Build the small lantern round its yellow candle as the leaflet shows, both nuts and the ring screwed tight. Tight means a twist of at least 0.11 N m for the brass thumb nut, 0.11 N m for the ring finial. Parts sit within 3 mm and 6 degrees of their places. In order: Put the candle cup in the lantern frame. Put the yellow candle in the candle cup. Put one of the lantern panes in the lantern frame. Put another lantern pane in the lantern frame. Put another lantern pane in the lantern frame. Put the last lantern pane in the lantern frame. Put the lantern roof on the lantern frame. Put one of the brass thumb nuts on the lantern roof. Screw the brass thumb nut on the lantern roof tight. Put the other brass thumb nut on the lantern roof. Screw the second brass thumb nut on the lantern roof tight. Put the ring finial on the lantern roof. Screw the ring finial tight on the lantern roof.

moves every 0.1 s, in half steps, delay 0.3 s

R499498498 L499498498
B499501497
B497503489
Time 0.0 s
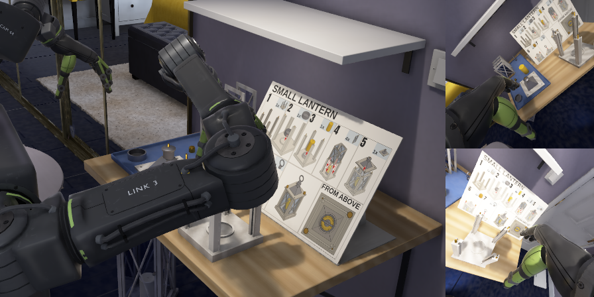C525 R506621507500600500589501546096t515488623i521606624m504606625r487607622l472604602e507588423 L422618576499600500411499454096t515512623i521394624m504394625r487393622l472396602e346622572

B494506478
B492510467
B489513456
B487516447
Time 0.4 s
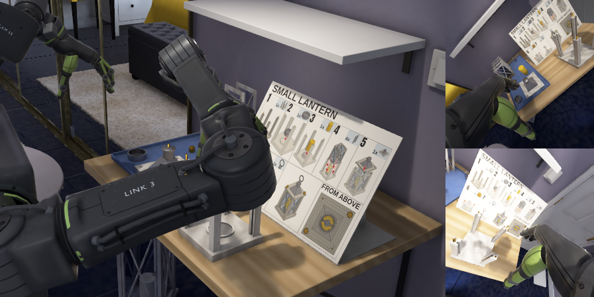C525 R506621505499600499590501544096t515488623i521606624m504606625r487607622l472604602e506588422 L424619576499600500410499456096t515512623i521394624m504394625r487393622l472396602e347622573

R499498496 B485519439
B484521432
B483522427
B482523423
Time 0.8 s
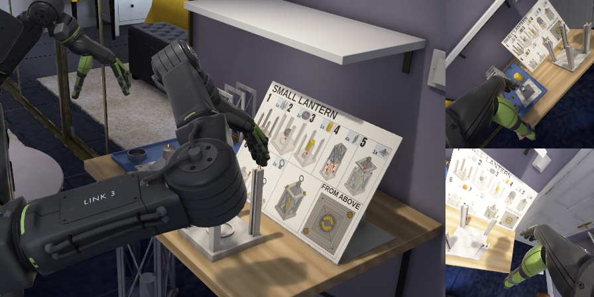C525 R505621493499600499595501531096t515488623i521606624m504606625r487607622l472604602e496587412 L434619575499600500405499469096t515512623i521394624m504394625r487393622l472396602e357623581

B481524421
B481524420
B481524421
B482523424
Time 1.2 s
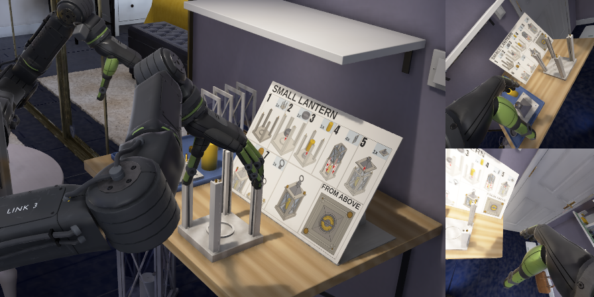C525 R501621474499600500600501510096t515488623i521606624m504606625r487607622l472604602e475587397 L449619570499600500400499490096t515512623i521394624m504394625r487393622l472396602e375622593

B483522429
B485520435
B486517441
B488514450
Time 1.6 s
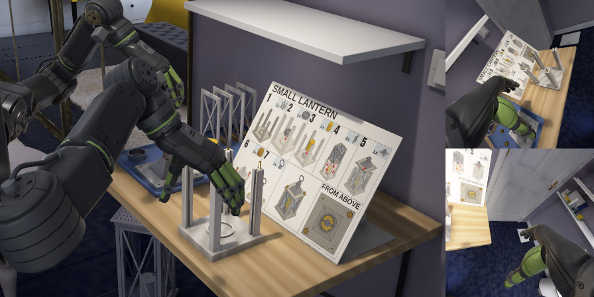C525 R492621456499600500599501486096t515488623i521606624m504606625r487607622l472604602e449588387 L464619561499600500401499514096t515512623i521394624m504394625r487393622l472396602e398622600

B490512460
B493509470
L499498498 B495505481
hold
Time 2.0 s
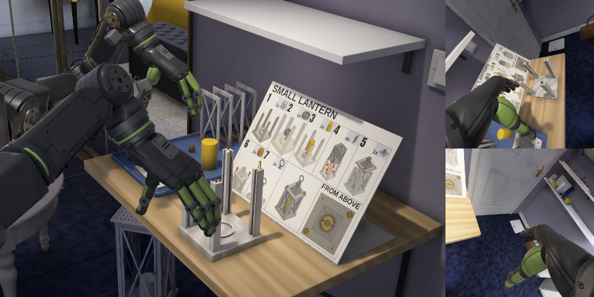C525 R484621444499600500595501470096t515488623i521606624m504606625r487607622l472604602e429588383 L474619553499600501405499530096t515512623i521394624m504394625r487393622l472396602e416622602

hold
hold
hold
hold
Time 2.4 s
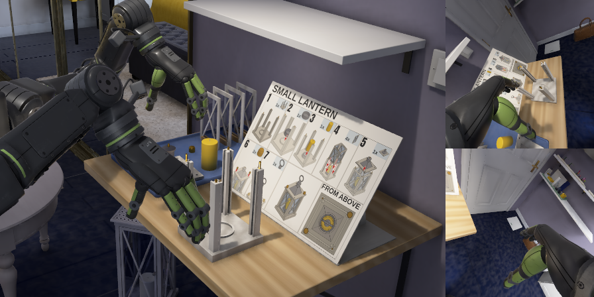C525 R481621441499600500594501466096t515488623i521606624m504606625r487607622l472604602e421588383 L476619550499600501406499534096t515512623i521394624m504394625r487393622l472396602e422622602

hold
hold
hold
hold
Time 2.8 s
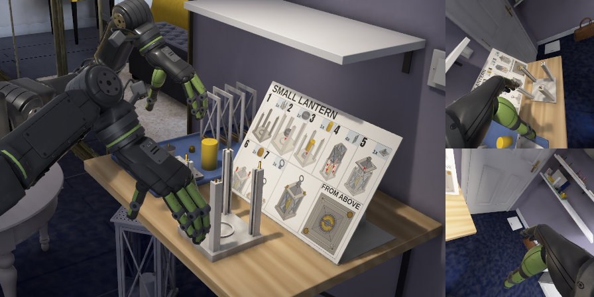C525 R482621441499600500594501466096t515488623i521606624m504606625r487607622l472604602e421588383 L476619550499600501406499534096t515512623i521394624m504394625r487393622l472396602e422622602

Lr500502500
Li501500500m501500500r500520501l501508504
Li502500500r501552487l503537506
Lm502500500r502562458l507561486
Li502500500r502542447l506554460
Lr502515460l505527455
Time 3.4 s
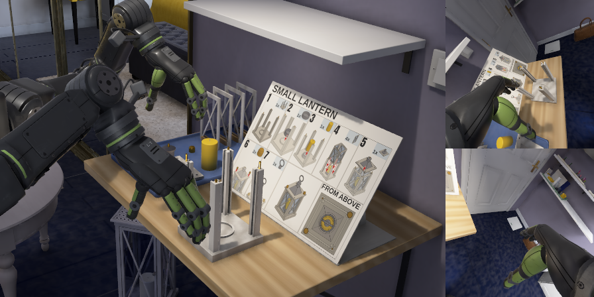C525 R482621441499600500594501466096t515488623i521606624m504606625r487607622l472604602e421588383 L476619550499600501406499534096t515512623i522395624m504394625r487406623l472401605e422622602

Lr501502486l501504473
Lr500500498l500500491
L501498502t500495501i500507501m500506500r500500497l500500495
L512500521502498499500t500488501i500515501m500512500
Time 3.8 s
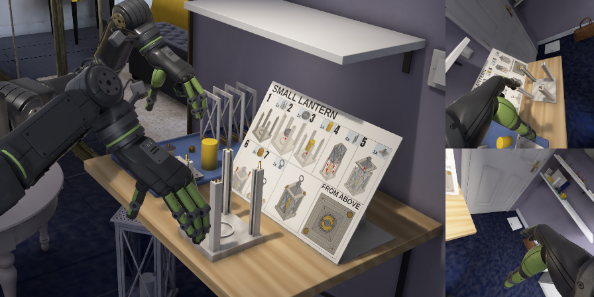C525 R482621441499600500594501466096t515488623i521606624m504606625r487607622l472604602e421588383 L476619550499600501406499534096t515512623i524395624m506394625r490460569l479462567e422622602

L527506543502496499500t500488501i500514501m500512500
L531516565502494499500t500489500i500504500m500511500
L528526579502492499500t500495500i500503500m500505500
L513536585504492499500t500497500i500501500m500501500
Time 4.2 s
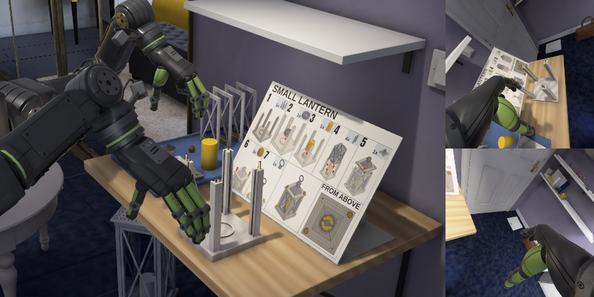C525 R481621441499600500594501466096t515488623i521606624m504606625r487607622l472604602e421588383 L478619553500600501406499533085t515504624i524406626m506402625r490460566l479461560e422623602

L497546582504492499500t500489501i499507500m500504500r500499498l500499498e467562493
L477552575504492499500t500496500i499500500m500502500r500499500l500499500e447560496
L459552567504492499500t500491500i500503500m500505500r500500498l500500499e429550499
L442548560504490499500t500505500i501498500m500499500r500500501l501500501e414542498
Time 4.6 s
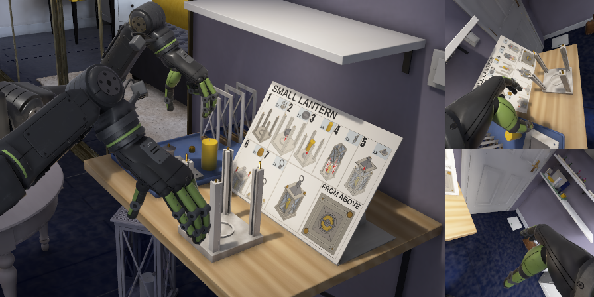C525 R482621441499600500594501466096t515488623i521606624m504606625r487607622l472604602e421588383 L483626570500600502404499528072t515496624i524410626m506409625r490460566l479461560e419632601

L435544561504488499500t500505500e402532496
L435536565502488499500e402518496
L439530572502488499500e419518490
L448528577503488501500
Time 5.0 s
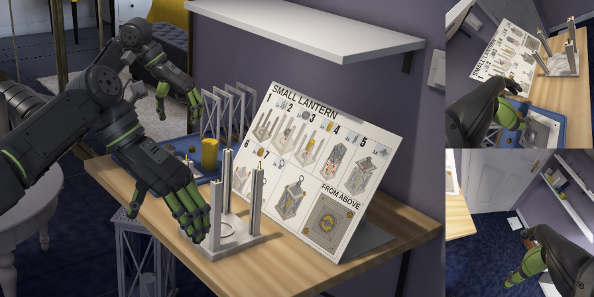C525 R482621441499600500594501466096t515488623i521606624m504606625r487607622l472604602e421588383 L476636583500600504403500523062t515489625i524413626m506413625r490460565l479461559e405643601

L455532579503490501500
L463544578503490501500
L468554574504492499500
L469562565504490499500
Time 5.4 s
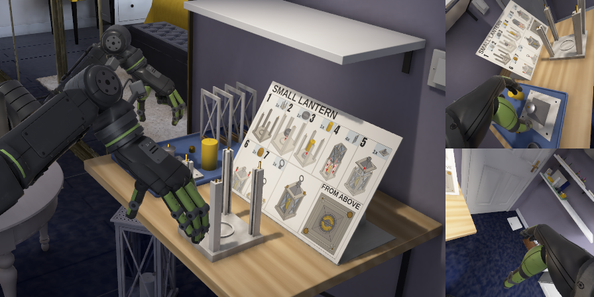C525 R481621441499600500594501466096t515488623i521606624m504606625r487607622l472604602e421588383 L463643599501600505401500514069t515495625i524411626m506411625r490459566l479461559e388648598

L464568558504486500500
L459570550503482501500
L457566544503482501500
L463552533502484499500
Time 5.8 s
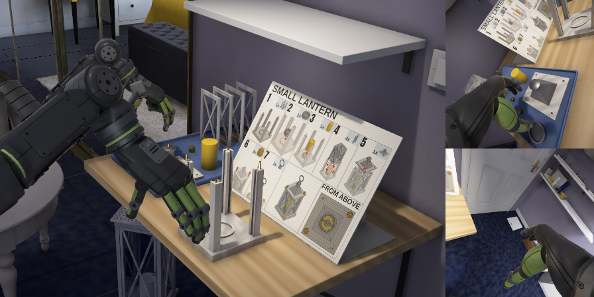C525 R481621441499600500594501466096t515488623i521606624m504606625r487607622l472604602e421588383 L455657617501600507400500505069t515495625i524411626m506411625r490459566l479461559e380654593

L474536521502488499500
L486518509
L494506502
L498500501500498500500
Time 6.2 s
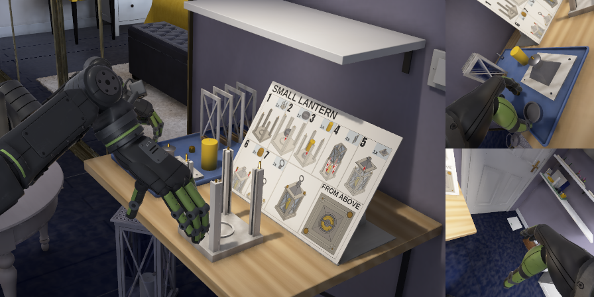C525 R481621441499600500594501466096t515488623i521606624m504606625r487607622l472604602e421588383 L446670626500600508400500493069t515495625i524411626m506411625r490459566l479461559e372660586

hold
hold
L501496497
L501500497
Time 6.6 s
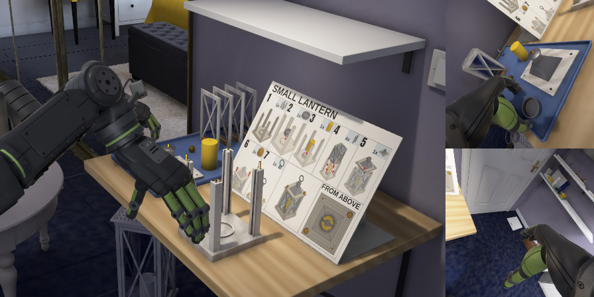C525 R481621441499600500594501466096t515488623i521606624m504606625r487607622l472604602e421587383 L445671627499600508400500491069t515495625i524411626m506411625r490459566l479461559e371662585

L500520496
L498540494
L499542496
L501530497
L501514497
L499504498
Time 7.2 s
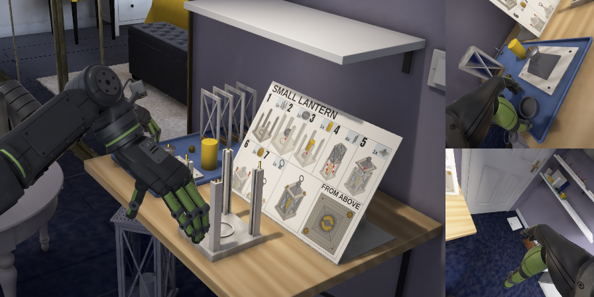C525 R481621441499600500594501466096t515488623i521606624m504606625r487607622l472604602e421587383 L445676626499600508400500491069t515495625i524411626m506411625r490459566l479461559e370664583

hold
Lt500496500i500503500m500505500
hold
Li500504500m500505500
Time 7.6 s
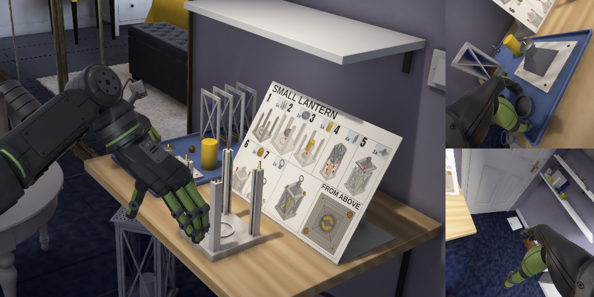C525 R481621441499600500594501466096t515488623i521606624m504606625r487607622l472604602e421587383 L445680626500600508400500491069t515495625i524411626m506411625r490459566l479461559e370665581

Lt500496500i500504500m500505500
Li500504500m500505500
Lt500496500i500504500m500505500
Lt500497500i500505500m500505500
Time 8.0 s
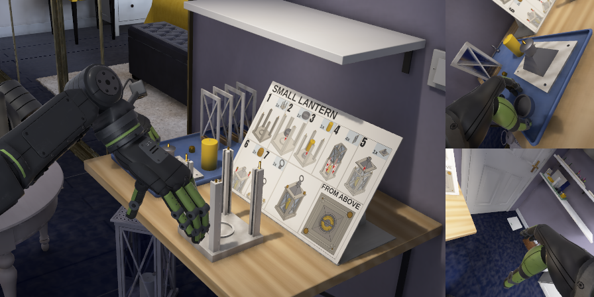C525 R481621441499600500594501466096t515488623i521606624m504606625r487607622l472604602e421587383 L445680626500600508400500491063t515492625i524414626m506415625r490459566l479461559e370665581

Lt500496500i500505500m500505500
Lt500496500i500505500m500505500
Lt500501500i500505500m501500500
Li500502500m500499500
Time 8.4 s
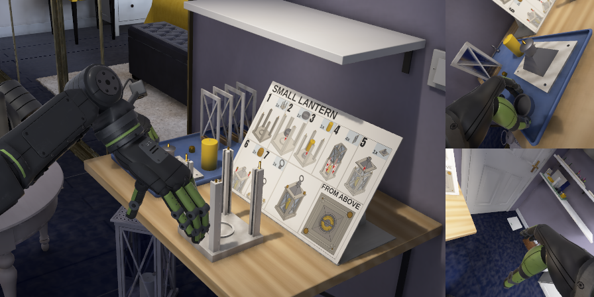C525 R481621441499600500594501466096t515488623i521606624m504606625r487607622l472604602e421587383 L445680626500600508400500491053t515488625i524419626m506421625r490459566l479461559e370665581

Lt500495499i499502499m500502499
Lt500489499i499503499m500505499r500500498l500500498
Lt501486498i499505499m500507498r500500497
Ll500500497
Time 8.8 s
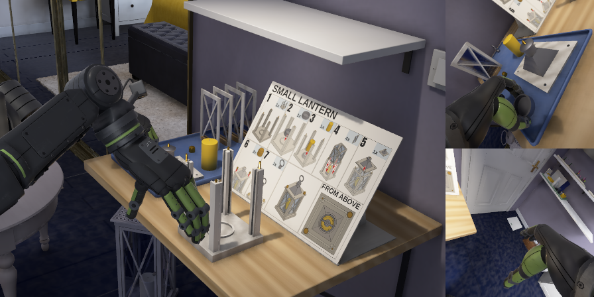C525 R481621441499600500594501466096t515488623i521606624m504606625r487607622l472604602e421587383 L445680626500600508400500491051t515489625i524424626m506422626r490459566l479461559e370665581

Li500507500m500507499r500500497
Lt500488499i500507499r500500497l501500498
Ll501499498
Li499506499r500500497l501499498
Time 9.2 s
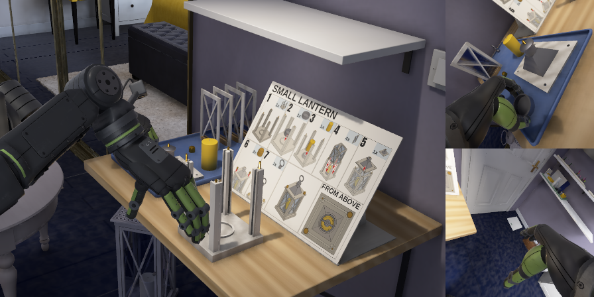C525 R481621441499600500594501466096t515488623i521606624m504606625r487607622l472604602e421587383 L445681626500600508400500491048t515486624i524423625m506423625r490460564l479461558e370665581

hold
Lr500499497l500500498
L499496498
L499494496r499499498l500500498
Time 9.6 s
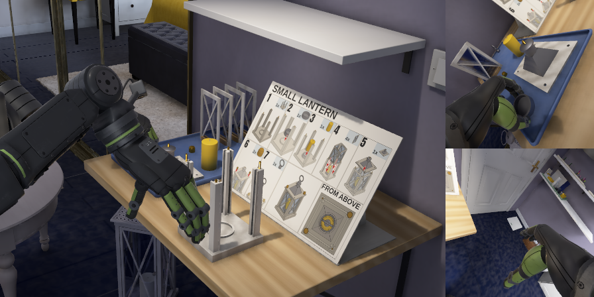C525 R481621441499600500594501466096t515488623i521606624m504606625r487607622l472604602e421587383 L445680626500600508400500491048t515487624i524424625m506424625r490460561l479460555e370665581

hold
hold
Lr500499499l500499499
hold
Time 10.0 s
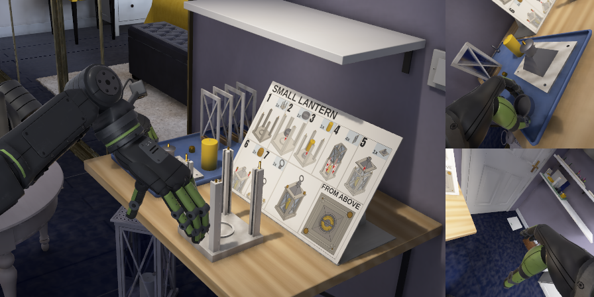C525 R481621441499600500594501466096t515488623i521606624m504606625r487607622l472604602e421587383 L445680626500600508400500491048t515487624i524424625m506424626r490459558l479460553e369665581

L501488497500502500500
L500470496500504500500
L501446491500510500500
L504426482500520500500
L513414472500526500500
L524410461500526500500
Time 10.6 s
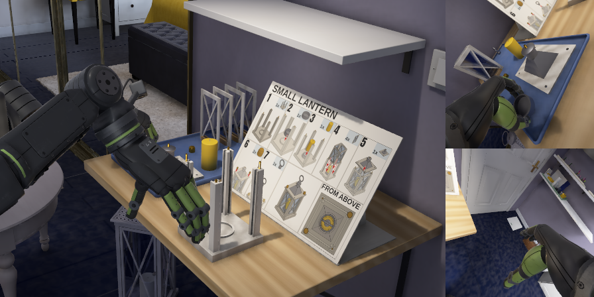C525 R481621441499600500594501466096t515488623i521606624m504606625r487607622l472604602e421587383 L445678626500600508400500492048t515487624i524424625m506424626r490458556l478459551e370664582

L536412452500524500500
L544418447500522500500
L554424444500520500500
L556430438500522500500
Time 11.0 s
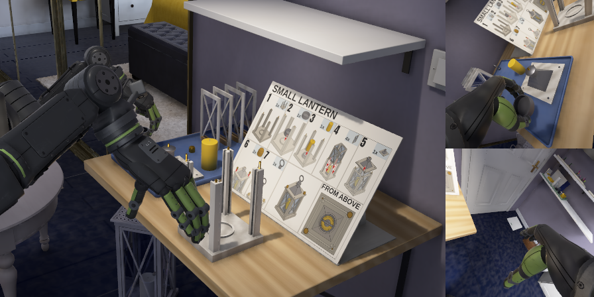C525 R481621441499600500594501466096t515488623i521606624m504606625r487607622l472604602e421587383 L449659619501600508401500511047t515487624i524424625m506424626r490458556l478459551e373657590

L558442433500528500500
L559452429500532500500
L556464428500534500500t502487499m499507498r500499499
L553474425499536498500
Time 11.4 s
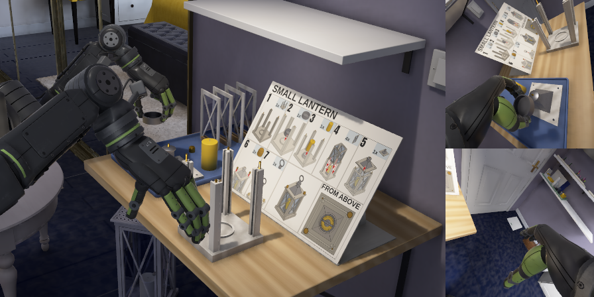C525 R481621441499600500594501466096t515488623i521606624m504606625r487607622l472604602e421587383 L459645609502600508403500525047t515487624i524424625m506424626r490458556l478459551e384648598

L551480421497532499500e539466513
L549480413498524501500
L545478408500516500500
L543476405t499488498
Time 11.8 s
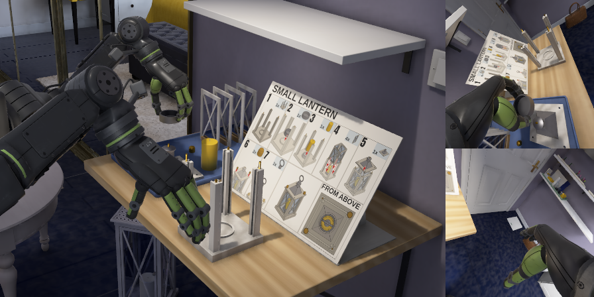C525 R481621441499600500594501466096t515488623i521606624m504606625r487607622l472604602e421587383 L472637591504600507414500551047t516487625i524424625m506424625r490457556l478459551e396641602

L541478405499504498500
L543482403499504498500
L545486404499506498500
L546490406499510498500
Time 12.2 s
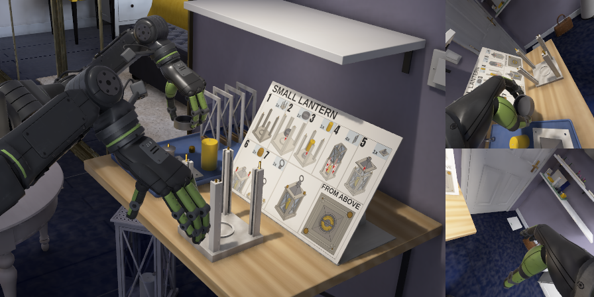C525 R481621441499600500594501466096t515488623i521606624m504606625r487607622l472604602e421587383 L482633572504600507420499560047t516487624i524424625m505424625r490457556l478459551e406632604

L546496406499512498500
L546506406499514498500
L544524413499516498500
L541546421497520499500
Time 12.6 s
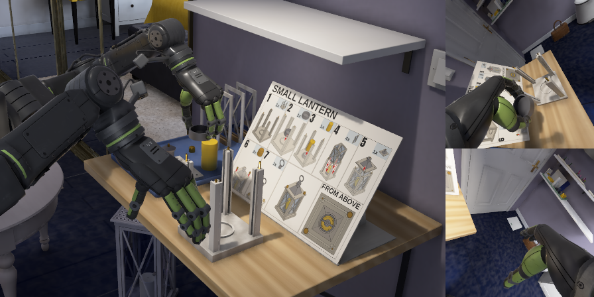C525 R482621441499600500594501466096t515488623i521606624m504606625r487607622l472604602e421587383 L492631551505600507424499565047t516487624i524425625m505424625r490457556l478459551e418620604

L532566437497520499500
L521584458499516498500
L511590479499512498500
L504590494
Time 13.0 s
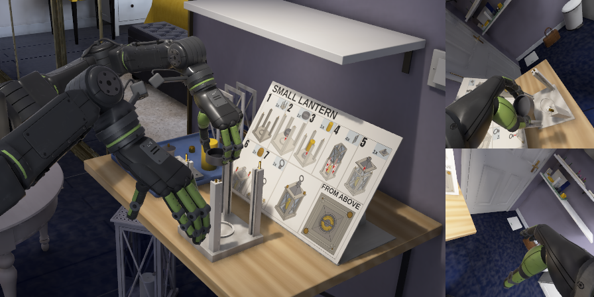C525 R482621441499600500594501466096t515488623i521606624m504606625r487607622l472604602e421587383 L501639533505600506433499574047t516487624i524425625m505424625r490457556l478459551e429607600

L500574500
L498550501
L498526501e497496499
L498512501
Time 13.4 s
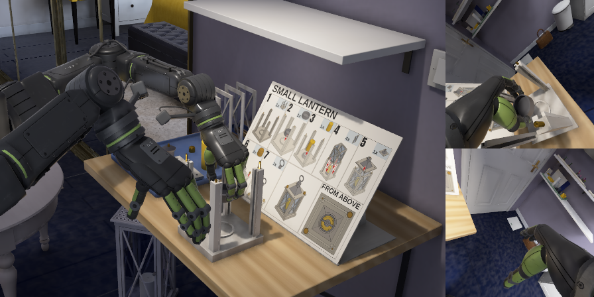C525 R482621441499600500594501466096t515488623i521606624m504606625r487607622l472604602e421587383 L504656529505600505438499579047t516487624i524425625m505424625r490457556l478459551e433606598

hold
L497500499
Lt499487499m501507498
hold
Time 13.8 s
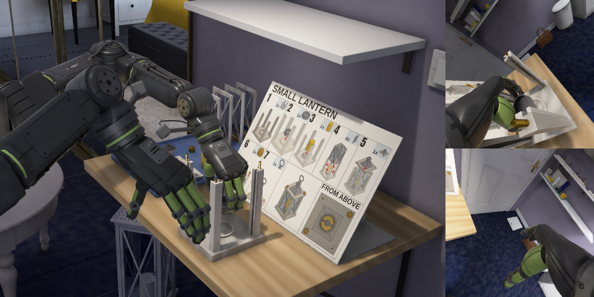C525 R482621441499600500594501466096t515488623i521606624m504606625r487607622l472604602e421587383 L504664529506600505438500579047t516487624i524425625m505424625r490457556l478459551e433606598

hold
hold
hold
L496496500
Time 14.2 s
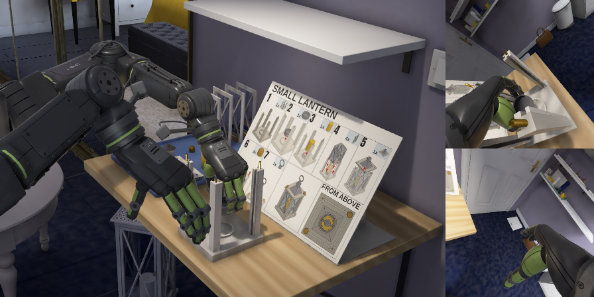C525 R482621441499600500594501466096t515488623i521606624m504606625r487607622l472604602e421587383 L504664529506600505438500579047t515487624i524425625m506424625r490457556l478459551e433606598

hold
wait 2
L493520498495500493500
L487544499491500486500
L487548500489500489500t501488499i500504500
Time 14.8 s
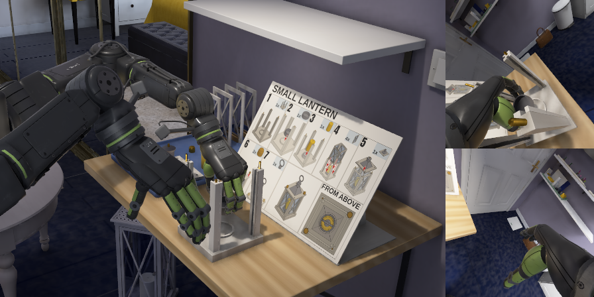C525 R482621441499600500594501466096t515488623i521606624m504606625r487607622l472604602e421587383 L503664529506600505438500579047t514487624i524425625m507424625r490457556l478459551e433607598

L494538500493502492500
L497528499496502495500
L497518499
L497508499
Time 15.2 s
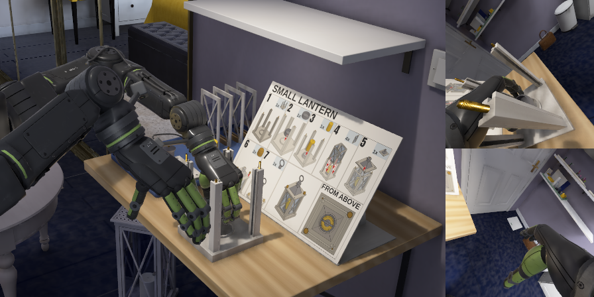C525 R482621441499600500594501466096t515488623i521606624m504606625r487607622l472604602e421587383 L502671529512599499438508578047t514487624i524425625m507424625r490457556l478459551e429611600

L496504501
L494502502503498501500t502487499m499507498
L494500502506498504500
L497500499509500507500
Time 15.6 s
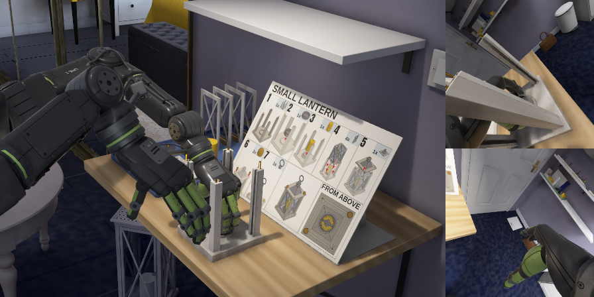C525 R482621441499600500594501466096t515488623i521606624m504606625r487607622l472604602e421587383 L502676529514599498439510579047t515487624i524425626m507424625r490457556l478459551e429611600

L500500496512500508500
L500500496509500507500
L500500496e517478487
L499500496503500501500e511488494
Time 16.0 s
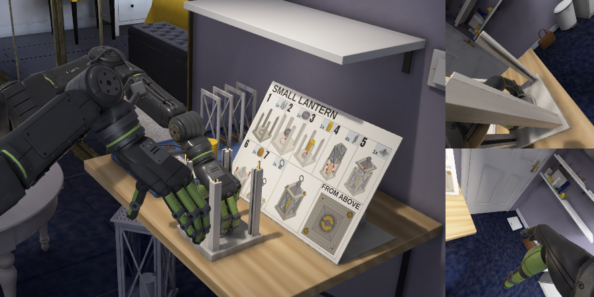C525 R482621441499600500594501466096t515488623i521606624m504606625r487607622l472604602e421587383 L502677529511599501439506579047t516486625i524424626m506423625r490457556l478459551e431610599

Le502498499
L497498499
hold
Lt500491499m500506499
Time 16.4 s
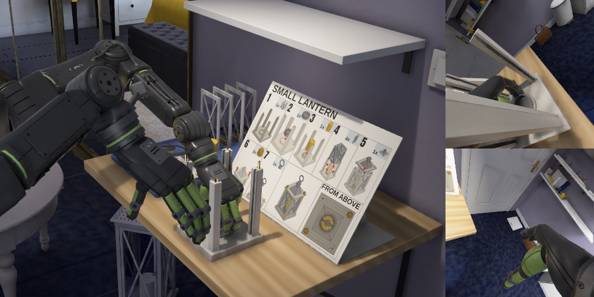C525 R482621441499600500594501466096t515488623i521606624m504606625r487607622l472604602e421587383 L502677529508600506439500579047t516486625i524424626m506424625r490457556l478459551e434606597

Lt500497500i500501500m500502500
Lt500501500i500499500m500499500
Lt500503500i500497500m500497500
Lt500505500i500495500m500495500
Lt500507500i500490500m500492500r500502504l500500503
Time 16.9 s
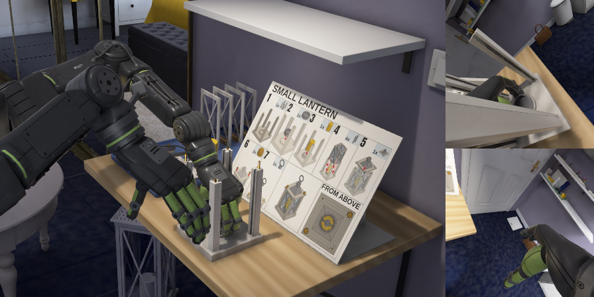C525 R482621441499600500594501466096t515488623i521606624m504606625r487607622l472604602e421587383 L502678529507600506438500579048t516487625i524424626m506423626r490457556l478459551e434606597

Lt499503500i500493500r500501504l500501503
Lr500502507l501502506
hold
Lt500499500r500500504l500500503
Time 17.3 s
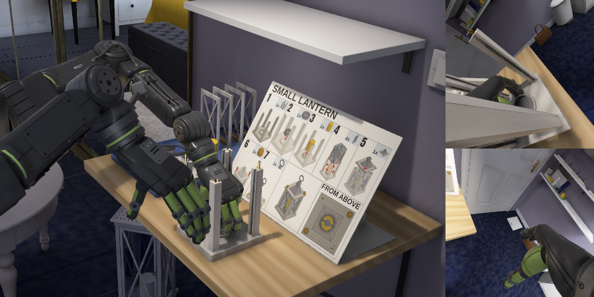C525 R482621441499600500594501466096t515488623i521606624m504606625r487607622l472604602e421587383 L502677529507600506438500579059t516492625i524418626m506418626r490458556l478459552e434606597

Lr500500502l500500502
Lr500500502l500500502
Lm501500500
L497492499r500500502
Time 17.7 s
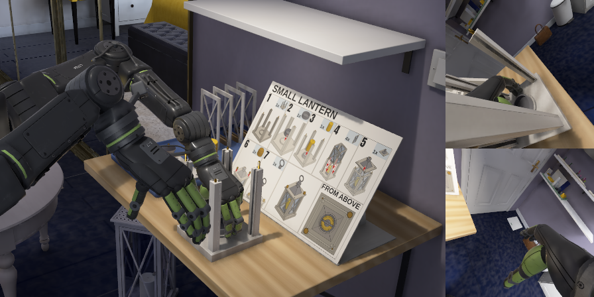C525 R482621441499600500594501466096t515488623i521606624m504606625r487607622l472604602e421587383 L502677529507600506438500579063t515492625i524414626m506414626r490459564l479460557e434606597

L497466499
L497436499
L497410499
L497396499
L497390497
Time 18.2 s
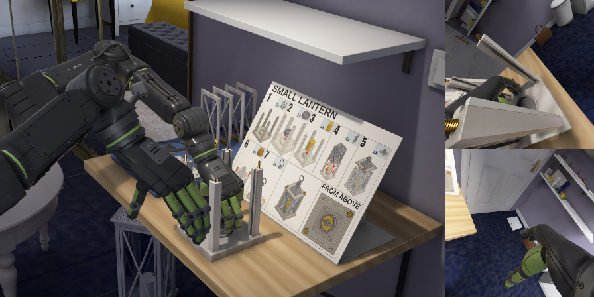C525 R482621441499600500594501466096t515488623i521606624m504606625r487607622l472604602e421587383 L502675529508600506438500579063t515492625i524414626m507414625r490459566l479460559e434607598

L496390501
L497394516501494502500
L499402537499488503500
L497426565498482501500
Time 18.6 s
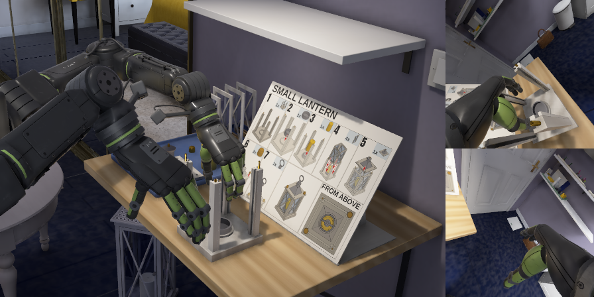C525 R482621441499600500594501466096t515488623i521606624m504606625r487607622l472604602e421587383 L502652529508599506438500579063t515492625i524414626m507414625r490459566l479460559e431606599

L495452589500478500500
L493476601501474502500
L493490607501472502500
L493498607501470502500
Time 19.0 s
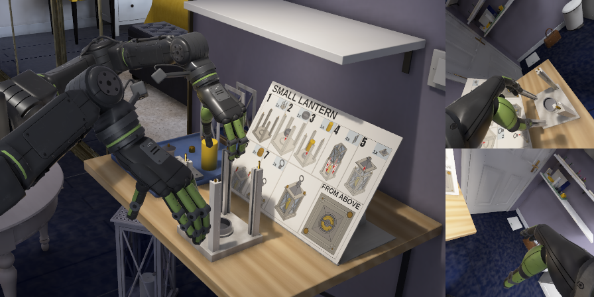C525 R482621441499600500594501466096t515488623i521606624m504606625r487607622l472604602e421587383 L502634539507600506431500572063t515492625i524414626m507414625r490459566l479460559e429606600

L493502607503468501500e474548505
L491502608502468499500
L490502609503468501500
L490498609503470501500
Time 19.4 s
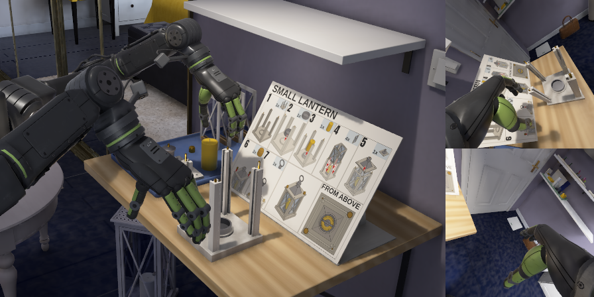C525 R482621441499600500594501466096t515488623i521606624m504606625r487607622l472604602e421587383 L501631562505600506417500556063t515492625i524414626m507414625r490459566l479460559e423620602

L489500607503472501500
L487508607502472499500
L488520605502472499500
L489540596503472501500
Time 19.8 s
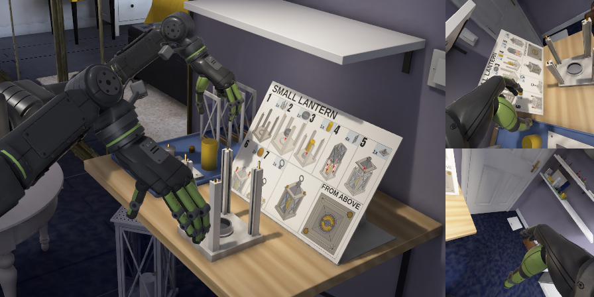C525 R481621441499600500594501466096t515488623i521606624m504606625r487607622l472604602e421588383 L499632586503600508407500536063t515492625i524414626m507414625r490459566l479460559e418628603

L490560583503472501500
L493582560502468499500e466540494
L493592539502466499500
L494578517500472500500
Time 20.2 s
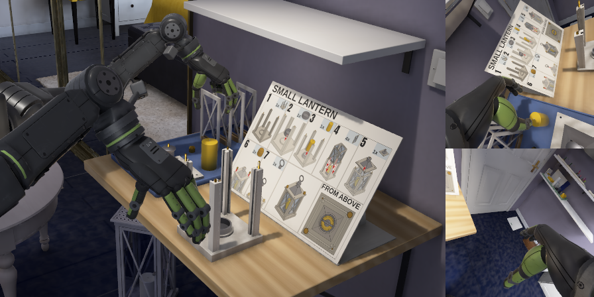C525 R481621441499600500594501466096t515488623i521606624m504606625r487607622l472604602e421588383 L497638607501600508401500516063t515492625i524414626m507414625r490459566l479460559e415634602

L496554501500480500500
L498526494502488499500
L499508496
L497500499
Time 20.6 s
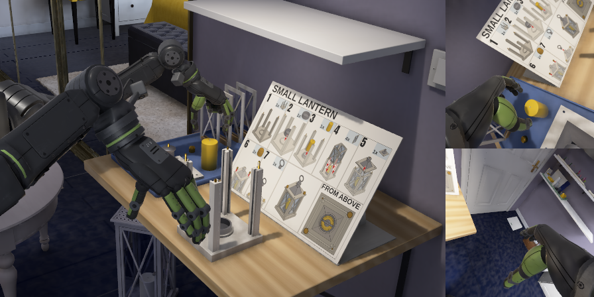C525 R481621441499600500594501466096t515488623i521606624m504606625r487607622l472604602e421588383 L496655614499600507400500495063t515492625i524414626m507414625r490459566l479460559e409643600

hold
hold
hold
L500512500
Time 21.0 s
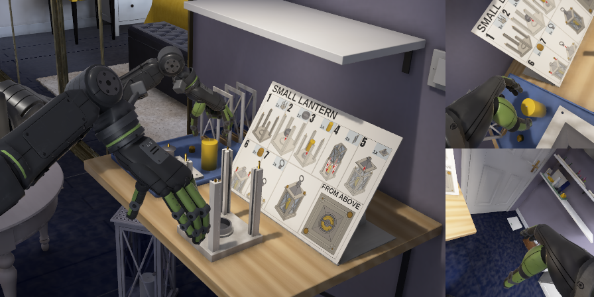C525 R481621441499600500594501466096t515488623i521606624m504606625r487607622l472604602e421588383 L496658614499600508400500491063t515492625i524414626m507414625r490459566l479460559e407645599

L500530500
L500540500
L499538498
L497528499
L497518499
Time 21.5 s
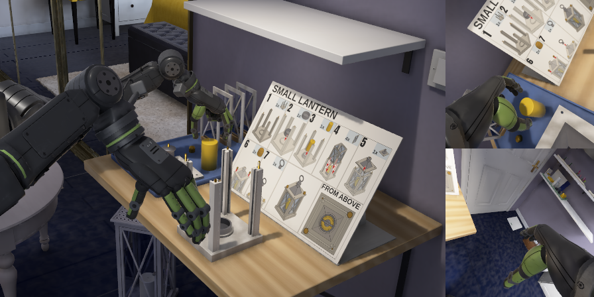C525 R481621441499600500594501466096t515488623i521606624m504606625r487607622l472604602e421588383 L496661614499600508400500491063t515492625i524414626m507414625r490459566l479460559e406647599

L497508499
hold
hold
Lt500496500i499503500m500505500
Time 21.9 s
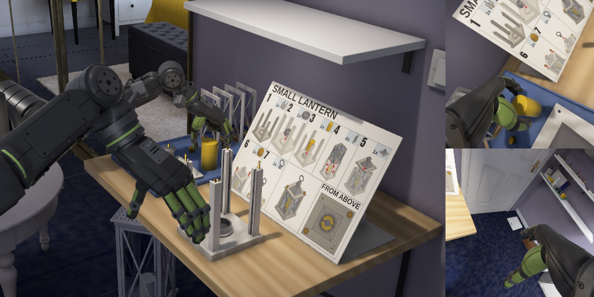C525 R481621441499600500594501466096t515488623i521606624m504606625r487607622l472604602e421588383 L496668614499600508400500492063t515492625i524414626m507414625r490459566l479460559e405650598

hold
Lm500505500
Lt500496500i500503500m500505500
Li500503500m500505500
Lt500496500i500504500m500505500
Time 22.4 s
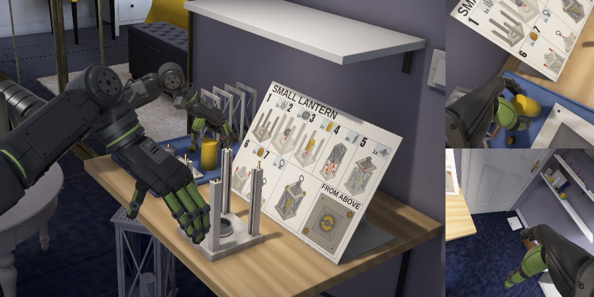C525 R481621441499600500594501466096t515488623i521606624m504606625r487607622l472604602e421588383 L496669614499600508400500492057t515490625i524416626m507418626r490459566l479460559e404650597

Lt499496500i500505500m500506500
Lt499496500i500506500m500506500
Lt500496500i500506500m500506500
Lt500499500i500507500m500501500
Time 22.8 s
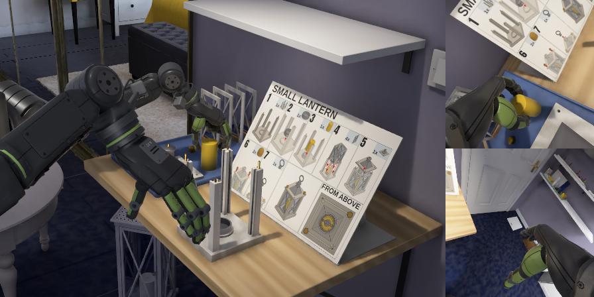C525 R481621441499600500594501466096t515488623i521606624m504606625r487607622l472604602e421588383 L496669614499600508400500492049t516486625i523420626m507424626r490459566l479460559e404650597

Lt500500499i500507499
Li500507499
Lt500493499i500503499m500504499r500500499
Lt501486498i500503499m499506498r500500497l500500498
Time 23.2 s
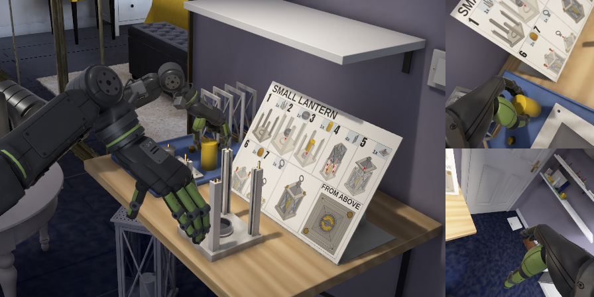C525 R481621441499600500594501466096t515488623i521606624m504606625r487607622l472604602e421588383 L496669614500600508400500492041t515483625i523427626m507428626r490459566l479460559e405650597

Lt501489499i500501499m500504498
Lt501490499i499504499m500504499r500500497l501500497
Lt501490499i499505499m500506499r500500497
Lt501489498i499506499l501499498
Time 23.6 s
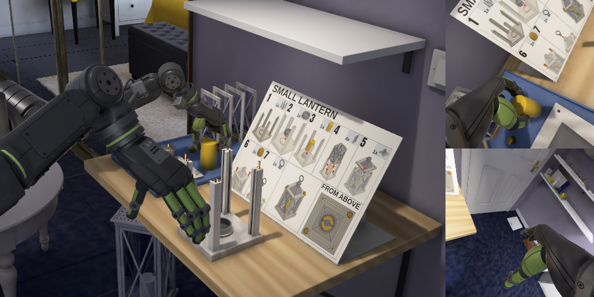C525 R481621441499600500594501466096t515488623i521606624m504606625r487607622l472604602e421588383 L496669614499600508400500492039t515483624i524429625m507429625r490459565l479460559e404650597

Lm500506498r500500497l500500498
L499494498t501488498m500506498l500500498
L499480498r500500497l500500498
L499460498500496500500t501487498i499506499l500499498
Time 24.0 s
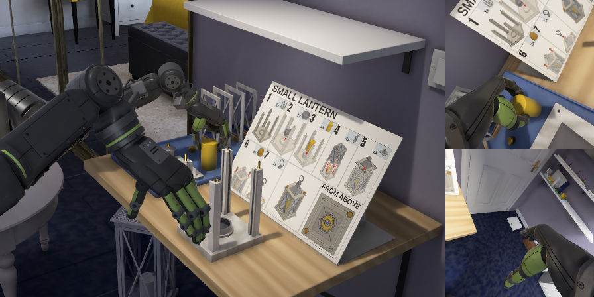C525 R481621441499600500594501466096t515488623i521606624m504606625r487607622l472604602e421588383 L496669614499600508400500492039t515483624i524429625m506429626r490459561l479460556e404650597

L503436490501490502500r499499497l500499498
L509422478501484502500t501486498i499507499m499507498l500499498
L518422457500482500500t501485498m499508498
L527432436500484500500t501484498r500499499l500499499
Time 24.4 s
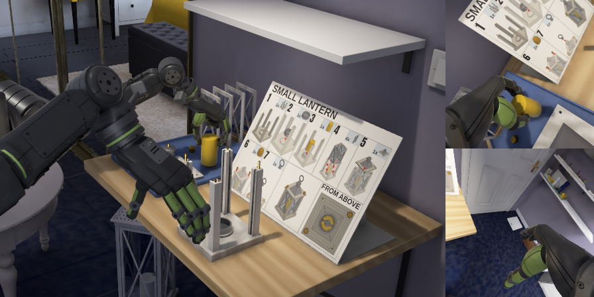C525 R481621441499600500594501466096t515488623i521606624m504606625r487607622l472604602e421588383 L496664614499600508401500489038t515483624i524429625m507429625r491460558l479459553e405648598

L534446421500486500500i499508498r500498499e539440513
L537460411500488500500m500508497
L538474409500490500500
L540482406500492500500
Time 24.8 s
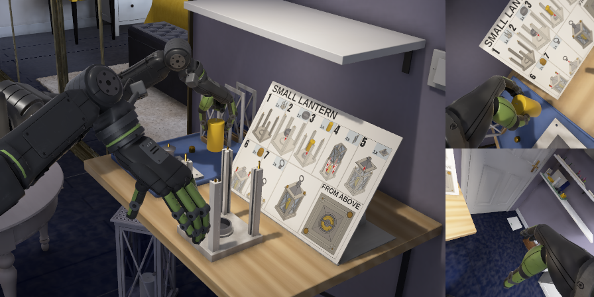C525 R481621441499600500594501466096t515488623i521606624m504606625r487607622l472604602e421588383 L500650606498600508402500479038t515482624i523429626m506429626r490459557l478459551e413640601

L540488406500492500500
L542490407499490498500
L547494410497486499500
L551496413497484499500e566372454
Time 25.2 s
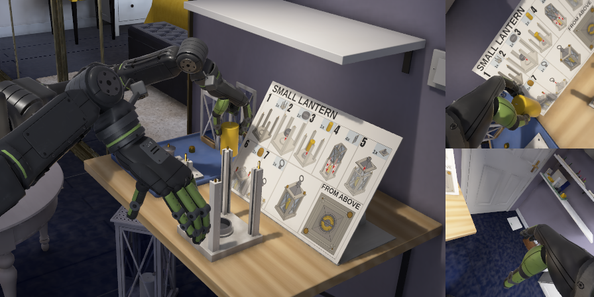C525 R482621441499600500594501466096t515488623i521606624m504606625r487607622l472604602e421588383 L510645584496600508404499470038t515483625i523429625m506430625r490457556l478458551e421624602

L553496414499480498500e577390433
L550496411499478498500e579414421
L521494407499480498500
L482492406497484499500
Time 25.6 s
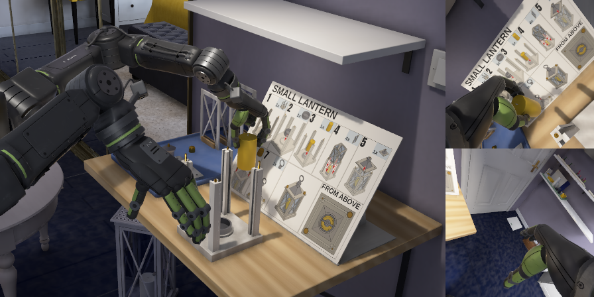C525 R482621441499600500594501466096t515488623i521606624m504606625r487607622l472604602e421587383 L520645565495600508408499460038t515483625i523429625m506430625r490457556l478458551e433598597

L448490417500490500500
L428490427500492500500
L420494434500490500500
L422504440500486500500
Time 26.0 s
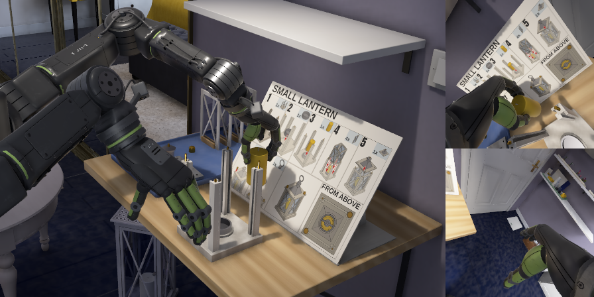C525 R482621441499600500594501466096t515488623i521606624m504606625r487607622l472604602e421587383 L522644546494600507415499448038t515483625i523429625m506430625r490457556l478458551e446583582

L440522454500488500500
L459538471499492503500
L478538487499496503500
L492528496
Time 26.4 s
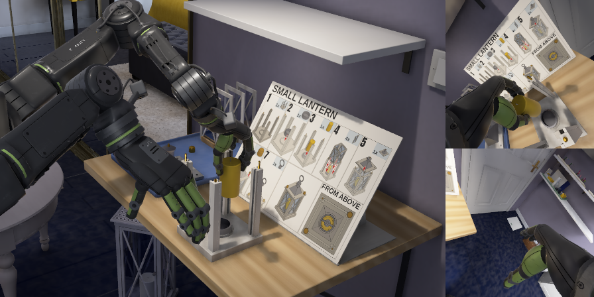C525 R481621441499600500594501466096t515488623i521606624m504606625r487607622l472604602e421587383 L506645533495600507419500441038t515483625i523429625m506430625r490457556l478458551e447578578

L497516499
L497506499
hold
hold
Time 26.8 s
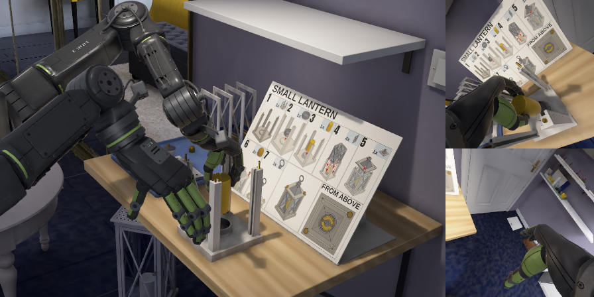C525 R482621441499600500594501466096t515488623i521606624m504606625r487607622l472604602e421587383 L503652530494600507421499439038t515483625i523429625m506430625r490457556l478458551e450578576

hold
L496518495505500492500e512510491
L492538490509500484500
L492538490508502486500t500484497i499507499
L493522494505502492500
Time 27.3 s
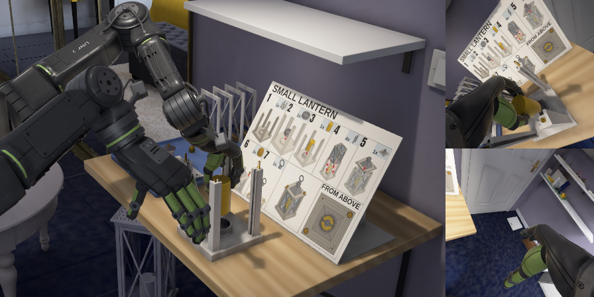C525 R482621441499600500594501466096t515488623i521606624m504606625r487607622l472604602e421587383 L502653530493600507421499439038t515483625i523429625m506430625r490457556l478458551e450579575

L495512498
L495504498
L497502499497500503500
L500500500495500508500
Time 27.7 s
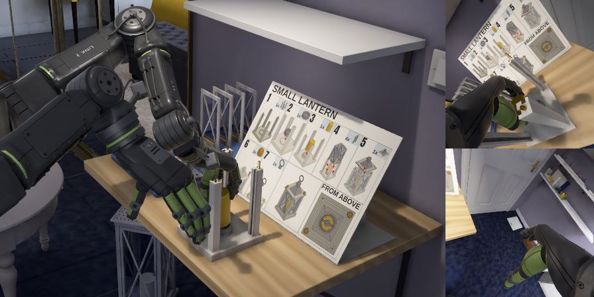C525 R482621441499600500594501466096t515488623i521606624m504606625r487607622l472604602e421587383 L502660529502599511421508440038t515483625i523429625m506430625r490457556l478458551e454581572

L503502503493500509500
L504504505493500509500
L502508506494500507500
L503508503495500504500
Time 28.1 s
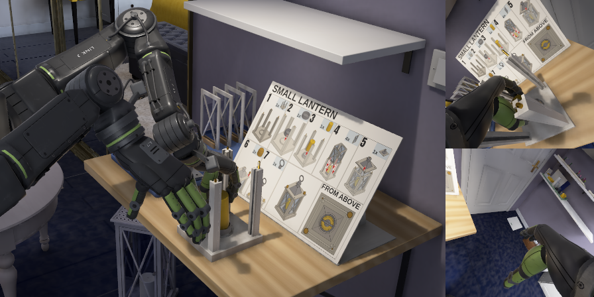C525 R482621441499600500594501466096t515488623i521606624m504606625r487607622l472604602e421587383 L502662529500599510420506440038t514482625i523429626m506429625r490457556l478458551e454581572

L501506502
L497502499
hold
hold
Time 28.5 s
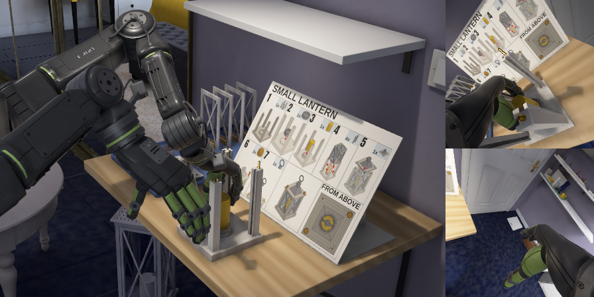C525 R482621441499600500594501466096t515488623i521606624m504606625r487607622l472604602e421587383 L503664530495600506420499440038t514482625i523429626m506429625r490457556l478458551e453583574

hold
L499498498t500492499i500504499m500504499
Lt501500500i500501500m500501500
L497498499t500502500i500498500m500498500
Lt500504500i500495500m500496500
Lt500509500i500487500m500488500r500501502l500501501
Lm500488500r500503503l501502505
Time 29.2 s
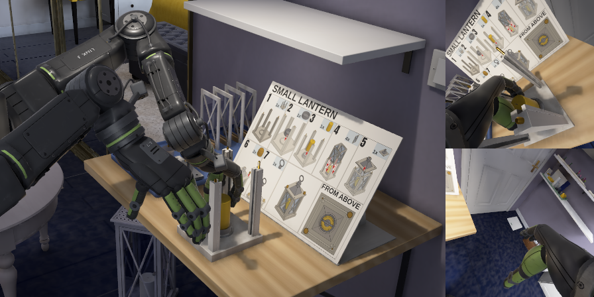C525 R482621441499600500594501466096t515488623i521606624m504606625r487607622l472604602e421587383 L503665530495600505420499440039t514483625i523429626m506429625r490457556l478458551e454583574

Lt501503500i500493500m500492500r500502506l500501503
Lr500501504l501501506
Lt501498500l500501504
Lr500500502
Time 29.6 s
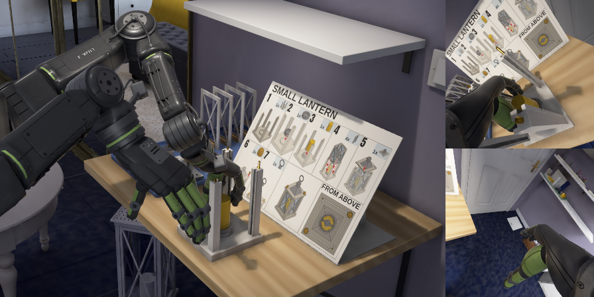C525 R482621441499600500594501466096t515488623i521606624m504606625r487607622l472604602e421587383 L503665530495600505420499440054t514490625i523420626m506421626r490458557l478459552e454583574

Lr500500502
Lr500500502l501500501
Lr500500502l501500501
L497482499r500500502
L497454499r500500502
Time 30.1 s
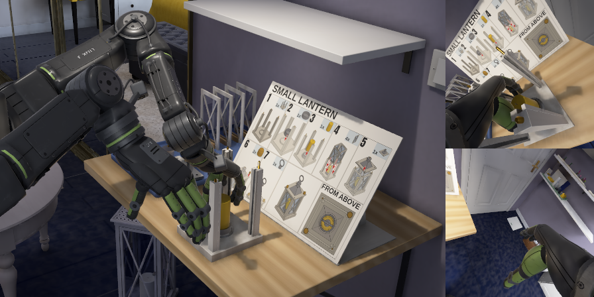C525 R482621441499600500594501466096t515488623i521606624m504606625r487607622l472604602e421587383 L503665530495600505420499440059t515490625i523416626m506416625r490460563l478461558e454583574

L497428499t500488500i500511500m500512500
L497408499
L497400503502498499500t500489500i500512500m500512500
L494400513501492497500t500490500
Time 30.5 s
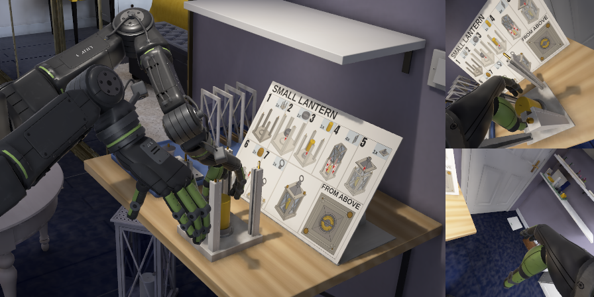C525 R482621441499600500594501466096t515488623i521606624m504606625r487607622l472604602e421587383 L503659530495600505420499440058t515490625i523417626m506417625r490460565l479461559e452582575

L496408534501490497500t500492500i500506500m500505500e469490525
L497424559502492495500t500496500i500506500m500505500
L500448581t500498499i500503499m500502499
L503472593501498497500t500493498i500505499m500504499r500500499l500500499
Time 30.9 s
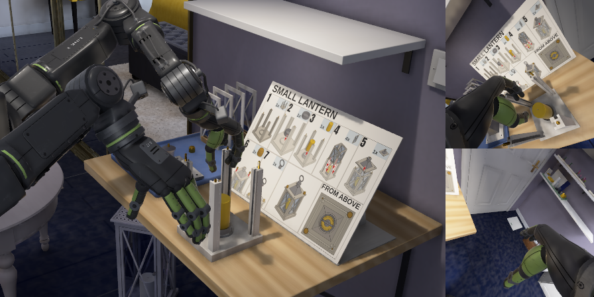C525 R482621441499600500594501466096t515488623i521606624m504606625r487607622l472604602e421587383 L503641531496600506422500438033t515477625i523429626m506430626r490460566l479461559e446575577

L503486599501500497500t500497499i500502499m500501499r500500501l500501500
L501492600503504497500t500494498i500504499m500504499r500500499l500500499
L497494599503510497500t501491498i499505499m500505499r500500497l501500497
L494494598502512495500t501491498r500500497
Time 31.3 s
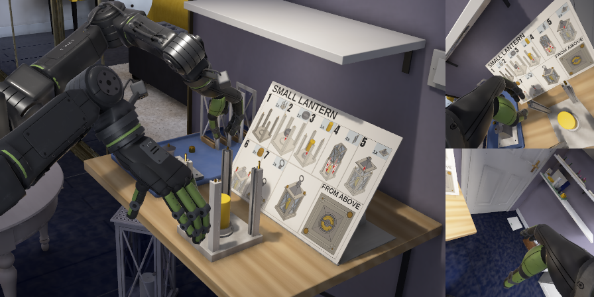C525 R482621441499600500594501466096t515488623i521606624m504606625r487607622l472604602e421587383 L504629550498600506424503435019t515469624i524436625m506435625r490460565l479461559e437581588

L490494600500516496500r500500497
L486494599501518497500t499510503i501495502m500496502r500500502l500500502e477638513
L484496600503516497500t499511503r500500502l500500502e482616498
L482496601503512497500i501495501
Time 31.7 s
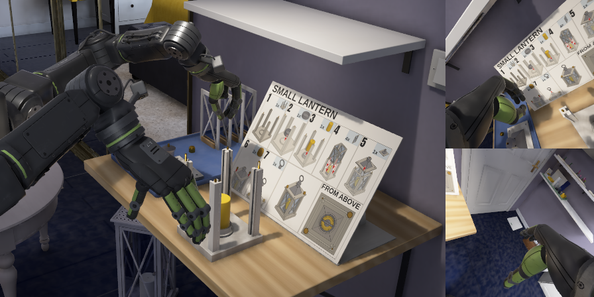C525 R482621441499600500594501466096t515488623i521606624m504606625r487607622l472604602e421588383 L504628569501600506421505440007t516462622i523441624m506439624r490460563l479461557e428602600

L482492599503508497500r500500502l500500502
L478494600503504497500
L478494600503500497500
L480496599503498497500
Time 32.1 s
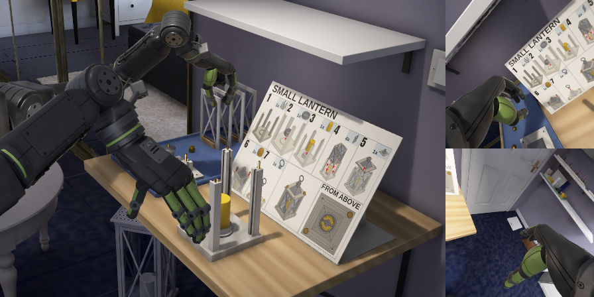C525 R482621441499600500594501466096t515488623i521606624m504606625r487607622l472604602e421587383 L501627593505600506414507450020t515470624i524436626m506436626r490460565l479461558e424627601

L482498599502496495500
L482504599500494496500
L482508599500494496500
L483512598503494497500
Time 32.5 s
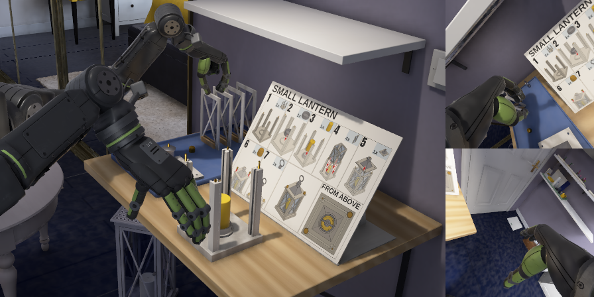C525 R482621441499600500594501466096t515488623i521606624m504606625r487607622l472604602e421588383 L498627612507600507414509451020t515471624i524435625m506435626r490460566l479461560e422636599

L486522595503494497500
L491532589502494495500e490504502
L495538572502496493500
L497532548504498494500
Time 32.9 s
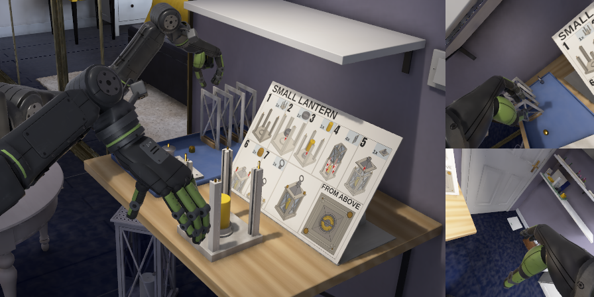C525 R481621441499600500594501466096t515488623i521606624m504606625r487607622l472604602e421587383 L494630637509599507416512447020t515471624i524435625m506435626r490460566l479461560e421637599

L498520524502498495500
L499508509
L501500502
hold
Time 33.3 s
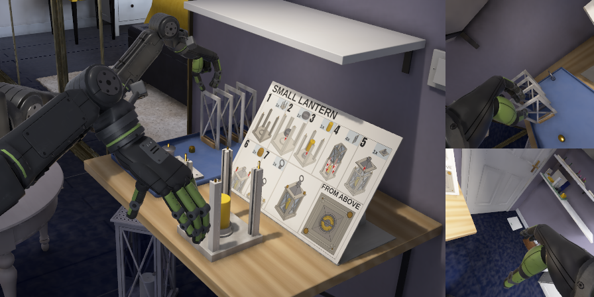C525 R481621441499600500594501466096t515488623i521606624m504606625r487607622l472604602e421588383 L494638651513599508418515445020t515471624i524435625m506435626r490460566l479461560e420639599

hold
hold
L505508502502500499500
L514520508
L511526507502500499500
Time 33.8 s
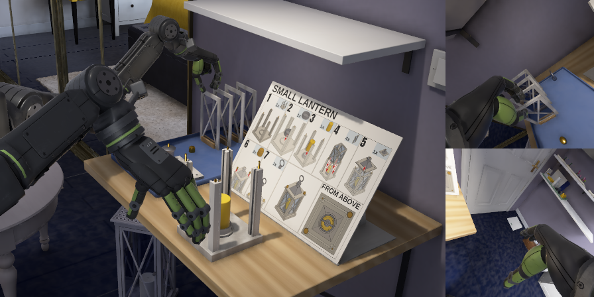C525 R481621441499600500594501466096t515488623i521606624m504606625r487607622l472604602e421588383 L494638651513599508418516445020t515471624i524435625m506435626r490460566l479461560e419640599

L503520501
L497512499
hold
hold
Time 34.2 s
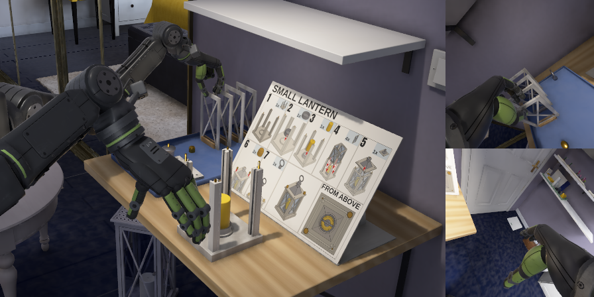C525 R482621441499600500594501466096t515488623i521606624m504606625r487607622l472604602e421588383 L496643653514599509418516445020t515471624i524435625m506435626r490460566l479461560e420641598

Lt500494500i500505500m500506500
hold
Li500505500m500506500
Lt500495500i500505500m500506500
Lt500496500i500505500m500506500
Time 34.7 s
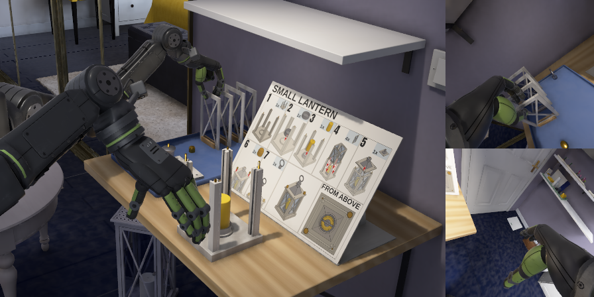C525 R481621441499600500594501466096t515488623i521606624m504606625r487607622l472604602e421588383 L496644653514599509418517445020t515471624i524435625m506436626r490460566l479461560e419642598

Lt500496500i500506500m500506499
Li500506500m500503499
Lt500498499i500502500
Lt500493497i499502498m500503498r500500499l500500499
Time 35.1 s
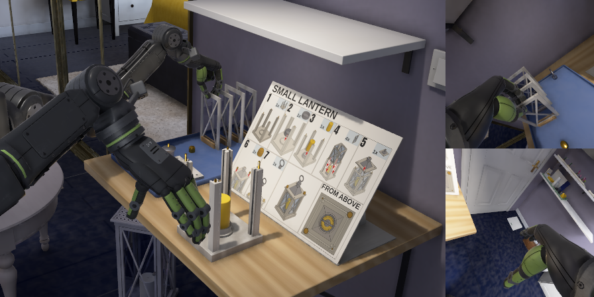C525 R481621441499600500594501466096t515488623i521606624m504606625r487607622l472604602e421588383 L496644653514599509418517445004t515463625i524443626m506445626r490460566l479461560e419642598

Lt501488496i498503498m500505498r500500497l500500497
Lt501487496i499504498m500506497l501500497
Li499505498r500500497
Lr500500497l501499497
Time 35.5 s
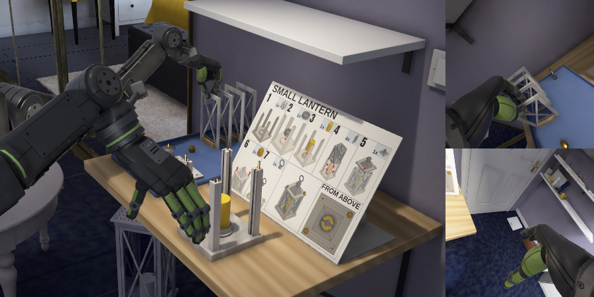C525 R481621441499600500594501466096t515488623i521606624m504606625r487607622l472604602e421588383 L496644653514599509418517445002t515464625i524446626m506446626r490460566l479461560e419642598

Lr500500497
Lr500500497
L499494496r500500497l500500498
L499478498
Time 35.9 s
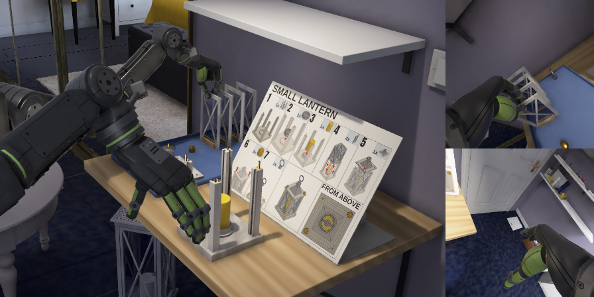C525 R481621441499600500594501466096t515488623i521606624m504606625r487607622l472604602e421588383 L496644653514599509418517445001t515461624i524446625m507446626r490460562l479461556e419642598

L499458496r500499497l500500498
L496438484
L497426469500498500500
L500428444r499499499l500499499
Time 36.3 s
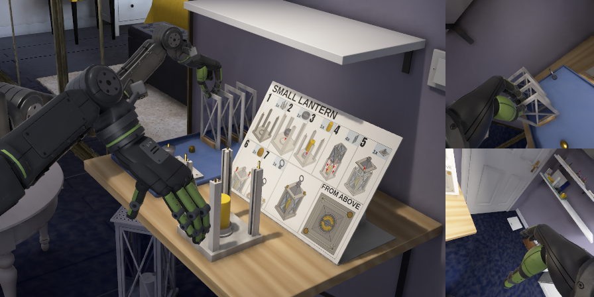C525 R481621441499600500594501466096t515488623i521606624m504606625r487607622l472604602e421588383 L496643653514599509418517445001t515461624i524446625m507446626r491460559l479460553e420641598

L503436424500496500500
L507452410500494500500
L508466401500494500500r500498499l500499499e499494503
L509474398498496501500e499492503
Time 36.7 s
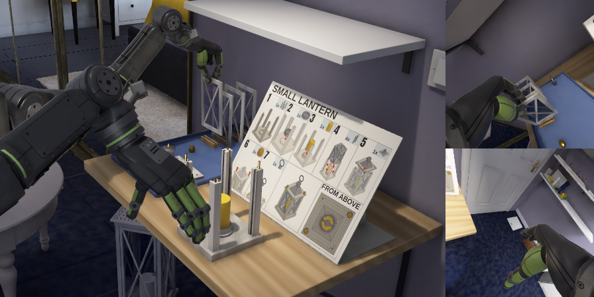C525 R481621441499600500594501466096t515488623i521606624m504606625r487607622l472604602e421588383 L496630646514599510419517444001t515461624i524446625m507446626r490459557l479460552e421635600

L509474398498496501500e503484503
L511470398e508470505
L511468398498498501500
L513468399498498501500
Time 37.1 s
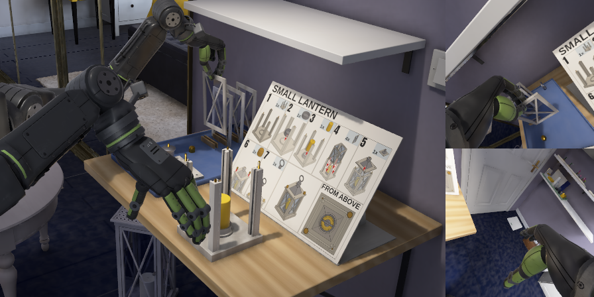C525 R482621441499600500594501466096t515488623i521606624m504606625r487607622l472604602e421588383 L498622626513599511421517441001t515461624i524446625m507446626r490457556l478458551e422634600

L517466402
L522468404498502501500
L528468404498506501500
L533468406497508499500
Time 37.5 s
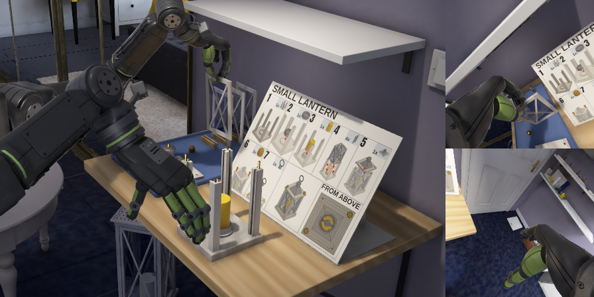C525 R482621441499600500594501466096t515488623i521606624m504606625r487607622l472604602e421588383 L501616605513599511422517439001t515461624i524446625m507446626r490457556l478458551e424626601

L534464408497508499500
L528454410499508498500
L523444412500508500500e521400464
L515436415e524410457
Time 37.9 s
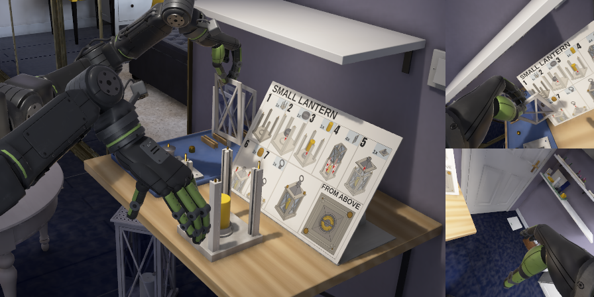C525 R482621441499600500594501466096t515488623i521606624m504606625r487607622l472604602e421588383 L507610585513599510420516442001t515461624i524446625m507446626r490457556l478458551e426606601

L511434417497504499500
L506444414
L504462413499500498500
L501480418500498500500
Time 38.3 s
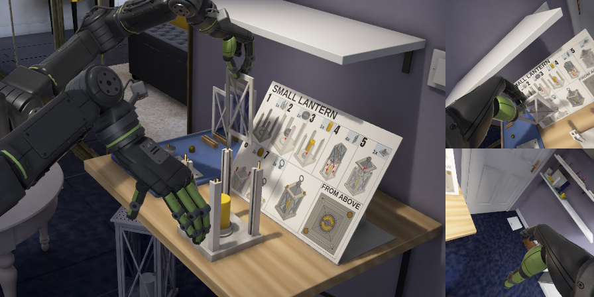C525 R482621441499600500594501466096t515488623i521606624m504606625r487607622l472604602e421588383 L512600566512599509418515445001t515461624i524446625m507446626r490457556l478458551e431584594

L501494429500496500500
L500502442
L500504453499498498500
L498504471
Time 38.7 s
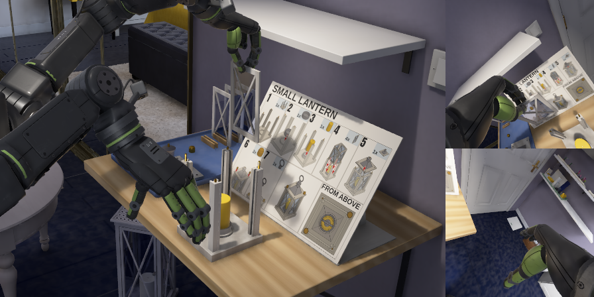C525 R482621441499600500594501466096t515488623i521606624m504606625r487607622l472604602e421588383 L514592548513599509418516445001t515461624i524446625m507446626r490457556l478458551e435570583

L497504486
L498504494498500501500
L497502497
L497498497
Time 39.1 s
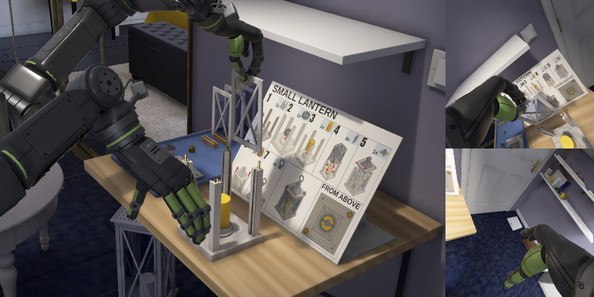C525 R482621441499600500594501466096t515488623i521606624m504606625r487607622l472604602e421587383 L515594539513599509419516444001t515461624i524446625m507446626r490457556l478458551e438566577

hold
hold
L492502496503502501500
L490506495503504501500
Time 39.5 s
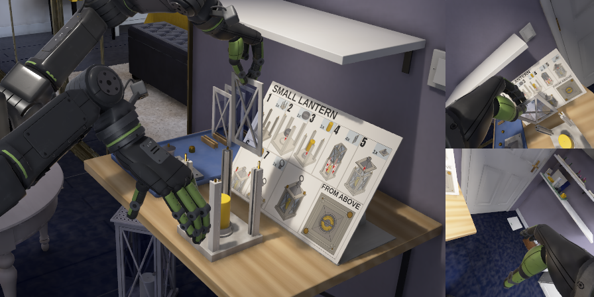C525 R482621441499600500594501466096t515488623i521606624m504606625r487607622l472604602e421587383 L514595538512599509419515443001t515461624i524446625m507446626r490457556l478458551e438566577

L492512496501504502500
L496516500
L497514499
L497510499
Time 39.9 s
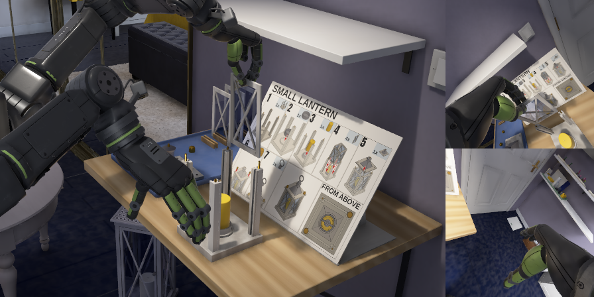C525 R482621441499600500594501466096t515488623i521606624m504606625r487607622l472604602e421587383 L514596537512599509418515445001t515461624i524446625m507446626r490457556l478458551e438566577

L497504499
L497500499
hold
hold
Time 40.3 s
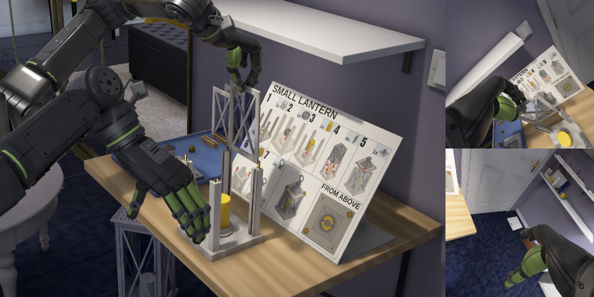C525 R482621441499600500594501466096t515488623i521606624m504606625r487607622l472604602e421588383 L514599537511599509417514446001t515461624i524446625m507446626r490457556l478458551e438567578

hold
L497498497
L497500497
hold
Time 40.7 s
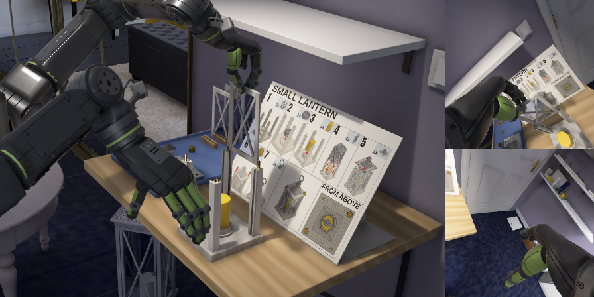C525 R482621441499600500594501466096t515488623i521606624m504606625r487607622l472604602e421588383 L514600537511599509417515446001t515461624i524446625m507446626r490457556l478458551e438568578

L496502500
L496502500
L497502499
L497502499
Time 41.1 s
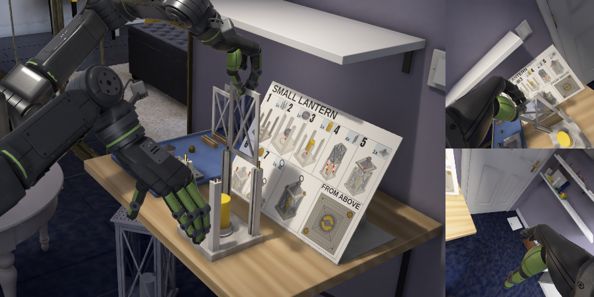C525 R482621441499600500594501466096t515488623i521606624m504606625r487607622l472604602e421588383 L514600537511599509417515446001t515461624i524446625m507446626r490457556l478458551e439568578

L497502499
hold
hold
hold
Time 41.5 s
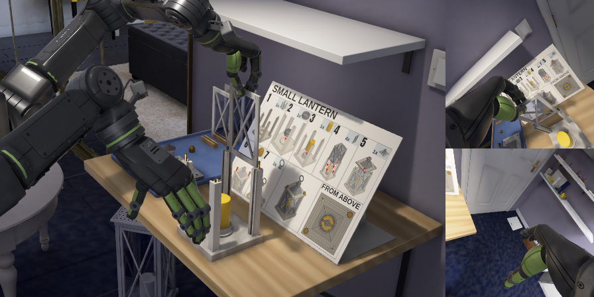C525 R482621441499600500594501466096t515488623i521606624m504606625r487607622l472604602e421588383 L513601537511599509417515445001t515461624i524446625m507446626r490457556l478458551e439568579

L501504502499500503500
L506510504496500506500t502489496i499504499
L504524505
L500540500e509522512
L497560499e512530515
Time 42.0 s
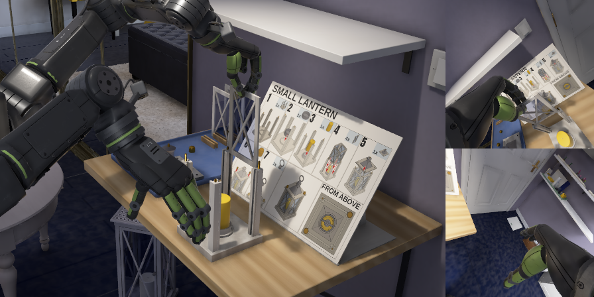C525 R482621441499600500594501466096t515488623i521606624m504606625r487607622l472604602e421587383 L514602538511599509417514445001t515461624i524446625m507446626r490457556l478458551e439568579

L497578499
L497590499
L497596499
L496596500
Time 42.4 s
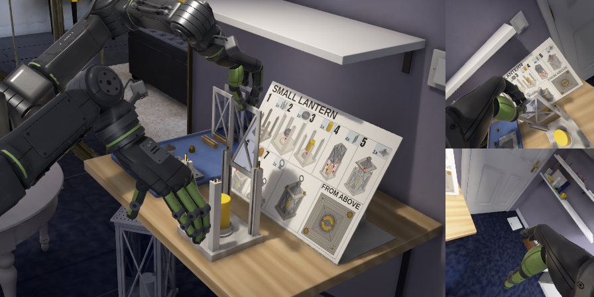C525 R482621441499600500594501466096t515488623i521606624m504606625r487607622l472604602e421587383 L515611538509599507417511445001t516461624i524445626m507446626r490457556l478458551e441573581

L496588500
L497566499
L497540499
L497516499
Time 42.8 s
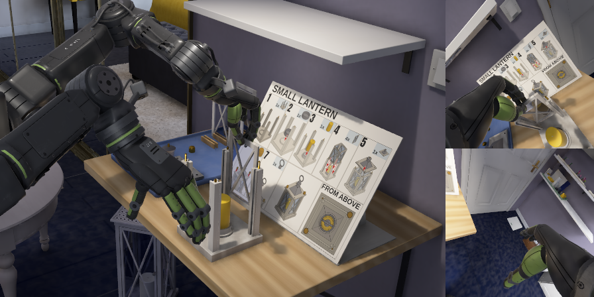C525 R482621441499600500594501466096t515488623i521606624m504606625r487607622l472604602e421587383 L514629538509599507417511445001t516462624i524446626m507446626r490457556l478458551e443579583

hold
hold
hold
Lt501492498i500503499m499505498
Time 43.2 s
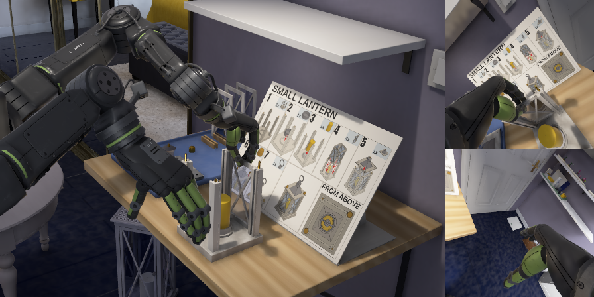C525 R482621441499600500594501466096t515488623i521606624m504606625r487607622l472604602e421587383 L514642538509599507417511445001t516461624i524446626m507446625r490457556l478458551e445582583

Lt500497499i500501499m500502499
Lt500501500i500499500m500499500
Lt500503500i500497500m500497500
L497500499t500505500i500495500m500495500
Lt500508500i500492500m500491500r500502504l500502504
Lt500505500m500493500r500501504l500501503
Lt499503500r500502507l501502506
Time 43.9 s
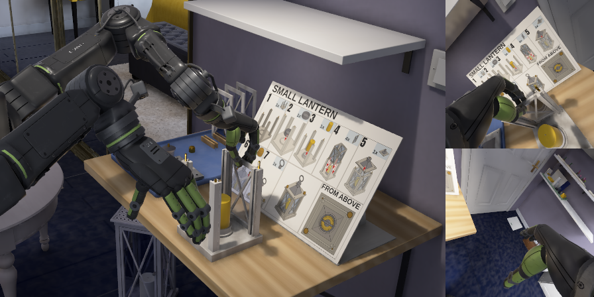C525 R482621441499600500594501466096t515488623i521606624m504606625r487607622l472604602e421587383 L514642538509599507417511445005t516464624i524444625m506444626r490457556l478458551e445582583

Li500499500l501501503
Lr500500504l500500502
Lr500500502l500500502
Lr500500502
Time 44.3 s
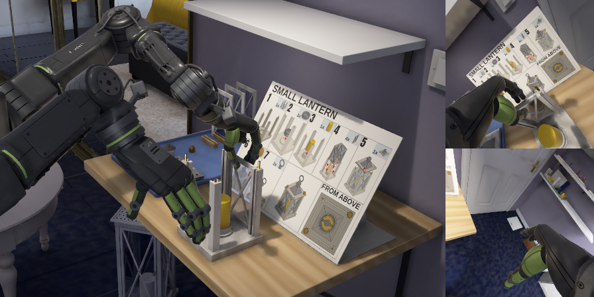C525 R482621441499600500594501466096t515488623i521606624m504606625r487607622l472604602e421587383 L514643538509599507417511445018t515470624i524436625m506437626r490459561l478460555e445582583

hold
Lr500500502l500500502
hold
L497492499t500501500i500499500m500499500
L497470503l501500500
L497448514502502499500
L492440541501506497500e465522539
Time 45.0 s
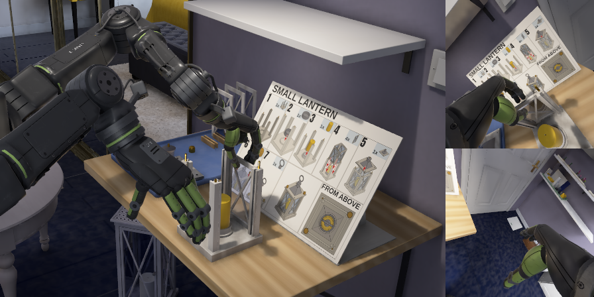C525 R482621441499600500594501466096t515488623i521606624m504606625r487607622l472604602e421587383 L514642538509599507417511445018t515470624i524436625m506436626r490459566l478461559e445582583

L490446570500512496500
L490462592500522496500
L492476597503528497500
L492490597503530497500
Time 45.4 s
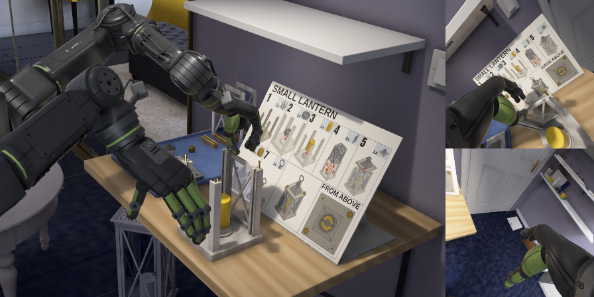C525 R482621441499600500594501466096t515488623i521606624m504606625r487607622l472604602e421587383 L514634542510599507416512447020t515471624i524436625m506436626r490459566l479461559e441583587

L492498597503530497500
L490502598503526497500
L488502599503518497500e474598499
L486498599502504499500e478566498
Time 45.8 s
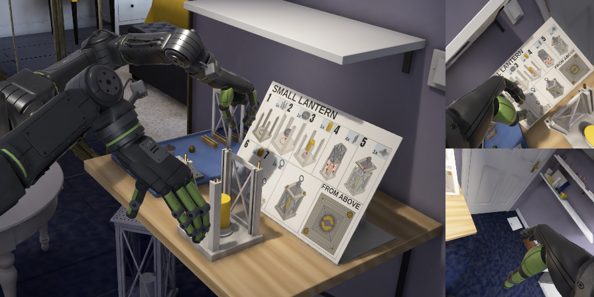C525 R481621441499600500594501466096t515488623i521606624m504606625r487607622l472604602e421587383 L513628562514599505408515464020t515471624i524436625m506436626r490459566l479461559e428605600

L484496600502494499500e482548496
L483496598503484497500e486536497
L481498597503476497500e487524499
L478504596501470497500
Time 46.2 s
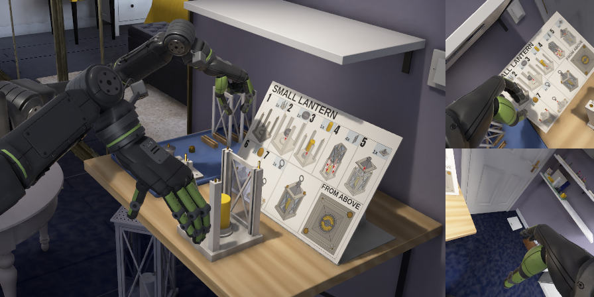C525 R482621441499600500594501466096t515488623i521606624m504606625r487607622l472604602e421587383 L511629581516599504404517476020t515471624i524436625m506436626r490459566l479461559e422627601

L476504595503468497500
L476506595503470497500
L474510595503472497500
L478506596503476497500
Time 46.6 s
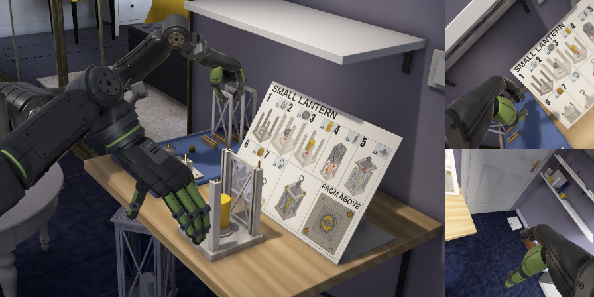C525 R482621441499600500594501466096t515488623i521606624m504606625r487607622l472604602e421588383 L508629606517598507410519461020t515471624i524436625m506436626r490459566l479461559e419634601

L483502596503484497500
L487496597
L492498597503500497500
L499510594505504496500
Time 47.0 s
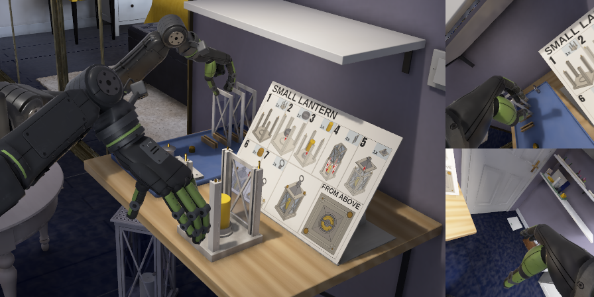C525 R482621441499600500594501466096t515488623i521606624m504606625r487607622l472604602e421588383 L503631624518598512419521445020t515471624i524436625m506436626r490459566l479461559e417638600

L502524585505506496500e500484504
L503528559504504494500
L502526533502504495500
L502516512
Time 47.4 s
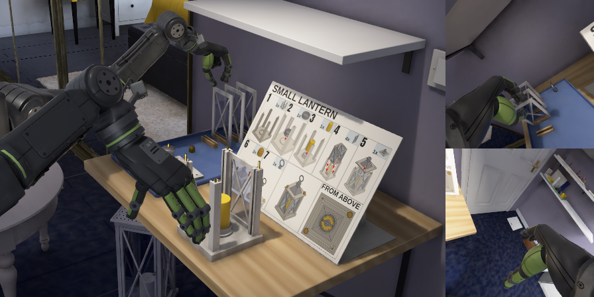C525 R481621441499600500594501466096t515488623i521606624m504606625r487607622l472604602e421588383 L502632648519597514421523443020t515471624i524436625m506435626r490459566l479461559e419635601

L501504504
L500498500502500499500
hold
hold
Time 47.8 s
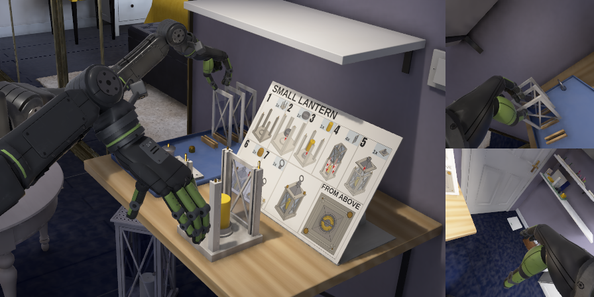C525 R481621441499600500594501466096t515488623i521606624m504606625r487607622l472604602e421588383 L502638657522597514420526446020t515471624i524436625m506435626r490459566l479461559e418635601

L505510502502500499500
L512522508
L509526507
L503520501
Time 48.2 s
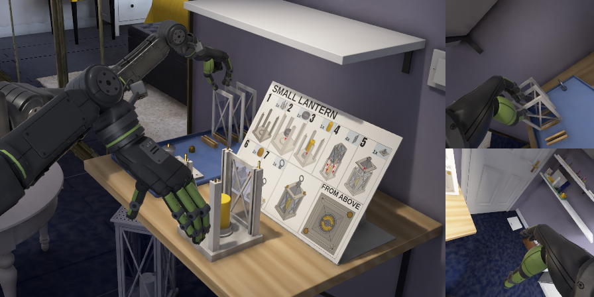C525 R481621441499600500594501466096t515488623i521606624m504606625r487607622l472604602e421588383 L503638658522596515420526446020t515471624i524436625m506435626r490459566l479461559e418635601

L499512496
hold
hold
Lt500495500i500505500m500506500
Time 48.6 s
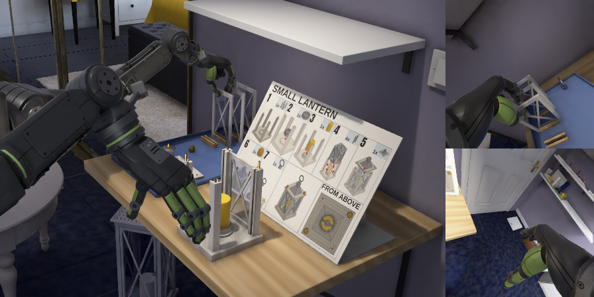C525 R482621441499600500594501466096t515488623i521606624m504606625r487607622l472604602e421588383 L505644659522596515420527446020t515471624i524436625m506435626r490459566l479461559e418636600

L497498499
Lt500495500i500506500m500506500
Lt500495500i500506500m500506500
Lt500496500i500506500m500506500
Lt500496500i500506500m500506500
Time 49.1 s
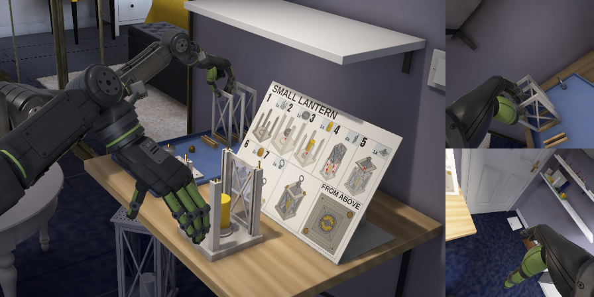C525 R481621441499600500594501466096t515488623i521606624m504606625r487607622l472604602e421588383 L505644659522596515420527446013t515468624i524439626m506440626r490459566l479461559e418637600

Li500506500m500505500
Lt501495498i499502499m500502498r500500499
Lt501491497i498503498m499503497r500500497l500500498
Lt501487495i498504496m499504496
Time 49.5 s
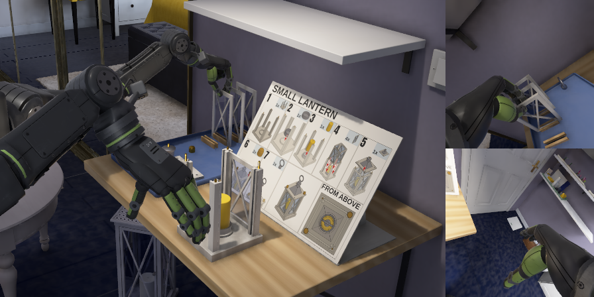C525 R481621441499600500594501466096t515488623i521606624m504606625r487607622l472604602e421588383 L505644659522596515420527446003t515464625i524445626m507446626r490459566l479461559e418637600

Li499503498r500500497l500500497
Lt502486496i499505497m500506498r500500497
Lt502488497l501499498
Li499507498r500500497l501499498
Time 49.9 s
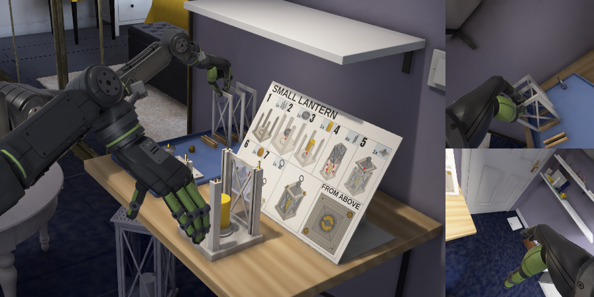C525 R481621441499600500594501466096t515488623i521606624m504606625r487607622l472604602e421588383 L505644659522596515420527446001t515463624i523447626m506447625r490459564l479460558e418637600

hold
L497494499t501488496m499507497r500500497l500500498
L497478499
L499458496500502500500r500499497l500500498
L493438481500508500500
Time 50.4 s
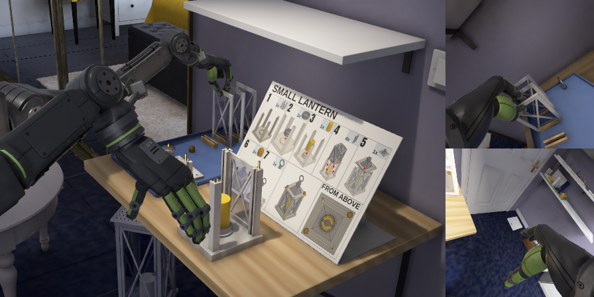C525 R481621441499600500594501466096t515488623i521606624m504606625r487607622l472604602e421588383 L505644659522596515420527446001t515462625i524446626m507446626r490459560l479460554e418637600

L486430463500514500500
L485434437500516500500r499499499l500499499
L490442416500512500500
L496456403500508500500
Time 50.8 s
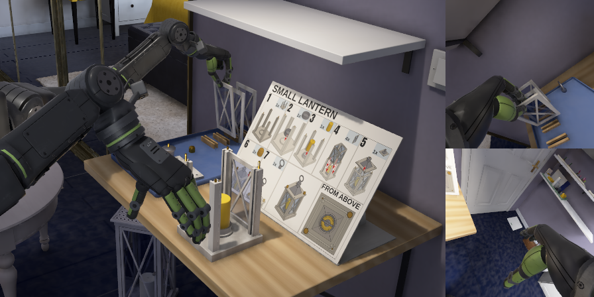C525 R482621441499600500594501466096t515488623i521606624m504606625r487607622l472604602e421588383 L504635657522596514418527449000t515462625i524447626m506447626r491459557l479460552e419633601

L498468398e491512499
L502476397e492506501
L503478394
L505480393498498501500
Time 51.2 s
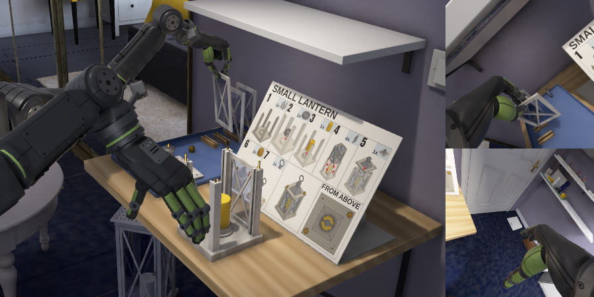C525 R481621441499600500594501466096t515488623i521606624m504606625r487607622l472604602e421588383 L503625639524596513414527456000t515462625i524447626m506447626r490458556l478459551e419635601

L507482395498494501500
L507484395498490501500
L507484395498490501500
L506474397498490501500
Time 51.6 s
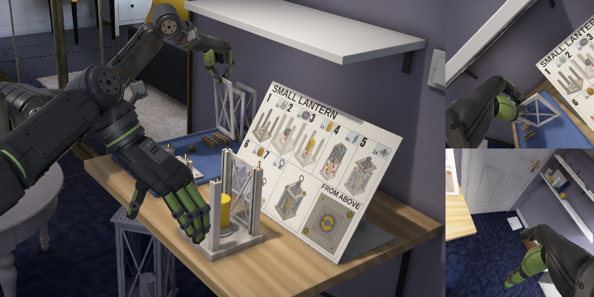C525 R481621441499600500594501466096t515488623i521606624m504606625r487607622l472604602e421588383 L504621617524596513415527455000t515462625i524447626m506447626r490458556l478459551e418635601

L505462400498490501500
L502446409498492501500
L500430419
L495418429499498498500
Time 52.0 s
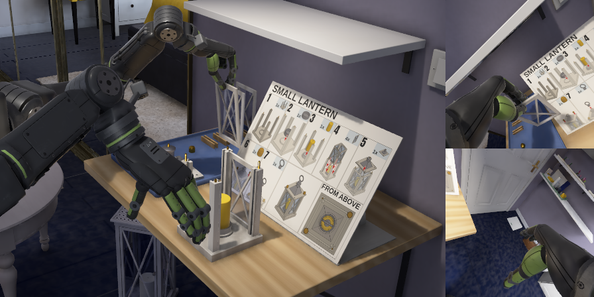C525 R482621441499600500594501466096t515488623i521606624m504606625r487607622l472604602e421588383 L505617595522596514419526448000t515462625i524447626m506447626r490458556l478459551e422628602

L492414434
L488426428e516410479
L484440416498500501500e519416471
L479462405
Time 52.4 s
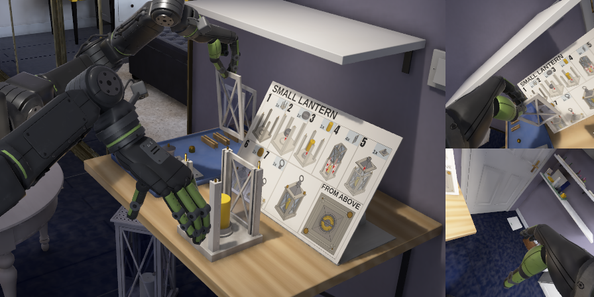C525 R482621441499600500594501466096t515488623i521606624m504606625r487607622l472604602e421588383 L506605580522596515420527446000t515462625i524447626m506447626r490458556l478459551e427606601

L475480400
L472492397500498500500e502418461
L472498397e491404452
L470500402e484402446
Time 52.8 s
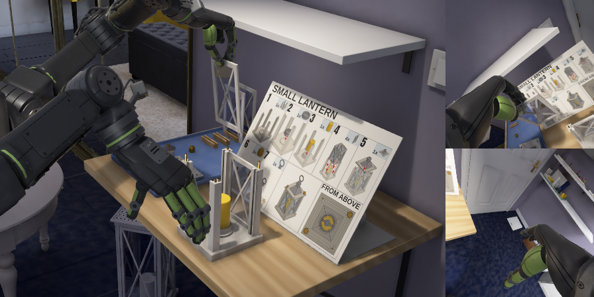C525 R482621441499600500594501466096t515488623i521606624m504606625r487607622l472604602e421587383 L503593562522597515421526445000t515462625i524447626m506447626r490458556l478459551e430587595

L472500408e489416442
L474500418e499438445
L478502429
L481500443498502501500
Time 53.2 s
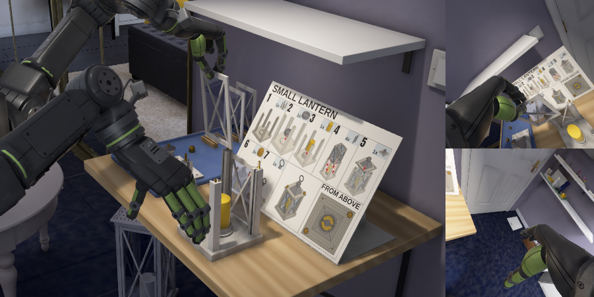C525 R481621441499600500594501466096t515488623i521606624m504606625r487607622l472604602e421587383 L497593539521596516421526444000t515462625i524447626m506447626r490458556l478459551e429568585

L483498455
L488498473
L493502486
L495502493
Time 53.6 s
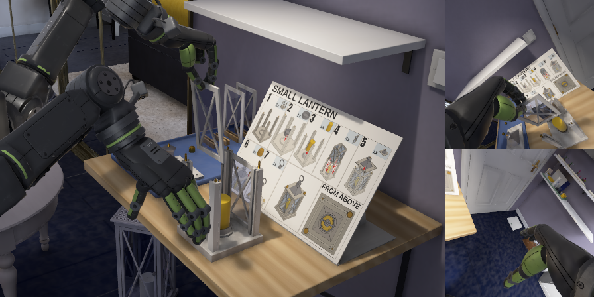C525 R482621441499600500594501466096t515488623i521606624m504606625r487607622l472604602e421587383 L493594525521597515421526444000t515462625i524447626m506447626r490458556l478459551e430557574

L498500494
hold
L497498497
hold
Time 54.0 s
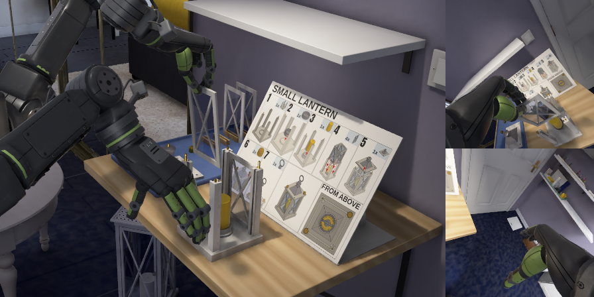C525 R482621441499600500594501466096t515488623i521606624m504606625r487607622l472604602e421587383 L491595522521597514421525444000t515462625i524447626m506447626r490458556l478459551e430555572

hold
L496500500498498507500
L494504500499498513500
L493510498500500511500
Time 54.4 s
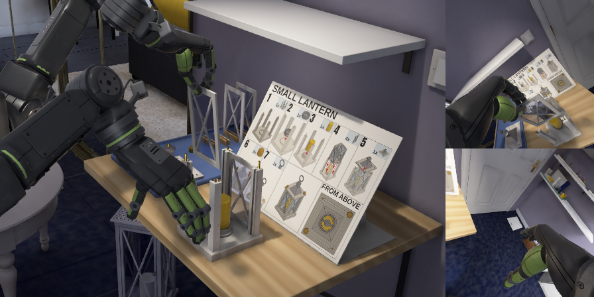C525 R482621441499600500594501466096t515488623i521606624m504606625r487607622l472604602e421587383 L492595522521597514421525445000t515462625i524447626m506447626r490458556l478459551e431555571

L496514500
L496516500
L497512499
hold
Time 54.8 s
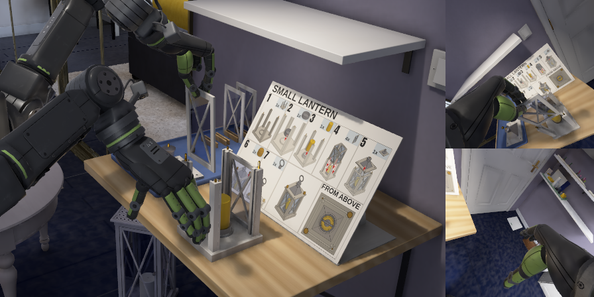C525 R482621441499600500594501466096t515488623i521606624m504606625r487607622l472604602e421587383 L491597522514598514420520444000t515462625i524447626m506447626r490458556l478459551e431555571

L497500499
hold
hold
Lt500488496r500499499
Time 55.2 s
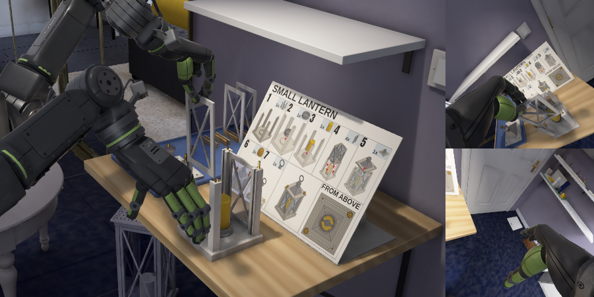C525 R482621441499600500594501466096t515488623i521606624m504606625r487607622l472604602e421587383 L491600522514598514420520444000t515462625i524447626m506447626r490458556l478459551e432556571

hold
hold
L495498498
L494498496
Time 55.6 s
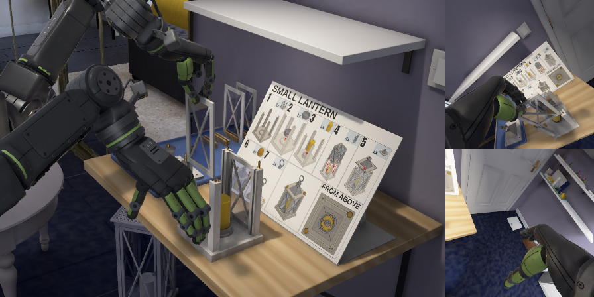C525 R482621441499600500594501466096t515488623i521606624m504606625r487607622l472604602e421587383 L491600522514598514420520444000t515462625i524447626m506447626r490457556l478459551e432556571

hold
hold
hold
hold
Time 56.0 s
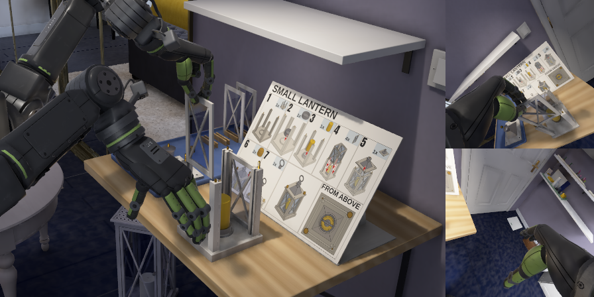C525 R482621441499600500594501466096t515488623i521606624m504606625r487607622l472604602e421587383 L490600522514598514420520444000t515462625i524447626m506447626r490457556l478459551e432556571

hold
L497498497
L494500496500498500500
L495500498
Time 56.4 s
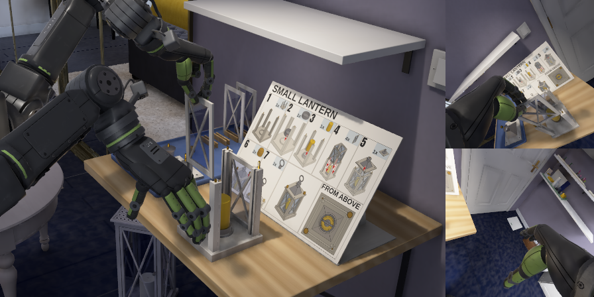C525 R482621441499600500594501466096t515488623i521606624m504606625r487607622l472604602e421587383 L490600522514598514420520444000t515462625i524447626m506447626r490457556l478459551e432556571

L497500499
L497502499
L497504499
L497502499
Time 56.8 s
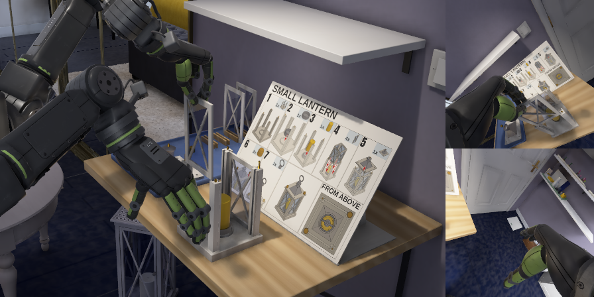C525 R482621441499600500594501466096t515488623i521606624m504606625r487607622l472604602e421587383 L490600521514598514420520443000t515462625i524447626m506447626r490457556l478459551e432556571

L497504499
hold
hold
hold
L496498500
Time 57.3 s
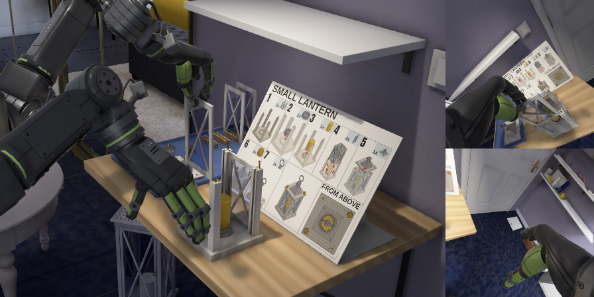C525 R481621441499600500594501466096t515488623i521606624m504606625r487607622l472604602e421587383 L490601521514598514420520443000t515462624i524447626m506447626r490457556l478459551e432556571

L496492500
L498492501
L500492500
hold
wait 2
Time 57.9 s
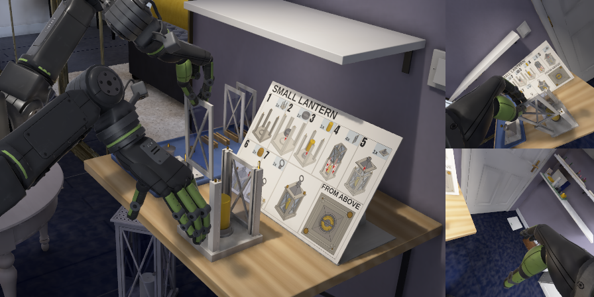C525 R482621441499600500594501466096t515488623i521606624m504606625r487607622l472604602e421587383 L490601521514598514420519443000t515462625i524447626m506447626r490457556l478459551e432556571

hold
L497498499500498500500
hold
hold
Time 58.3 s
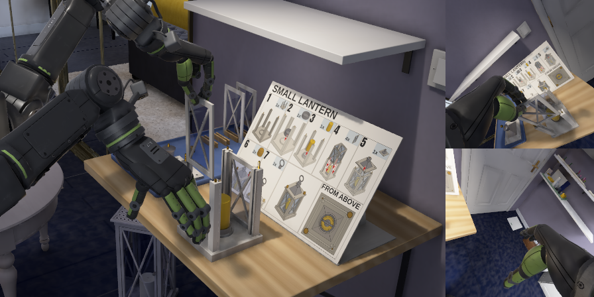C525 R482621441499600500594501466096t515488623i521606624m504606625r487607622l472604602e421587383 L490600521514598514420519443000t515462625i524447626m506447626r490457556l478459551e432556571

hold
hold
L497498497499498498500
hold
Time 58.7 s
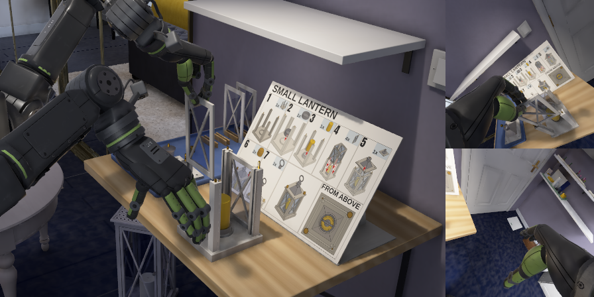C525 R482621441499600500594501466096t515488623i521606624m504606625r487607622l472604602e421587383 L490600521514598514421519442000t515462625i524447626m506447626r490457556l478459551e432555570

L497500497
L497502499
L497504499
L497502499
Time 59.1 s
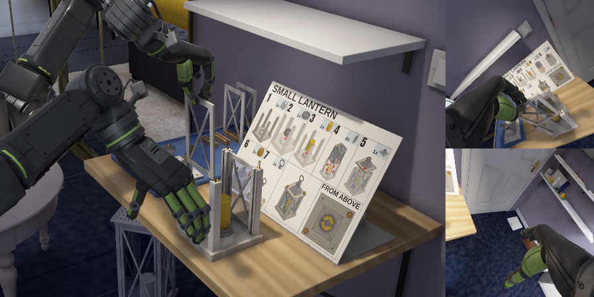C525 R482621441499600500594501466096t515488623i521606624m504606625r487607622l472604602e421587383 L490600521514598514421520442000t515462625i524447626m506447626r490457556l478459551e432555570

L497502499
hold
hold
hold
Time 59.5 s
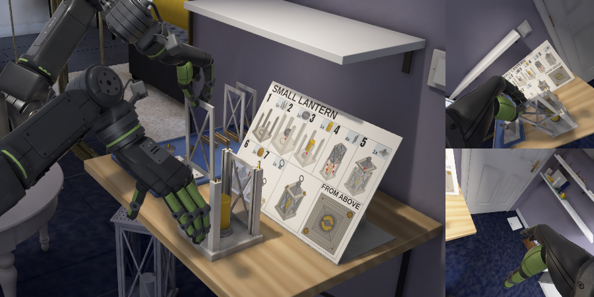C525 R482621441499600500594501466096t515488623i521606624m504606625r487607622l472604602e421587383 L491602521514598514421520442000t515462625i524447626m506447626r490457556l478459551e433555570

L502502506497500503500
L508510510494500507500
L505526507493500505500e514522514
L501540502
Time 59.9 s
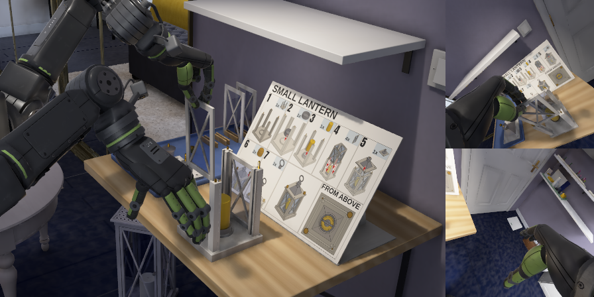C525 R482621441499600500594501466096t515488623i521606624m504606625r487607622l472604602e421587383 L491602521514598514421519442000t515462625i524447626m506447626r490457556l478459551e433556570

L497560499
L497578497
L497590497
L497596499e535526496
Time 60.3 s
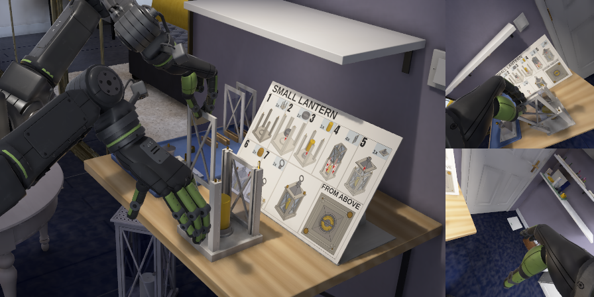C525 R482621441499600500594501466096t515488623i521606624m504606625r487607622l472604602e421587383 L492609523511599510421515441000t515462625i524447626m506447626r490457556l478459551e435559573

L497594499e538528492
L497588499500500500500e536526489
L496566500e526520490
L497540499
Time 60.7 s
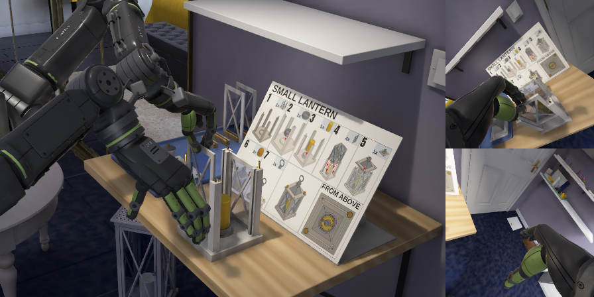C525 R482621441499600500594501466096t515488623i521606624m504606625r487607622l472604602e421587383 L492629522511599510421515441000t515462625i524447626m506447626r490457556l478459551e441564573

L497516499
L497502499
hold
hold
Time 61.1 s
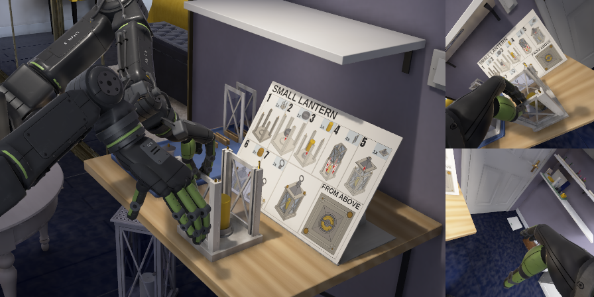C525 R482621441499600500594501466096t515488623i521606624m504606625r487607622l472604602e421587383 L491642522511599510421515441000t514462625i524447626m506447626r490457556l478459551e446568571

Lt501491497i499505498m500504498
Lt500497499i499502499m500501499
Lt500501500i500499500m500499500
Lt500503500i500497500m500497500
Lt500505500i500495500m500495500
Lt500509500i500489500m500490500r500502504l500501502
Lt501506500i500491500m500492500r500501504l500502505
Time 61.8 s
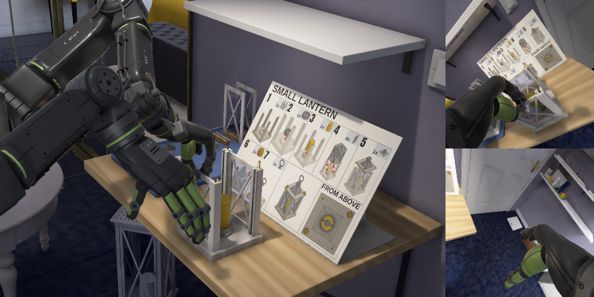C525 R482621441499600500594501466096t515488623i521606624m504606625r487607622l472604602e421587383 L491642522511599510421515441002t514463625i524447626m507446626r490457556l478459551e447568570

Lt501502500i500495500m500496500r500502507l500501504
hold
Lr500501505l500500502
Lr500500502
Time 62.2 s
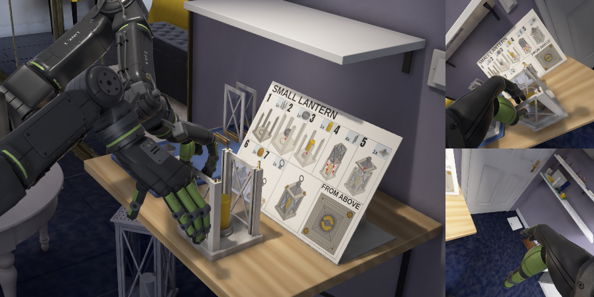C525 R482621441499600500594501466096t515488623i521606624m504606625r487607622l472604602e421587383 L491643522511599510420515441019t514471625i524437626m507437626r490459559l478460553e447568570

Lr500500502
Ll501500502
Lr500500501
hold
L497494499t500501500i500499500m500498500l500500501
L497470503502498499500l500501501
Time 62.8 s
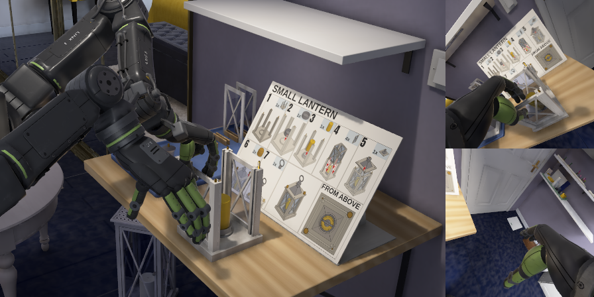C525 R482621441499600500594501466096t515488623i521606624m504606625r487607622l472604602e421587383 L491642522511599510421515441019t515470625i524436626m507437626r490460565l478460558e447568570

L500444513501496497500
L508434538502494495500
L516440565504494494500
L525458584504498494500
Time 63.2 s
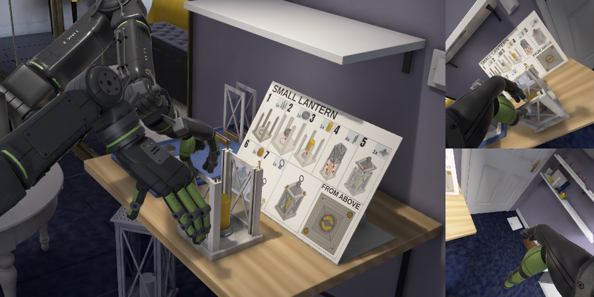C525 R482621441499600500594501466096t515488623i521606624m504606625r487607622l472604602e421587383 L492639523511599511421515441020t515471625i524436626m507435626r490460566l478461559e446567571

L533476592504502494500
L533492594505506496500e464578574
L533498594505506496500
L531498595503504497500
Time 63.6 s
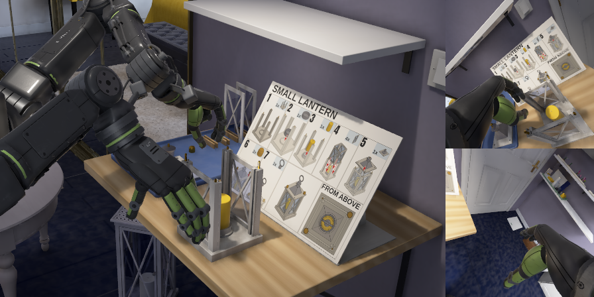C525 R481621441499600500594501466096t515488623i521606624m504606625r487607622l472604602e421587383 L496628538515598513423520439021t515471625i524435626m507435626r490460566l478461560e437570582

L530492596502502495500
L528488596504496494500
L526484597505488496500
L522476599505482496500
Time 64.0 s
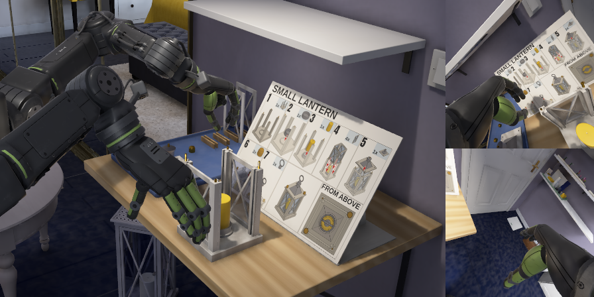C525 R482621441499600500594501466096t515488623i521606624m504606625r487607622l472604602e421588383 L504627558517598513421522442021t515471625i524435626m507435626r490460566l478461560e429589596

L515472597505480496500
L509474599505482496500
L506478600504486494500e506574493
L500488603504494494500e501580491
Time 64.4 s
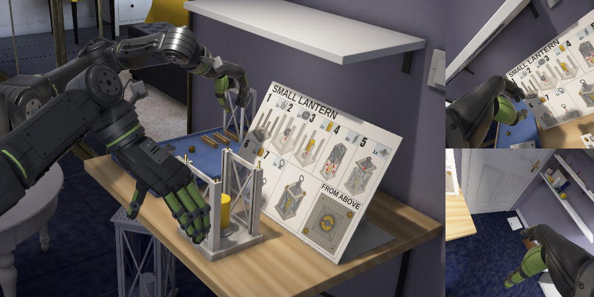C525 R482621441499600500594501466096t515488623i521606624m504606625r487607622l472604602e421588383 L510624579519597517427526436021t515471625i524435626m507435626r490460566l478461560e427607601

L493496605505498496500e493574492
L488504605505504496500
L486504604505508496500
L486510604505510496500
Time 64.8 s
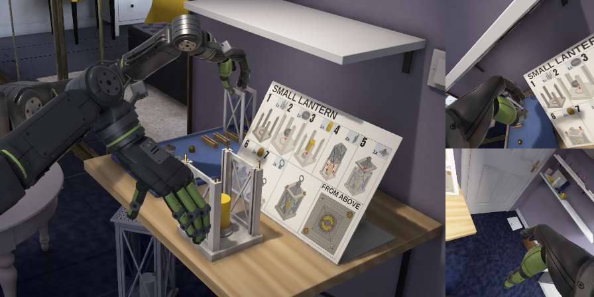C525 R482621441499600500594501466096t515488623i521606624m504606625r487607622l472604602e421587383 L512621601521596520433529432021t515471625i524435626m507435626r490460566l478461560e427623600

L489512602505510496500
L491516602505510496500
L493518601504510494500
L495522600504510494500
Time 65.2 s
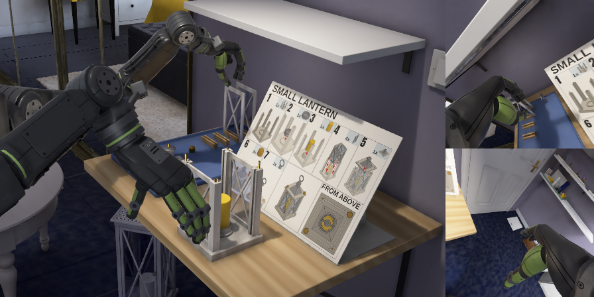C525 R482621441499600500594501466096t515488623i521606624m504606625r487607622l472604602e421588383 L510623624524595521429532437021t515471625i524435626m507435626r490460566l478461560e425636598

L498528597506510493500
L502536591506508493500
L506544583505508492500e499494503
L506538562505506492500e498492505
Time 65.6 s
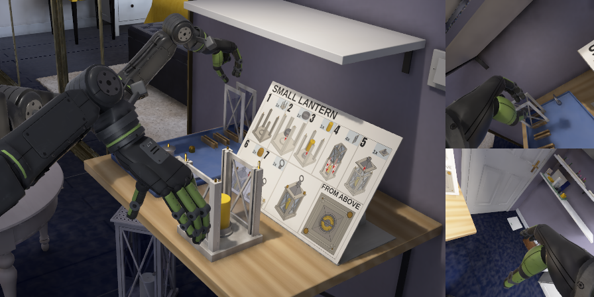C525 R482621441499600500594501466096t515488623i521606624m504606625r487607622l472604602e421588383 L509628646528594521425535443021t515471625i524435626m507435626r490460566l478461560e425639597

L504528539504502494500
L503512518
L500500506
L500496500501500497500
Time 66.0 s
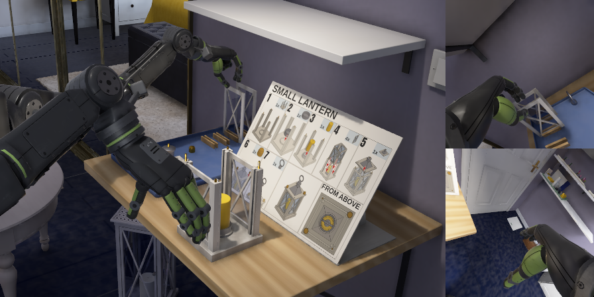C525 R482621441499600500594501466096t515488623i521606624m504606625r487607622l472604602e421588383 L511637662533592522424540449021t515471625i524435626m507435626r490460566l478461560e424638597

hold
L497496499
hold
hold
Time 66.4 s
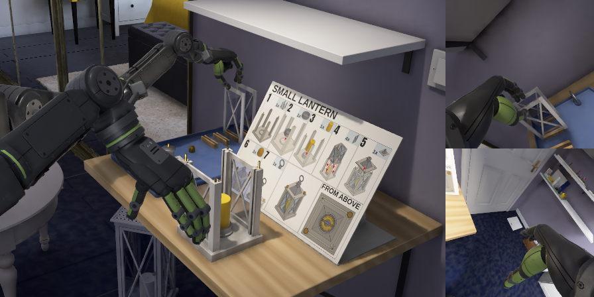C525 R481621441499600500594501466096t515488623i521606624m504606625r487607622l472604602e421588383 L511639663534591523425541449021t515471625i524435626m507435626r490460566l478461560e424638597

hold
L505508502
L511520507
L507524506
L501520502
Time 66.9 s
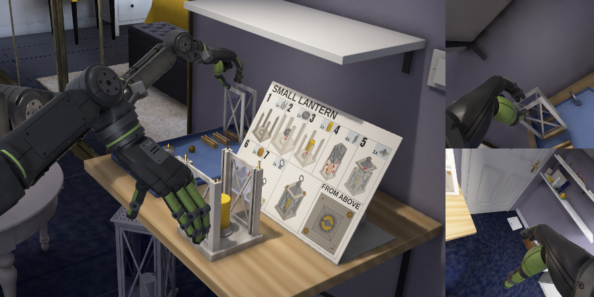C525 R481621441499600500594501466096t515488623i521606624m504606625r487607622l472604602e421588383 L512639664535591523425541449021t515471625i524435626m507435626r490460566l478461560e424638597

hold
L497500497
hold
Lt500494500i500506500m500506500
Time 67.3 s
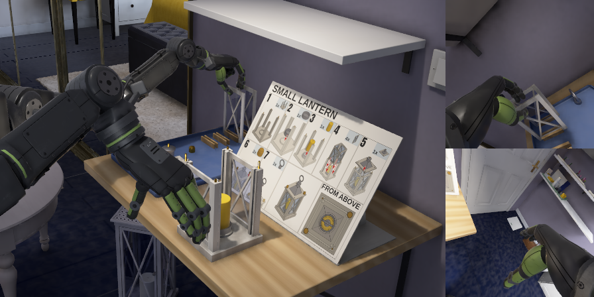C525 R482621441499600500594501466096t515488623i521606624m504606625r487607622l472604602e421588383 L513644665534591523425541449021t515471625i524435626m507435626r490460566l478461560e425639597

hold
Lt500494500i500507500m500506500
Lt500494500i500507500m500506500
Lt500495500i500507500m500506500
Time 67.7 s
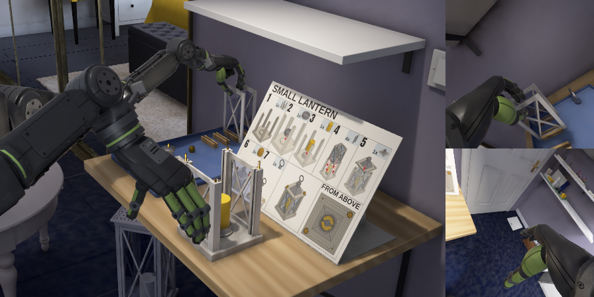C525 R481621441499600500594501466096t515488623i521606624m504606625r487607622l472604602e421588383 L513644665535591523425541449016t515469625i524438626m507437626r490460566l478461560e425639597

Lt500495499i499507499m500506499
Lt500497499i499504499m499502499
Lt500492497i498504498m499503498r500500499l500500499
Lt501487496i498506498m499504498r500500497l501500497
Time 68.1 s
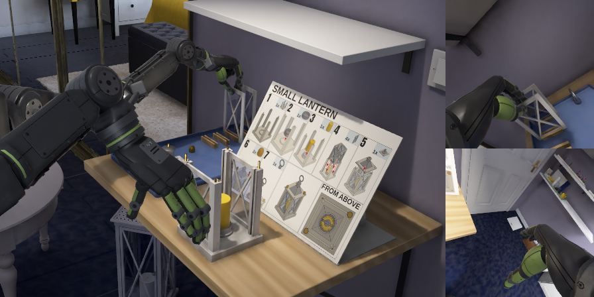C525 R482621441499600500594501466096t515488623i521606624m504606625r487607622l472604602e421588383 L513644665535591523425541449004t515463625i525444626m507444626r490460566l478461560e425639597

Lt501486495i498506497m500505497
Li499507497r500500497l501499497
Lm500506497r500500497l501499497
hold
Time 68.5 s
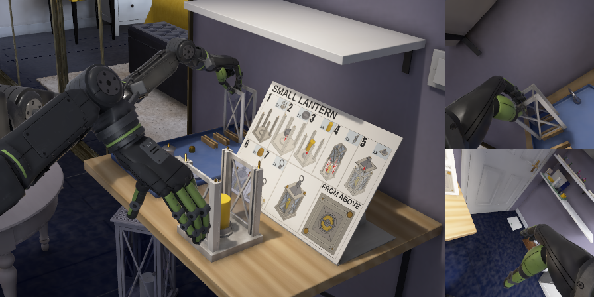C525 R482621441499600500594501466096t515488623i521606624m504606625r487607622l472604602e421588383 L513644665534591523425541449002t515462624i524446626m506445626r490460564l479461558e425639597

Lt501488496r500500497l500500498
Lr500499497l500500498
L497494499
L497478499r500499498l500499498
L495460493502502499500
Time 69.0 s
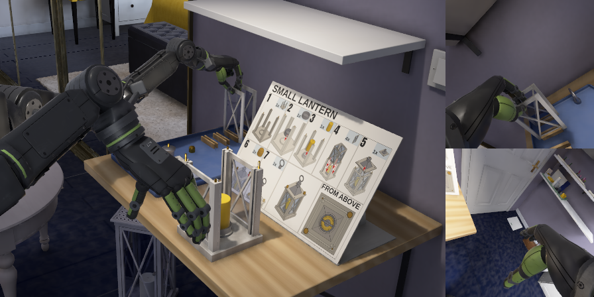C525 R482621441499600500594501466096t515488623i521606624m504606625r487607622l472604602e421588383 L513644665534591523425541449001t515462624i524446626m507445625r490460560l479460554e425639597

L478450476502512499500
L460450455500522500500r499499499l500499499
L447450439500528500500
L445450427500530500500
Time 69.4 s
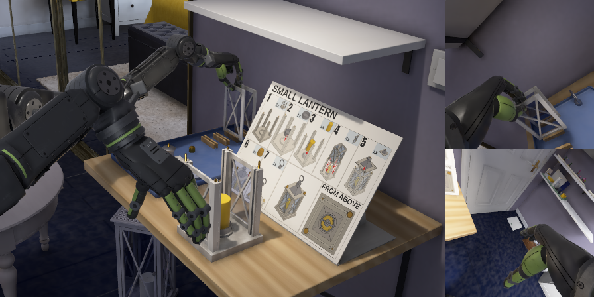C525 R482621441499600500594501466096t515488623i521606624m504606625r487607622l472604602e421588383 L513642665534591523425541449001t515462624i524446626m507445625r490459558l479460552e425637597

L450452418498532501500t502488496m499505498r500499499
L459456413499532503500
L473460405499530503500
L486466401498528501500
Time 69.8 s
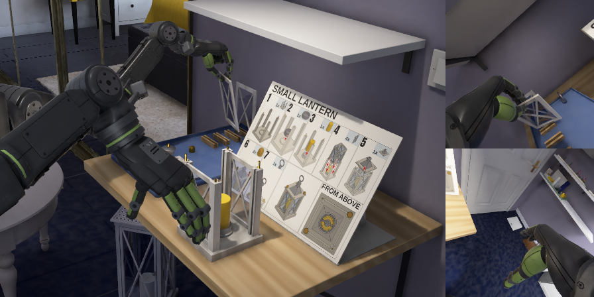C525 R481621441499600500594501466096t515488623i521606624m504606625r487607622l472604602e421588383 L505631655538591518418542462001t515462624i524447625m507446625r490458557l478458551e422643597

L496470397498528501500
L502472397498528501500
L508472397498530501500e503492503
L514472396498530501500
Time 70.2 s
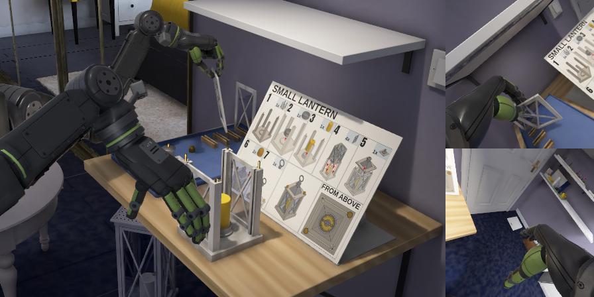C525 R481621441499600500594501466096t515488623i521606624m504606625r487607622l472604602e421588383 L498622633541591509411541482001t515462624i524447625m506445625r490458556l478458551e421646595

L519474397498532501500
L522472400500532500500
L527472402500534500500
L533470404497534499500
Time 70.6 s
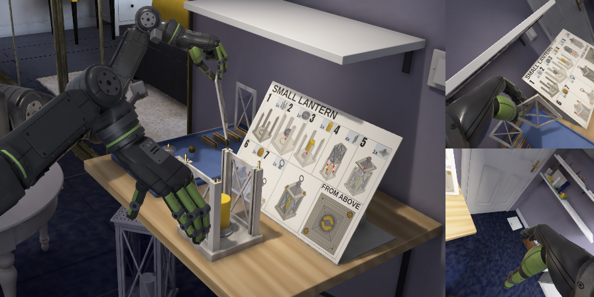C525 R482621441499600500594501466096t515488623i521606624m504606625r487607622l472604602e421588383 L499618614541591501409541499001t515462624i524447625m506446625r490458556l478458551e422645596

L536466408497534499500
L535462412497536499500
L520454416497538499500
L499446417499536498500
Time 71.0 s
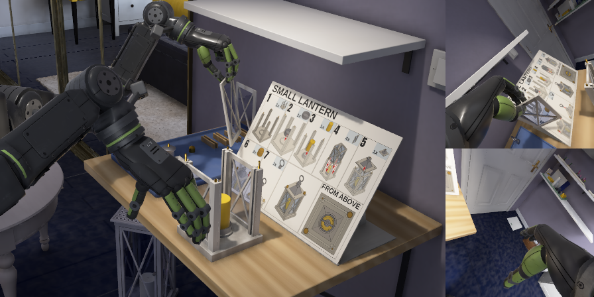C525 R482621441499600500594501466096t515488623i521606624m504606625r487607622l472604602e421587383 L506612590539592490411540523001t515462624i524447625m506446625r490458556l478458551e425639597

L476440419499536498500
L463440424497536499500
L457446424497536499500
L455458425498534501500
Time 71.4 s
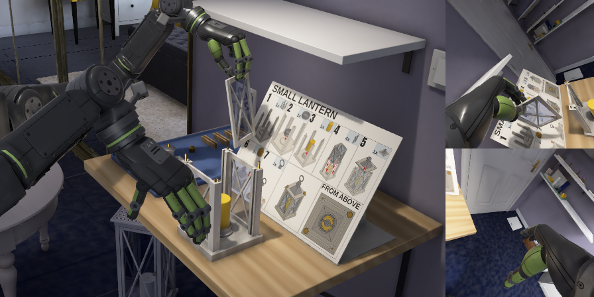C525 R482621441499600500594501466096t515488623i521606624m504606625r487607622l472604602e421587383 L510603571535592480420540546001t515462624i524447625m506446625r490458556l478458551e428625600

L458476428498530501500
L463488437497526499500
L470498447497522499500
L476504458500516500500
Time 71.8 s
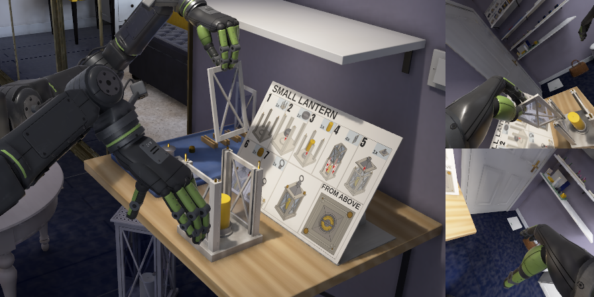C525 R481621441499600500594501466096t515488623i521606624m504606625r487607622l472604602e421587383 L503594557529592473433540562001t515462624i524447625m506446625r490458556l478458551e427614601

L485506471500510500500
L491506486
L495504493
hold
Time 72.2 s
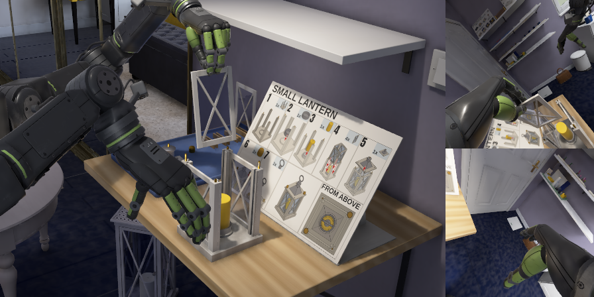C525 R482621441499600500594501466096t515488623i521606624m504606625r487607622l472604602e421588383 L495593543523592467446540574001t515462624i524447625m506446625r490458556l478458551e426612601

L497500497
hold
hold
hold
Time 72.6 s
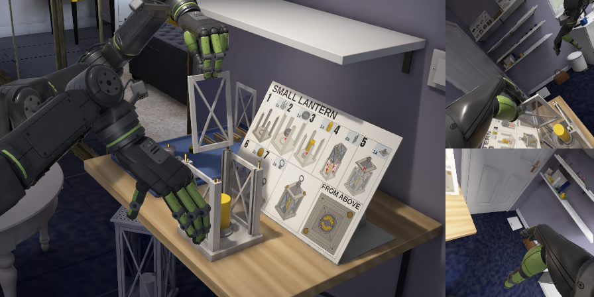C525 R482621441499600500594501466096t515488623i521606624m504606625r487607622l472604602e421588383 L495594541523592467447540575001t515462624i524447625m506446625r490458556l478458551e427613601

L496496500508498505500
L496498500517494511500
L496498500520492514500
L496500500519492512500
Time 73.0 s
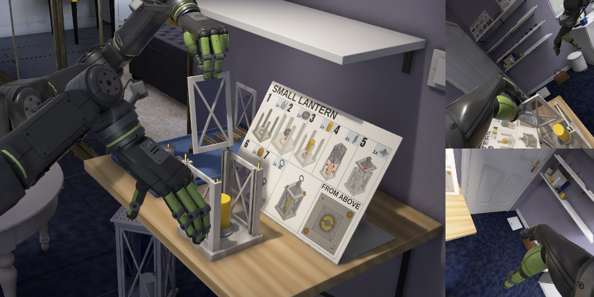C525 R482621441499600500594501466096t515488623i521606624m504606625r487607622l472604602e421587383 L494595541523592467447540575001t515462624i524447625m506446625r490458556l478458551e427613601

L497506499511494507500
L497512499
L498514501500500500500
L498510501
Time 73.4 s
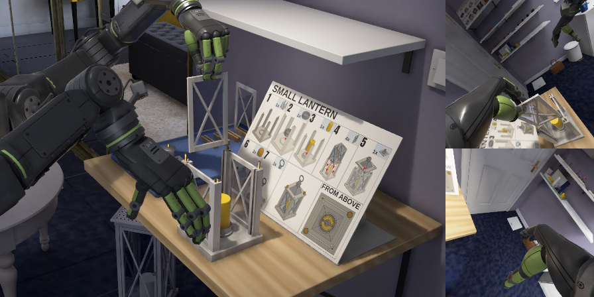C525 R482621441499600500594501466096t515488623i521606624m504606625r487607622l472604602e421587383 L494595542515597480440525576001t515462624i524447625m506446625r490458556l478458551e425602601

L497506497
hold
hold
hold
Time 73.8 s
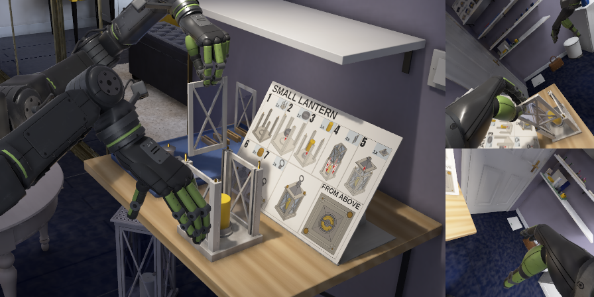C525 R482621441499600500594501466096t515488623i521606624m504606625r487607622l472604602e421587383 L494598543515597482439523576001t515462624i524447625m506446625r490458556l478458551e425604602

hold
L497498503
L496498506
L497498503
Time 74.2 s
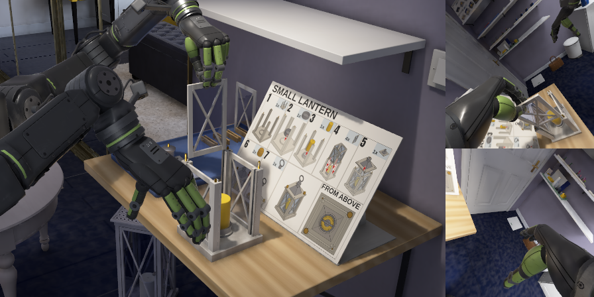C525 R482621441499600500594501466096t515488623i521606624m504606625r487607622l472604602e421587383 L494599542515597482439523576001t515462624i524447625m506446625r490458556l478458551e425605602

Lt503487495
L497498499
hold
L497498499
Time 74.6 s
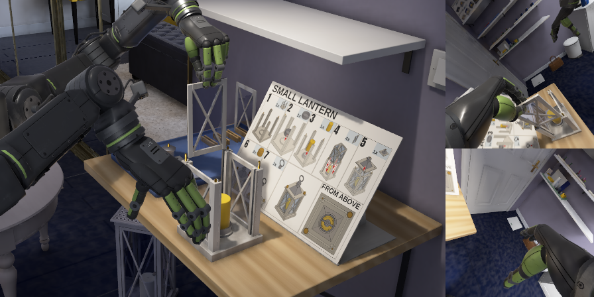C525 R482621441499600500594501466096t515488623i521606624m504606625r487607622l472604602e421587383 L494599543515597482439523576001t515462624i524447625m506446625r490458556l478458551e425606602

hold
hold
hold
L497498499
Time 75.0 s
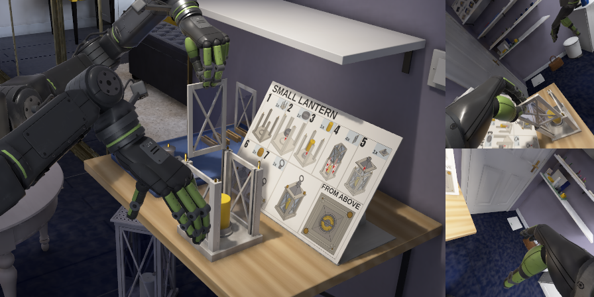C525 R482621441499600500594501466096t515488623i521606624m504606625r487607622l472604602e421587383 L494599543515597482439523576001t515462624i524447625m506446625r490458556l478458551e425606602

L497500499
L497502499
L497502499
L497502499
L497502497
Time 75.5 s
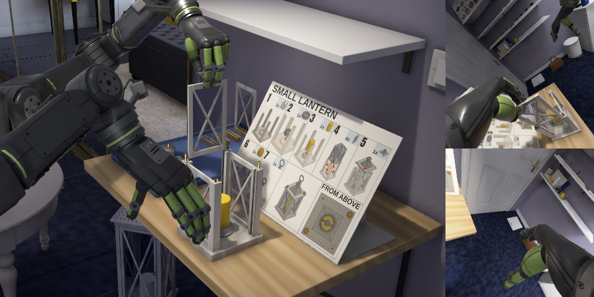C525 R482621441499600500594501466096t515488623i521606624m504606625r487607622l472604602e421587383 L494600543515597482439523576001t515462624i524447625m506446625r490458556l478458551e425606602

hold
L497500499
hold
hold
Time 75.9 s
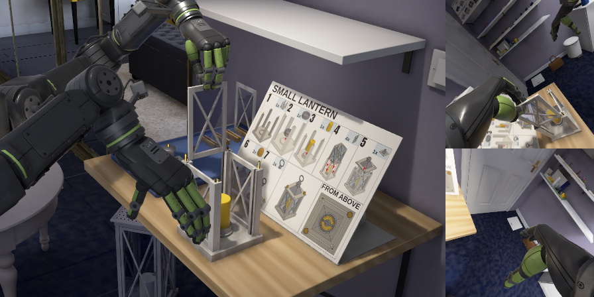C525 R482621441499600500594501466096t515488623i521606624m504606625r487607622l472604602e421587383 L494601543515597482439523576001t515462624i524447625m506446625r490458556l478458551e426608602

hold
L500502489507500502500
L502510482510500505500
L501524485508500504500t501487496
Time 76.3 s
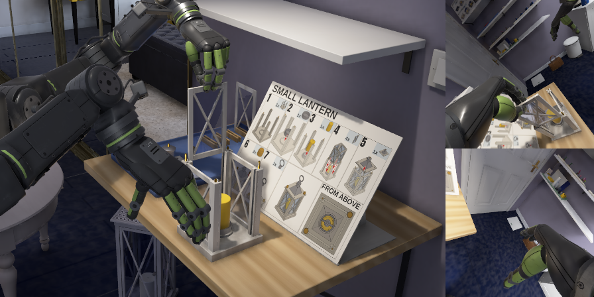C525 R482621441499600500594501466096t515488623i521606624m504606625r487607622l472604602e421587383 L494601543515597482439523576001t515462624i524447625m506446625r490458556l478458551e426608602

L498540494
L497562499
L497578499e507594495
L497590499
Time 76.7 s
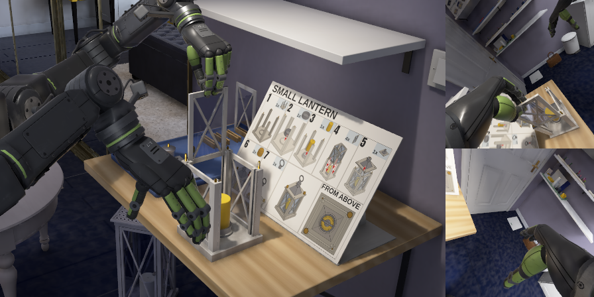C525 R481621441499600500594501466096t515488623i521606624m504606625r487607622l472604602e421587383 L495604541513598487439518577001t515462624i524447625m506446625r490458556l478458551e425604601

L496596500
L497592497
L497586499
L497566499
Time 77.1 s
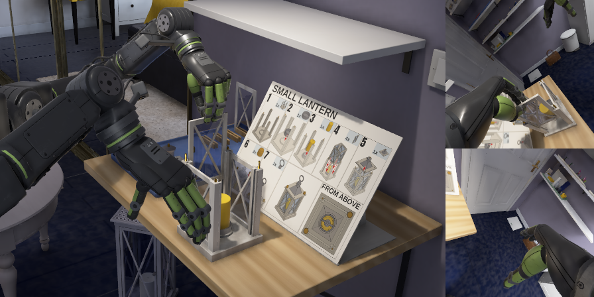C525 R482621441499600500594501466096t515488623i521606624m504606625r487607622l472604602e421588383 L495621541513598487439518577001t515462624i524447625m506446625r490458556l478458551e427624600

L497540499
L497516499
hold
L497500499
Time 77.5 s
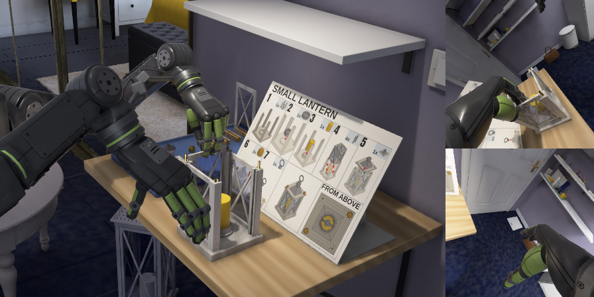C525 R482621441499600500594501466096t515488623i521606624m504606625r487607622l472604602e421588383 L495639541513598486439519577001t515462624i524447625m506446625r490458556l478458551e424641597

hold
Lt502490497i499504499m500504498
Lt501497499i499501499m500501499
Lt500501500i500499500m500499500
Lt500504500i500497500m500497500
Lt500505500i500495500m500495500
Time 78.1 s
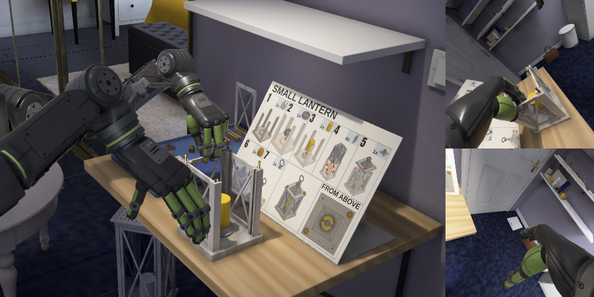C525 R482621441499600500594501466096t515488623i521606624m504606625r487607622l472604602e421588383 L495641541513598487439519577000t515462624i524447625m506445625r490458556l478458551e423643596

Lt500508500i500491500m500492500r500500503l500501504
Lt500505500i500493500m500494500r500501504l500501503
Lr500502507l501502506
Lr500501504l500501503
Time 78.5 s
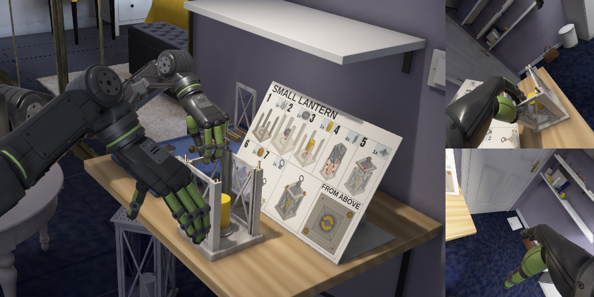C525 R482621441499600500594501466096t515488623i521606624m504606625r487607622l472604602e421588383 L495642541513598487439518577007t515465624i524444625m506442625r490458556l478458551e423643596

Lr500500503l500500503
Lr500500502l500500502
Lr500500502
Lr500500502
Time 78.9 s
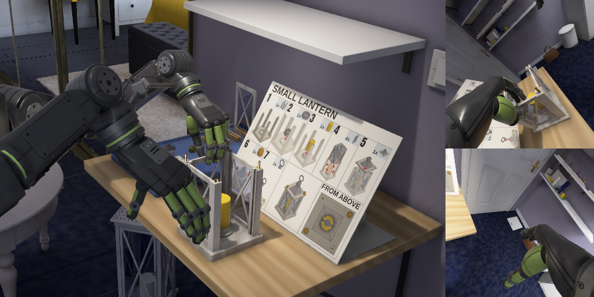C525 R482621441499600500594501466096t515488623i521606624m504606625r487607622l472604602e421588383 L495642541513598487439519577018t515470624i524437625m506436625r490459562l478461556e423643596

Lr500500502l501500501
hold
L497492499r500501501
L496470501500496500500
L493448511500492500500
L486446535497482499500
L476456562495470498500
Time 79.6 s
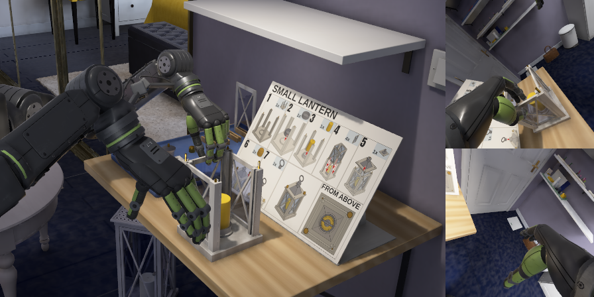C525 R482621441499600500594501466096t515488623i521606624m504606625r487607622l472604602e421588383 L495641541513598487439519577018t515470624i524437626m506436625r490459566l479461559e423643596

L470468580494464500500
L470476584494464500500
L470482586496464500500
L468486587496464500500
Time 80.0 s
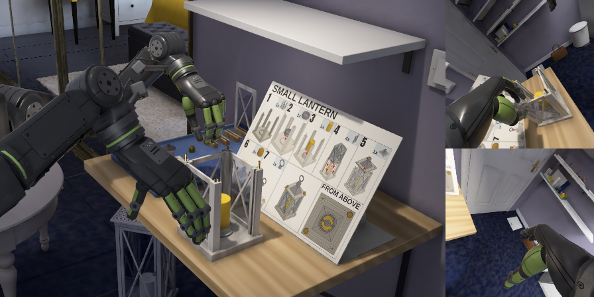C525 R482621441499600500594501466096t515488623i521606624m504606625r487607622l472604602e421588383 L492632549516598486429521568019t515470624i524437626m506436625r490460566l479461559e423643596

L468488587495464498500e466516500
L468490587497464497500e458508507
L468490587497464497500e457502510
L468490587495464498500e460502508
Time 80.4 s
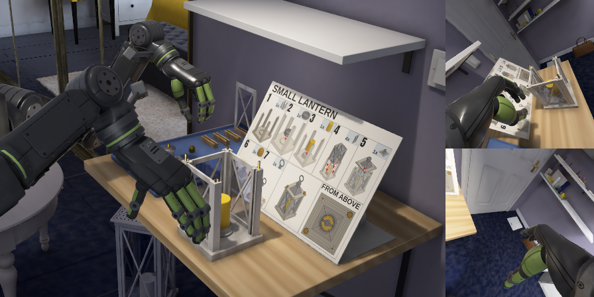C525 R482621441499600500594501466096t515488623i521606624m504606625r487607622l472604602e421588383 L487627567520597486414524546019t515470624i524437626m506436625r490460566l479461559e419649594

L468488587497464497500e468502506
L468490587497464497500e462498508
L470490586497464497500e466498506
L470488584499464496500
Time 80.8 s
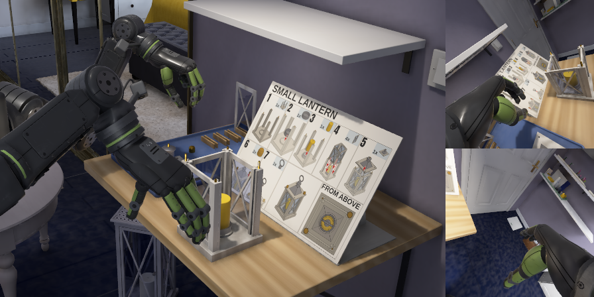C525 R481621441499600500594501466096t515488623i521606624m504606625r487607622l472604602e421588383 L481625586526596488406528520019t515470624i524437626m506436625r490460566l479461559e410651596

L470488584498464494500
L470490584498464494500
L470490584499464496500
L470488584499464496500
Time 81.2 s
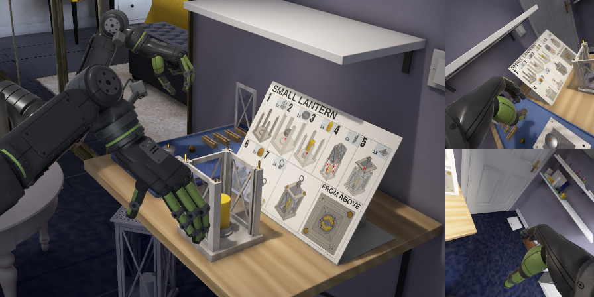C525 R481621441499600500594501466096t515488623i521606624m504606625r487607622l472604602e421587383 L475623605531595493405531494019t515470624i524437626m506436625r490460566l479461559e404651597

L471488583500464494500
L471490583500464494500
L471494583500464494500
L471494583500464494500
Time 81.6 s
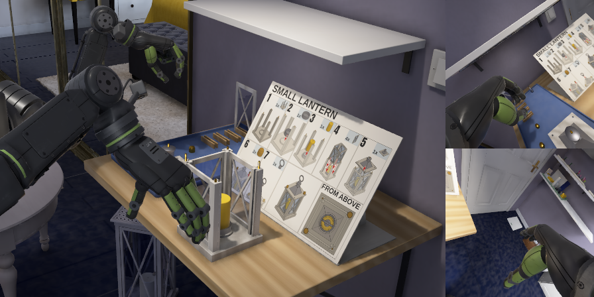C525 R481621441499600500594501466096t515488623i521606624m504606625r487607622l472604602e421588383 L468621624536593500411534469019t515470624i524437626m506436625r490460566l479461559e402651597

L471500583502464495500
L474506578502464495500e487500500
L479516559502470495500
L486520537503480497500
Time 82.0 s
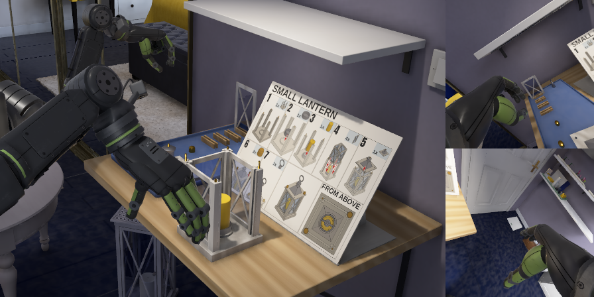C525 R481621441499600500594501466096t515488623i521606624m504606625r487607622l472604602e421588383 L463620641539592508423537449019t515470624i524437626m506436625r490460566l479461559e402650598

L495514515502490499500
hold
hold
L499498498
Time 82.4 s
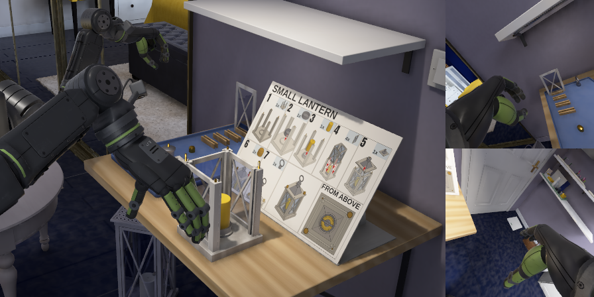C525 R481621441499600500594501466096t515488623i521606624m504606625r487607622l472604602e421587383 L458622656540590518438540433019t515470624i524437626m506436625r490460566l479461559e400651597

B499500499
B495504490
B486511473
B477519455
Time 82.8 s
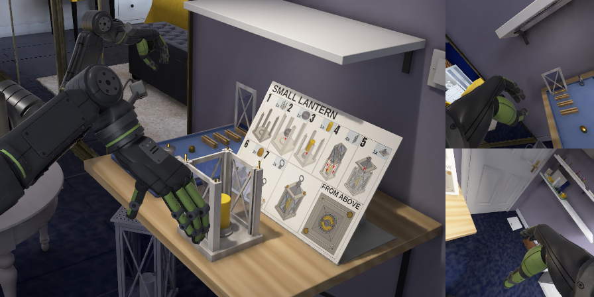C525 R481621441499600500594501466096t515488623i521606624m504606625r487607622l472604602e421587383 L458624657539590519440541431019t515470624i524437626m506436625r490460566l479461559e399652597

B471524444
B469526440
B471524443
B476519454
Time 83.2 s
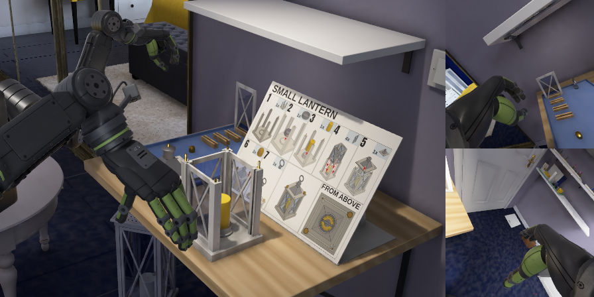C525 R475621438499600500591501459096t515488623i521606624m504606625r487607622l472604602e411587385 L468623655540590517435541436019t515470624i524437626m506436625r490460566l479461559e404652600

B485512470
hold
hold
hold
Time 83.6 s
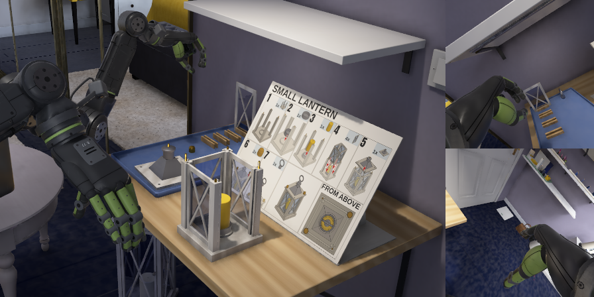C525 R458620437500600500583500445096t515488623i521606624m504606625r487607622l472604602e387587393 L487624652543590509425541447019t515470624i524437626m506436625r490460566l479461559e416652606

hold
hold
hold
hold
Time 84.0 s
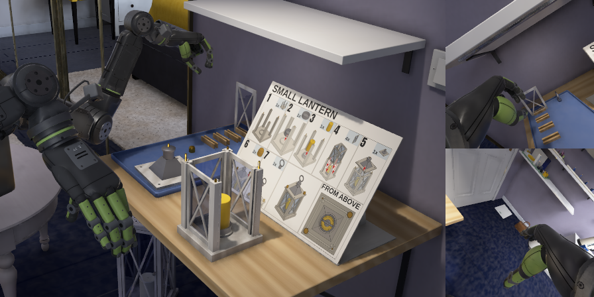C525 R457621435499600500582501443096t515488623i521606624m504606625r487607622l472604602e384588394 L490623650543590509424541449019t515470624i524437626m506436625r490460566l479461559e417652607

hold
L488516496500502500500t500501500i499499500m500499500
L481540501
L501554515500498500500
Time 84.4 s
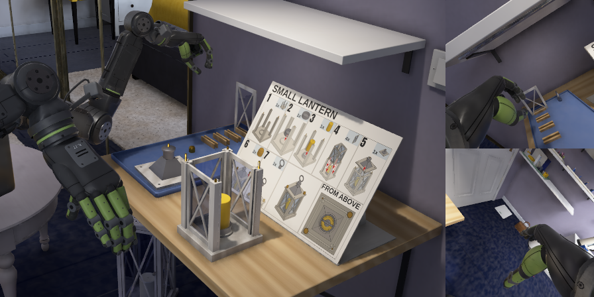C525 R457621435499600500582501443096t515488623i521606624m504606625r487607622l472604602e384587394 L490624651543590508424541449019t515470624i524437626m506436625r490460566l479461559e417652607

L531554525500496500500i500499500
L557540532500500500500
L574520536502504499500
L581504540501506497500
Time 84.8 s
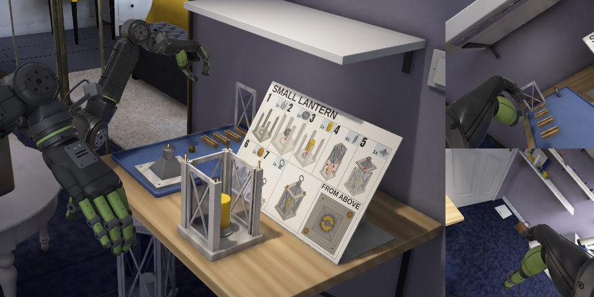C525 R457621435499600500582501443096t515488623i521606624m504606625r487607622l472604602e384587394 L487629651543590508424541449020t515471624i523436626m506436625r490460566l479461559e415656604

L579498541
L575498540502498499500
L572500537502496499500
L555500528502496499500
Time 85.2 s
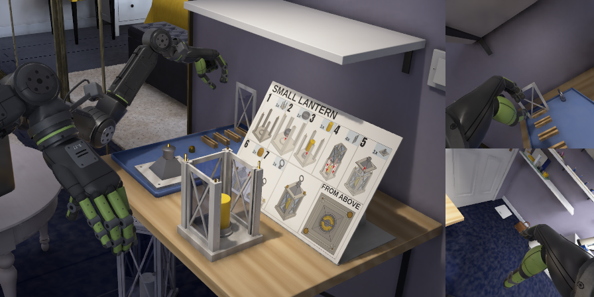C525 R457621435499600500582501443096t515488623i521606624m504606625r487607622l472604602e384587394 L503637660543590507423541451021t515471624i523435626m506435625r490460566l479461559e421652605

L534498517
L516496509
R497498499 L505494502
L502494499
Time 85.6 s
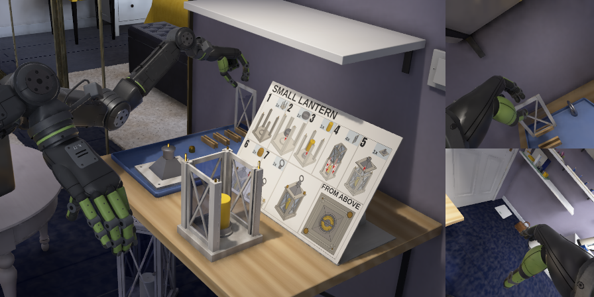C525 R457621435499600500582501443096t515488623i521606624m504606625r487607622l472604602e384587394 L518638668543590508424541450021t515471624i523435626m506435625r490460566l479461559e430640607

hold
hold
hold
hold
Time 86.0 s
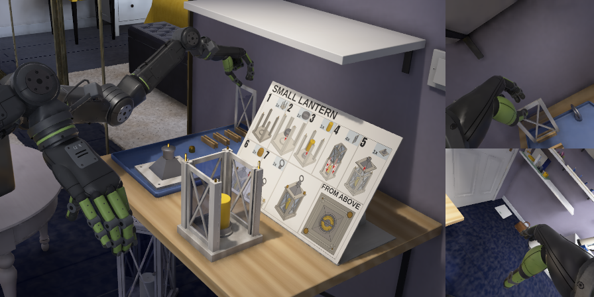C525 R457621435499600500582501443096t515488623i521606624m504606625r487607622l472604602e384587394 L520638669543590508424541450021t515471624i523435626m506435625r490460566l479461559e431638608

L503510503499500498500
L510522509
L508526505
L503520501
L497512499
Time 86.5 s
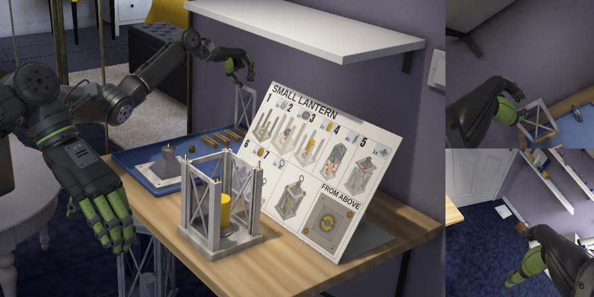C525 R457621435499600500582501443096t515488623i521606624m504606625r487607622l472604602e384587394 L521640670544590508424541449021t515471624i523435626m506435625r490460566l479461559e432638607

hold
hold
Lt500495500i500505500m500505500
hold
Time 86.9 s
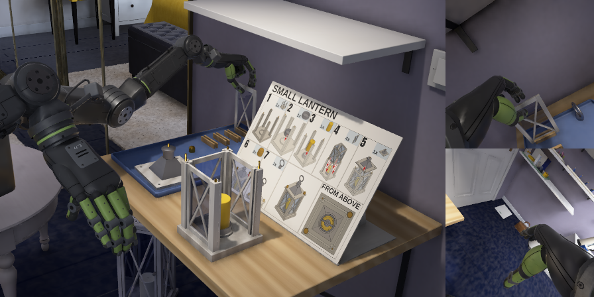C525 R457621435499600500582501443096t515488623i521606624m504606625r487607622l472604602e384587394 L522644671544589508425542449021t515471624i523435626m506435625r490460566l479461559e432639607

Lt500495500i500506500m500505500
Lt500495500i500506500m500506500
Lt500496500i500506500m500505500
Lt500496500i500506500m500506500
Lt500499500i500505500m500506500
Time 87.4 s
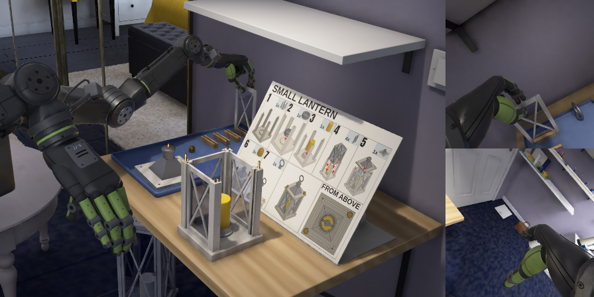C525 R457621435499600500582501443096t515488623i521606624m504606625r487607622l472604602e384587394 L522644671544589508425542449011t515466624i524440626m506440625r490460566l479461559e432639607

Lt501496499i499503499m500502499
Lt501491497i499504498m499502498r500500498l500500498
Lt501486495i499505497m499503497r500500497
Lt501488496r500500497l501500497
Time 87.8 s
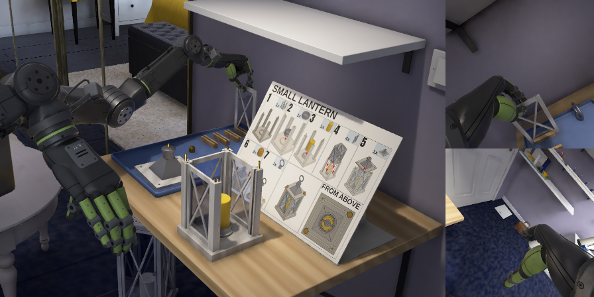C525 R457621435499600500582501443096t515488623i521606624m504606625r487607622l472604602e384587394 L522644671544589508425542449004t515464625i524445626m507446626r490460566l479461559e432639607

Lt501488496i499507497m500506497r500500497
Lr500500497l501499498
Li498507498r500500497l500500498
hold
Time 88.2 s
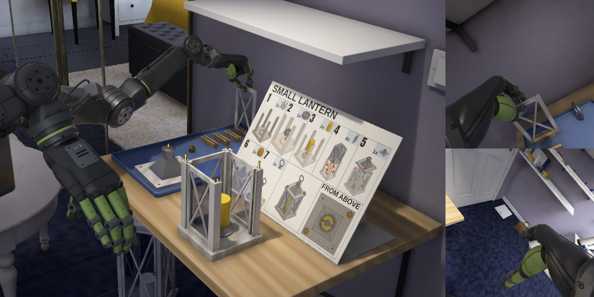C525 R457621435499600500582501443096t515488623i521606624m504606625r487607622l472604602e384587394 L522644671544590508424541449001t515462624i524445626m506446625r490460564l479460557e432639607

Lr500500497l500500498
hold
L499486498
L499468498r500499498l500499498
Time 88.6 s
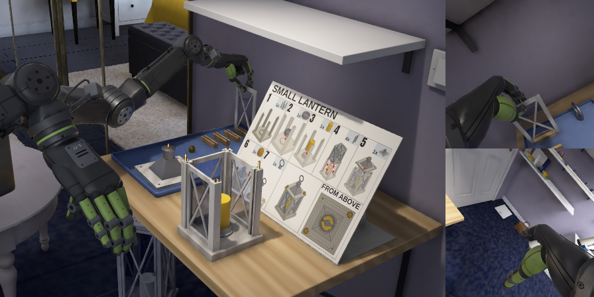C525 R457621435499600500582501443096t515488623i521606624m504606625r487607622l472604602e384587394 L522644671544590508424542449001t515462624i524445626m507446625r490460560l479460554e432639607

L491460482
L480468452e477530500
L470480426500502500500m499505498r500499499l500499499
L466484408499504503500
L465486400497506503500
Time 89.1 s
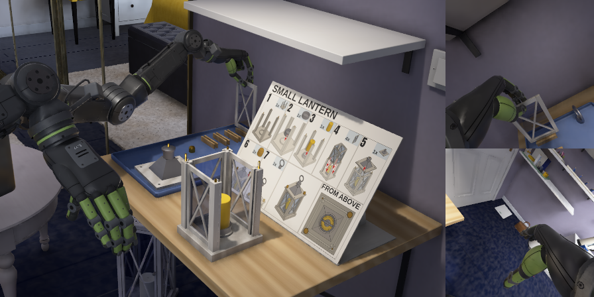C525 R457621435499600500582501443096t515488623i521606624m504606625r487607622l472604602e384587394 L522639670544589508425542449001t515462624i524446626m507446625r490460557l479459552e432638607

L466488399497506503500r499498499
L467488401497508503500
L470488398497512503500
L477490400497518503500e483516496
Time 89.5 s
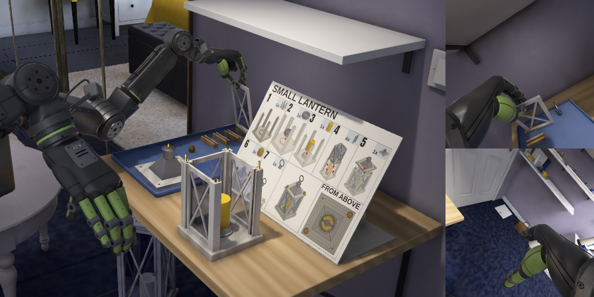C525 R457621435499600500582501443096t515488623i521606624m504606625r487607622l472604602e384588394 L516636654543590508424541450001t514462624i524447626m506446625r490459557l478458551e425649605

L485492403496526506500
L483486410496532506500
L474472420496536506500
L460454434498534505500
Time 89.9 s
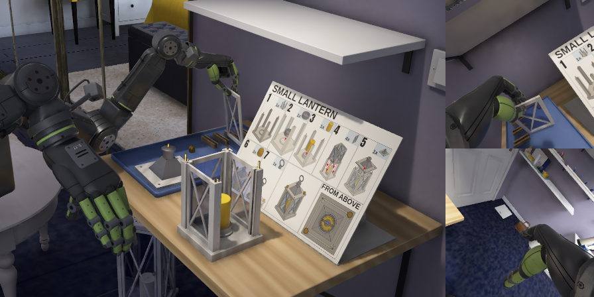C525 R457621435499600500582501443096t515488623i521606624m504606625r487607622l472604602e384588394 L509634630542591503419539457001t514462624i524447626m506446625r490457556l478458551e421656603

L446436448498528505500
L446424452498528505500
L458420445498530505500
L477422434500532504500
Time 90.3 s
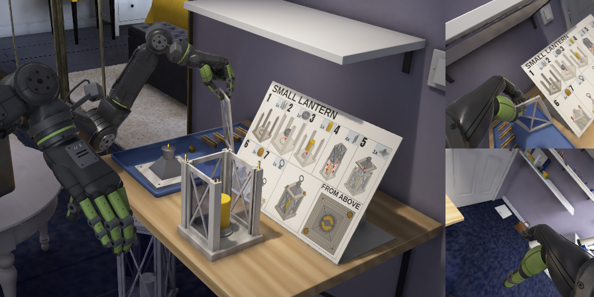C525 R457621435499600500582501443096t515488623i521606624m504606625r487607622l472604602e384588394 L504629613537592492409535476001t514462624i524447626m506446625r490457556l478458551e421655603

L495426423500536504500
L508432418500538504500
L515436415500538504500
L516442411499536503500
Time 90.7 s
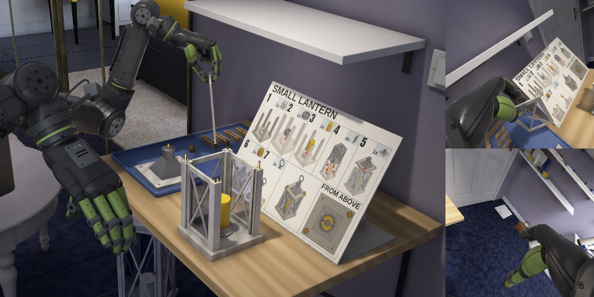C525 R457621435499600500582501443096t515488623i521606624m504606625r487607622l472604602e384588394 L495614601532594484405531495001t514462624i524447626m506446625r490457556l478458551e427645606

L514448407501536502500
L512458406501536502500
L510464402499536503500
L509472398499536503500
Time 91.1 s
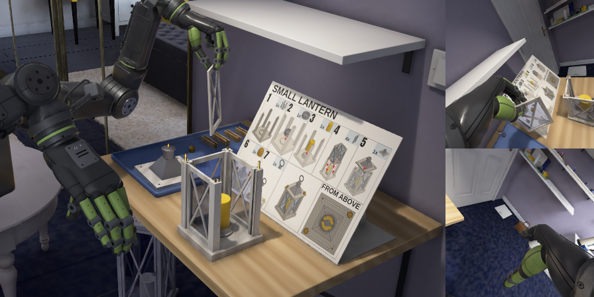C525 R457621435499600500582501443096t515488623i521606624m504606625r487607622l472604602e384588394 L497603585524595478406528518001t514462624i524447626m506446625r490457556l478458551e436631608

L506480395501534502500
L508488397501534502500
L514492396501532502500
L522494400501530502500
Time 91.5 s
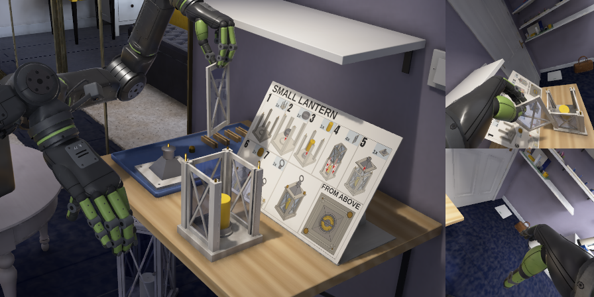C525 R457621435499600500582501443096t515488623i521606624m504606625r487607622l472604602e384588394 L500594562513595473415525546001t514462624i524447626m506446625r490457556l478458551e440619607

L526496405500528500500
L527498413500526500500
L528498426501522502500e528452466
L525498437500516500500
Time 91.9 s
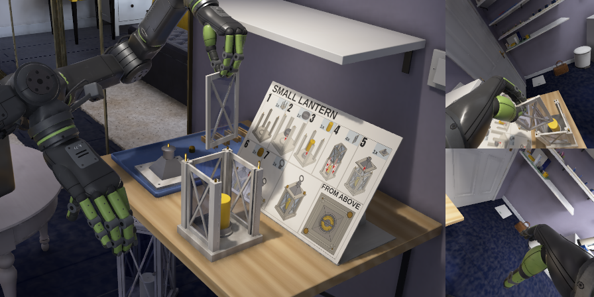C525 R457621435499600500582501443096t515488623i521606624m504606625r487607622l472604602e384587394 L503593540504596472427522565001t514462624i524447626m506446625r490457556l478458551e445606604

L522500449500512500500
L515500467500510500500
L506502483
L501502491499502498500
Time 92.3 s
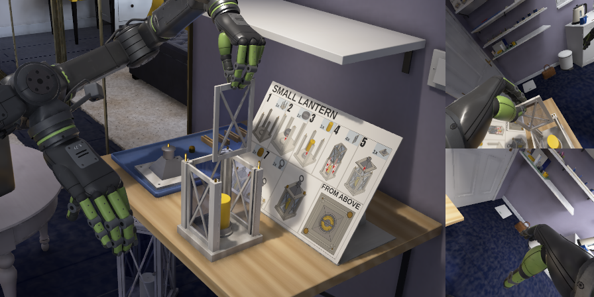C525 R457621435499600500582501443096t515488623i521606624m504606625r487607622l472604602e384587394 L508593525498596473438520576001t514462624i524447626m506446625r490457556l478458551e450595597

L499500496
hold
L497498499
hold
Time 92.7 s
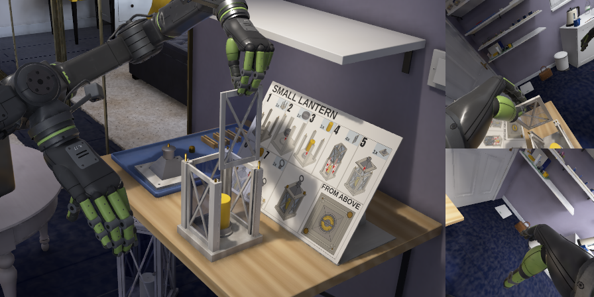C525 R457621435499600500582501443096t515488623i521606624m504606625r487607622l472604602e384587394 L511594518496596473443520579001t514462624i524447626m506446625r490457556l478458551e452592594

hold
hold
L494500500500496500500
L490506502500492500500
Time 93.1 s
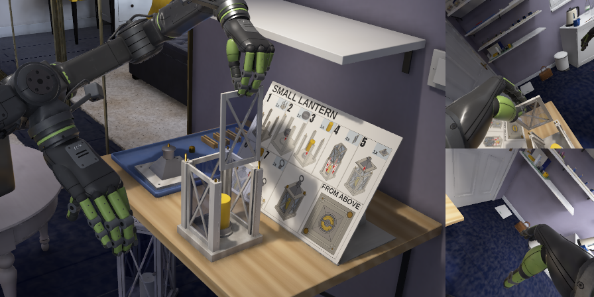C525 R457621435499600500582501443096t515488623i521606624m504606625r487607622l472604602e384587394 L511595518497596473443520580001t514462624i524447626m506446625r490457556l478458551e452592594

L493510503
L494514502t503488496
L496514500
L497512499
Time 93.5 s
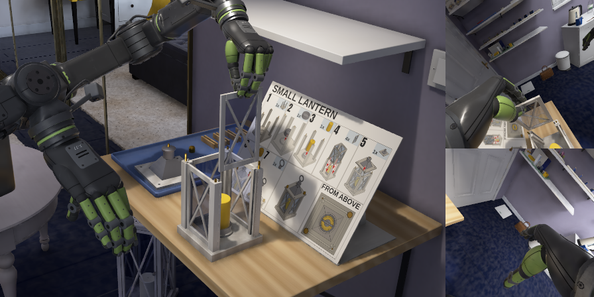C525 R457621435499600500582501443096t515488623i521606624m504606625r487607622l472604602e384587394 L511596518497596473441520578001t514462624i524447626m506446625r490457556l478458551e452593595

hold
L497500499
L496498500
hold
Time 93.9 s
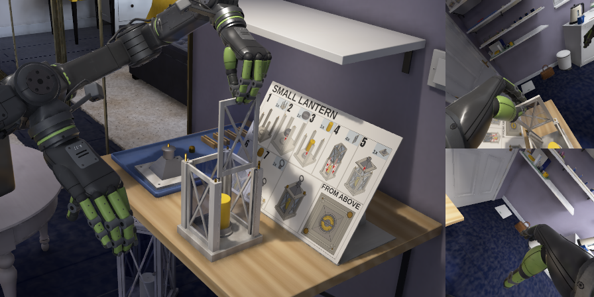C525 R457621435499600500582501443096t515488623i521606624m504606625r487607622l472604602e384587394 L510599519497596473440520577001t515462624i524447626m506446625r490457556l478458551e451595596

hold
hold
hold
L498496501500502500500
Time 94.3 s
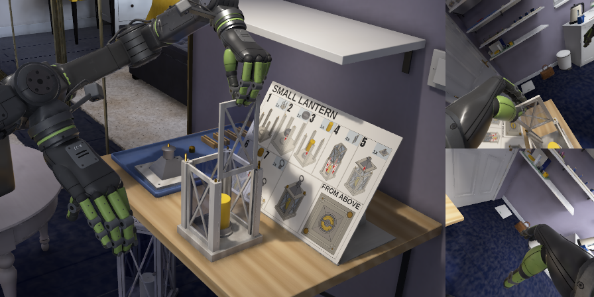C525 R457621435499600500582501443096t515488623i521606624m504606625r487607622l472604602e384587394 L510600519497596473440520577001t515462624i524447626m506446625r490457556l478458551e451595596

hold
L496498501
hold
hold
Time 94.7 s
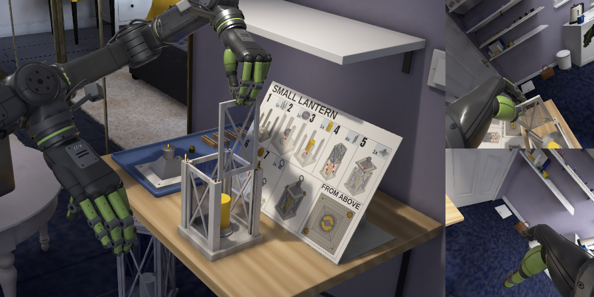C525 R457621435499600500582501443096t515488623i521606624m504606625r487607622l472604602e384587394 L510599519497596473440520578001t515462624i524447626m506446625r490457556l478458551e451595596

hold
L497498499
hold
L497500499
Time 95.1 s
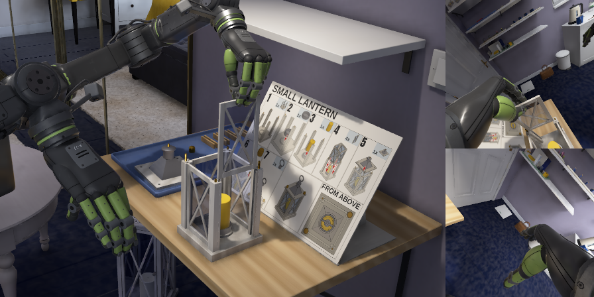C525 R457621435499600500582501443096t515488623i521606624m504606625r487607622l472604602e384587394 L510600519497596473441520578001t515462624i524447626m506446625r490457556l478458551e451595596

L497502499
L497502499
L497502499
L496502500
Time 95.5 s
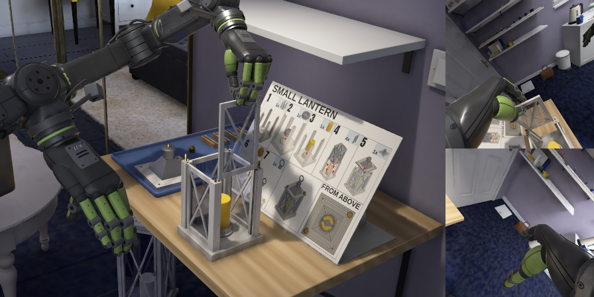C525 R457621435499600500582501443096t515488623i521606624m504606625r487607622l472604602e384587394 L511600519497596473441520578001t515462624i524447626m506446625r490457556l478458551e451595596

L496502500
hold
hold
hold
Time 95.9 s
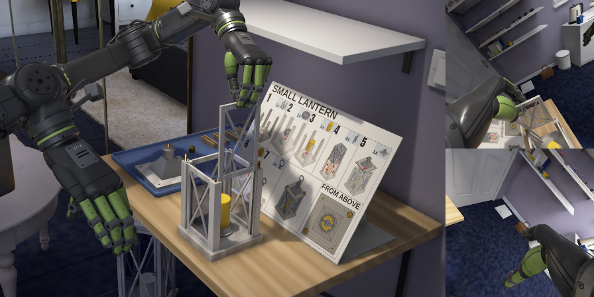C525 R457621435499600500582501443096t515488623i521606624m504606625r487607622l472604602e384587394 L511601519497596473441520578001t515462624i524447626m506446625r490457556l478458551e451596597

L499502498503502501500
L500510496t501489496i498507497
L499524496503500501500
L497540499
L496560501
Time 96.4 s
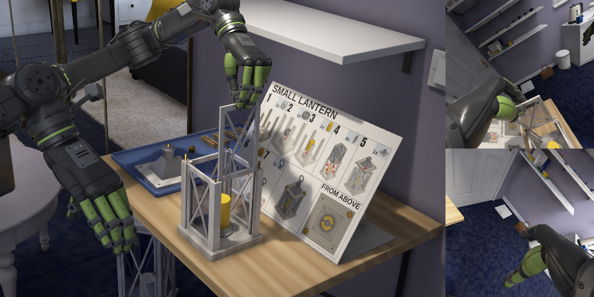C525 R457621435499600500582501443096t515488623i521606624m504606625r487607622l472604602e384587394 L511602519497596474441519578001t515462624i524447626m506446625r490457556l478458551e451596596

L496578501
L497590499t502488496i499505498
L497596499
L497594499
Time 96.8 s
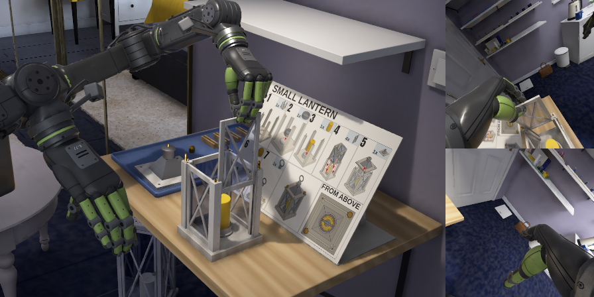C525 R457621435499600500582501443096t515488623i521606624m504606625r487607622l472604602e384587394 L511611518496597475441518579001t514463624i523447625m506447625r490457556l478458551e450599598

L496588500
L496564500
L497538499
L498516501
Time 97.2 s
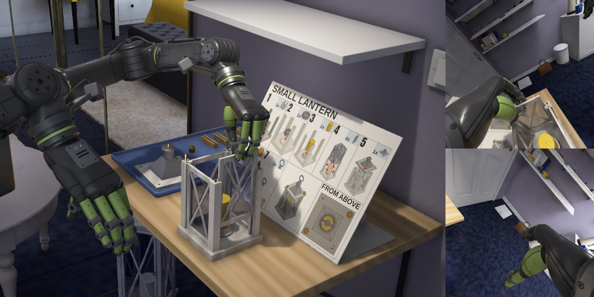C525 R457621435499600500582501443096t515488623i521606624m504606625r487607622l472604602e384587394 L511632518496597475441518579001t514462624i523447625m506447625r490457556l478458551e448607602

hold
hold
L497498499t501494498i500503499m500502499
Lt501500500i500501500m500501500
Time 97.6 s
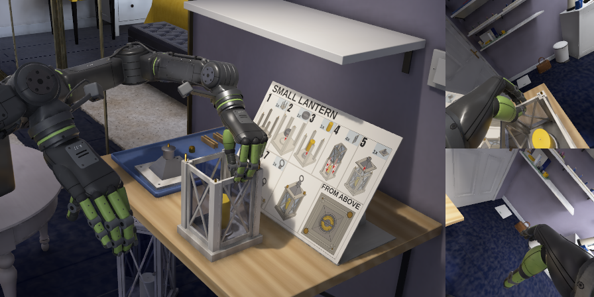C525 R457621435499600500582501443096t515488623i521606624m504606625r487607622l472604602e384587394 L511642518496597475441518579001t514462624i523447625m506447625r490457556l478458551e446609603

Lt500502500i500498500m500498500
Lt500504500i500496500m500496500
Lt500507500i500489500m500490500r500501502l500501501
Li500491500r501503503l501503503
Lt500503500i500495500m500495500r500502506l500501504
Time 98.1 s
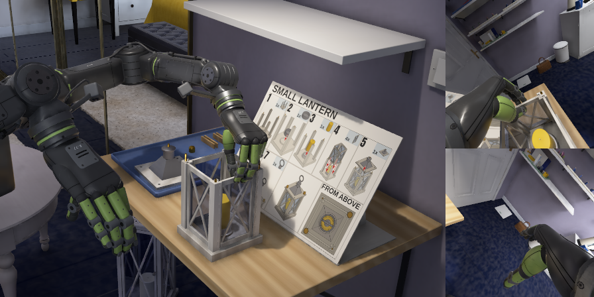C525 R457621435499600500582501443096t515488623i521606624m504606625r487607622l472604602e384587394 L511642518496597475441518579004t514464624i523445625m506445625r490457556l478458551e446609603

Lr500501504l500501503
Ll500501506
Lr500499504
hold
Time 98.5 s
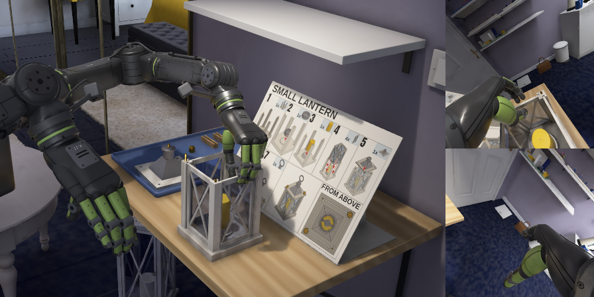C525 R457621435499600500582501443096t515488623i521606624m504606625r487607622l472604602e384587394 L511642518496597475441518579019t514470624i523436625m506437625r490460559l478460553e446609603

Lr500500502
Lt501500500r500500502
L493484503t501512500i500488500m500488500r500501501
L486462509502498499500t500519500i500481500m500481500
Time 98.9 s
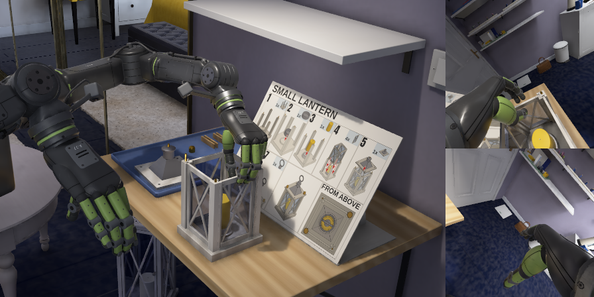C525 R457621435499600500582501443096t515488623i521606624m504606625r487607622l472604602e384587394 L511642518496597475441518579018t514470624i523437625m506437625r490459564l478461559e446609603

L473448525504496499500t500517500
L451452546506492500500
L437462564506490500500e456554530
L432472575506490500500
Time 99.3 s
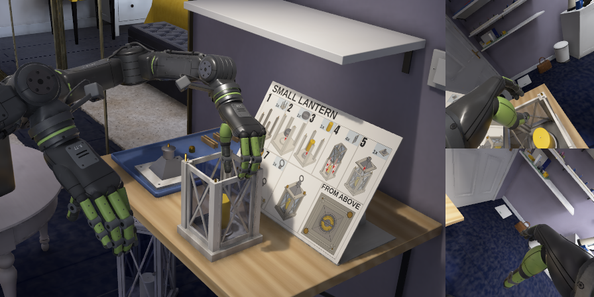C525 R457621435499600500582501443096t515488623i521606624m504606625r487607622l472604602e384587394 L509637520496597475440518578045t515483624i523423626m506423626r490460566l478461559e446610603

L434482580509490501500
L434490580507490502500
L436504580507492502500
L438516581509496501500e440560512
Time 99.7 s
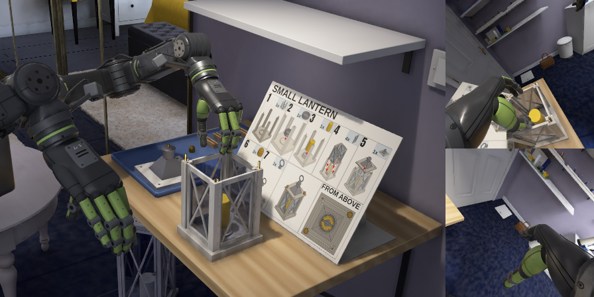C525 R457621435499600500582501443096t515488623i521606624m504606625r487607622l472604602e384587394 L497630534499598479435515574056t515489624i523418625m506418625r490460566l478461559e437621609

L440528580509494501500
L441538576508490504500
L441546571508482504500
L442550569509472501500
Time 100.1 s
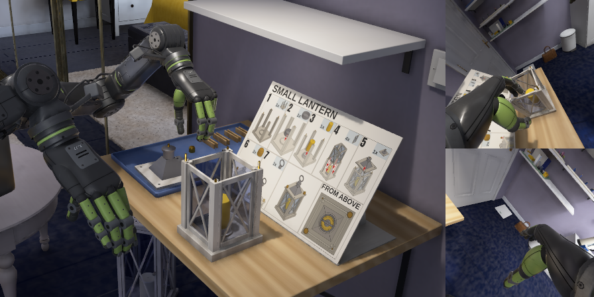C525 R457621435499600500582501443096t515488623i521606624m504606625r487607622l472604602e384587394 L484632552500599484431511571056t515489624i523418625m506418625r490460566l478461559e425635611

L451550570507470502500
L465548577508474504500e423538488
L479546587508478504500e434524489
L491544591508484504500e450516491
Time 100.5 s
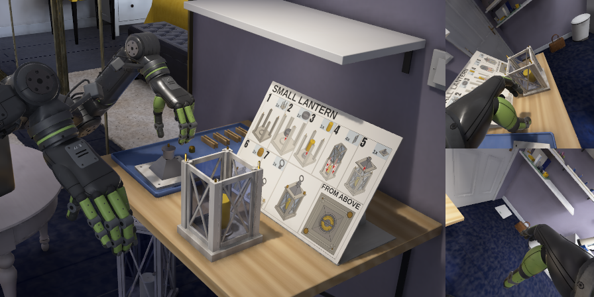C525 R457621435499600500582501443096t515488623i521606624m504606625r487607622l472604602e384587394 L472642568502599489420508559056t515489624i523418625m506418625r490460566l478461559e409648611

L498540592507486502500
L500536592508482504500
L500528579508482504500
L498520558507484502500
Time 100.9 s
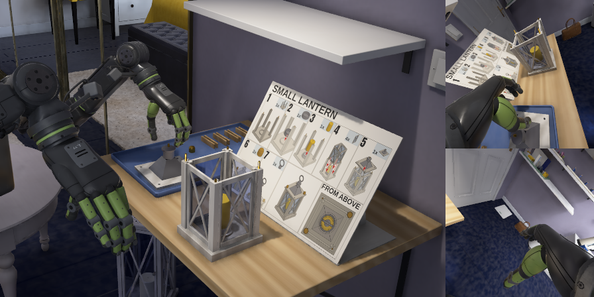C525 R457621435499600500582501443096t515488623i521606624m504606625r487607622l472604602e384587394 L469651584501600494412504548056t515489624i523418625m506418625r490460566l478461559e395655608

L498510535506490500500
L499504515
L501500502502498499500
hold
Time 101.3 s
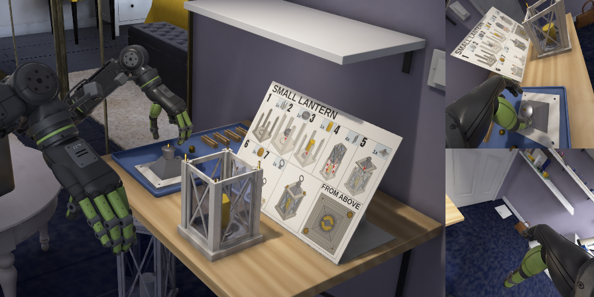C525 R457621435499600500582501443096t515488623i521606624m504606625r487607622l472604602e384587394 L469658603500600499407500536056t515489624i523418625m506418625r490460566l478461559e390656607

hold
hold
hold
hold
L501498497
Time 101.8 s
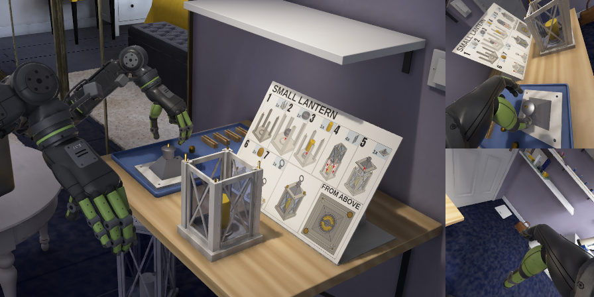C525 R457621435499600500582501443096t515488623i521606624m504606625r487607622l472604602e384587394 L469658604500600500406500534056t515489624i523418625m506418625r490460566l478461559e390656607

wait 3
L499512496499500503500
L500528496
L501538497
L499536498
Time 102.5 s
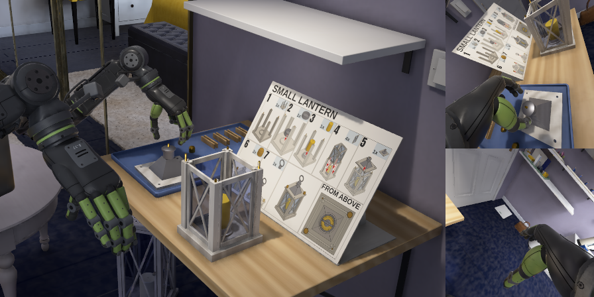C525 R457621435499600500582501443096t515488623i521606624m504606625r487607622l472604602e384587394 L469658604500600500406500534056t515489624i523418625m506418625r490460566l478461559e390656607

L497530499
L499520498
L499508498
hold
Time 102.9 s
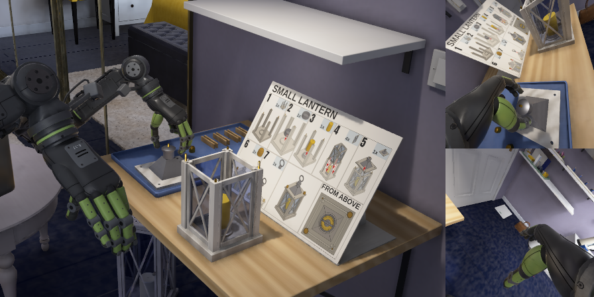C525 R457621435499600500582501443096t515488623i521606624m504606625r487607622l472604602e384587394 L469666603499600499406499534056t515489624i523418625m506418625r490460566l478461559e388659605

hold
Lt500494500i500505500m500505500
hold
Lt500494500i500505500m500505500
Lt500496500i500505500m500505500
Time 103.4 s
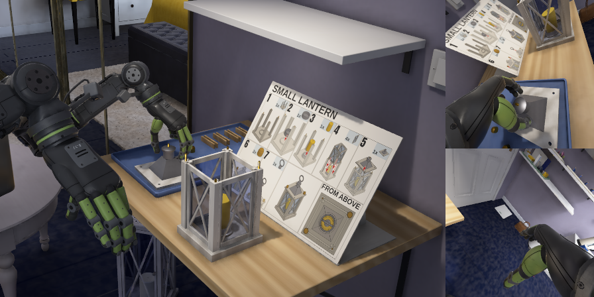C525 R457621435499600500582501443096t515488623i521606624m504606625r487607622l472604602e384587394 L469669603499600499406499534056t515489624i523418625m506418625r490460566l478461559e386660604

Lt500496500i500505500m500505500
Li500505500m500505500
Lt500496500i500505500m500505500
Lt500496500i500505500m500505500
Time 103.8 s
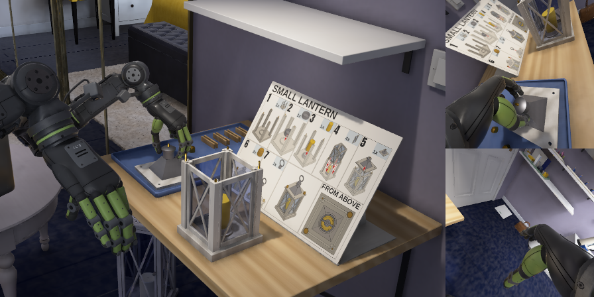C525 R457621435499600500582501443096t515488623i521606624m504606625r487607622l472604602e384587394 L469669603499600499406499534045t515483624i523423625m506423625r490460566l478461559e386660604

Lt500496500i500505500m500505500
Lt500501500i500505500m500505500
Li500505500m500505500
Li500505500m500505500
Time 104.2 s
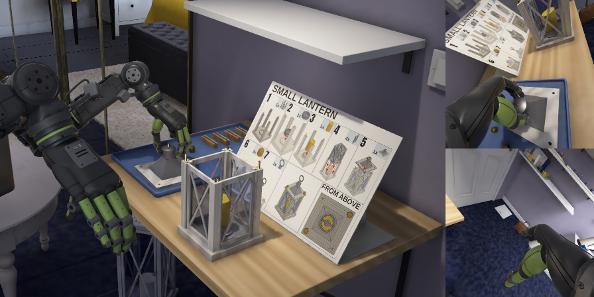C525 R457621435499600500582501443096t515488623i521606624m504606625r487607622l472604602e384587394 L469669603499600499406499534033t515479624i523430625m506430625r490460566l478461559e386660604

Li500505500m500505500
Li500505500m501500500
Li500506500
Lt500495499i500502499m500503499
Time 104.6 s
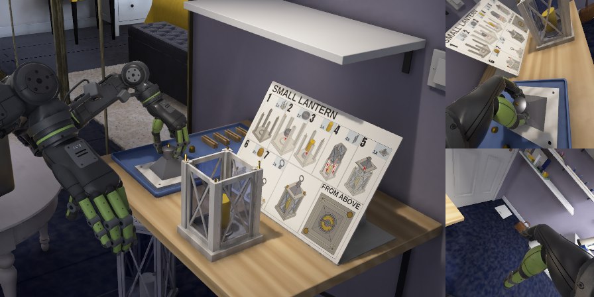C525 R457621435499600500582501443096t515488623i521606624m504606625r487607622l472604602e384587394 L469669603499600499406499534028t515479624i523436626m506436626r490460566l478461559e386660604

Lt501488498i499504498m499507498r500500499l501499499
Lt501485497i499505497m499508497r500500497l501499497
Lt501488498i499505498m500505498
Lt501487498m500506498r500500497l501500497
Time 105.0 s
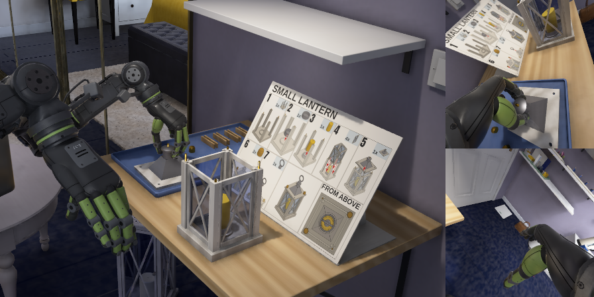C525 R457621435499600500582501443096t515488623i521606624m504606625r487607622l472604602e384587394 L469668603499600499406500534026t515480624i524440626m507437626r490460566l478461559e386660604

Lr500500497l501500498
Ll500500498
Li499506498r500500497l500500498
L499488498
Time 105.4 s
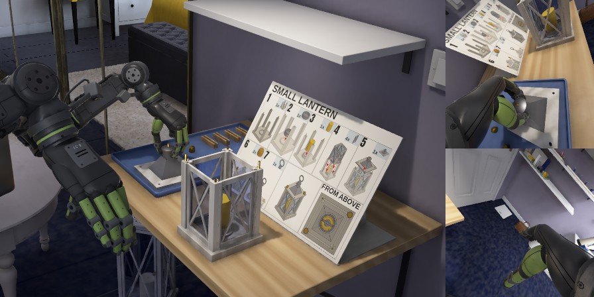C525 R457621435499600500582501443096t515488623i521606624m504606625r487607622l472604602e384587394 L469669603499600499406500534024t515478624i524440625m506438625r490460563l479460556e386660603

L499470498m500507497r500499497l500499498
L502444493
L507422485
L516416468500498500500t500487497i499507498m500508496r500499499l500499498
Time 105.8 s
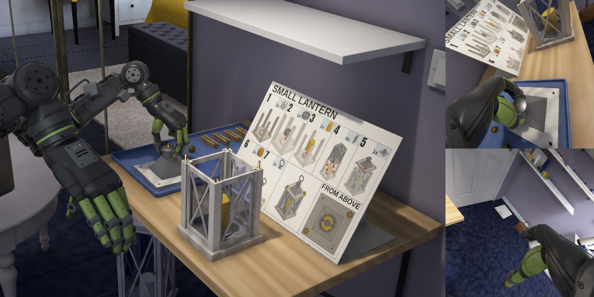C525 R457621435499600500582501443096t515488623i521606624m504606625r487607622l472604602e384587394 L469668603499600499406500534023t515477624i524440625m506438626r490460559l479460554e387660604

L528422445t500485497i498508498m499509496
L536432426500498500500t501483496i498509497l500499499
L541438416500498500500r499499499
L540442414500498500500
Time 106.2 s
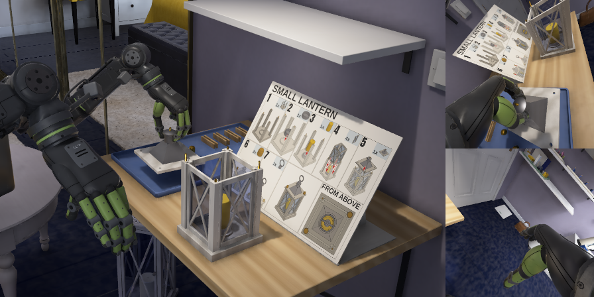C525 R457621435499600500582501443096t515488623i521606624m504606625r487607622l472604602e384587394 L471654600499600499406500534023t515477624i524440625m507438626r490459557l478459552e393654609

L538444413500498500500r499499499
L535440416
L533430423
L532420432500504500500
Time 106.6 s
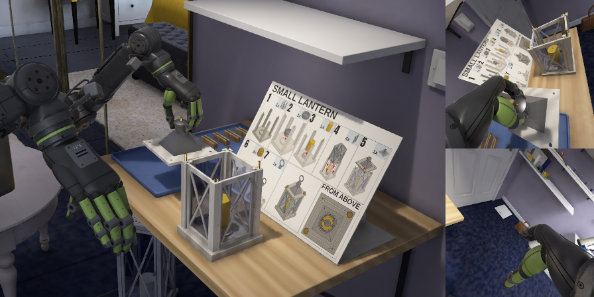C525 R457621435499600500582501443096t515488623i521606624m504606625r487607622l472604602e384587394 L480641583499600499405499532023t515477624i524440625m506438626r490458556l478458551e408645613

L531414439500506500500
L531422435
L535440423499500498500
L536464409499496498500
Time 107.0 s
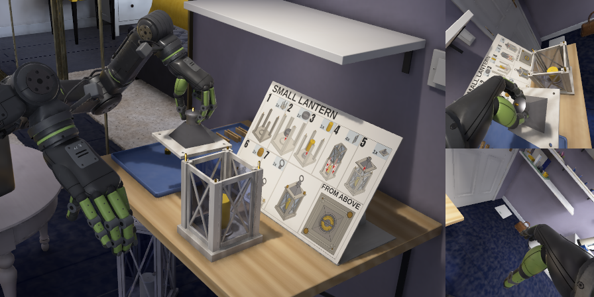C525 R457621435499600500582501443096t515488623i521606624m504606625r487607622l472604602e384587394 L487627567499600500406499533023t515477624i524440625m506438626r489457556l478458551e426631613

L536486403499494498500
L534500404499492498500
L533504411500494500500
L525504429500494500500
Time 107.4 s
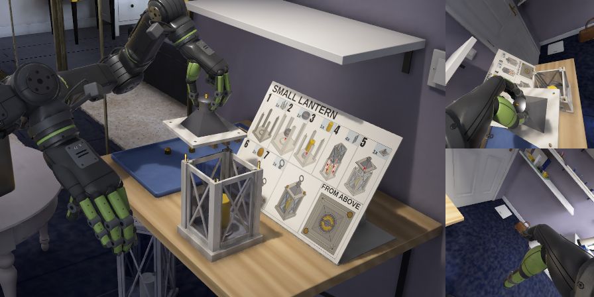C525 R457621435499600500582501443096t515488623i521606624m504606625r487607622l472604602e384587394 L495615551499600500406499533023t515477624i524440625m506438626r489457556l478458551e440615608

L514504456
L505504479
L501500491
hold
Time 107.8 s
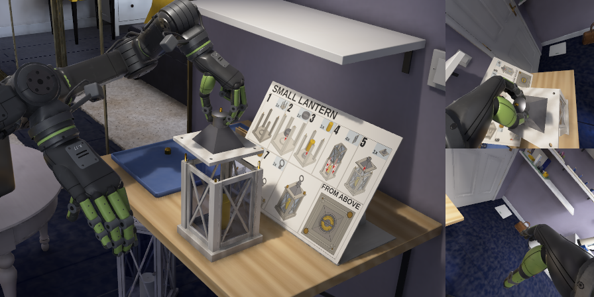C525 R457621435499600500582501443096t515488623i521606624m504606625r487607622l472604602e384587394 L502616534498600500404498529023t515477624i524440625m506438626r489457556l478458551e449603600

L497496499499500498500
hold
hold
hold
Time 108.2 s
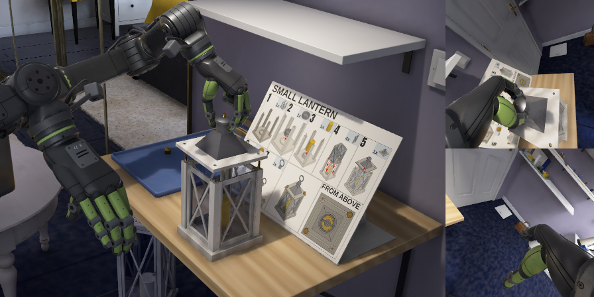C525 R457621435499600500582501443096t515488623i521606624m504606625r487607622l472604602e384587394 L503617529499600500404499528023t515477624i524440625m506438626r489457556l478458551e450601599

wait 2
L494496502
hold
Lt501484496m500510495
hold
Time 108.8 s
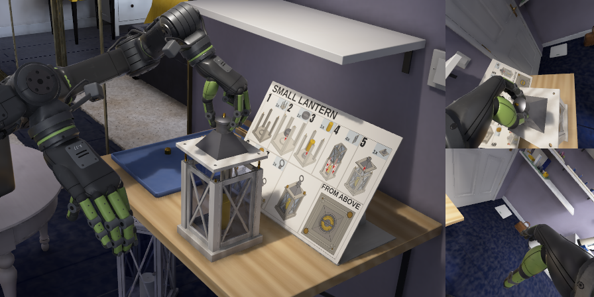C525 R457621435499600500582501443096t515488623i521606624m504606625r487607622l472604602e384587394 L504617529499600499404500528023t515477624i524440625m506438626r489457556l478458551e450602599

hold
L497502497500500496500
L497508497500500494500
L497508497
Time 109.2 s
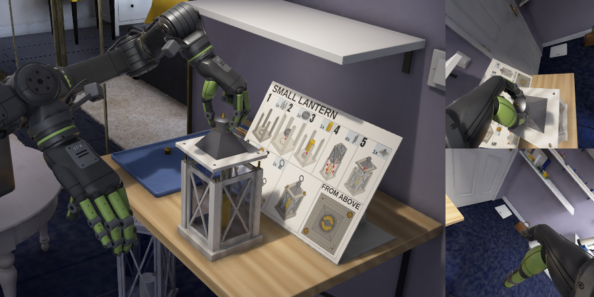C525 R457621435499600500582501443096t515488623i521606624m504606625r487607622l472604602e384587394 L503617530499600499404500528022t515477624i524440625m506438625r489457556l478458551e450602599

L497502499499500498500
hold
L496498500
hold
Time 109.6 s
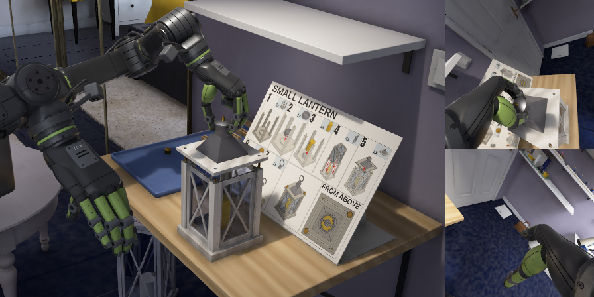C525 R457621435499600500582501443096t515488623i521606624m504606625r487607622l472604602e384587394 L503619529502600499404502528022t515477624i524440625m506439625r489457556l478458551e449603600

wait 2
L497498499
L499500498
L500502500
L498502501
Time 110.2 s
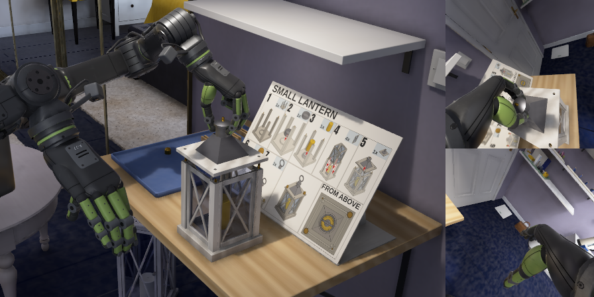C525 R457621435499600500582501443096t515488623i521606624m504606625r487607622l472604602e384587394 L503619529503600499404503528022t515477624i524440625m506439625r489457556l478458551e449603600

L496502500
L496502500
L497502499
L497502499
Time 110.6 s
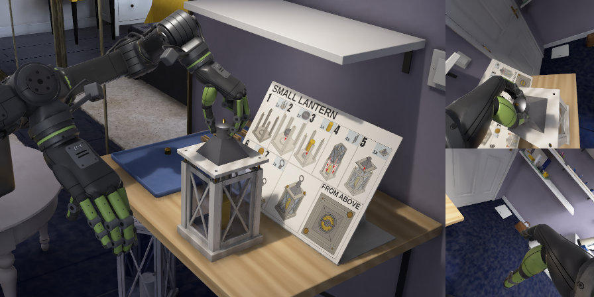C525 R457621435499600500582501443096t515488623i521606624m504606625r487607622l472604602e384587394 L504620529502600499404503528022t515477624i524440625m506439625r489457556l478458551e449604600

hold
hold
hold
L496502500
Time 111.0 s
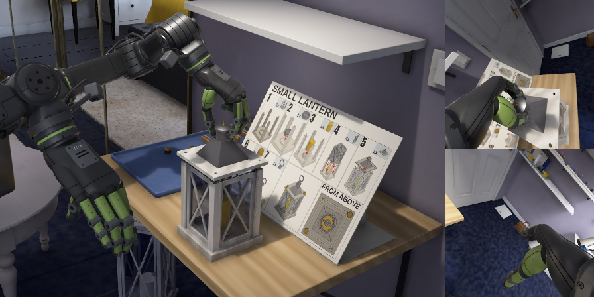C525 R457621435499600500582501443096t515488623i521606624m504606625r487607622l472604602e384587394 L504621529502600499404503528022t515477624i524440625m506439625r489457556l478458551e449604600

L496506500
L497508499
L497506499
L497504499
L497502499
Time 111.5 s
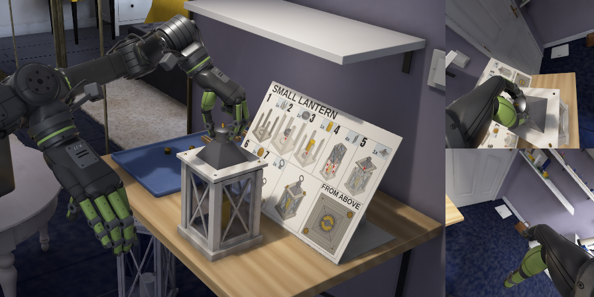C525 R457621435499600500582501443096t515488623i521606624m504606625r487607622l472604602e384587394 L503623529502600499404503528022t515477624i524440625m506439625r489457556l478458551e448605601

L497500499
hold
hold
L496500500t500492499i499504499m500505499
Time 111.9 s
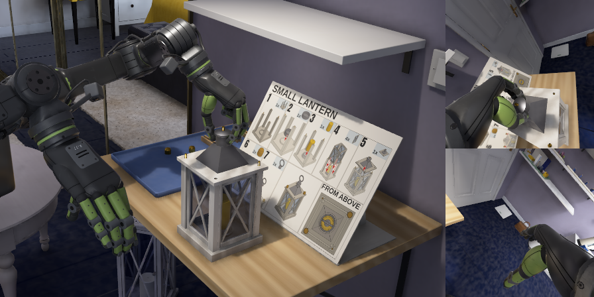C525 R457621435499600500582501443096t515488623i521606624m504606625r487607622l472604602e384587394 L503624529503600499404503528022t515477624i524440625m506439625r489457556l478458551e448605601

Lt500499500i500500501m500500501
Lt500502500i500498500m500498500
Lt500504500i500496500m500496500
Lt500510500i500487499m500486499r500501502l500501501
Lt500513500i500480499m500481499r501503503l500500503
L498496501t500506500i500485500m500486500r500502506l500501504
Lt500501500m500494500r500501504l501503504
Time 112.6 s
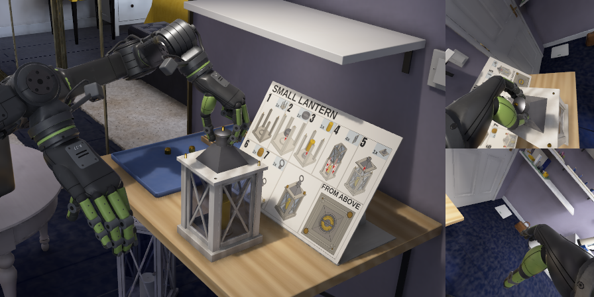C525 R457621435499600500582501443096t515488623i521606624m504606625r487607622l472604602e384587394 L503625529502600499404503528029t515480624i524437625m506435626r489457556l478458551e448605601

Lr500500503l501502505
Lt500498500m500501500r500500502
Lr500500502
Lr500500502l500500502
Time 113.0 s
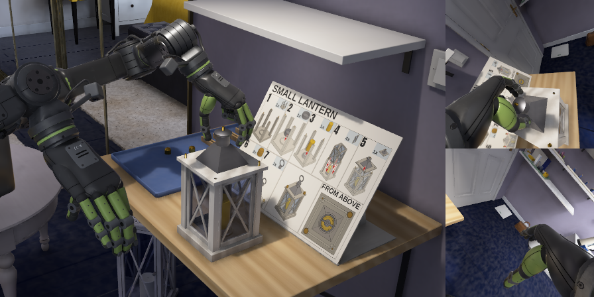C525 R457621435499600500582501443096t515488623i521606624m504606625r487607622l472604602e384587394 L503625529502600499404503528054t515488624i524420625m506419625r490460561l478460555e448605601

Lr500500502
Lr500500502
hold
L497480499t500489500i500511500m500511500l501500500
L497452499t501496500i500502500m500502500
L487430511500506500500t500497500i500503500m500504500
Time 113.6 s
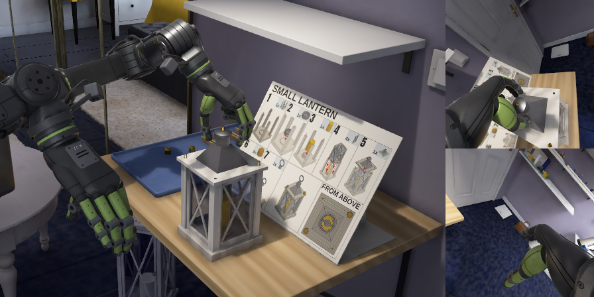C525 R457621435499600500582501443096t515488623i521606624m504606625r487607622l472604602e384587394 L503625529502600499404503528052t515487624i524419625m506420625r490460565l478461560e448605601

L471426532500514500500t500499500i500502500m500501500
L460450558501518502500t500492499i500507499m500506499r500500499l500500499
L454488581501516502500t500496500i500505500m500505500r500500501l500500499
L455520592500514500500t500496500i500503500l500500501
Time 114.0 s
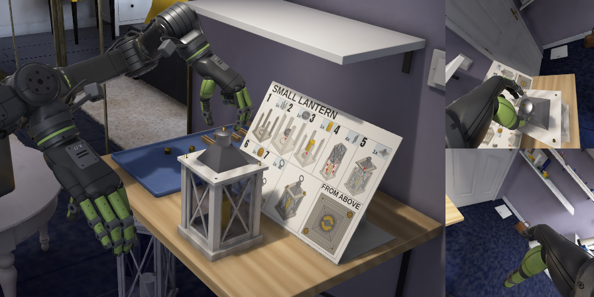C525 R457621435499600500582501443096t515488623i521606624m504606625r487607622l472604602e384587394 L502615531502600499405503531042t515482624i524424626m506425625r490460566l479461560e449603600

L460538592500512500500t500496500i500503500m500502500r500499500l501500500e443584536
L462550587501508502500t500499500i500501500m500501500r500499500l500500501e438582530
L466560579t500495499i500503499m500503499r500500499l500500499e438580521
L470570573503498501500t500501500i500499500m501500500r500501500l499500500e430582518
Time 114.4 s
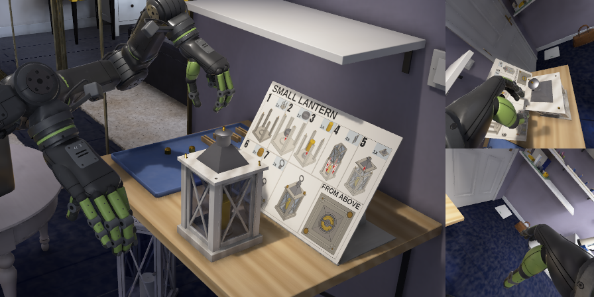C525 R457621435499600500582501443096t515488623i521606624m504606625r487607622l472604602e384587394 L493614548502600498409503542031t515477624i524430625m506430625r490460566l479461560e441613607

L474580567503494501500m500499500l501500500
L478584560501492502500r500500501l501500500
L484588553500490500500
L489586557500488500500
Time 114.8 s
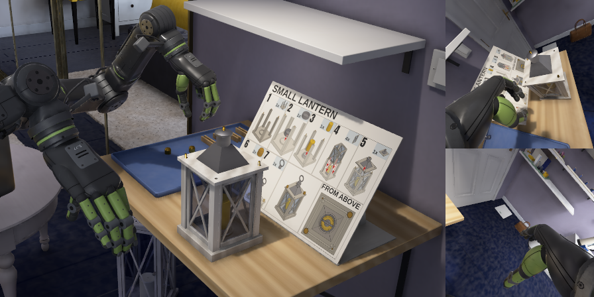C525 R457621435499600500582501443096t515488623i521606624m504606625r487607622l472604602e384588394 L487628565501600499410502543027t515474624i524432625m506432625r490460566l478461559e428631612

L497580565502490499500
L505568577503494501500
L515552586e466516496
L523538594500502500500e485500501
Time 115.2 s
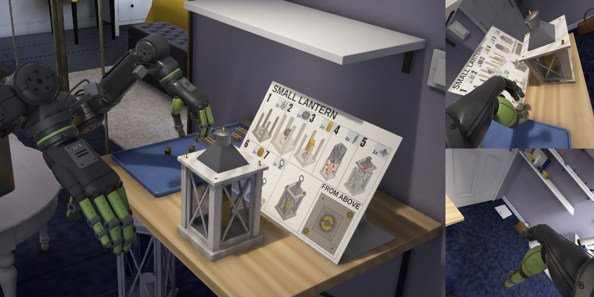C525 R457621435499600500582501443096t515488623i521606624m504606625r487607622l472604602e384588394 L484644576501600498407502537030t515475624i524431625m506430625r490460566l479461559e412646611

L526526599500506500500
L520518604502506499500
L507516604502506499500
L490520600502506499500
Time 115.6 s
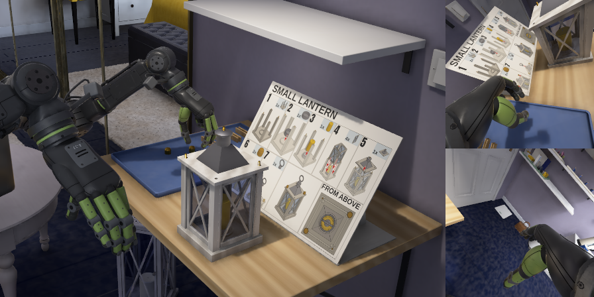C525 R457621435499600500582501443096t515488623i521606624m504606625r487607622l472604602e384587394 L488657597500600499407501536030t515475624i524431625m506430625r490460566l479461559e404651610

L475526597
L460530594503498501500
L455534590503494501500
L458530576503492501500
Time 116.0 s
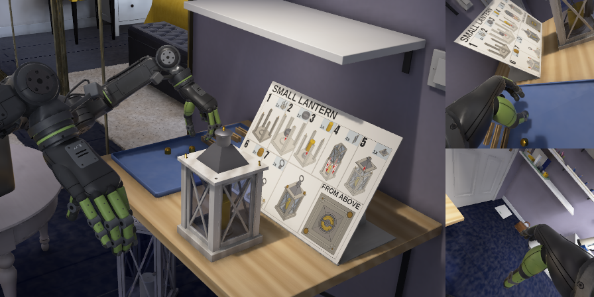C525 R457621435499600500582501443096t515488623i521606624m504606625r487607622l472604602e384587394 L489662620500600499408501540030t515475624i524431625m506430625r490460566l479461559e406648611

L465524556
L478514532500496500500
L490506514
L497500503
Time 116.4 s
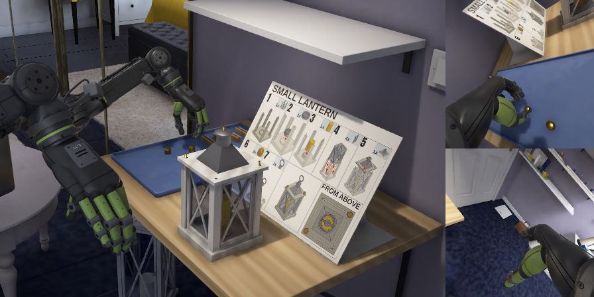C525 R457621435499600500582501443096t515488623i521606624m504606625r487607622l472604602e384587394 L480669638500600500407500536030t515475624i524431625m506430625r490460566l479461559e402648612

hold
hold
hold
hold
L503498497
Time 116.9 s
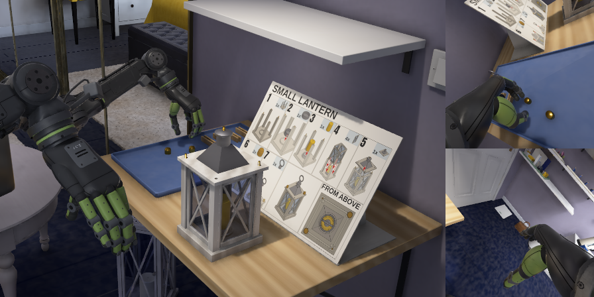C525 R457621435499600500582501443096t515488623i521606624m504606625r487607622l472604602e384587394 L478671641500600499406500535030t515475624i524431625m506430625r490460566l479461559e401648612

hold
hold
hold
L512508491
L525522486502498499500
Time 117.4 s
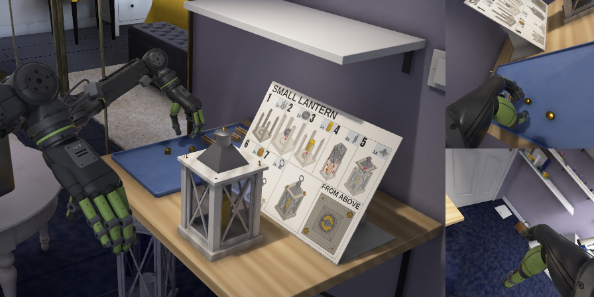C525 R457621435499600500582501443096t515488623i521606624m504606625r487607622l472604602e384587394 L478671641500600499406500535030t515475624i524431625m506430625r490460566l479461559e401648612

L527534486
L517538489
L508534493
L501524497500500500500
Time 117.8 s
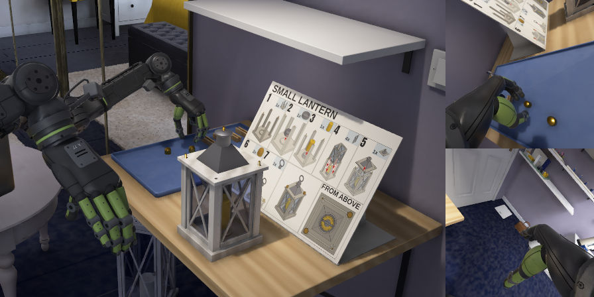C525 R457621435499600500582501443096t515488623i521606624m504606625r487607622l472604602e384587394 L482674640500600500406500534030t515475624i524431625m506430625r490460566l479461559e402649611

hold
L499502498
L499498498
Lt500496500i500504500m500505500
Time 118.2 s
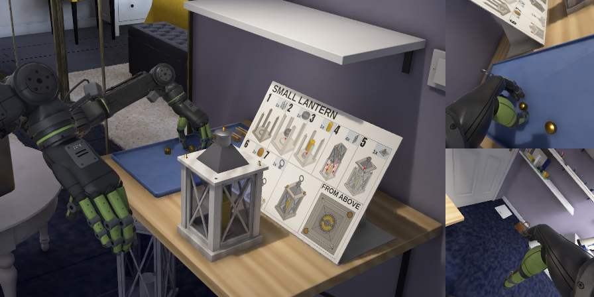C525 R457621435499600500582501443096t515488623i521606624m504606625r487607622l472604602e384587394 L484681639499600500406499534030t515475624i524431625m506430625r490460566l479461559e403652610

hold
Lt500496500i500505500m500505500
Lt500496500i500505500m500505500
Li500505500m500505500
Lt500497500i500505500m500505500
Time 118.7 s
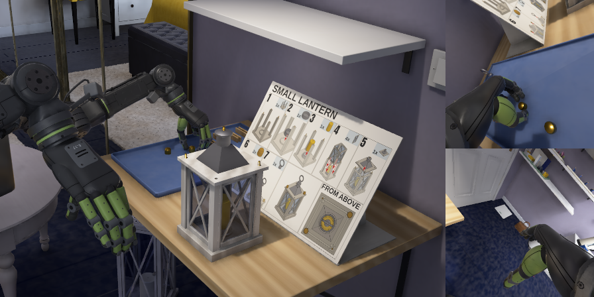C525 R457621435499600500582501443096t515488623i521606624m504606625r487607622l472604602e384587394 L484681639500600500406500534024t515473624i524433625m506434625r490460566l479461559e403652609

Lt500496500i500505500m500505500
Lt500501500i500505500m501500500
Li500505500m500499500
Lt500498499i500501499m500502499
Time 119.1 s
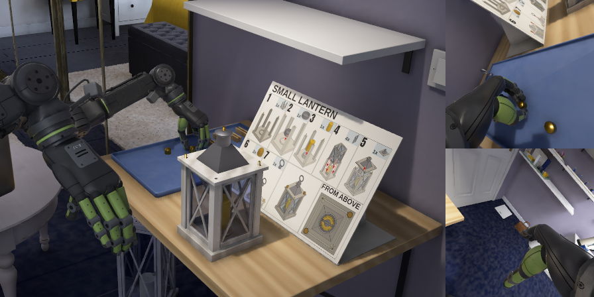C525 R457621435499600500582501443096t515488623i521606624m504606625r487607622l472604602e384587394 L484681639500600500406500534016t515470624i524438625m506439625r490460566l479461559e403652609

Lt500491498i499501499m500504498r500500499l500500499
Lt501488497i499502499m500506498r500500497l500500497
Lt501492498m500504499
Lt501492498i499504499m499505498r500500497
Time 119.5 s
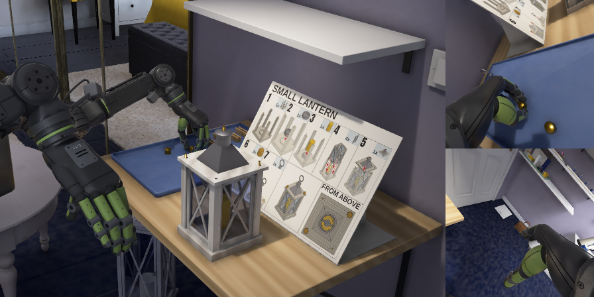C525 R457621435499600500582501443096t515488623i521606624m504606625r487607622l472604602e384587394 L484681639500600500406500534014t515470624i524443626m506440626r490460566l479461559e403652609

Lr500500497l501499498
Lt500492498r500500497l501499498
Lm500505498r500500497l501499498
L499488498t500491498r500500497l500500498
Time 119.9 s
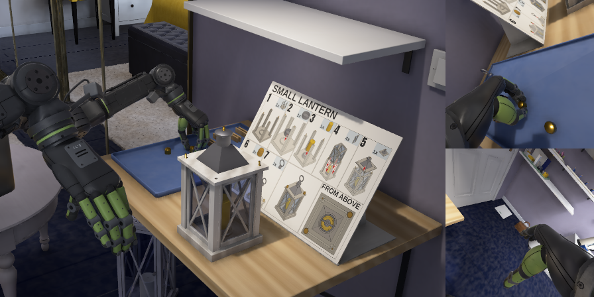C525 R457621435499600500582501443096t515488623i521606624m504606625r487607622l472604602e384587394 L484681639500600500406500534011t516468624i524442625m506440626r490460563l479461557e403652609

L499470498500502500500l500500498
L502448489500508500500r500499497l500500498e505474513
L507432472500514500500l500499498
L514426452500514500500t500490497i500505498m500506498
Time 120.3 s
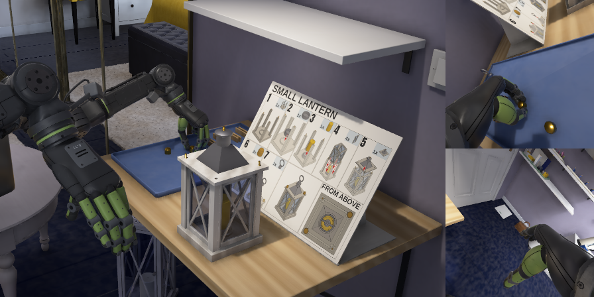C525 R457621435499600500582501443096t515488623i521606624m504606625r487607622l472604602e384587394 L484681639500600500406500534011t515468624i523442625m506441625r490460560l479460554e403652609

L526432433500512500500r499499499
L534446419l500499499
L539458411r500499499
L542466407r500498499
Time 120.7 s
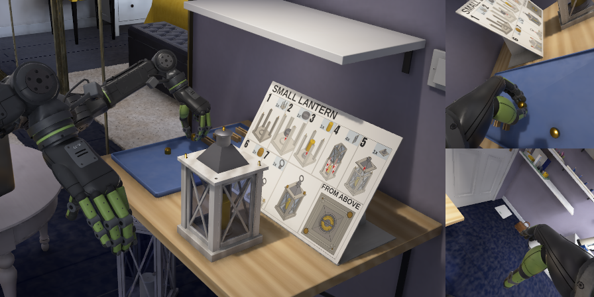C525 R457621435499600500582501443096t515488623i521606624m504606625r487607622l472604602e384587394 L485670635500600500408500540011t515468624i523442625m506441625r490459557l479459552e405647612

L544468407t501489497m499507497
L542470407500502500500
L542470407500504500500e537476501
L542470407497504499500e539470502
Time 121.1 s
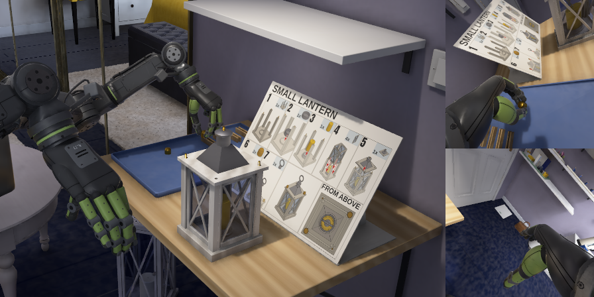C525 R457621435499600500582501443096t515488623i521606624m504606625r487607622l472604602e384587394 L492660618499600500410499544011t515468624i524443625m506441626r490458556l478458551e410646612

L542470407497504499500
L540472408
L542472407
L542474407500498500500
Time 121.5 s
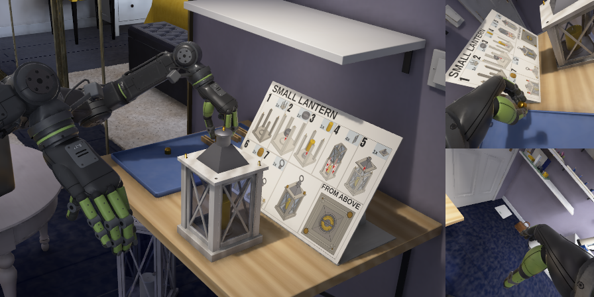C525 R457621435499600500582501443096t515488623i521606624m504606625r487607622l472604602e384587394 L503653595499600500411499546010t515467624i524443625m506441626r490457556l478458551e418641612

L541474405500494500500
L538470407499492498500
L536466408499494498500
L530456410
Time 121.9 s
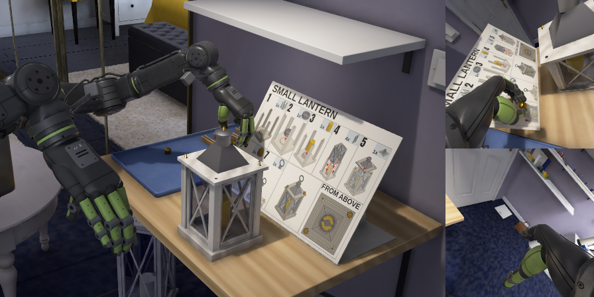C525 R457621435499600500582501443096t515488623i521606624m504606625r487607622l472604602e384587394 L512648575499600500411499546010t515467624i524443625m506441626r490457556l478458551e429632611

L525446414
L518440416499504498500
L511438415499510498500
L504448413497516499500
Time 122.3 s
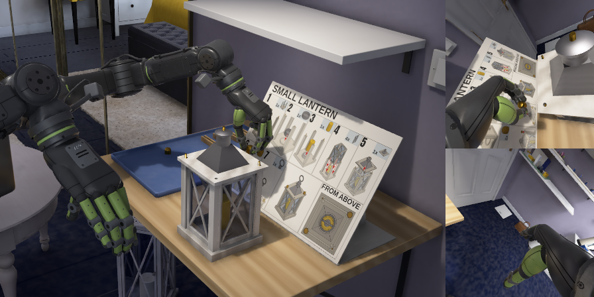C525 R457621435499600500582501443096t515488623i521606624m504606625r487607622l472604602e384587394 L520642555499600500410499543010t515467624i524443625m506441626r490457556l478458551e440618607

L500466415498520501500e531448463
L496486431500518500500e525470469
L494498455499512498500
L496502478499508498500
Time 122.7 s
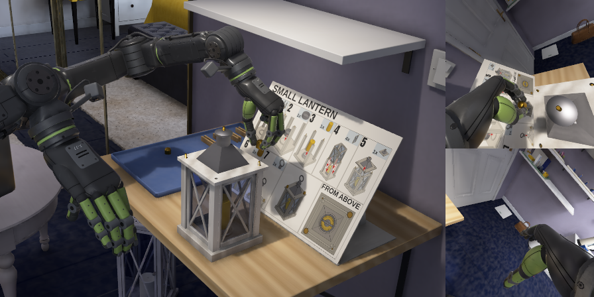C525 R457621435499600500582501443096t515488623i521606624m504606625r487607622l472604602e384587394 L523630537499600500413499549010t515467624i524443625m506441626r490457556l478458551e449602599

L496502491
hold
hold
hold
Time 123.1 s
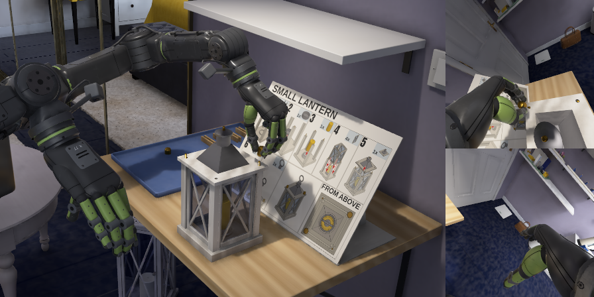C525 R457621435499600500582501443096t515488623i521606624m504606625r487607622l472604602e384587394 L523629526499600500418499557010t515467624i524443625m506441626r490457556l478458551e453597595

hold
hold
L494496502
hold
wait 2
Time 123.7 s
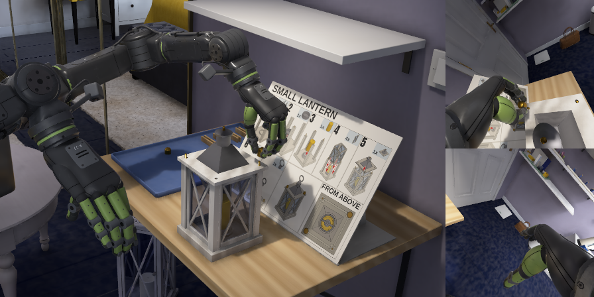C525 R457621435499600500582501443096t515488623i521606624m504606625r487607622l472604602e384587394 L523630526499600500418499558010t515467624i524443625m506441626r490457556l478458551e453597595

L496504500
L494510500500502500500
L494510502
L496504501
L496500500
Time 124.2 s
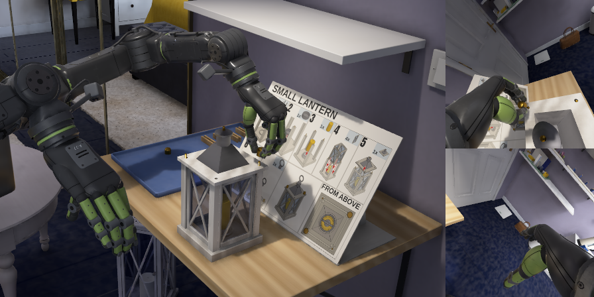C525 R457621435499600500582501443096t515488623i521606624m504606625r487607622l472604602e384587394 L523630526499600500418499558010t515467624i524443625m506441626r490457556l478458551e453598595

hold
Li498504498m500508496
hold
hold
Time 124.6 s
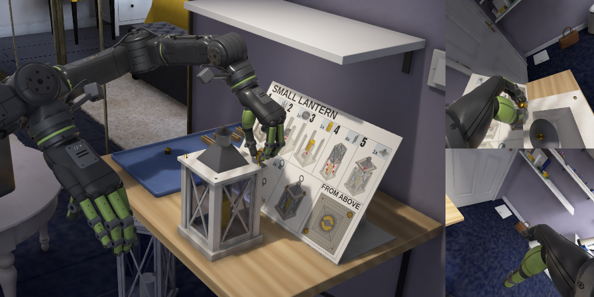C525 R457621435499600500582501443096t515488623i521606624m504606625r487607622l472604602e384587394 L522632527499600500419499558010t515467624i524443625m506441626r490457556l478458551e453599596

L497500497
L499502496
L499502496
L497502499
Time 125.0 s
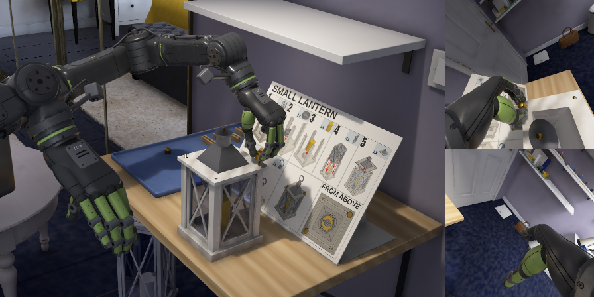C525 R457621435499600500582501443096t515488623i521606624m504606625r487607622l472604602e384587394 L522632527499600500419499558010t516468624i523443625m506441625r490457556l478458551e453599596

L496502500
L497502499
L497504499
L497504499
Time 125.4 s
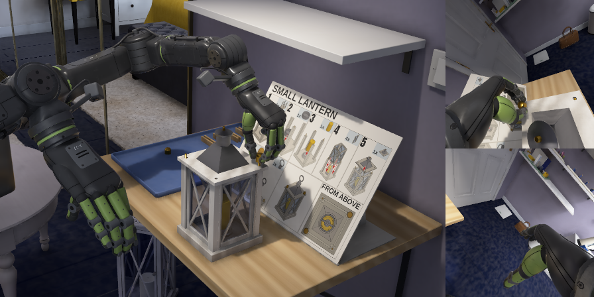C525 R457621435499600500582501443096t515488623i521606624m504606625r487607622l472604602e384587394 L522633526499600500419499558010t516468624i523443625m506441625r490457556l478458551e453599596

hold
Lt499489496i500504499m500506497
hold
hold
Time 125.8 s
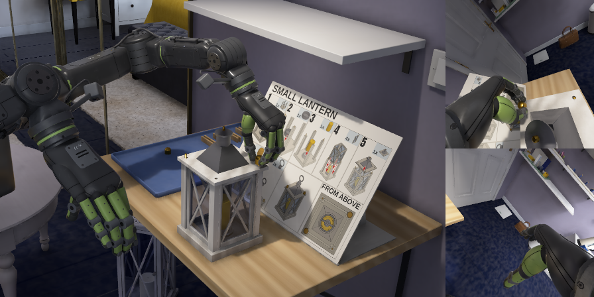C525 R457621435499600500582501443096t515488623i521606624m504606625r487607622l472604602e384587394 L522635526499600500419499558010t516468624i523443625m506442625r490457556l478458551e453599596

hold
L498498501497514499500
L499500503497534499500
L499500503500560500500
L498500501502580499500
L498500501502590499500
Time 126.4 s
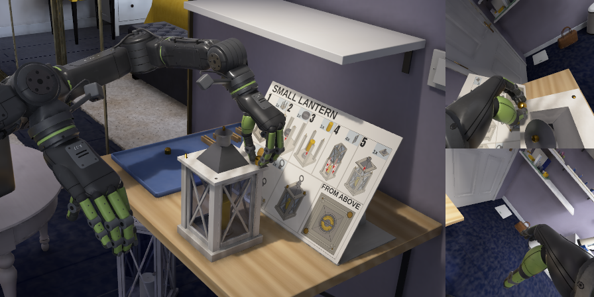C525 R457621435499600500582501443096t515488623i521606624m504606625r487607622l472604602e384587394 L522635526499600499421500561010t516468624i524444625m506442624r490457556l478458551e452599596

L500500500500590500500t498491498i499502499m500504498
L500500500498572501500t499497500i500501500m500502500
L500498500497542499500t500501500i500499500m500499500
L498498501500484500500t500502500i500498500m500498500
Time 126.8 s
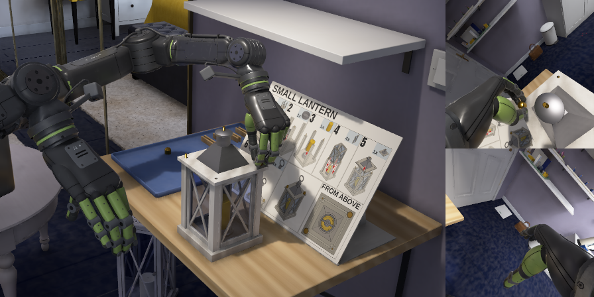C525 R457621435499600500582501443096t515488623i521606624m504606625r487607622l472604602e384587394 L522635526499600500463499593010t516468624i524443625m506442624r490457556l478458551e456597592

L498498501503432501500
L496496501500410500500
L496492500499410498500t499499500m500499500
L497492497500410500500
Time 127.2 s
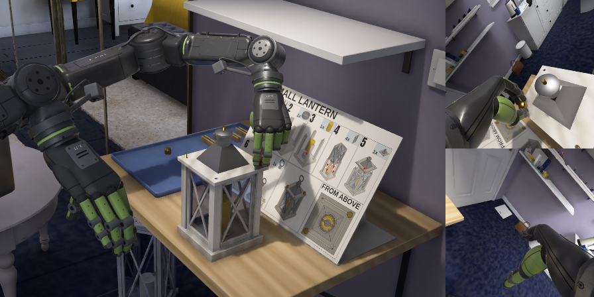C525 R457621435499600500582501443096t515488623i521606624m504606625r487607622l472604602e384587394 L522635526498600500494500600013t517470625i524442625m506441625r490457556l478458551e459595587

L499496496500410500500
L497498499500408500500
L497496499500404500500t500498499e509476484
L497496499500402500500
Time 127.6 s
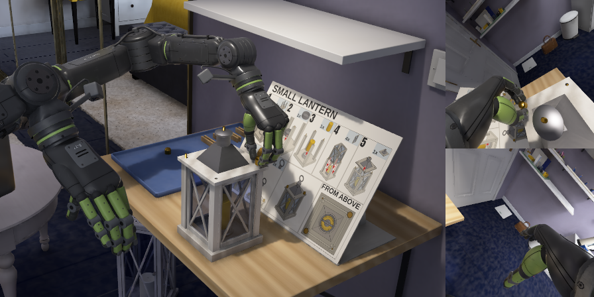C525 R457621435499600500582501443096t515488623i521606624m504606625r487607622l472604602e384587394 L522635527499600500436499577015t516470624i524440625m506440625r490457556l478458551e452597595

L497498499500400500500
L498496501501400502500
L500496500503400501500t501498500
L498498501503400501500e535456412
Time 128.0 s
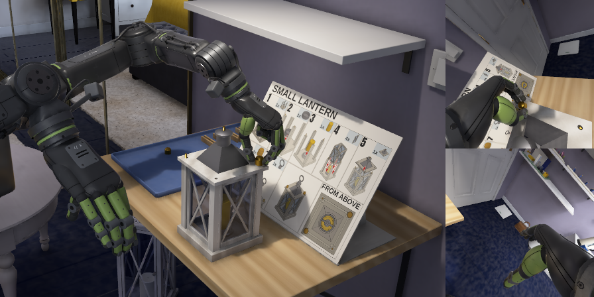C525 R457621435499600500582501443096t515488623i521606624m504606625r487607622l472604602e384587394 L522635526499600499400500510015t515470624i524441625m506439625r490457556l478458551e454592592

L498500501501400502500
L498502501501400502500e528470404
L498502501501400502500
L496498500501422502500t501497499e518488423
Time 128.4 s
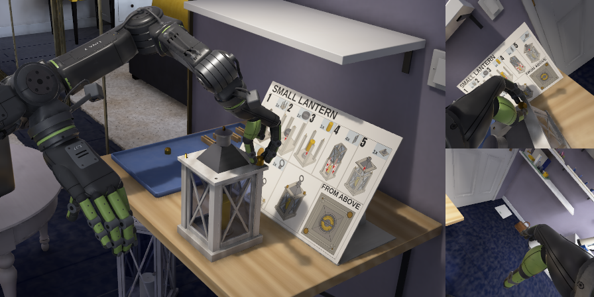C525 R457621435499600500582501443096t515488623i521606624m504606625r487607622l472604602e384587394 L523634527501600499420500440015t516470624i524441625m506439625r490457556l478458551e460581577

L496498500501456502500
L496496500502484499500
L496498500500496500500
Lm500501500
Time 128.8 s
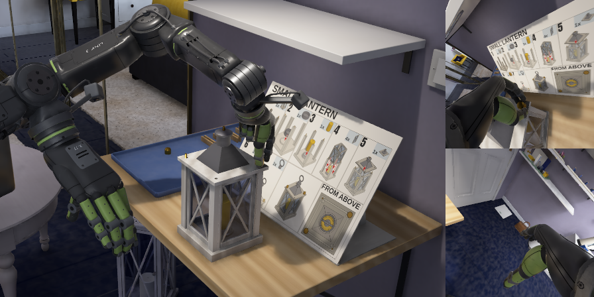C525 R457621435499600500582501443096t515488623i521606624m504606625r487607622l472604602e384587394 L523635527501600500470500405015t516469624i524441625m506439625r490457556l478458551e465576559

L498498501500500500500
Lt499500500r500501502l500501502
Lt498502501i500503501m500499501r500503510l501503509
hold
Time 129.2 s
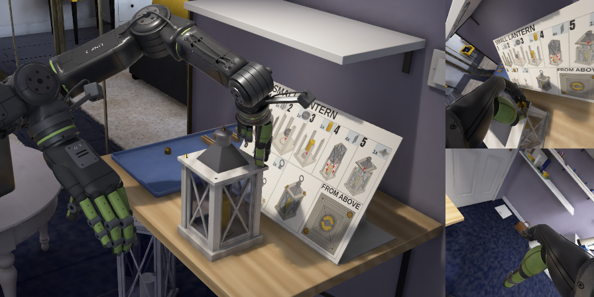C525 R457621435499600500582501443096t515488623i521606624m504606625r487607622l472604602e384587394 L523635527500600500482500402014t517469624i524441625m506439625r490457556l478458551e466576557

Li500504500
Li500507500
Lt500497499i499502499m500502499
Lt501492498i499503498m500504498r500500499l500500499
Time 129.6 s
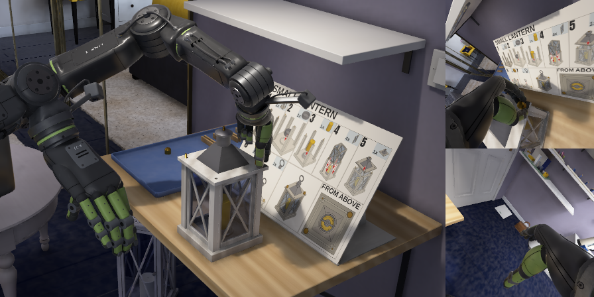C525 R457621435499600500582501443096t515488623i521606624m504606625r487607622l472604602e384587394 L523635527501600500482500402015t515471625i524443626m506438626r490460565l479461559e466576557

Lr500500497l500500497
Lt500494499m500502499
L496496500500528500500t500494499i499503499m500502499r500500497l501500497
L494496500500572500500t500493499i499504499m500503499r500500497l501499497
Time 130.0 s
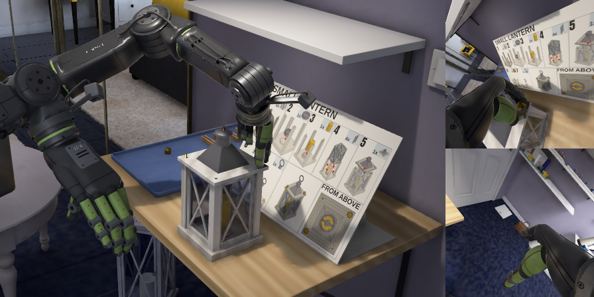C525 R457621435499600500582501443096t515488623i521606624m504606625r487607622l472604602e384587394 L523635527501600500482500402011t515469624i524445625m506440625r490460565l479461559e466576557

L494496500500600500500t500493498m500504499
L496496500500608500500i499505498r500500497l500499498
L496496500500610500500t499492498i498506498r500499497l500500498
L496498500499610498500t499490497m500504498l500500498
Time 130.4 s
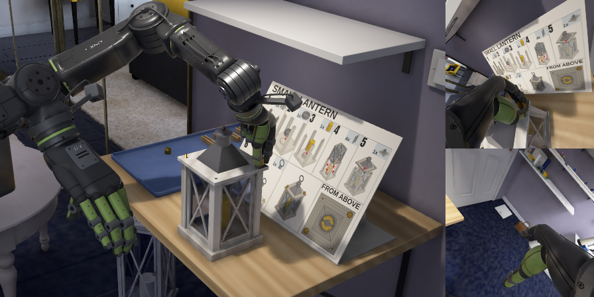C525 R457621435499600500582501443096t515488623i521606624m504606625r487607622l472604602e384587394 L523635527500600500450500413011t516468624i524444626m506440625r490460561l479461555e464575563

L496496500499608498500i498506498r500499498l500499498e470570590
L496496500499606498500
L497496499499602498500i499507497m500505498r500499499
L498496501497596499500
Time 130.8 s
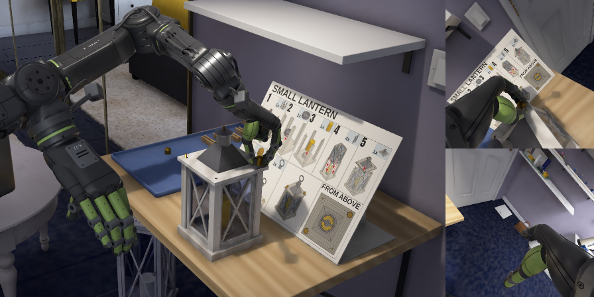C525 R457621435499600500582501443096t515488623i521606624m504606625r487607622l472604602e384587394 L522635526499600500403499476010t516467624i523444626m506440625r490459558l479460553e457582583

L498496501498592501500t499491497r499499499l500499499
L498496501500592500500
L498496501499592498500
L498496501497592499500
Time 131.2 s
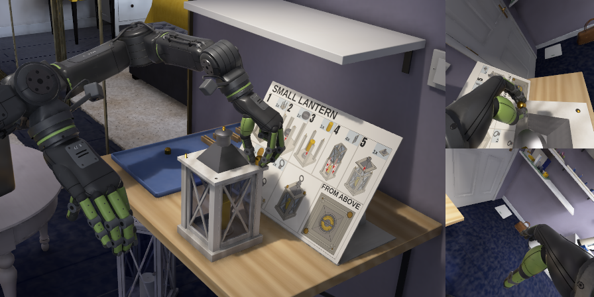C525 R457621435499600500582501443096t515488623i521606624m504606625r487607622l472604602e384587394 L522635526499600500408499539010t515467624i524445625m506440625r490458557l479459552e452594595

L500496500497594499500t499490497i499505498r500499499e535490457
L500494500497584499500t499494499i499503499m500502499r500499500
L499494498498562501500t500499500i500501500m500501500r500501500
L499494498500520500500t500502500i500498500m500498500r500501500
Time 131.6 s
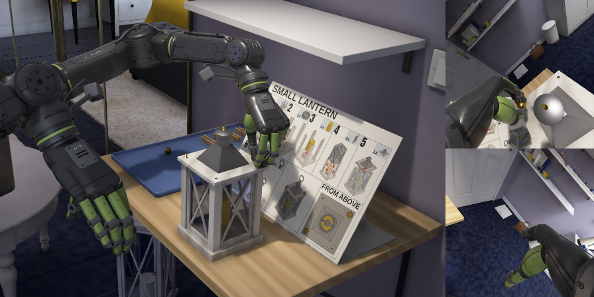C525 R457621435499600500582501443096t515488623i521606624m504606625r487607622l472604602e384587394 L522635526498600501453499588010t515468624i524445625m506441625r490458556l478458551e454595593

L500494500500460500500t500503500i500498500m500497500
L498494501500420500500
L496494500500408500500
L497494499500410500500t500498499
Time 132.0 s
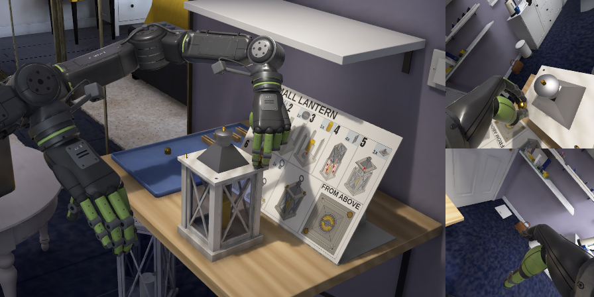C525 R457621435499600500582501443096t515488623i521606624m504606625r487607622l472604602e384587394 L522635526498600501489499599013t516470624i524443625m506440625r490458556l478458551e459593586

L499494498500412500500i499500499e484506519
L499496498500410500500
L497496499500408500500
L497496499500406500500t500499500
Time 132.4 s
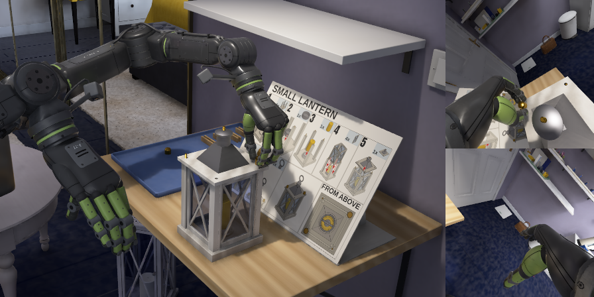C525 R457621435499600500582501443096t515488623i521606624m504606625r487607622l472604602e384587394 L522635527498600500437499577016t516471624i524442626m506437625r490458556l478458551e452595595

L497496499500404500500
L498498501500402500500i501501500e525442441
L498498501500400500500
L498498501500400500500
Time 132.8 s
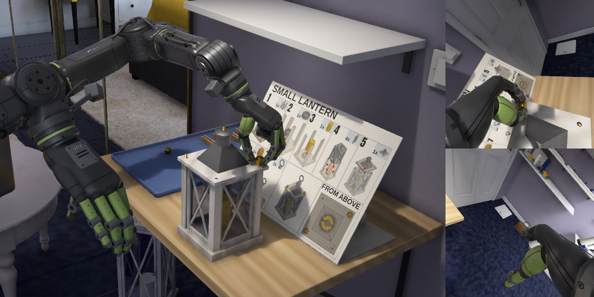C525 R457621435499600500582501443096t515488623i521606624m504606625r487607622l472604602e384587394 L522635526499600499402499521015t516470624i524441625m506437625r490458556l478458551e452591593

L498498501502400499500
L498500501502400499500i499501500
L497500499500402500500e531488407
L497500499500406500500
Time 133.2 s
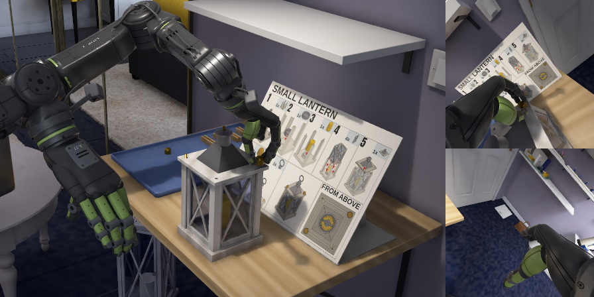C525 R457621435499600500582501443096t515488623i521606624m504606625r487607622l472604602e384587394 L522635527500600499413499451015t516469624i525441625m506437625r490458556l478458551e458578579

L496498500500434500500
L496496500500466500500
hold
L496498500500498500500
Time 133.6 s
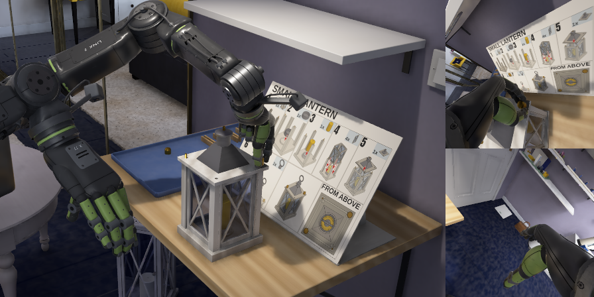C525 R457621435499600500582501443096t515488623i521606624m504606625r487607622l472604602e384587394 L523635527501600500474501404015t516469624i524442625m506437625r490458556l478458551e464574560

hold
hold
Lt499497501i499500500m500504501r500501510l501503509
hold
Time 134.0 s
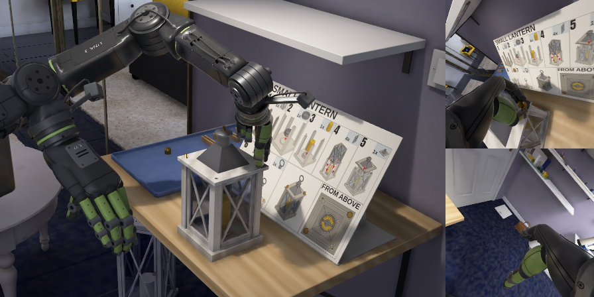C525 R457621435499600500582501443096t515488623i521606624m504606625r487607622l472604602e384587394 L523635527501600500482500402015t516469624i524441625m506437625r490458556l478458551e465575556

Lt499496500m500505500
Lt500497499i500502500m500501499l500500502
Lt501493498i500504499m500503498r500500499l500499499
Lt501489497i499507498m499505497r500500497l501500497
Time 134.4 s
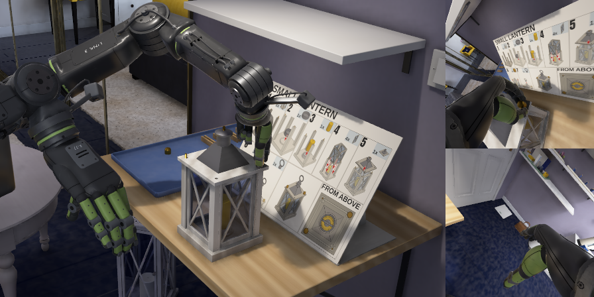C525 R457621435499600500582501443096t515488623i521606624m504606625r487607622l472604602e384587394 L523635527500600500482500402013t515468625i523441625m506439626r490460564l479461558e465575556

L497496499500504500500t501489497l501500497
L498496501500540500500t501489497i499507498m499507498r500500497l501500497
L498496501500582500500r500500497
L496496501500604500500l500500498
L496498501500608500500t500489496r500500497l500500498
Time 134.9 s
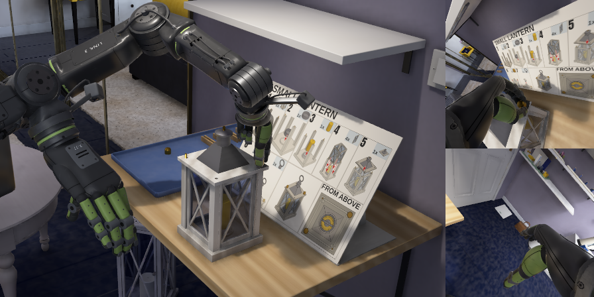C525 R457621435499600500582501443096t515488623i521606624m504606625r487607622l472604602e384587394 L523635527500600500478500402011t515466624i524442625m506440625r490460563l479461557e465575556

L498498501499608498500e470548603
L497498499499610498500t498488496m501504498r500499497l500499498
L497496499500608500500
L498496501498604501500
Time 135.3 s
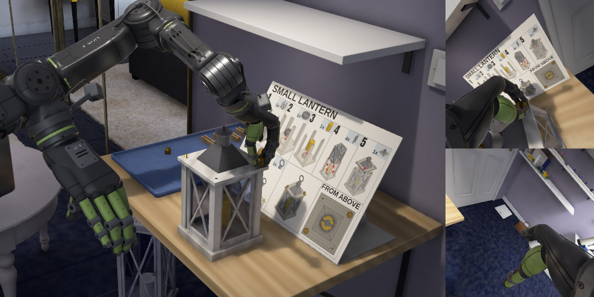C525 R457621435499600500582501443096t515488623i521606624m504606625r487607622l472604602e384587394 L522635527499600500417499445010t517467624i524443625m505441626r490460560l479461554e459576574

L498496501497598499500r500499498l500499498
L498496501497594499500
L498496501499590498500
L500496500497588499500m499506497r500499499l500499500
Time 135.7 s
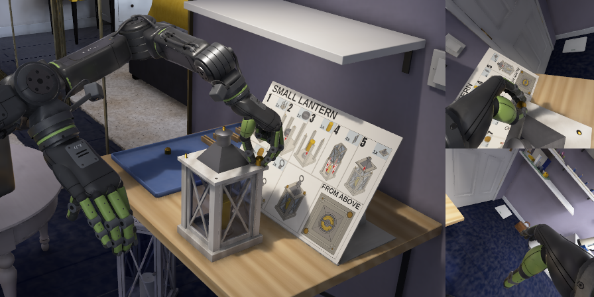C525 R457621435499600500582501443096t515488623i521606624m504606625r487607622l472604602e384587394 L522635526498600500402498520010t516467624i524443625m507441626r490459558l479460553e453589592

L500496500498588501500
L500496500498590501500
L500496500498592501500t499489497i499505498m500505498e536490454
L499496498497580499500t500495499i499502499m500502499
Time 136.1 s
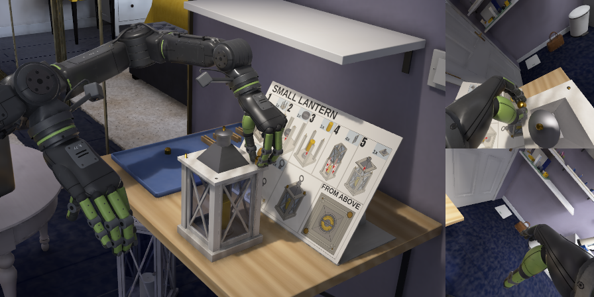C525 R457621435499600500582501443096t515488623i521606624m504606625r487607622l472604602e384587394 L522635526499600500435499576010t516467624i524443625m506441625r490458556l478458551e452595596

L499496498498558501500t500501500i500499500m500499500
L497494499500508500500t500502500i500497500m500497500
L497494499503448501500t499503500i500497500m500496500
L496494501501414502500m500497500
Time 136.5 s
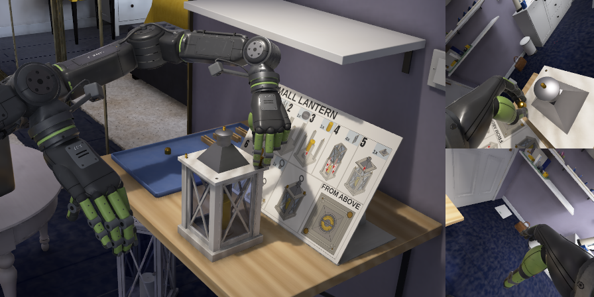C525 R457621435499600500582501443096t515488623i521606624m504606625r487607622l472604602e384587394 L522635527499600500491500600011t516468625i524443625m506441625r490457556l478458551e458593588

L496494500498408501500
L497494499500410500500t499499500i500497500r500501504l501502502
L499496498500410500500l500501503e488502513
L499498498500410500500r500502507l500501504
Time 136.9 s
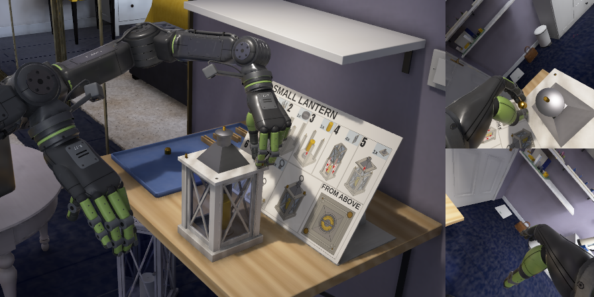C525 R457621435499600500582501443096t515488623i521606624m504606625r487607622l472604602e384587394 L522635527498600500455499589017t516471625i524439625m506437625r490457556l478458551e455594592

L497498499500408500500l500501503
L497494499500406500500r500501505l501502504
L498496501502402499500r500500502e520444452
L498498501502400499500r500500502l501501502
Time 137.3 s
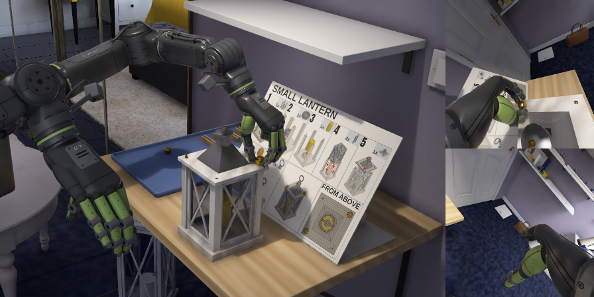C525 R457621435499600500582501443096t515488623i521606624m504606625r487607622l472604602e384588394 L522635526498600499410499543018t515470625i524437625m506437625r490459562l478460555e451594596

L497498499500402500500l500500502
L498498501500400500500
L498498501500400500500
L497498499500400500500
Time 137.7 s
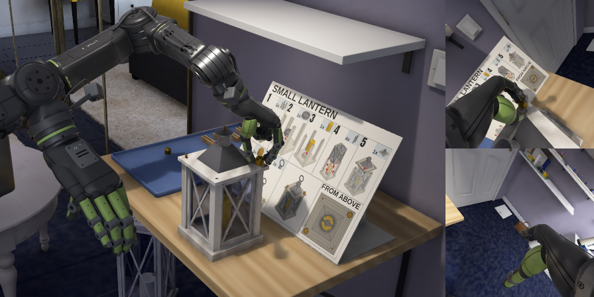C525 R457621435499600500582501443096t515488623i521606624m504606625r487607622l472604602e384587394 L522635527500600499404499473018t515470625i524437625m506437625r490460565l479462558e455583587

L497500499501402502500
L497500499501410502500
L497500499502440499500
L496498500502472499500
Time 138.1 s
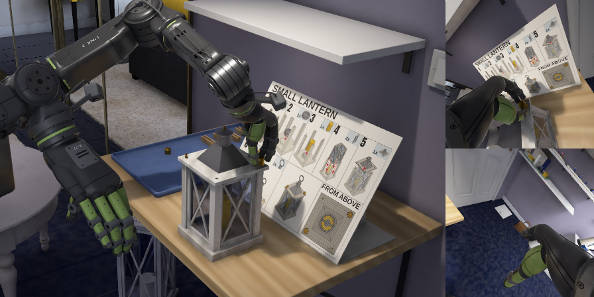C525 R457621435499600500582501443096t515488623i521606624m504606625r487607622l472604602e384587394 L523635527500600499439500420018t515470625i524437625m506437625r490460566l478461559e460573568

L496496501500490500500
hold
hold
hold
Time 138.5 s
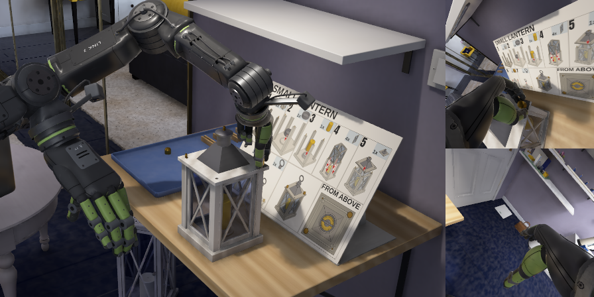C525 R457621435499600500582501443096t515488623i521606624m504606625r487607622l472604602e384587394 L523635527500600501482501402018t515470625i524437625m506437625r490460566l478461559e464573555

L497498499
Lt500498500i500501500m500501500
Lt500494500i500505500m500505500
hold
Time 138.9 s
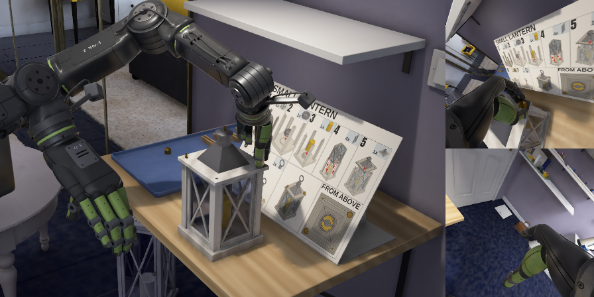C525 R457621435499600500582501443096t515488623i521606624m504606625r487607622l472604602e384587394 L523635527500600501483501401018t515470625i524437625m506437625r490460566l478461559e464573555

Lt500499500i500505500m500505500
Lt500497499i499501500m501500500
Lt501492498i499502499m500502499
Lt501487496i499504498m500503498r500500497l501499498
Lt501485495i499505498m500505497
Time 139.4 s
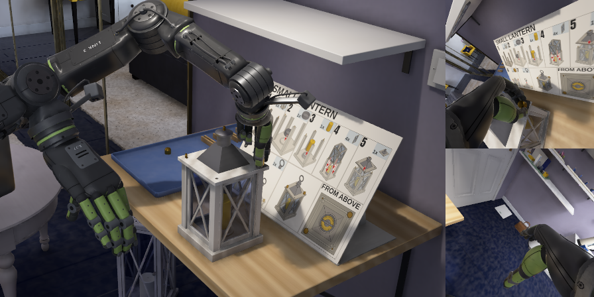C525 R457621435499600500582501443096t515488623i521606624m504606625r487607622l472604602e384587394 L523635527500600501483501401013t515468625i524441626m506441626r490460566l478461559e464573555

Lt501486496r500500497l501499497
L498496501500528500500r500500497
L501496502500572500500l500500498e485502563
L501496502499600498500r500500497l500500498
L500496500499608498500
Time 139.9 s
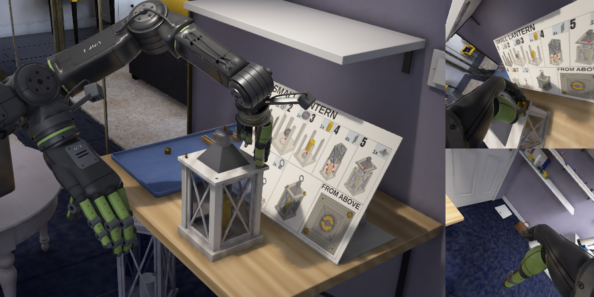C525 R457621435499600500582501443096t515488623i521606624m504606625r487607622l472604602e384587394 L523635527500600501483501402010t515466624i524441625m507441625r490460563l479460557e464573555

L497496497500610500500r500500497l500499498
L497496497500608500500
L499496496497608499500i499505498r500499498l500499498
L497496497497606499500
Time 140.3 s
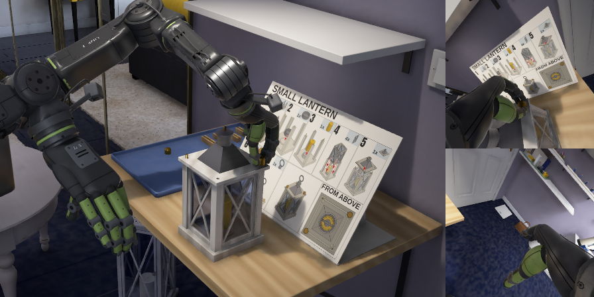C525 R457621435499600500582501443096t515488623i521606624m504606625r487607622l472604602e384587394 L523635527500600500427500432010t515466625i524441625m507441625r491460560l479460555e460575572

L497496497500602500500
L497496497499596498500t501488496m499506498r499499499l500499498
L497496497499592498500
L496496500499590498500
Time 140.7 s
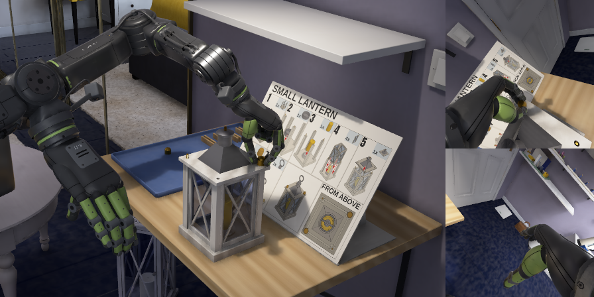C525 R457621435499600500582501443096t515488623i521606624m504606625r487607622l472604602e384587394 L523635527499600499400499504010t515466625i524440625m507440625r491459557l479459552e453587591

L496496500499588498500r500498499e512512491
L496496500499588498500
L496496500500590500500e531498463
L496496500500586500500t500493498i499504499m500504498
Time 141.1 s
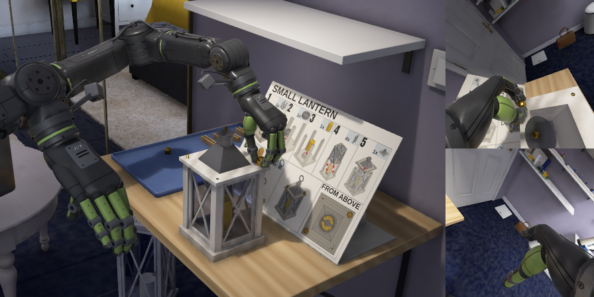C525 R457621435499600500582501443096t515488623i521606624m504606625r487607622l472604602e384587394 L523635526498600500421499561010t516465624i524441625m506441625r490458556l478458551e452594595

L495496498499566498500t500499500i500501500m500501500r500501500
Lt500502500i500499500m500499500
L494494502500472500500t500503500i500496500m500496500
L494494502503426501500
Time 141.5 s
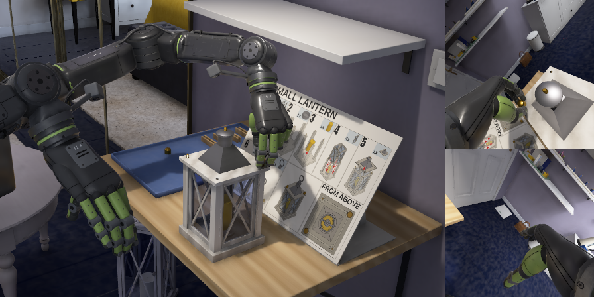C525 R457621435499600500582501443096t515488623i521606624m504606625r487607622l472604602e384587394 L523635526498600500481499598010t516465624i524440625m505440625r490457556l478458550e458594588

L496494501500408500500
L497494499500408500500
L497496499500410500500i500501500
L499498496500410500500i500502500
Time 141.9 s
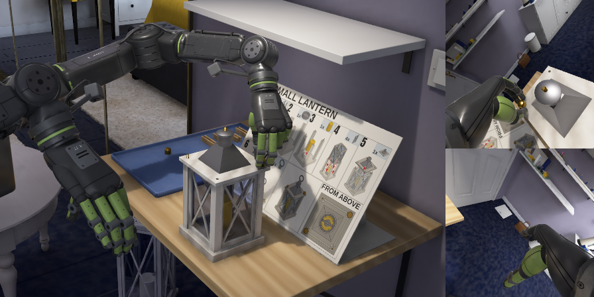C525 R457621435499600500582501443096t515488623i521606624m504606625r487607622l472604602e384587394 L523635527498600500477499597015t516468625i524438625m505438625r490458556l478458550e456594591

L499498498500408500500m500501500e500482494
L497496499500408500500m500501500
L497496499500404500500
L498496501502402499500i500502499
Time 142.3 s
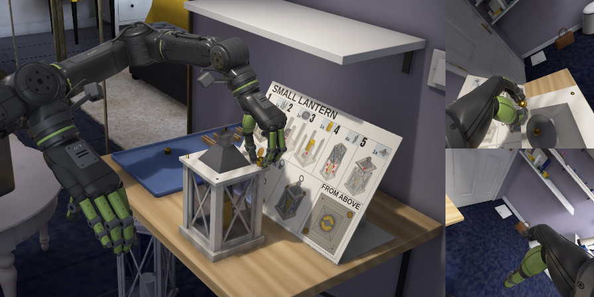C525 R457621435499600500582501443096t515488623i521606624m504606625r487607622l472604602e384587394 L522635526498600500417499555017t516469625i524437625m505436625r490458556l478458550e451594596

L498498501502400499500
L498498501500400500500e530448416
L498498501500400500500
L497498499500402500500
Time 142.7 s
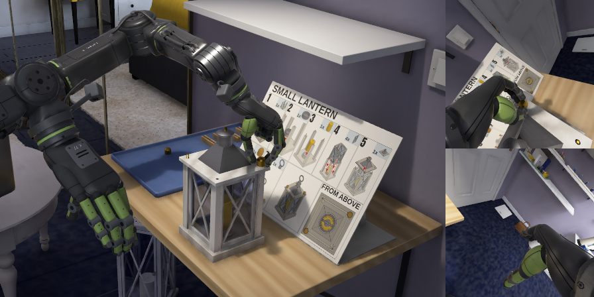C525 R457621435499600500582501443096t515488623i521606624m504606625r487607622l472604602e384587394 L523635527499600499401499489017t516469625i524437625m505437625r490458556l478458550e454584588

L497500499502402499500i500499500
L497500499500402500500
L497500499500426500500t501498499
L498498501500460500500
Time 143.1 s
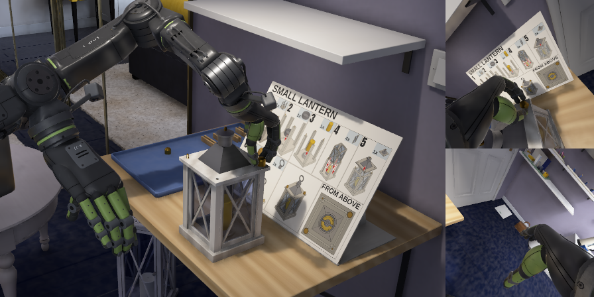C525 R457621435499600500582501443096t515488623i521606624m504606625r487607622l472604602e384587394 L523635527500600500434500425017t515470625i524439624m505437625r490458556l478458550e460574569

L499498503500484500500
Lt502497499
hold
Lt502495499
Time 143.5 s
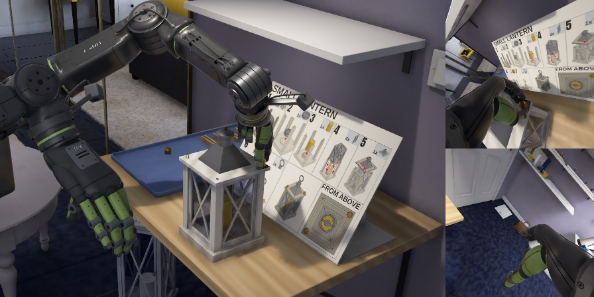C525 R457621435499600500582501443096t515488623i521606624m504606625r487607622l472604602e384587394 L523635527500600501481501402018t515470624i524438625m505437625r490458556l478458550e464574555

hold
L499496498t502495499
L501496497t502494499
L501496497498500501500
hold
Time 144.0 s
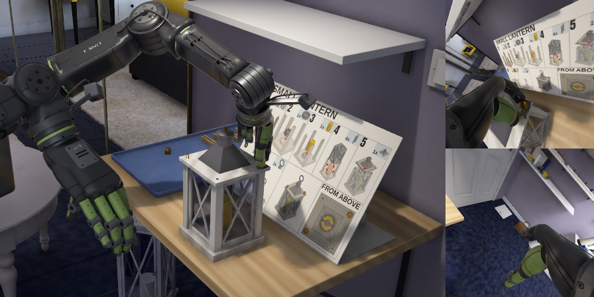C525 R457621435499600500582501443096t515488623i521606624m504606625r487607622l472604602e384587394 L523635527500600501483501401018t515471624i524438625m505437625r490458556l478458550e465574555

hold
Lt500498500i500500501m501502500r500501505l500502504
Lt499500500i500503501m501504500r500502510l501503509
Lt499501500m501505500
Li500505500m500505500
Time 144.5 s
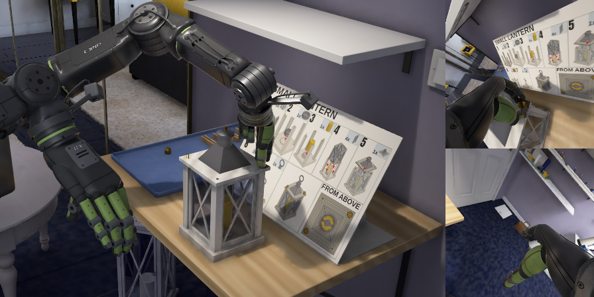C525 R457621435499600500582501443096t515488623i521606624m504606625r487607622l472604602e384587394 L524635526500600500483500401016t516469624i524438625m505437625r490458556l478458550e465574554

Li500506500m499500500
Li500506500m500499500
Li500506500
Lt500496499i499502499m500503499
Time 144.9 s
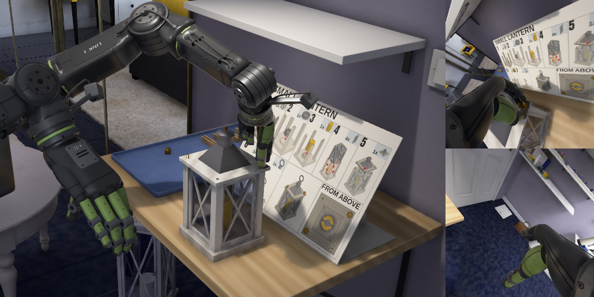C525 R457621435499600500582501443096t515488623i521606624m504606625r487607622l472604602e384587394 L524635527500600500483500401014t516470624i524441626m507441626r490460565l479461559e465574554

Lt500491498i498504498m500505498r500500498l500500498
Lt500490498m500505498r500500497
Li499505498l501500497
L496496500499532498500r500500497
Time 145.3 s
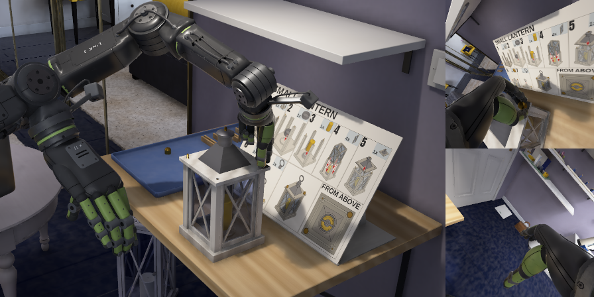C525 R457621435499600500582501443096t515488623i521606624m504606625r487607622l472604602e384587394 L524635527500600500483500401013t516471624i525445627m506440626r490460566l479461559e465574554

L496496500499576498500r500500497l501499497
L496496500500602500500i498506498m499505498e475508593
L496496500500608500500t500491497r500500497l500500498
L497496499499610498500t500490497i498507497m499506498l500500498
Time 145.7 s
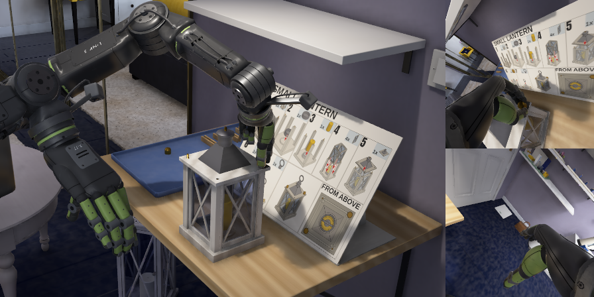C525 R457621435499600500582501443096t515488623i521606624m504606625r487607622l472604602e384587394 L524635527500600500481500402011t515469624i524444626m507442625r490460563l479461557e464573556

L495498498499610498500t500489497i498508497m500506498r500499497l500500498
L495496498500608500500l500499498
L496496500500606500500
L496496500499602498500t499490497r499499499l500499499
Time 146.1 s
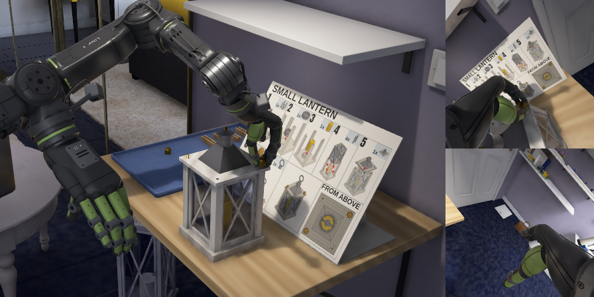C525 R457621435499600500582501443096t515488623i521606624m504606625r487607622l472604602e384587394 L524635526499600499414499449010t516468624i524444626m506442625r490460559l479460554e458577577

L496496501499596498500
L496496501497592499500
L496496501497588499500r500499499l500499499
L496496501498588501500
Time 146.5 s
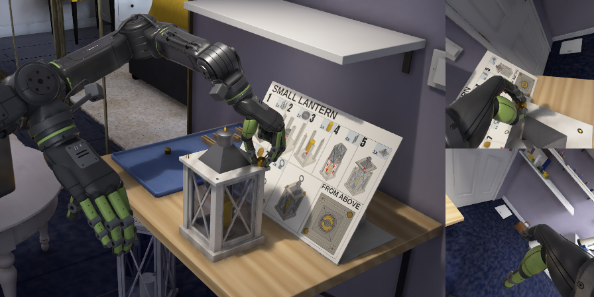C525 R457621435499600500582501443096t515488623i521606624m504606625r487607622l472604602e384587394 L523635526499600500401499515010t516468624i524443626m506442626r490459557l479460552e453590593

L498496501500588500500
L498496501500590500500
L498496501497584499500t500494498i499505498m500504498
L498496501498564501500t500499500i500501500m500501500
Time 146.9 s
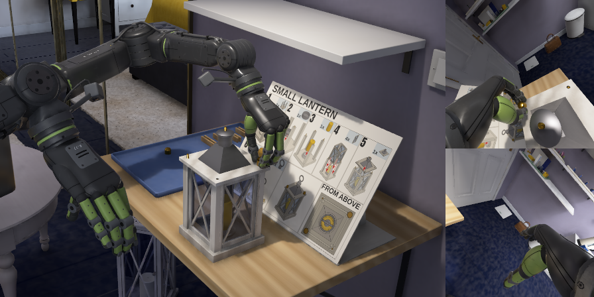C525 R457621435499600500582501443096t515488623i521606624m504606625r487607622l472604602e384587394 L523635526498600500439499579010t516468624i524444626m506442626r490458556l478458551e453594594

L498496501500524500500t500501500i500498500m500498500
L498494501500466500500t499503500i500496500m500495500e486510525
L499494503500422500500
L496494501500408500500
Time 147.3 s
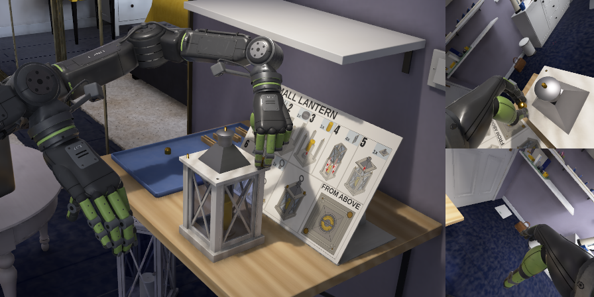C525 R457621435499600500582501443096t515488623i521606624m504606625r487607622l472604602e384587394 L523635526499600500492500600011t516469624i524443626m506442625r490458556l478458551e459592585

L495494498500410500500t500499500
L497494497498410501500t500498500
L499496498498410501500
L499498498500408500500i500497500m500499500r500500503l500502504
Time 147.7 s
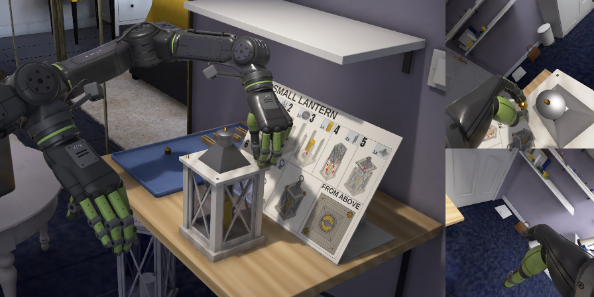C525 R457621435499600500582501443096t515488623i521606624m504606625r487607622l472604602e384587394 L523635526499600500451499587018t516472624i524439626m506437625r490458556l478458551e454594593

L497498499501406502500r500501504l500501503
L498496501501404502500r500501503
L498496501500402500500r500503504l501502503
L498498501502400499500r500502504l501502503
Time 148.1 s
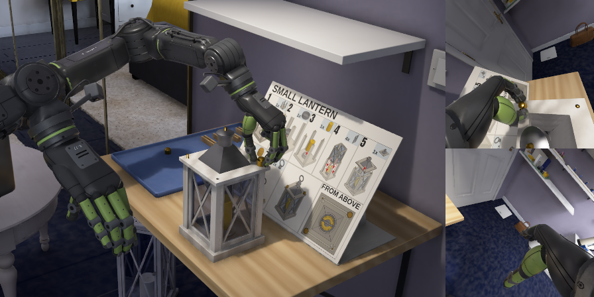C525 R457621435499600500582501443096t515488623i521606624m504606625r487607622l472604602e384587394 L523635526499600499408499539017t516470624i524439626m506437625r490458557l478459551e451590594

L500498500502400499500l501501503e530448410
L499498498500400500500t499500500r500500502
L497500499500400500500r500500502l500500502
L496500501500400500500
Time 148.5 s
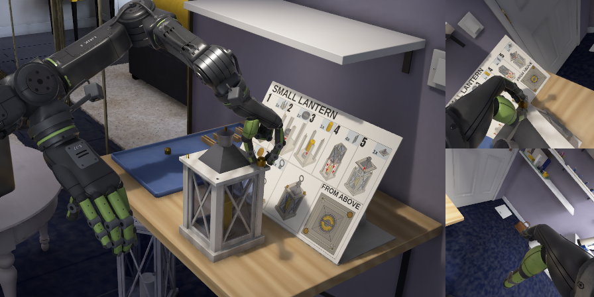C525 R457621435499600500582501443096t515488623i521606624m504606625r487607622l472604602e384587394 L523635526499600499405499469019t516470624i524436626m506436625r490461562l479461556e455576582

L496500500500404500500l500500502
L497498499500430500500r500499501
L497498499500464500500
L496496501500488500500
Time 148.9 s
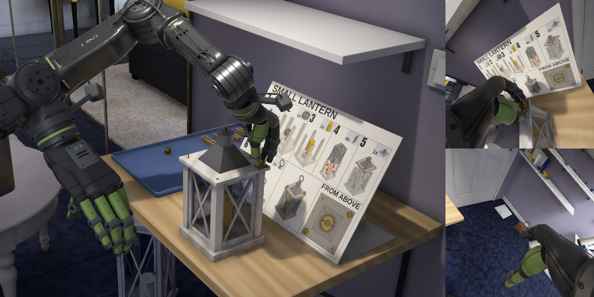C525 R457621435499600500582501443096t515488623i521606624m504606625r487607622l472604602e384587394 L524635527501600500451500413019t515470624i524436626m506436625r490461565l479461558e461571562

hold
L497496499500500500500
L497498499
L497498499t500496500i500505500m500504500
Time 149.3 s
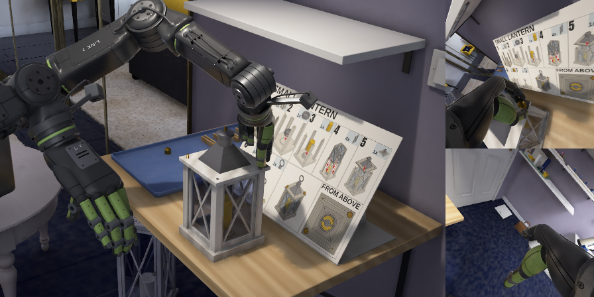C525 R457621435499600500582501443096t515488623i521606624m504606625r487607622l472604602e384587394 L524635526501600500484500401019t515470624i524436626m506436625r490460566l479461559e464572553

Lt500495500i500507500m500505500
Lt500495500i500507500m500505500
Lt501500500i500508499
Lt501495499i499503499m500502499
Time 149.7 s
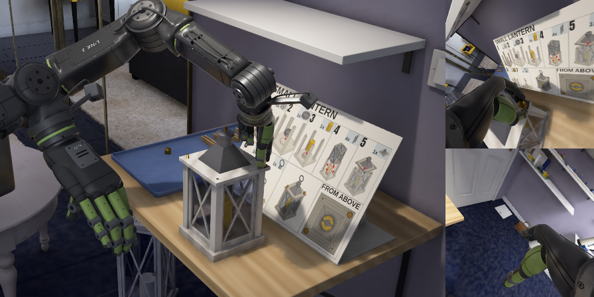C525 R457621435499600500582501443096t515488623i521606624m504606625r487607622l472604602e384587394 L524635526501600500484500401017t515470624i524437626m506437626r490460566l479461559e464572553

Lt501490497i499504498m500504498r500500498l500500498
L497498499500502500500t501489497r500500497l501500497
L496496500500532500500
L496494501500572500500r500500497l501499497
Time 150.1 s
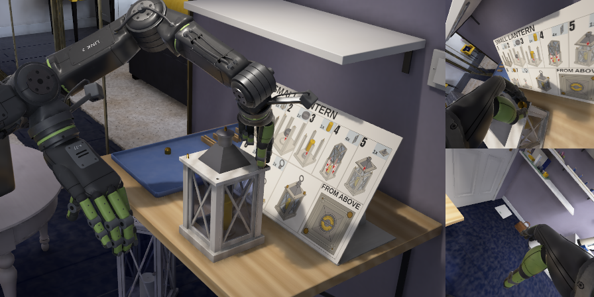C525 R457621435499600500582501443096t515488623i521606624m504606625r487607622l472604602e384587394 L524635527501600500484500401012t515469625i524443626m506440626r490460566l479461559e464572553

L497496503500592500500r500500497
L498496501500598500500t500490497i499505498m500504498l500500498
L497496499499598498500t499489497m500504498r500500497l500500498
L497496499499598498500t499488496m500505498l500500498
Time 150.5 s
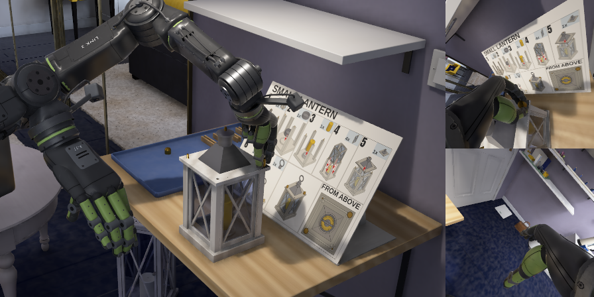C525 R457621435499600500582501443096t515488623i521606624m504606625r487607622l472604602e384587394 L523635526500600500451500413010t516467625i524443626m506441625r490460562l479460556e462570559

L497496499499598498500i498505498r500499497l500499498
L497494499499598498500l500499498e477568581
L497494499500596500500
L497496499500594500500r499499499l500499499
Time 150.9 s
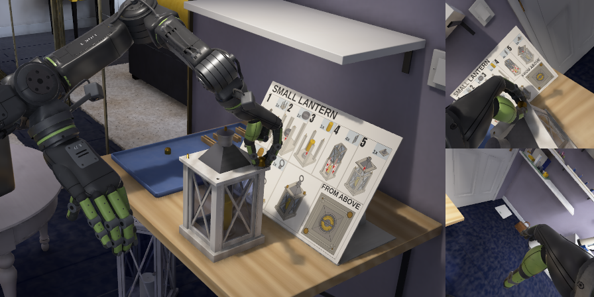C525 R457621435499600500582501443096t515488623i521606624m504606625r487607622l472604602e384587394 L523635526499600500406499467010t516467624i525443625m507441625r490460559l479460553e456575579

L497496499499592498500
L497494499499592498500
L497496499499590498500r500499499
L497496499499586498500e517514487
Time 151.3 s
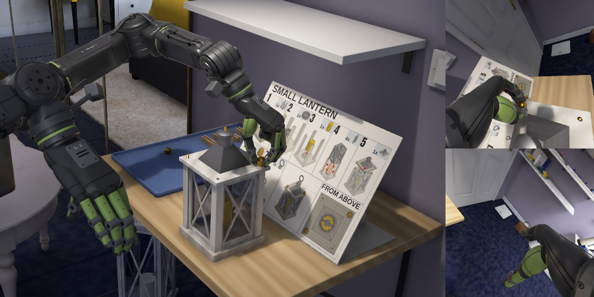C525 R457621435499600500582501443096t515488623i521606624m504606625r487607622l472604602e384587394 L523635526498600500407498536010t516467624i524443625m507441625r490459557l478459551e452588593

L497494499500588500500
L497496499500594500500
L497496499499590498500t499493498i499503499m500503498
L497494499499570498500t500498500i500501500m500501500
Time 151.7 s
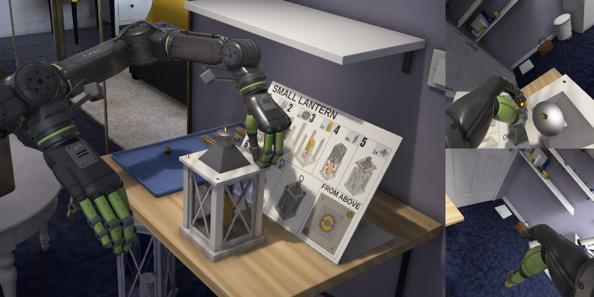C525 R457621435499600500582501443096t515488623i521606624m504606625r487607622l472604602e384587394 L523635526498600500447499585010t516467624i524443625m507441625r490458556l478459551e453593594

L496494500500532500500t500502500i500499500m500498500
L496494500503474501500t499504500i500497500m500496500
L494494500503426501500
L494494500500410500500
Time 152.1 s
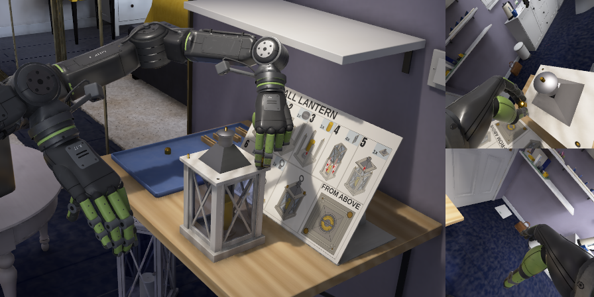C525 R457621435499600500582501443096t515488623i521606624m504606625r487607622l472604602e384587394 L523635526499600500501500600012t517468625i524442626m507441625r490458556l478459551e460591584

L496496500500410500500t500499500
L497496499500412500500i500498500r500501502l500501501
L499496496500410500500
L497498499500410500500l500500502e495480498
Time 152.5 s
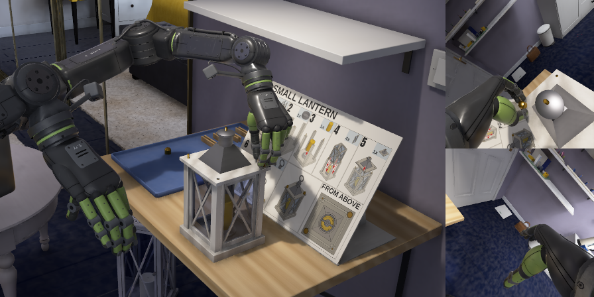C525 R457621435499600500582501443096t515488623i521606624m504606625r487607622l472604602e384587394 L523635526499600500459499591018t515471625i524439626m507437625r490458556l478459551e455592591

L497498499500410500500r500500503l501502503
L497498499500408500500r500500504l501501505
L498496501500406500500l500500503
L498496501500402500500l500500503
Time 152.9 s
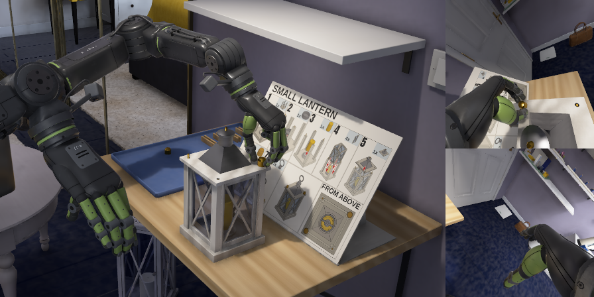C525 R457621435499600500582501443096t515488623i521606624m504606625r487607622l472604602e384587394 L523635526499600500408499540018t516470625i524437626m507437625r490459558l478459553e451590594

L498496501500400500500r500500502l501501502e526442415
L498498501500400500500l501501503
L497500499500402500500r500500502
L497500499500402500500t499500500r500500502
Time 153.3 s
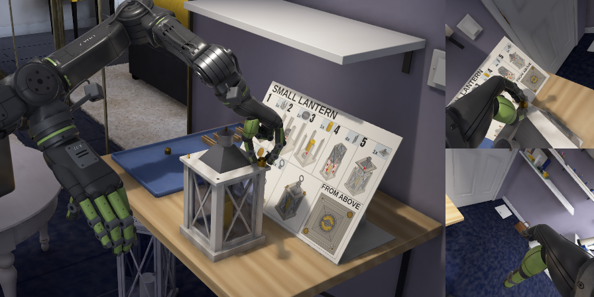C525 R457621435499600500582501443096t515488623i521606624m504606625r487607622l472604602e384587394 L523635526499600499402499480018t516470625i524437626m507437625r490459562l478460557e453577584

L497500499501402502500
L497498499501424502500r500501501
L497498499500458500500r500501501
L496498501500482500500
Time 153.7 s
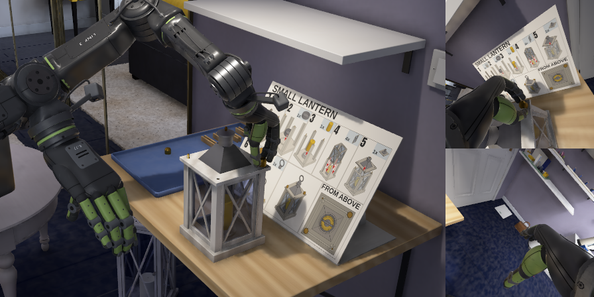C525 R457621435499600500582501443096t515488623i521606624m504606625r487607622l472604602e384587394 L523635527500600500440500420018t515470625i524437626m507437625r490459564l479461559e459569564

hold
hold
hold
Lt500498500i500502500m500501500
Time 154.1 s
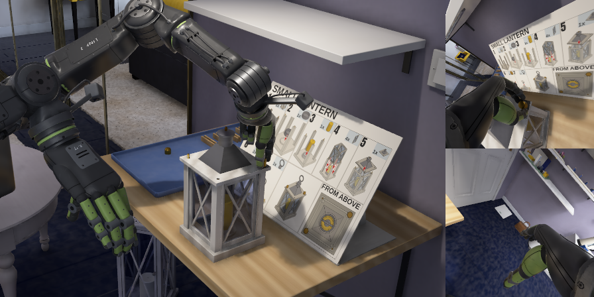C525 R457621435499600500582501443096t515488623i521606624m504606625r487607622l472604602e384587394 L523635527500600500475500403019t515470625i524437626m507437625r490460566l479461560e462570554

Lt500499500i500506500m500505500
hold
Li500506500m500505500
Li500502500m500506500
Lt501495499i499503499m500501499
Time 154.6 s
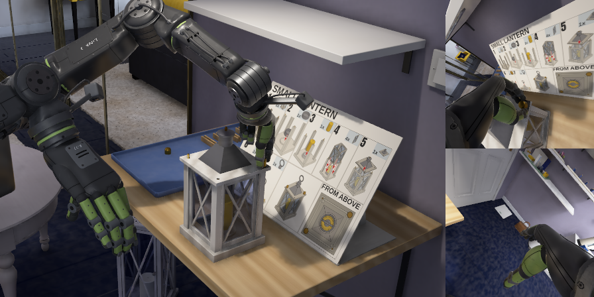C525 R457621435499600500582501443096t515488623i521606624m504606625r487607622l472604602e384587394 L523635527500600500475500403015t515470625i524440626m507439625r490460566l479461560e462570554

Lt501490497i499504498m499502498r500500499l500500499
Lt501489497i499505498m499502498r500500497l501500497
Lm499503498
L498496501499528498500i499506498m500504498r500500497
L500496500499570498500r500500497l501500497
L497496499500596500500t501490498m500504499
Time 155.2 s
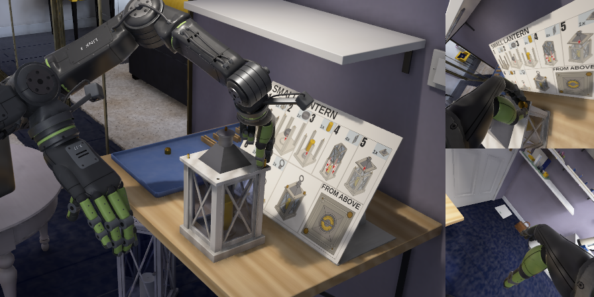C525 R457621435499600500582501443096t515488623i521606624m504606625r487607622l472604602e384587394 L524635527500600500475500403012t515469624i524442626m506442625r490460564l479461558e462570554

L497496499500604500500t501489497r500500497
L497496499499606498500t501488497i498506498r500500497l500500498
L497498497499606498500i498507498m500505498
L497498497500604500500r500499498l500499498
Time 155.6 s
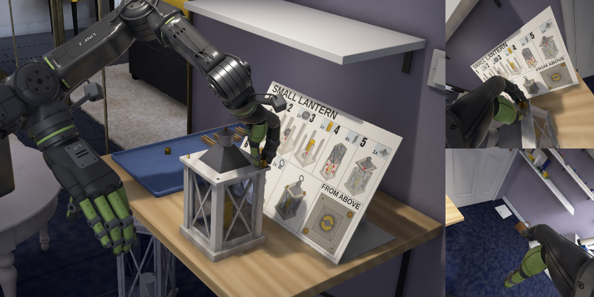C525 R457621435499600500582501443096t515488623i521606624m504606625r487607622l472604602e384587394 L524635527500600500430500429011t515468624i524443626m506442625r490460561l480461555e459569565

L497496497500602500500
L497496497499598498500l500499499
L496498500499594498500r499499499l500499499
L496496500500590500500
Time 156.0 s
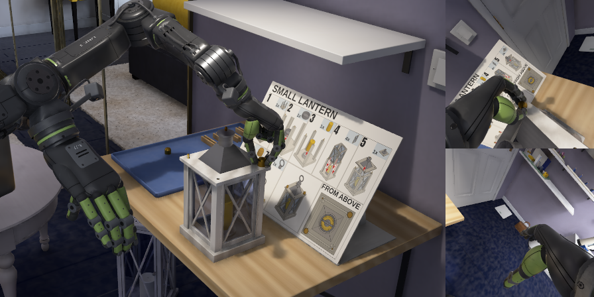C525 R457621435499600500582501443096t515488623i521606624m504606625r487607622l472604602e384587394 L524635526499600500400499499011t514468624i524443626m506442625r491460558l479461552e453579586

L496498500500588500500
L496498500499586498500r500499499l500499499e516522492
L496496500499588498500
L496498501500590500500
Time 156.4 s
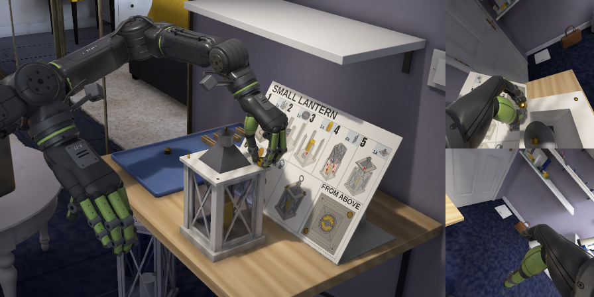C525 R457621435499600500582501443096t515488623i521606624m504606625r487607622l472604602e384587394 L524635526498600500417499556011t514468625i524443626m506442625r490459557l479459552e451590594

L496498500499584498500t501493498i499504498m500503498
L496496500499564498500t500499500i500501500m500501500
L496496500500526500500t500502500i500498500m500498500
L496496501502466499500t500504500i500497500m500496500
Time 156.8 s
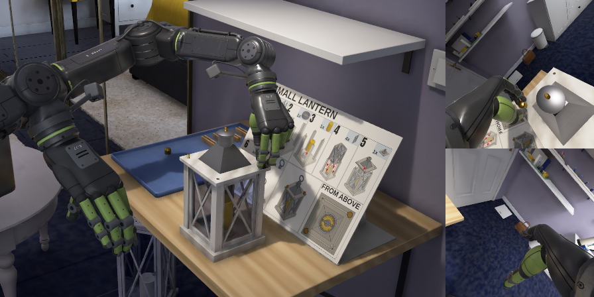C525 R457621435499600500582501443096t515488623i521606624m504606625r487607622l472604602e384587394 L524635526498600500475499597011t514468625i524443626m506442625r490458556l478458551e456592589

L496494501502422499500i500497500
L496492500500410500500t500502500
L497494499500412500500t500499500i499499500
L499496496500414500500t500499500
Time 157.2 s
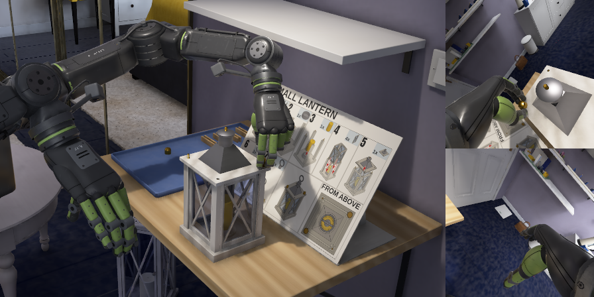C525 R457621435499600500582501443096t515488623i521606624m504606625r487607622l472604602e384587394 L523635526498600501475499597017t514471625i524440626m506439625r490458556l478458551e458591587

L499496496500414500500e488486507
L497496499499414498500i500497500m500499500r500501502l500501501
L498498501500410500500t500499500i501498499r500501504l500502504
L497496499500408500500l500501503
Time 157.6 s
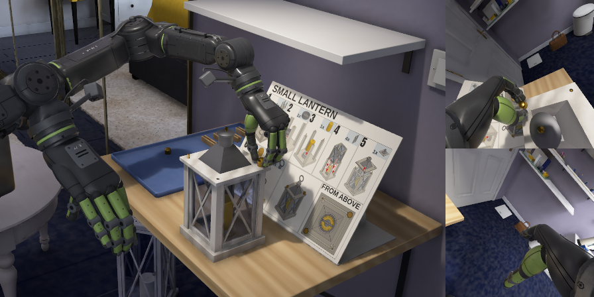C525 R457621435499600500582501443096t515488623i521606624m504606625r487607622l472604602e384587394 L523635526498600500427499568019t514471625i523438626m506437625r490458556l478458551e451590594

L497496499500404500500r500501506l501501505
L497498499500402500500
L498498501500400500500r500500504l500500503
L498498501500400500500r500500502l500500502
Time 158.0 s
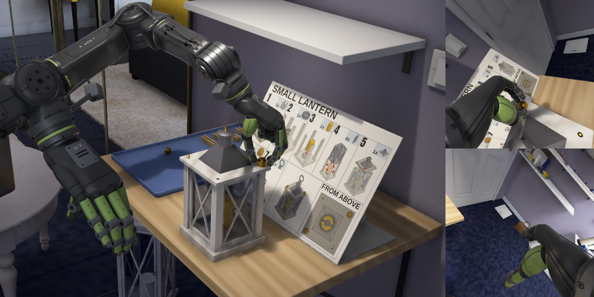C525 R457621435499600500582501443096t515488623i521606624m504606625r487607622l472604602e384587394 L523635526499600499400499501019t514471625i524436625m506437625r490459560l478460554e452581589

L498498501502400499500t501499500r500500502l500500502e533480404
L497498499502402499500
L497500499500402500500
L497500499500420500500
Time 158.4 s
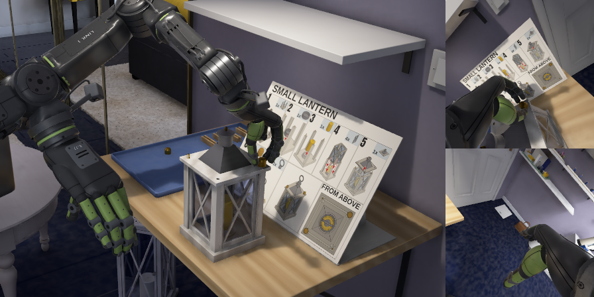C525 R457621435499600500582501443096t515488623i521606624m504606625r487607622l472604602e384587394 L524635527500600500425500433019t514471625i524436625m506436625r490460565l478460558e456569571

L497500499500454500500
L496496501500480500500
hold
hold
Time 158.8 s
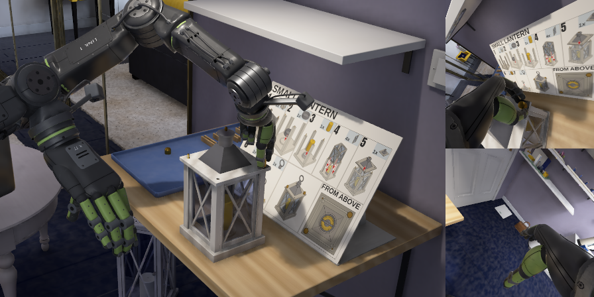C525 R457621435499600500582501443096t515488623i521606624m504606625r487607622l472604602e384587394 L524635526501600501479501402019t515470625i524436625m506436625r490460566l478461559e462569553

L497498499
hold
Li500504500m500505500l500500501
hold
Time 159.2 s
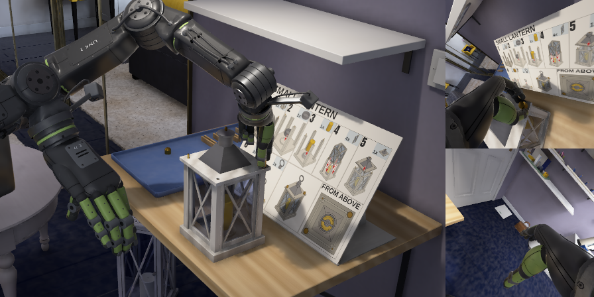C525 R457621435499600500582501443096t515488623i521606624m504606625r487607622l472604602e384587394 L524635527500600501484501401019t515471625i524436625m506436625r490460566l478461559e463570551

Li500504500m500505500
Li500505500m500505500
Lm500501500
Li500505500
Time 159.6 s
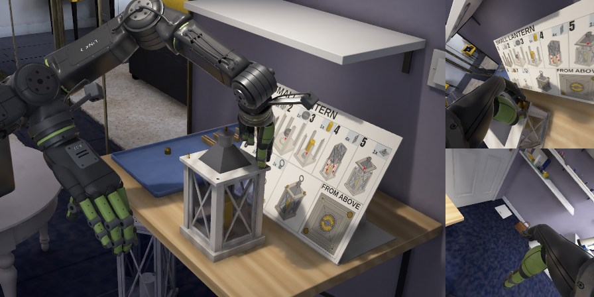C525 R457621435499600500582501443096t515488623i521606624m504606625r487607622l472604602e384587394 L524635527500600501484501401015t515470625i524440625m506441626r490460566l478461560e463570551

Lt500495499i499501500m500503499
Lt500490498i499502499m500505498r500500498l501500498
Lt500489497i499502498m500506498r500500497
Li499504498l501500497
L498496501500522500500m499506498r500500497
L498496501499560498500t501490498i499505499r500500497l500500498
L497496499497588499500l500500498
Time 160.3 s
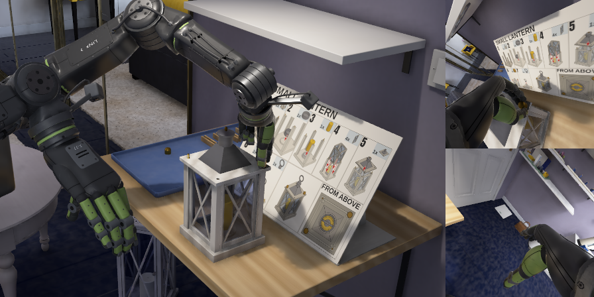C525 R457621435499600500582501443096t515488623i521606624m504606625r487607622l472604602e384587394 L524635527500600501484501401012t515469625i524442626m507442626r490460565l479461559e463570551

L497496499500598500500t500489497r500500497l500500498
L497498499500598500500t499488496i499505498m500506497l501499498
L497498499500598500500t499487496i499506498r500499497l500499498e476540601
L497496499499598498500m500506497l500499498
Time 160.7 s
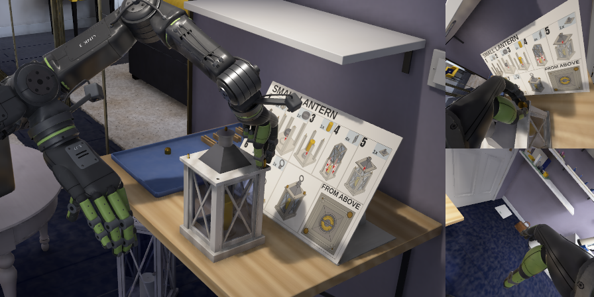C525 R457621435499600500582501443096t515488623i521606624m504606625r487607622l472604602e384587394 L524635527500600500448500414010t516468625i524443625m506443626r490460561l479460556e460568561

L497496497499598498500l500500498
L497496497500596500500
L495496498500594500500t498488496r499499499l500499499
L495496498500592500500
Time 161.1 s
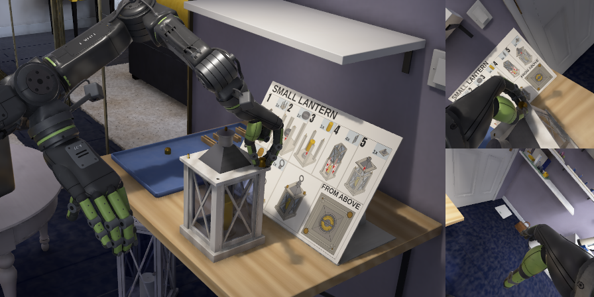C525 R457621435499600500582501443096t515488623i521606624m504606625r487607622l472604602e384587394 L524635526500600500404499471010t517468625i524443625m506444625r490459558l479459553e454575581

L496496500499590498500
L496496500499586498500m500507497r500498499
L496496501499586498500e516520492
L498496501500586500500
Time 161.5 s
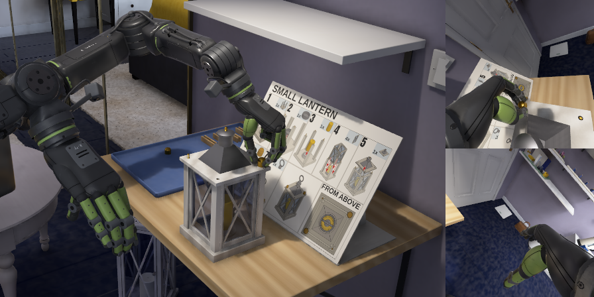C525 R457621435499600500582501443096t515488623i521606624m504606625r487607622l472604602e384587394 L523635526498600500408499539010t516468624i524443625m506443626r490459557l478459552e451588593

L496496501500590500500
L496496501501592497500t498490497i498505498m500506497
L497496499499578498500t499496499i499502499m500503499
L497496499500552500500t500501500i500499500m500499500
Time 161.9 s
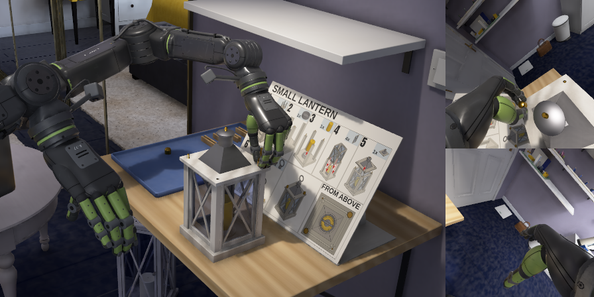C525 R457621435499600500582501443096t515488623i521606624m504606625r487607622l472604602e384587394 L523635526498600500449499586010t516468624i524443625m506443626r490457556l478458551e454592592

L496496500502498499500t500503500i501497500m500497500
L496496500503440501500t500503500i500496500m500495500
L494494502500412500500i500497500e460514560
L496494500500410500500m500498500
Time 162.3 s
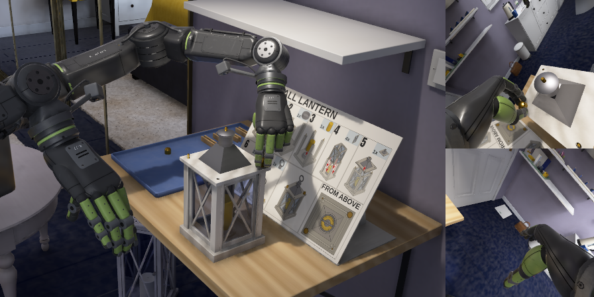C525 R457621435499600500582501443096t515488623i521606624m504606625r487607622l472604602e384587394 L524635526498600500501500600011t516469625i524442625m506443626r490457556l478458551e461590582

L497494497500412500500t499499500i500498500m500498500r500502503l500501501
L499496496500414500500r500503503
L497496497500414500500t499498500r500503504l501503503
L497496499500414500500r500501505l501501505
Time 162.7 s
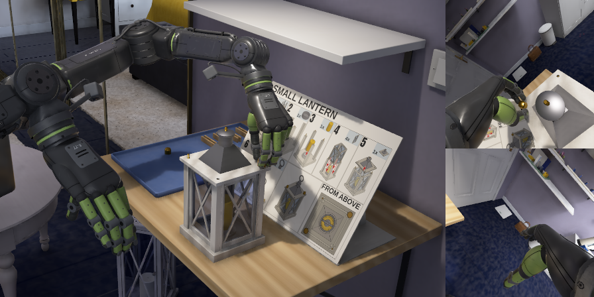C525 R457621435499600500582501443096t515488623i521606624m504606625r487607622l472604602e384587394 L523635526498600500450499587018t516472624i524439625m506438626r490457556l478458551e454592592

L498496501500410500500i499500500r500500505l500500504
L498498501500406500500l500500503
L497498499500402500500r500500502l500500502
L497498499500402500500r500500502
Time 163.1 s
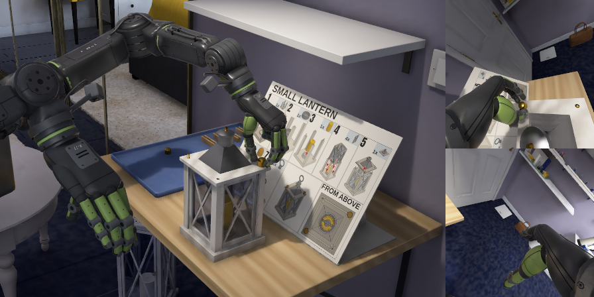C525 R457621435499600500582501443096t515488623i521606624m504606625r487607622l472604602e384587394 L523635526499600500408499540018t515470625i524437625m506437626r490460561l479461555e451587593

L500496500500402500500l500500502
L498498501500402500500
L497498499500402500500e534488408
L497500499500402500500l501500500e543518420
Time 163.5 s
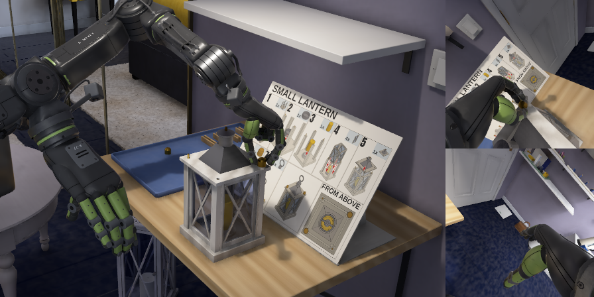C525 R457621435499600500582501443096t515488623i521606624m504606625r487607622l472604602e384587394 L523635526499600499404499471018t515470625i523437625m506437626r490460565l478461558e453573580

L498502501500410500500
L496500501500440500500
L496496500500472500500
L496496500500490500500
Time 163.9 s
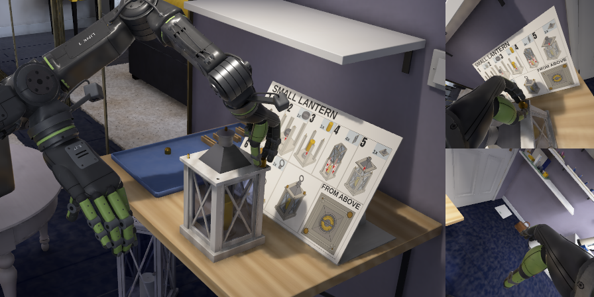C525 R457621435499600500582501443096t515488623i521606624m504606625r487607622l472604602e384587394 L524635526501600500447500415018t515470625i523437625m506437626r490460565l478461559e460569562

hold
hold
hold
Lt500494500i500505500m500506500r500500501
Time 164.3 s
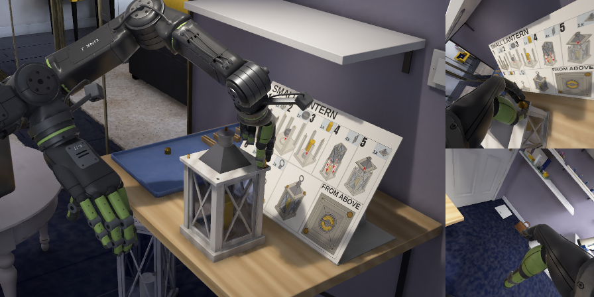C525 R457621435499600500582501443096t515488623i521606624m504606625r487607622l472604602e384587394 L524635526501600500474501403018t515470625i523437625m506437626r490460565l479461559e463571555

hold
Lt500499500i500505500m500506500
Li500506500m500501499
Lt500494498i500502499m500504498
Lt501488497i499502499m500505498r500500498l500500499
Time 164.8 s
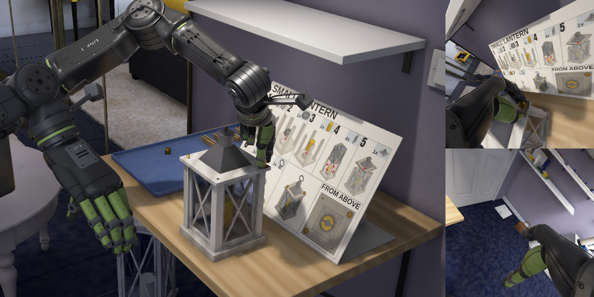C525 R457621435499600500582501443096t515488623i521606624m504606625r487607622l472604602e384587394 L524635526501600500474501403013t515468625i524440626m506440626r490460566l479461559e463571554

Lt501485496i499503498m500506497r500500497l500500497
Lt501488497i499503499m500505498
L496496501500510500500r500500497
L498496501500548500500r500500497l501499498
L498496501500586500500l501499498
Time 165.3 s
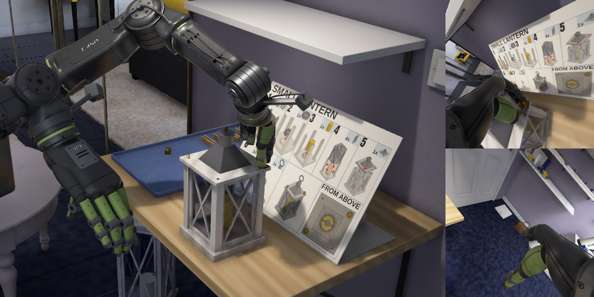C525 R457621435499600500582501443096t515488623i521606624m504606625r487607622l472604602e384587394 L524635526501600500474500403011t515467625i523442626m506441626r490460565l479461558e463571554

L496496501500602500500t500489497r500500497l500499498e475516599
L497498499500606500500t500488497m500506498l500500498
L497498499499606498500t499487496i499505498r500499497l500500498
L497496499499606498500t499486496i499506498m500507497l500499498
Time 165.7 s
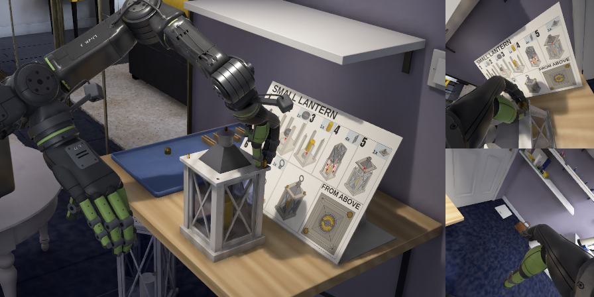C525 R457621435499600500582501443096t515488623i521606624m504606625r487607622l472604602e384587394 L524635526500600500436500423011t516467625i523442626m506441626r490460561l479460555e460570563

L497498499500604500500r500499498l500499498
L497498499500602500500
L497496499499596498500r499499499
L497496499499592498500
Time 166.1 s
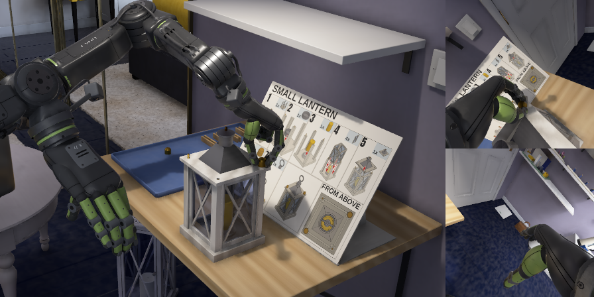C525 R457621435499600500582501443096t515488623i521606624m504606625r487607622l472604602e384587394 L523635526499600500400499491011t516467625i523442625m507441626r490459558l479459552e454579584

L497496499500588500500
L497498499500586500500i499505498r500499499
L497498499499586498500e520516484
L497496499499590498500
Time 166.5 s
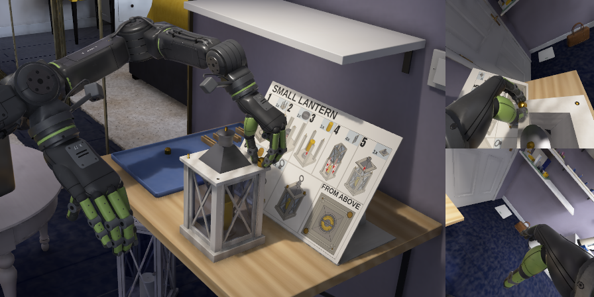C525 R457621435499600500582501443096t515488623i521606624m504606625r487607622l472604602e384587394 L523635526499600500418499557011t516467625i523442625m507441626r490458557l478459551e451591594

L498496501500590500500t499488497i500504499m499505498r500499499
L497496499500576500500t499495499i500502500m500502499
L497496499500550500500t500501500i499500500m500499500r500501500
L497496499500496500500t500503500i499497500m500497500r500501500
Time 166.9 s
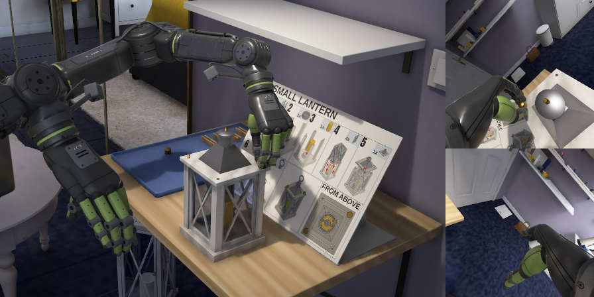C525 R457621435499600500582501443096t515488623i521606624m504606625r487607622l472604602e384587394 L523635526498600500468499595011t516467625i523442625m507441626r490458556l478459551e455593591

L496496500502440499500t499504500i500496500m500496500
L494496502502412499500
L496494500500410500500i500498500m500497500r500500502l500501501
L497494497500414500500t499499499r500500504l501502503
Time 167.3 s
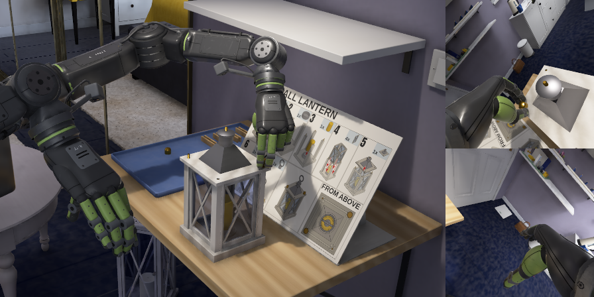C525 R457621435499600500582501443096t515488623i521606624m504606625r487607622l472604602e384587394 L524635526498600500484499599016t517470625i523440626m507439626r490458556l478459551e460591585

L497496497500414500500m500500499r500501503l500502505
L497498497500414500500t499498499r500501506
L497496499500412500500
L498496501500408500500t500499500r500500504l501500502e509452467
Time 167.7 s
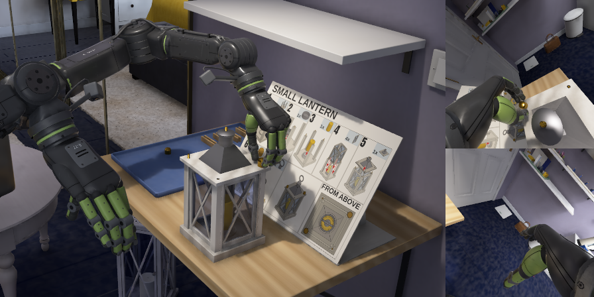C525 R457621435499600500582501443096t515488623i521606624m504606625r487607622l472604602e384587394 L523635526499600500433499574020t516472625i523437626m507436626r490458558l478460552e452592594

L498496501500404500500r500500502
L497498499500402500500i501499500r500500502l501500502
L497498499500400500500l500500502
L498498501500400500500
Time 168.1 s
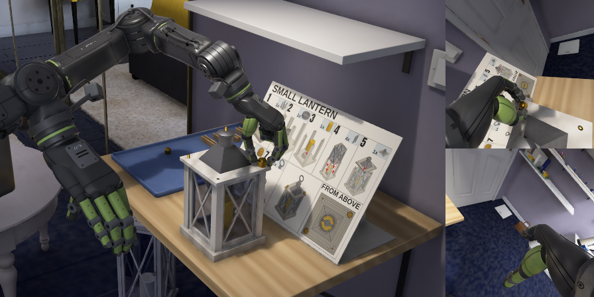C525 R457621435499600500582501443096t515488623i521606624m504606625r487607622l472604602e384587394 L523635526499600500402499518018t515470624i523437626m507437625r490459564l478461557e452585591

L498498501500400500500
L497498499500400500500
L497500499500400500500
L497500499500406500500
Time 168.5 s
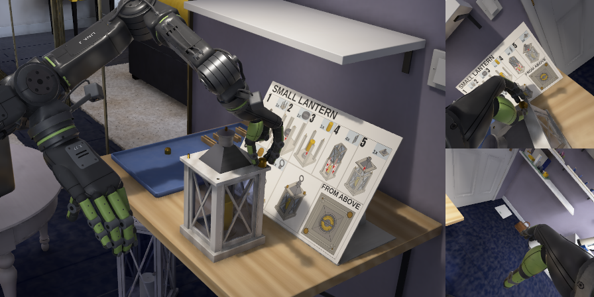C525 R457621435499600500582501443096t515488623i521606624m504606625r487607622l472604602e384587394 L524635526500600499420500441018t515470625i524436626m507437625r490459566l479461559e456572575

L497498499500436500500
L496498500500470500500
L496498501500490500500
L496496501
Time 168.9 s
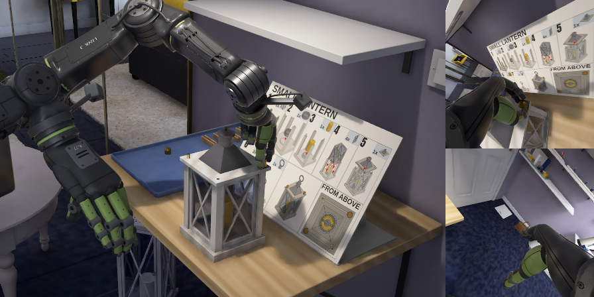C525 R457621435499600500582501443096t515488623i521606624m504606625r487607622l472604602e384587394 L524635526501600500477500403019t515470625i524436626m507437625r490459566l479461559e462569555

hold
hold
Li500506500m500505500
hold
Li500506500
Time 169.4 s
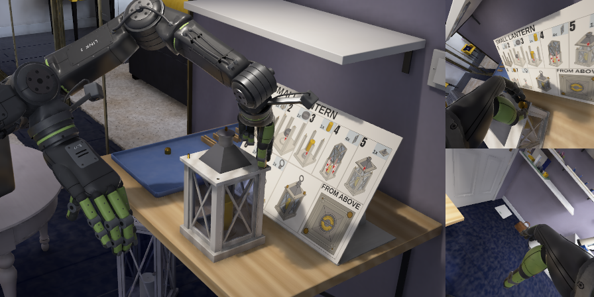C525 R457621435499600500582501443096t515488623i521606624m504606625r487607622l472604602e384587394 L524635527501600500484501401019t515470625i524436626m507437625r490459566l479461559e463570551

Li499507500m499500500
Lt500496499i499502499m499501499
Lt501492498i499503498m500503499r500500499l500500499
Lt501487496i499505497m500505498r500500497l501500497
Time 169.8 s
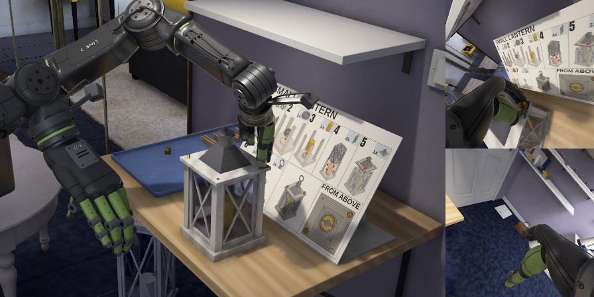C525 R457621435499600500582501443096t515488623i521606624m504606625r487607622l472604602e384587394 L524635527501600500484501401014t515470625i524441626m507440625r490459566l479461559e463570551

Lt501490497i499505498
L496496500500506500500t501493499m500503499r500500497
L498496501500544500500t501493499r500500497l501500498
L498496501500586500500l500500498
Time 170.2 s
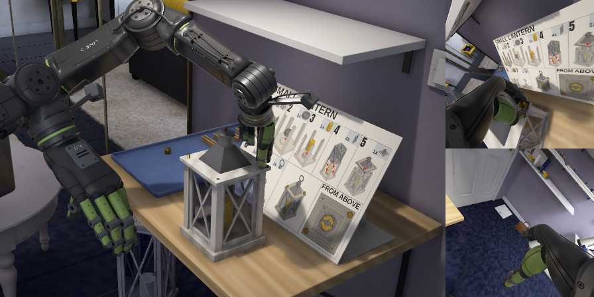C525 R457621435499600500582501443096t515488623i521606624m504606625r487607622l472604602e384587394 L524635526501600500484500401012t515468624i524442625m506441625r490459565l479461558e463570551

L496496501500606500500t500493498i499504499r500500497l500500498
L497496499500610500500t500492497m500504498r500500497l500500498e472522607
L497496499500610500500t499490497i499505498l500499498
L497496499499610498500i499506498m499505498r500499498
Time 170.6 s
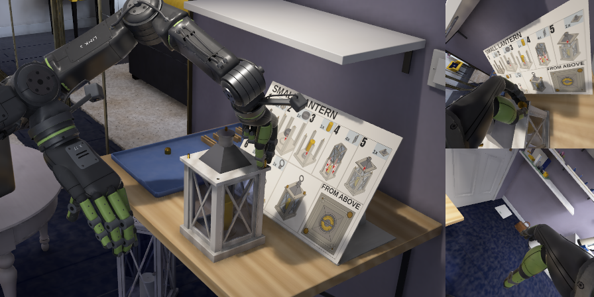C525 R457621435499600500582501443096t515488623i521606624m504606625r487607622l472604602e384587394 L524635526500600500454500411011t516468625i524443625m506441625r490460561l479461555e461569559

L497496499499606498500t499490497l500499499
L497496499499602498500r499499498l500499499
L497496499500596500500m500504498l500499499
L497496499500590500500
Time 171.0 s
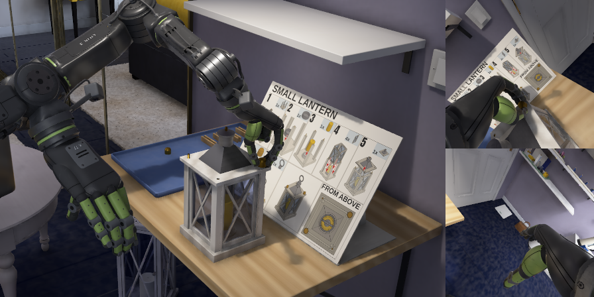C525 R457621435499600500582501443096t515488623i521606624m504606625r487607622l472604602e384587394 L524636526499600500407499463011t516468624i524443625m506442625r490460558l479460553e454576582

L497496499499588498500t499490497r500498499l500499499
L497496499497588499500
L498496501499586498500e519520489
L498496501499588498500
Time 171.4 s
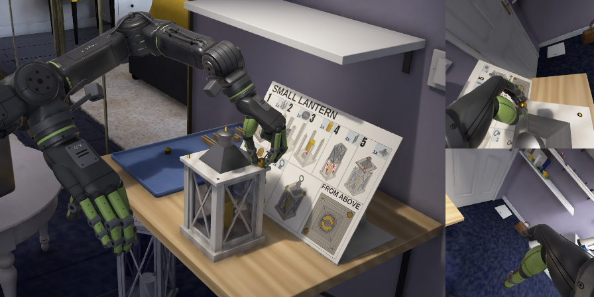C525 R457621435499600500582501443096t515488623i521606624m504606625r487607622l472604602e384587394 L523636526498600500410498543010t516468624i524443625m506442625r490459557l478459551e451588593

L498496501500590500500
L497496499500584500500t499494498i499503499m500502499
L497496499499564498500t500499500i500501500m500501500
L496494500500530500500t500502500i500498500m500498500
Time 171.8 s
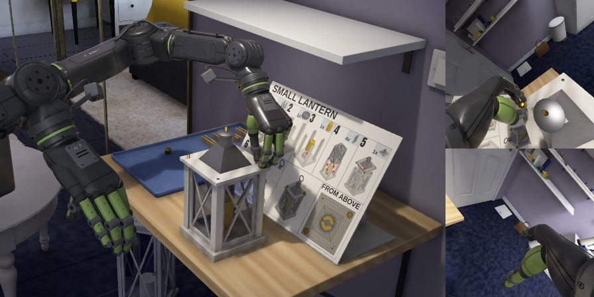C525 R457621435499600500582501443096t515488623i521606624m504606625r487607622l472604602e384587394 L523636526498600500453499588010t516468624i524443625m506442625r490457556l478458551e454593592

L496494500503478501500t499503500i500497500m500497500
L496494501503440501500
L496496501502426499500
L496498500500424500500t500498500
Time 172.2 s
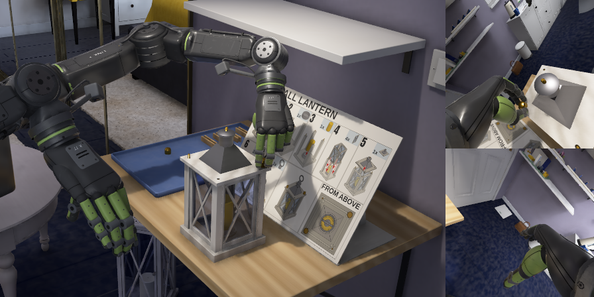C525 R457621435499600500582501443096t515488623i521606624m504606625r487607622l472604602e384587394 L524635526498600500496500600012t517469624i524442626m506441625r490457556l478458551e460591584

L497500497500424500500e477510530
L497500499500434500500
L497498499499456498500
L497496499499478498500
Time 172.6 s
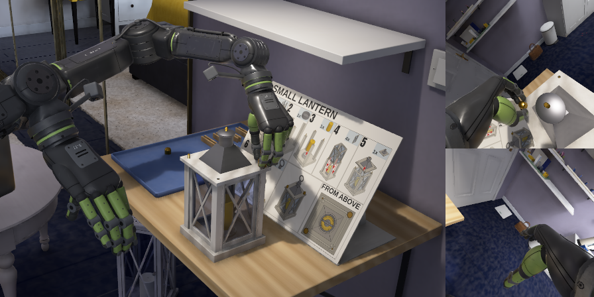C525 R457621435499600500582501443096t515488623i521606624m504606625r487607622l472604602e384587394 L524635526498600500449499586017t516471624i524440626m506439625r490457556l478458551e454592592

hold
hold
hold
L498496501t499500500i499506500m501504501r500503510l501503509
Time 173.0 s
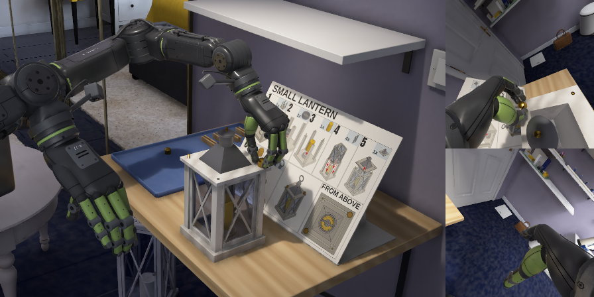C525 R457621435499600500582501443096t515488623i521606624m504606625r487607622l472604602e384587394 L524635526499600499423500563015t516470624i524440626m506439625r490457556l478458551e452592595

hold
Li500506500m500504500
Lt500492498i499505498m500503498
Lt502478493i498511495m499509495r500499498l500499498
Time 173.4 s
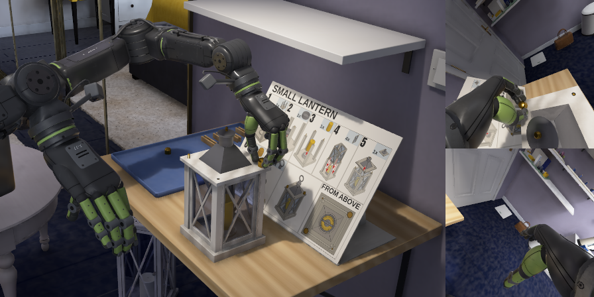C525 R457621435499600500582501443096t515488623i521606624m504606625r487607622l472604602e384587394 L524635526499600499422500563014t516470624i524442626m506440626r490459561l479460555e452592595

Lt504466485i496516492m499514492r500500497l501500497
Lt504464482i496519491m499516491l501500497
L497494499500498500500t504465483m499517491r500500497l501499497
Lt503472488i494513494m499514493r500500497l501500498
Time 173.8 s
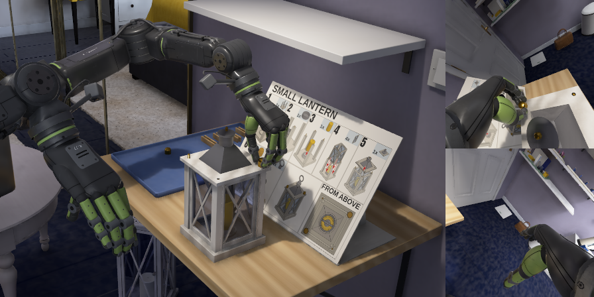C525 R457621435499600500582501443096t515488623i521606624m504606625r487607622l472604602e384587394 L524635526499600500423499563010t516468624i524444626m506442625r490459564l479461558e452592595

Lt503475490i493508497m498514494l500500498
Li493509496r500500497l500500498
L497494499500506500500t504471488i495514494m498515493l500500498
L498496501500528500500t504473489r500499497l500499498
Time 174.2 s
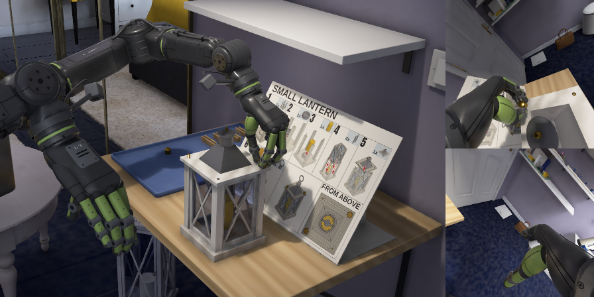C525 R457621435499600500582501443096t515488623i521606624m504606625r487607622l472604602e384587394 L524636526499600499422500562008t515467624i526446625m507442625r490460561l479460555e452592595

L498498501500550500500i496514494m499514493l500499498
L501498502500562500500t505470487i497516493m500515492
L500498500500564500500t504467484i497518491m501516491r500499499l500499499
L500498500500564500500t502470487i497517493m501513493
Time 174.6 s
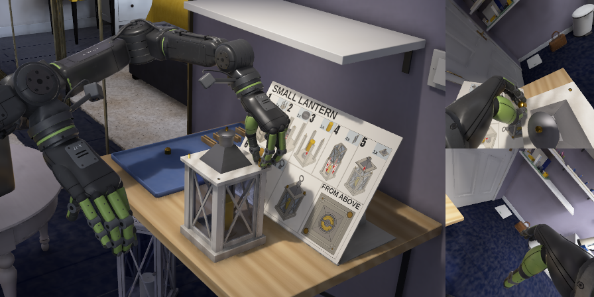C525 R457621435499600500582501443096t515488623i521606624m504606625r487607622l472604602e384587394 L524635526499600500431500573008t516467624i523444626m504443625r490459558l479460553e452592595

L498498501500566500500t501467484i494517492m500514492r499499499l500499499
L496500500501566502500t500473489i492513495m497513494r499499499
L497500499500560500500i493514494
L499500498500538500500t499471487i496519492m500513493r500499499
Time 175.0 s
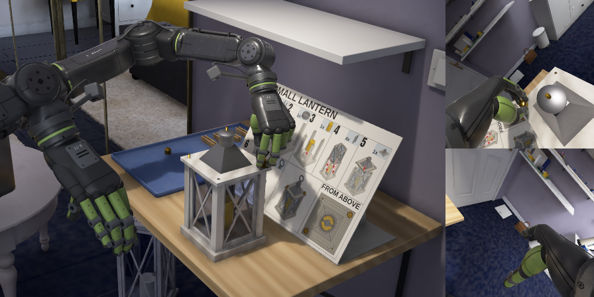C525 R457621435499600500582501443096t515488623i521606624m504606625r487607622l472604602e384587394 L524636526499600500466500594007t518467624i529446625m509442625r490458557l478459551e456592590

Lt498467484i495521490m499514492
L496500501t497466483i495522490r500499500
hold
L498500501502496499500t498474489i495515493m501510495
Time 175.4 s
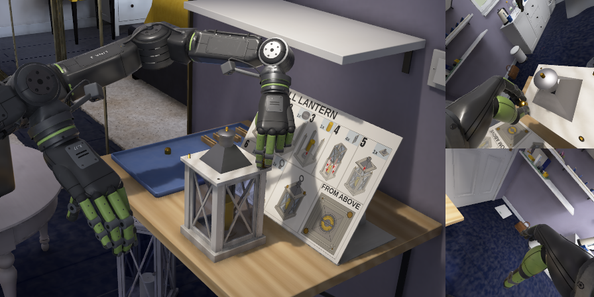C525 R457621435499600500582501443096t515488623i521606624m504606625r487607622l472604602e384587394 L525636526498600499506501600007t522466624i525443626m507445624r490457556l478458551e462590580

L500498500502474499500t500492497i498504498m502504498
L498498501503448501500t501502500i500497500m501500500
L496496501500440500500t501504500i500496500m500498500
L496494500500442500500t502505500i500495500m500496500
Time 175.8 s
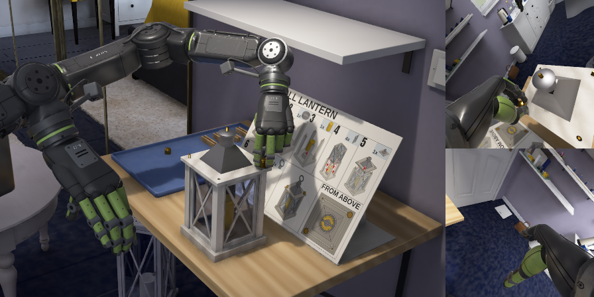C525 R457621435499600500582501443096t515488623i521606624m504606625r487607622l472604602e384587394 L524636526498600500503500600005t519465623i527445625m504444624r490457556l478458551e462591581

L496494500500450500500t499505501i499492500m501494500r500502504l500502504
L495494498500454500500t496502501i498494500m501494500r500501504l500501503
L495494498500444500500t496499501i498497500m501497501r500502507l501502506
L496496500500432500500t497498500r500500504l501501503e484504519
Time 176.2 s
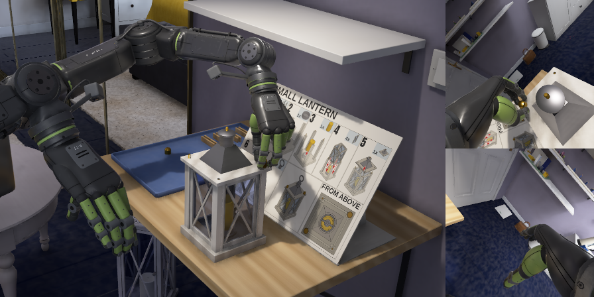C525 R457621435499600500582501443096t515488623i521606624m504606625r487607622l472604602e384587394 L524636526498600500462499593015t520470624i527440625m505440624r490457556l478458551e456591589

L496496500500446500500i499501500r500500503l500500502
L497496499500470500500r500500502l500500502
Lt499500500r500500502l501501502
Ll501501503
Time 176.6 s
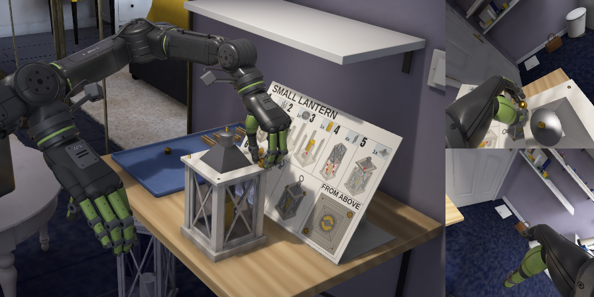C525 R457621435499600500582501443096t515488623i521606624m504606625r487607622l472604602e384587394 L524635526499600499428499569020t516471625i524435625m506436625r490459563l479461556e452592594

Lr500501501
Lr500501501
hold
L498498501r500500501
Lt500495500i500505500m500505500
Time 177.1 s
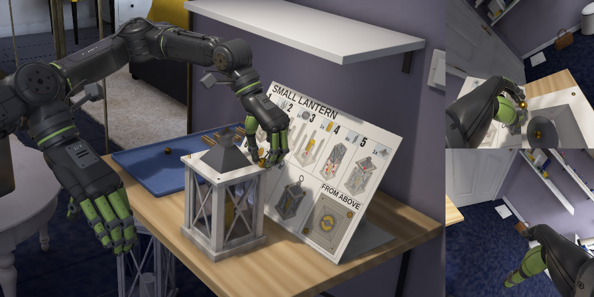C525 R457621435499600500582501443096t515488623i521606624m504606625r487607622l472604602e384587394 L524635526499600499422499563019t515470624i524436625m506436625r490459565l479461559e452591594

hold
Lt500495500i500505500m500505500
Lt500501500i500504500m500506500
Lt501486496i498507498m500506497r500500499l500499499
Lt503472488i497513494m500512493r500500497l500500497
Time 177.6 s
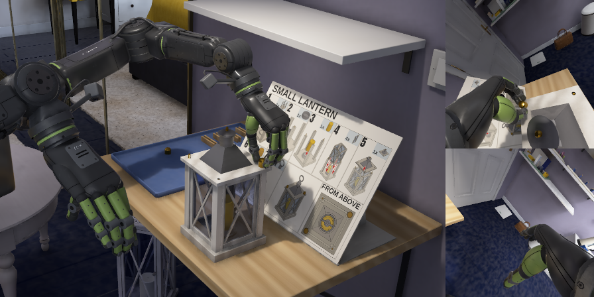C525 R457621435499600500582501443096t515488623i521606624m504606625r487607622l472604602e384587394 L524635526499600499423499563013t515468625i524440626m506440626r490460566l479461560e452591594

Lt503469487i497513494m499512493l501500497
Lt503473488i498512495m499511494r500500497l501500497
Lt502473489r500500497l501499497
Lt503472488i497514495m500512494
L499494498t503470486i497515494m500513493r500500497l500500498
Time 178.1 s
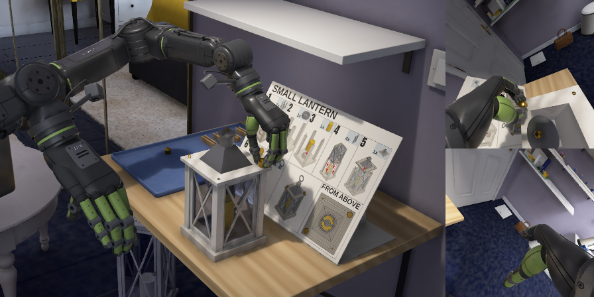C525 R457621435499600500582501443096t515488623i521606624m504606625r487607622l472604602e384587394 L524636526498600500423499563009t516466624i524441625m506442625r490460564l479461557e452591595

L499494498500504500500t504465482i497518492m500515491r500500497l500500498
L500496500500524500500l500500498
L500496500500548500500r500499497l500499498
L497496499500560500500t502466483
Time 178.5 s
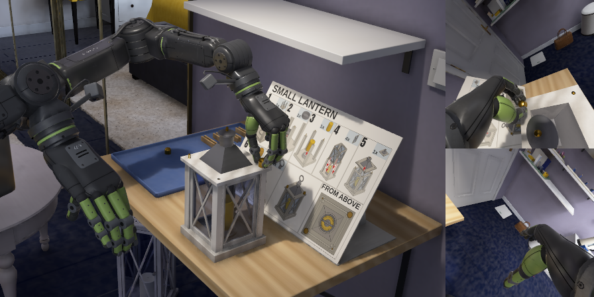C525 R457621435499600500582501443096t515488623i521606624m504606625r487607622l472604602e384587394 L524636526498600499423499563009t516466624i523441625m505443625r490460561l479460554e452591595

L497498499499562498500
L497498499499562498500
L497498499502562499500t500466483m498515492r499499499l500499499
L497500499502562499500
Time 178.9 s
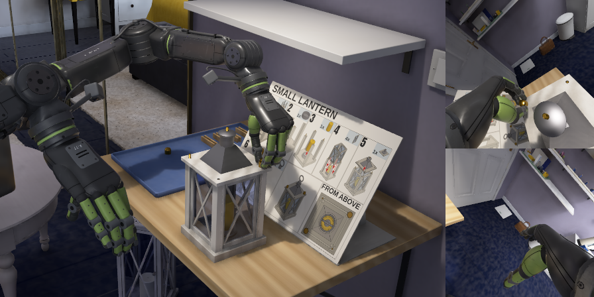C525 R457621435499600500582501443096t515488623i521606624m504606625r487607622l472604602e384587394 L525636526498600500444499583008t518465624i526441625m507442625r490459557l479460552e454592593

L497500499500558500500
L496500500500536500500t496466483i494520491m498513493r500499499
hold
Li495521491m499508496
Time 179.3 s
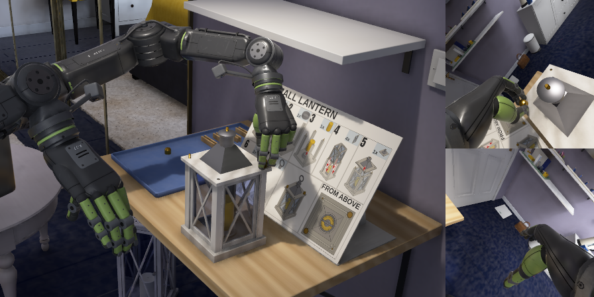C525 R457621435499600500582501443096t515488623i521606624m504606625r487607622l472604602e384587394 L525636526499600500480499598008t521465624i526440625m507443624r490458556l478459551e459591585

hold
L496500501502496499500t498474489i498517494m499506497
L496498501503474501500t499491497i498506498m499502499
L494498502503450501500t500501500i499499500m500499500
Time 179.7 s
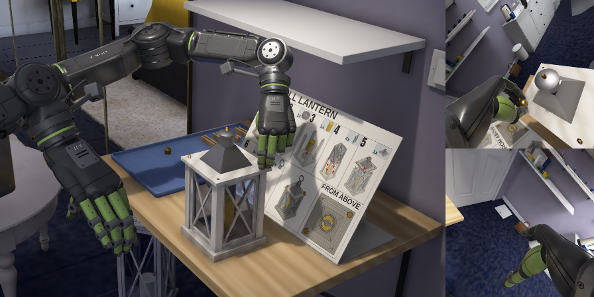C525 R457621435499600500582501443096t515488623i521606624m504606625r487607622l472604602e384587394 L525636526499600500501500600006t518464624i523439625m506447623r490457556l478458551e461590581

L494496502500440500500t501503500i499496500m501497500
L494496502499444498500t501504500i499496500m500497500
L496494500499452498500i499497500m500498499
L495494498500456500500
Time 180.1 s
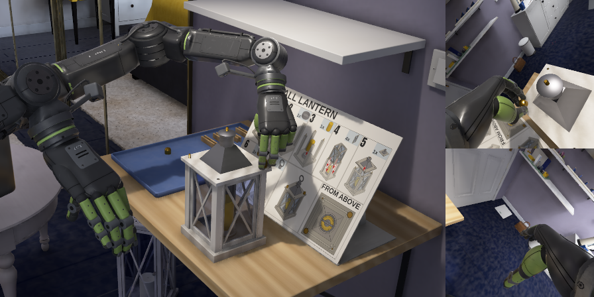C525 R457621435499600500582501443096t515488623i521606624m504606625r487607622l472604602e384587394 L525636526498600501482499598009t517466624i524438626m506445624r490457556l478458551e459591585

L495494498500448500500
L496496500500440500500i500502500
L496494500499454498500
L497496499500474500500m500501499
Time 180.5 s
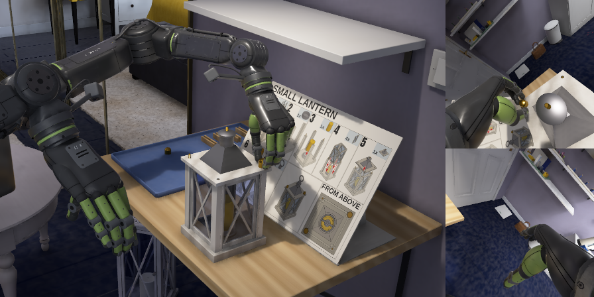C525 R457621435499600500582501443096t515488623i521606624m504606625r487607622l472604602e384587394 L524636526498600500448499585017t518469624i523434626m506441624r490457556l478458551e454591592

L497498499500490500500
hold
Lm500501500
hold
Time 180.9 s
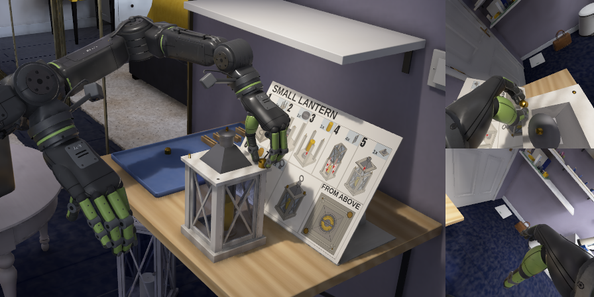C525 R457621435499600500582501443096t515488623i521606624m504606625r487607622l472604602e384587394 L524635526499600499423500564016t518470624i523436626m506441623r490457556l478458551e451590594

hold
L496496495
L495496493
L495498493
hold
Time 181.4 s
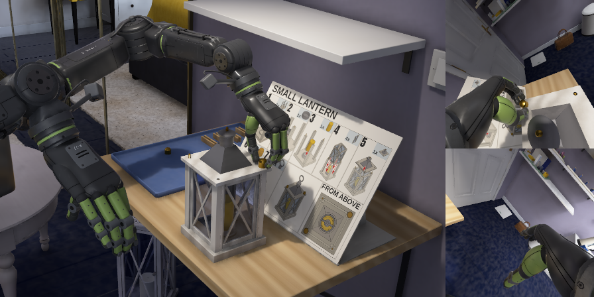C525 R457621435499600500582501443096t515488623i521606624m504606625r487607622l472604602e384587394 L524635526499600499422500563016t518470624i523436626m506442623r490457556l478458551e451590594

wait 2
L496496501t501499499
L497496503t497500500i501506500m500496502r500502510l501503509
Lt497501500
Lt497502501i500506500
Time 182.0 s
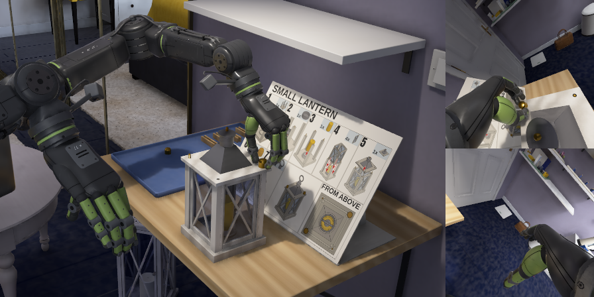C525 R457621435499600500582501443096t515488623i521606624m504606625r487607622l472604602e384587394 L524635525499600499422500563016t518470624i523436626m506442623r490457556l478458551e451589594

Lt499500500i500502499r500500503
Lt501486497i498508497m500506498r500500499l500499499
Lt503472490i497514494m499513495r500500497l501500498
Lt503470487i497516493m499514493l501500497
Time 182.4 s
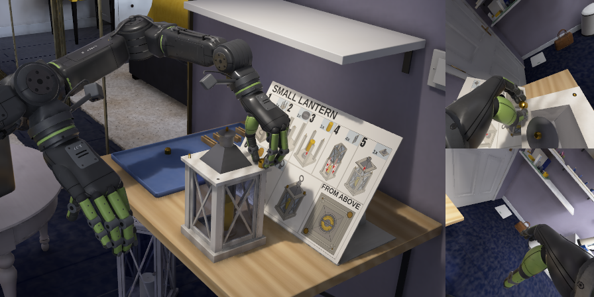C525 R457621435499600500582501443096t515488623i521606624m504606625r487607622l472604602e384587394 L524635525499600499423500563016t515471624i524440626m506438625r490460564l479462559e451590594

Lt503477491i497514494m500508496r500500497l501500497
Lt503477491i497516494m500509496r500500497
Ll501500497
Lr500500497
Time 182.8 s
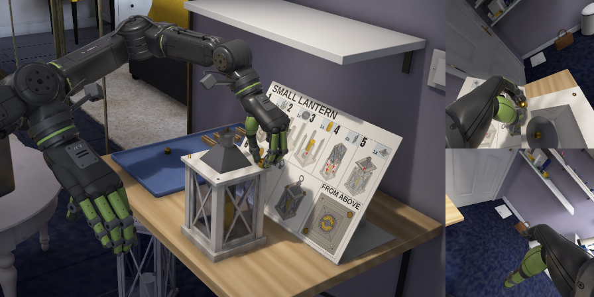C525 R457621435499600500582501443096t515488623i521606624m504606625r487607622l472604602e384587394 L524635526499600499422500563010t515467623i524441625m505442624r490460563l479461558e451590594

hold
Lm500508496r500499497l500499498
L497496499502504499500
L500498500502522499500
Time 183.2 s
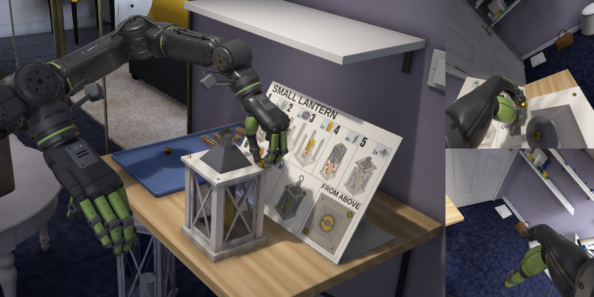C525 R457621435499600500582501443096t515488623i521606624m504606625r487607622l472604602e384587394 L524635526499600499422500563010t515467624i524442625m506443624r490460560l480461554e451590594

L500498500500542500500r500499498l500499499
L500498500500552500500t502474489m500509496
L500500500500556500500t501471487i496518492m500510495
L500500500500556500500t500468485i496520491m499511495r499498499l500499499
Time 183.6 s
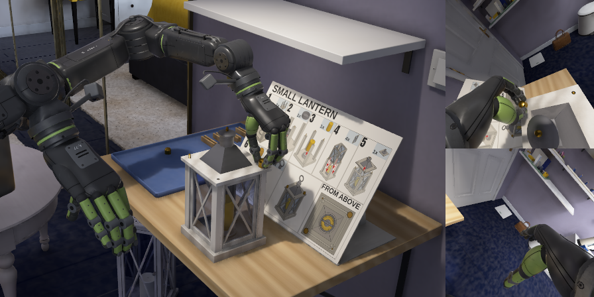C525 R457621435499600500582501443096t515488623i521606624m504606625r487607622l472604602e384587394 L524635526499600500427499568010t516467624i524442626m506443624r490459558l479460552e452590594

L497500499500556500500t499466484i496521491
L497500499500556500500
L499500498500552500500i497522490
L499500498500534500500t496468484i500524489m501507496
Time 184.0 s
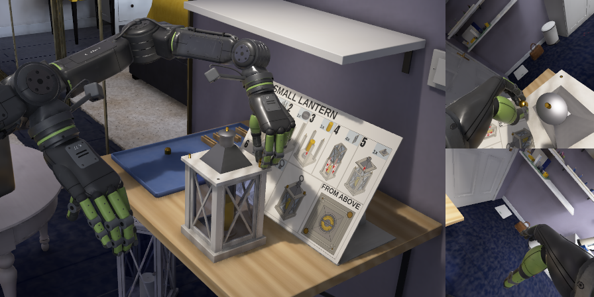C525 R457621435499600500582501443096t515488623i521606624m504606625r487607622l472604602e384587394 L525636526499600500454499589009t519467624i523441626m506445623r490458556l479459551e455591590

hold
Lt492468484i500525489m501505497
hold
L497500499502496499500t497477491i499520492m500504498
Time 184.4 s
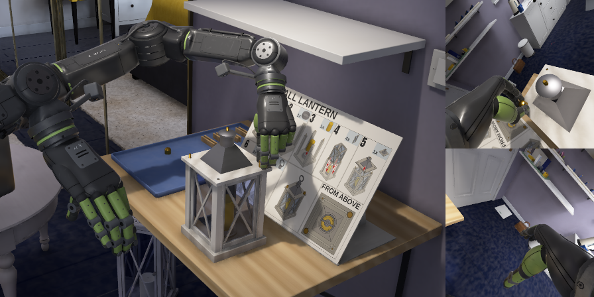C525 R457621435499600500582501443096t515488623i521606624m504606625r487607622l472604602e384587394 L525636525498600500492500600006t522465624i519440626m504448622r490457556l478458551e460590583

L496498500503474501500t497492497i496506498m500502499
L496498501503450501500t500501500i495498500m500499500
L494496502500440500500t500503500i497496500m500497500
L494496500499444498500t501503500i498496500m500497500
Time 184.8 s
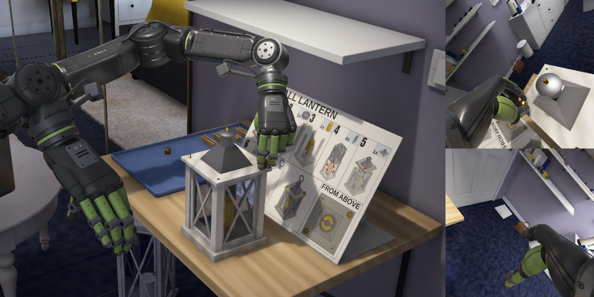C525 R457621435499600500582501443096t515488623i521606624m504606625r487607622l472604602e384587394 L525636525499600500492500600006t523465624i525441626m505448622r490457556l478458551e460590583

L495496498500460500500
L495494498500478500500i499499500m500499500
L495494498
Lm500500499
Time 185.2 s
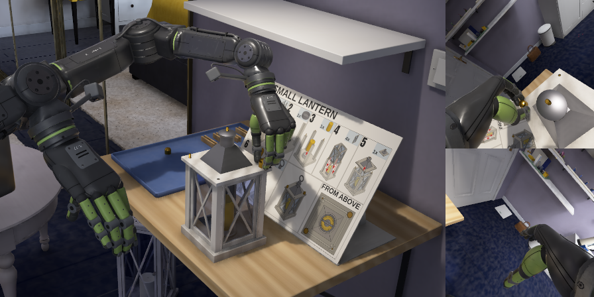C525 R457621435499600500582501443096t515488623i521606624m504606625r487607622l472604602e384587394 L525636526499600500454500589013t523469624i520436626m505444623r490457556l478458551e455590591

L496496500500500500500
hold
L498494501t498505500i501495500m500492501r500501502l500501501
L502472506500496500500t495506501i503495500m500488502r501504504l500502505
L506454517500492500500t494505500m501488502r500501505l500501504
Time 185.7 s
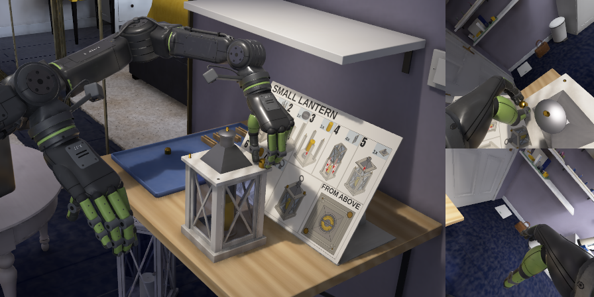C525 R457621435499600500582501443096t515488623i521606624m504606625r487607622l472604602e384587394 L524635525498600500446500584016t523470624i519436626m505442623r490457556l478458551e453590592

L509470548502486499500t495502500i503499499m501495501r500501503l501502504
L506502579502484499500t497501500m501499501r500499505l501501504e483540534
L495532594l501501504
L479548591t499500500
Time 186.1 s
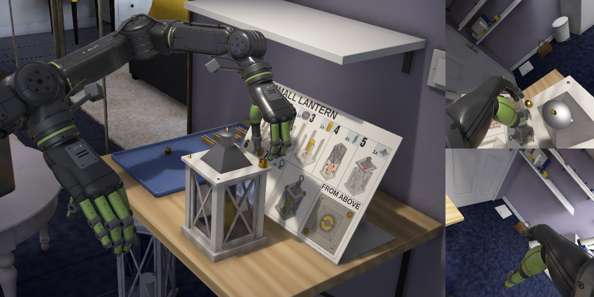C525 R457621435499600500582501443096t515488623i521606624m504606625r487607622l472604602e384587394 L526629528499600500442500582029t518475624i522431626m505431624r490459560l478460555e453589592

L467552587500502500500t499500500r500500502
L461550585i501500500
L455542585500500500500r500501501l500500501e463620520
L449536587502496499500r500501501
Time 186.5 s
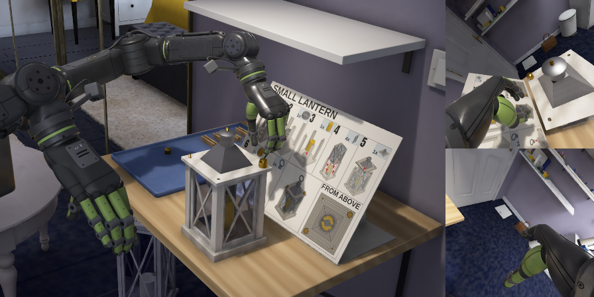C525 R457621435499600500582501443096t515488623i521606624m504606625r487607622l472604602e384587394 L524637548499600500437500578030t516476624i523431625m506431625r490459564l479461559e448602601

L446530591503492501500
L442524590503492501500
L440520591503492501500
L442520590503494501500
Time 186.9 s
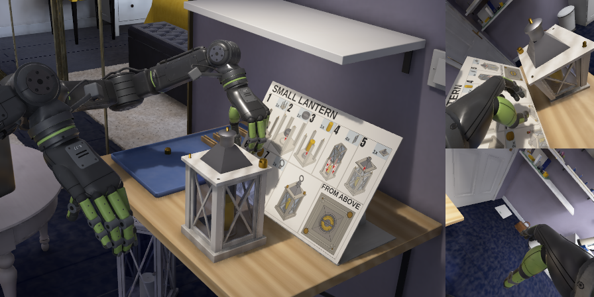C525 R457621435499600500582501443096t515488623i521606624m504606625r487607622l472604602e384588394 L515646566500600499436501577030t515476624i524431625m506431625r490460566l479461560e439628606

L444522589503496501500
L445524591e454524509
L447524592501502502500e449504519
L448524594501504502500e447488524
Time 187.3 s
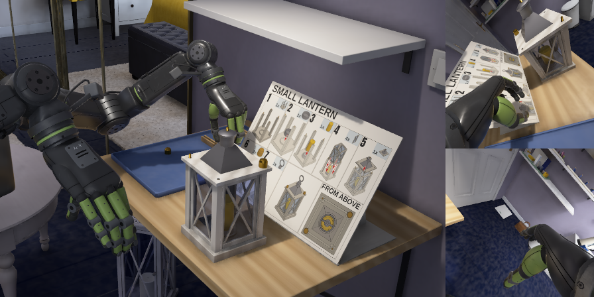C525 R457621435499600500582501443096t515488623i521606624m504606625r487607622l472604602e384588394 L503651586500600499432500573030t515476624i524431625m506431625r490460566l479461560e429644606

L452522595502506499500e454480526
L457520597502508499500e462470525
L463520599503510501500e480466520
L464520597503512501500e497468514
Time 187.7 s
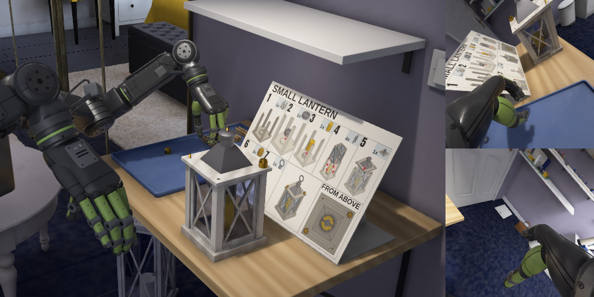C525 R457621435499600500582501443096t515488623i521606624m504606625r487607622l472604602e384587394 L492657606499600499433500574030t515476624i524431625m506431625r490460566l479461560e419647609

L454524588e493480511
L439526576500504500500
L421530557
L412532539503496501500
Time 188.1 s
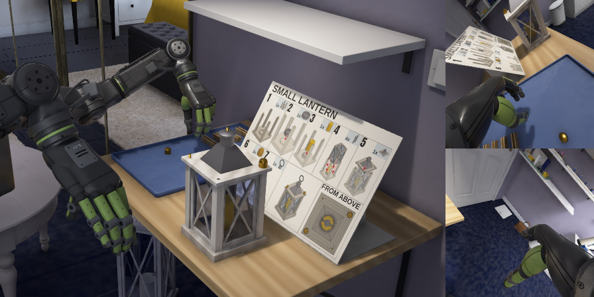C525 R457621435499600500582501443096t515488623i521606624m504606625r487607622l472604602e384587394 L484662627499600500438500579030t515476624i524431625m506431625r490460566l479461560e414641613

L424526520503494501500
L445518508500494500500
L472510500
L489504498501498502500
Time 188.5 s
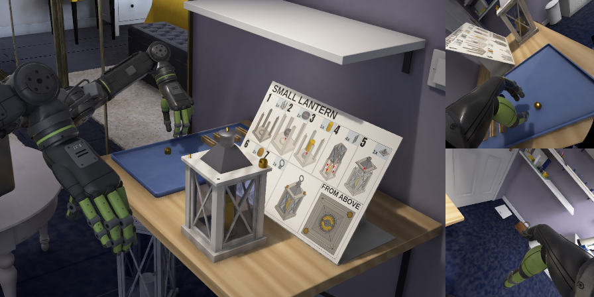C525 R457621435499600500582501443096t515488623i521606624m504606625r487607622l472604602e384587394 L468669639499600500437499578030t515476624i524431625m506431625r490460566l479461560e405643614

hold
hold
hold
hold
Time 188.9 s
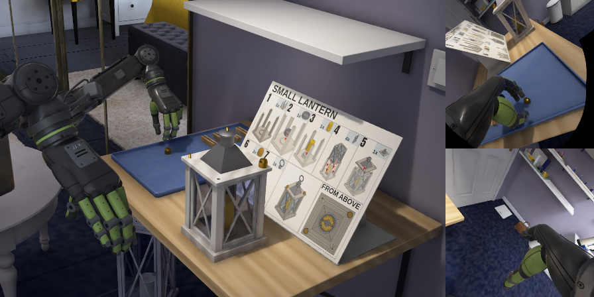C525 R457621435499600500582501443096t515488623i521606624m504606625r487607622l472604602e384587394 L462671640499600500436499577030t515476624i524431625m506431625r490460566l479461560e399646613

hold
L503496497
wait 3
L510510486
L518522474
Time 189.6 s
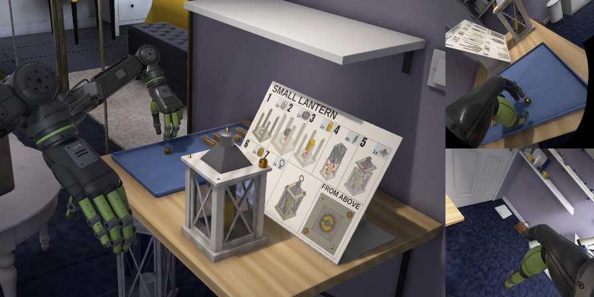C525 R457621435499600500582501443096t515488623i521606624m504606625r487607622l472604602e384587394 L462671639499600500436499577030t515476624i524431625m506431625r490460566l479461560e399646613

L519534476
L513538482
L505534490499500498500
L500522496
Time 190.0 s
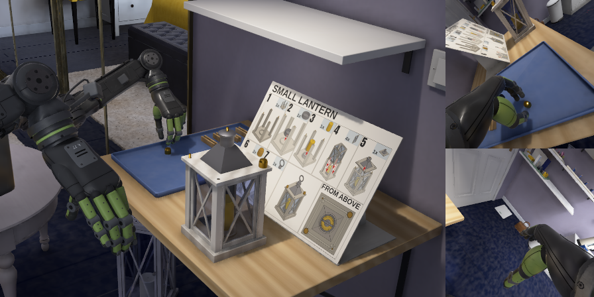C525 R457621435499600500582501443096t515488623i521606624m504606625r487607622l472604602e384587394 L465675636499600500436499577030t515476624i524431625m506431625r490460566l479461560e399648612

L499510498
hold
hold
Lt500496500i500504500m500505500
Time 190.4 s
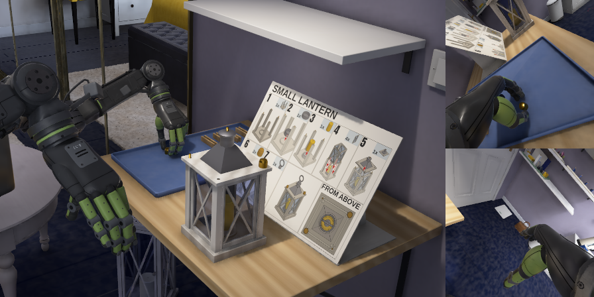C525 R457621435499600500582501443096t515488623i521606624m504606625r487607622l472604602e384587394 L466681635499600500436500577030t515476624i524431625m506431625r490460566l479461560e399651610

hold
Lt500496500i500504500m500505500
Lt500496500i500504500m500505500
Li500504500m500505500
Lt500496500i500504500m500505500
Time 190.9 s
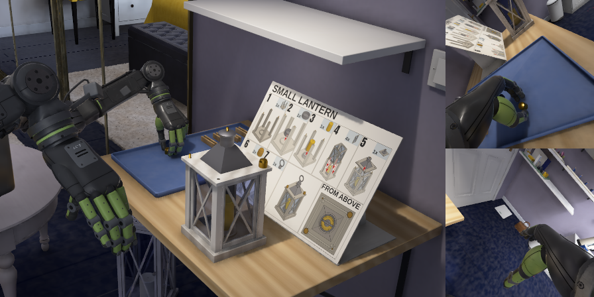C525 R457621435499600500582501443096t515488623i521606624m504606625r487607622l472604602e384587394 L466681635499600500436500577026t515474624i524433625m506433625r490460566l479461560e399652610

Lt500496500i500504500m500505500
Lt500498500i500504500m500503500
Lt499501500i500504500m500500499
Lt500497499i499500500m500502499
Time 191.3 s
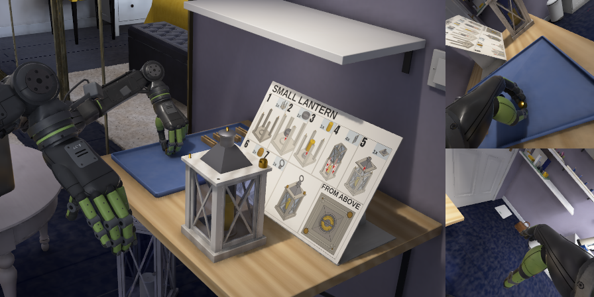C525 R457621435499600500582501443096t515488623i521606624m504606625r487607622l472604602e384587394 L466681635499600500436500577015t515470624i524439625m506440626r490460566l479461560e399652610

Lt500492498i499501499m500504498r500500499l500499499
Lt501489497i499502499m500505498r500500497l501500497
Lt501491498
Lr500500497l501500497
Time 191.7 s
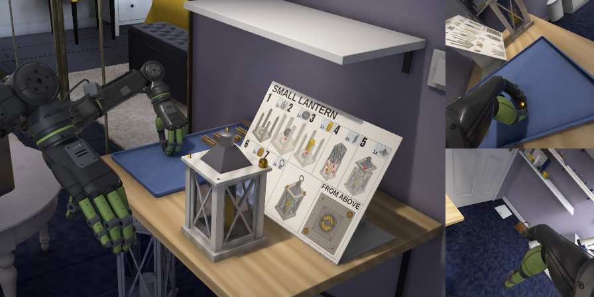C525 R457621435499600500582501443096t515488623i521606624m504606625r487607622l472604602e384587394 L466681635499600500436500577014t515470625i524442625m506441625r490460566l479461560e399652610

Lt500492498i499504499m500505498r500500497l501500497
Lr500500497
Lt500491498r500500497l500500498
L499494498r500500497l500500498
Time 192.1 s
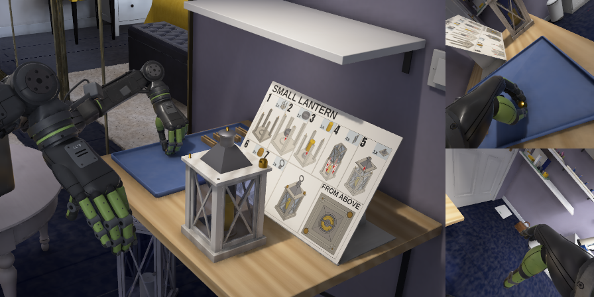C525 R457621435499600500582501443096t515488623i521606624m504606625r487607622l472604602e384587394 L466681635499600500436500577012t516468624i524441625m506441625r490460563l479461557e399652610

L499478498500502500500l500500498
L501460491r500499498l500499498
L506446470e496488508
L509440443e480484510
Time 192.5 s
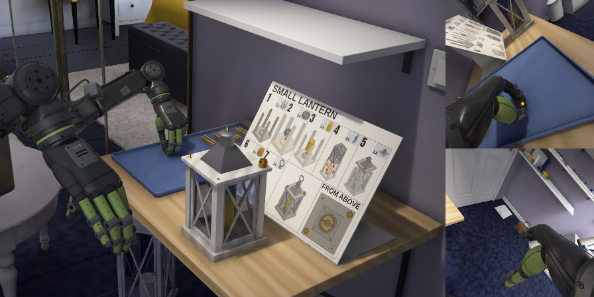C525 R457621435499600500582501443096t515488623i521606624m504606625r487607622l472604602e384587394 L466681635499600500436500577012t516468624i523441625m507441625r491460559l479461554e399651610

L511442421500498500500t500491497r499499499l500499499e481492505
L512446408500494500500t500490497m499506498
L515450403498490501500t500489496i499505498r499499499l500499499
L515450403498488501500r500499499l500499499
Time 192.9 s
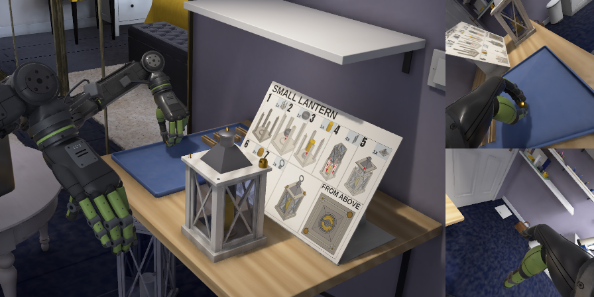C525 R457621435499600500582501443096t515488623i521606624m504606625r487607622l472604602e384587394 L467673631500600500436500577012t516468625i523441625m507441625r491459558l479460552e397649612

L515452403498482501500
L515454403500480500500t500489497r500498499
L514454401500482500500
L516454400497486499500
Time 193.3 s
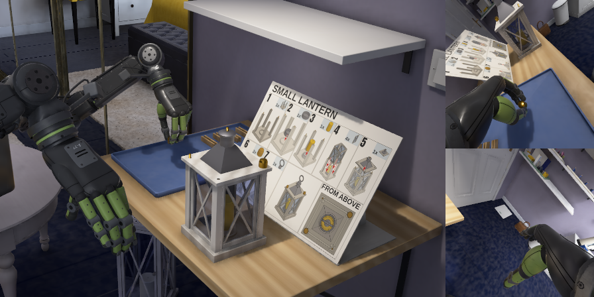C525 R457621435499600500582501443096t515488623i521606624m504606625r487607622l472604602e384587394 L470661609499600500432499573011t516468624i523441625m506442626r490458556l478459551e396651611

L517456402497496499500
L518458401498506501500
L518460399498516501500
L518458399500522500500e566454510
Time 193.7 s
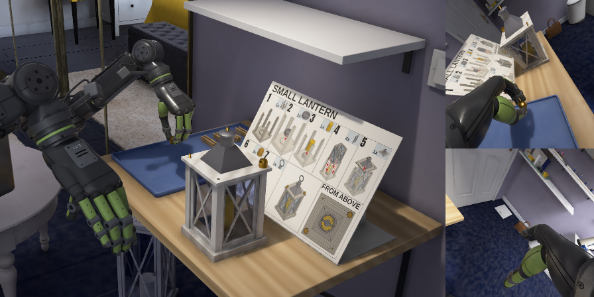C525 R457621435499600500582501443096t515488623i521606624m504606625r487607622l472604602e384587394 L473651588499600500423499564011t515468624i523441625m506442626r490457556l478458551e400650611

L518456401500522500500e569446506
L518456401498520501500
L520454401497514499500
L520456405499508498500
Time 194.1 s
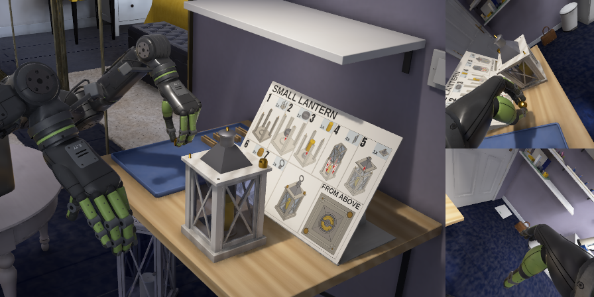C525 R457621435499600500582501443096t515488623i521606624m504606625r487607622l472604602e384587394 L477643566499600500429499571011t515468624i523441625m506442626r490457556l478458551e413643613

L520456411499502498500
L520462422
L514474446498496501500
L508488471
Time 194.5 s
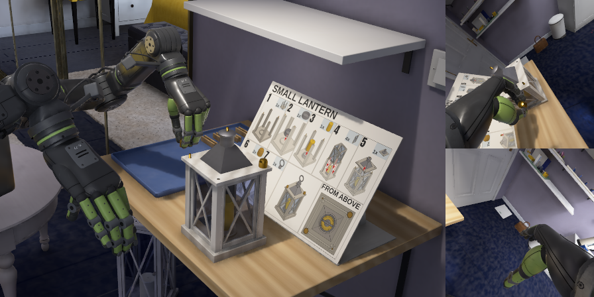C525 R457621435499600500582501443096t515488623i521606624m504606625r487607622l472604602e384587394 L482634546499600500438499578011t515468624i523441625m506442626r490457556l478458551e429629611

L502496489
L498498494
L497498497499500498500
hold
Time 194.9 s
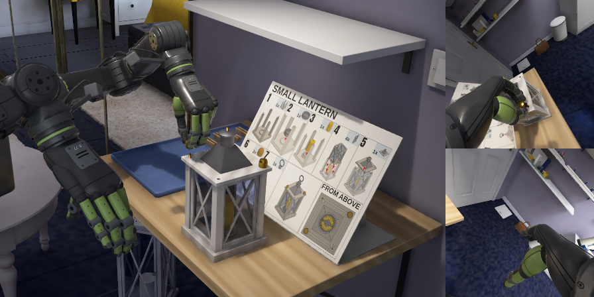C525 R457621435499600500582501443096t515488623i521606624m504606625r487607622l472604602e384587394 L485629533498600500436499577011t515468624i523441625m506442626r490457556l478458551e438618608

hold
hold
hold
L496496501
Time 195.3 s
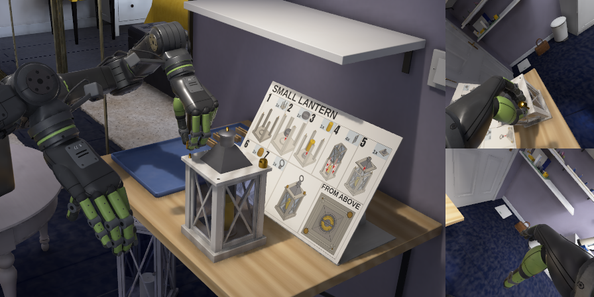C525 R457621435499600500582501443096t515488623i521606624m504606625r487607622l472604602e384587394 L486629533499600500436500577011t515468624i523441625m506442626r490457556l478458551e438618608

hold
L496498501
hold
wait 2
L496506501t499489497
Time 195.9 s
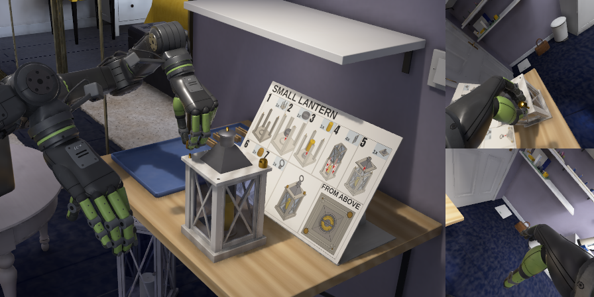C525 R457621435499600500582501443096t515488623i521606624m504606625r487607622l472604602e384587394 L485629533499600500436500577011t515468624i523441625m506442626r490457556l478458551e438618608

L496514501
L496512501
L498506501
hold
hold
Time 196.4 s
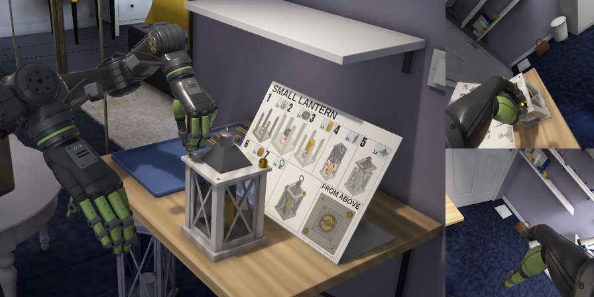C525 R457621435499600500582501443096t515488623i521606624m504606625r487607622l472604602e384587394 L485631533499600499436500577011t515468624i523441625m506441626r490457556l478458551e437620609

L497498499
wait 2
L497498499500498500500
L497500499
L497502497
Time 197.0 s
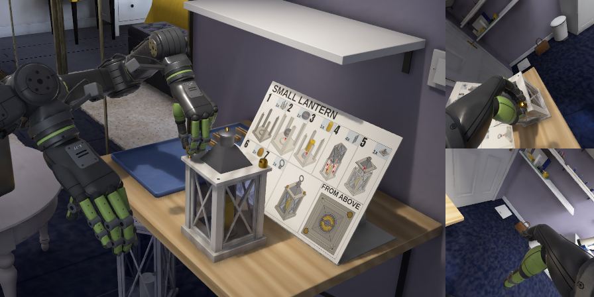C525 R457621435499600500582501443096t515488623i521606624m504606625r487607622l472604602e384587394 L485632533499600500436500577011t514468624i523441625m506441626r490457556l478458551e437620609

L497502499
L497502499
L497504499
L497504499
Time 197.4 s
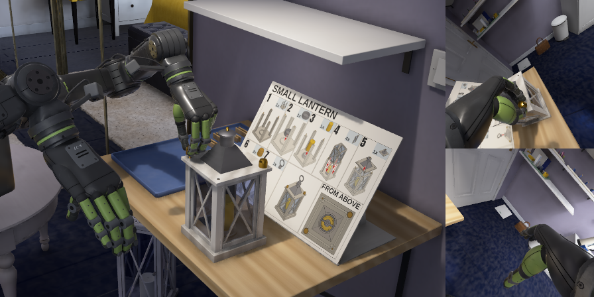C525 R457621435499600500582501443096t515488623i521606624m504606625r487607622l472604602e384587394 L485633533499600500436500577011t514468624i523441625m506441626r490457556l478458551e437620609

L497504499
hold
L498498501
hold
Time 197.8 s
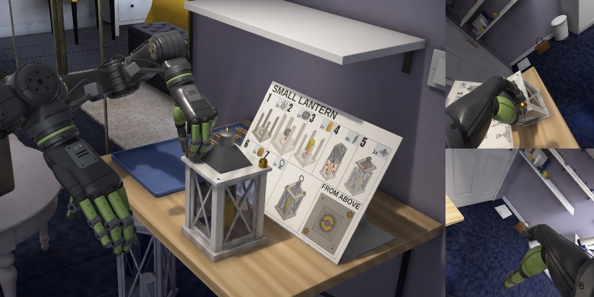C525 R457621435499600500582501443096t515488623i521606624m504606625r487607622l472604602e384587394 L485634533499600499436499577011t514468624i523441625m506442626r490457556l478458551e436621609

hold
L497500499500516500500
L497502499500536500500
L497502499500564500500
L497502499500588500500
L497502499500600500500
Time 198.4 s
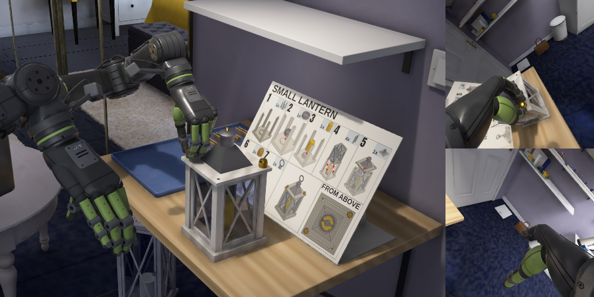C525 R457621435499600500582501443096t515488623i521606624m504606625r487607622l472604602e384587394 L485635533499600500439500579011t514468624i523441625m506442626r490457556l478458551e436621609

L497500499500602500500
L497500499500604500500
L496502500500604500500
L496500500500604500500e554440445
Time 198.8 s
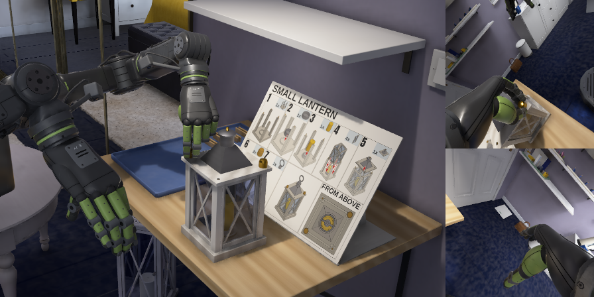C525 R457621435499600500582501443096t515488623i521606624m504606625r487607622l472604602e384587394 L485635533498600500492499600011t515468624i523441625m506442625r490457556l478458551e441616607

L496500500500598500500t501492498i500504499m500504499e550442441
L496500500500576500500t500497500i500501500m500501500
L496498501500542500500t500501500i500499500m500498500
L496500501501480502500t499503500i499497500m500496500
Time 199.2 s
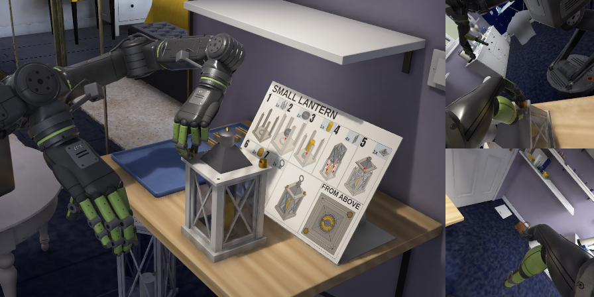C525 R457621435499600500582501443096t515488623i521606624m504606625r487607622l472604602e384587394 L485635534499600501555500583011t515468624i523441625m506442625r490457556l478458551e451602598

L498498501501424502500m500497500
L496494501500396500500i500498500
L496492500500390500500t500499500
L497494497500392500500
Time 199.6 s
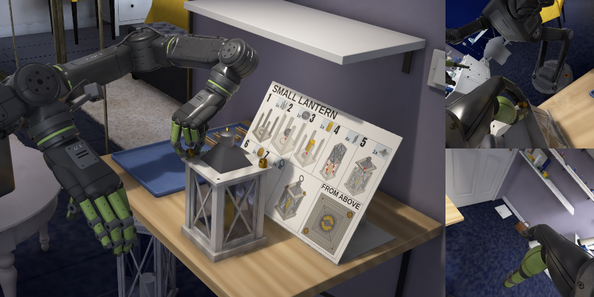C525 R457621435499600500582501443096t515488623i521606624m504606625r487607622l472604602e384587394 L485635533498600501581500558014t515470625i523440625m506441625r490457556l478458551e454598593

L499496496500392500500
L499496496500390500500e460562524
L497496499500390500500m500498500r500502502l500502502
L496496500500392500500
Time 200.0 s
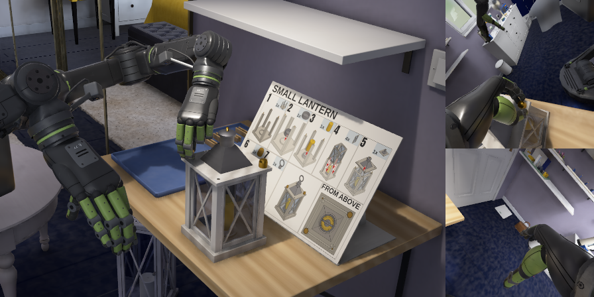C525 R457621435499600500582501443096t515488623i521606624m504606625r487607622l472604602e384587394 L485635534498600501517500599017t515470625i523438625m506439626r490457556l478458551e444612605

L497496499500392500500r500502503l501502502
L499498498500390500500r500502503l501502503
L499500498500390500500i500499500r500501506l501500505
L500500500501390502500m501499500l500500504
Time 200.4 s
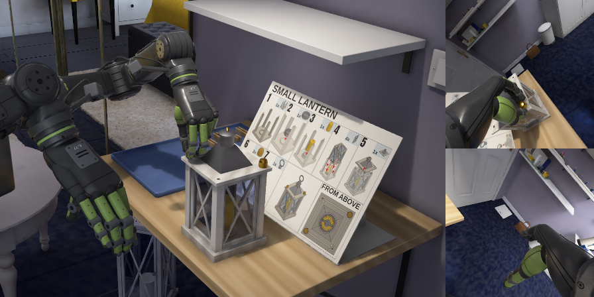C525 R457621435499600500582501443096t515488623i521606624m504606625r487607622l472604602e384587394 L485634533499600500441499581017t515470625i523438625m506438626r490458557l478460552e437622609

L500500500501396502500
L497500499502428499500r500500502l500500502
L497498499502466499500r500500502
L498498501501488502500
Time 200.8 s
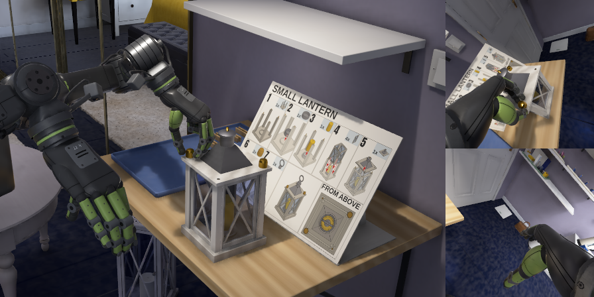C525 R457621435499600500582501443096t515488623i521606624m504606625r487607622l472604602e384587394 L485635533499600499401499513018t515470625i523437625m506437625r490460563l479461557e442614606

hold
hold
hold
Lt500494500i500504501m500506500r500500501l500500501
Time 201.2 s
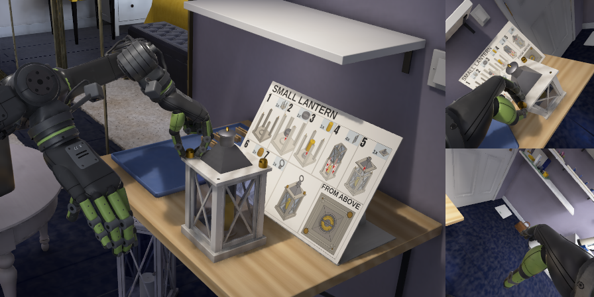C525 R457621435499600500582501443096t515488623i521606624m504606625r487607622l472604602e384587394 L486635533500600499402500479018t515470625i523437625m507436626r490460565l478461558e447605602

Li500504500
Lt500499500i500505500m500506500
Li500506499m500501499
hold
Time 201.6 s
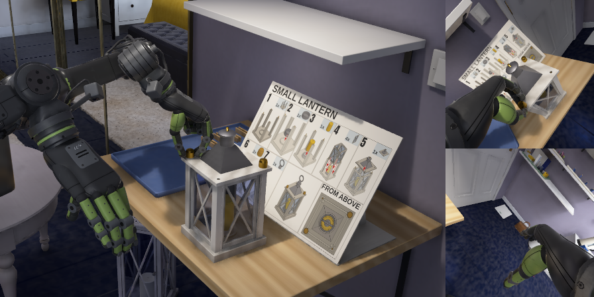C525 R457621435499600500582501443096t515488623i521606624m504606625r487607622l472604602e384587394 L486635533499600499402499478015t515469625i523438626m507439626r490460566l478461559e447605602

Lt500495499i500501500m500503499
Lt501489497i500501499m499505498r500500499l501500499
Lr500500497l501500497
L497498499499506498500t501489497i499503498m499506498
L498498501500540500500m500506498r500500497
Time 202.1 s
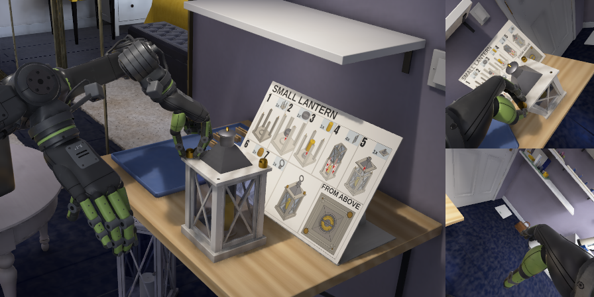C525 R457621435499600500582501443096t515488623i521606624m504606625r487607622l472604602e384587394 L486635533499600499402499478013t515470625i524443626m507440626r490460566l478461559e447605602

L498496501500578500500i499504499r500500497l501499498
L496496501500596500500l501499498e451574535
L496496501499598498500t499488497i499505499r500500497l500499498
L496498501499598498500t499487496i499506498m500507497r500500497l500500498
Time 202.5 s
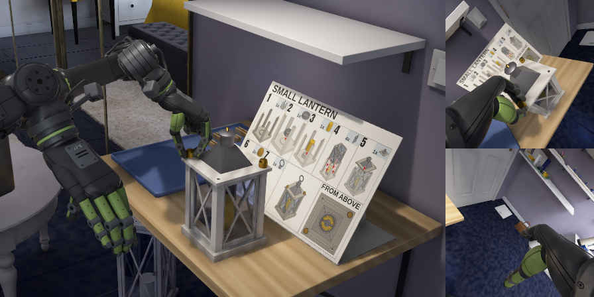C525 R457621435499600500582501443096t515488623i521606624m504606625r487607622l472604602e384587394 L485635533499600499400499490011t516468625i524442625m506441626r490460563l479461557e446608603

L497496499497598499500t498487496l500500498
L497498499498600501500r500499497l500499498
L497498499498600501500l500499498
L496496500498600501500
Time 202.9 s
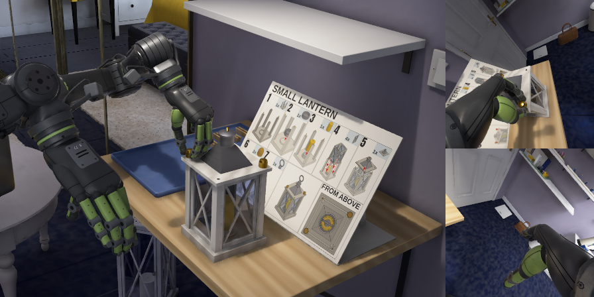C525 R457621435499600500582501443096t515488623i521606624m504606625r487607622l472604602e384587394 L485635533499600500418499558011t516467625i524441625m506441626r490460560l479460554e437621609

L496496501499598498500
L496496501499598498500r499499499l500499499
L496496500500598500500
L497498499500598500500e550424456
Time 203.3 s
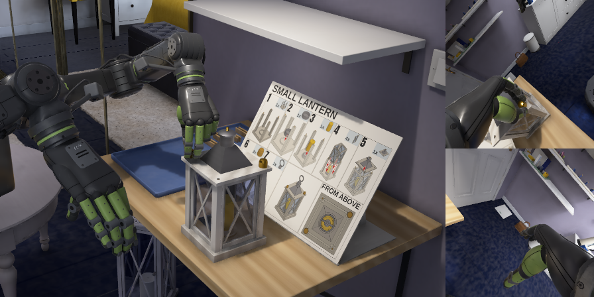C525 R457621435499600500582501443096t515488623i521606624m504606625r487607622l472604602e384587394 L485635533498600500478499598011t515467625i524442625m507441626r490459557l479459552e440619607

L498498501499598498500r500498499
L496498501499600498500
L496496500500594500500t500491498i499504499m499506498r500499500
L497498499500574500500t500497499i500501499m500502499r500501500
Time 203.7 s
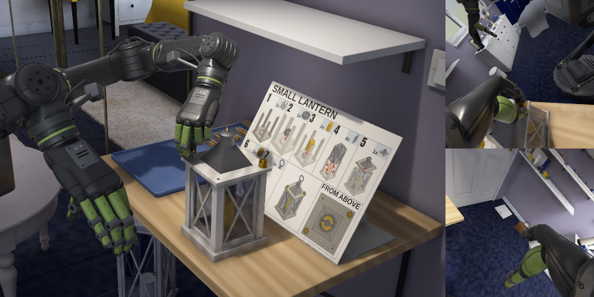C525 R457621435499600500582501443096t515488623i521606624m504606625r487607622l472604602e384587394 L485635534498600501548500588010t515467625i524442625m507441626r490458556l478458551e448605601

L497496499500542500500t500501500i500499500m500499500
L496496501500478500500t500503500i500497500m500496500r500501500
L496496501502422499500t500503500i500496500m500496500
L496494501500394500500
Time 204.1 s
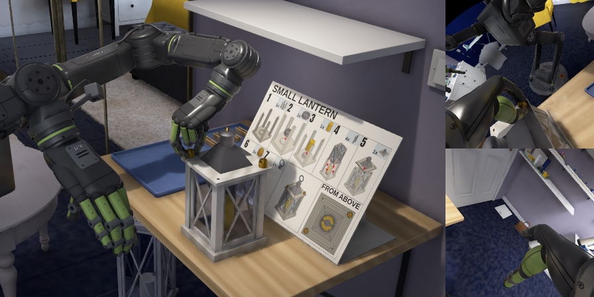C525 R457621435499600500582501443096t515488623i521606624m504606625r487607622l472604602e384587394 L485635534498600501592501540011t515468625i524442625m506441626r490457556l478458551e457594589

L497494499500390500500t500500499m500498500r500501503l500501501
L497496497500390500500r500501504l501502505
L497496497500390500500i500499500m500500499r500501508l500502504
L499496498500390500500l501503504
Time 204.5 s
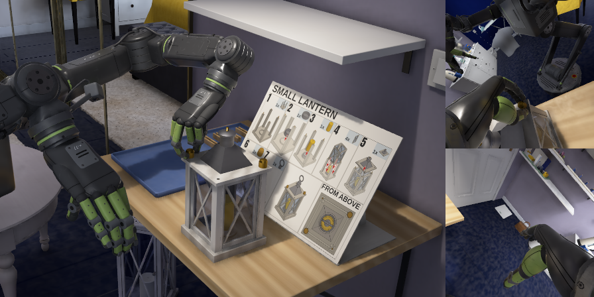C525 R457621435499600500582501443096t515488623i521606624m504606625r487607622l472604602e384587394 L485635534498600502567500574019t515471625i524438625m507437626r490458556l478458551e451599597

L499496498500390500500l501502503
L497498499500390500500r500500502e471544513
L497498499500390500500r500500502l500500502
L497498499500388500500
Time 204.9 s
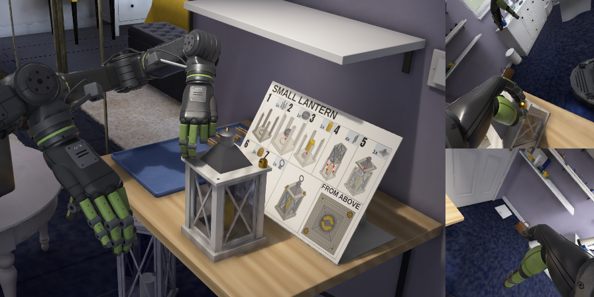C525 R457621435499600500582501443096t515488623i521606624m504606625r487607622l472604602e384587394 L485634534498600501493499600019t515470624i524437625m507436625r490460563l478461555e442618606

L497496499500388500500
L497496499500390500500l500499501
L500498500501390502500
L500498500501388502500l500499501
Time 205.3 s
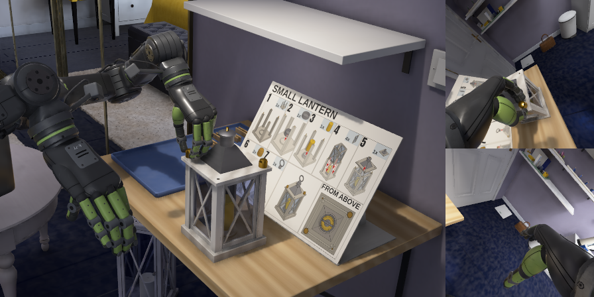C525 R457621435499600500582501443096t515488623i521606624m504606625r487607622l472604602e384587394 L485634533499600500423499563019t515470624i524437625m507436625r490460566l479462558e438623608

L498498501503388501500
L497498499503388501500t500499500
L497500499503388501500e543388420
L497500499503390501500e524382416
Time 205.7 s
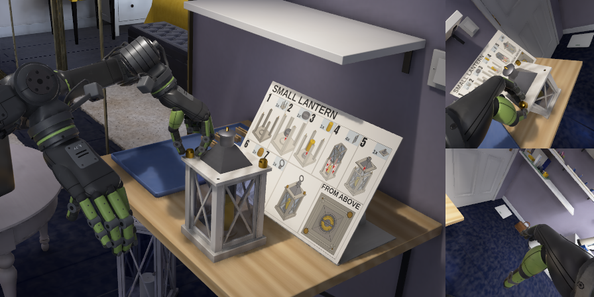C525 R457621435499600500582501443096t515488623i521606624m504606625r487607622l472604602e384587394 L485634534499600498401499487019t515470624i524437625m507436625r490460566l478461559e446607603

L498498501503390501500e506380412
L498498501500388500500e493386408
L496498501500394500500e486404411
L498496501501428497500
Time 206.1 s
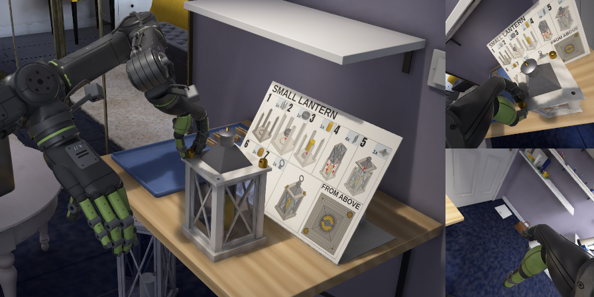C525 R457621435499600500582501443096t515488623i521606624m504606625r487607622l472604602e384587394 L485635534500600500434499425018t515470624i524437625m507436625r490460566l478461559e454583587

L498496501500466500500
hold
L498498501500498500500
Lt500499500
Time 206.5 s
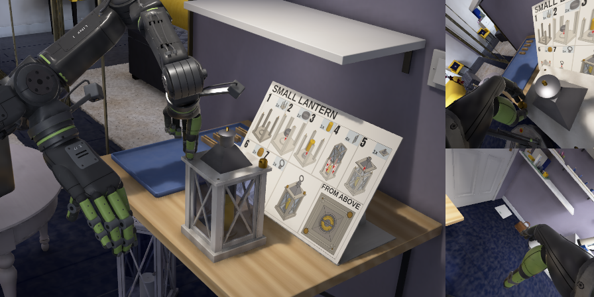C525 R457621435499600500582501443096t515488623i521606624m504606625r487607622l472604602e384587394 L486635534501600501509501400019t515470624i524437625m507436625r490460566l478461559e453564571

hold
Lt500500501i500504500m500505500
Lt500501500
Li500504500m500505500
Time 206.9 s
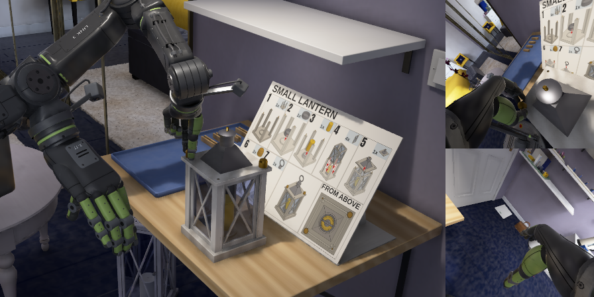C525 R457621435499600500582501443096t515488623i521606624m504606625r487607622l472604602e384587394 L486635534500600501514501401019t515471624i524437625m507436625r490460566l478461559e453564570

Li500504500m500505500
Li500504500m499500500
Li500504500
Li500505500
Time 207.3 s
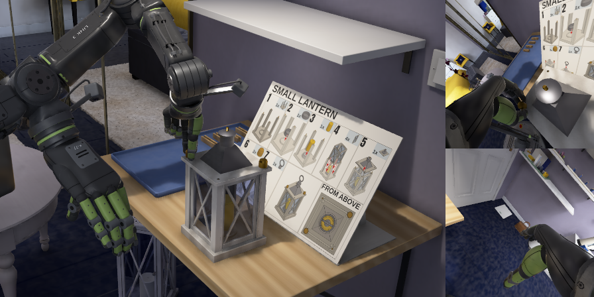C525 R457621435499600500582501443096t515488623i521606624m504606625r487607622l472604602e384587394 L486635534500600501514501401016t515471624i524441625m507441625r490460566l478461559e453564570

Lt500496499i499501499m500503499
Lt501493499i499502499m500505499r500500497l501500498
hold
L496496500500506500500i499503499r500500497l501500497
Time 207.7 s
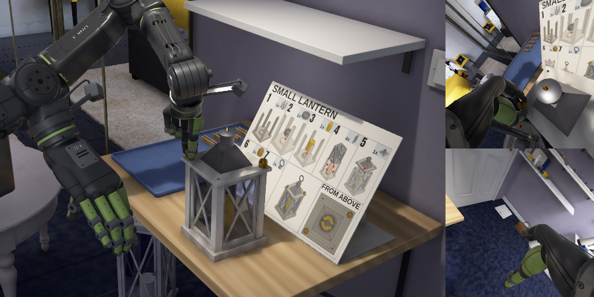C525 R457621435499600500582501443096t515488623i521606624m504606625r487607622l472604602e384587394 L486635534500600501514501401014t515471624i525444626m506441625r490460566l478461559e453564570

L496496500500540500500t500493498m500505498r500500497
L497498499499576498500i499504498r500500497l500500498
L497496499499592498500t500492498r500500497l500500498e467494544
L497496499500594500500t499491498i499505499m500505498r500500497l500499498
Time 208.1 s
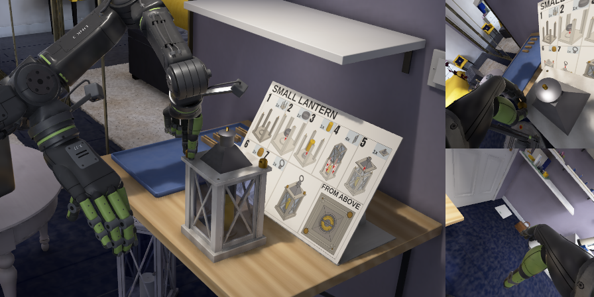C525 R457621435499600500582501443096t515488623i521606624m504606625r487607622l472604602e384587394 L486635534500600501509501400012t515470624i524444625m506442626r490460563l479461557e453564570

L497496499502596499500i499505499l501499498
L497498499500596500500t499490497r500499497l500499498
L497498499500594500500i499505498l500499498
L496496500500592500500t499492498i499504498m500504498
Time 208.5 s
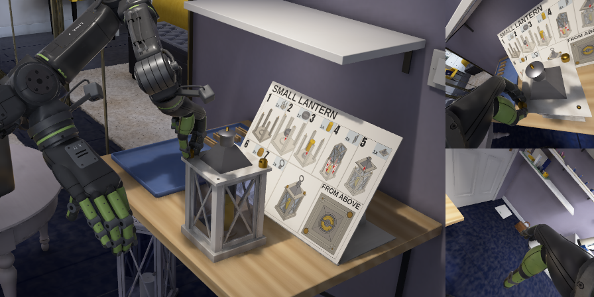C525 R457621435499600500582501443096t515488623i521606624m504606625r487607622l472604602e384587394 L486635534500600500444500417010t516469624i524444625m506443625r490460560l479460554e447564580

L496496500499572498500t499497499i500501499m500501499r500500501l500500501e483608568
L497496499499542498500t500501500i500499500m500499500
L497496499502494499500t500503500i500497500m500496500
L497496499502452499500t500503500i500497500r500501501
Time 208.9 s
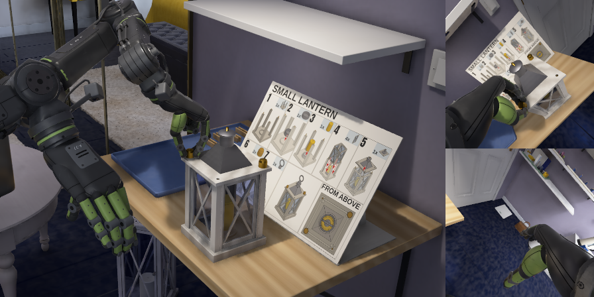C525 R457621435499600500582501443096t515488623i521606624m504606625r487607622l472604602e384587394 L486635534499600499404499471010t516469624i524444625m506443625r490459557l479459552e442582599

L497496497502428499500
L497494499500414500500e515392409
L498496501498404501500t500498500i500496500m500497500r500500501l501501501
L498496501500400500500t499497500r500500502l501502503
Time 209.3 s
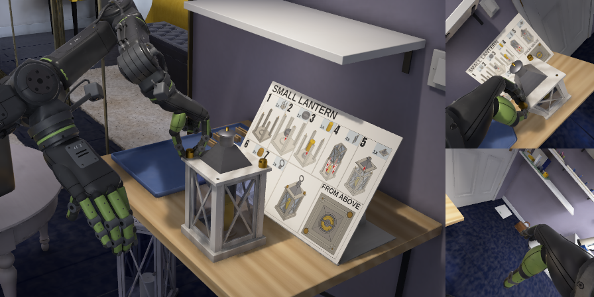C525 R457621435499600500582501443096t515488623i521606624m504606625r487607622l472604602e384587394 L486635534500600500409500459017t516472624i524441625m506440625r490460559l478459553e441581599

L498500501500398500500
L498500501500400500500r500500502l500501503
L496498500500410500500r500500502
L496498500500442500500
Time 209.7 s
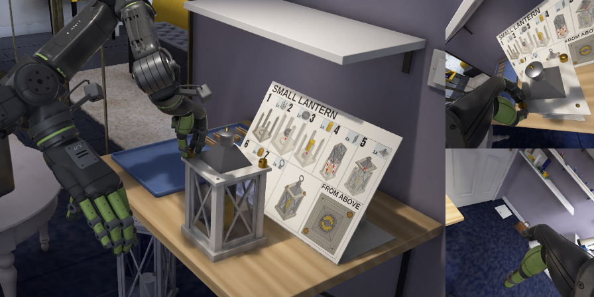C525 R457621435499600500582501443096t515488623i521606624m504606625r487607622l472604602e384587394 L486635534500600501458501409019t516471624i524437625m506437625r491460561l479461555e446563579

L498498501499474498500r500500502l500500502
L496498501500492500500r500500502
hold
Lr499500502
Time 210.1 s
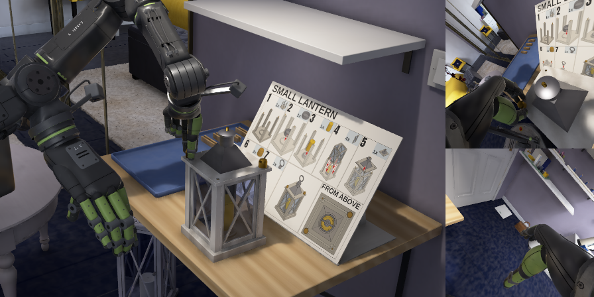C525 R457621435499600500582501443096t515488623i521606624m504606625r487607622l472604602e384587394 L486635534500600501511501401018t516470624i524437625m506436625r491460563l479461557e450559567

hold
Lt499495500i500505500m500505500
Ll500500501
Lt500498500m500505500
Lt500501500i499505500m500500499
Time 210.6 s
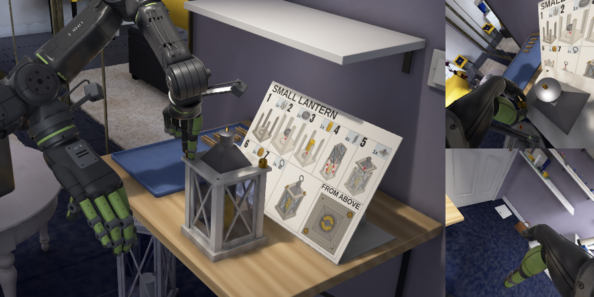C525 R457621435499600500582501443096t515488623i521606624m504606625r487607622l472604602e384587394 L486635534500600501512501401018t516470624i524437625m506437625r490460566l479461559e450559567

Li500505500m500500499
Li500505500
Lt500493498i499501499m500503499l501499499
Lt501490497i499501498m500504499r500500497l501499498
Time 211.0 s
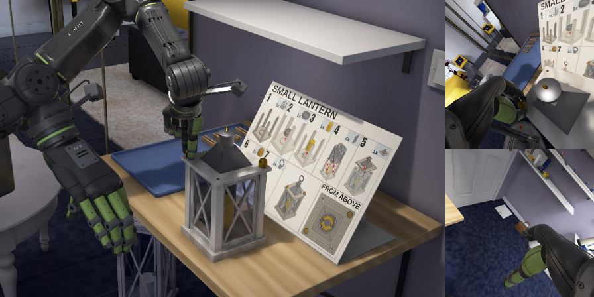C525 R457621435499600500582501443096t515488623i521606624m504606625r487607622l472604602e384587394 L486635534500600501512501401013t515469625i524442626m506440625r490460566l478461560e450559567

L497498499500514500500t501492498i499500499l501500497
L496496500500554500500i499502499l500500497
L496496501500590500500t500492498i499504499m500504499r500500497
L496496501499606498500t499491498l501500498
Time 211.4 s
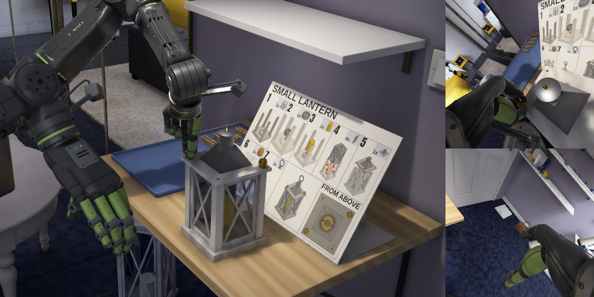C525 R457621435499600500582501443096t515488623i521606624m504606625r487607622l472604602e384587394 L486635534500600501511501401011t515468624i524443625m506440625r490460565l479461558e450559567

L496498501499608498500t499490497i499505498r500500497l501499498
L496498500500608500500t499488496m500504498r500499497l501499498
L497496499500602500500t499488496i499505498m500505498l500500498
L497496499500582500500r500499497l500500498
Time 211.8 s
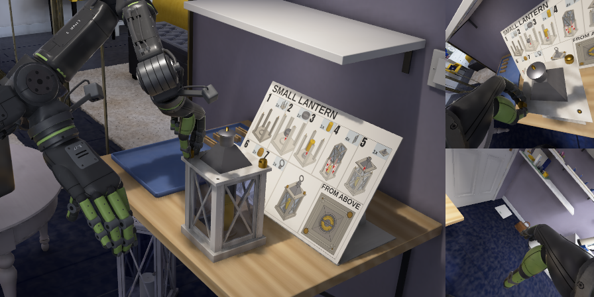C525 R457621435499600500582501443096t515488623i521606624m504606625r487607622l472604602e384587394 L485635534500600500449500414011t516468625i524443625m506441625r490460561l479461556e446561577

L497496499500564500500l500500498e489592566
L497496499500554500500r500499498l500499498
L497496499499554498500t498491498i499504499m500504499e488592543
L497496497499552498500t498492498r500499499l500499499e470546535
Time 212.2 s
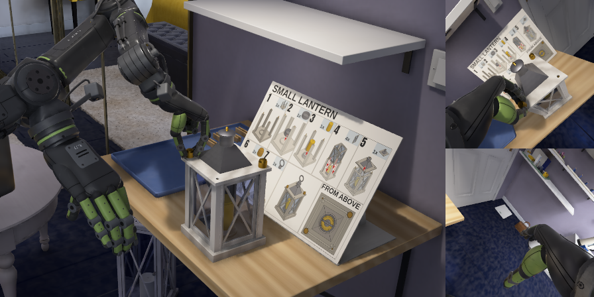C525 R457621435499600500582501443096t515488623i521606624m504606625r487607622l472604602e384587394 L485635534499600500406499465010t516467624i524443625m506441625r490459558l479460553e440576597

L497496497501552497500m500504498r500498499e452494526
L497496499502550499500i500503499
L497496499500550500500
L497496499498564501500
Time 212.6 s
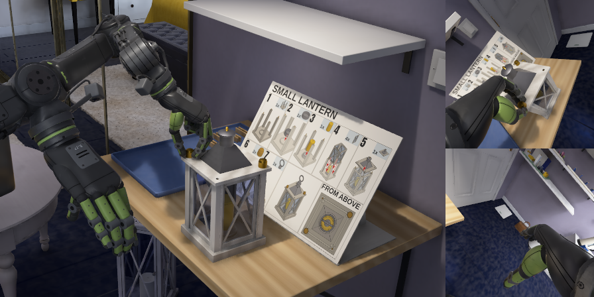C525 R457621435499600500582501443096t515488623i521606624m504606625r487607622l472604602e384587394 L485635534499600499400499504011t515468625i523443625m506441625r490458557l478459551e437593607

L497496499498578501500
L497496499499586498500
L497498499499588498500t500490497i499503499m499505498e507540508
L497498499499592498500t500489497i499504499m499506498
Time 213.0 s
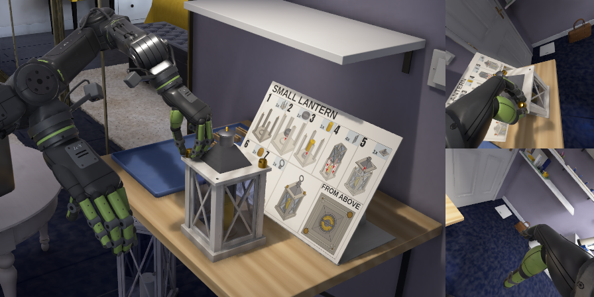C525 R457621435499600500582501443096t515488623i521606624m504606625r487607622l472604602e384587394 L485635534498600500411499546011t515468624i524443625m506440625r490457556l478459551e427590611

L499498498500598500500t500488497
L499498498500606500500
L497498497500610500500
L497498497502606499500t499491497i499503499m500504498
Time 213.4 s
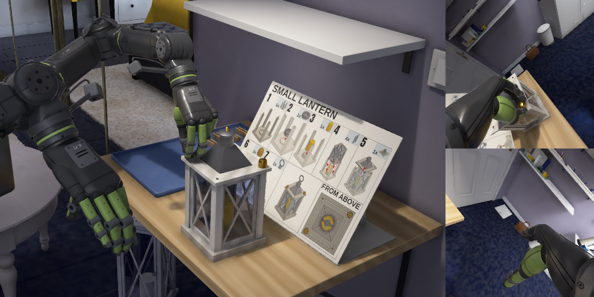C525 R457621435499600500582501443096t515488623i521606624m504606625r487607622l472604602e384587394 L485635534499600499458500591010t515467624i524443625m506441625r490457556l478459551e428597613

L497496499502580499500t500497499i500501499m500501499
L497496499502544499500t500501500i500499500m500499500
L498496501502484499500t500504500i500497500m500497500
L498494501503428501500t499504500i500497500m500496500
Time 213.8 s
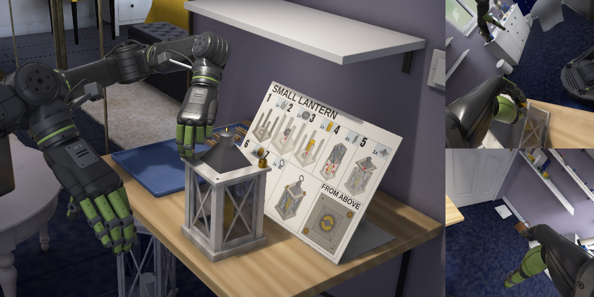C525 R457621435499600500582501443096t515488623i521606624m504606625r487607622l472604602e384587394 L485635534498600500532501595010t516467625i524443625m506441625r490457556l478459551e444609605

L495494504503402501500m500497500
L496496501502396499500t499500500m500499500e415440547
L497498499502396499500
L499498498500400500500e439440519
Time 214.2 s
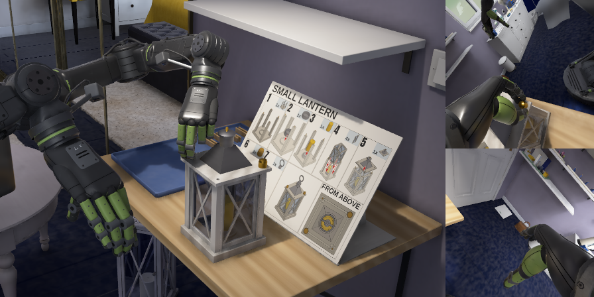C525 R457621435499600500582501443096t515488623i521606624m504606625r487607622l472604602e384587394 L485635533498600500519500598017t516471625i524440626m506438625r490457556l478459551e443608605

L497498499499406498500
L497496499499410498500
L497496499500410500500e494448485
L497498499500410500500
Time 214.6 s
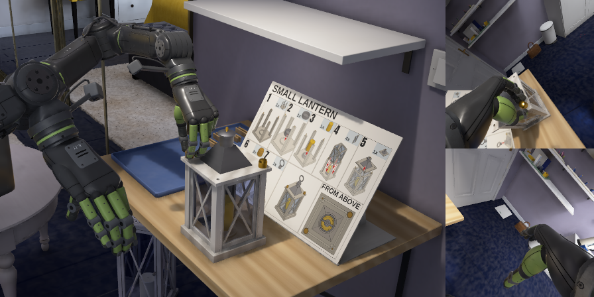C525 R457621435499600500582501443096t515488623i521606624m504606625r487607622l472604602e384587394 L485634534498600500439499580018t515471625i524439625m506437625r490457556l478459551e428596612

L499498498500410500500
L499498498500412500500e554470461
L500498500500414500500e554458450
L498498501500412500500i499498500r500502503l500500503
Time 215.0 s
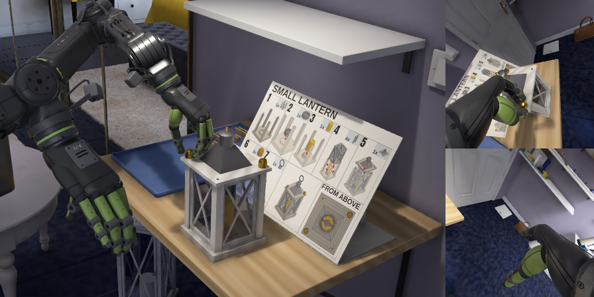C525 R457621435499600500582501443096t515488623i521606624m504606625r487607622l472604602e384587394 L485634534499600500403499526018t515471625i524439625m506437625r490457556l478459551e426585610

L497498499500406500500t500499500r500503504l500501503
L497498497500400500500
L497500499500398500500r500501502l500500502
L498500501500396500500r500500502l500500502
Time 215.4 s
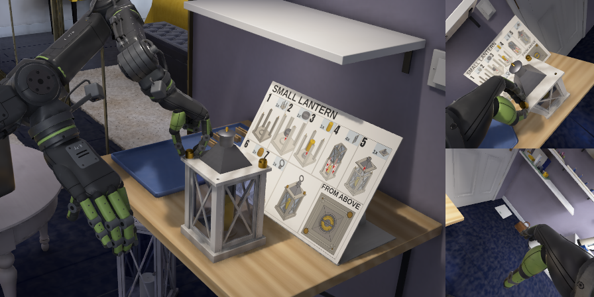C525 R457621435499600500582501443096t515488623i521606624m504606625r487607622l472604602e384587394 L485634534499600500405499470018t515471625i524439625m506437625r490457557l478459552e437575599

L498500501499398498500t500499499
L498500501499422498500
L498498501500458500500r500499501l501501501
L496498501500484500500
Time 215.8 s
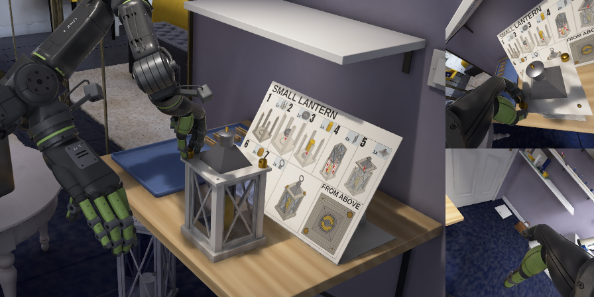C525 R457621435499600500582501443096t515488623i521606624m504606625r487607622l472604602e384587394 L485635534500600501459500409019t515471625i523437625m506437625r490460561l478459555e444559577

L496498501500496500500
Lt501498500
hold
Lt500499500i500502500m501502500r500501504l500501503
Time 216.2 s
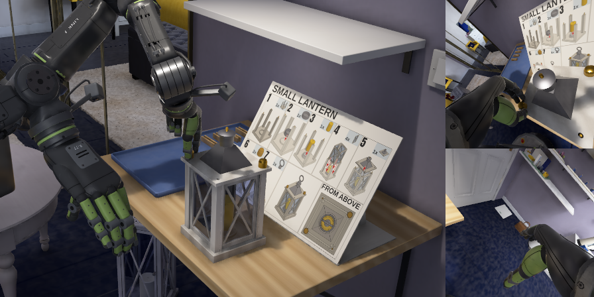C525 R457621435499600500582501443096t515488623i521606624m504606625r487607622l472604602e384587394 L485635534501600501487501401019t515471624i523437625m506437625r490459562l478460556e447557569

Lt499500500i500505500m501504500
Lt500501500m501504500
Li500505500m500505500
Li500505500m500505500
Li500505500m500505500
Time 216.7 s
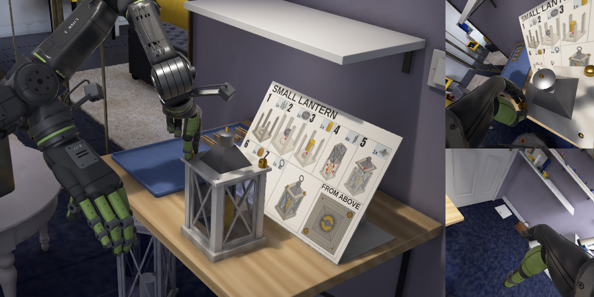C525 R457621435499600500582501443096t515488623i521606624m504606625r487607622l472604602e384587394 L485635534500600501487501401017t515471624i523439626m506439625r490460565l478461559e447557569

Li500506500m499500500
Lt500494499i500502499m499502499
Lt501490498i499503498m499503498r500500498l501499498
Lm500504498r500500497
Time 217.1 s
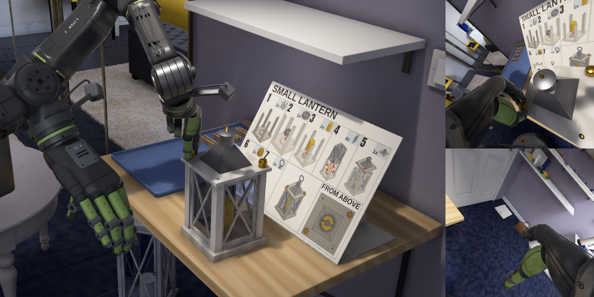C525 R457621435499600500582501443096t515488623i521606624m504606625r487607622l472604602e384587394 L485635535500600501487501401013t515472625i524444626m507444626r490460566l478461559e447557569

L497496499500502500500t501491498i499504498m500505498l501499497
L497496499500532500500i499505498r500500497
L497498499500576500500r500500497l500500498
L497496497499604498500m500505498r500500497l500500498
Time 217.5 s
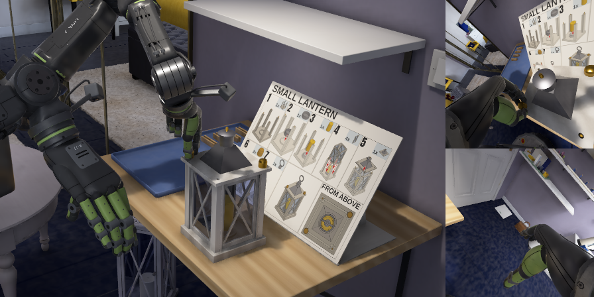C525 R457621435499600500582501443096t515488623i521606624m504606625r487607622l472604602e384587394 L485635534500600501487501401011t515470624i524444626m506444625r490460564l479461558e447557569

L497496497499610498500t500490497i499506498r500500497l500500498
L497498497500604500500t499489497m500506497r500500497l500499498
L497496499500598500500i498507498l500499498
L496496500500592500500r500499498l500499498
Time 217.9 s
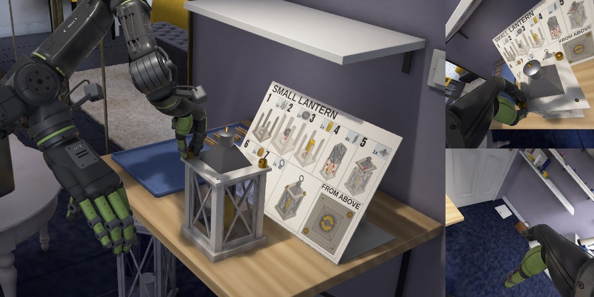C525 R457621435499600500582501443096t515488623i521606624m504606625r487607622l472604602e384587394 L485635534500600500443500418010t516469624i524445625m506444625r490460561l479460555e443560579

L495496498499586498500l500499498e458578571
L496496495501582497500e438518547
L495496498502580499500r499499499e436500535
L496496500500582500500
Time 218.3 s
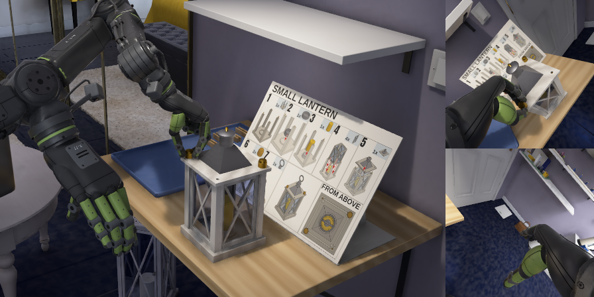C525 R457621435499600500582501443096t515488623i521606624m504606625r487607622l472604602e384587394 L485635534499600499401499485010t516469624i524445626m506444625r491460558l479459552e437579601

L496496501498582501500
L498496501498584501500m500507497r500499499
L498498501500584500500
L498498501500586500500
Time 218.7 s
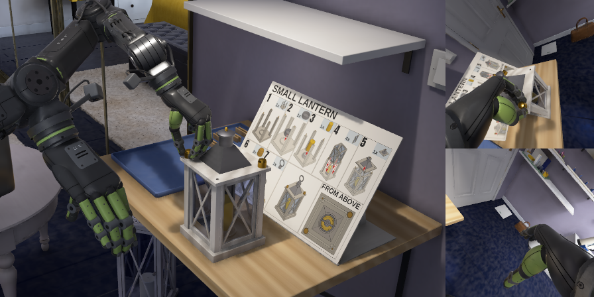C525 R457621435499600500582501443096t515488623i521606624m504606625r487607622l472604602e384587394 L485635533499600500407499537010t515469624i524445626m506444625r490459557l478458551e425584609

L496498501500594500500
L498498501500600500500
L498498501500604500500
L498496501500602500500t499492498i499505498m499504498
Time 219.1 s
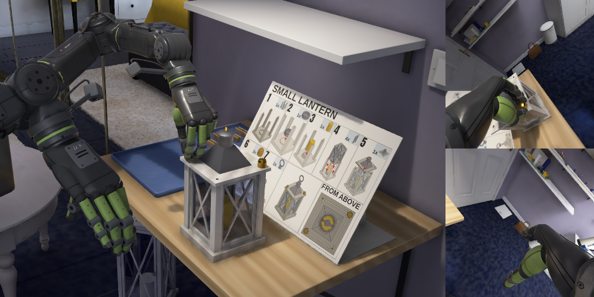C525 R457621435499600500582501443096t515488623i521606624m504606625r487607622l472604602e384587394 L485635533499600500446500584010t515469624i524445626m507444625r490458556l478458551e427593612

L498496501500578500500t500498500i500501500m500501500
L498496501502540499500t500501500i500499500m500498500
L498496501504476500500t499503500i500497500m501496500
L498496501503422501500t499504500i500497500m500496500
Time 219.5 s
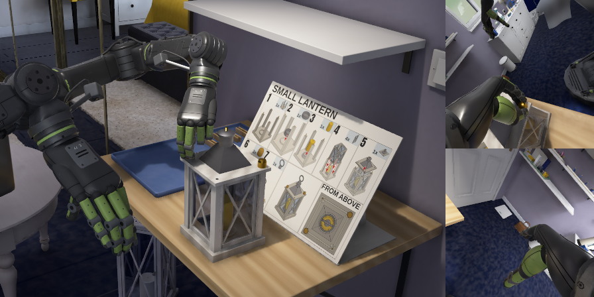C525 R457621435499600500582501443096t515488623i521606624m504606625r487607622l472604602e384587394 L485635533498600499525501597010t516470624i524445626m506444625r490458556l478458551e442608606

L497494503502400499500i499497500
L496494501502396499500t500500499m500498500
L497496499500398500500t500497500i500498500m500498500r500500501e429434522
L499496498499402498500i500497500m500497500l500501501
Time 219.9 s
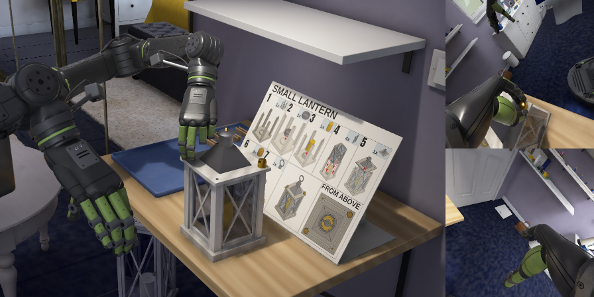C525 R457621435499600500582501443096t515488623i521606624m504606625r487607622l472604602e384587394 L485635533498600501499499600018t516473625i524441626m507440626r490458556l478458551e440606607

L500496500499410498500i500497499r500500503e456424495
L497498499499416498500t499498500r500501503l500502505
L497498497500416500500
L499498498498414501500r500500502
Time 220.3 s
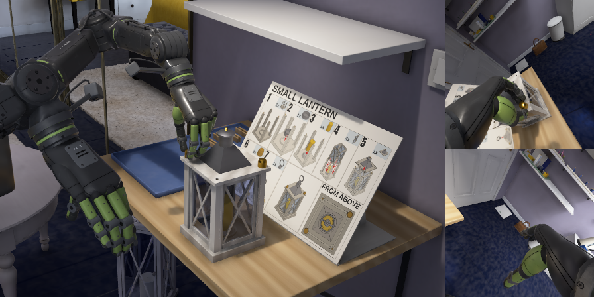C525 R457621435499600500582501443096t515488623i521606624m504606625r487607622l472604602e384587394 L485634533498600500433499574019t516471625i524438626m507437626r490458557l478459552e426591612

L500498500499412498500r500500502l501500502
L499498498499406498500e541434438
L499498498500398500500r500500502
L499498498498396501500t501499500r500501501
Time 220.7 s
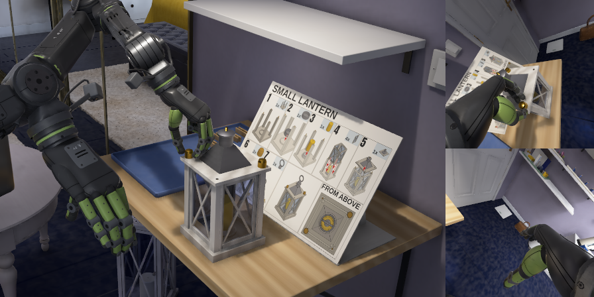C525 R457621435499600500582501443096t515488623i521606624m504606625r487607622l472604602e384587394 L485635533499600500402499521019t515470625i524437625m507437626r490459561l478461556e424576607

L499498498498396501500r500501501e553448403
L500500500500396500500e565484418
L499502503500394500500e562498426
L497502503500394500500
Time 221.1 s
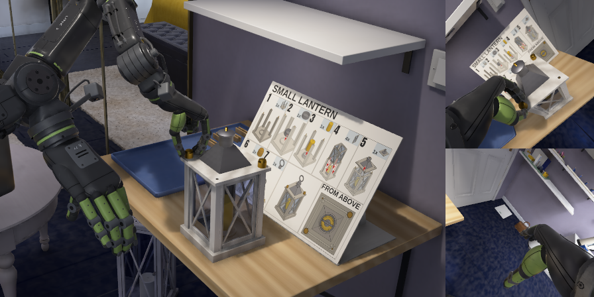C525 R457621435499600500582501443096t515488623i521606624m504606625r487607622l472604602e384587394 L485634534500600500414500449019t515470625i524437625m507437626r490459563l479461557e433561590

L496500501500402500500
L495498498500434500500
L496498500500468500500
Lr500500501l500500501
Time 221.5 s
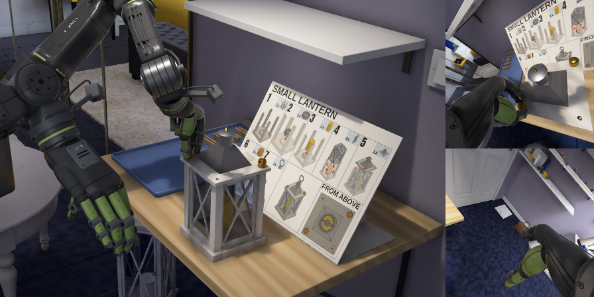C525 R457621435499600500582501443096t515488623i521606624m504606625r487607622l472604602e384587394 L485635534500600501474501403018t515470625i524437625m507437626r490460563l479461557e445558573

Lr500500502
L498498501499500498500l500500501
hold
L497496499500500500500
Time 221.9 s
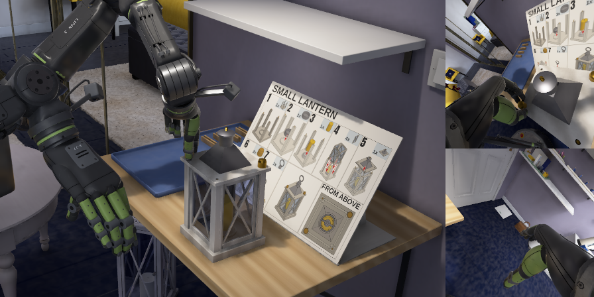C525 R457621435499600500582501443096t515488623i521606624m504606625r487607622l472604602e384587394 L485635534500600501497501400018t515470625i524437625m507437626r490460563l479461558e447556566

Lt500500499
Lt500494499i500504500m500506499r500500501l500500501
Lm500506500
Lt500501500i500504500
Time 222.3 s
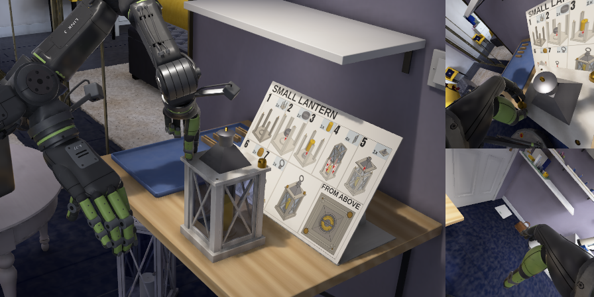C525 R457621435499600500582501443096t515488623i521606624m504606625r487607622l472604602e384587394 L485635534501600501497501400018t515470625i524437625m507437626r490460565l478461558e447556566

Li500505500m499500500
hold
Li500505500m500499499
L497498499t500496499i500501499m500503499
Lt500493499i499502499m500505499r500500498l501500498
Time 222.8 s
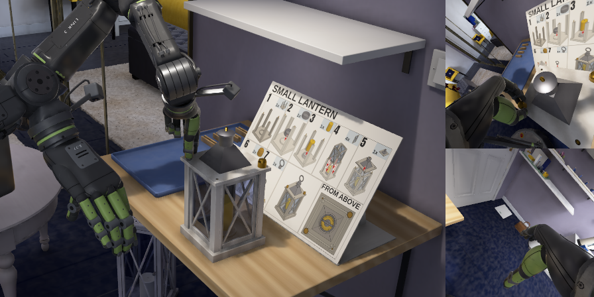C525 R457621435499600500582501443096t515488623i521606624m504606625r487607622l472604602e384587394 L485635534500600501497501400014t515470624i524441625m506440626r490460566l478461559e447556566

L497498499500506500500t500494499i499501499r500500497
L497498499500542500500t500494499i499502499l501500497
L496496500500580500500t500494498i499503499m500504498r500500497
L496496500500600500500t500493498m500505498r500500497l500500498
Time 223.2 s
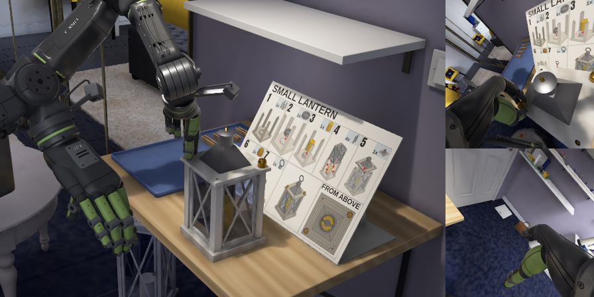C525 R457621435499600500582501443096t515488623i521606624m504606625r487607622l472604602e384587394 L485635534500600501496501400012t515469624i524443625m506441626r490460565l479461558e447556566

L496496500500604500500t500492498i499504499l500500498e475544597
L497496499499602498500t499491498m500505498r500500497l500499498
L497496499499600498500t499490497i499505498m500505497l501499498
L497496499500592500500r500499497l500499498
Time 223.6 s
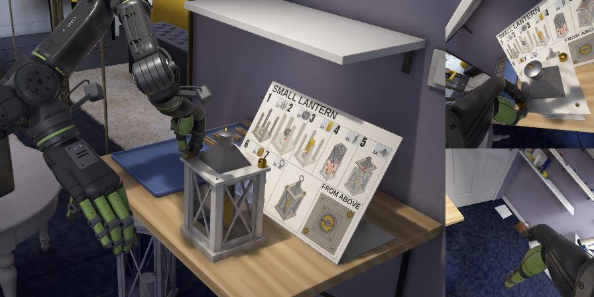C525 R457621435499600500582501443096t515488623i521606624m504606625r487607622l472604602e384587394 L485635534500600500450500414011t516468624i523443625m506441625r490460561l479461556e443558576

L497496499502584499500t498490497l500499498e467590578
L497496497501584497500m500505498e445546559
L497496497501588497500r499499499l500499498e434522546
L496496500500590500500
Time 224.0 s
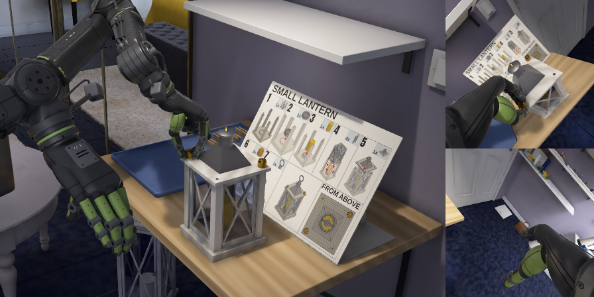C525 R457621435499600500582501443096t515488623i521606624m504606625r487607622l472604602e384587394 L485635534499600499405499469010t517468624i523443625m506442625r491460559l479460553e438576599

L497496499500590500500
L498496501499588498500r500499499
L497496499499588498500e505548513
L499496498500588500500
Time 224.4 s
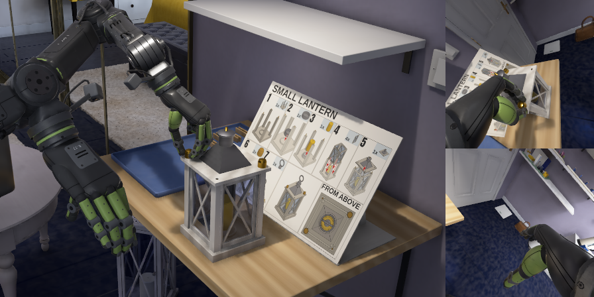C525 R457621435499600500582501443096t515488623i521606624m504606625r487607622l472604602e384588394 L485635533499600500405499533010t515468624i523444625m506441625r490458557l478458551e426584609

L499496498500592500500
L497496499500600500500
L497496499500604500500
L497496499502604499500
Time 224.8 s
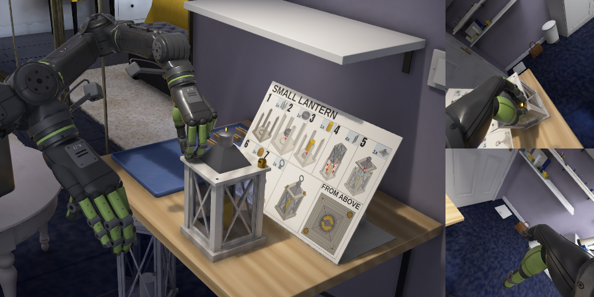C525 R457621435499600500582501443096t515488623i521606624m504606625r487607622l472604602e384587394 L485635533498600499451500587010t516468624i523444625m506442625r490458556l478458551e426594612

L497496499502590499500t499495499i500502500m500503499
L498496501502564499500t500501500i500501500m500501500
L498496501502514499500t500502500i500498500m500498500
L496496501503452501500t500503500i499498499m500497500
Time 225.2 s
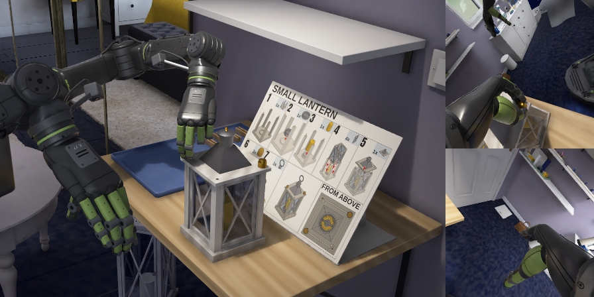C525 R457621435499600500582501443096t515488623i521606624m504606625r487607622l472604602e384587394 L485635533498600500515500599010t516468624i523444625m506442625r490458556l478458551e442607606

L497494503503410501500
L497494503502398499500
L496496501502398499500t500498500e420434537
L498496501500402500500
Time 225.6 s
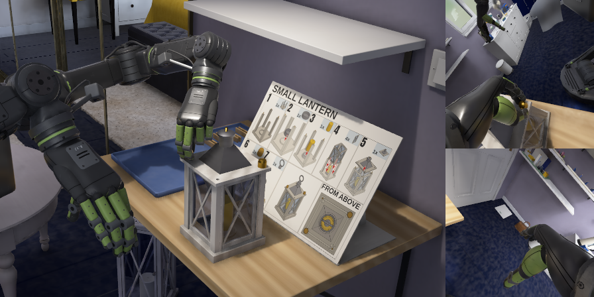C525 R457621435499600500582501443096t515488623i521606624m504606625r487607622l472604602e384587394 L485635533498600500517500599016t516471624i523440625m506440625r490458556l478458551e445610604

L500496500499404498500i500502500e444436510
L498498501500410500500
L497498499500414500500
L497498499500412500500e502446478
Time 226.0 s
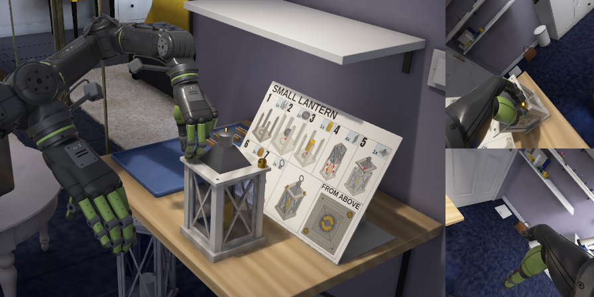C525 R457621435499600500582501443096t515488623i521606624m504606625r487607622l472604602e384587394 L485634533498600500446499584016t516470624i523439625m506439626r490458556l478458551e429596612

L497498499500410500500i500502499
L499498498499408498500
L500498500499406498500e548444446
L498498501500404500500
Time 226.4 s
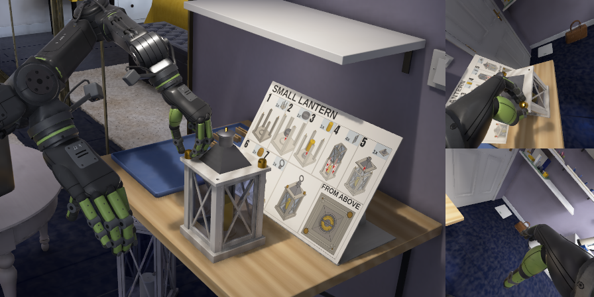C525 R457621435499600500582501443096t515488623i521606624m504606625r487607622l472604602e384587394 L485634533498600500409499542015t516470624i523440625m506439626r490458556l478458551e424583610

L497498499500400500500
L499498498500398500500
L499500498500396500500i499501500
L498502501497396499500t500498499e549478415
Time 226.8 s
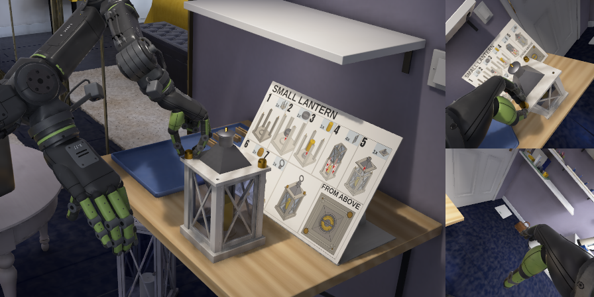C525 R457621435499600500582501443096t515488623i521606624m504606625r487607622l472604602e384587394 L485634534500600500403500475016t516470625i524441625m506439626r490458556l478458551e433571598

L498502501497396499500i500499500e549498432
L497502503498412501500t500498499
L496498501500448500500
L496498501500478500500
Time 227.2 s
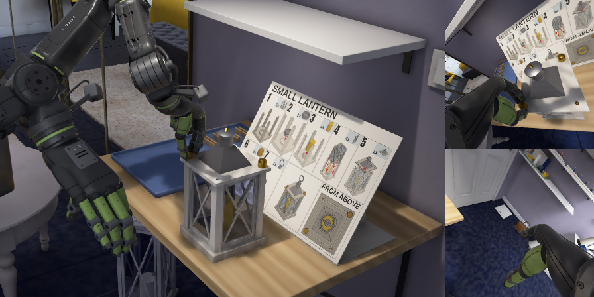C525 R457621435499600500582501443096t515488623i521606624m504606625r487607622l472604602e384587394 L485635534501600500456501410015t516470624i523441625m506439626r490458556l478458551e443558577

hold
Lt501498500
hold
Lt501497500
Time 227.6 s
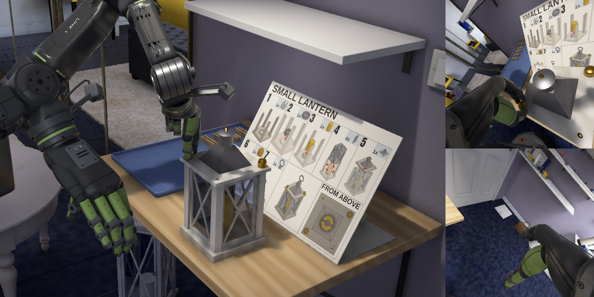C525 R457621435499600500582501443096t515488623i521606624m504606625r487607622l472604602e384587394 L485635534501600501489501401016t515470624i523440625m506439626r490458556l478458551e447557569

Lt499500500i500502501m500506500r500502510l501503509
hold
Li500503501m500506500
Li500505500m500500499
Li500506500
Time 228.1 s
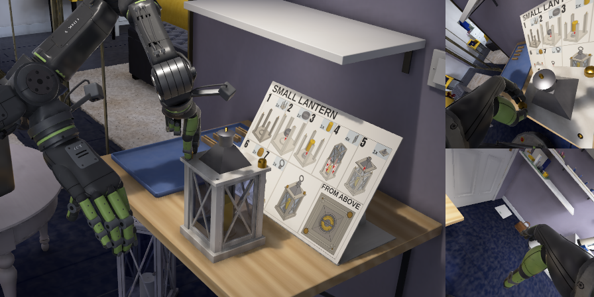C525 R457621435499600500582501443096t515488623i521606624m504606625r487607622l472604602e384587394 L485635534501600501489501401015t515471624i523441625m506441626r490459561l479461555e447557569

Lt500499500
Lt501494499i500502499m500505499
Lt501492498i499502498m500506498r500500497l500500498
L497498499500518500500
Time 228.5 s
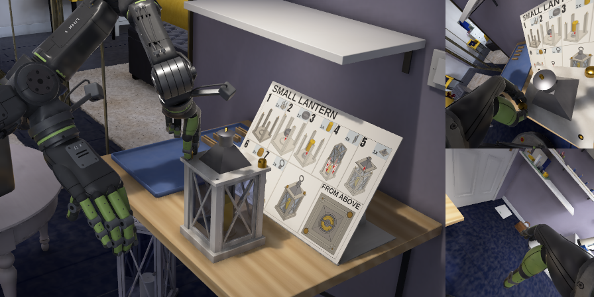C525 R457621435499600500582501443096t515488623i521606624m504606625r487607622l472604602e384587394 L485635534501600501489501401014t515472624i524445626m506442625r490460566l479461560e447557569

L497498497500556500500i499503498r500500497l501500497
L497498497500586500500t501492498i499504498m499505498r500500497l501499497
L497498499500598500500t500492498i499505498m499506498
L497496499500600500500t499491498r500500497l500500498
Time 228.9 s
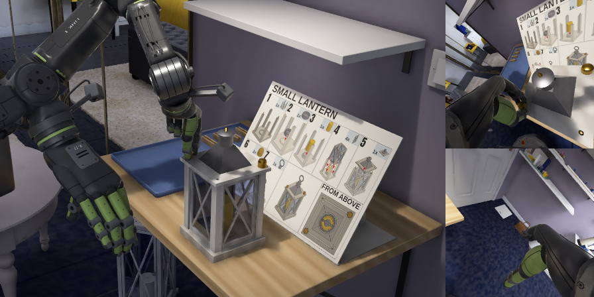C525 R457621435499600500582501443096t515488623i521606624m504606625r487607622l472604602e384587394 L485635534500600501479501402011t515470624i524444625m507443625r490460563l479461558e447557569

L497496497500598500500t498490497i499506498r500500497l500500498
L495496498499594498500t498489497l500500498
L496496500499584498500m500506497r500499497l500499498
L495496498502578499500l500499498e468586570
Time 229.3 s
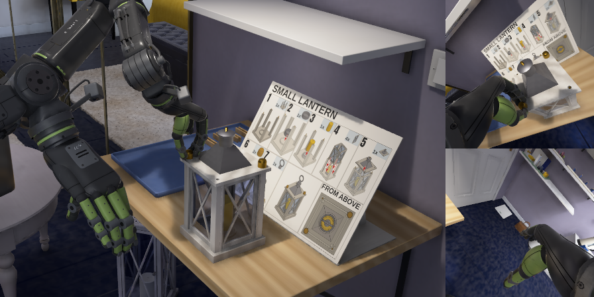C525 R457621435499600500582501443096t515488623i521606624m504606625r487607622l472604602e384587394 L485635534499600500420499440010t517470624i524444625m506444625r490460560l479461555e441564586

L496498495502580499500e445528546
L497496497500584500500e431502539
L496496500498586501500t498490497r500499499l500499499
L496496500497586499500
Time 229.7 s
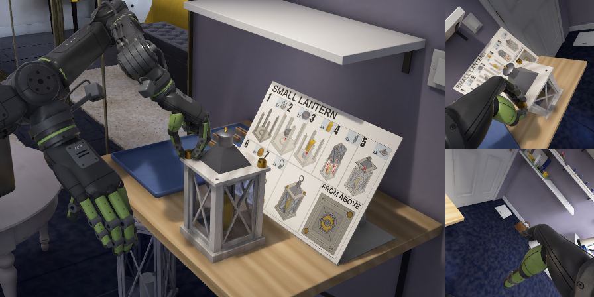C525 R457621435499600500582501443096t515488623i521606624m504606625r487607622l472604602e384587394 L485635533499600500400499498010t516469624i524445625m506444625r490459557l479460552e436583604

L496496500497586499500
L498496501500586500500r499499499l500499500
L498496501500586500500
L498496501500590500500
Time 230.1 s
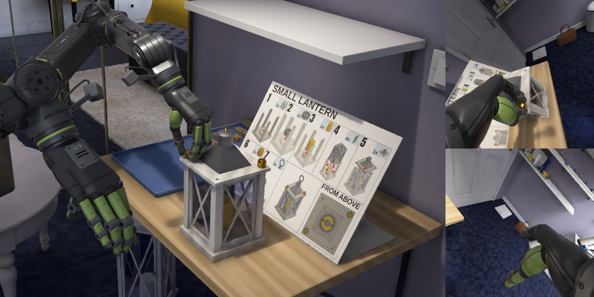C525 R457621435499600500582501443096t515488623i521606624m504606625r487607622l472604602e384587394 L485635533499600500419499558010t515469624i524445625m506443625r490458556l478459551e424586611

L497498499500596500500
L497498499500600500500
L498496501500596500500t499492498i499504499m500505498
L498496501500576500500t500497499i500501499m500502499
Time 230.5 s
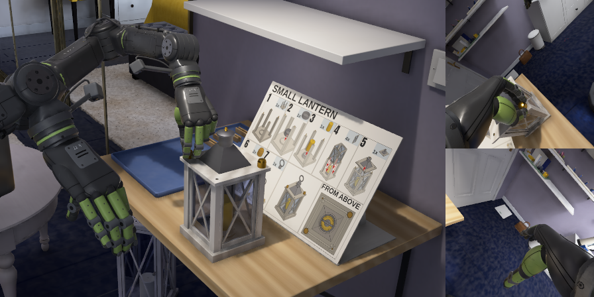C525 R457621435499600500582501443096t515488623i521606624m504606625r487607622l472604602e384587394 L484635533498600500471500596010t515469624i524445625m506444625r490457556l478458551e429596612

L498496501502548499500t500501500i500499500m500499500
L498496501503488501500t499503500i500497500m500497500
L498494501503430501500m500496500
L496494501502402499500m500497500
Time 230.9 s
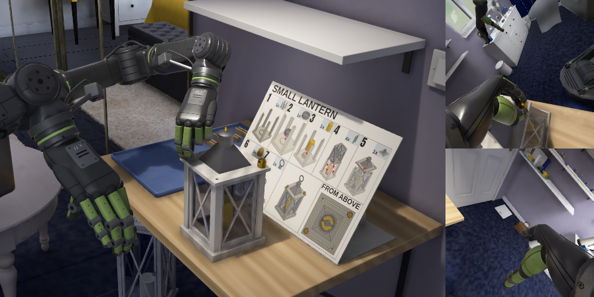C525 R457621435499600500582501443096t515488623i521606624m504606625r487607622l472604602e384587394 L484635533498600500527501596011t516470624i524445625m506444625r490457556l478458551e445610604

L496494501502396499500t500499500
L497496499500400500500t500497500e431434522
L499496498499404498500i500497500m500498500r500500501l500500501
L499498498499410498500i500496500m500497500r500501501l500501501e454428498
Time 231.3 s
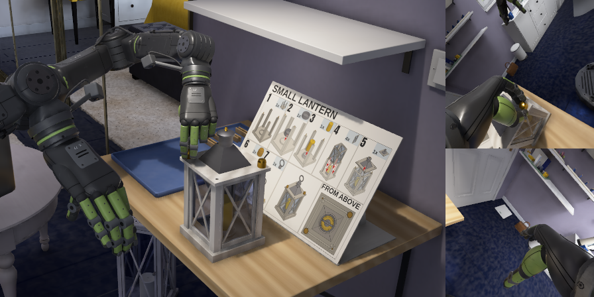C525 R457621435499600500582501443096t515488623i521606624m504606625r487607622l472604602e384587394 L485635533498600501483499599017t515473624i524441625m506440625r490457556l478458551e436602609

L497498499499414498500
L497498499500414500500t500498500r500500501
L499496498500412500500
L499498498500410500500t500499500
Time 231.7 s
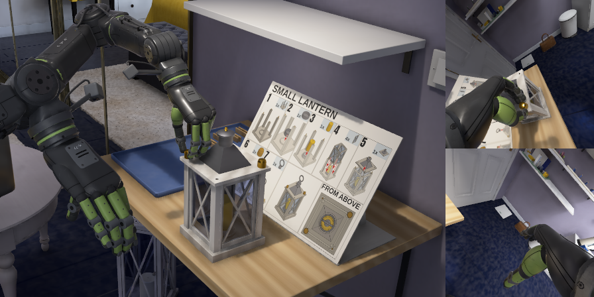C525 R457621435499600500582501443096t515488623i521606624m504606625r487607622l472604602e384587394 L485635533499600500429499571017t515471624i524439625m506438625r490458557l478458552e424587612

L499498498497404499500
L500498500497398499500
L499498498500396500500e544412396
L499498498500396500500e553436397
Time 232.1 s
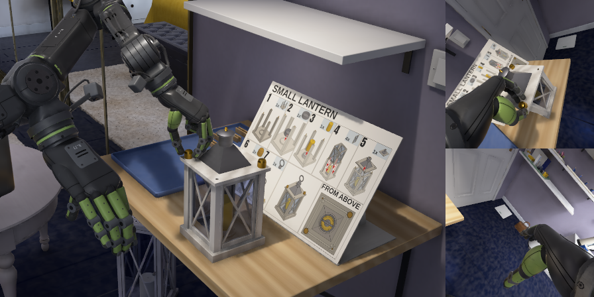C525 R457621435499600500582501443096t515488623i521606624m504606625r487607622l472604602e384587394 L485635533499600500401499514017t515470624i524437625m506437625r490458558l478459552e426574605

L499500498500394500500e561472411
L498502501500394500500r500500501l501500501e563498429
L497502503500394500500r500501504l500500503
L496500501500398500500r500501505l500500503
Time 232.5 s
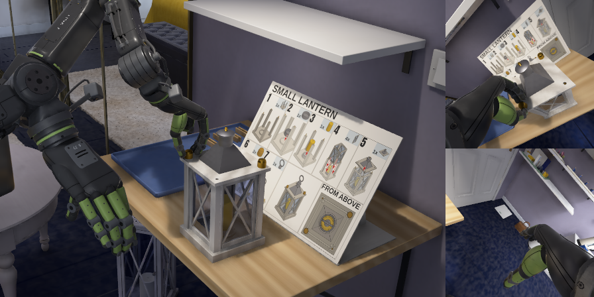C525 R457621435499600500582501443096t515488623i521606624m504606625r487607622l472604602e384587394 L485634533500600500424500435017t515470624i524437625m506437625r490458558l478459552e436559585

L496498500500426500500r500501504l501502504
L496498500500462500500r500501503
L498498501499486498500i499499500r500500502l501501503
Lr500500502
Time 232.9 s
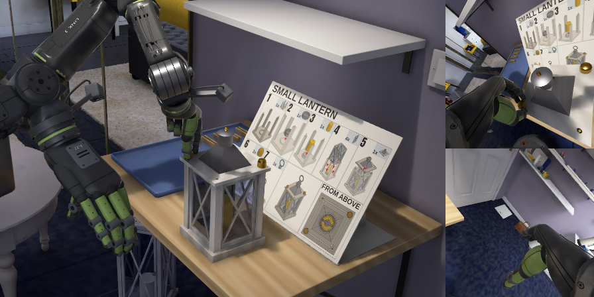C525 R457621435499600500582501443096t515488623i521606624m504606625r487607622l472604602e384587394 L485635534500600501490501401017t515470624i524437625m506437625r490459562l478459555e447557569

L498498501r500500502l500500502
hold
Lt500497500i500504500m500503500
Lt500495500i500505500m500505500
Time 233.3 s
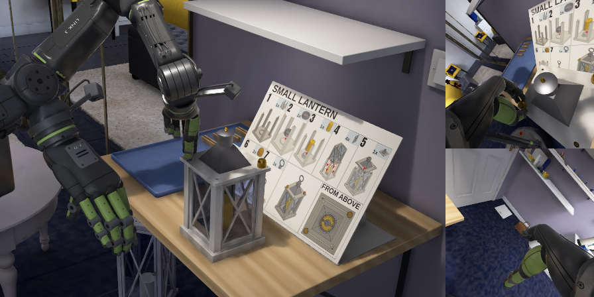C525 R457621435499600500582501443096t515488623i521606624m504606625r487607622l472604602e384587394 L485635534501600501500501400018t515469624i524437625m506437625r490459564l479461558e448557566

Li500505500
Lt500501500i500505500m500500499
Lt500497499i500501499m500502499
Lt500492498i500502499m500504499r500500499
L497498499500504500500t501489497i499502498m500505498r500500497l501500497e504506505
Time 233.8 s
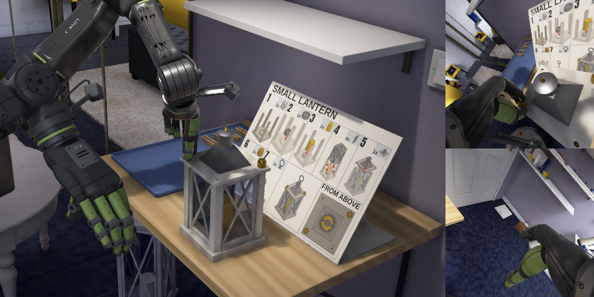C525 R457621435499600500582501443096t515488623i521606624m504606625r487607622l472604602e384587394 L485635534501600501500501400013t515468625i524441626m506439626r490460566l478461559e448557566

L496496501500534500500i499503499
L497496503500574500500r500500497
L497496503500596500500m500504499r500500497l501499498
L498496501500602500500t499490497i500504499m500505498l501499498
L498496501500604500500t499489497r500500497l500499498
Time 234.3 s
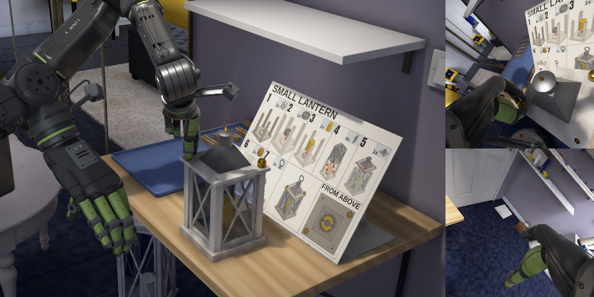C525 R457621435499600500582501443096t515488623i521606624m504606625r487607622l472604602e384587394 L485635534500600501496501400011t515467624i524441625m506440625r490460564l479461558e447557568

L497496499499602498500t499488497i499505499m500506498l500500498
L497496499499592498500t499488496r500499497l500500498
L499496498502582499500l500499498
L499496496502578499500r500499498l500499498e463566561
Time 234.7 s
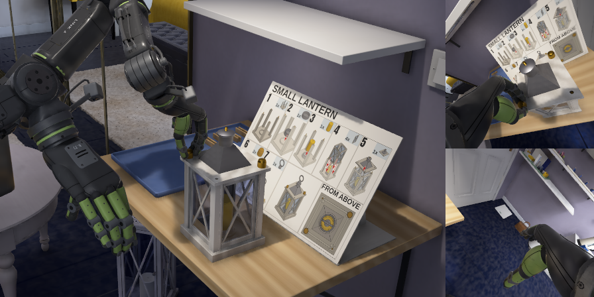C525 R457621435499600500582501443096t515488623i521606624m504606625r487607622l472604602e384587394 L485635534499600500426499433011t517467624i524442625m506440625r490460560l479460554e441564586

L498496494499582498500e436518545
L497496497499586498500i500502499r500499499l500499499
L497496499499586498500
L499496498499586498500
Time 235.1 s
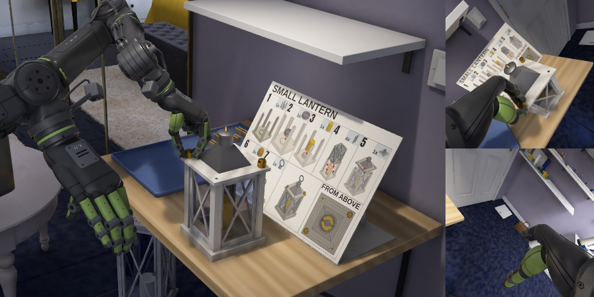C525 R457621435499600500582501443096t515488623i521606624m504606625r487607622l472604602e384587394 L485635534499600500400499491010t516467624i523443625m507441625r490459557l478459552e435583604

L500496500499586498500t499488497i499503499r499499499
L499496498500586500500
L499496498500586500500
L499498498500592500500
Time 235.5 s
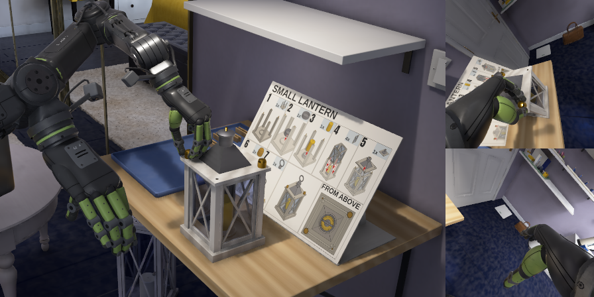C525 R457621435499600500582501443096t515488623i521606624m504606625r487607622l472604602e384587394 L484635533499600499415499552011t516467624i524442625m507441626r490458557l478458551e424586611

L499498498500600500500
L497496499500604500500
L497496497500602500500t498490497m499504498
L497496497502580499500t499496499i500501499m500502499
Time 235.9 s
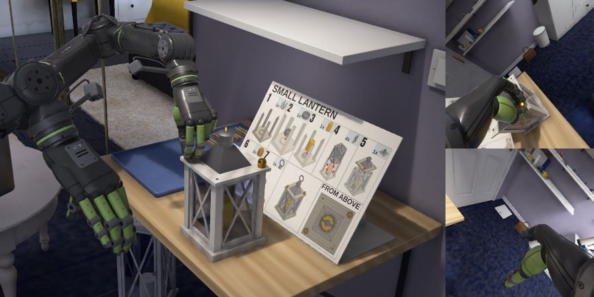C525 R457621435499600500582501443096t515488623i521606624m504606625r487607622l472604602e384587394 L484635533498600499463500593011t516467625i524442625m507441625r489457556l478458551e429597612

L497496499502550499500t500501500i500499500m500499500
L496496501503490501500t500504500i500497500m501497500
L494494502503432501500t500504500i500497500m500496500
L495494504503402501500
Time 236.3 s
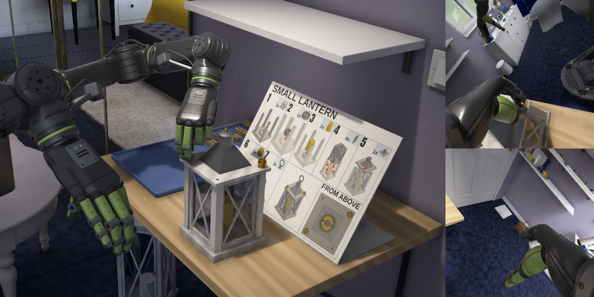C525 R457621435499600500582501443096t515488623i521606624m504606625r487607622l472604602e384587394 L485635533499600500531501595011t517467625i524441625m506441626r489457556l478458551e446610604

L496494501500396500500t500501500
L497496499500400500500e428436525
L497498499500404500500
L499498498499408498500i499501500
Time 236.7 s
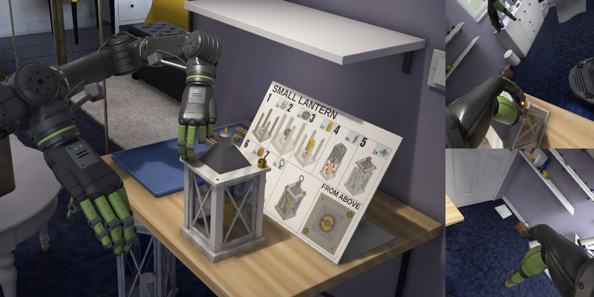C525 R457621435499600500582501443096t515488623i521606624m504606625r487607622l472604602e384587394 L485635533498600501497499600019t517471625i524437625m507437626r489457556l478458551e437603609

L497496499499412498500e470428488
L497496499500414500500
L497498499500414500500
L499498498498412501500
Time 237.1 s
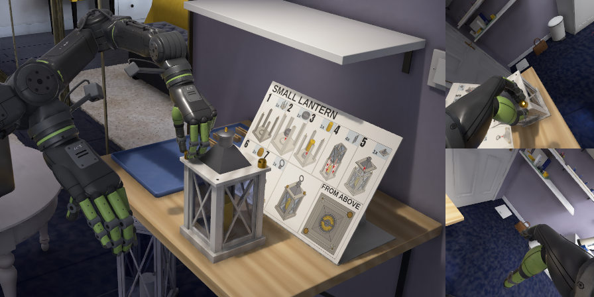C525 R457621435499600500582501443096t515488623i521606624m504606625r487607622l472604602e384587394 L485635533498600500438499578019t517471625i524437625m506436626r489457556l478458551e424589612

L500498500498406501500e540440447
L500498500500400500500i500500499r500500501
L499498498500398500500t499499500i500499500r500501502l500500503e544410400
L499498496499396498500
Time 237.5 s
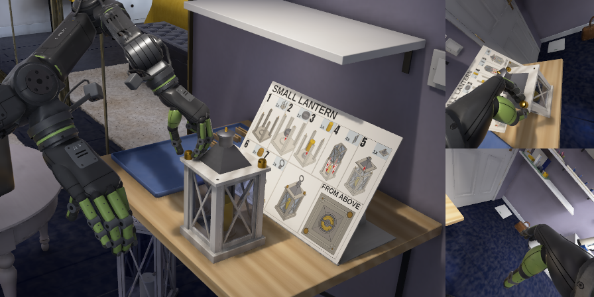C525 R457621435499600500582501443096t515488623i521606624m504606625r487607622l472604602e384587394 L485635533499600500402499518019t517471625i523437626m506437626r489457556l478458551e426577606

L497498499499396498500r500500502e556462404
L498500501500396500500r500500502e565498429
L500504504498396501500t500498499l500501501e559506435
L499502503498400501500r500500502
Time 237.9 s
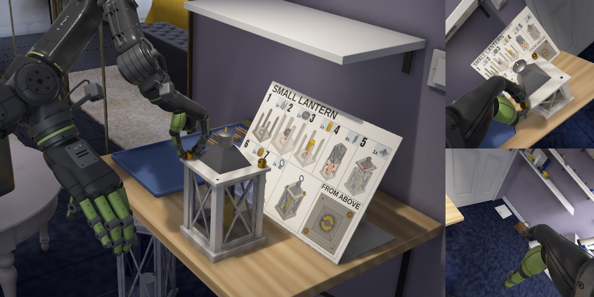C525 R457621435499600500582501443096t515488623i521606624m504606625r487607622l472604602e384587394 L485635534499600500411499455020t516472625i523437625m506437626r490458557l478458552e435559586

L496500501500430500500r500500502
L496498501500464500500r500501501l501501501
L496496501498486501500t501497500r500501501
hold
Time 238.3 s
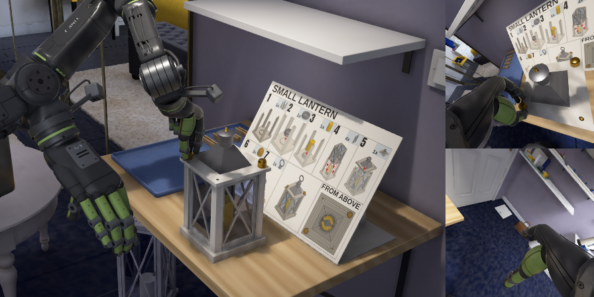C525 R457621435499600500582501443096t515488623i521606624m504606625r487607622l472604602e384587394 L485635534501600501475501403020t515472625i523437626m506437626r490458560l477459554e446558571

Lt502497500
L498498501t502496499
hold
L497498499
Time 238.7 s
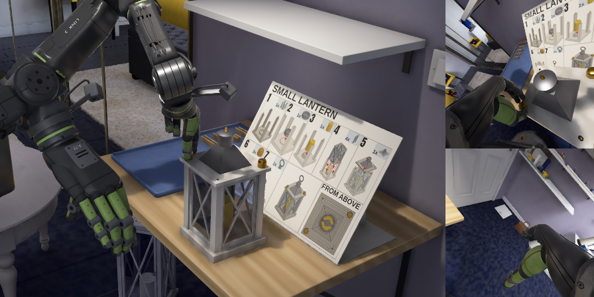C525 R457621435499600500582501443096t515488623i521606624m504606625r487607622l472604602e384587394 L485635534501600501491501400020t515471625i523437626m506437626r490459561l478460555e447557568

L497498497
L497498497500498500500
hold
hold
L498496501t499500500i500505500m500506500r500501505l501501504
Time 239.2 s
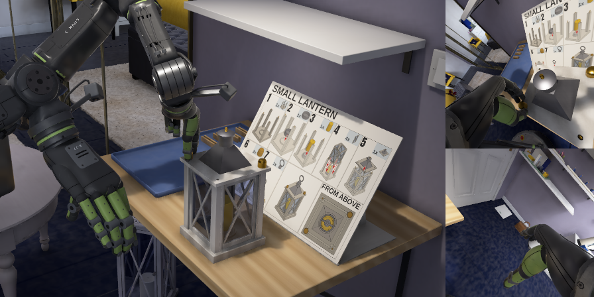C525 R457621435499600500582501443096t515488623i521606624m504606625r487607622l472604602e384587394 L485635533500600501491501400018t516470624i523437626m506437626r490459562l478460555e447557568

hold
Li500506500m500506500
Li500506500m500506500
Li500506500m500501499
Lt500496499i500502499m500502498
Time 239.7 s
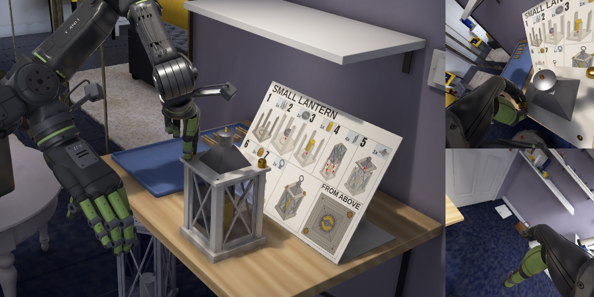C525 R457621435499600500582501443096t515488623i521606624m504606625r487607622l472604602e384587394 L485635533500600501492501400015t515471624i523440626m506441626r490460565l479461558e448557568

Lt501491498i499502498m499504497r500500498l500500499
Lt501490498i499503498r500500497l500500497
L497498499500520500500l501500497
L497498499500558500500m500505498r500500497
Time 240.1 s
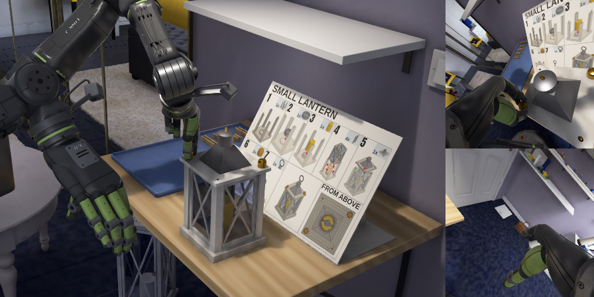C525 R457621435499600500582501443096t515488623i521606624m504606625r487607622l472604602e384587394 L485635534500600501492501400013t515472625i524444627m507442626r490460566l479461559e447557568

L496496500500588500500r500500497l501499498e481522569
L496496501499598498500i499504498l500500498
L497496499499600498500t499491497i499505498m500505498r500500497l500500498
L497496499500602500500t498490497i499506498m500505498l500500498
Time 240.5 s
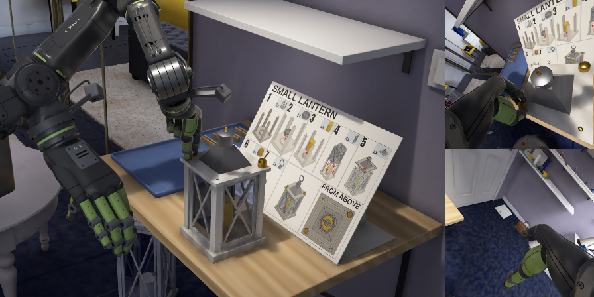C525 R457621435499600500582501443096t515488623i521606624m504606625r487607622l472604602e384587394 L485635533500600500473500404011t516469624i524443625m506443625r490460563l479461557e446558571

L497496499502594499500t498489497r500499497l500499498
L497496499501580497500r500499497l500499498
L497496497499572498500l500499498e473588564
L496496495500572500500t497490497r500499498e449532547
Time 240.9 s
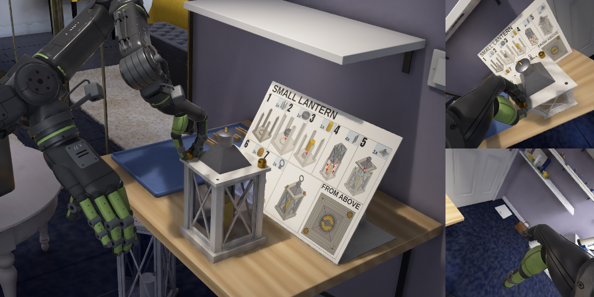C525 R457621435499600500582501443096t515488623i521606624m504606625r487607622l472604602e384587394 L485635533499600499415499447010t517469624i524443625m506443625r490460560l479460554e441569592

L495496498502578499500e434498535
L496496500501584497500
L496496500499586498500t499490497r500498499l500499499
L496496501498588501500
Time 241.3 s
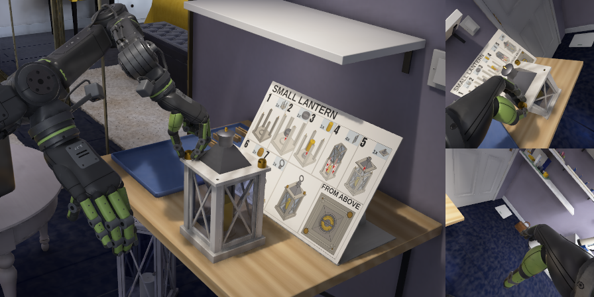C525 R457621435499600500582501443096t515488623i521606624m504606625r487607622l472604602e384587394 L485635533499600499400499502010t516469624i524444625m506443625r490459557l478459552e434585606

L498496501500588500500
L497496499499586498500
L497498499500590500500
L497498499500596500500
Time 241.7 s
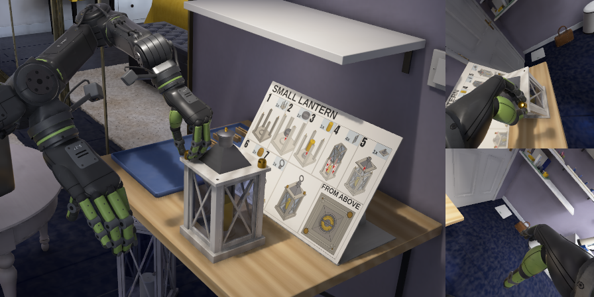C525 R457621435499600500582501443096t515488623i521606624m504606625r487607622l472604602e384587394 L484635533498600499421499561010t515468624i524444625m506442626r490457556l478458551e424588612

L497496499500600500500
L496496500499602498500
L496496500502588499500t500495499i499503499m500503499
L497496499502562499500t500499500i500499500m500499500
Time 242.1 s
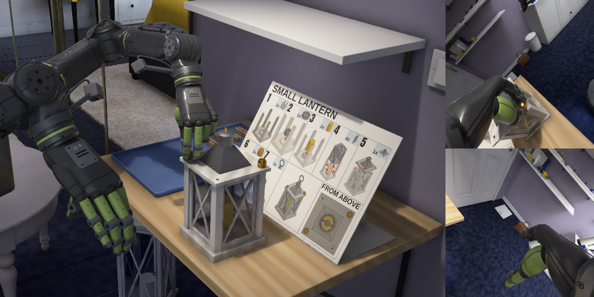C525 R457621435499600500582501443096t515488623i521606624m504606625r487607622l472604602e384587394 L484635533498600499466500594010t515469624i524444625m506443626r490457556l478458550e432599611

L498496501502518499500t500502500i500498500m500498500
L496494501502462499500t499503500i500496500m500496500
L496496501502424499500
L496498501502412499500
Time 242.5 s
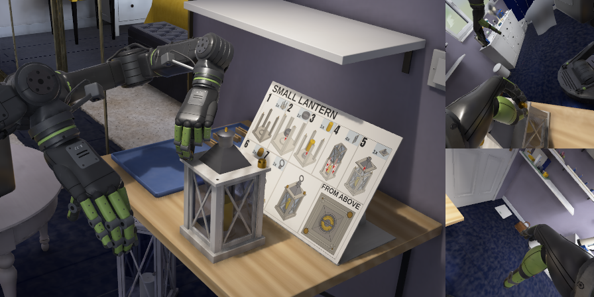C525 R457621435499600500582501443096t515488623i521606624m504606625r487607622l472604602e384587394 L485635532498600500536501593012t516470625i524443626m506443626r490457556l478458550e447612602

L498500501500428500500t500498500i500497500m500497500r500501502l500501501
L497498499500456500500
L499500498500480500500l500501501
L500498500r500501506l500501504
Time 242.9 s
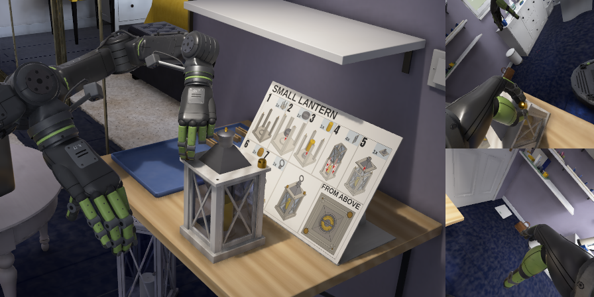C525 R457621435499600500582501443096t515488623i521606624m504606625r487607622l472604602e384587394 L484635533498600500494500600018t515472625i524439625m506439626r490457556l478458550e436602609

Ll501501503
hold
Lr500501503l501502503
Lr500500502
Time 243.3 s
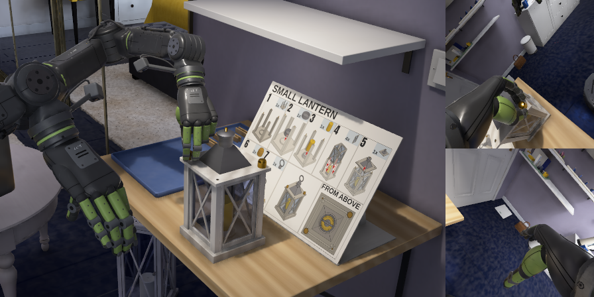C525 R457621435499600500582501443096t515488623i521606624m504606625r487607622l472604602e384587394 L484635533498600500474500597019t515470625i524437625m506437626r490458559l478460552e432598611

L498496501r500500502l501501503
Lt500494500i500505500m500506500r500500502l500499503
L498496501
Lt500494500i500506500m500506500
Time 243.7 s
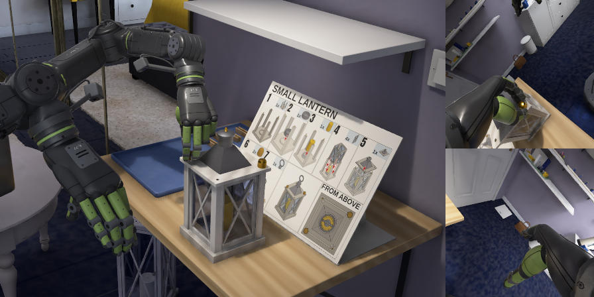C525 R457621435499600500582501443096t515488623i521606624m504606625r487607622l472604602e384587394 L484635533498600500474500597018t515470625i524437625m506437626r490459564l479462557e432598611

Lt500493498i499504499m500504498
Lt502479492i498510496m499510495r500500498l500500498
Lt504466484i496516493m499516491r500500497l501500497
Lt504463481i496518492m499518490
Lt504466484m499517491r500500497l501499497
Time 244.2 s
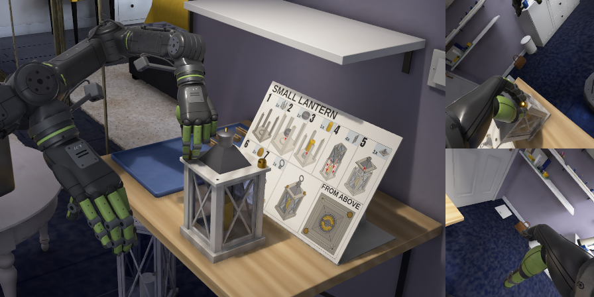C525 R457621435499600500582501443096t515488623i521606624m504606625r487607622l472604602e384587394 L485635533498600500474500597012t515468625i524440626m506440626r490460566l479461559e431598611

Lt503468485i497517493m498516492r500500497
Lt503464482i497518492m497518491l500500498
Li497519492r499500497l500500498
Lm498518490l500500498
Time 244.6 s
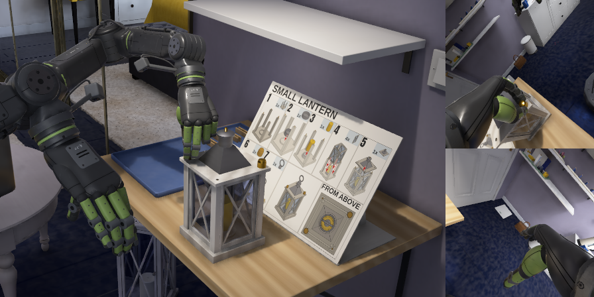C525 R457621435499600500582501443096t515488623i521606624m504606625r487607622l472604602e384587394 L485635533498600500474500597010t516466625i523441625m508441625r491460563l479461556e431598611

Lt504463481m495519490r500499497l500499498
L494492500
hold
L496492500t507462481m494520489r500499498l500499499
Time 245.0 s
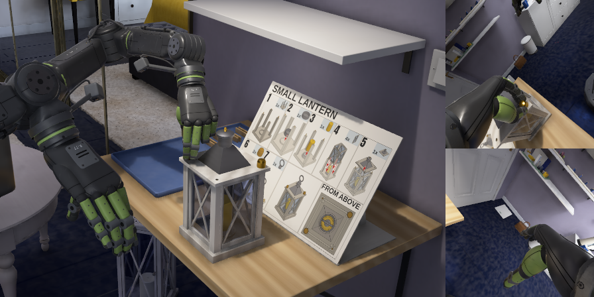C525 R457621435499600500582501443096t515488623i521606624m504606625r487607622l472604602e384587394 L485635533499600499474500597010t516466625i524441625m510441626r490460559l479460553e431598611

hold
hold
Lt509463481i497518492r499499499
L497494499503504501500
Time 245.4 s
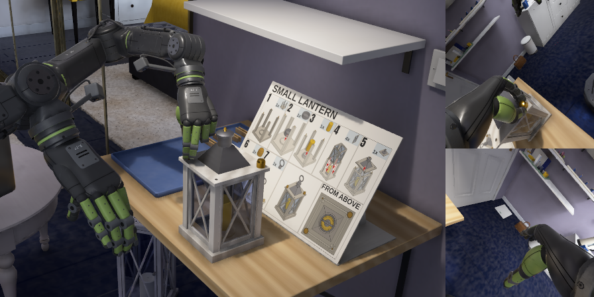C525 R457621435499600500582501443096t515488623i521606624m504606625r487607622l472604602e384587394 L484635533498600499474500597010t513466624i523441625m510441626r490459557l479459552e431597611

L497496499502526499500
L497496499502550499500
L499496498500562500500
L499496498500564500500
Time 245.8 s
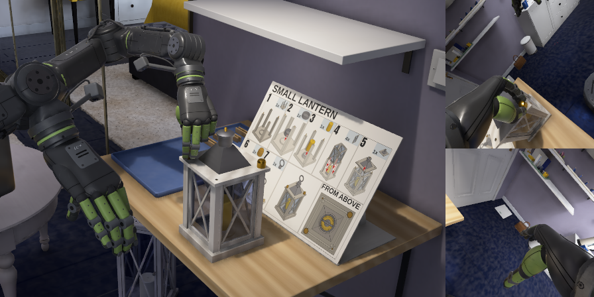C525 R457621435499600500582501443096t515488623i521606624m504606625r487607622l472604602e384587394 L484635533498600500475500597009t514466624i524442625m508441626r490458556l478458551e432598611

L497498499500566500500
L497498499503566501500t502463481m497517490r500499500
L497498497503564501500
L497498497502560499500e554540444
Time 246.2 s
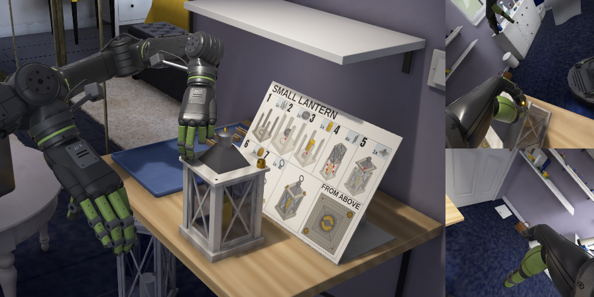C525 R457621435499600500582501443096t515488623i521606624m504606625r487607622l472604602e384587394 L485635533498600500516500599009t519466625i524441626m508443625r490458556l478458551e442607606

L496498500502538499500t496463481
L496498500502514499500
hold
Lt493466484i497518493m496513493l500500499
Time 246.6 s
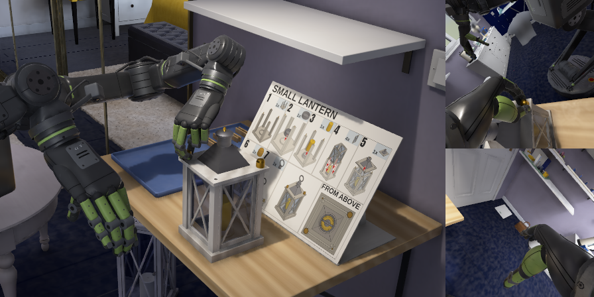C525 R457621435499600500582501443096t515488623i521606624m504606625r487607622l472604602e384587394 L485635533498600500559501581008t524466624i524440626m509445625r490457556l478458551e454618595

Lt491473489i498514495m497509495r500500499
Lt492472487i497515494
Lt495469485i496517493
L497496499500486500500t497484494i498509497m500505498
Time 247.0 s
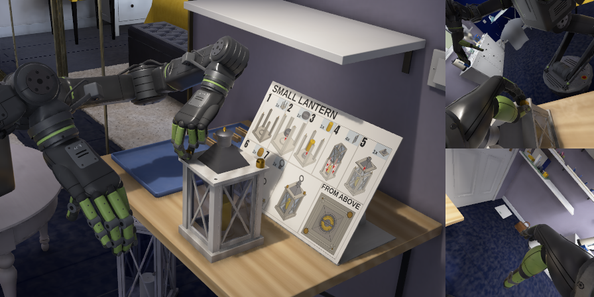C525 R457621435499600500582501443096t515488623i521606624m504606625r487607622l472604602e384587394 L485635533499600501564500577007t523465624i524440626m507445624r490457556l478458551e456619593

L496496500500460500500t501500500i500501500m499501500
L496494501502442499500t501503500i499498500m499499500
L496494501502440499500t501504500i500496500m499497500
L496494501500448500500t500505500i500495500m500494500r500501502l500501501
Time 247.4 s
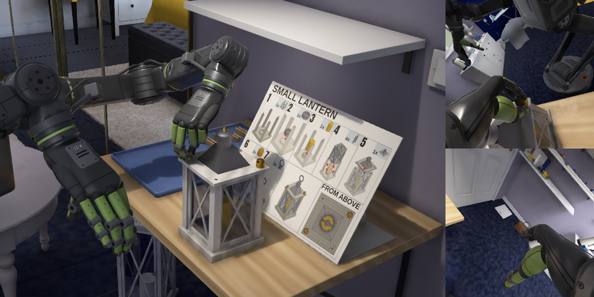C525 R457621435499600500582501443096t515488623i521606624m504606625r487607622l472604602e384587394 L485635533498600501563500578007t519464624i526440626m506445624r490457555l478458550e455618594

L496494500498456501500t497503500i499496499m501493500r500502506l500501503
L496494500500450500500i498499499r500501505l501502506e450454532
L496496500500432500500t497500500i498501500r500501503l501501504e438450534
L496498501499436498500i499502500r500502504
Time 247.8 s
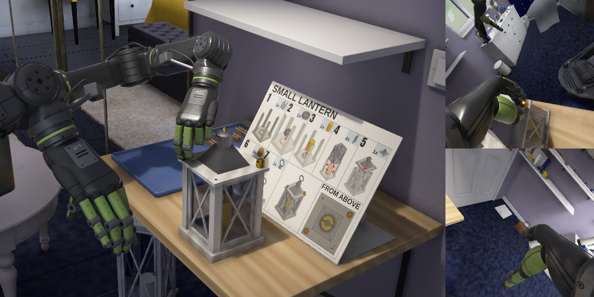C525 R457621435499600500582501443096t515488623i521606624m504606625r487607622l472604602e384587394 L485635533498600501524499597016t519469624i526436626m505441625r490457556l478459551e445610604

L496496500499460498500l500500502
L497498499500482500500t499499500
Lr500500502
Ll501500502
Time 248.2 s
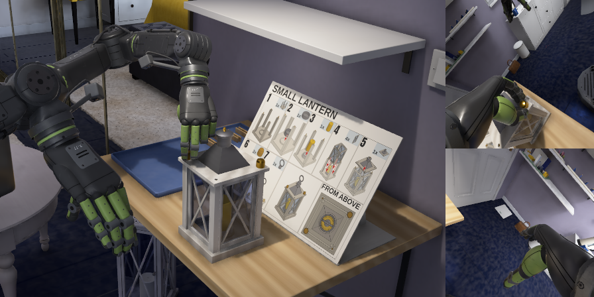C525 R457621435499600500582501443096t515488623i521606624m504606625r487607622l472604602e384587394 L484635533498600500481499598020t516471624i524435626m506436625r490459561l478460556e434600610

hold
L497496499r500499501
L495496498l500500501
L492498496499500498500
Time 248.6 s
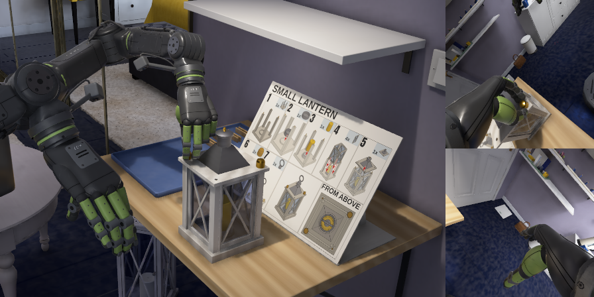C525 R457621435499600500582501443096t515488623i521606624m504606625r487607622l472604602e384587394 L484635533498600500474499596019t515470624i524436625m506436625r490461565l478461558e432598611

hold
hold
hold
hold
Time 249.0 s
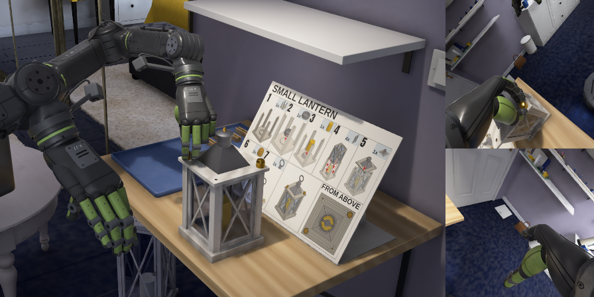C525 R457621435499600500582501443096t515488623i521606624m504606625r487607622l472604602e384587394 L484635533498600500474500596019t515470625i524436625m506436625r490460566l478461559e431598611

L497498499
L499500498
hold
hold
L497498499
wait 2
L498498501
L500498500i500505500m500504501
hold
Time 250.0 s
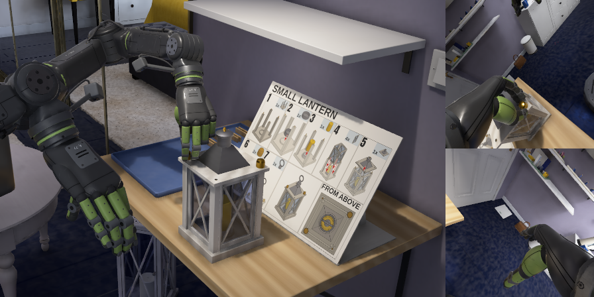C525 R457621435499600500582501443096t515488623i521606624m504606625r487607622l472604602e384587394 L484635533498600500474500596019t515470625i524436625m506436625r490460566l478461559e431598611

Li500505500m500504500
Li499505500m500506500
Li499500500
Lm500505500
Lt500497499i500503499m500501499
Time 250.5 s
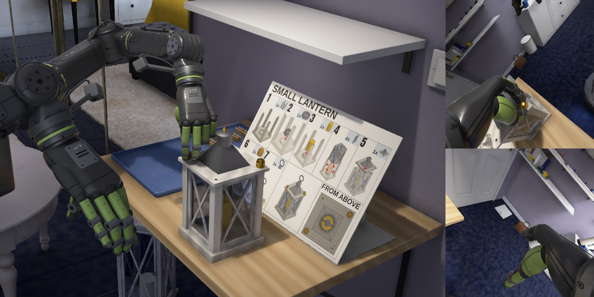C525 R457621435499600500582501443096t515488623i521606624m504606625r487607622l472604602e384587394 L484635533498600500474500596015t515470625i524440625m506440626r490460566l478461559e431598611

Lt501484495i499510497m500506496r500500499l501500499
Lt503473490i498515494m499511493r500500497l501500497
Lt503473490i497515495m499512494
Li497515494r500500497
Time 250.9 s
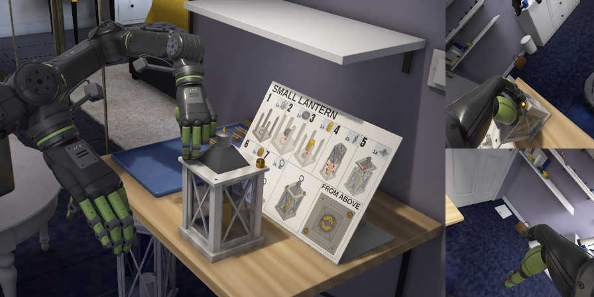C525 R457621435499600500582501443096t515488623i521606624m504606625r487607622l472604602e384587394 L484635533498600500474500596013t515470625i524440626m506444626r490460566l478461559e431598611

Lt503474489i496515494r500500497l500500498
Lt503473489m500511494l500500498
Lr500500497l500500498
Lt503472488i496516493m500512494r500500497l500499498
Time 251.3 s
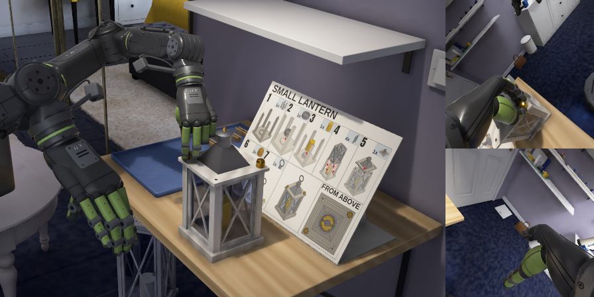C525 R457621435499600500582501443096t515488623i521606624m504606625r487607622l472604602e384587394 L484635533498600500474500596008t515467624i525443625m505445624r490460563l479460557e431598611

Li496517493l500499498
Lt503471487r500499498l500499498
L496496500500514500500t503469486i496519492m499513493r500499498l500499498
L496496500500538500500t503467484i496520491m499514492
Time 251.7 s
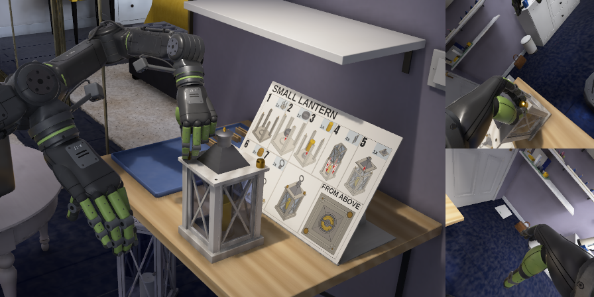C525 R457621435499600500582501443096t515488623i521606624m504606625r487607622l472604602e384587394 L484635533499600500474500596008t515467624i524442626m506446625r490460559l479460554e431598611

L497498499500556500500t503466483i497522490m499515491r499499499
L497498499501560502500t500468486i499522491m498512493
L499498498502560499500t499468485i502523490r500498499
L501500497502562499500t498470486i502527489m501504498
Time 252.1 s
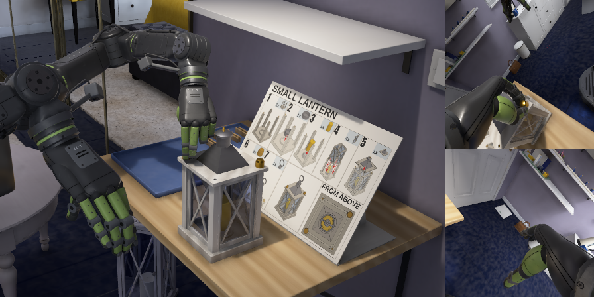C525 R457621435499600500582501443096t515488623i521606624m504606625r487607622l472604602e384587394 L484635533499600500486500599009t518467624i521440626m507446625r490459557l478459552e434600610

L497502497502562499500i495526489
L499502496502562499500i499528488
L497502499503548501500t501468485i498529487m499504499
L496502501503524501500
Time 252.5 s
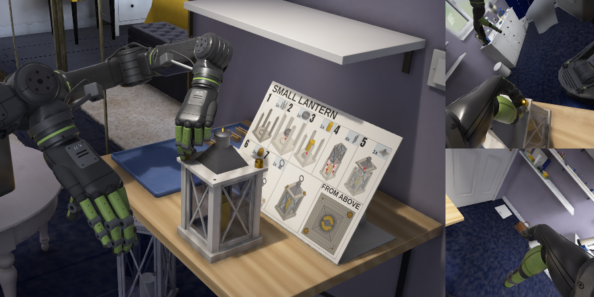C525 R457621435499600500582501443096t515488623i521606624m504606625r487607622l472604602e384587394 L485635533499600500536500593001t516464623i521438627m506458618r490457556l478459551e446611603

Lt504467483i497526488
Lt503472485i497515493m499506497
hold
Li496516493m499507497
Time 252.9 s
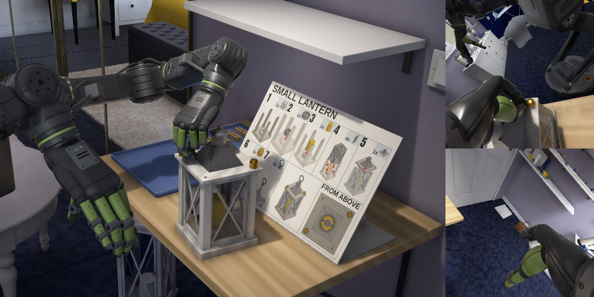C525 R457621435499600500582501443096t515488623i521606624m504606625r487607622l472604602e384587394 L485636532498600501560501580000t516457621i522450623m506457619r490457556l478459551e455618595

Lt503477487
L498496501t503483491i494513494m500503499
L498490501t502490496i497511496m500499502r499499499l500499499
L498490501t501498500i498507498m501495504r499499498
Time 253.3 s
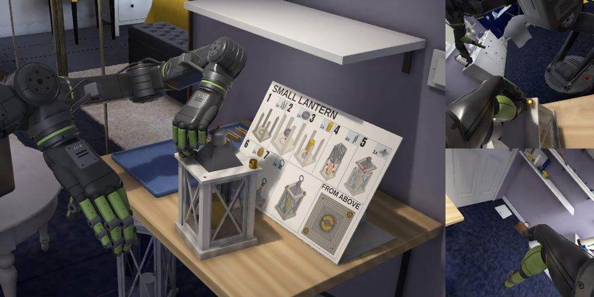C525 R457621435499600500582501443096t515488623i521606624m504606625r487607622l472604602e384587394 L485636532498600501560500580000t516449619i524450624m505461618r490457556l478459551e455618595

Lt499506502i498503500m500493505l500499498
Lt499509503i499502500m500492506r500499500l501500500
L496492500t498508502r500501502l501501502
L497486499r500502504l501502503
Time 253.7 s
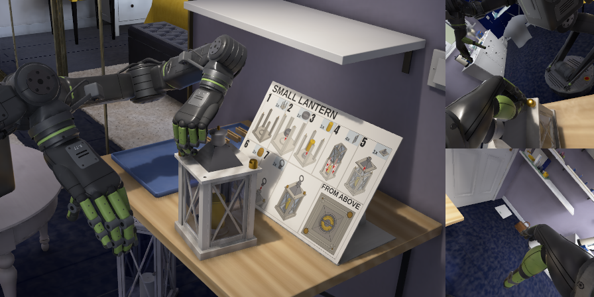C525 R457621435499600500582501443096t515488623i521606624m504606625r487607622l472604602e384587394 L485635532498600501560500580000t516450620i525449626m505460619r490457555l478458550e455618594

L497476499r500502504l501502503
L497468499t497506501i500501500m499490505r500500502l500500501
L491470505500496500500t497508501i500499500m499489505r500500502l501500502
L483480517500490500500t497514502i501492502m500482506r500502503l501502502
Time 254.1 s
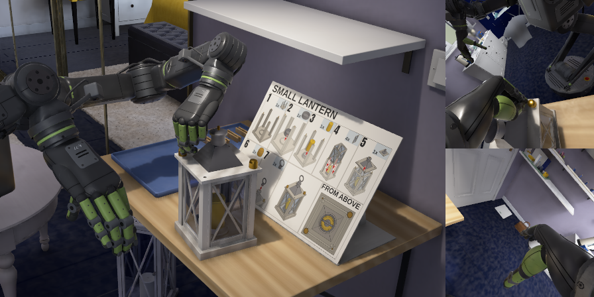C525 R457621435499600500582501443096t515488623i521606624m504606625r487607622l472604602e384587394 L485633532498600501560500580000t516453621i525449626m505461620r490458557l478459552e455618594

L481494522500486500500t497519502i501486501m499477506r500502504l501502504
L480504520500486500500t497518502i501485501m499483503r500502504
L485506512500464500500t499510501m500489501
L493502505500426500500t500503501i499495499m501494500r500500502l500500502
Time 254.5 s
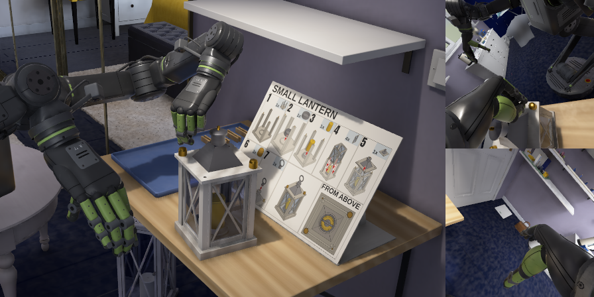C525 R457621435499600500582501443096t515488623i521606624m504606625r487607622l472604602e384587394 L483628535498600501556500583000t515460621i526446627m505450624r490460561l479461555e455617595

L498498501500402500500t501500501r500500502
L497498499499394498500i499500499m501499500l500500502e396416548
L497498499499418498500r500499501
L499496498497458499500r500499501
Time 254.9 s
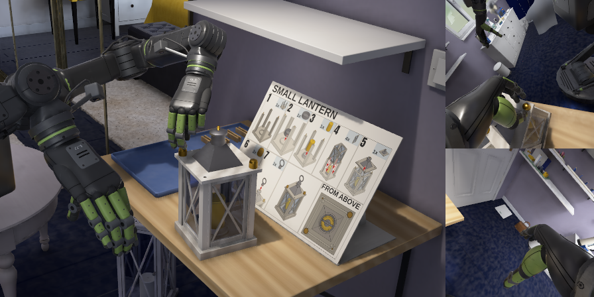C525 R457621435499600500582501443096t515488623i521606624m504606625r487607622l472604602e384587394 L481630537498600501530500596024t513474623i526434627m504435626r490461564l479461557e442607606

Lt501499501i499501500m501500500
hold
hold
hold
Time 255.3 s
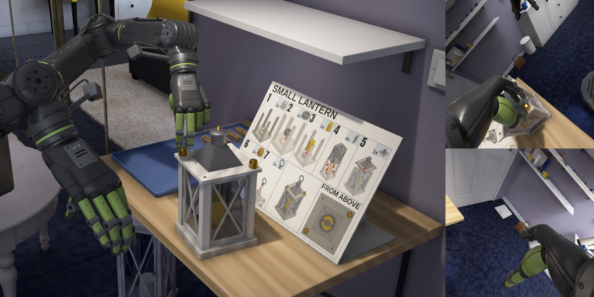C525 R457621435499600500582501443096t515488623i521606624m504606625r487607622l472604602e384587394 L481630537498600500474500596024t514473623i525434626m505434626r490460566l479461559e427595613

Li500500499
hold
L497500499t500498500i500502500m500501500
L497510499t500499500i500501500
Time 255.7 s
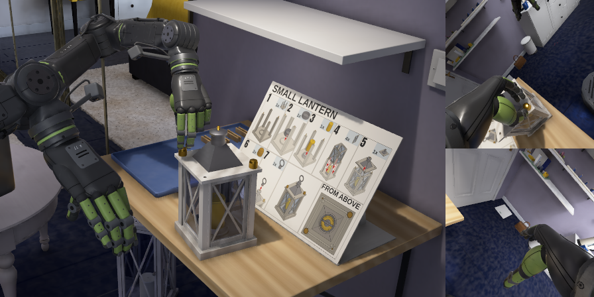C525 R457621435499600500582501443096t515488623i521606624m504606625r487607622l472604602e384587394 L481630537498600500474500596022t515472624i524435626m506434626r490460566l479461559e426595613

L497520499
L497520499m500501500
L497514499
L497506499
hold
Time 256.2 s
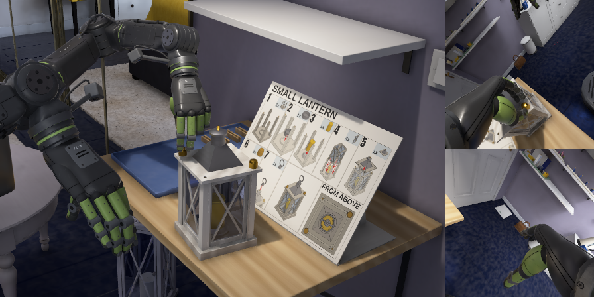C525 R457621435499600500582501443096t515488623i521606624m504606625r487607622l472604602e384587394 L481632537498600500474500596020t515471624i524436625m506435626r490460566l479461559e426595613

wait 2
L498498501
L498500501t500495500i500504500m500505500
hold
Lt500495500i500505500m500506500
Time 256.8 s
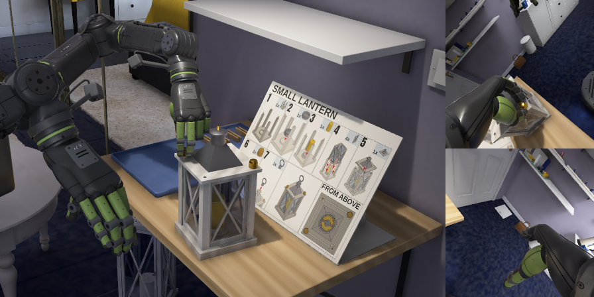C525 R457621435499600500582501443096t515488623i521606624m504606625r487607622l472604602e384587394 L481635537498600500474500596020t515471624i524436625m506436625r490460566l479461559e426595613

Lt500500499i500505500m500501500
Lt500498499i499500500m500502499
Lt502484495i498506498m500508496r500500498l500500499
Lt503471489i497511495m499514493r500500497l501500497
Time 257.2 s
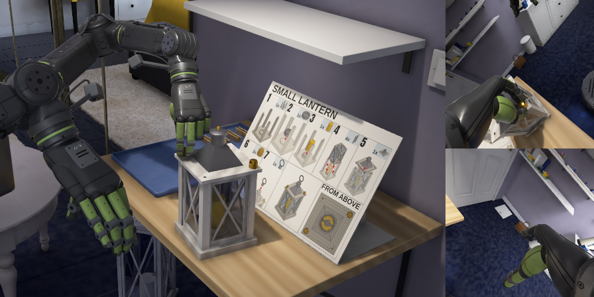C525 R457621435499600500582501443096t515488623i521606624m504606625r487607622l472604602e384587394 L481635537498600500474500596013t515468625i524440625m506439626r490460566l479461559e425594613

Li498512495
Lr500500497l501499497
Lr500500497l501500497
hold
Lr500500497l500500498
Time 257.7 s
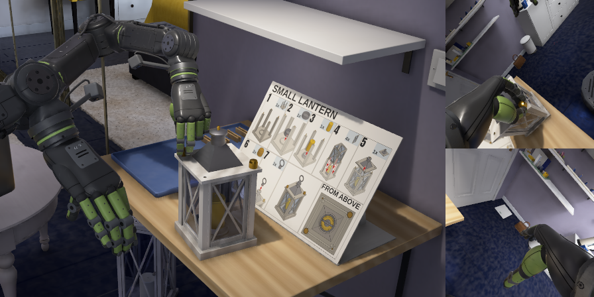C525 R457621435499600500582501443096t515488623i521606624m504606625r487607622l472604602e384587394 L481635537498600500474500596010t515466624i523441625m506440625r490460564l479461557e425594613

hold
L499496498500504500500r500499497l500499498
L499498498500528500500
L499498498500554500500t502473489i498513495m500514494r500499498l500499498
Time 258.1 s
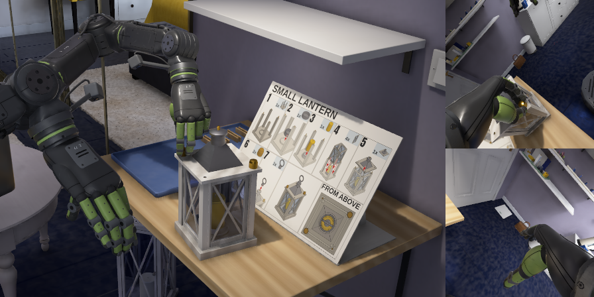C525 R457621435499600500582501443096t515488623i521606624m504606625r487607622l472604602e384587394 L481635537498600500474500596010t515466624i524441625m506441625r490460560l479461554e425594613

L499500498500568500500t502470486i497515494m500515492
L499502496500572500500t501467484i497517493m500516492r499499499l500499499
L499502496502572499500t499465482i496518492
L497502497502568499500t496465482r499499499
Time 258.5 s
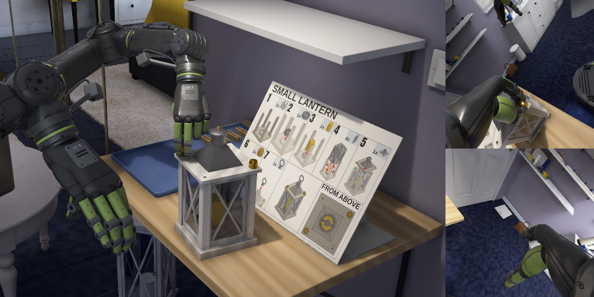C525 R457621435499600500582501443096t515488623i521606624m504606625r487607622l472604602e384587394 L481635537498600500500500600009t518465624i524441625m506442625r490459557l479460552e430598612

L494502500501542502500t494465482m498513493r500499499l500499500
L494500500503516501500
Lt492465482m498510495r500499499
hold
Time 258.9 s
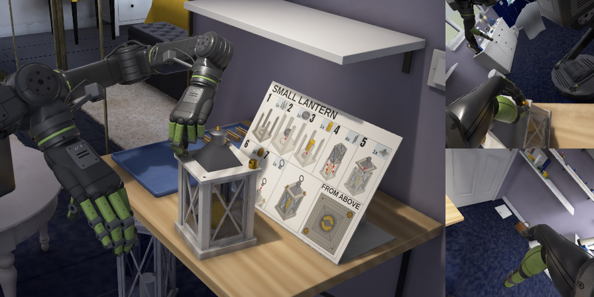C525 R457621435499600500582501443096t515488623i521606624m504606625r487607622l472604602e384587394 L482635536499600500547501588008t523466624i522440625m508445624r490458557l479459551e445610604

L496500501502496499500t498474489i499515495m499507497
L496500501502472499500t497491498i500505499m500503499
L496498501503448501500t501501500i500499500m501499500
L494496502501440502500t501503500i499497500m501497500
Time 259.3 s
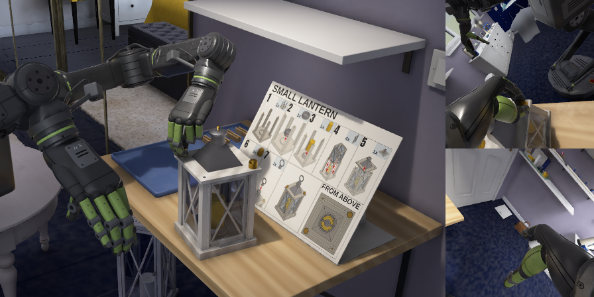C525 R457621435499600500582501443096t515488623i521606624m504606625r487607622l472604602e384587394 L482635537499600500549500587008t522465624i522440625m506445624r490457556l478458551e447611603

L494496502500444500500t501504499i499496499m501496499
L494496500500458500500i499497500
L494496500500476500500i500499500
L496496500499488498500i500502500
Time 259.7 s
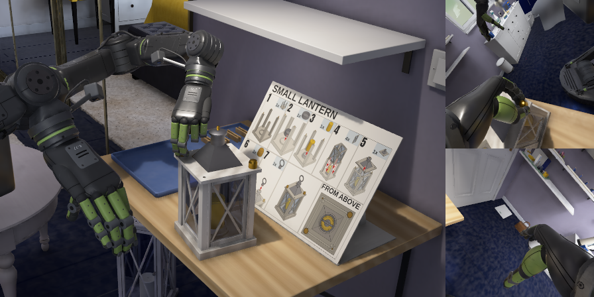C525 R457621435499600500582501443096t515488623i521606624m504606625r487607622l472604602e384587394 L482635537498600501517500599014t522468624i522437625m506442624r490457556l478458551e438604608

Li500503500m500501500
Lm500502500
hold
R495496498 L497492499
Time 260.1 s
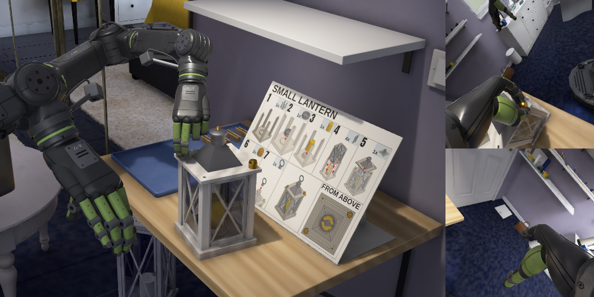C525 R457621435499600500582501443096t515488623i521606624m504606625r487607622l472604602e384587394 L481635537498600500501500600018t522471624i521436625m507439624r490457556l478458551e432599611

R482492485500496500500 L494472502500498500500m500502499
R463488471500494500500 L490452508500494500500
R448490458500498500500 L469450526500484500500m500499500r500501501l500501501
R437494453500504500500 L447462548500474500500t496500501i501499500m500496501r500500503l500502503
R436498454500506500500 L437474560500470500500t495500501i502499500r500501504l501503504
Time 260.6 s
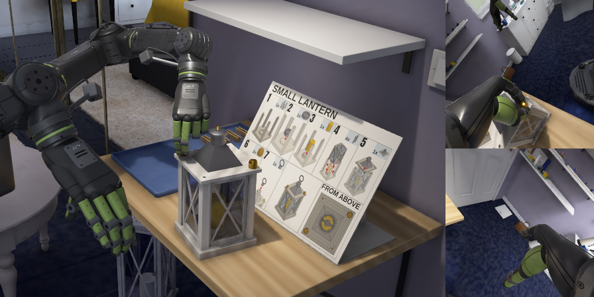C525 R457621435499600500582501443096t515488623i521606624m504606625r487607622l472604602e383587393 L481634537498600500501500600017t522471624i521438625m507440624r490457556l478458551e432599611

R439502457500506500500 L438484562500470500500t494500501i502499500m500497501r500501507l501501505
R455506466500502500500 L454500547501476502500
R472506476500498500500 L471510530501484502500r500501505l500500502
R489504487 L488508513m500499500l500500502
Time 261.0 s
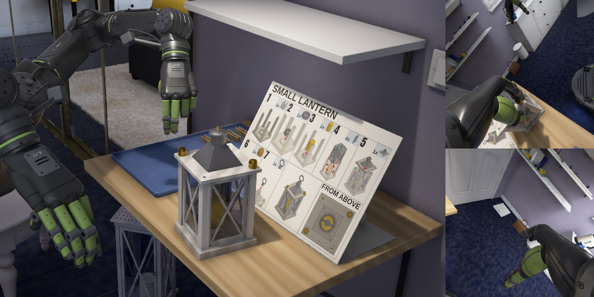C525 R444619425499600500582501443096t515488623i521606624m504606625r487607622l472604602e371588385 L472625546499600500484500599018t519471624i522437625m507438624r490458559l478460554e415591616

L496502501500498500500
Lr500500501l500500502
L499498498t499499499
hold
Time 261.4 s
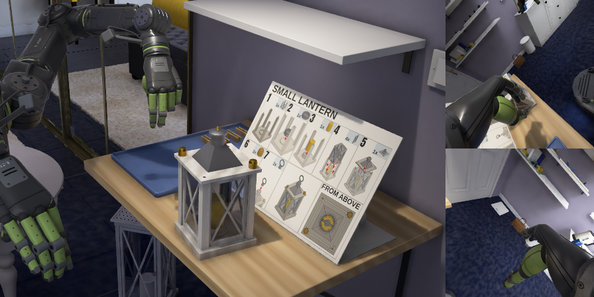C525 R437620420500600500582500443096t515488623i521606624m504606625r487607622l472604602e364590380 L465626553498600500471500596019t516471625i524437625m507437625r490460565l478461557e400590617

hold
R499498496
R499498496
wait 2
B501503501
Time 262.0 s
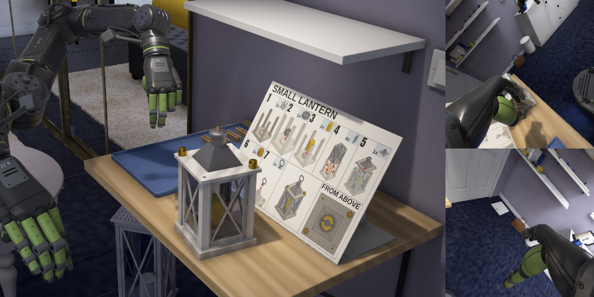C525 R437620419499600500582501443096t515488623i521606624m504606625r487607622l472604602e364590380 L465626553498600500471500596018t515470624i524437625m507436625r490460566l478461559e400590617

B505513503
B509527505
B513540507
R512500508 B516548509
B518552510
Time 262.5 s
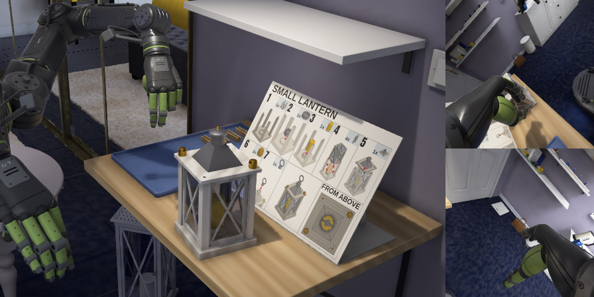C525 R438620420500600501582500443096t515488623i521606624m504606625r487607622l472604602e366590382 L465625554499600500471500596018t515470624i524437625m507436625r490460566l478461559e402590619

B517550510
B514542508
B510530506
B506517503
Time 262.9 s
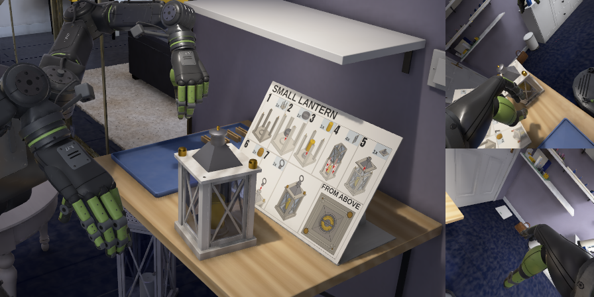C525 R458620436499600500584500445096t515488623i521606624m504606625r487607622l472604602e385590394 L482626570498600499468500595018t515470624i524437625m507436625r490460566l478461559e415590632

hold
hold
hold
hold
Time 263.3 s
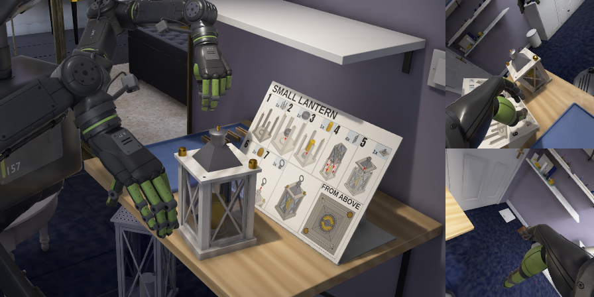C525 R471620446499600500585501447096t515488623i521606624m504606625r487607622l472604602e398591403 L493626582498600499467500594018t515470624i524437625m507436625r490460566l478461559e424589642

hold
hold
hold
hold
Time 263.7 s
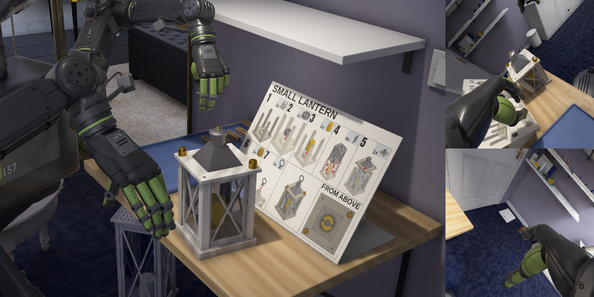C525 R470620445500600500585501447096t515488623i521606624m504606625r487607622l472604602e399590403 L491625580498600500467500594018t515470624i524437625m507436625r490460566l478461559e424589642

R497500497 L497498497
R500510500e503510501 L500508500e500510500
R500526500e503526501 L500526500e500528500
R499540498e500540500 L499540498e500540500
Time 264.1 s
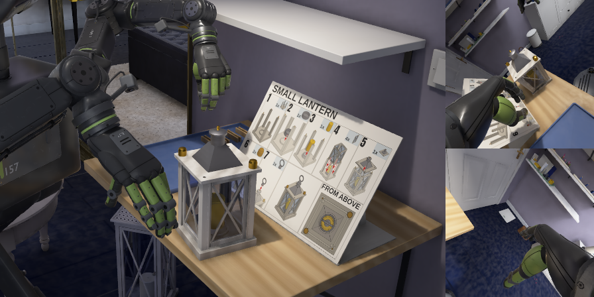C525 R471620446499600500585501447096t515488623i521606624m504606625r487607622l472604602e399590404 L492626581498600499467500594018t515470624i524437625m507436625r490460566l478461559e424590642

R499548498e499546498 L499546498e500544500
R499550498e499546498 L499548498e500544500
R499544496e500544500 L499542498e500544500
R499530496e501538502 L499530498e500542500
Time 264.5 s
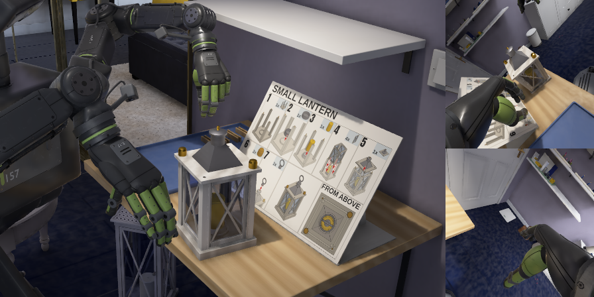C525 R471626446499600500585501447096t515488623i521606624m504606625r487607622l472604602e399595404 L492631581498600499467500594018t515470624i524437625m507436625r490460566l478461559e424594642

R499512498
hold
hold
hold
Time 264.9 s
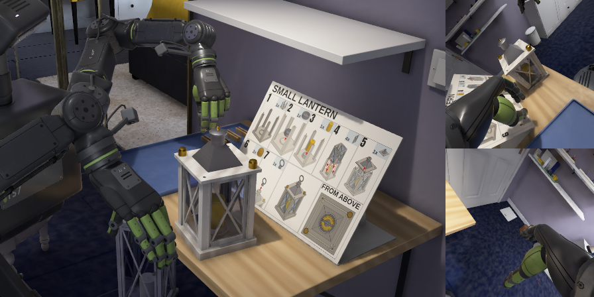C525 R471635446499600500585501447096t515488623i521606624m504606625r487607622l472604602e399605403 L492640581498600499467500594018t515470624i524437625m507436625r490460566l478461559e424604642

hold
L503514520500494500500t500507500i500493500m499493500
L509532546500486500500t500508500i500492500m499492500
L516542565500480500500
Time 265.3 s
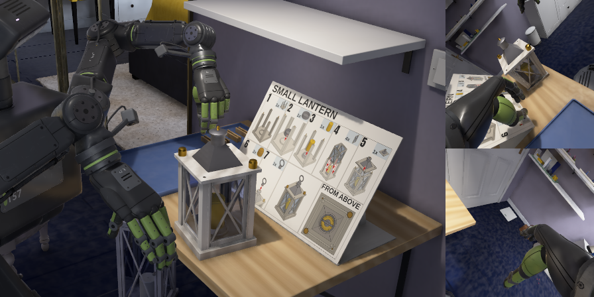C525 R471635446500600500585500447096t515488623i521606624m504606625r487607622l472604602e399605404 L492641581498600499467500594018t515470624i524437625m507436625r490460566l478461559e424604642

L524546574500478500500
L533548577502480499500
L540546579502482499500
L545536579502492499500
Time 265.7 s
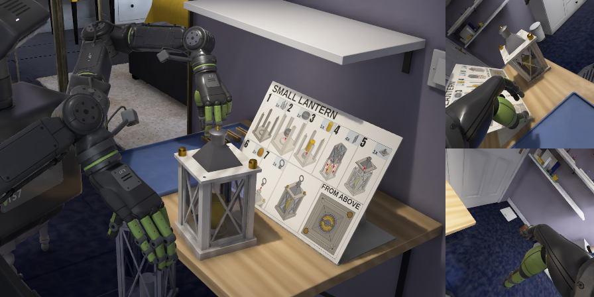C525 R471635446500600500585500447096t515488623i521606624m504606625r487607622l472604602e399605404 L494647590498600499458500591033t515477624i524429625m506429625r490460566l478461559e420606642

L548528582502502499500
L556522580502508499500
L562518575
L569518570
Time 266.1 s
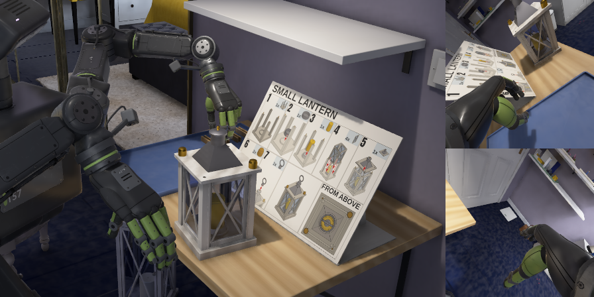C525 R471635446500600500585500447096t515488623i521606624m504606625r487607622l472604602e399605404 L502656607498600499448500585034t515478624i524429625m506428625r490460566l478461559e420609643

L570516568502498499500
L572516567502492499500
L572514567502488499500
L571510569502484499500
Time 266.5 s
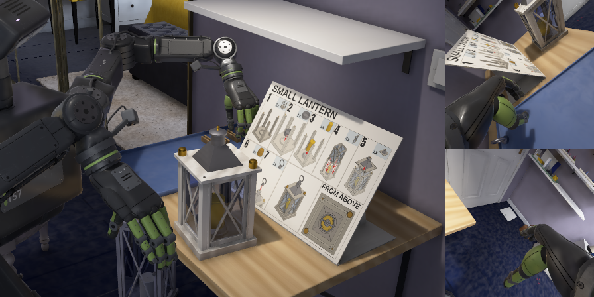C525 R471635446500600500585500447096t515488623i521606624m504606625r487607622l472604602e399605404 L515661624498600499451500587034t515478624i524429625m506428625r490460566l478461559e433614644

L566508567502480499500
L550504554502482499500
L533500537502486499500
L517498517502490499500
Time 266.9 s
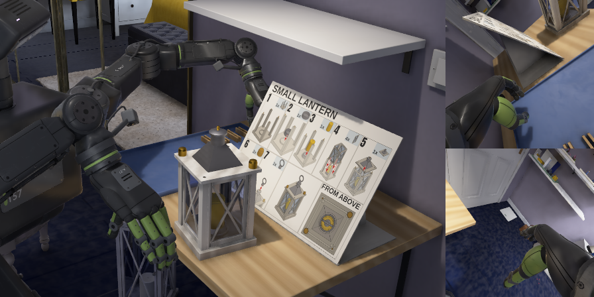C525 R471635446500600500585500447096t515488623i521606624m504606625r487607622l472604602e399605403 L529664637498600499446500584034t515478624i524429625m506428625r490460566l478461559e451619640

L506496504
L500496500
hold
hold
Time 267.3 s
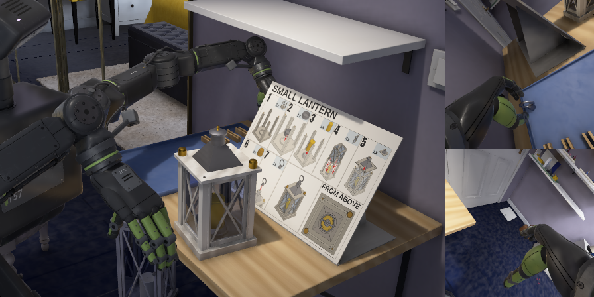C525 R471635446499600500585501447096t515488623i521606624m504606625r487607622l472604602e399605403 L539666648499600499436500577034t515478624i524429625m506428625r490460566l478461559e461622636

L507514491500502500500
L513534484502504499500
L512554487
L502564495
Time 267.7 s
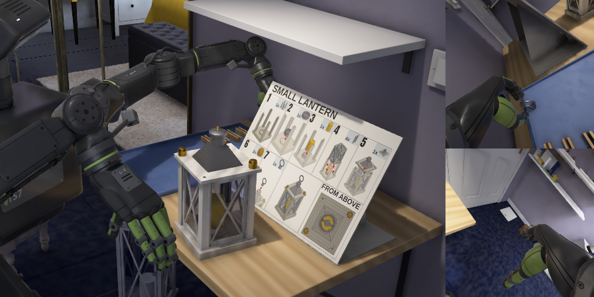C525 R471635446499600500585501447096t515488623i521606624m504606625r487607622l472604602e399605403 L539666649499600499435500576034t515478624i524429625m506428625r490460566l478461559e462622636

L497556499500500500500
L497536499
L499516498
hold
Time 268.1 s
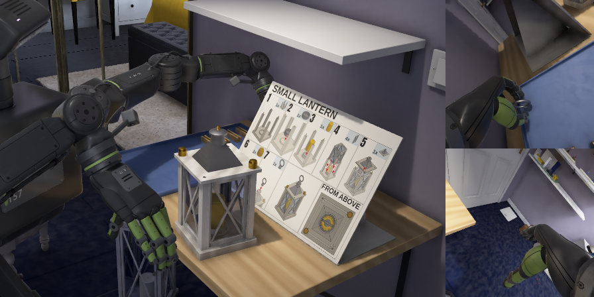C525 R471635446499600500585501447096t515488623i521606624m504606625r487607622l472604602e399605403 L541678647498600500437499578034t515478624i524429625m506428625r490460566l478461559e463624635

hold
L497496499t500496500i500504500m500504500
hold
Li500505500m500504500
Lt500497500i500505500m500504500
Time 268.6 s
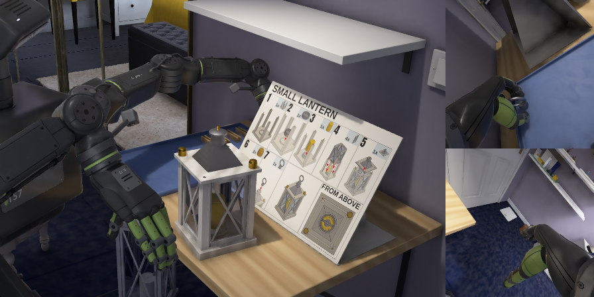C525 R471635446499600500585501447096t515488623i521606624m504606625r487607622l472604602e399605403 L541682647499600500437499578034t515478624i524429625m506428625r490460566l478461559e464625634

Li500505500m500504500
Lt500497500i500505500m500504500
Lt500497500i500505500m500504500
Li500505500m500504500
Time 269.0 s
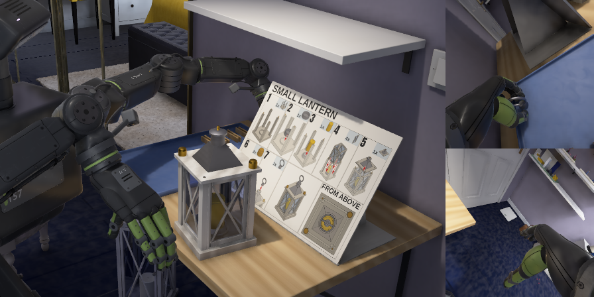C525 R471635446499600500585501447096t515488623i521606624m504606625r487607622l472604602e399605403 L541682647499600500437499578026t515474624i524433625m506432625r490460566l478461559e464624634

Lt500502500i500501500m500504500
Lm501504500
Li500499499m501504500
Lm500505500
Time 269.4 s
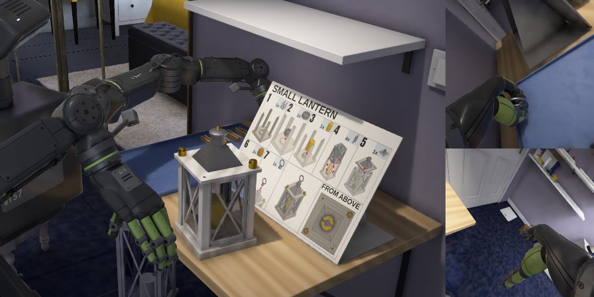C525 R471635446499600500585501447096t515488623i521606624m504606625r487607622l472604602e399605403 L541682647499600500437499578018t515472624i524439626m506438625r490460566l478461559e464624634

Lt500497500i500502500m500500499
Lt500493499i499504500m499501499r500500498l501500498
Lt500494499m500500499r500500497
Lt500495499i499504499m500502499l501500497
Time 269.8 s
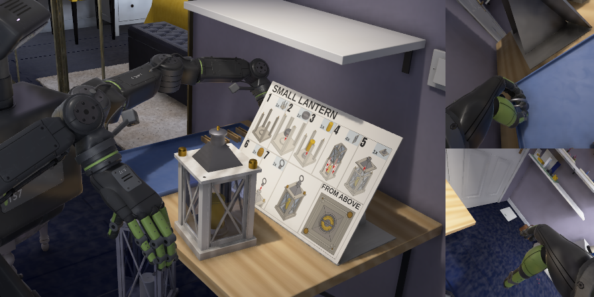C525 R471635446499600500585501447096t515488623i521606624m504606625r487607622l472604602e399605403 L541682647499600500437499578018t515474624i524439625m507442625r490460566l478461559e464624634

Lt501494499m500503499r500500497
Lt501493499i500505499m500504499r500500497l500500498
Ll500500498
L499494498t501491498i499506498r500500497l500499498
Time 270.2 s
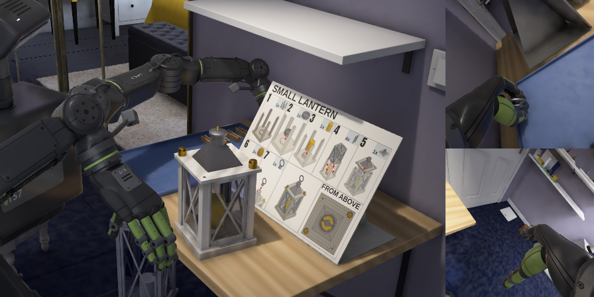C525 R471635446499600500585501447096t515488623i521606624m504606625r487607622l472604602e399605403 L541682647499600500437499578016t515472624i523440626m506442625r490460563l479460557e464624634

L497478497l501499498
L493460494500498500500r500499497l501499498
L476448481500494500500l500499498
L456444463500488500500t501490498m500504499r500499498
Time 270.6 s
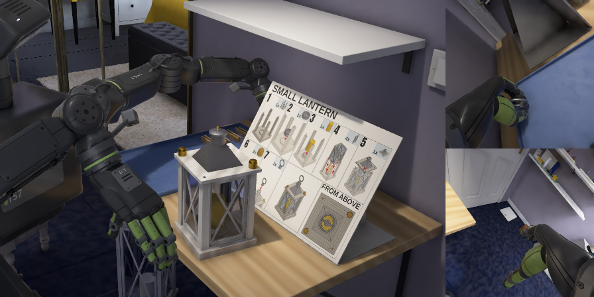C525 R471635446499600500585501447096t515488623i521606624m504606625r487607622l472604602e399605403 L541681647499600500437499578015t515472624i524441626m506443625r490460560l479460554e464624634

L438444449500486500500m500504498l500499498
L426448440500488500500t501488497i499506498r499499499
L422454435498490501500m499504498e401448514
L423460433497492499500r500499499e408450505
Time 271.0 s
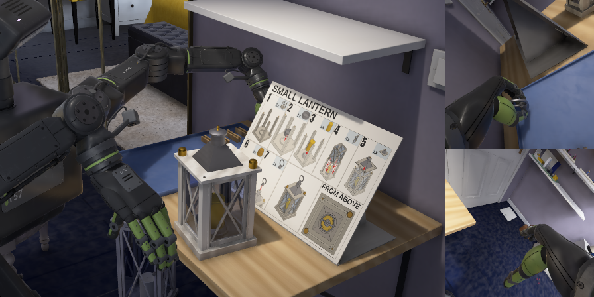C525 R471635446499600500585501447096t515488623i521606624m504606625r487607622l472604602e399605403 L537672643499600500433499575015t515472624i524441625m506443625r490459558l479459552e454619639

L424464428498494501500r500499499
L425466426498498501500
L429472420498506501500
L437476412498514501500
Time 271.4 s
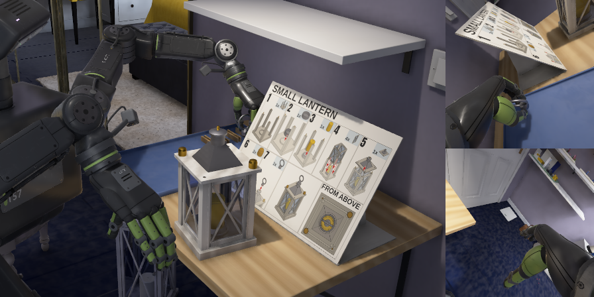C525 R471635446499600500585501447096t515488623i521606624m504606625r487607622l472604602e399605403 L519662628499600500427499569014t515471624i524441625m506443625r490458556l478458551e432608642

L450480406498522501500
L463478403498528501500e499492496
L476464402498528501500
L487450402498524501500
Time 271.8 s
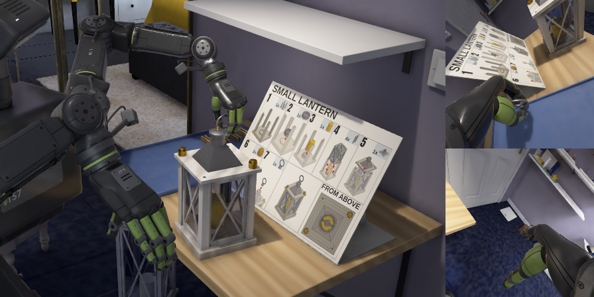C525 R470635446500600500585500447096t515488623i521606624m504606625r487607622l472604602e399605404 L504656610499600500431499573014t515471624i524441625m506443625r490457556l478458551e418602641

L495440406500520500500
L500436410500516500500
L501432412499514503500e557480492
L504432413498514501500e562480488
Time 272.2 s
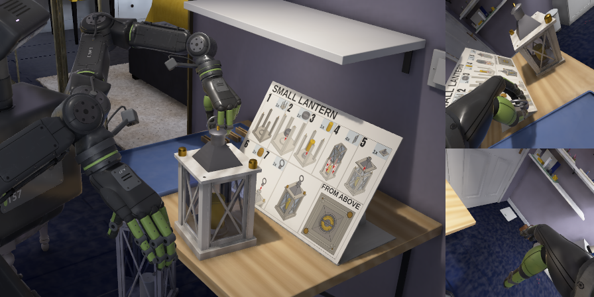C525 R471635446500600500585500447096t515488623i521606624m504606625r487607622l472604602e399605404 L500648590499600500446500584014t515471624i524441625m506443625r490457556l478458551e420599640

L503434411498514501500e566482484
L502436409498514501500e571482480
L504436409498514501500e572474471
L502438408499514498500e564462461
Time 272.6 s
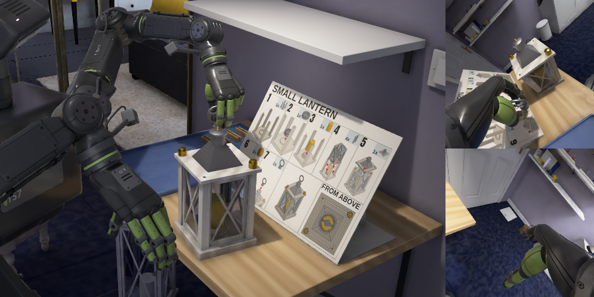C525 R471635446500600500585500447096t515488623i521606624m504606625r487607622l472604602e399605404 L500634571498600500456499590014t515471624i524441625m506443625r490457556l478458551e432595638

L499442406499516498500i499507498m500503499e555450452
L496444405497520499500e547442442
L495452408497522499500e547452442
L494460415497520499500e548468446
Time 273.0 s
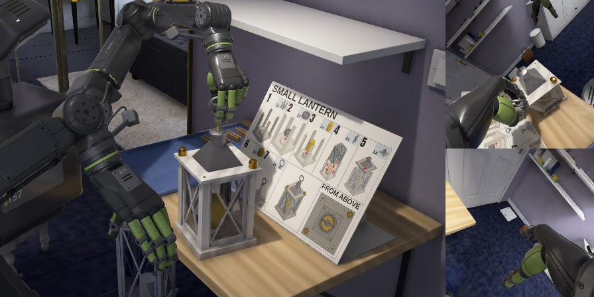C525 R471635446499600500585501447096t515488623i521606624m504606625r487607622l472604602e399605404 L501622552498600501465498594014t515471624i524441625m506443625r490457556l478458551e447589632

L494474438497514499500e537482463
L496488465497510499500e525496480
L496496484e517504494
Le511508500
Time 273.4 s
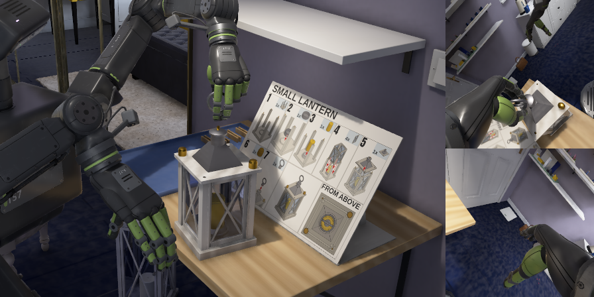C525 R471635446499600500585501447096t515488623i521606624m504606625r487607622l472604602e399605404 L500613533498600501479499598014t515471624i524441626m506443625r490457556l478458551e457578619

hold
L497498499500500500500
hold
hold
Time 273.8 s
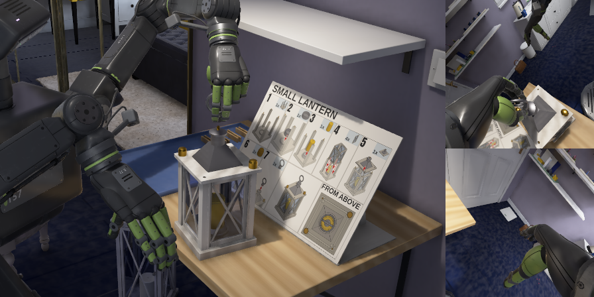C525 R471635446499600500585501447096t515488623i521606624m504606625r487607622l472604602e399605404 L500612530498600500482499598014t515471624i524441626m506443625r490457556l478458551e461578617

L502504499
L504508499500502500500i498508497
L504508499
L499504498
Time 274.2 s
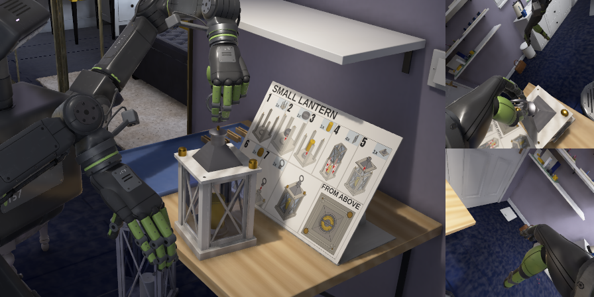C525 R471635446499600500585501447096t515488623i521606624m504606625r487607622l472604602e399605404 L500612530498600500483499598014t515471624i524441626m506443625r490457556l478458551e461578617

L497502499
hold
hold
hold
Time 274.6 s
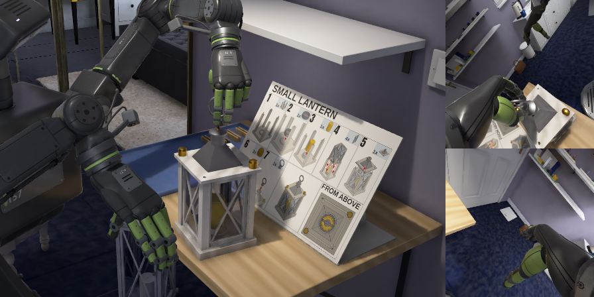C525 R471635446499600500585501447096t515488623i521606624m504606625r487607622l472604602e399605404 L501614530498600500483499599014t514471624i524441625m506443625r490457556l478458551e462579617

hold
L497502499
L496504500
L496504500
L497502499
L498504501
L498506501
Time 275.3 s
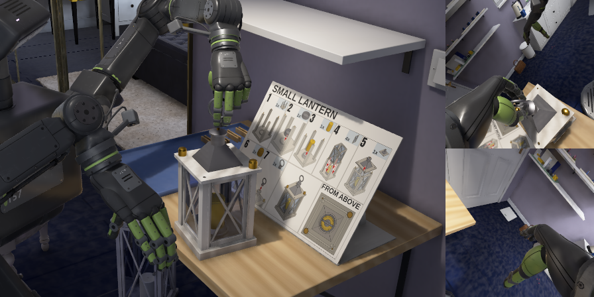C525 R471635446499600500585501447096t515488623i521606624m504606625r487607622l472604602e399605404 L501615530498600500483499599014t514471624i524441625m506443625r490457556l478458551e462579617

L498508501
L497504499
hold
hold
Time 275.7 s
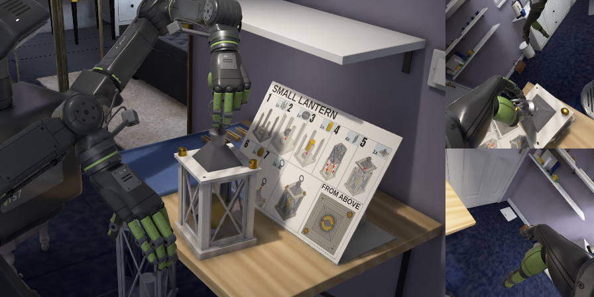C525 R471635446499600500585501447096t515488623i521606624m504606625r487607622l472604602e399605404 L501616530498600500483499599014t514471624i524441625m506443625r490457556l478458551e462580617

L499500498
L499502498500502500500
L497502499500516500500
L497502499500532500500t503488496m500502499
L497502497500558500500
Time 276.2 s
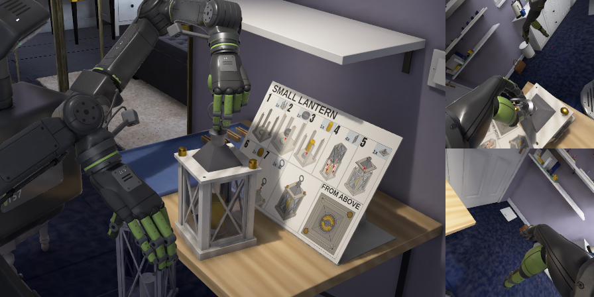C525 R471635446499600500585501447096t515488623i521606624m504606625r487607622l472604602e399605404 L501617530498600500484499599014t514471624i524441625m506443625r490457556l478458551e462580618

L497502497502578499500
L495502498501586502500e560518454
L495502498501582502500t501491498i499506498m500501500
L495502498500554500500t500497500i500502500
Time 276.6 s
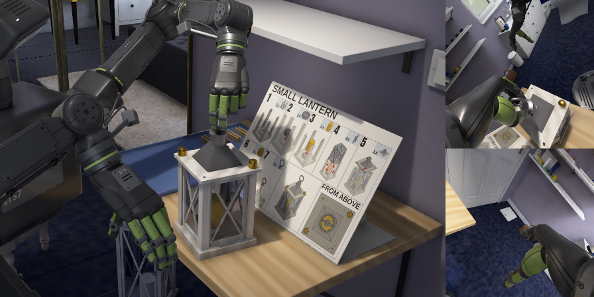C525 R471635446499600500585500447096t515488623i521606624m504606625r487607622l472604602e399605404 L501617530498600501515499599014t515471624i524441625m506444625r490457556l478458551e467583616

Lt500501500i500499500m500499500
L496500500500504500500t499503500i500497500m500496500
Lt499503500i500496500m500495500
hold
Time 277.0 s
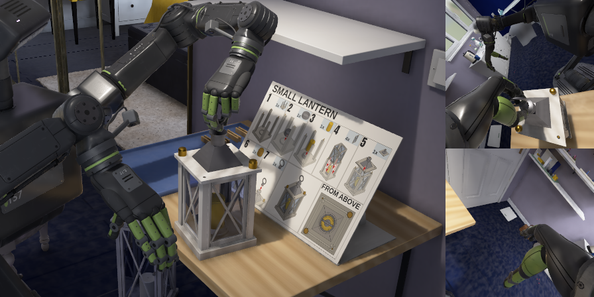C525 R471635446499600500585501447096t515488623i521606624m504606625r487607622l472604602e399605404 L500617530498600502557499582015t516472624i524441626m506444625r490457556l478458551e477584607

Lt500501500i500495500m500494500r500501502l500501501
Lt500498500m500495500r500501504l500502504
Lm500496500l501502506
Lr500501506l500500504
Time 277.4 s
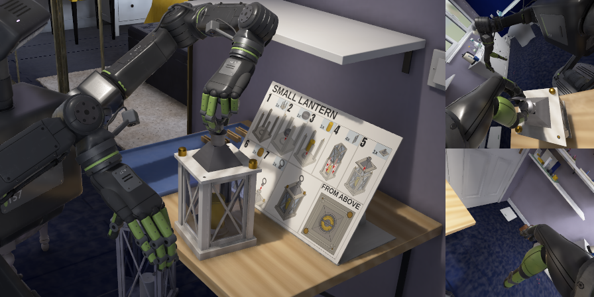C525 R471635446499600500585501447096t515488623i521606624m504606625r487607622l472604602e399605404 L500618530498600502558500582022t515475624i524437626m506439625r490457556l478458551e477584607

Ll500500502
Lr500501504l500500502
Lt499499500
L496496500502500499500t499505500i500493500m500493500
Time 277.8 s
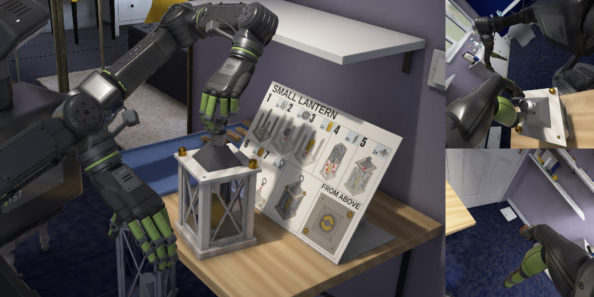C525 R471635446499600500585501447096t515488623i521606624m504606625r487607622l472604602e399605404 L500617530498600502558500582025t515474624i524434625m506434625r490459562l478460556e477584606

L496486500512500491500t499512500i500489500m500488500r500500501l500500501
L495476498522500483500t500511500r500500501l500500501
L493470498528500479500t500506500r500500501e492464467
L492472496527500481500r500500501e498472467
L496484489517500489500l501501501e505484473
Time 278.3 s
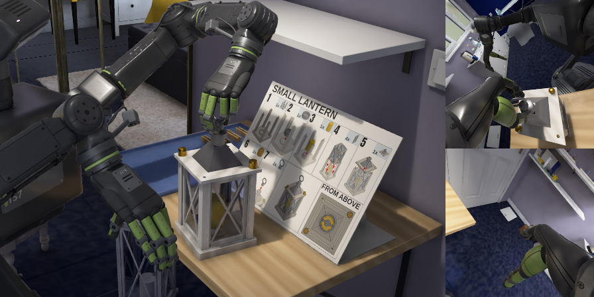C525 R471635446499600500585501447096t515488623i521606624m504606625r487607622l472604602e399605404 L500617530500600505558496581035t515478624i524428626m506428625r490460565l478460558e477583605

L499494481507500495500e511494477
L500500477e514502480
L498498473e514502480
L496498467500492500500e513502478
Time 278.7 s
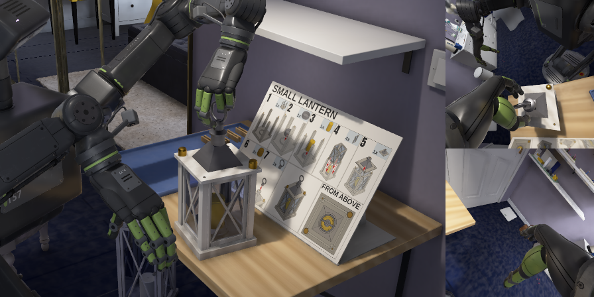C525 R471635446500600500585501447096t515488623i521606624m504606625r487607622l472604602e399605404 L500612529513597522556474579047t515484624i524423625m506422625r490460566l478460559e476577599

L495498463500484500500e514504480
L487498466500480500500e512506487
L479498472499480498500t500498500e507506495
L470498483499480498500
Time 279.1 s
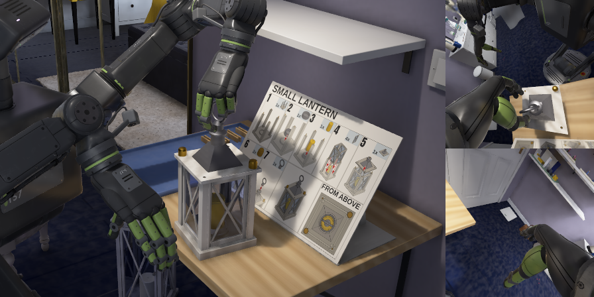C525 R471635446499600500585501447096t515488623i521606624m504606625r487607622l472604602e399605404 L500612524512596524554473580047t515484624i524423625m506422625r490460566l479461559e479577594

L469496497500478500500t501497500
L472496511498478501500t502497500
L479498523498480501500t502497500
L490498531500480500500
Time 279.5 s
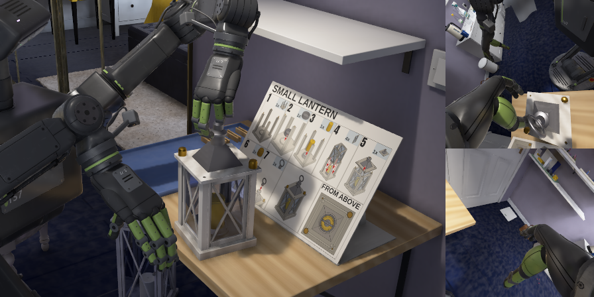C525 R471636446499600500585501447096t515488623i521606624m504606625r487607622l472604602e399605404 L498612518510596525544473586048t514486624i524423625m506422625r490460566l479461559e480578593

L504498535500480500500t503500500
L518498532500480500500
L531498525500480500500t501503500
L539498513502480499500
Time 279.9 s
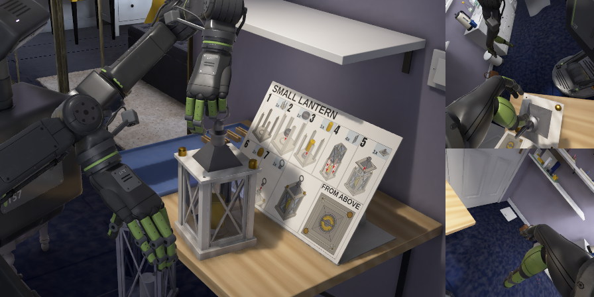C525 R471635446499600500585501447096t515488623i521606624m504606625r487607622l472604602e399605404 L493612522505596526528474592043t514481624i524423625m506422625r490460566l479461559e477578599

L540498500500480500500t498504500
L537498486500480500500t498504500
L531498475499480498500t497503500
L518498468501480497500t497501500
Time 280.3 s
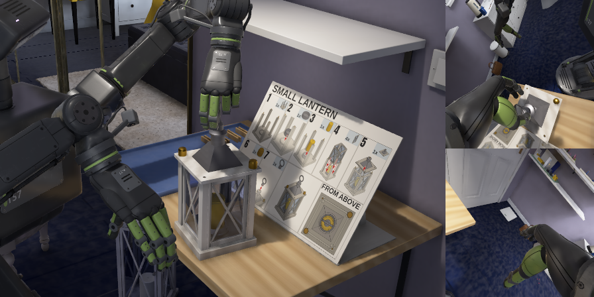C525 R471635446500600500585501447096t515488623i521606624m504606625r487607622l472604602e399605404 L497612527502596527515473595043t518481624i524423625m506422625r490460566l479461559e476579602

L506498464500480500500t497499500
L492498467500480500500t497497500
L481498473500480500500t499496500
L471498485499480498500t500496500
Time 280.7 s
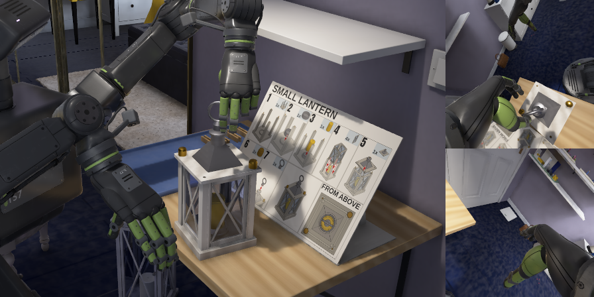C525 R471635446499600500585501447096t515488623i521606624m504606625r487607622l472604602e399605404 L505612523497596527499473596050t516487624i524423625m506422625r490460566l479461559e477577598

L467498497499480498500t502496500
L469496514500480500500
L476496526500480500500t503498501
L489498534500478500500
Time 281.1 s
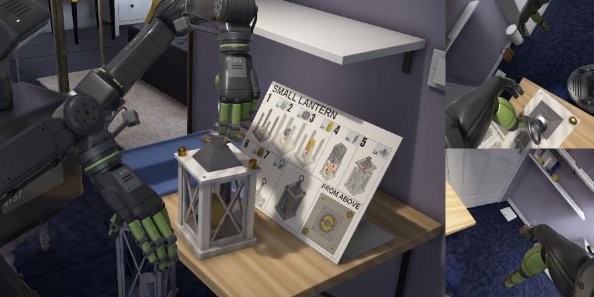C525 R471635446499600500585501447096t515488623i521606624m504606625r487607622l472604602e399605404 L503612517494596526486473595048t512486624i524423625m506422625r490460566l479461559e475574595

L501498538500478500500t503502501
L516498537502480499500t502503500
L526498531502480499500t501504500
L537498518500480500500t499504500
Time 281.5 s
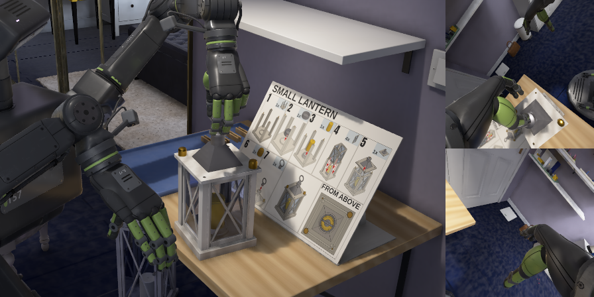C525 R471635446499600500585501447096t515488623i521606624m504606625r487607622l472604602e399605404 L498612520490596525472473592043t514480625i524423625m506422625r490460566l479461559e471574601

L541498508500480500500t497504499
L538498494500480500500
L532498482499480498500t496500499
L521498471499482498500
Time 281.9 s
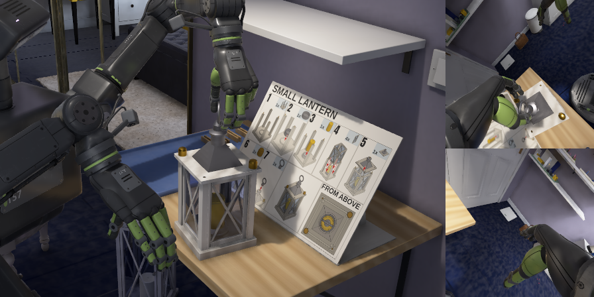C525 R471635446500600500585501447096t515488623i521606624m504606625r487607622l472604602e399605404 L503612527486596523456473586045t518483625i524423625m506422625r490460566l479461559e470575604

L507498467500480500500t498497500
L492498469500480500500t499496500e505490479
L480498475500480500500t500496500e507498489
L472498489500480500500t502496500e496498500
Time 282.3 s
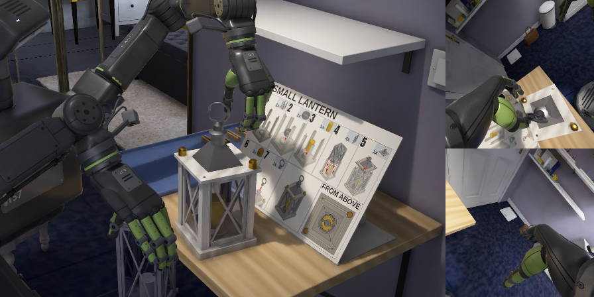C525 R471635446499600500585501447096t515488623i521606624m504606625r487607622l472604602e399605404 L510612525483596521444473578050t514487624i524423625m506422625r490460566l479461559e471572600

L467496502501480497500e484492508
L467496515501480497500t503499500
L471498526500480500500t503501501
L484498536500480500500t503502501
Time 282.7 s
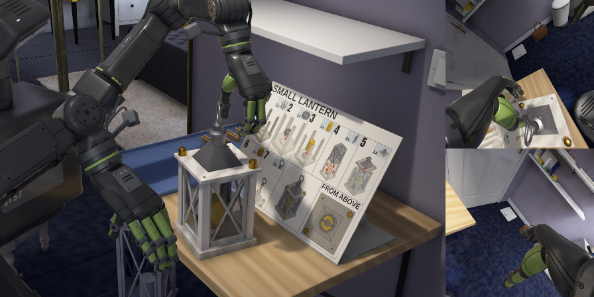C525 R471635446499600500585501447096t515488623i521606624m504606625r487607622l472604602e399605404 L508612520480596519434473570046t512484624i524423625m506422625r490460566l479461559e471571597

L497498542500480500500t502503501
R498498501 L511498541500480500500t500504500
L522498535500480500500
L516498520t497503500
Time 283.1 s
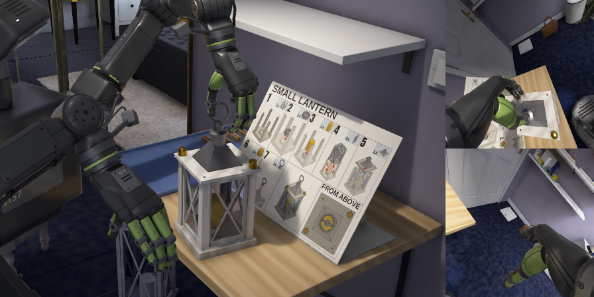C525 R471635446500600500585501447096t515488623i521606624m504606625r487607622l472604602e399605404 L503612523478596516424473559043t515480624i524423625m506422625r490460566l479461559e467570602

L505498507500496500500t496502500
hold
hold
Lt497498499
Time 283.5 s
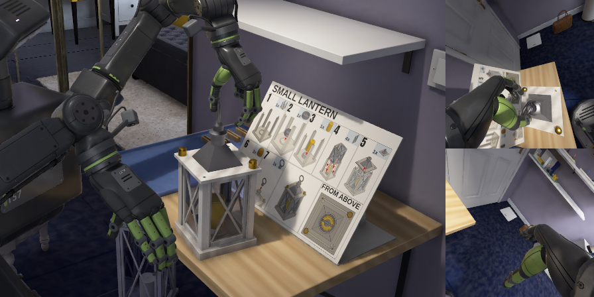C525 R471635446499600500585501447096t515488623i521606624m504606625r487607622l472604602e399605404 L505612531476596513416473547047t518485625i524423625m506422625r490460566l479461559e465572605

hold
L497496499
L492486495499500496500t498498500
L485474493497500493500t499499500i500506500m500505500
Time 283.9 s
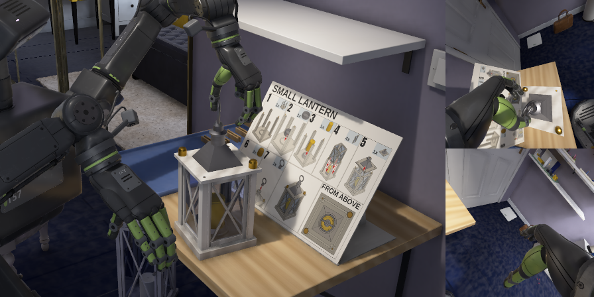C525 R471635446499600500585501447096t515488623i521606624m504606625r487607622l472604602e399605404 L505612531476596512416473547048t515486624i524423625m506422625r490460566l479461559e465572606

L483462496495500493500t501500500i500512500m500511500
L487456499495500491500m500511500
L487464505491500482500t501494500i499500500m500499500
L482474509486502475500t501495500i500502500m500503500
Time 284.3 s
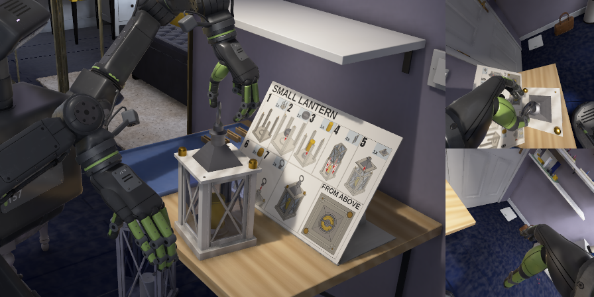C525 R471635446499600500585501447096t515488623i521606624m504606625r487607622l472604602e399605404 L504608530480597511415477547044t514484624i524426626m506425625r490460566l479461559e464571606

L482482509487502477500t500488500i500502500
L488488507490500485500t500498500i500505499m500503500
L493494503495500491500t500497500i500501500m500502500
Li500501500m501500500
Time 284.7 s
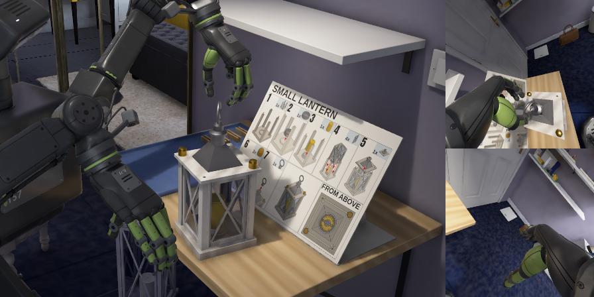C525 R471635446499600500585501447096t515488623i521606624m504606625r487607622l472604602e399605404 L502602531493600503413492549033t515480624i524432626m506431625r490460566l479461559e460571610

Lt500495499i500502499m500502499r500500499
L500498500t500496500i499500500m500501500r499500500
Li500501500r500500499
Lt501495499i500502500m500503500r500500498l500500498
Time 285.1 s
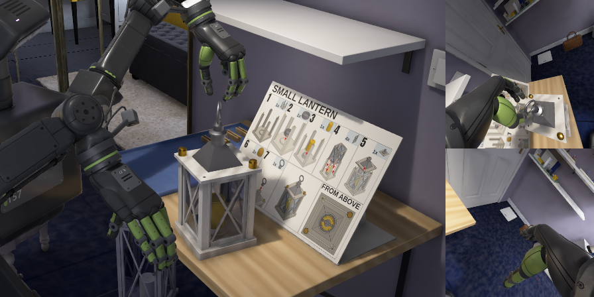C525 R471635446499600500585501447096t515488623i521606624m504606625r487607622l472604602e399605404 L501601531499600500413499549026t515476624i524435625m506434625r490460566l479461559e458573614

L497500499500498500500t500499500i501500500m500501500r501500500l500500501
L498504501500494500500i500498500m500499500r500500501l500500501
L499506503499492498500
L498504501499494498500
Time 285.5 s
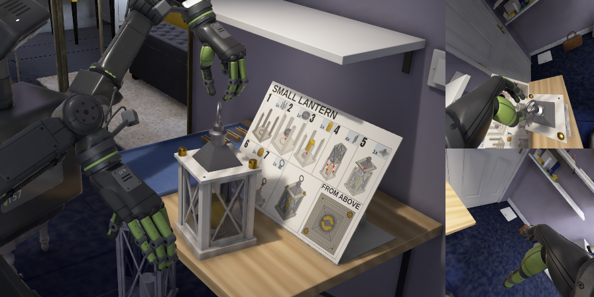C525 R471635446499600500585501447096t515488623i521606624m504606625r487607622l472604602e399605404 L501601531498600500413499549019t515471624i524437625m506436625r490460565l479461558e458573614

L497504499
L497514499
L498526501
L498532501
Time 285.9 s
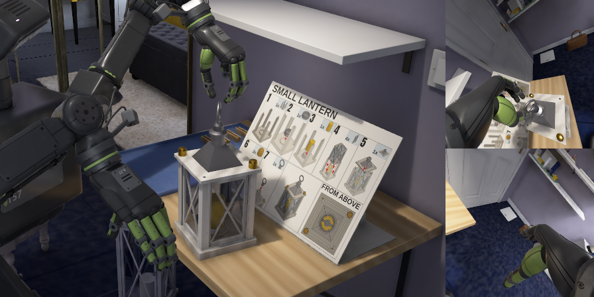C525 R471635446499600500585501447096t515488623i521606624m504606625r487607622l472604602e399605404 L501602532499600500411499545022t515472624i524435625m506435625r490460566l479461560e457573614

L497532499500506500500
L499520498500536500500
L499506498501570502500
L501500497500586500500
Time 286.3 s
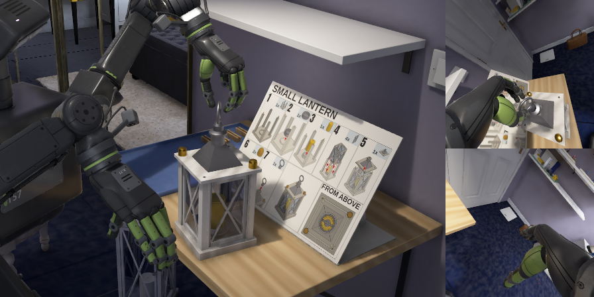C525 R471635446499600500585501447096t515488623i521606624m504606625r487607622l472604602e399605404 L501607532499600500411499546022t515472624i524435625m506435625r490460566l479461560e458575615

L501500497500588500500
L500498496500588500500
L499498496500588500500
L499498496500590500500
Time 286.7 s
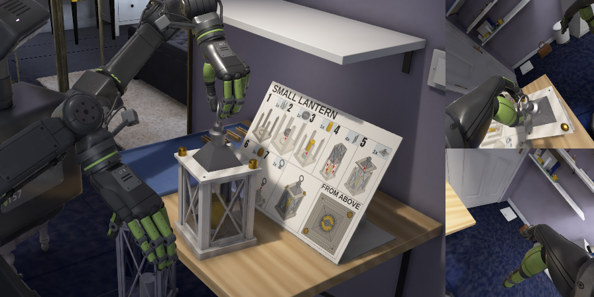C525 R471635446499600500585501447096t515488623i521606624m504606625r487607622l472604602e399605404 L501610531498600500444499583022t515472624i524435625m506435625r490460566l479461560e465584619

L499500496498590501500
L496500495498588501500
L496500495499586498500
L497500497499576498500t499500501
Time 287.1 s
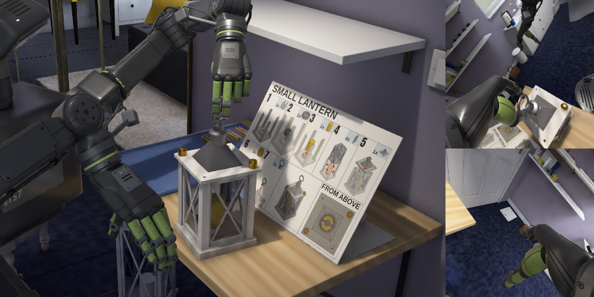C525 R471635446499600500585501447096t515488623i521606624m504606625r487607622l472604602e399605404 L501610531498600501507499600022t516472624i524434625m506435625r490460566l479461560e473589616

L495500498500564500500t498500501
L495500498500558500500
L495500498500556500500
L496500500502556499500
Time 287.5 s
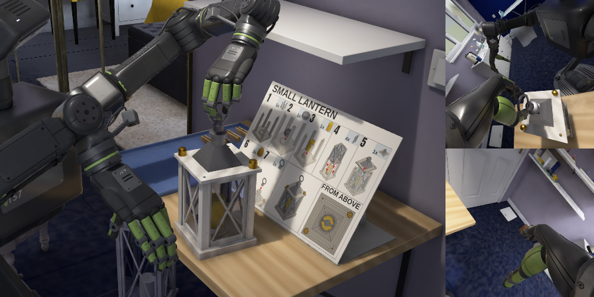C525 R471635446499600500585501447096t515488623i521606624m504606625r487607622l472604602e399605404 L501610530498600501557500582022t516472624i524434625m506435625r490460566l479461560e480587606

L496500500502554499500i501501500
L496500500500536500500t496498499
L496500501500516500500t495498499i501502501
Lt494497498
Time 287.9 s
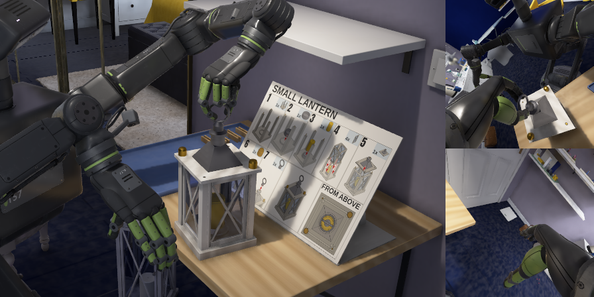C525 R471635446499600500585501447096t515488623i521606624m504606625r487607622l472604602e399605404 L501610530499600502588500547023t517473625i523434625m506435625r490460566l479461560e485586596

L496500501502496499500
L499500503502464499500t493497498
L501500502501432497500t492497499i501501499
L499496503499424498500t494497499i501500499
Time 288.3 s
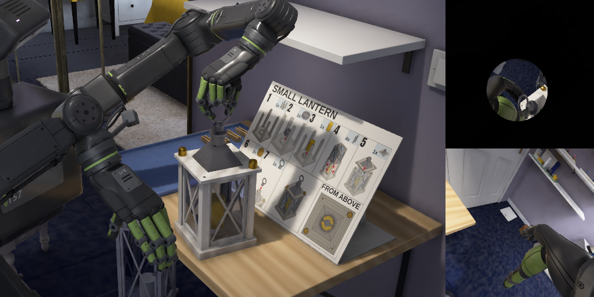C525 R471635446499600500585501447096t515488623i521606624m504606625r487607622l472604602e399605404 L501610529498600502593501537023t518473625i523435626m506435625r490460566l479461560e486585592

L499494503498434501500
L500496500498458501500t500500501i500499500
L499498498500478500500t504501501
Lt504502501
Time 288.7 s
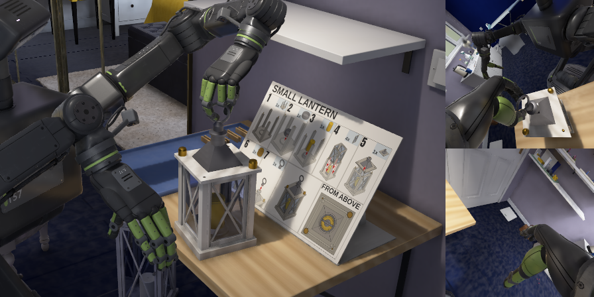C525 R471635446499600500585501447096t515488623i521606624m504606625r487607622l472604602e399605404 L501611530499600502571499570020t511470623i524436625m506435625r490460566l479461560e482586601

hold
hold
Lt501500500
hold
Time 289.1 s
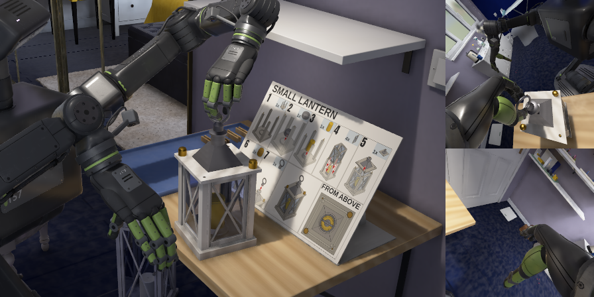C525 R471635446499600500585501447096t515488623i521606624m504606625r487607622l472604602e399605404 L501611530498600502555500584022t514472624i524435625m506435625r490460566l479461560e480587606

hold
L496498501
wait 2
L496496500
hold
L496498500499514498500
L495498498499538498500
L494498496500556500500
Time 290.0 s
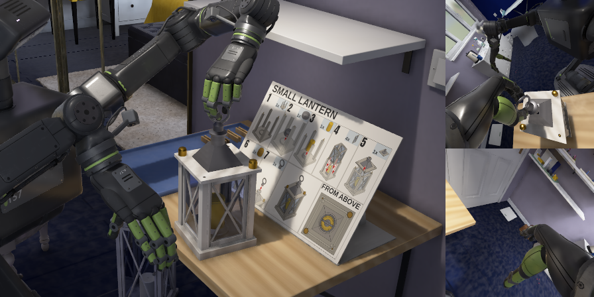C525 R471635446499600500585501447096t515488623i521606624m504606625r487607622l472604602e399605404 L501610530498600502555500583022t515472624i524435625m506435625r490460566l479461560e480587606

L497500497502560499500
L497500497502560499500
L493498498500560500500
L494498500500548500500
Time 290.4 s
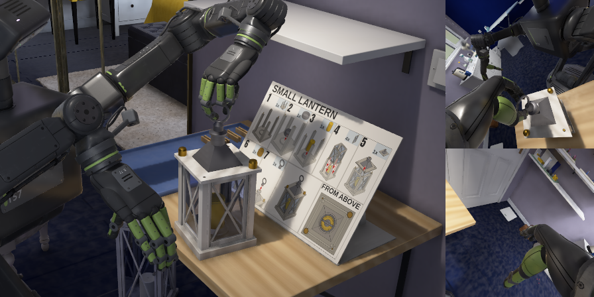C525 R471635446499600500585501447096t515488623i521606624m504606625r487607622l472604602e399605404 L501610530499600502577500564022t515472624i524435625m506435625r490460566l479461560e482586601

L496500501500526500500
L497500503502510499500t494498499
L497498503502506499500t493498499
L499498503500484500500t492498499
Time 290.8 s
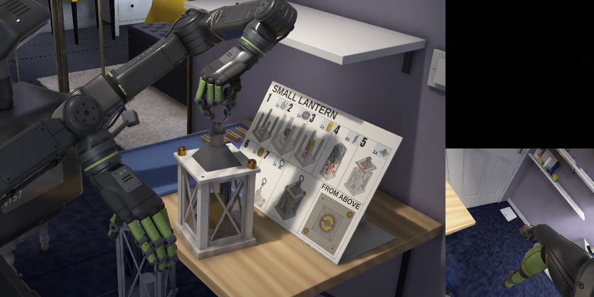C525 R471635446499600500585501447096t515488623i521606624m504606625r487607622l472604602e399605404 L500610529499600502595500531024t520473625i523434626m506435625r490460566l479461560e486585591

L501498502500446500500t491498499e490512542
L503498501500424500500t491498499i500503499
L500496500500426500500t493499499
L499494498498444501500t496500500i499500500
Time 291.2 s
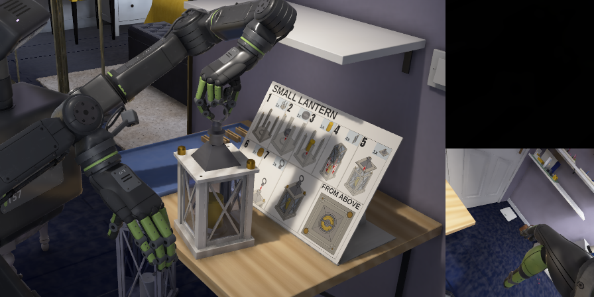C525 R471635446499600500585501447096t515488623i521606624m504606625r487607622l472604602e399605404 L500611530499600502592500538023t518472624i524433626m506435625r490460566l479461560e486585591

L497496499497470499500i500499500
L497498499499488498500t500500501
L497498499t503501500
Lt504501500
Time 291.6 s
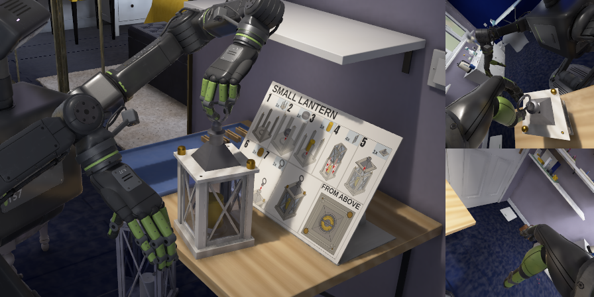C525 R471635446499600500585501447096t515488623i521606624m504606625r487607622l472604602e399605404 L501610530498600502565500576021t510471624i523435625m506435625r490460566l479461560e482587603

L497496499500500500500t504501500
hold
L496484501t501502500i500498500m500498500
L496458501
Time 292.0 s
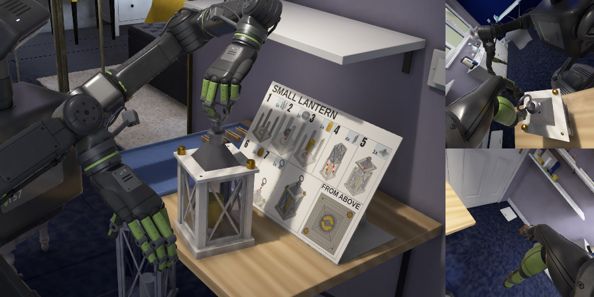C525 R471635446499600500585501447096t515488623i521606624m504606625r487607622l472604602e399605404 L501610530499600502562499578022t513471624i524435625m506435625r490460566l479461560e481587604

L484436497t500512500i500487500m500487500
L462428495t500513500i500487500m500487500
L437436492m500490500
L417454490i500496500
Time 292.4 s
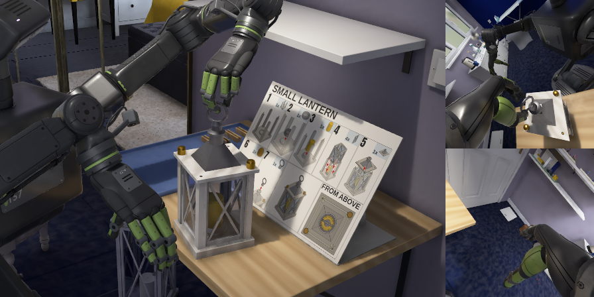C525 R471635446499600500585501447096t515488623i521606624m504606625r487607622l472604602e399605404 L501605530499600502562500578026t515474624i524433625m506433625r490460566l479461560e481586603

L406472488
L401484488
L413490490
L433492493
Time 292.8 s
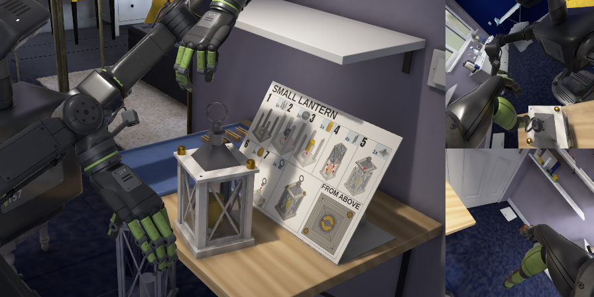C525 R471635446499600500585501447096t515488623i521606624m504606625r487607622l472604602e399605404 L487593528499600502562499578050t515486624i524421625m506421625r490460566l479461560e477580602

L460494496
L482498498
hold
hold
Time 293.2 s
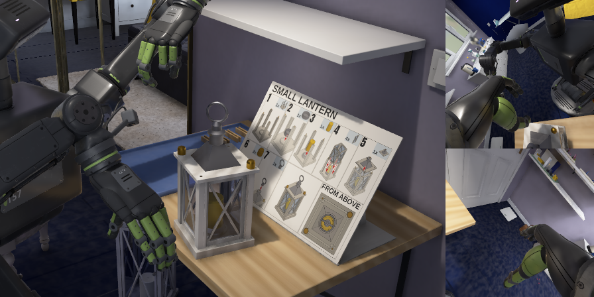C525 R471635446499600500585501447096t515488623i521606624m504606625r487607622l472604602e399605404 L471592526499600502562499578050t515486624i524421625m506421625r490460566l479461560e472578605

hold
L497498499
hold
hold
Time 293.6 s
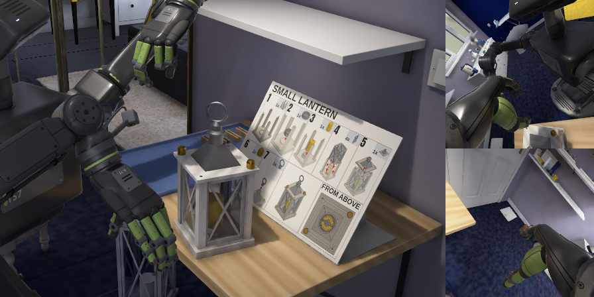C525 R471635446499600500585501447096t515488623i521606624m504606625r487607622l472604602e399605404 L470592526499600502562499578050t515486624i524421625m506421625r490460566l479461560e472578606

hold
hold
hold
hold
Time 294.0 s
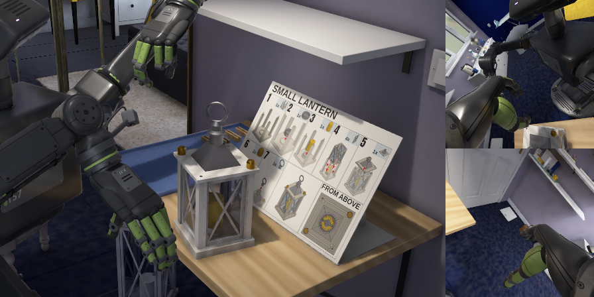C525 R471635446499600500585501447096t515488623i521606624m504606625r487607622l472604602e399605404 L470592526499600502562499578050t515486624i524421625m506421625r490460566l479461560e472578606

hold
hold
hold
hold
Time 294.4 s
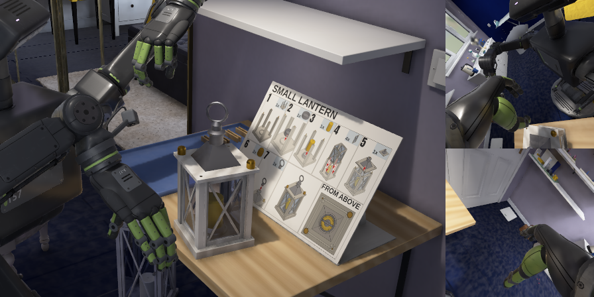C525 R471635446499600500585501447096t515488623i521606624m504606625r487607622l472604602e399605404 L470592526499600502562499578050t515486624i524421625m506421625r490460566l479461560e472578606

done
